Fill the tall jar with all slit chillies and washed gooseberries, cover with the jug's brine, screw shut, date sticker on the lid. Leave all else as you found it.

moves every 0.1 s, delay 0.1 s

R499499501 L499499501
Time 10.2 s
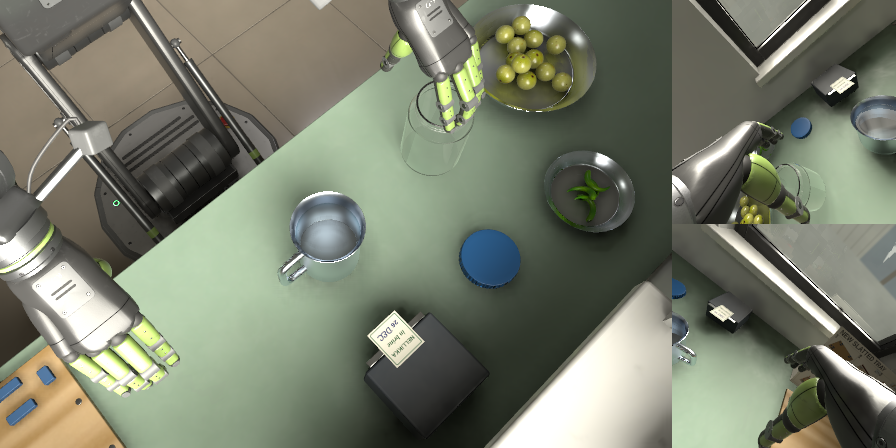C569 R443649282500600499568500427096t515488623i521606624m504606625r487607622l472604602e363642298 L522654358500600499431500573096t515512623i521394624m504394625r487393622l472396602e521641442

B501503500
B504511500
B508523500
B512534500
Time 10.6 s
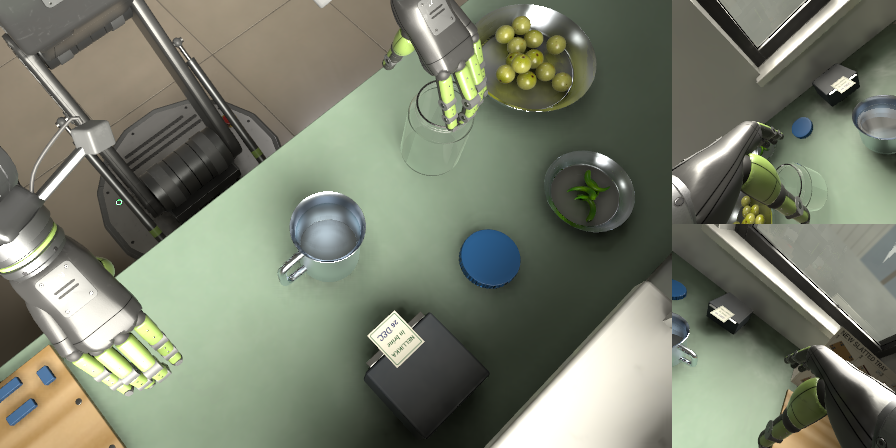C569 R445649283500600500568500427096t515488623i521606624m504606625r487607622l472604602e365642298 L524653359500600500432501573096t515512623i521394624m504394625r487393622l472396602e523641443

B516543500
B519551500
B521557500
B522560499
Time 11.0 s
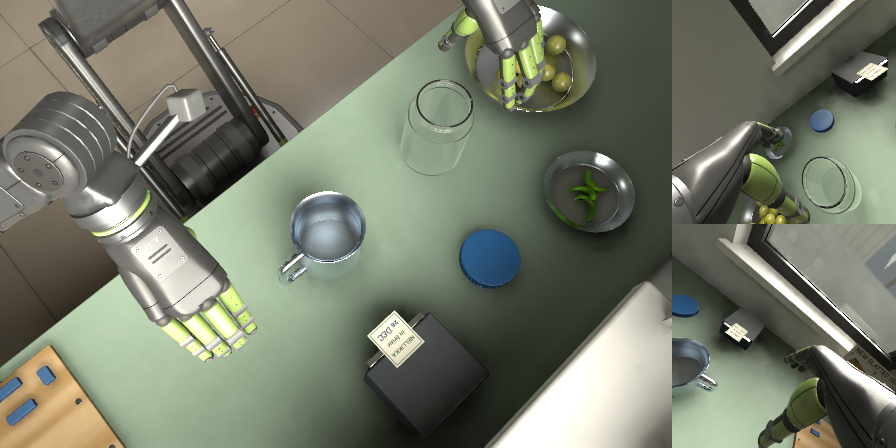C569 R469649293499600499568500427096t515488623i521606624m504606625r487607622l472604602e389642308 L548654369500600499431500573096t515512623i521394624m504394625r487393622l472396602e546641453

B522561499
B522560500
B521557500
B519552500
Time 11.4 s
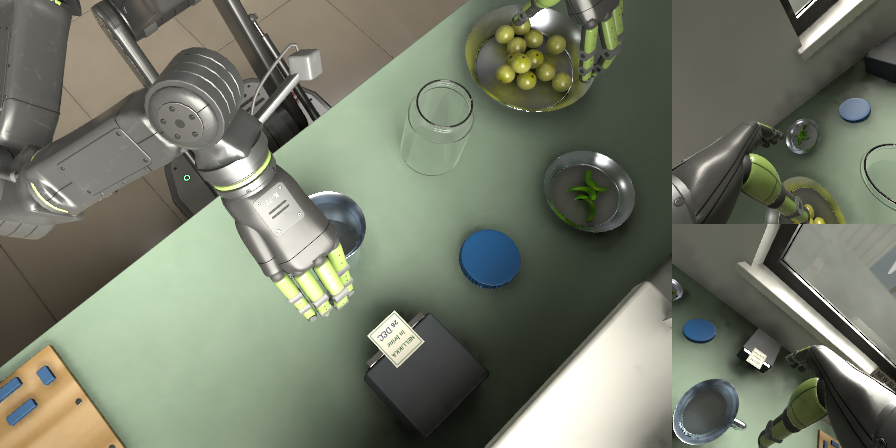C569 R491649303499600499568500427096t515488623i521606624m504606625r487607622l472604602e407642317 L570654378500600499432500573096t515512623i521394624m504394625r487393622l472396602e566641461

B516545500
B513536500
B509525500
B505514500
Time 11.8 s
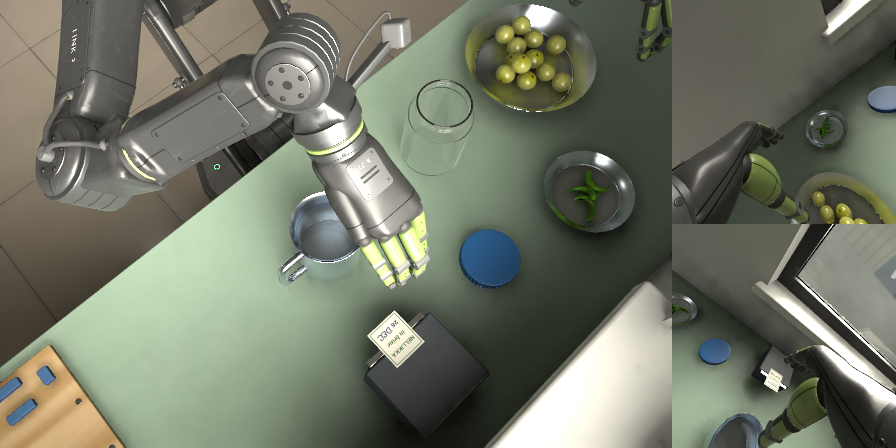C569 R510649311499600499568500427096t515488623i521606624m504606625r487607622l472604602e429642326 L589654386499600499432500573096t515512623i521394624m504394625r487393622l472396602e588641470

hold
hold
hold
hold
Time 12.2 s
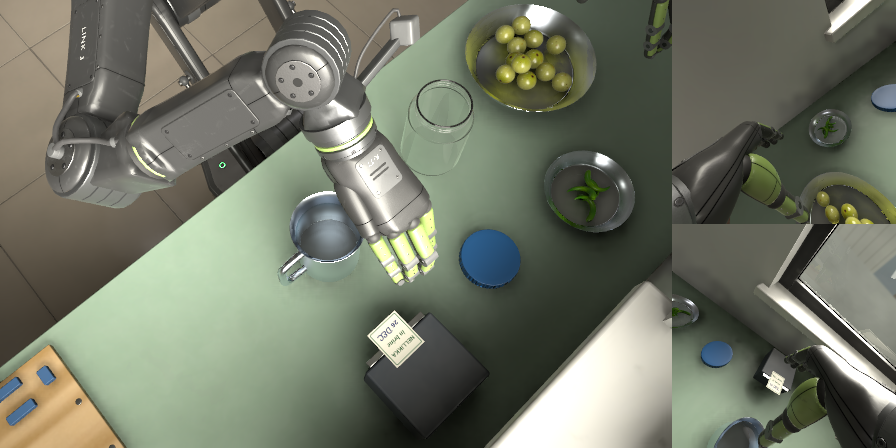C569 R510649311500600499568500426096t515488623i521606624m504606625r487607622l472604602e430642326 L589654386500600499432500573096t515512623i521394624m504394625r487393622l472396602e589641470

hold
hold
hold
hold
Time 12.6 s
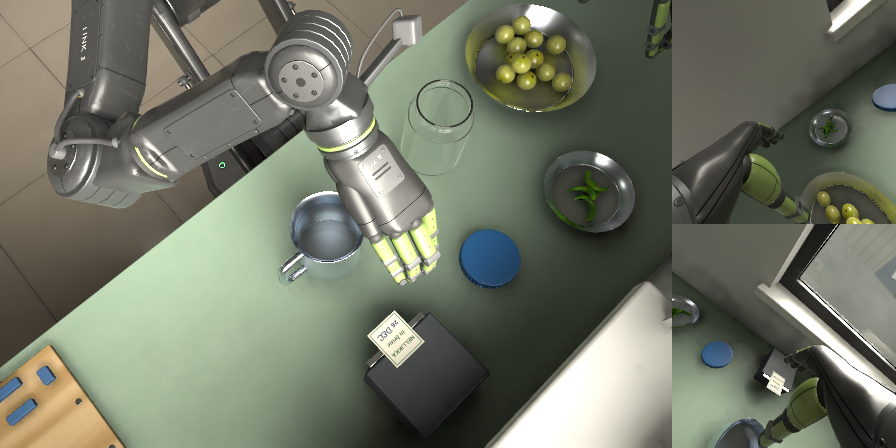C569 R511649311499600499568500427096t515488623i521606624m504606625r487607622l472604602e430642326 L590654386500600499432500573096t515512623i521394624m504394625r487393622l472396602e589641471

hold
Li499500500m500505500r500501500
L500499501i497500500m500529496r500518501l500505503
Li496500500m501553477r501547490l503533506
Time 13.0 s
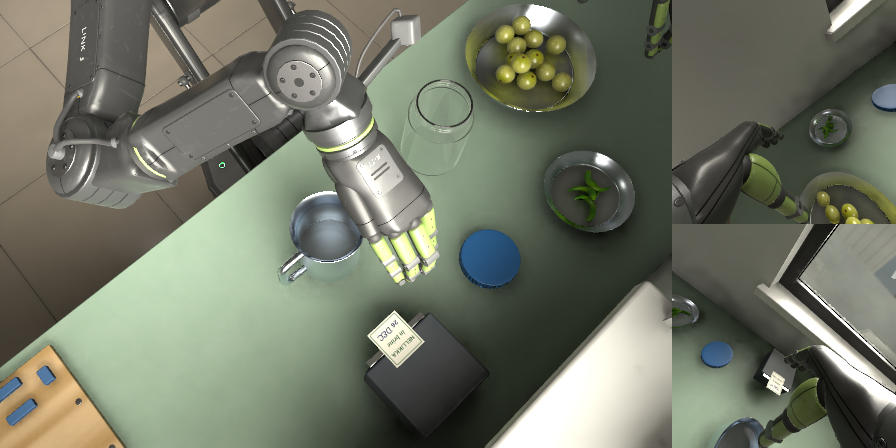C569 R511649311499600499568500427096t515488623i521606624m504606625r487607622l472604602e430642326 L590654386500600499432500573096t515512623i521394624m504397625r487394622l472396602e589641471

Li495500500m502552460r502562461l507560489
Lm502531456r502544450l507557460
Lm501510472r501517458l502529455
Lm500501489l500504471
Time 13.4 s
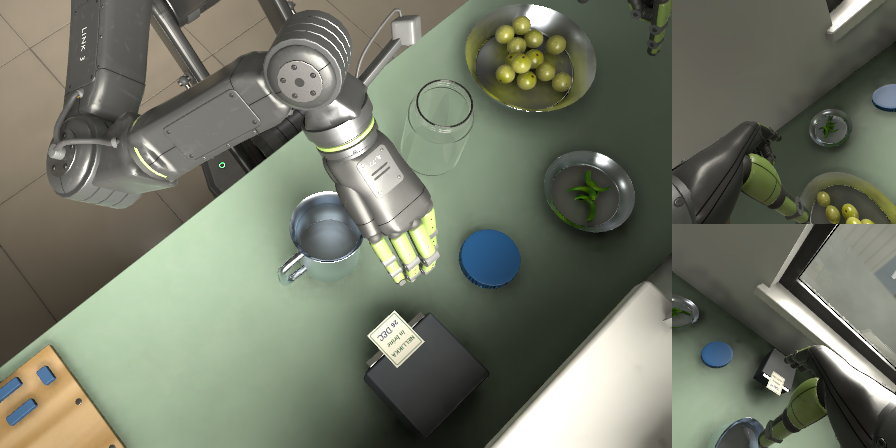C569 R511649311499600499568500427096t515488623i521606624m504606625r487607622l472604602e430642326 L590654386500600499432500573072t515512623i515395624m506456578r490460573l478463571e589641471

Lm500500496r501500493l500499489
Ll501500496
Ll501500498
hold
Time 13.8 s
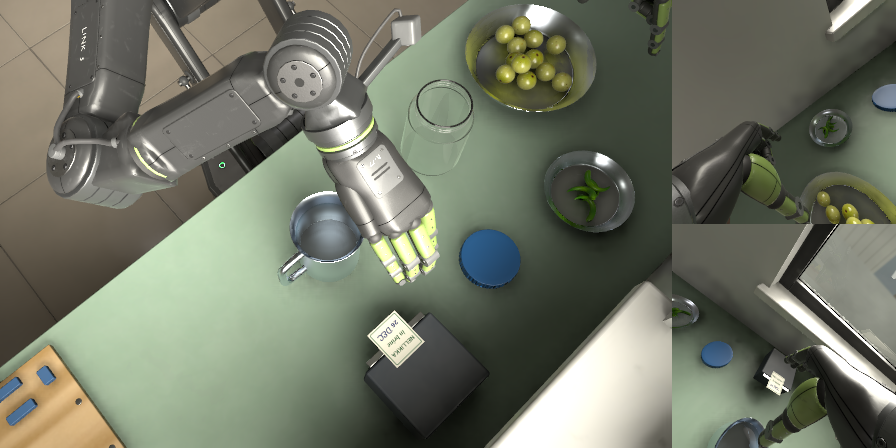C569 R511649311499600499568500427096t515488623i521606624m504606625r487607622l472604602e430642326 L590654386500600499432500573072t515512623i515395624m506456574r490460567l479461560e589641471

L499500500t500495502i500510502
L500503496500498500500t500488501i500517498
L500508490500496500500i500516497
L501511486500494499500t500489499i500513488
L501513484500493499500t500490494i501512485
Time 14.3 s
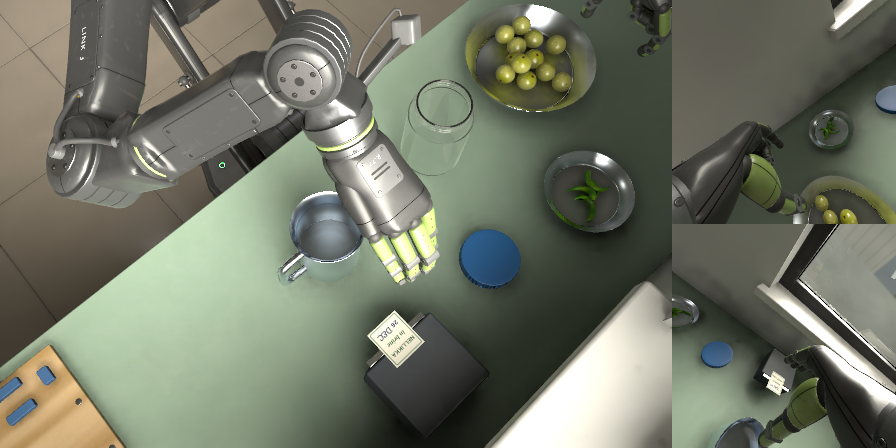C569 R511649311499600499568500427096t515488623i521606624m504606625r487607622l472604602e430642326 L590656383500600500429500570051t515501624i515413622m506456574r491460567l479461560e588642469

L501515482500492499500t500488487i501510488
L502516480499492499500t500489484i501509494
L502517480499492499500t501489488i501509499
L502516480499492499500t501488494i501505500
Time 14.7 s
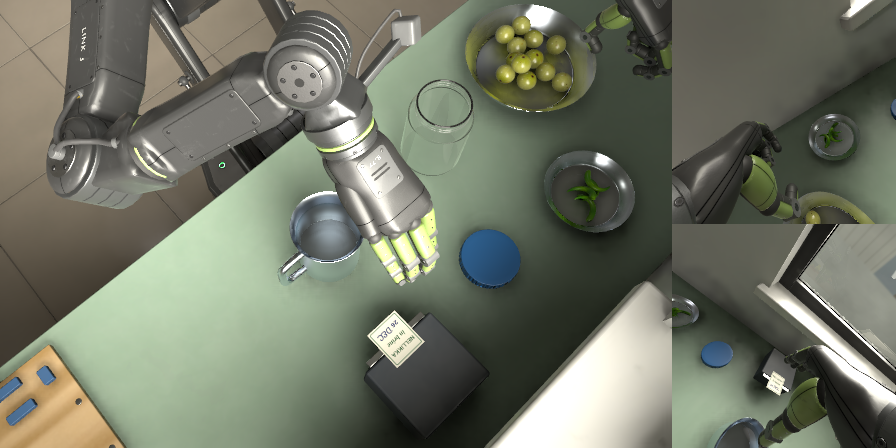C569 R511649311499600499568500427096t515488623i521606624m504606625r487607622l472604602e430642326 L591663375501600499421501561029t516486610i516427608m506456574r491460567l479461560e586645461

L501516480500492499500t501490498i501505500
L501516480500491499500t501492499i500501499
L502517480499491499500t500499499i501506498m500500499r500500498l500500498
L502517480499492499500t500502500i500503500m500501500r499500500l500500499
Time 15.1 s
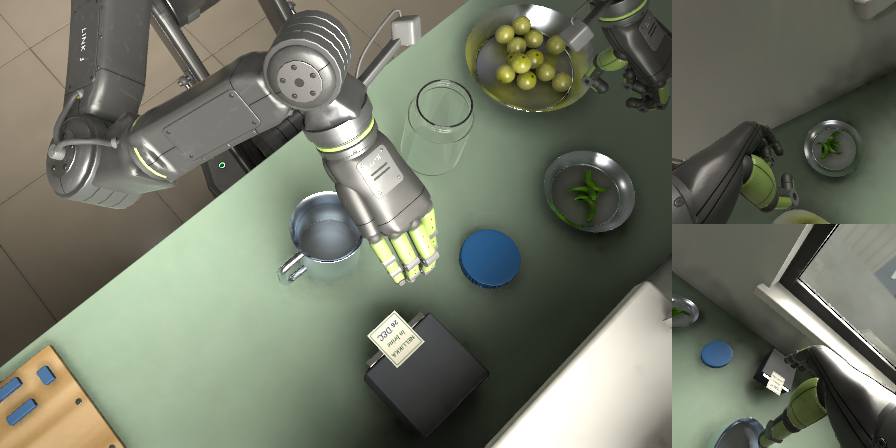C569 R511649311499600499568500427096t515488623i521606624m504606625r487607622l472604602e430642326 L592671365502600500414502551015t517474606i517432607m506456574r491460566l479461560e583647452

L502517480499492500500t500499500m500500501
L502516480499492500500t501497500m500500501r500500501
L502516480500492499500t501496500
L502516480500491499500t500494498i501507497m500500499r500500499
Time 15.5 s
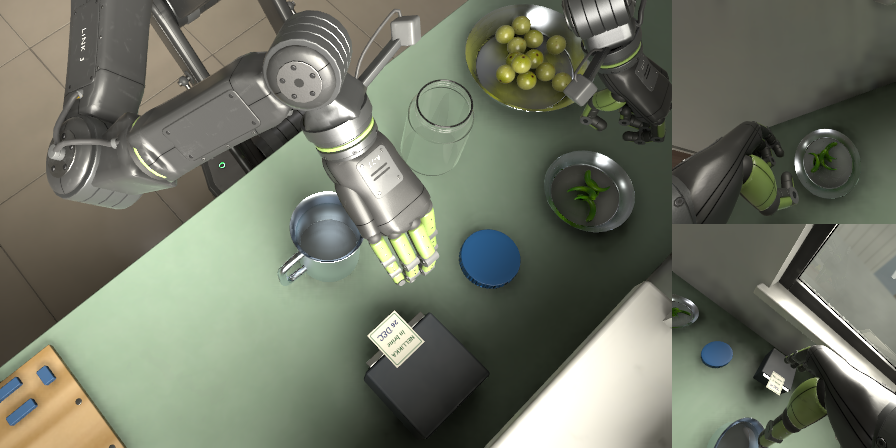C569 R511649311499600499568500427096t515488623i521606624m504606625r487607622l472604602e430642326 L594679356502600499408502540012t517473606i517435608m506456574r490460566l478461559e578650443

L502516480499491499500t501488495i503513494m500500497r500500497l501500498
L502516480499492499500t500499499i500502499m500500501r500500499l501500500
L501515482499493499500t500503502i499494503r500500501l500500501
L501513484499493499500m500500502
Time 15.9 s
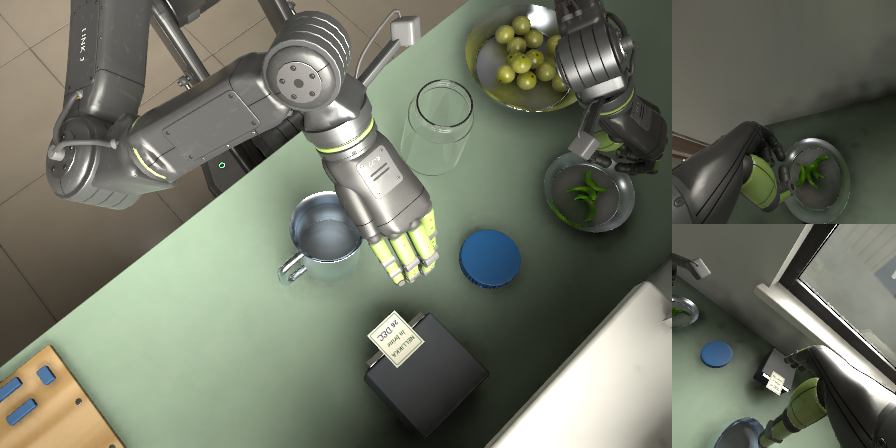C569 R511649311499600499568500427096t515488623i521606624m504606625r487607622l472604602e430642326 L595687347502600500404502528002t518466604i519442605m506457573r490460565l479461558e571650432

L502511486500494499500l500500501
L502509489500495499500
L501505494
L500500499499499499500
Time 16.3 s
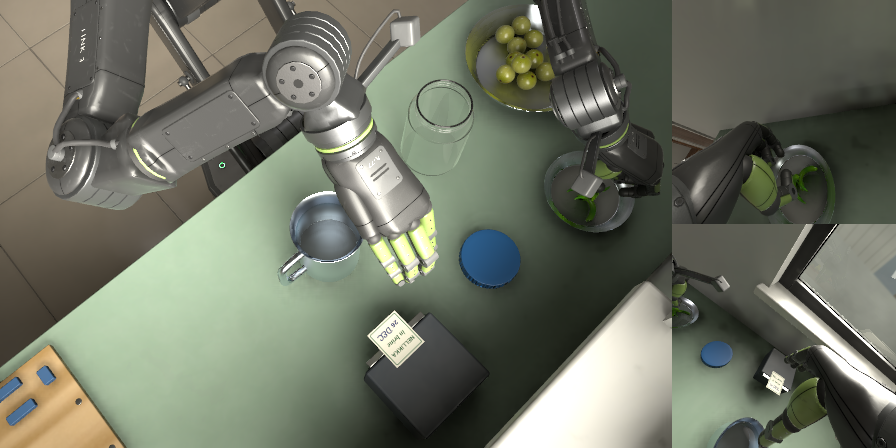C569 R510649311500600499568500427096t515488623i521606624m504606625r487607622l472604602e430642326 L595692341503600500402503520009t518470606i518435608m506457575r490460566l479461560e564649424

L500498502
hold
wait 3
L499498502
hold
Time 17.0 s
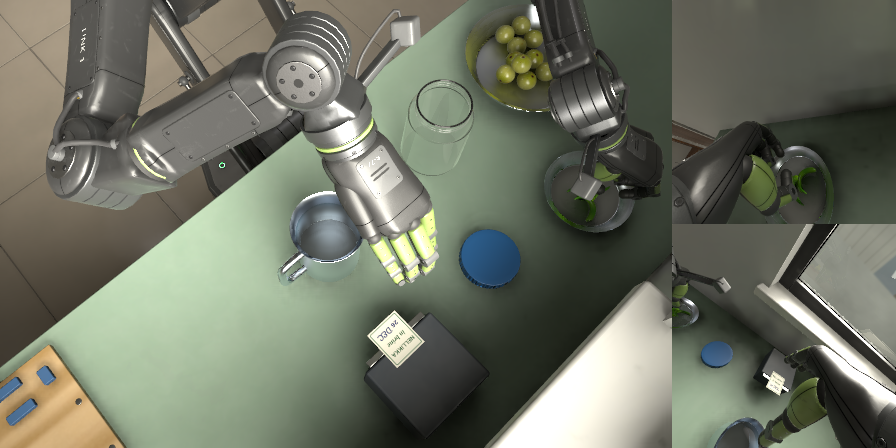C569 R511649311500600499568500427096t515488623i521606624m504606625r487607622l472604602e430642326 L595692341504600499402504519009t518470606i518435608m506457575r490460566l479461560e563650423

hold
hold
L500506506500498500500
L499514511500496500500e502507506
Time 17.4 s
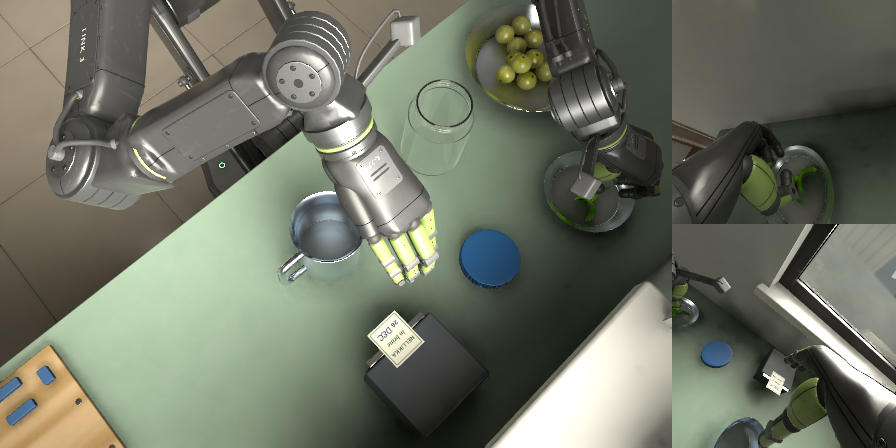C569 R510649311500600499568500427096t515488623i521606624m504606625r487607622l472604602e430642326 L595693341504600500402504518009t518470606i518435608m506457575r490460566l479461560e563650424

L498521514500495500500e503510508
L499522514500495501500
L499519509
L499514504
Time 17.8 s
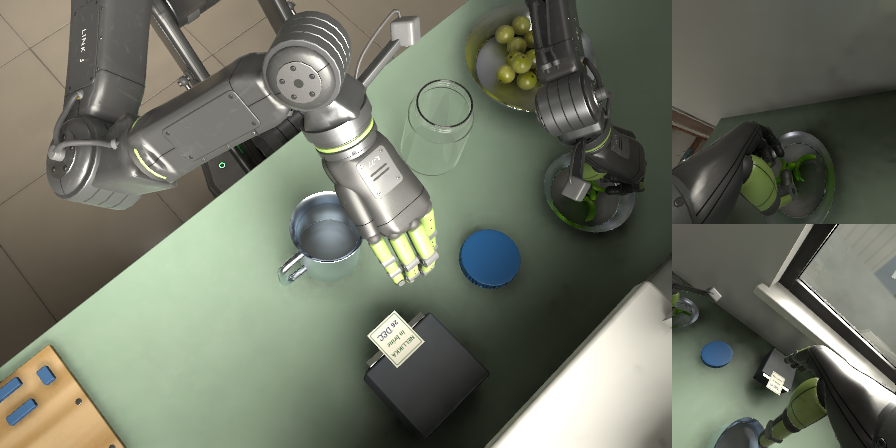C569 R511649311499600499568500427096t515488623i521606624m504606625r487607622l472604602e430642326 L595701346503600500401503512009t518470606i518435608m506457575r490460566l479461560e564654427

L500511502
L500509501
hold
L500501502
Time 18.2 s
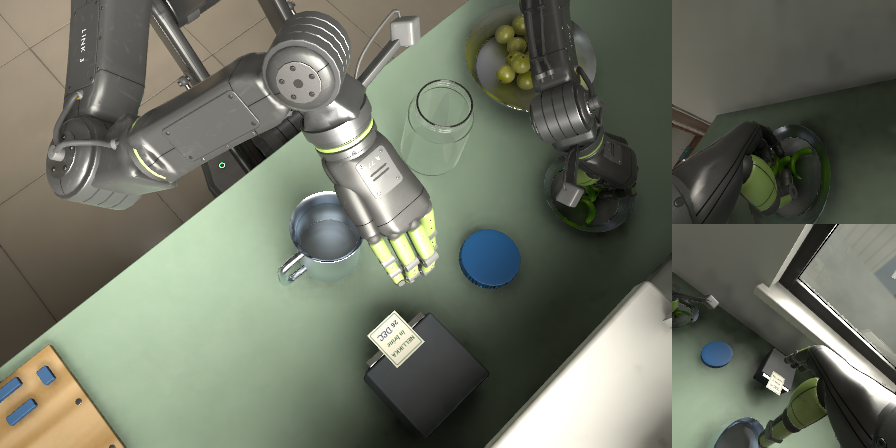C569 R510649311500600499568500427096t515488623i521606624m504606625r487607622l472604602e430642326 L595705346503600500401503512009t517470606i518435608m506457575r490460566l479461560e563656427

Lt500501501
hold
L500500501t500502501
Lt500496501i500505500
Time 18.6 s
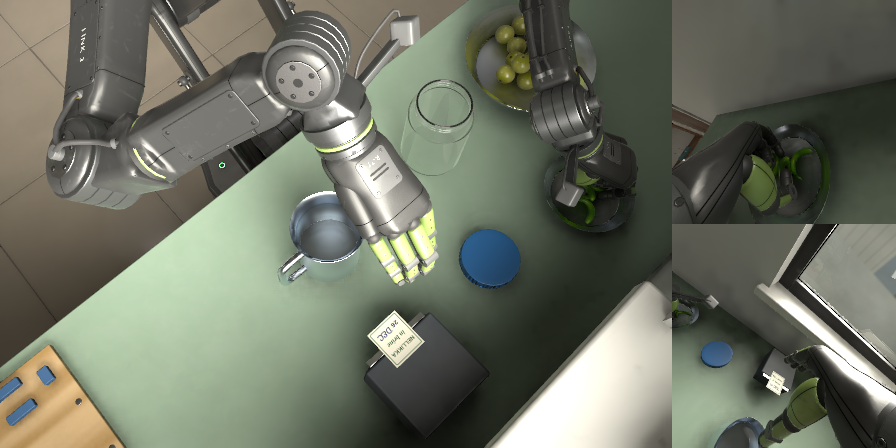C569 R510649311500600499568500427096t515488623i521606624m504606625r487607622l472604602e430642326 L595706346503600500401503512009t517470606i518435608m506457575r490460566l479461560e563656427

hold
Li500505500
L500500502i500499499
Lt500499500
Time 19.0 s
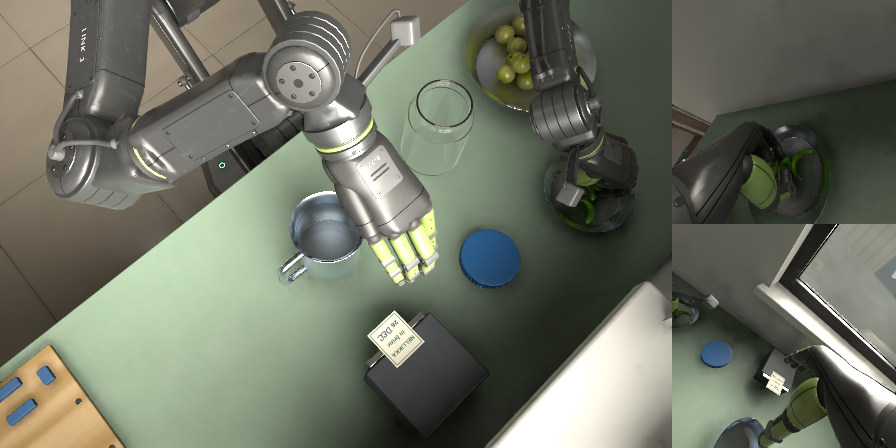C569 R511649311500600499568500427096t515488623i521606624m504606625r487607622l472604602e430642326 L595705346503600500401503512003t517466606i518440608m506457574r490460566l479461560e563656427

Lt500499500i500498500
Lt500502500i500504500m500500499
Lt501500499i501506498m500500497r500500498l500500498
Lt501497498i501508497r500500497l501500497
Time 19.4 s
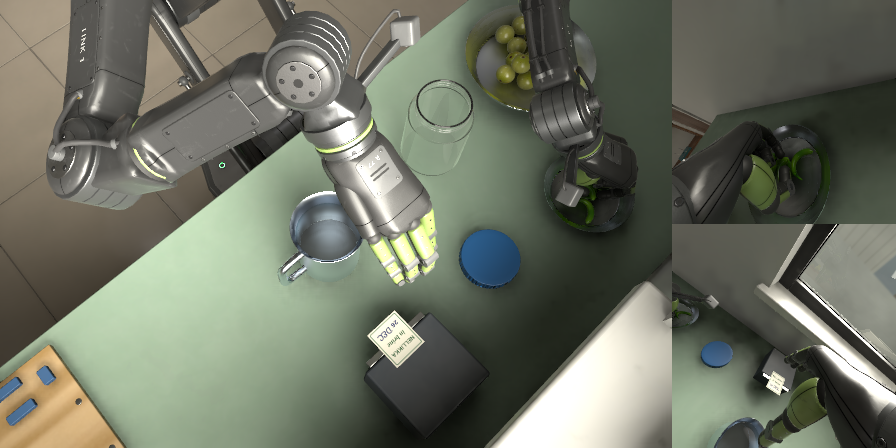C569 R510649311500600499568500427096t515488623i521606624m504606625r487607622l472604602e430642326 L595706346503600500401503512002t517465606i518439608m506457574r490460566l479461560e563656427

Lt501496498i501506498m500500497
Lt500496499m500500497r500500497l501499497
Lm500500497r500500497
Li501504499m500500497l500500498
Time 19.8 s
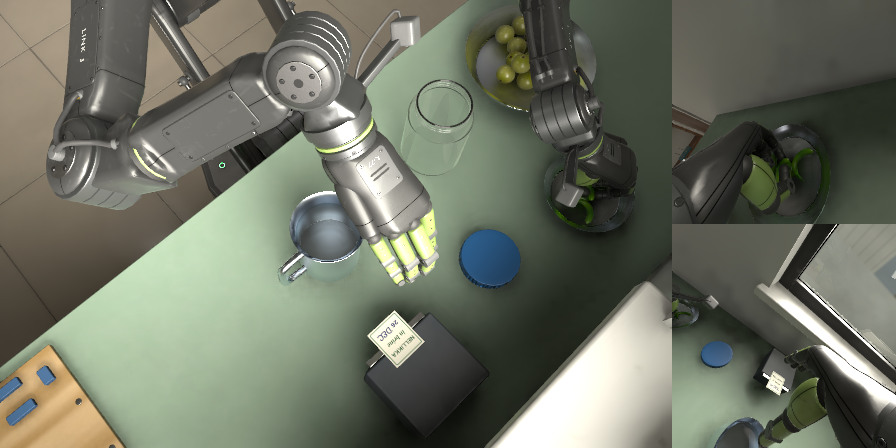C569 R510649311500600499568500427096t515488623i521606624m504606625r487607622l472604602e430642326 L595706346503600500401503512000t518464605i519444606m506457570r490460562l479460556e563657427

Lt500498500i500503500m500500497r500500497l500500498
Lt500499500i500501500m500500497l500500498
Lm500499498r500499498l500499499
Li500501499m500499500
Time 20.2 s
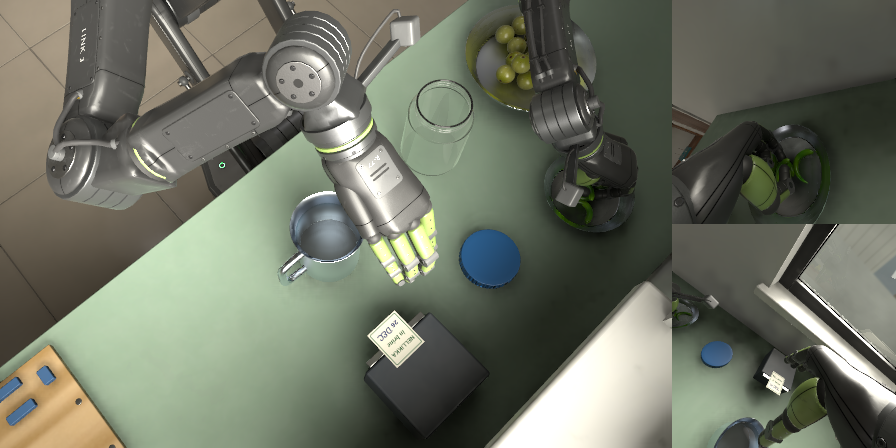C569 R510649311500600499568500427096t515488623i521606624m504606625r487607622l472604602e430642326 L595706346503600500401503512000t518464606i519444607m506457566r490460559l479460553e563656427

Li500503499
hold
hold
Lt500497499
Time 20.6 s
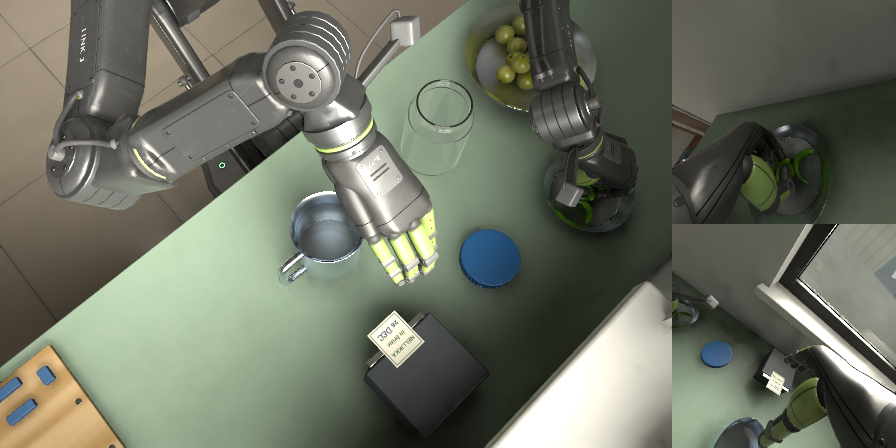C569 R510649311500600499568500427096t515488623i521606624m504606625r487607622l472604602e430642326 L595706346503600500401503512000t518464606i519444607m506456566r490459559l479459553e563656427

L500498501r499499500
L500488501i501503499m500500499
L499476502r500499499l500500499
L496465503i501504498
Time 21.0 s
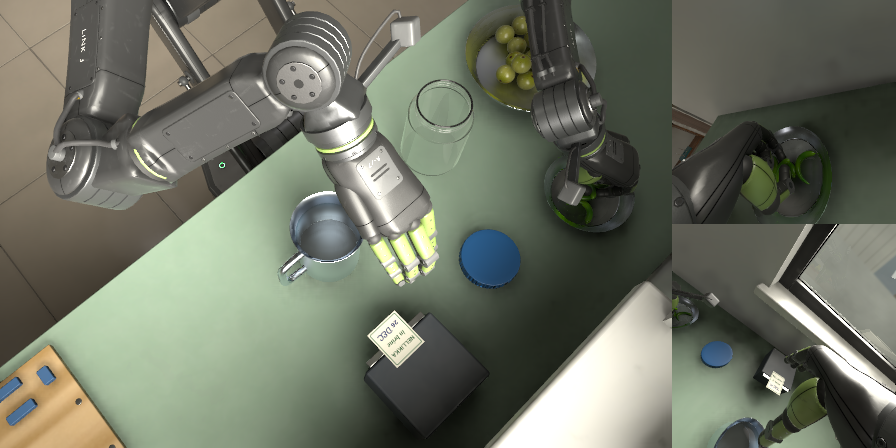C569 R511649311500600499568500427096t515488623i521606624m504606625r487607622l472604602e430642326 L595702346503600500401503512000t517464606i519444607m506456565r490458559l478459553e564656427

L492460504500501500500m500500499
L481460508500505500500
L469464512500509500500t501496499i501504498r500499499l500499499e512493510
L462468514500511500500t501495498i501505497m500499499e511494510
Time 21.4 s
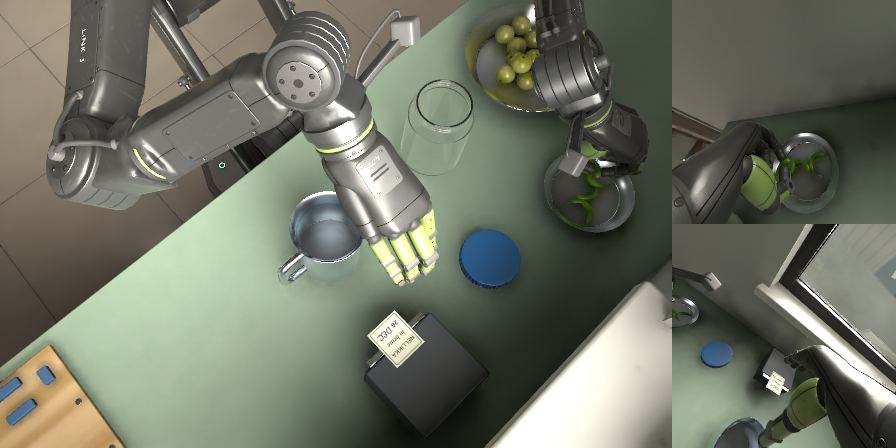C569 R510649311500600499568500427096t515488623i521606624m504606625r487607622l472604602e430642326 L588686348504600499402504517000t517464606i519444607m507456564r490458558l478459552e567652429

L460469515500512500500t501494498i501506497r499499498e509491507
L459471515501512500500m500500499e509486505
L458472515501511501500m500500499e506487502
L456477516501511501500e503488499
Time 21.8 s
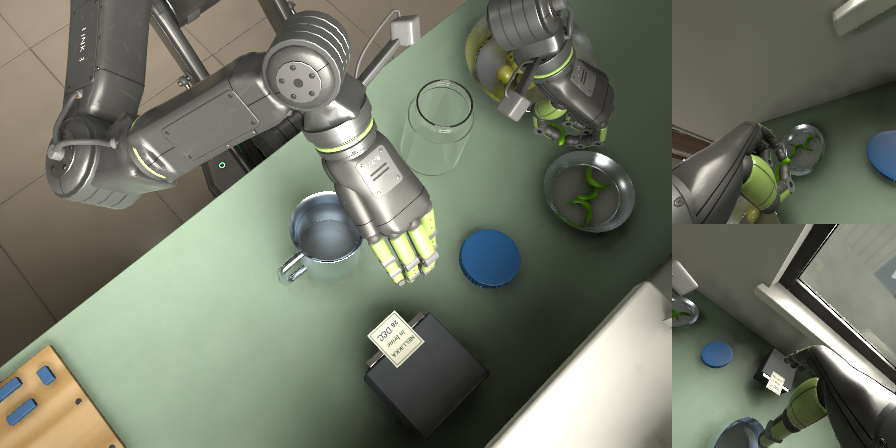C569 R510649311500600499568500427096t515488623i521606624m504606625r487607622l472604602e430642326 L569672355504600499407504536000t518463606i519445608m507455563r489457556l478458551e572646433

L454480516500512501500e504480498
L452488517500512501500e505475498
L452493518501511501500e503472496
L452499517501511501500e500471494
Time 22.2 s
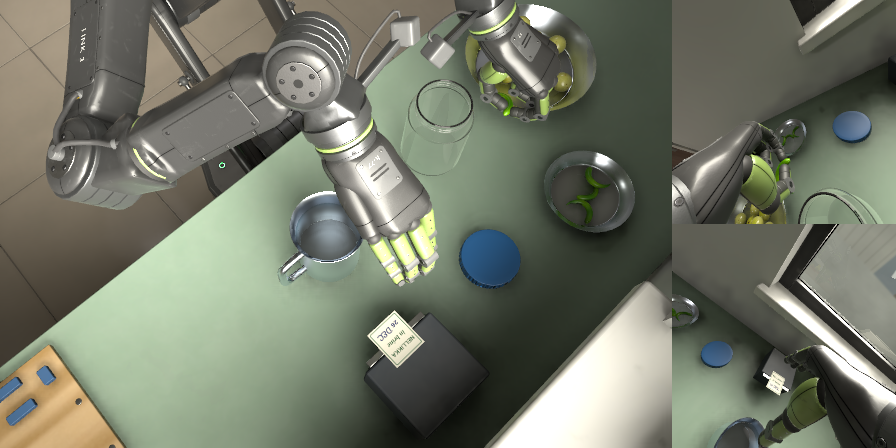C569 R510649311500600499568500427096t515488623i521606624m504606625r487607622l472604602e430642326 L551667360504600498413505550000t518463606i519445608m507455563r489457556l478458551e574640432

L455503516500511501500e496472492
L470510511500507501500e499480496
L486515506501503501500e498488497
L496512503e498496498
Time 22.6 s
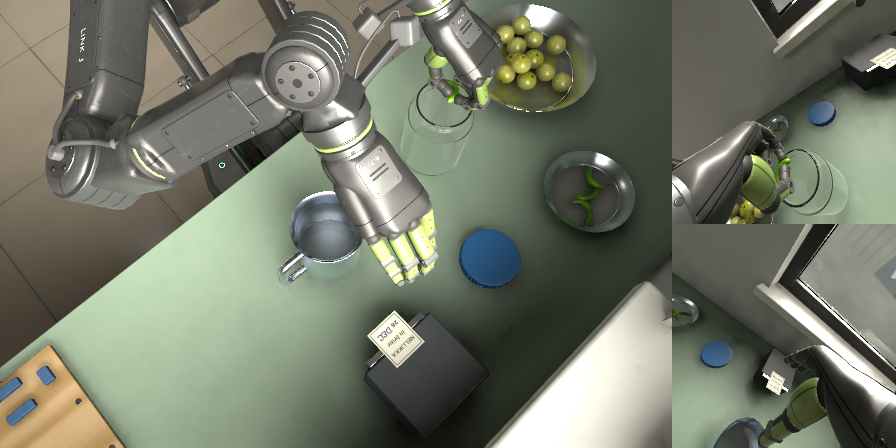C569 R510649311500600499568500427096t515488623i521606624m504606625r487607622l472604602e430642326 L535670365504600497420504560000t518463606i519445608m507455563r489457556l478458551e574629430

Le500498500
hold
hold
Lt501496498i501505497
Lt500498499i500502499e501495500
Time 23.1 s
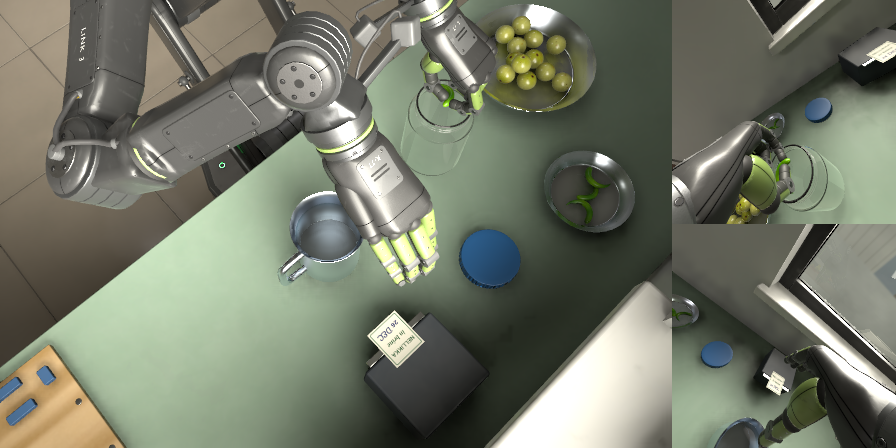C569 R511649311500600499568500427096t515488623i521606624m504606625r487607622l472604602e430642326 L535672365503600498420503560000t518463606i519445608m507455563r489457556l478458551e573628430

Lt500501500i500499500
Lt500503500i500497500
Lt500505502i500495500
Lt500508502i499491500m500501505r500500503l500500502
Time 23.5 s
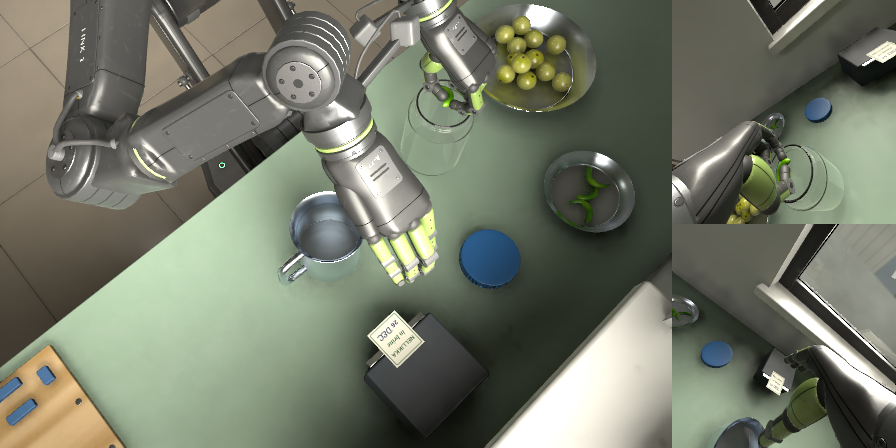C569 R510649311500600499568500427096t515488623i521606624m504606625r487607622l472604602e430642326 L535672365503600498420503560001t518465606i520443608m507455563r489457556l478458551e573626430

Lt500505501i498494500m500502507r501502506l501502505
Lt500502499m500502508r500501504l500501503
Lm500500506r500502505l501502504
Lr500501505l501502503e501493501
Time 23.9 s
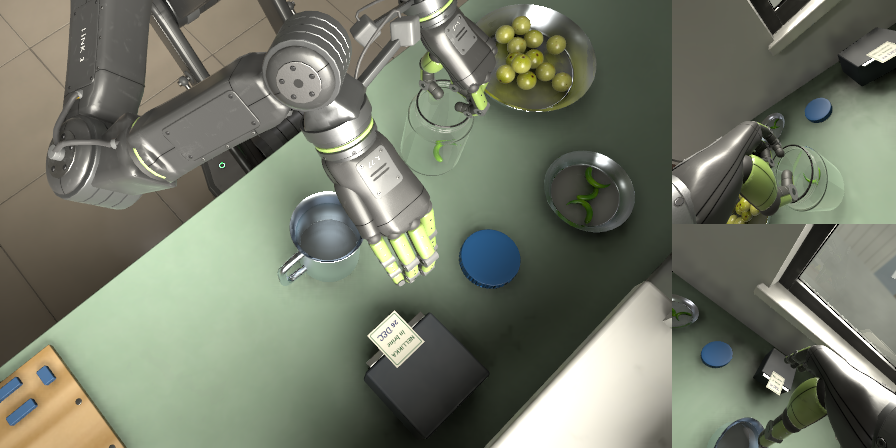C569 R511649311500600499568500427096t515488623i521606624m504606625r487607622l472604602e430642326 L535672365503600498420503560010t518471607i518436608m507457570r490458561l478460555e574626430

L500498501m500499502r500502504l501501504
Lm500500502r500500502l500500502
L500497502r500500501e499493500
L504487501500498500500e499479501
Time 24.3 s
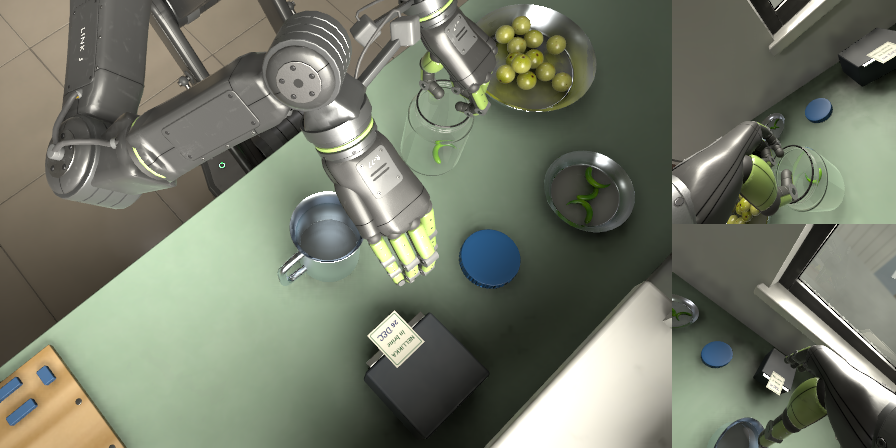C569 R511649311500600499568500427096t515488623i521606624m504606625r487607622l472604602e430642326 L535672365503600498420503560010t518471607i518435608m507456573r490460565l479461559e573624430

L510478500500494500500e500475503
L527481497499492500500e505484509
L544495494500491500500e511499515
L553502493500491500500e513505517
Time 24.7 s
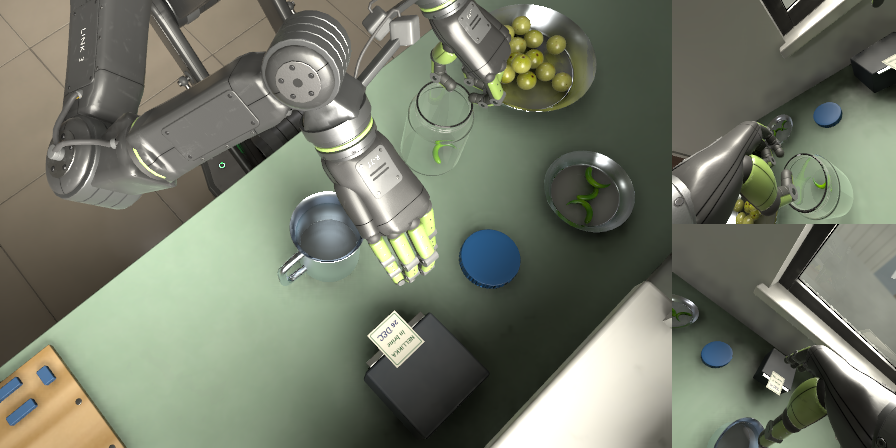C569 R510649311500600499568500427096t515488623i521606624m504606625r487607622l472604602e430642326 L540666365503600498416504554009t518471607i518435608m507457574r490460566l478461559e574616432

L553507494500491500500e510506514
L551514494499491500500e508510511
L547522495499490499500e506512508
L545528496499490499500e504518504
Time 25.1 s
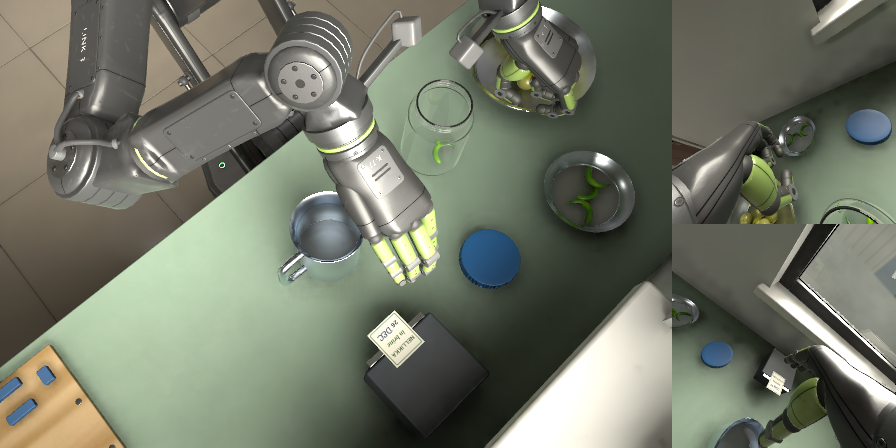C569 R511649311499600499568500427096t515488623i521606624m504606625r487607622l472604602e430642326 L563669361503600499409503542009t518471607i518435608m507457574r490460566l478461559e579619438

L543531497500491500500e503522503
L543532497500491500500e501523502
L542532497499491499500e499522499
L538527497499492499500e498515498
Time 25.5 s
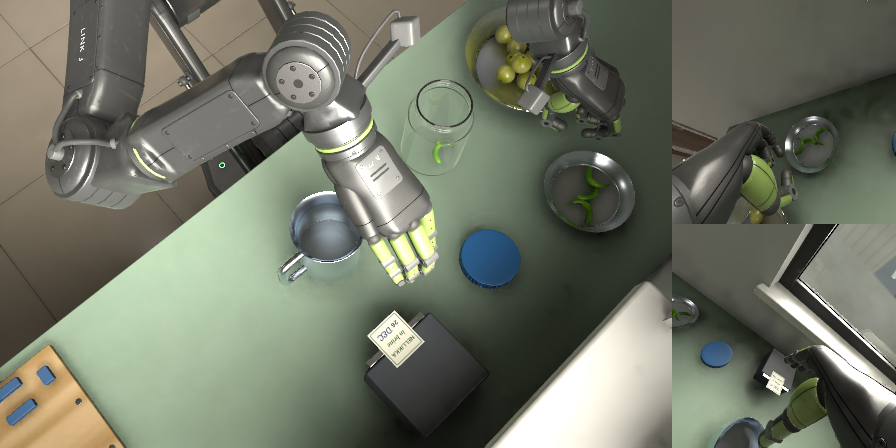C569 R511649311499600499568500427096t515488623i521606624m504606625r487607622l472604602e430641326 L585684359503600500404503527009t518471607i518435608m507457574r490460566l478461559e580629440

L531523498499493499500
L518513499
hold
L500499501500500500500
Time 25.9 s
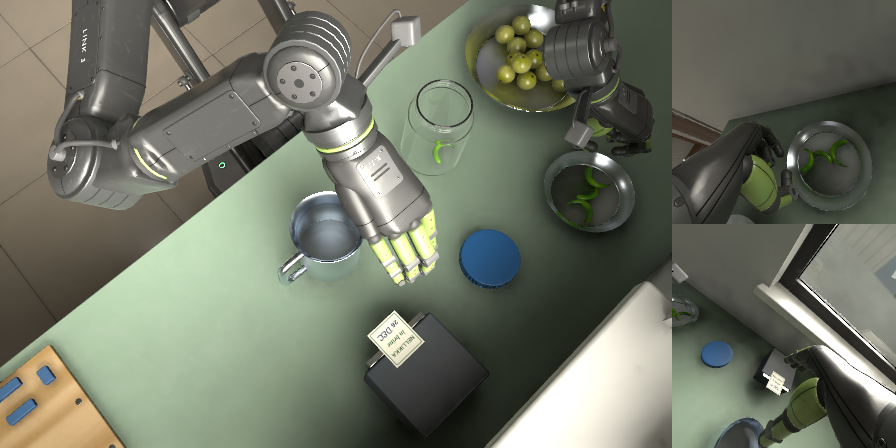C569 R511649311499600499568500427096t515488623i521606624m504606625r487607622l472604602e430642326 L596692358504600499402504519009t518471607i518435608m507457574r490460566l478461559e580633439

hold
hold
L498507498
L497516496
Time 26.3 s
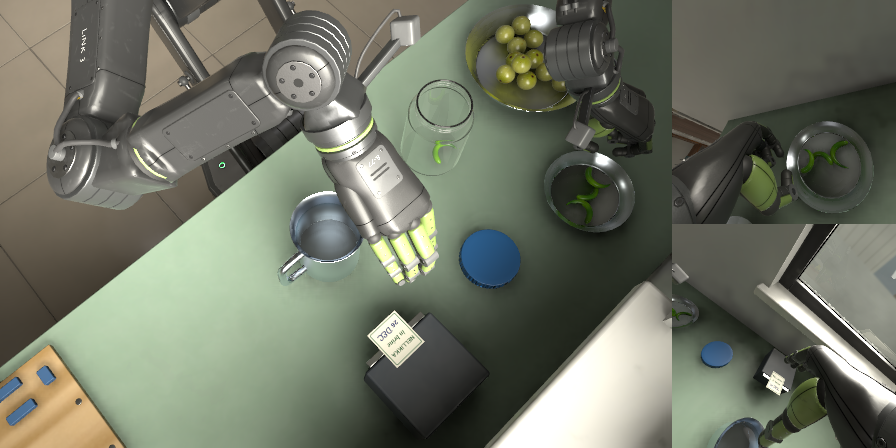C569 R511649311500600499568500427096t515488623i521606624m504606625r487607622l472604602e430642326 L596693358504600500402504519009t518471607i518435608m507457574r490460566l478461559e580633439

L497522495
L497522495
L498519498
L499514500
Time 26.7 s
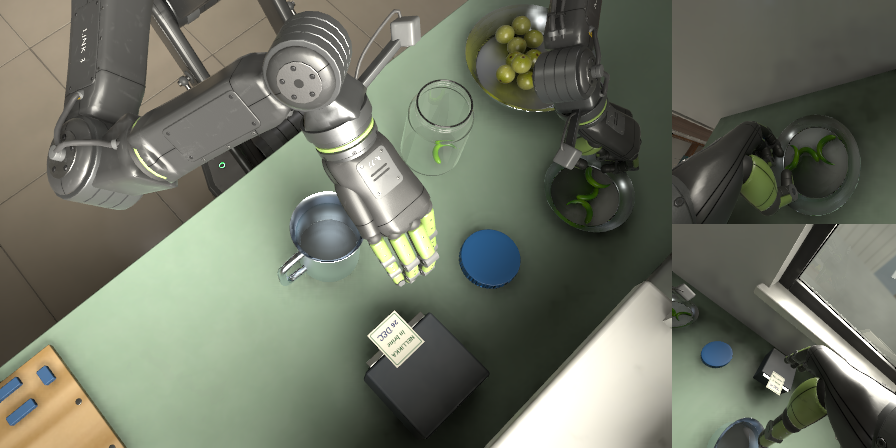C569 R511649311499600499568500427096t515488623i521606624m504606625r487607622l472604602e430642326 L595702355503600500402503519009t518471607i518435608m507457574r490460566l478461559e577638436

L500510501
L500508501
L499505501
hold
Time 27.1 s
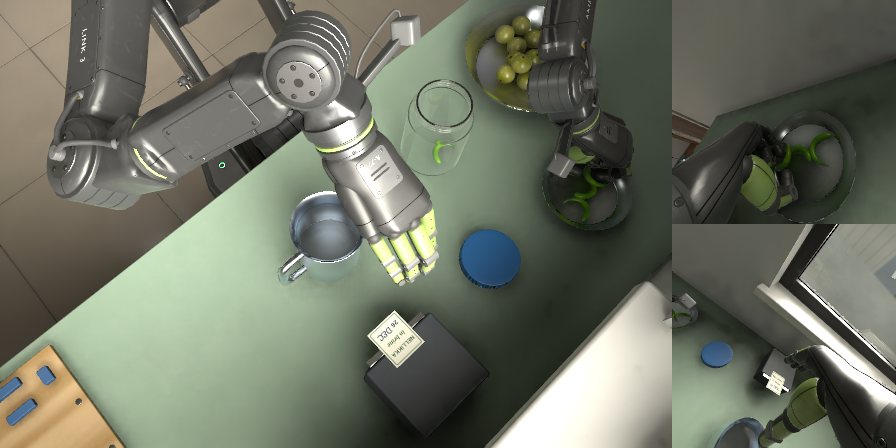C569 R511649311500600499568500427096t515488623i521606624m504606625r487607622l472604602e430642326 L595707355503600500402503519009t518471607i518435608m507457574r490460566l478461559e576641435

Lt499500500
L500499502
Lt500495500i501505500
hold
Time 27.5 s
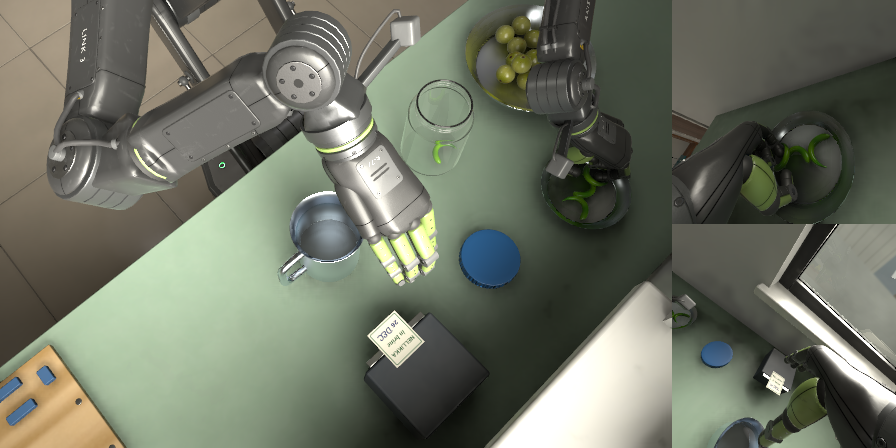C569 R511649311500600499568500427096t515488623i521606624m504606625r487607622l472604602e430642326 L595707355503600500402503519009t517470607i518436608m507457574r490460566l478461559e576641435

Li500505500
Li500505500
Lt500499500i501505500
Lt500498500i501505500
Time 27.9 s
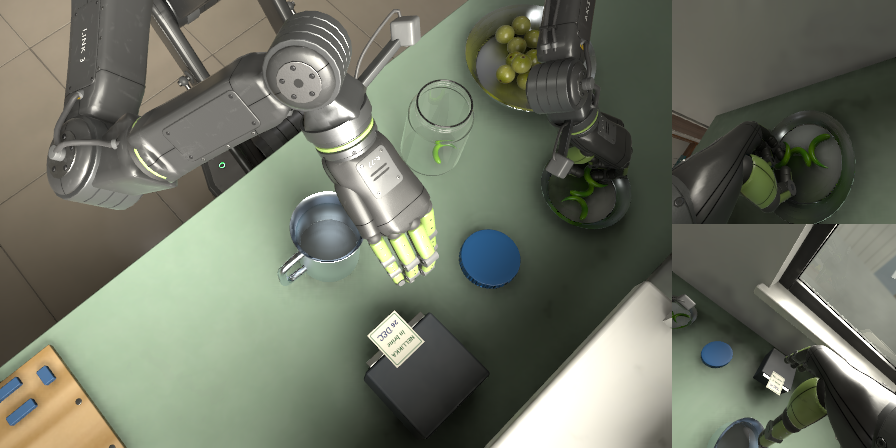C569 R511649311500600499568500427096t515488623i521606624m504606625r487607622l472604602e430642326 L595707355503600500402503519001t518465607i518442608m507457574r490460566l478461559e576641435

Lt500502500i500501500
Lt500499498i500502498m500500499
Lt500496497i500504497m500500497r500500497l501499498
Lt501494497i501505497
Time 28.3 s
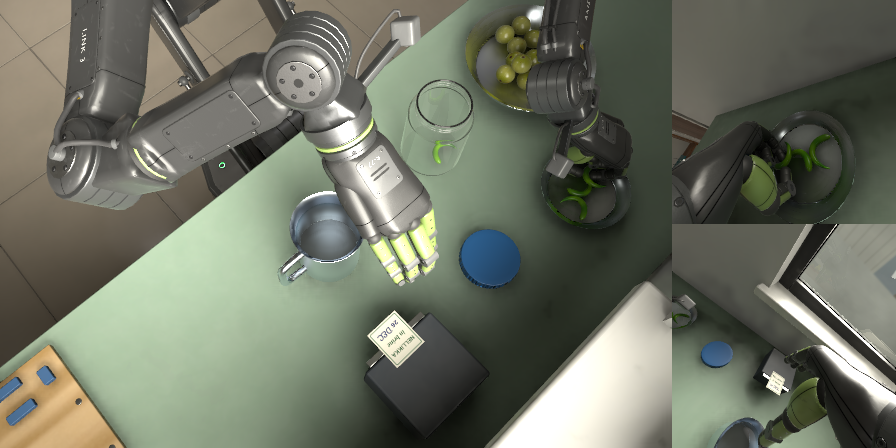C569 R511649311500600499568500427096t515488623i521606624m504606625r487607622l472604602e430642326 L595707355503600500402504519000t518466606i519445608m507457574r490460566l478461559e576641435

Lm500500497r500500497l501499497
Lt501494498i501505498m500500497r500500497
Lm500500497l500500498
Lm500500497r500500497l500500498
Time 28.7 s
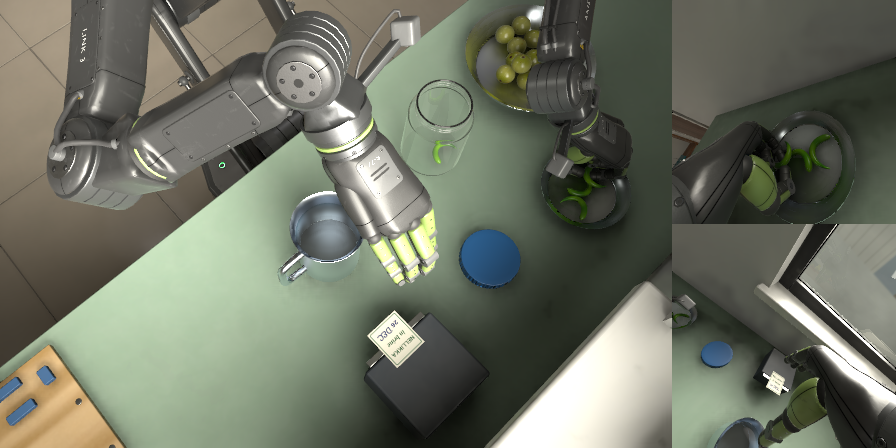C569 R511649311500600499568500427096t515488623i521606624m504606625r487607622l472604602e430642326 L595707355504600500402504519000t518464606i519445607m507456569r490460561l479460555e576641435

Li501506498m500500497l500500498
Li501506497m500500497r500499497l500499498
hold
Lm500500497r500499498l500499498
hold
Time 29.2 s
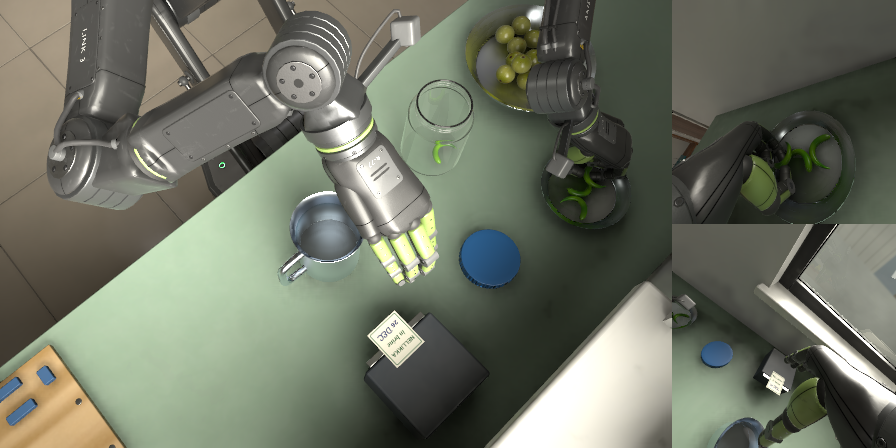C569 R511649311500600499568500427096t515488623i521606624m504606625r487607622l472604602e430642326 L595707355504600500402504519000t518464606i519446608m507456566r490459558l478459553e576641435

L500497501m500499498r500499498l500499498
L500486501
L499473501e503484500
L496464502r499499499e504480501
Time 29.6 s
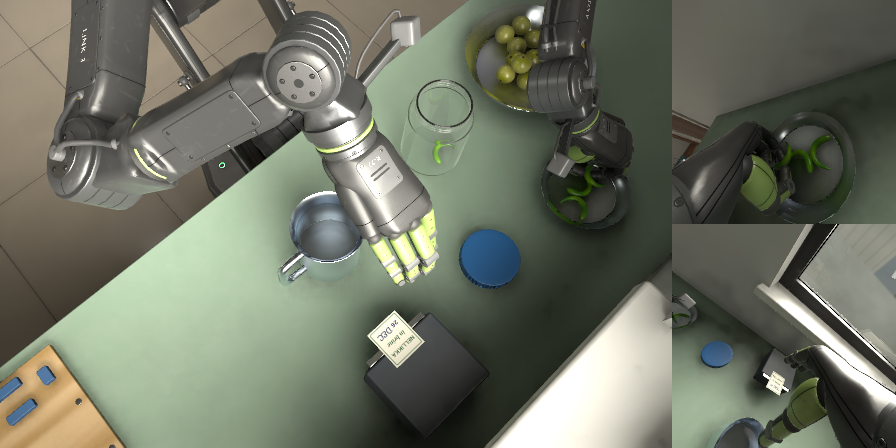C569 R511649311499600499568500427096t515488623i521606624m504606625r487607622l472604602e430642326 L595705355504600500402504520000t518464606i519446608m507456563r490458556l478458551e576640436

L491460504500501500500e505480504
L478461506500505500500e506481507
L467463508500508500500e505480505
L461466509500509500500
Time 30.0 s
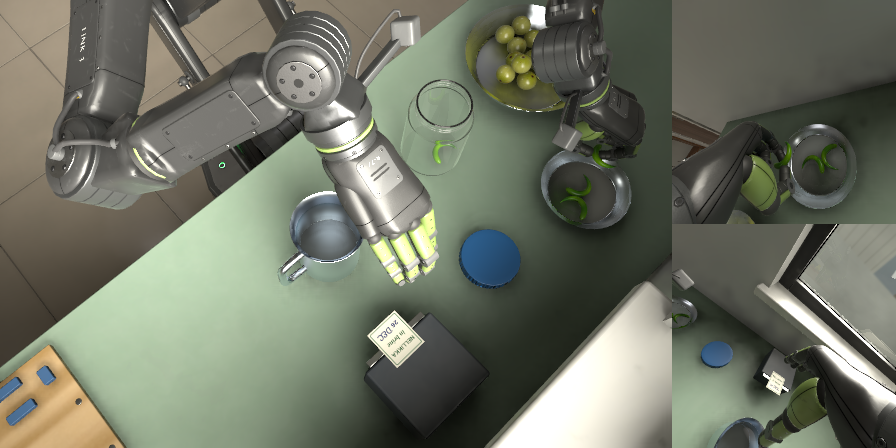C569 R511649311500600499568500427096t515488623i521606624m504606625r487607622l472604602e430642326 L590689356504600499403504523000t518464606i519446608m507455563r490457556l478458551e579631438

L458468510500510500500
L457468510501510501500
L457470510501510501500
L455475510500510501500
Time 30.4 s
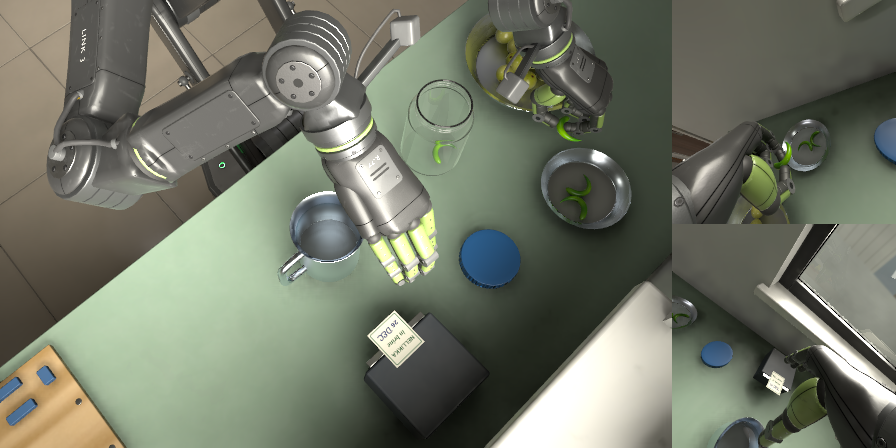C569 R510649311500600499568500427096t515488623i521606624m504606625r487607622l472604602e430642326 L570673360504600498408504538000t518464606i519446608m507455563r490457556l478458551e580623439

L453481510500510500500e495488493
L450487511501510500500e491490487
L449493512501509500500e490495485
L450499511500509501500e489498484
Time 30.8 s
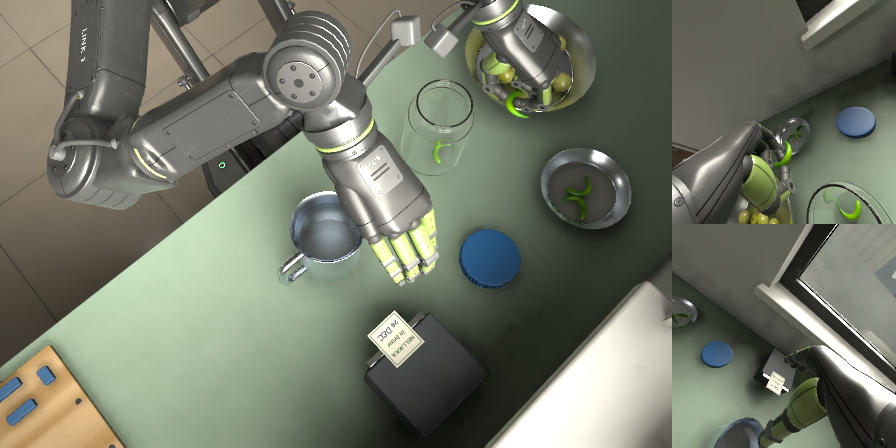C569 R511649311499600499568500427096t515488623i521606624m504606625r487607622l472604602e430642326 L552667363504600498414504550000t518464606i519446608m507455563r490457556l478458551e578619436

L454504510500509501500e488489485
L470510508500506500500e491492489
L488514504e494502493
L497511502
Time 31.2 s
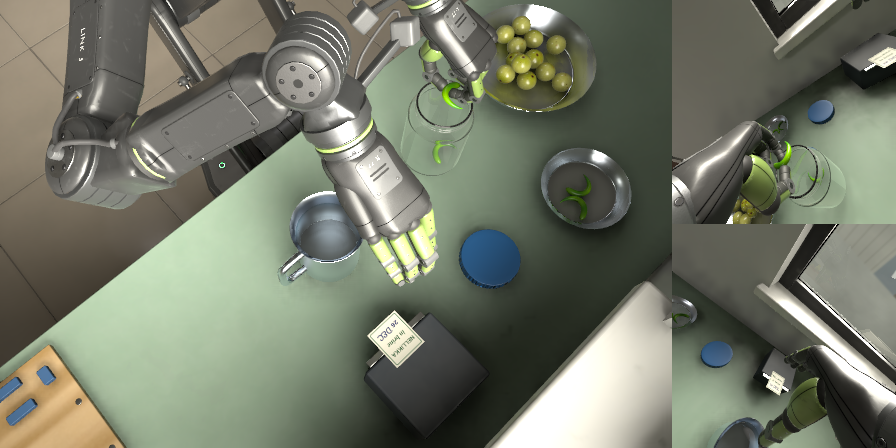C569 R510649311500600499568500427096t515488623i521606624m504606625r487607622l472604602e430642326 L534669367504600497420505560000t518464606i519446608m507455563r490457556l478458551e573616430

L501504502501500501500
hold
L500498501
Lt501496499i501504498
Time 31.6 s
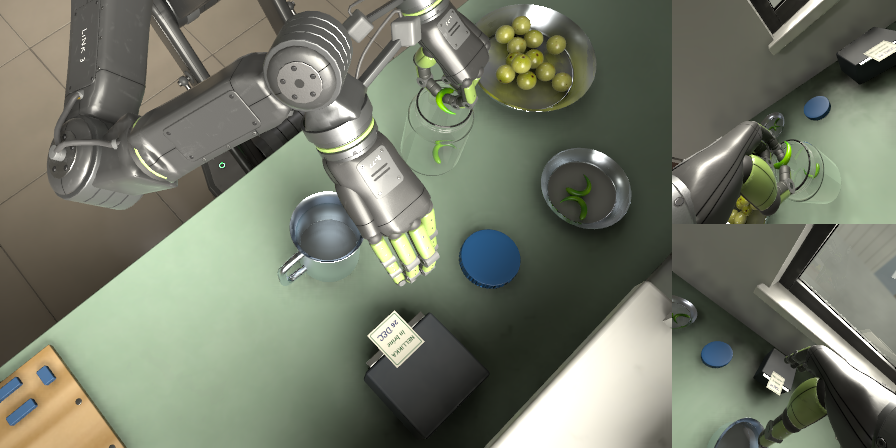C569 R511649311499600499568500427096t515488623i521606624m504606625r487607622l472604602e430642326 L533672367503600498420503560000t518464606i519446608m507455563r490457556l478458551e573618429

Lt500499499i500502499
Lt500501500i500499500
Lt500503500i500497500
Lt500505500i500495500
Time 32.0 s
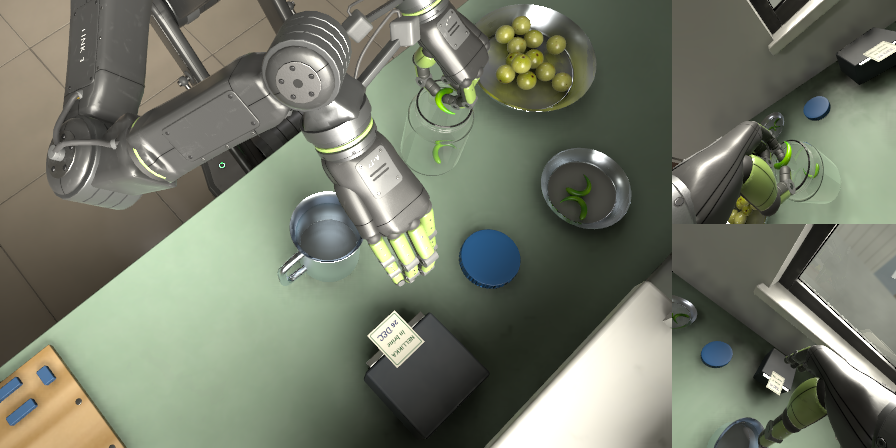C569 R510649311500600499568500427096t515488623i521606624m504606625r487607622l472604602e430642326 L533672367503600498420503560001t518466606i519444608m507455563r490457556l478458551e572618429

Lt500508500i499490499m500501505r500500503l500502504
Lt500504500i499493500m500500506r500501503l500501503
Lt500501500i499496500m500500506r500502507l501502506
Lt500498500m499500506r500501503l501500503
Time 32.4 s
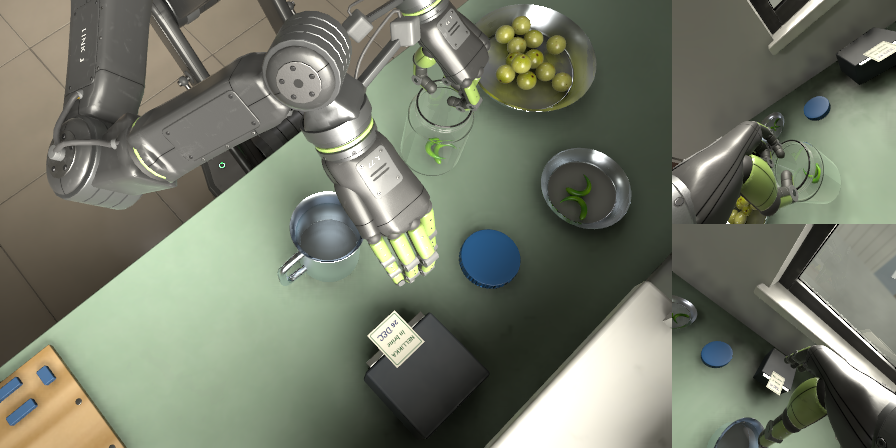C569 R510649311500600499568500427096t515488623i521606624m504606625r487607622l472604602e430642326 L533672367503600498420503560011t518472606i518436608m507456568r490458559l478459554e572618429

L500498502m499501505r500500502l500500503
Lr500500502l500500502
L500498501m500500502r500499503
L501496501r500500502
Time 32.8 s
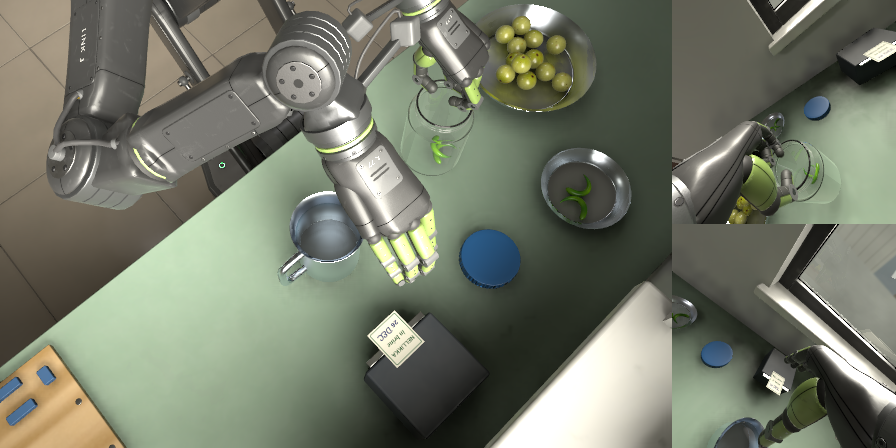C569 R511649311500600499568500427096t515488623i521606624m504606625r487607622l472604602e430642326 L533671367503600498420503560009t518471606i518435608m506457573r490459563l478460558e573618429

L503487500499502500500r500500502l501500501
L508480499499505500500
L523484493500507500500
L538493487500508500500r500501501l500501501
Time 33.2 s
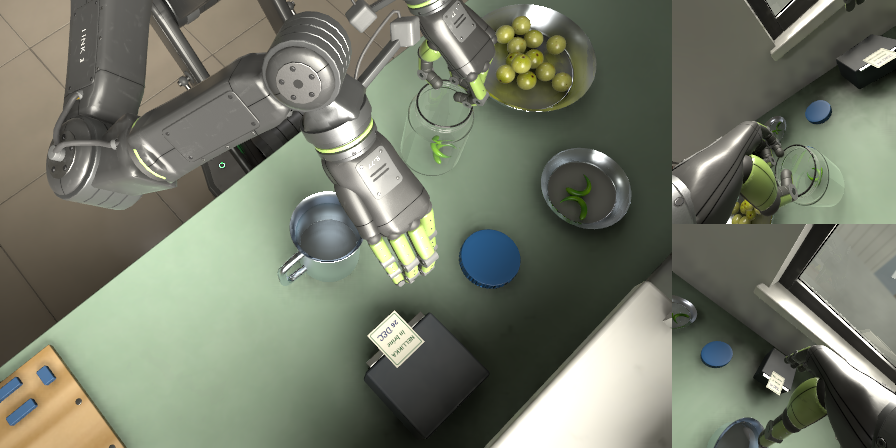C569 R510649311500600499568500427096t515488623i521606624m504606625r487607622l472604602e430642326 L535666366503600498423504564009t518470606i518435608m506457574r490459565l479460559e575615433

L546499485500508500500e516502524
L547502485500508500500e514504522
L546507485499508500500e513508521
L544514487499509500500
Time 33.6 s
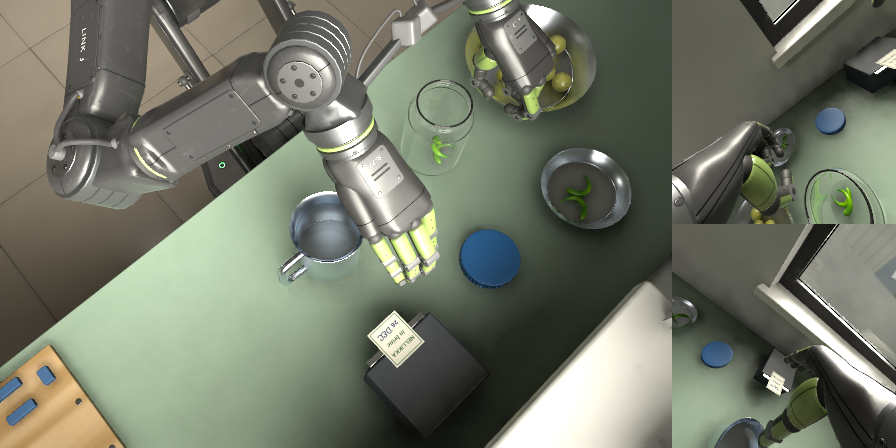C569 R511649311499600499568500427096t515488623i521606624m504606625r487607622l472604602e430642326 L555666359503600498431503573009t518470606i518435608m506457574r490460566l478461560e581617443

L541521489500509500500
L540526490500508500500
L539529490499508500500
L538530491499508500500
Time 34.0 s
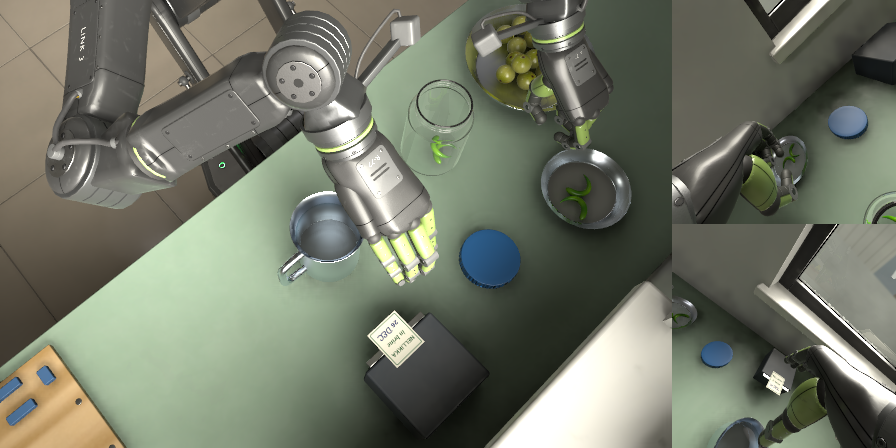C569 R511649311500600499568500427096t515488623i521606624m504606625r487607622l472604602e430642326 L571674354502600498440503580009t518470606i518435608m506457574r490460566l478461560e584622447

L538530491499508500500
L537529491499508500500e499516498
L532525492499507500500e498512497
L525520493499505500500
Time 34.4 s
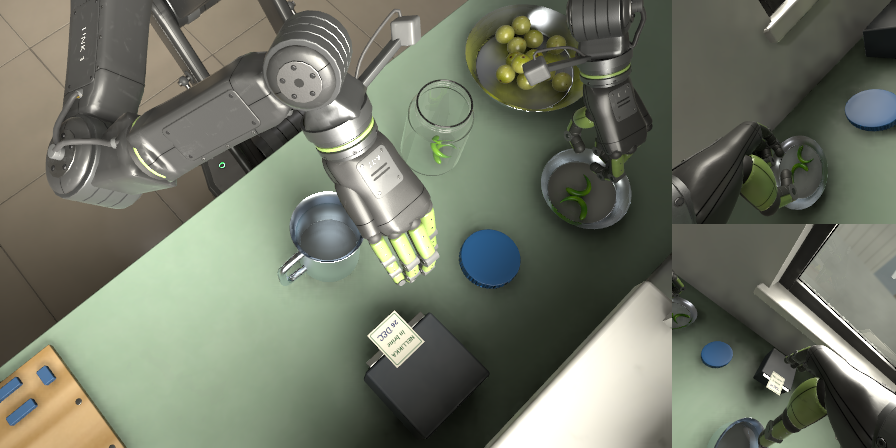C569 R511649311500600499568500427096t515488623i521606624m504606625r487607622l472604602e430642326 L590688350502600498451503587009t518470606i518435608m506457574r490460566l478461560e584631448

L514512497499503500500
hold
hold
hold
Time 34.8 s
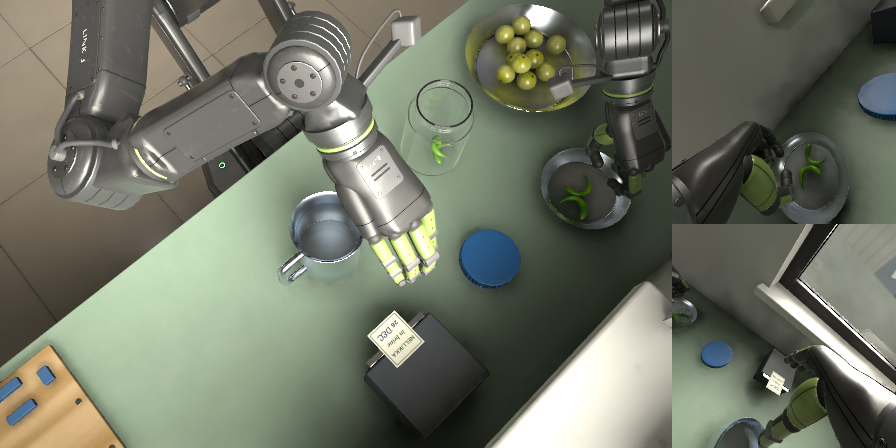C569 R511649311499600499568500427096t515488623i521606624m504606625r487607622l472604602e430642326 L595693348501600497455503589009t518470606i518435608m506457574r490460566l478461560e584633448

L497508499
L496517498
L495523498
L496523499
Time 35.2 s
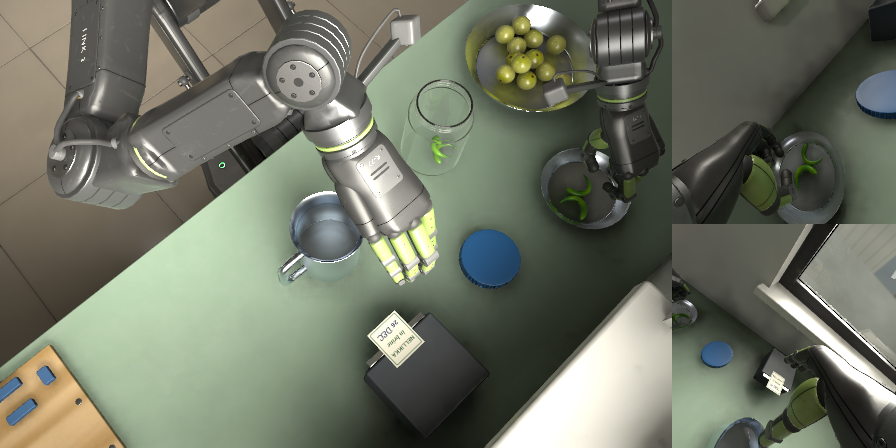C569 R511649311500600499568500427096t515488623i521606624m504606625r487607622l472604602e430642326 L594696347501600497455504589009t518470606i518435608m506457574r490460566l478461560e583635447

L497520500
L498515501
L499512501
L500509501
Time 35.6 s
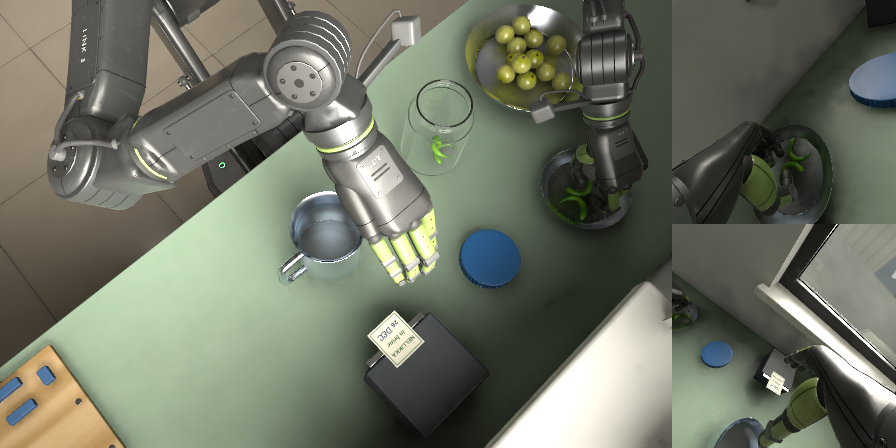C569 R511649311499600499568500427096t515488623i521606624m504606625r487607622l472604602e430642326 L593706347501600497455504589009t518470606i518435608m506457574r490460566l478461560e582641445

hold
hold
hold
Lt500496501i501505501
hold
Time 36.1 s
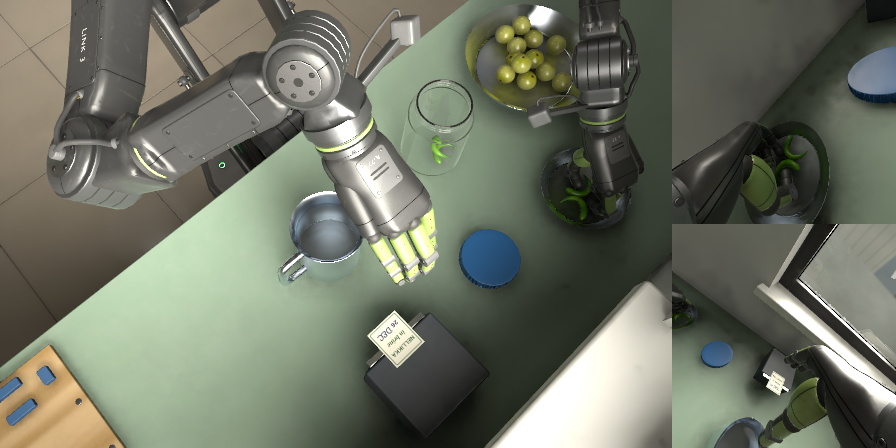C569 R511649311500600499568500427096t515488623i521606624m504606625r487607622l472604602e430642326 L593707347502600496455504589009t518470606i518435607m506457574r490460566l478461560e581641445

Li500505500
Lt500498500i500505500
Li500505500
Lt500498500i501505500
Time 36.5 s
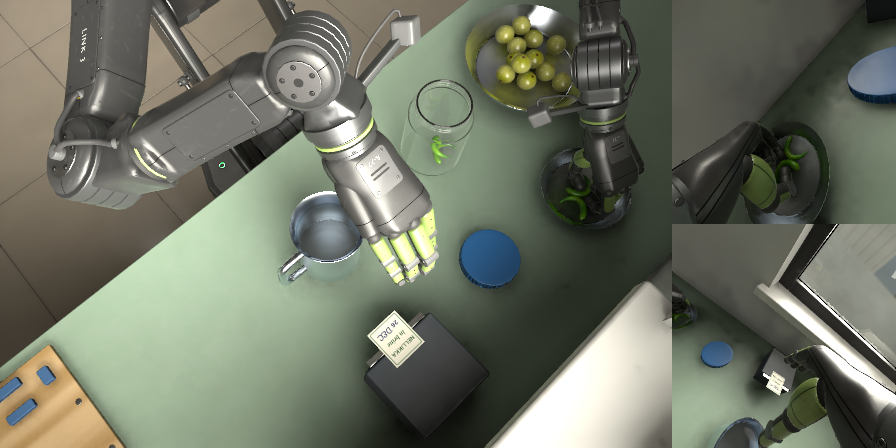C569 R511649311500600499568500427096t515488623i521606624m504606625r487607622l472604602e430642326 L593707347502600496455504589002t518466606i518441608m506457574r490460566l478461560e581641445

Lt500502500i500501500
Lt500499499i500501499m500500499r500500499l501500499
Lt500497498i500503498m500500497r500500497l501500497
Lt501495498i501504498
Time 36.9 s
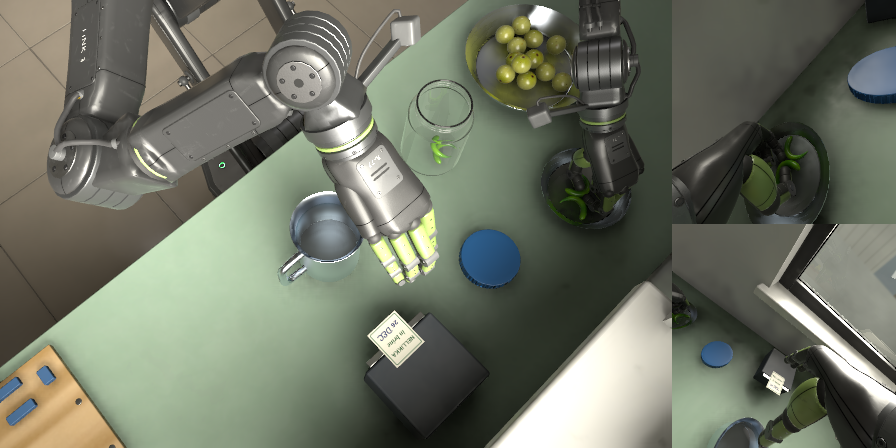C569 R511649311500600499568500427096t515488623i521606624m504606625r487607622l472604602e430642326 L593707346502600496455504589001t518466606i519444607m506457574r490460566l478461560e581641445

Lm500500497r500500497l501500497
Lt501495498i501505498m500500497r500500497l501499497
Lm500500497
Lm500500497r500500497l500500498
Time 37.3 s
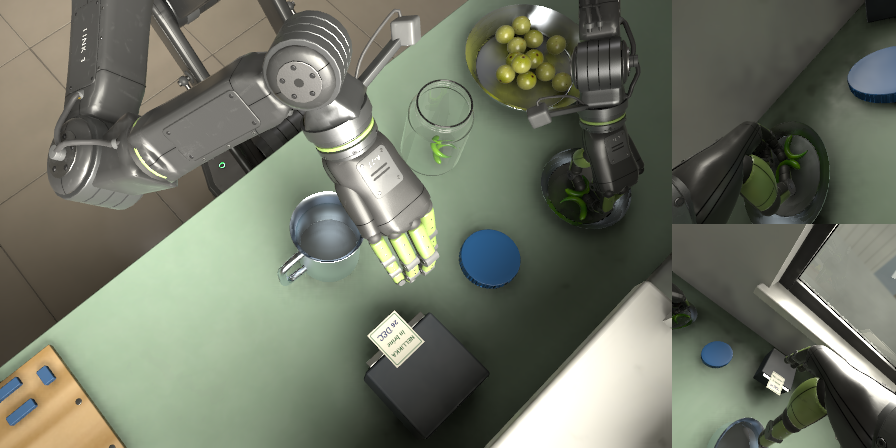C569 R511649311500600499568500427096t515488623i521606624m504606625r487607622l472604602e430642326 L593708346502600496455504589000t518465605i519445607m506456570r490460562l479461556e581641445

Lt500495498m500500497r500499497l500500498
Lm500500497l500500498
hold
Li501505498m500500497r500499498l500499498
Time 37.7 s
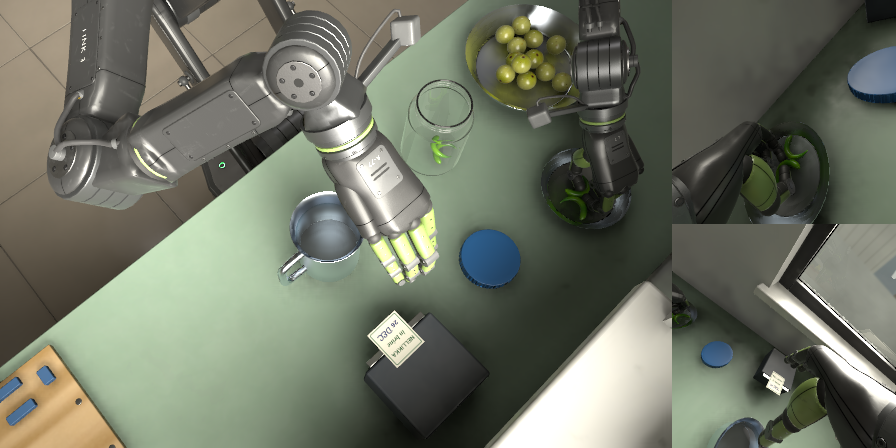C569 R511649311500600499568500427096t515488623i521606624m504606625r487607622l472604602e430642326 L593708346502600496455504589000t518465605i519445607m506456566r490459558l479460553e581641445

hold
L499498502
L499487502m500499499r500499499l500499499e501492498
L499474501e503484501
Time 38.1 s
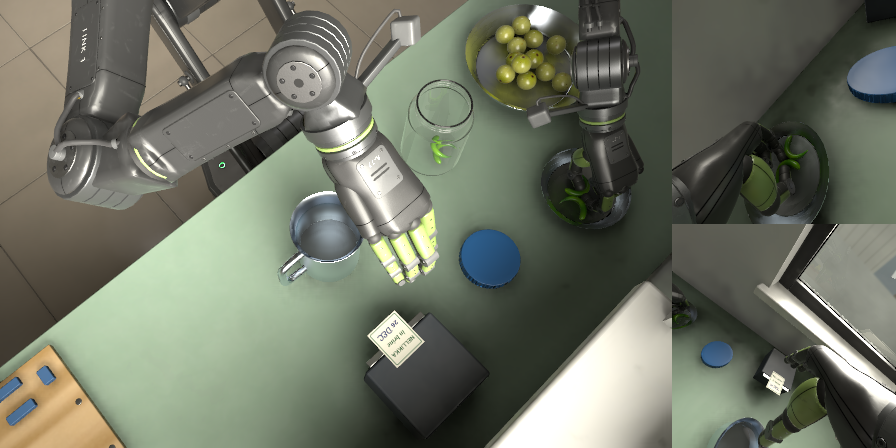C569 R511649311499600499568500427096t515488623i521606624m504606625r487607622l472604602e430642326 L593706347501600497455504589000t518465605i519445607m506456563r490458556l478459551e582640445

L496463502e504481502
L490459505e505480504
L479458508e505479505
L467464512501500500500e504482506
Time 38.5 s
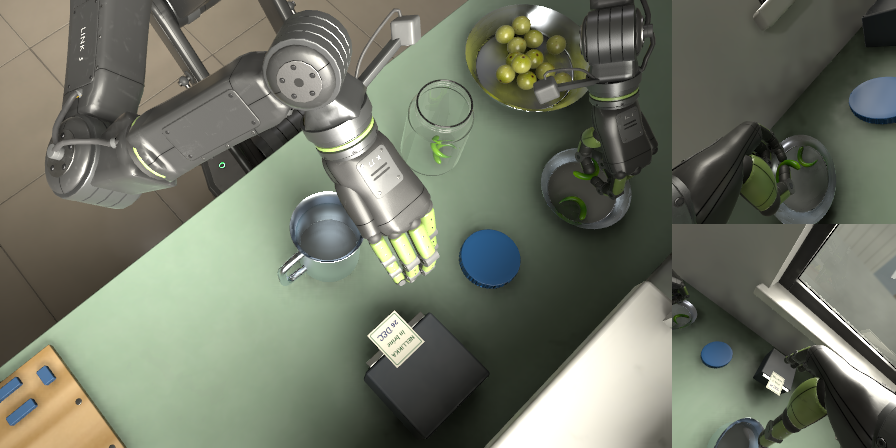C569 R511649311499600499568500427096t515488623i521606624m504606625r487607622l472604602e430642326 L588690348502600497455504589000t518465605i519445607m506455563r490458556l478459551e584631448

L461464512t501494498i500505498r499499500e503481505
L460467514e501481502
L459468514
L457469514
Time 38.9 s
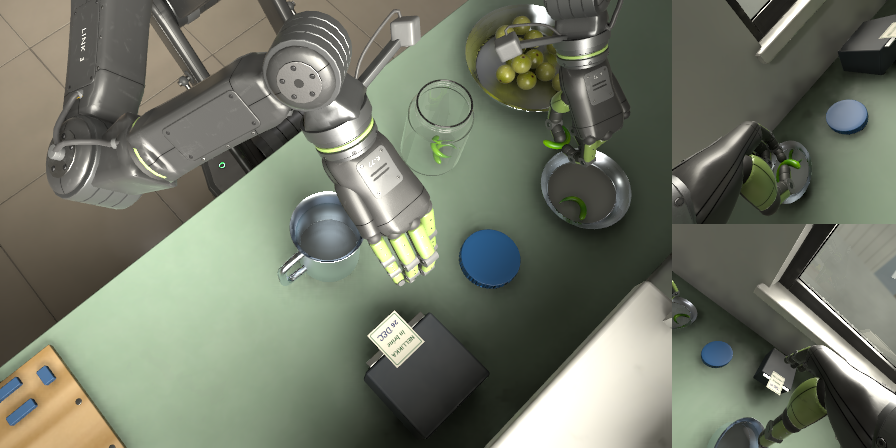C569 R511649311499600499568500427096t515488623i521606624m504606625r487607622l472604602e430642326 L573677353502600497455504589000t518464606i519445608m506455563r490457556l478459551e585625450

L455475515
L452481516
L450488516e493489487
L450494516e491491483
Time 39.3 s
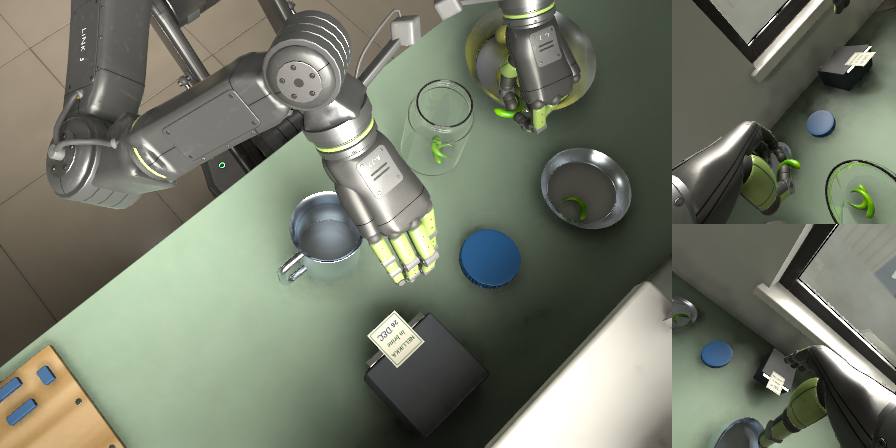C569 R511649311500600499568500427096t515488623i521606624m504606625r487607622l472604602e430642326 L554668359502600497455504589000t518464606i519445608m506455563r489457556l478459551e584619448

L452501516e491496482
L458506514e491501482
L474514510e494507487
L490517505e498510494
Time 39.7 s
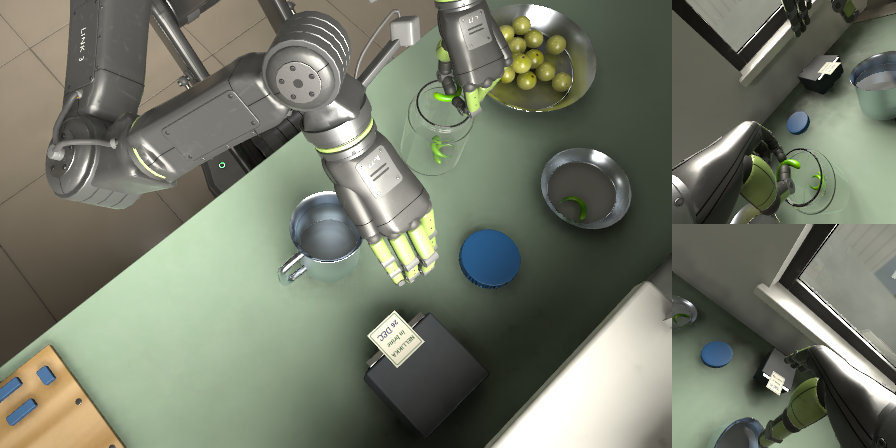C569 R510649311500600499568500427096t515488623i521606624m504606625r487607622l472604602e430642326 L535669365502600497455504589000t518464606i519445608m506455563r489457556l478459551e580617441

L499511502e499505498
Le500502500
hold
hold
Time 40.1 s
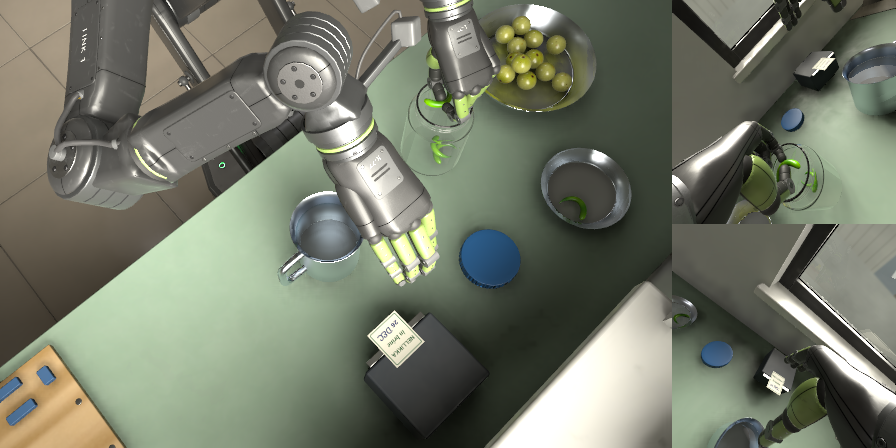C569 R511649311499600499568500427096t515488623i521606624m504606625r487607622l472604602e430642326 L534673365502600497455503589000t518464606i519445608m506455563r489457556l478459551e580619439

Lt501496498i501505498
Lt500499499i500502499
Lt500501500i500499500
Lt500503500i500497500
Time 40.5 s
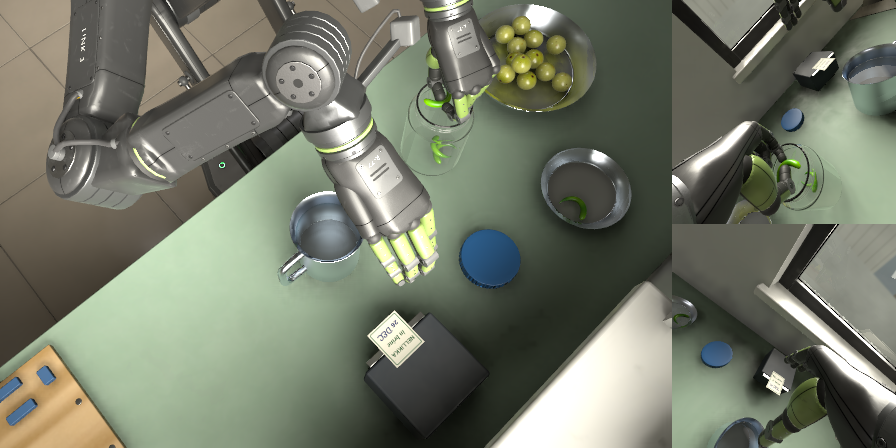C569 R510649311500600499568500427096t515488623i521606624m504606625r487607622l472604602e430642326 L534673365502600497455503589000t518465606i519445608m506455563r489457556l478459551e580619439

Lt500505500i499495500
Lt500508502i499491500m500501505r500502503l500501503
Lt499503501i499493500m500502507r501503504
Lm500502507r500502506l501502506
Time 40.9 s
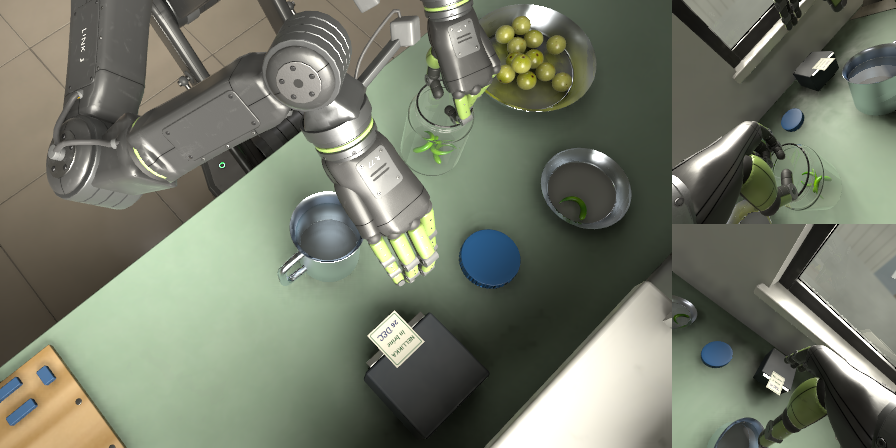C569 R510649311500600499568500427096t515488623i521606624m504606625r487607622l472604602e430642326 L534673365502600497455503589010t518472607i518437608m506456566r490458558l478459552e580619439

Lt500499499m500500506l501501503
Lm500499504
L500498502m500499503r500500502l500500502
hold
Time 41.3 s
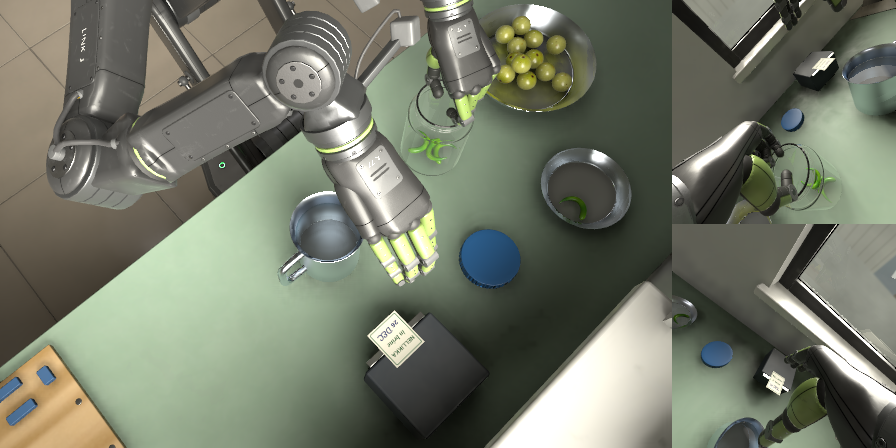C569 R510649311500600499568500427096t515488623i521606624m504606625r487607622l472604602e430642326 L534673365502600497455503589010t518471606i517435608m506457573r490460562l478461556e580619439

L500496501r500500502
L501486501500496500500r500500502l501500502
L504477499500490500500r500500502
L516479493500486500500
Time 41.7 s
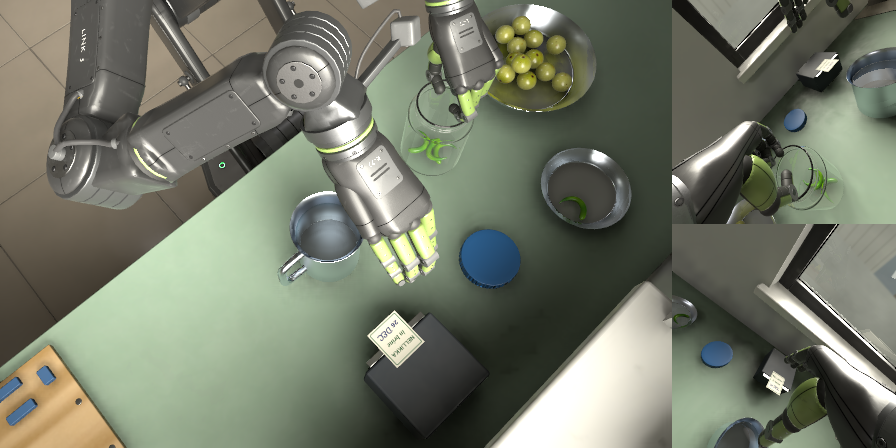C569 R511649311499600499568500427096t515488623i521606624m504606625r487607622l472604602e430642326 L534669365502600498451503587010t518471606i517435608m506457574r490460565l479461559e579618439

L530488487500484500500
L541496484500483500500
L545501482499482499500e499500498
L544506482499482499500
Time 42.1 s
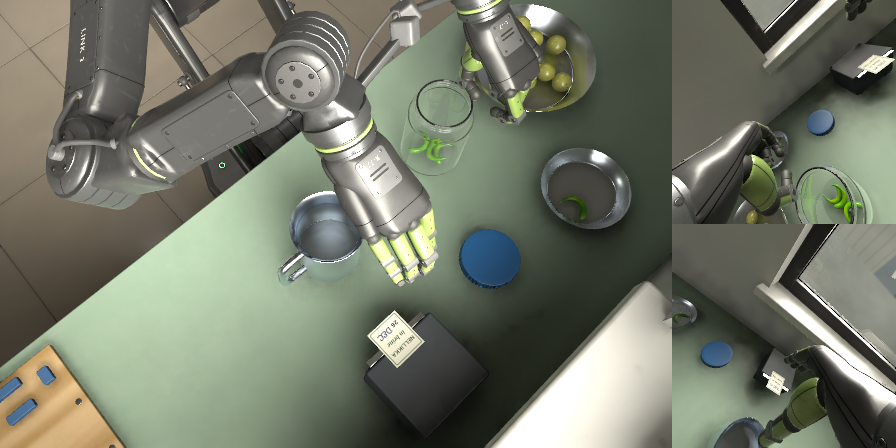C569 R510649311500600499568500427096t515488623i521606624m504606625r487607622l472604602e430642326 L548665359502600498431503573010t518471606i517435608m506457574r490460566l479461559e579616438

L542511483499482499500
L540519485500482500500
L538524486500483500500
L537528487499483499500
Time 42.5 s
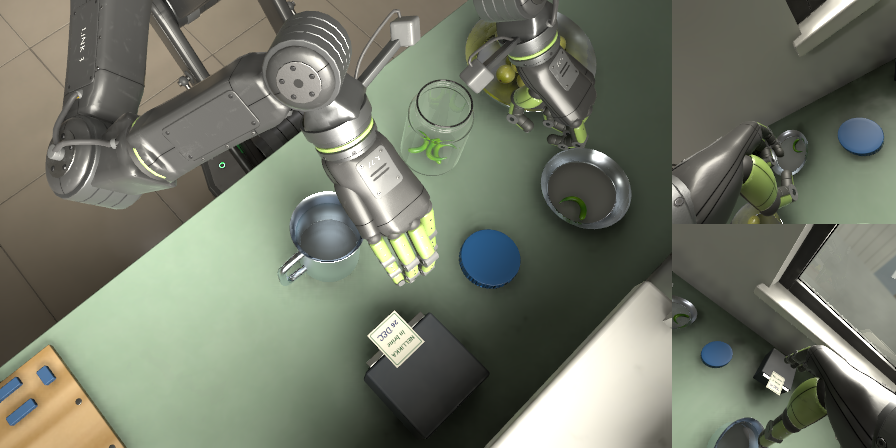C569 R510649311500600499568500427096t515488623i521606624m504606625r487607622l472604602e430642326 L566672351502600499414502552010t518471606i517435608m506457574r490460566l479461559e577619435

L537530488499482499500e489517483
L536530487499482499500e486515481
L535528487499483499500
L531525489499485499500
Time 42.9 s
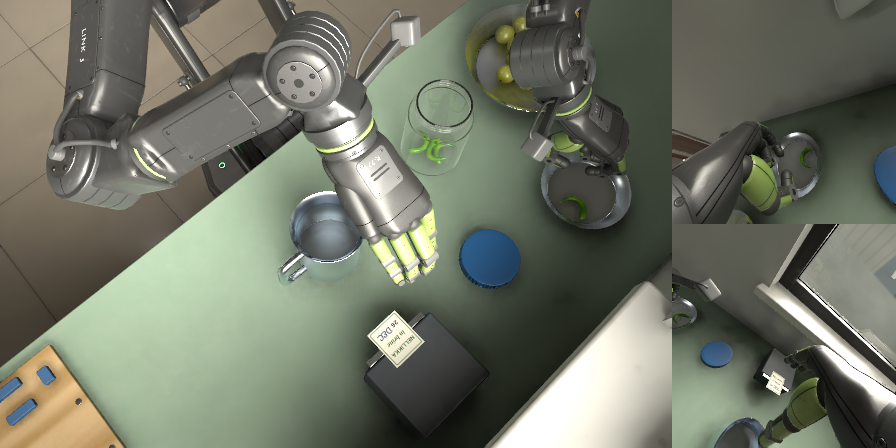C569 R510649311499600499568500427096t515488623i521606624m504606625r487607622l472604602e430642326 L584686344503600500403503524010t518471606i517435608m506457574r490460566l479461559e571628427

L525521492499488499500
L514512496499493499500
hold
L500499501
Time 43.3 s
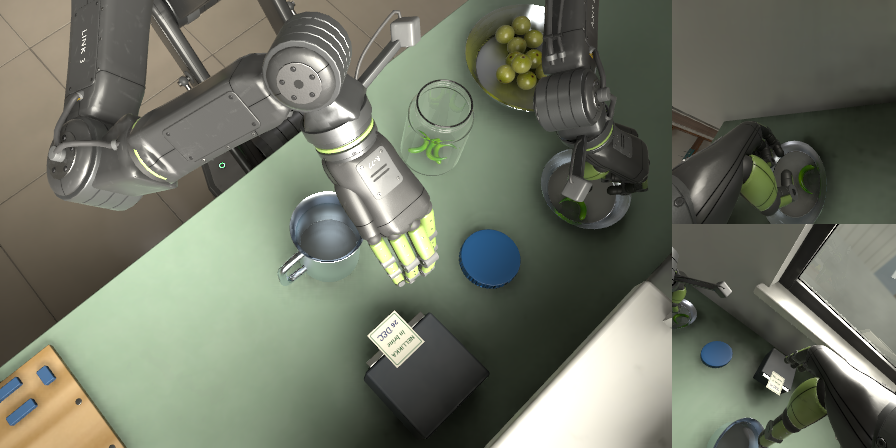C569 R511649311499600499568500427096t515488623i521606624m504606625r487607622l472604602e430642326 L591693342504600500401504513010t518471606i517435608m506457574r490460566l479461559e567632422

L500498501500500500500
hold
hold
L498510497500497500500
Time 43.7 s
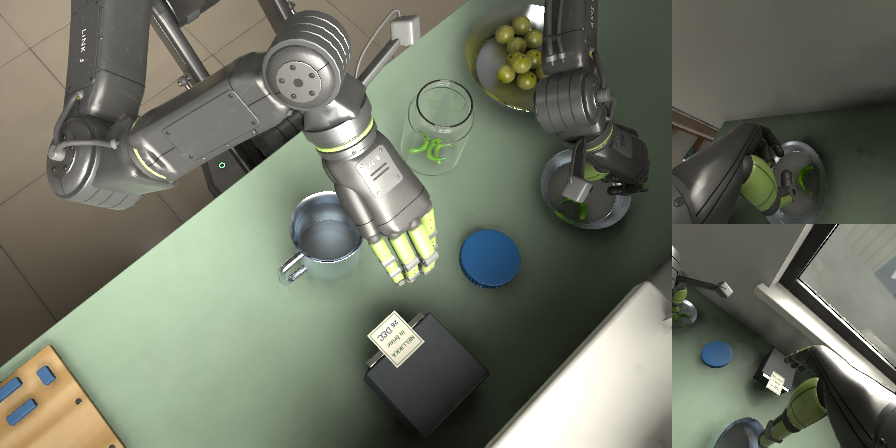C569 R510649311500600499568500427096t515488623i521606624m504606625r487607622l472604602e430642326 L591692342504600500401504513010t518471606i517435608m506457574r490460566l479461559e566632422

L497521492500495500500
L497524492500495500500
L499521496
L500517500499499499500
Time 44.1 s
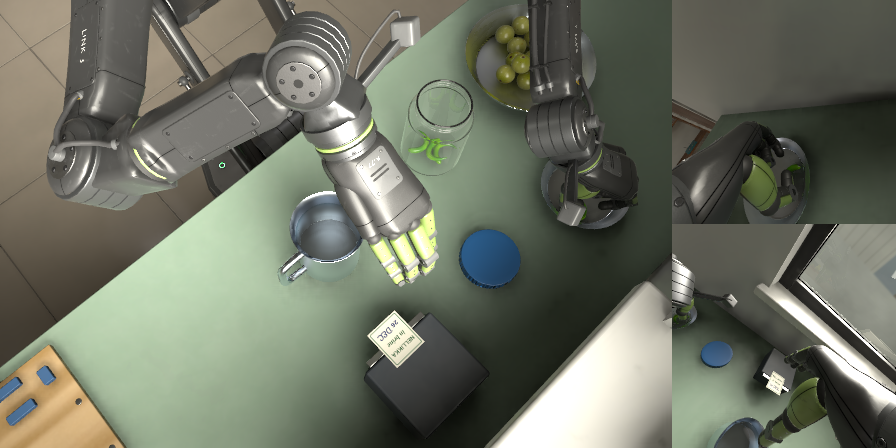C569 R510649311500600499568500427096t515488623i521606624m504606625r487607622l472604602e430642326 L591701338503600500400503506010t518471606i517435608m506457574r490460566l479461559e560637417

L500512502
L500506503
L500502502
R500499501
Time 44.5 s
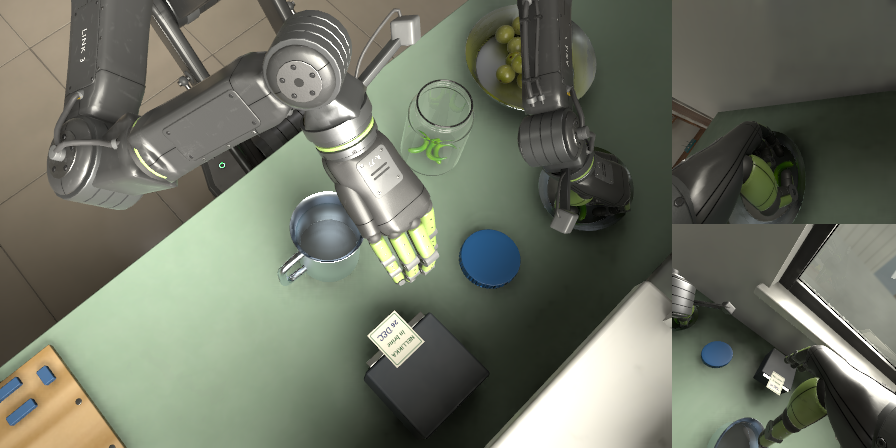C569 R511649311499600499568500427096t515488623i521606624m504606625r487607622l472604602e430642326 L591706339504600500400504506010t518471606i517435608m506457574r490460566l479461559e557641416

Lt500499500
hold
hold
hold
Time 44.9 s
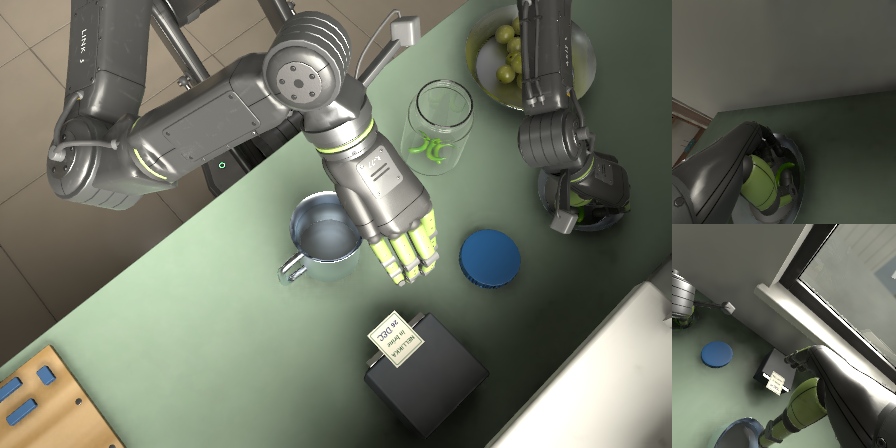C569 R511649311500600499568500427096t515488623i521606624m504606625r487607622l472604602e430642326 L591706338504600500400504506009t518470606i517435608m506457574r490460566l479461559e557641416

Lt500496500i501505500
hold
Li501505500
Lt500498500i500505500
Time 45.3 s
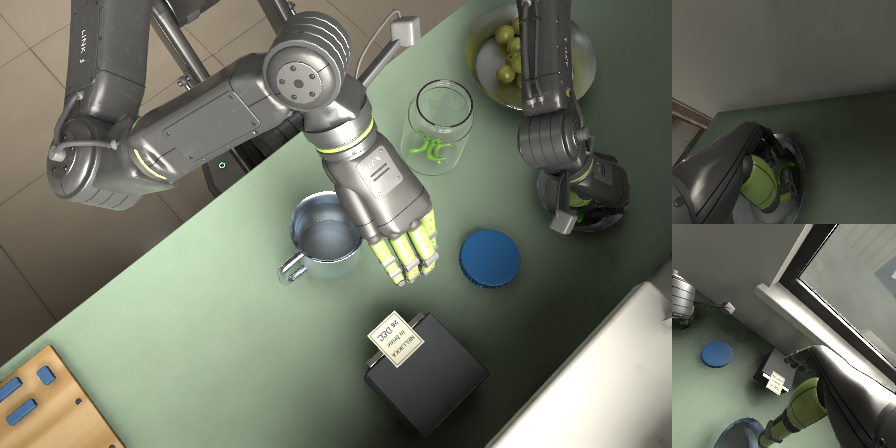C569 R511649311500600499568500427096t515488623i521606624m504606625r487607622l472604602e430642326 L591706338504600500400504506004t518467606i518439608m506457574r490460566l479461559e557641416

Li500505500
Lt500498500i500505500
Lt500497500i501505500
Lt500497500i501505499
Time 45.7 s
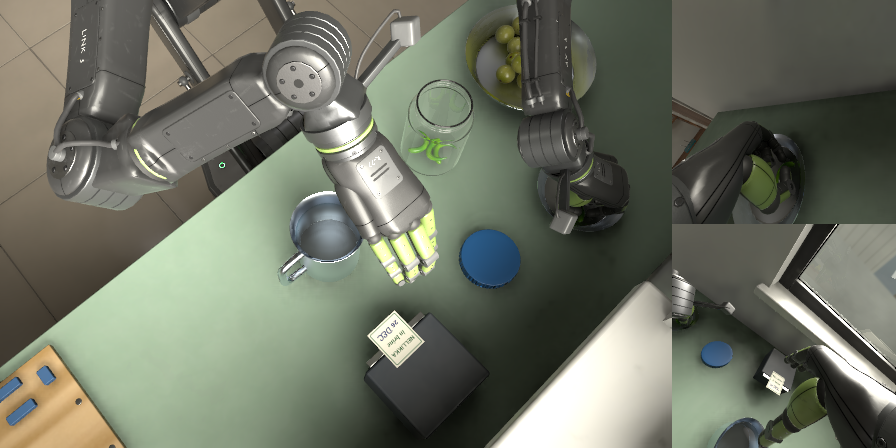C569 R511649311500600499568500427096t515488623i521606624m504606625r487607622l472604602e430642326 L591706338504600500400504506000t518465606i519445608m506457574r490460566l479461559e557641416

Lt500501500i500502499
Lt500498498i500503497m500500499r500500499l500500499
Lt500497497i500503497m500500497r500500497l500500498
Lt501496498i501504499l500500497
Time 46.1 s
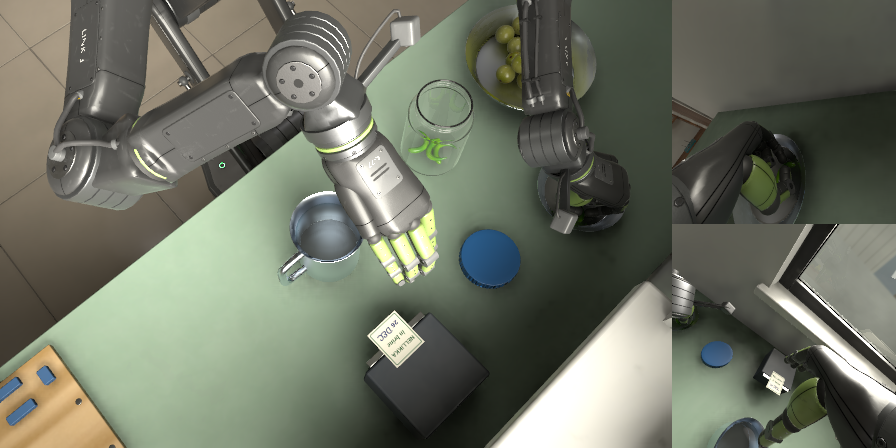C569 R511649311500600499568500427096t515488623i521606624m504606625r487607622l472604602e430642326 L591706338504600500400504506000t518464606i519447607m506457573r490460565l479461559e557641416

Lt500497499i500503499m500500497r500500497
Li500503499m500500497r500500497l501499498
Lt500497499i500504499m500500497l501499498
Lt501496498i501504498m500500497r500500497l501499498
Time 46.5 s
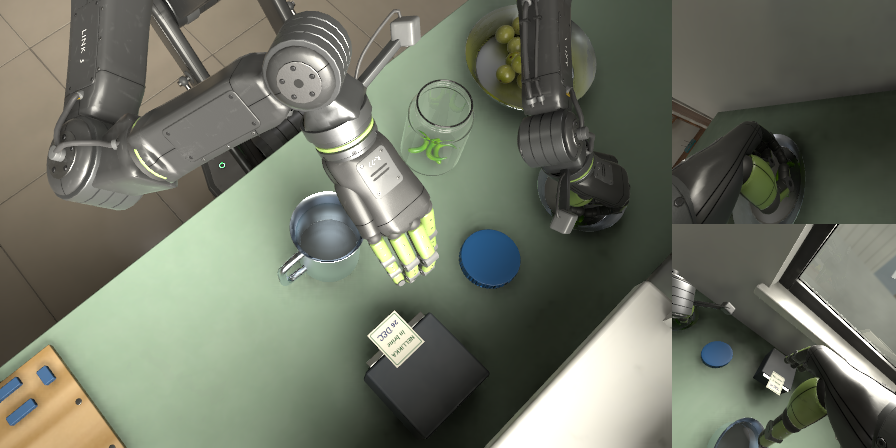C569 R511649311500600499568500427096t515488623i521606624m504606625r487607622l472604602e430642326 L591706338504600500400504506000t518462605i519450606m506457569r490460562l479460556e557641416

Lt501495498i501504498m500500497l500500498
Li501505498m500500497r500499497l500500498
Lm500500497l500500498
Li500504498
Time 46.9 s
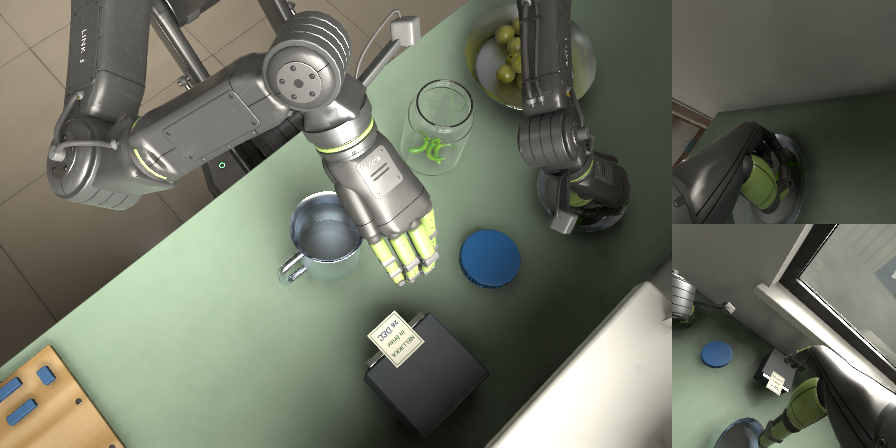C569 R511649311500600499568500427096t515488623i521606624m504606625r487607622l472604602e430642326 L591706338504600500400504506000t518461605i520451606m507457565r490459559l479460553e557641416

Lt500498499i499500499m500500501r500500501l500500501
Lt500504501i499491501m500500503
Lt500509503i498486502m500500508r500501506l500501505
Lt500509501i498487501l500501504
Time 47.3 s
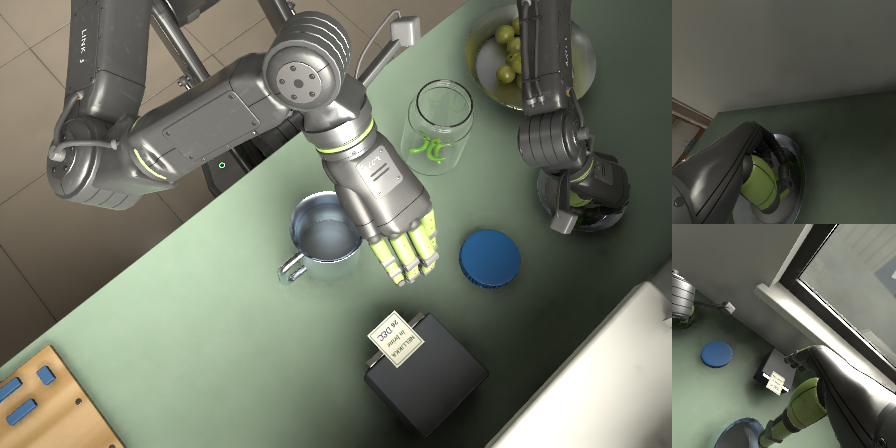C569 R511649311500600499568500427096t515488623i521606624m504606625r487607622l472604602e430642326 L591706338504600500400504506000t518465606i519443607m507457568r490459560l478460554e557641416

Lt500507500
Lt500502500m500500502r500500502l501500502
Lt500501500m500500502r500500502
L500496502r500500502l500500502
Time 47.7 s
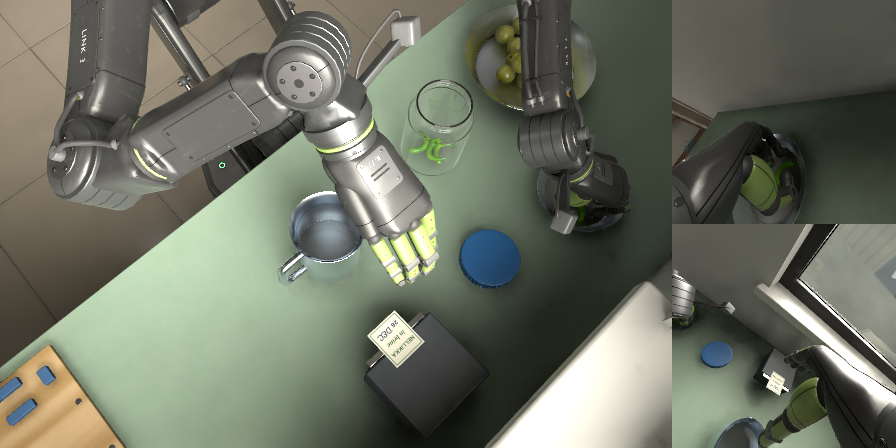C569 R511649311500600499568500427096t515488623i521606624m504606625r487607622l472604602e430642326 L591706338504600500400504506009t518471607i518435608m507457572r490460564l479461558e557641416

L500484503l500500501
L499471506l500500501
L499464507
L499467507
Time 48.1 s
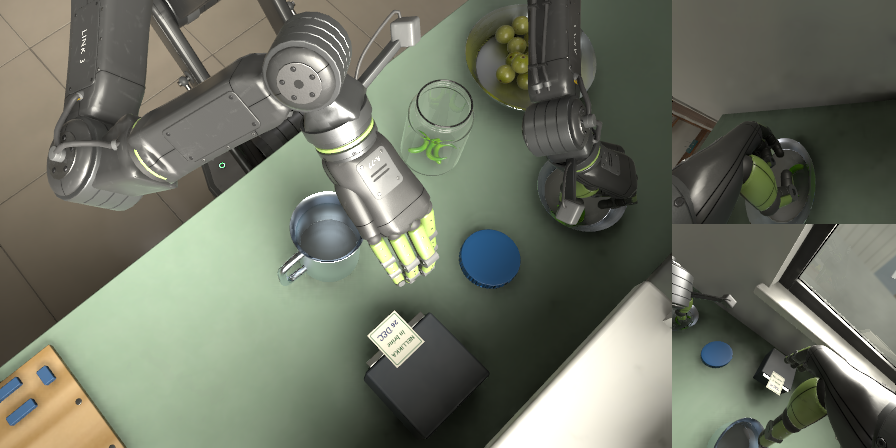C569 R511649311500600499568500427096t515488623i521606624m504606625r487607622l472604602e430642326 L591696340504600499400504506010t518471606i518435608m507457574r490460566l478461559e562636419

L499479505
L500492503
hold
hold
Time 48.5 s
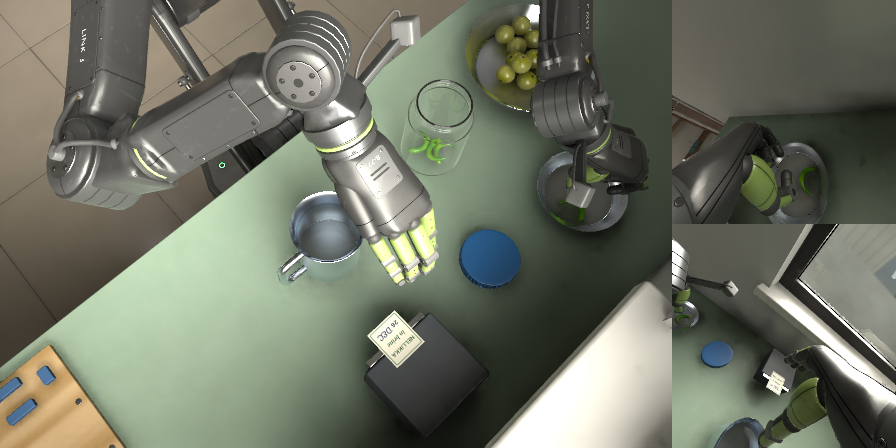C569 R511649311500600499568500427096t515488623i521606624m504606625r487607622l472604602e430642326 L590691341504600500400504506010t518471606i518435608m507457574r490460566l478461560e564633420

L500508500
L499518499
L499525499
L500526499
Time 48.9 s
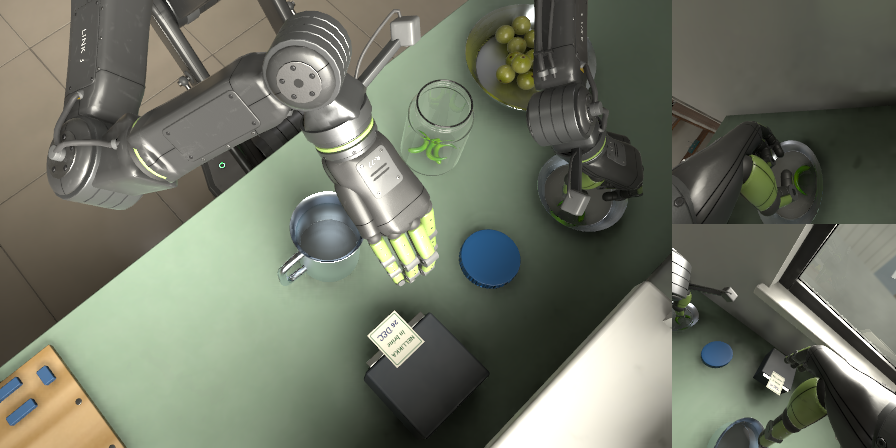C569 R511649311500600499568500427096t515488623i521606624m504606625r487607622l472604602e430642326 L590696340504600500400504506010t518471606i518435608m507457574r490460566l478461560e562636419

L500522501
L499516501500500500500
L500512502
L500509502
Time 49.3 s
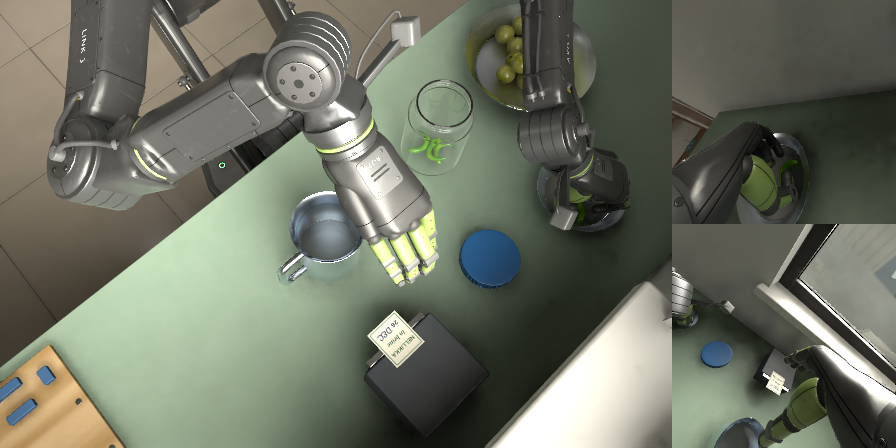C569 R511649311500600499568500427096t515488623i521606624m504606625r487607622l472604602e430642326 L590705339504600500400504506010t518471606i518435608m507457574r490460566l478461560e559641417

L500505502
hold
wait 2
Lt500495500i501505500
hold
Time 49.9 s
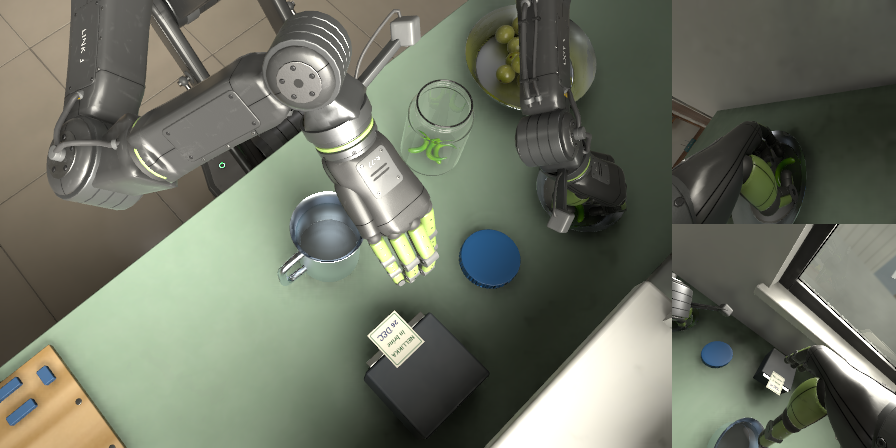C569 R511649311500600499568500427096t515488623i521606624m504606625r487607622l472604602e430642326 L590707340504600500400504506010t518471606i518435608m507457574r490460566l478461560e558643417

Li501505500
Li500505500
Li499500500
Lt500498500i500499500
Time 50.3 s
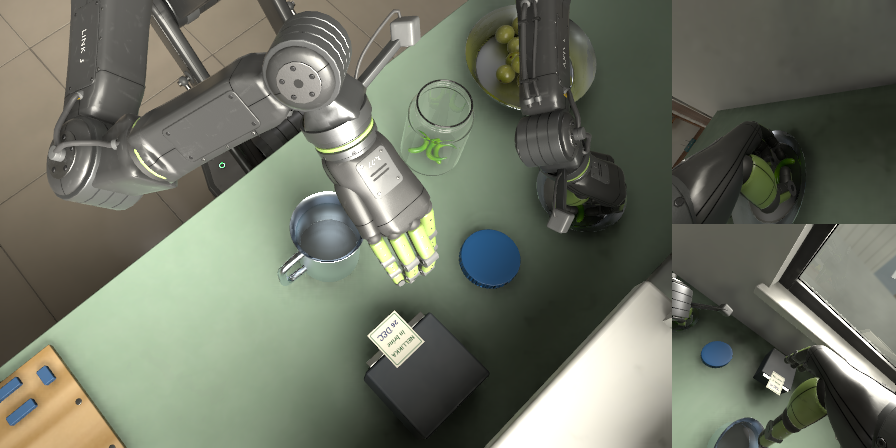C569 R511649311500600499568500427096t515488623i521606624m504606625r487607622l472604602e430642326 L590707340504600500400504506001t518466606i518442608m507457574r490460566l478461560e558643417

Lt500497500
Lt500497500
Lt500497500
Lt500497500
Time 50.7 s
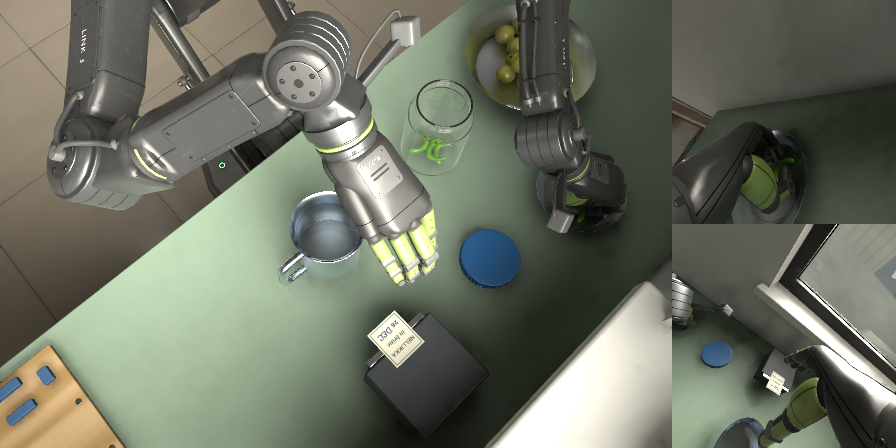C569 R511649311500600499568500427096t515488623i521606624m504606625r487607622l472604602e430642326 L590708340504600500400504506000t518463606i518440608m507457574r490460566l478461560e558643417

hold
Lt500502500i500501500
Lt500500498i500504498m500500499r500500499l500500499
Lt501498497i501506497m500500497r500500497l501500497
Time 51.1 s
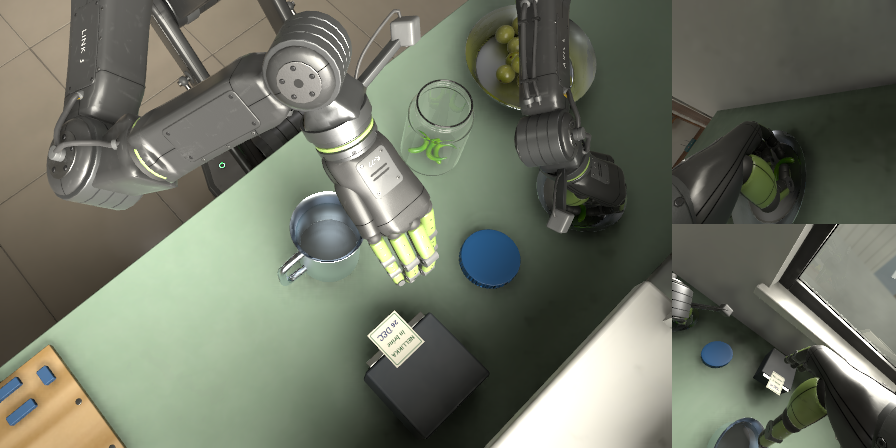C569 R511649311500600499568500427096t515488623i521606624m504606625r487607622l472604602e430642326 L590707340504600500400504506000t517462606i518440608m507457574r490460566l478461560e558643417

Lt501496497
Lt501495498i501504498m500500497r500500497l501499497
Lm500500497r500500497l501500498
Lm500500497l500500498
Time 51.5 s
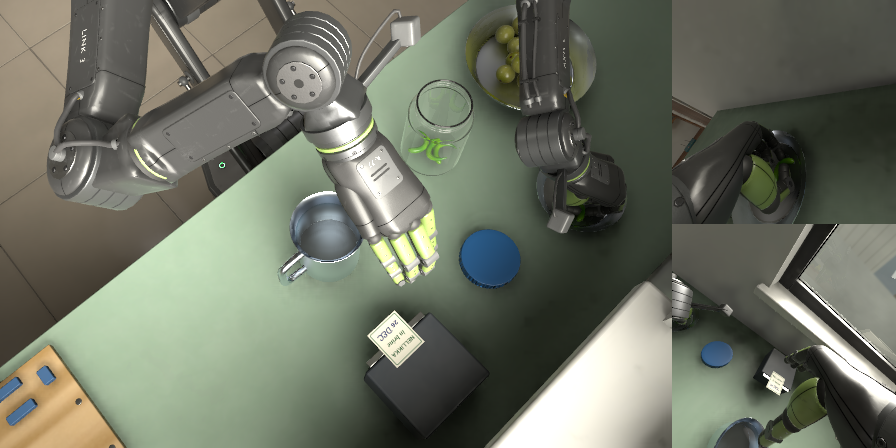C569 R511649311500600499568500427096t515488623i521606624m504606625r487607622l472604602e430642326 L590708340504600500400504506000t518462605i519443607m507457570r490460562l479460556e558643417

Lm500500497r500500497l500500498
Li500505498m500500497l500500498
Lm500500497r500499497l500499498
hold
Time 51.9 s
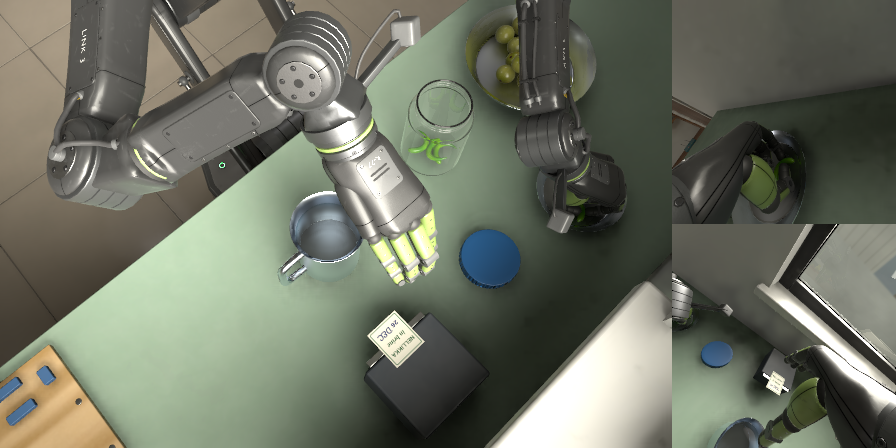C569 R511649311500600499568500427096t515488623i521606624m504606625r487607622l472604602e430642326 L590708340504600500400504506000t518462605i519443607m507457566r490460559l479460554e558643417

Li501505498m500499498r500499498l500499498
L499495501
L499483501
L499471502t500495498m500499499r499499499l500499499
L496462504
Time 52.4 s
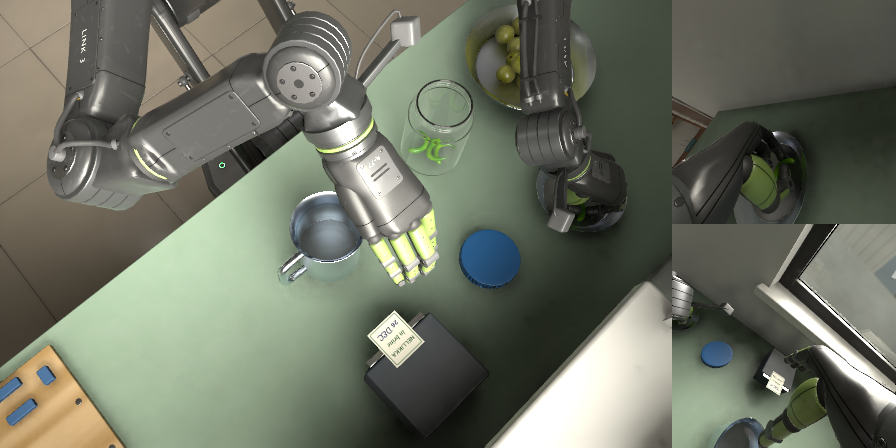C569 R511649311500600499568500427096t515488623i521606624m504606625r487607622l472604602e430642326 L590705339504600500400504506000t518462605i519443607m507456564r490459557l478459551e559641417

L489459507500503501500
L478460512500508501500r500498499e520477514
L468463517500511500500e522477520
L463466520500513500500
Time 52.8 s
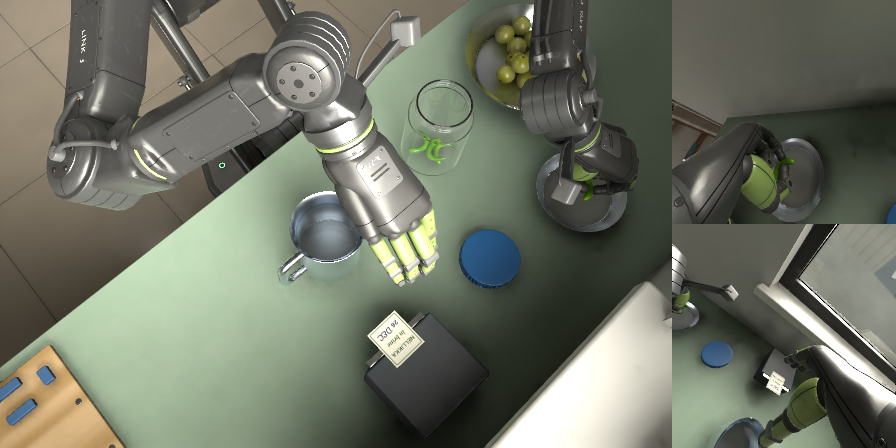C569 R511649311500600500568500427096t515488623i521606624m504606625r487607622l472604602e430642326 L585688342504600499401504511000t518462605i519443607m507455563r490458556l478458551e566633422

L461468521501513501500
L461468520501513501500
L460470520501513501500
L458476521500513501500e505487507
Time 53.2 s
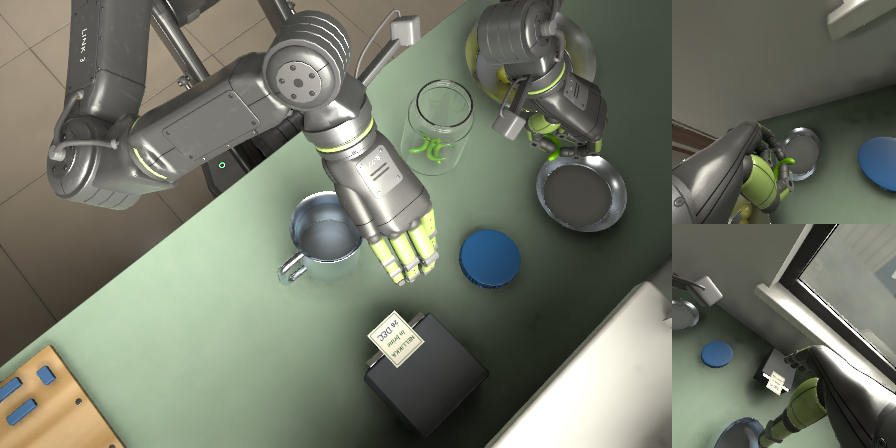C569 R511649311500600499568500427096t515488623i521606624m504606625r487607622l472604602e430642326 L569674350504600499405504530000t518462605i519443607m507455563r490457556l478458551e573625429

L455483523500514501500e503488505
L453490524501514500500
L453496524501513500500
L455502522501512501500
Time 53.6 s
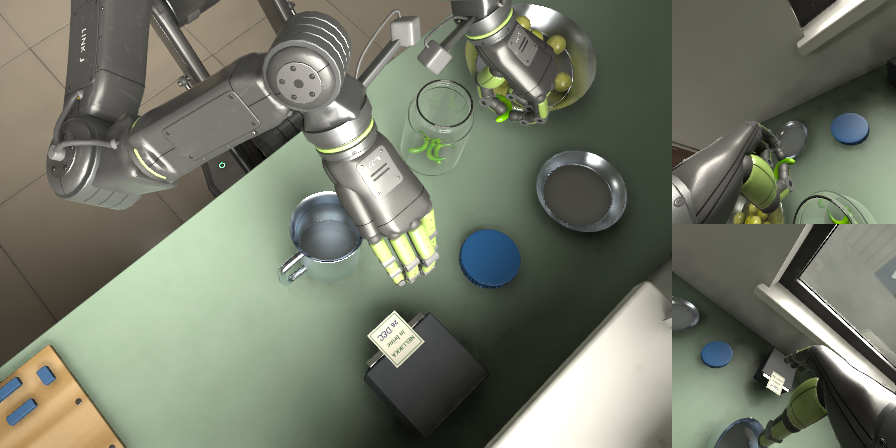C569 R511649311500600499568500427096t515488623i521606624m504606625r487607622l472604602e430642326 L547666360504600498414505551000t518462605i519443607m507455563r490457556l478458551e574620431

L462509518501510501500e495495494
L478515511500506501500e496493496
L492516505e498498498
L499510503e499502499
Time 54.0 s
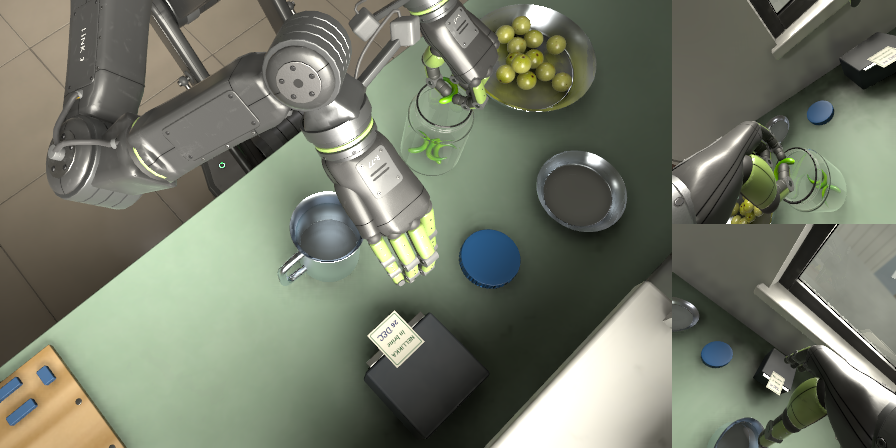C569 R510649311500600499568500427096t515488623i521606624m504606625r487607622l472604602e430642326 L535670366504600497421505561000t518462605i519443607m507455563r490457556l478458551e573619430

Le500502500
hold
L500499501
Lt501497498i501504498
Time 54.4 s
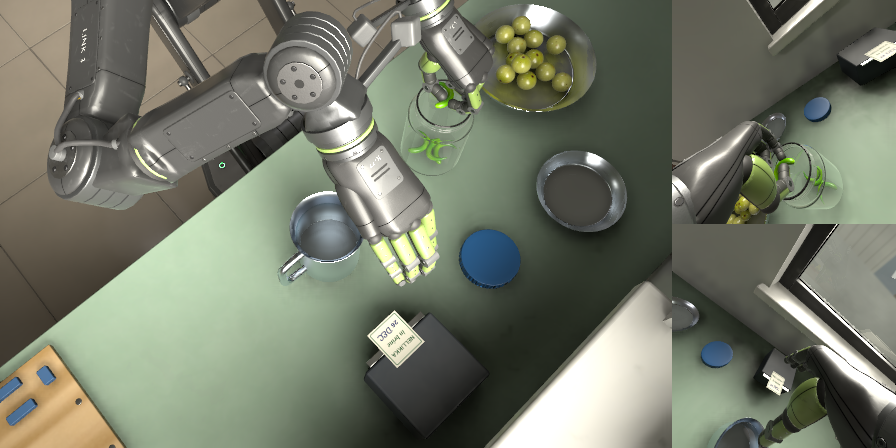C569 R511649311499600499568500427096t515488623i521606624m504606625r487607622l472604602e431642326 L534673366503600498421504561000t518462605i519443607m507455563r490457556l478458551e573619430

Lt500499500i500501500
Lt500502500i500498500
Lt500504501i500496500
Lt500507500i499493500m500500501r500501501l500500501
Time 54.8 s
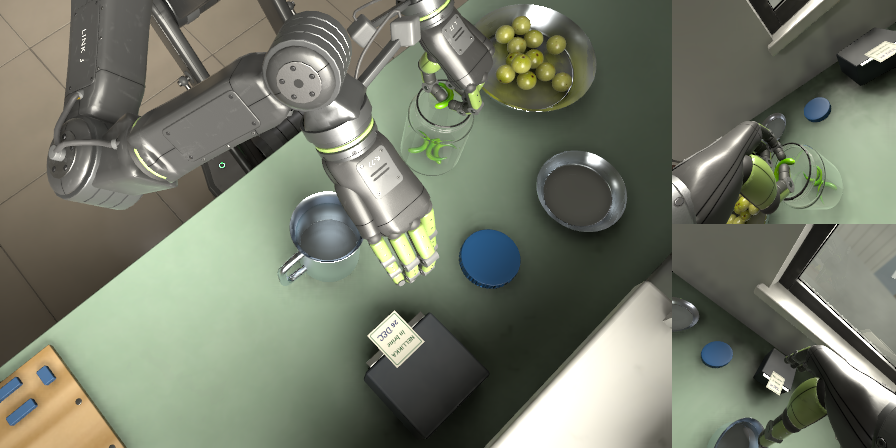C569 R511649311500600499568500427096t515488623i521606624m504606625r487607622l472604602e430642326 L534673366503600498421504561001t518464606i519441608m507455563r490457556l478458551e573619430

Lt500510501i499491500m500501505r500502504l500502504
Li499494500m500500506l500501503
Lm500500506r500502506l501502505
Lt500501500m499500505r500500504l501500503
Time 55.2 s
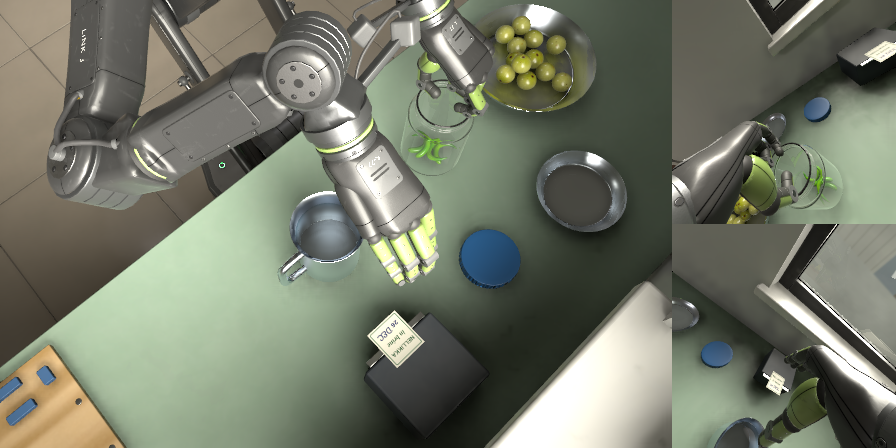C569 R511649311500600499568500427096t515488623i521606624m504606625r487607622l472604602e430642326 L534673366503600498421504561014t517473607i518433608m507455569r490459560l478460554e573619430

Lm499501505r500500504l500500503
Lr500500502l500500502
L500498502r500500502
Lr500500502l500500501
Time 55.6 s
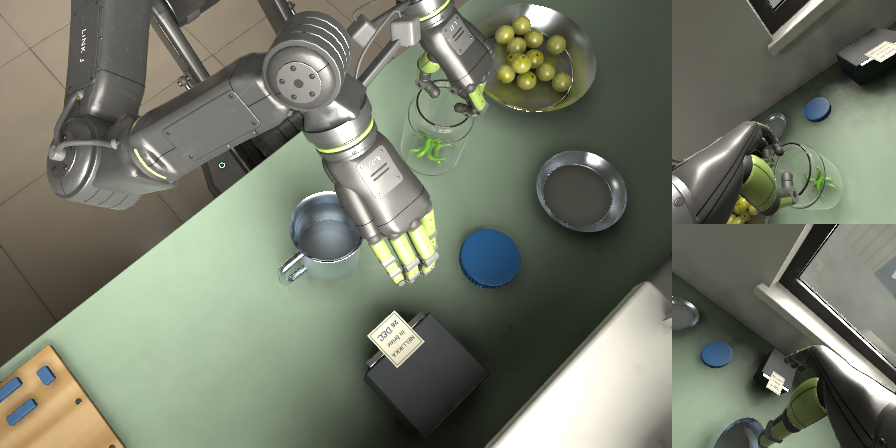C569 R511649311500600499568500427096t515488623i521606624m504606625r487607622l472604602e430642326 L534673366503600498421504561014t518473607i518433608m506456574r490459564l478460558e573619430

L500498501l501500501
L501495502r500501501
L505487506
L509479510l500501501
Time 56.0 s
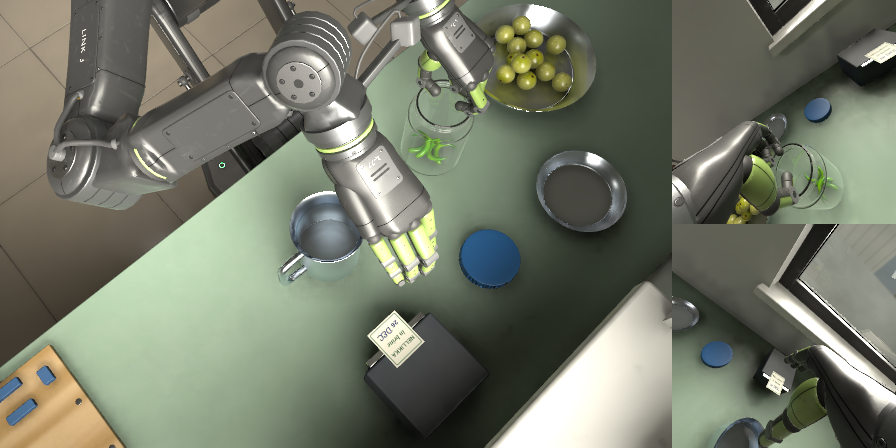C569 R511649311500600499568500427096t515488623i521606624m504606625r487607622l472604602e430642326 L535671366503600498421504561014t518473607i518433608m506456574r490460566l479460559e573619430

L511476512
L510478510
L505487506
hold
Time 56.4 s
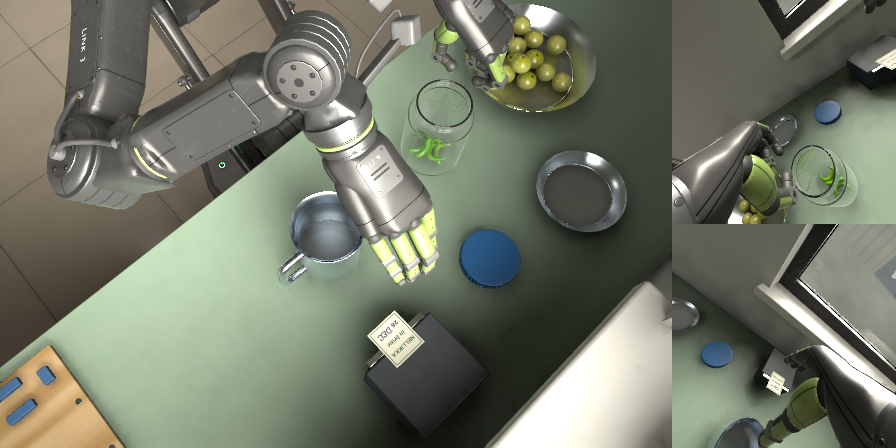C569 R511649311500600499568500427096t515488623i521606624m504606625r487607622l472604602e430642326 L539662370503600497421504561014t518473607i518433608m506456574r490460566l479461560e577614436

hold
hold
Lt500501500i500499501
Lt500504506i499494508m500500507
Lt500515515i498482516m499496525
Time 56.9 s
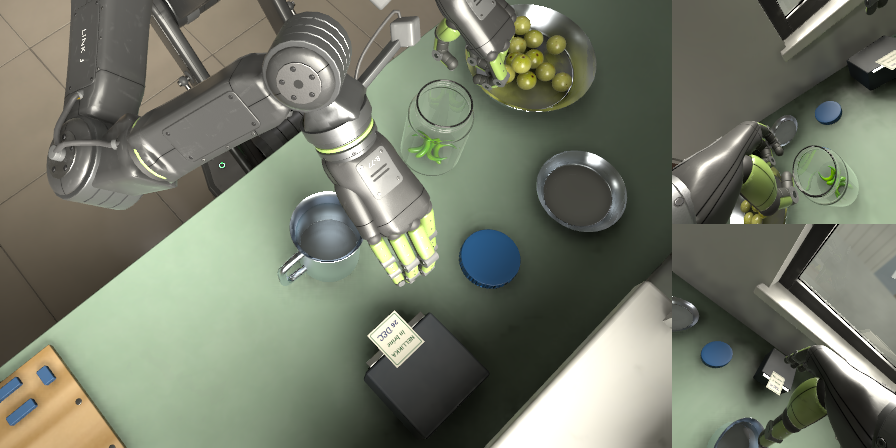C569 R511649311500600499568500427096t515488623i521606624m504606625r487607622l472604602e430642326 L539662370503600498421504561014t518473607i518432608m506456574r490460566l479461560e577614436

Lt500528517i503470515m499465546
Lt500532510i504471507m501441542
Lt498523501i504487501m502444523
Lt498511498i504494499m501471504
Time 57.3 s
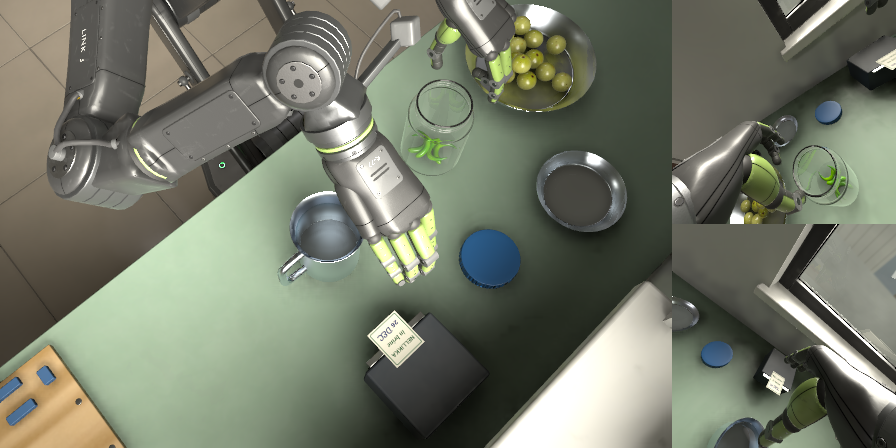C569 R511649311500600499568500427096t515488623i521606624m504606625r487607622l472604602e430642326 L539662370503600498421504561072t518501625i519401625m506427621r490460566l479461560e577614436

Lt498504499m500489500
hold
Li501499500m500497500
hold
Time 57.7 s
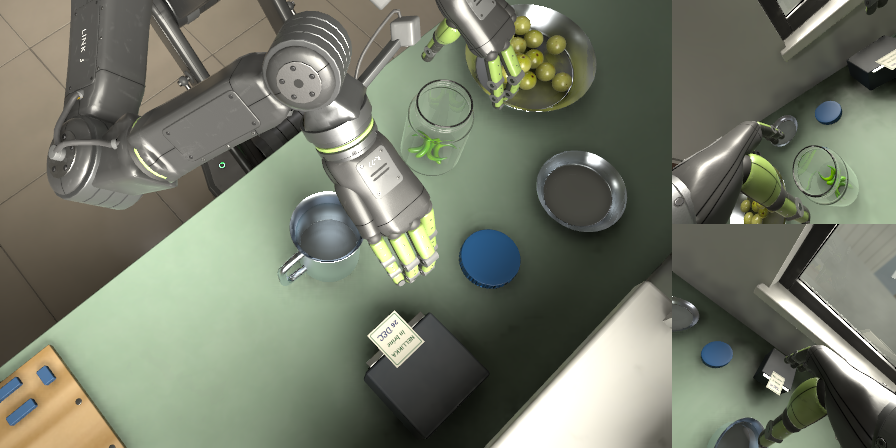C569 R511649311500600499568500427096t515488623i521606624m504606625r487607622l472604602e430642326 L539662370503600498421504561096t515512623i523395624m506394626r490460566l479461560e577614436

L504500505t500492501i500512501m500508499
L514502514499498498500t500489501i500512501m500512500
L525506525498496497500t500486501i500512500m500512500
L532509533498495497500t500488500i500511500m500512500e520505535
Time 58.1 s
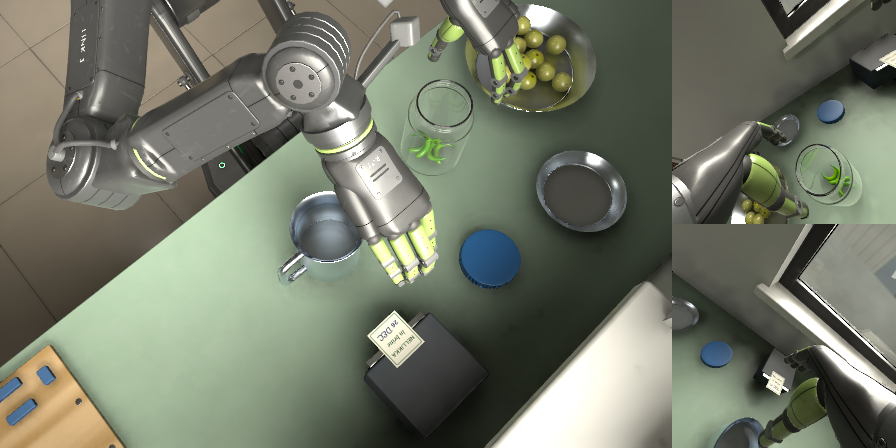C569 R510649311500600500568500427096t515488623i521606624m504606625r487607622l472604602e430642326 L543663374505600497420506559083t515503624i523406625m506403625r490460566l479461560e580615441

L536514536498495496500t500488500i500511500m500512500e520507540
L534520536497495495500t500497500i500501500m500501500e517511540
L531527535497495495500t500492500i500503500m500503500r500499499l500499499e514515539
L529531533497495496500t500501500i501500500m500501500r500499500l501500500
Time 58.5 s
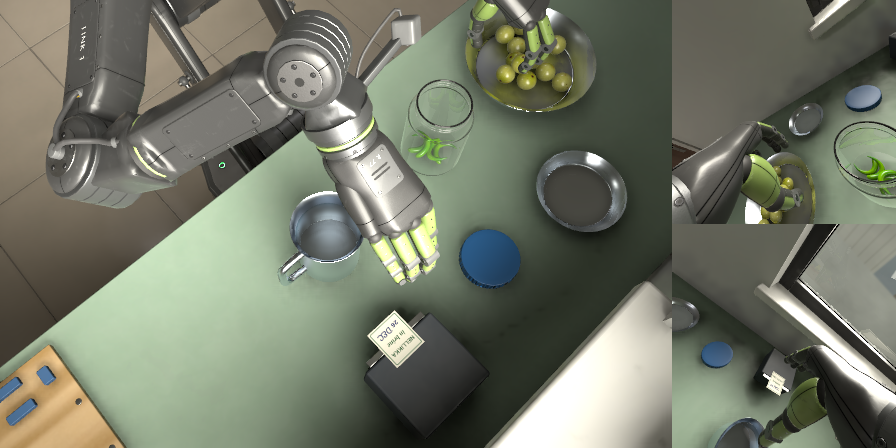C569 R511649311500600499568500427096t515488623i521606624m504606625r487607622l472604602e430642326 L556669387510599494416512553062t515492624i523416625m506414625r490460566l479461560e586618455

L527531531497495496500t500496500i500504500m500504500
L523529527498495496500t499500500i500501500m500501500r500500501l500500501
L517522521499496497500t500498500m500501500
L509511512499498498500t500499500i500501500m500501500
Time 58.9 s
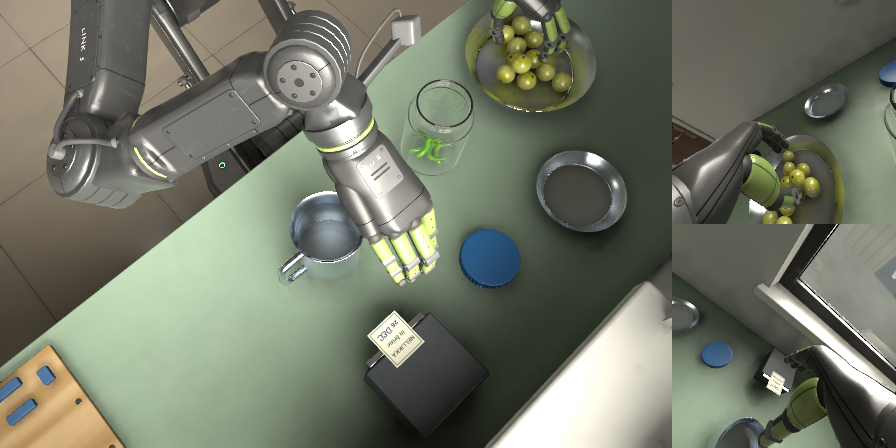C569 R511649311500600499568500427096t515488623i521606624m504606625r487607622l472604602e430642326 L568682399517598491414519547058t515489625i524417626m506415625r490459566l479461560e590626470

Lt500498500m500502500
Lt500493500i500504500m500504500r500500498l500500498
Lt500500499i500501500m500502500r500501500l501500500
Lt500502500
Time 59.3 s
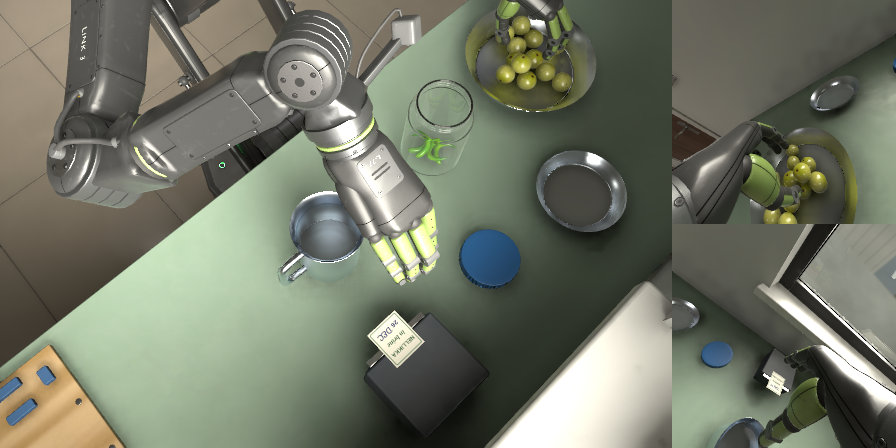C569 R511649311499600499568500427096t515488623i521606624m504606625r487607622l472604602e430642326 L570686402519598490413521545053t515486625i524418626m506417625r490459566l478461560e590628474

Lt500499500i500502500m500502500r500500501l500500501
L500503500500503500500t500495500i500505500m500505500
L500508498500507500500t500495500m500505500
L500513498500507500500t500496500i500504500m500505500e501502506
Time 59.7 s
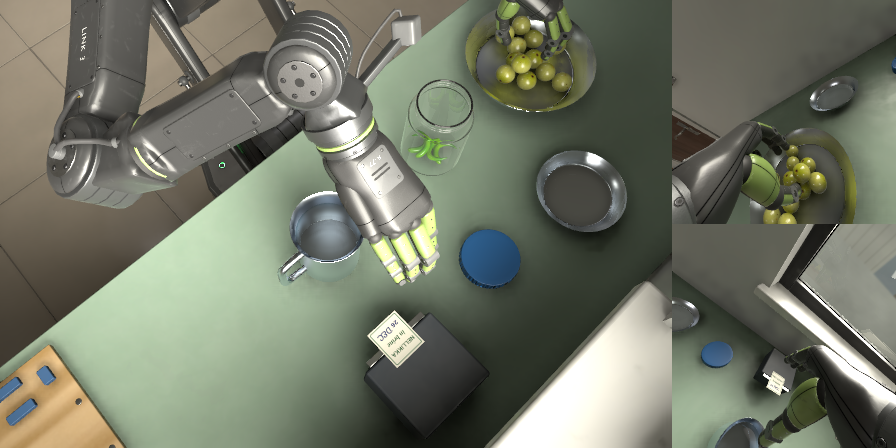C569 R511649311499600499568500427096t515488623i521606624m504606625r487607622l472604602e430642326 L570686402519598490414521546049t515485624i524421626m506421625r490460566l479461560e590628474

L501516499500506500500t500496500m500502500r500500499l500500499e499504503
L500517500t500501500m500501500r499500500
L500515501t500498500i500502500m500502500
L499510501t500501500i500501500m500501500l501500500
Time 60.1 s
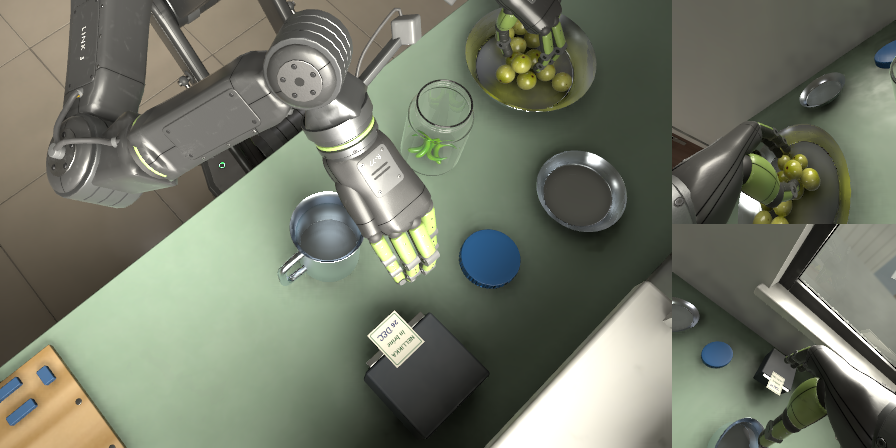C569 R511649311500600499568500427096t515488623i521606624m504606625r487607622l472604602e430642326 L571694401518598489418521554041t515481624i524425626m506425625r490460566l478461559e590632476

L499503501
Lr501500500
hold
Lt500498500i500503500m500502500
Lt500495500i500505500m500505500
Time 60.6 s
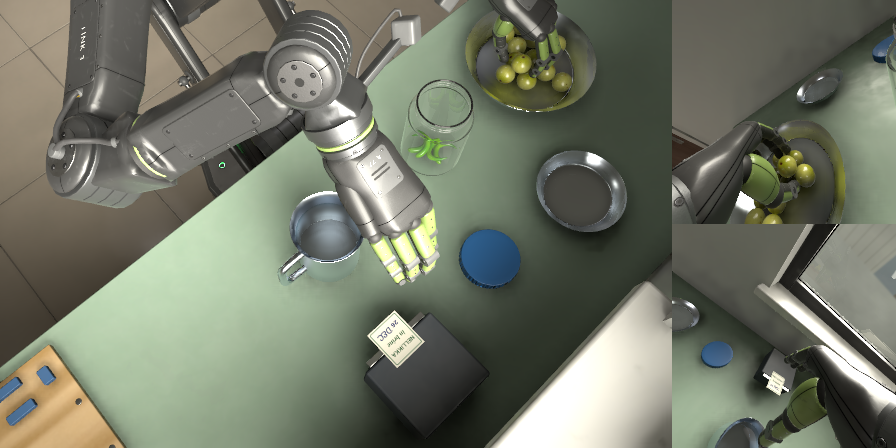C569 R511649311499600499568500427096t515488623i521606624m504606625r487607622l472604602e430642326 L571696401518598489418521553040t515481624i524426626m506426625r490460566l479461559e590632476

Li500505500m500505500
Lt500495500i500506500m500505500
Lt500496500i500506500m500505500
Lt500496500i500506500m500505500
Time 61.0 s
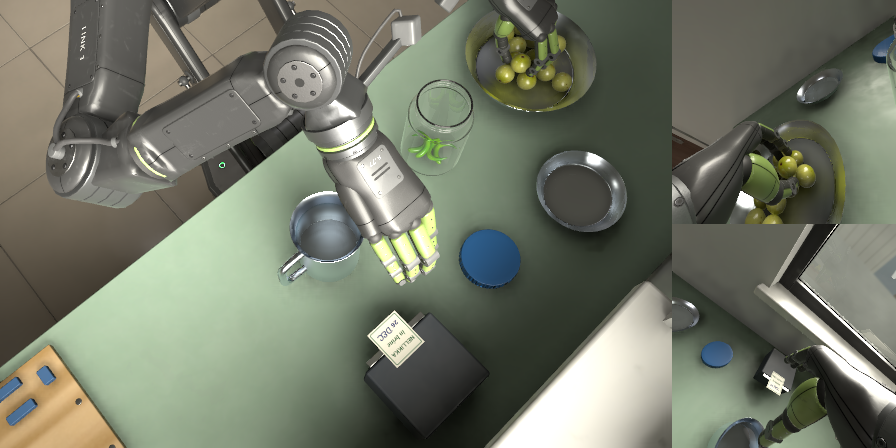C569 R511649311499600499568500427096t515488623i521606624m504606625r487607622l472604602e430642326 L571696401518598489418521553028t515476624i524433626m506432625r490460566l479461559e590632476

Lt500501500i500501500m500502500
Lt500495499i499502499m500501499
Lt501490498i499504498m500503498r500500497l500500498
Lt501487497i499506498m500505498
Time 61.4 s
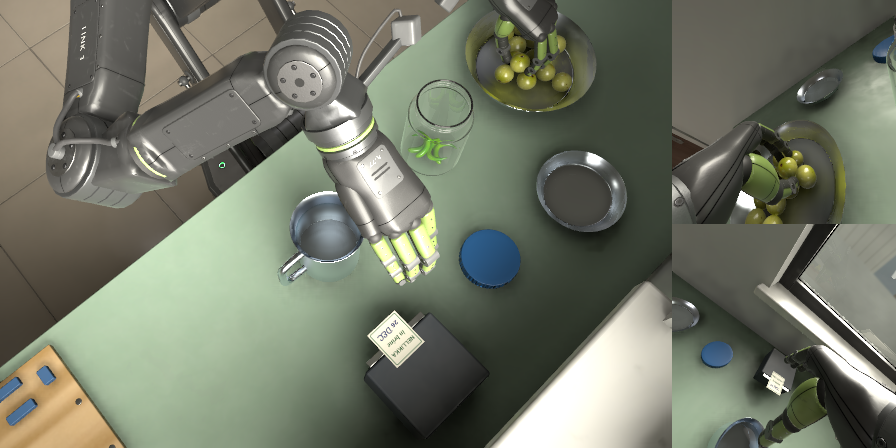C569 R511649311499600499568500427096t515488623i521606624m504606625r487607622l472604602e430642326 L571695401518598489418521553027t515476624i524435626m506434625r490460566l479461559e590632476

Lr500500497l501500497
Lr500500497
Li499507498m500505498l501499498
Lr500500497l500500498
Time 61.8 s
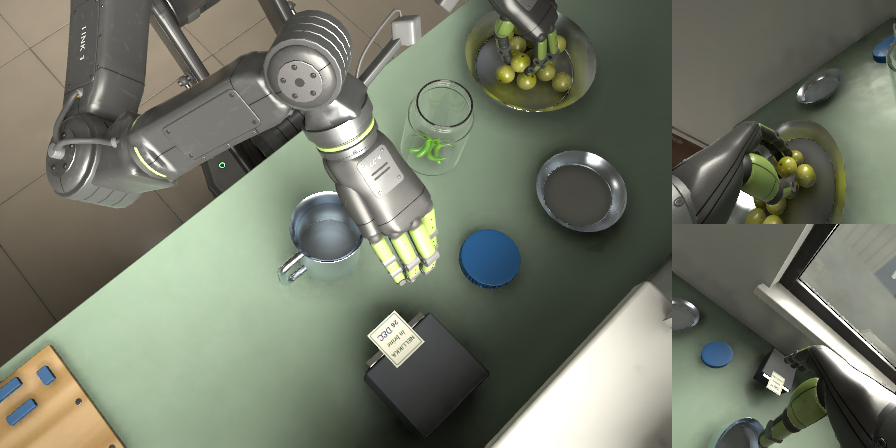C569 R511649311499600499568500427096t515488623i521606624m504606625r487607622l472604602e430642326 L571696401518598489418521553025t515474624i524435625m506434625r491460562l480461556e590632476

hold
Li499506499r499500497l500500498
hold
hold
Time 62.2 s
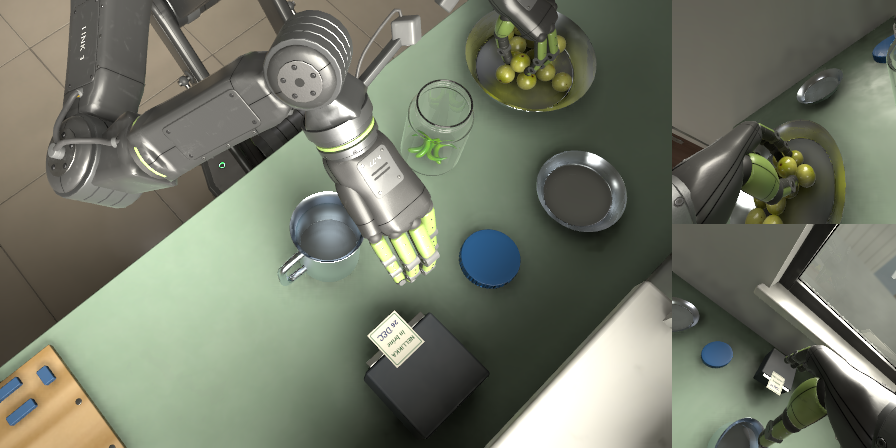C569 R511649311499600499568500427096t515488623i521606624m504606625r487607622l472604602e430642326 L571696401518598489418521553024t515474624i524435625m506434625r490460559l479460554e590632476

Lr500499498l500499498
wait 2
L499482500501501501500
L498464498501501502500r500498499l500499499e502478504
Re501500500 L491455492502501503500e500472494
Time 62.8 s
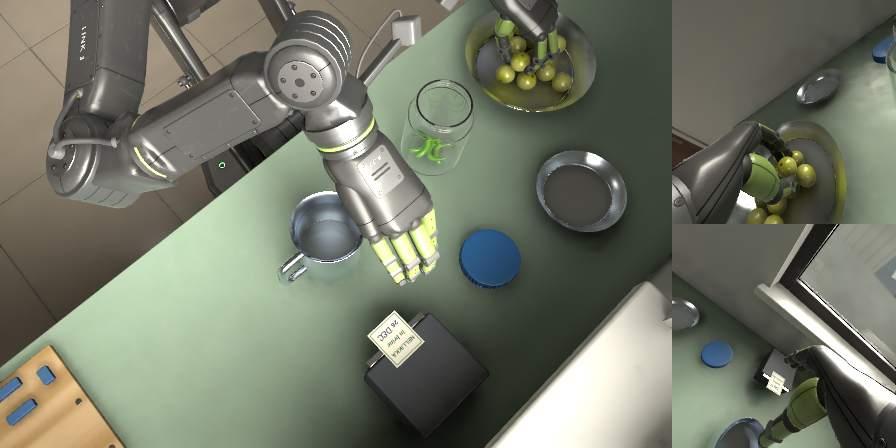C569 R511649311499600499568500427096t515488623i521606624m504606625r487607622l472604602e430642326 L571691401517598489418520554024t515474624i524435626m506434625r490459557l478459551e590628477

L482454484503502504500e498474480
L474458476503502504500e495475466
L468465471503502504500e491477456
L464470468503502504500
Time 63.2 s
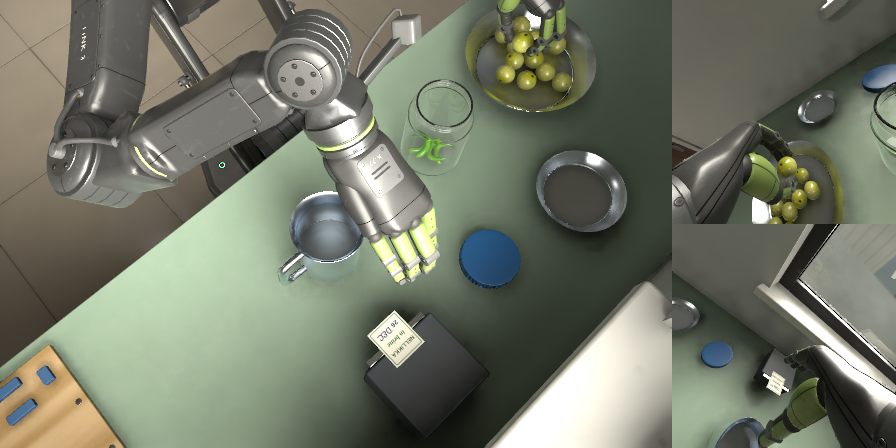C569 R511649311499600499568500427096t515488623i521606624m504606625r487607622l472604602e430642326 L564674395511599492419514556024t515474624i524435626m506434625r490458556l478458551e590620469

L463473467503501504500
L462481466503501504500
L460489464503502504500e476492451
L460498465502502504500e474498454
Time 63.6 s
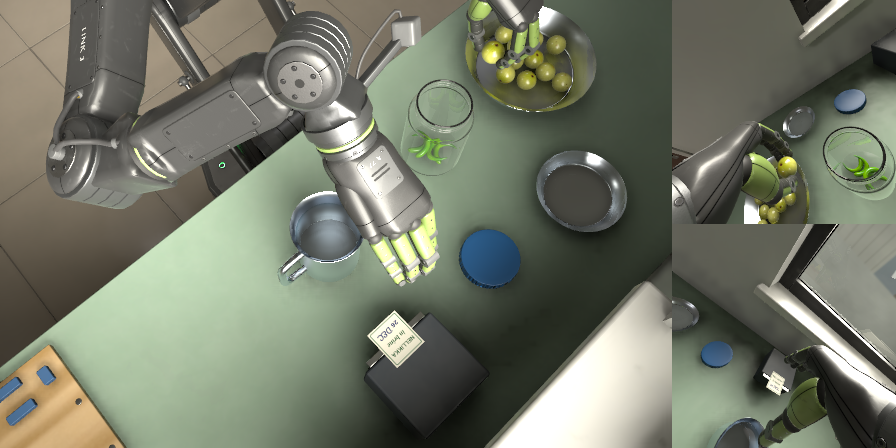C569 R511649311499600499568500427096t515488623i521606624m504606625r487607622l472604602e430642326 L548664380505600497419506559024t515474624i524435626m506434625r490458556l478458551e583613447

L464505468502501503500e475503460
L477514480501501502500e483508474
L491518493
L499513500
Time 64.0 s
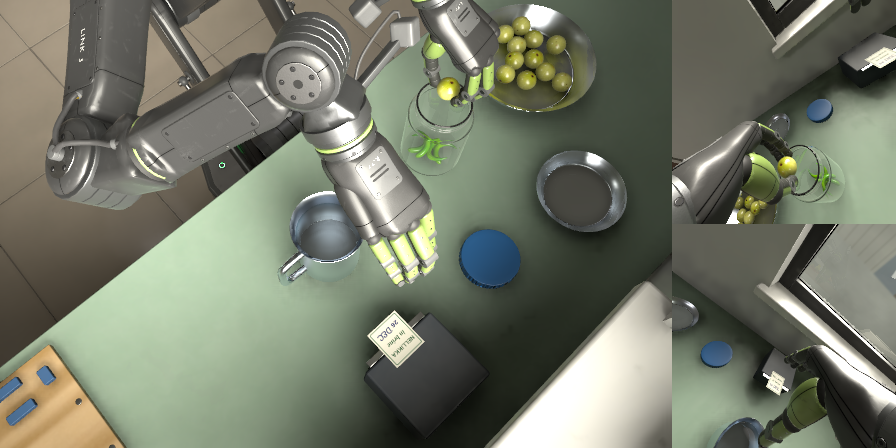C569 R510649311500600500568500427096t515488623i521606624m504606625r487607622l472604602e430642326 L533667366501600501420500561024t515474624i524435626m506434625r490458556l478458551e572614430

hold
hold
hold
Lt500492498i499505499m500503499
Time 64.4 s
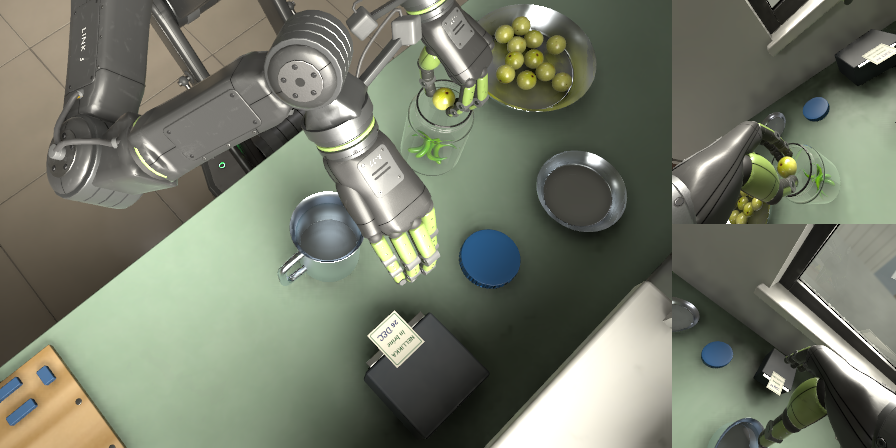C569 R511649311499600499568500427096t515488623i521606624m504606625r487607622l472604602e430642326 L533670366500600500421500561024t515474624i524435626m506434625r490458556l478458551e572615429

L500498502t500497500i500502500m500501500
L500497502t500501500i500499500m500499500
L502495503500501500500t500503500i500497500m500497500
L506490507500505500500t500505500i500495500m500495500
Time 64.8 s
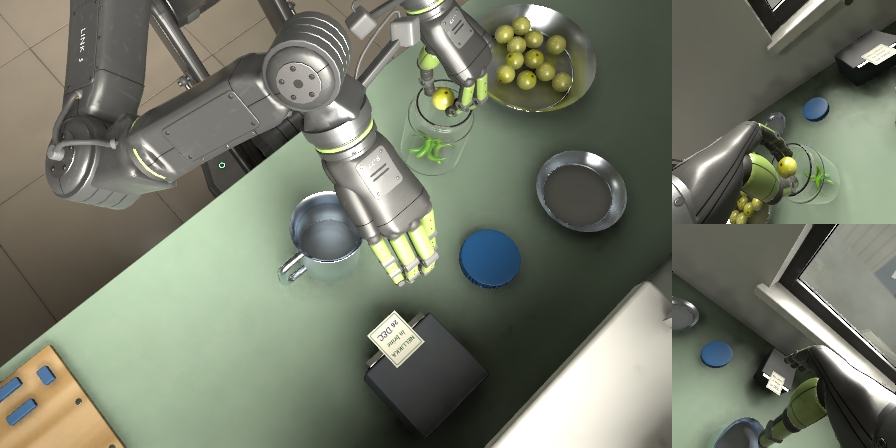C569 R511649311500600499568500427096t515488623i521606624m504606625r487607622l472604602e430642326 L533669366500600500421500561026t515476625i524435626m506433625r490458556l478458551e572615430

L513485513500509500500t500515500i500482499m500484500r500500503l500501504
L524489524500513501500t500511500i500486499m500487500r500501504l500501503
L534497533500515501500r500502507l501502505
L538505538500516500500t500501500i500498500r500500504l500500503e530507565
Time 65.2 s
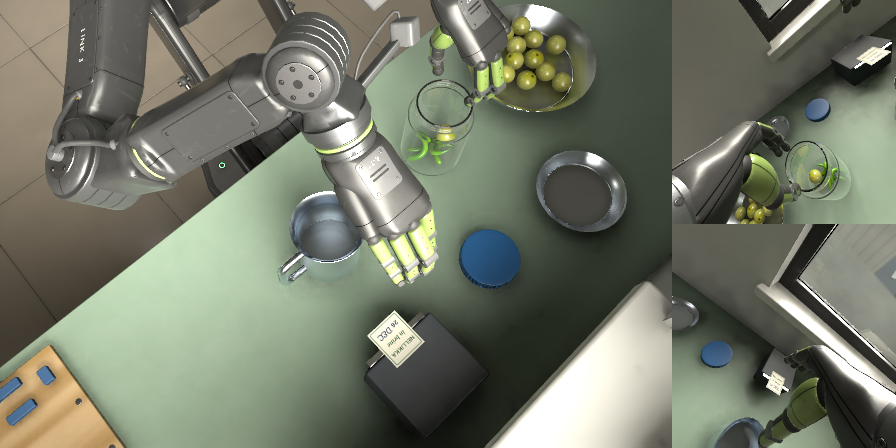C569 R510649311500600500568500427096t515488623i521606624m504606625r487607622l472604602e430642326 L538665372500600500429500570052t515487625i524420625m506420625r490458558l478459553e579613440

L537510537500517500500r500500504l500499503e524509569
L532520534500517500500l500500503
L526530531500516500500l500500502
L522537529500516500500r500500502
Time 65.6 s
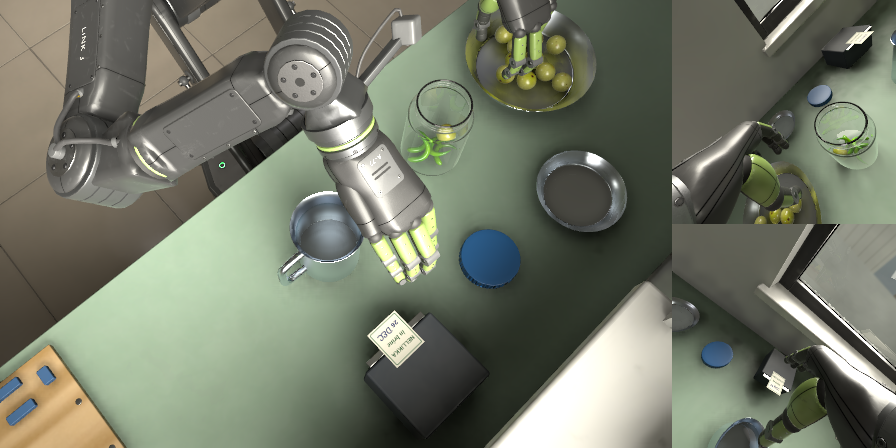C569 R511649311500600499568500427096t515488623i521606624m504606625r487607622l472604602e430642326 L554670387500600500448500586055t515488625i524418625m506418625r490459564l478459557e589618468

L520539526500516500500r500501501l501501501
L517536523500514500500r500501501
L514529519500511500500r500501501
L508516511500506500500
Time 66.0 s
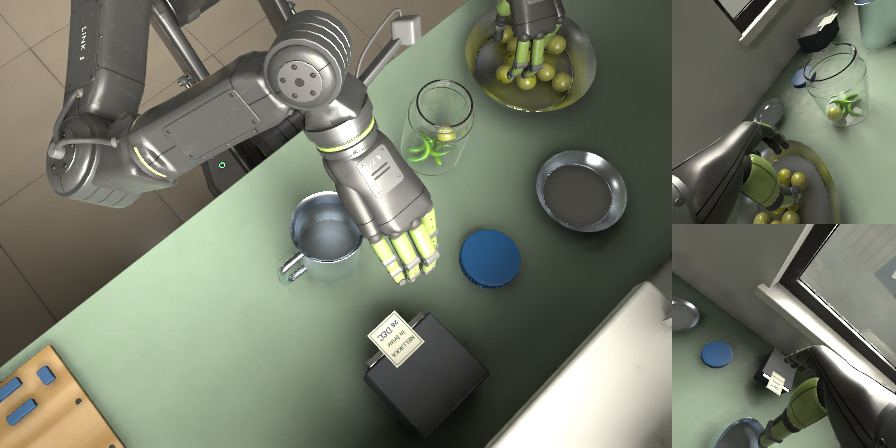C569 R511649311500600499568500427096t515488623i521606624m504606625r487607622l472604602e430642326 L563686398501600500469500595055t515488625i524418625m506418625r490460565l479461559e590628490

L502505504500502500500
hold
hold
hold
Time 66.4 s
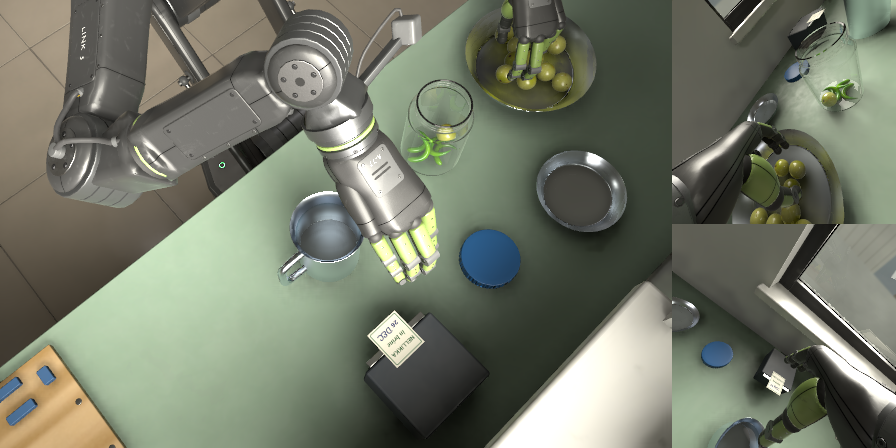C569 R511649311499600499568500427096t515488623i521606624m504606625r487607622l472604602e430642326 L565691401500600500475500597055t515488625i524418625m506418625r490460566l479461559e589629494

hold
L501506500t500495500i500505500m500505500
L502514499
L501518499i500505500m500505500
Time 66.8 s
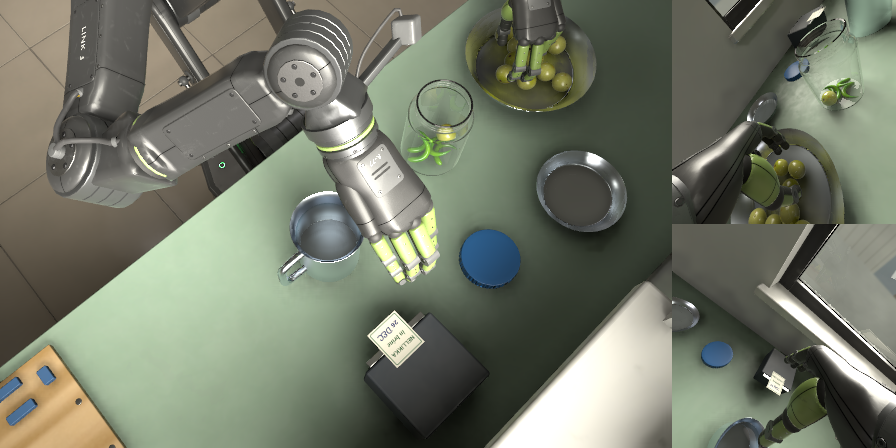C569 R511649311499600499568500427096t515488623i521606624m504606625r487607622l472604602e430642326 L566694401500600500475500597048t515485625i524421625m506421625r490460566l479461559e589631494

L500516499t500496500i500505500m500505500e501503496
L499514500t500496500i500505500m500505500e501503497
L499511501t500496500i500505500m500505500
Lt500496500i500505500m500505500
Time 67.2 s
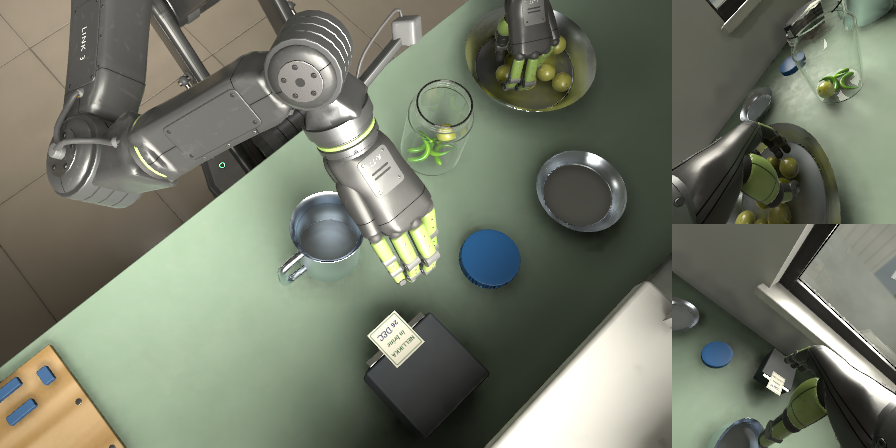C569 R511649311499600499568500427096t515488623i521606624m504606625r487607622l472604602e430642326 L566700400500600500475500597039t515481625i524427625m506427625r490460566l479461559e589632492

L500500501t500496500i500505500m500505500
Lt500495500i500505500m500505500
Lt500495500i500505500m500505500
Lt500495500i500505500m500505500
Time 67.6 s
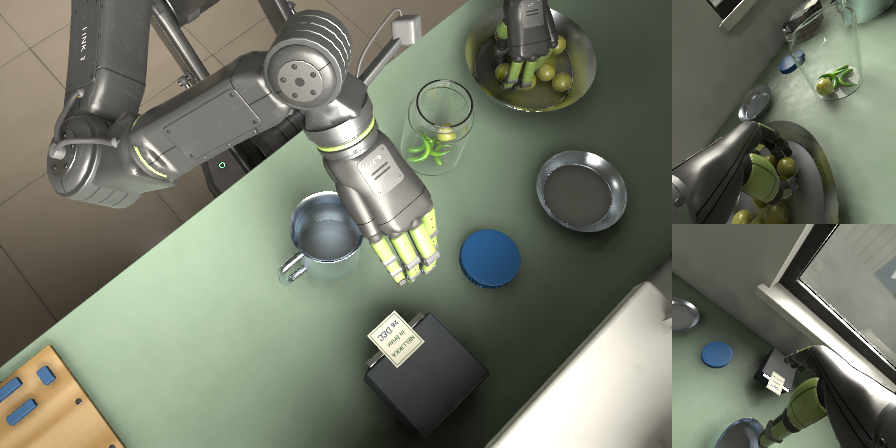C569 R511649311499600499568500427096t515488623i521606624m504606625r487607622l472604602e430642326 L566701400500600500475500597029t515476625i524433625m506433625r490460566l479461559e589633492

Lt500500499i500505500m500500499
Lt500497499i500501500m500501499
Lt500491498i499502499m500503499r500500499
Lt501487498i499503499m500505499r500500497l500500497
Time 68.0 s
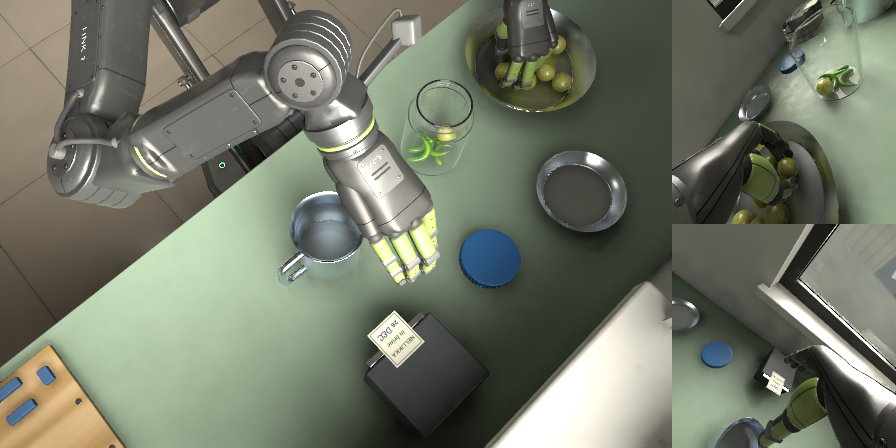C569 R511649311499600499568500427096t515488623i521606624m504606625r487607622l472604602e430642326 L566701400500600500474500597026t515475624i524435626m506433625r490460566l479461559e589633492

Lt501490498
L499496500r500500497
L499485500m500506498r500500497l501499498
L499471499i499505498l501499498
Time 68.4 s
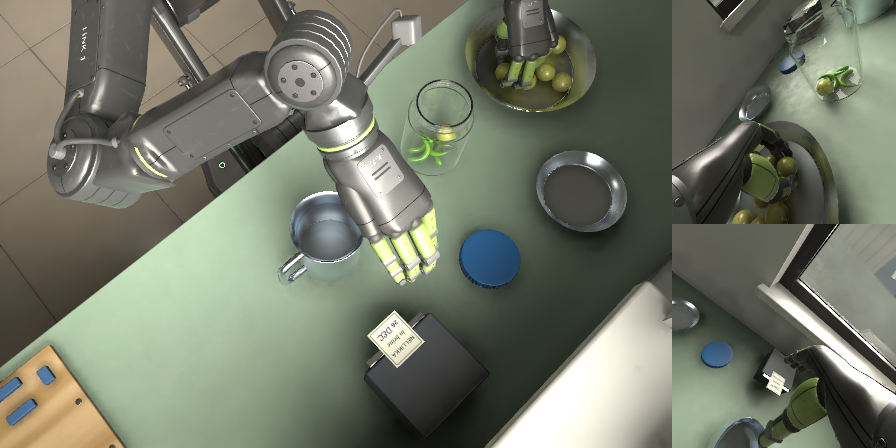C569 R511649311499600499568500427096t515488623i521606624m504606625r487607622l472604602e430642326 L566700400500600500474500597025t515474624i524435626m506433625r491460563l479461556e589633492

L495461496r500500497l501499498
L490456491r500500497l500500498
L484457484t501490498l500500498
L479460479r499499498l500500498e503480469
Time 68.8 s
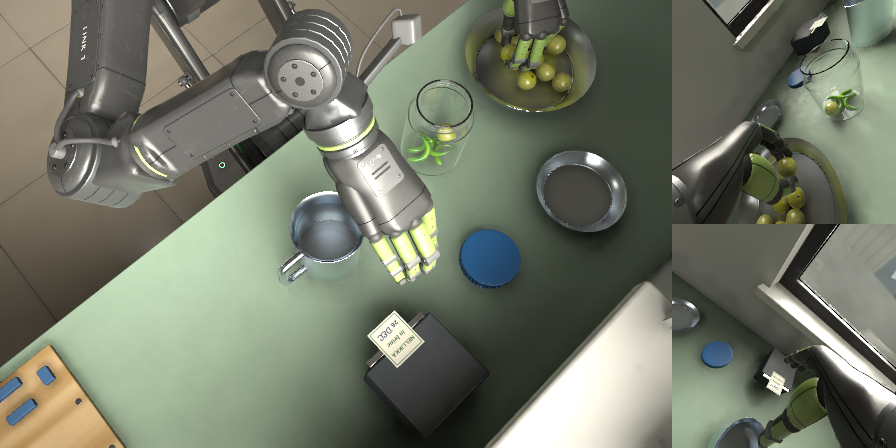C569 R511649311499600499568500427096t515488623i521606624m504606625r487607622l472604602e430642326 L563683397501600500474500597024t515474624i524435625m506434625r491460559l479460554e590627491

L476463477t501489498r499499498e501478464
L475465475l500499499e499477462
L472470473m500506498r500499499l500499499
L470475471
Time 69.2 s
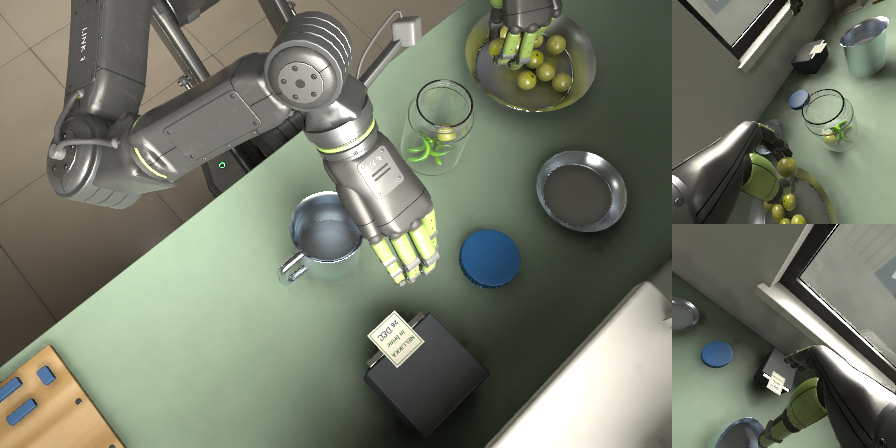C569 R511649311499600499568500427096t515488623i521606624m504606625r487607622l472604602e430642326 L553668387500600500475500597024t515474624i524435625m506434625r490459557l479459552e590618477

L467485468r500498499l500499499
L466493467t501489497i499505499
L468502469e485498454
L473509474e485500462
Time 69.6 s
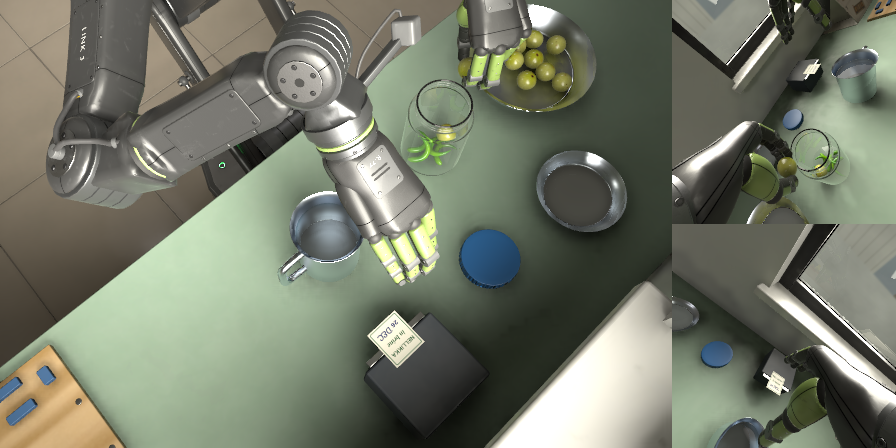C569 R511649311499600499568500427096t515488623i521606624m504606625r487607622l472604602e430642326 L539663372500600500475500597024t515474624i524435625m507434625r490458556l478458551e586613456

L483514484
L493516495
L499511501
hold
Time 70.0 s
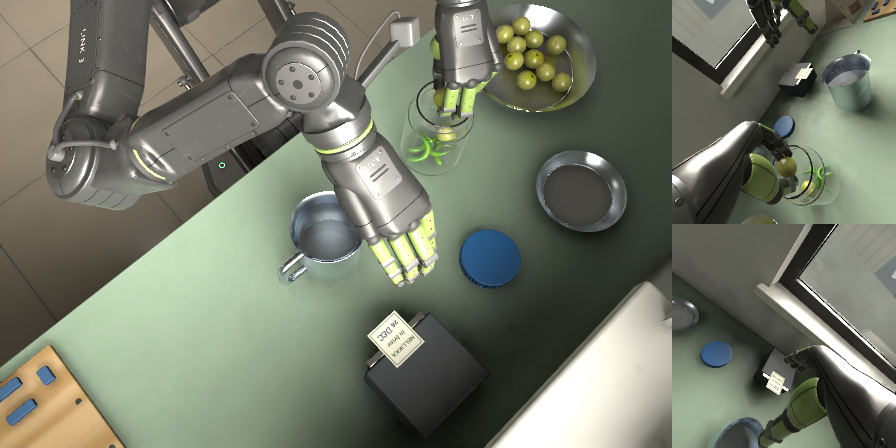C569 R511649311500600499568500427096t515488623i521606624m504606625r487607622l472604602e430642326 L533670366500600501475500597024t515474624i523435625m507434625r490457556l478458551e582616444

hold
hold
L500498501t500492498i500504499m499505498
L500497501t500497500i500501500m500502500
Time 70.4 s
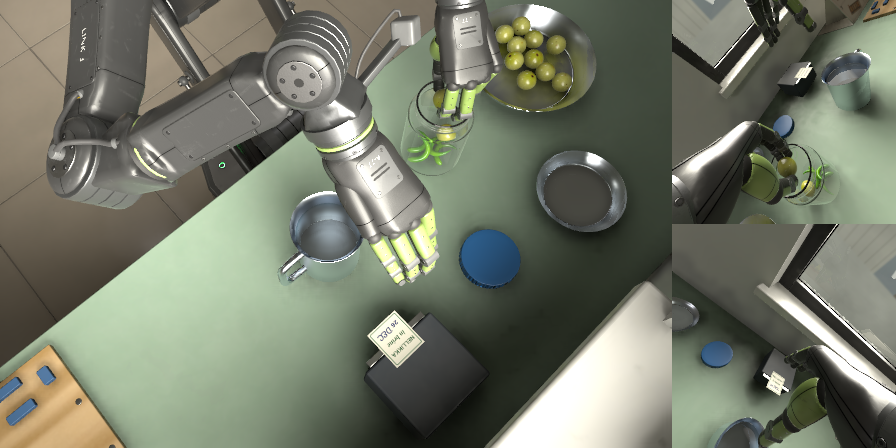C569 R511649311500600499568500427096t515488623i521606624m504606625r487607622l472604602e430642326 L533670366500600500475500597024t515474624i523435625m507434625r490457556l478458551e582616444

Lt500501500i500499500m500499500
L501496502500499500500t500503500i500497500m501497500
L507490506500495500500t500505500i500495500m500495500
L516484512500490500500t500515500i500484500m500484500r500500503l500502503
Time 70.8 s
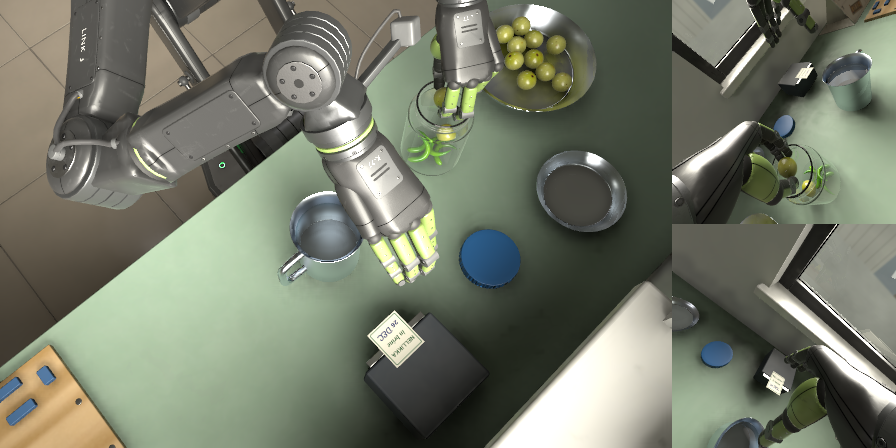C569 R511649311500600499568500427096t515488623i521606624m504606625r487607622l472604602e430642326 L534667367500600500472500596031t515477624i524432625m507431625r490457556l478458551e582614445

L529489522500486500500t500511500i500486500m500487500r500501504l500501503
L540497529500483500500r500502507l501502506
L545505533500482500500l500501504e512502537
L543512533500482500500r500499503l500500503e510505536
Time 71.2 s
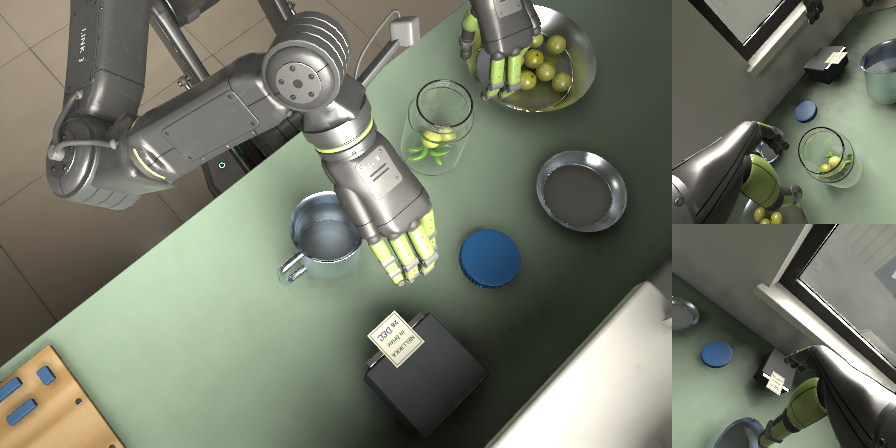C569 R511649311500600499568500427096t515488623i521606624m504606625r487607622l472604602e430642326 L550666378500600500450500586055t515488624i524418625m507418626r490459563l478460556e587614459

L538521530500482500500r500500502l500500502e509513532
L533531529500482500500r500500502e506517526
L530536527500482499500
L528538526500482499500r500501501l501500501
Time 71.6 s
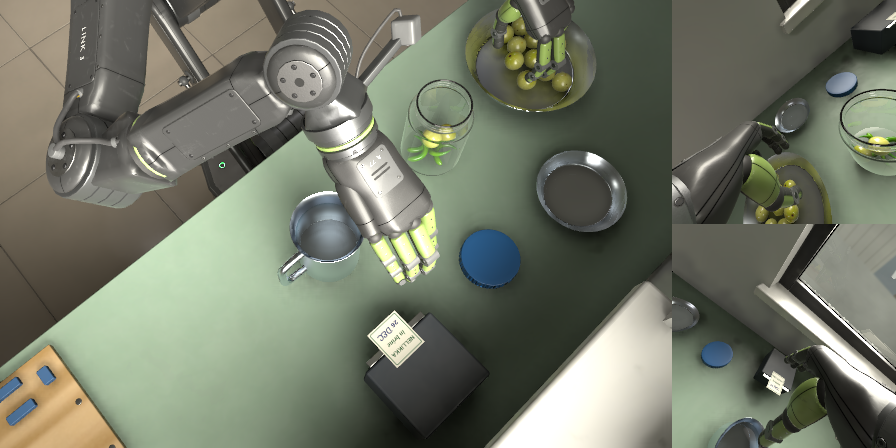C569 R511649311500600499568500427096t515488623i521606624m504606625r487607622l472604602e430642326 L563676389500600500431500572055t515488624i524418625m507418625r490459565l478460558e589618469

L524535523500484500500
L519528519500487500500l500501501
L511516511l500501501
L503505504500498499500
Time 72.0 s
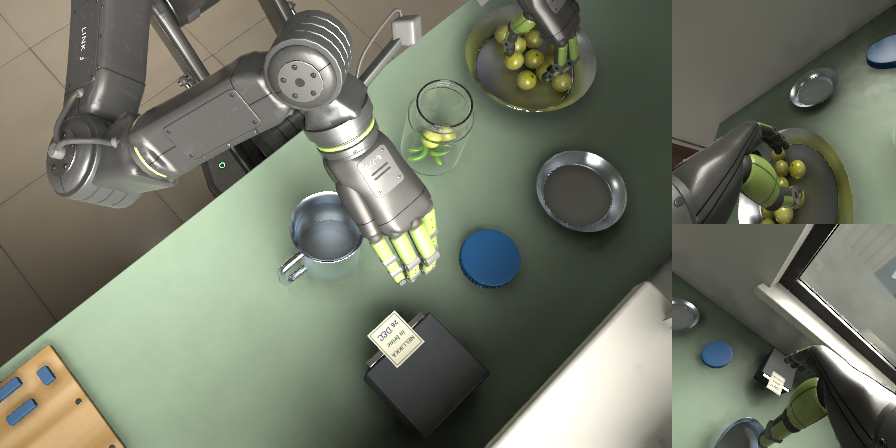C569 R511649311499600499568500427096t515488623i521606624m504606625r487607622l472604602e430642326 L573690398500600500417500555055t515488624i524418625m507418625r490460566l479461559e590627477

L500499501
hold
hold
hold
L501504499500496500500t500495500i500505500m500505500
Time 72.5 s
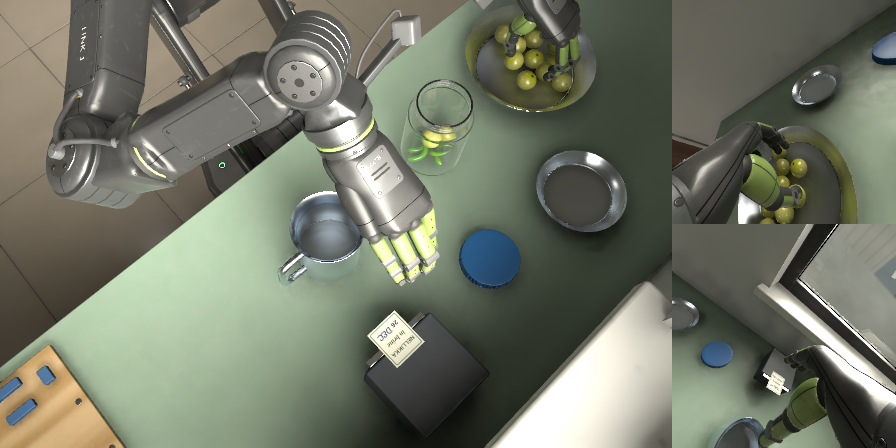C569 R511649311499600499568500427096t515488623i521606624m504606625r487607622l472604602e430642326 L573691398500600500417501555055t515488624i524418625m507418625r490460566l479461560e590627477

L502510498500492500500
L501515499500493500500t500495500i500505500m500505500
L501517500500495500500t500496500i500505500m500506500e499508492
L500517500500497500500t500496500i500505500m500505500e499507493
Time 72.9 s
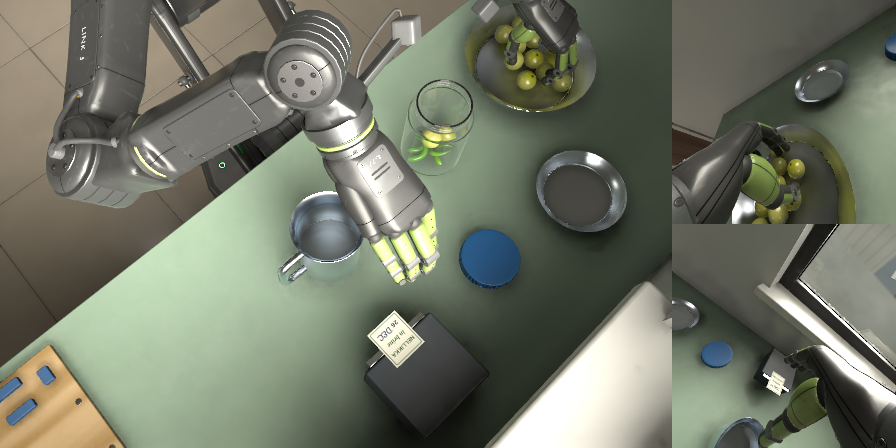C569 R511649311499600499568500427096t515488623i521606624m504606625r487607622l472604602e430642326 L574695397500600500412500548046t515484624i524423625m507423626r490460566l479461560e590630474

L499514501t500496500i500505500m500506500e499506495
L500508501t500496500i500505500m500506500
Lt500496500i500505500m500506500
Lt500496500i500505500m500506500
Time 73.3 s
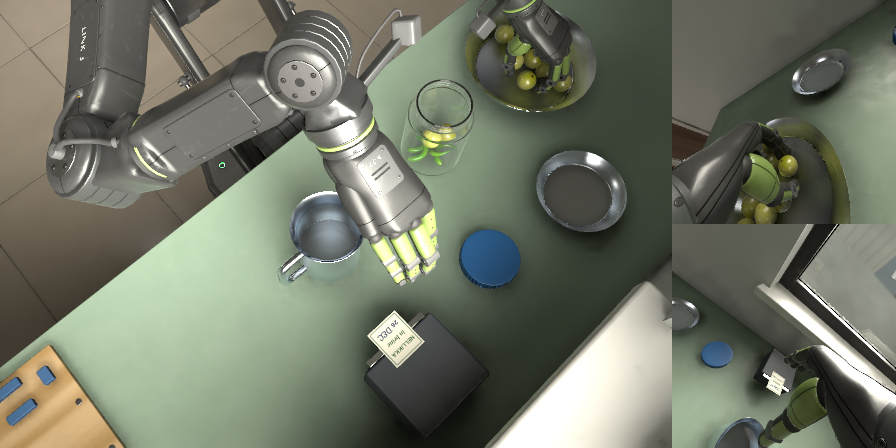C569 R511649311499600499568500427096t515488623i521606624m504606625r487607622l472604602e430642326 L574701397500600500411500546035t515479624i524429625m507430626r490460566l479461560e590632473

Lt500496500i500505500m500506500
L499498501t500499500i500505500m500501500
Lt499500500i500505500
Lt500495499i500501500m499503499
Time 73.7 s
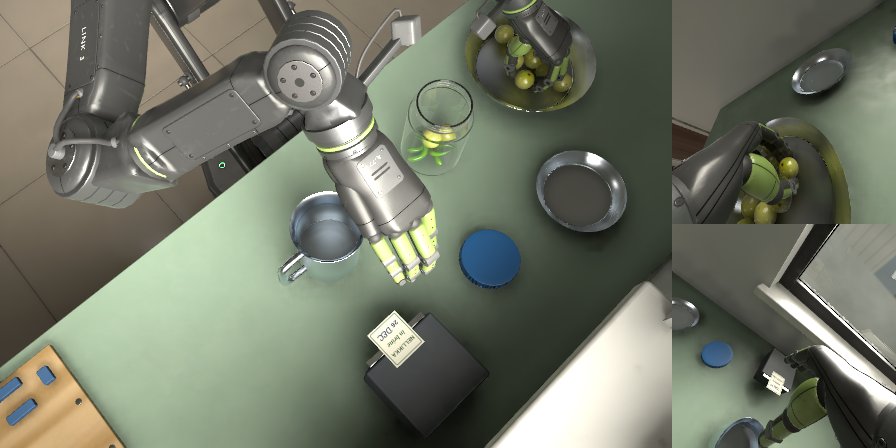C569 R511649311499600499568500427096t515488623i521606624m504606625r487607622l472604602e430642326 L574701397500600500411500546028t515477625i524435626m507435626r490460566l479461560e590632473

Lt501490498i499502499m499506498r500499498l500499498
Lt501489498r500500497l501500497
Li499504498r500500497l501500497
Lm500505498r500500497l501499497
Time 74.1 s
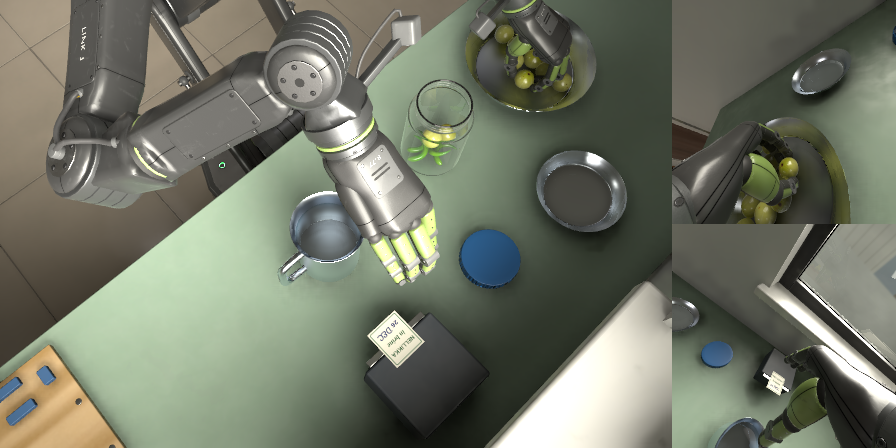C569 R511649311499600499568500427096t515488623i521606624m504606625r487607622l472604602e430642326 L574701397500600500411500546026t515476624i524435626m506436626r490460564l479461558e590632473

L500495501t501490498i500505499m500506498r500500497l501500497
L500481500500501500500r500500497l500500498
L497467499500502500500r500500497l500500498
L492458495500503500500t500489498l500500498
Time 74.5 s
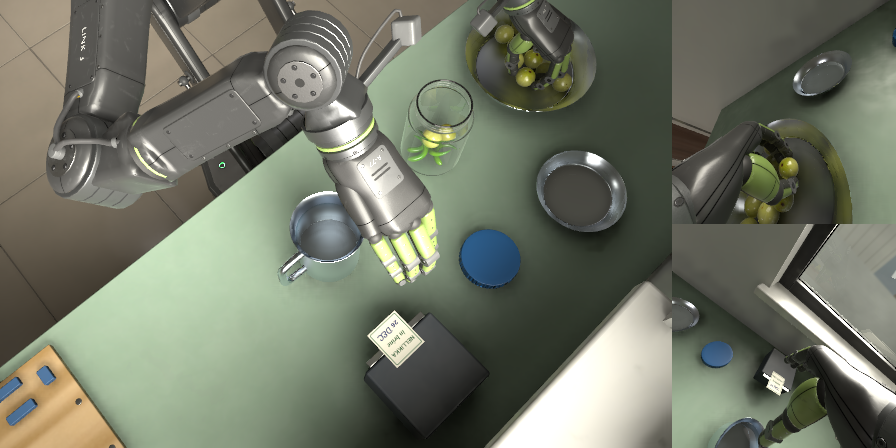C569 R511649311499600499568500427096t515488623i521606624m504606625r487607622l472604602e430642326 L574698397500600500411500546025t516476624i524436625m506436625r490460560l479461555e590631473

L485456490500504500500r500499498l500499498e499476489
L477458484500504500500t500488497l500499498
L471462480500504500500r499499498
L468466478500503500500t501487497i499505498m500506498r499499499l500499499
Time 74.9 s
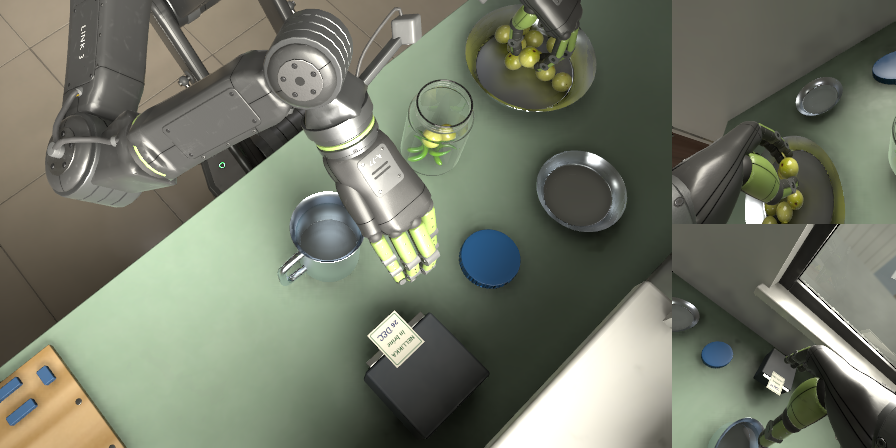C569 R511649311499600499568500427096t515488623i521606624m504606625r487607622l472604602e430641326 L569680393500600500414500551025t515476625i524436625m506436626r491459558l479460552e590622469

L468468477500503500500i499506498
L466471476500504500500r500498499e486480463
L463477475500504500500m500507498
L460485474500503500500
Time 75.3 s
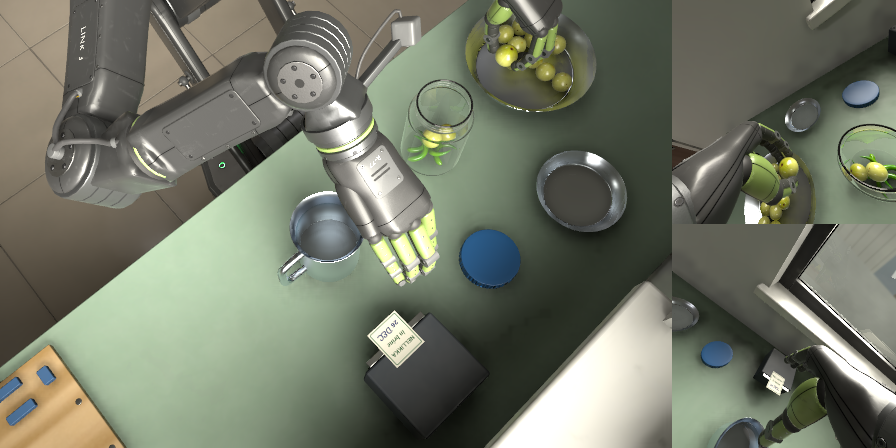C569 R511649311499600499568500427096t515488623i521606624m504606625r487607622l472604602e430642326 L555666382500600500417500555025t515476624i524436625m506436626r490458557l478459551e585614453

L460494473500503500500
L462503474500504500500
L468510479
L482515489e487506481
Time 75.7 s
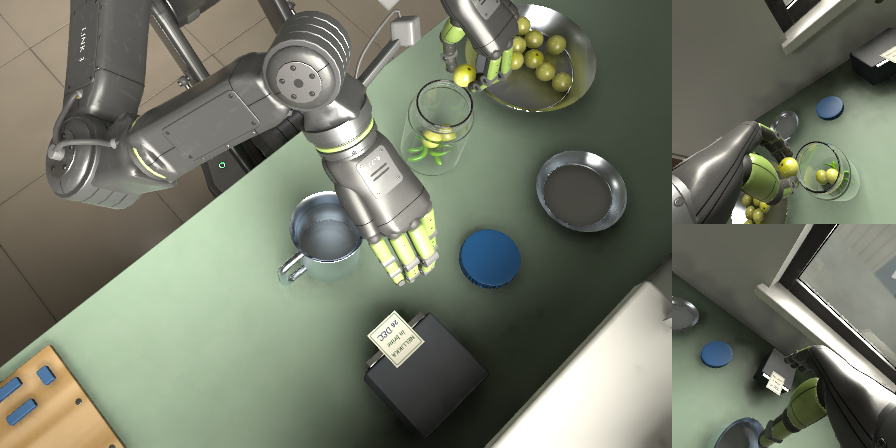C569 R510649311500600499568500427096t515488623i521606624m504606625r487607622l472604602e430642326 L536664369500600501420500560025t515476624i524436625m507436626r490457556l478459551e574613432

L494516497499501500500
L500509501
hold
L500499501
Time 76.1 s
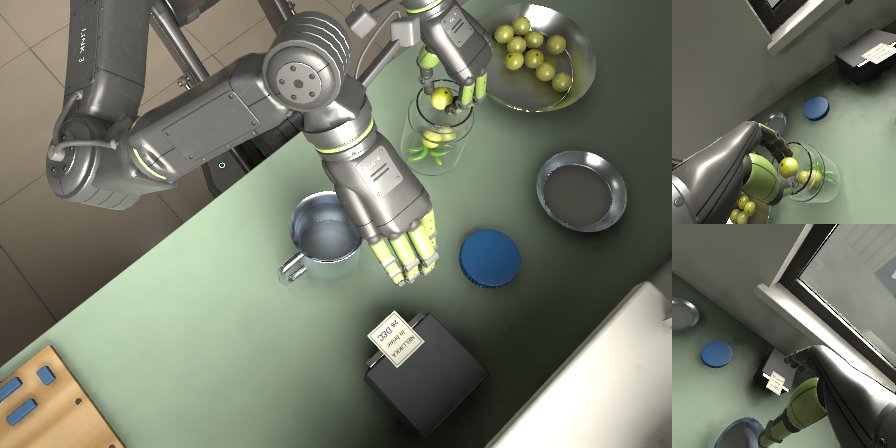C569 R511649311499600499568500427096t515488623i521606624m504606625r487607622l472604602e430642326 L533669367500600500421500561025t515476624i524436625m507436626r490457556l478459551e573614430

hold
Lt500492498i499504499m500505498
Lt500498500i500501500m500501500
L501497502t500501500i500498500m500498500
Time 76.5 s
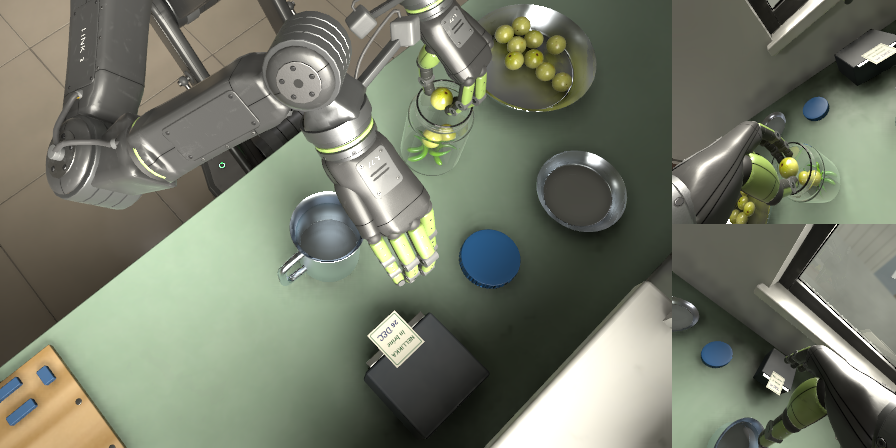C569 R510649311500600499568500427096t515488623i521606624m504606625r487607622l472604602e430642326 L533669367500600500421500561025t515476624i524436625m507436626r490457556l478459551e572615430

Lt500503500i500496500m500496500
L501495502500501500500t500506500i500492500m500491500r500500501l500500501
L503489503501506500500t500515500i500485500m500482499r500501502
L508486506502512501500t500509500m500486499r500502506l501502505
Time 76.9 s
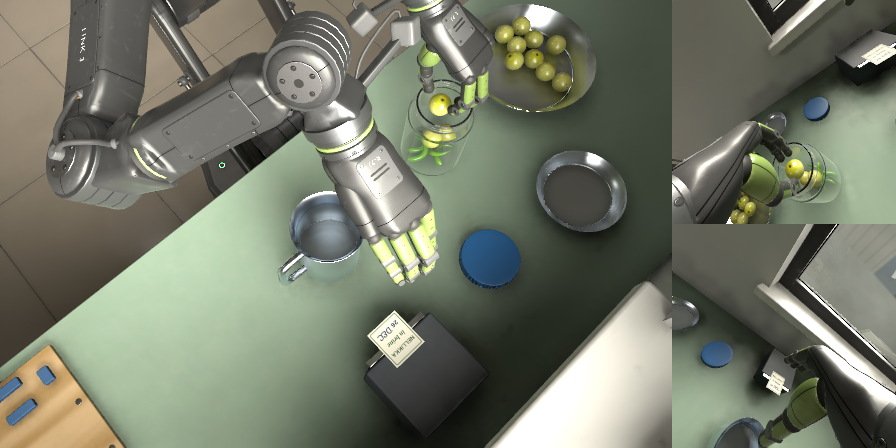C569 R511649311500600499568500427096t515488623i521606624m504606625r487607622l472604602e430642326 L533668367500600500422500562037t515481625i524429625m507429626r490457557l478459552e573613431

L518490513502515501500r500501504l500501503
L527496518502517501500l500501502
L531499520502518501500r500500502l501502503
L531501520503518501500
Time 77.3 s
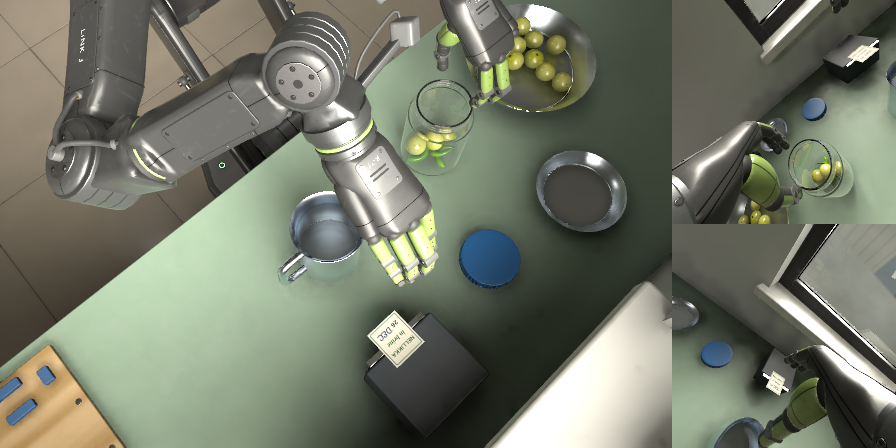C569 R511649311500600499568500427096t515488623i521606624m504606625r487607622l472604602e430642326 L540665371500600503435498576055t515489624i524419625m507418625r490459561l478460555e580613442

L530502519503518501500m500501500r500500502e518505546
L528504519503519501500r500500502l500500501e514506544
L527508520502519501500r500500502l500499501e511510543
L526512520502518501500e507512537
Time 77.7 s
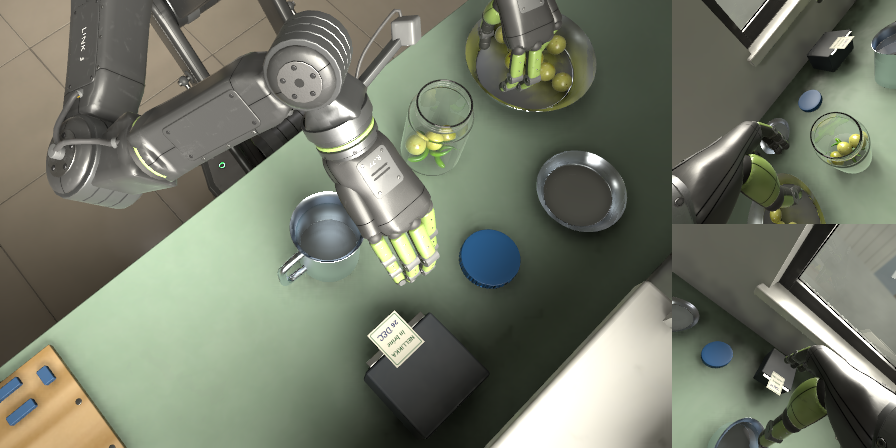C569 R511649311500600499568500427096t515488623i521606624m504606625r487607622l472604602e430642326 L553666379500600507459493591055t515489624i524419625m507418625r490459564l479462558e588616462

L525516519503518501500r500501502l500499501
L524518518503518501500
L523520518502518501500
L523520518502518500500
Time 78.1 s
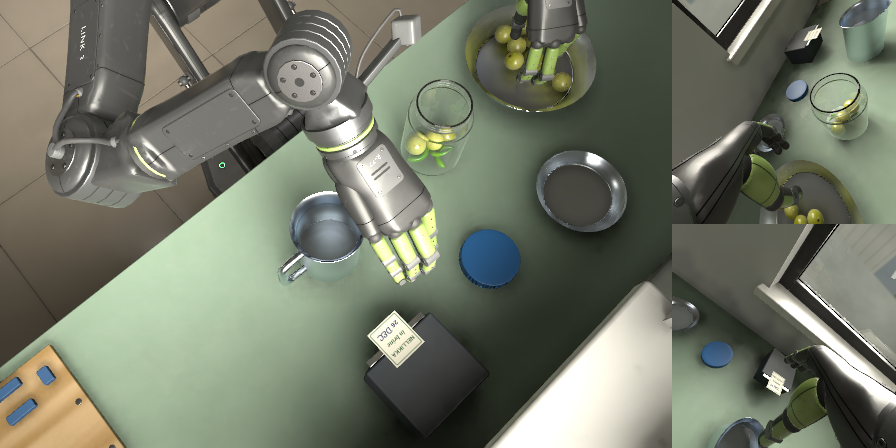C569 R511649311499600499568500427096t515488623i521606624m504606625r487607622l472604602e430642326 L565674389501599512488489599055t515489624i524419625m507418625r490460566l479461559e590623480

L522521519502518500500
L522521519503518501500
L522521518503519501500
L521520517502518500500
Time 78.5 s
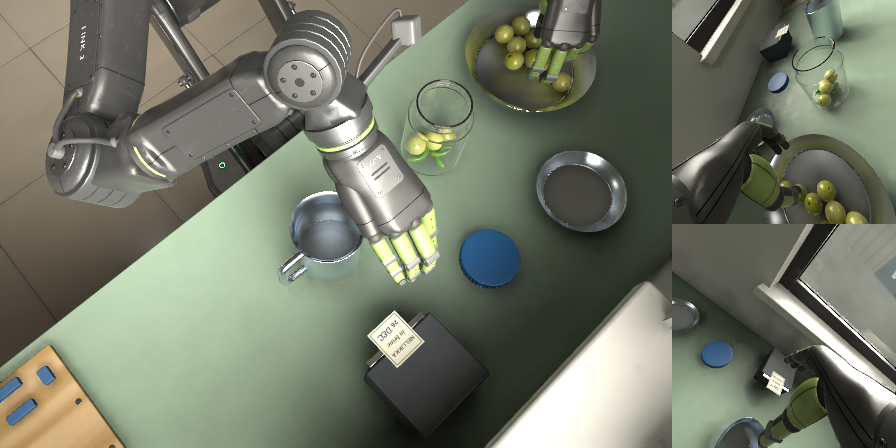C569 R511649311499600499568500427096t515488623i521606624m504606625r487607622l472604602e430642326 L575683397503599515515485598055t515489624i524419625m507418625r490460566l479461559e590627488

L519517516502516500500
L514512513502512500500
L507506507501507500500
hold
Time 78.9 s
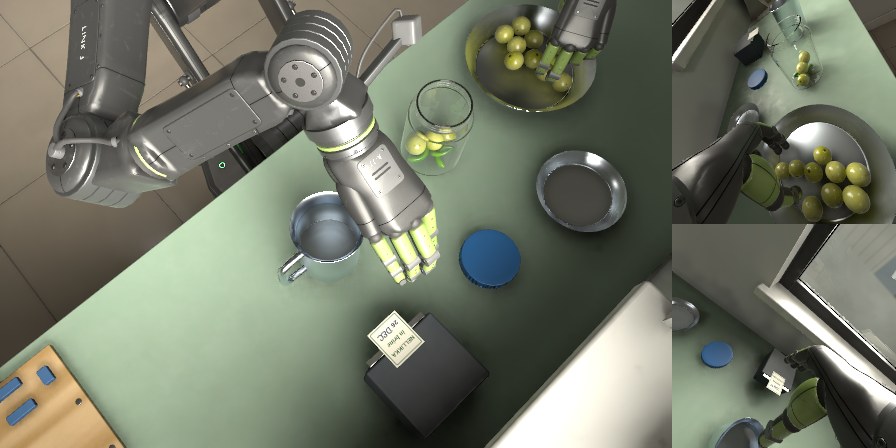C569 R511649311499600499568500427096t515488623i521606624m504606625r487607622l472604602e430642326 L583690402506598516534483592055t515489624i524419625m507418625r490460566l479461559e590630490

hold
L499499500
hold
hold
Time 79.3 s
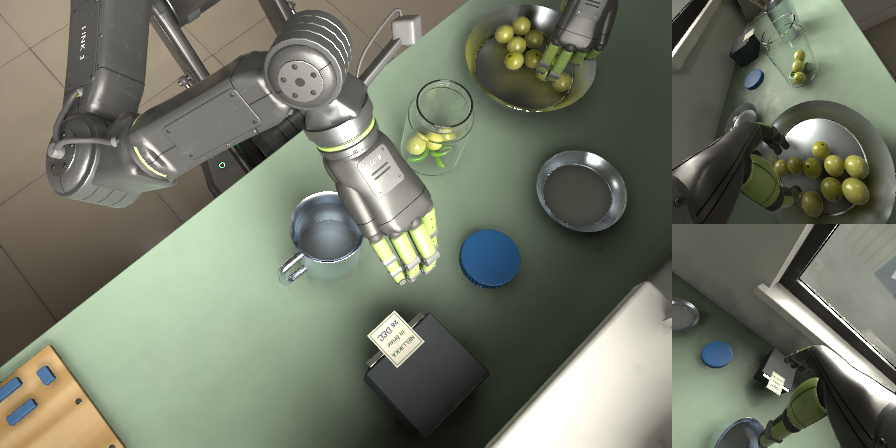C569 R511649311499600499568500427096t515488623i521606624m504606625r487607622l472604602e430642326 L583691402507598516536482592055t515489624i524419625m507418625r490460566l479461559e590630490

L499499500
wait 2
L499506498t500497500i499503500m500502500
L498514496t500495500i499505500m500505500e501501492
L498517497t500495500i500505500e501502493
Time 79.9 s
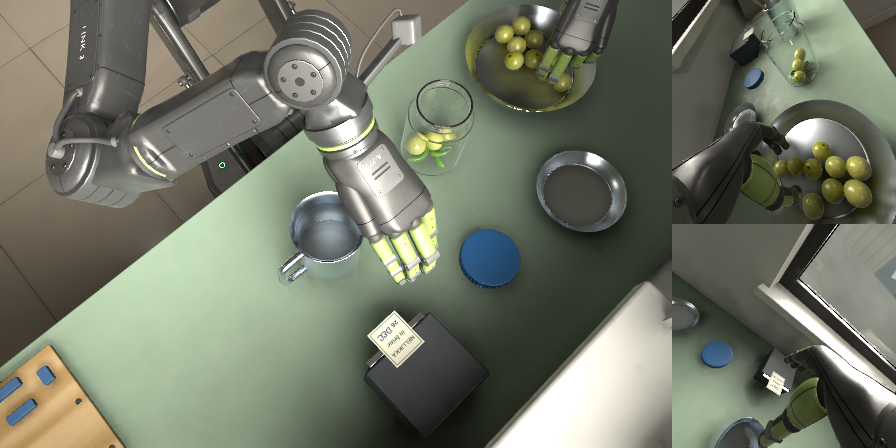C569 R511649311499600499568500427096t515488623i521606624m504606625r487607622l472604602e430642326 L583693402506598516536482592052t515487624i524420625m507419625r490460566l479461559e590630490

L499515499t500496500i500505500m500505500e500507496
L499514500t500496500i500505500m500505500e500506497
L499511501t500496500i500505500m500505500e500503497
L500506501t500496500i500505500m500505500e500503498
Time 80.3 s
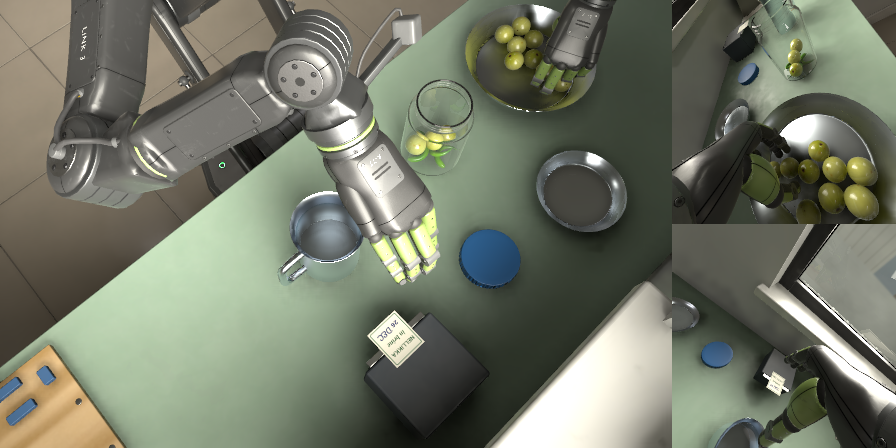C569 R511649311499600499568500427096t515488623i521606624m504606625r487607622l472604602e430642326 L583700401506598516536482592040t515482625i524427625m507426625r490460566l479461559e590632488

Lt500496500i500505500m500505500
Lt500495500i500505500m500505500
Lt500495500i500505500m500505500
Lt500495500i500505500m500505500
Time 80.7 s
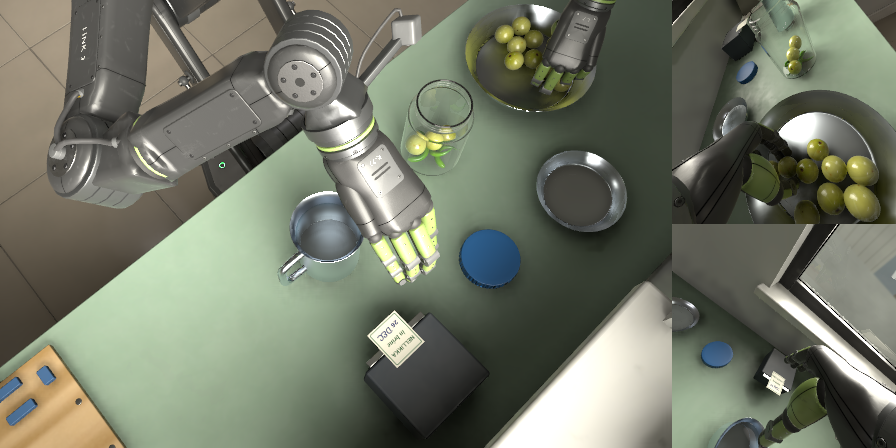C569 R511649311499600499568500427096t515488623i521606624m504606625r487607622l472604602e430642326 L583701401506598516536482592029t515477625i524433625m507432625r490460566l479461559e590633488

Lt500495500i500505500m500505500
Lt500497500i500501500m500501500
Lt500493498i500502499m499502499r500500499l500500499
L499499501t501488497i499503499m499504498r500500497l501500497
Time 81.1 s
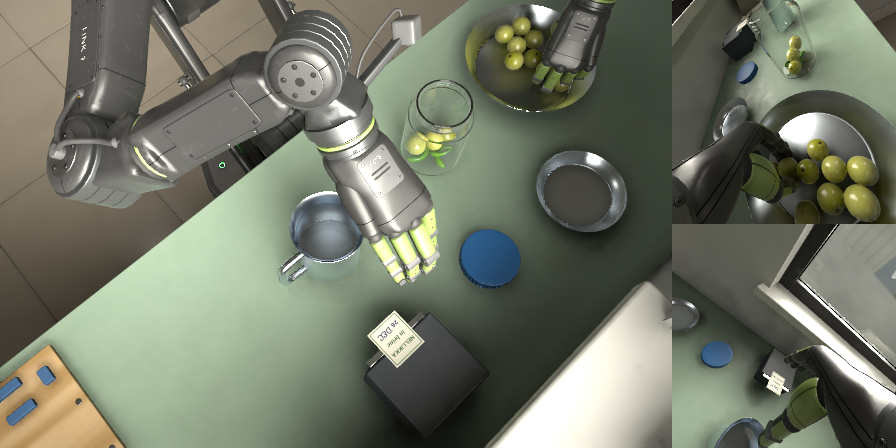C569 R511649311499600499568500427096t515488623i521606624m504606625r487607622l472604602e430642326 L583701401507598516536482592026t515476625i524435626m507435626r490460566l479461559e590633488

Lt501488497i499505499
L499496501t501488497i499507498m500507497r500500497l501499497
L499482500499498500500t500488497m500507498r500500497l500500498
L497467499498496500500r500500497l500500498
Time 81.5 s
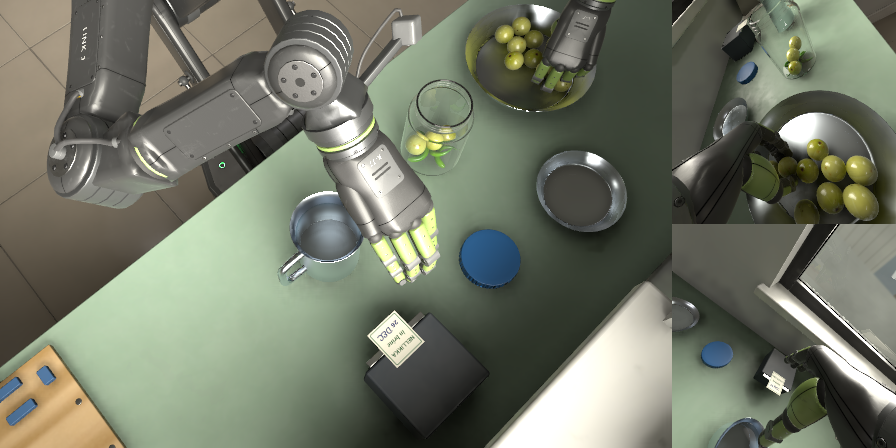C569 R511649311499600499568500427096t515488623i521606624m504606625r487607622l472604602e430642326 L583700401506598516536482592023t516474624i524436625m506435625r490460563l479460556e590633488

L489457494497494501500m500506498r500500497l500500498
L480454488496493501500
L471459481496493501500r500499497l500499498
L464466476497494501500e502486479
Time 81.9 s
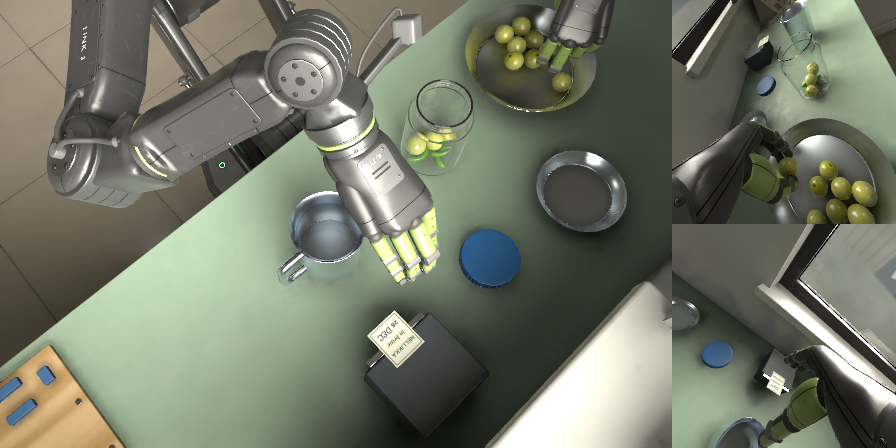C569 R511649311499600499568500427096t515488623i521606624m504606625r487607622l472604602e430642326 L577682397504599511527488595023t515474624i524436625m506435625r490460559l479460554e590628489

L461469474497494500500e501483472
L461470474497494500500t501488497r499499498l500499499
L460472475497493501500
L459474474496493501500
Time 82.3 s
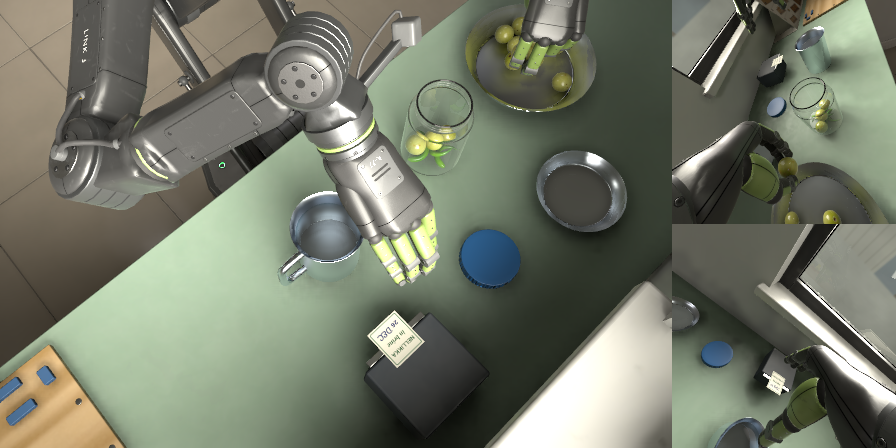C569 R511649311499600499568500427096t515488623i521606624m504606625r487607622l472604602e431642326 L559667384502600507517493598023t515474624i524436625m506435625r490459557l478459552e590620475

L457483473496494501500r500498499l500499499
L456490471496494501500
L456499471496493501500e489491456
L460506475497494501500e487496458
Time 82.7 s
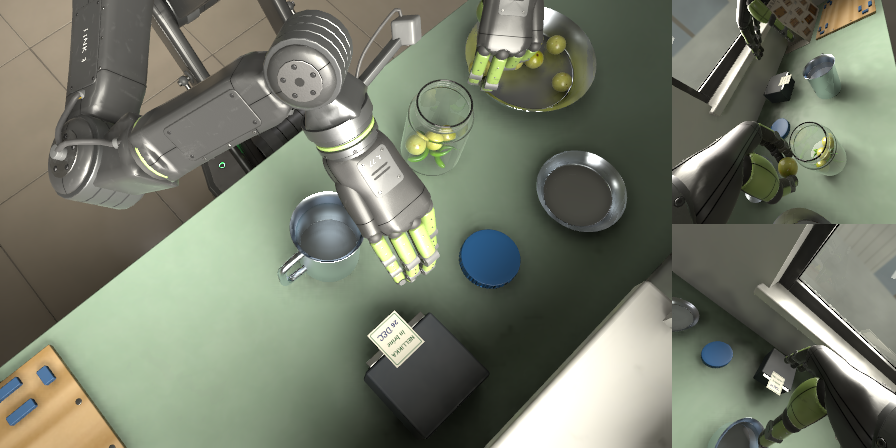C569 R511649311499600499568500427096t515488623i521606624m504606625r487607622l472604602e431642326 L542663373501600502509498600023t515474624i524436625m506435625r490457556l478458551e588616462

L474514485498496501500
L489519495
L498512500499500500500
hold
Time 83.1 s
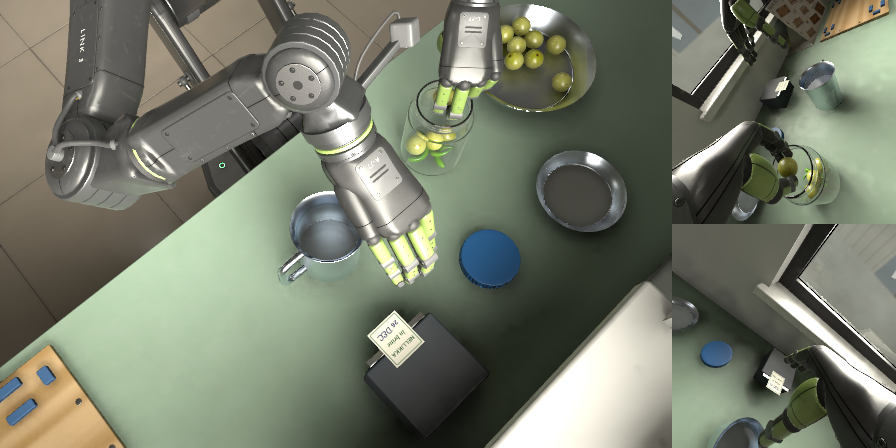C569 R511649311499600499568500427096t515488623i521606624m504606625r487607622l472604602e430642326 L533669366500600500504500600023t515474624i524436625m506435625r490457556l478458551e584618449

L500499502
hold
hold
hold
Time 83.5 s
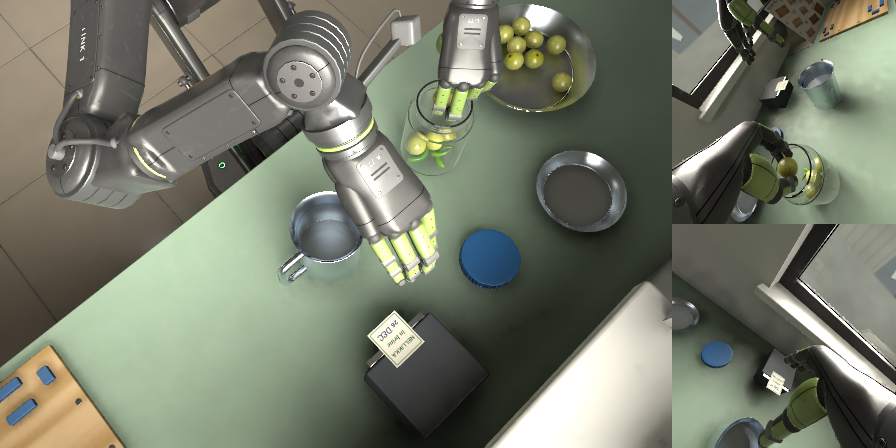C569 R511649311500600499568500427096t515488623i521606624m504606625r487607622l472604602e430642326 L533670366500600500504500600023t515474624i524436625m506435625r490457556l478458551e584618449

hold
L501499502
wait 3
L500498501t500494499i499503499m500503499
L500497501t500501500i500501500m500501500
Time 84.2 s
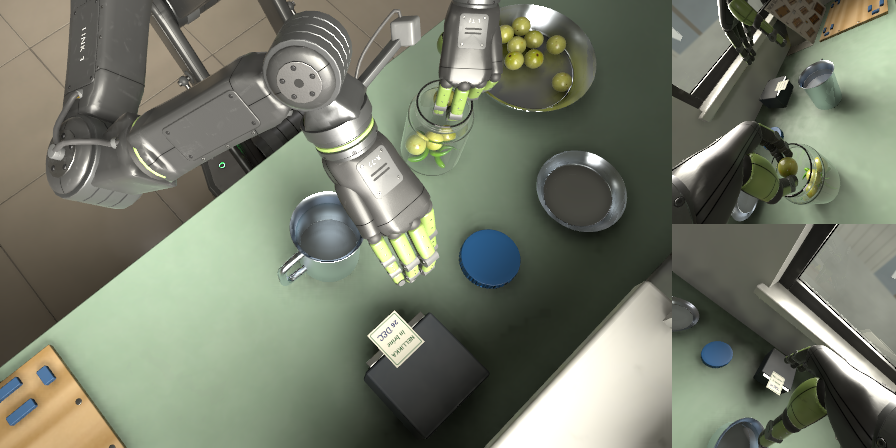C569 R511649311500600499568500427096t515488623i521606624m504606625r487607622l472604602e430642326 L533670367500600500504500600023t515474624i524436625m506435625r490457556l478458551e584618450

Lt500502500i500498500m500498500
L500496502t500504500i500496500m500496500
L505490507500498500500t500509500i500488500m500488500r500501502l500501501
L513484514500495500500t500513500i500484500m500484500r500503503l501503503
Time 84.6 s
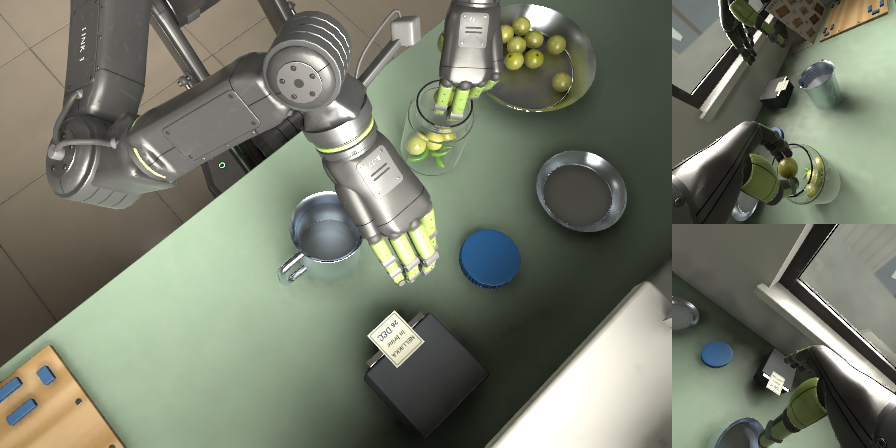C569 R511649311500600499568500427096t515488623i521606624m504606625r487607622l472604602e430642326 L533669367500600500504500600028t515477625i524434625m506433625r490457556l478458551e584618450

L524489524500493500500t500509500m500488500r500502506l501502506
L533497532500493500500r500501504l501502505
L537503536500493500500l500500502e511504548
L537507536500493500500r500500502l500500502e508504550
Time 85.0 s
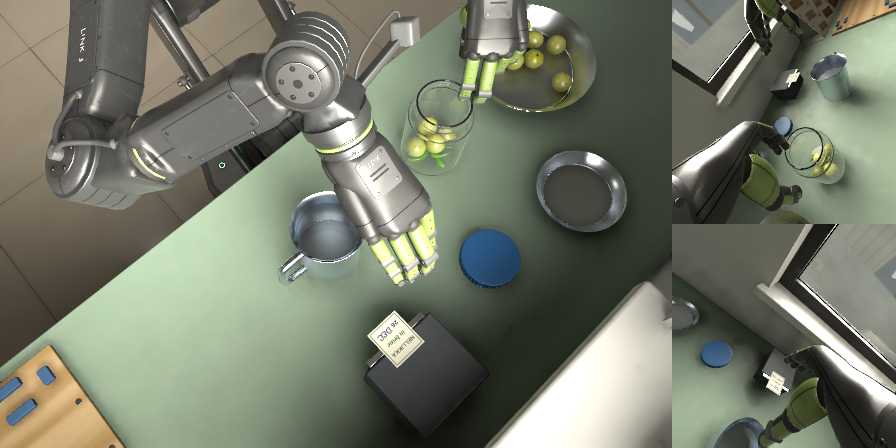C569 R510649311500600499568500427096t515488623i521606624m504606625r487607622l472604602e430642326 L543665376500600500495500600054t515488625i524419625m506418626r490459561l479461556e588617462

L533514535500493500500
L530522534501493500500r500500502l501501502
L527528533501493500500r500500502l500500502
L525529531500493500500r500500502l500500502
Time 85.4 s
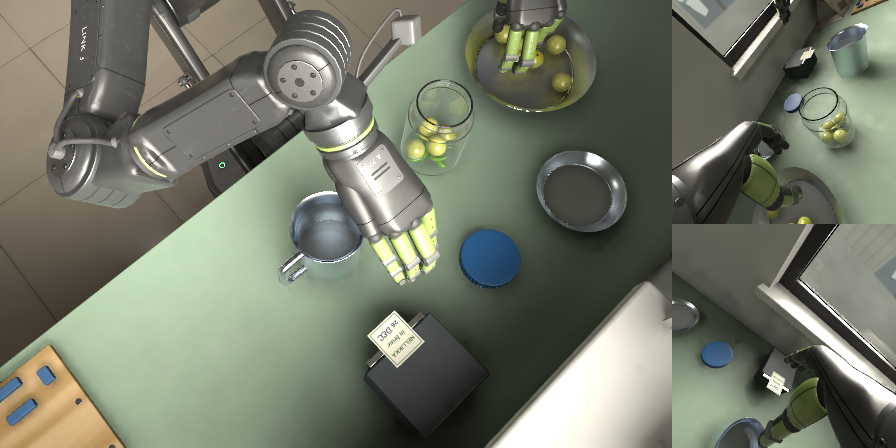C569 R511649311500600499568500427096t515488623i521606624m504606625r487607622l472604602e430642326 L559673392500600500483500599055t515488625i524418625m506418626r490459564l479461558e590623487

L521527527500494499500r500500502
L517522522500495499500
L509512513500497500500
hold
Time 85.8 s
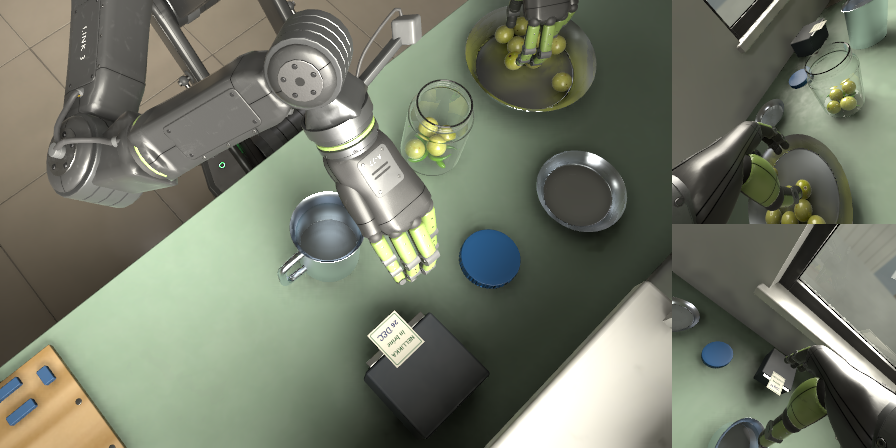C569 R511649311499600499568500427096t515488623i521606624m504606625r487607622l472604602e430642326 L567683402500600500476500597055t515488625i524418625m506418626r490460566l478461560e588627498

hold
L499499500
L499500501500499500500t500495500i500505500m500505500
L500505503500495500500
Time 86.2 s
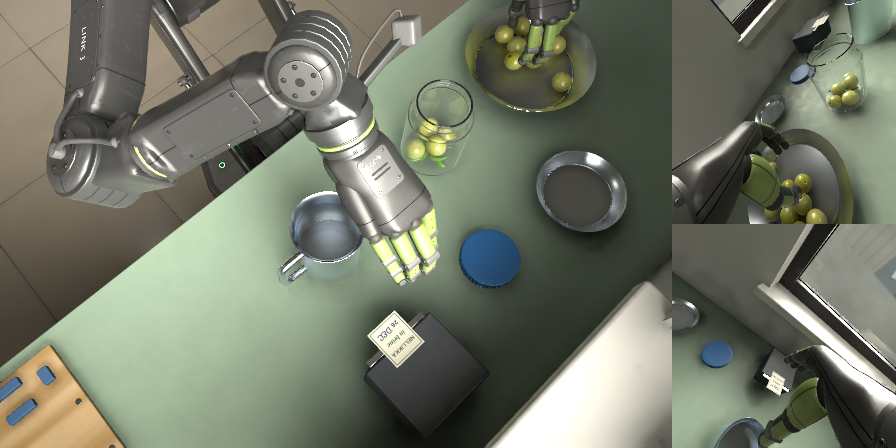C569 R511649311499600499568500427096t515488623i521606624m504606625r487607622l472604602e430642326 L568684403500600500475500597055t515488625i524418625m506418626r490460566l478461560e588627499

L502511505500489500500t500495500i500505500m500505500
L503516507500485500500t500496500i500505500m500506500
L503519508500484500500t500496500i500505500m500505500e500507495
L502521507500485499500t500496500i500505500m500506500
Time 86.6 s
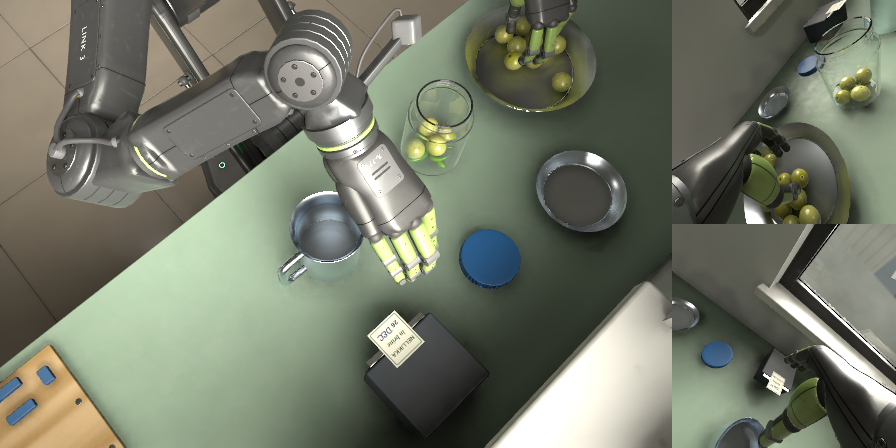C569 R511649311499600499568500427096t515488623i521606624m504606625r487607622l472604602e430642326 L569689405500600500461500592043t515483625i524424625m506424626r490460566l478461560e588630499

L502522506500488499500t500495500i500505500m500506500
L501521504500493500500t500495500i500505500m500506500
L500518502t500495500i500505500m500506500
L499510501t500495500i500505500m500506500
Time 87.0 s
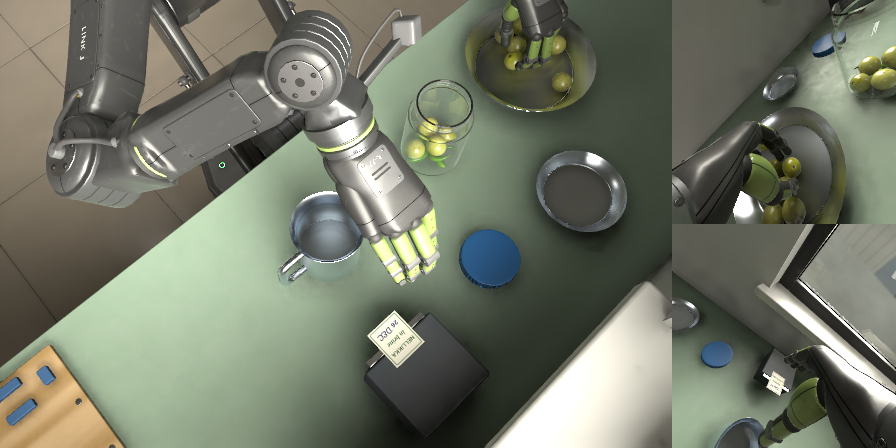C569 R511649311499600499568500427096t515488623i521606624m504606625r487607622l472604602e430642326 L570699407500600500446500584029t515477625i524432625m506433626r490460566l478461560e588635497

Lt500498500i500505500m500506500
Lt500495499i500501500m500501499l501500499
Lt500490498i499502499m500502498r500500498l501500498
Lt501486496i499504498m500504497r500500497l501500497
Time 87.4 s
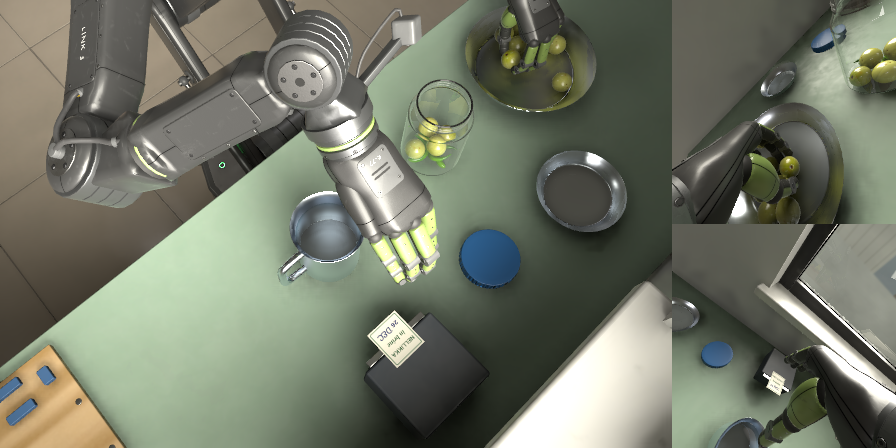C569 R511649311499600499568500427096t515488623i521606624m504606625r487607622l472604602e430642326 L570701407500600500446500584026t515476625i524434626m506436626r490460566l479461560e588635497

Lt501488497
Lt501488497i499507498m500507498r500500497l501500497
Lr500500497
Ll500500498
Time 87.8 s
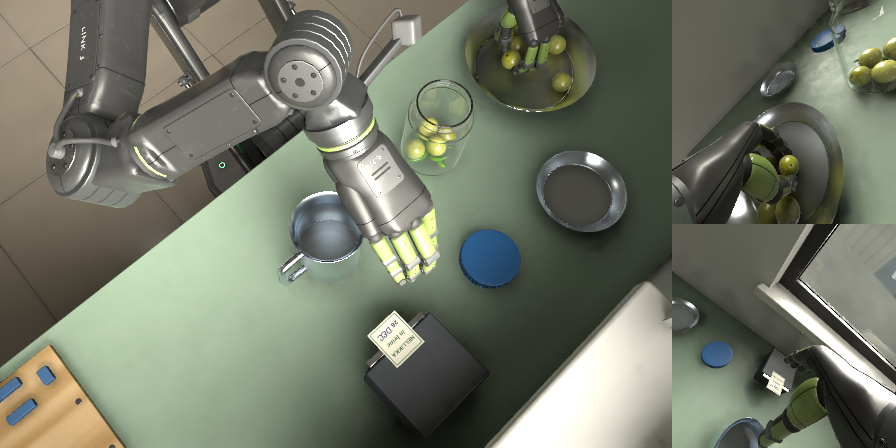C569 R511649311499600499568500427096t515488623i521606624m504606625r487607622l472604602e430642326 L570701407500600500446500584024t515474624i524433625m507435625r490460562l479461556e588635497

Lr500500497l500500498
L499499500
Lr500499497l500499498
Lt501490498i499506499m499506498l500499498
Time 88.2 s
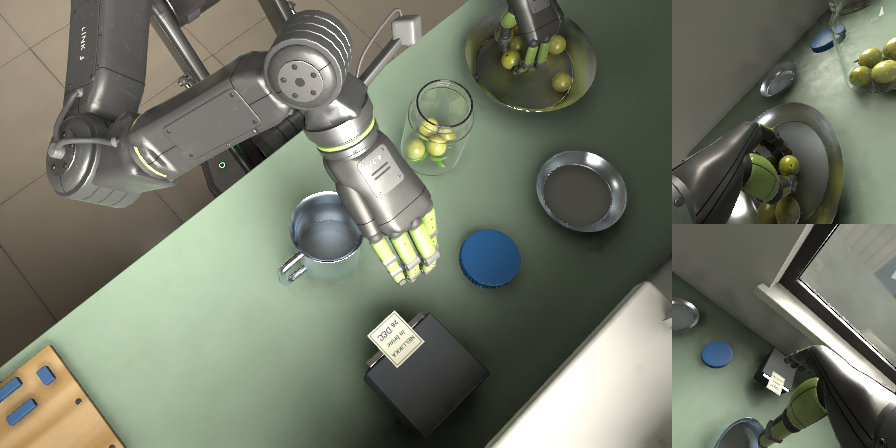C569 R511649311499600499568500427096t515488623i521606624m504606625r487607622l472604602e430642326 L570701407500600500446500584024t515474624i524434625m507436625r490460559l479461554e588635497

Lt501492498i499505499m499505498
Lr499499499l500499499
hold
L498491500i500505499m500504499r499498499l500499499
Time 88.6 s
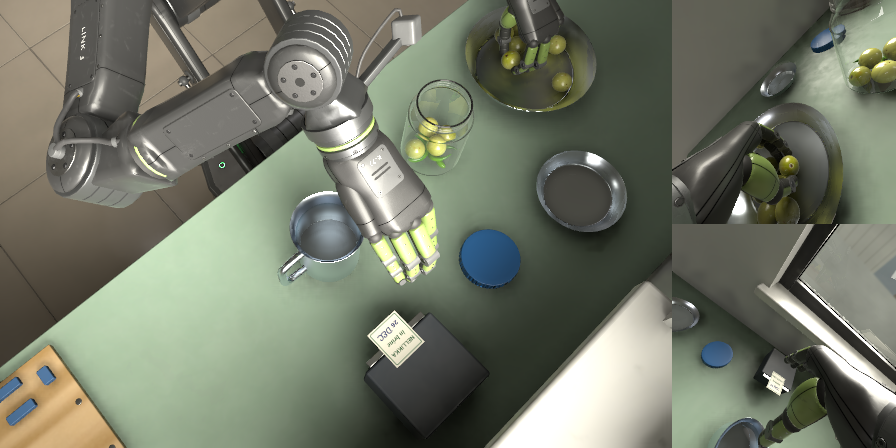C569 R511649311499600499568500427096t515488623i521606624m504606625r487607622l472604602e430642326 L570701407500600500446500584024t516474624i523434625m506436625r490459557l478459552e588635496

L498476500
L496463497
L491456490e504481487
L483456482e506479472
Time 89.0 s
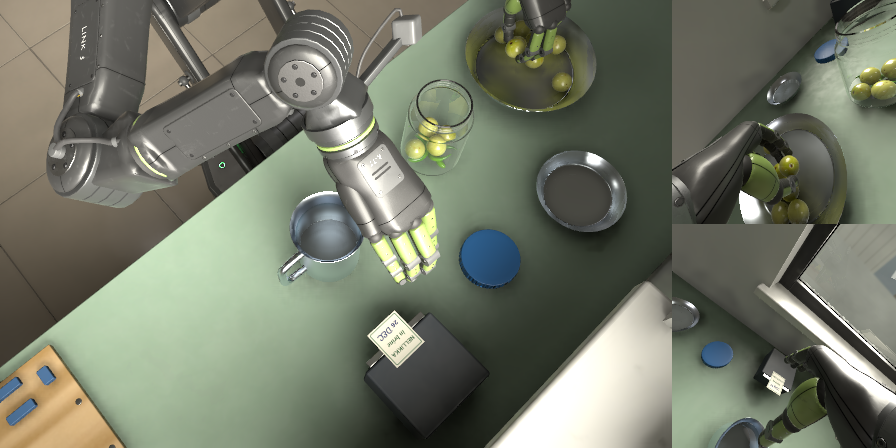C569 R511649311499600499568500427096t515488623i521606624m504606625r487607622l472604602e430642326 L569690406500600500446500584024t515474624i524434625m506436626r489457556l478459551e588632497

L476460475
L472465471
L471468469
L471470468
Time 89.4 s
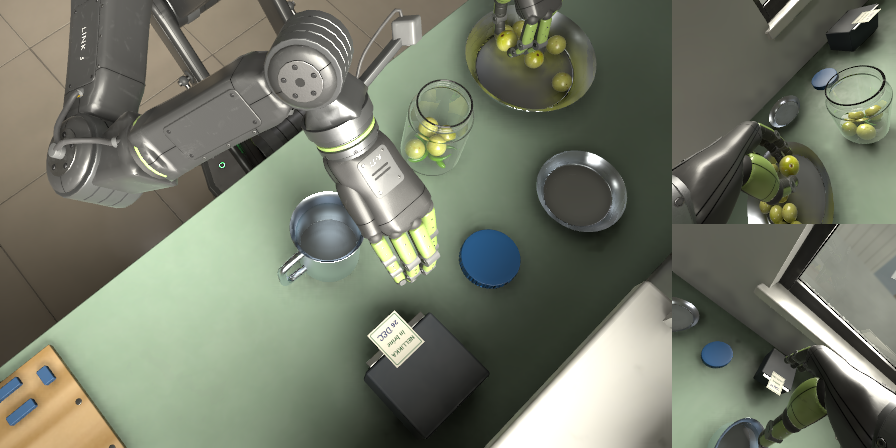C569 R511649311499600499568500427096t515488623i521606624m504606625r487607622l472604602e430642326 L559674395500600500446500584024t515474624i524434625m506436626r489457556l478459551e590624481

L469472467e491480447
L467478466
L466487464
L466496464
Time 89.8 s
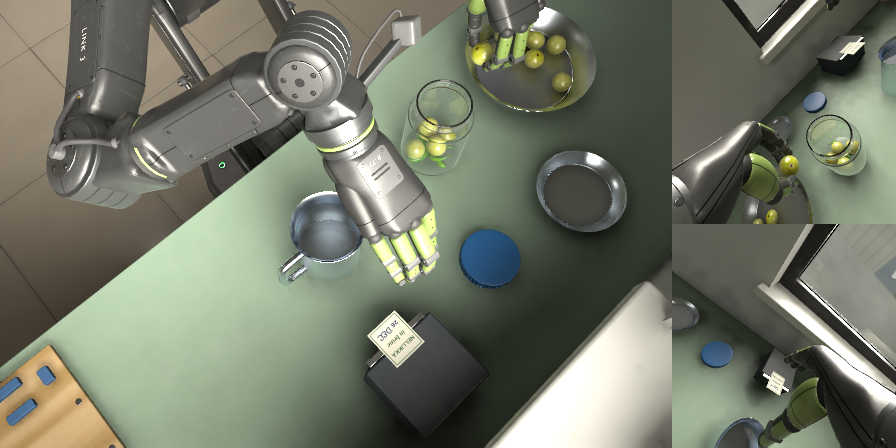C569 R511649311499600499568500427096t515488623i521606624m504606625r487607622l472604602e430642326 L543663378500600500446500584024t515474624i524434625m506436626r489457556l478459551e585616452

L468504465
L476511474e482504465
L487517488t500490498m500505498e490506482
L496515498t500489498i499506499
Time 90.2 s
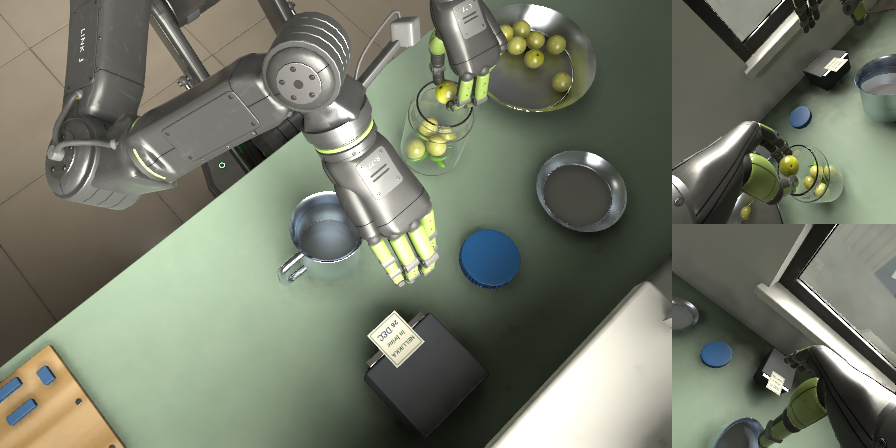C569 R510649311500600499568500427096t515488623i521606624m504606625r487607622l472604602e430642326 L533666366500600501446499584024t515474624i524434625m506436626r489457556l478459551e579616439

L500508502
hold
hold
hold
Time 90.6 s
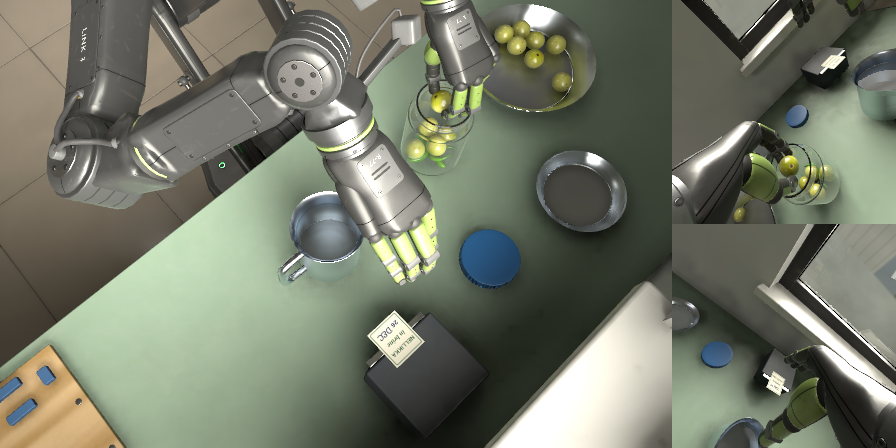C569 R511649311500600499568500427096t515488623i521606624m504606625r487607622l472604602e430642326 L533670366500600500446500584024t515474624i524434626m506436625r489457556l478459551e578618437

hold
hold
L501499502
L502499502
L501499502
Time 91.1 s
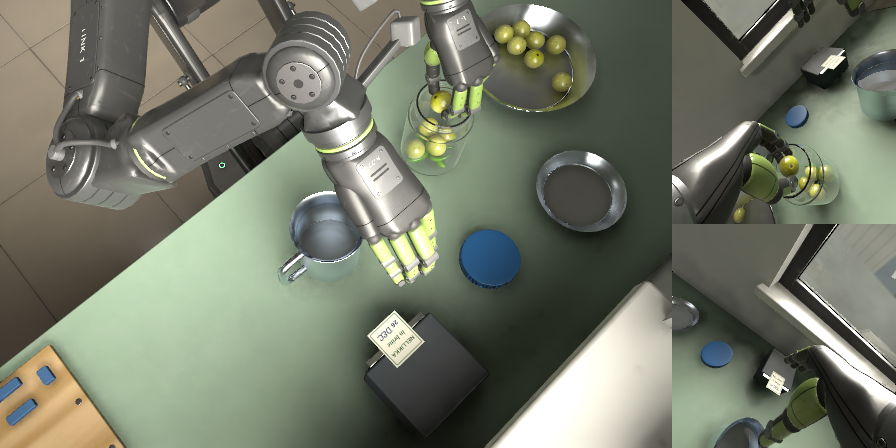C569 R511649311500600499568500427096t515488623i521606624m504606625r487607622l472604602e430642326 L533670366500600500446500584024t515474624i524434626m506436625r489457556l478459551e578618437

hold
hold
Lt501492499i499505499m500504499
L500498501t500497500i500502500m500501500
L500497501t500501500i500499500m500499500
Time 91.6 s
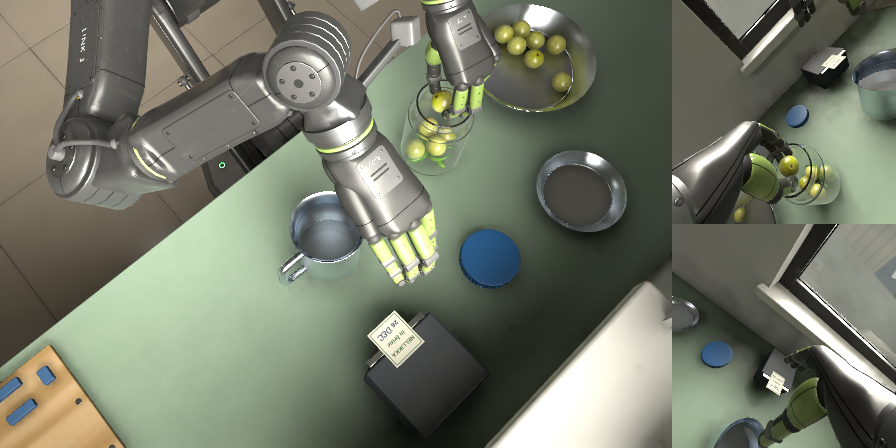C569 R511649311500600499568500427096t515488623i521606624m504606625r487607622l472604602e430642326 L533670366500600500446500584024t515475625i524434626m506436625r489457556l478459551e578618437

L501495502t500503500i500497500m500497500
L507489507502502500500t500505500i500495500m500495500
L515485513503504501500t500515499i500484499m500482499r500502503l500500503
L526489522504506502500t500511499i500487499m500485499r501503504l500501503
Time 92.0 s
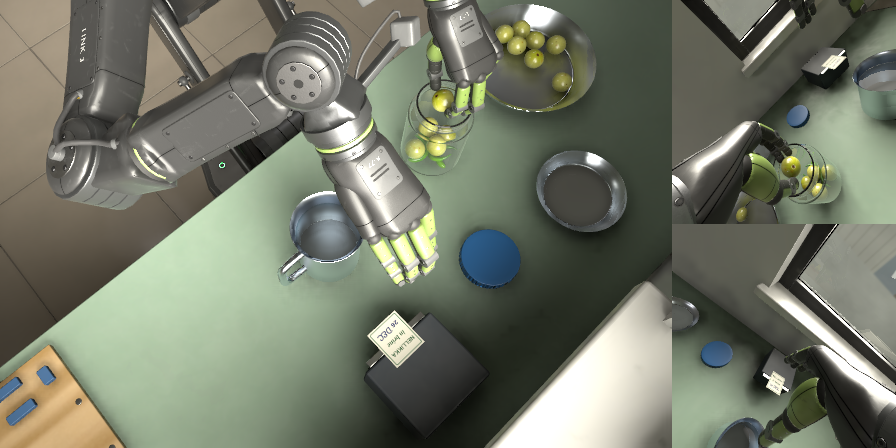C569 R510649311500600499568500427096t515488623i521606624m504606625r487607622l472604602e430642326 L534668367500600501447499585031t515478625i524431626m506433626r489457556l478459551e579617439

L536497530505507502500r500502506l501502506
L541503534506508502500t500501500m500498500r500500504l500501503e519504550
L540506534506508502500r500500503l500500503e515505550
L538511533505507502500r500500502l500500502e511510548
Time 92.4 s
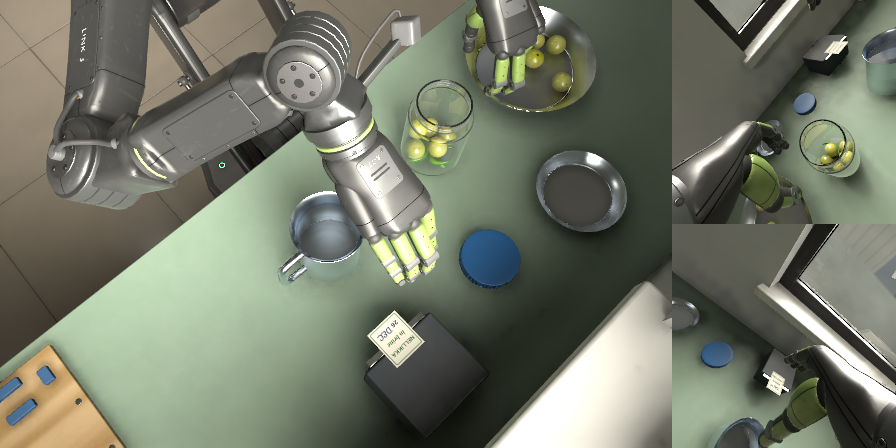C569 R511649311500600499568500427096t515488623i521606624m504606625r487607622l472604602e430642326 L550666380498599510457490590055t515489624i524418625m506418625r490459562l478460556e588618462

L535517533505507503500r500500502e508512548
L534521533506508502500r500500502
L533524533506508502500r500500502l501500501
L533524532505507502500
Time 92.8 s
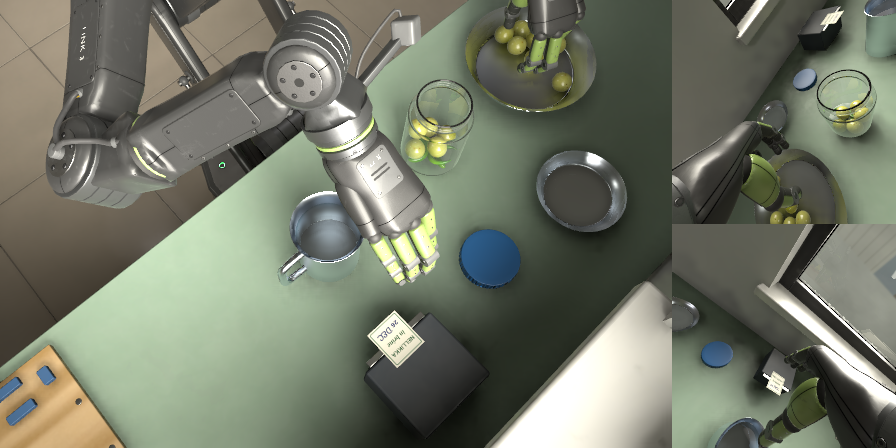C569 R511649311500600499568500427096t515488623i521606624m504606625r487607622l472604602e430642326 L564673393496598517467483593055t515488624i524418625m506418625r490460565l478460558e590622477

L533523532505507502500
L532523533505507502500l500501501
L531523532505507502500
L528521528505506501500
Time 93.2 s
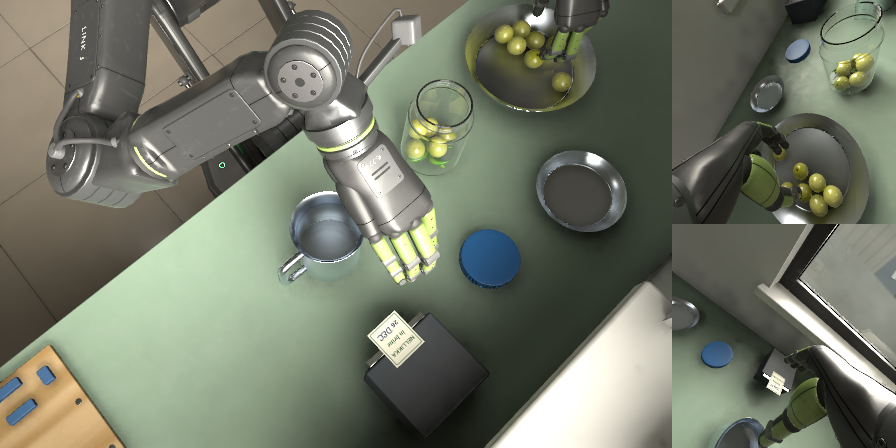C569 R511649311499600499568500427096t515488623i521606624m504606625r487607622l472604602e430642326 L578683407495597525477475594055t515488624i524418625m506418625r490460566l479461559e589627493

L523516523504505501500
L513508513502503500500
hold
L499499500
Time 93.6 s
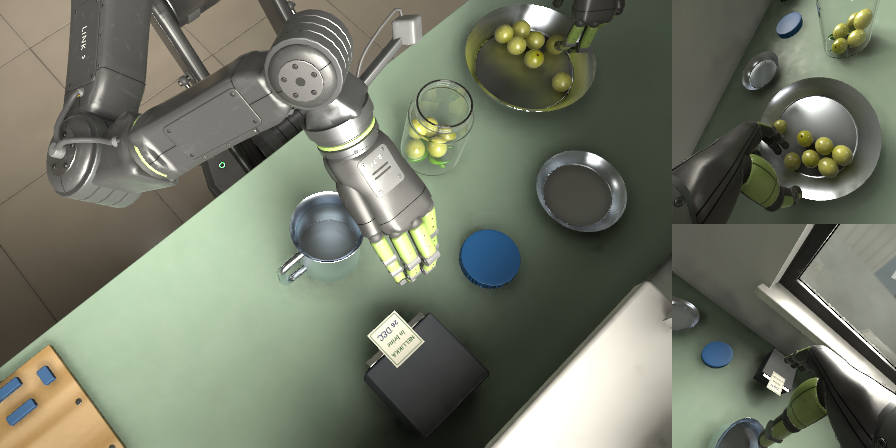C569 R511649311499600499568500427096t515488623i521606624m504606625r487607622l472604602e430642326 L588691417495595530485469594055t515488624i524418625m506418625r490460566l478461560e587629501

hold
L499499500
hold
L499499500
hold
L498499500
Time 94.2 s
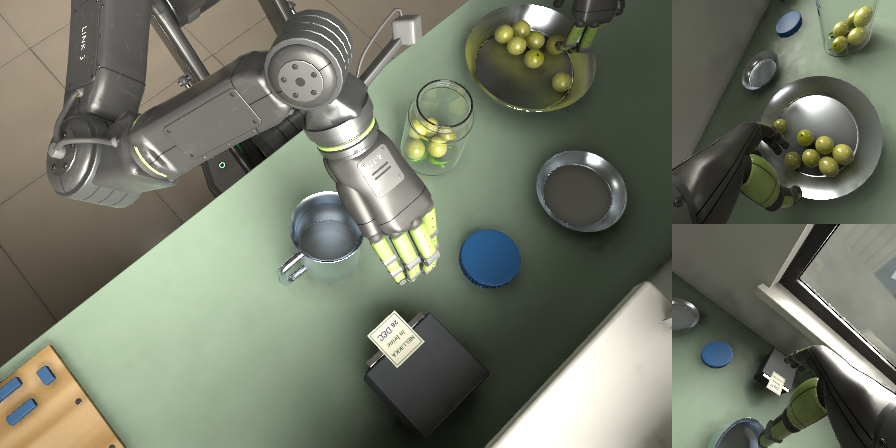C569 R511649311499600499568500427096t515488623i521606624m504606625r487607622l472604602e430642326 L588691417496595531485469594055t515488624i524418625m506418625r490460566l478461560e587629500

hold
hold
hold
L500506497t500495500i500505500m500505500e502498493
L501513494
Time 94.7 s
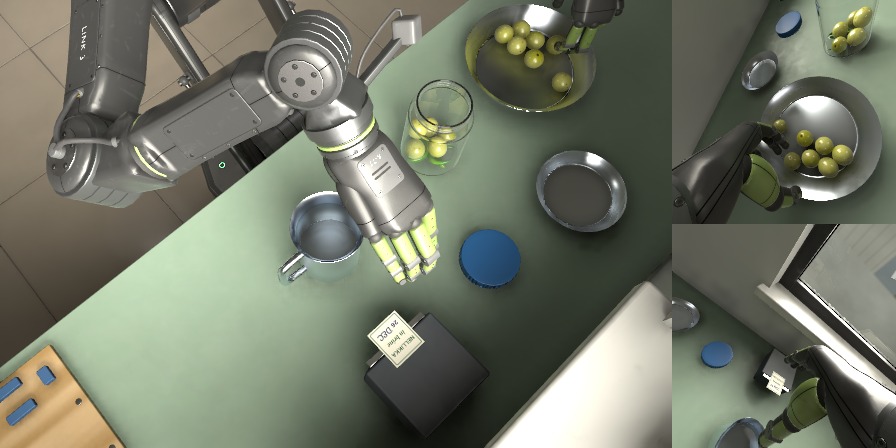C569 R511649311499600499568500427096t515488623i521606624m504606625r487607622l472604602e430642326 L588691417496595531485469594055t515488624i524418625m506418625r490460566l478461560e587629500

L501516495t500495500i500505500m500505500
L500516498500501500500t500496500i500505500m500505500
L499514500t500496500m500505500
L499511501500500500500t500496500i500504500m500505500
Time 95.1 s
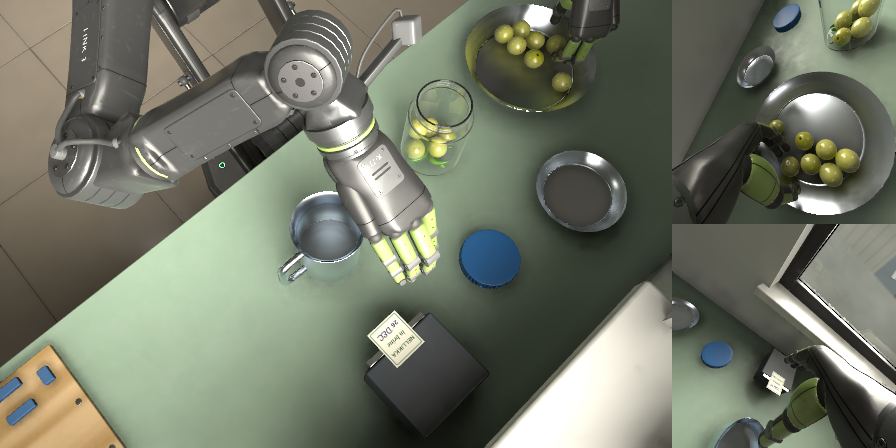C569 R511649311499600499568500427096t515488623i521606624m504606625r487607622l472604602e431642326 L589698415495595531485469594043t515483624i524424625m506425625r490460566l478461560e588630497

L499506500t500496500i500504500m500505500
Lt500496500i500504500m500505500
Lt500496500i500504500m500505500
L499498501t500496500i500504500m500505500
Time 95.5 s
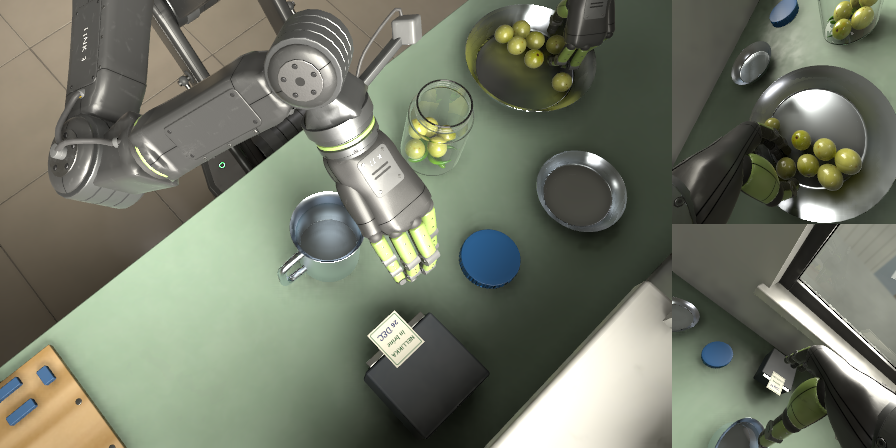C569 R511649311499600499568500427096t515488623i521606624m504606625r487607622l472604602e431642326 L589701415495595531485469594032t515478624i524430625m506432625r490460566l478461560e588631497

Lt500495500i500504500m500505500
Lt500501500i500504501m500499500
Lt500501500i500504501
Li500505500m500499499
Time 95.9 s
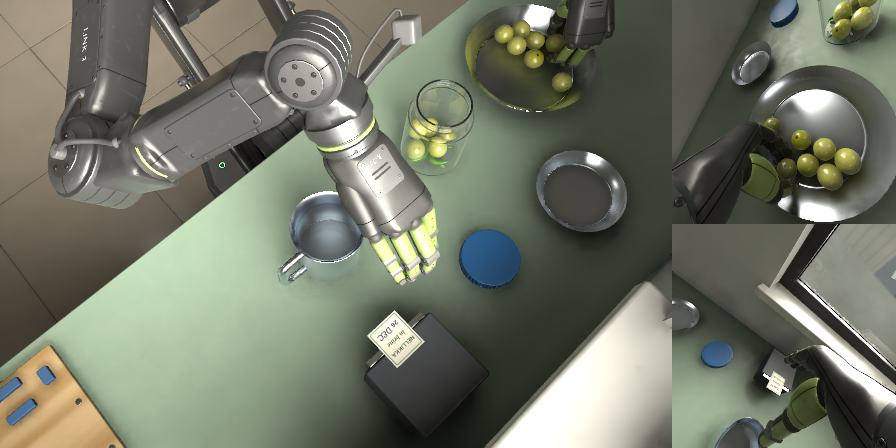C569 R511649311499600499568500427096t515488623i521606624m504606625r487607622l472604602e431642326 L589701415495595531485469594027t515476625i524434625m506434626r490460566l478461560e588631497

Li500507500
Li500507500
Li500503499
L499498500t500502500i500496500m500496501
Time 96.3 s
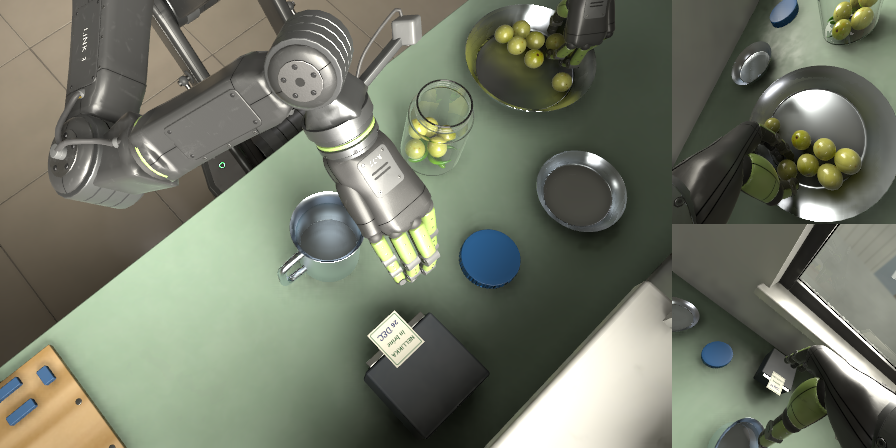C569 R511649311499600499568500427096t515488623i521606624m504606625r487607622l472604602e431642326 L589701415495595531485469594027t515478625i525440626m506433625r490460566l478461560e588631497

L500496501t500506500i501486500m500490501
L500490501t500509500i500481500m500487500
L499485500i499483499m500490499
L499480500
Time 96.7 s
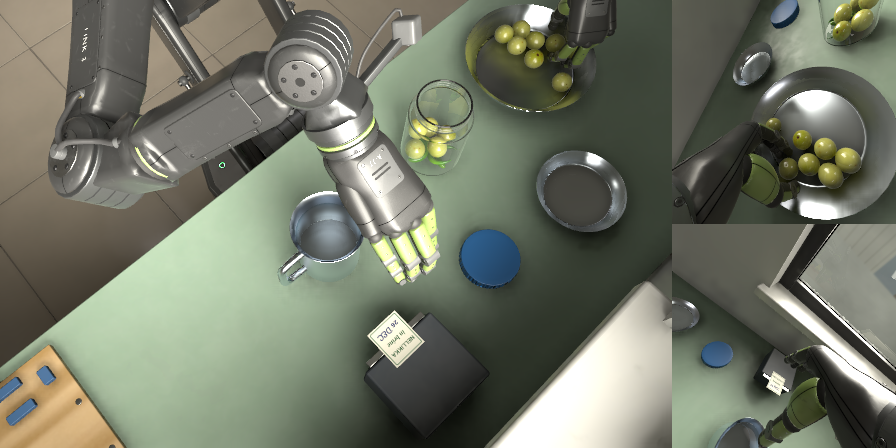C569 R511649311499600499568500427096t515488623i521606624m504606625r487607622l472604602e431642326 L589699415495595531485469594043t515483625i525428626m506424626r490460566l478461560e588631497

L499478501m500498500
L499479500
L499482500
L499489500
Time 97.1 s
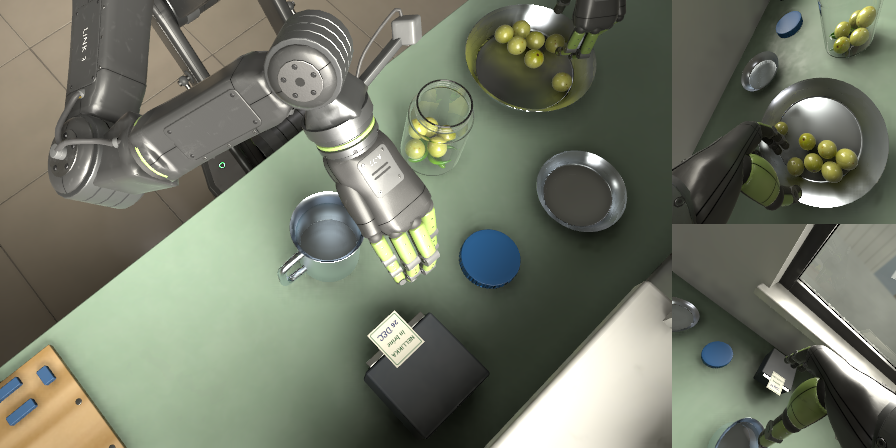C569 R511649311499600499568500427096t515488623i521606624m504606625r487607622l472604602e431642326 L589691415495595531485469594054t515488625i524418625m506418625r490460566l478461560e588629498

hold
hold
L500508501t500495500i500505500m500505500
L500517501
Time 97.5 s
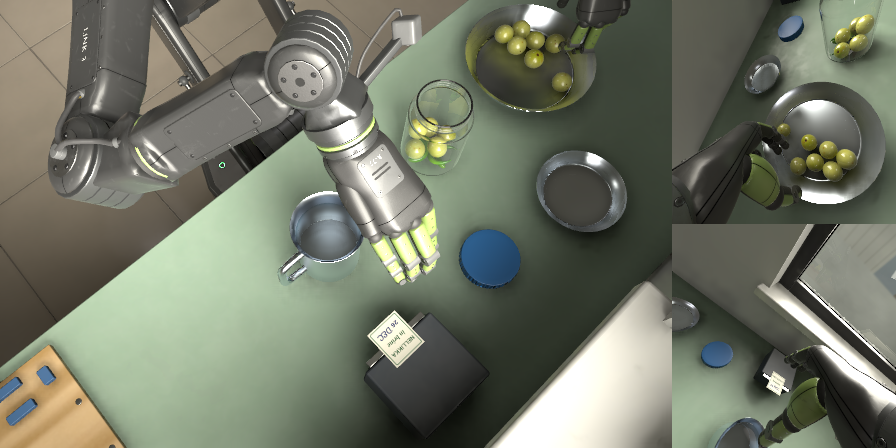C569 R511649311499600499568500427096t515488623i521606624m504606625r487607622l472604602e431642326 L589688415495595531485469594055t515488625i524418625m506418625r490460566l478461560e588628498

L500522501t500495500i500505500m500505500
L500521501t500496500i500505500m500505500
L500518501t500495500i500505500m500505500
L499514501i500505500m500505500
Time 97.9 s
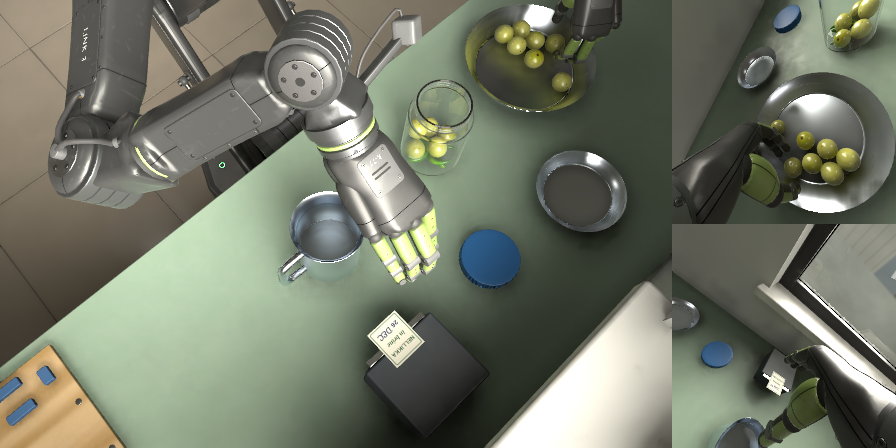C569 R511649311499600499568500427096t515488623i521606624m504606625r487607622l472604602e431642326 L589697415495595531485469594043t515482625i524424625m506424625r490460566l478461560e588631497

L499507501t500495499i500505500m500505500
Lt500495499i500505500m500505500
Lt500495500i500505500m500505500
Li500505500m500505500
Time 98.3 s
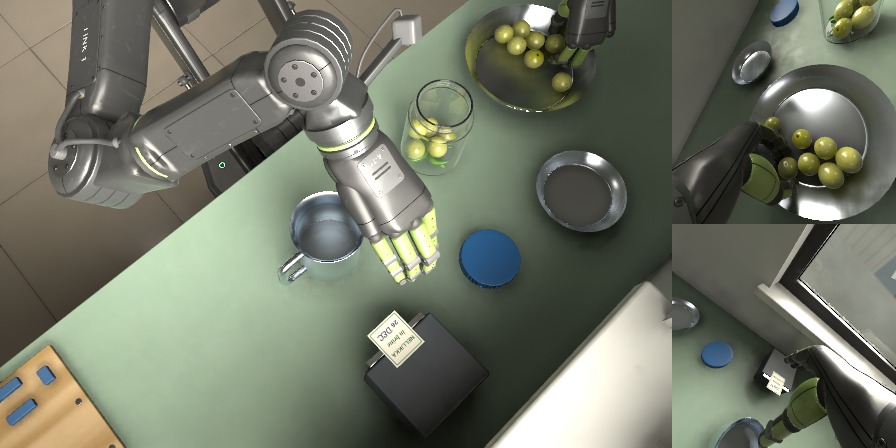C569 R511649311499600499568500427096t515488623i521606624m504606625r487607622l472604602e431642326 L589701415495595531485469594029t515476624i524432625m506432625r490460566l478461560e588632497

Lt500502500i500505500m500501500
Li500505500m500499500
Lt500493499i500501500m500502499
Lt501487498i499501499m500505499r500500498l501499498
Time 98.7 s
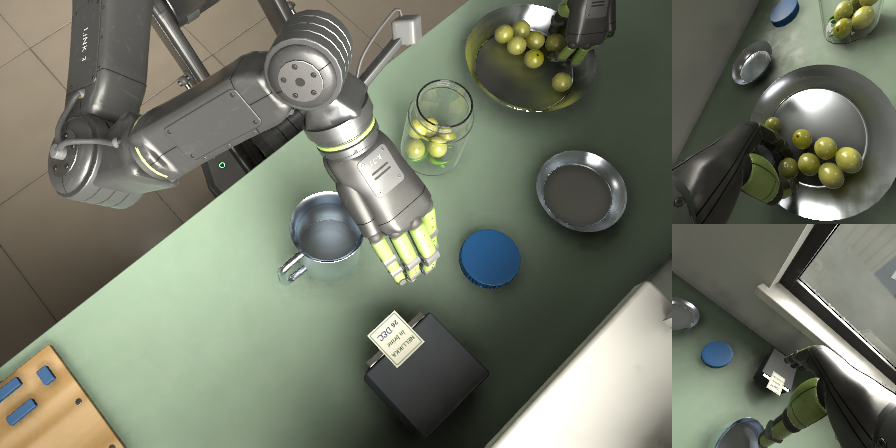C569 R511649311499600499568500427096t515488623i521606624m504606625r487607622l472604602e431642326 L589701415495595531485469594028t515478625i524436626m506433626r490460566l478461560e588632497

Lt501489498m500504499r500500497
Lt501493499l501500497
L499496500t501492498i500504499m500504498r500500497l500500497
L499483500498500500500m500505498r500500497e500491502
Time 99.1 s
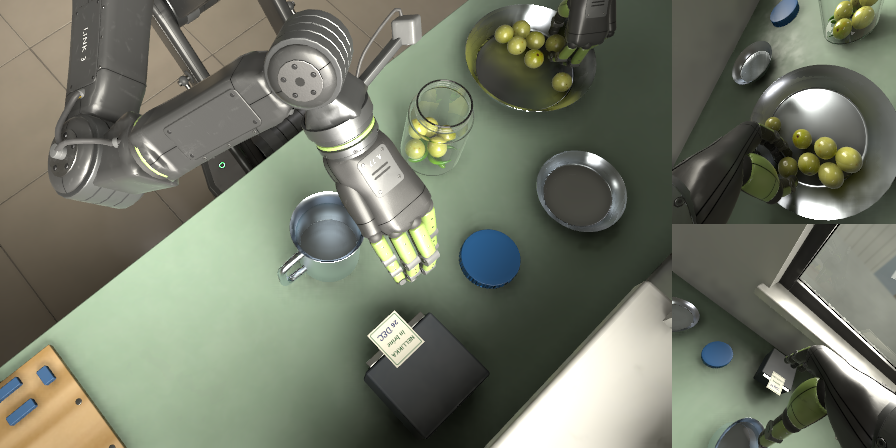C569 R511649311499600499568500427096t515488623i521606624m504606625r487607622l472604602e431642326 L589701415495595531485469594025t515474624i524434625m506434626r490460563l479461557e588632497

L497467499497500499500t500491498r500500497l500500498
L489458492495500499500i499504499r500500497l501499498
L479457484494500499500l501499498
L470463476495500499500r500499497l500499498
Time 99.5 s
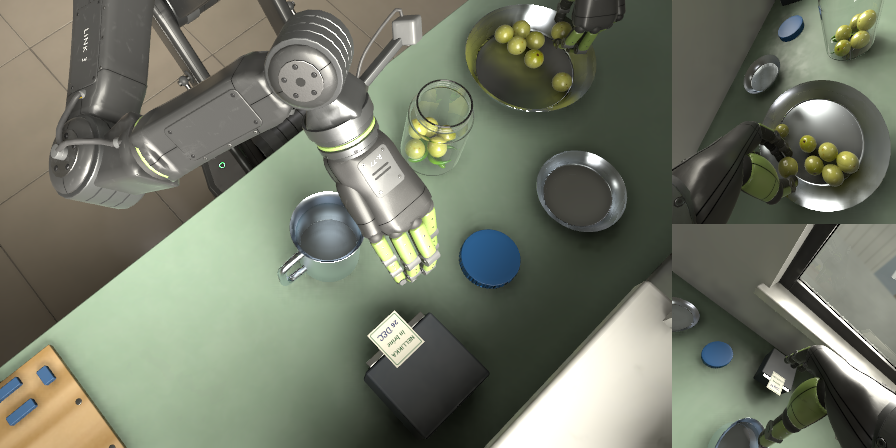C569 R511649311499600499568500427096t515488623i521606624m504606625r487607622l472604602e431642326 L586687412496597525485475596025t515474624i524434625m506434625r490460560l479460554e588627498

L464471470495500499500l500500498
L462476468495500499500t501490498i499505499l500499498
L461476469495500500500r500499499
L461476469495500500500m500506498l500499499e502487463
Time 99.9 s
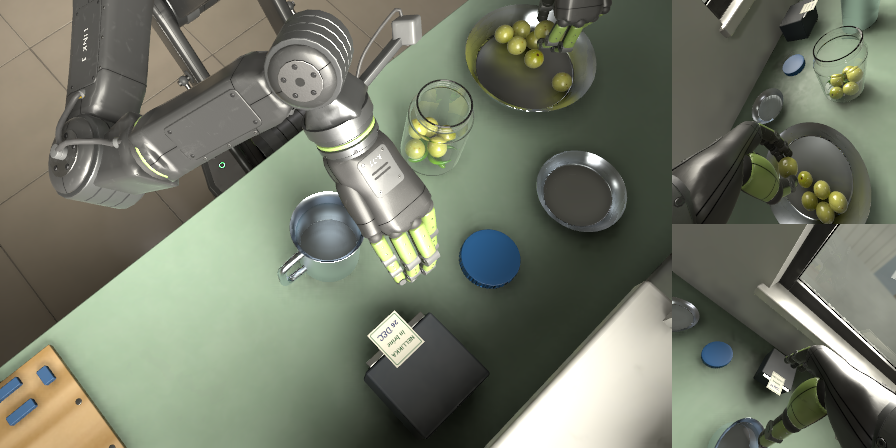C569 R511649311499600499568500427096t515488623i521606624m504606625r487607622l472604602e431642326 L571675399498598518485482597025t515474624i524435625m506434625r490459557l479459552e590624486

L461477469494500499500r500499499
L461478468494500499500r499499499
L460481468495500500500r499499499
L459486467494500499500
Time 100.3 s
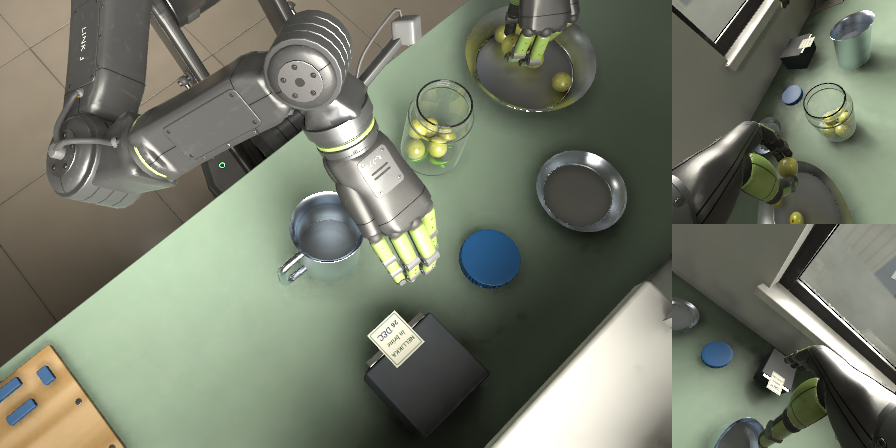C569 R511649311499600499568500427096t515488623i521606624m504606625r487607622l472604602e430642326 L557667387499599511484489598025t515474624i524435625m507434625r490458556l478458551e590620473

L459493467494500499500
L460500468495500499500e486496454
L463506470495500500500
L476514481496500500500
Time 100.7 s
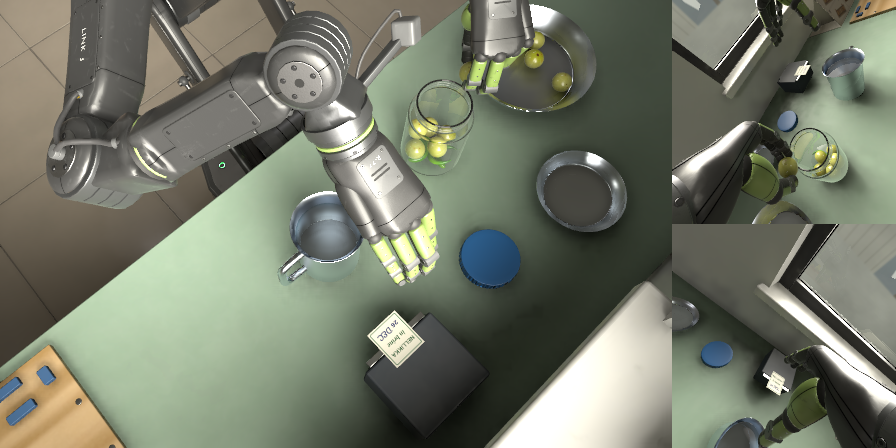C569 R511649311499600499568500427096t515488623i521606624m504606625r487607622l472604602e430642326 L539664371500600504484496599025t515474624i524435625m507434625r490458556l478458551e586617453

L490519494t501488497m499506498r500499500
L499512501
hold
Li499505498
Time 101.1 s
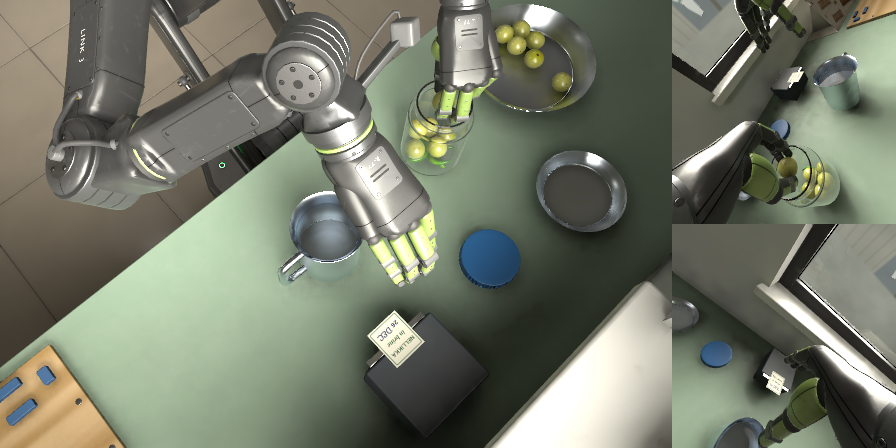C569 R511649311499600499568500427096t515488623i521606624m504606625r487607622l472604602e430642326 L533670366500600500484500599024t515474624i524435625m506434625r490457556l478458551e583621445

hold
hold
hold
L501500502
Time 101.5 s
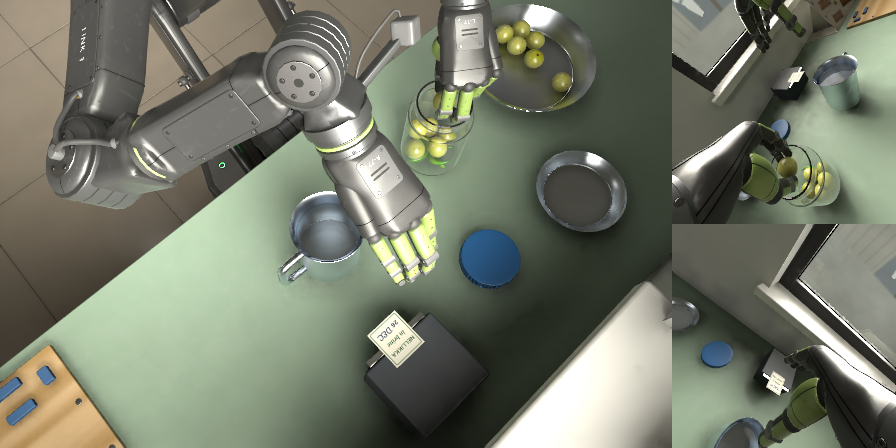C569 R511649311500600499568500427096t515488623i521606624m504606625r487607622l472604602e430642326 L533670366500600500484500599024t515474624i523435625m506434625r490457556l478458551e583621446

hold
L501499502
Lt500489498
hold
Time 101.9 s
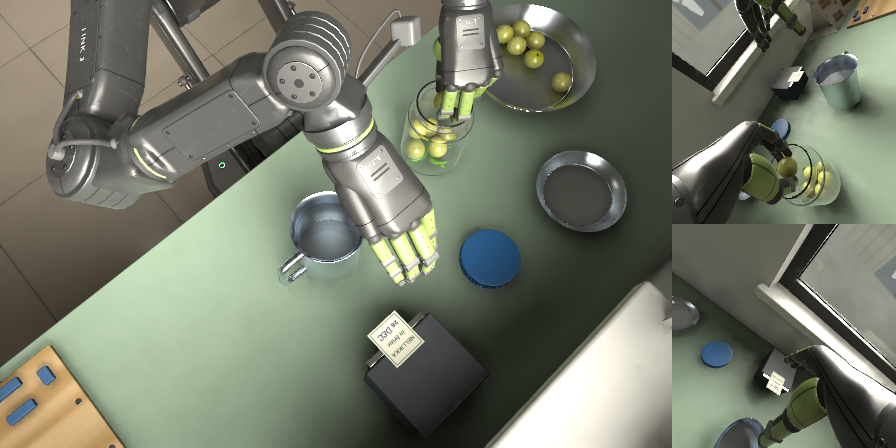C569 R511649311500600499568500427096t515488623i521606624m504606625r487607622l472604602e430642326 L533670366500600500484500599024t515474624i523435625m506434625r490457556l478458551e583621446

hold
L500498501t500494499i500503500m500503499
Lt500500499i500499500m500501500
L500497501t500502500i500498500m500498500
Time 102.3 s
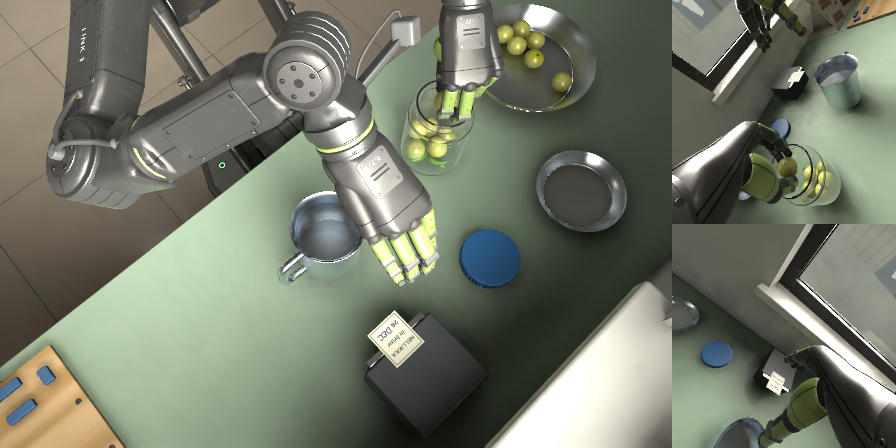C569 R511649311500600499568500427096t515488623i521606624m504606625r487607622l472604602e430642326 L533670366500600500484500599026t515475625i524434625m506434625r490457556l478458551e583621446

L501496502t500504500i500496500m500496500
L506490504500502500500t500510500i500489500m500488500r500501502l500501501
L514485508500504500500t500513500i500486500m500486500r500500504l501503503
L528488514500506500500t500509500r500501504l501502505
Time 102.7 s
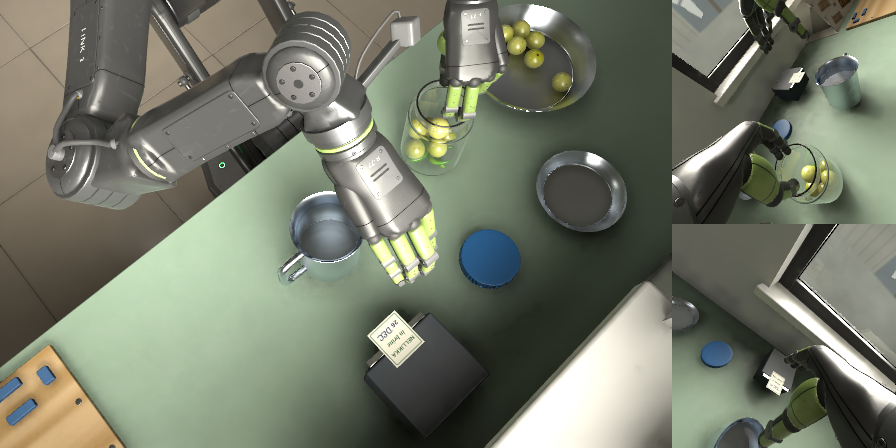C569 R510649311500600499568500427096t515488623i521606624m504606625r487607622l472604602e430642326 L535667367500600500486500599040t515482625i524426625m506425626r490457557l478459552e584620447

L540496519500507500500l500501503
L545502521500506500500r500503504l500500502e512505543
L544505521500506500500r500502505l500500502e509504542
L542509521500507500500
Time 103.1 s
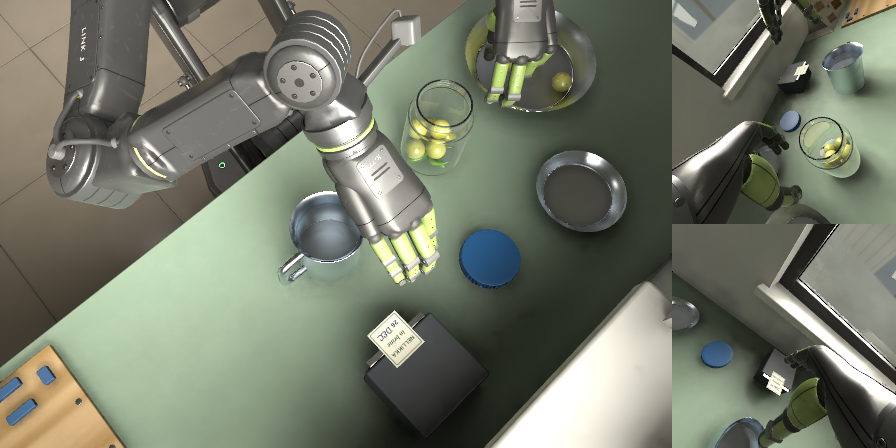C569 R511649311500600499568500427096t515488623i521606624m504606625r487607622l472604602e430642326 L552666374500600500495500600055t515488625i524419625m506418625r490460562l478461556e589621463

L541514522500507500500l501500502
L539519522500506500500r500500501
L537522522500506500500r500500501l500500502
L537524521500507500500l500500502
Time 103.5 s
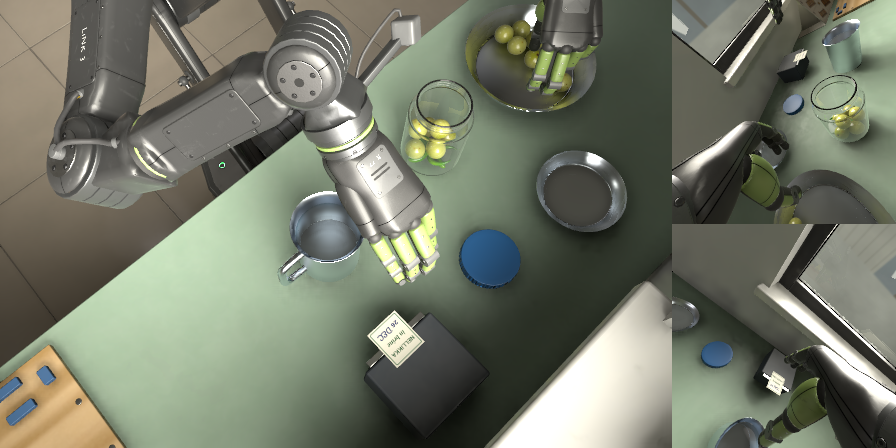C569 R511649311500600499568500427096t515488623i521606624m504606625r487607622l472604602e430642326 L569673384500600500505500600055t515488625i524419625m506418625r490460566l479461558e590625480

L536523521500507500500
L531520519500505500500
L525516515500504500500e498505513
L514509509e499502506
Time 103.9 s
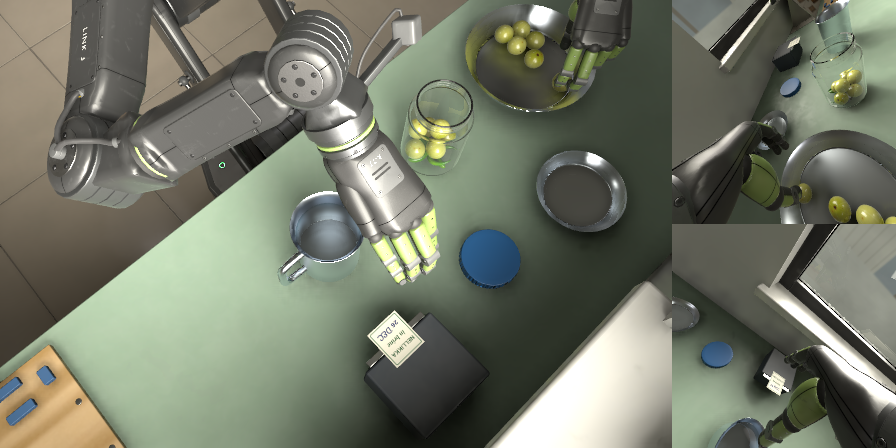C569 R511649311499600499568500427096t515488623i521606624m504606625r487607622l472604602e430642326 L585683393500600500515500599055t515488625i524419625m506418625r490460566l478461560e589631491

L504502503500501499500e500499501
hold
hold
hold
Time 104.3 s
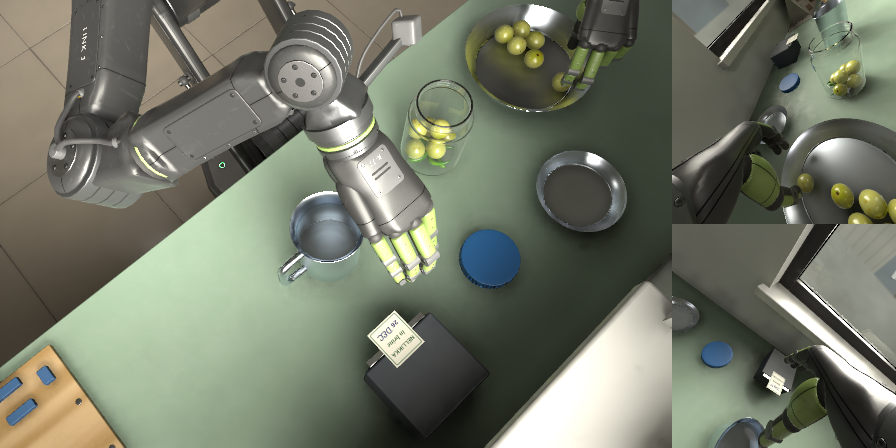C569 R511649311499600499568500427096t515488623i521606624m504606625r487607622l472604602e430642326 L587684393500600500515500599055t515488625i524419625m506418625r490460566l478461560e589631492

hold
L498500500
hold
L498499500
hold
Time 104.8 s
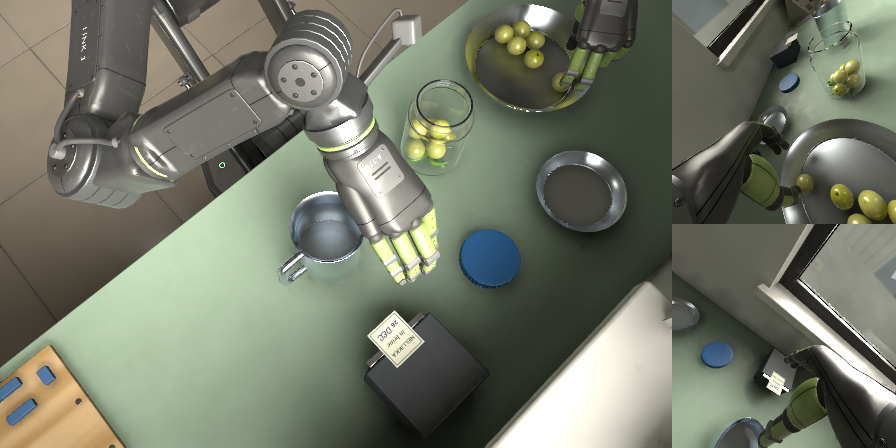C569 R511649311499600499568500427096t515488623i521606624m504606625r487607622l472604602e430642326 L586684393500600500515500599055t515488625i524419625m506418625r490460566l478461560e589631492

hold
hold
L500503502498505501500t500495500i500505500m500505500
L501507504495510502500
L502511505494514503500t500495500i500505500m500505500
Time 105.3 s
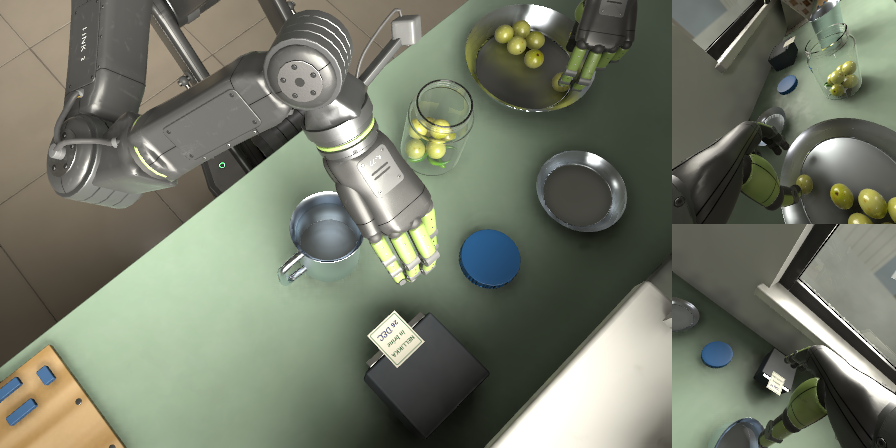C569 R511649311499600499568500427096t515488623i521606624m504606625r487607622l472604602e430642326 L586686393499600497523503597048t515485625i524422625m506421625r490460566l478461560e589632493

L503512505493516503500t500496500i500504500m500504500
L503513505492516503500t500496499i500502500m500502499r500500499l501500500
L503513505492516503500t500498500m500502500r500499500
L502515505493514503500t500497500i500502500m500502500r500500499
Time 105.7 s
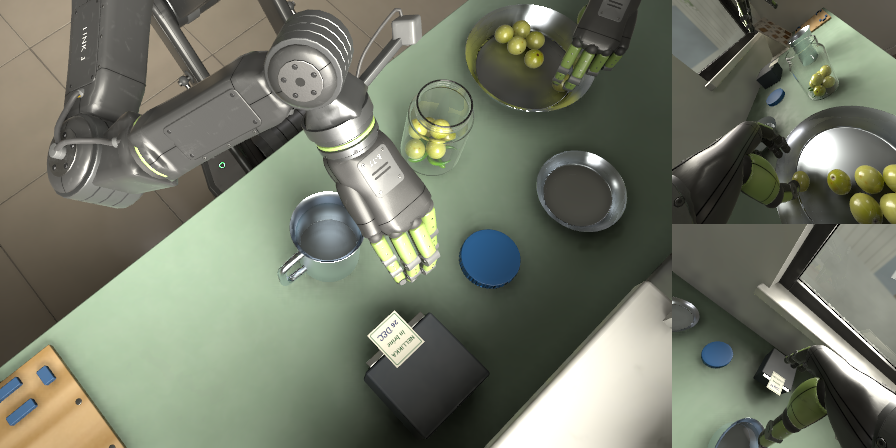C569 R511649311499600499568500427096t515488623i521606624m504606625r487607622l472604602e430642326 L588691395494599488542513590040t515481624i523425625m506425625r490460566l479461560e588637494

L501517504494511502500t500501500i500499500m500499500r500500501
L501519502497507501500t500501500i500500501m501500500
L500518501t500501500
L499510500i500501500
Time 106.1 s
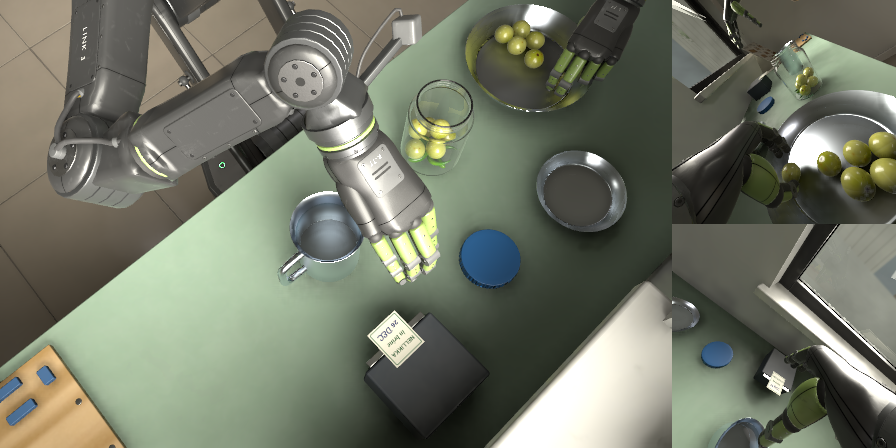C569 R511649311499600499568500427096t515488623i521606624m504606625r487607622l472604602e430642326 L588700396489598483554521582040t515481624i524425626m507425625r490460567l479461560e587644492

L499503501
Lr500500499
hold
Lt500495500i500505500m500505500
hold
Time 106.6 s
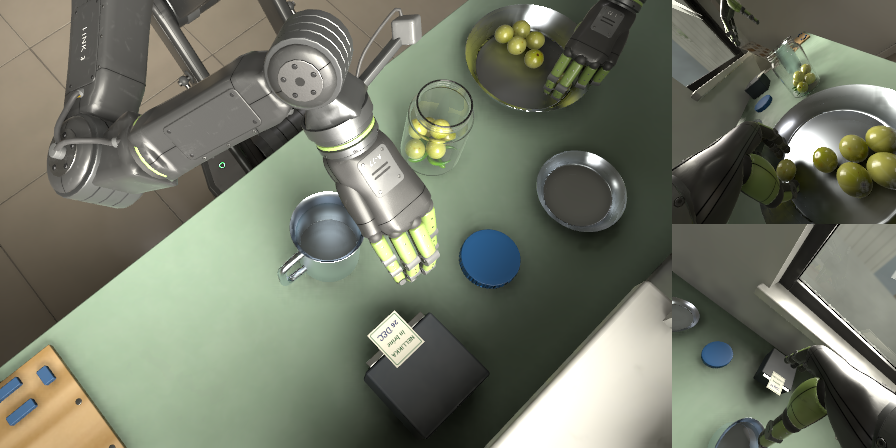C569 R511649311499600499568500427096t515488623i521606624m504606625r487607622l472604602e430642326 L588701396489598483553520582038t515480624i523427625m507427625r490460566l479461560e587644492

L499498500t500495500i500505500m500505500
Lt500496500i500505500m500505500
Lt500496500i500505500m500505500
Lt500496500i500505500m500505500
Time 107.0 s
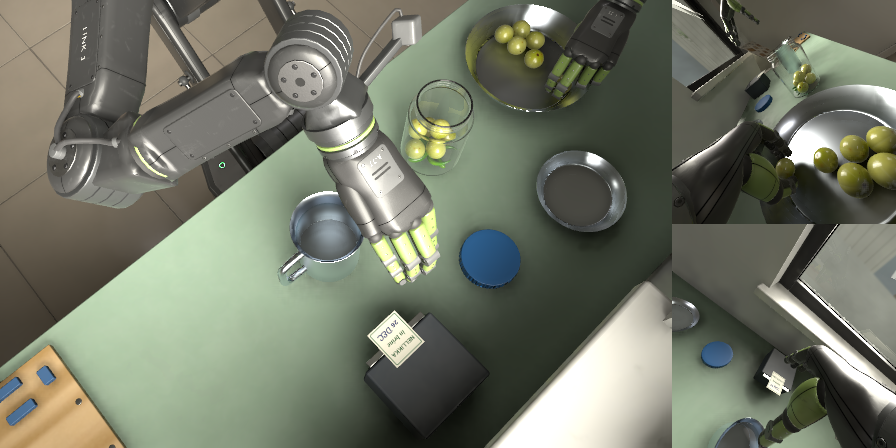C569 R511649311499600499568500427096t515488623i521606624m504606625r487607622l472604602e430642326 L588701396489598483553520582027t515475624i524433625m507432625r490460566l479461560e587644492

Lt500501500i500505500m499500500
Li500505500
Lt500497499i500501499m500502499
Lt501491498i500501499m500504499l500500499
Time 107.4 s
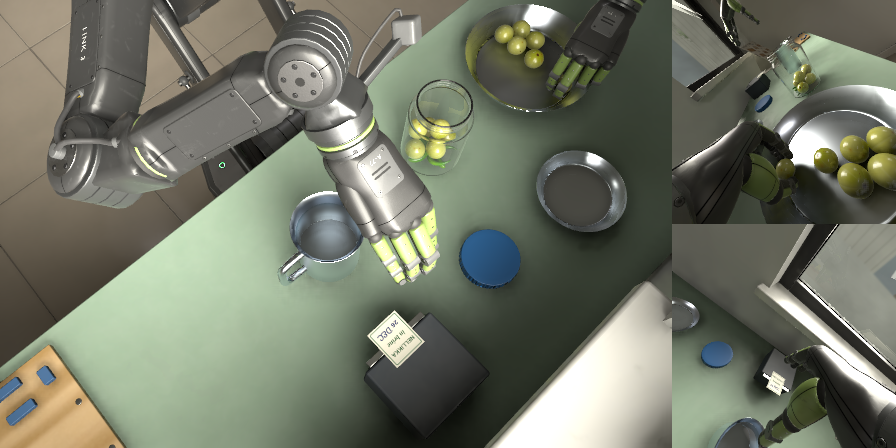C569 R511649311499600499568500427096t515488623i521606624m504606625r487607622l472604602e430642326 L588701396489598483553520582026t515476625i524438626m506433626r490460566l479461560e587644492

Lt501488498i499502499m500506499r500500497l500500497
Li499503499
Lt500491498i499504499m500506498r500500497l501500497
Lr500500497l501499497
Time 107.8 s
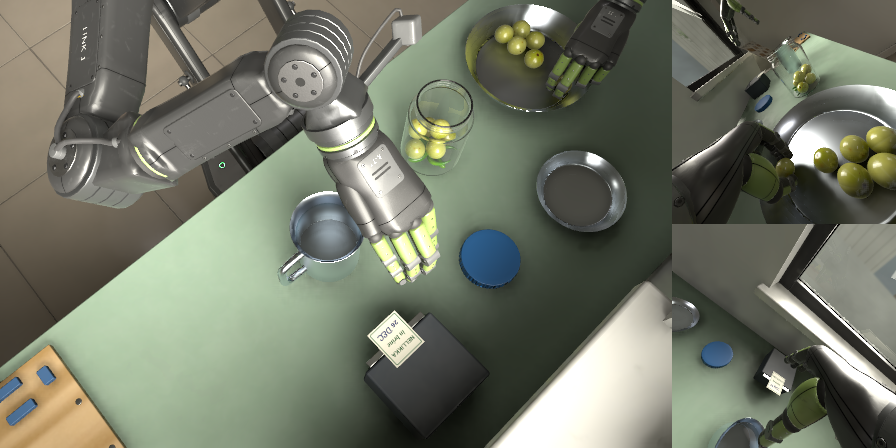C569 R511649311499600499568500427096t515488623i521606624m504606625r487607622l472604602e430642326 L588701396489598483553520582023t515473624i523437625m506433626r490460563l479461557e587644492

hold
Lt500491498r500500497l500500498
Lt501490498i500504499r500500497l500500498
Ll500500498
Lm500506498r500499498l500499498
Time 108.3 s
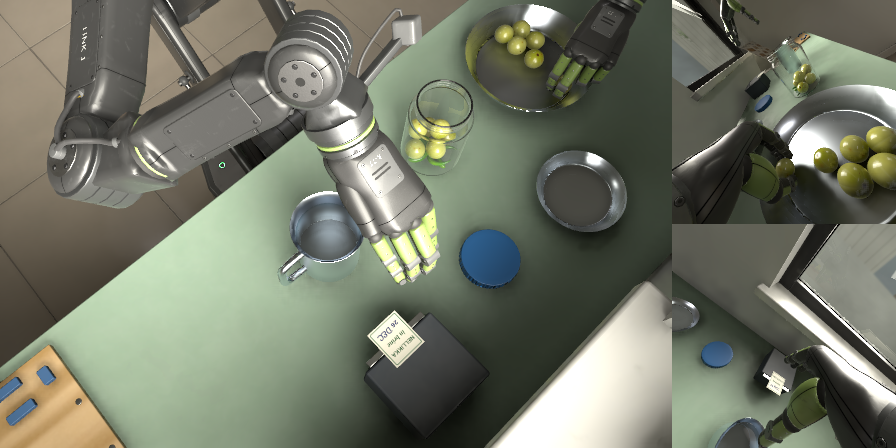C569 R511649311499600499568500427096t515488623i521606624m504606625r487607622l472604602e430642326 L588701396489598483553520582023t515474624i524438625m506434626r490460559l479460553e587644492

hold
Lt500489498r500499499l500499499
L499496500500499500500i499504499r499499499l500499499
L498482500501497499500m499507497e502488503
L496466499502494499500t501489497r500499499
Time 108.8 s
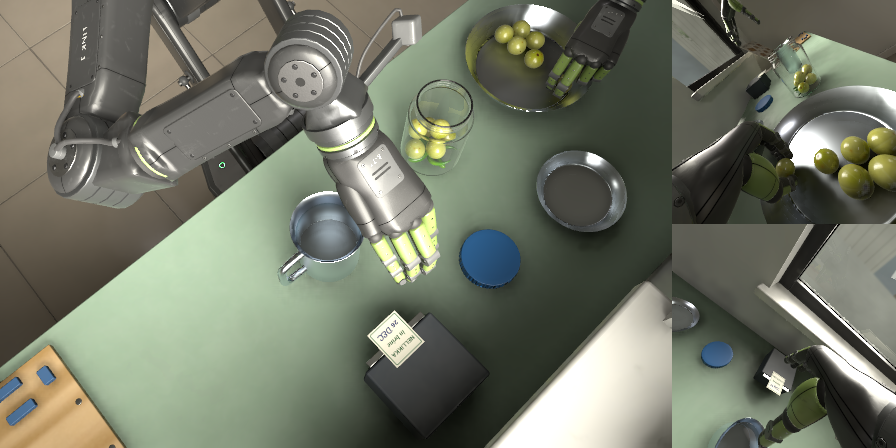C569 R511649311499600499568500427096t515488623i521606624m504606625r487607622l472604602e430642326 L588700396489598483553520583022t515473625i524438625m507434626r490459557l478459551e587644492

L488456494503491499500t501488497r500499499
L477454489504489499500i499505499r500498499
L466459483504489498500
L459467479504489499500
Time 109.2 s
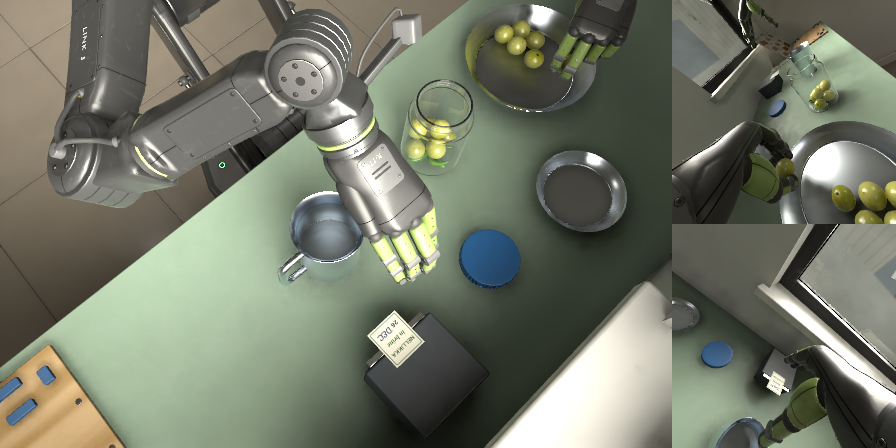C569 R511649311499600499568500427096t515488623i521606624m504606625r487607622l472604602e430642326 L582682392493599487541515590022t515473625i524438625m506434625r490457556l478459551e589635494

Re501499500 L456470477504489499500e504479475
L456470477504489499500e504478470
L455471477504489499500e502477465
L454475477504489499500
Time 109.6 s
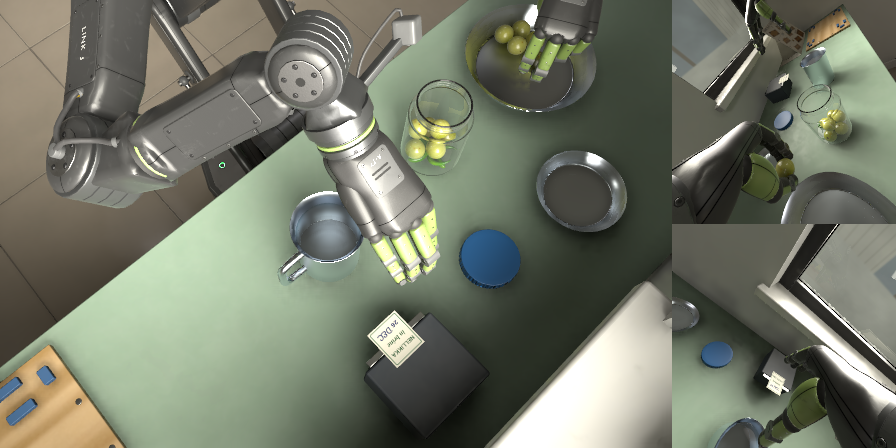C569 R511649311499600499568500427096t515488623i521606624m504606625r487607622l472604602e430642326 L563669382497600492526509596022t515473625i523438625m506434625r490457556l478459551e590626484

L452482476504489499500
L451490475503489499500
L452499475503489499500
L455506478503490499500e483489447
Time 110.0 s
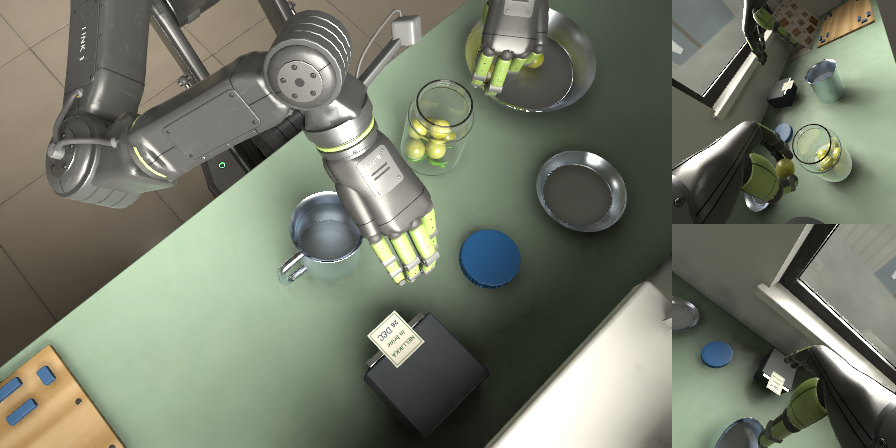C569 R511649311499600499568500427096t515488623i521606624m504606625r487607622l472604602e430642326 L541663370500600498509502600022t515473625i523438625m506434625r490457556l478459551e587617458

L471514487502494499500e488497466
L488517495e495507485
L498512501
L500504502
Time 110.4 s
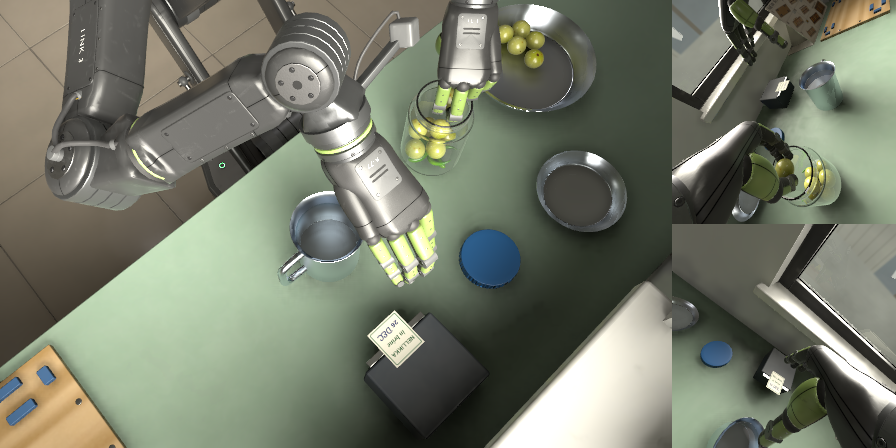C569 R510649311500600499568500427096t515488623i521606624m504606625r487607622l472604602e430642326 L533669366501600500504500600021t516473624i523439625m506434625r490457556l478459551e584617449

hold
Lt499488497i500503499
Lt499491498m500505498
L500498501t500497500i500501500m500502500
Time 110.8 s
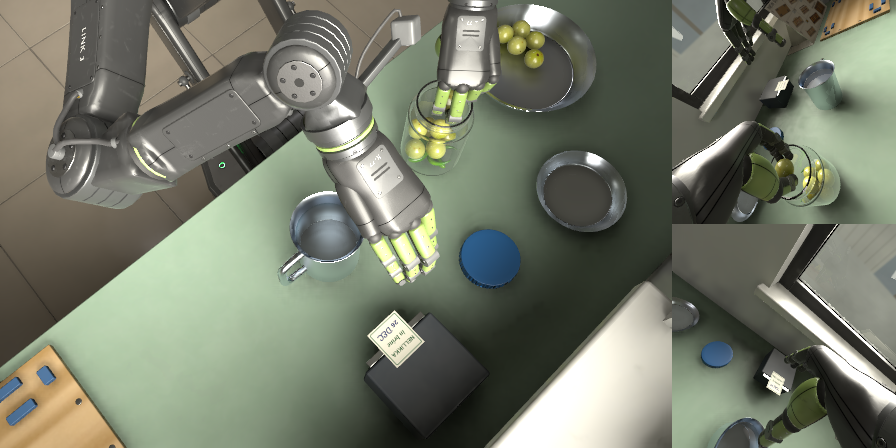C569 R511649311500600499568500427096t515488623i521606624m504606625r487607622l472604602e430642326 L533670366501600500504500600021t515473624i524439625m506434625r490457556l478459551e584618449

L501497502t501501500i500499500m500499500
L501497502t501503500i499496500m500497500
L501496502t500505500i499495500m500495500
L505490506500505500500t500516499i500480499m500483499r500502504l500500503
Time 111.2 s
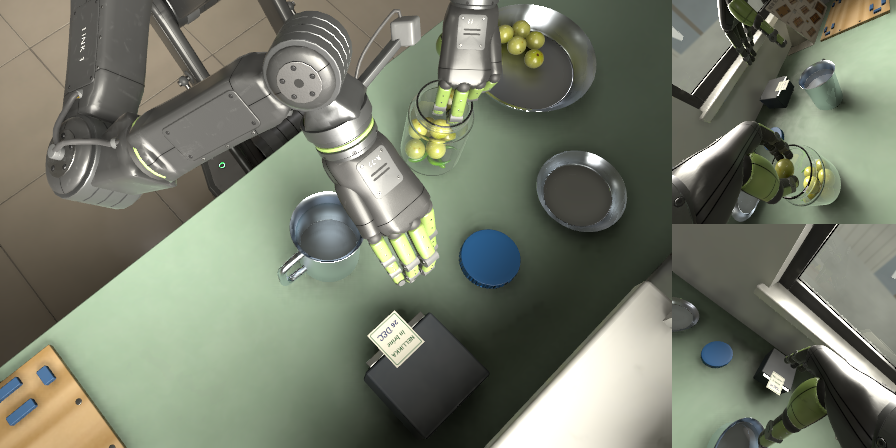C569 R511649311500600499568500427096t515488623i521606624m504606625r487607622l472604602e430642326 L533669366501600500504500600026t516476625i523437625m506432625r490457556l478459551e584618449

L512485512500510501500t500513500i500482500m500487500r500501503l500501503
L525489522500514501500t500508500r500502507l501502506
L537497531500517500500i500496500r500501504l500501504
L541503536500518500500r500500504l500500503
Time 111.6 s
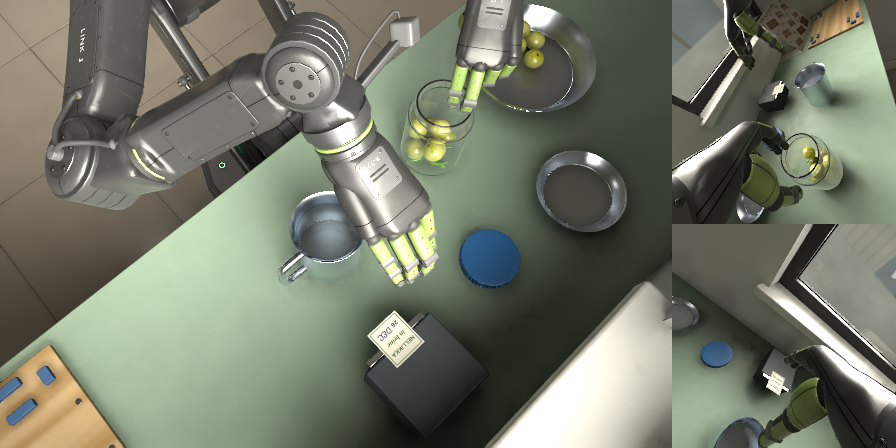C569 R510649311500600500568500427096t515488623i521606624m504606625r487607622l472604602e430642326 L541665373500600500520500598055t515489625i523418625m506418625r490459561l479460556e587617458

L540507536500518500500m501500500r500500502l500500502
L537515534501518500500r500500502
L535522533501519500500
L533527532500519500500r500500502l501500501e499515530
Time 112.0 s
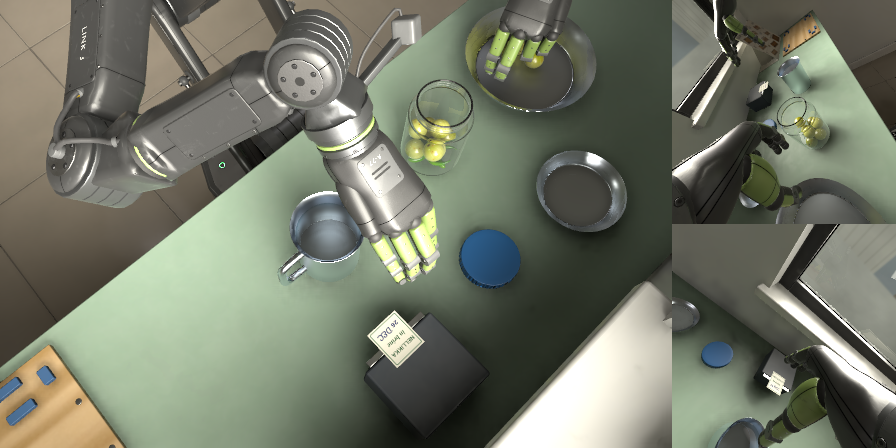C569 R511649311500600499568500427096t515488623i521606624m504606625r487607622l472604602e430642326 L558670388500600500545500589055t515488625i523418625m507418625r490459565l478460558e590624479

L532529531500518500500r500501501
L531530531500518500500
L530530531500518500500l500501501
L527526527500516500500
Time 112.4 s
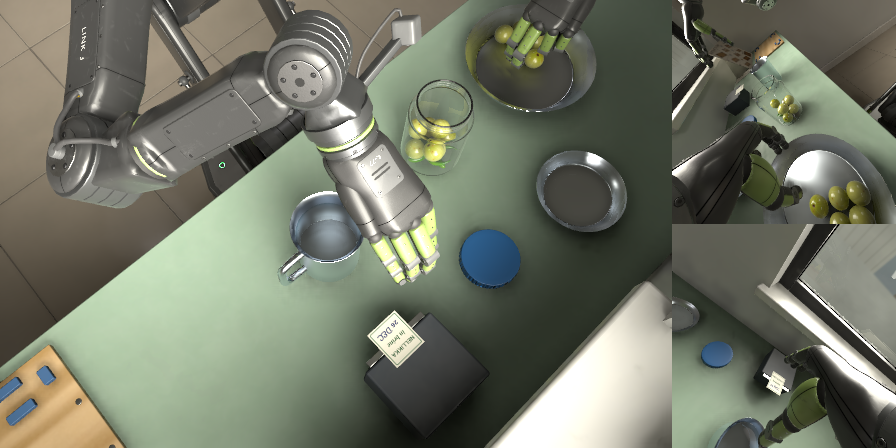C569 R511649311499600499568500427096t515488623i521606624m504606625r487607622l472604602e430642326 L573685403500600500570500572055t515488625i523418625m507418625r490460566l479461559e589632492

L522521522500513499500
L512511513500507499500
L503503505
hold
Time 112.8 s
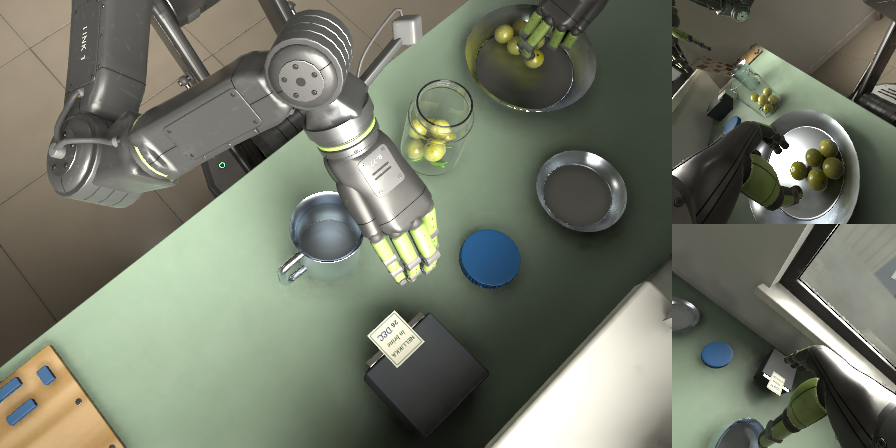C569 R511649311499600499568500427096t515488623i521606624m504606625r487607622l472604602e430642326 L580691409500600500577500563055t515488625i523418625m507418625r490460566l479461560e588635495

L499499500
L499500500501501500500t500496500i500505500m500505500
L499504500500504500500
L498509500500508500500t500495500i500505500m500505500
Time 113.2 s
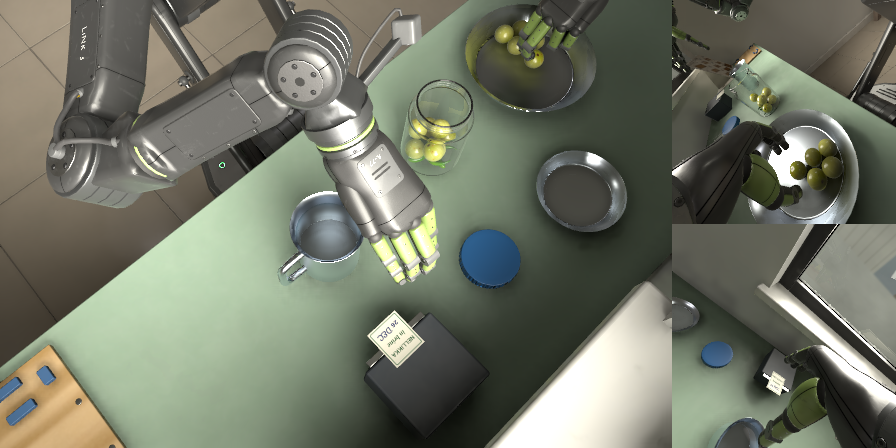C569 R511649311499600499568500427096t515488623i521606624m504606625r487607622l472604602e430642326 L579692409500600500579500561049t515486625i523422625m507421625r490460566l479461560e589635494

L498514501500508500500t500496500i500505500m500505500
L499517501500505500500t500496500m500505500e501503492
L499517501t499496500i500505500m500505500
L499514500t499495500i500504500m500505500
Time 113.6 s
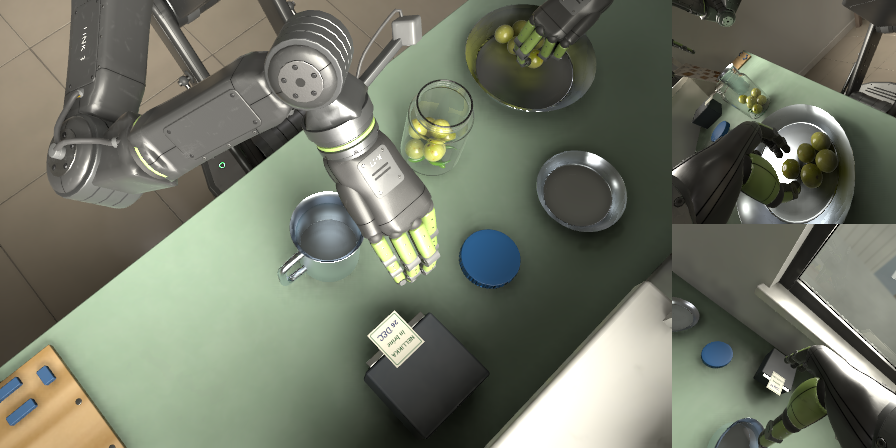C569 R511649311499600499568500427096t515488623i521606624m504606625r487607622l472604602e430642326 L579698409500600500584500555040t516482625i523426625m507427625r490460566l479461560e589637491

L499508501t500495500i500504500m500505500
Lt500495500i500504500m500505500
Lt500495500i500504500m500505500
L499498500t500494500i500504500m500506500
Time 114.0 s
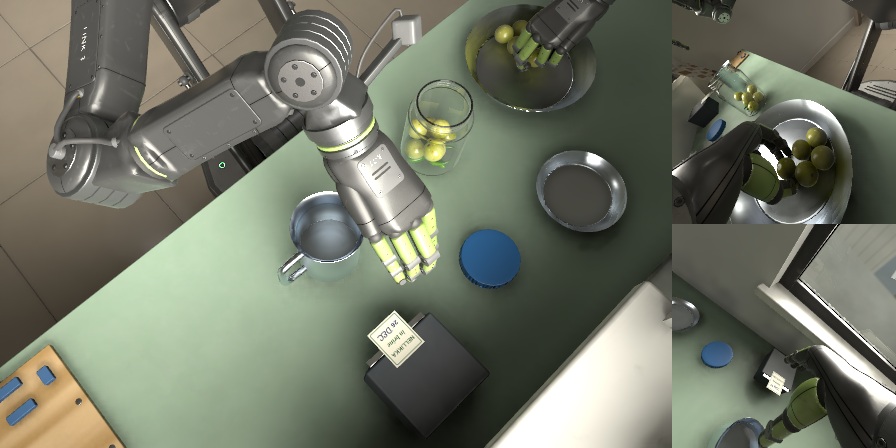C569 R511649311499600499568500427096t515488623i521606624m504606625r487607622l472604602e430642326 L579701409500600500584500555029t515476625i523431625m507432626r490460566l479461560e589638491

Lt500499499i500504500m500500499
Lt500500499i500504500
Li500505500
Lt500493499i500500499m500504500l500500499
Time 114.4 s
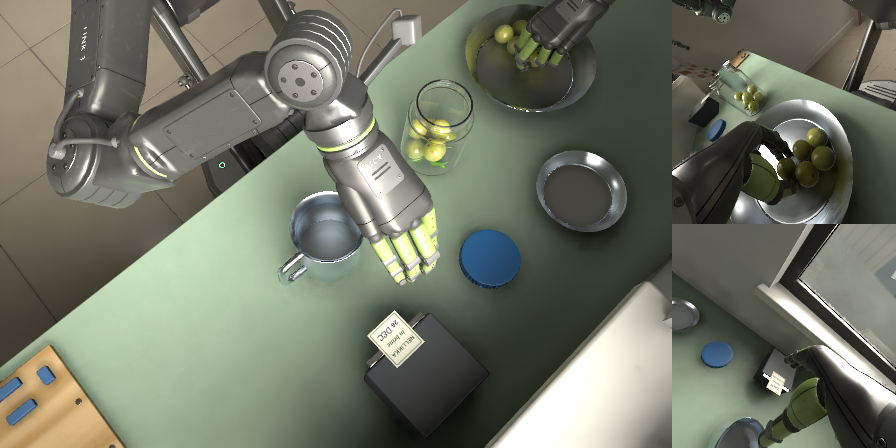C569 R511649311499600499568500427096t515488623i521606624m504606625r487607622l472604602e430642326 L579701409500600500584500555028t515477624i523435626m507432625r490460566l479461560e589638491

Lt501487498i500501499m499506499r500499498l500499498
Lt501489498m499505499r500500497l501500497
L500496501t501490498i499503499m500506498r500500497l501499497
L499484501500496500500i499504499r500500497
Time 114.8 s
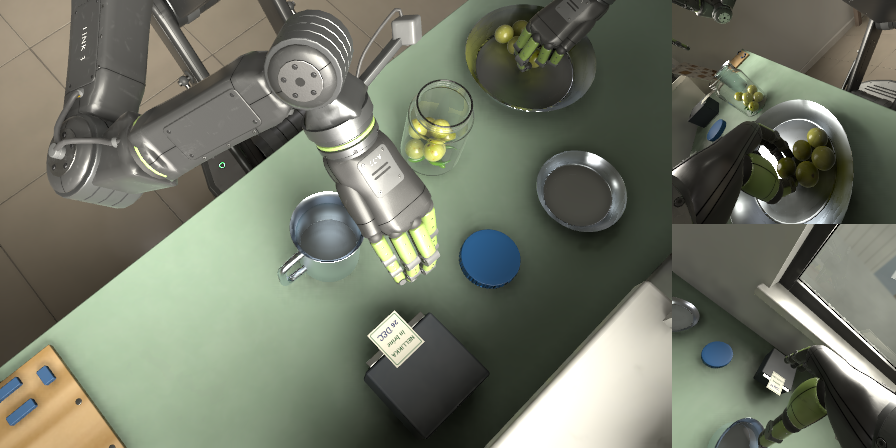C569 R511649311499600499568500427096t515488623i521606624m504606625r487607622l472604602e430642326 L579701409500600500584500555025t515474624i524435625m506433626r490460564l479461557e589638491

L498470499500490499500r500500497l501500498
L493462495500486499500r500500497l500500498
L487459489500484500500t500490498m499507498r500500497l500500498
L478463481500483500500l500500498
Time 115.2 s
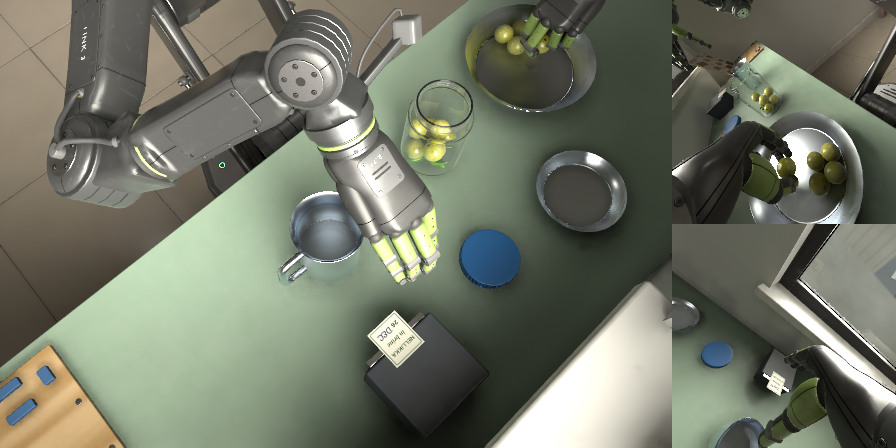C569 R511649311499600499568500427096t515488623i521606624m504606625r487607622l472604602e430642326 L577688407501600500574499567025t516474624i523435625m507433626r490460560l479460555e589634494

L472468475500483500500r500499497l500499498e503485488
L468471472500483500500l500499498
L467472471500483500500t500489497m500507497
L466473472500483500500i500504499r499499499l500499499
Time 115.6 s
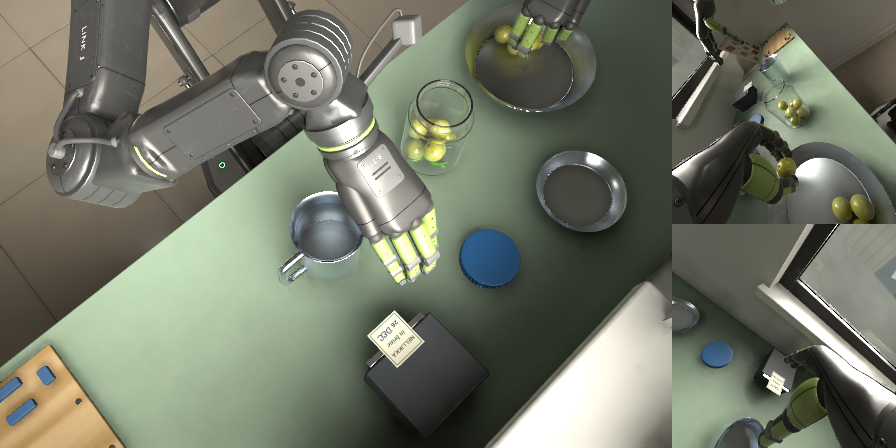C569 R511649311499600499568500427096t515488623i521606624m504606625r487607622l472604602e430642326 L564673395501600501552499585025t516474624i523435625m506434626r490459557l479459552e590626488

L466474471499483500500l500499499
L465478470499483500500r500498499
L464482469500482500500t499488497e497481458
L462488468500482500500i499504499e494482454
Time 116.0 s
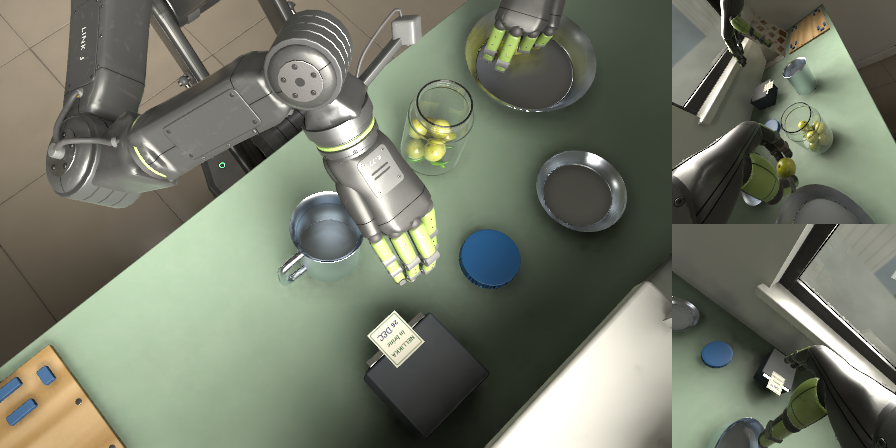C569 R511649311499600499568500427096t515488623i521606624m504606625r487607622l472604602e430642326 L549664381501600501529499596024t515474624i524435625m506434625r490457556l478458551e590619472

L462494468499483500500e490484452
L465503471499484501500m500508497
L471508475499486500500
L482514485500491500500
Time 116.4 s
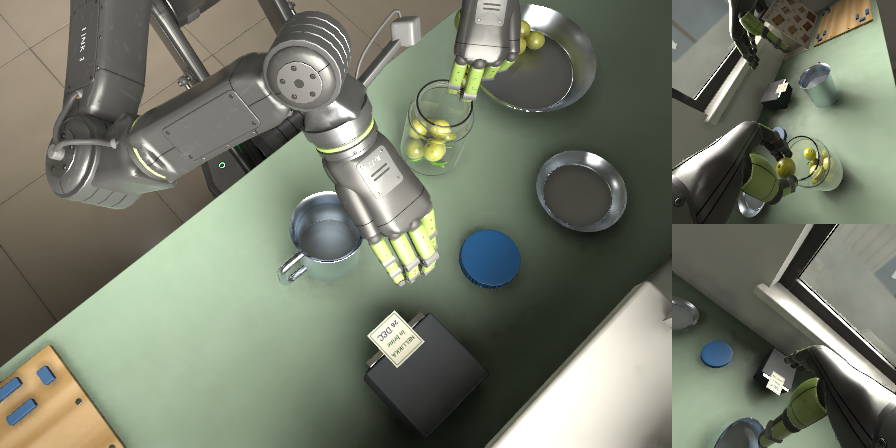C569 R511649311499600499568500427096t515488623i521606624m504606625r487607622l472604602e430642326 L535665368501600500506500600024t515474624i523436625m506434625r490457556l478458551e585615452

L493517495
L499511501
hold
L500499502
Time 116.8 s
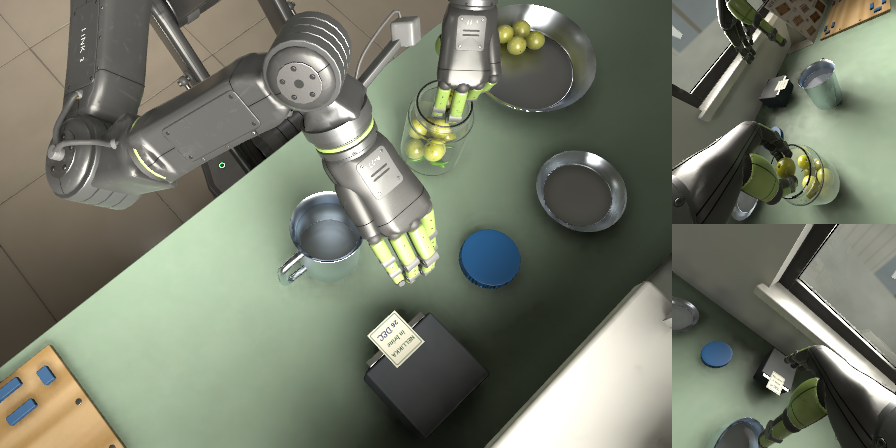C569 R511649311499600499568500427096t515488623i521606624m504606625r487607622l472604602e430642326 L533670366500600501503499600024t515474624i523436625m506434625r490457556l478458551e584617449

hold
Lt500491498i499503499m500506498
Lt500497500i500501500m500502500
L500498502t500501500i500499500m500499500
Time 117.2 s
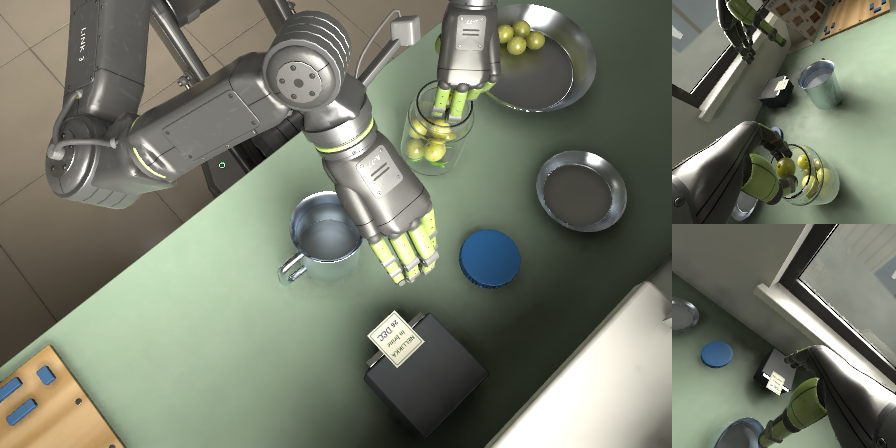C569 R511649311500600499568500427096t515488623i521606624m504606625r487607622l472604602e430642326 L533670366500600501503499600025t515475624i523435625m506434626r490457556l478458551e584617449

L500497502t500503500i500497500m500497500
L501495502t500505500i500495500m500495500
L506490506501501500500t500514499i500484500m500484499r500500503l500502504
L512485513502502500500t500511500m500487500r500501504l500501503
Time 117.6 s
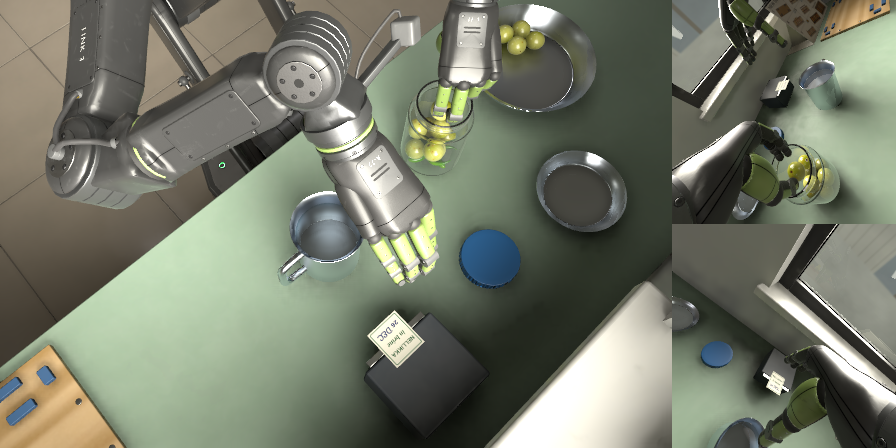C569 R511649311500600499568500427096t515488623i521606624m504606625r487607622l472604602e430642326 L534668367500600501504499600039t515481624i524428625m506426626r490457557l478459552e584616450

L522489523502502500500i500490500r500502507l501502506
L532496532503502500500m500499500r500501504e512498541
L536502536503502500500r499499503l500500503
L535505536503502500500r500500502l500500502
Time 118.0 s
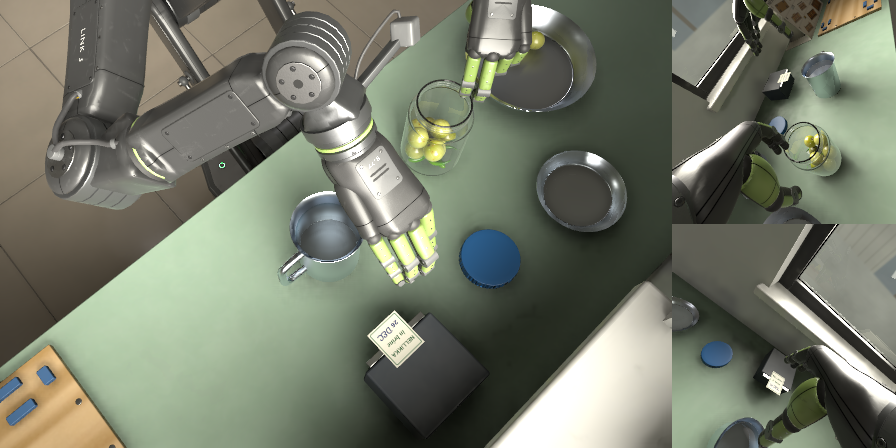C569 R511649311500600499568500427096t515488623i521606624m504606625r487607622l472604602e430642326 L544665377501600504506496600055t515489624i524418625m506418625r490459563l479461557e588615461

L533511535504502499500r500500502l500500502
L532516535504502499500
L530521534503502500500r500501501
L528524534503502500500r500501501
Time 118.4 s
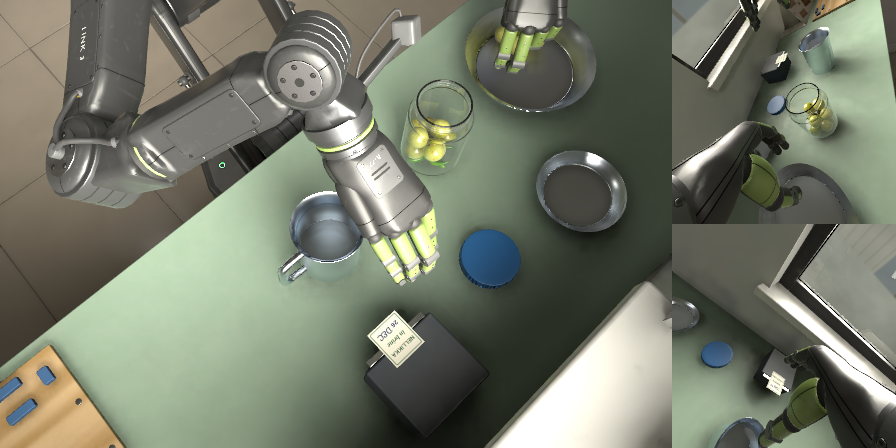C569 R511649311500600499568500427096t515488623i521606624m504606625r487607622l472604602e430642326 L558671393501600509509491599055t515489624i524418625m506418625r490459565l478461559e590619480

L528524534504503500500e496508535
L528524533504503500500
L528523533503502499500r500500501
L527524533503502499500
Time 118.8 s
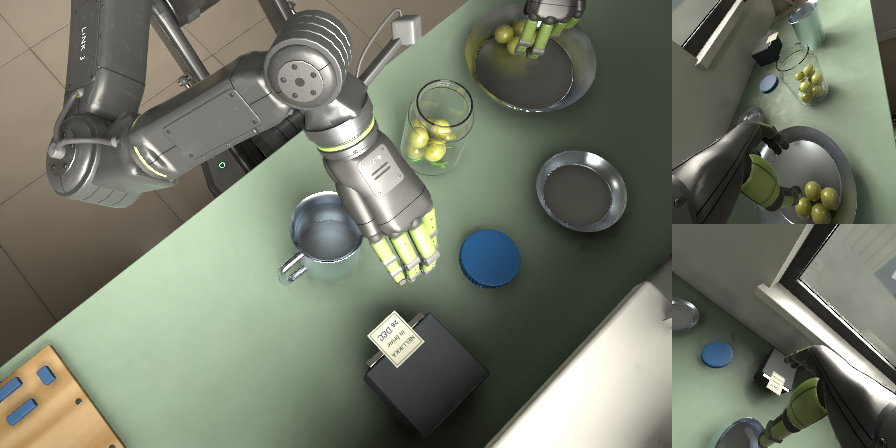C569 R511649311499600499568500427096t515488623i521606624m504606625r487607622l472604602e430642326 L572683409502599514513486598055t515489624i524418625m506418625r490460566l478461559e588625500

L524521529503502500500
L519516523502501500500
L510509513
L503503505501500499500
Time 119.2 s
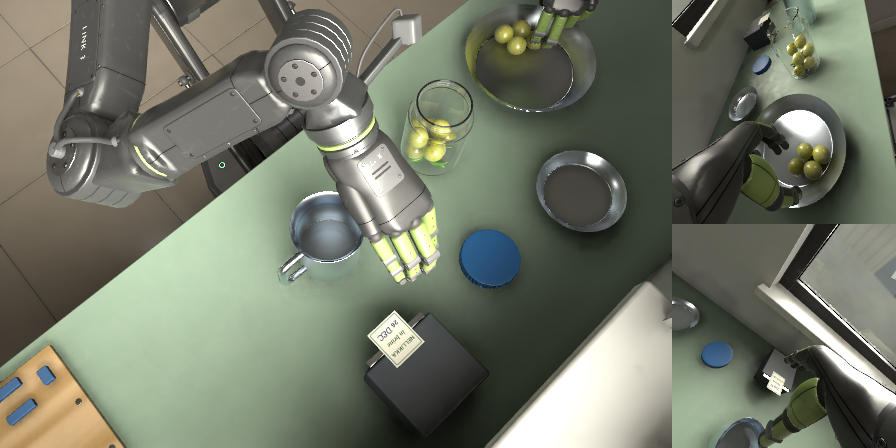C569 R511649311499600499568500427096t515488623i521606624m504606625r487607622l472604602e430642326 L581691419502599517515483597055t515489624i524418625m506418625r490460566l478461559e585628508

hold
hold
hold
hold
L498502497504497500500t500495500i500505500m500505500
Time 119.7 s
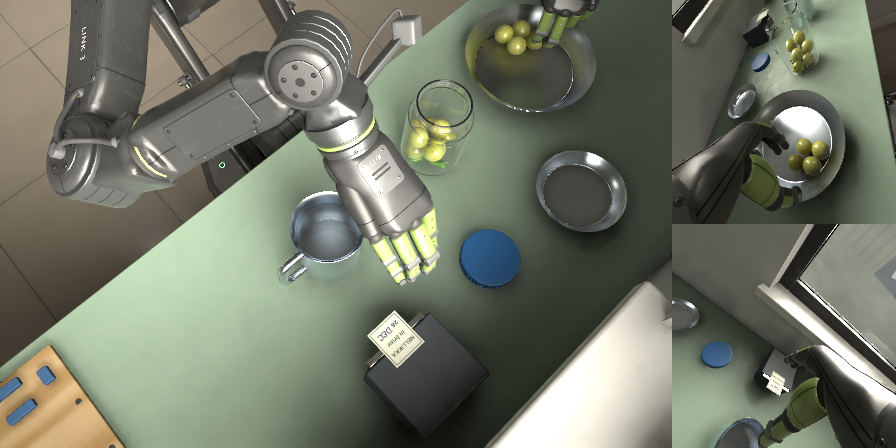C569 R511649311499600499568500427096t515488623i521606624m504606625r487607622l472604602e430642326 L581691419503598518515482597055t515489624i524418625m506418625r490460566l478461559e585628508

L498507495508494499500
L498512493509493498500t500495500i500505500m500505500
L498516494508494499500t500496500i500505500m500505500
L498518497505496500500t500496500i500505500m500505500e504502485
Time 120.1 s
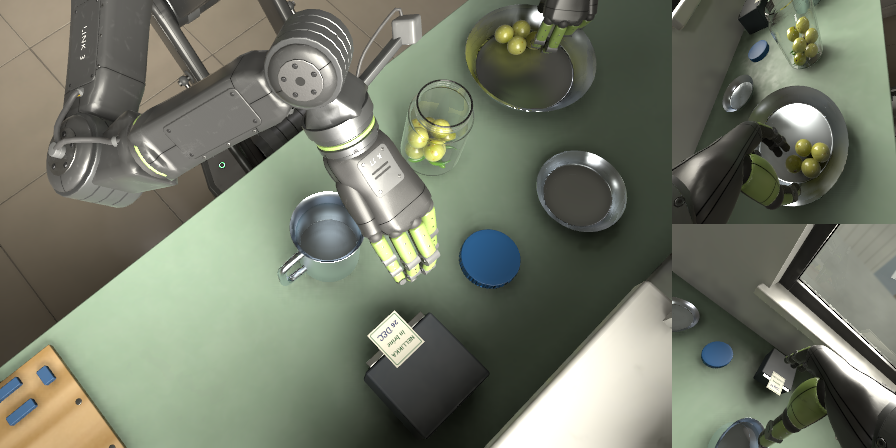C569 R511649311499600499568500427096t515488623i521606624m504606625r487607622l472604602e430642326 L580695417502596528507472596045t515484624i524424625m506424625r490460566l478461559e588628499

L498517500t500496500i500504500m500505500e502502492
L498509501500500499500t500496500i500504500m500505500
L499502501t500496500i500504500m500505500
Lt500495500i500504500m500505500
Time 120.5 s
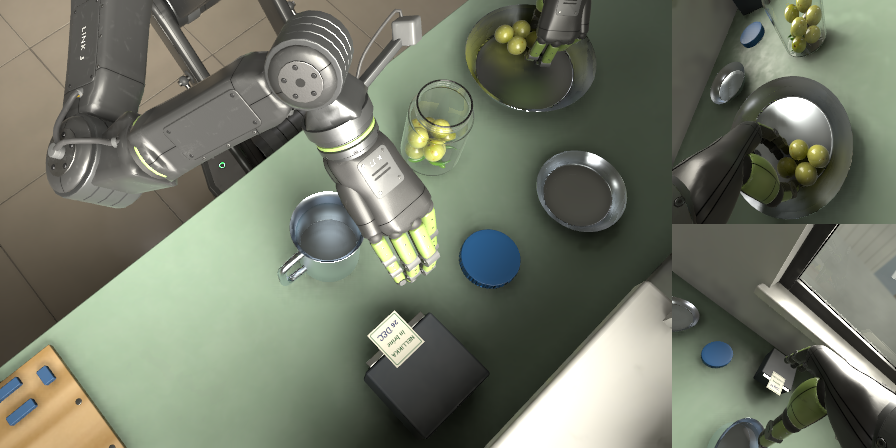C569 R511649311499600499568500427096t515488623i521606624m504606625r487607622l472604602e430642326 L580701417502595531505469595034t515479625i523429625m506430625r490460566l478461559e588629497

Lt500495500i500504500m500505500
Lt500495500i500504500m500505500
Lt500500499i500504500m500500499
Li500504500m500500499
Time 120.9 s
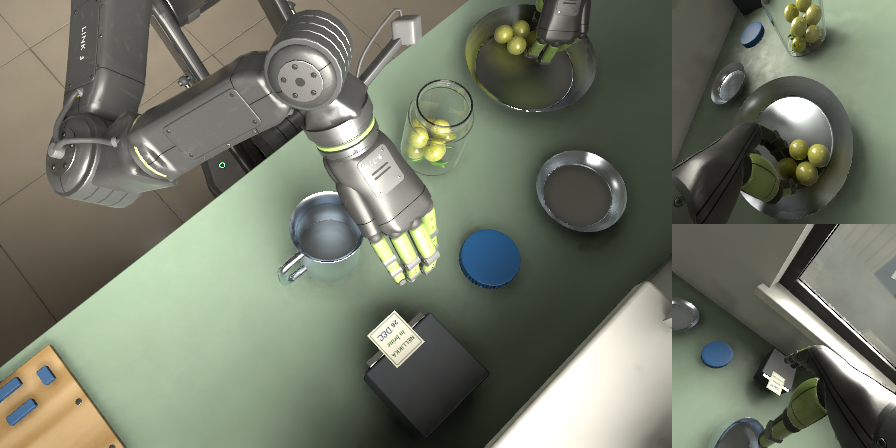C569 R511649311499600499568500427096t515488623i521606624m504606625r487607622l472604602e430642326 L580701417502595531505469595027t515476625i523434625m506434626r490460566l478461559e588629497

Li500504500
Lt500498500i500499500
Lt501493499i500501499m500503499r500500499l500500499
L499496501t501490499i499502499m500504499r500500497l501500497
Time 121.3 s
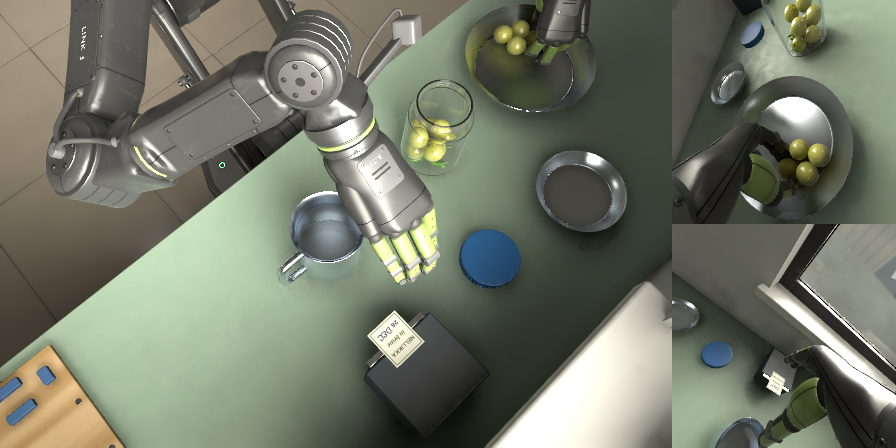C569 R511649311499600499568500427096t515488623i521606624m504606625r487607622l472604602e430642326 L580701417502595531505469595027t515477624i524437626m506434625r490460566l478461559e588629497

L499483501498500500500t501492499i499504499
L498468499497500500500r500500497
L492459493496500500500i500505499m500504499r500500497l500500498
L484457485494500501500l500500498
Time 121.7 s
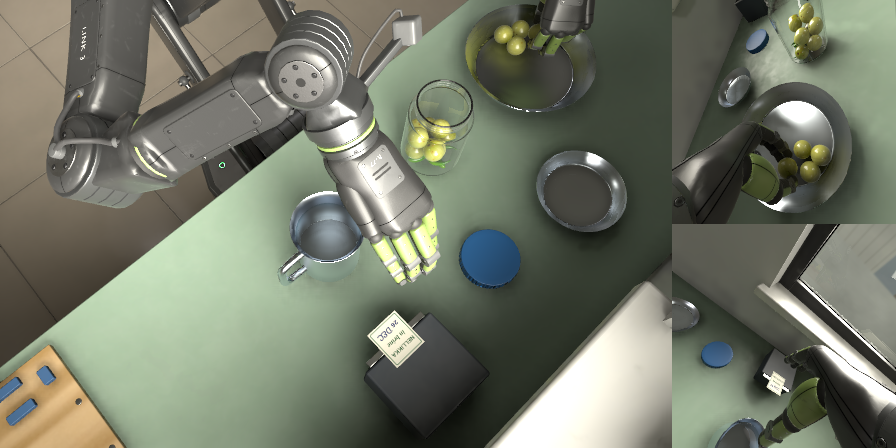C569 R511649311499600499568500427096t515488623i521606624m504606625r487607622l472604602e430642326 L580694417502596529505471596024t515475624i523436625m506434625r490460563l479461557e588627500

L476463476494500501500t500492499r500500497l500499498
L470470470495499500500t500492498r500500497l501499498e505487473
L467474467495499500500t500491498l500499498
L467475467495500500500m500504498r500499497l500499498
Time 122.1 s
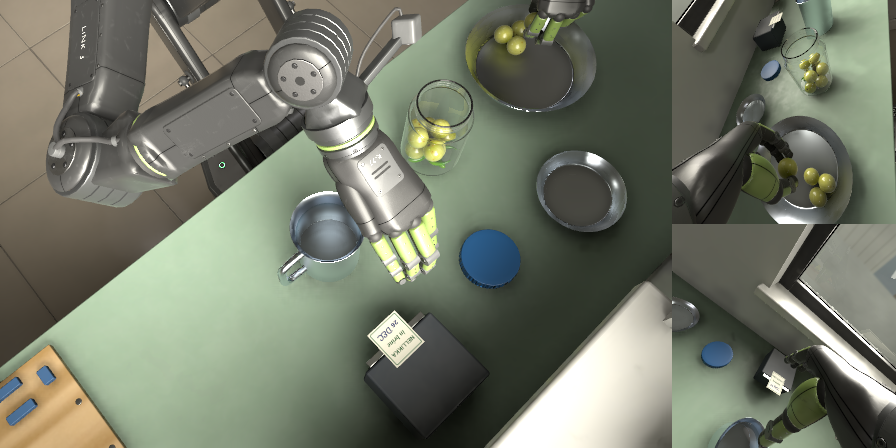C569 R511649311499600499568500427096t515488623i521606624m504606625r487607622l472604602e430642326 L571679407501598521504479598024t515475624i524437625m506435625r490460560l479460554e589622494

L467475467494500500500m500505498l500499498
L467476468494500500500t501491498
L466478467494500501500r499499499l500499499
L466481466494500501500i499505499e496489460
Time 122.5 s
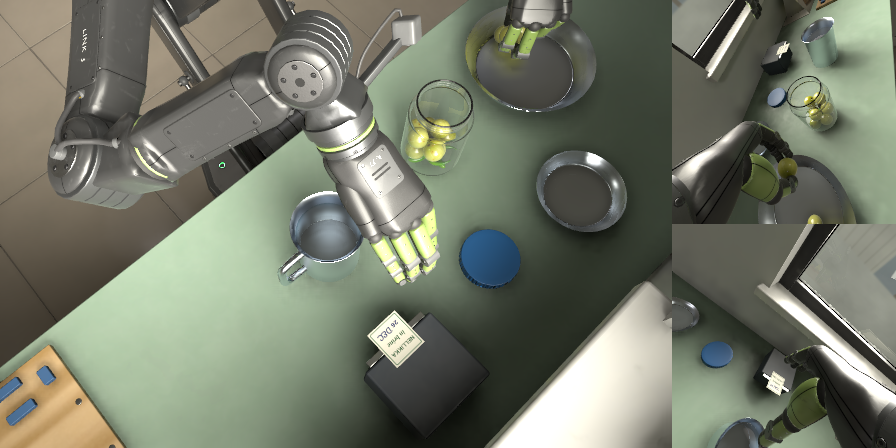C569 R511649311499600499568500427096t515488623i521606624m504606625r487607622l472604602e431642326 L557668392501599513504487599024t515474624i524437625m506435625r491459557l479459552e590618479

L465487465494499500500t501490498r499499499e493489457
L464494465494499500500r500499499e491493457
L465503466495500501500i499505498
L469508470495500500500
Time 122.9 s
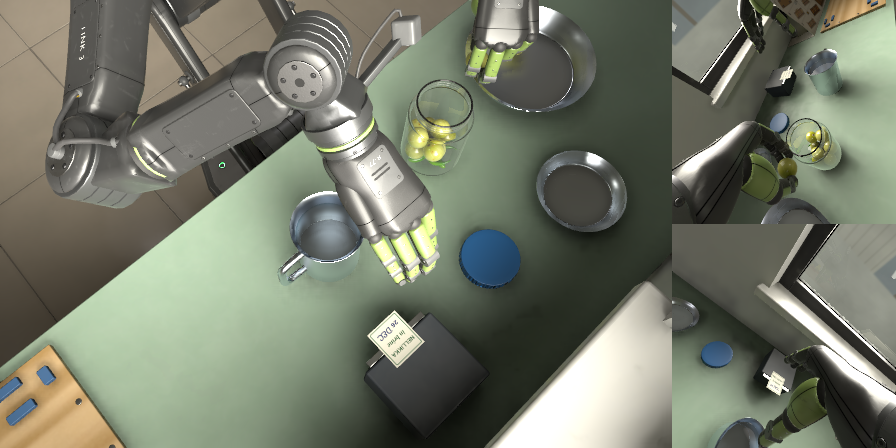C569 R511649311499600499568500427096t515488623i521606624m504606625r487607622l472604602e430642326 L542663376501600505503495600024t515474624i524437625m506435625r490458556l478458551e587613460

L480514482
L492517494498500500500
L499511500
L501503502
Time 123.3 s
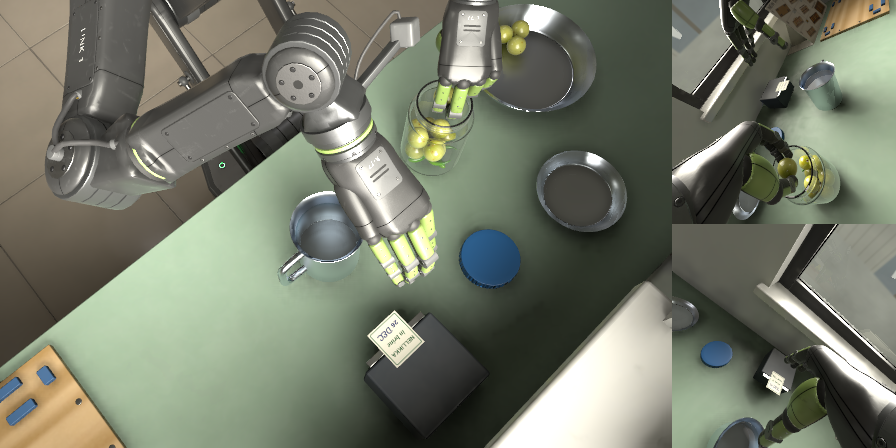C569 R510649311500600499568500427096t515488623i521606624m504606625r487607622l472604602e430642326 L533669366501600501504499600023t515474624i524437625m506435625r490457556l478458551e584617449

hold
hold
hold
hold
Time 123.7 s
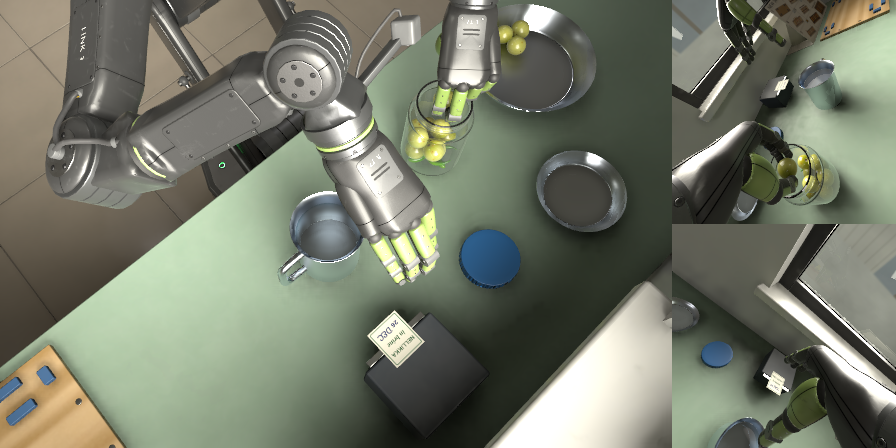C569 R511649311500600499568500427096t515488623i521606624m504606625r487607622l472604602e430642326 L533670366500600500504500600023t515474624i524437625m506435625r490457556l478458551e584618449

L501499502
hold
hold
hold
Lt501495499i500502499m500503499
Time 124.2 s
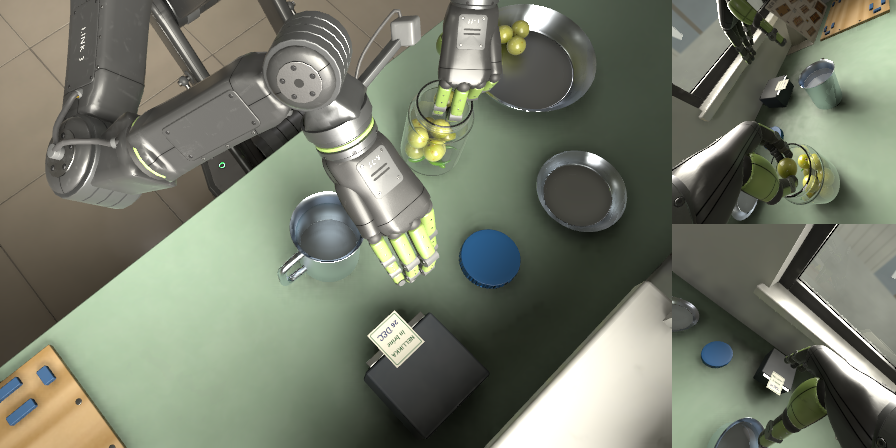C569 R511649311500600499568500427096t515488623i521606624m504606625r487607622l472604602e430642326 L533670367500600500504500600023t515474624i524437625m506435625r490457556l478458551e584618449

L500498501t499500500i500501500m500501500
L500497501t500502500i500498500m500498500
L500496502500499500500t500504500i500496500m500495500
L501491503500495500500t500510500i500487500m500488500r500501502l500501501
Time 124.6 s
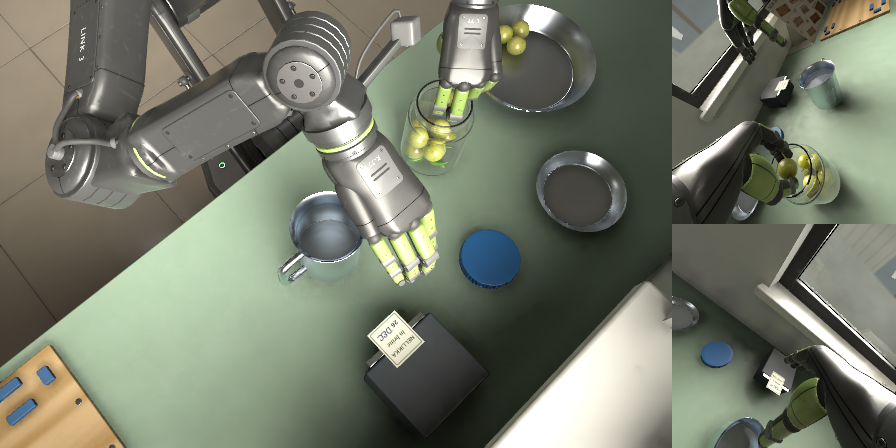C569 R511649311500600499568500427096t515488623i521606624m504606625r487607622l472604602e430642326 L533669367500600500503500600027t515477625i524435625m506433625r490457556l478458551e584617449

L503487505500490500500t500513500i500484500m500485500r500503503l501502505
L508489510500486500500t500509500m500489500r500502506l500501503
L513493515500483500500r500501504l500501505e502492509
L516497519500482500500r500500503l500501504e504493513
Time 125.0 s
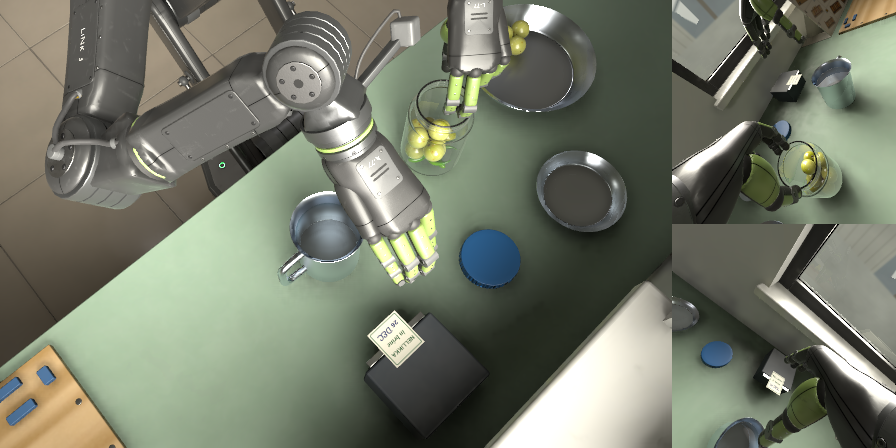C569 R510649311500600499568500427096t515488623i521606624m504606625r487607622l472604602e430642326 L536665369500600500487500599054t515488625i524420625m506419625r490460561l478460555e584615450

L518499521500482500500r500500502e504496514
L519500521500482499500r500500502l501501503e505497515
L518500522500482499500r500500502l501500501
L517501521500482500500r500500502
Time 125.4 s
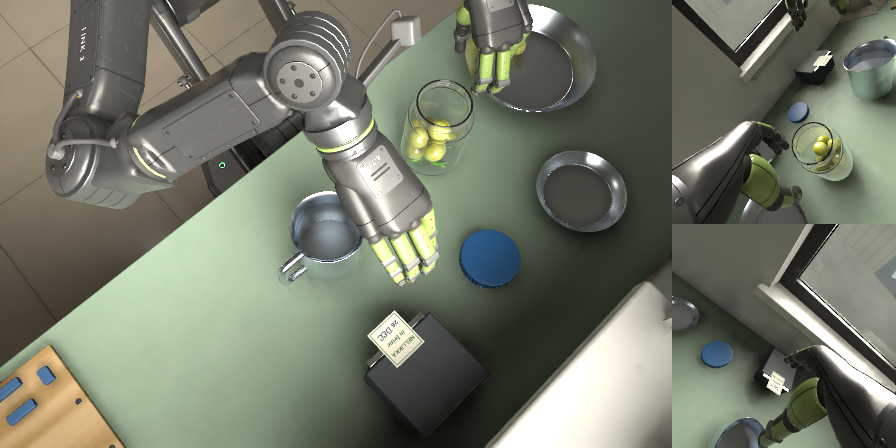C569 R511649311500600499568500427096t515488623i521606624m504606625r487607622l472604602e430642326 L543665378500600500461500592055t515489624i524419625m506418625r490460564l479461559e586613456

L517503521500483500500r500500502
L517505520500483500500l500500501
L516506520501482499500
L514509520501482499500
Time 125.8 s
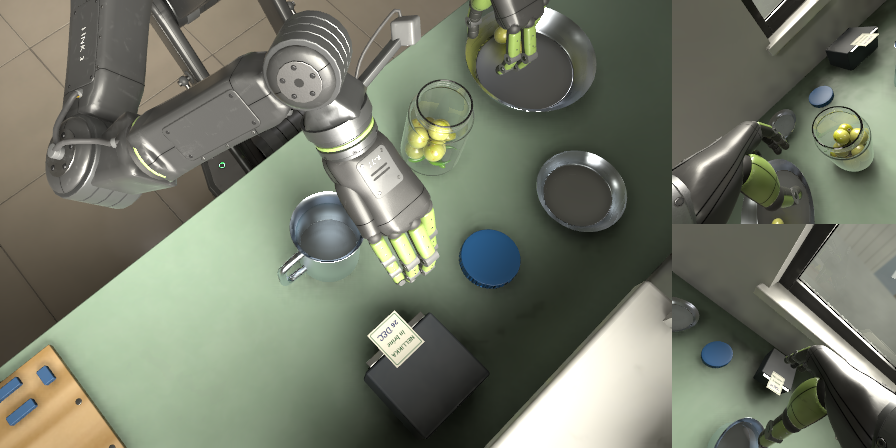C569 R511649311500600499568500427096t515488623i521606624m504606625r487607622l472604602e430642326 L551667386500600499438500578055t515489624i524419625m506418625r490460566l479461560e588613462

L513512519500483500500
L513514519500483500500e502505506
L513514519500482500500
L513514519500482499500
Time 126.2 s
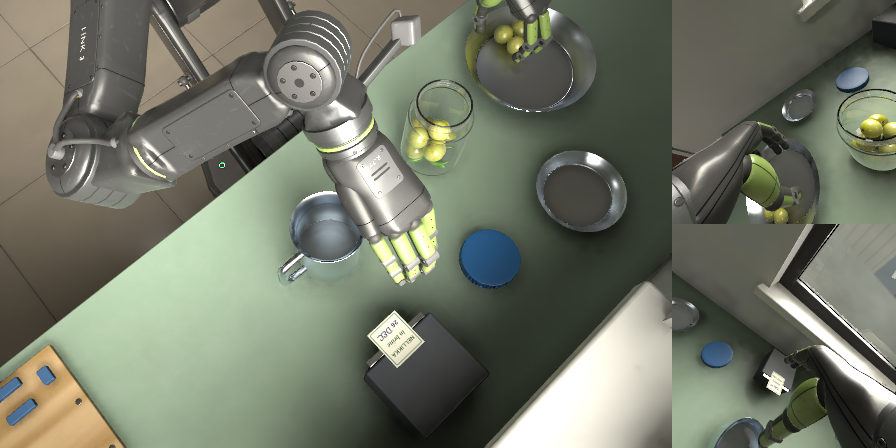C569 R511649311500600499568500427096t515488623i521606624m504606625r487607622l472604602e430642326 L557673394500600500420500559055t515489624i524419625m506418625r490460566l479461560e589616465

L513516519501482499500
L512516519501483500500
L512515519500483500500
L512515519500482500500
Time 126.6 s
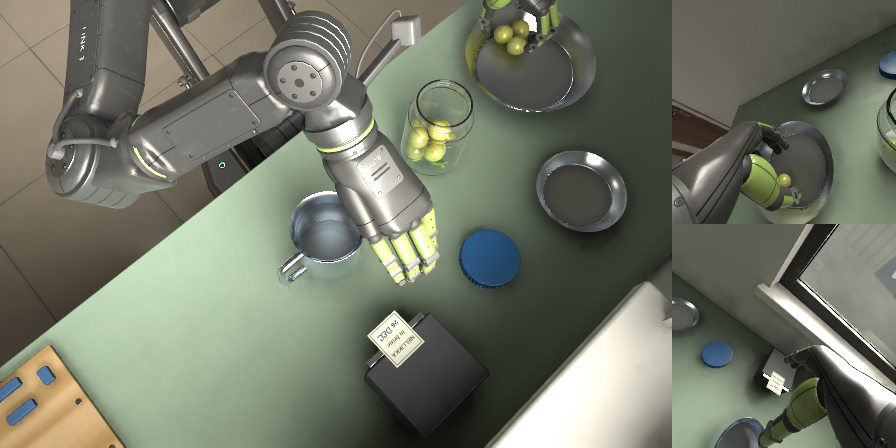C569 R511649311499600499568500427096t515488623i521606624m504606625r487607622l472604602e430642326 L562680402500600500407500536055t515489624i524419625m506418625r490460566l479461560e589620467

L512515518500482500500
L513515518500482499500e502507506
L512515518500483499500
L511513516500485500500
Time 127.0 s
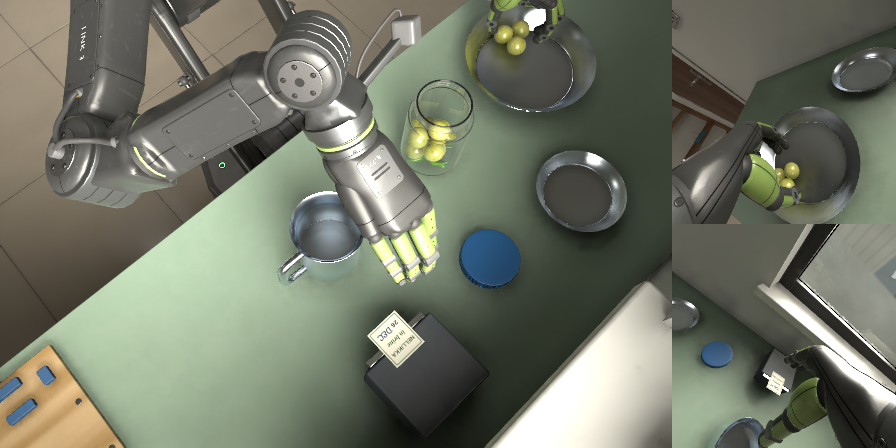C569 R511649311499600499568500427096t515488623i521606624m504606625r487607622l472604602e430642326 L568687410500600500400500510055t515489624i524419625m506418625r490460566l479461560e590624470

L509511514501488500500
L505505508501493500500
L501501503500497500500
hold
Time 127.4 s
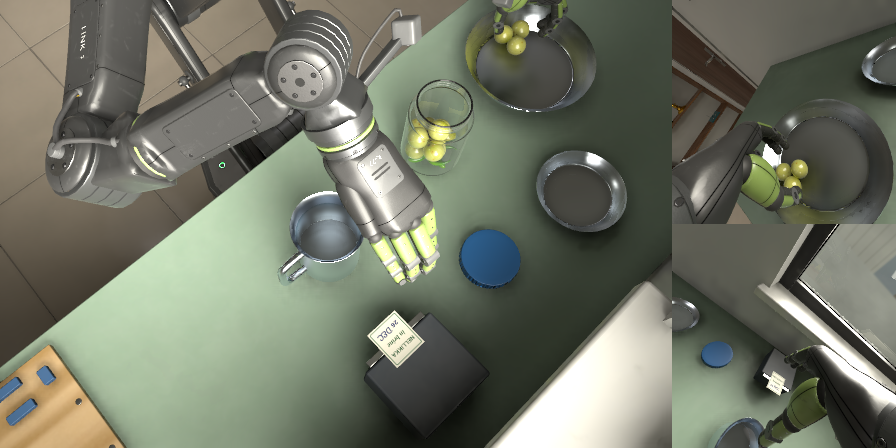C569 R511649311499600499568500427096t515488623i521606624m504606625r487607622l472604602e430642326 L571691414500600500400500495055t515489624i524419625m506418625r490460566l479461560e590627472

hold
L499499501
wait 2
L499499500
hold
L499499501
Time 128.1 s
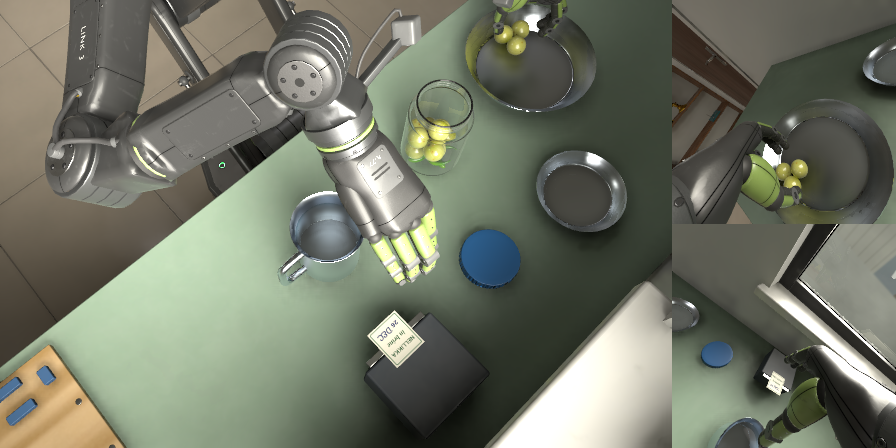C569 R511649311499600499568500427096t515488623i521606624m504606625r487607622l472604602e430642326 L571691414500600500400500494055t515489624i524419625m506418625r490460566l479461560e590627472

hold
hold
L500504500500504500500t500495500i500505500m500505500
L501510499500508500500
L502515500500508500500t500495500i500505500m500505500
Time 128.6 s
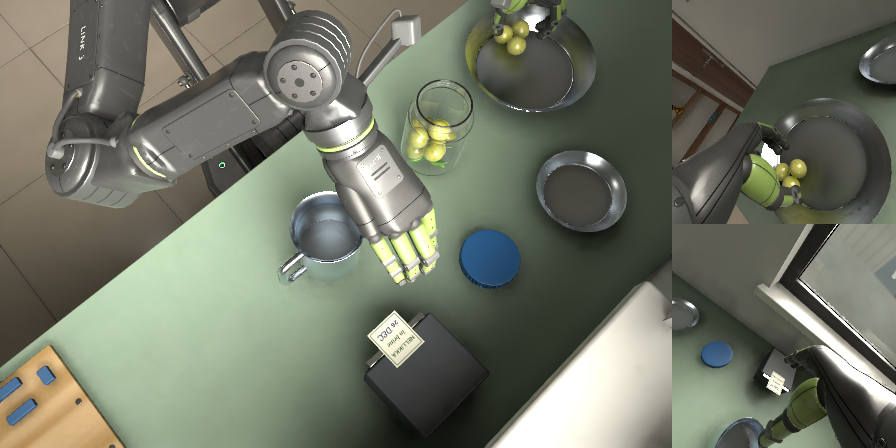C569 R511649311499600499568500427096t515488623i521606624m504606625r487607622l472604602e430642326 L571693414500600500400500500048t515485625i524422625m506422625r490460566l479461560e590628473

L501518500500505500500t500496500i500504500m500505500
L500517501t500496500i500504500m500505500
L500514501t500496500i500504500m500505500
L499508501t500496500i500504500m500505500
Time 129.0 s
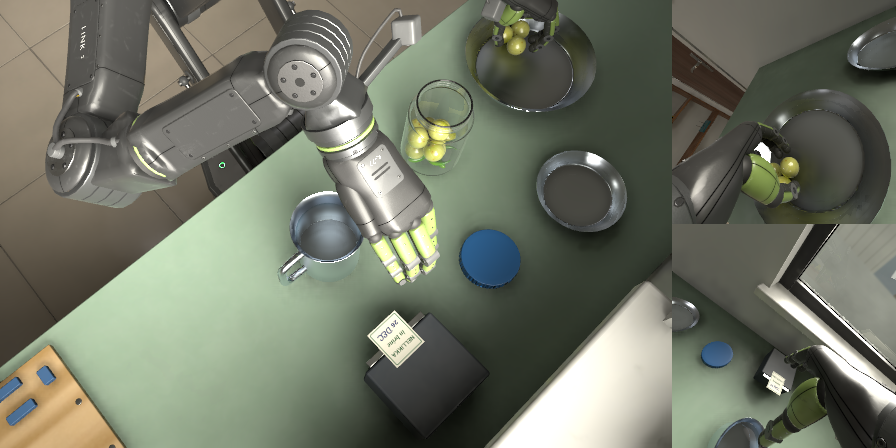C569 R511649311499600499568500427096t515488623i521606624m504606625r487607622l472604602e430642326 L572700414500600501400500505039t515481625i524427625m506427625r490460566l479461560e590631474

Lt500495500i500504500m500505500e500499498
Lt500495500i500504500m500505500
Lt500495500i500504500m500505500
Lt500495500i500504500m500505500
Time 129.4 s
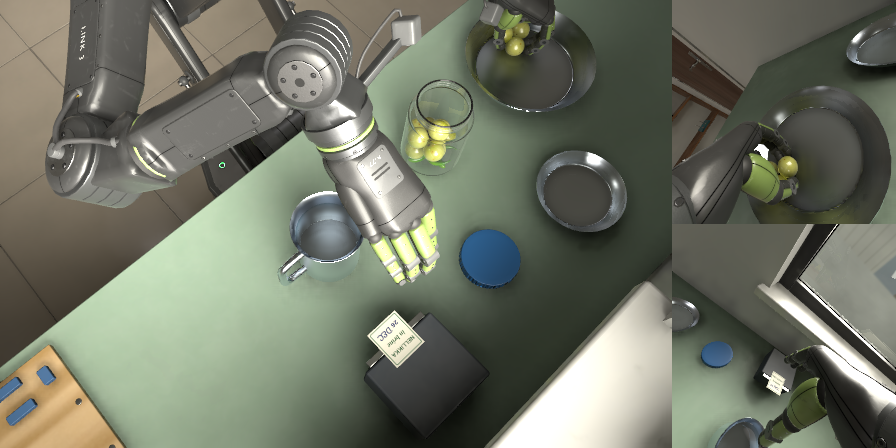C569 R511649311499600499568500427096t515488623i521606624m504606625r487607622l472604602e430642326 L572701414500600500400500505029t515476625i524432625m506433625r490460566l479461560e590632473

L500498501t500499500i500504501m501500500
Li500501501m500499500
Lt500494499i499500500m500503499l500500499
Lt501489497i499502498m499506498r500500498l500500497
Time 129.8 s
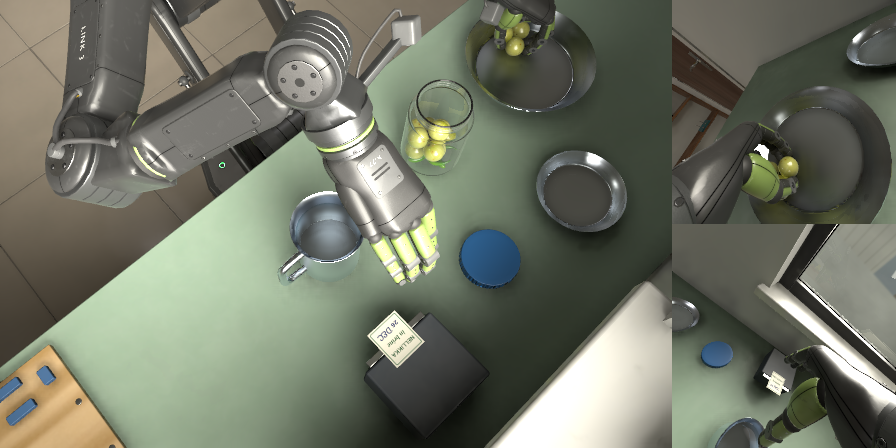C569 R511649311499600499568500427096t515488623i521606624m504606625r487607622l472604602e430642326 L572701414500600501400500505027t515476625i524434626m507433626r490460566l479461560e590632474

Li499503498r500500497l501500497
L499497500500501500500i500505499r500500497
L499483500500504500500t500491498m500506498r500500497l501499497
L498467498500507500500r500500497
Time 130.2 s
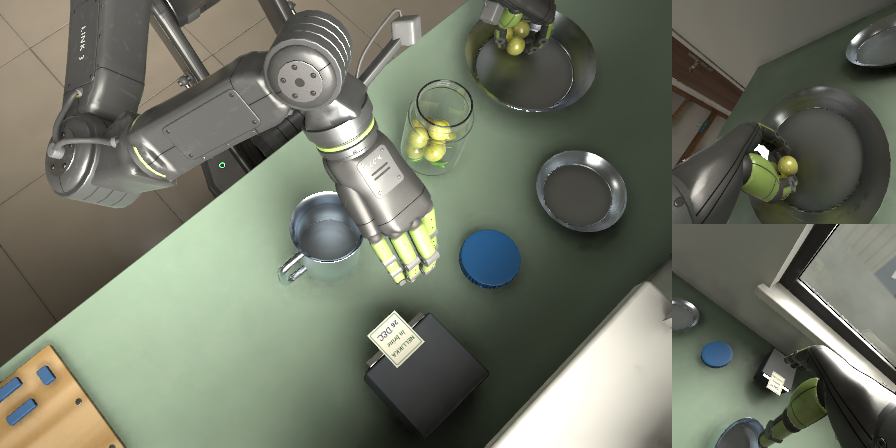C569 R511649311499600499568500427096t515488623i521606624m504606625r487607622l472604602e430642326 L572700414500600501400500506024t516473624i524434625m506434625r490460563l479461557e590632474

Re502500500 L492457491500510500500r500500497l500500498e500476500
L484455483500512500500r500500497l500500498e498474487
L477459473500512500500e497477475
L472466466500512500500r500499498l500499498e494481464
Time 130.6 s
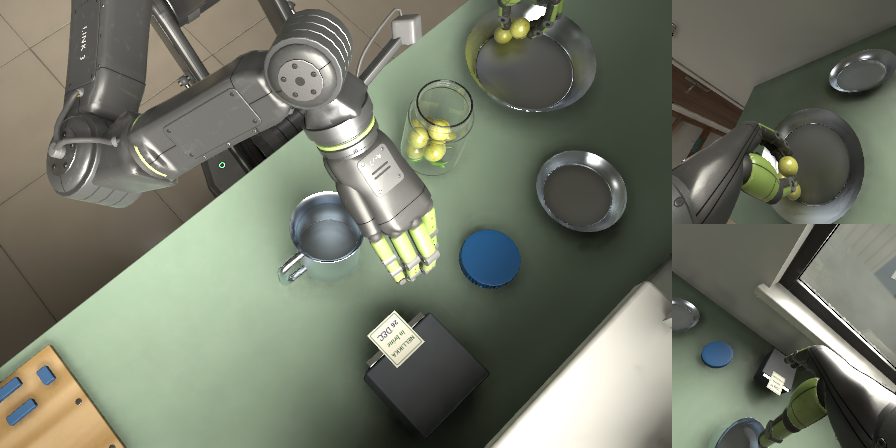C569 R511649311499600499568500427096t515488623i521606624m504606625r487607622l472604602e430642326 L567682409500600500402500521024t515474624i524434625m506435625r490460559l479460554e590622473

L470469464500511500500t500490498r500499498l500499498e491482460
L470471464500511500500e488480461
L469473464500512500500r499499499l500499499e483471463
L468475463499512500500e481474464
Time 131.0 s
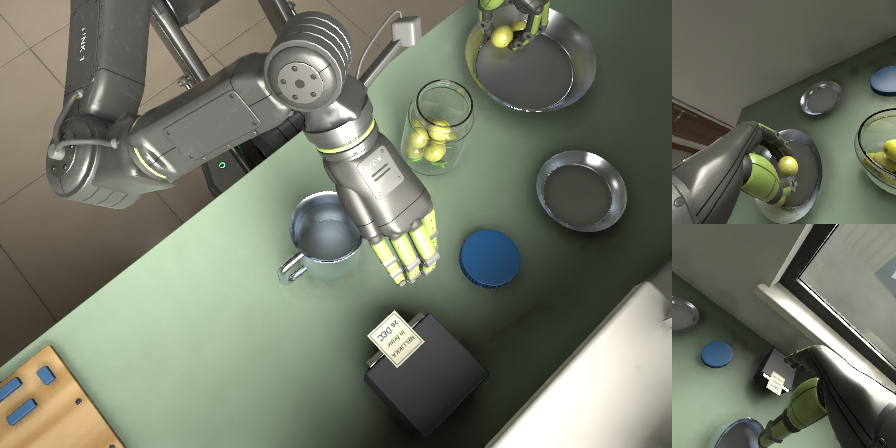C569 R511649311499600499568500427096t515488623i521606624m504606625r487607622l472604602e430642326 L553668390501600501408500540024t515474624i524434625m506435625r490459557l478459551e584610453

L467482461499512500500e480485463
L466490460500511501500r500498499e479494462
L467499460500511501500e478501463
L470506464499511500500t500488497i499505498m500506498e480506468
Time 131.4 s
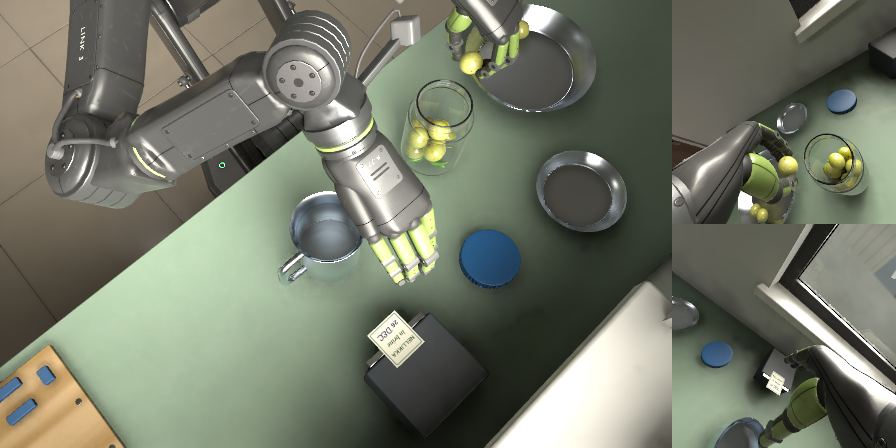C569 R511649311499600499568500427096t515488623i521606624m504606625r487607622l472604602e430642326 L538664373500600501416499555024t515474624i524434625m506435625r490457556l478458551e575606436

L480514478499507500500i499506498e487508479
L492518492
L499512500
L501504502t501489498i499504499
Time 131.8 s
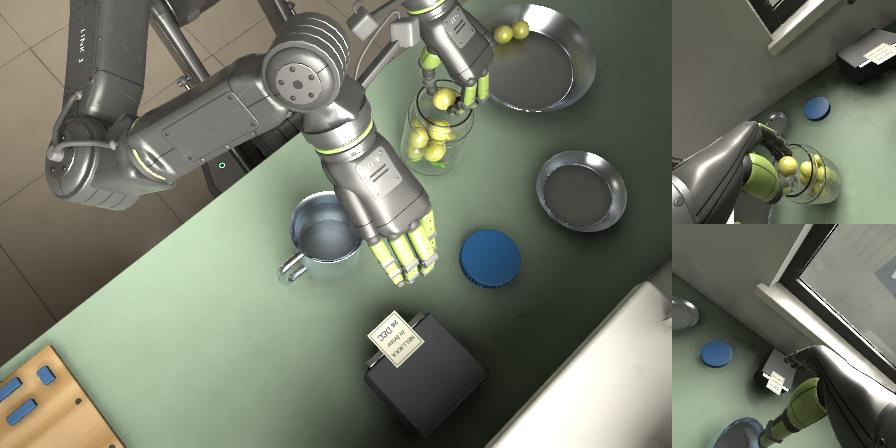C569 R510649311500600499568500427096t515488623i521606624m504606625r487607622l472604602e430642326 L533669366500600501420500560024t515474624i524435625m506435625r490457556l478458551e571609430

Lt501491498m500505498
Lm500505499
Lt501493499i500503499m500504499
Lt500498500i500501500m500501500
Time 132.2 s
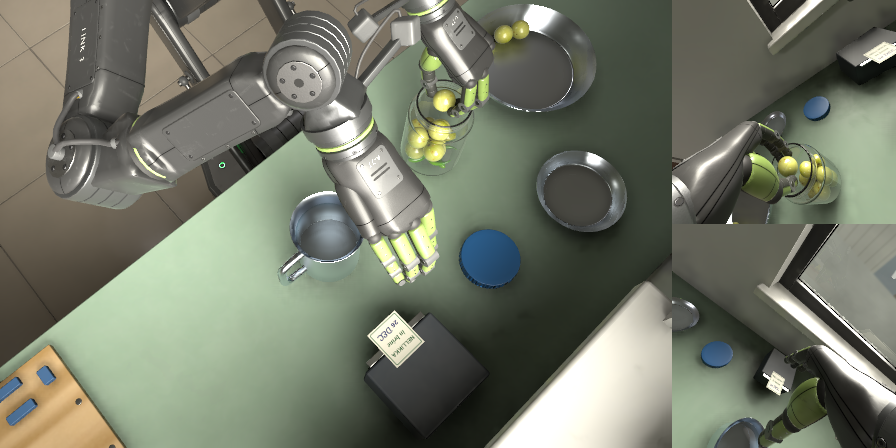C569 R511649311500600499568500427096t515488623i521606624m504606625r487607622l472604602e430642326 L533670366500600501420500560024t515474624i524434625m506435625r490457556l478458551e571610430

L500498502t500501500i500499500m500499500
L500497502t500503500i500497500m500497500
L501495502t500504500i500495500m500495500
L505490507501499501500t500514499i500484500m500484499r500501502l501502502
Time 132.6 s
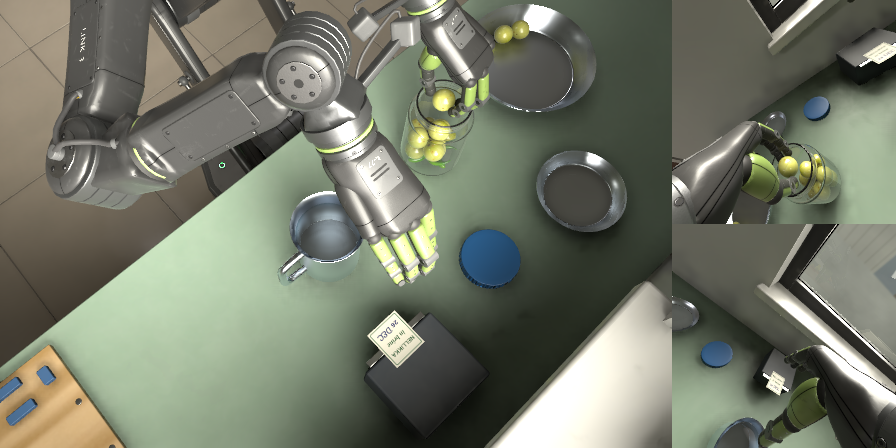C569 R511649311500600499568500427096t515488623i521606624m504606625r487607622l472604602e430642326 L533669366500600501420500560029t515477625i524432625m506432626r490457556l478458551e571609430

L511485514502498503500t500512499i500487500m500486499r500502506l500501503
L521489525502497504500t500508500m500491500r500501504l500502506
L529496535502497505500r500501503
L532502540503497505500r500500502l500500503
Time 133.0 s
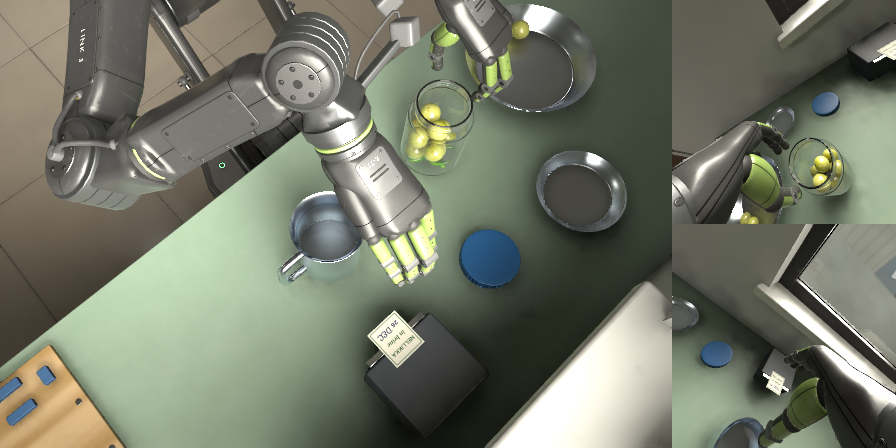C569 R510649311500600500568500427096t515488623i521606624m504606625r487607622l472604602e430642326 L539665374496600503418495557055t515489624i524419625m506418625r490459561l478460556e576608437

L531505540503497505500l501500502e522505546
L529510539504497505500r500500502e519506547
L527515538504497505500r500500502
L526520537503497504500r500500502l500500501
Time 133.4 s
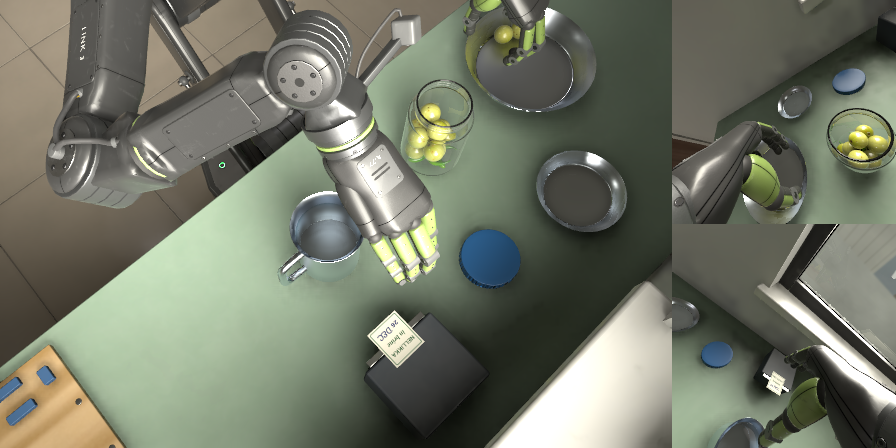C569 R511649311500600499568500427096t515488623i521606624m504606625r487607622l472604602e430642326 L552669391488599507416486553055t515489625i524418625m506418626r490459563l479461558e586611457

L525523537503497504500r500500502
L525524537503497505500
L525524537503497505500r500501501
L525523536503497505500
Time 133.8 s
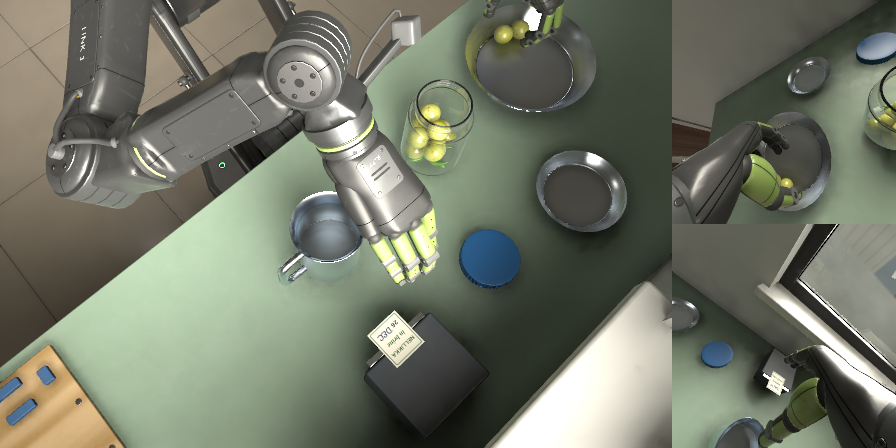C569 R511649311500600499568500427096t515488623i521606624m504606625r487607622l472604602e430642326 L563679407480597510416478549055t515489625i524418625m506418626r490459565l478461559e590618478

L524523535503497504500e496510544
L521520531503497503500
L516516526503497503500
L509509515
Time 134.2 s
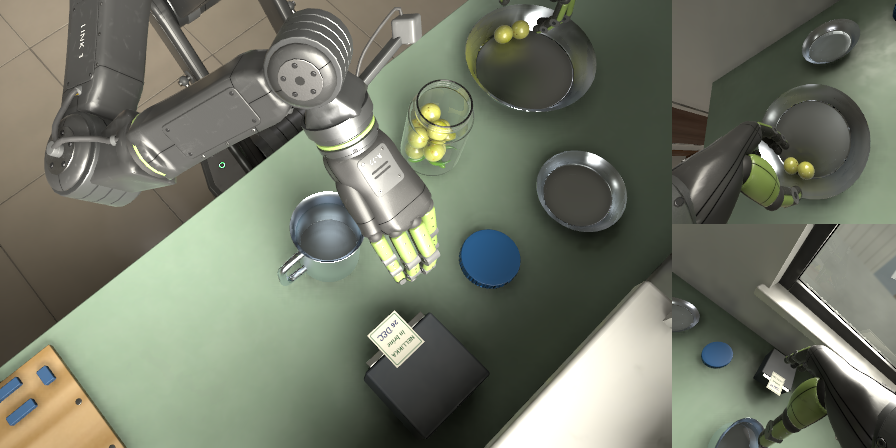C569 R511649311499600499568500427096t515488623i521606624m504606625r487607622l472604602e430641326 L573688421474596514415470544055t515489625i524418625m506418626r490460566l478461559e588623497

hold
hold
L499499500
L499500500t500495500i500505501m500505500
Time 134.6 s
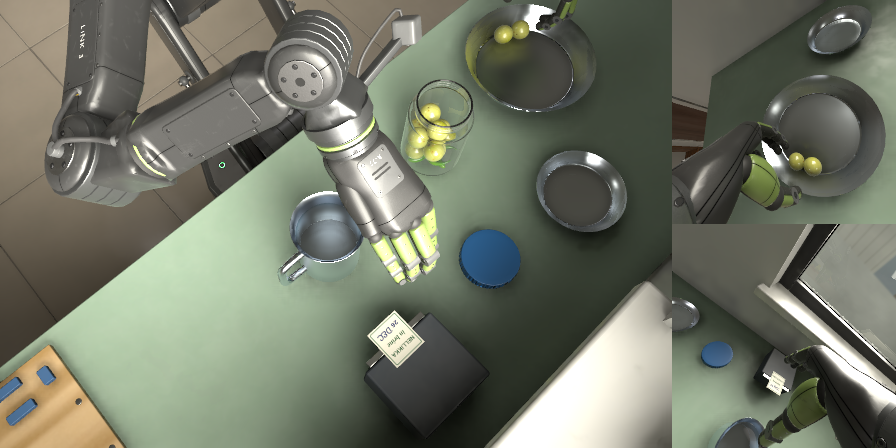C569 R511649311499600499568500427096t515488623i521606624m504606625r487607622l472604602e430641326 L574690423473595514415469543055t515489625i524418625m506418626r490460566l478461559e587624501

L500507500
L501514499t500495500i500505500m500505500
L501517499t500496500i500506500m500505500
L500517500t500496500i500506500m500505500
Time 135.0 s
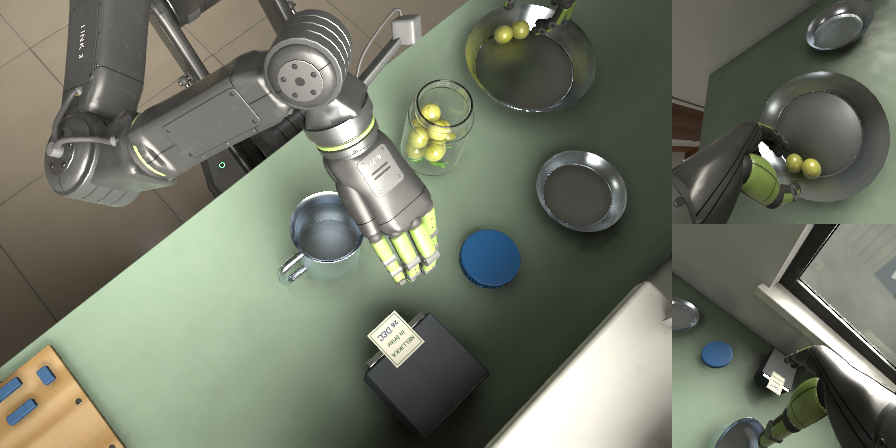C569 R511649311499600499568500427096t515488623i521606624m504606625r487607622l472604602e430641326 L575695423473595514415469543043t515483625i524425626m506424626r490460566l479461559e588626500

L499515501t500496500i500506500m500506500
L499512501t500495500i500507500m500506500
L499507501t500495500i500507500m500506500
Lt500496500i500507500m500506500
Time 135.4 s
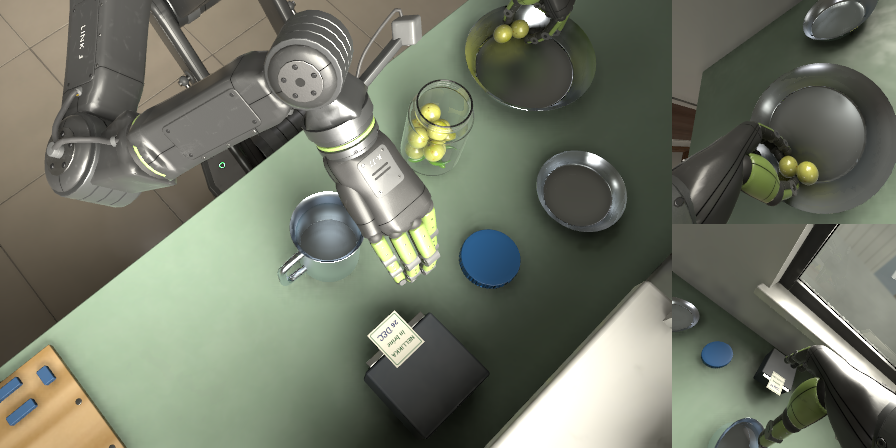C569 R511649311499600499568500427096t515488623i521606624m504606625r487607622l472604602e430641326 L575701423473595515415469543029t516477625i524433626m506432626r490460566l479461559e588628499

Lt499495500i500507500m500506500
Lt499498499i500503499m500501499
Lt500493498i499504498m500502498
L499498501t501489497i499505498m500504498r500500497l500500498
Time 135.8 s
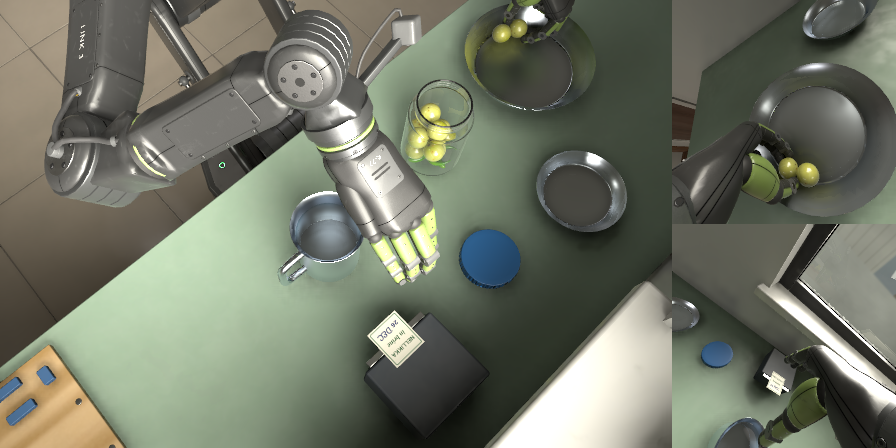C569 R511649311499600499568500427096t515488623i521606624m504606625r487607622l472604602e430641326 L575701423473595514415469543027t515477625i524436626m506434626r490460566l479461559e588629499

Lt501486497i499506498m500505498l501500497
Lt501489498r500500497
Lt501492499i499505499m499503499r500500497l501499498
L500499500r500500497l500500498
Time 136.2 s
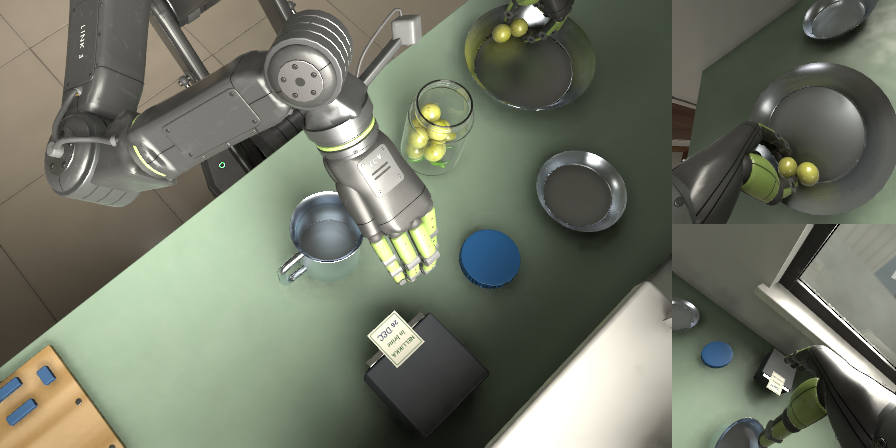C569 R511649311499600499568500427096t515488623i521606624m504606625r487607622l472604602e430641326 L575701423473595514415469543025t515475624i524436625m507435625r490460562l479461556e588628499

L500496500r500500497l500500498
L499483500499501499500r500500497l500500498
L497469498498502497500
Re501501500 L491460491497503496500r500499498l500499498e501484495
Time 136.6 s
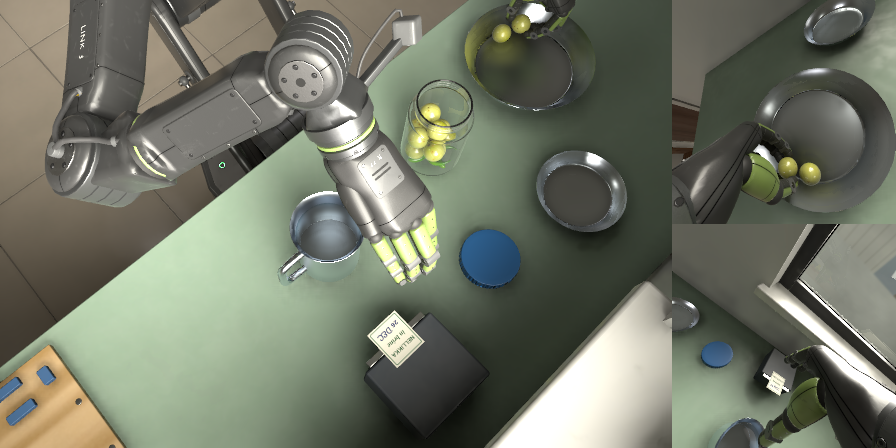C569 R511649311499600499568500427096t515488623i521606624m504606625r487607622l472604602e430641326 L575694423475596513415472544025t515476625i524436626m506434625r490460559l479460554e588627500

L485457482497503495500e504481481
L477463473498503495500e506482464
L472470466498503496500t501490498i499506498m500504499r499499499l500499499
L471474462497503496500t501489498
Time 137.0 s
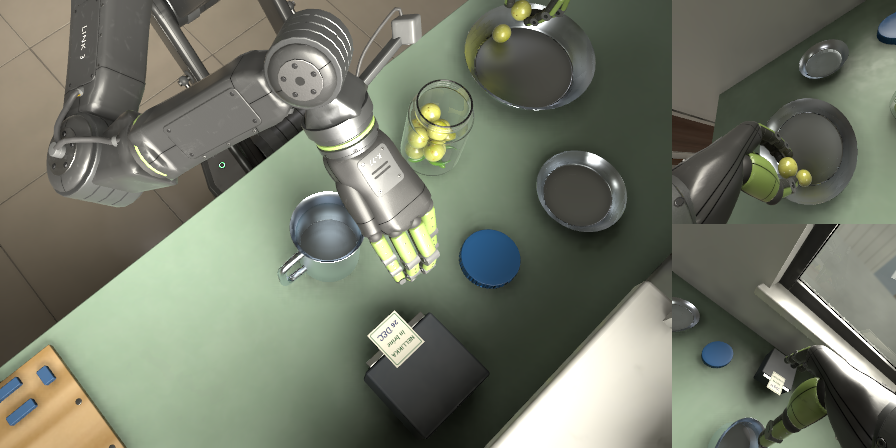C569 R511649311499600499568500427096t515488623i521606624m504606625r487607622l472604602e430642326 L568680414482598511415479549025t515476625i524436626m506434625r490459557l478459552e589621492

L470476462497503496500t501488497i499507498m500505498r500499499l500499499
L470476462497503495500t501490498i499506499m500504499r500498499
L470476463497503495500t501492498i499505499m500503499e489480447
L469478462497503496500
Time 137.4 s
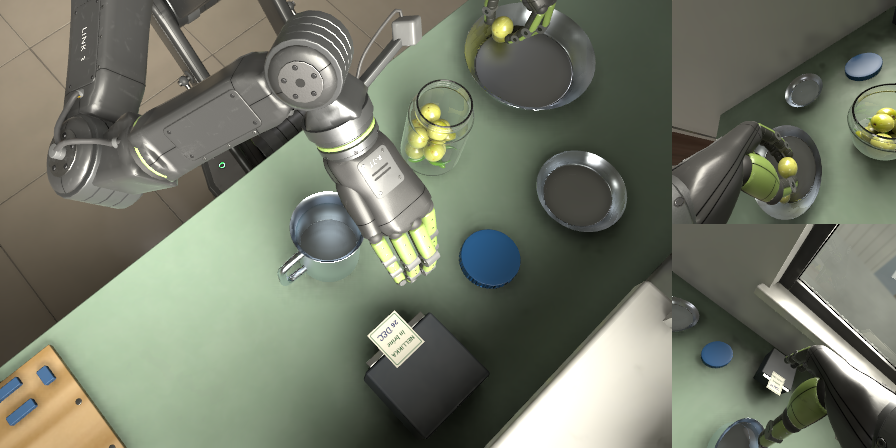C569 R511649311499600499568500427096t515488623i521606624m504606625r487607622l472604602e430642326 L555670396489599507416487553025t515475624i524436626m506434625r490458556l478458551e589614469

L469481461497503496500
L468487460496503496500
L468493460496503496500
L469501461497503495500e473497454
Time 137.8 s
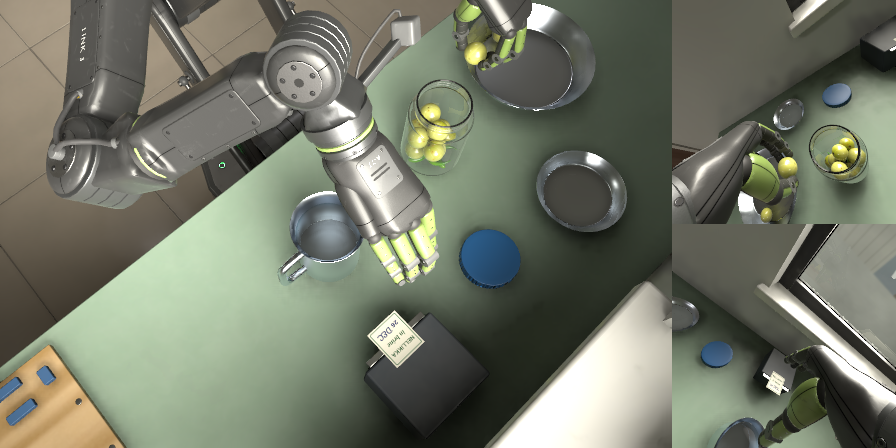C569 R511649311499600499568500427096t515488623i521606624m504606625r487607622l472604602e430642326 L542663379495600503418494557025t515475624i524436626m506434625r490457556l478458551e581608447

L472508466497503496500e473500460
L483514479t501491498i499506498m500504499
L494518493499501499500t501489498i499507498
L500512500t501491498i499506498
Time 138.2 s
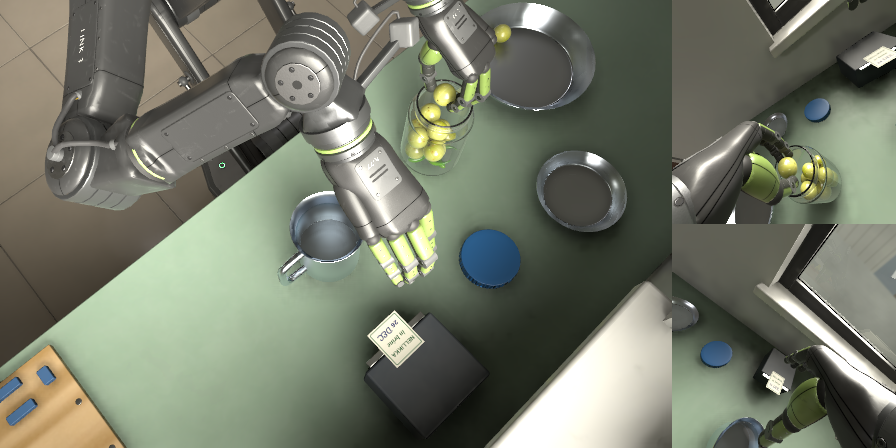C569 R510649311500600500568500427096t515488623i521606624m504606625r487607622l472604602e430642326 L533669366500600501420500560025t515475624i524436626m506435625r490457556l478458551e571609430

L500504502499500500500t501492499m500503499
hold
Li499505499
Lt501493499i499504499m500502499
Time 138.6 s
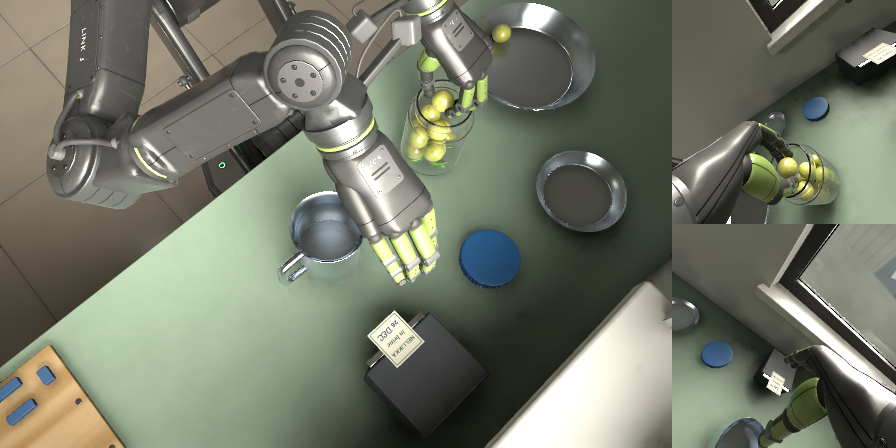C569 R511649311500600499568500427096t515488623i521606624m504606625r487607622l472604602e430642326 L533670366500600500420500560025t515476625i524436625m506435625r490457556l478458551e571610429

L501498501t500498500i500501500m500501500
L501497502t500501500i500499500m500499500
Lt500503500i500497500m500497500
L501496503500499500500t500505500i500495500m500495500
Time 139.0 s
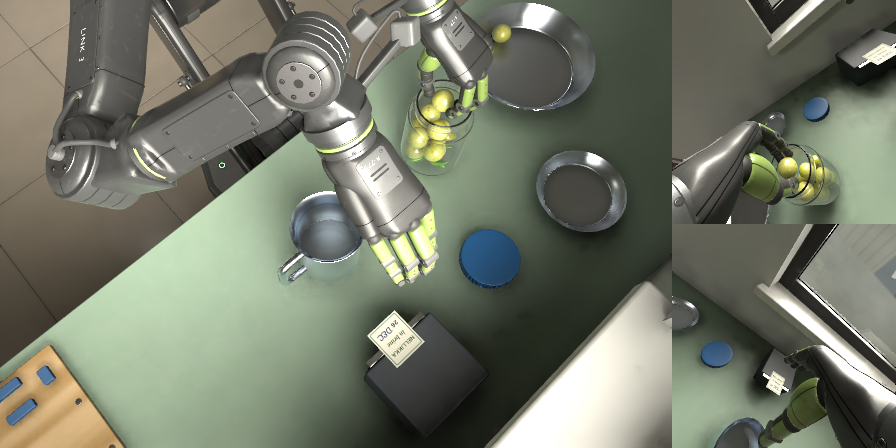C569 R511649311500600499568500427096t515488623i521606624m504606625r487607622l472604602e430642326 L533669366500600500420500560028t515477625i524435626m506434626r490457556l478458551e571610430

L505490508501496502500t500515499i500482499m500484499r500502503l501502502
L511485517501491504500t500510500i500485500m500486500r500502506l500501503
L520489530501488505500m500491500r500501504l501502505
L528497541502487506500r500500502l500501503e523501535
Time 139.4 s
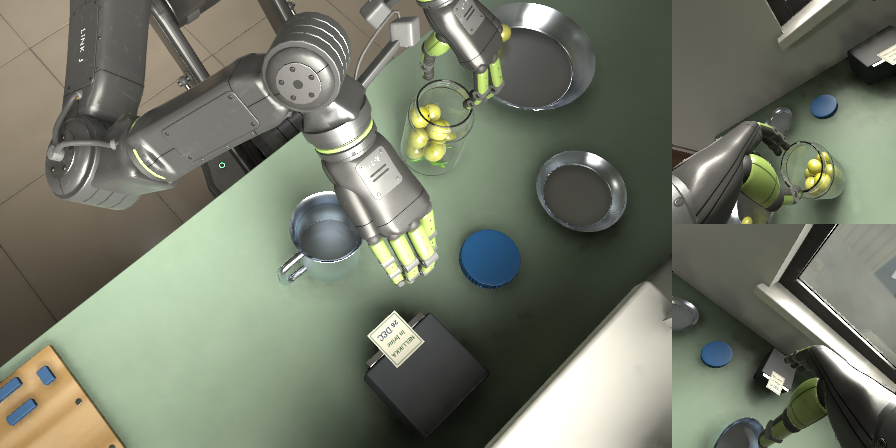C569 R510649311500600500568500427096t515488623i521606624m504606625r487607622l472604602e430642326 L536665371496600501415496553055t515489625i524419626m506419625r490459560l478459554e573609432

L531504546502486507500t500499500r500500502e524505541
L530508546502485506500l500500502e523508543
L527515544503485506500r500500502e520512542
L525522542503486506500r500500502e517516542
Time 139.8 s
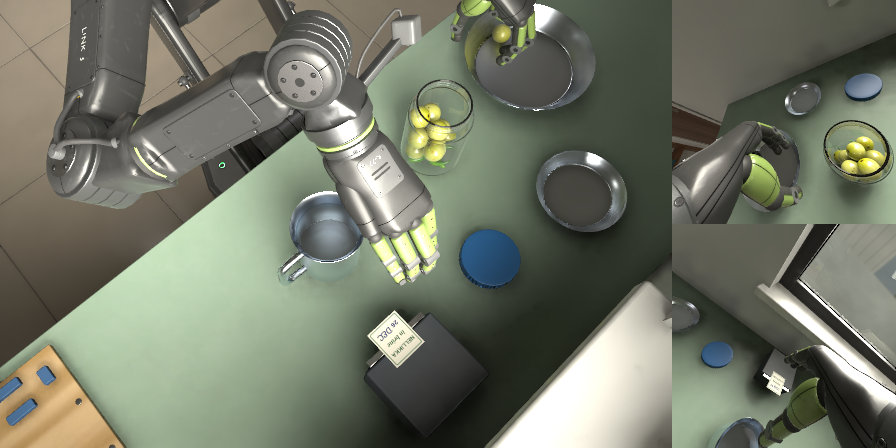C569 R511649311500600499568500427096t515488623i521606624m504606625r487607622l472604602e430642326 L548668390487599501407487533055t515488625i524418626m506418625r490459562l478460557e583610450

L523527541502486506500r500500502l500500502e515519544
L522529541502486506500r500500502e511519544
L522529541503486506500
L522529539503486506500r500501501l501500501
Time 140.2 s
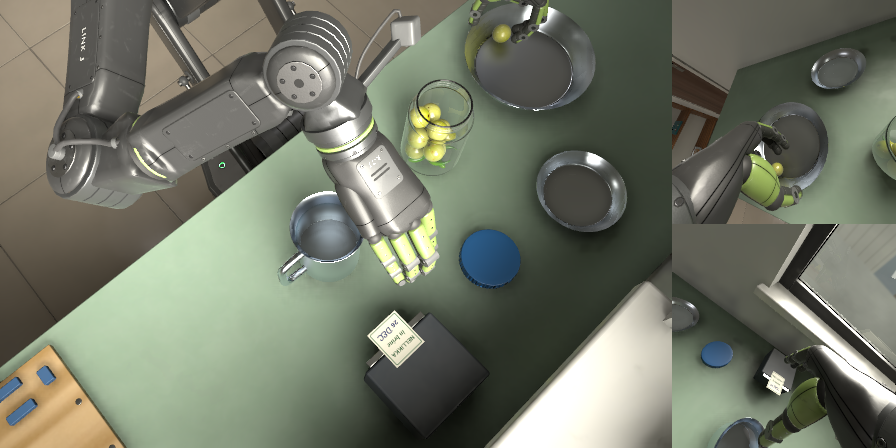C569 R511649311500600499568500427096t515488623i521606624m504606625r487607622l472604602e430642326 L559682409476597501404476510055t515488625i524418626m506418625r490459565l478460559e590620474

L520526535502487505500r500501501
L516521529501490504500
L508512517501494502500
L502503506
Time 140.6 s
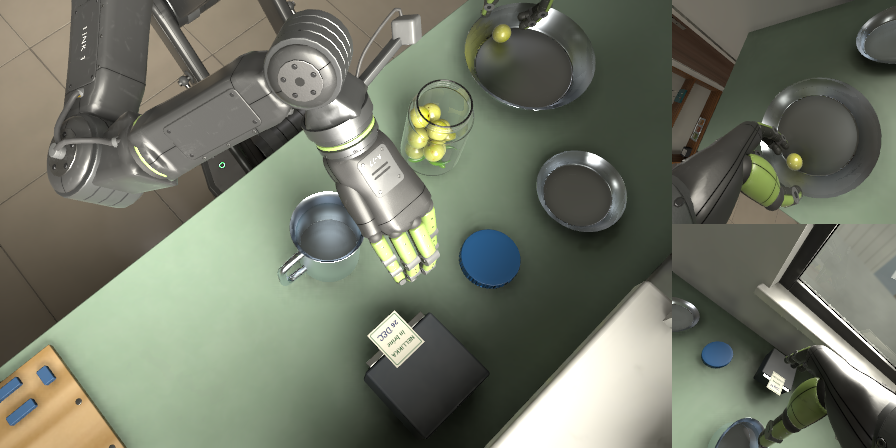C569 R511649311499600499568500427096t515488623i521606624m504606625r487607622l472604602e430642326 L566691421470595498405469495055t515488625i524418626m506418625r490460566l479460560e590626488

L499499500500500500500
hold
L500500500t500495500i500505500m500505500
L501505500
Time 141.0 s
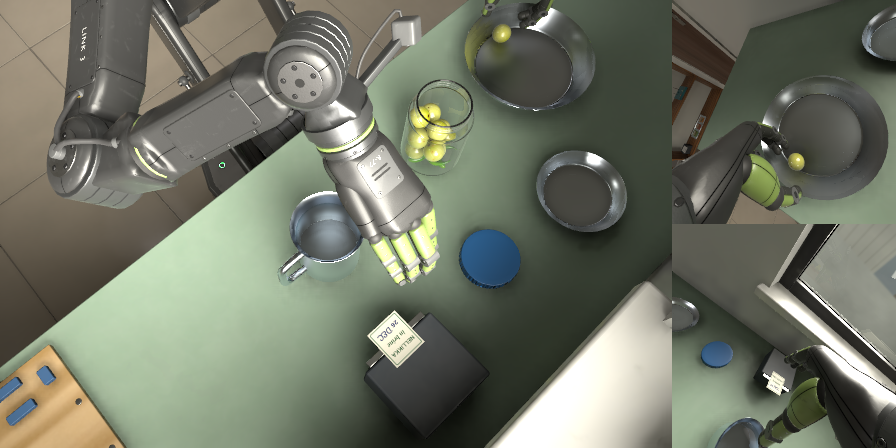C569 R511649311499600499568500427096t515488623i521606624m504606625r487607622l472604602e430642326 L566691421469595498405469495055t515488625i524418626m506418625r490460566l479460560e590626489

L502511500i500505500m500505500
L501514500t500496500i500506500m500505500
L500514501t500496500i500506500m500505500
L500513501t500496500i500507500m500505500
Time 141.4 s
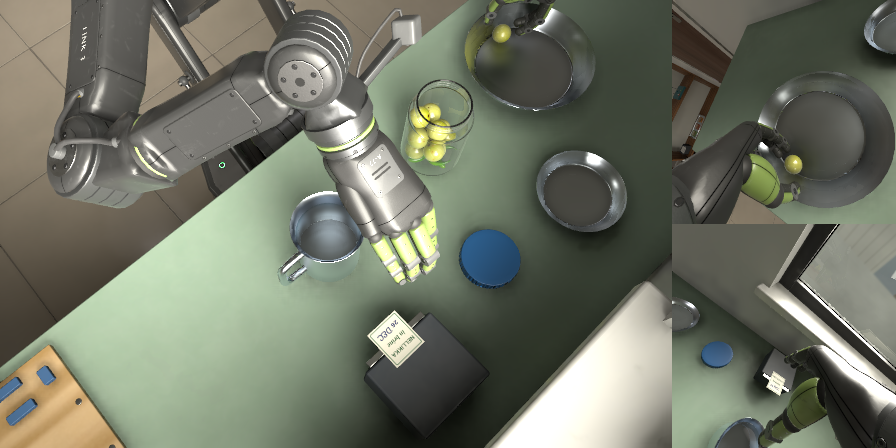C569 R511649311499600499568500427096t515488623i521606624m504606625r487607622l472604602e430642326 L567696421469595499405469495042t515483625i524426626m506426625r490460566l479460560e590628488

L500510501t500495500i500507500m500505500e500501497
L499506500t500495500i500507500m500505500
L499501500t500495500i500507500m500505500
Lt500495500i499507500m500505500
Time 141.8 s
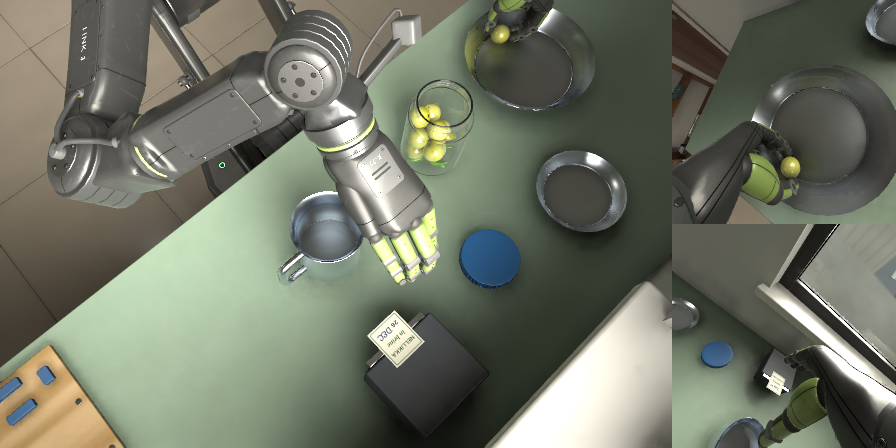C569 R511649311499600499568500427096t515488623i521606624m504606625r487607622l472604602e430642326 L567700421469595498405469495028t515477625i524435626m506433625r490460566l479460560e590629487

Lt500499500i499502500m500505500
L499498501i499501499m500505500
Lm500505500
Lt500495499i500505499m500501499
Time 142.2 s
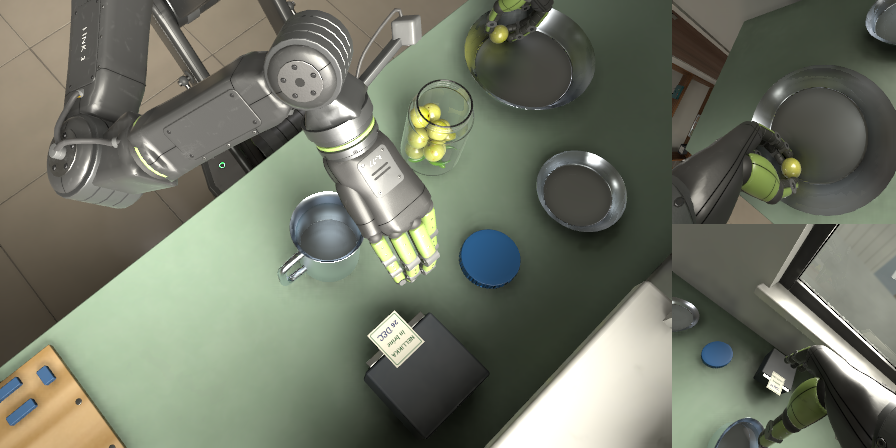C569 R511649311499600499568500427096t515488623i521606624m504606625r487607622l472604602e430642326 L567700421469595498405469495025t515477625i524436626m506437626r490460566l479460560e590629487

Lt500490498i500506499m500501499r500500499l500500499
Lt500487497i499507498m500502498r500500497l500500497
Lt501489498
L500497501m500504498r500500497l501500497
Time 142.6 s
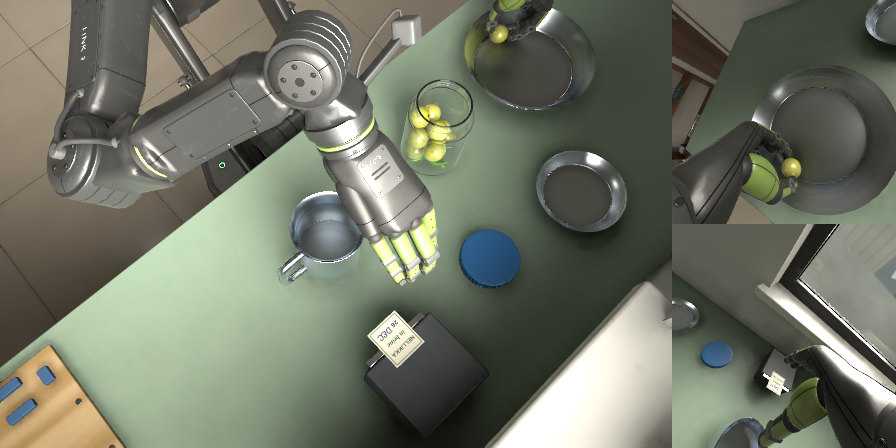C569 R511649311499600499568500427096t515488623i521606624m504606625r487607622l472604602e430642326 L567700421469595498405469495022t514475624i524437626m506438625r490460564l479460558e590629487

L499484501500503499500r500500497l501499498
L498470499499507497500t502489498m500503499l501499498
L494461491498511495500r500500497l500500498
L488458483498513494500l500500498
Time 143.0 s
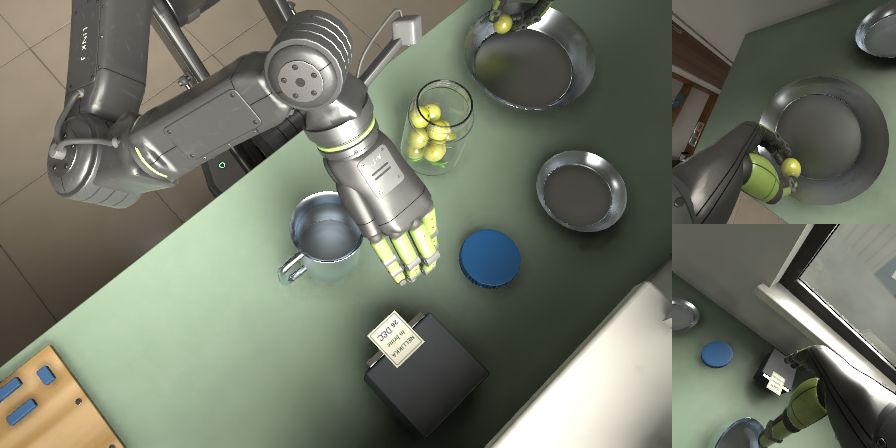C569 R511649311499600499568500427096t515488623i521606624m504606625r487607622l472604602e430642326 L567691421472596500404472502022t514475625i524437626m506438625r490460561l479460555e590626488

L482463474499513494500i499507498r500499497l500500498
L478470467499512495500t502488497m500504499l500499498e498480456
L476473463498512495500i499508498r500499498l500499498
L475474463498512495500
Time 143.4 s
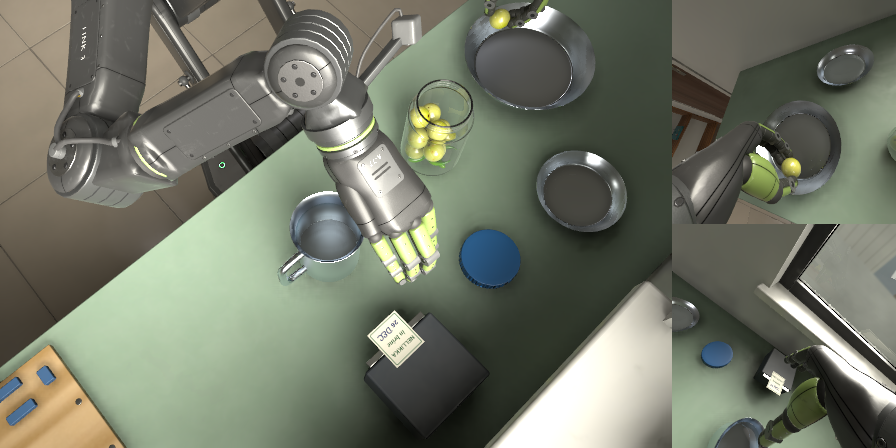C569 R511649311499600499568500427096t515488623i521606624m504606625r487607622l472604602e430642326 L559677408481598502404481521022t515475625i524437626m506438625r490459558l479459552e590618476

L474475463498512495500t502488497r499499499l500499499
L474476463498512495500t502487497
L475479462498512495500m500505498r500499499e483484458
L474483461498512495500i498509498r500498499e481485460
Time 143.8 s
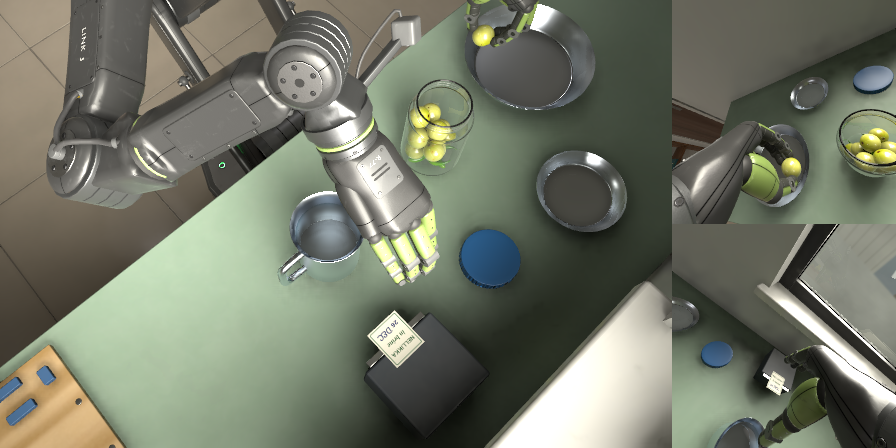C569 R511649311499600499568500427096t515488623i521606624m504606625r487607622l472604602e430642326 L547666389490599503409490540022t515474625i524437626m506438625r490458556l478458551e584609452

L473489460498512495500e479491460
L473495459498512495500e477495461
L475503462498511495500
L478509467497510496500
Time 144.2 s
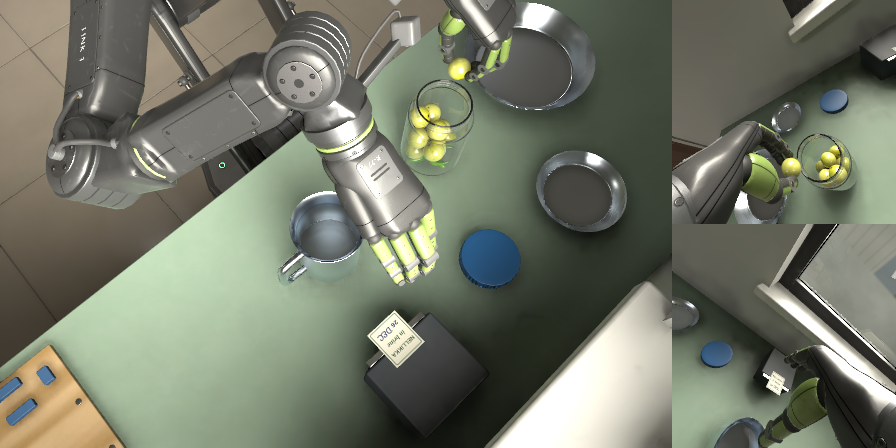C569 R511649311499600499568500427096t515488623i521606624m504606625r487607622l472604602e430642326 L537663373497600502416496554021t515474625i524437626m506438625r490457556l478458551e577607438

L486515481498506498500
L495517494
L500511501
L501503502499500500500
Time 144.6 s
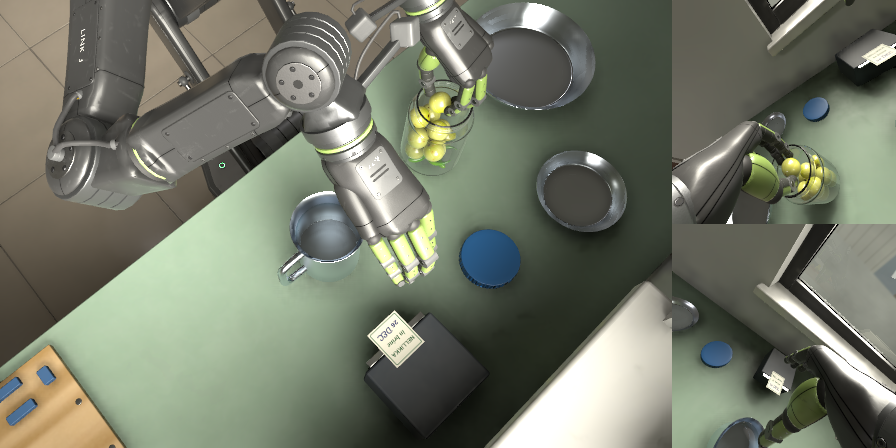C569 R511649311500600499568500427096t515488623i521606624m504606625r487607622l472604602e430642326 L532669366500600501420500560021t515474625i524437626m506438625r490457556l478458551e571610429

hold
hold
hold
hold
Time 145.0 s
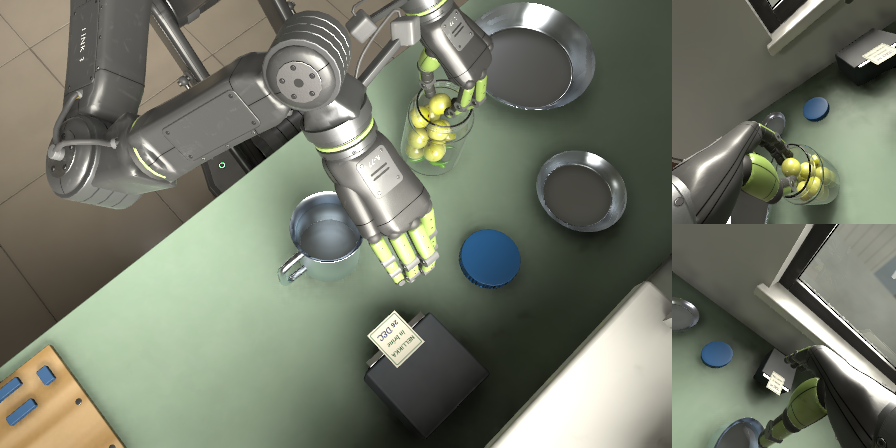C569 R510649311500600499568500427096t515488623i521606624m504606625r487607622l472604602e430642326 L533670366500600500420500560021t515474625i524437626m506438625r490457556l478458551e571610429

hold
L501499502
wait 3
Lt501493499i499504499m500502499
L500498501t499500500i500501500m500501500
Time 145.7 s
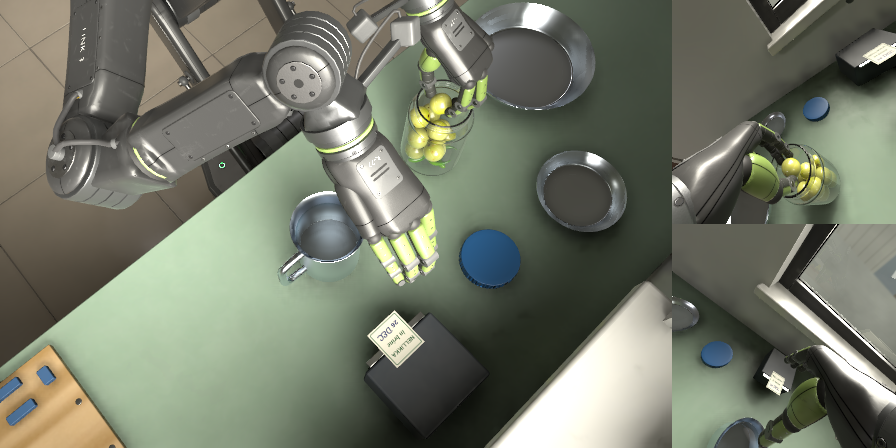C569 R511649311500600499568500427096t515488623i521606624m504606625r487607622l472604602e430642326 L533670366500600500420500560021t515474625i524437626m506438625r490457556l478458551e571610429

L500497501t500502500i500498500m500498500
L501495502499500501500t500504500i500496500m500495500
L502490504496501504500t501509499i500486499m500488500r500501502l500501501
L505485506492502507500t500514499i500481499m500482500r500503503l501502505
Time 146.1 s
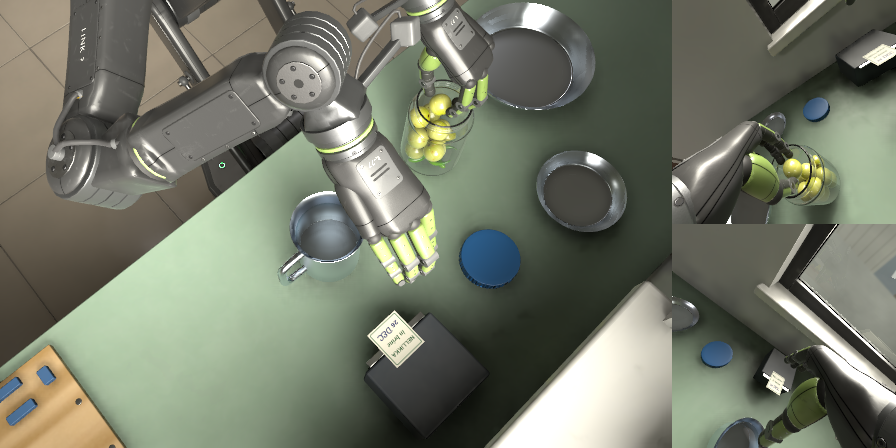C569 R510649311500600499568500427096t515488623i521606624m504606625r487607622l472604602e430642326 L533668366499600499420500560028t515478625i524434626m506435625r490457556l478458551e573610431

L509484509489502510500t500509500i500486499r500501505l500501503
L512487512487503513500t500504500r500501503l501501505
L516492515486503514500i500499500r500500502l500501504e527513549
L519498518486503513500r500501505
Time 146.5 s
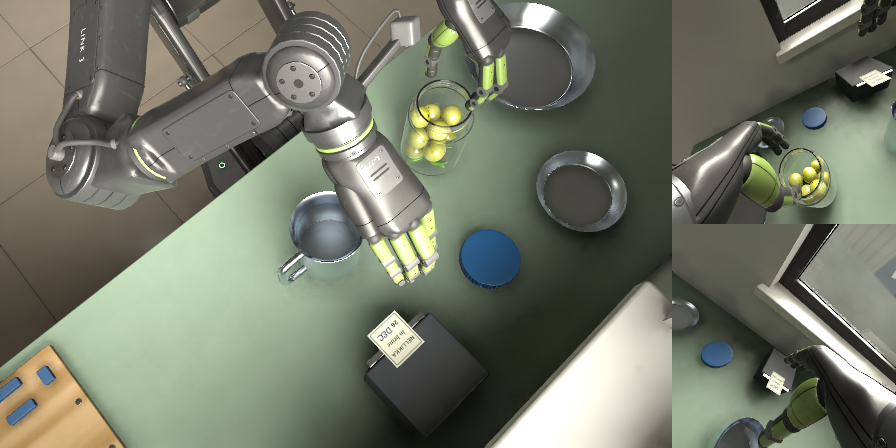C569 R511649311500600499568500427096t515488623i521606624m504606625r487607622l472604602e430642326 L537663369483597483423498564055t515489624i524418625m506419625r490459561l479460556e583614449

L521502520486503513500i500501500l500501502
L521504520486503513500r500501503
L520506519487503513500r500500502l501500501
L518508516487503513500
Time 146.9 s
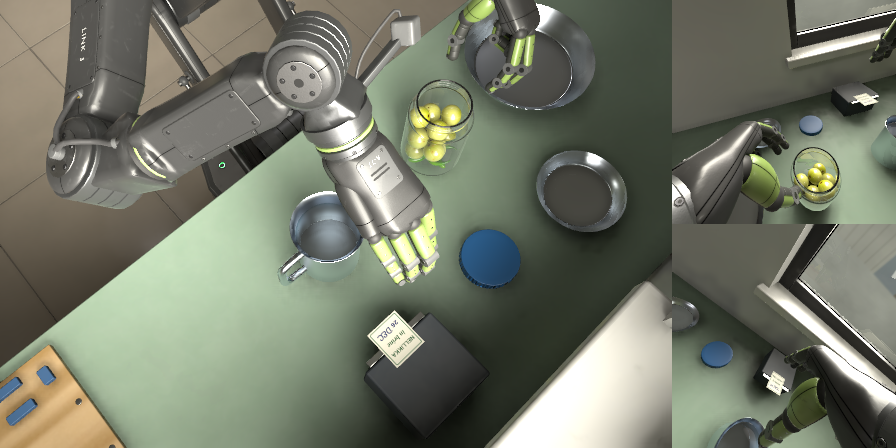C569 R511649311500600499568500427096t515488623i521606624m504606625r487607622l472604602e430642326 L544663375467588466426497567055t515488624i524418625m506418625r490460565l478461559e590622468

L515512513486502513500
L510515509486502513500
L505518505486503513500
L502521502486503513500
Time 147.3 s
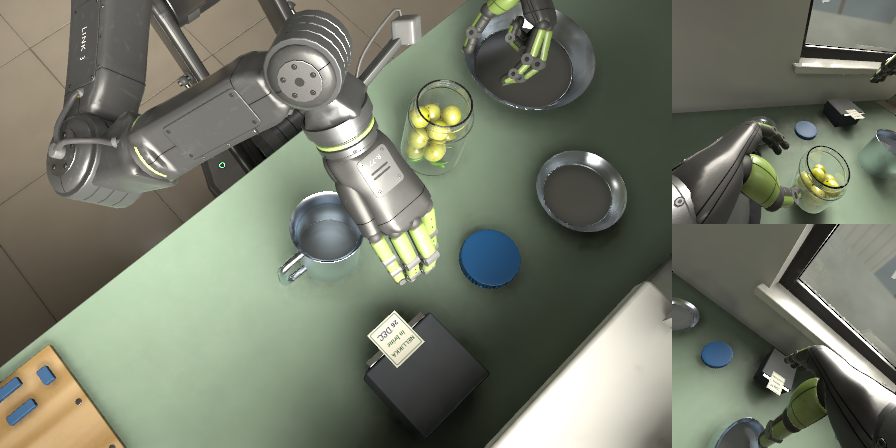C569 R511649311500600499568500427096t515488623i521606624m504606625r487607622l472604602e430642326 L550668380450572452429497570055t515488624i524418625m506418625r490460566l479461560e589632490

L499524499486503513500
L495525497486503513500
L494524497488502512500
L494520497490502510500
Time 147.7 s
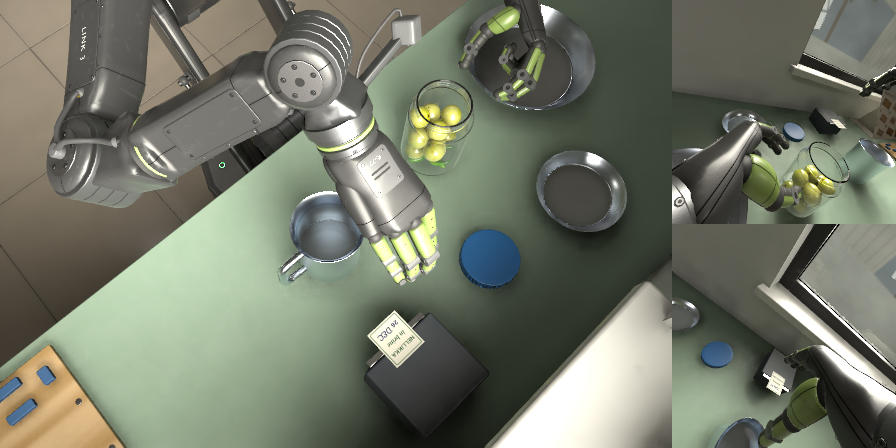C569 R511649311499600499568500427096t515488623i521606624m504606625r487607622l472604602e430642326 L549678379434547441433499574055t515488624i524418625m506418625r490460566l479461560e585648498

L496511498494501506500
hold
hold
hold
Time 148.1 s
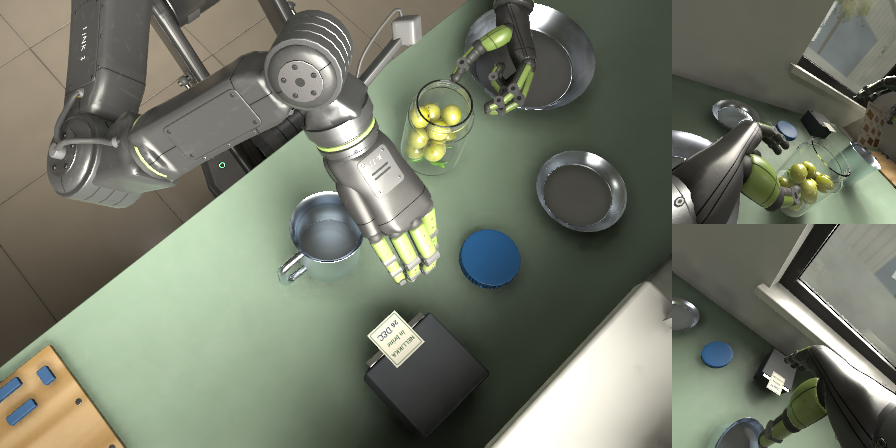C569 R511649311499600499568500427096t515488623i521606624m504606625r487607622l472604602e430642326 L548682378430537439434500575055t515488624i524418625m506418625r490460566l479461560e583654499

hold
hold
L499499500
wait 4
R500500502501500499500
R501501504503500499500
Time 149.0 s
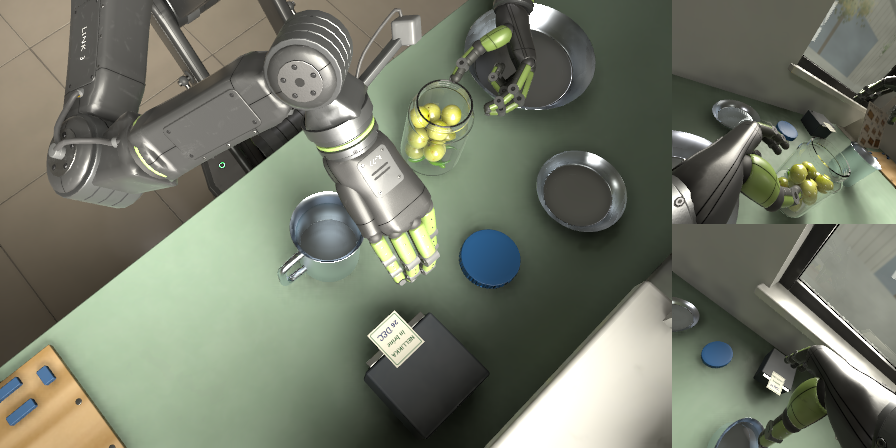C569 R511649311500600499568500427096t515488623i521606624m504606625r487607622l472604602e430642326 L548682378430538439434500575055t515488624i524418625m506418625r490460566l479461560e583654498

R502502507505500498500
R503504509507500496500
R504505511509500495500e496503501
R505505514511500495500e497503501
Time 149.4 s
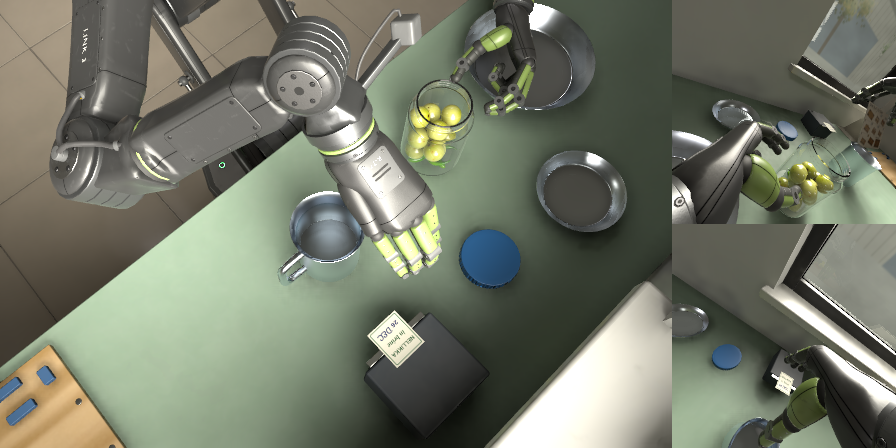C569 R512651314504600508568503427096t515488623i521606624m504606625r487607622l472604602e430643327 L548682378430538439434500575055t515488624i524418625m506418625r490460566l479461560e583654498

R505505517513500494500e497504501
R506505520516500493500e495505501
R506503522518501493500e496507502 L499499501
R507502524521502493500e496507502
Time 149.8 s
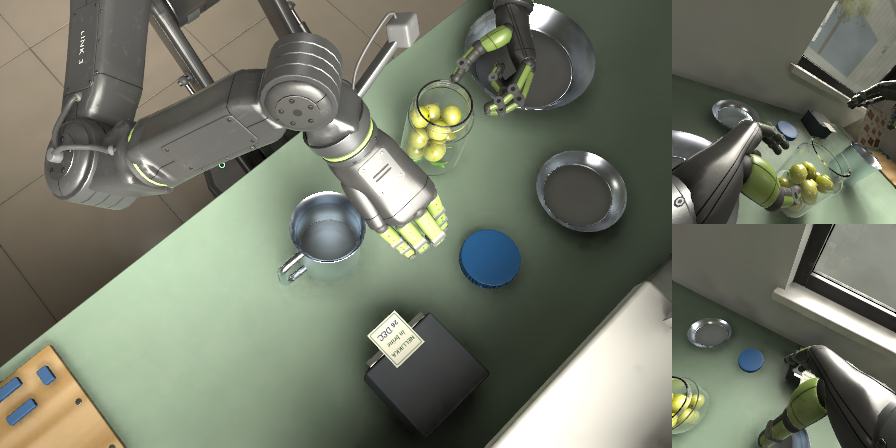C569 R516653324514594532568514428096t515488623i521606624m504606625r487607622l472604602e428646327 L548682378430538439434500575055t515488624i524418625m506418625r490460566l479461560e583654498

R507501526524503492500e494509503
R506497527526503492500e493510503
R504493528528504492500e493509503
R504490528531505493500e492511504
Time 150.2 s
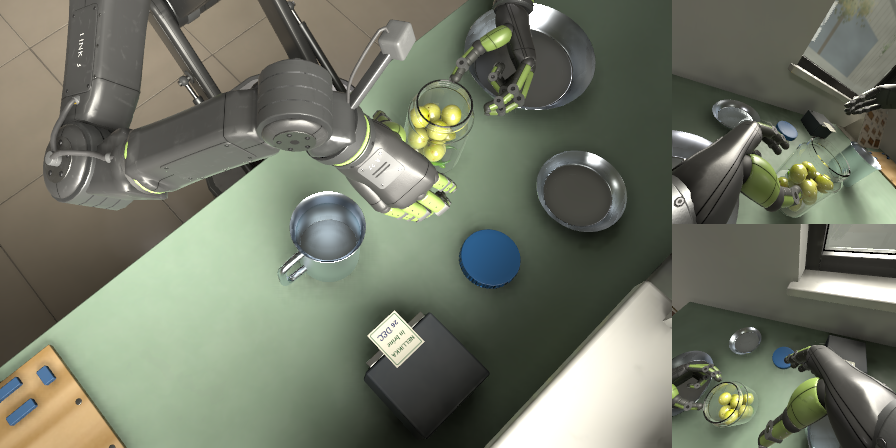C569 R519652337526573564568533434096t515488623i521606624m504606625r487607622l472604602e425650328 L548682378430538439434500575055t515488624i524418625m506418625r490460566l479461560e583654498

R503485527534505493500e492512505
R502481524536506494500e491511505
R500477521539506496500e490510505
R498472517541506497500e490510505
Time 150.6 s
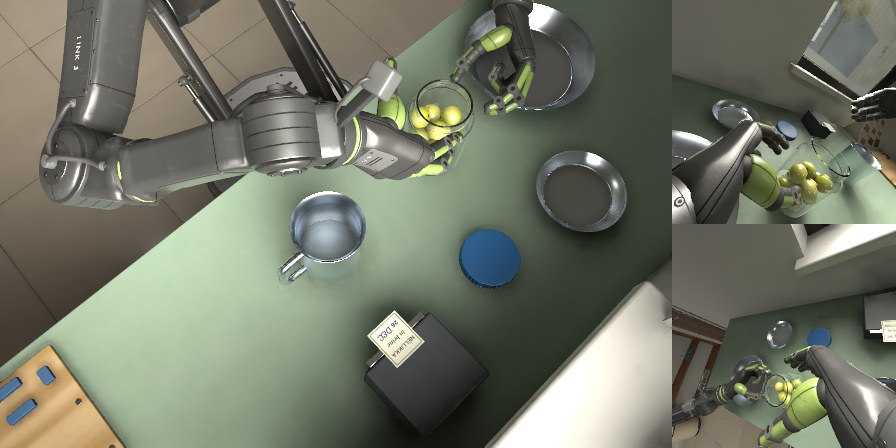C569 R521644347537535586567555450096t515488623i521606624m504606625r487607622l472604602e422653330 L548682378430538439434500575055t515488624i524418625m506418625r490460566l479461560e583654498

R497469511543506498500e489511506
R495466504546506499500e489511506
R493464497548505501500e488511507
R492464489550504502500e488511508
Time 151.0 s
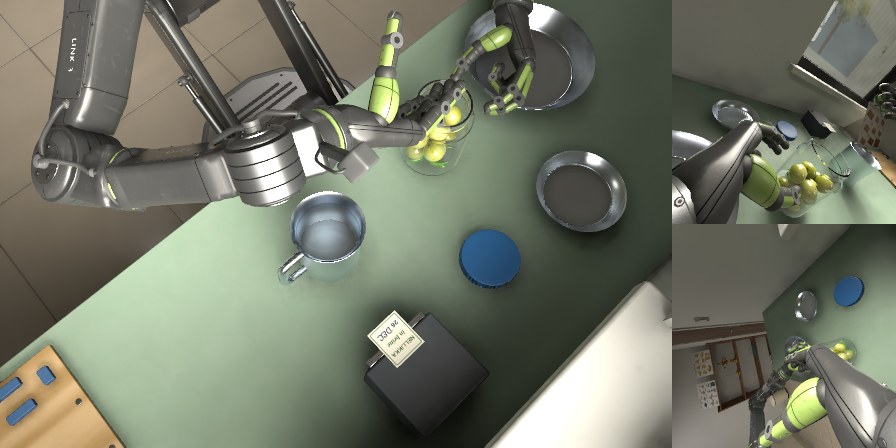C569 R520626350546467582564576494096t515488623i521606624m504606625r487607622l472604602e416659333 L548682378430538439434500575055t515488624i524418625m506418625r490460566l479461560e583654498

R490466480551503503500e488510508
R489469472553502504500e487510508
R488473465555500504500e487510508
R486479459556498505500e487509509
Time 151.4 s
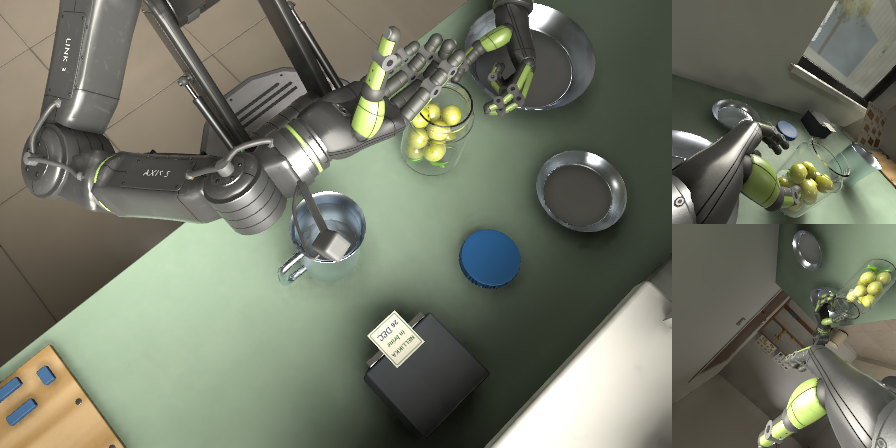C569 R516612339552425541561566543096t515488623i521606624m504606625r487607622l472604602e412661336 L548682378430538439434500575055t515488624i524418625m506418625r490460566l479461560e583654498

R485486453556497505500e486508510
R484494450557495504500e486507510
R484503448558493503500e486508510
R484511449558492501500e487507509
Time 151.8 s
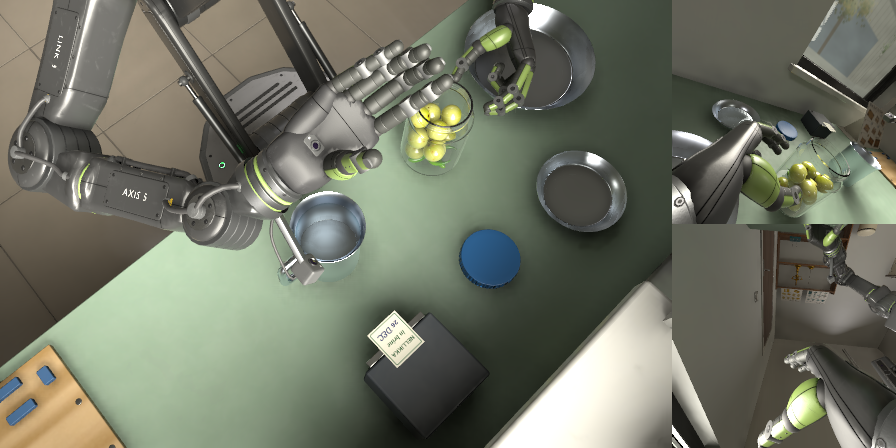C569 R510608316558422475554514583096t515488623i521606624m504606625r487607622l472604602e406664339 L548682378430538439434500575055t515488624i524418625m506418625r490460566l479461560e583654498

R483518451558491500500
R483524454557490499500
R483530458557489497500
R484532463554490496500e487501508
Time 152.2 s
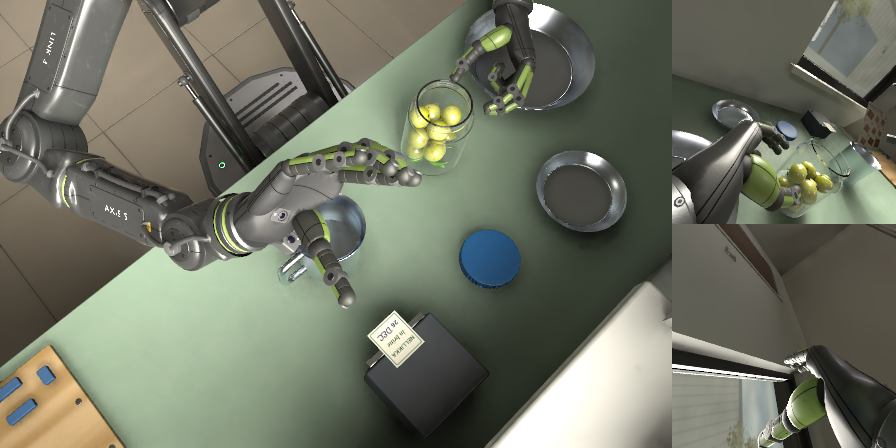C569 R504618292565466433542443570096t515488623i521606624m504606625r487607622l472604602e399667343 L548682378430538439434500575055t515488624i524418625m506418625r490460566l479461560e583654498

R487523467545495498500e489495503
R491505471530503503500e494488496
R496489477514507511500e498482491
R499481486505506517500e499478488
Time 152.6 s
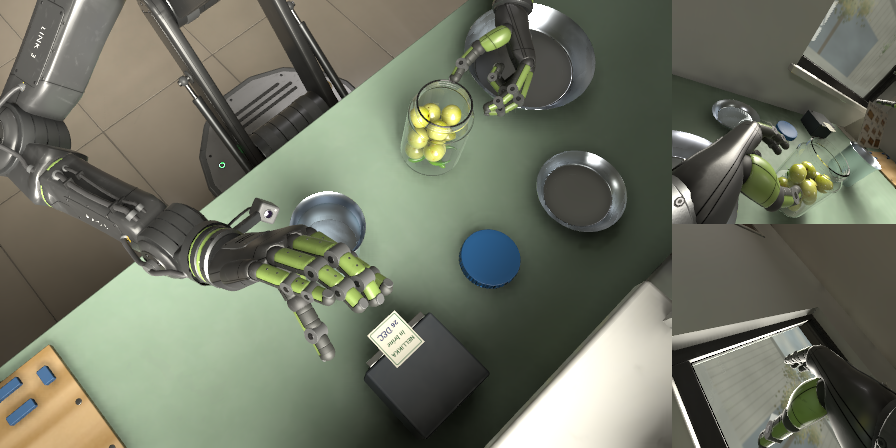C569 R499627278567508426541413528096t515488623i521606624m504606625r487607622l472604602e394664344 L547682378430538439434500575055t515488624i524418625m506418625r490460566l479461560e583654498

R498479494501504520500e498477489
R497483503500499520500e497478491
R496495510507494517500e495481495
R492521510525491510500e492490501
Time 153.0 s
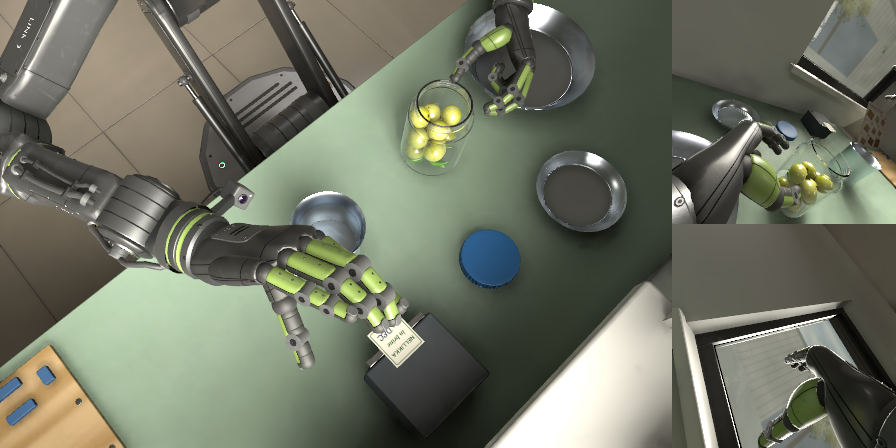C569 R498622275560529426564427524096t515488623i521606624m504606625r487607622l472604602e393654340 L548682378430538439434500575055t515488624i524418625m506418625r490460566l479461560e583654498

R487543509542491502500e490501507
R484552511550494497500e489509511
R483547514550496496500e489509511
R483539516547497496500e490506510
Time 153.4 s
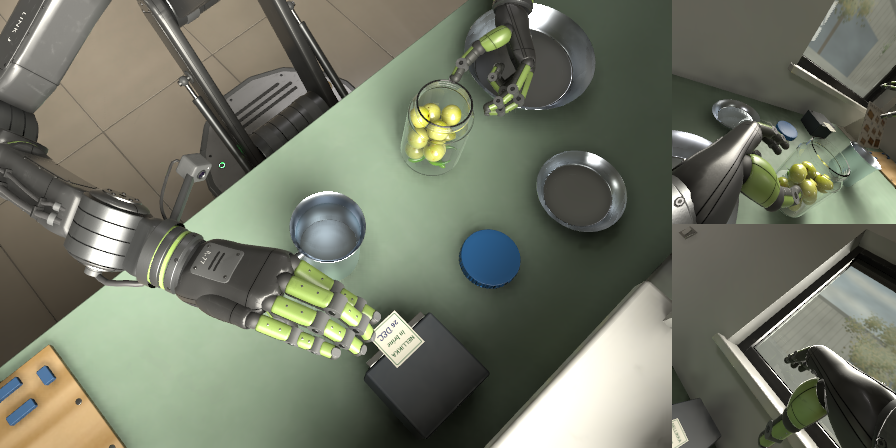C569 R492642281566566464565426485096t515488623i521606624m504606625r487607622l472604602e389654342 L547682378430538439434500575055t515488624i524418625m506418625r490460566l479461560e583654498

R483532518544497497500e490504510
R483526519541498497500e490503510
R484520518537498497500
R484515517534498497500
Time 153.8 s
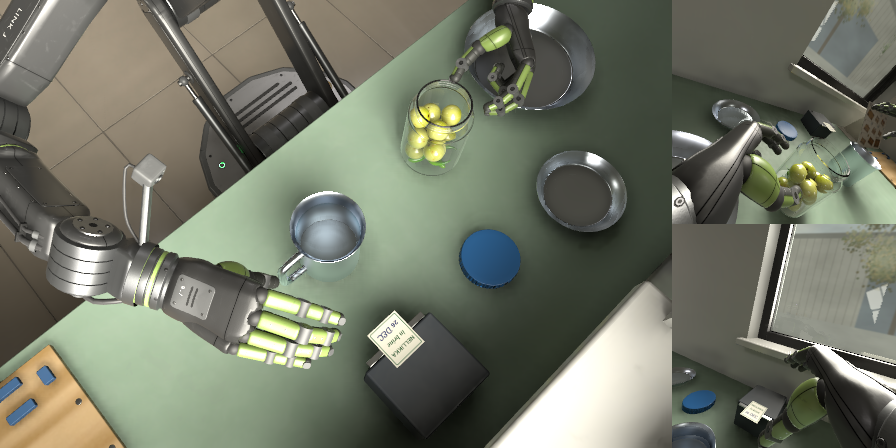C569 R485656290570570512563446444096t515488623i521606624m504606625r487607622l472604602e384656347 L548682378430538439434500575055t515488624i524418625m506418625r490460566l479461560e583654498

R484511516531499497500
R485508515528499498500
R487505514525499498500
R488502512522499499500
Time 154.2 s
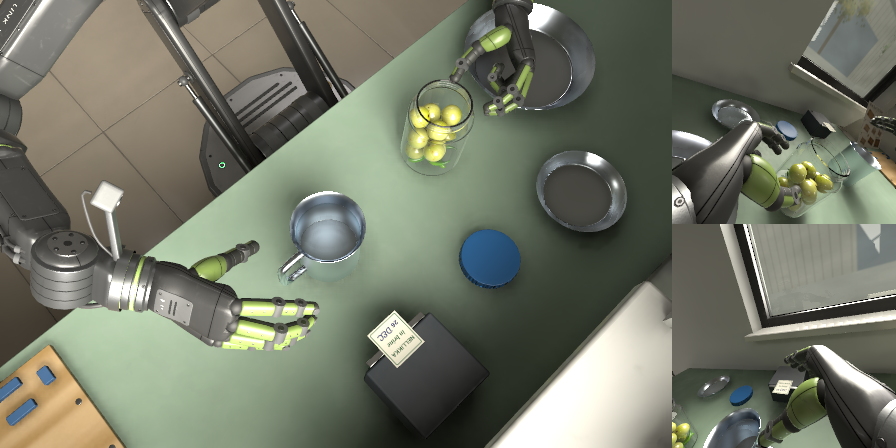C569 R478660298573555542562474426096t515488623i521606624m504606625r487607622l472604602e381657351 L547682378430538439434500575055t515488624i524418625m506418625r490460566l479461560e583654498

R489501510519498499500
R491500508516499499500
R493500507513499499500
R495499506510499499500
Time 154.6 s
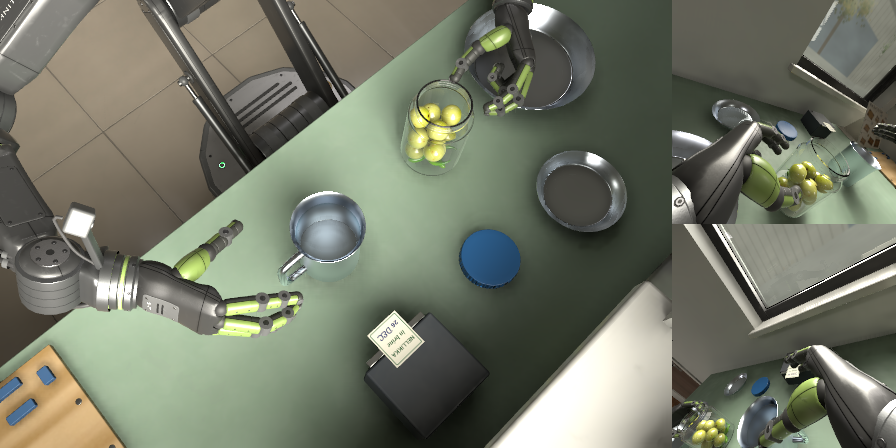C569 R474660302573539556563495422096t515488623i521606624m504606625r487607622l472604602e378657353 L547682378430538439434500575055t515488624i524418625m506418625r490460566l479461560e583654498

R496499504507499499500
L500499501
R499499502501500500500
hold
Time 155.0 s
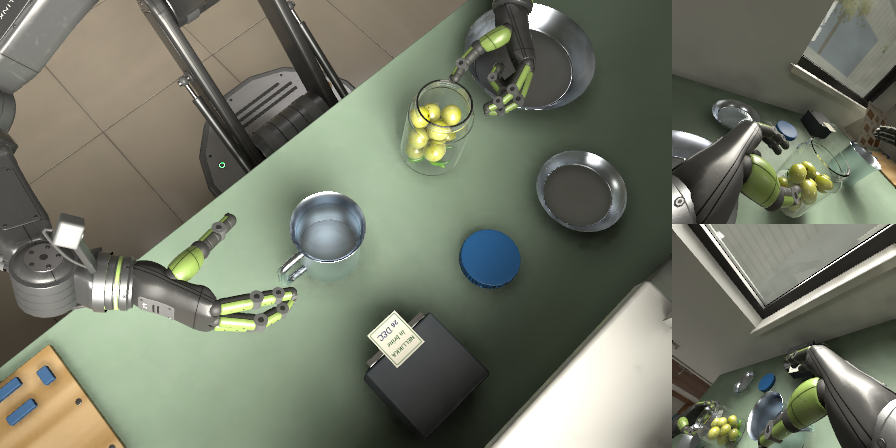C569 R472660303573534559563500422096t515488623i521606624m504606625r487607622l472604602e378657354 L547682378430538439434500575055t515488624i524418625m506418625r490460566l479461560e583654498

hold
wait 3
R501497502
hold
hold
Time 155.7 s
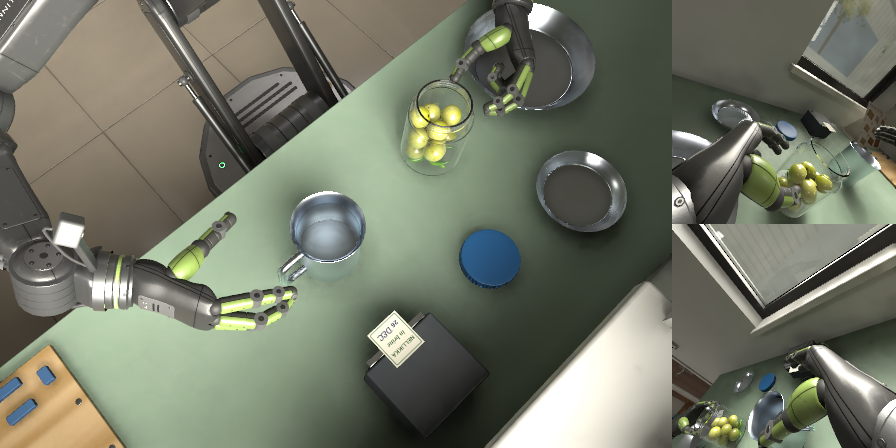C569 R473660304573534559563500422096t515488623i521606624m504606625r487607622l472604602e378657354 L547682378430538439434500575055t515488624i524418625m506418625r490460566l479461560e583654498

hold
Rt500499500i500502500
Rt500493497i500508496m500504498r500502499
Rt500485492i500512493m500513492r500509495l500505497
Rt501481488i500520487m500516489r500516490l499509494
Rt499483487i500519485m500515488r500518487l498516486
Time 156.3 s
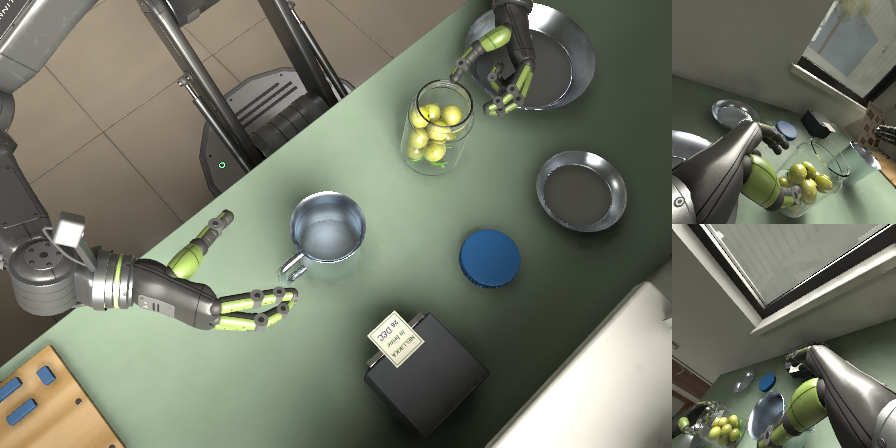C569 R473660304573534559563500422096t515481620i521610622m504611623r487610620l472605602e378657354 L547682378430538439434500575055t515488624i524418625m506418625r490460566l479461560e583654498

Ri500513489m500511491r500511491l498516485
Rt500495495i500506494m500508494r500508493
Rt500498498r500505496l499506493
Ri500501499r500504497l499503497
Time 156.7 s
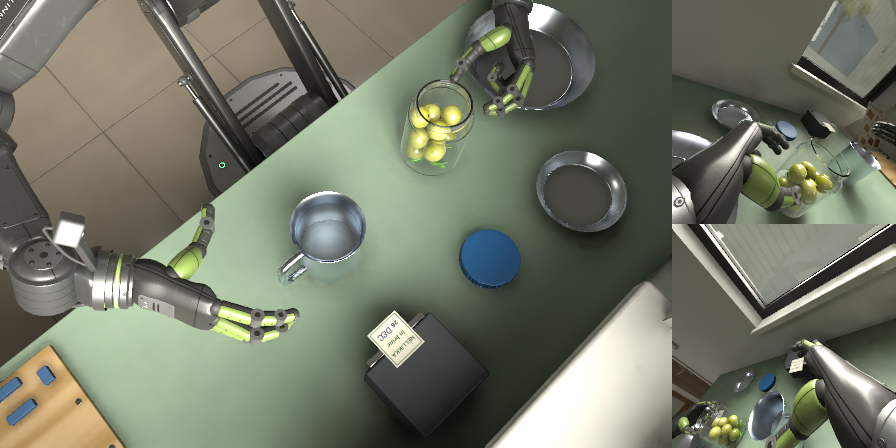C569 R473660304573534559563500422096t515464607i521629608m504628610r487627607l470622587e378657354 L547682378430538439434500575055t515488624i524418625m506418625r490460566l479461560e583654498

R501506502t500508507i500486511m500488510r500488509l502489511
R504520504500499500500t500512509i500486511m500488510r500488510l502489511
R508533505500497500500t500511508i500485510m500487509r500488509l502490509
R510542506499497500500t500509505i500493504m500494504l501496503
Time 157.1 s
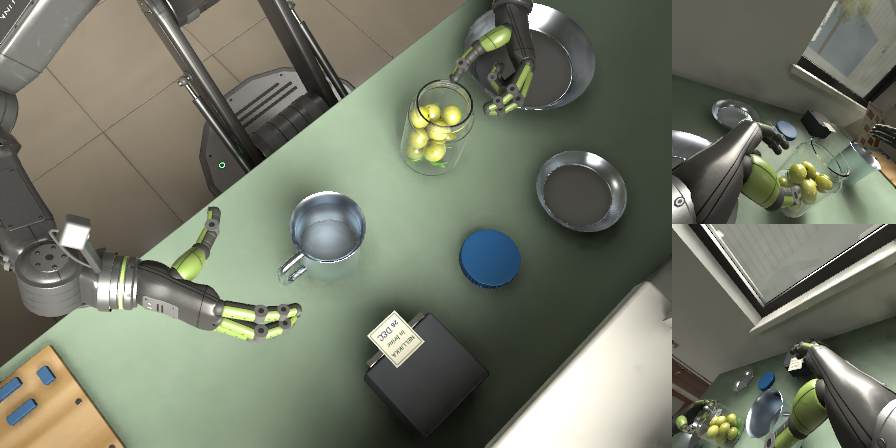C569 R473664304573534560563500423096t515470613i521620616m504621617r487621613l471616593e378659354 L547682378430538439434500575055t515488624i524418625m506418625r490460566l479461560e583654498

R511545507499497500500m500495503r500495503l500498502e513522503
R513544509500497500500t500504503r500497502e513521504
R516535513500498500500i500498501m500499500
R520523518t500506502i500492503m500495501
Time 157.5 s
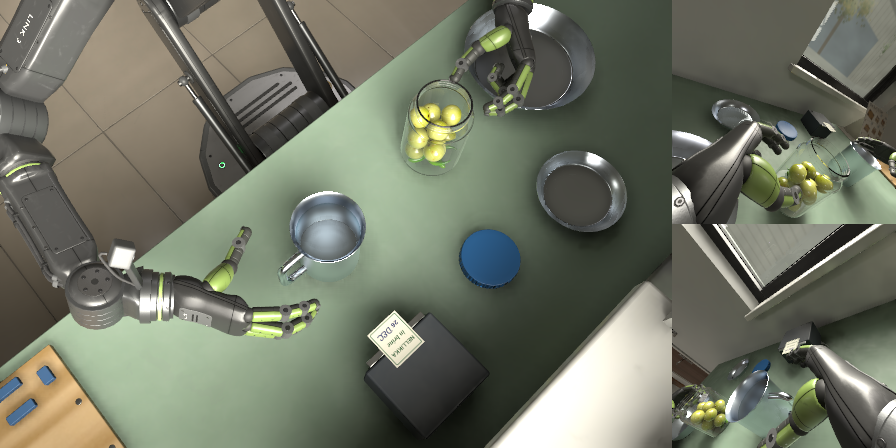C569 R478683307569534563567500426096t515479618i521613620m504614621r487614617l472612597e384669355 L547682378430538439434500575055t515488624i524418625m506418625r490460566l479461560e583654498

R521513521t500497498i500501500m500500501
R519509519t500500499i500502499m500501500
R516507516i500504498
R513505513
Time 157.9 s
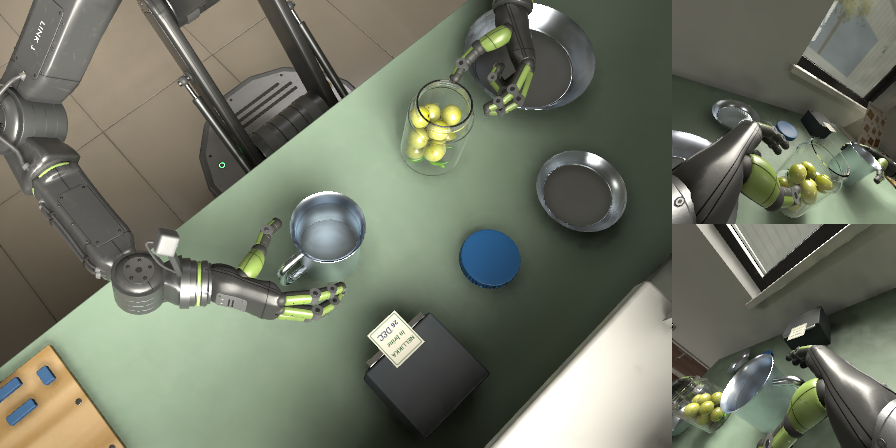C569 R486691315569534564568500427096t515480618i521612621m504613622r487614618l472611597e387674358 L547682378430538439434500575055t515488624i524418625m506418625r490460566l479461560e583654498

R509504510
R504501505
hold
hold
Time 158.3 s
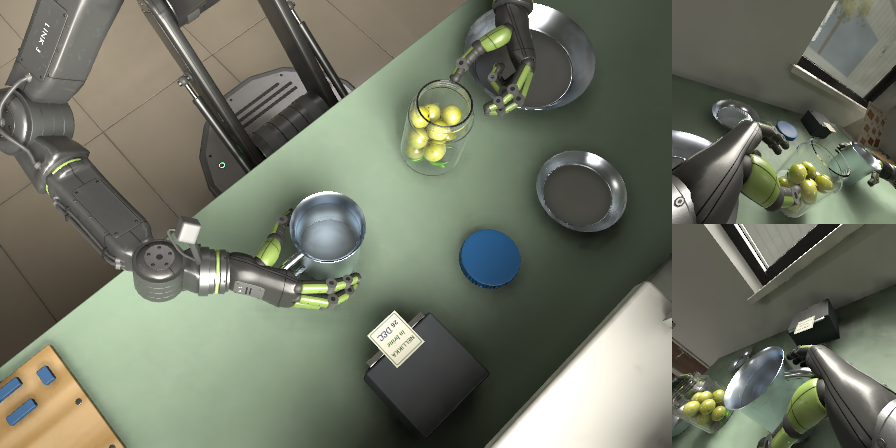C569 R491693319569534564568500427096t515481619i521613620m504613621r487614618l472611597e388676359 L547682378430538439434500575055t515488624i524418625m506418625r490460566l479461560e583654498

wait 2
R500499501t500503503i500496503m500495503r500495503l500491506
hold
Rt500504503i500494504m500495503r500495503
Rt500508503i500493503m500495502r500495502
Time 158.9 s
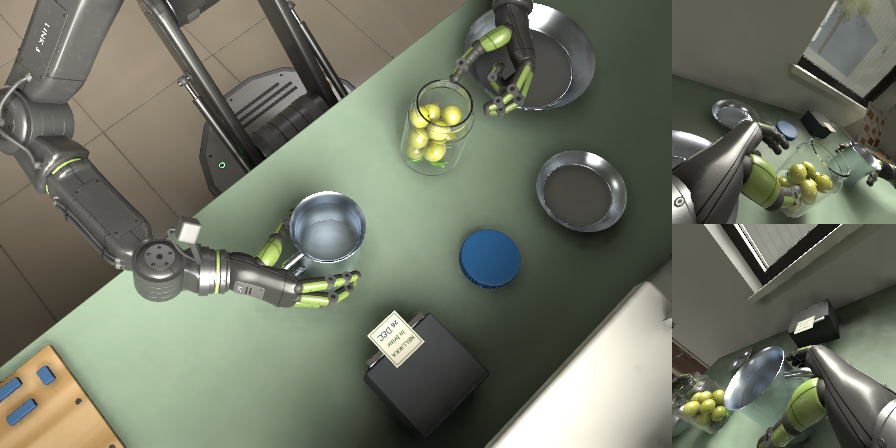C569 R491693319569534564568500427096t515483621i521610623m504609624r488610620l472603603e388676359 L547682378430538439434500575055t515488624i524418625m506418625r490460566l479461560e583654498

Ri500493502m500495501r500495501l500499501
Rt500506502m500495501r500495500l500501499
Ri500494500m500495500r500495500l500503498
Ri500494500m500495500r500495500l500503498
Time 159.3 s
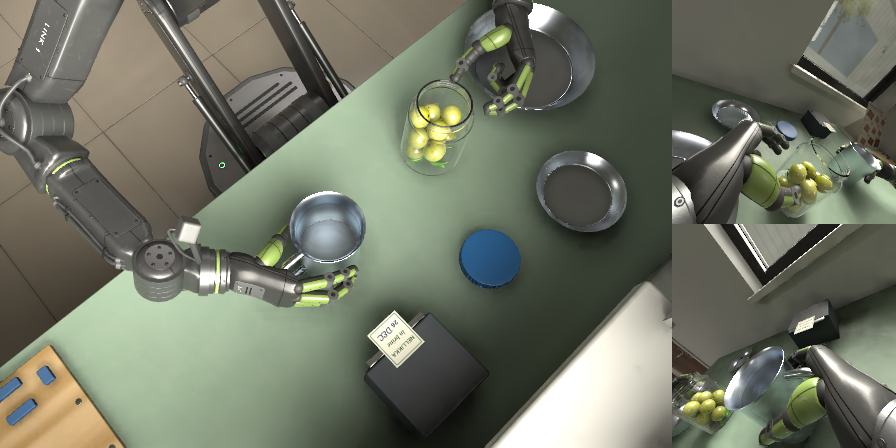C569 R491693319569534564568500427096t515491624i521601625m504603625r488603621l472601604e388676359 L547682378430538439434500575055t515488624i524418625m506418625r490460566l479461560e583654498

Rt500505500i500494500m500495500r500495500
Ri500494500m500495500r500495500
Rt501500500i500499500m500495500r500495500
Rt500499500m500495500r500495500
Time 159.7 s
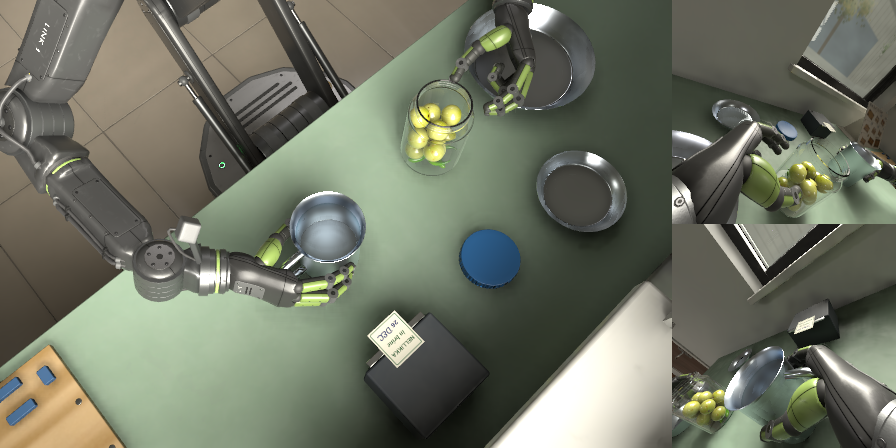C569 R491693319569534564568500427088t515493624i521595625m504597625r488597621l472602604e388676359 L547682378430538439434500575055t515488624i524418625m506418625r490460566l479461560e583654498

Rm500495500r500495500
Rm500499500r500495500
Rt500518503i500490501m500496500l500498501
Rt501535502i500481501m500492500r500495500l500497502
Rt502549498i500475500m500487499r500493500l500497502
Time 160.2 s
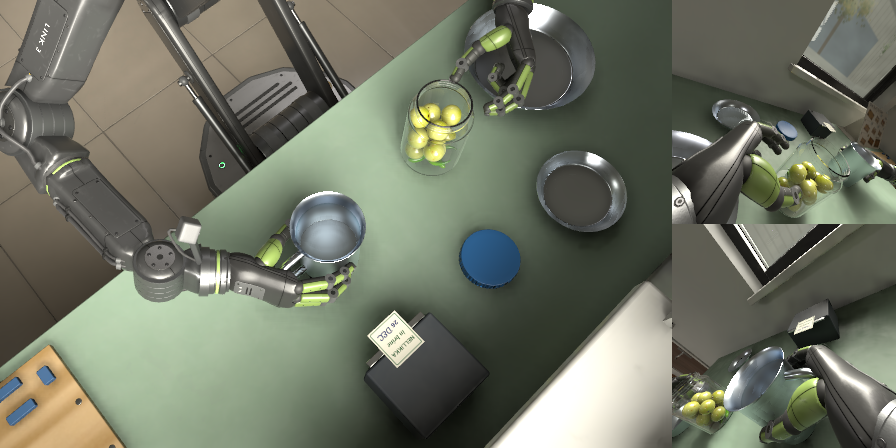C569 R491693319569534564568500427086t515493624i521595625m504594625r488592621l473601604e388676359 L548682378430538439434500575055t515488624i524418625m506418625r490460566l479461560e583654498

Rl500497501
Rt502546497i499475499m500487499r500492500l500498501
Rl500497501
Rl499497501
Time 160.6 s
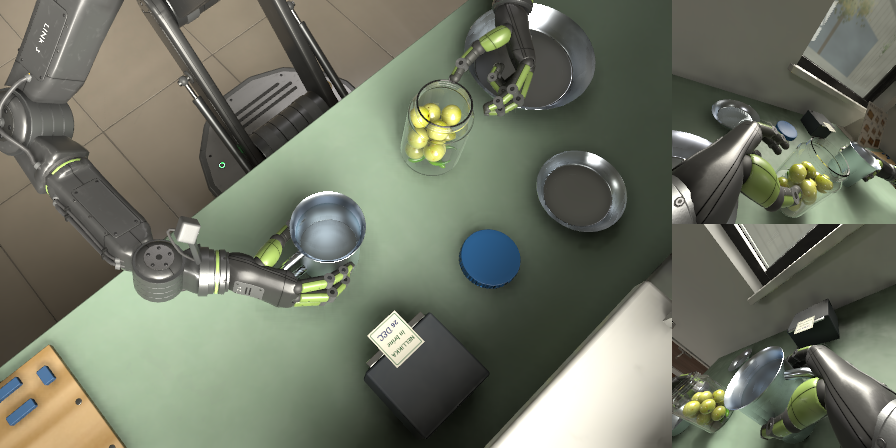C569 R490693319569534564568500427083t515496625i521594625m504593625r487591621l473594607e388676359 L547682378430538439434500575055t515488624i524418625m506418625r490460566l479461560e583654498

Rl500499500
R500494501l500497501
R500486502
R502477503500500500500
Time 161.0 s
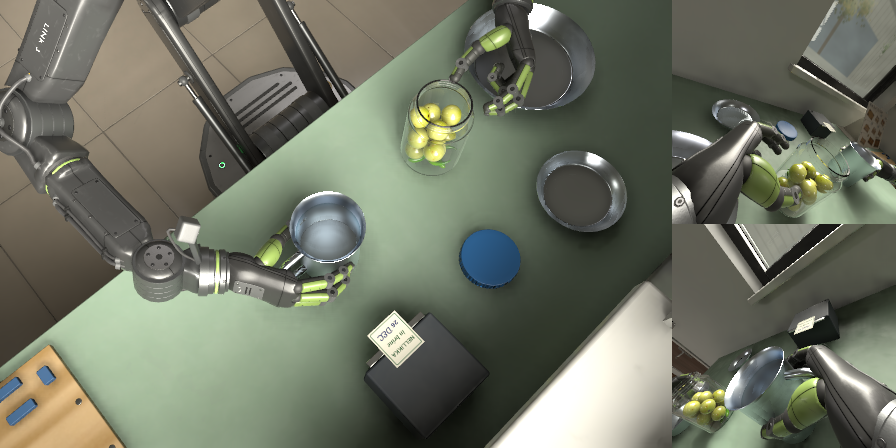C569 R490693319569534564568500427083t514496625i520594625m504593625r487591621l473592608e388676359 L547682378430538439434500575055t515488624i524418625m506418625r490460566l479461560e583654498

R503470505e492484492
R506467510499500501500e491480490
R511470516497500503500t506545498e491477488
R517475522495500505500
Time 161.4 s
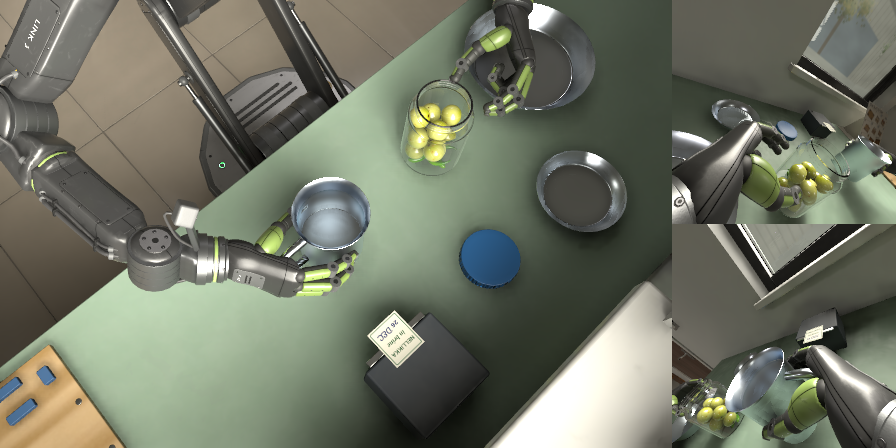C569 R492683321569535564568500427083t512496625i520594625m503593625r487592621l473590609e384669356 L547682378430538439434500575055t515488624i524418625m506418625r490460566l479461560e583654498

R521480527494500507500
R523483529494500507500
R523485530494500507500t503547497r501493500
R523485530494500506500
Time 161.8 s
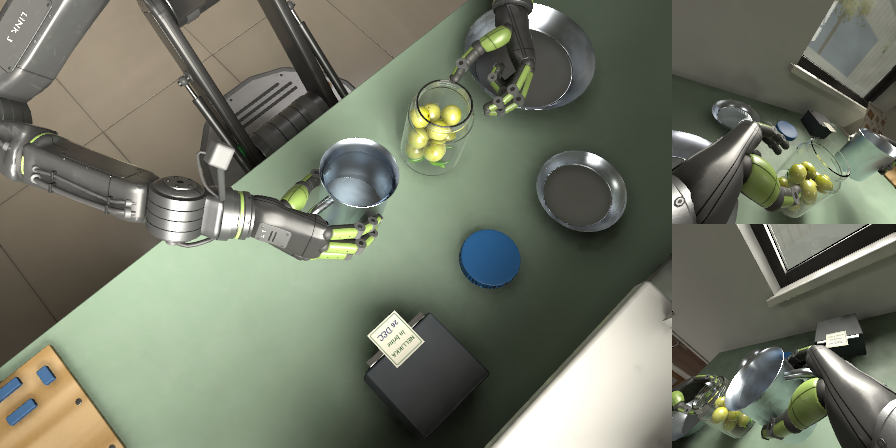C569 R502675333564548560568500427083t514496625i520594625m503593625r487591621l473590609e384656347 L548682378430538439434500575055t515488624i524418625m506418625r490460566l479461560e583654498

R524484530494500506500
R522485528494500506500
R519487524495500505500
R513491517497500503500
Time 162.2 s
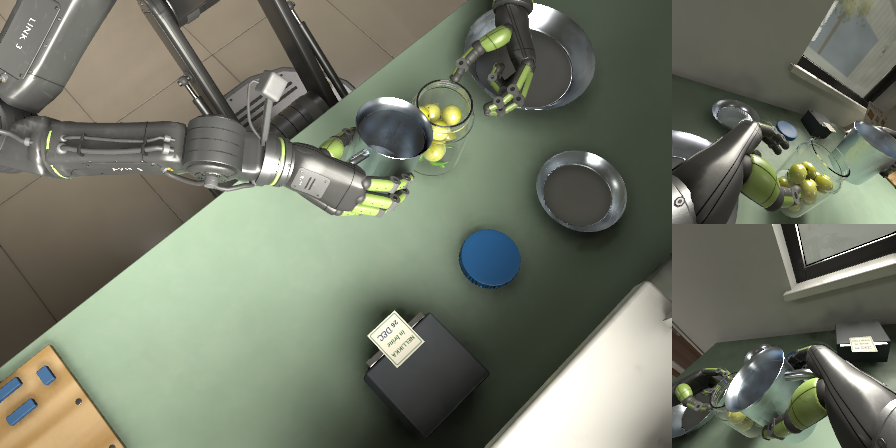C569 R512670345559559555568500427082t512496625i520594625m503593625r487592621l473590609e393659342 L548682378430538439434500575055t515488624i524418625m506418625r490460566l479461560e583654498

R506494508
hold
R498497500500500500500
hold
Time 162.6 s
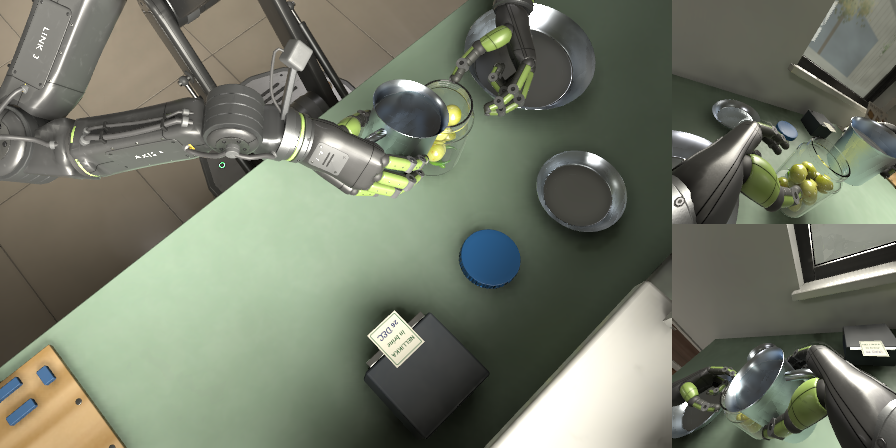C569 R515668347558561554568500427082t512496625i520594625m503594625r487592621l473590609e396660341 L548682378430538439434500575055t515488624i524418625m506418625r490460566l479461560e583654498

hold
hold
hold
hold
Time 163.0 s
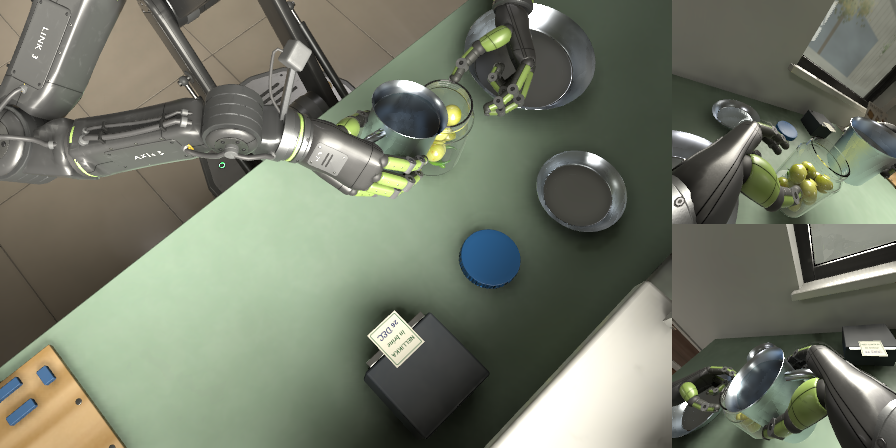C569 R514668347558562554568500427082t512496625i520594625m503594625r487592621l473590609e396660341 L548682378430538439434500575055t515488624i524418625m506418625r490460566l479461560e583654498

hold
hold
hold
hold
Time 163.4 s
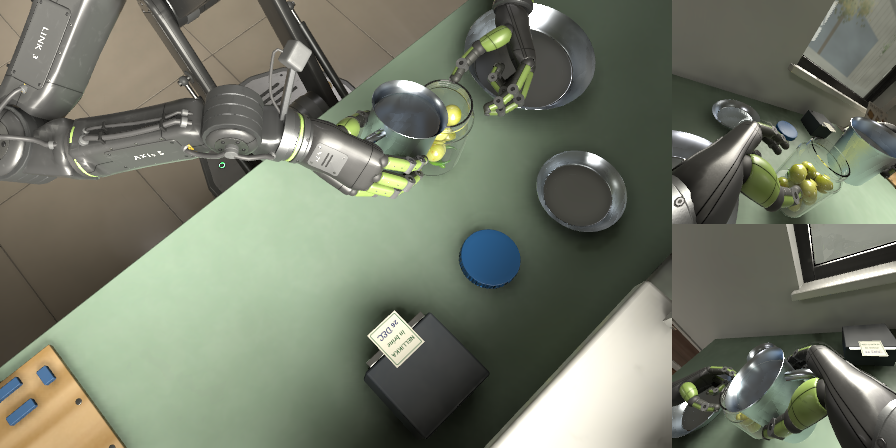C569 R514668347558562554568500427082t512496625i520594625m503594625r487592621l473590609e396660341 L548682378430538439434500575055t515488624i524418625m506418625r490460566l479461560e583654498

hold
R502495503499500501500
R505493505497500503500
R506492506496500504500
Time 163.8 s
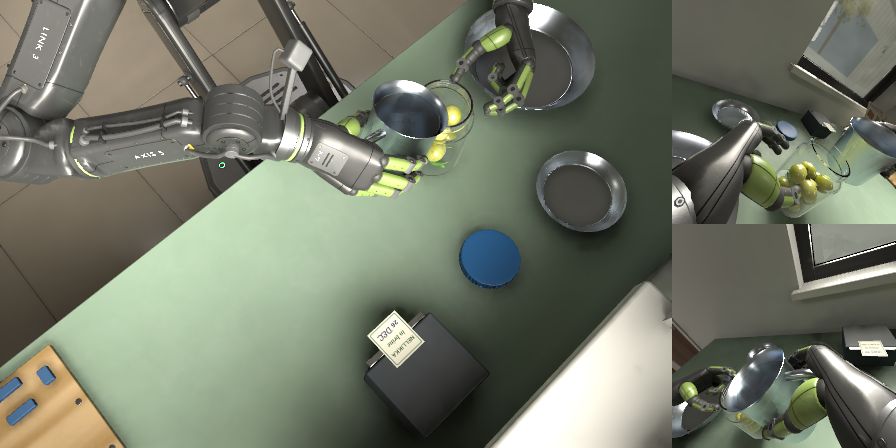C569 R515668348557562553568500427082t512496625i520594625m503594625r487592621l473590609e397661341 L548682378430538439434500575055t515488624i524418625m506418625r490460566l479461560e583654498

R505492505496500504500
R504492504496500504500
R503493504495500505500
R502494503495500505500
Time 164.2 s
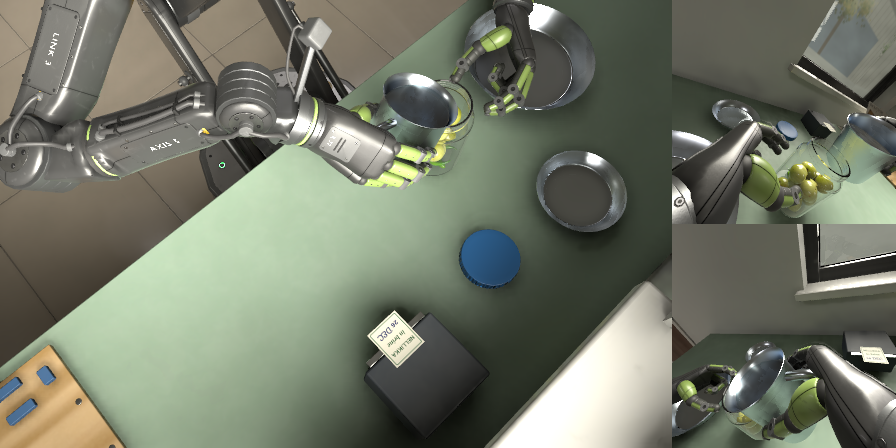C569 R517666349553569549568500427082t512496625i520594625m503594625r487592621l473590609e403661338 L548682378430538439434500575055t515488624i524418625m506418625r490460566l479461560e583654498

R501495503495500505500
R500495503495500505500
R500495502495500505500
R500496502495500505500
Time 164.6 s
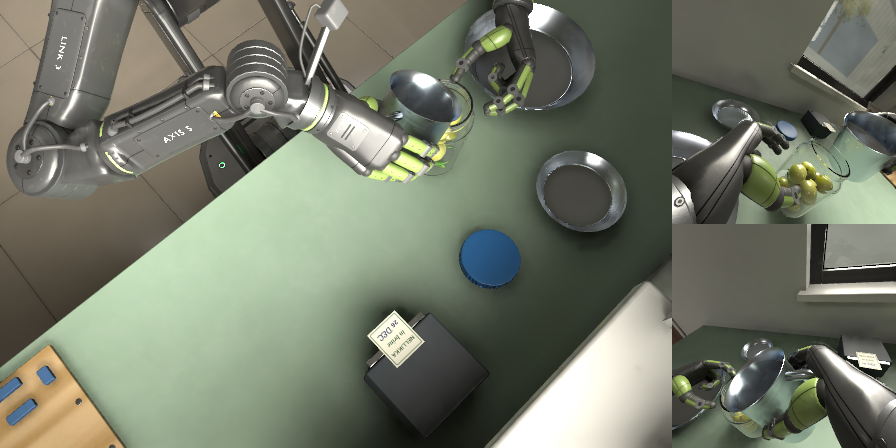C569 R518665350548576544568500427082t513496625i520594625m503594625r487592621l473590609e409661336 L548682378430538439434500575055t515488624i524418625m506418625r490460566l479461560e583654498

R500496502496500505500
R499496501496500505500
R499496501496500504500
R500496502495499504500
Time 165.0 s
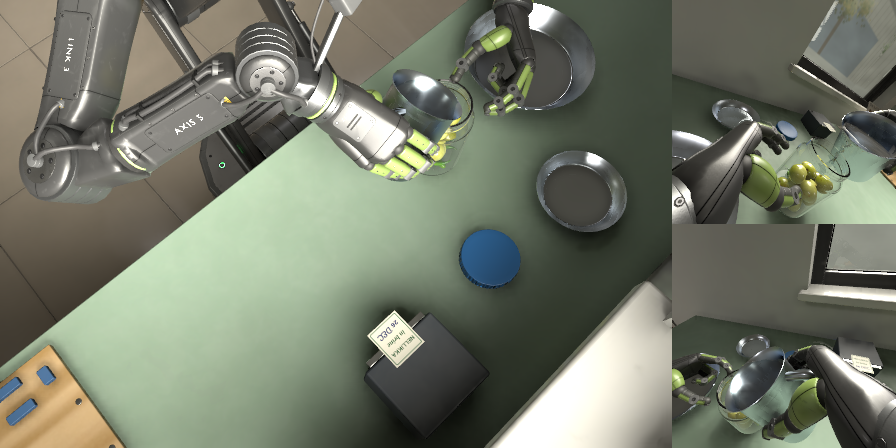C569 R518665350541583538568500426082t513496625i520594625m503594625r487591621l473590609e414659334 L548682378430538439434500575055t515488624i524418625m506418625r490460566l479461560e583654498

R500496502495499504500
R500495501496500504500
R499495502496500505500
R499495501496500504500
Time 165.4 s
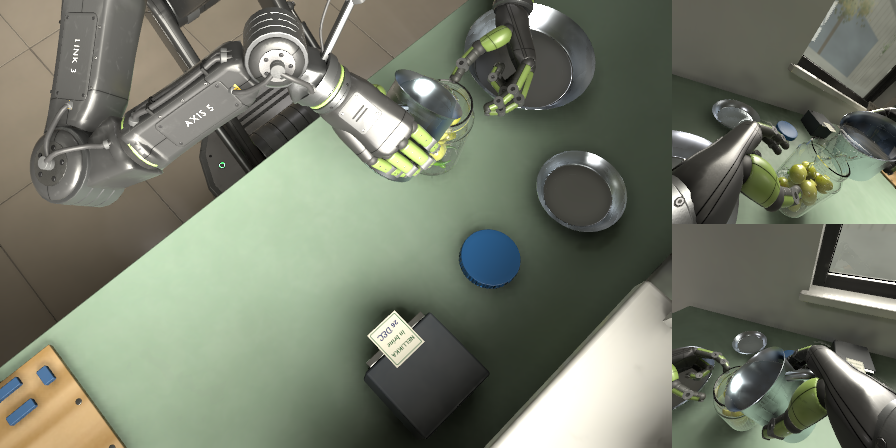C569 R518664350536587533568500427082t513496625i520594625m503594625r487591621l473590609e419657332 L548682378430538439434500575055t515488624i524418625m506418625r490460566l479461560e583654498

R500495501496500503500
R500496502497500504500
R500496502497500504500
R499496501497500503500
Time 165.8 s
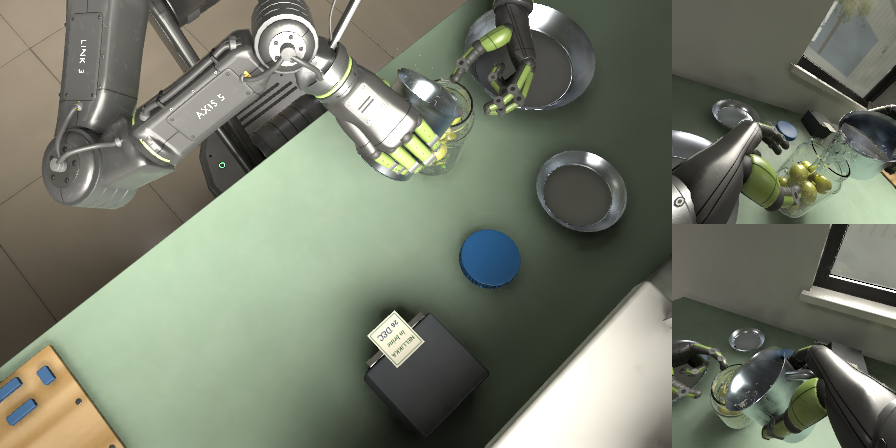C569 R518664351531591529568500427082t513496625i520594625m504593625r487591621l473590609e422656331 L548682378430538439434500575055t515488624i524418625m506418625r490460566l479461560e583654498

R499495501497500503500
R500495502497500503500
R500495501497500503500
R500496501497500503500
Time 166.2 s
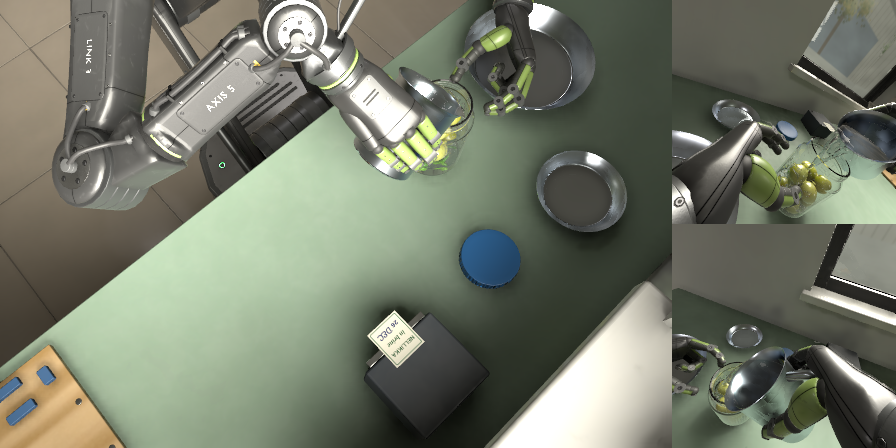C569 R518663351527593525568500427082t513496625i520594625m504593625r487591621l473590609e426655330 L548682378430538439434500575055t515488624i524418625m506418625r490460566l479461560e583654498

R500496501497500503500
R499495501497500503500
R499495501497500503500
R500496502497500503500
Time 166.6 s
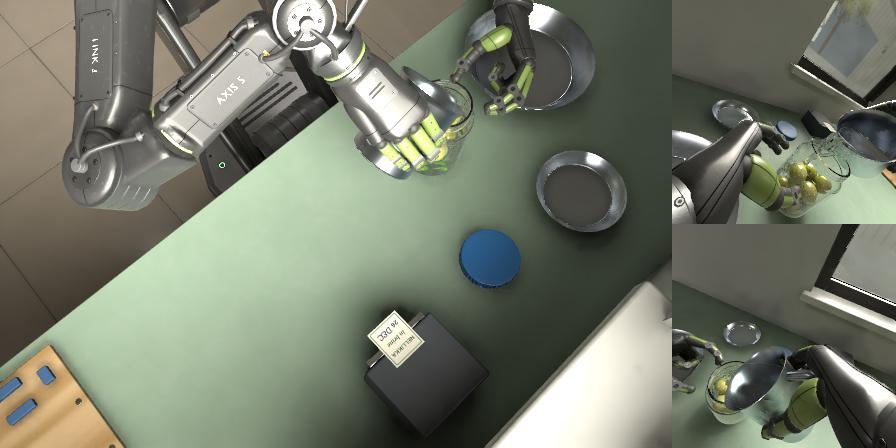C569 R518663351523595521568500427082t514496625i520594625m504593625r487591621l473590609e430653329 L548682378430538439434500575055t515488624i524418625m506418625r490460566l479461560e583654498

R500496502497500503500
R499496502498500502500
R499495501498500502500
R500495501498500503500
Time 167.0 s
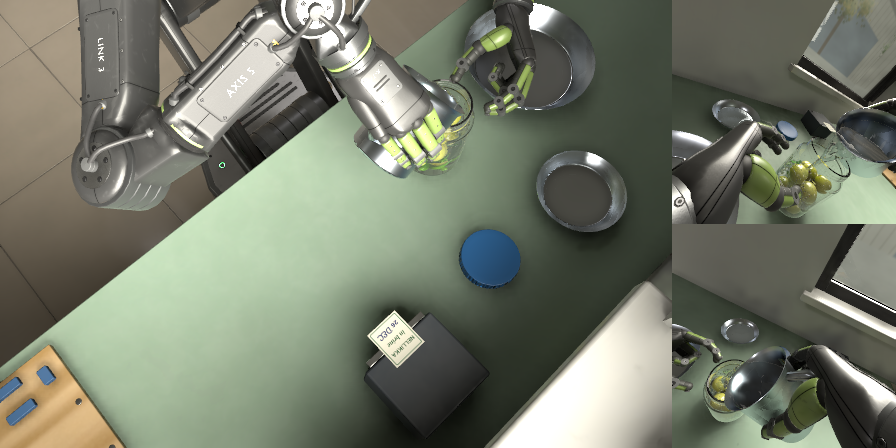C569 R519662351519597517568500427082t514496625i520594625m504593625r487591621l473590609e433652329 L548682378430538439434500575055t515488624i524418625m506418625r490460566l479461560e583654498

R500496502497500503500
R500496502497500503500
R500496502498500502500
R500496501498500502500
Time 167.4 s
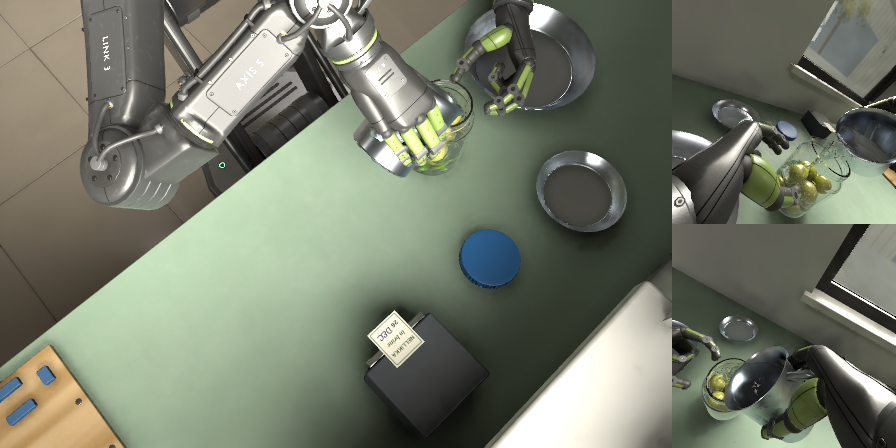C569 R519661351515598514568500427082t514496625i520594625m504593625r487590621l473590609e436650329 L548682378430538439434500575055t515488624i524418625m506418625r490460566l479461560e583654498

R499496501497500502500
R499496501497500503500
R500496502498500503500e506491498
R500495502498500502500e503488497
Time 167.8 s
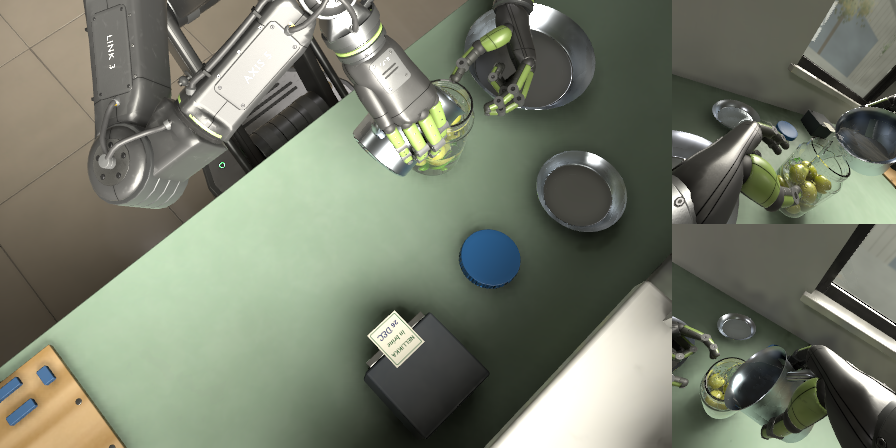C569 R519661352512599510568500427082t514496625i520594625m504593625r487590621l473590609e439649328 L548682378430538439434500575055t515488624i524418625m506418625r490460566l479461560e583654498

R500495501498500502500e503488497
R499496501498500503500e505489498
R500496502497500503500e505488497
R500496502497500502500e503488497
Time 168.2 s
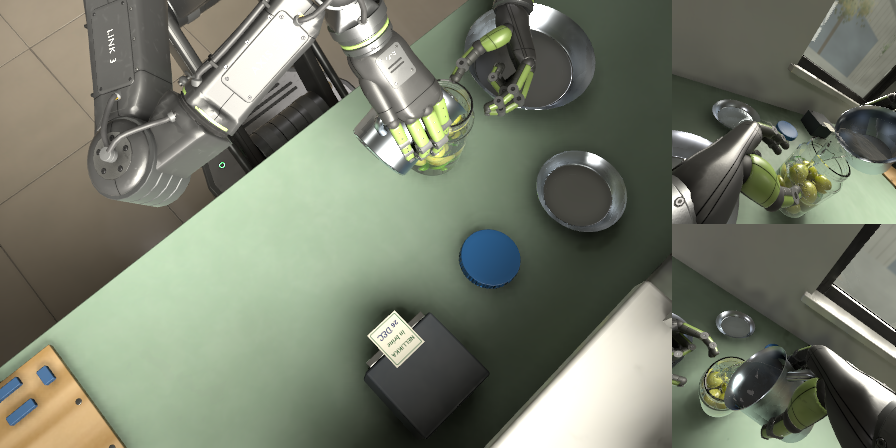C569 R519660352507599507568500427082t514496625i520594625m504593625r487590621l473590609e441643327 L548682378430538439434500575055t515488624i524418625m506418625r490460566l479461560e583654498

R500496502498500502500e503489498
Re502493499
hold
hold
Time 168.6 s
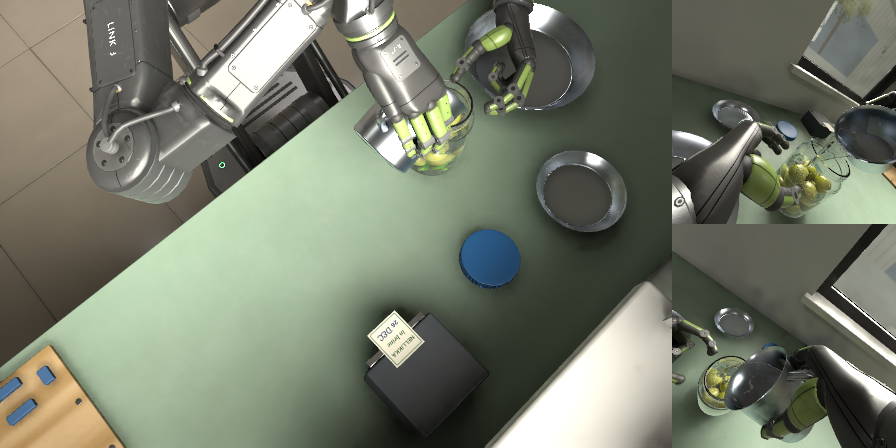C569 R520659352505600504568500427082t515496625i520594625m504593625r487590621l473590609e442640327 L548682378430538439434500575055t515488624i524418625m506418625r490460566l479461560e583654498

hold
hold
hold
hold
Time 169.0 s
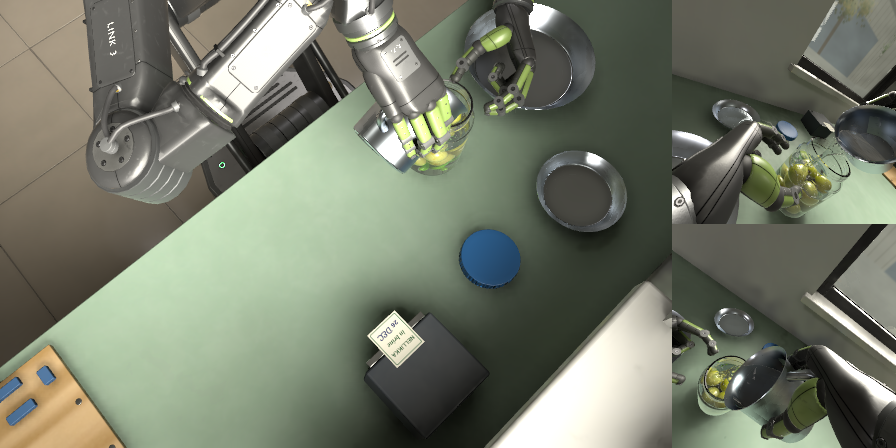C569 R520659352505600505568500427082t515496625i520594625m504593625r487590621l473590609e442640327 L548682378430538439434500575055t515488624i524418625m506418625r490460566l479461560e583654498

hold
hold
hold
R499497500498500502500e503495499
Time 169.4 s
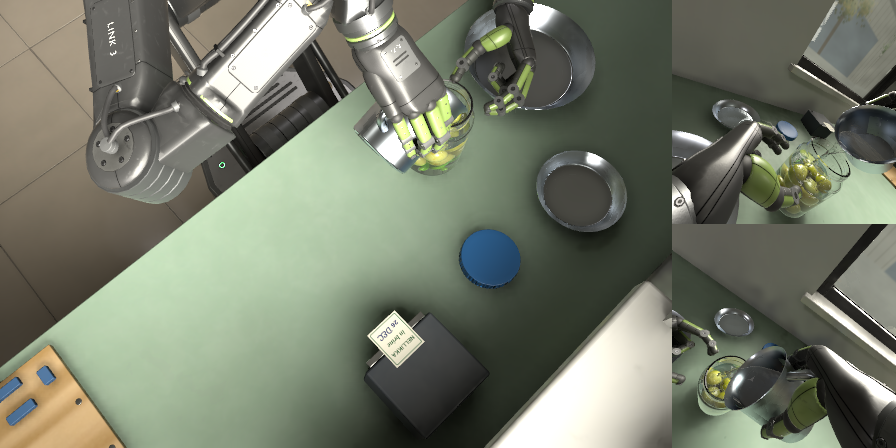C569 R520659352505600505568500427082t515496625i520594625m504593625r487590621l473590609e442640327 L548682378430538439434500575055t515488624i524418625m506418625r490460566l479461560e583654498

R500497500497500503500e504490498
R501497501497500503500t501547496r501493500e506488499
R501496501497500503500e504488498
R501496500497500503500e505488499
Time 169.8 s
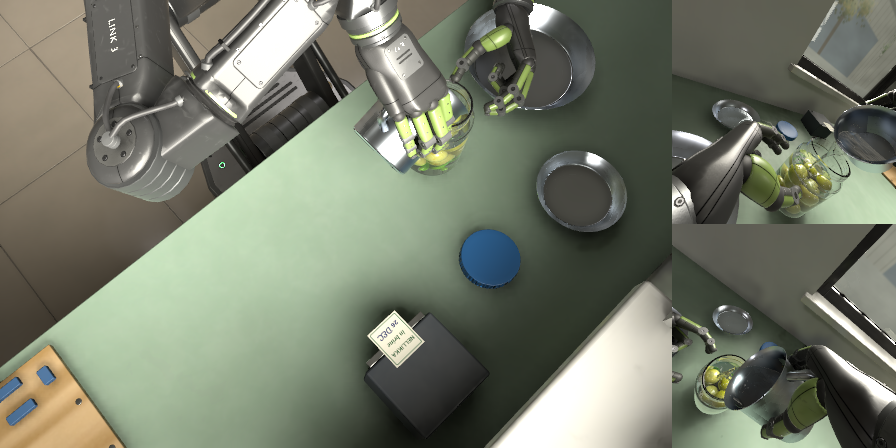C569 R520659352502600502568500427082t515496625i520594625m504593625r487590621l473590609e444637327 L548682378430538439434500575055t515488624i524418625m506418625r490460566l479461560e583654498

R501496500497500503500e506487500
R501496501497500504500e507486500
R500496502496500504500e509486501
R500496503496500504500e509487501
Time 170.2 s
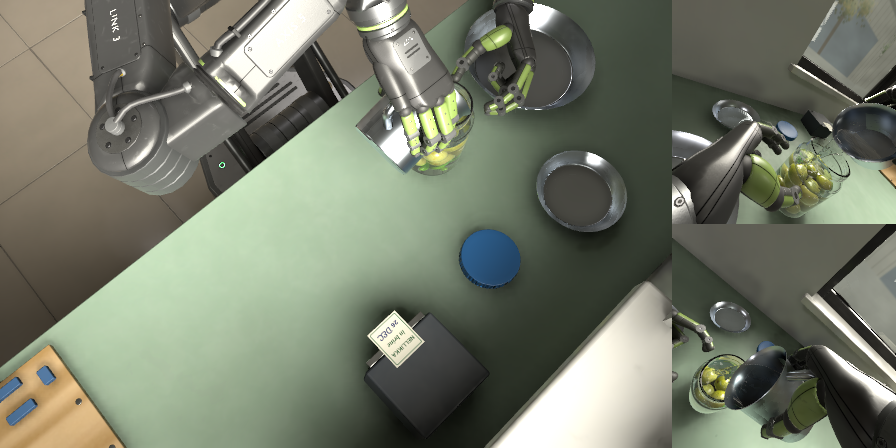C569 R521658352497600497568500427082t515497625i520594625m504593625r487590621l473590609e446631327 L548682378430538439434500575055t515488624i524418625m506418625r490460566l479461560e583654498

R501496503496500504500e510487501
R501496502496500504500e509487502
R501497502496500504500e507487501
R501496502496500504500
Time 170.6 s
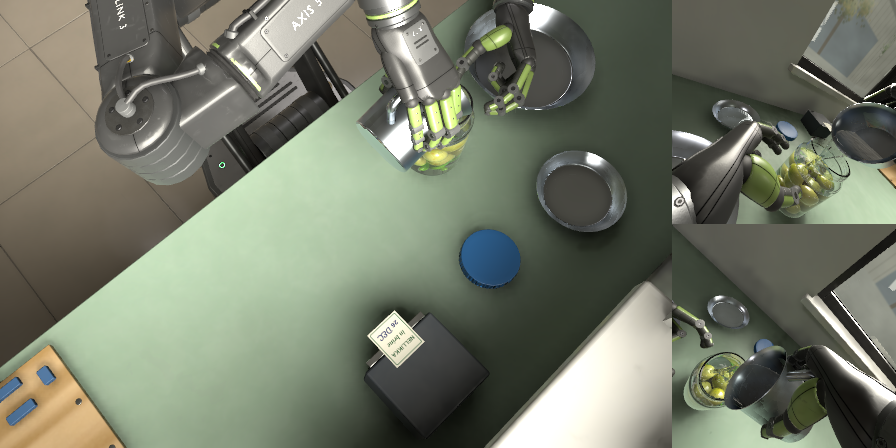C569 R521658353491599491568500427082t515497625i520594625m504593625r487590621l473590609e450626327 L548682378430538439434500575055t515488624i524418625m506418625r490460566l479461560e583654498

R501495503496500504500e508486502
R501496503496500504500e510485504
R501495503496500504500t500546496e509484504
R502495503496500504500e510484505
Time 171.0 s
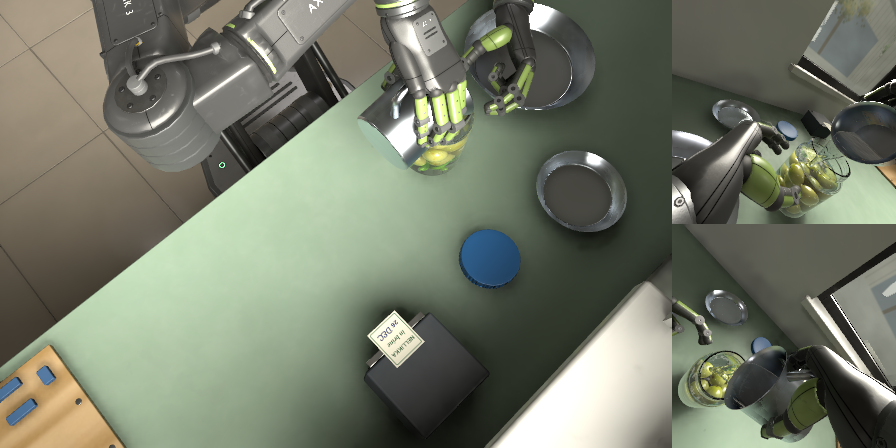C569 R522657353485598485568500427082t515497625i520594625m504593625r487590621l473590609e454620329 L548682378430538439434500575055t515488624i524418625m506418625r490460566l479461560e583654499

R502495503496500504500e511485506
R502495503496500505500e511486506
R501496503496500505500e511485507
R500496502497500503500e507488505
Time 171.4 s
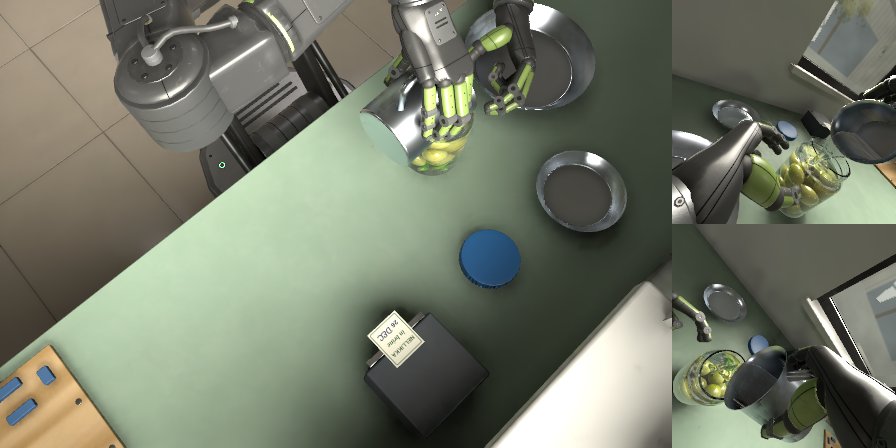C569 R523655354479596480568500427082t515496625i520594625m504593625r487590621l473590609e459613331 L548682378430538439434500575055t515488624i524418625m506418625r490460566l479461560e583654498

R499497501498501501500e503491503
Re502496502
hold
R499498500
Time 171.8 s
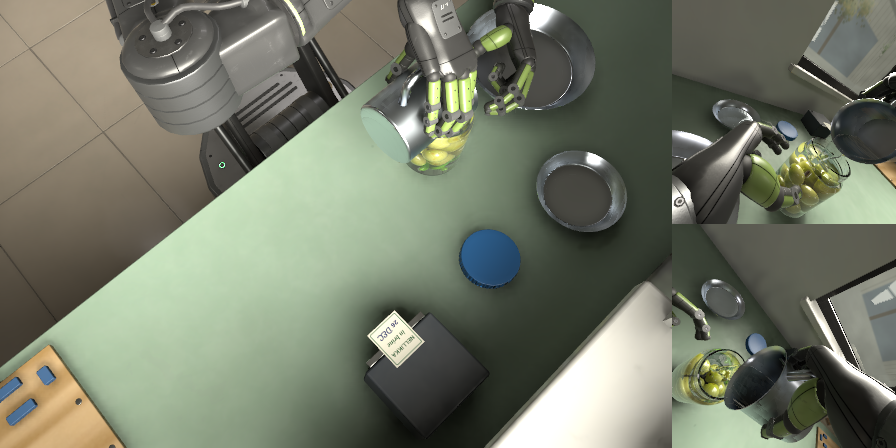C569 R523655355476594477568499426082t515496625i520594625m504593625r487590621l473590609e461610333 L548682378430538439434500575055t515488624i524418625m506418625r490460566l479461560e583654498

hold
hold
hold
R498499500
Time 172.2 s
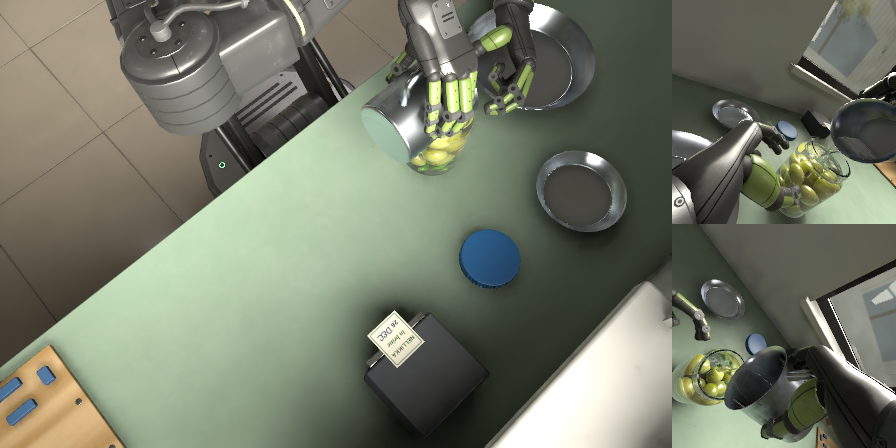C569 R523655355476594477568500426082t515496625i520594625m504593625r487590621l473590609e461610333 L548682378430538439434500575055t515488624i524418625m506418625r490460566l479461560e583654498

R497499500
hold
Rt499546496i500474500
hold
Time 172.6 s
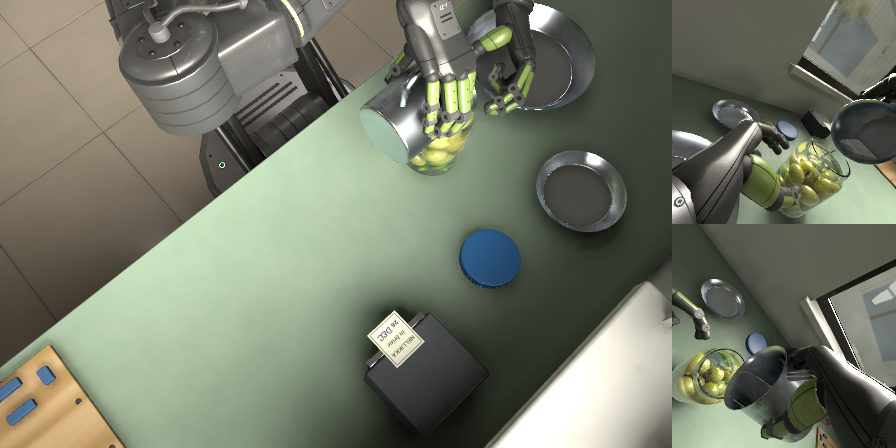C569 R523655355476594477568500427082t515496625i520594625m504593625r487590621l473590609e460610332 L548682378430538439434500575055t515488624i524418625m506418625r490460566l479461560e583654498

hold
hold
R496500498504500496500e487496496
R493503495508500492500e474495492
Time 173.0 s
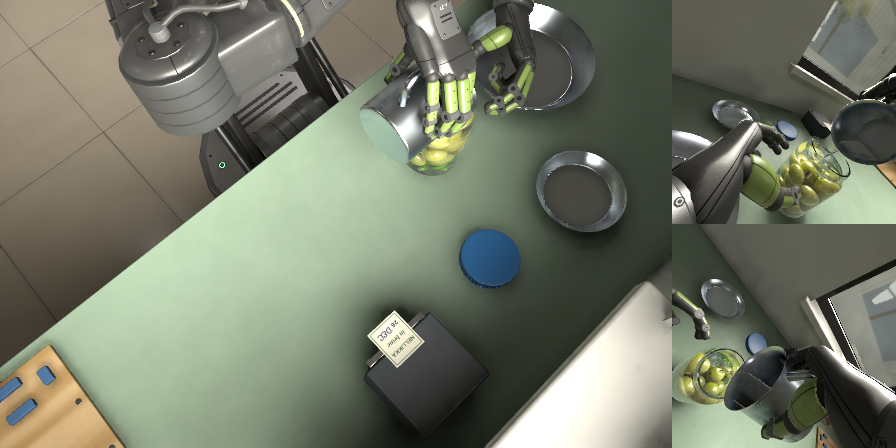C569 R523655355476594477568500426082t514496625i521594625m504593625r488590621l473590609e460610332 L548682378430538439434500575055t515488624i524418625m506418625r490460566l479461560e583654498

R491505493510500489500e466505488
R490505493512500487500e462515487
R490506493513500486500e459520488
R491507493513500486500e458525490
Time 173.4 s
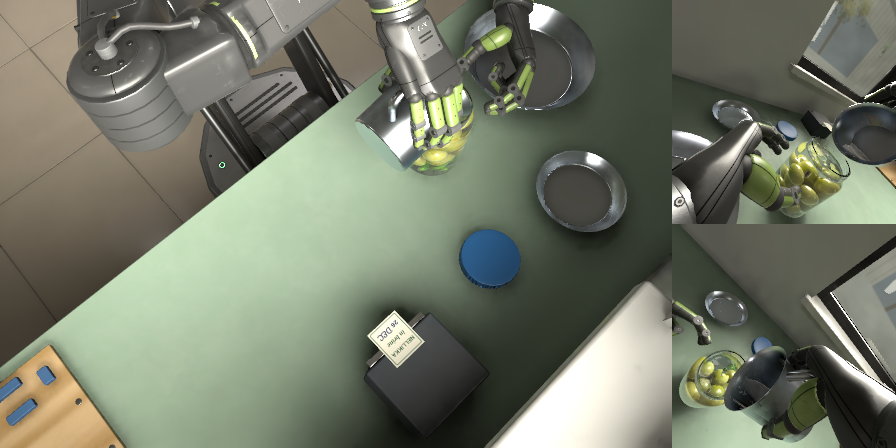C569 R521658352490599491568500427082t514496625i521594625m504593625r488590621l473590609e447612328 L548682378430538439434500575055t515488624i524418625m506418625r490460566l479461560e583654498

R491507493513500486500e458526494
R490508493513500486500
R489508492512500486500
R489508491512500486500t502547496i500475499
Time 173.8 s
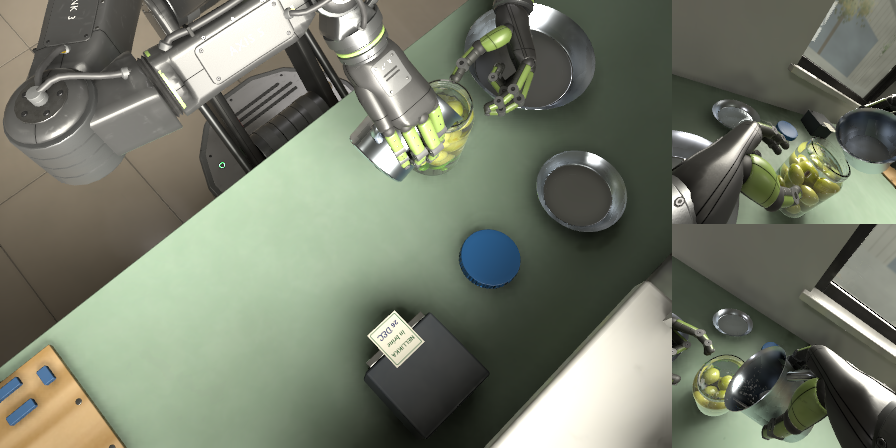C569 R518661350511599510568500427082t513496625i521594625m504593625r488590621l473590609e429622325 L548682378430538439434500575055t515488624i524418625m506418625r490460566l479461560e583654498

R486510488513500486500
R483513485513500486500
R481515483513500486500
R480515482513501486500
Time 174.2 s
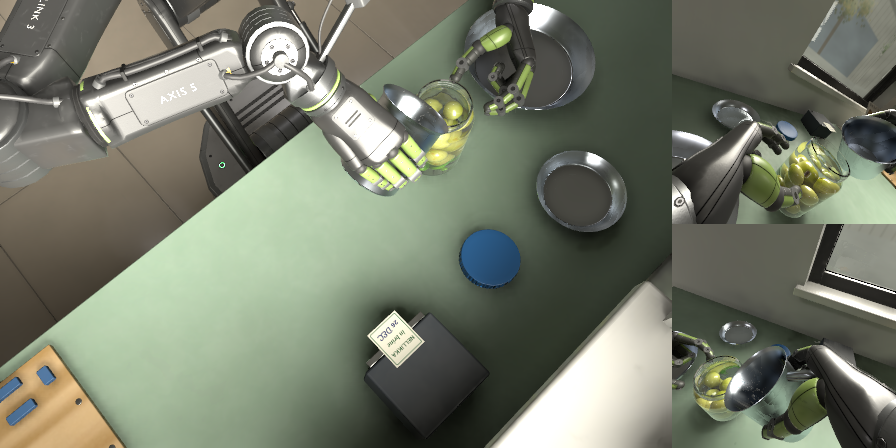C569 R513667345530591528568500427082t513496625i521594625m504593625r488590621l473590609e407630329 L548682378430538439434500575055t515488624i524418625m506418625r490460566l479461560e583654498

R479515481513501486500
R479515481513500486500
R481514480511500487500
R484511480509501489500
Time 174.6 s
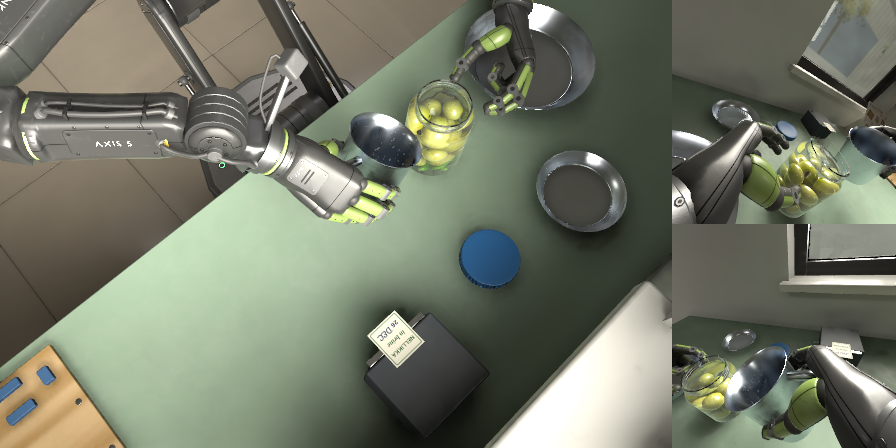C569 R504674337547576545569501427082t513496625i521594625m504593625r488590621l473590609e388632337 L547682378430538439434500575055t515488624i524418625m506418625r490460566l479461560e583654498

R485511481508501491500t503547497r500493500
R486510482507500492500
R486510483507500492500
R487510484507500492500
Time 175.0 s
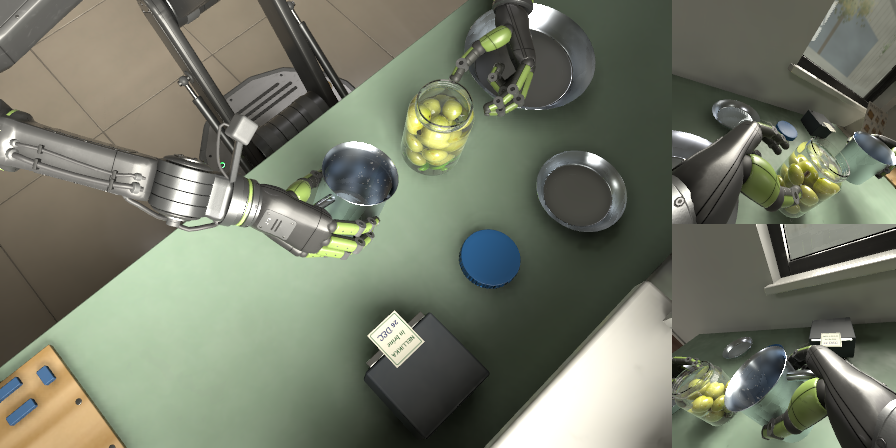C569 R497680328558561554568500427082t514496625i521594625m504593625r487590621l473590609e382633342 L548682378430538439434500575055t515488624i524418625m506418625r490460566l479461560e583654498

R488510485506501492500
R490509487506500492500e499513503
R491509488506500493500e500517503
R491510490506500493500t504547497i499475500e501523504
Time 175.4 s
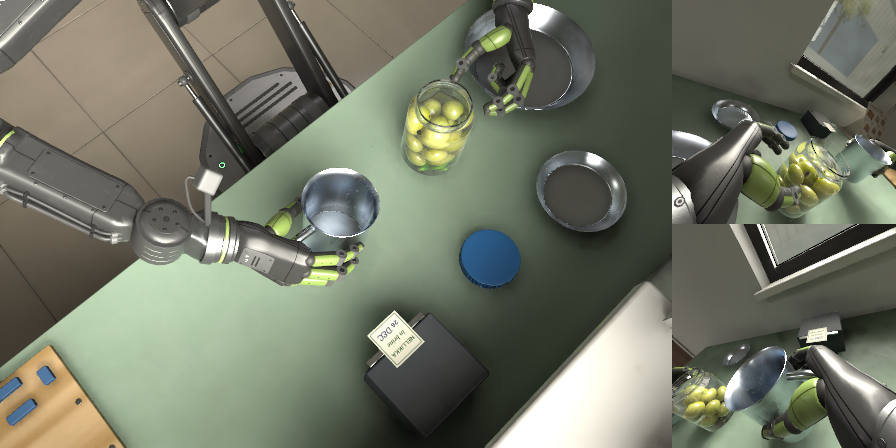C569 R493684322564550559568500427082t514496625i521594625m504593625r487590621l473590609e382636342 L547682378430538439434500575055t515488624i524418625m506418625r490460566l479461560e583654498

R492511492505500494500e500525506
R494513495503500496500e501521505
R498512498502500497500e503517503
R500511501e503515503
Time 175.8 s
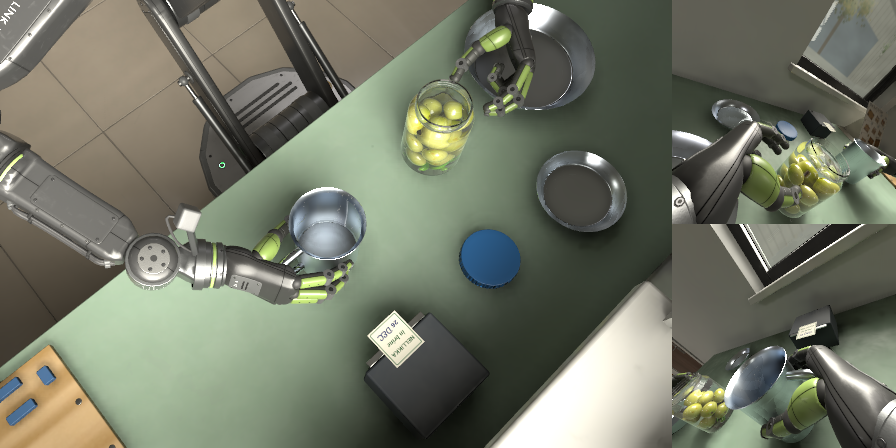C569 R490689318567540562568500427082t515496625i520594625m504593625r487590621l473590609e382645344 L547682378430538439434500575055t515488624i524418625m506418625r490460566l479461560e583654498

R501508502501500499500
hold
hold
Rt501547496
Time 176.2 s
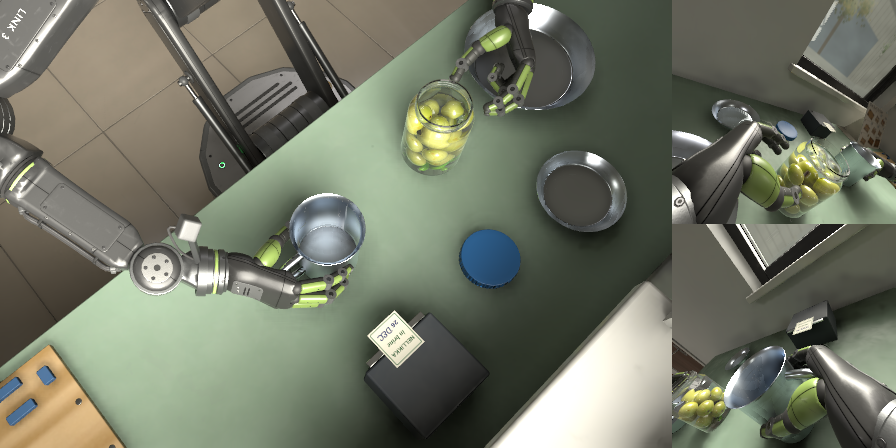C569 R490693318568537563568500427082t516496625i520594625m504593625r487590621l473590609e383650345 L547682378430538439434500575055t515488624i524418625m506418625r490460566l479461560e583654498

hold
hold
hold
Rt500547496
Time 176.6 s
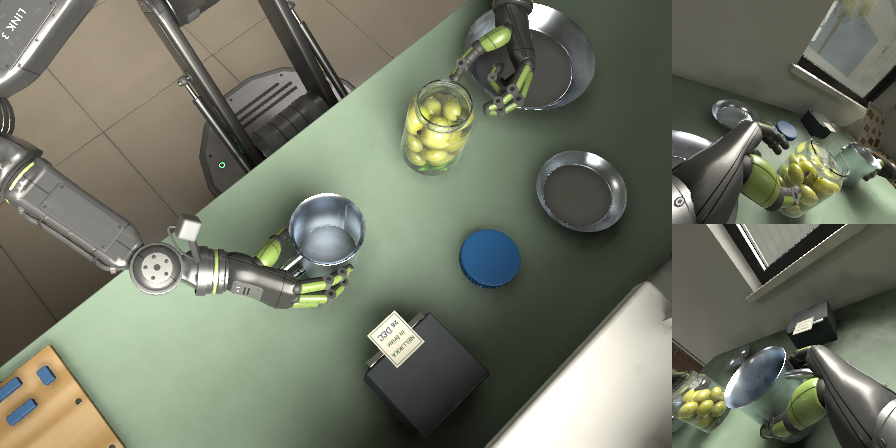C569 R490693318568538563568500427082t516496625i520594625m504593625r487590621l473590609e383650345 L547682378430538439434500575055t515488624i524418625m506418625r490460566l479461560e583654498

hold
hold
hold
hold
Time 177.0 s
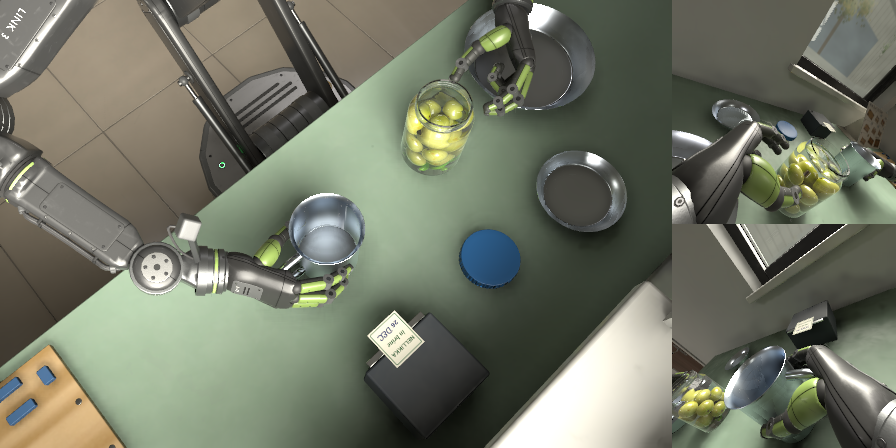C569 R490693318568538563568500427082t515496625i520594625m504593625r487590621l473590609e383650345 L547682378430538439434500575055t515488624i524418625m506418625r490460566l479461560e583654498

hold
hold
hold
hold
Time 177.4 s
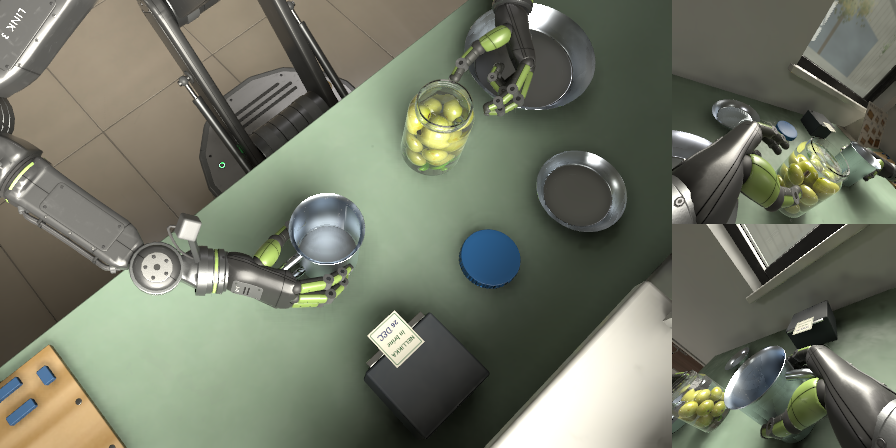C569 R490693318568538563568500427082t515496625i520594625m504593625r487590621l473590609e383650345 L547682378430538439434500575055t515488624i524418625m506418625r490460566l479461560e583654498

Rt499547496m501487499
hold
hold
Li500499500
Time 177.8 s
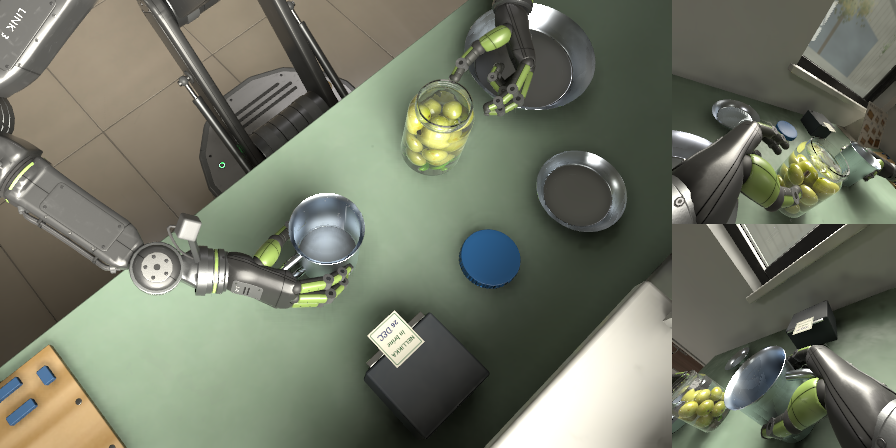C569 R490693318568538563568500427082t514496625i521594625m504594625r487590621l473590609e383650345 L547682378430538439434500575055t515488624i524418625m506418625r490460566l479461560e583654498

Lt500507501i500491499m500496500r500500501
Lt500523499i499474495m500482498r499497517l500501507
Lt500537490i498462487m499467492r496472543l498492531
Lt499537483i497465484m498460485r494432543l494457544
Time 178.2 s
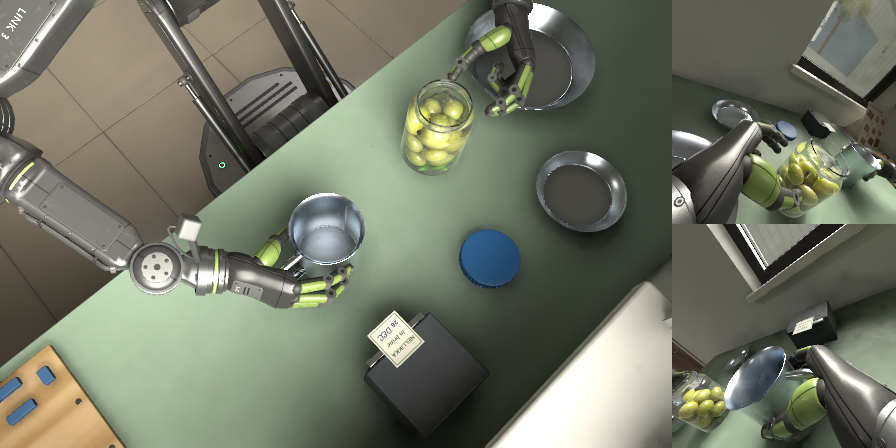C569 R490693318568538563568500427082t514496625i521594625m504594625r487590621l473590609e383650345 L547682378430538439434500575072t515497625i524407624m506412625r490460571l479461561e583654498

Lt499525484i498477487r496417520l488421521
Lt500512490i499489493m499485492r501438495l492424492
Lt501506494i500496497m500494496l496459482
Lr502490494l502489490
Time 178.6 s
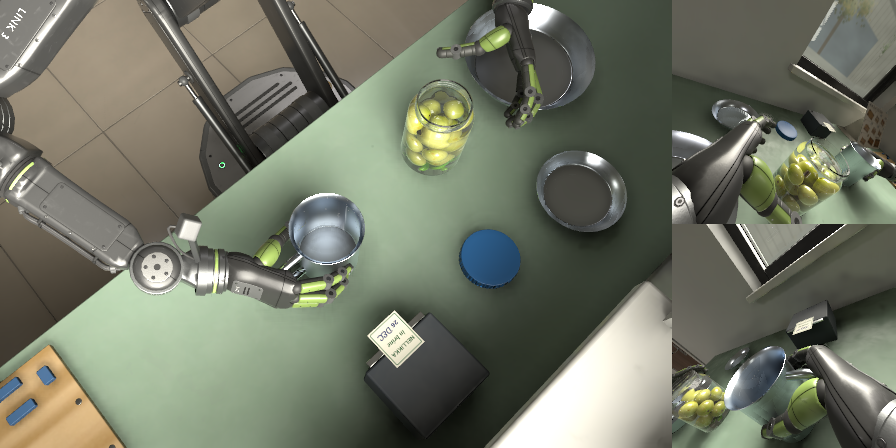C569 R490693318568538563568500427082t514496625i521594625m504594625r487590621l473590609e383650345 L547682378430538439434500575096t514535609i521371608m504373611r485379610l469389597e583654498

Lm500498498l501496495
Lr500498499
Lt500501500
hold
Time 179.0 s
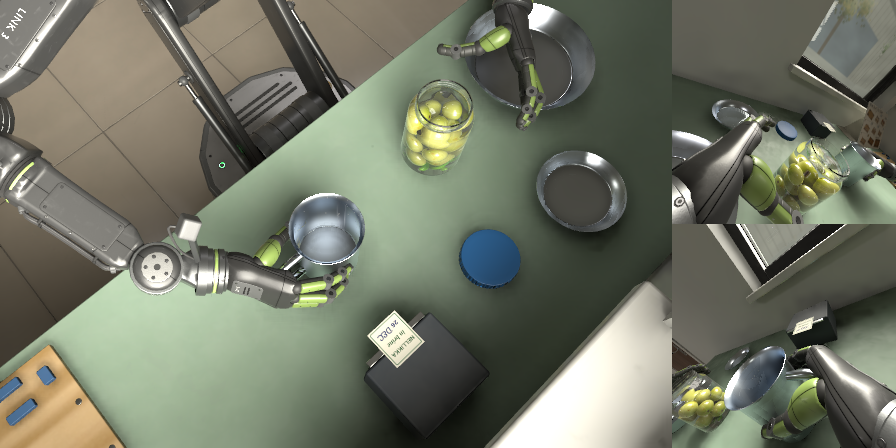C569 R490693318568538563568500427082t514496625i521594625m504594625r487590621l473590609e383650345 L547682378430538439434500575096t515536607i521370607m504370608r487369604l470376585e583654498

hold
hold
hold
hold
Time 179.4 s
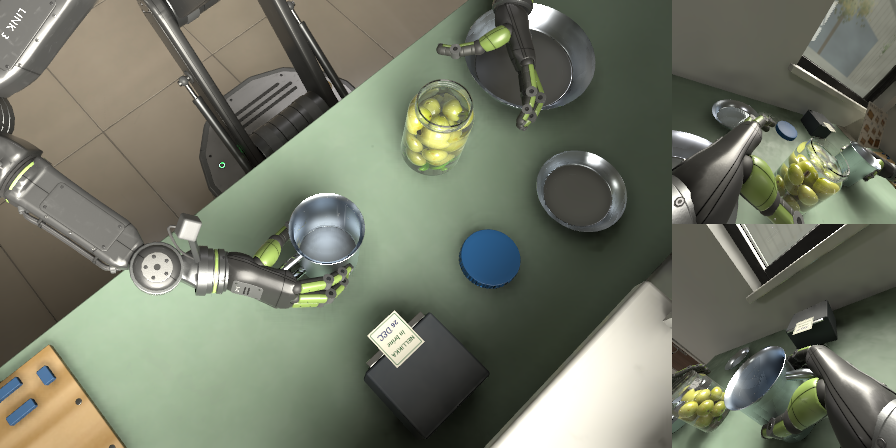C569 R490693318568538563568500427082t514496625i521594625m504594625r487590621l473590609e383650345 L547682378430538439434500575096t515537607i521370607m504369608r487369604l470376585e583654498

hold
Rt501547496
hold
hold
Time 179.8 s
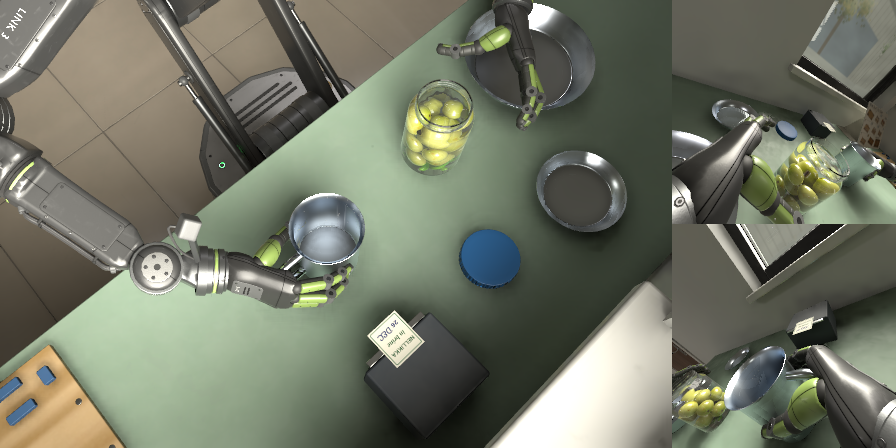C569 R490693318568538563568500427082t514496625i521594625m504594625r487590621l473590609e383650345 L547682378430538439434500575096t515537607i521370607m504369608r487369604l470376585e583654498

hold
Rt500533500i500482500m500491499r501495501 L494503495t500495504i500505504m500505504r500505505l502505506
Rt500510501i500495500m500497500r500499500 L488506488
Rt500499500i500501500m500501500r500501500l500501500e500503501 L484508484i500505504m500505504r500506505l502505505
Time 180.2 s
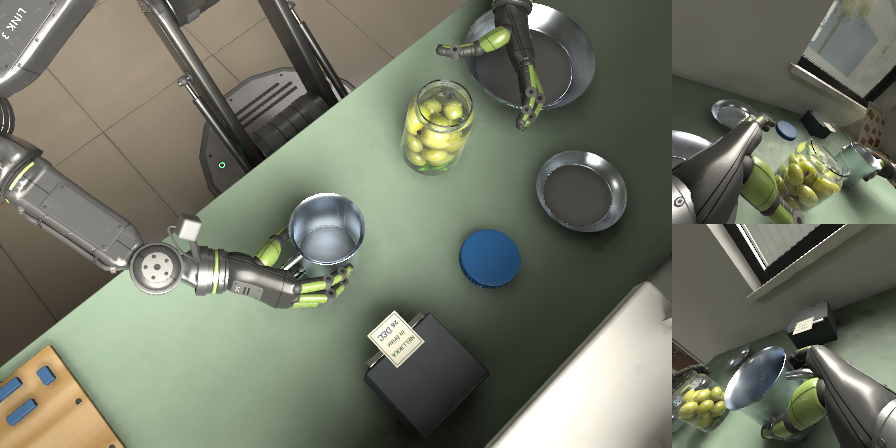C569 R490693318568538563568500427083t514496625i521594625m504594625r488591621l473590609e383650345 L547683377430538439434500575096t515536607i521371608m504370609r487370605l470377586e583655497

Rt500497500i500503500m500503500r500503500l500503499 L483509483t500497503i500504504m500504504r500506505l501505505
Rt500496499i500505500m500507500r500507500l500505498e499505502 L482509485i500504503m500504504r500506504l500504504e494518481
R500498501t500485494i500519494m500521495r500525495l500518490 L483508486t500497503i500504504m500504504r500506504l500504504e494516482
Rt500482490i500519492m500518494r500522494l499522487 L485507489t500497502i500505504m500505504r500506504l500505504
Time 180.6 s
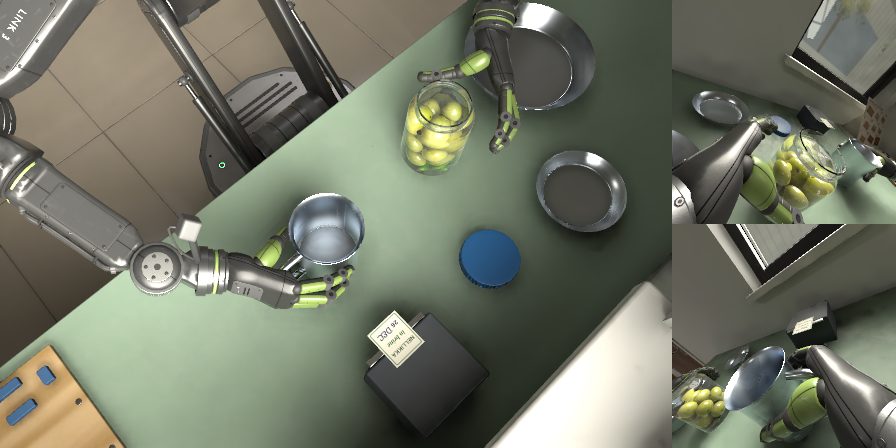C569 R490693318568538563568500427093t514491624i521599625m504600625r488597621l473595607e383652346 L539688369430538439434500575096t515530613i521378614m504377615r487379613l472385594e580665487

R499496501t500488493m500514494r500516495e499503502 L488506491t500496502i500505504m500506504r500505503l500505504
R497488500t500496497i500505497r500505497e496499503 L494503496t500496502i500507504m500506504r500505503l500505504
R496479498t501500500r500502499e495494502 L498500500t500496502i500506504m500506503r500505503l500505503
R495471497t502500501e494489501 Lt500496502i500506503m500505503r500504503l500504503
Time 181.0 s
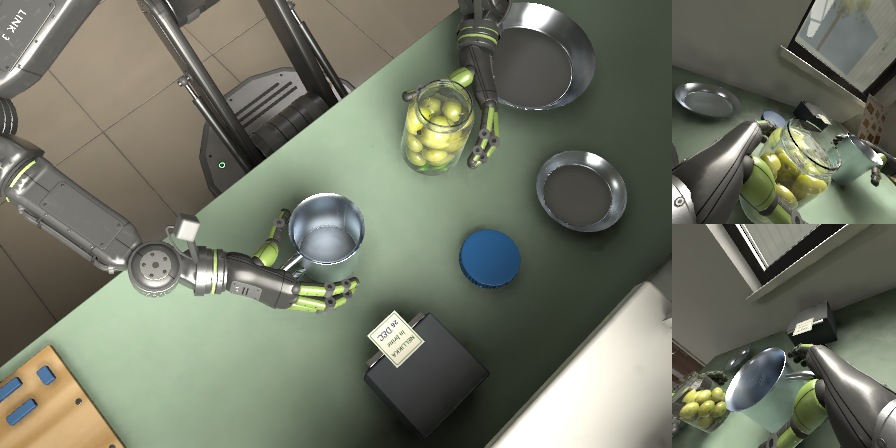C569 R490691318568537563568500427096t514477616i521616618m504617619r487617616l472614595e382652347 L535690365430538439434500575096t515526615i521384618m504383619r487385616l472390598e578668484

R495467497499499500500t500499500e493488501 Lt500496502i500505503m500505503r500504503l500506504
R497464498495495501500e497491499 Lt500496503i500505503m500504503r500505503l500504502
R500463500490491502500t499500500e501495497 Lt500496503i500504503m500505503r500506502l501504502
R503463502488489502500 Lt500496502i500506503m500505502r500506501l501504502
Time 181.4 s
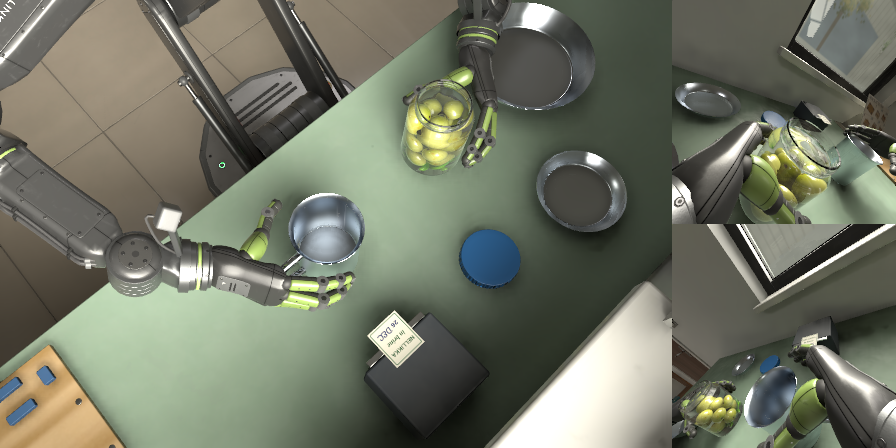C569 R488676316565542564571497430096t515476617i521617618m504618619r487618615l471615595e380647346 L534690365430538439434500575096t515520619i521391623m504390624r488391621l472398604e578668484

R506467503487488502500 L500499501t500494503i500506502m500506501r500505500l500505503
R512473503487488502500 Lt500495503i500501500m500505500r500506500l499505503
R519481503487488502500 Lt500496502m500505500r500506500l500504502
R526490503486488502500 Lt500500499m500505500r500506500l500504502
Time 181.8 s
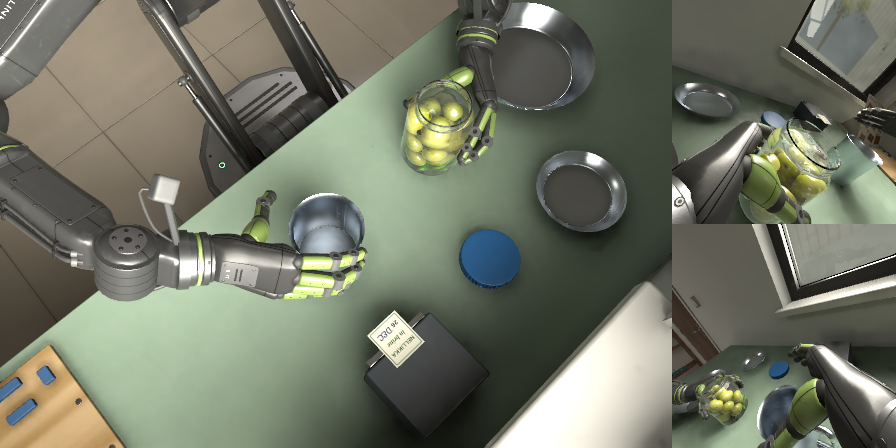C569 R490665316553554565581489443096t515477617i521617618m504618619r487618615l471615595e384647343 L534690365430538439434500575096t515517621i521396625m504396625r488398621l472404607e578668484

R531497503486488502500 Li500498499m500506500r500506500l500505502
R535501503486488502500 Lm499501500r500501500l500501500
R536503503486488502500 Lt501473509i500506502m500503501r500499500l500492497
R536504503487488502500 Lt501455510i500516504m500507501r500498500
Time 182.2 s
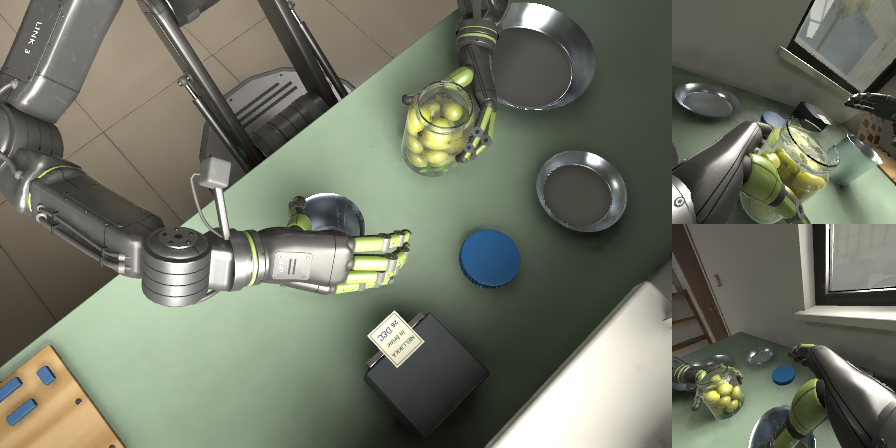C569 R502664317540568561591482462096t515477617i521617618m504618619r487618615l472615595e401654336 L534690365430538439434500575096t515523617i521393623m504401625r488402621l472408608e578669484

R535504503487488502500 Lt501445506i500522504m500513500r500503501
R535504503486488502500 Lt501454503i499524505m500518500r500512502l499497499
R535504503486489502500 Lt501458501i499523504
R536504504486489502500 Lt500459501
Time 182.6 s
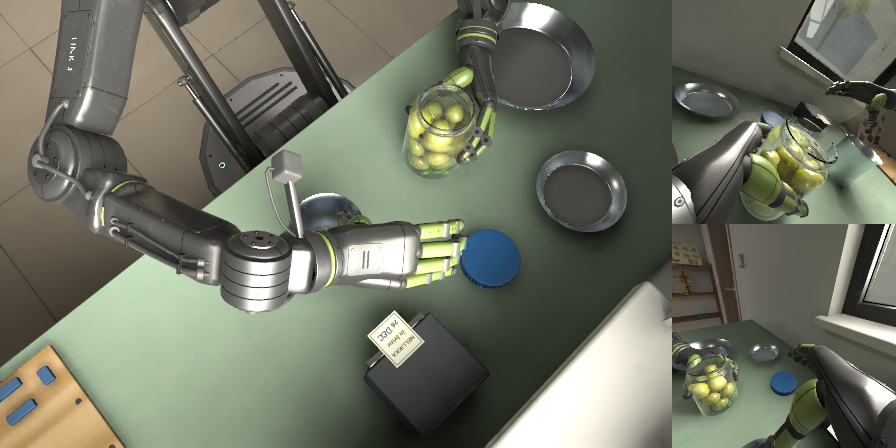C569 R517667317526581553596480483096t515477617i521617618m504618619r487618615l472615595e420656331 L534690365430538439434500575094t515506625i521396624m504398625r487399621l473402606e578669484

R535504504486488502500 Lt502452499i500525505m500518499r500507501l500502501
R534504503486488502500
R533506503486489502500e539487500
R530511503486489502500 Ll500502501
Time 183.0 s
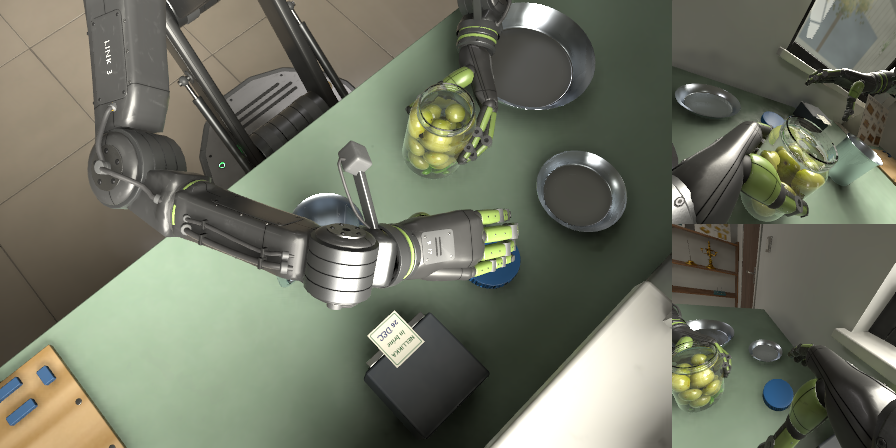C569 R532670318515591540598482505096t515477617i521617618m504618619r487618615l472615595e439652330 L535690365430538439434500575094t516506625i521394624m505399626r487400621l472403606e578669484

R526515503486489501500
R522520503487488502500
R519524502487488502500 Ll500502501
R517528502486489502500
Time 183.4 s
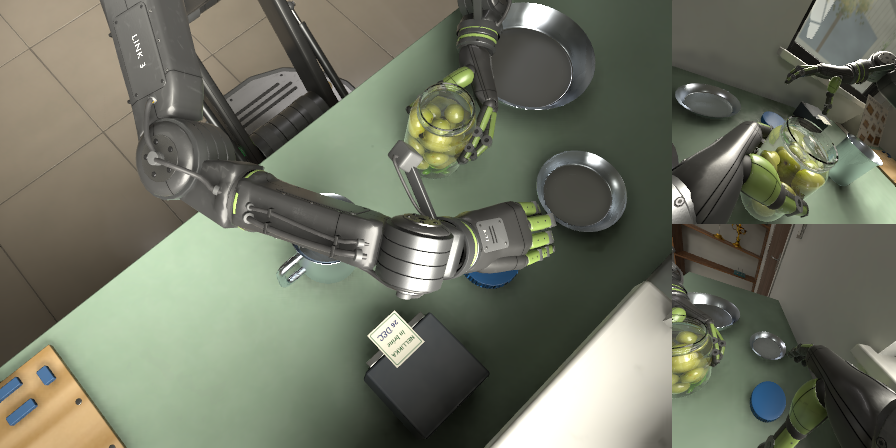C569 R544677318506597523596488526096t515477617i521617618m504618619r487618615l472615595e454649331 L535690365430537439434500575094t516506625i521394624m505399626r487400621l472404607e578669484

R515529503486489502500
R513526503488490501500 Ll500499499
R510521502491492501500
R505512501494495501500
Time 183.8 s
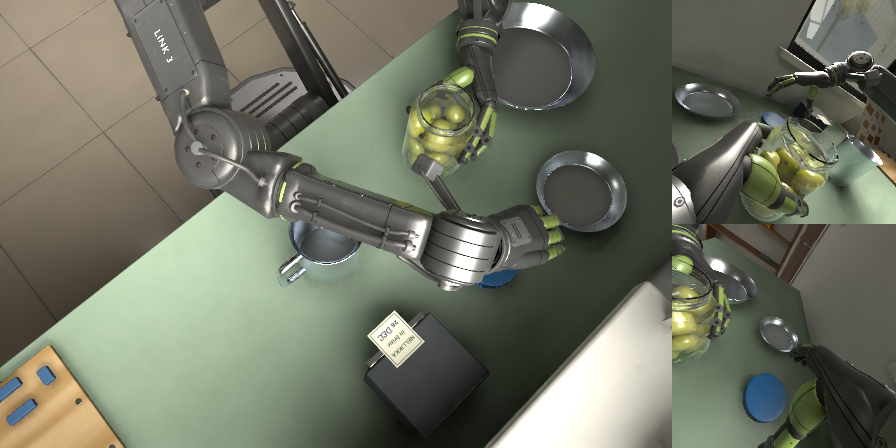C569 R551689318501600505590497543096t515477617i521617618m504618619r487618615l472615595e463649335 L535690365430537439434500575094t516506625i521394624m505399626r487400621l472406607e578669484

hold
hold
hold
hold
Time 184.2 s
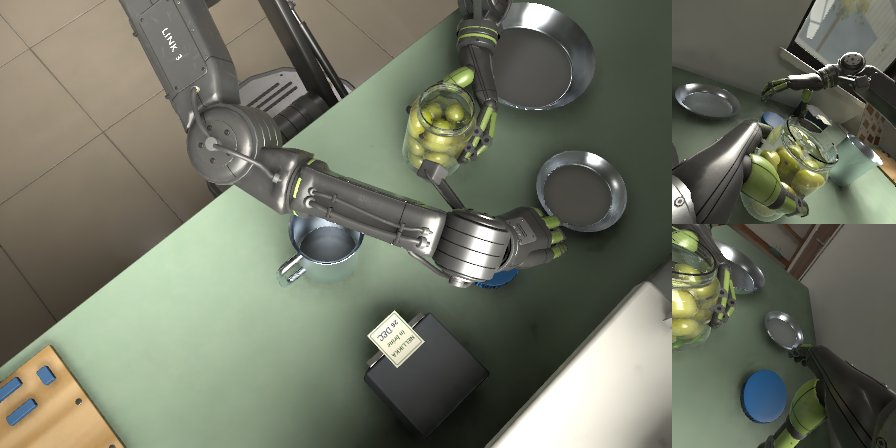C569 R552693318500600499588501547096t515477617i521617618m504618619r487618615l472615595e466649337 L535690365430537439434500575094t516506625i521394624m505399626r487400621l473407608e578669484

R499499501
hold
R500499502
hold
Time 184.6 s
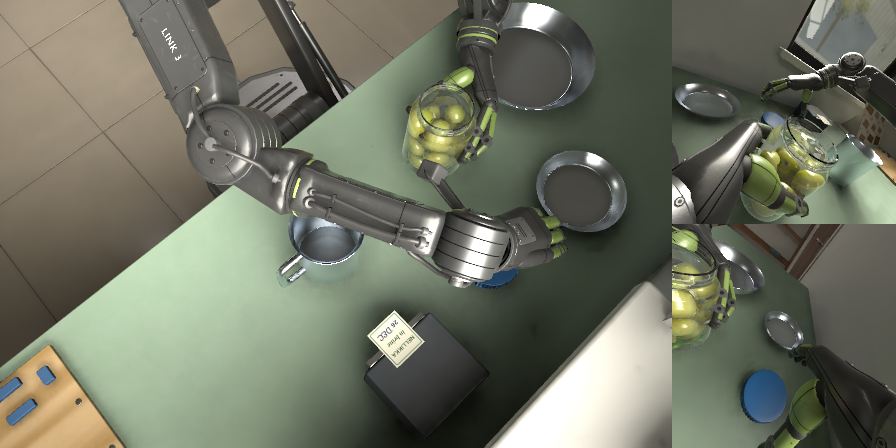C569 R552693318500600499588500547096t515477617i521617618m504618619r487618615l472615595e465650337 L535690365430537439434500575094t516506625i521394624m505399626r487400621l473407608e578669484

hold
hold
hold
hold
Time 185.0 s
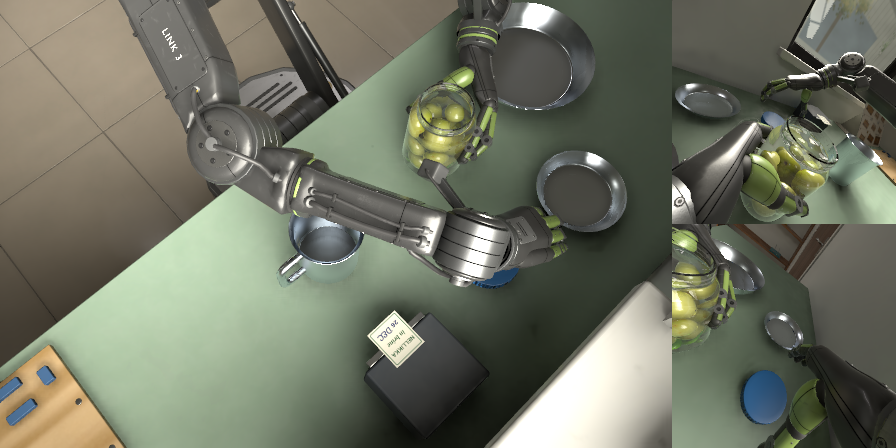C569 R552693318500600499588500547096t515477617i521617618m504618619r487618615l472615595e466650337 L535690365430537439434500575094t516506625i521394624m505399626r487400621l473407608e578669484

hold
hold
hold
R499509502500496500500t500505503i500495503m500495503r500495503l500495504
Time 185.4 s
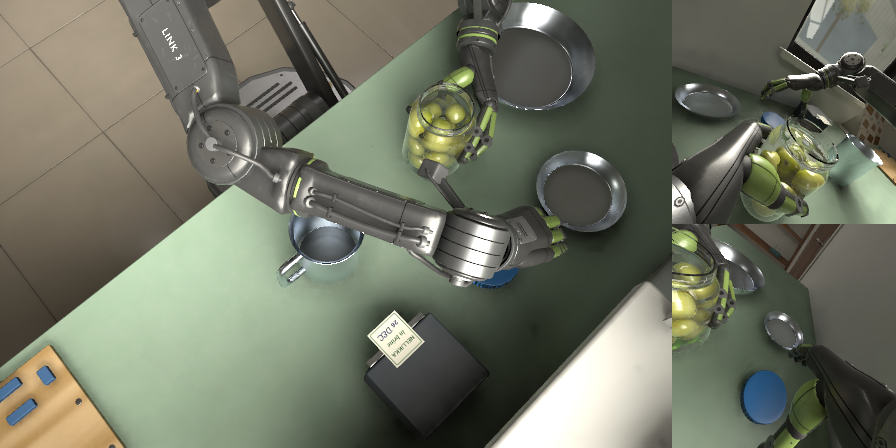C569 R552693318500600499588500547096t515477617i521617618m504618619r487618615l472615595e466650337 L535690365430537439434500575094t516506625i521394624m505399626r487400621l473407608e578669484

R498518503500492499500
R498521503500494500500i500495503m500495503r500495503l500495504
R499518501500497500500i500496503m500496503r500496503l500496503
R500515501t501504502i500497502m500497502
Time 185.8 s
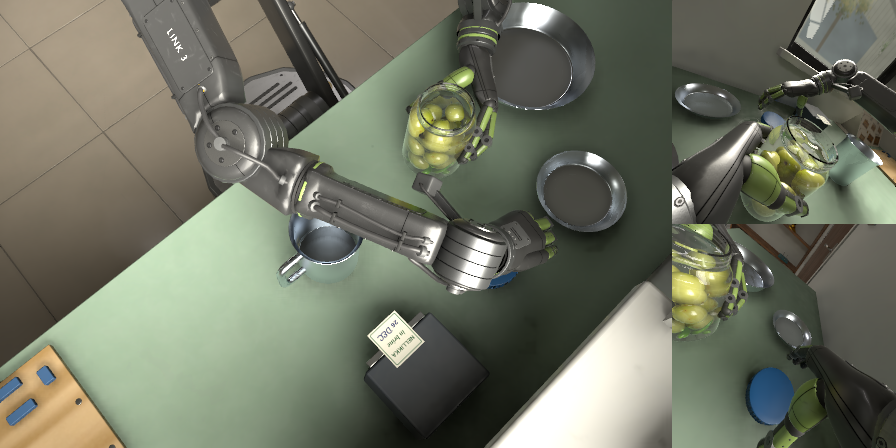C569 R552699319500600500585500553096t515481620i521612620m504613622r488613618l471610598e468652339 L535690365430537439434500575094t516506625i521394624m505399626r487400621l473407608e578669484

R499512501t500508503i500497501m500499500
R499506501t500502500m500499500
Rt500500499l500501499
Rt500498499
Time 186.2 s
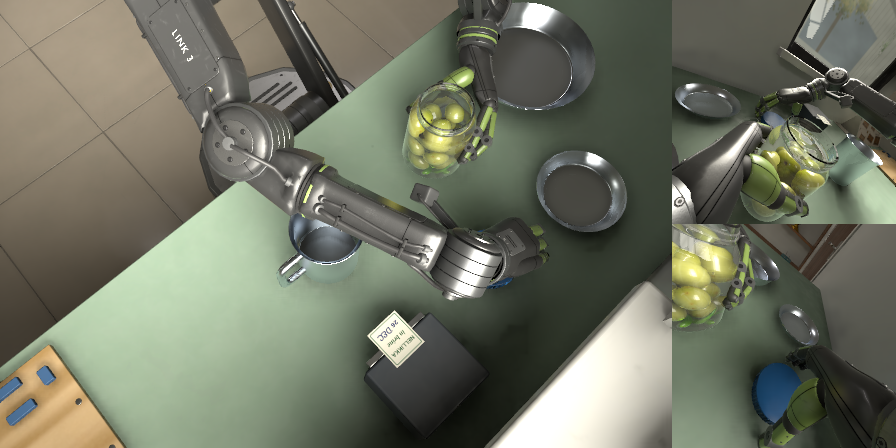C569 R552705319500600500584500554096t515486622i521608622m504610623r488610620l472607601e469653340 L535690365430537439434500575094t516506625i521394624m505399626r487400621l473406608e578669484

Rl500500499
hold
hold
Rl500502499
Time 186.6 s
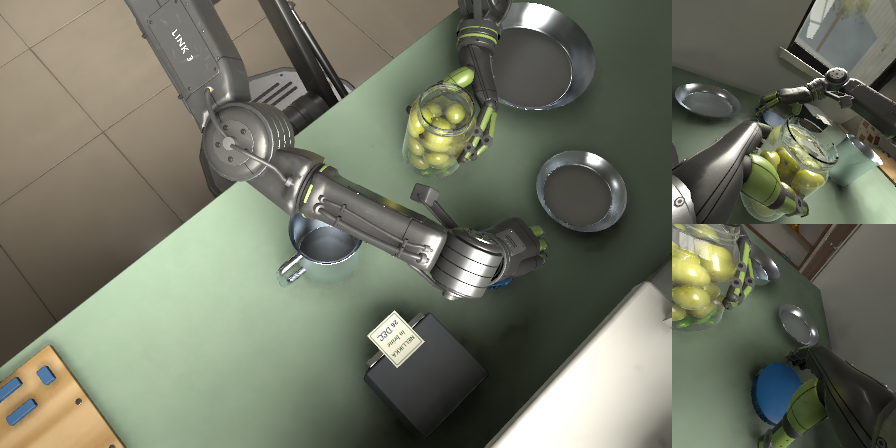C569 R552705319500600500584500554096t515485621i521608622m504610623r488610620l472604602e469653340 L535690365430537439434500575094t516506625i521394624m505399626r487400621l473406608e578669484

hold
hold
Rl499503498
Rm500498501r500496501l500499501
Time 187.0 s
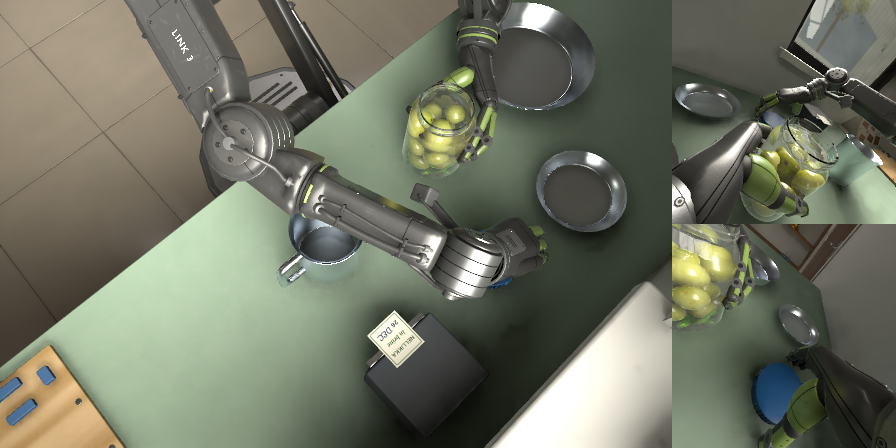C569 R552705319500600500584500554096t515485621i521608622m504610623r488610620l472606601e469653340 L535690365430537439434500575094t516506625i521394624m505399626r487400621l473406607e578669484

R498498501t500503502i500498502m500496502r500494501l500495503
Rm500496502
Rt500504502i500496502m500496501r500494501
Rt500504502i500495502m500495500r500494500
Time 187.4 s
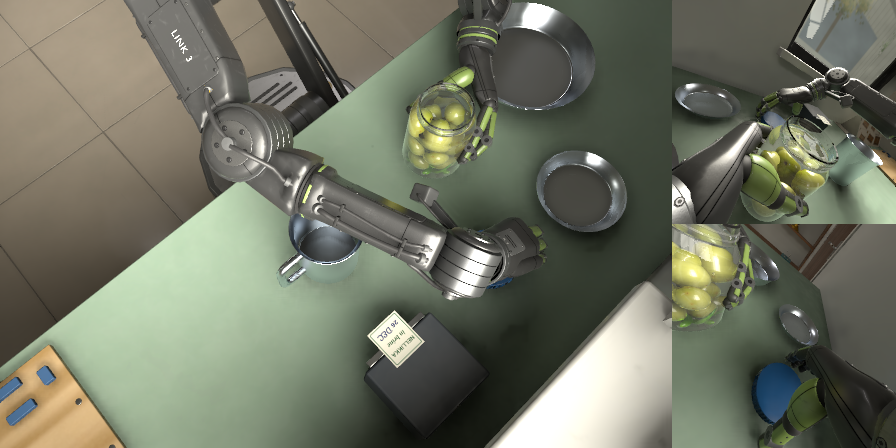C569 R552705319500600500584500554096t515486622i521607623m504606625r488605621l472602603e469653340 L535690365430537439434500575094t516506625i521394624m505399626r487400621l473406607e578669484

Rt500504501m500495500r500494500l500498501
Ri500497501m500495500r500495500l500498501
Rt500506501i500496500m500495500r500494500l500498501
Rm500495500r500494500l500502499
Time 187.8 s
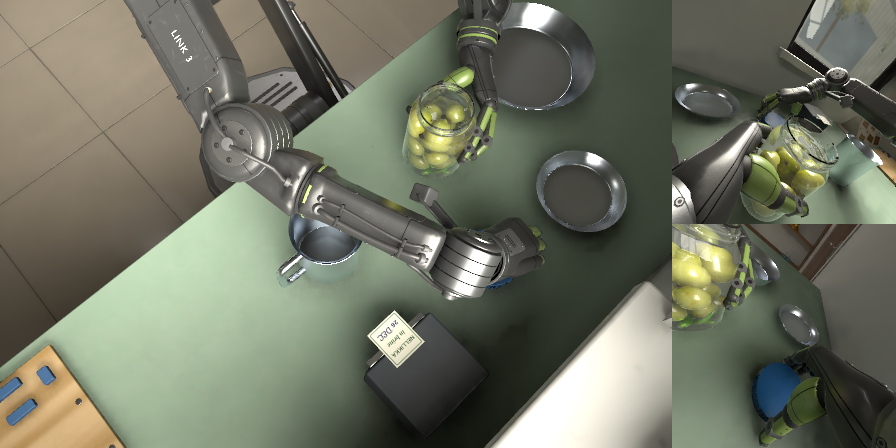C569 R552705319500600500584500554096t515491624i521603625m504600625r488598621l472600605e469653340 L535690365430537439434500575094t516506625i521394624m505399626r487400621l473406607e578669484

Ri500496499m500495500r500495500l500502499
Rt500502500i500495500m500495500r500494500l500499501
Rt500497499i500494500m499500500r500495500
Rt500496499i500494500m500501500r500495500l500497502
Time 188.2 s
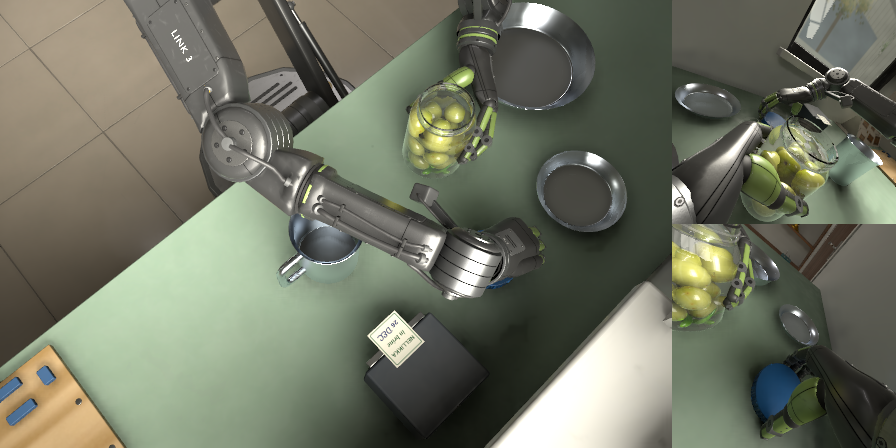C569 R552705319500600500584500554085t515495625i521596625m504595625r488589621l472600605e469653340 L535690365430537439434500575094t516506625i521394624m505399626r487400621l473406607e578669484

Rt500503500i500499500m500499500r500501500l500493503
Rt500516502i500497501m500496500l500493503
Rt501525502i500493501m500493500
Rt501525502i500487501m500493500
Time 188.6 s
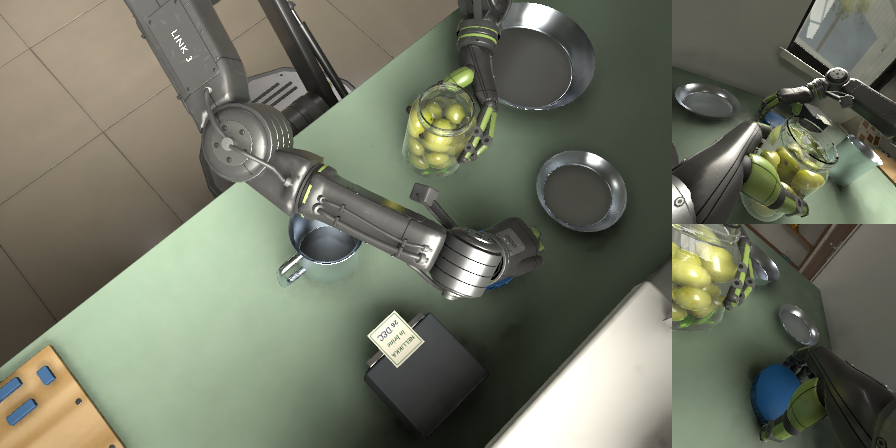C569 R552705319500600500584500554084t515496624i521595625m504594625r488589621l472593608e469653340 L535690365430537439434500575094t516506625i521394624m505399626r487400621l472406607e578669484

Ri500486501m500492500
Rt500522501i500484501m500491500r500498500l500499500
hold
hold
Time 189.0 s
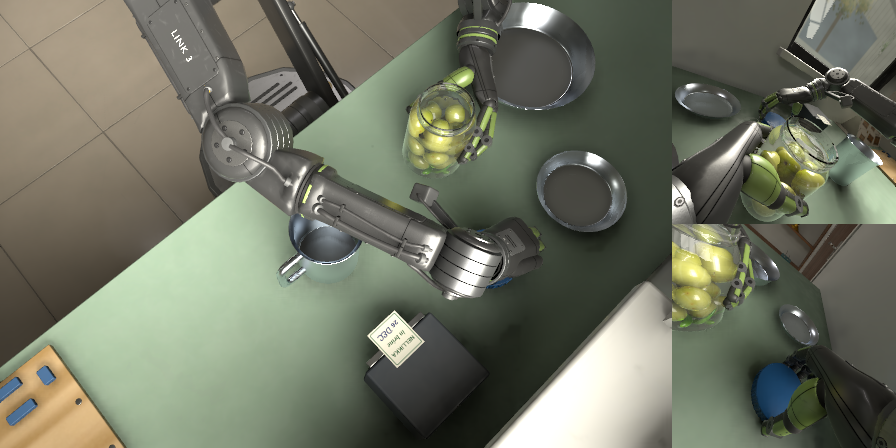C569 R552705319500600500584500554081t516498625i521595625m504595625r488590621l472591609e469653340 L535690365430537439434500575094t516506625i521394624m505399626r487400621l472406607e578669484

hold
hold
hold
hold
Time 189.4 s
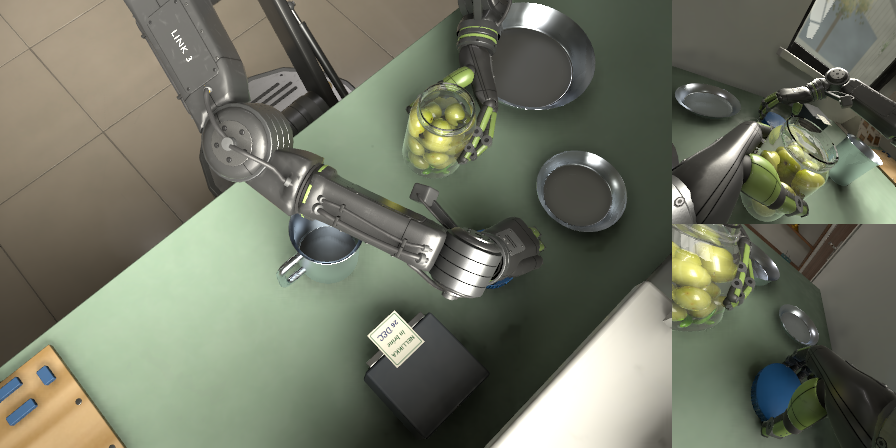C569 R552705319500600500584500554081t515498625i521594625m504594625r488589621l472590609e469653340 L535690365430537439434500575094t516506625i521394624m505399626r487400621l472406607e578669484

R499489501
R499475501500499500500
R499461501500498500500e498481494
R498454501500498500500
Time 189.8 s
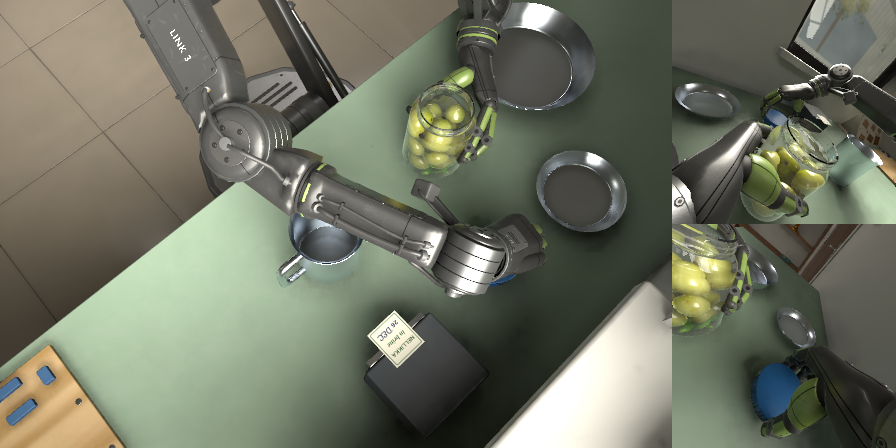C569 R552700319500600500584500555081t515498625i521594625m504594625r488589621l472590609e468652339 L535690365430537439434500575094t516506625i521394624m505399626r487400621l472406607e578669484

R497451505500498500500
R495452512500498500500
R490457521500498500500
R486465531500497500500
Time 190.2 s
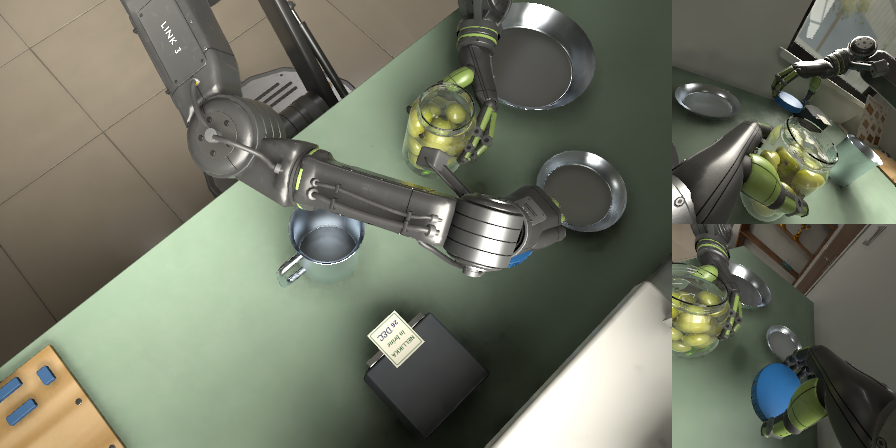C569 R551680321500600499582500557081t515498625i521594625m504594625r488589621l472590609e467644335 L535690365430537439434500575094t516506625i521394624m505399626r487400621l472406607e578669484

R483475539501497501500
R482482542501498501500e481502493
R483486540
R485489535500498500500
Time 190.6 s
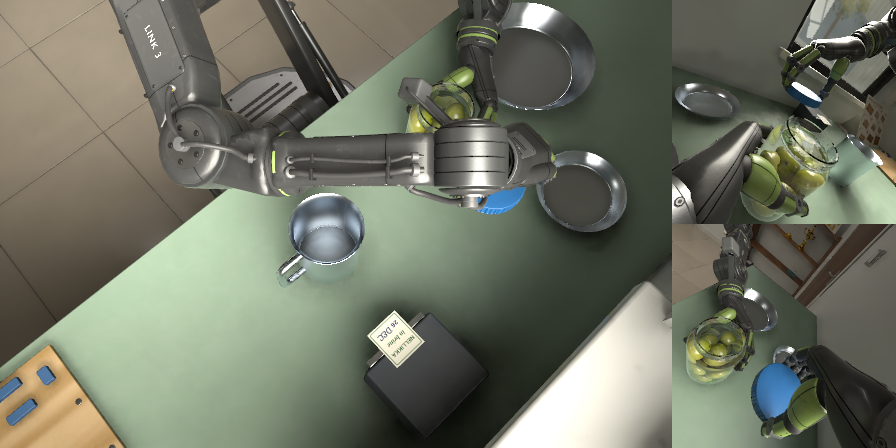C569 R545668336500600499580500560081t515498625i521594625m504594625r488589621l472590609e458644332 L535690365430537439434500575094t516506625i521394624m505399626r487400621l472406607e578669484

R490493523
R496497509
R499499502t501523501i498485501m501492500
hold
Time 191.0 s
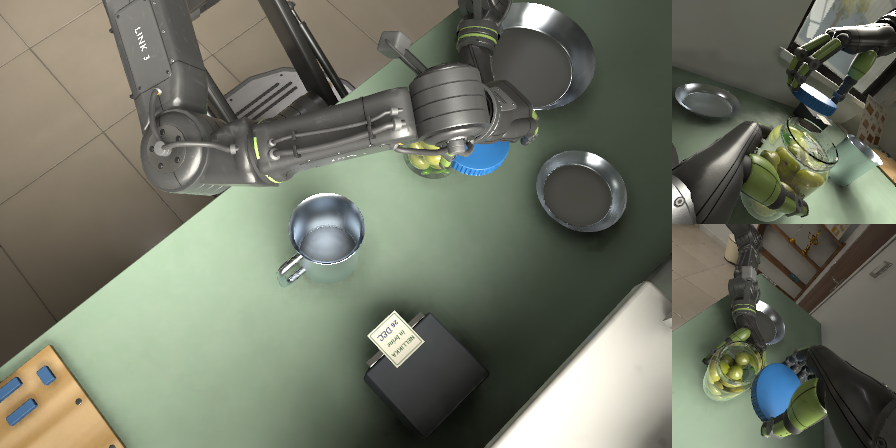C569 R541665346501600499579500561081t515498625i521594625m504594625r488589621l472590609e455644331 L535690365430537439434500575094t516506625i521394624m505399626r487400621l472406607e578669484

R499499501501500500500
hold
hold
hold
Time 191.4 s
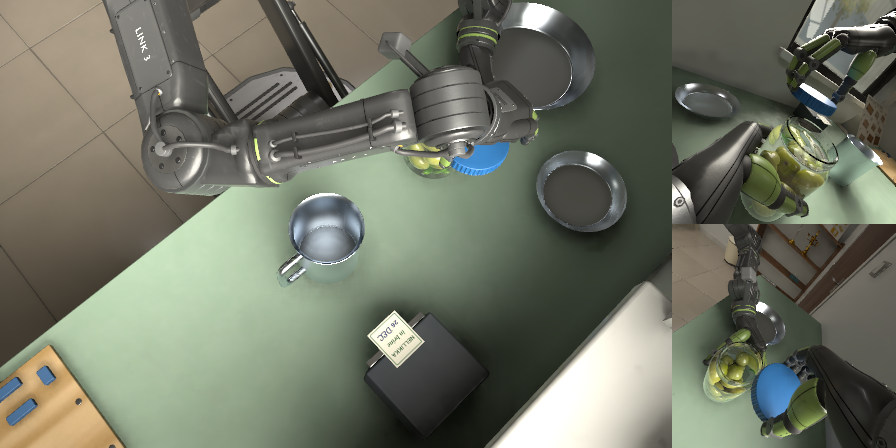C569 R541665346500600500579500561081t516498625i520594625m504594625r488589621l472590609e455645331 L535690365430537439434500575094t516506625i521394624m505399626r487400621l472406607e578669484

hold
hold
hold
hold
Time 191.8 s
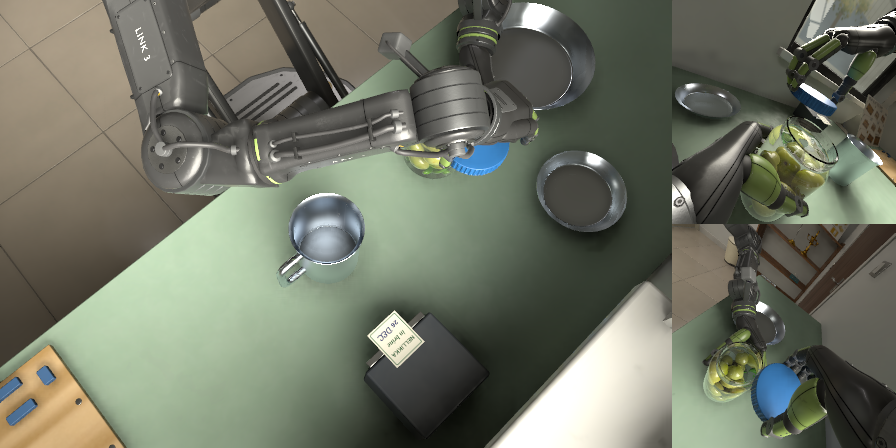C569 R541665346500600500579500561081t516498625i520594625m504594625r488589621l472590609e455645331 L535690365430537439434500575094t516506625i521394624m505399626r487400621l472406607e578669484

hold
hold
Rt499523501i500485501
hold
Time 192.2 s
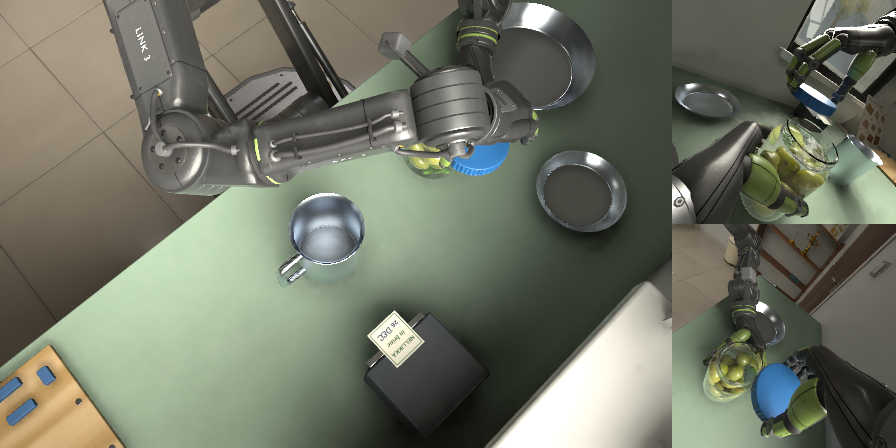C569 R541665346500600500579500561081t516498625i520594625m504594625r488589621l472590609e455645331 L535690365430537439434500575094t516506625i521394624m505399626r487400621l472406607e578669484

hold
Rt500523501r500497500
hold
hold
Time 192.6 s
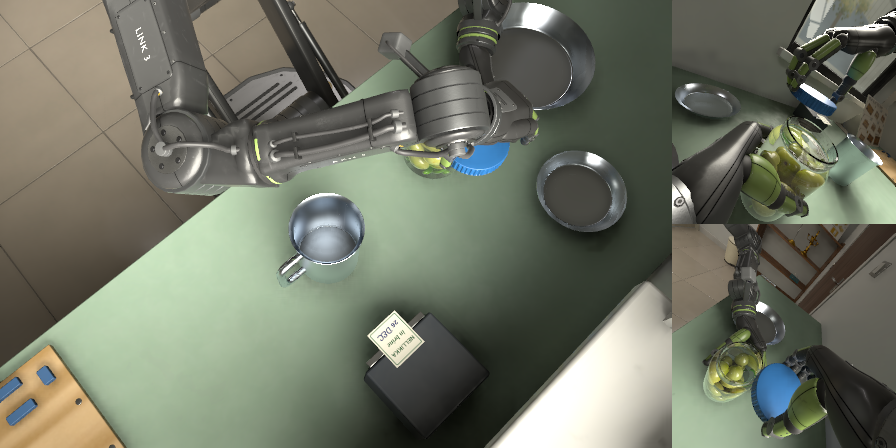C569 R541665346500600500579500561081t515498625i521594625m504594625r488589621l472590609e455645331 L535690365430537439434500575094t516506625i521394624m505399626r487400621l472406607e578669484

hold
hold
hold
hold
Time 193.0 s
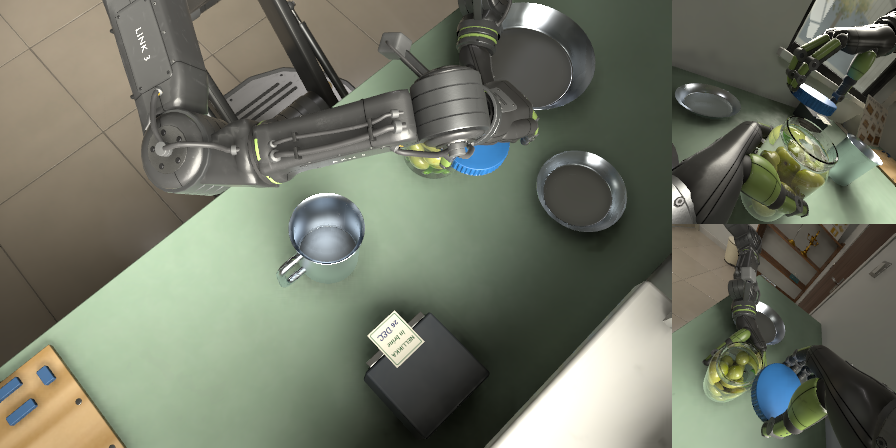C569 R541665346500600500579500561081t515498625i521594625m504594625r487588621l472590609e455645331 L535690365430537439434500575094t516506625i521394624m505399626r487400621l472406607e578669484

hold
hold
hold
hold
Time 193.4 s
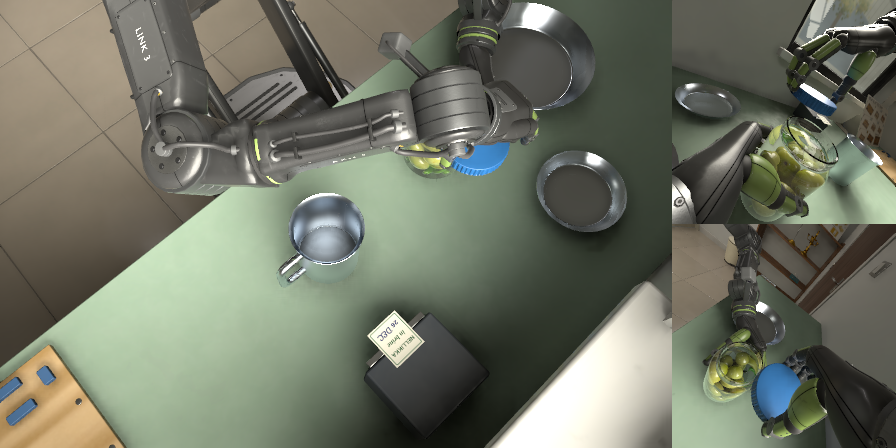C569 R541665346500600500579500561081t515498625i521594625m504594625r487588621l472590609e455645331 L535690365430537439434500575094t516506625i521394624m505399626r487400621l472406607e578669484

Rt501523501
hold
hold
hold
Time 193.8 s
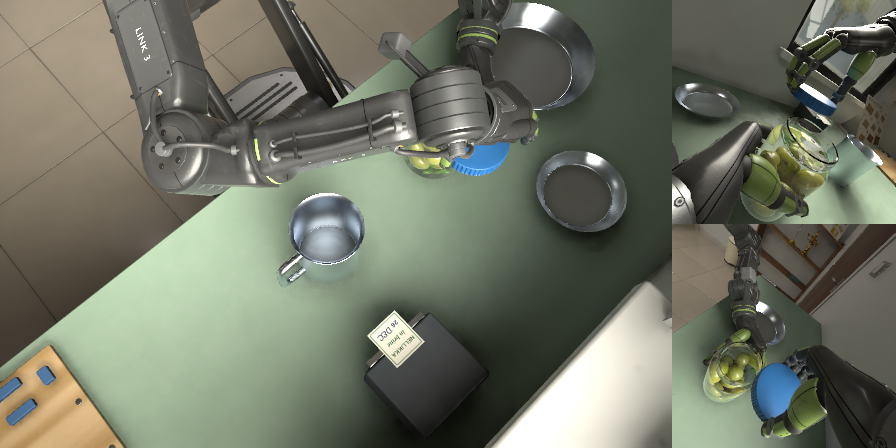C569 R541665346500600500579500561081t515498625i521594625m504594625r488588621l472590609e455645331 L535690365430537439434500575094t516506625i521394624m505399626r487400621l472406607e578669484

hold
hold
hold
hold
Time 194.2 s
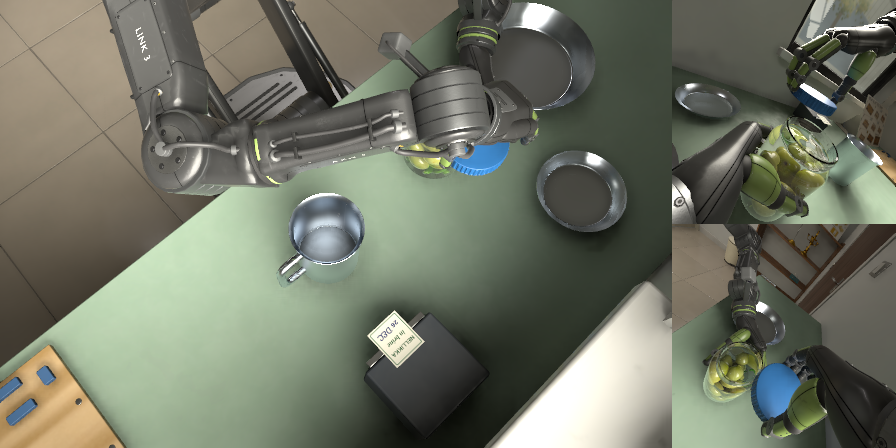C569 R541665346500600500579500561081t515498625i521594625m504594625r488588621l472590609e455645331 L535690365430537439434500575094t516506625i521394624m505399626r487400621l472406607e578669484

hold
hold
hold
hold
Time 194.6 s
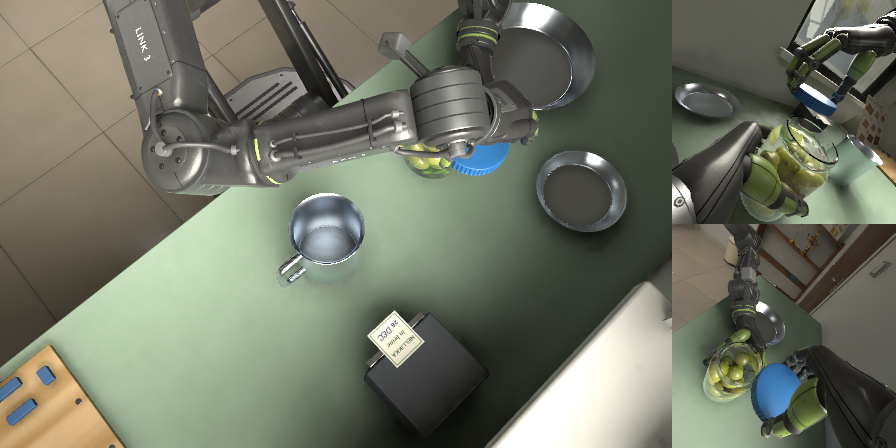C569 R541665346500600500579500561081t515498625i521594625m504594625r488588621l472590609e455645331 L535690365430537439434500575094t516506625i521394624m505399626r487400621l472406607e578669484

hold
hold
hold
hold
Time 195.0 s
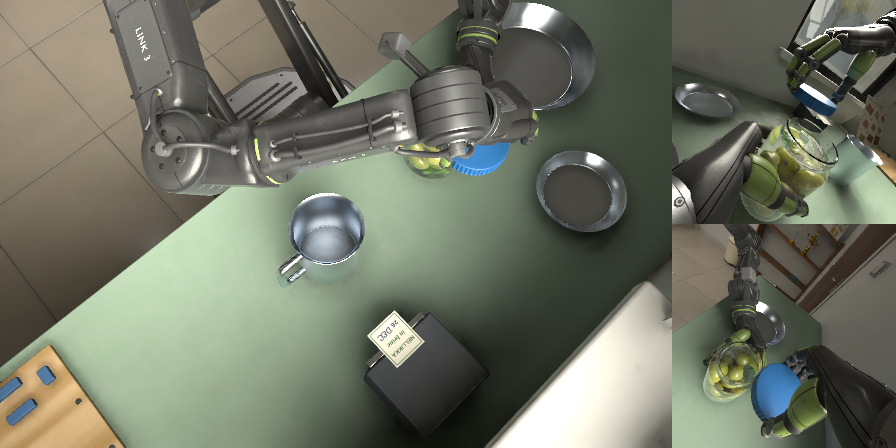C569 R541665346500600500579500561081t515498625i521594625m504594625r488588621l472590609e455645331 L535690365430537439434500575094t516506625i521394624m505399626r487400621l472406607e578669484

hold
R496500509
R493501518
R490502525
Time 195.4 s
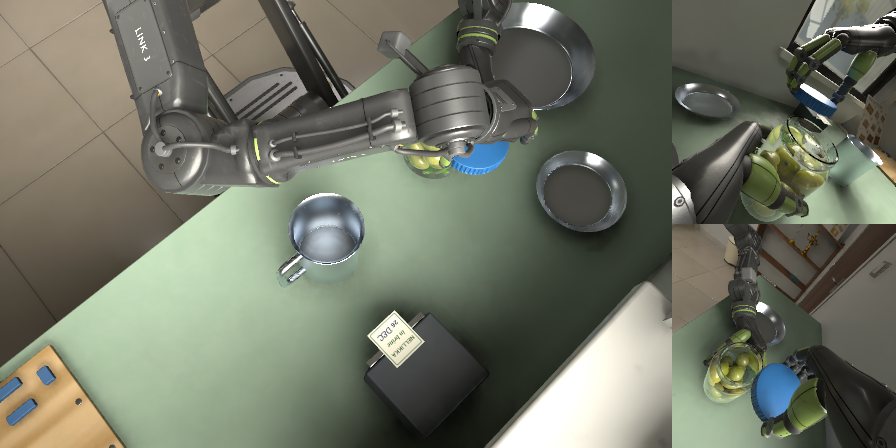C569 R540665348500600500579500561081t515498625i521594625m504594625r487588621l472590609e454646331 L535690365430537439434500575094t516506625i521394624m505399626r487400621l472406607e578669484

R489503528
R488503530
R489503529500500501500
R492505521
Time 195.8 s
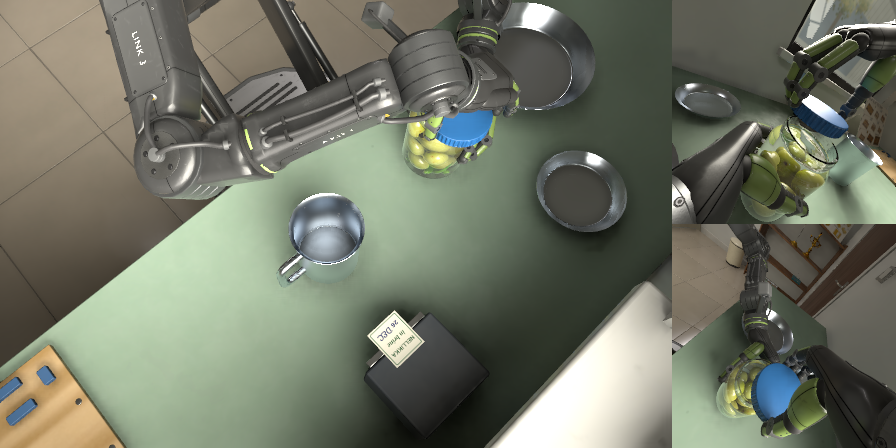C569 R536667360500600500579500561081t515498625i521594625m504594625r488588621l472590609e451649331 L535690365430537439434500575094t516506625i521394624m505399626r487400621l472406607e578669484

R496507511
R498508504
R499508501
R499507501
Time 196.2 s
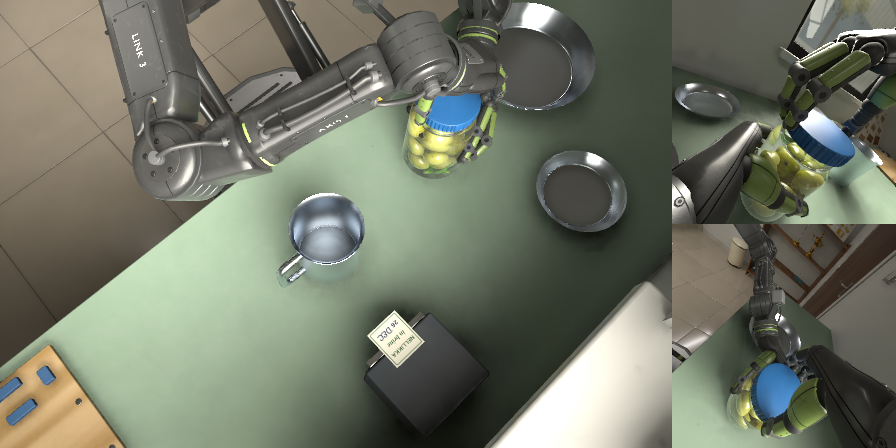C569 R534670365500600500579500561081t515498625i521594625m504594625r488588621l472590609e451650331 L535690365430537439434500575094t516506625i521394624m505399626r487400621l472406607e578669484

R499505500
R499503500
hold
hold
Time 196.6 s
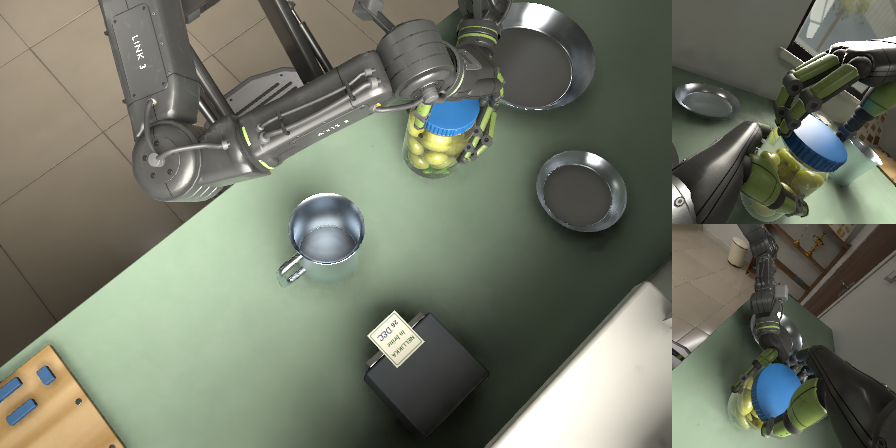C569 R534672364500600500579500561081t515498625i521594625m504594625r487588621l472590609e450652331 L535690365430537439434500575094t516506625i521394624m505399626r487400621l472406607e578669484

hold
hold
hold
Rt502523501i498485501m500492500
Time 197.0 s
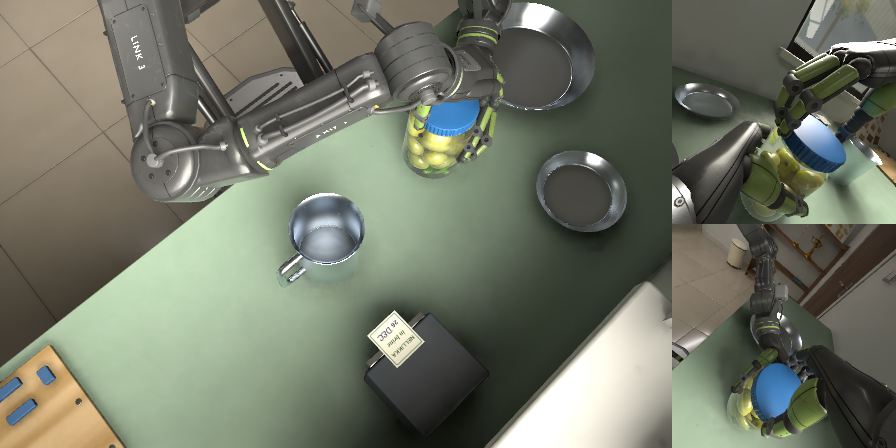C569 R534672364501600500579499561081t515498625i521594625m504594625r487588621l472590609e449652331 L535690365430537439434500575094t516506625i521394624m505399626r487400621l472406607e578669484

hold
R499501501
R499501501499501501500
R499501501499503501500
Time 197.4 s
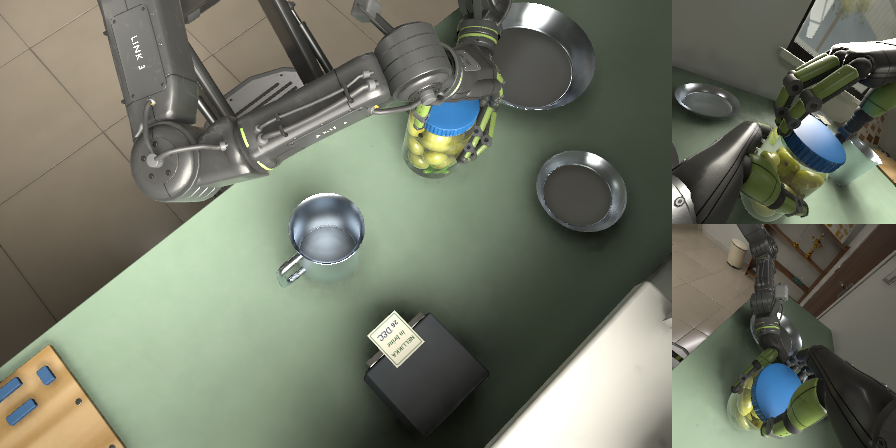C569 R534672364501600500579499561081t516498625i520594625m504594625r487588621l472590609e449652331 L535690365430537439434500575094t515506625i521394624m505399626r487400621l472406607e578669484

R499502501499507501500t501523501r501499501
R499502501500513502500
R499502501500524502500
R499502500499537502500
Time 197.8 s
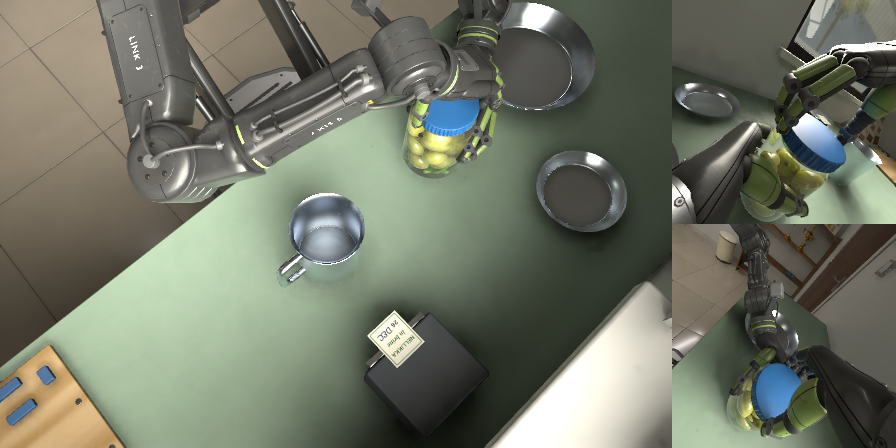C569 R534672365501600500585499553081t515498625i520594625m504594625r488588622l472590609e448652331 L535690365430537439434500575094t515506625i521394624m505399626r487400621l472406607e578669484

R499502500499544502500
R499502500500547502500
R499502500500548502500
R499502499500548502500
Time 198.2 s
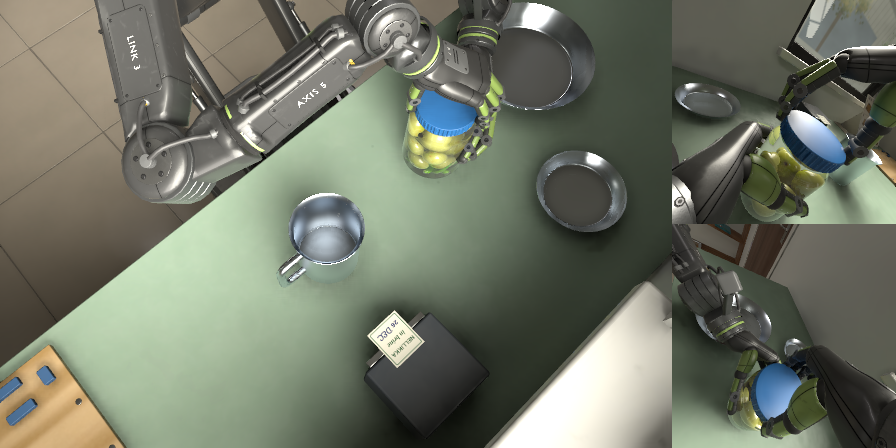C569 R535672364501600500600499496081t515498625i520594625m504594625r488588622l472590609e448652331 L535690365430537439434500575094t515506625i521394624m505399626r487400621l472406607e578669484

R499502499500548502500
R499502499500548502500
R500501500500548502500
R499501500500547503500
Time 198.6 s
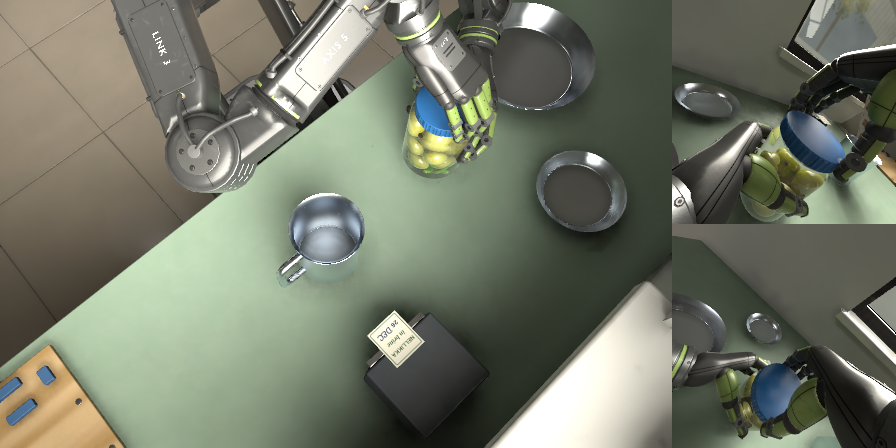C569 R535672364502600500573499432081t516497625i520594626m504593625r488588622l472590609e461653336 L535690365430537439434500575094t516506625i521394624m505399626r487400621l472406607e578668484

R498502499500548502500
R497501497501549502500
R497500498501549501500t501524501i500486501
R497500498501548501500
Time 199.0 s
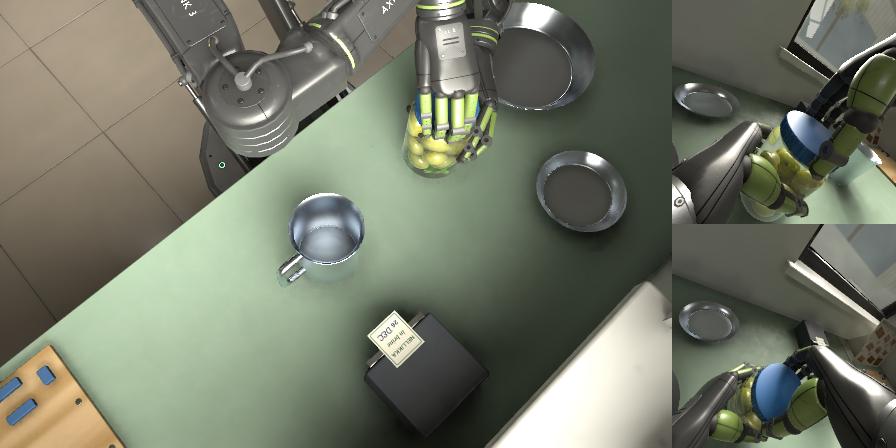C569 R535672365501600499513499401081t515497625i520594626m504593625r488588622l472590609e475627338 L535690365430537439434500575094t515506625i521394624m505399626r487400621l472406607e578668484

R498500498501544501500
R498500498501529500500
hold
R497499498501503500500
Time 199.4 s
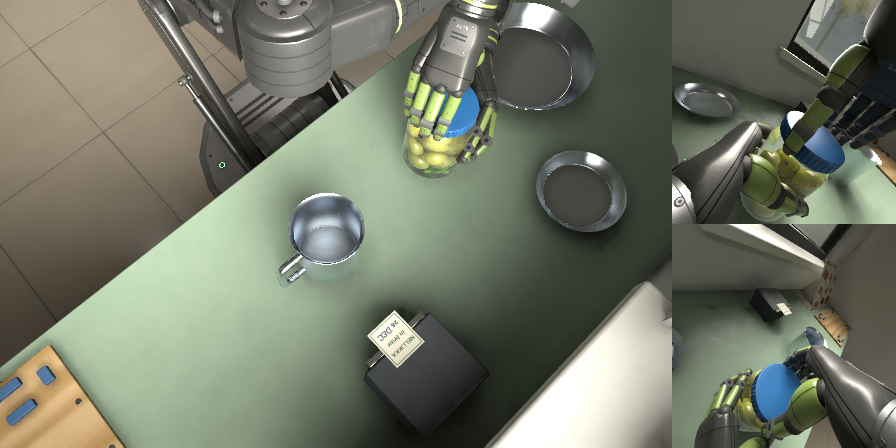C569 R535672364500600499457499410081t514497625i521593626m504593625r488588622l472590609e484614346 L535690365430537439434500576094t516506625i521394624m505399626r487400621l472406607e578668484

hold
R498500499
Re500495501
hold
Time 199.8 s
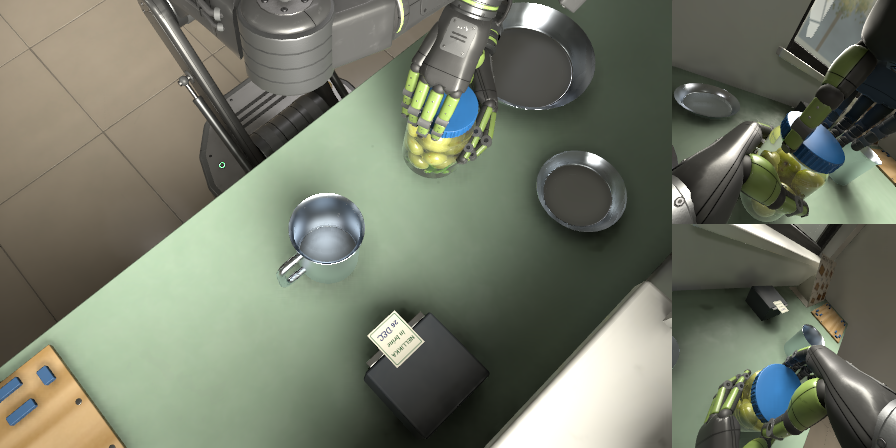C569 R534672364500600499455499411081t514497625i521593626m504593625r488588622l472590609e484613347 L534690365430537439434500575094t516506625i521394624m505399626r487400621l472406607e578668484

R499500499t501515501i499492500m500496500
Rt500502500i500499500m500499500r500499500e500497501
R499501499t500498500i500502500m500502500r500502500l500502500
R499501500t500497500i500504500m500504500r500505500l500504499e501495502
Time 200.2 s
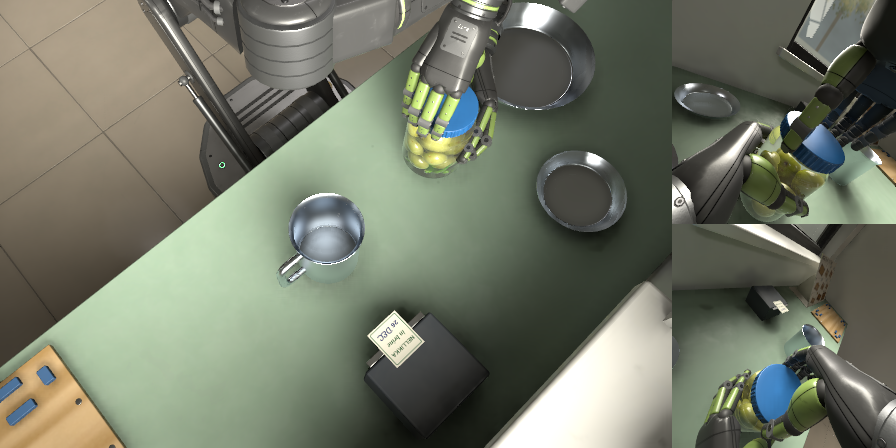C569 R534672364500600499455499411083t514495624i521593625m504593625r488588622l472590609e484612347 L534690365430537439434500575094t516506625i521394624m505399626r487400621l472406607e578668484

R500500500501492500500t501495499i500510499m500512500r500513500l500509496e497486501
R500500500501472500500t501491497i500509499m500513500r500517499l500512494e488481495
R499500501501456499500t501493497i500508498r500514499
R498499501500450499500t500498499i500504499
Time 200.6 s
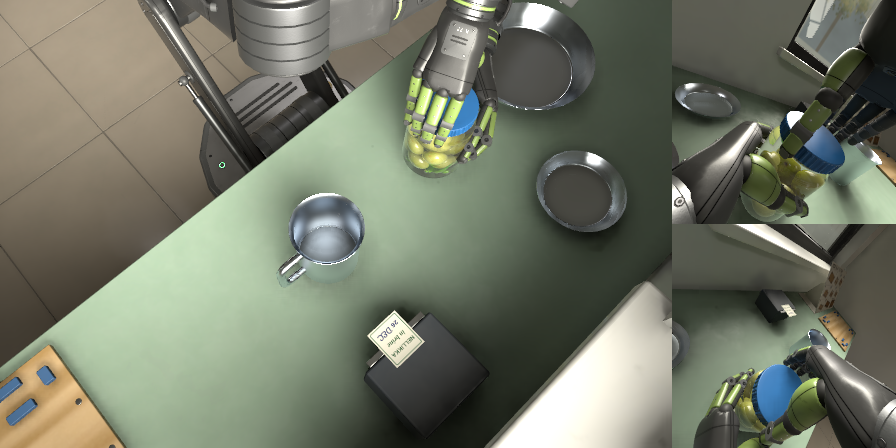C569 R535673364500600500472500404096t515489623i521603625m504604625r488600622l472597606e482607347 L535690365430537439434500575094t515506625i521394624m505399626r487400621l472406607e578669484

R498499501500449500500t500501501l499504497e466492479
R498499501501449500500
R498498501501449499500e457499478
R498499501501449499500
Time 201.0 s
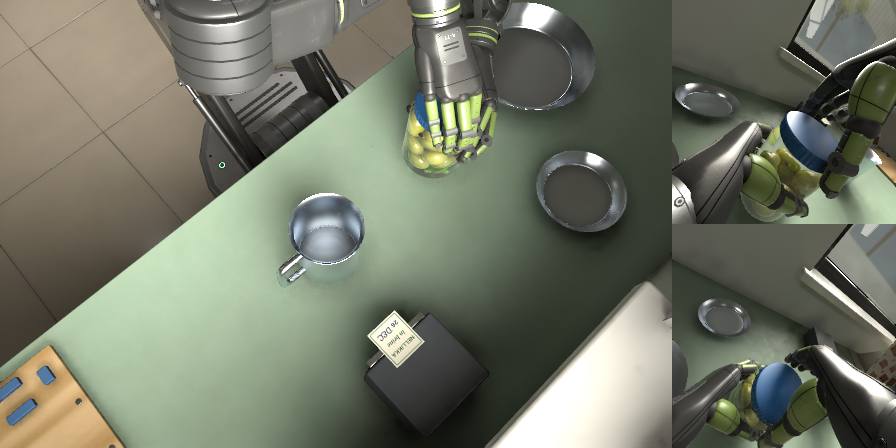C569 R535673365499600500554501416096t515486622i521607624m504607625r488607622l472602603e463604335 L535690365430537439434500575094t515506625i521394624m505399626r487400621l472406607e578669484

R498499501501449499500e456507482
R498499501501451499500
R499498501501454499500
R499499500501459499500e478505494
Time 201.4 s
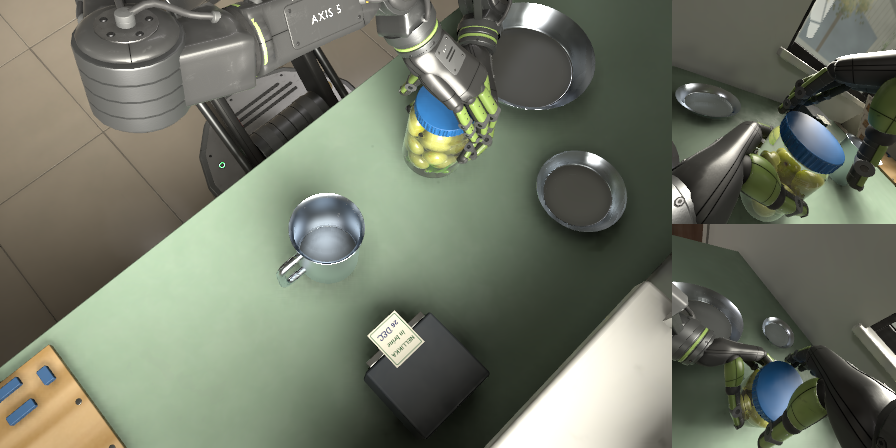C569 R534673365499600500594501467096t515486623i521607624m504607625r488607622l472602603e450606330 L535690365430537439434500575094t515506625i521394624m505399626r487400621l472406607e578669484

R500498500501464499500
R500498500501466499500
R500498500501466499500e497522495
R499498500501466499500e501537494
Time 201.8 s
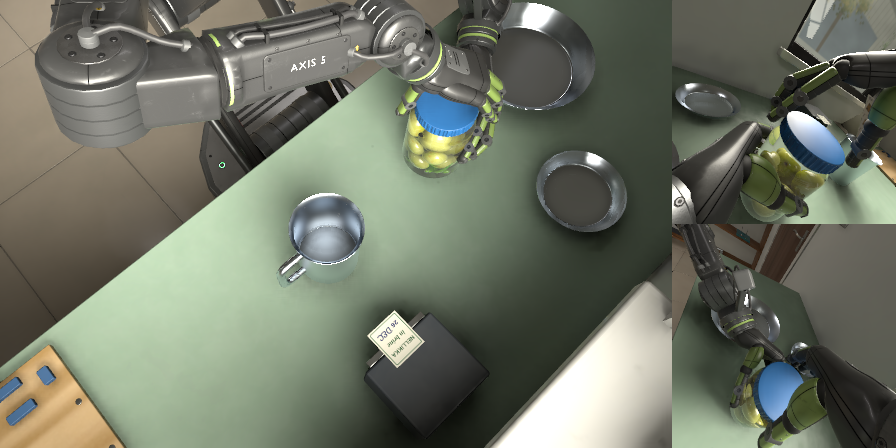C569 R534673365500600500597501523096t515486623i521607624m504607625r488607622l472602603e443608328 L535690365430537439434500575094t515506625i521394624m505399626r487400621l472406607e578669484

R499499500500468499500e507541496
R498499500500480499500
hold
R499499500
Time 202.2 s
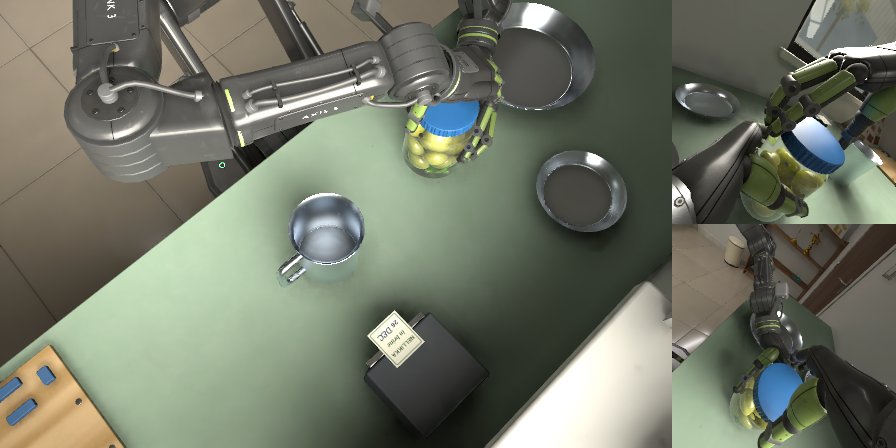C569 R534673365500600501579499561096t515486623i521607624m504608625r488607622l472602603e444622326 L535690365430537439434500575094t515506625i521394624m505400626r487400621l472406607e578669484

hold
hold
hold
Rt500506502i500496502m500494500r500494500l500495503
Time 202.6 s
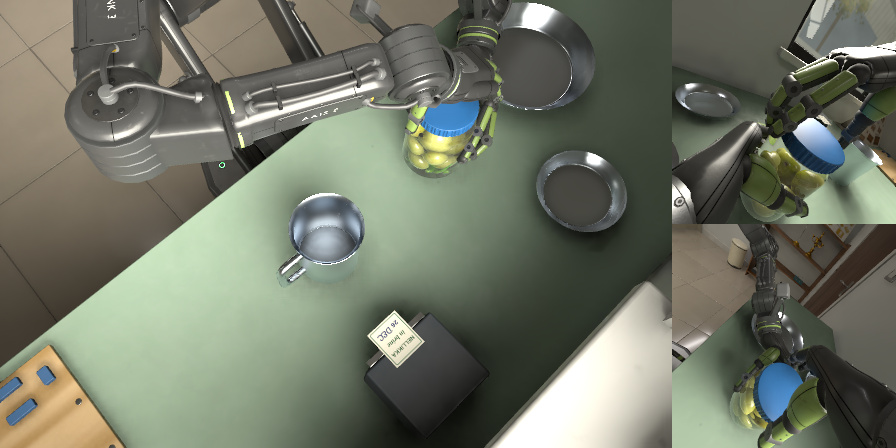C569 R534673365500600500579499561096t515486623i521607624m504608625r488607622l472602603e444622326 L535690365430537439434500575094t515506625i521394624m505399626r487400621l472406607e578669484

hold
Ri500496501m500495500l500495503
Rt500505500i500496500m500495500r500495500l500495502
Rt500505500i500503499m500495500r500495500
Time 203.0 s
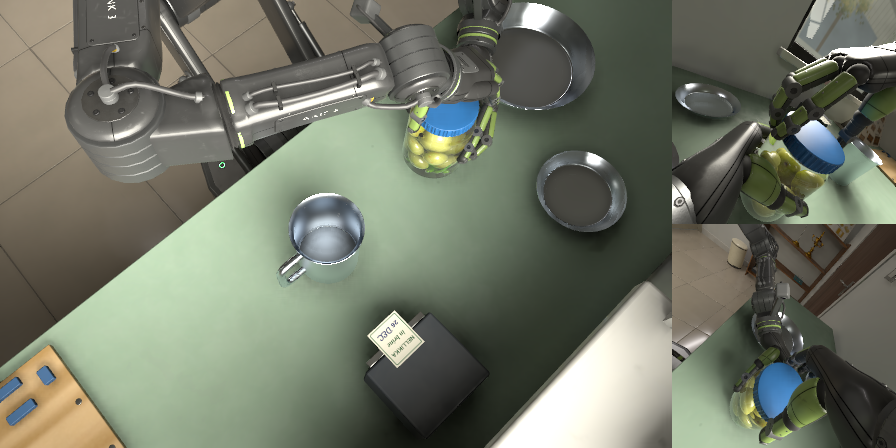C569 R534673365500600500579499561095t515492624i521601626m504602625r488602622l472596606e444622326 L535690365430537439434500575094t515506625i521394624m505399626r487400621l472406607e578669484

Rt500504500m500495500r500495500l500498501
Rt500505500m500495500r499495500l500491502
Rt500505500m500499500r499495500
Rt500501500i500501499r500499500l500500499
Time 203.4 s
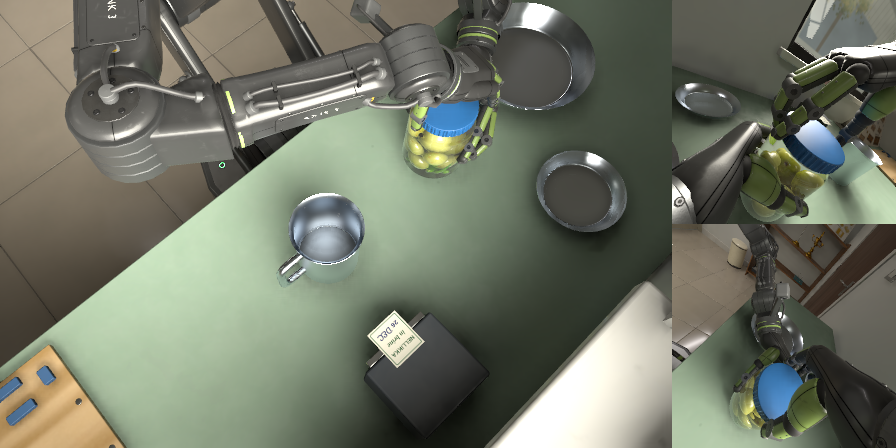C569 R534673365500600500579500561087t515498624i521602625m504597625r487594622l472588609e444622326 L535690365430537439434500575094t515506625i521394624m505399626r487400621l472406607e578669484

Rt500511501i500496501m500496500r500502500l500510497
Rt500523501i500490502m500492500
Rt501531500i500488503m500490500r500501500
hold
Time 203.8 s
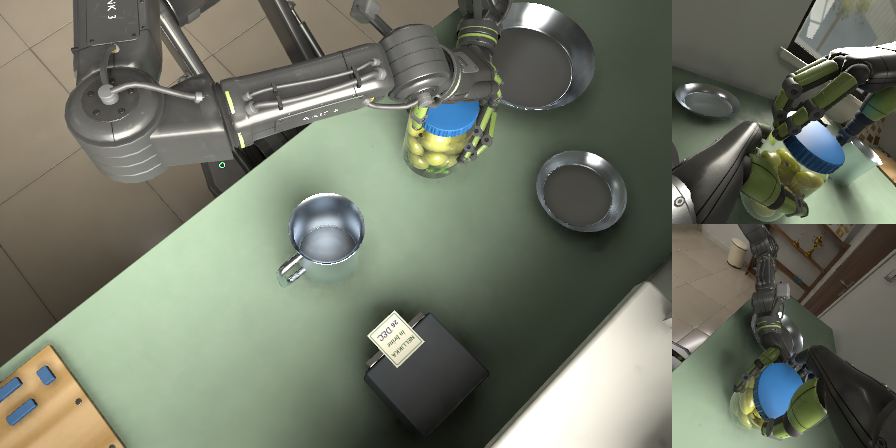C569 R534673365500600500579499561084t515499624i521600626m504597625r487595622l472594607e444622326 L535690365430537439434500575094t515506625i521394624m505399626r487400621l472406607e578669484

Rt501531499i499488502m500489500r500499500
Rt501530499
R500499501500501500500
R500499501500502500500
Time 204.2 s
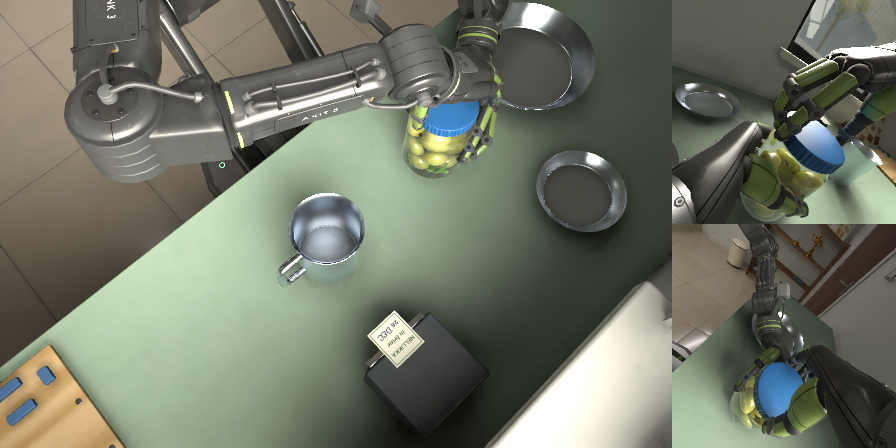C569 R534673365500600500579500561082t515501625i521598626m504597625r487595622l472595607e444622326 L535690365430537439434500575094t515506625i521394624m505399626r487400621l472406607e578669484

R500499501500502500500
R500500501500507500500
R500500501500516500500
R500500501500525500500
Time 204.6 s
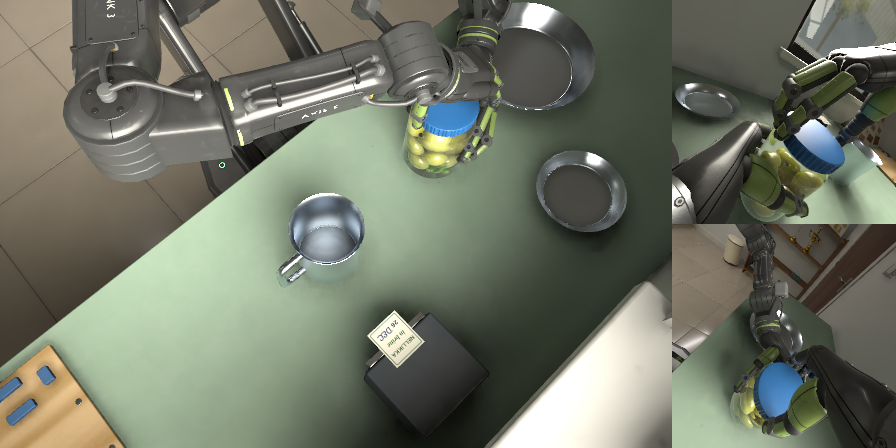C569 R534673365500600500582500557082t515500625i521598626m504597625r487594622l472595607e444621326 L535690365430537439434500575094t515506625i521394624m505399626r487400621l472406607e578669484

R500500500500532500500
R499501500500536500500e500494501
R500501500500539500500
R500501500500541501500
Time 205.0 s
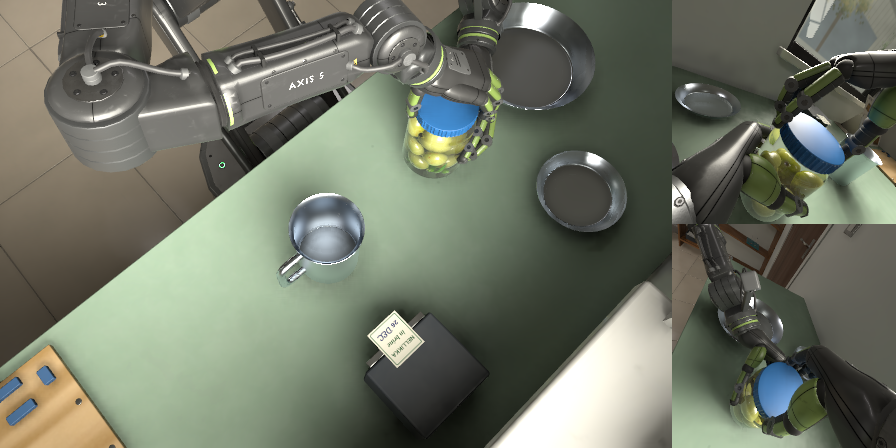C569 R534673365500600500599500517082t515501625i521598626m504597625r487594622l472595607e442616326 L535690365430537439434500575094t515506625i521394624m505399626r487400621l472406607e578668484

R500502499499544501500
R500502499499547501500
R500502498499549501500
R500502498499550501500e544495516
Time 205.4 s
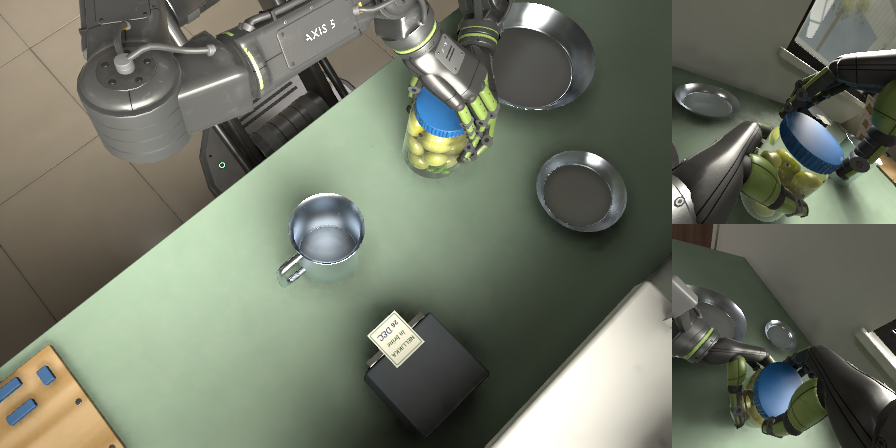C569 R534673365501600501585500447082t516501625i521598626m504597625r487594622l472595607e456615330 L535690365430537439434500575094t515506625i521394624m505399626r487400621l472406607e578668484

R499502497499550501500
R499502497500550502500e543497522
R498502497500550502500e539484526
R498502497499550501500e535476529
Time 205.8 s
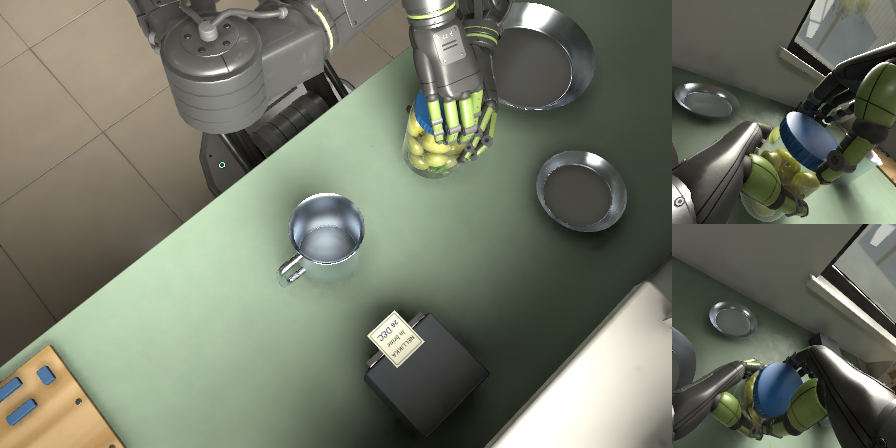C569 R535673365501600501536501407082t516500625i521598626m504596625r487594622l472595607e470613336 L535690365430537439434500575094t516506625i521394624m505399626r487400621l472406607e578668484

R497502497499549501500e530475530
R497501497500546502500e525478529
R497501497500534502500e517487521
R496501498500517501500i499491502m501489500
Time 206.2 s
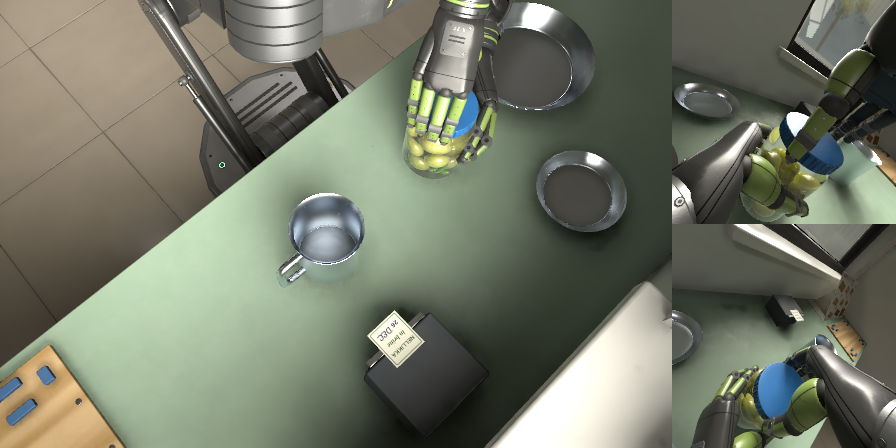C569 R535673365501600501468501405082t515500625i521597627m504596625r487594622l472595607e482603349 L535690365430537439434500575094t516506625i521394624m505399626r487400621l472406607e578669484

hold
R496501498
Ri500488502m500491500l500499500
hold
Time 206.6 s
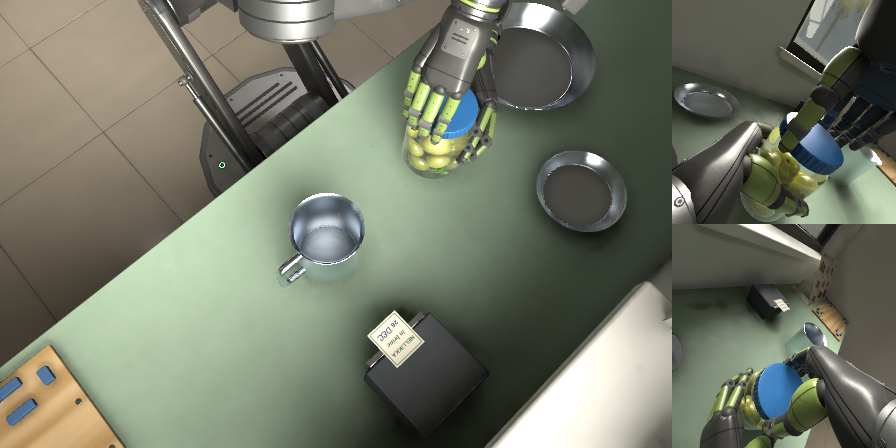C569 R535673365501600500454501411083t514499625i521598627m504596625r487594622l472595607e484601351 L534690365430537439434500575094t516506625i521394624m504399626r487400621l472406607e578669484

Rm500491500
R497501499t501524500i499493501m500494500r500502500l500502500
R498500499t501506502i500502500m500503501r500508500l500507497
R498499500t501490499i500509498m500510500r500512500l500510495
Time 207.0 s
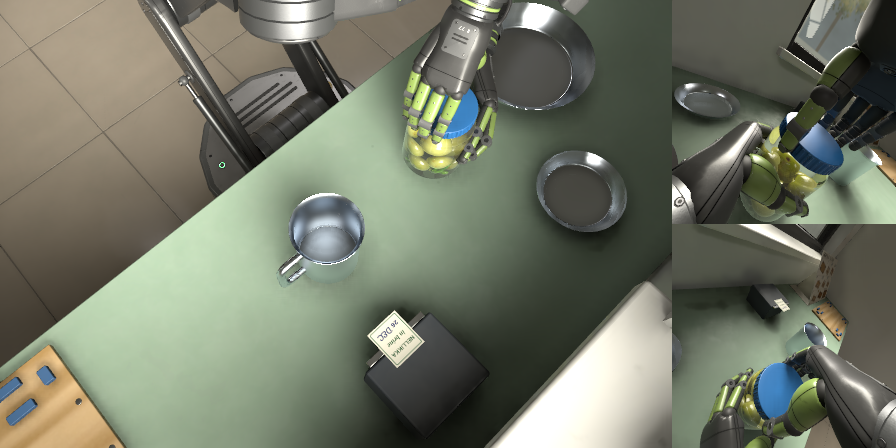C569 R535673365501600500454501411082t514499625i521597627m504596625r487595622l472595607e484601351 L534690365430537439434500575094t516506625i521394624m505399626r487400621l472406607e578669484

R498499500500499501500t501488498i500510497m500511500r500511499
R498499500500483500500t501488497m500508499
R499499501500462500500t500494498i500503499e484489490
R498499502500451500500t500499500
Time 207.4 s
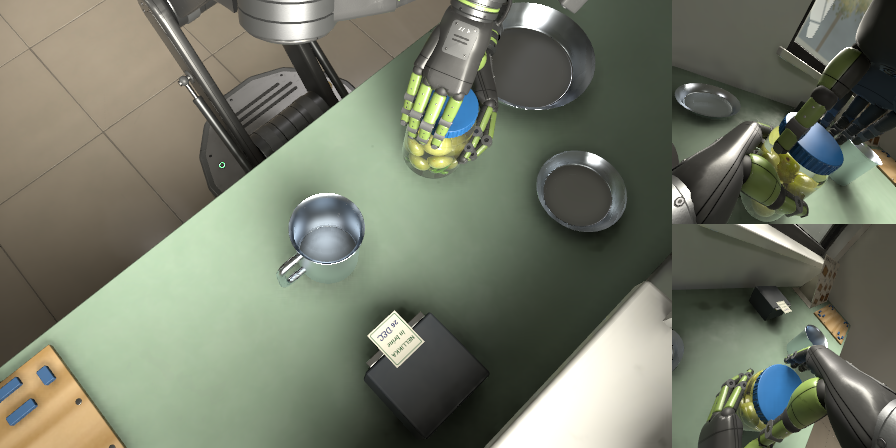C569 R535673364501600500470500404096t515486623i521607624m504607625r487608621l472605602e481599349 L535690365430537439434500575094t515506625i521394624m505399626r487400621l472406607e578669484

R498499502501449500500e470490481
R498500502501449500500
R498499501500448500500
R498499501501448500500e457503476
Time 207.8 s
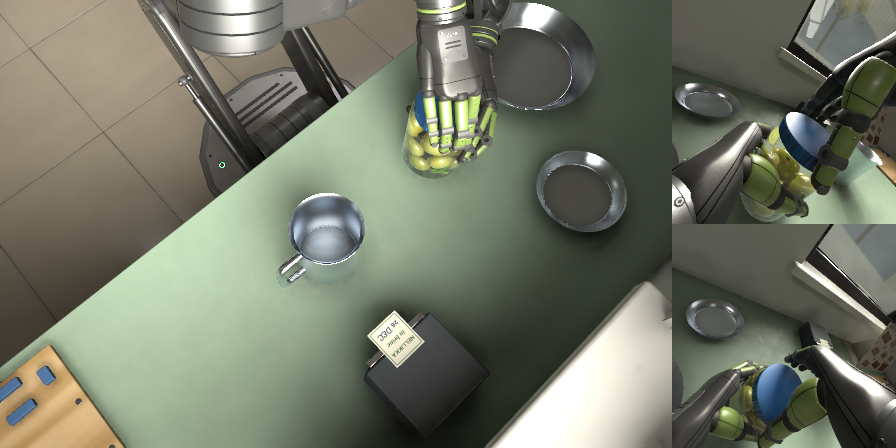C569 R535673365500600500536500407096t515487623i521607624m504608625r487608621l472605602e471597342 L535690365430537439434500575094t515506625i521394624m505399626r487400621l472406607e578669484

R498499501501449499500
R498499501501450499500e458508482
R498499501501451499500e464504488
R499498501501456499500e475499494
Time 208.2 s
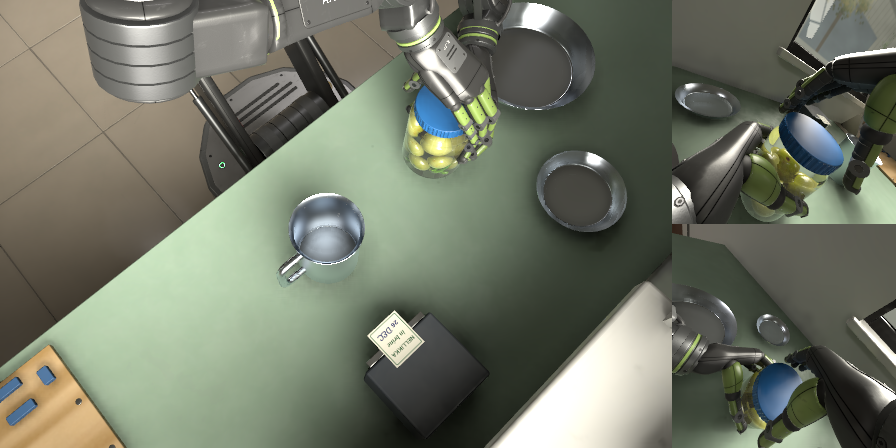C569 R535673365499600500591501459096t515487623i521607624m504608625r487608621l472605602e453599333 L535690365430537439434500575094t515506625i521394624m505399626r487400621l472406607e578669484

R500497500501464499500
R500498500501468499500
R500499500501469499500
R500498500501468499500e496535489
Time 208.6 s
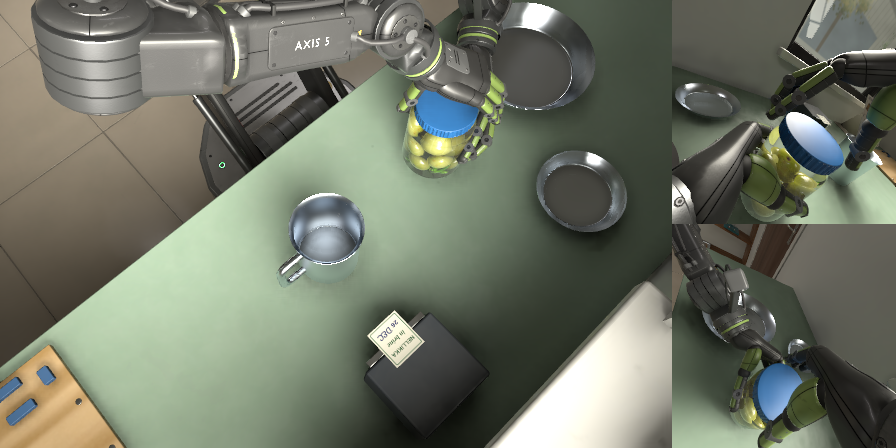C569 R534673365500600500598500522096t515487623i521607624m504608625r487608621l472605602e445602330 L535690365430537439434500575094t515506625i521394624m505399626r487400621l472406607e578669484

R499498500500468499500e499549488
R498499500500471499500e503545492
R498499501500483500500
R499499501500494500500
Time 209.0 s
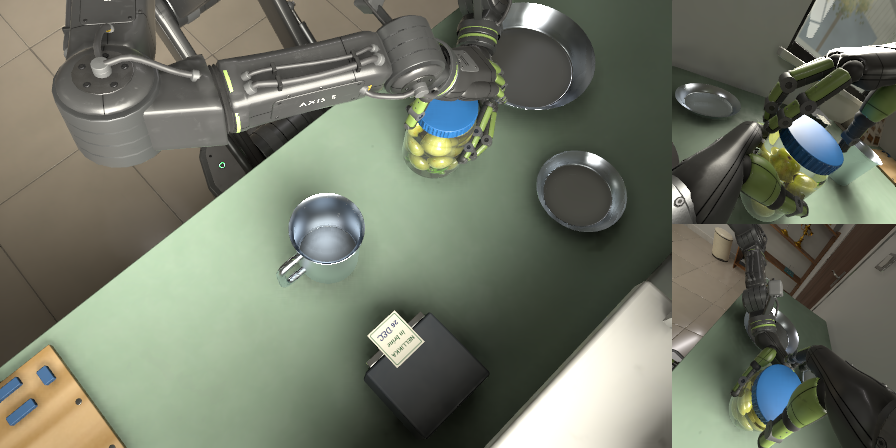C569 R534673365500600500580499560096t515487623i521607624m504608625r487608621l472605602e445618327 L535690365430537439434500575094t515506625i521394624m505399626r487400621l472406607e578669484

hold
hold
hold
hold
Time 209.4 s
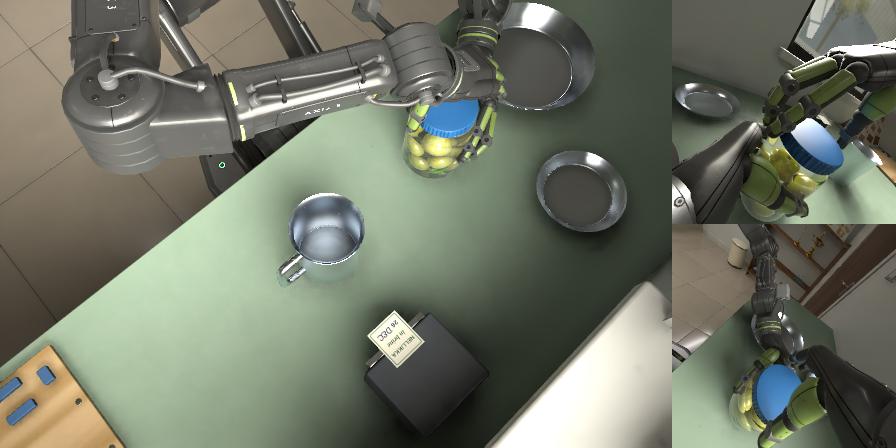C569 R534673365500600500579500562096t515487623i521607624m504608625r487608621l472605602e445618327 L535690365430537439434500575094t515506625i521394624m505399626r487400621l472406607e578669484

R499500500
hold
R499500500
hold
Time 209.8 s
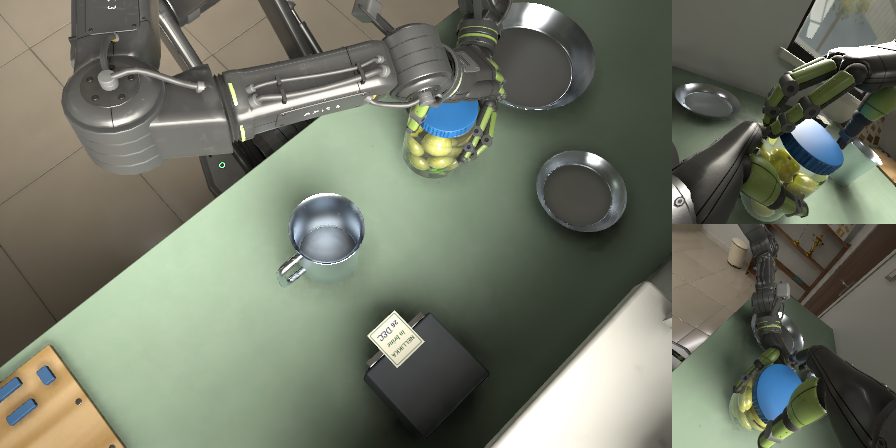C569 R534673365500600500579500562096t515487623i521607624m504608625r487608621l472605602e445618327 L535690365430537439434500575094t515506625i521394624m505399626r487400621l472406607e578669484

hold
hold
hold
Rt500507502i500495502m500495501r500496501l500498502
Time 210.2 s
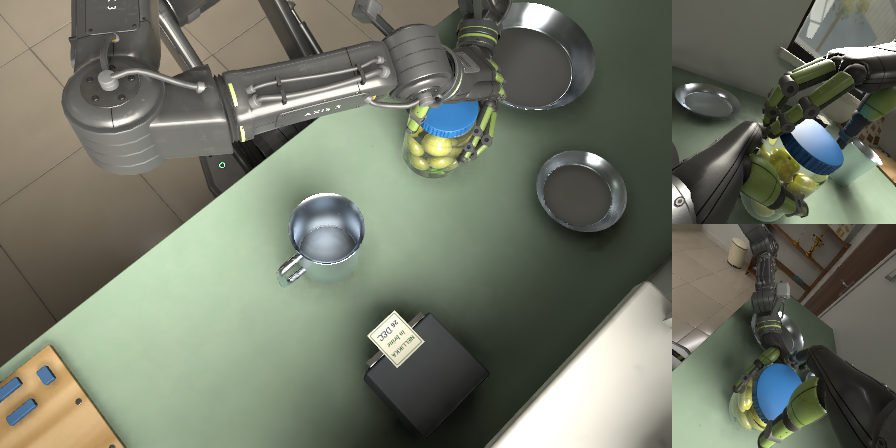C569 R534673365500600500579500561096t515487623i521607624m504608625r487608621l472605602e445618326 L535690365430537439434500575094t515506625i521394624m505399626r487400621l472406607e578669484

hold
Rt500507501m500495500l500497502
Rt500505500i500495500m500496499r500495500l500496502
Rt500503500m500496500r500495500l500496502
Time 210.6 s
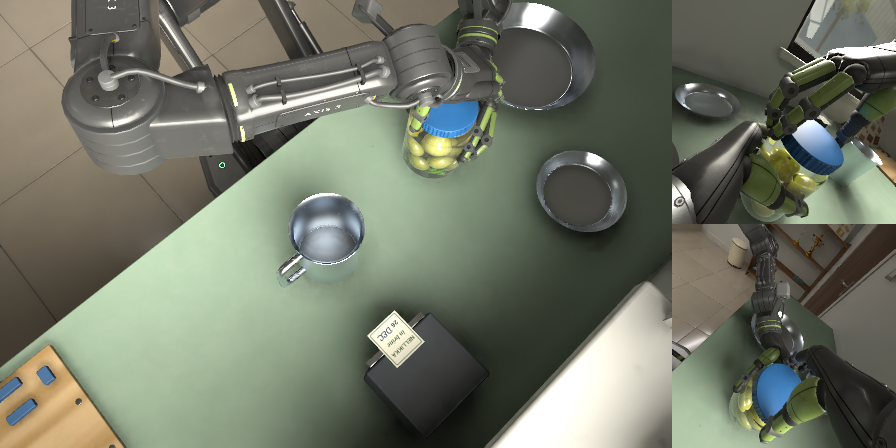C569 R534673365500600500579500561094t515493624i521602625m504603626r487605622l473602604e445618326 L535690365430537439434500575094t515506625i521394624m505399626r487400621l472406607e578669484

Rt500498500i500496499m500495500r500495500
Ri500496500m500494501r500495500l500499501
Ri500494500m500495500r500495500l500499501
Ri500497500m500495500r500495500l500497501
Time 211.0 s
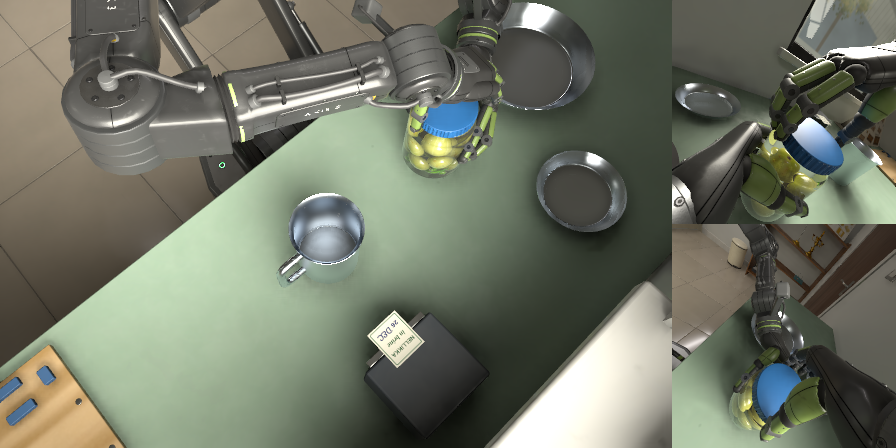C569 R534673365500600500579500561088t515493624i521596625m504597625r487598622l472598606e445618326 L535690365430537439434500575094t515506625i521394624m505399626r487400621l472406607e578669484

Rt500506502i500497501m500499500r500494500l500494503
Rt500524503i500489501m500495500r500495500
Rt501541501i499480501m500490500
Rt502546498i499475500m500487499
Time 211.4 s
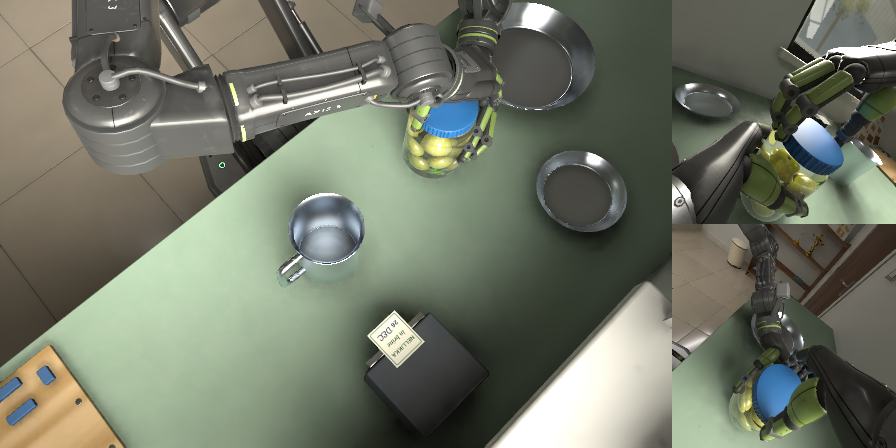C569 R534673365500600500579500561084t515495625i521594626m504595625r488591622l472593608e445618327 L535690365430537439434500575094t515506625i521394624m505399626r487400621l472406607e578669484

Ri499474499m500486499
Rt503542497r500493500
R500499501500501500500
Rm501486499
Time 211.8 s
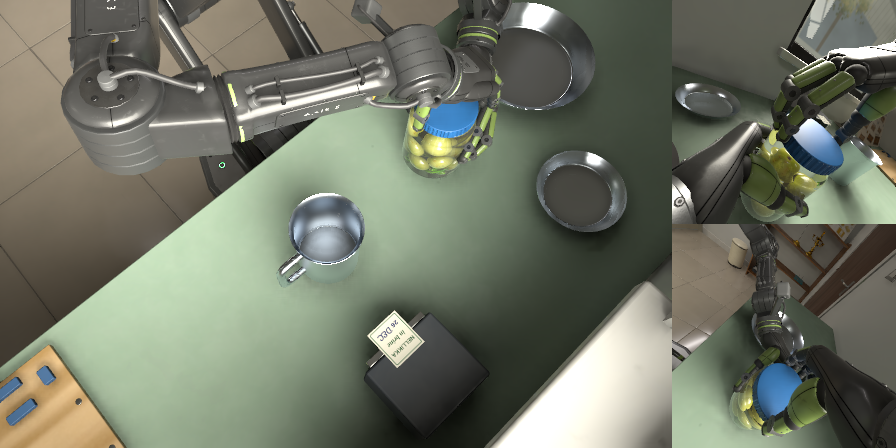C569 R534673365500600500579500562081t515499626i521594625m503595625r487589622l472592608e445618326 L535690365430537439434500575094t515506625i521394624m505399626r487400621l472406607e578669484

R500499501500502500500r501497500
R499499501500504500500r501499500
R499499501500511500500
R500500501499519501500r500497500
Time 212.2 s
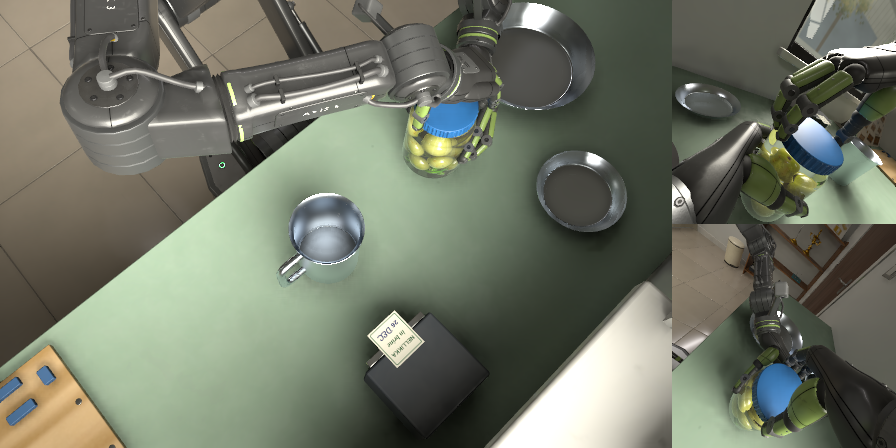C569 R534673365500600501581499559081t515498625i521593625m504594625r487589621l472592608e445618326 L535690365430537439434500575094t515506625i521394624m505399626r487400621l472406607e578669484

R499500501499527501500
R499500501500532501500
R499501501500535501500e503492502
R499501501499537501500
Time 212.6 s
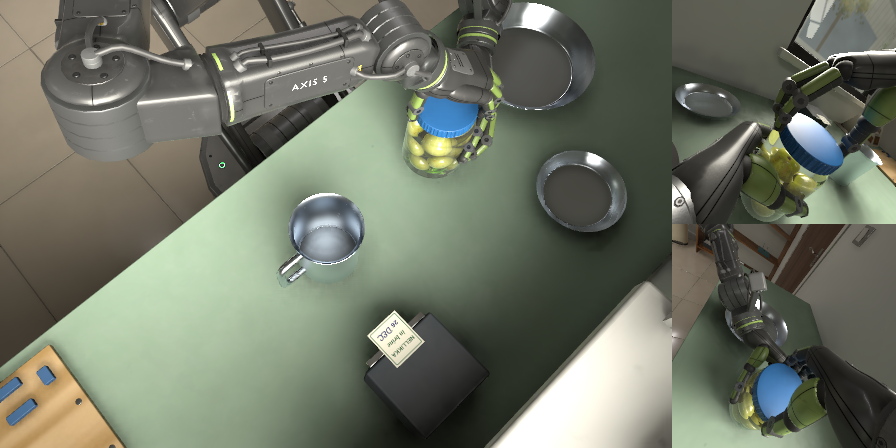C569 R534673365500600500598500520081t515498625i521594625m504594625r487589621l472592608e443611327 L535690365430537439434500575094t515506625i521394624m505399626r487400621l472406607e578669484

R500501501500539501500
R500502500500542502500
R500502500499547502500
R500502500499549502500e543492515
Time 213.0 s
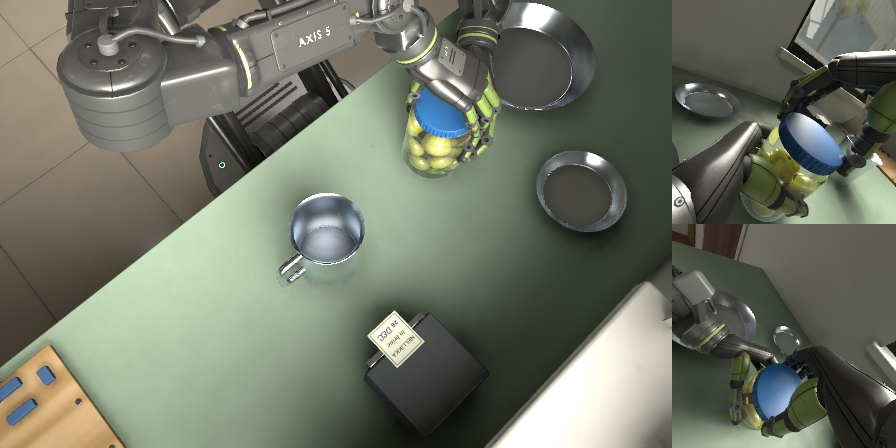C569 R535673365501600501595499470081t515498625i521594625m504594625r487589621l472592608e449610329 L535690365430537439434500575094t515506625i521394624m505399626r487400621l472406607e578669484

R500502499500550502500
R499501499500541502500
R499501500499528502500
R499501500500519501500
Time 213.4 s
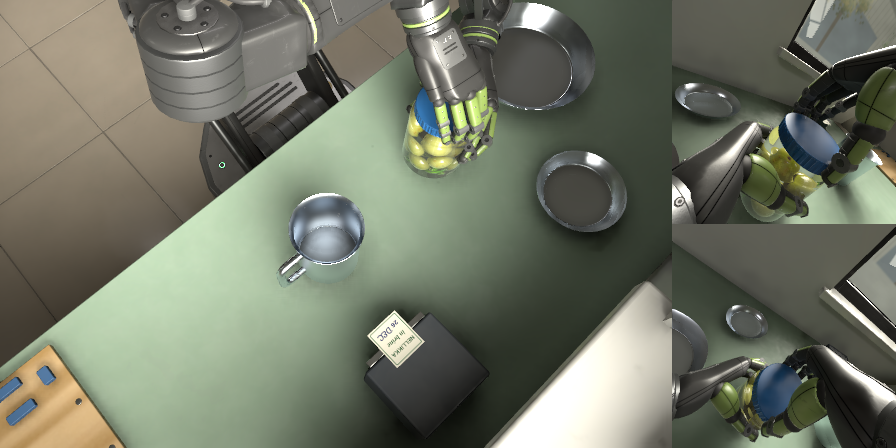C569 R535673365501600500555500417081t515498625i521594625m504594625r487589621l472592608e465607335 L535690365430537439434500575094t515506625i521394624m505399626r487400621l472406607e578668484

R498501499500515501500
R498501499500514501500e512501507
R499501499501515501500
R499501499501515501500
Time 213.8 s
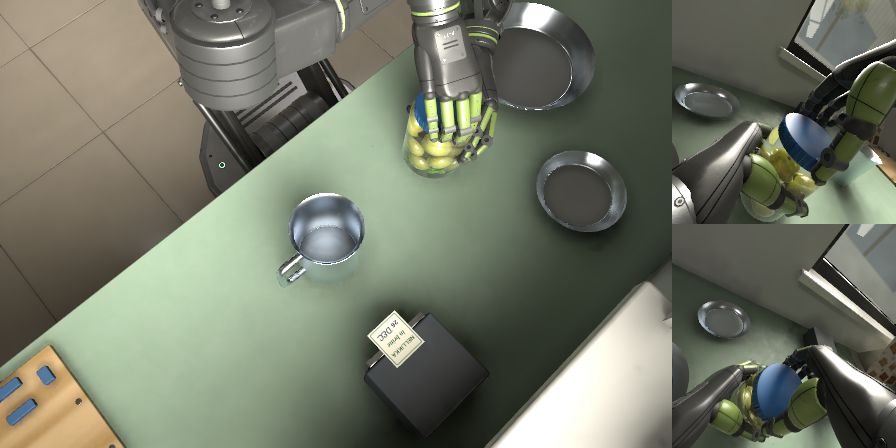C569 R535673365501600499533499406081t515498625i521594625m504594625r487589621l472592608e471608338 L535690365430537439434500575094t515506625i521394624m505399626r487400621l472406607e578668484

R499501499501514501500
R499501499500514501500
R498501499500515501500
R498501499501515501500t507543498e510498508
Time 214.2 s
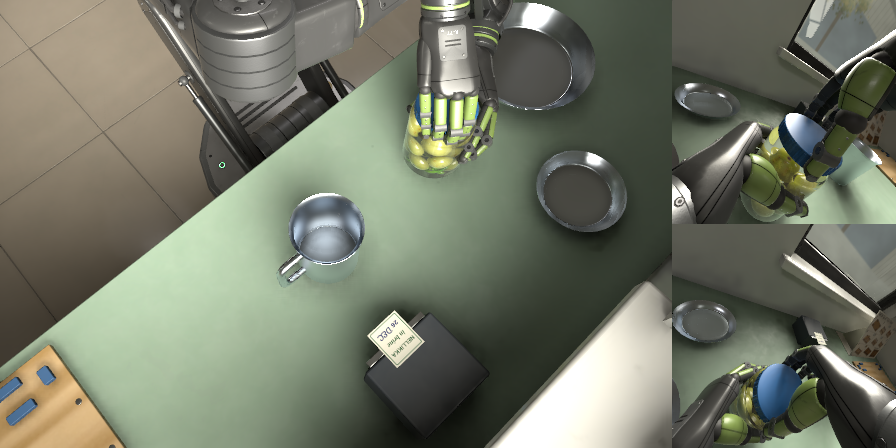C569 R536673365501600499511499401081t511498625i522593625m504594625r487589621l472592608e477609342 L535690365430537439435500576094t515506625i521394624m505399626r487400621l472406607e578668484

R497501499501515501500
R497501499501516501500t511543498i497476499r501495500e509494509
R497501499501516501500e509490511
R497500499501514501500t515543498
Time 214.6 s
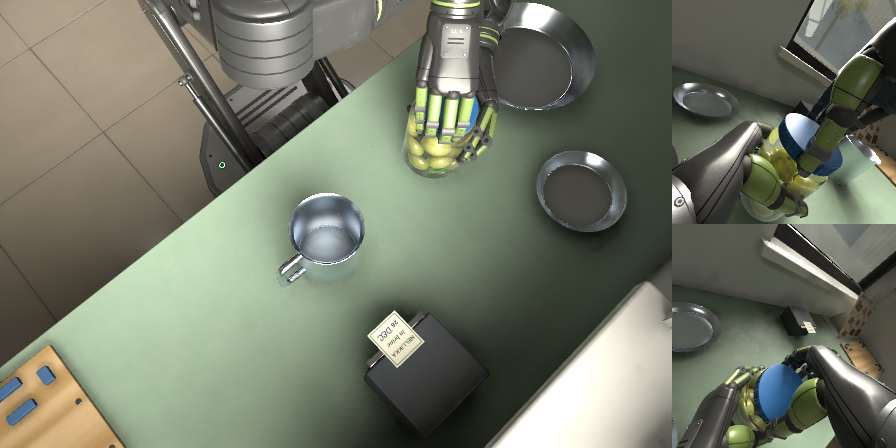C569 R536673365501600499491499400080t508498625i523592625m506594625r488590621l472592608e480605346 L535690365429537440435500576094t515506625i521394624m505399626r487400621l472406607e579668484

R497500499501511501500
R497500499501509501500t518543498i496476499m498486499r500494500
R497500500501508501500t519543498e504500503
R499499500500498500500t521543498i495476499 L499499500500500500500
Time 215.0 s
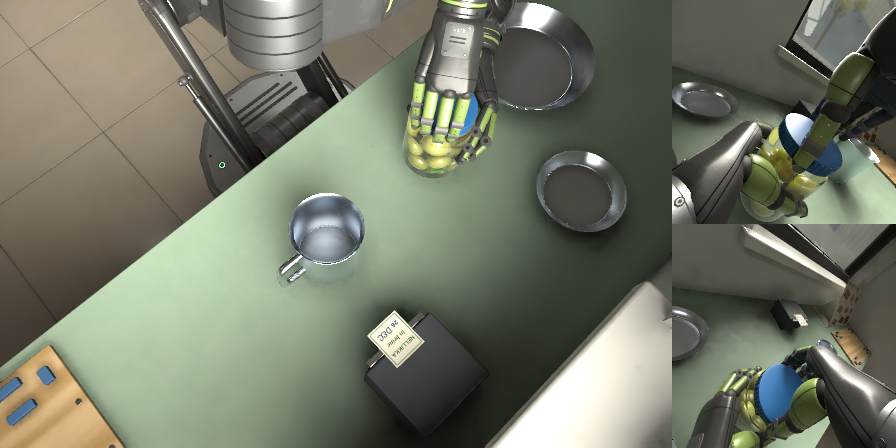C569 R536673365500600499481499402080t508498625i523592625m506594625r488590621l472592608e481605347 L534690365428537441436499577094t514506624i521394624m505399626r487400621l472406607e579667483

R499499500
Rt519543497m498486499r500496500
Rr501500500 L498499500
hold
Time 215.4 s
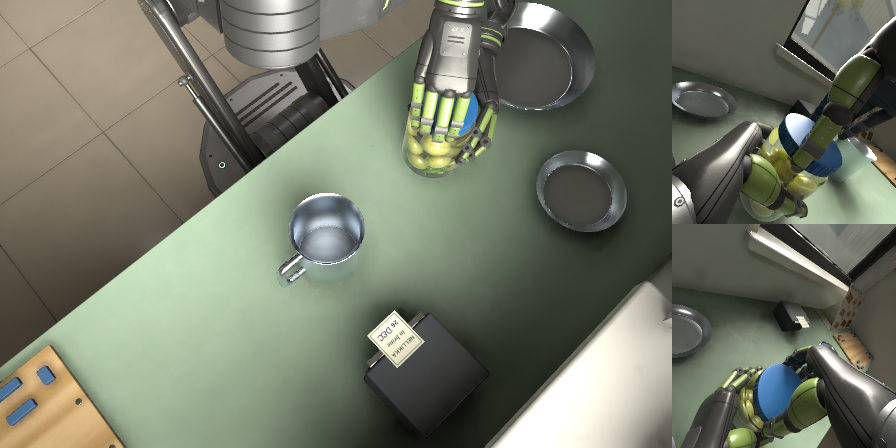C569 R535673365501600499486499401081t514498625i521593625m504594625r487588621l472592608e481604347 L534690365427537442438499578094t514506624i521394624m505399626r487400621l472406607e580666483

hold
Rr500496500
hold
hold
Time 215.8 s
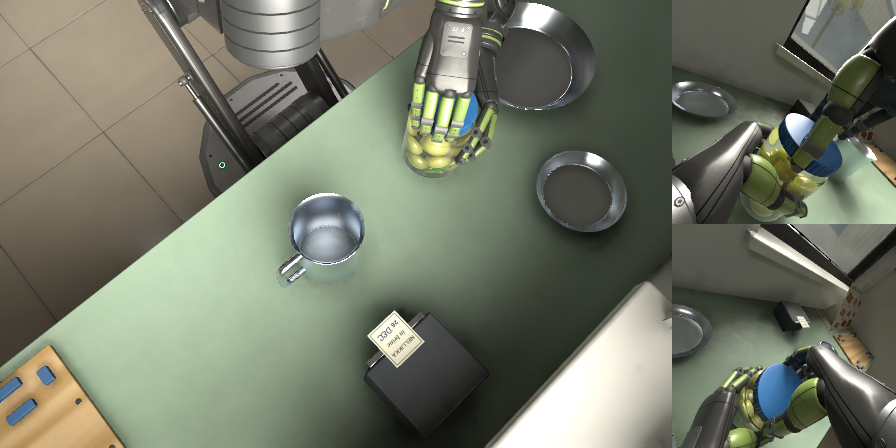C569 R535673365500600499486499401080t514498625i521593625m504594625r487589621l472592608e481604347 L534690365427537442438499578094t514506624i521394624m505399626r487400621l472406607e580666483

Rr501499500
R499499500500500500500 L499499500500500500500
hold
hold
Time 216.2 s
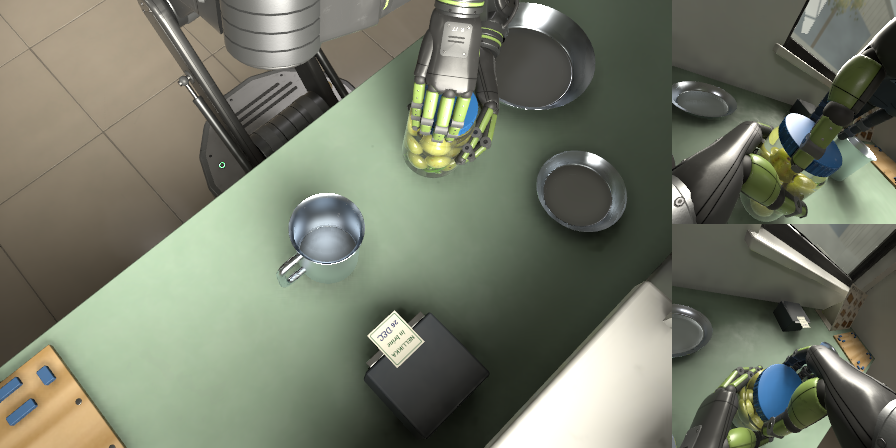C569 R535673365500600499489499401080t517498625i521593625m503594625r487589622l472592608e480604346 L535690366426536444439499580094t514506624i521394624m505399626r487400621l472406607e581664483

hold
Rt511534500i498480500m500490500 Lt503453499i499524505m499517500
R500499499500504500500t504513502i499492501m500496500 L498499500500497499500t502467502i499518504m499510499r500501500l500497499
R500499499500506500500t500499500i500501500m500501500r500501500l500501500 L498499500500495499500t502492501i499500499m499494496r500492497l499488493
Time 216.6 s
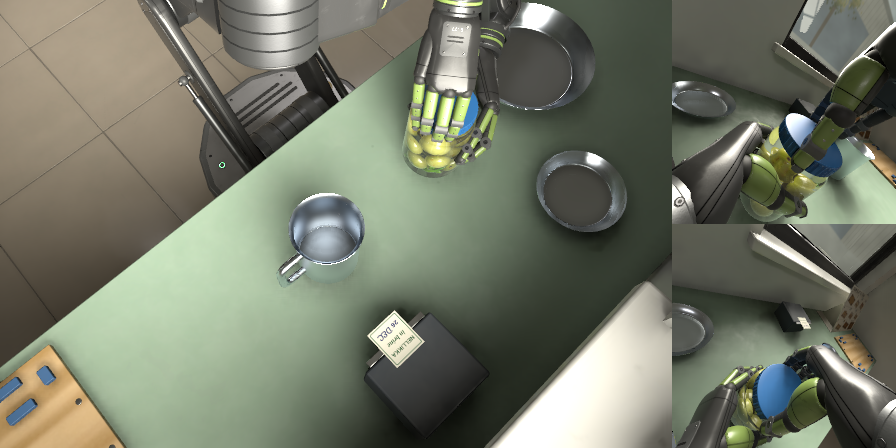C569 R535673365500600499489499401081t517498625i521593625m503594625r487589622l472592608e480604346 L535690366426536444439499580094t514506624i521394624m505399626r487400621l472406607e581664483

Rt501498500i500503500m500503500r500503500l500503499 Lt501515494i500489494m500484493r500484494l499480488
Rt502497500i499505500m500505500r500505500l500504498 Lt502520491i500486492r501485494l500484490
R499499500500502500500t502488495i499518495m500518497r500521497l500514493 Lt500522489i500488492m500487494r500488495l500490492
Rt501482491i500516495m500516497r501519497l499517490 Lt499509494i500496496m500494497
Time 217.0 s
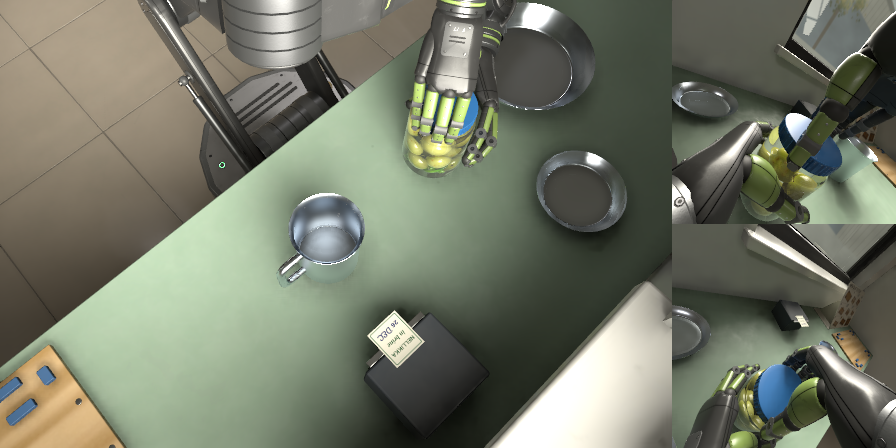C569 R536673365501600499484499401091t516493625i521598625m503598625r487593622l473594607e481604347 L535690366428537441436499577096t516521619i521383618m504385619r488384615l472386595e579667484

Rt499486493r501515497l499515491 Lt499502499i500499500
Rt499497498i501503499r501506498 Lt500499501
Rt500503501l500503498 Li500501501l499497497
Rt500504502m501500500r500501500l500502498 Li500501500
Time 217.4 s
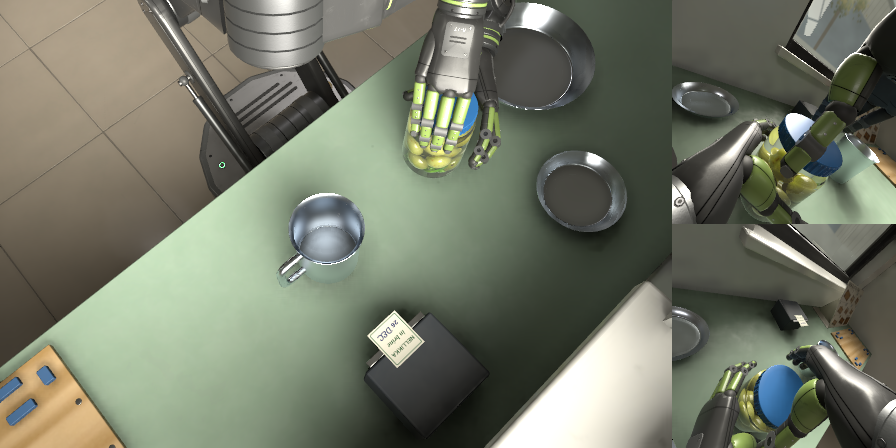C569 R536673365500600499483499401096t516479618i521612621m503613622r488612618l472609599e481605347 L534690365428537441436499577096t515526616i521380616m504380617r487380614l473387596e579667484

Rl500501499
hold
Rl499503498
hold
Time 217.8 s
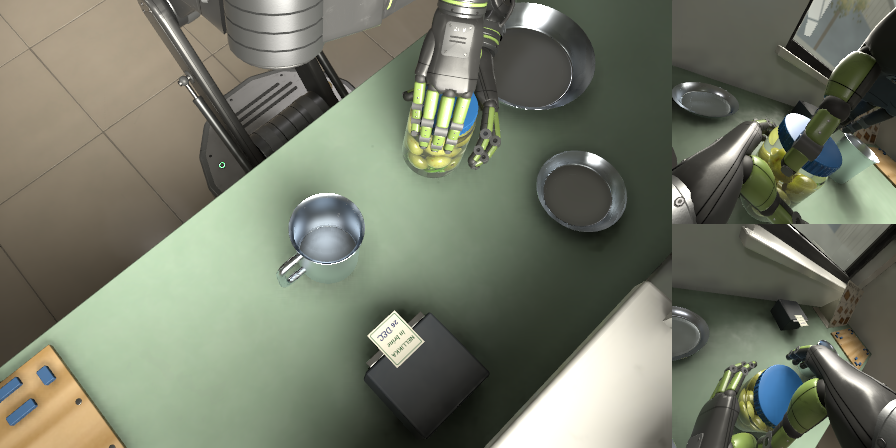C569 R536673365500600499483499401096t516482620i521612621m504613622r488613618l473608600e481605347 L534690365428537441436500577096t515525616i521381616m504380617r487380614l472387596e579667484

R498498500l499503498
Rl500499500
Rl500499501
R499497500 L500498501
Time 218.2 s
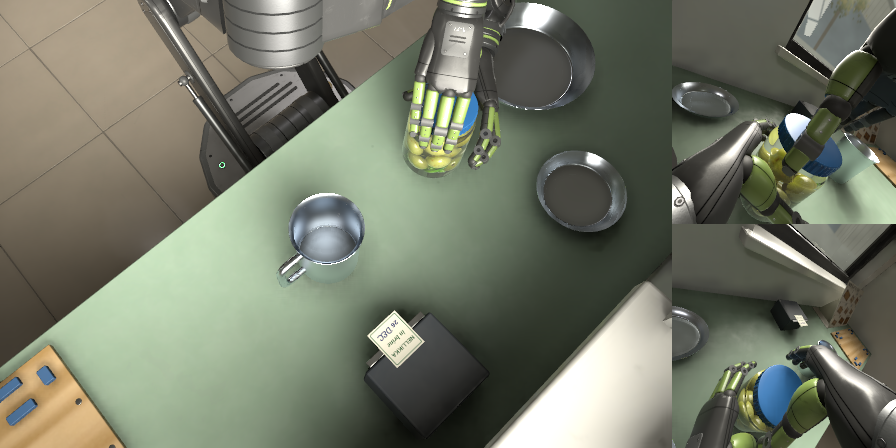C569 R536673365500600499483499401096t516482620i521612621m504613622r488613618l472610598e481604347 L534690365428537441436500577096t515525616i521381616m504380617r487380614l472387596e579667484

R499490499500495499500 L507492507
R498481498500489499500 L516486514
R496475493500484500500 L523481520
R496473487500482500500 L527478523
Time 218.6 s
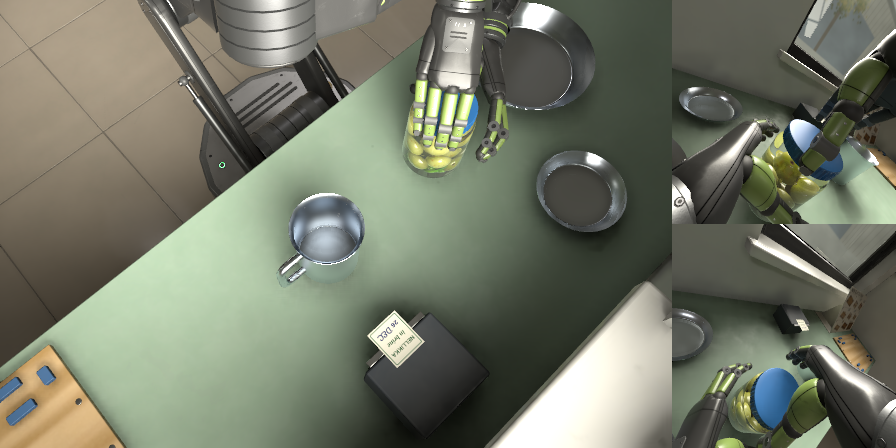C569 R536668364501600499494499400096t516482620i521612621m504613622r488613618l472610598e476600345 L540686369429537440436500577096t515526616i521381616m504380617r487380614l472387596e582660490

R495476484501483500500 L526478522
R495481483500486500500 L522482519
R496489489500492500500 L512489511
R498495496500497499500 L504496504
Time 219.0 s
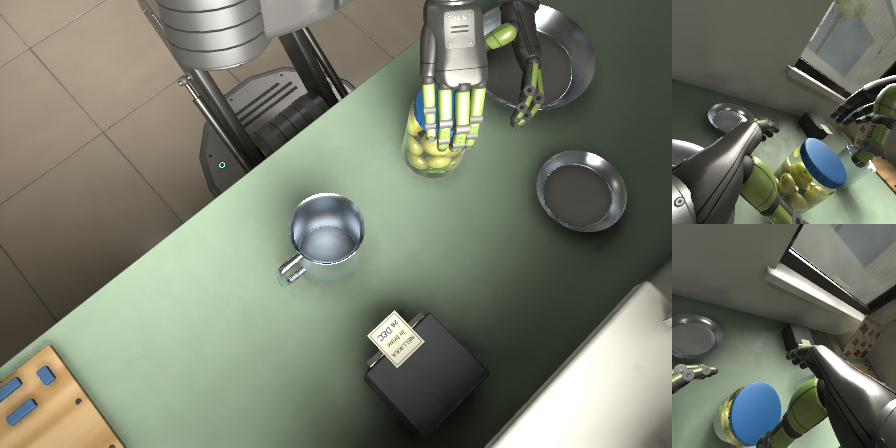C569 R534659358501600499515499401096t516482620i521612621m504613622r488613618l472610598e468597340 L549678378429537440436500577096t515526616i521381616m504380617r487380614l472387596e585649498

hold
hold
hold
hold
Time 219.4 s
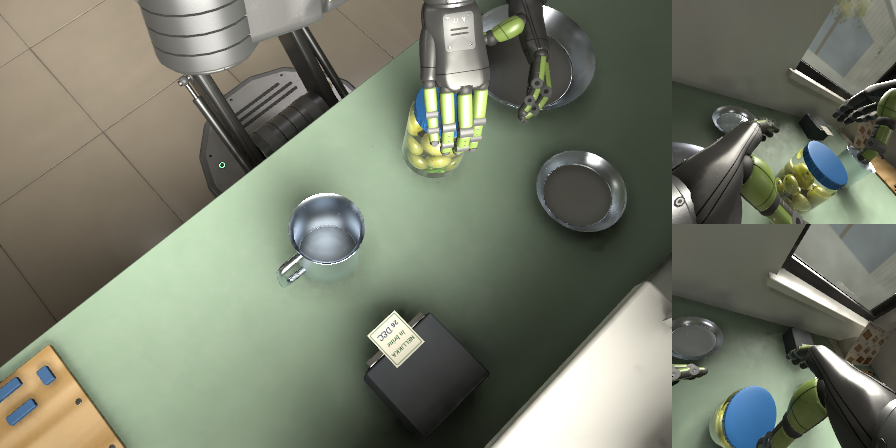C569 R534658357501600499518499402096t516482620i521612621m504613622r488613618l472610598e466597340 L551678379428537441436500577096t515526616i521381616m504380617r487380614l472387596e585647499

L497499500
R498499500 L497499499
hold
hold
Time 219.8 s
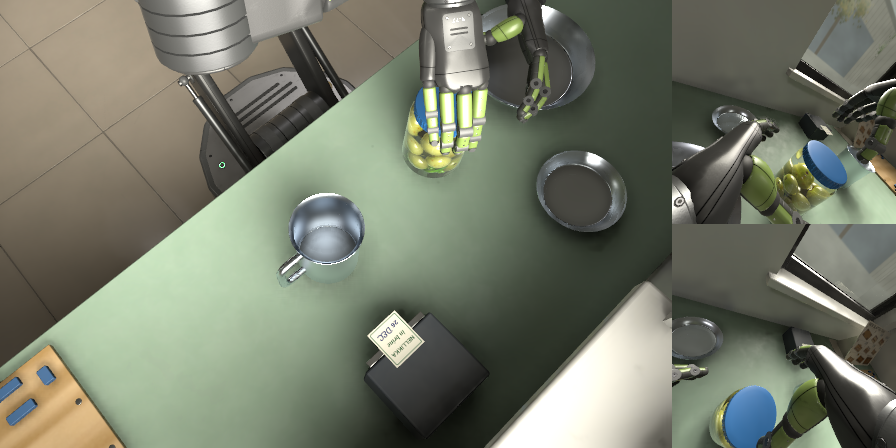C569 R534658357501600499518499402096t516482620i521612621m504613622r488613618l472610598e466597340 L550678379428537441436500577096t515526616i521381616m504380617r487380614l472387596e585647498

hold
hold
hold
Rm500499500
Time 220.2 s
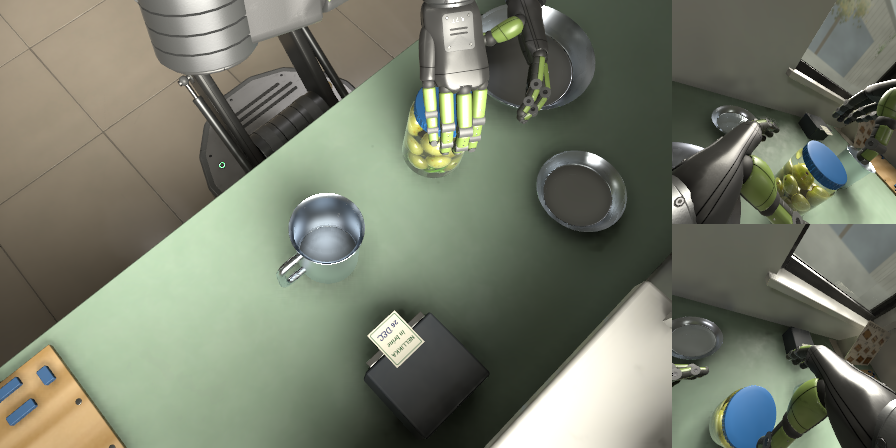C569 R534658357501600499518499402096t516482620i521612621m504613622r488613618l472610598e466597340 L550678379428537441436500577096t515526616i521381616m504380617r487380614l472387596e585647498

Ri498498501m500489502r500495501
Rt499503502i496496502m500461494r500469501l501485507
Rt500505503i495495503m501437469r501436480l504451505
Rt500505503i496495502m502447453r502437454l507433480
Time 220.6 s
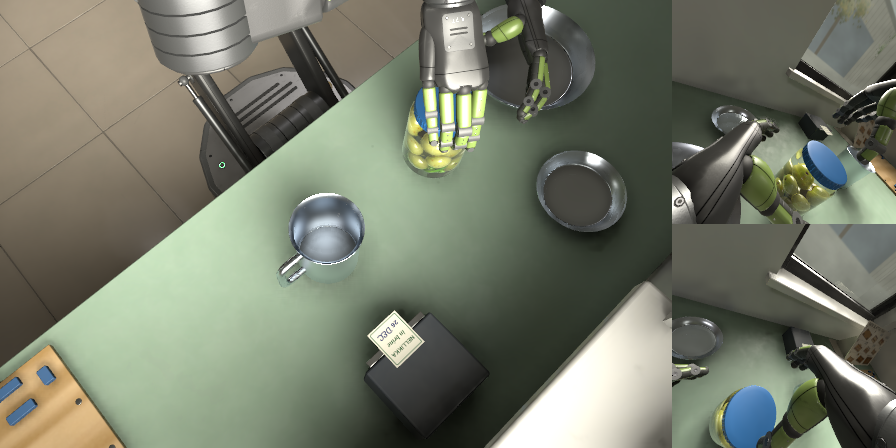C569 R534658357501600499518499402096t515482620i519611622m504596623r488602620l472606601e466597340 L550678379428537441436500577096t515526616i521381616m504380617r487380614l472387596e585647498

Rm502473461r502463450l505449456
Rl503479461
Rm500499494l500498479
Rr500501497
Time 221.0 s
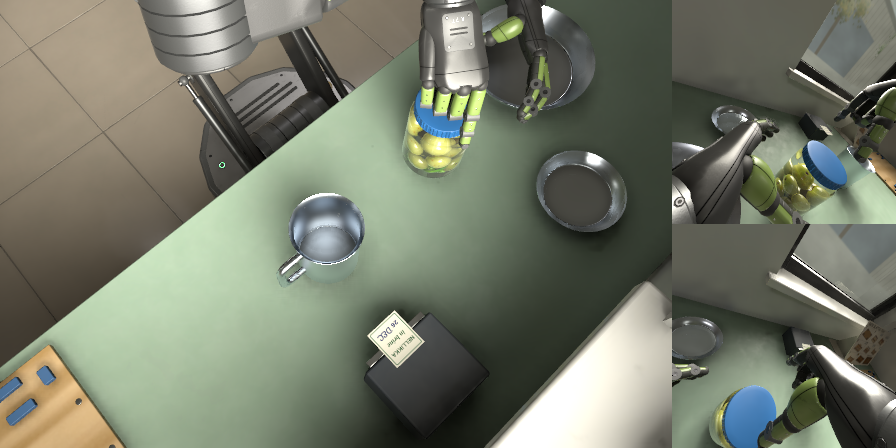C569 R534658357501600499518499402072t515487623i516604624m506544576r490540570l478538567e466597340 L550678379428537441436500577096t515526616i521381616m504380617r487380614l472387596e585647498

Rr501500498l500501497
Rl501500498 Lt504498501i500499500
Rr500500499 Lt529480506i502493496m500496500r500499499
Lt555450499i503489494m500486498r499493497l498498498
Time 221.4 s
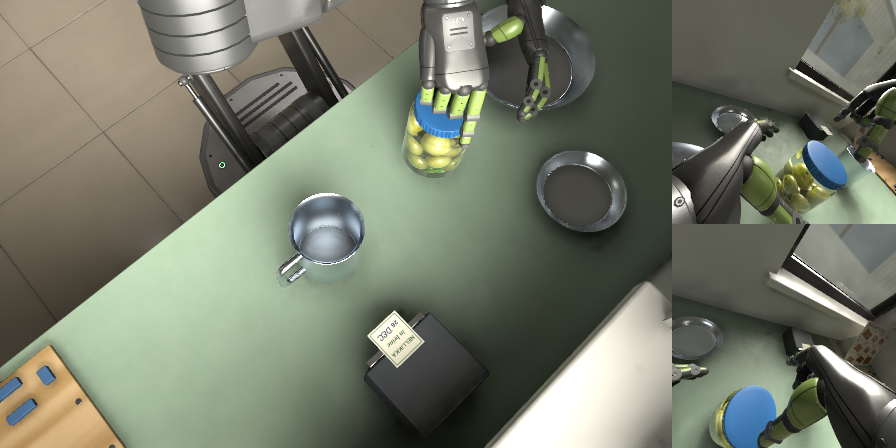C569 R534658357501600499518499402071t515487623i515604624m506544574r490540566l478539560e466597340 L550678379428537441436500577096t516525616i521381616m504380617r487380614l472387596e585647498

Lt559422481i504484488m500477493r497486493l494495496
Lt531408462i504483486m500473486r496479487l490492492
Lt491418458i503488488r497485489l490492491
Lt474447472i502493493l494496495
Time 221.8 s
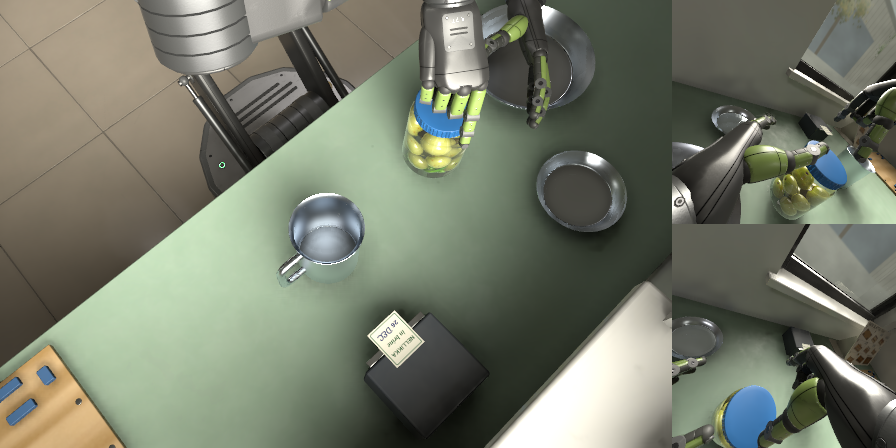C569 R534658357501600499518499402071t515487623i515604624m506544574r490540566l479539560e466597340 L550678379428537441436500577074t584449601i525363604m504356610r485365606l467383593e585647498

Lt483479488i499500500m500501501r499497496l497497496
Lt494503504i494520517m500519514r499504504
Lt493521514i490552530m499565521r501540521l500515510
Lt482534514i493580524m501598489r505587508l508557512
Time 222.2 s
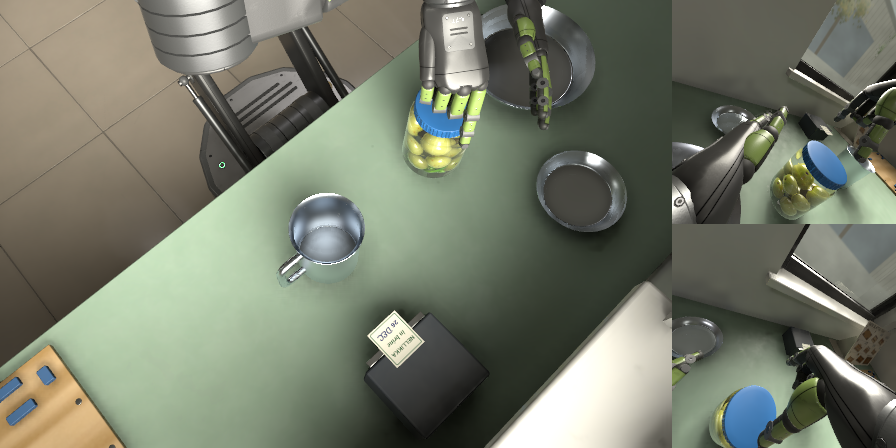C569 R534658357501600499518499402071t515487623i515604624m506544574r490540566l479539560e466597340 L550678379428537441436500577027t562400575i525362603m504353608r483358599l461380589e585647498

Lt469541504i497573509m502583456r507591469l515578485
Lt469537496i500544498m503541452r506558450l513559460
Lt479522494i501517496l510523460
Lt491510495i500506498
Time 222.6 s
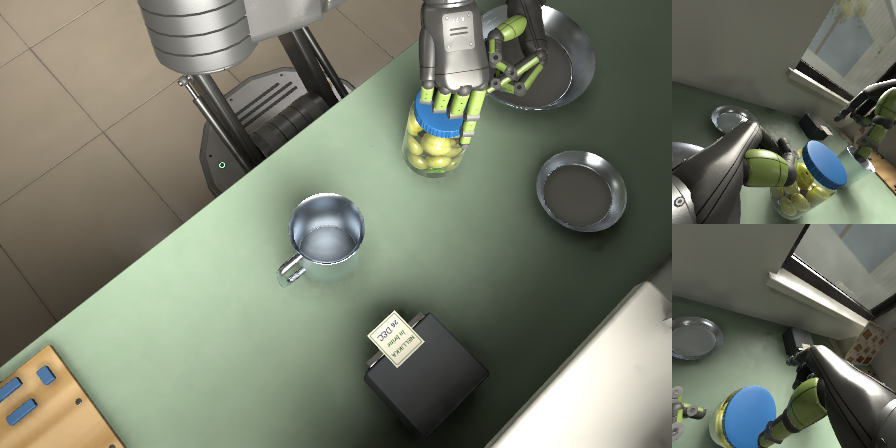C569 R534658357501600499518499402071t515487623i515604624m506544574r490540566l479539560e466597340 L550678379428537441436500577000t533444586i517447626m506456581r489458583l474459579e585647498

Lt496503496i500502500r500500494
Lt498502498i500503499r500500496l501500498
Rt500502501i500498501 Li500502500
R495499495499496499500t500512501i500488501e492497497 L499497500498502497500t499501499i500501500
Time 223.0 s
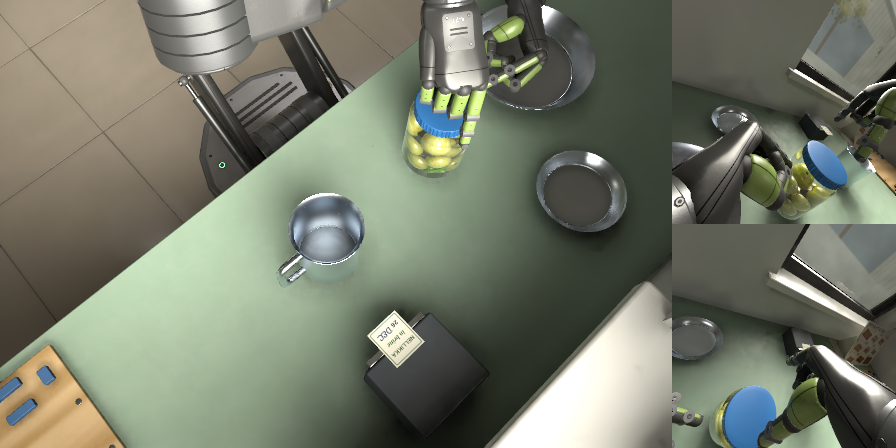C569 R534658357501600499518499402071t515487623i515604624m506544574r490540566l479539560e466597340 L550678379428537441436500577000t522455582i517451625m506457575r490460567l477461560e585647498

R491499488498492497500 L499495500496505494500
R488499481497488495500t500513501i500488500 L499493500494508491500
R486500477496485494500i500489500 L499491500492510489500
R485500475495484493500t500506499i500488500 L499490500491511488500
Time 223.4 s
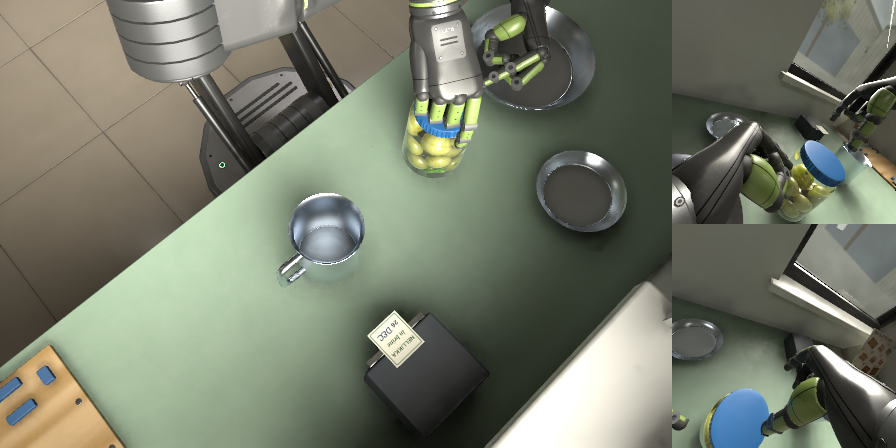C569 R531658351507600496531494405050t515502625i516589625m506544574r490540566l479539560e454597334 L550676379427540444444511582000t521456581i517452625m506457575r490460567l478461559e587643497

R485500476495484493500t500509500i500488500 L499490500491512488500
R485500476496484493500t500510500i500488500e453510489 L500491500491512489500
R485500476496484493500t500510500i500488500 L500491500492511489500
R485500476495484493500t500509500i500495500 L499490500492511489500
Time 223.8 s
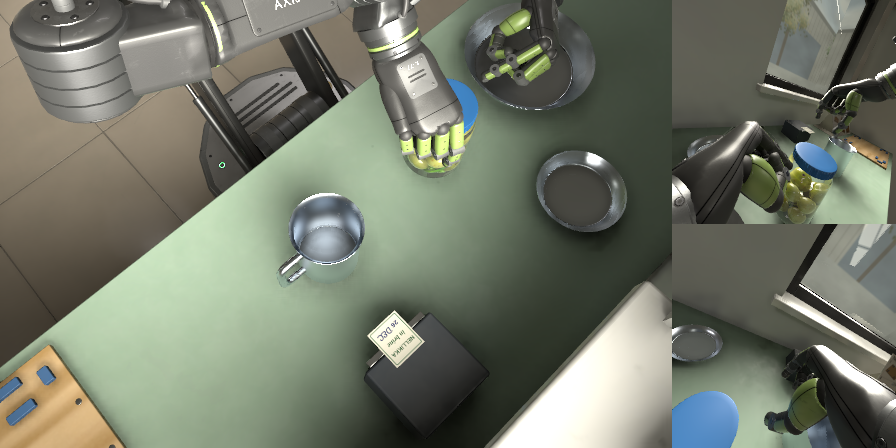C569 R526659341517598492549485414034t515510625i516576626m506543574r490540566l479539560e439601329 L551673379426545450459529587000t521456581i517452625m506457575r490460567l478461559e588638495

R485500476495484493500t500509500i500494500 L499490500491511488500
R486500476496484493500t500510500 L499491499491511488500
R486500476496484493500t500502499i500496499 L499491499491511489500
R486499475495484493500t500513497i501485496m500500498r500500498l500500498 L499491498491511489500
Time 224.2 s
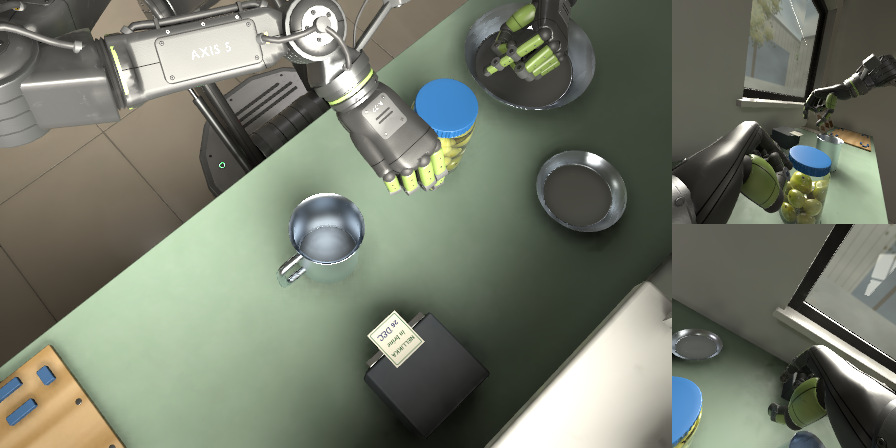C569 R521659330528596491566474430019t515521625i516568626m506543574r490540566l479539560e418608328 L551669379427552456480545587000t521456581i517452625m506457575r490460567l478461559e589634491

R486499476495484493500t500502500i500499500m501500500r500500501l501500500 L499492498491511489500
R486499476496484493500t501511498i501492498m500500499r500500499l500500499 L499492498491511489500
R486500476496484493500t500498501i499507502e473505511 L499492498492511489500
R488499479496485494500m500500501r500500501l500500501e480501509 L499493498493510490500
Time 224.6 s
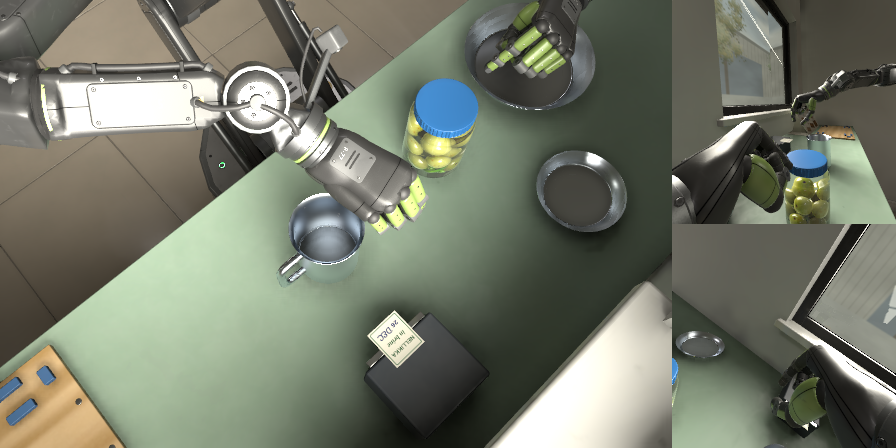C569 R515659319538592492578463450008t515529624i516561624m507543573r490540566l479539559e401615331 L550666378430559461503558581000t521456581i517452625m506457575r490460567l478461559e590632487

R490498483496488495500t499496501r500500501e486502506 L500494498494508491500
R491498485497490495500i499503500m500500501e491501504 L500494498494507493500
R492499485497491496500e493502503 L499496498494506494500
R493499487497492496500e497506501 L499497499495506494500
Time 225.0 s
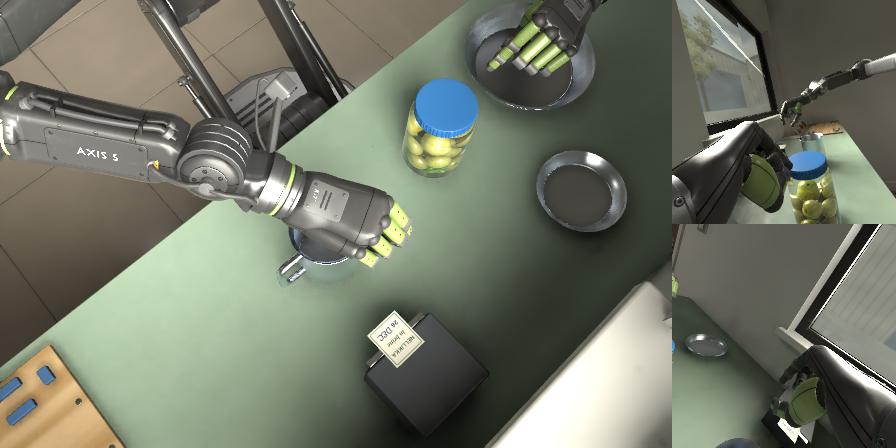C569 R510660310547588497583454469012t515527624i515566625m506543574r490540566l479539560e394616335 L550664376433565464523564573000t521456581i517452625m506457575r490460567l478461559e590631482

R494499489497492497500e497512500 L499496499496505494500
R494499489497492497500e499515499 L499496498496505495500
R493500488497492497500e499517499 L499497498496506494500
R491499483496489495500 L499495497494508492500
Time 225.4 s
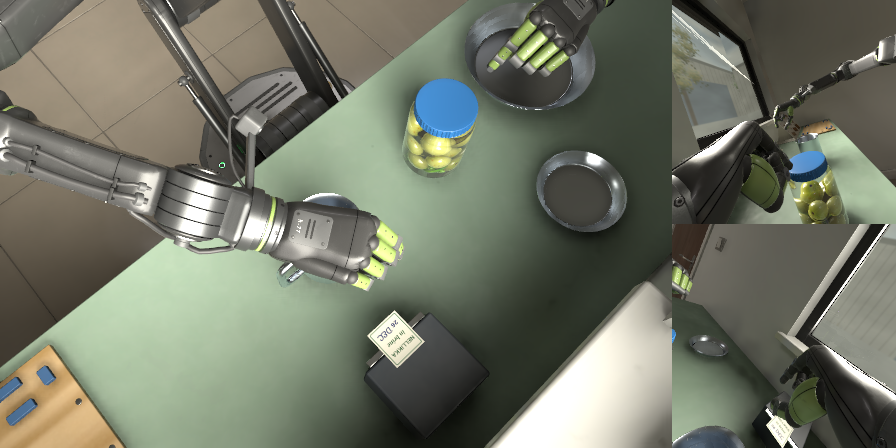C569 R508660305551586498584450479013t515527624i515566625m506543574r490540566l479539560e393620335 L550663376436568465533566567000t521456581i517452625m506457575r490460567l478461559e590630479

R488500479495485494500 L499494496492510490500
R488503479495483493500 L498495495491511489500
R490506481495484492500e515524494 L498495494491511489500
R491510482497487489500e517530494 L499495495492509490500
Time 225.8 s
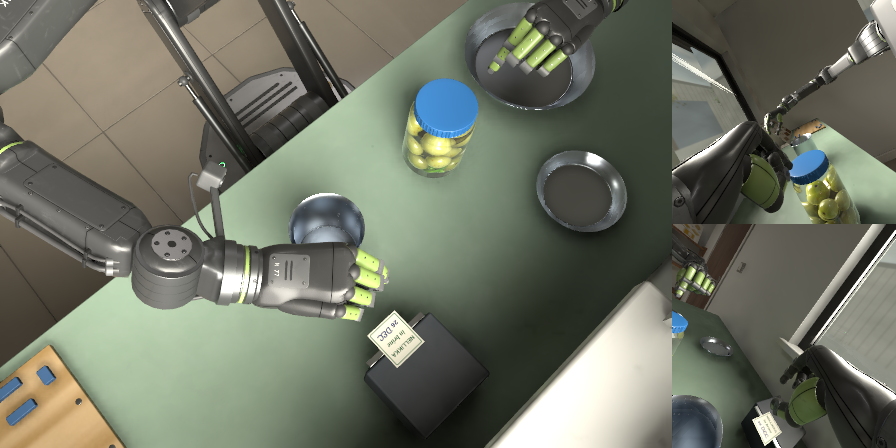C569 R504661297557582504582443498013t515527624i515566625m506543574r490540566l479539560e395628334 L550662374441573466551567554000t521456581i517452625m506457575r490460567l478461559e590628474

R491516483499490487500e518534496 L499496497494507492500
R492522485500493484500e520542499 L499498499497504495500
R492528487502495483500e525548502
R493532488503495483500e533547504
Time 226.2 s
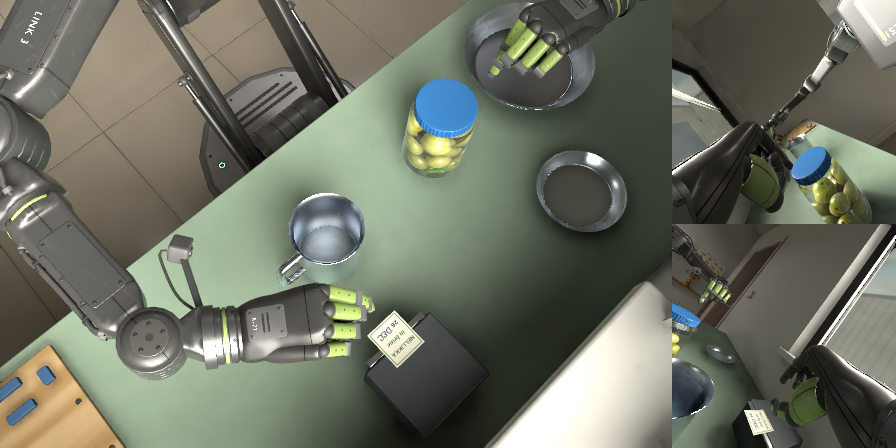C569 R500669288572568514567426512013t515527624i515566625m506543574r490540566l479539560e404648333 L550661371447577465564564542000t521456581i517452625m506457575r490460567l478461559e590627469

R494532490503496484500e542542502
R496529492502496486500e547530503
R497523495502497489500
R500513499501498494500
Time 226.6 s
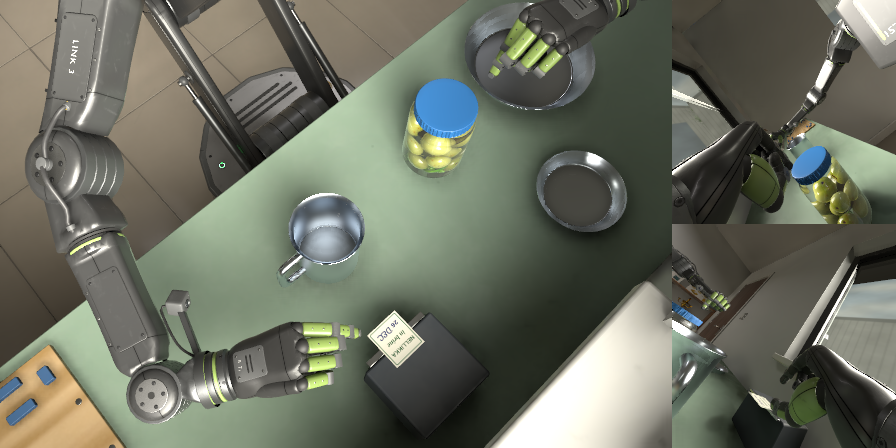C569 R497681284584550521549414512013t515527624i515566625m506543574r490540566l479539560e418661334 L550661371447577465564564542000t521456581i517452625m506457575r490460567l478461559e590627469

hold
hold
hold
hold
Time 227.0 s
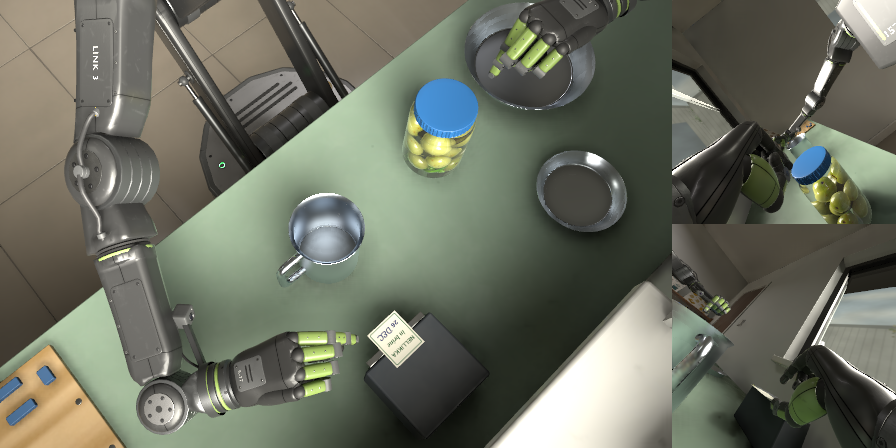C569 R497684284586545523544411511013t515527624i515566625m506543574r490540566l479539560e425662333 L550661371447577465564564542000t521456581i517452625m506457575r490460567l478461559e590627469

hold
R501498502
R502497503 L501499502
hold
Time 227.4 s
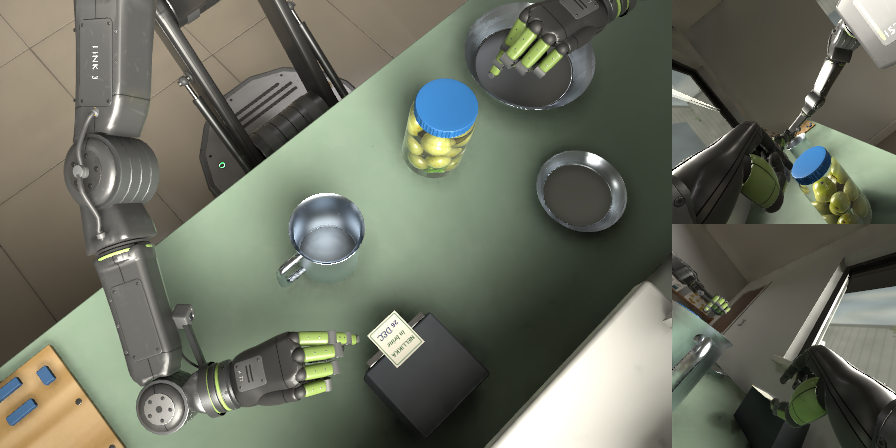C569 R498684284586546523544411512013t515527624i515566625m506543574r490540566l479539560e425662333 L550661371447577465564564542000t521456581i517452625m506457575r490460567l478461559e590627469

R501498502 L501499502
hold
L500499502
hold
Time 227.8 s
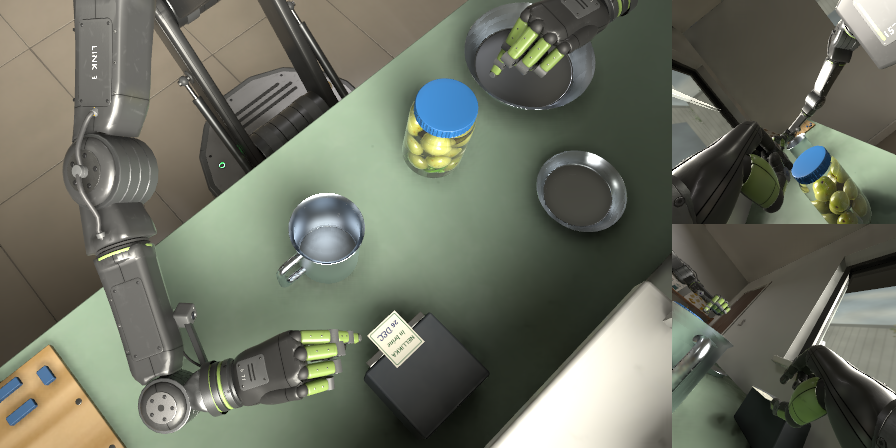C569 R498684284586546523544411512013t515527624i515566625m506543574r490540566l479539560e425662333 L550661372447577465564564542000t521456581i517452625m506457575r490460567l478461559e590627469

hold
hold
hold
hold
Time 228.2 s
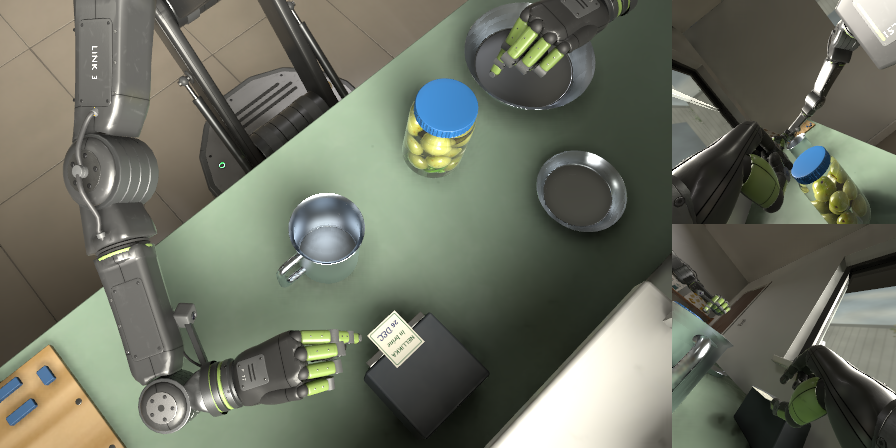C569 R498684284586546523544411512013t515527624i515566625m506543574r490540566l479539560e425662333 L550661372447577465564564542000t521456581i517452625m506457575r490460567l478461559e590627469

hold
hold
hold
hold
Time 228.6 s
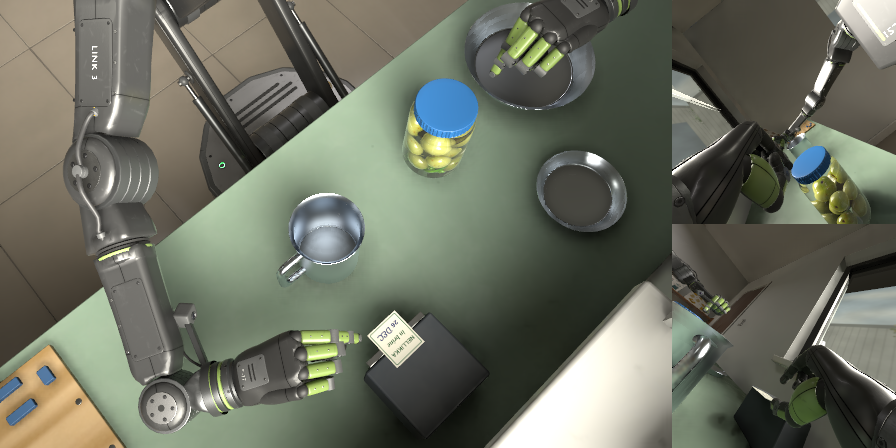C569 R498684284586546523544411512013t515527624i515566625m506543574r490540566l479539560e425662333 L550661372447577465564564542000t521456581i517452625m506457575r490460567l478461559e590627469

hold
hold
hold
hold
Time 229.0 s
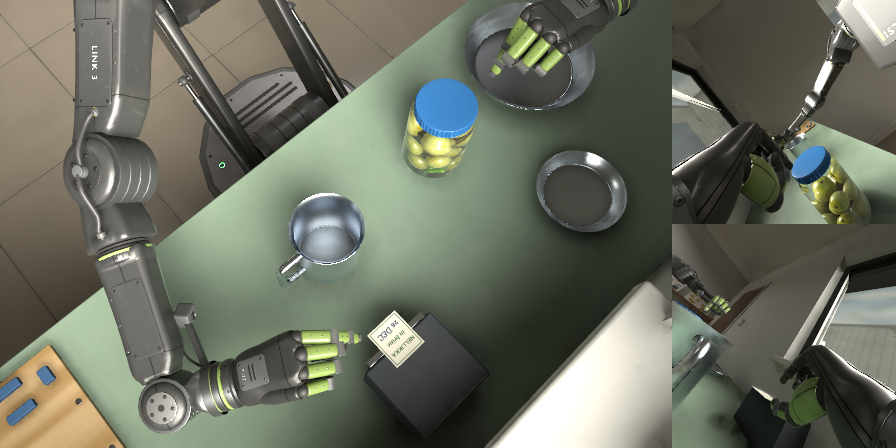C569 R498684284586546523544411512013t515527624i515566625m506543574r490540566l479539560e425662333 L550661372447577465564564542000t521456581i517452625m506457575r490460567l478461559e590627469

hold
hold
hold
hold
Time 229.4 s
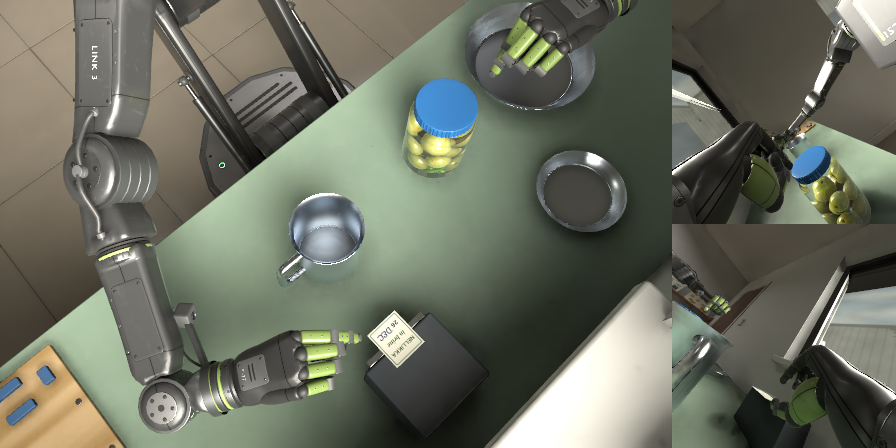C569 R498684284586546523544411512013t515527624i515566625m506543574r490540566l479539560e425662333 L550661372447577465564564542000t521456581i517452625m506457575r490460567l478461559e590627469

hold
hold
hold
hold
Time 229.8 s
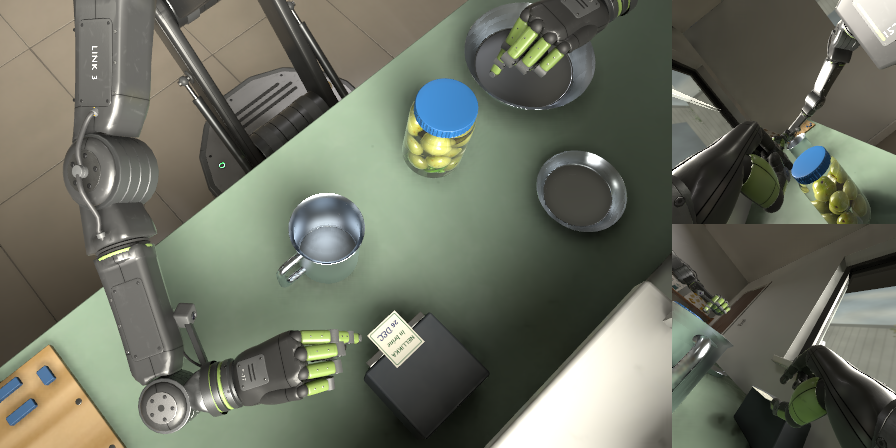C569 R498684284586546523544411512013t515527624i515566625m506543574r490540566l479539560e425662333 L550661372447577465564564542000t521456581i517452625m506457575r490460567l478461559e590627469

hold
hold
hold
hold
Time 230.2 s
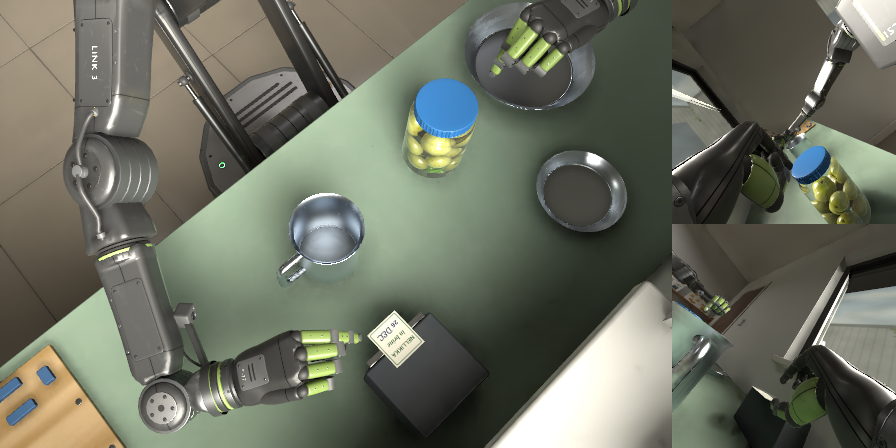C569 R498684284586546523544411512013t515527624i515566625m506543574r490540566l479539560e425662333 L550661372447577465564564542000t521456581i517452625m506457575r490460567l478461559e590627469

hold
hold
hold
hold
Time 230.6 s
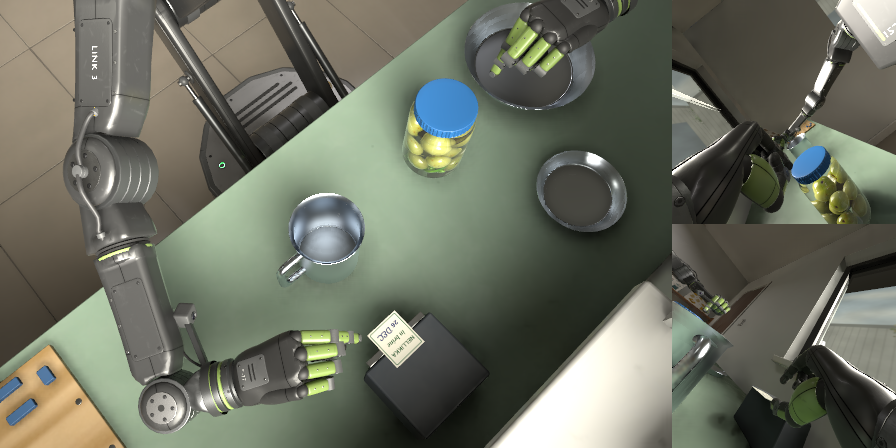C569 R498684284586546523544411512013t515527624i515566625m506543574r490540566l479539560e425662333 L550661372447577465564564542000t521456581i517452625m506457575r490460567l478461559e590627469

hold
hold
hold
hold
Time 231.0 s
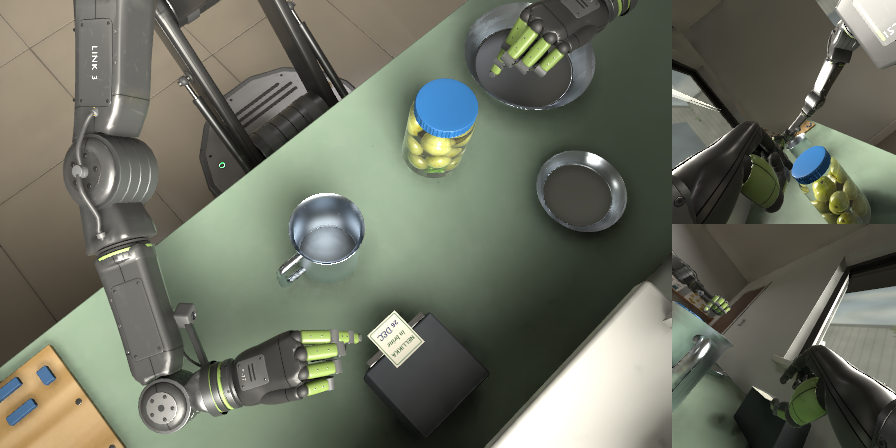C569 R498684284586546523544411512013t515527624i515566625m506543574r490540566l479539560e425662333 L550661372447577465564564542000t521456581i517452625m506457575r490460567l478461559e590627469

hold
hold
hold
hold
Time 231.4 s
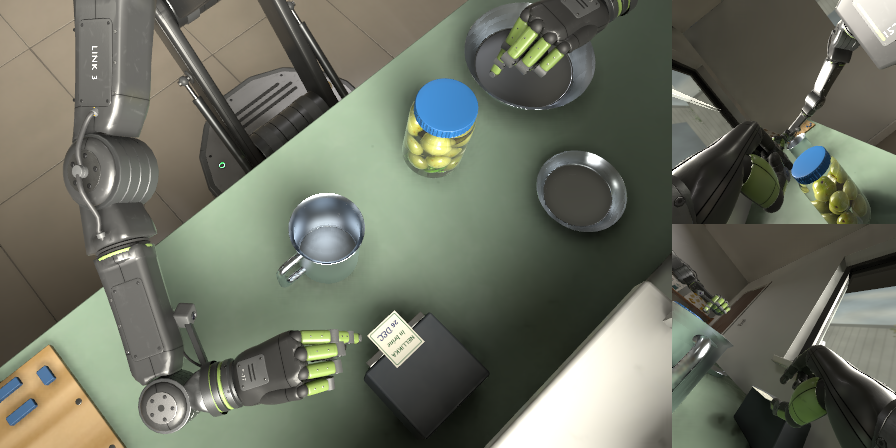C569 R498684284586546523544411512013t515527624i515566625m506543574r490540566l479539560e425662333 L550661372447577465564564542000t521456581i517452625m506457575r490460567l478461559e590627469

hold
hold
hold
R504503503
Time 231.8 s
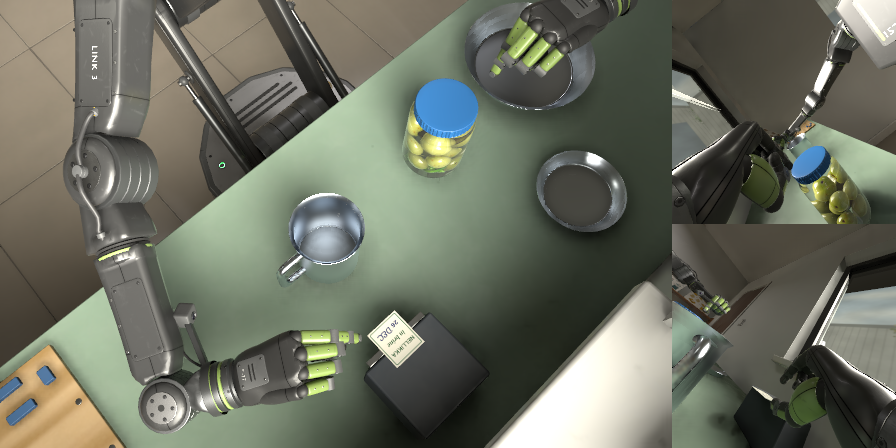C569 R498684284586546523544411512013t515527624i515566625m506543574r490540566l479539560e425662333 L550661372447577465564564542000t521456581i517452625m506457575r490460567l478461559e590627469

R508509504
R512511505e525506501
R514511505e526504502 Le500504499
R514508506e519503500
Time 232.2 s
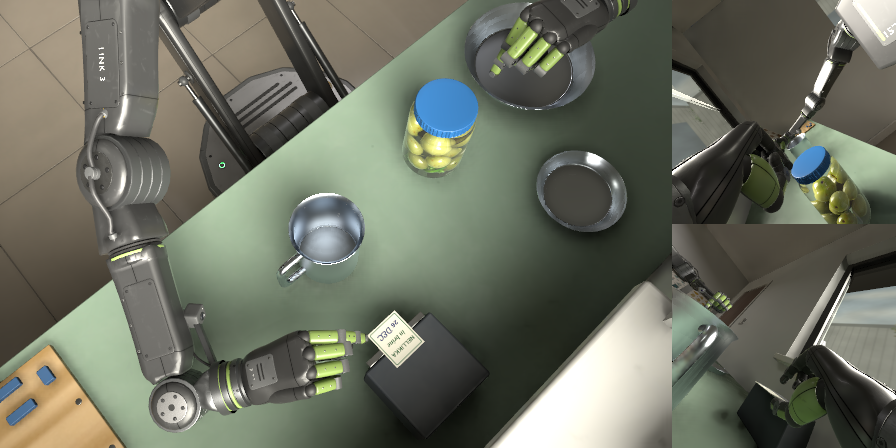C569 R501687285586546523544411512013t515527624i515566625m506543574r490540566l479539560e430663334 L550661372447577465564564542000t521456581i517452625m506457575r490460567l478461559e590627469

R513501505500500500500e510502501
R511498505e506503501
R509498505e505503500
Re503502500
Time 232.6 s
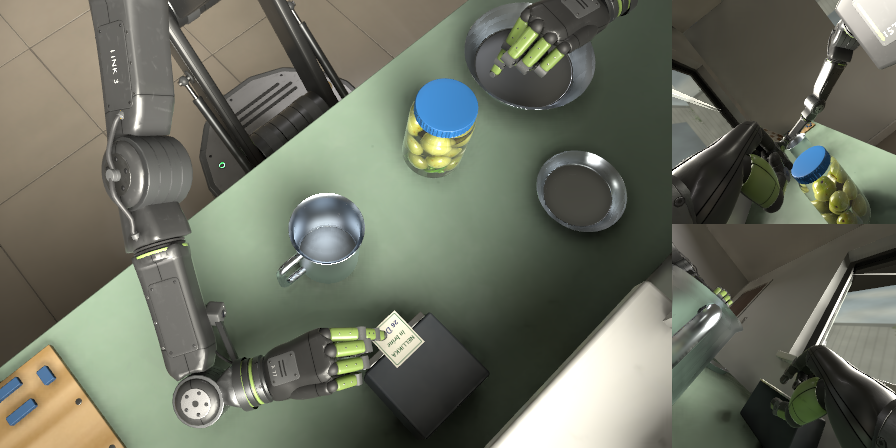C569 R507690286586545523544411511013t515527624i515566625m506543574r490540566l479539560e436665335 L550661372447577465564564542000t521456581i517452625m506457575r490460567l478461559e590628469

R501499502
hold
hold
hold
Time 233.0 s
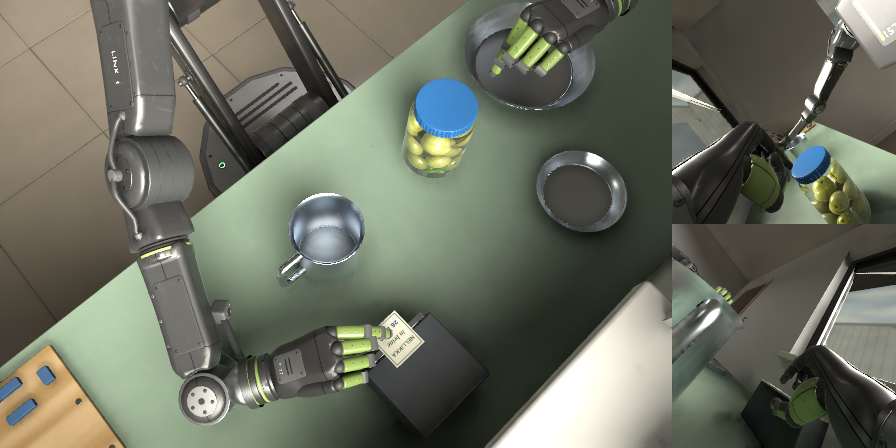C569 R508690287586545523544411511013t515527624i515566625m506543574r490540566l479539560e436665335 L550661372447577465564564542000t521456581i517452625m506457575r490460567l478461559e590628469

hold
R499498502
R498498502
hold
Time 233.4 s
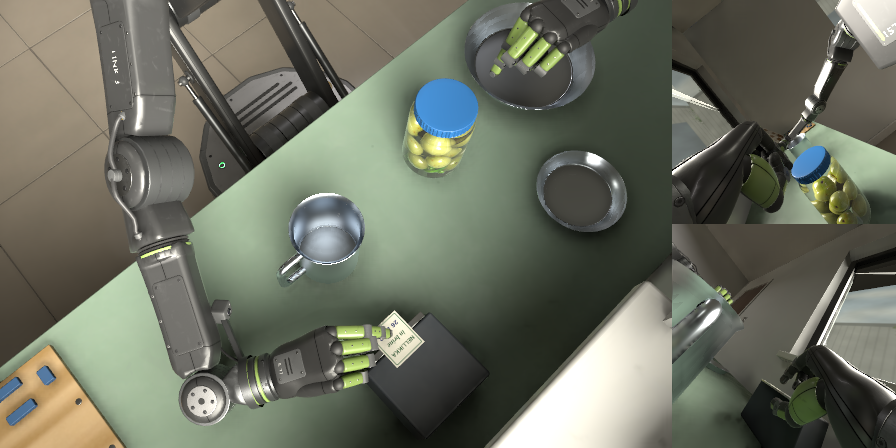C569 R508690287586545523544411511013t515527624i515566625m506543574r490540566l479539560e435666335 L550661372447577465564564542000t521456581i517452625m506457575r490460567l478461559e590628469

hold
hold
hold
hold
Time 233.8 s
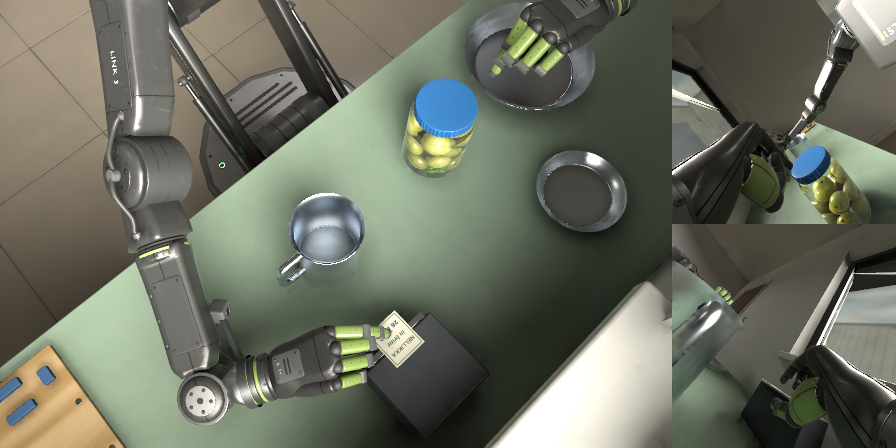C569 R508690287586545523544411511013t515527624i515566625m506543574r490540566l479539560e435666335 L550661372447577465564564542000t521456581i517452625m506457575r490460567l478461559e590628469

hold
hold
Rt500505500i500496500
hold
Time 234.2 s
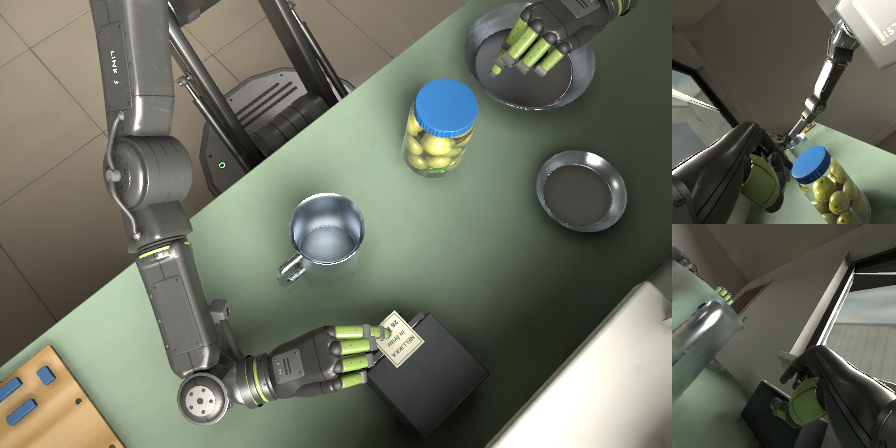C569 R508690287586545523544411511013t515527624i515566625m506543574r490540566l479539560e435666335 L550661372447577465564564542000t521456581i517452625m506457575r490460567l478461559e590628469

Rt500505500i500495500
Rt500504500i501495500
Rt500504500i501495500
Rt500504500i501495500
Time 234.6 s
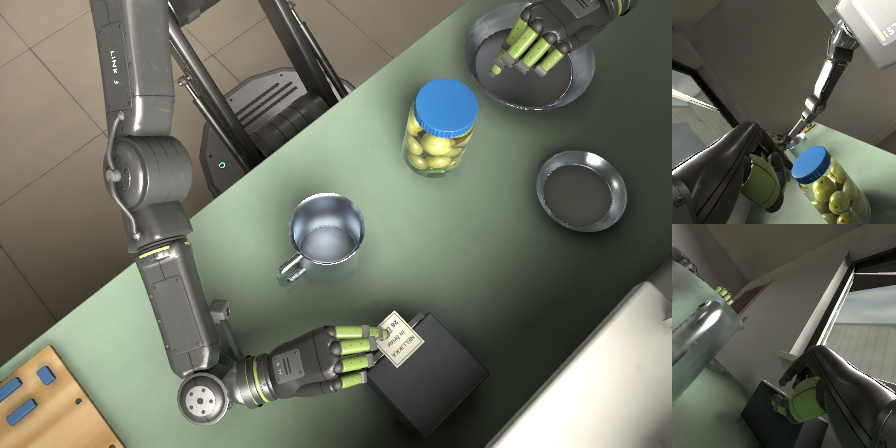C569 R508690287586545523544411511004t515533624i515561625m506543574r490540566l479539560e435666335 L550661372447577465564564542000t521456581i517452625m506457575r490460567l478461559e590628469

Rt500504500i500495500
Rt500504500i500495500
Rt500504500i501495500
Rt500504500i501496500
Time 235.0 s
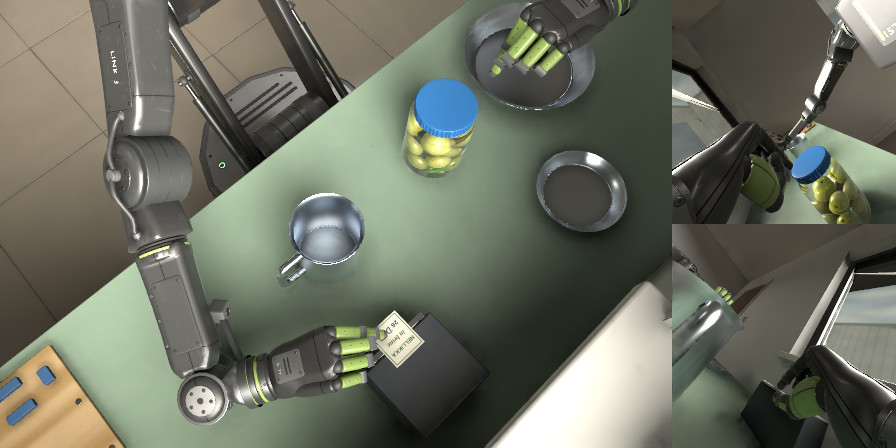C569 R508690287586545523544411511000t515538624i516554626m506543574r490540566l479539560e435666335 L550661372447577465564564542000t521456581i517452625m506457575r490460567l478461559e590628469

Rt500504500i500499500
Rt500503499i500495498l500500499 L500499501
Rt500507497i501490496m500500498r500501498l500500498
Rt501511495i502488495m500500497r500500497l501500497
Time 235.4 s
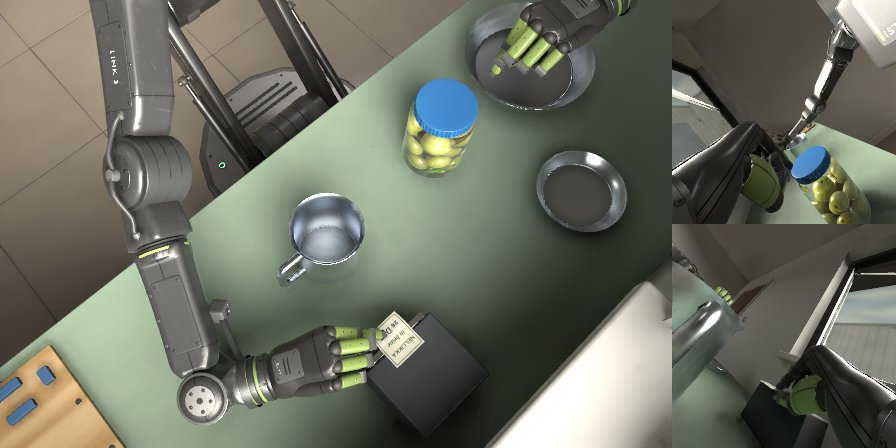C569 R508690287586545523544411511000t515540625i516553626m506543574r490540566l479539560e435666335 L550661372447577465564564542000t521456581i517452625m506457575r490460567l478461559e590628469

Ri502490496m500500497r500500497
Rt502513495i502492496m500500497r500500497l501501497
Rm500500497r500500497
Rm500500497r500500497l500500498
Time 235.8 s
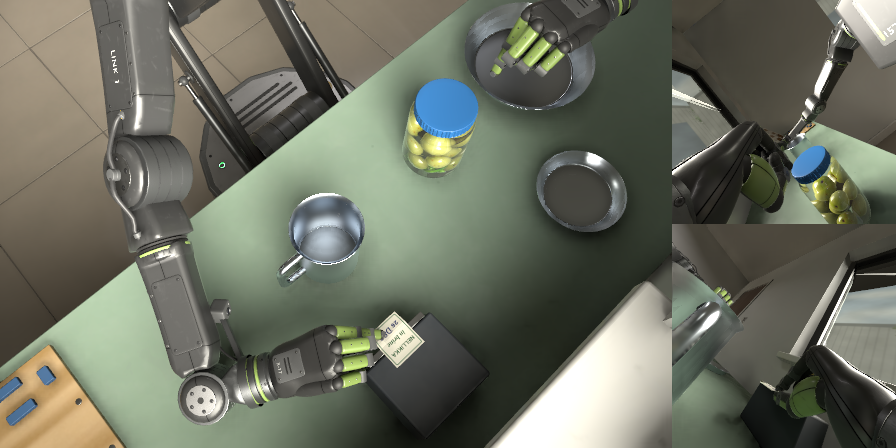C569 R508689287586545523544411511000t515539624i517550625m506544571r490540562l479539557e435666335 L550661372447577465564564542000t521456581i517452625m506457575r490460567l478461559e590628469

Rm500500497r500500497l500500498
hold
Rm500500497r500501497l500501498
hold
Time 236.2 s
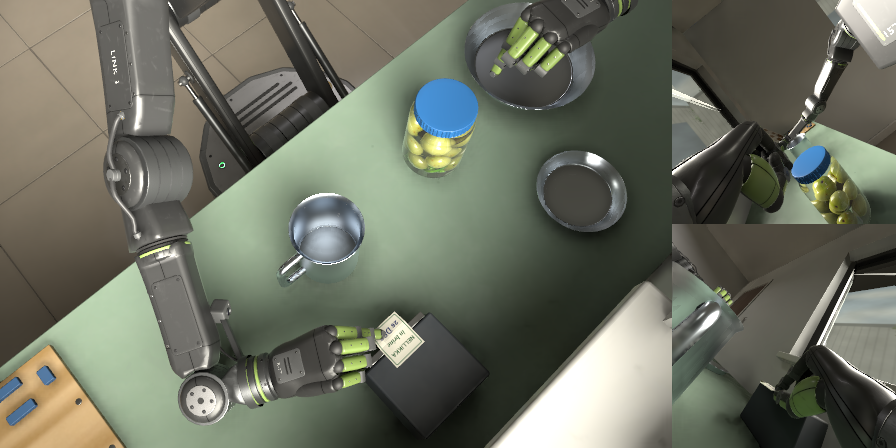C569 R508689287586545523544411511000t515539624i518550625m506544567r490540559l479540554e435666335 L550661372447577465564564542000t521456581i517452625m506457575r490460567l478461559e590628469

Rm500500497l500501498
hold
R498499502m500501498r500501499l500501499
R497497504
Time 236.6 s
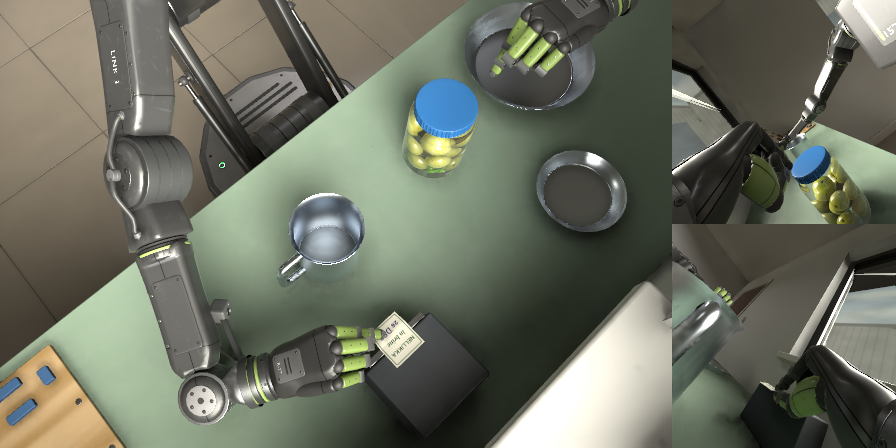C569 R508689287586545523544411511000t515539624i518550625m506544564r490541557l478541552e435666335 L550661372447577465564564542000t521456581i517452625m506457575r490460567l478461559e590628469

R495496506
R493494507t503512496i500493497m500501500r499502499
R491490508e483510506
R492485508t506511496e486511506
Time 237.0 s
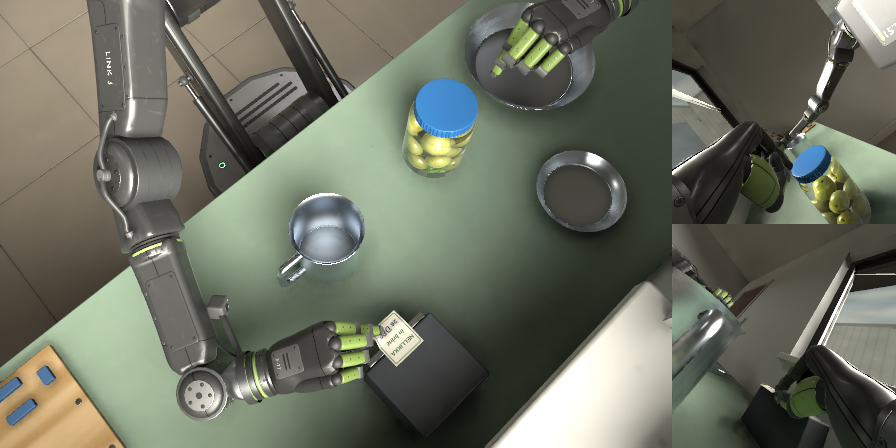C569 R507688288586546523544411511000t513540624i518549625m506545563r490542556l478542551e430668337 L551661372447577465564564542000t521456581i517452625m506457575r490460567l478461559e590628469

R495480508e487509507
R496473507500499500500e488505505
R496464507i501495498e486501503
R496454506501500500500e483495499
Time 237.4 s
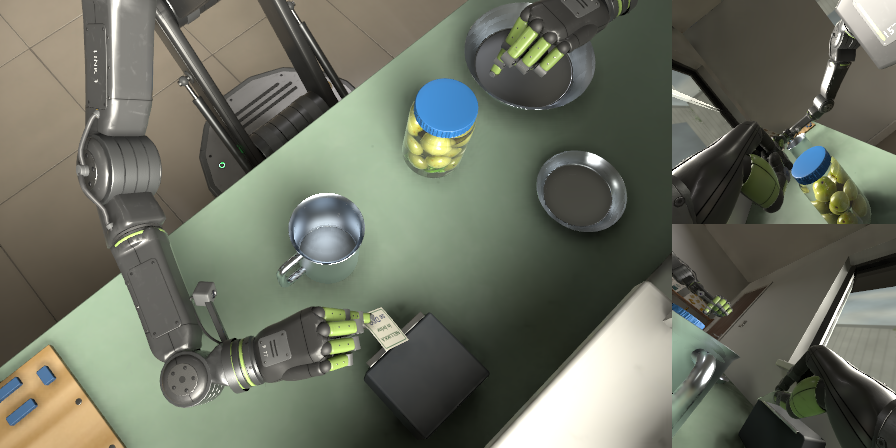C569 R504680291586546523544411512000t514538624i517548624m506545563r490543556l478542551e423672340 L550661372447577465564564542000t521456581i517452625m506457575r490460567l478461559e590628469

R498451511
R503456523502500501500
R510468536502500501500
R515484546502500501500
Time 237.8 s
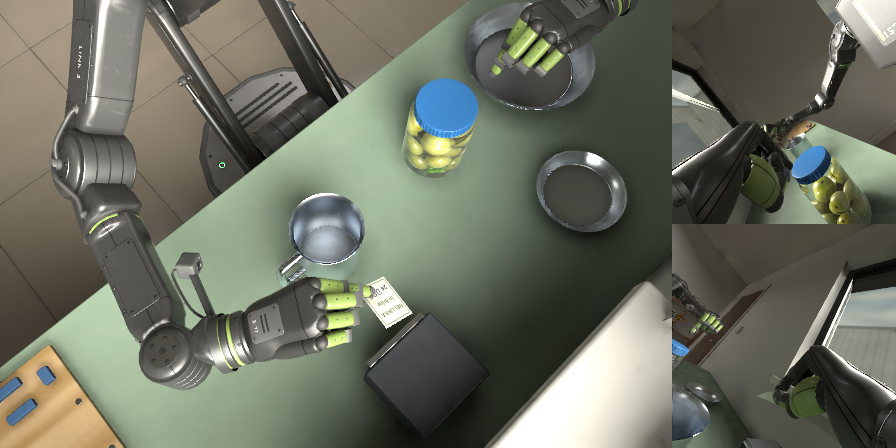C569 R504661296585546523545411510000t515538624i517548625m506545563r490543556l478542551e414670340 L550661372447577465564564542000t521456581i517452625m506457575r490460567l478461559e590628469

R517495551e481510515
R517499552502500500500e483509514
R517499552502500500500e487508512
R517499552
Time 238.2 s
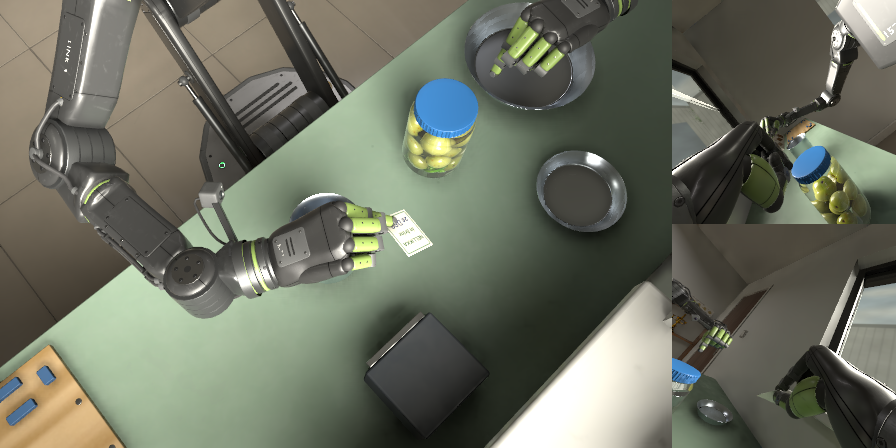C569 R511657316585547524547412508000t515538624i517548625m506545563r490543556l478542551e405674346 L550661372447577465564564542000t521456581i517452625m506457575r490460567l478461559e590628469

R517499552501500501500
R518500552502500501500
R517501551t504513495i500496498
R516502551501500501500e498497499
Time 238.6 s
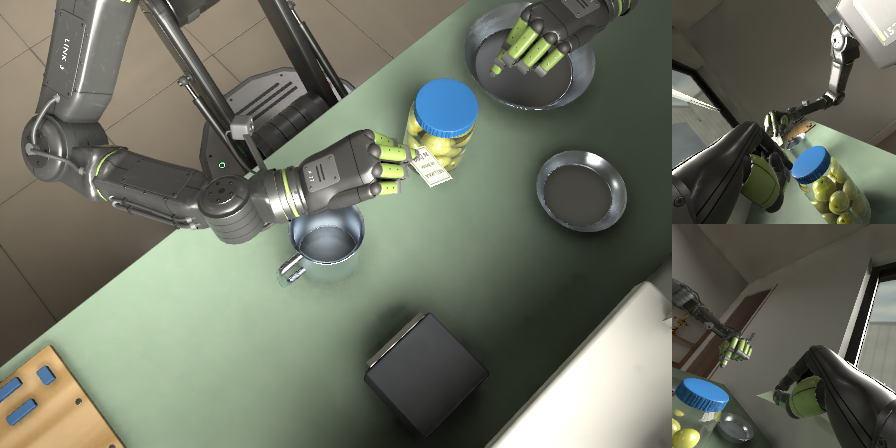C569 R519657338584547525548412506000t515538624i517548625m506545563r490543556l478542551e402676350 L550661372447577465564564542000t521456581i517452625m506457575r490460567l478461559e590628469

R514505547501500501500e499494495
R511508540501500501500e501497496
R508509532e503500498
R506509526501500500500
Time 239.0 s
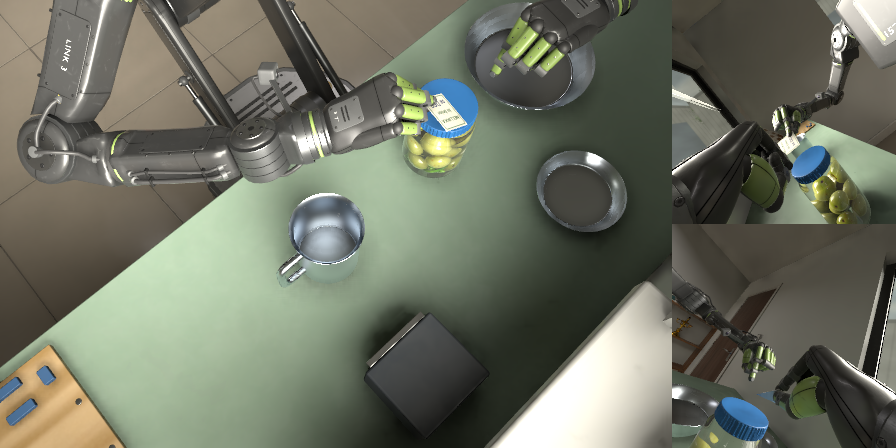C569 R525660358584548525549413504000t516538624i517548625m506545563r490543556l478542551e401675349 L550661372447577465564564542000t521456581i517452625m506457575r490460567l478461559e590628469

R504508519
R501503510
hold
R499499500
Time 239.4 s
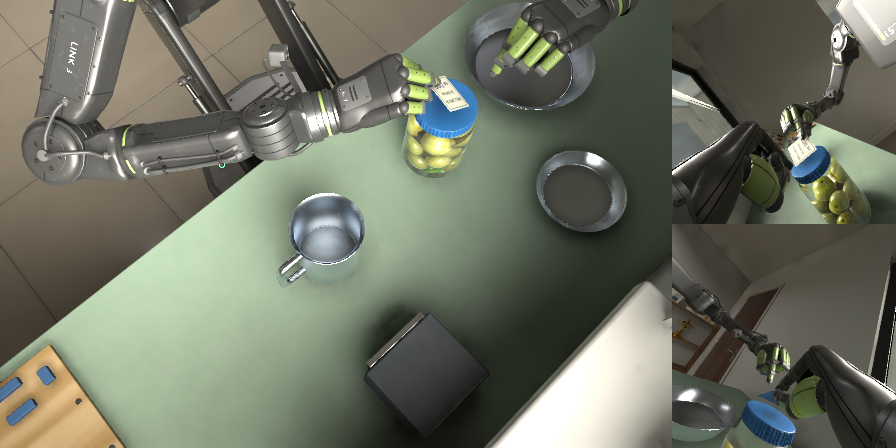C569 R527663366584548526548413504000t516538624i517548625m506545563r490543556l478542551e402676349 L550661372447577465564564542000t521456581i517452625m506457575r490460567l478461559e590628469

hold
hold
hold
R500500500
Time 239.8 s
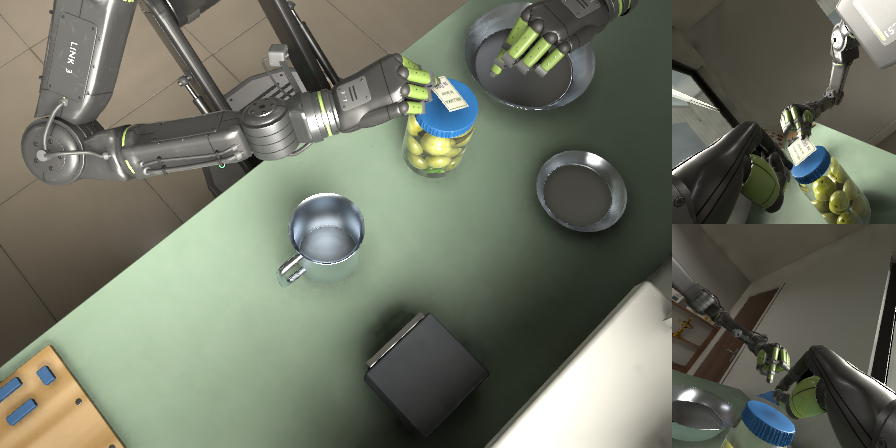C569 R527663366584548526549413504000t516538624i517548625m506545563r490543556l478542551e402676349 L550661372447577465564564542000t521456581i517452625m506457575r490460567l478461559e590628469

hold
hold
hold
hold
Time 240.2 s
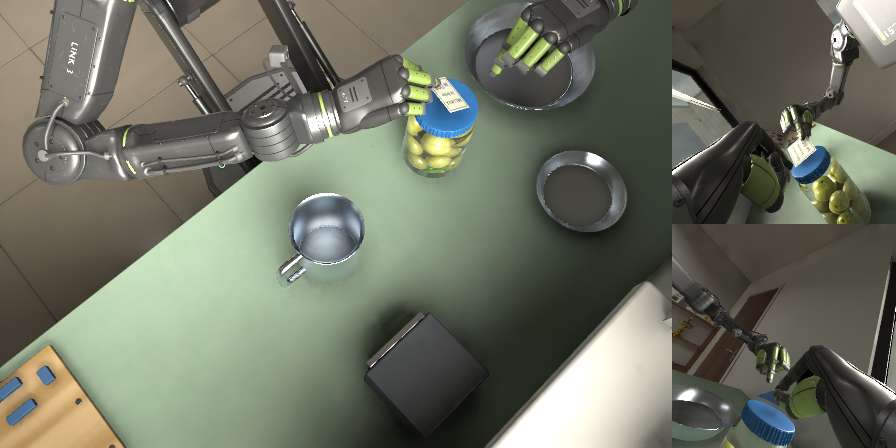C569 R527663366584548526549413504000t516538624i517548625m506545563r490543556l478542551e402676349 L550661372447577465564564542000t521456581i517452625m506457575r490460567l478461559e590628469

hold
hold
hold
hold
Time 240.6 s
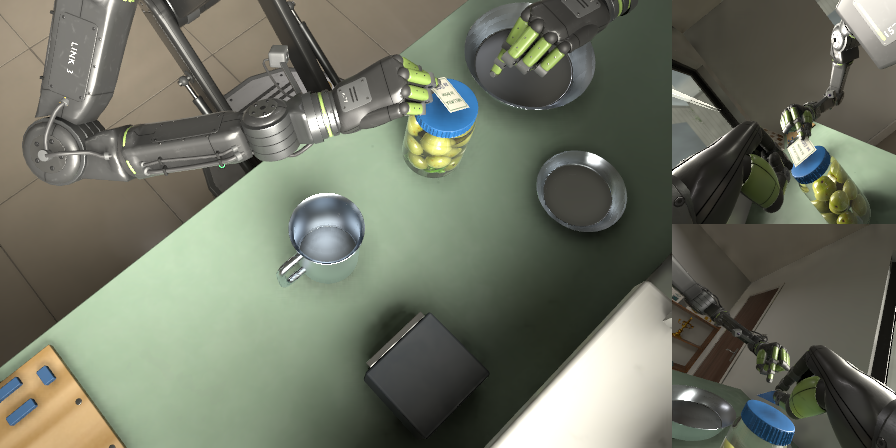C569 R527663366584548526549413504000t516538624i517548625m506545563r490543556l478542551e402676349 L550661372447577465564564542000t521456581i517452625m506457575r490460567l478461559e590628469

hold
hold
hold
hold
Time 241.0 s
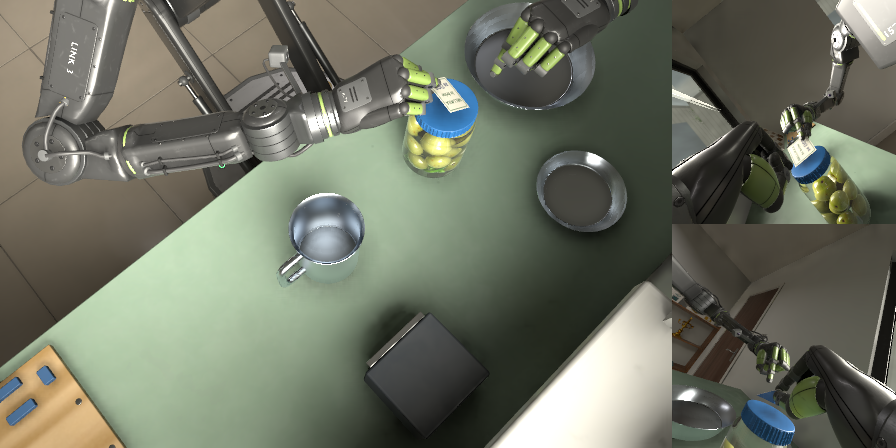C569 R527663366584548526549413504000t516538624i517548625m506545563r490543556l478542551e402676349 L550661372447577465564564542000t521456581i517452625m506457575r490460567l478461559e590628469

hold
hold
hold
hold
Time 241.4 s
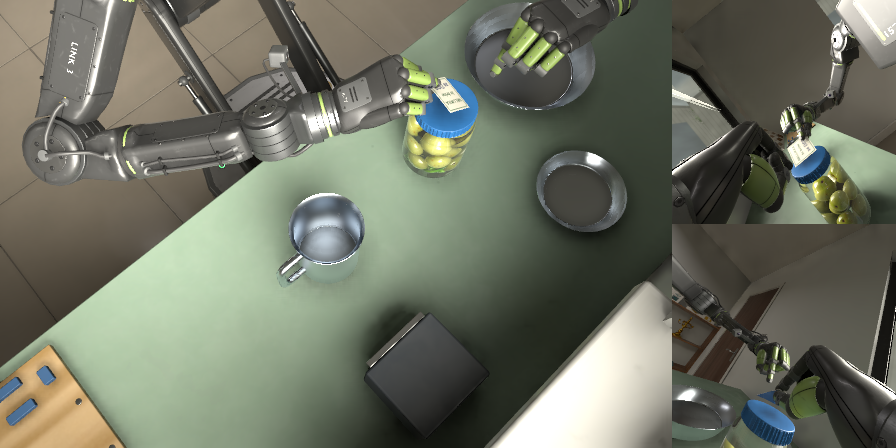C569 R527663366584548526549413504000t516538624i517548625m506545563r490543556l478542551e402676349 L550661372447577465564564542000t521456581i517452625m506457575r490460567l478461559e590628469

hold
hold
hold
hold
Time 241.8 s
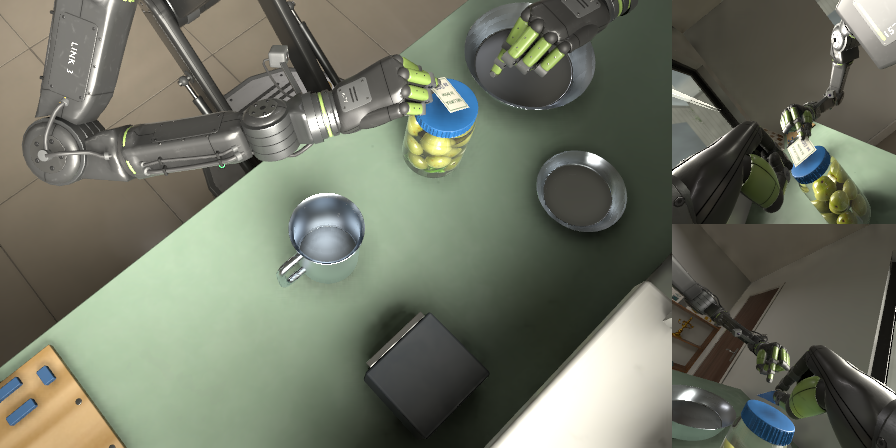C569 R527663366584548526549413504000t516538624i517548625m506545563r490543556l478542551e402676349 L550661372447577465564564542000t521456581i517452625m506457575r490460567l478461559e590628469

hold
hold
hold
hold
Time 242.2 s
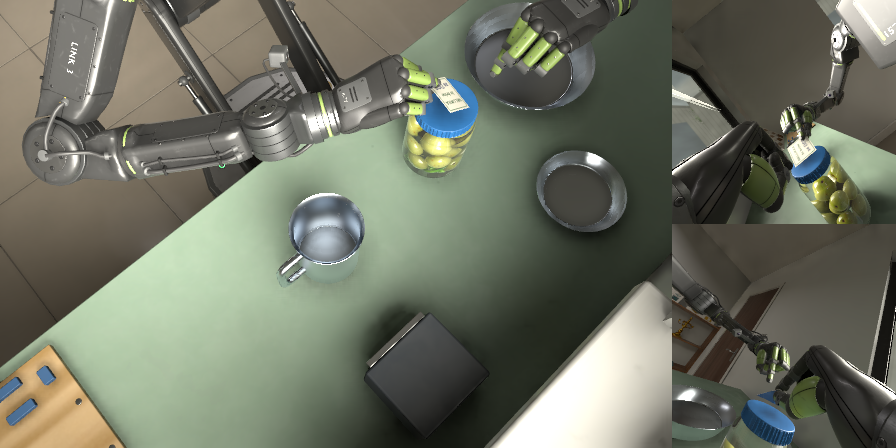C569 R527663366584548526549413504000t516538624i517548625m506545563r490543556l478542551e402676349 L550661372447577465564564542000t521456581i517452625m506457575r490460567l478461559e590628469

hold
hold
hold
hold
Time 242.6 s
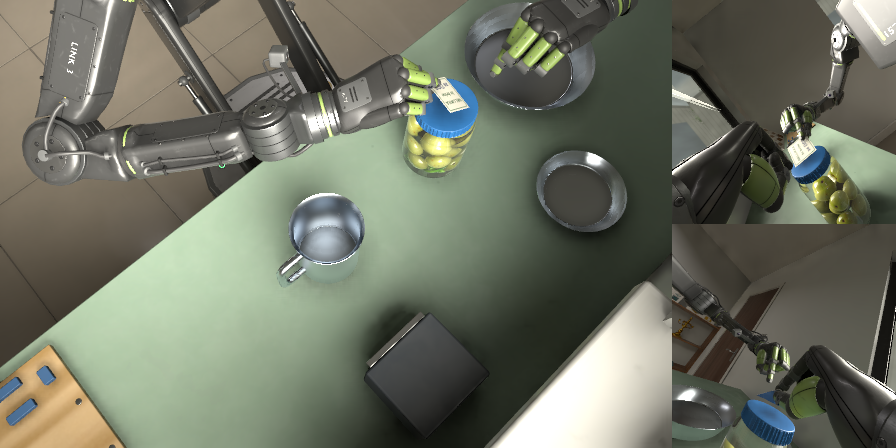C569 R527663366584548526549413504000t516538624i517548625m506545563r490543556l478542551e402676349 L550661372447577465564564542000t521456581i517452625m506457575r490460567l478461559e590628469

hold
hold
hold
hold
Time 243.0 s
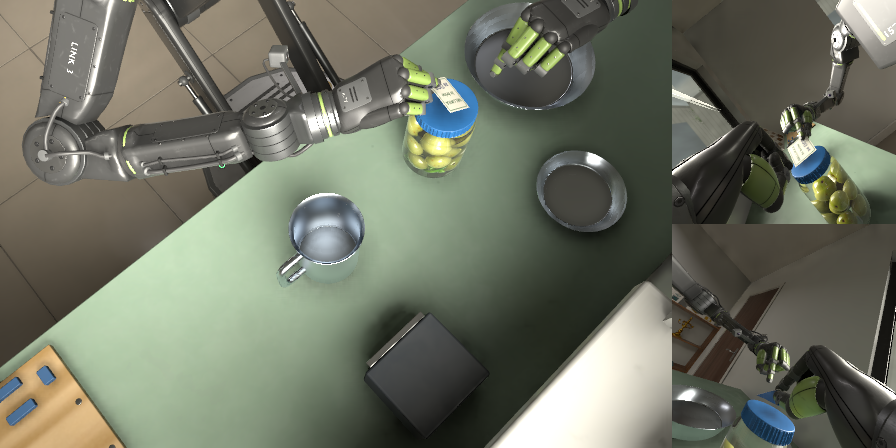C569 R527663366584548526549413504000t516538624i517548625m506545563r490543556l478542551e402676349 L550661372447577465564564542000t521456581i517452625m506457575r490460567l478461559e590628469

hold
hold
hold
hold
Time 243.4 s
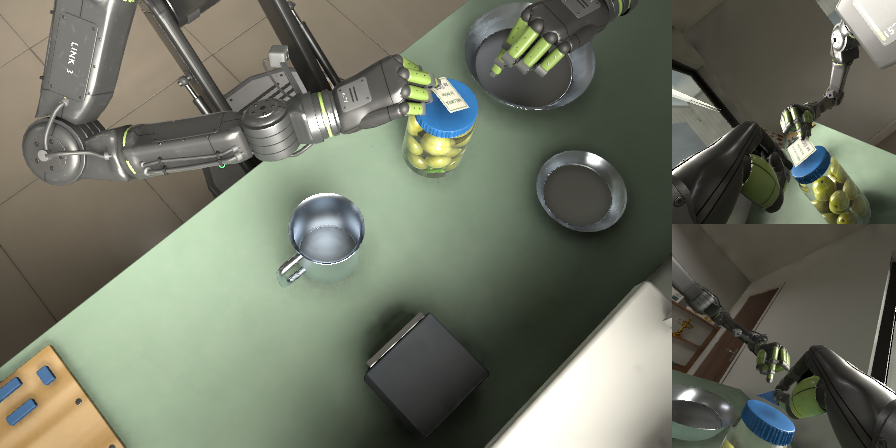C569 R527663366584548526549413504000t516538624i517548625m506545563r490543556l478542551e402676349 L550661372447577465564564542000t521456581i517452625m506457575r490460567l478461559e590628469

hold
hold
hold
hold
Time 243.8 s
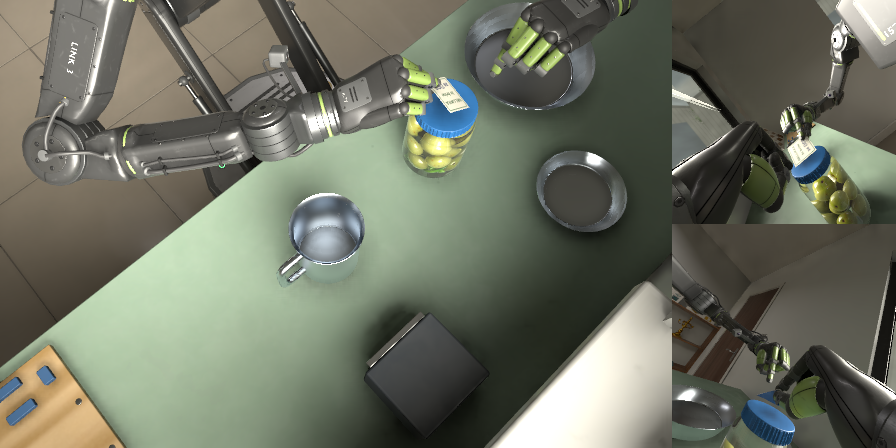C569 R527663366584548526549413504000t516538624i517548625m506545563r490543556l478542551e402676349 L550661372447577465564564542000t521456581i517452625m506457575r490460567l478461559e590628469

hold
hold
hold
hold
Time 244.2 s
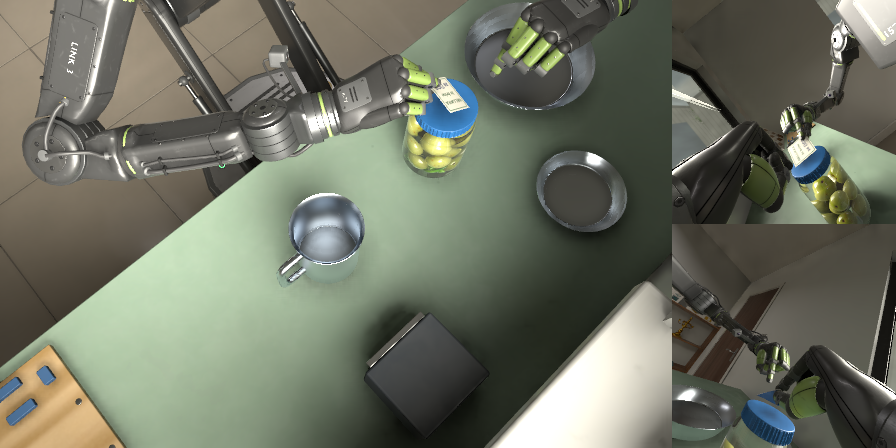C569 R527663366584548526549413504000t516538624i517548625m506545563r490543556l478542551e402676349 L550661372447577465564564542000t521456581i517452625m506457575r490460567l478461559e590628469

hold
hold
hold
hold
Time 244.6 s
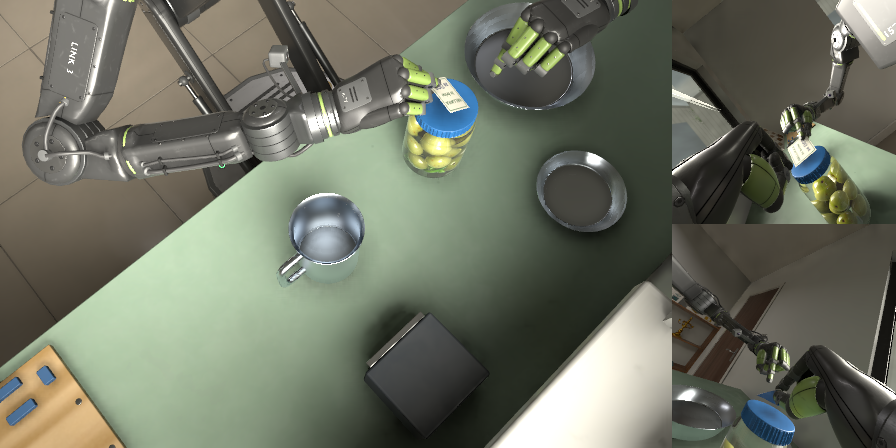C569 R527663366584548526549413504000t516538624i517549625m506545563r490543556l478542551e402676349 L550661372447577465564564542000t521456581i517452625m506457575r490460567l478461559e590628469

hold
hold
hold
hold
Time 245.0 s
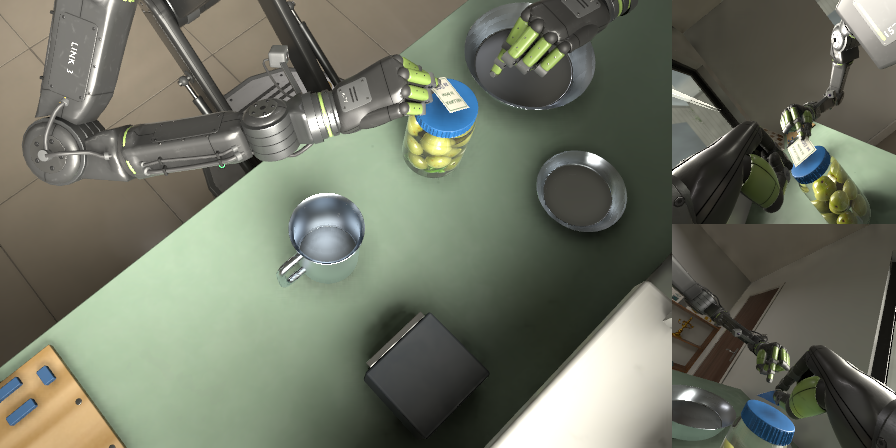C569 R527663366584548526549413504000t516538624i517549625m506545563r490543556l478542551e402676349 L550661372447577465564564542000t521456581i517452625m506457575r490460567l478461559e590628469

hold
hold
hold
hold
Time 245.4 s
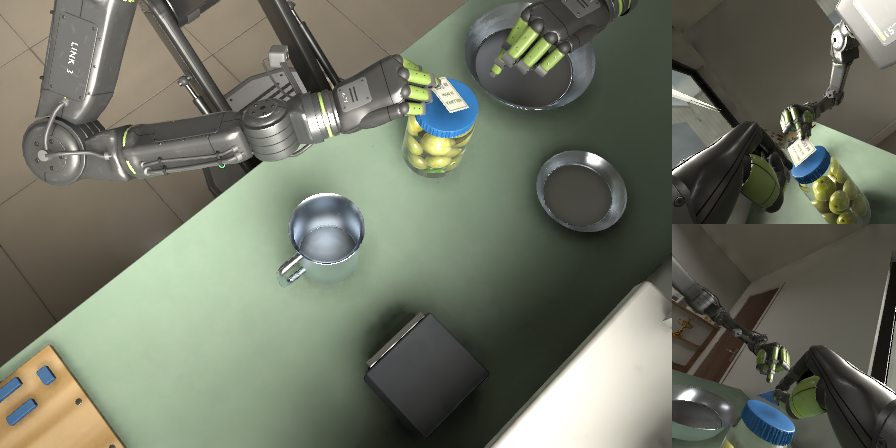C569 R527663366584548526549413504000t516538624i517549625m506545563r490543556l478542551e402676349 L550661372447577465564564542000t521456581i517452625m506457575r490460567l478461559e590628469

hold
hold
hold
hold
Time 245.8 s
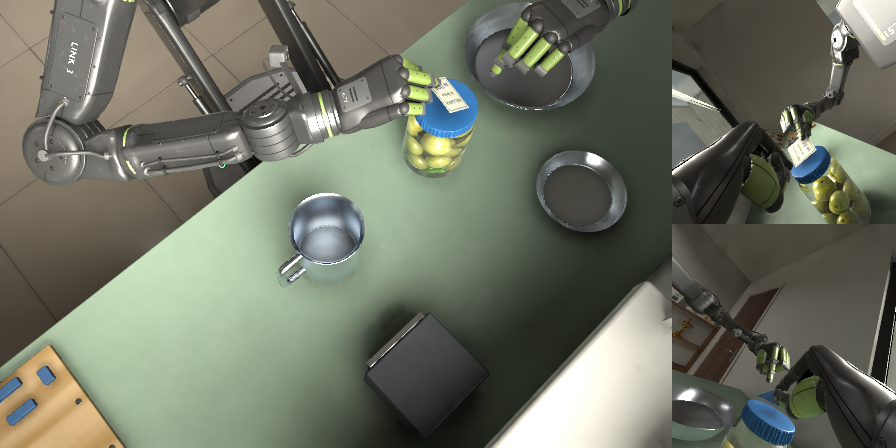C569 R527663366584548526549413504000t516538624i517549625m506545563r490543556l478542551e402676349 L550661372447577465564564542000t521456581i517452625m506457575r490460567l478461559e590628469

hold
hold
hold
hold
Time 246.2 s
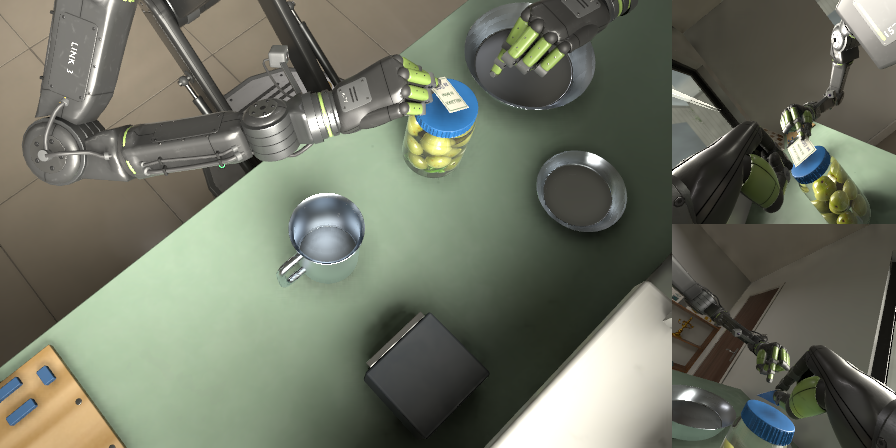C569 R527663366584548526549413504000t516538624i517549625m506545563r490543556l478542551e402676349 L550661372447577465564564542000t521456581i517452625m506457575r490460567l478461559e590628469

hold
hold
hold
hold
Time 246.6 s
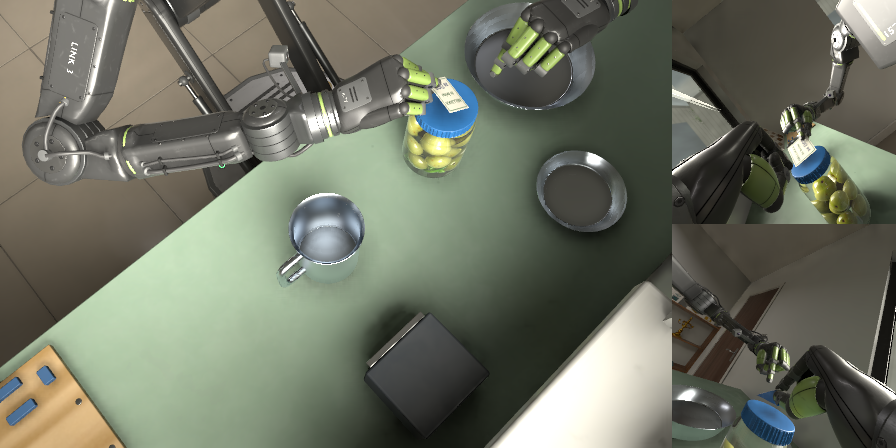C569 R527663366584548526549413504000t516538624i517549625m506545563r490543556l478542551e402676349 L550661372447577465564564542000t521456581i517452625m506457575r490460567l478461559e590628469

R500503502 L492500495
R501506503 L485501490
R501508502 L480502485
R500507502 L478503484
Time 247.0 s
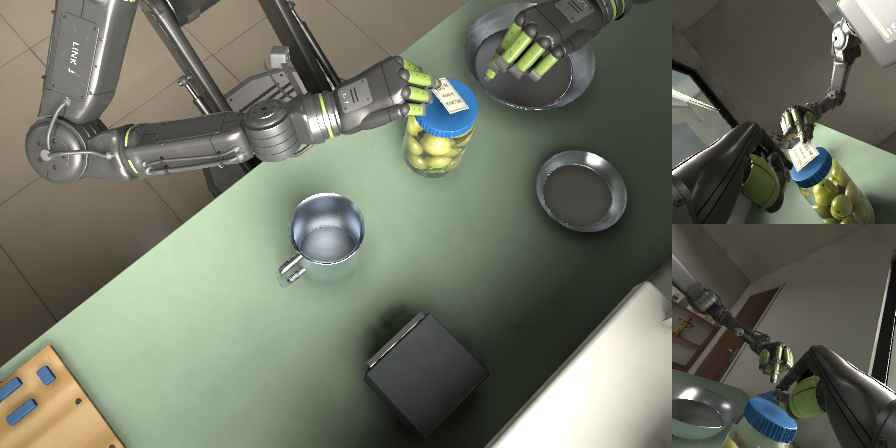C569 R528665366584548526549413504000t516538624i517549625m506545563r490543556l478542551e403678350 L547661369447577465564564542000t521456581i517452625m506457575r490460567l478461559e590628467

R500506502 L480506486
R500505501 L485508490
L491509494
L496509498
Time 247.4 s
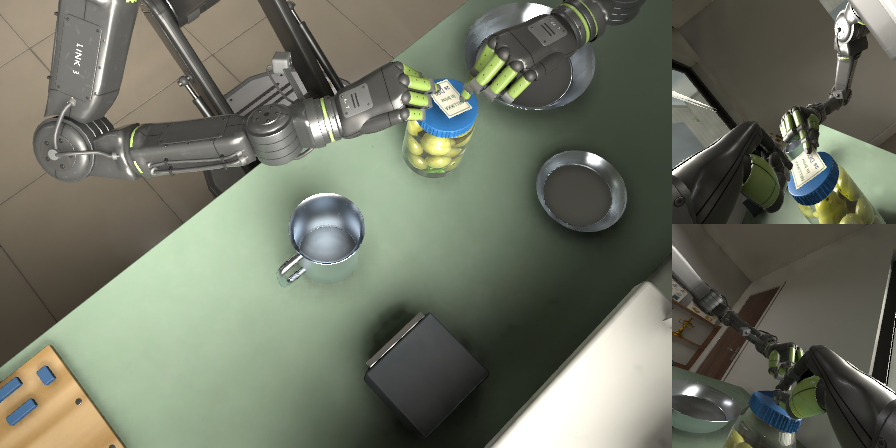C569 R528668366584548526549413504000t516539624i517549625m506545563r490543556l478542551e403681353 L540664363447577465564564542000t521456581i517452625m506457575r490460567l478461559e588630460

L498510500
L499510500
L499509500
L499507500
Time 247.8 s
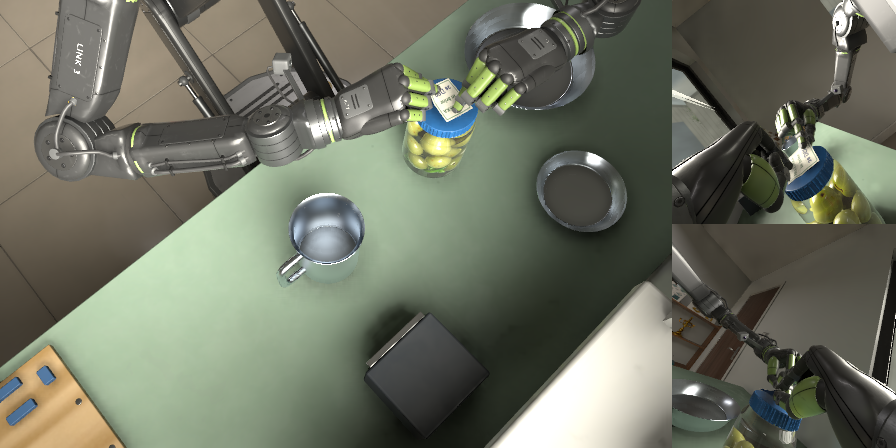C569 R528668366584548526549413504000t516539624i517549625m506545563r490543556l478542551e403681354 L538669362447577465564564542000t521456581i517452625m506457575r490460567l478461559e588633459

L499504501
hold
hold
hold
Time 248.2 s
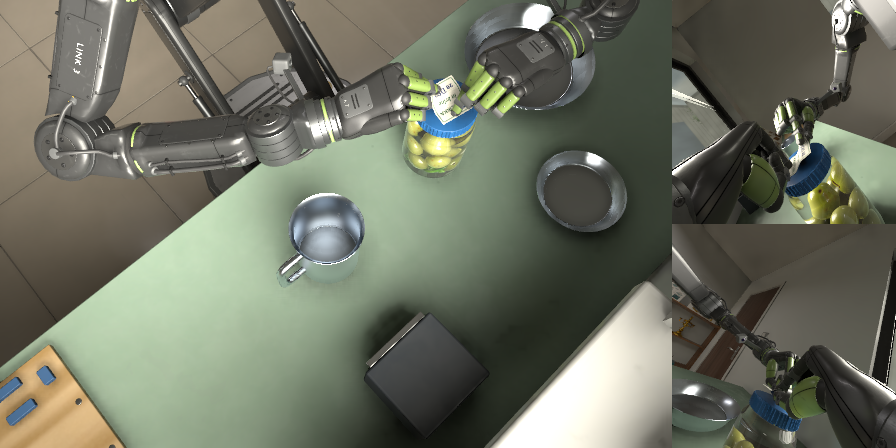C569 R528668366584548526549413504000t516539624i517549625m506545563r490543556l478542551e403681354 L539670362446577465564564542000t521456581i517451625m506457575r490460567l478461559e588634459

Li500502499
hold
Li500503499
Li500499500
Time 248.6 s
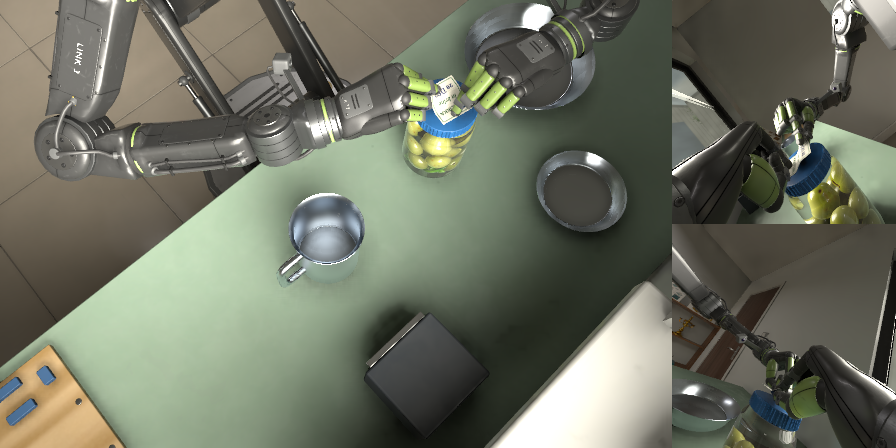C569 R528668366584548526549413504000t516539624i517549625m506545563r490543556l478542551e403681354 L538670362446577465564564542000t521456581i517451625m506457575r490460567l478461559e588634459

Li500501500
Rt503510497i501497499
R500498501t501503499i500499500 L499504500i500501500
R500497501t500499500i500501500 L499505500i501504499
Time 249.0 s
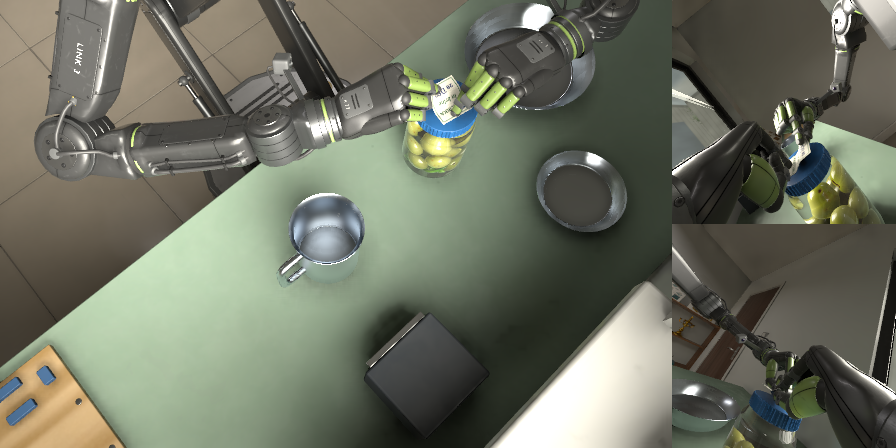C569 R528668366584548526549413504000t516538624i517549625m506545563r490543556l478542551e403681353 L539670362446577465564564542000t521456581i517451625m506457575r490460567l478461559e588634459

R501496501t500497500i499503501
R501496501t501495500i499506501m500500501
R501496500t501490500i497519502m500499505r500499502l500500503
R501497500t501490500i498513501m500500506r500498506l500499504 Li500504498
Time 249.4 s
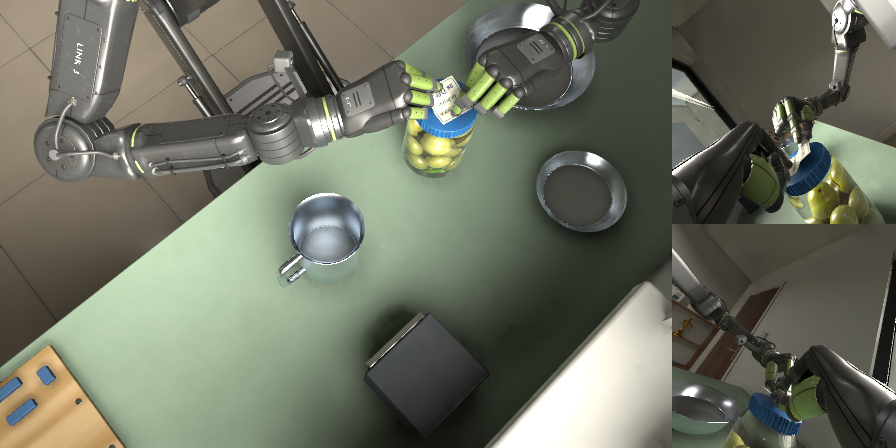C569 R529667367584548526549413504000t515533624i517552626m506545563r490543556l478542551e404680352 L539670362446577465564564542000t521456581i517451625m506457575r490460567l478461559e588634459

R500498501t501492500i500507499m500500506r500498504l501498506 L498505501
Rt500495500i500500499m500500503r500498506l501499503 Li500505498
R499499501m500500502r500499505 Li501506498
R498499502m500500502l500500502
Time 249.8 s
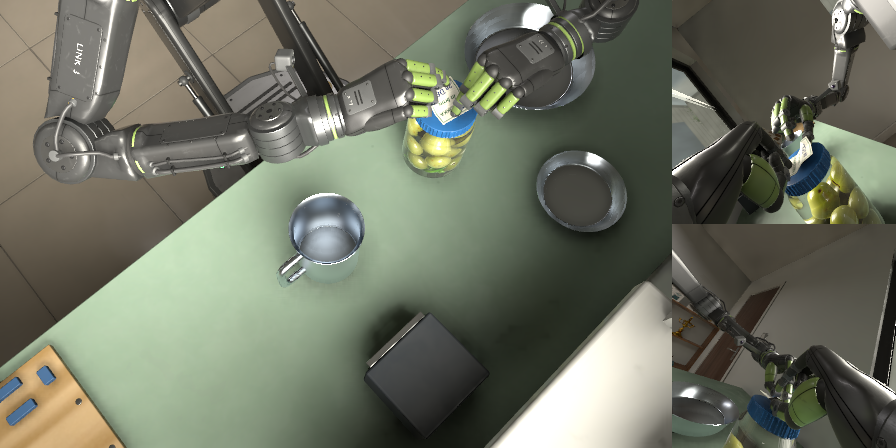C569 R529666367584548526549413504013t515525624i516562626m506545570r490541561l478540557e404679351 L538670362446577465564564542000t521456581i517451625m506457575r490460567l478461559e588634459

Rt500499500m500500502 Li501508497
R497500503t501499500m500500502r500500501 Li501506498
hold
R497499503t502499501m500499501l501500501
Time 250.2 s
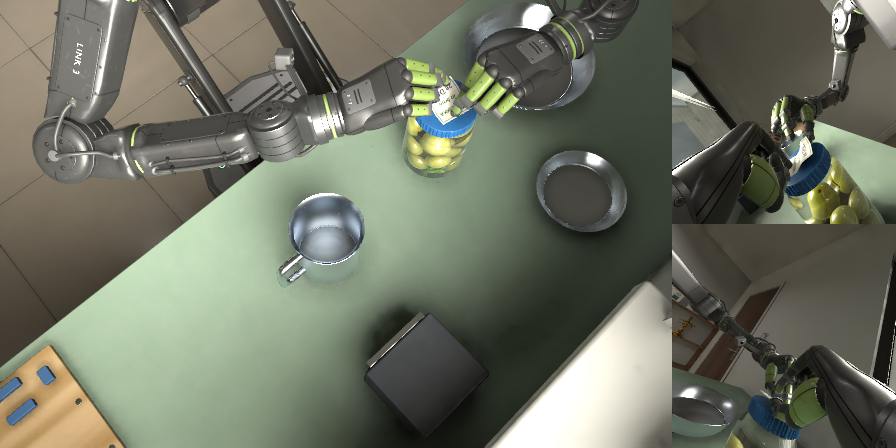C569 R528666367584548526549413504012t513526624i515562626m506545572r490540566l478540558e404679352 L538670362446576465564564542000t521456581i517451625m506457575r490460567l478461559e588634459

R497499503t503499501m500499501
R497499504500500501500l501499501
Rm500499501
R498499503t504499501
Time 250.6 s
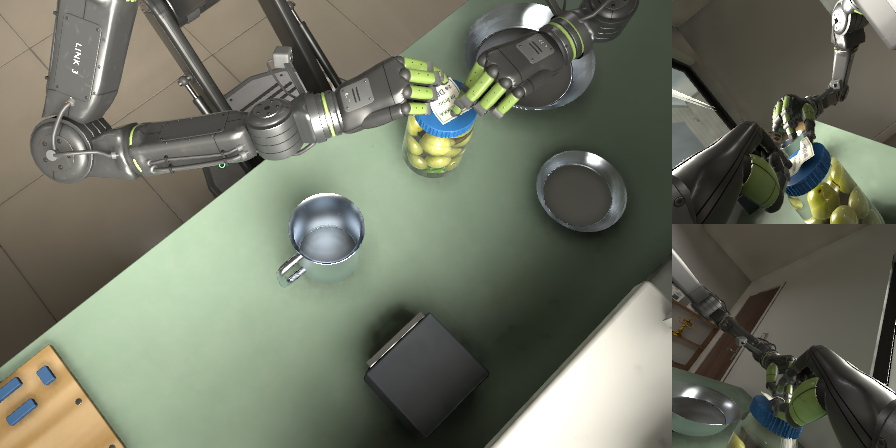C569 R528666368584548525549413504012t513526624i515562626m506544574r490540566l479540559e403678351 L538670362446577465564564542000t521456581i517452625m506457575r490460567l478461559e588634459

R497499504t505500500
Rt502501500
R499499502t499501500 Li501506497
R499499502t498504500
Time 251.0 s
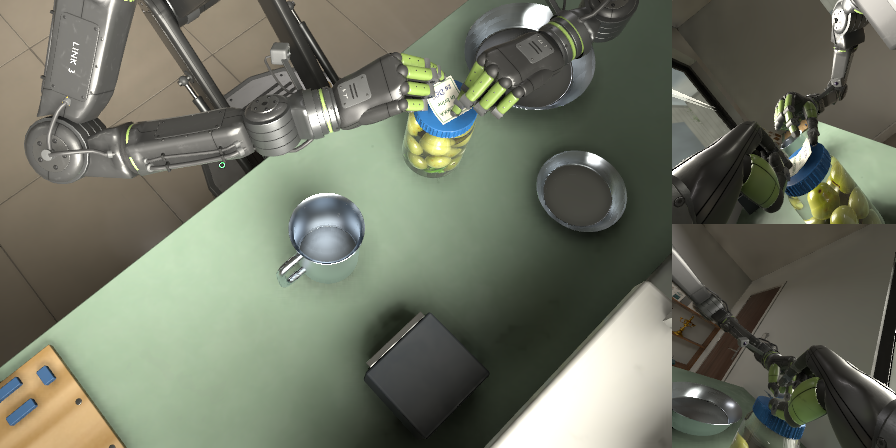C569 R527666369584548525549413504011t517526625i515562626m506543574r490540566l479539560e402677350 L538670362446577465564564542000t521456581i517452625m506457575r490460567l478461559e588634459

R498499503t498506500
Li501507497
R499499503 Li501507498
R498499503 Li501508497
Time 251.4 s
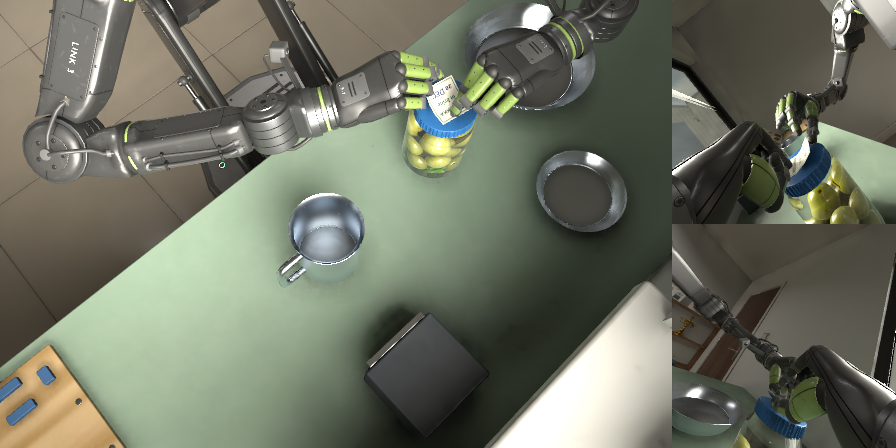C569 R527666370584548525549413504006t515531625i515562626m506543574r490540566l479539560e402677351 L538670362446576465564564542000t521456581i517451624m506457575r490460567l478461559e588634459

R498499503 Li502510496
R498500502
R499500502 Li502511496
R499499503 Li502511495
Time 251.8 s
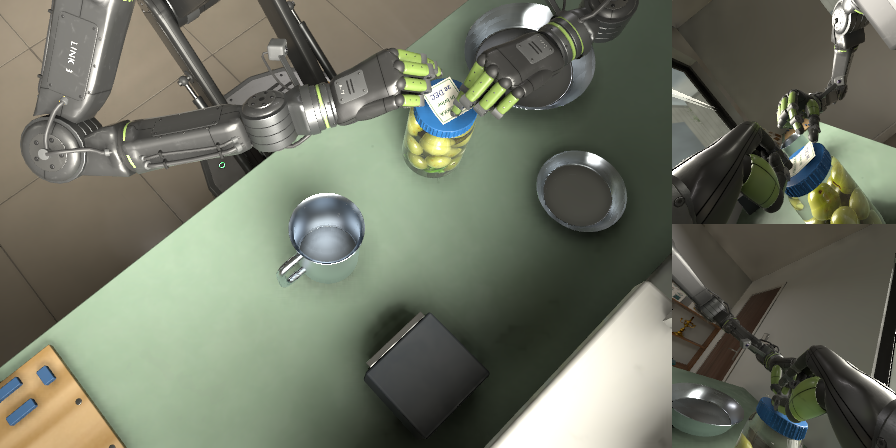C569 R526666370584548525549413504005t515532625i515562626m506543574r490540566l479539560e401677351 L538670362446576465564564542000t521456581i518452624m506457575r490460567l478461559e587634459

R498499504
Li501509495
R499499503 Li500512495
R499499503 Li499509496
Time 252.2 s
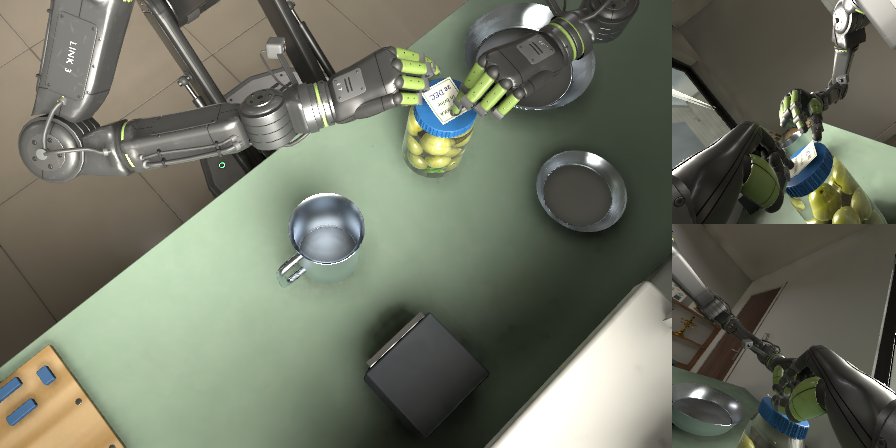C569 R526666371584548525549413504005t515532625i515562626m506543574r490540566l479539560e401676350 L538670362446576465564565542000t521456581i519453624m506457575r490460567l478461559e587634458

R499499502 Li501510496
Li502510495
Li502510495
hold
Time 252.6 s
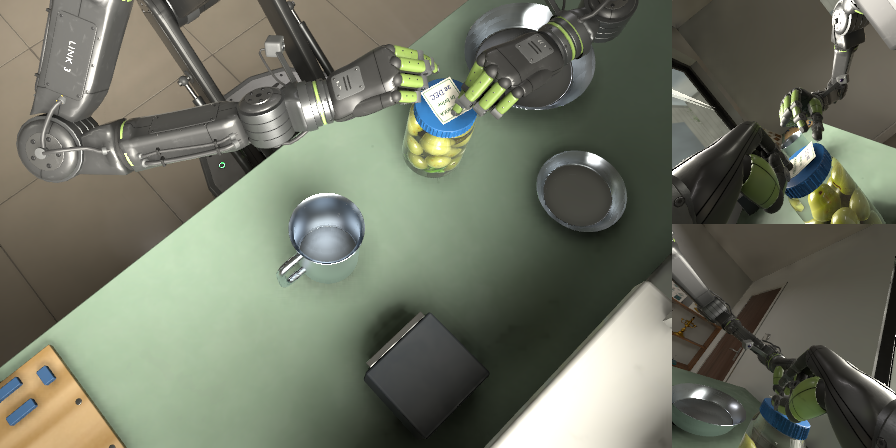C569 R525666372584548525549413504005t515532625i515562626m506543574r490540566l479539560e400676351 L538670362446576465564564542000t521456580i518455624m506457575r490460567l478461559e587634458

Li501506497
L501506502
Li502509496
hold
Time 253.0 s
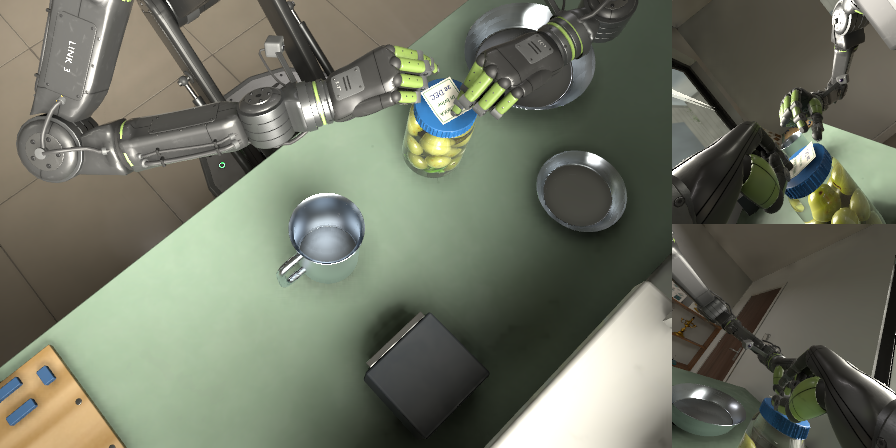C569 R525666372584548525549413504005t515532625i515562626m506543574r490540566l479539560e400676351 L538670362446577465564564542000t521456581i517454624m506457575r490460567l478461559e587634458

hold
Li497510495
Li496508496
R497498500 L500504503
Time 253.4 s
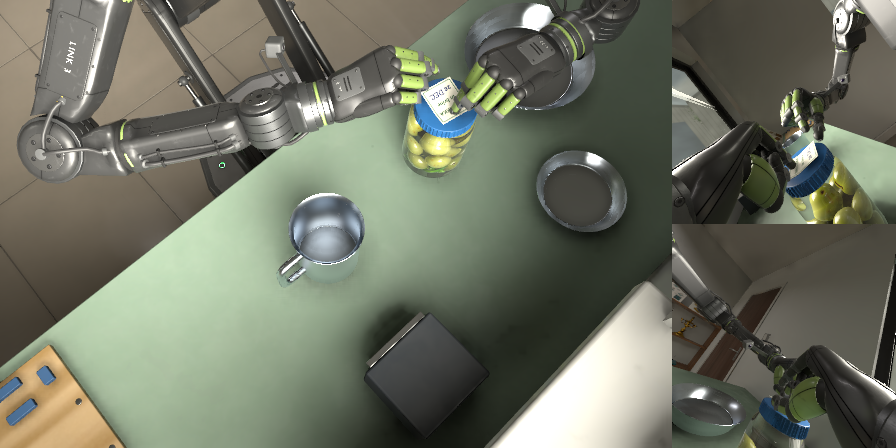C569 R525666372584548526549413504005t515532625i515562626m506543574r490540566l479539560e400676351 L538670361446576465564565542000t521456581i521454624m506457575r490460567l478461559e587634458

R492496495 L501499501i502509496
R485492490 L499494503
R479488484e482497509 L496491508i502509496
R476485480e480495509 L493493511i499503498
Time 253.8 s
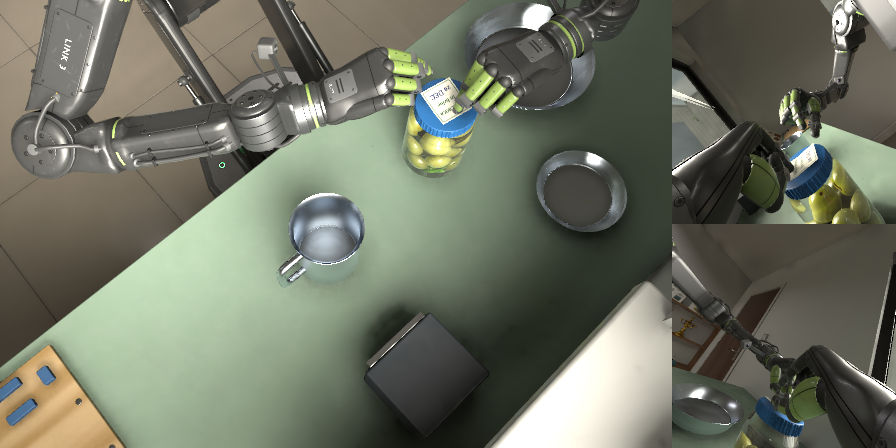C569 R522665369584548525549413503005t515532625i515562626m506543574r490540566l479539560e397676353 L538669362446577465564564542000t521456581i519460621m506457575r490460567l478461559e588633459

R475483477e482494509 L493499511i498496502
R475483475500500499500e484494508 L495505509
R476484473e485493507 L497508505i499493503
R477485475e488493505 L500507502
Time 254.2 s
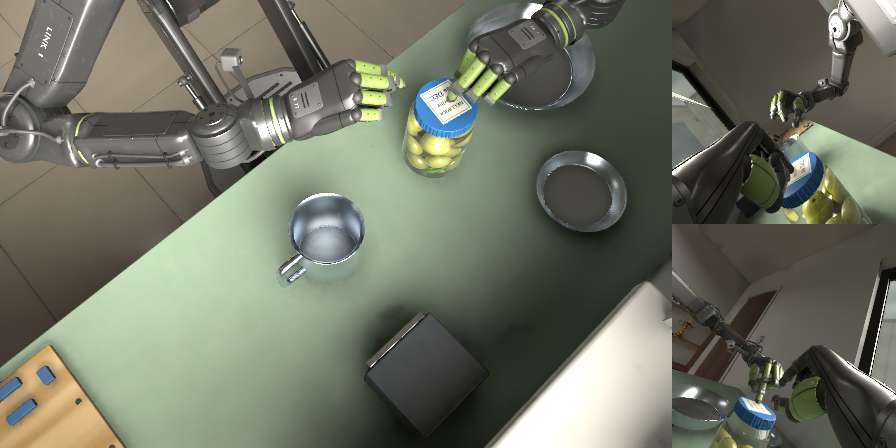C569 R511658359584548525549413504005t515532625i515562626m506543574r490540566l479539560e389674356 L535668366447577465564564542000t521456581i518457623m506457575r490460567l478461559e589632462

R480487478e490494504
R485490484e493496502 L499502500i499498501
R492494492e497498501 L499498500i499497501
Re499499500 L498494502
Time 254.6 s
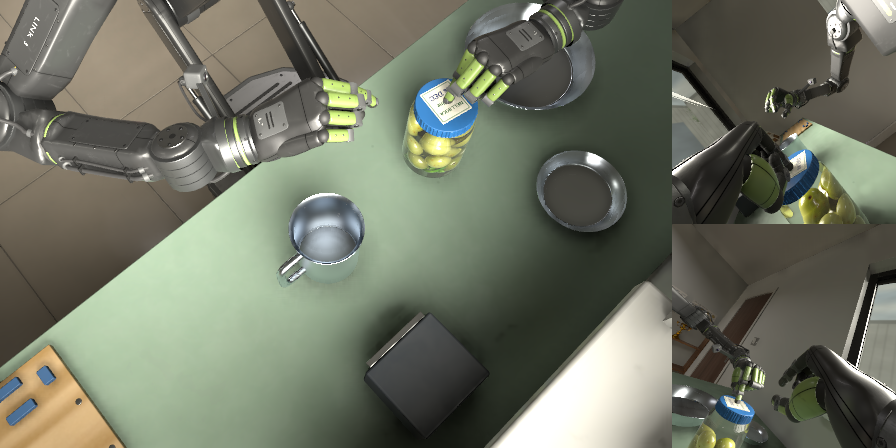C569 R503653349584548525549413503005t515532625i515562626m506543574r490540566l479539560e384671358 L535670366447577465564564542000t521456581i518455624m506457575r490460567l478461559e589633463

L496492507i499496501
L494494511i500499500
L494499511
L496504508i500502500
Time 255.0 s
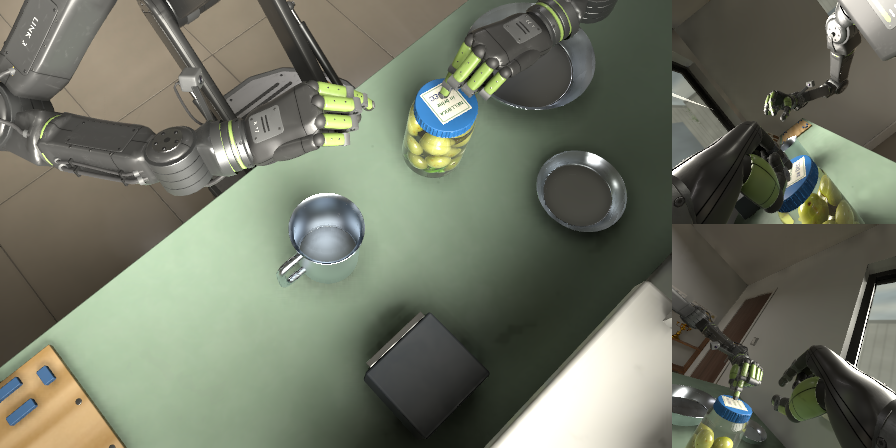C569 R502653348584548525549413503005t515532625i515562626m506543574r490540566l479539560e384671358 L534668368447577465564564543000t521456581i517451625m506457575r490460567l478461559e589632465

L498507504i500501500
L499507502
L500503501
hold
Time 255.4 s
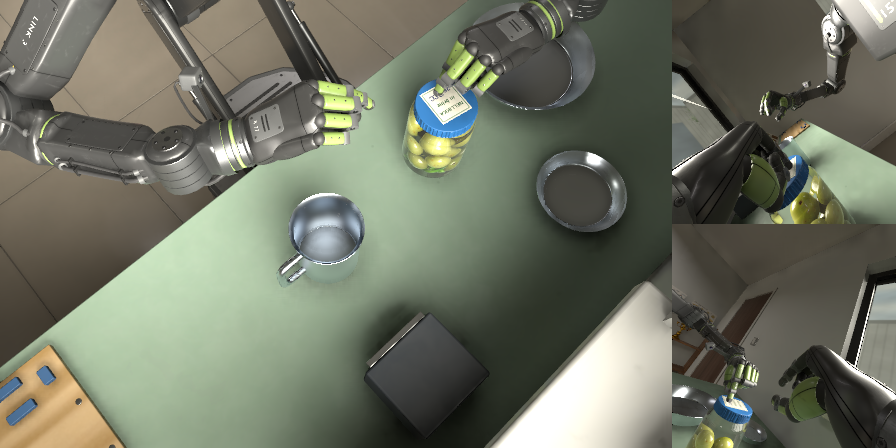C569 R502652349584548525549413503005t515532625i515562626m506543574r490540566l479539560e384671358 L533670370447577465564564542000t521456581i517452625m506457575r490460567l478461559e589633466

hold
hold
hold
hold
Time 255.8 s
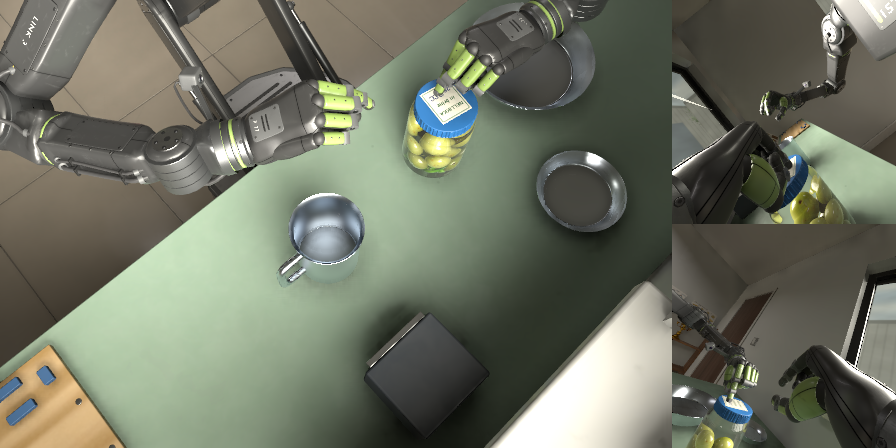C569 R502652349584548525549413503005t515532625i515562626m506543574r490540566l479539560e384671358 L533670370447577465564564542000t521456581i517451625m506457575r490460567l478461559e589633466

Li500502499
hold
hold
L500500501i500501500
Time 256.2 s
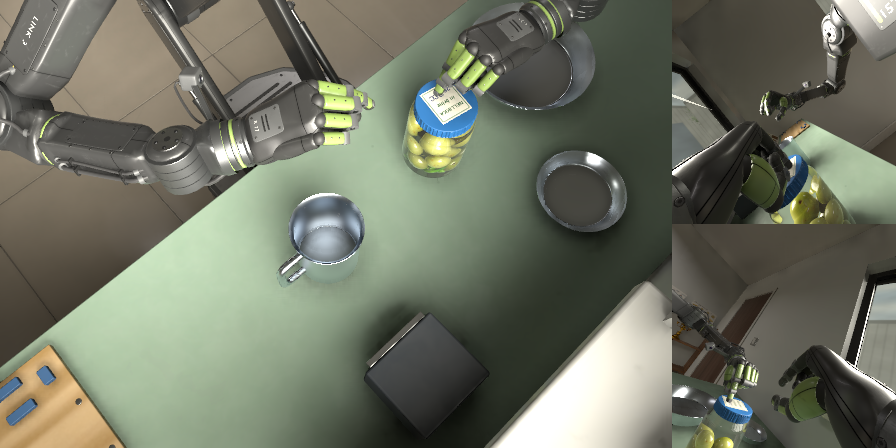C569 R502652349584548525549413503005t515532625i515562626m506543574r490540566l479539560e384671358 L533670370447577465564564542000t521456581i517451625m506457575r490460567l478461559e589633466

R500499501t500488500i500512500 L500491502i500500501
R500498501t500485500i500515500 L503481504i500501500
L511473511i500502499
L519471519i500501500
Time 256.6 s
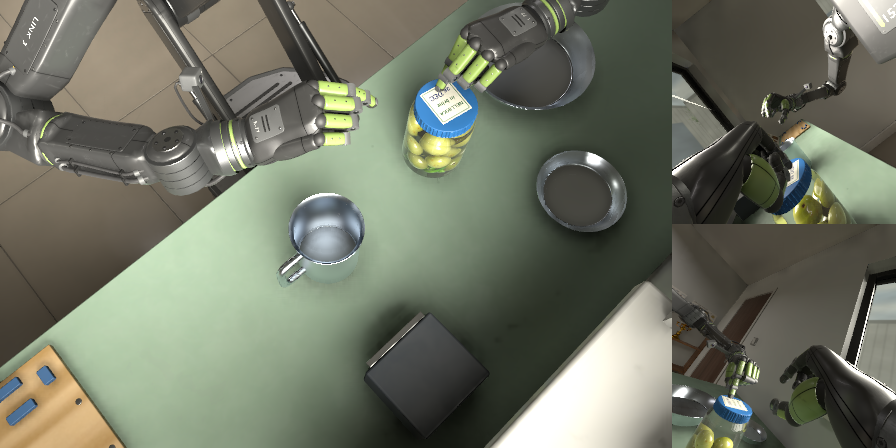C569 R502652348584548525549413503019t515523625i515571626m506543574r490540566l479539560e384671358 L533666371447577465564564542000t521456581i517452625m506457575r490460567l478461559e589631467

R500498502 L527475527
R500497502 L532481531
Rt500499500 L531485529
R500498501 L525487523
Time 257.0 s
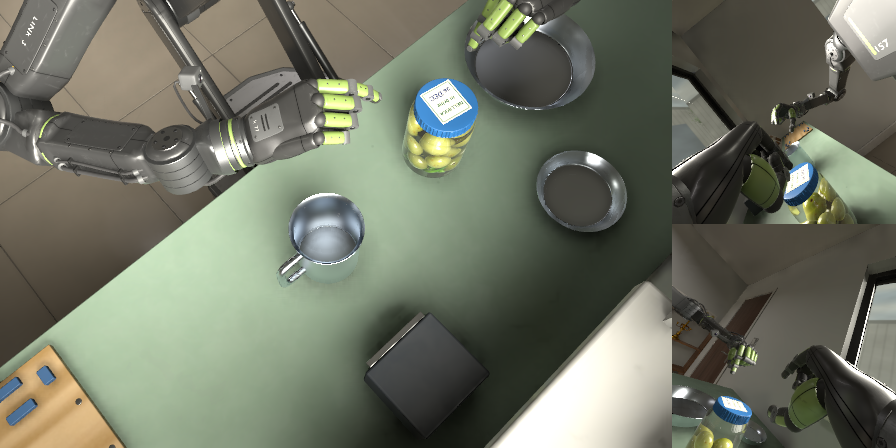C569 R502652349584548525549413503027t515517625i515577626m506543574r490540566l479539560e384670358 L546655383447577465564564542000t521456581i517452624m506457575r490460567l478461559e590625482

L514492513
R499499500 L504497505
hold
hold
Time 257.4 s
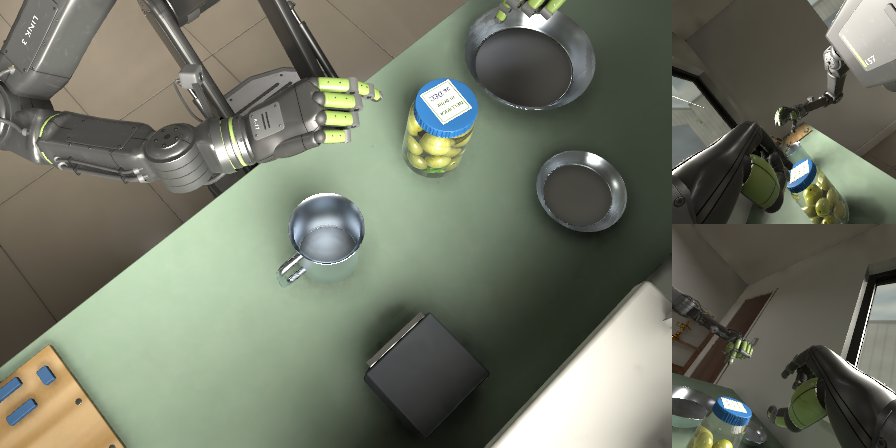C569 R502652349584548525549413503028t515517625i515577626m506543574r490540566l479539560e384670358 L551653387447577465564564542000t521456581i517452624m506457575r490460567l478461559e590625485

hold
hold
L499499501
R499499502
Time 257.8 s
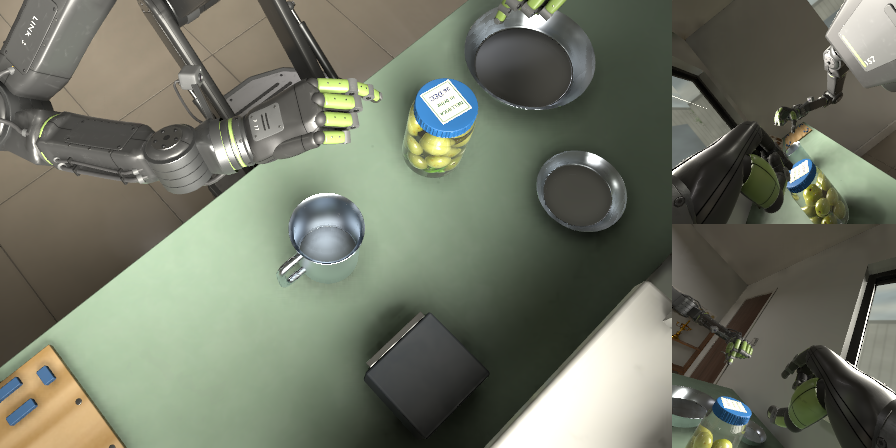C569 R502652348584548525549413503028t515517625i515577626m506543574r490540566l479539560e384670358 L551653387447577465564564542000t521456581i517452624m506457575r490460567l478461559e590625485

hold
hold
L499499501
hold
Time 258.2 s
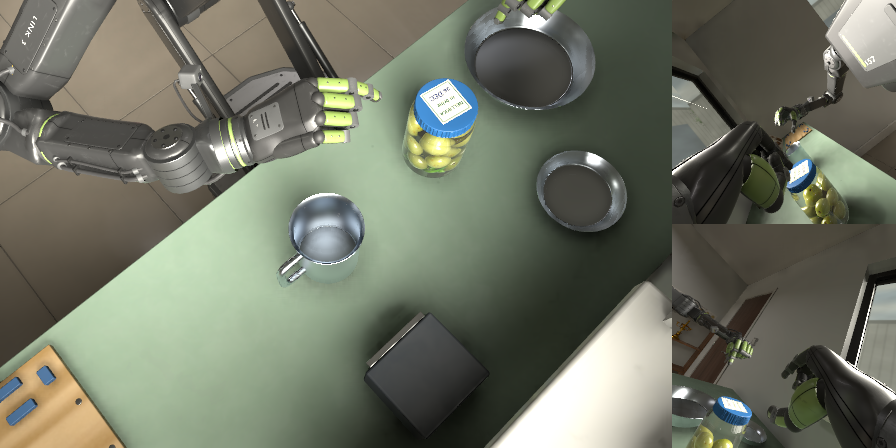C569 R502652349584548525549413503028t515517625i515577626m506543574r490540566l479539560e384670358 L551653387447577465564564542000t521456581i517452624m506457575r490460567l478461559e590625485

hold
hold
hold
hold
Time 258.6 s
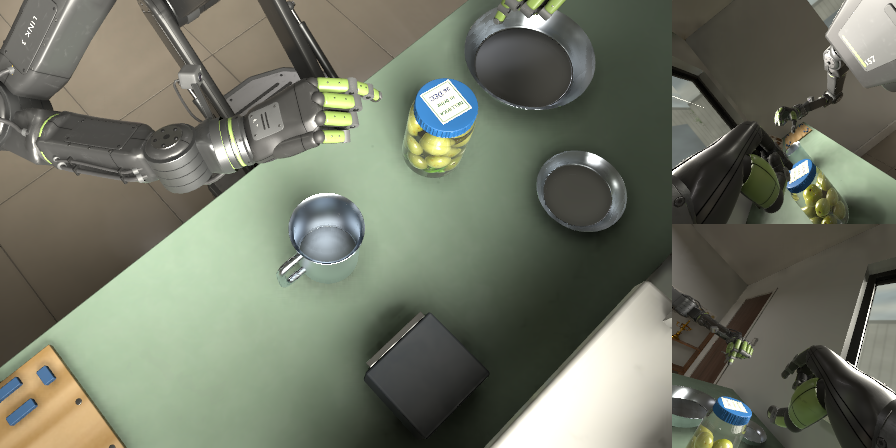C569 R502652349584548525549413503028t515517625i515577626m506543574r490540566l479539560e384670358 L551653387447577465564564542000t521456581i517452624m506457575r490460567l478461559e590625485

hold
hold
hold
hold
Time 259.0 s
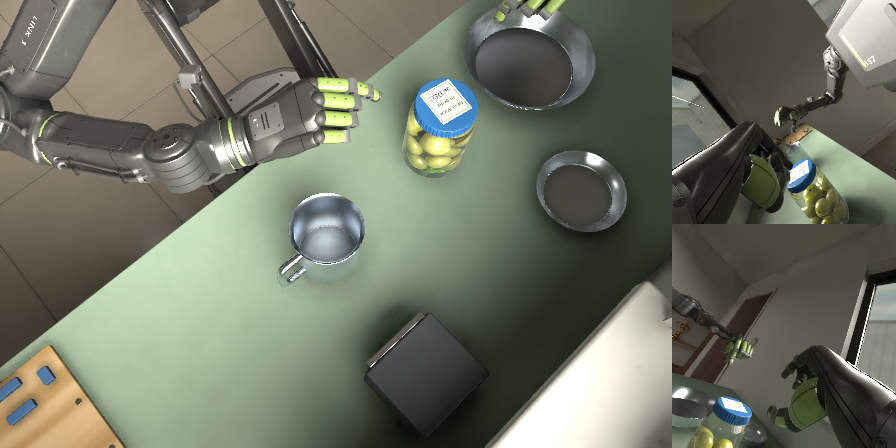C569 R502652349584548525549413503028t515517625i515577626m506543574r490540566l479539560e384670358 L551653387447577465564564542000t521456581i517452624m506457575r490460567l478461559e590625485

hold
hold
hold
hold
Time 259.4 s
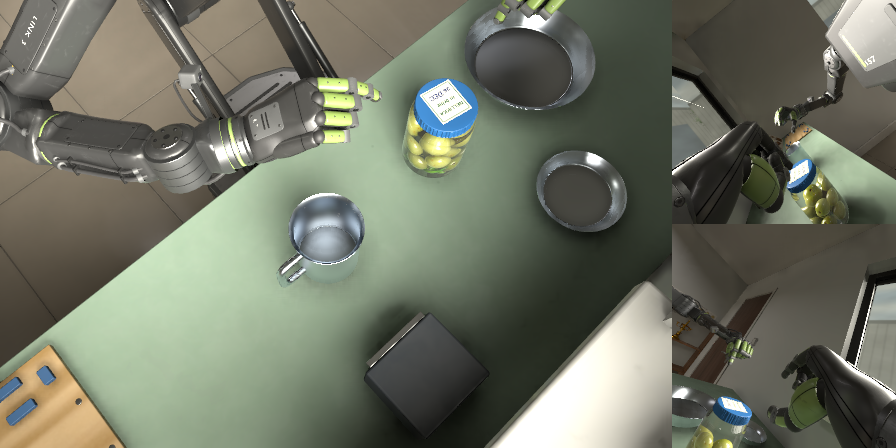C569 R502652349584548525549413503028t515517625i515577626m506543574r490540566l479539560e384670358 L551653387447577465564564542000t521456581i517452624m506457575r490460567l478461559e590625485

hold
hold
hold
hold
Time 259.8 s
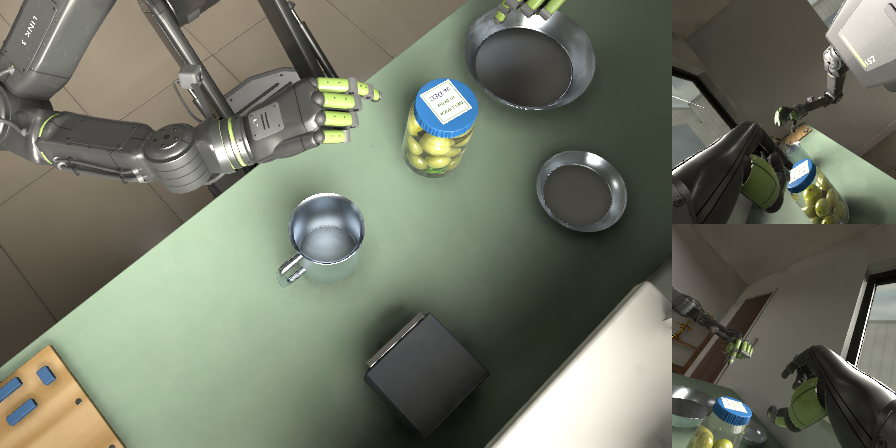C569 R502652349584548525549413503028t515517625i515577626m506543574r490540566l479539560e384670358 L551653387447577465564564542000t521456581i517452624m506457575r490460567l478461559e590625485

hold
hold
hold
hold
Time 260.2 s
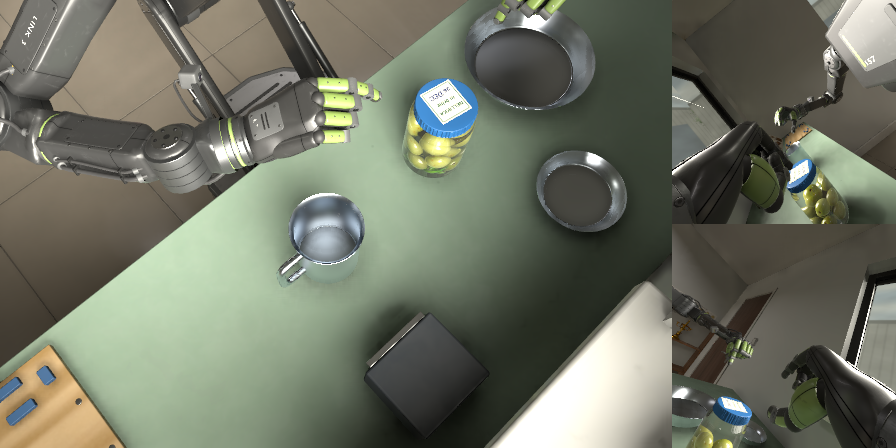C569 R502652349584548525549413503028t515517625i515577626m506543574r490540566l479539560e384670358 L551653387447577465564564542000t521456581i517452624m506457575r490460567l478461559e590625485

hold
hold
hold
hold
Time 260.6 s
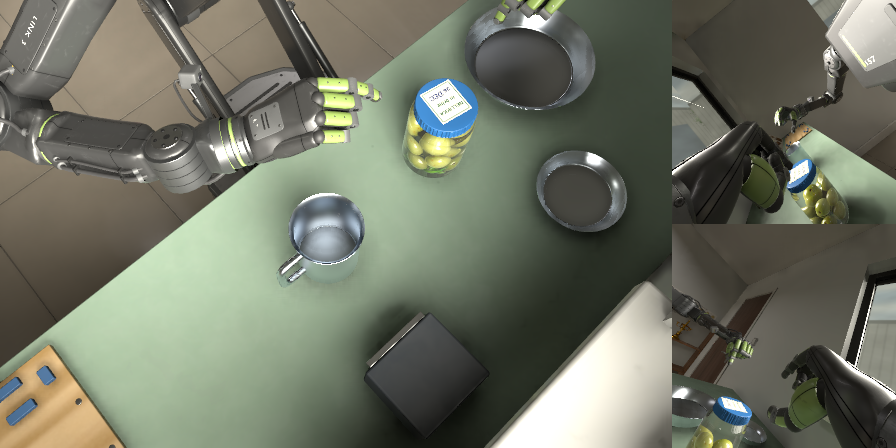C569 R502652349584548525549413503028t515517625i515577626m506543574r490540566l479539560e384670358 L551653387447577465564564542000t521456581i517452624m506457575r490460567l478461559e590625485

hold
hold
hold
hold
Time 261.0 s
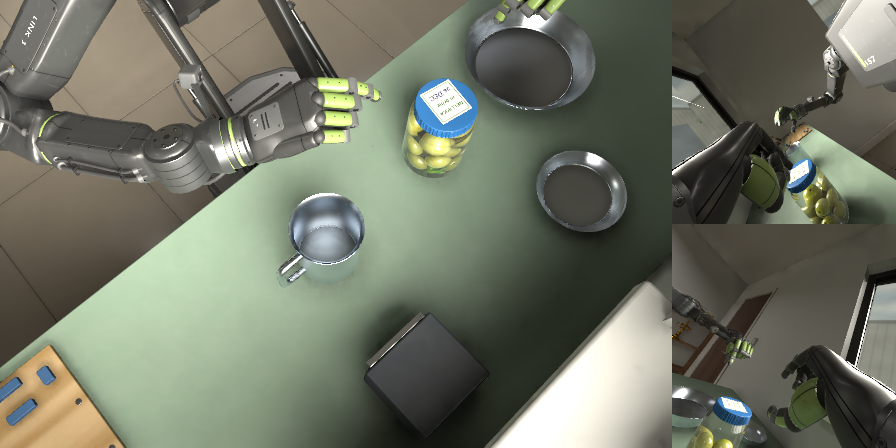C569 R502652349584548525549413503028t515517625i515577626m506543574r490540566l479539560e384670358 L551653387447577465564564542000t521456581i517452624m506457575r490460567l478461559e590625485

done
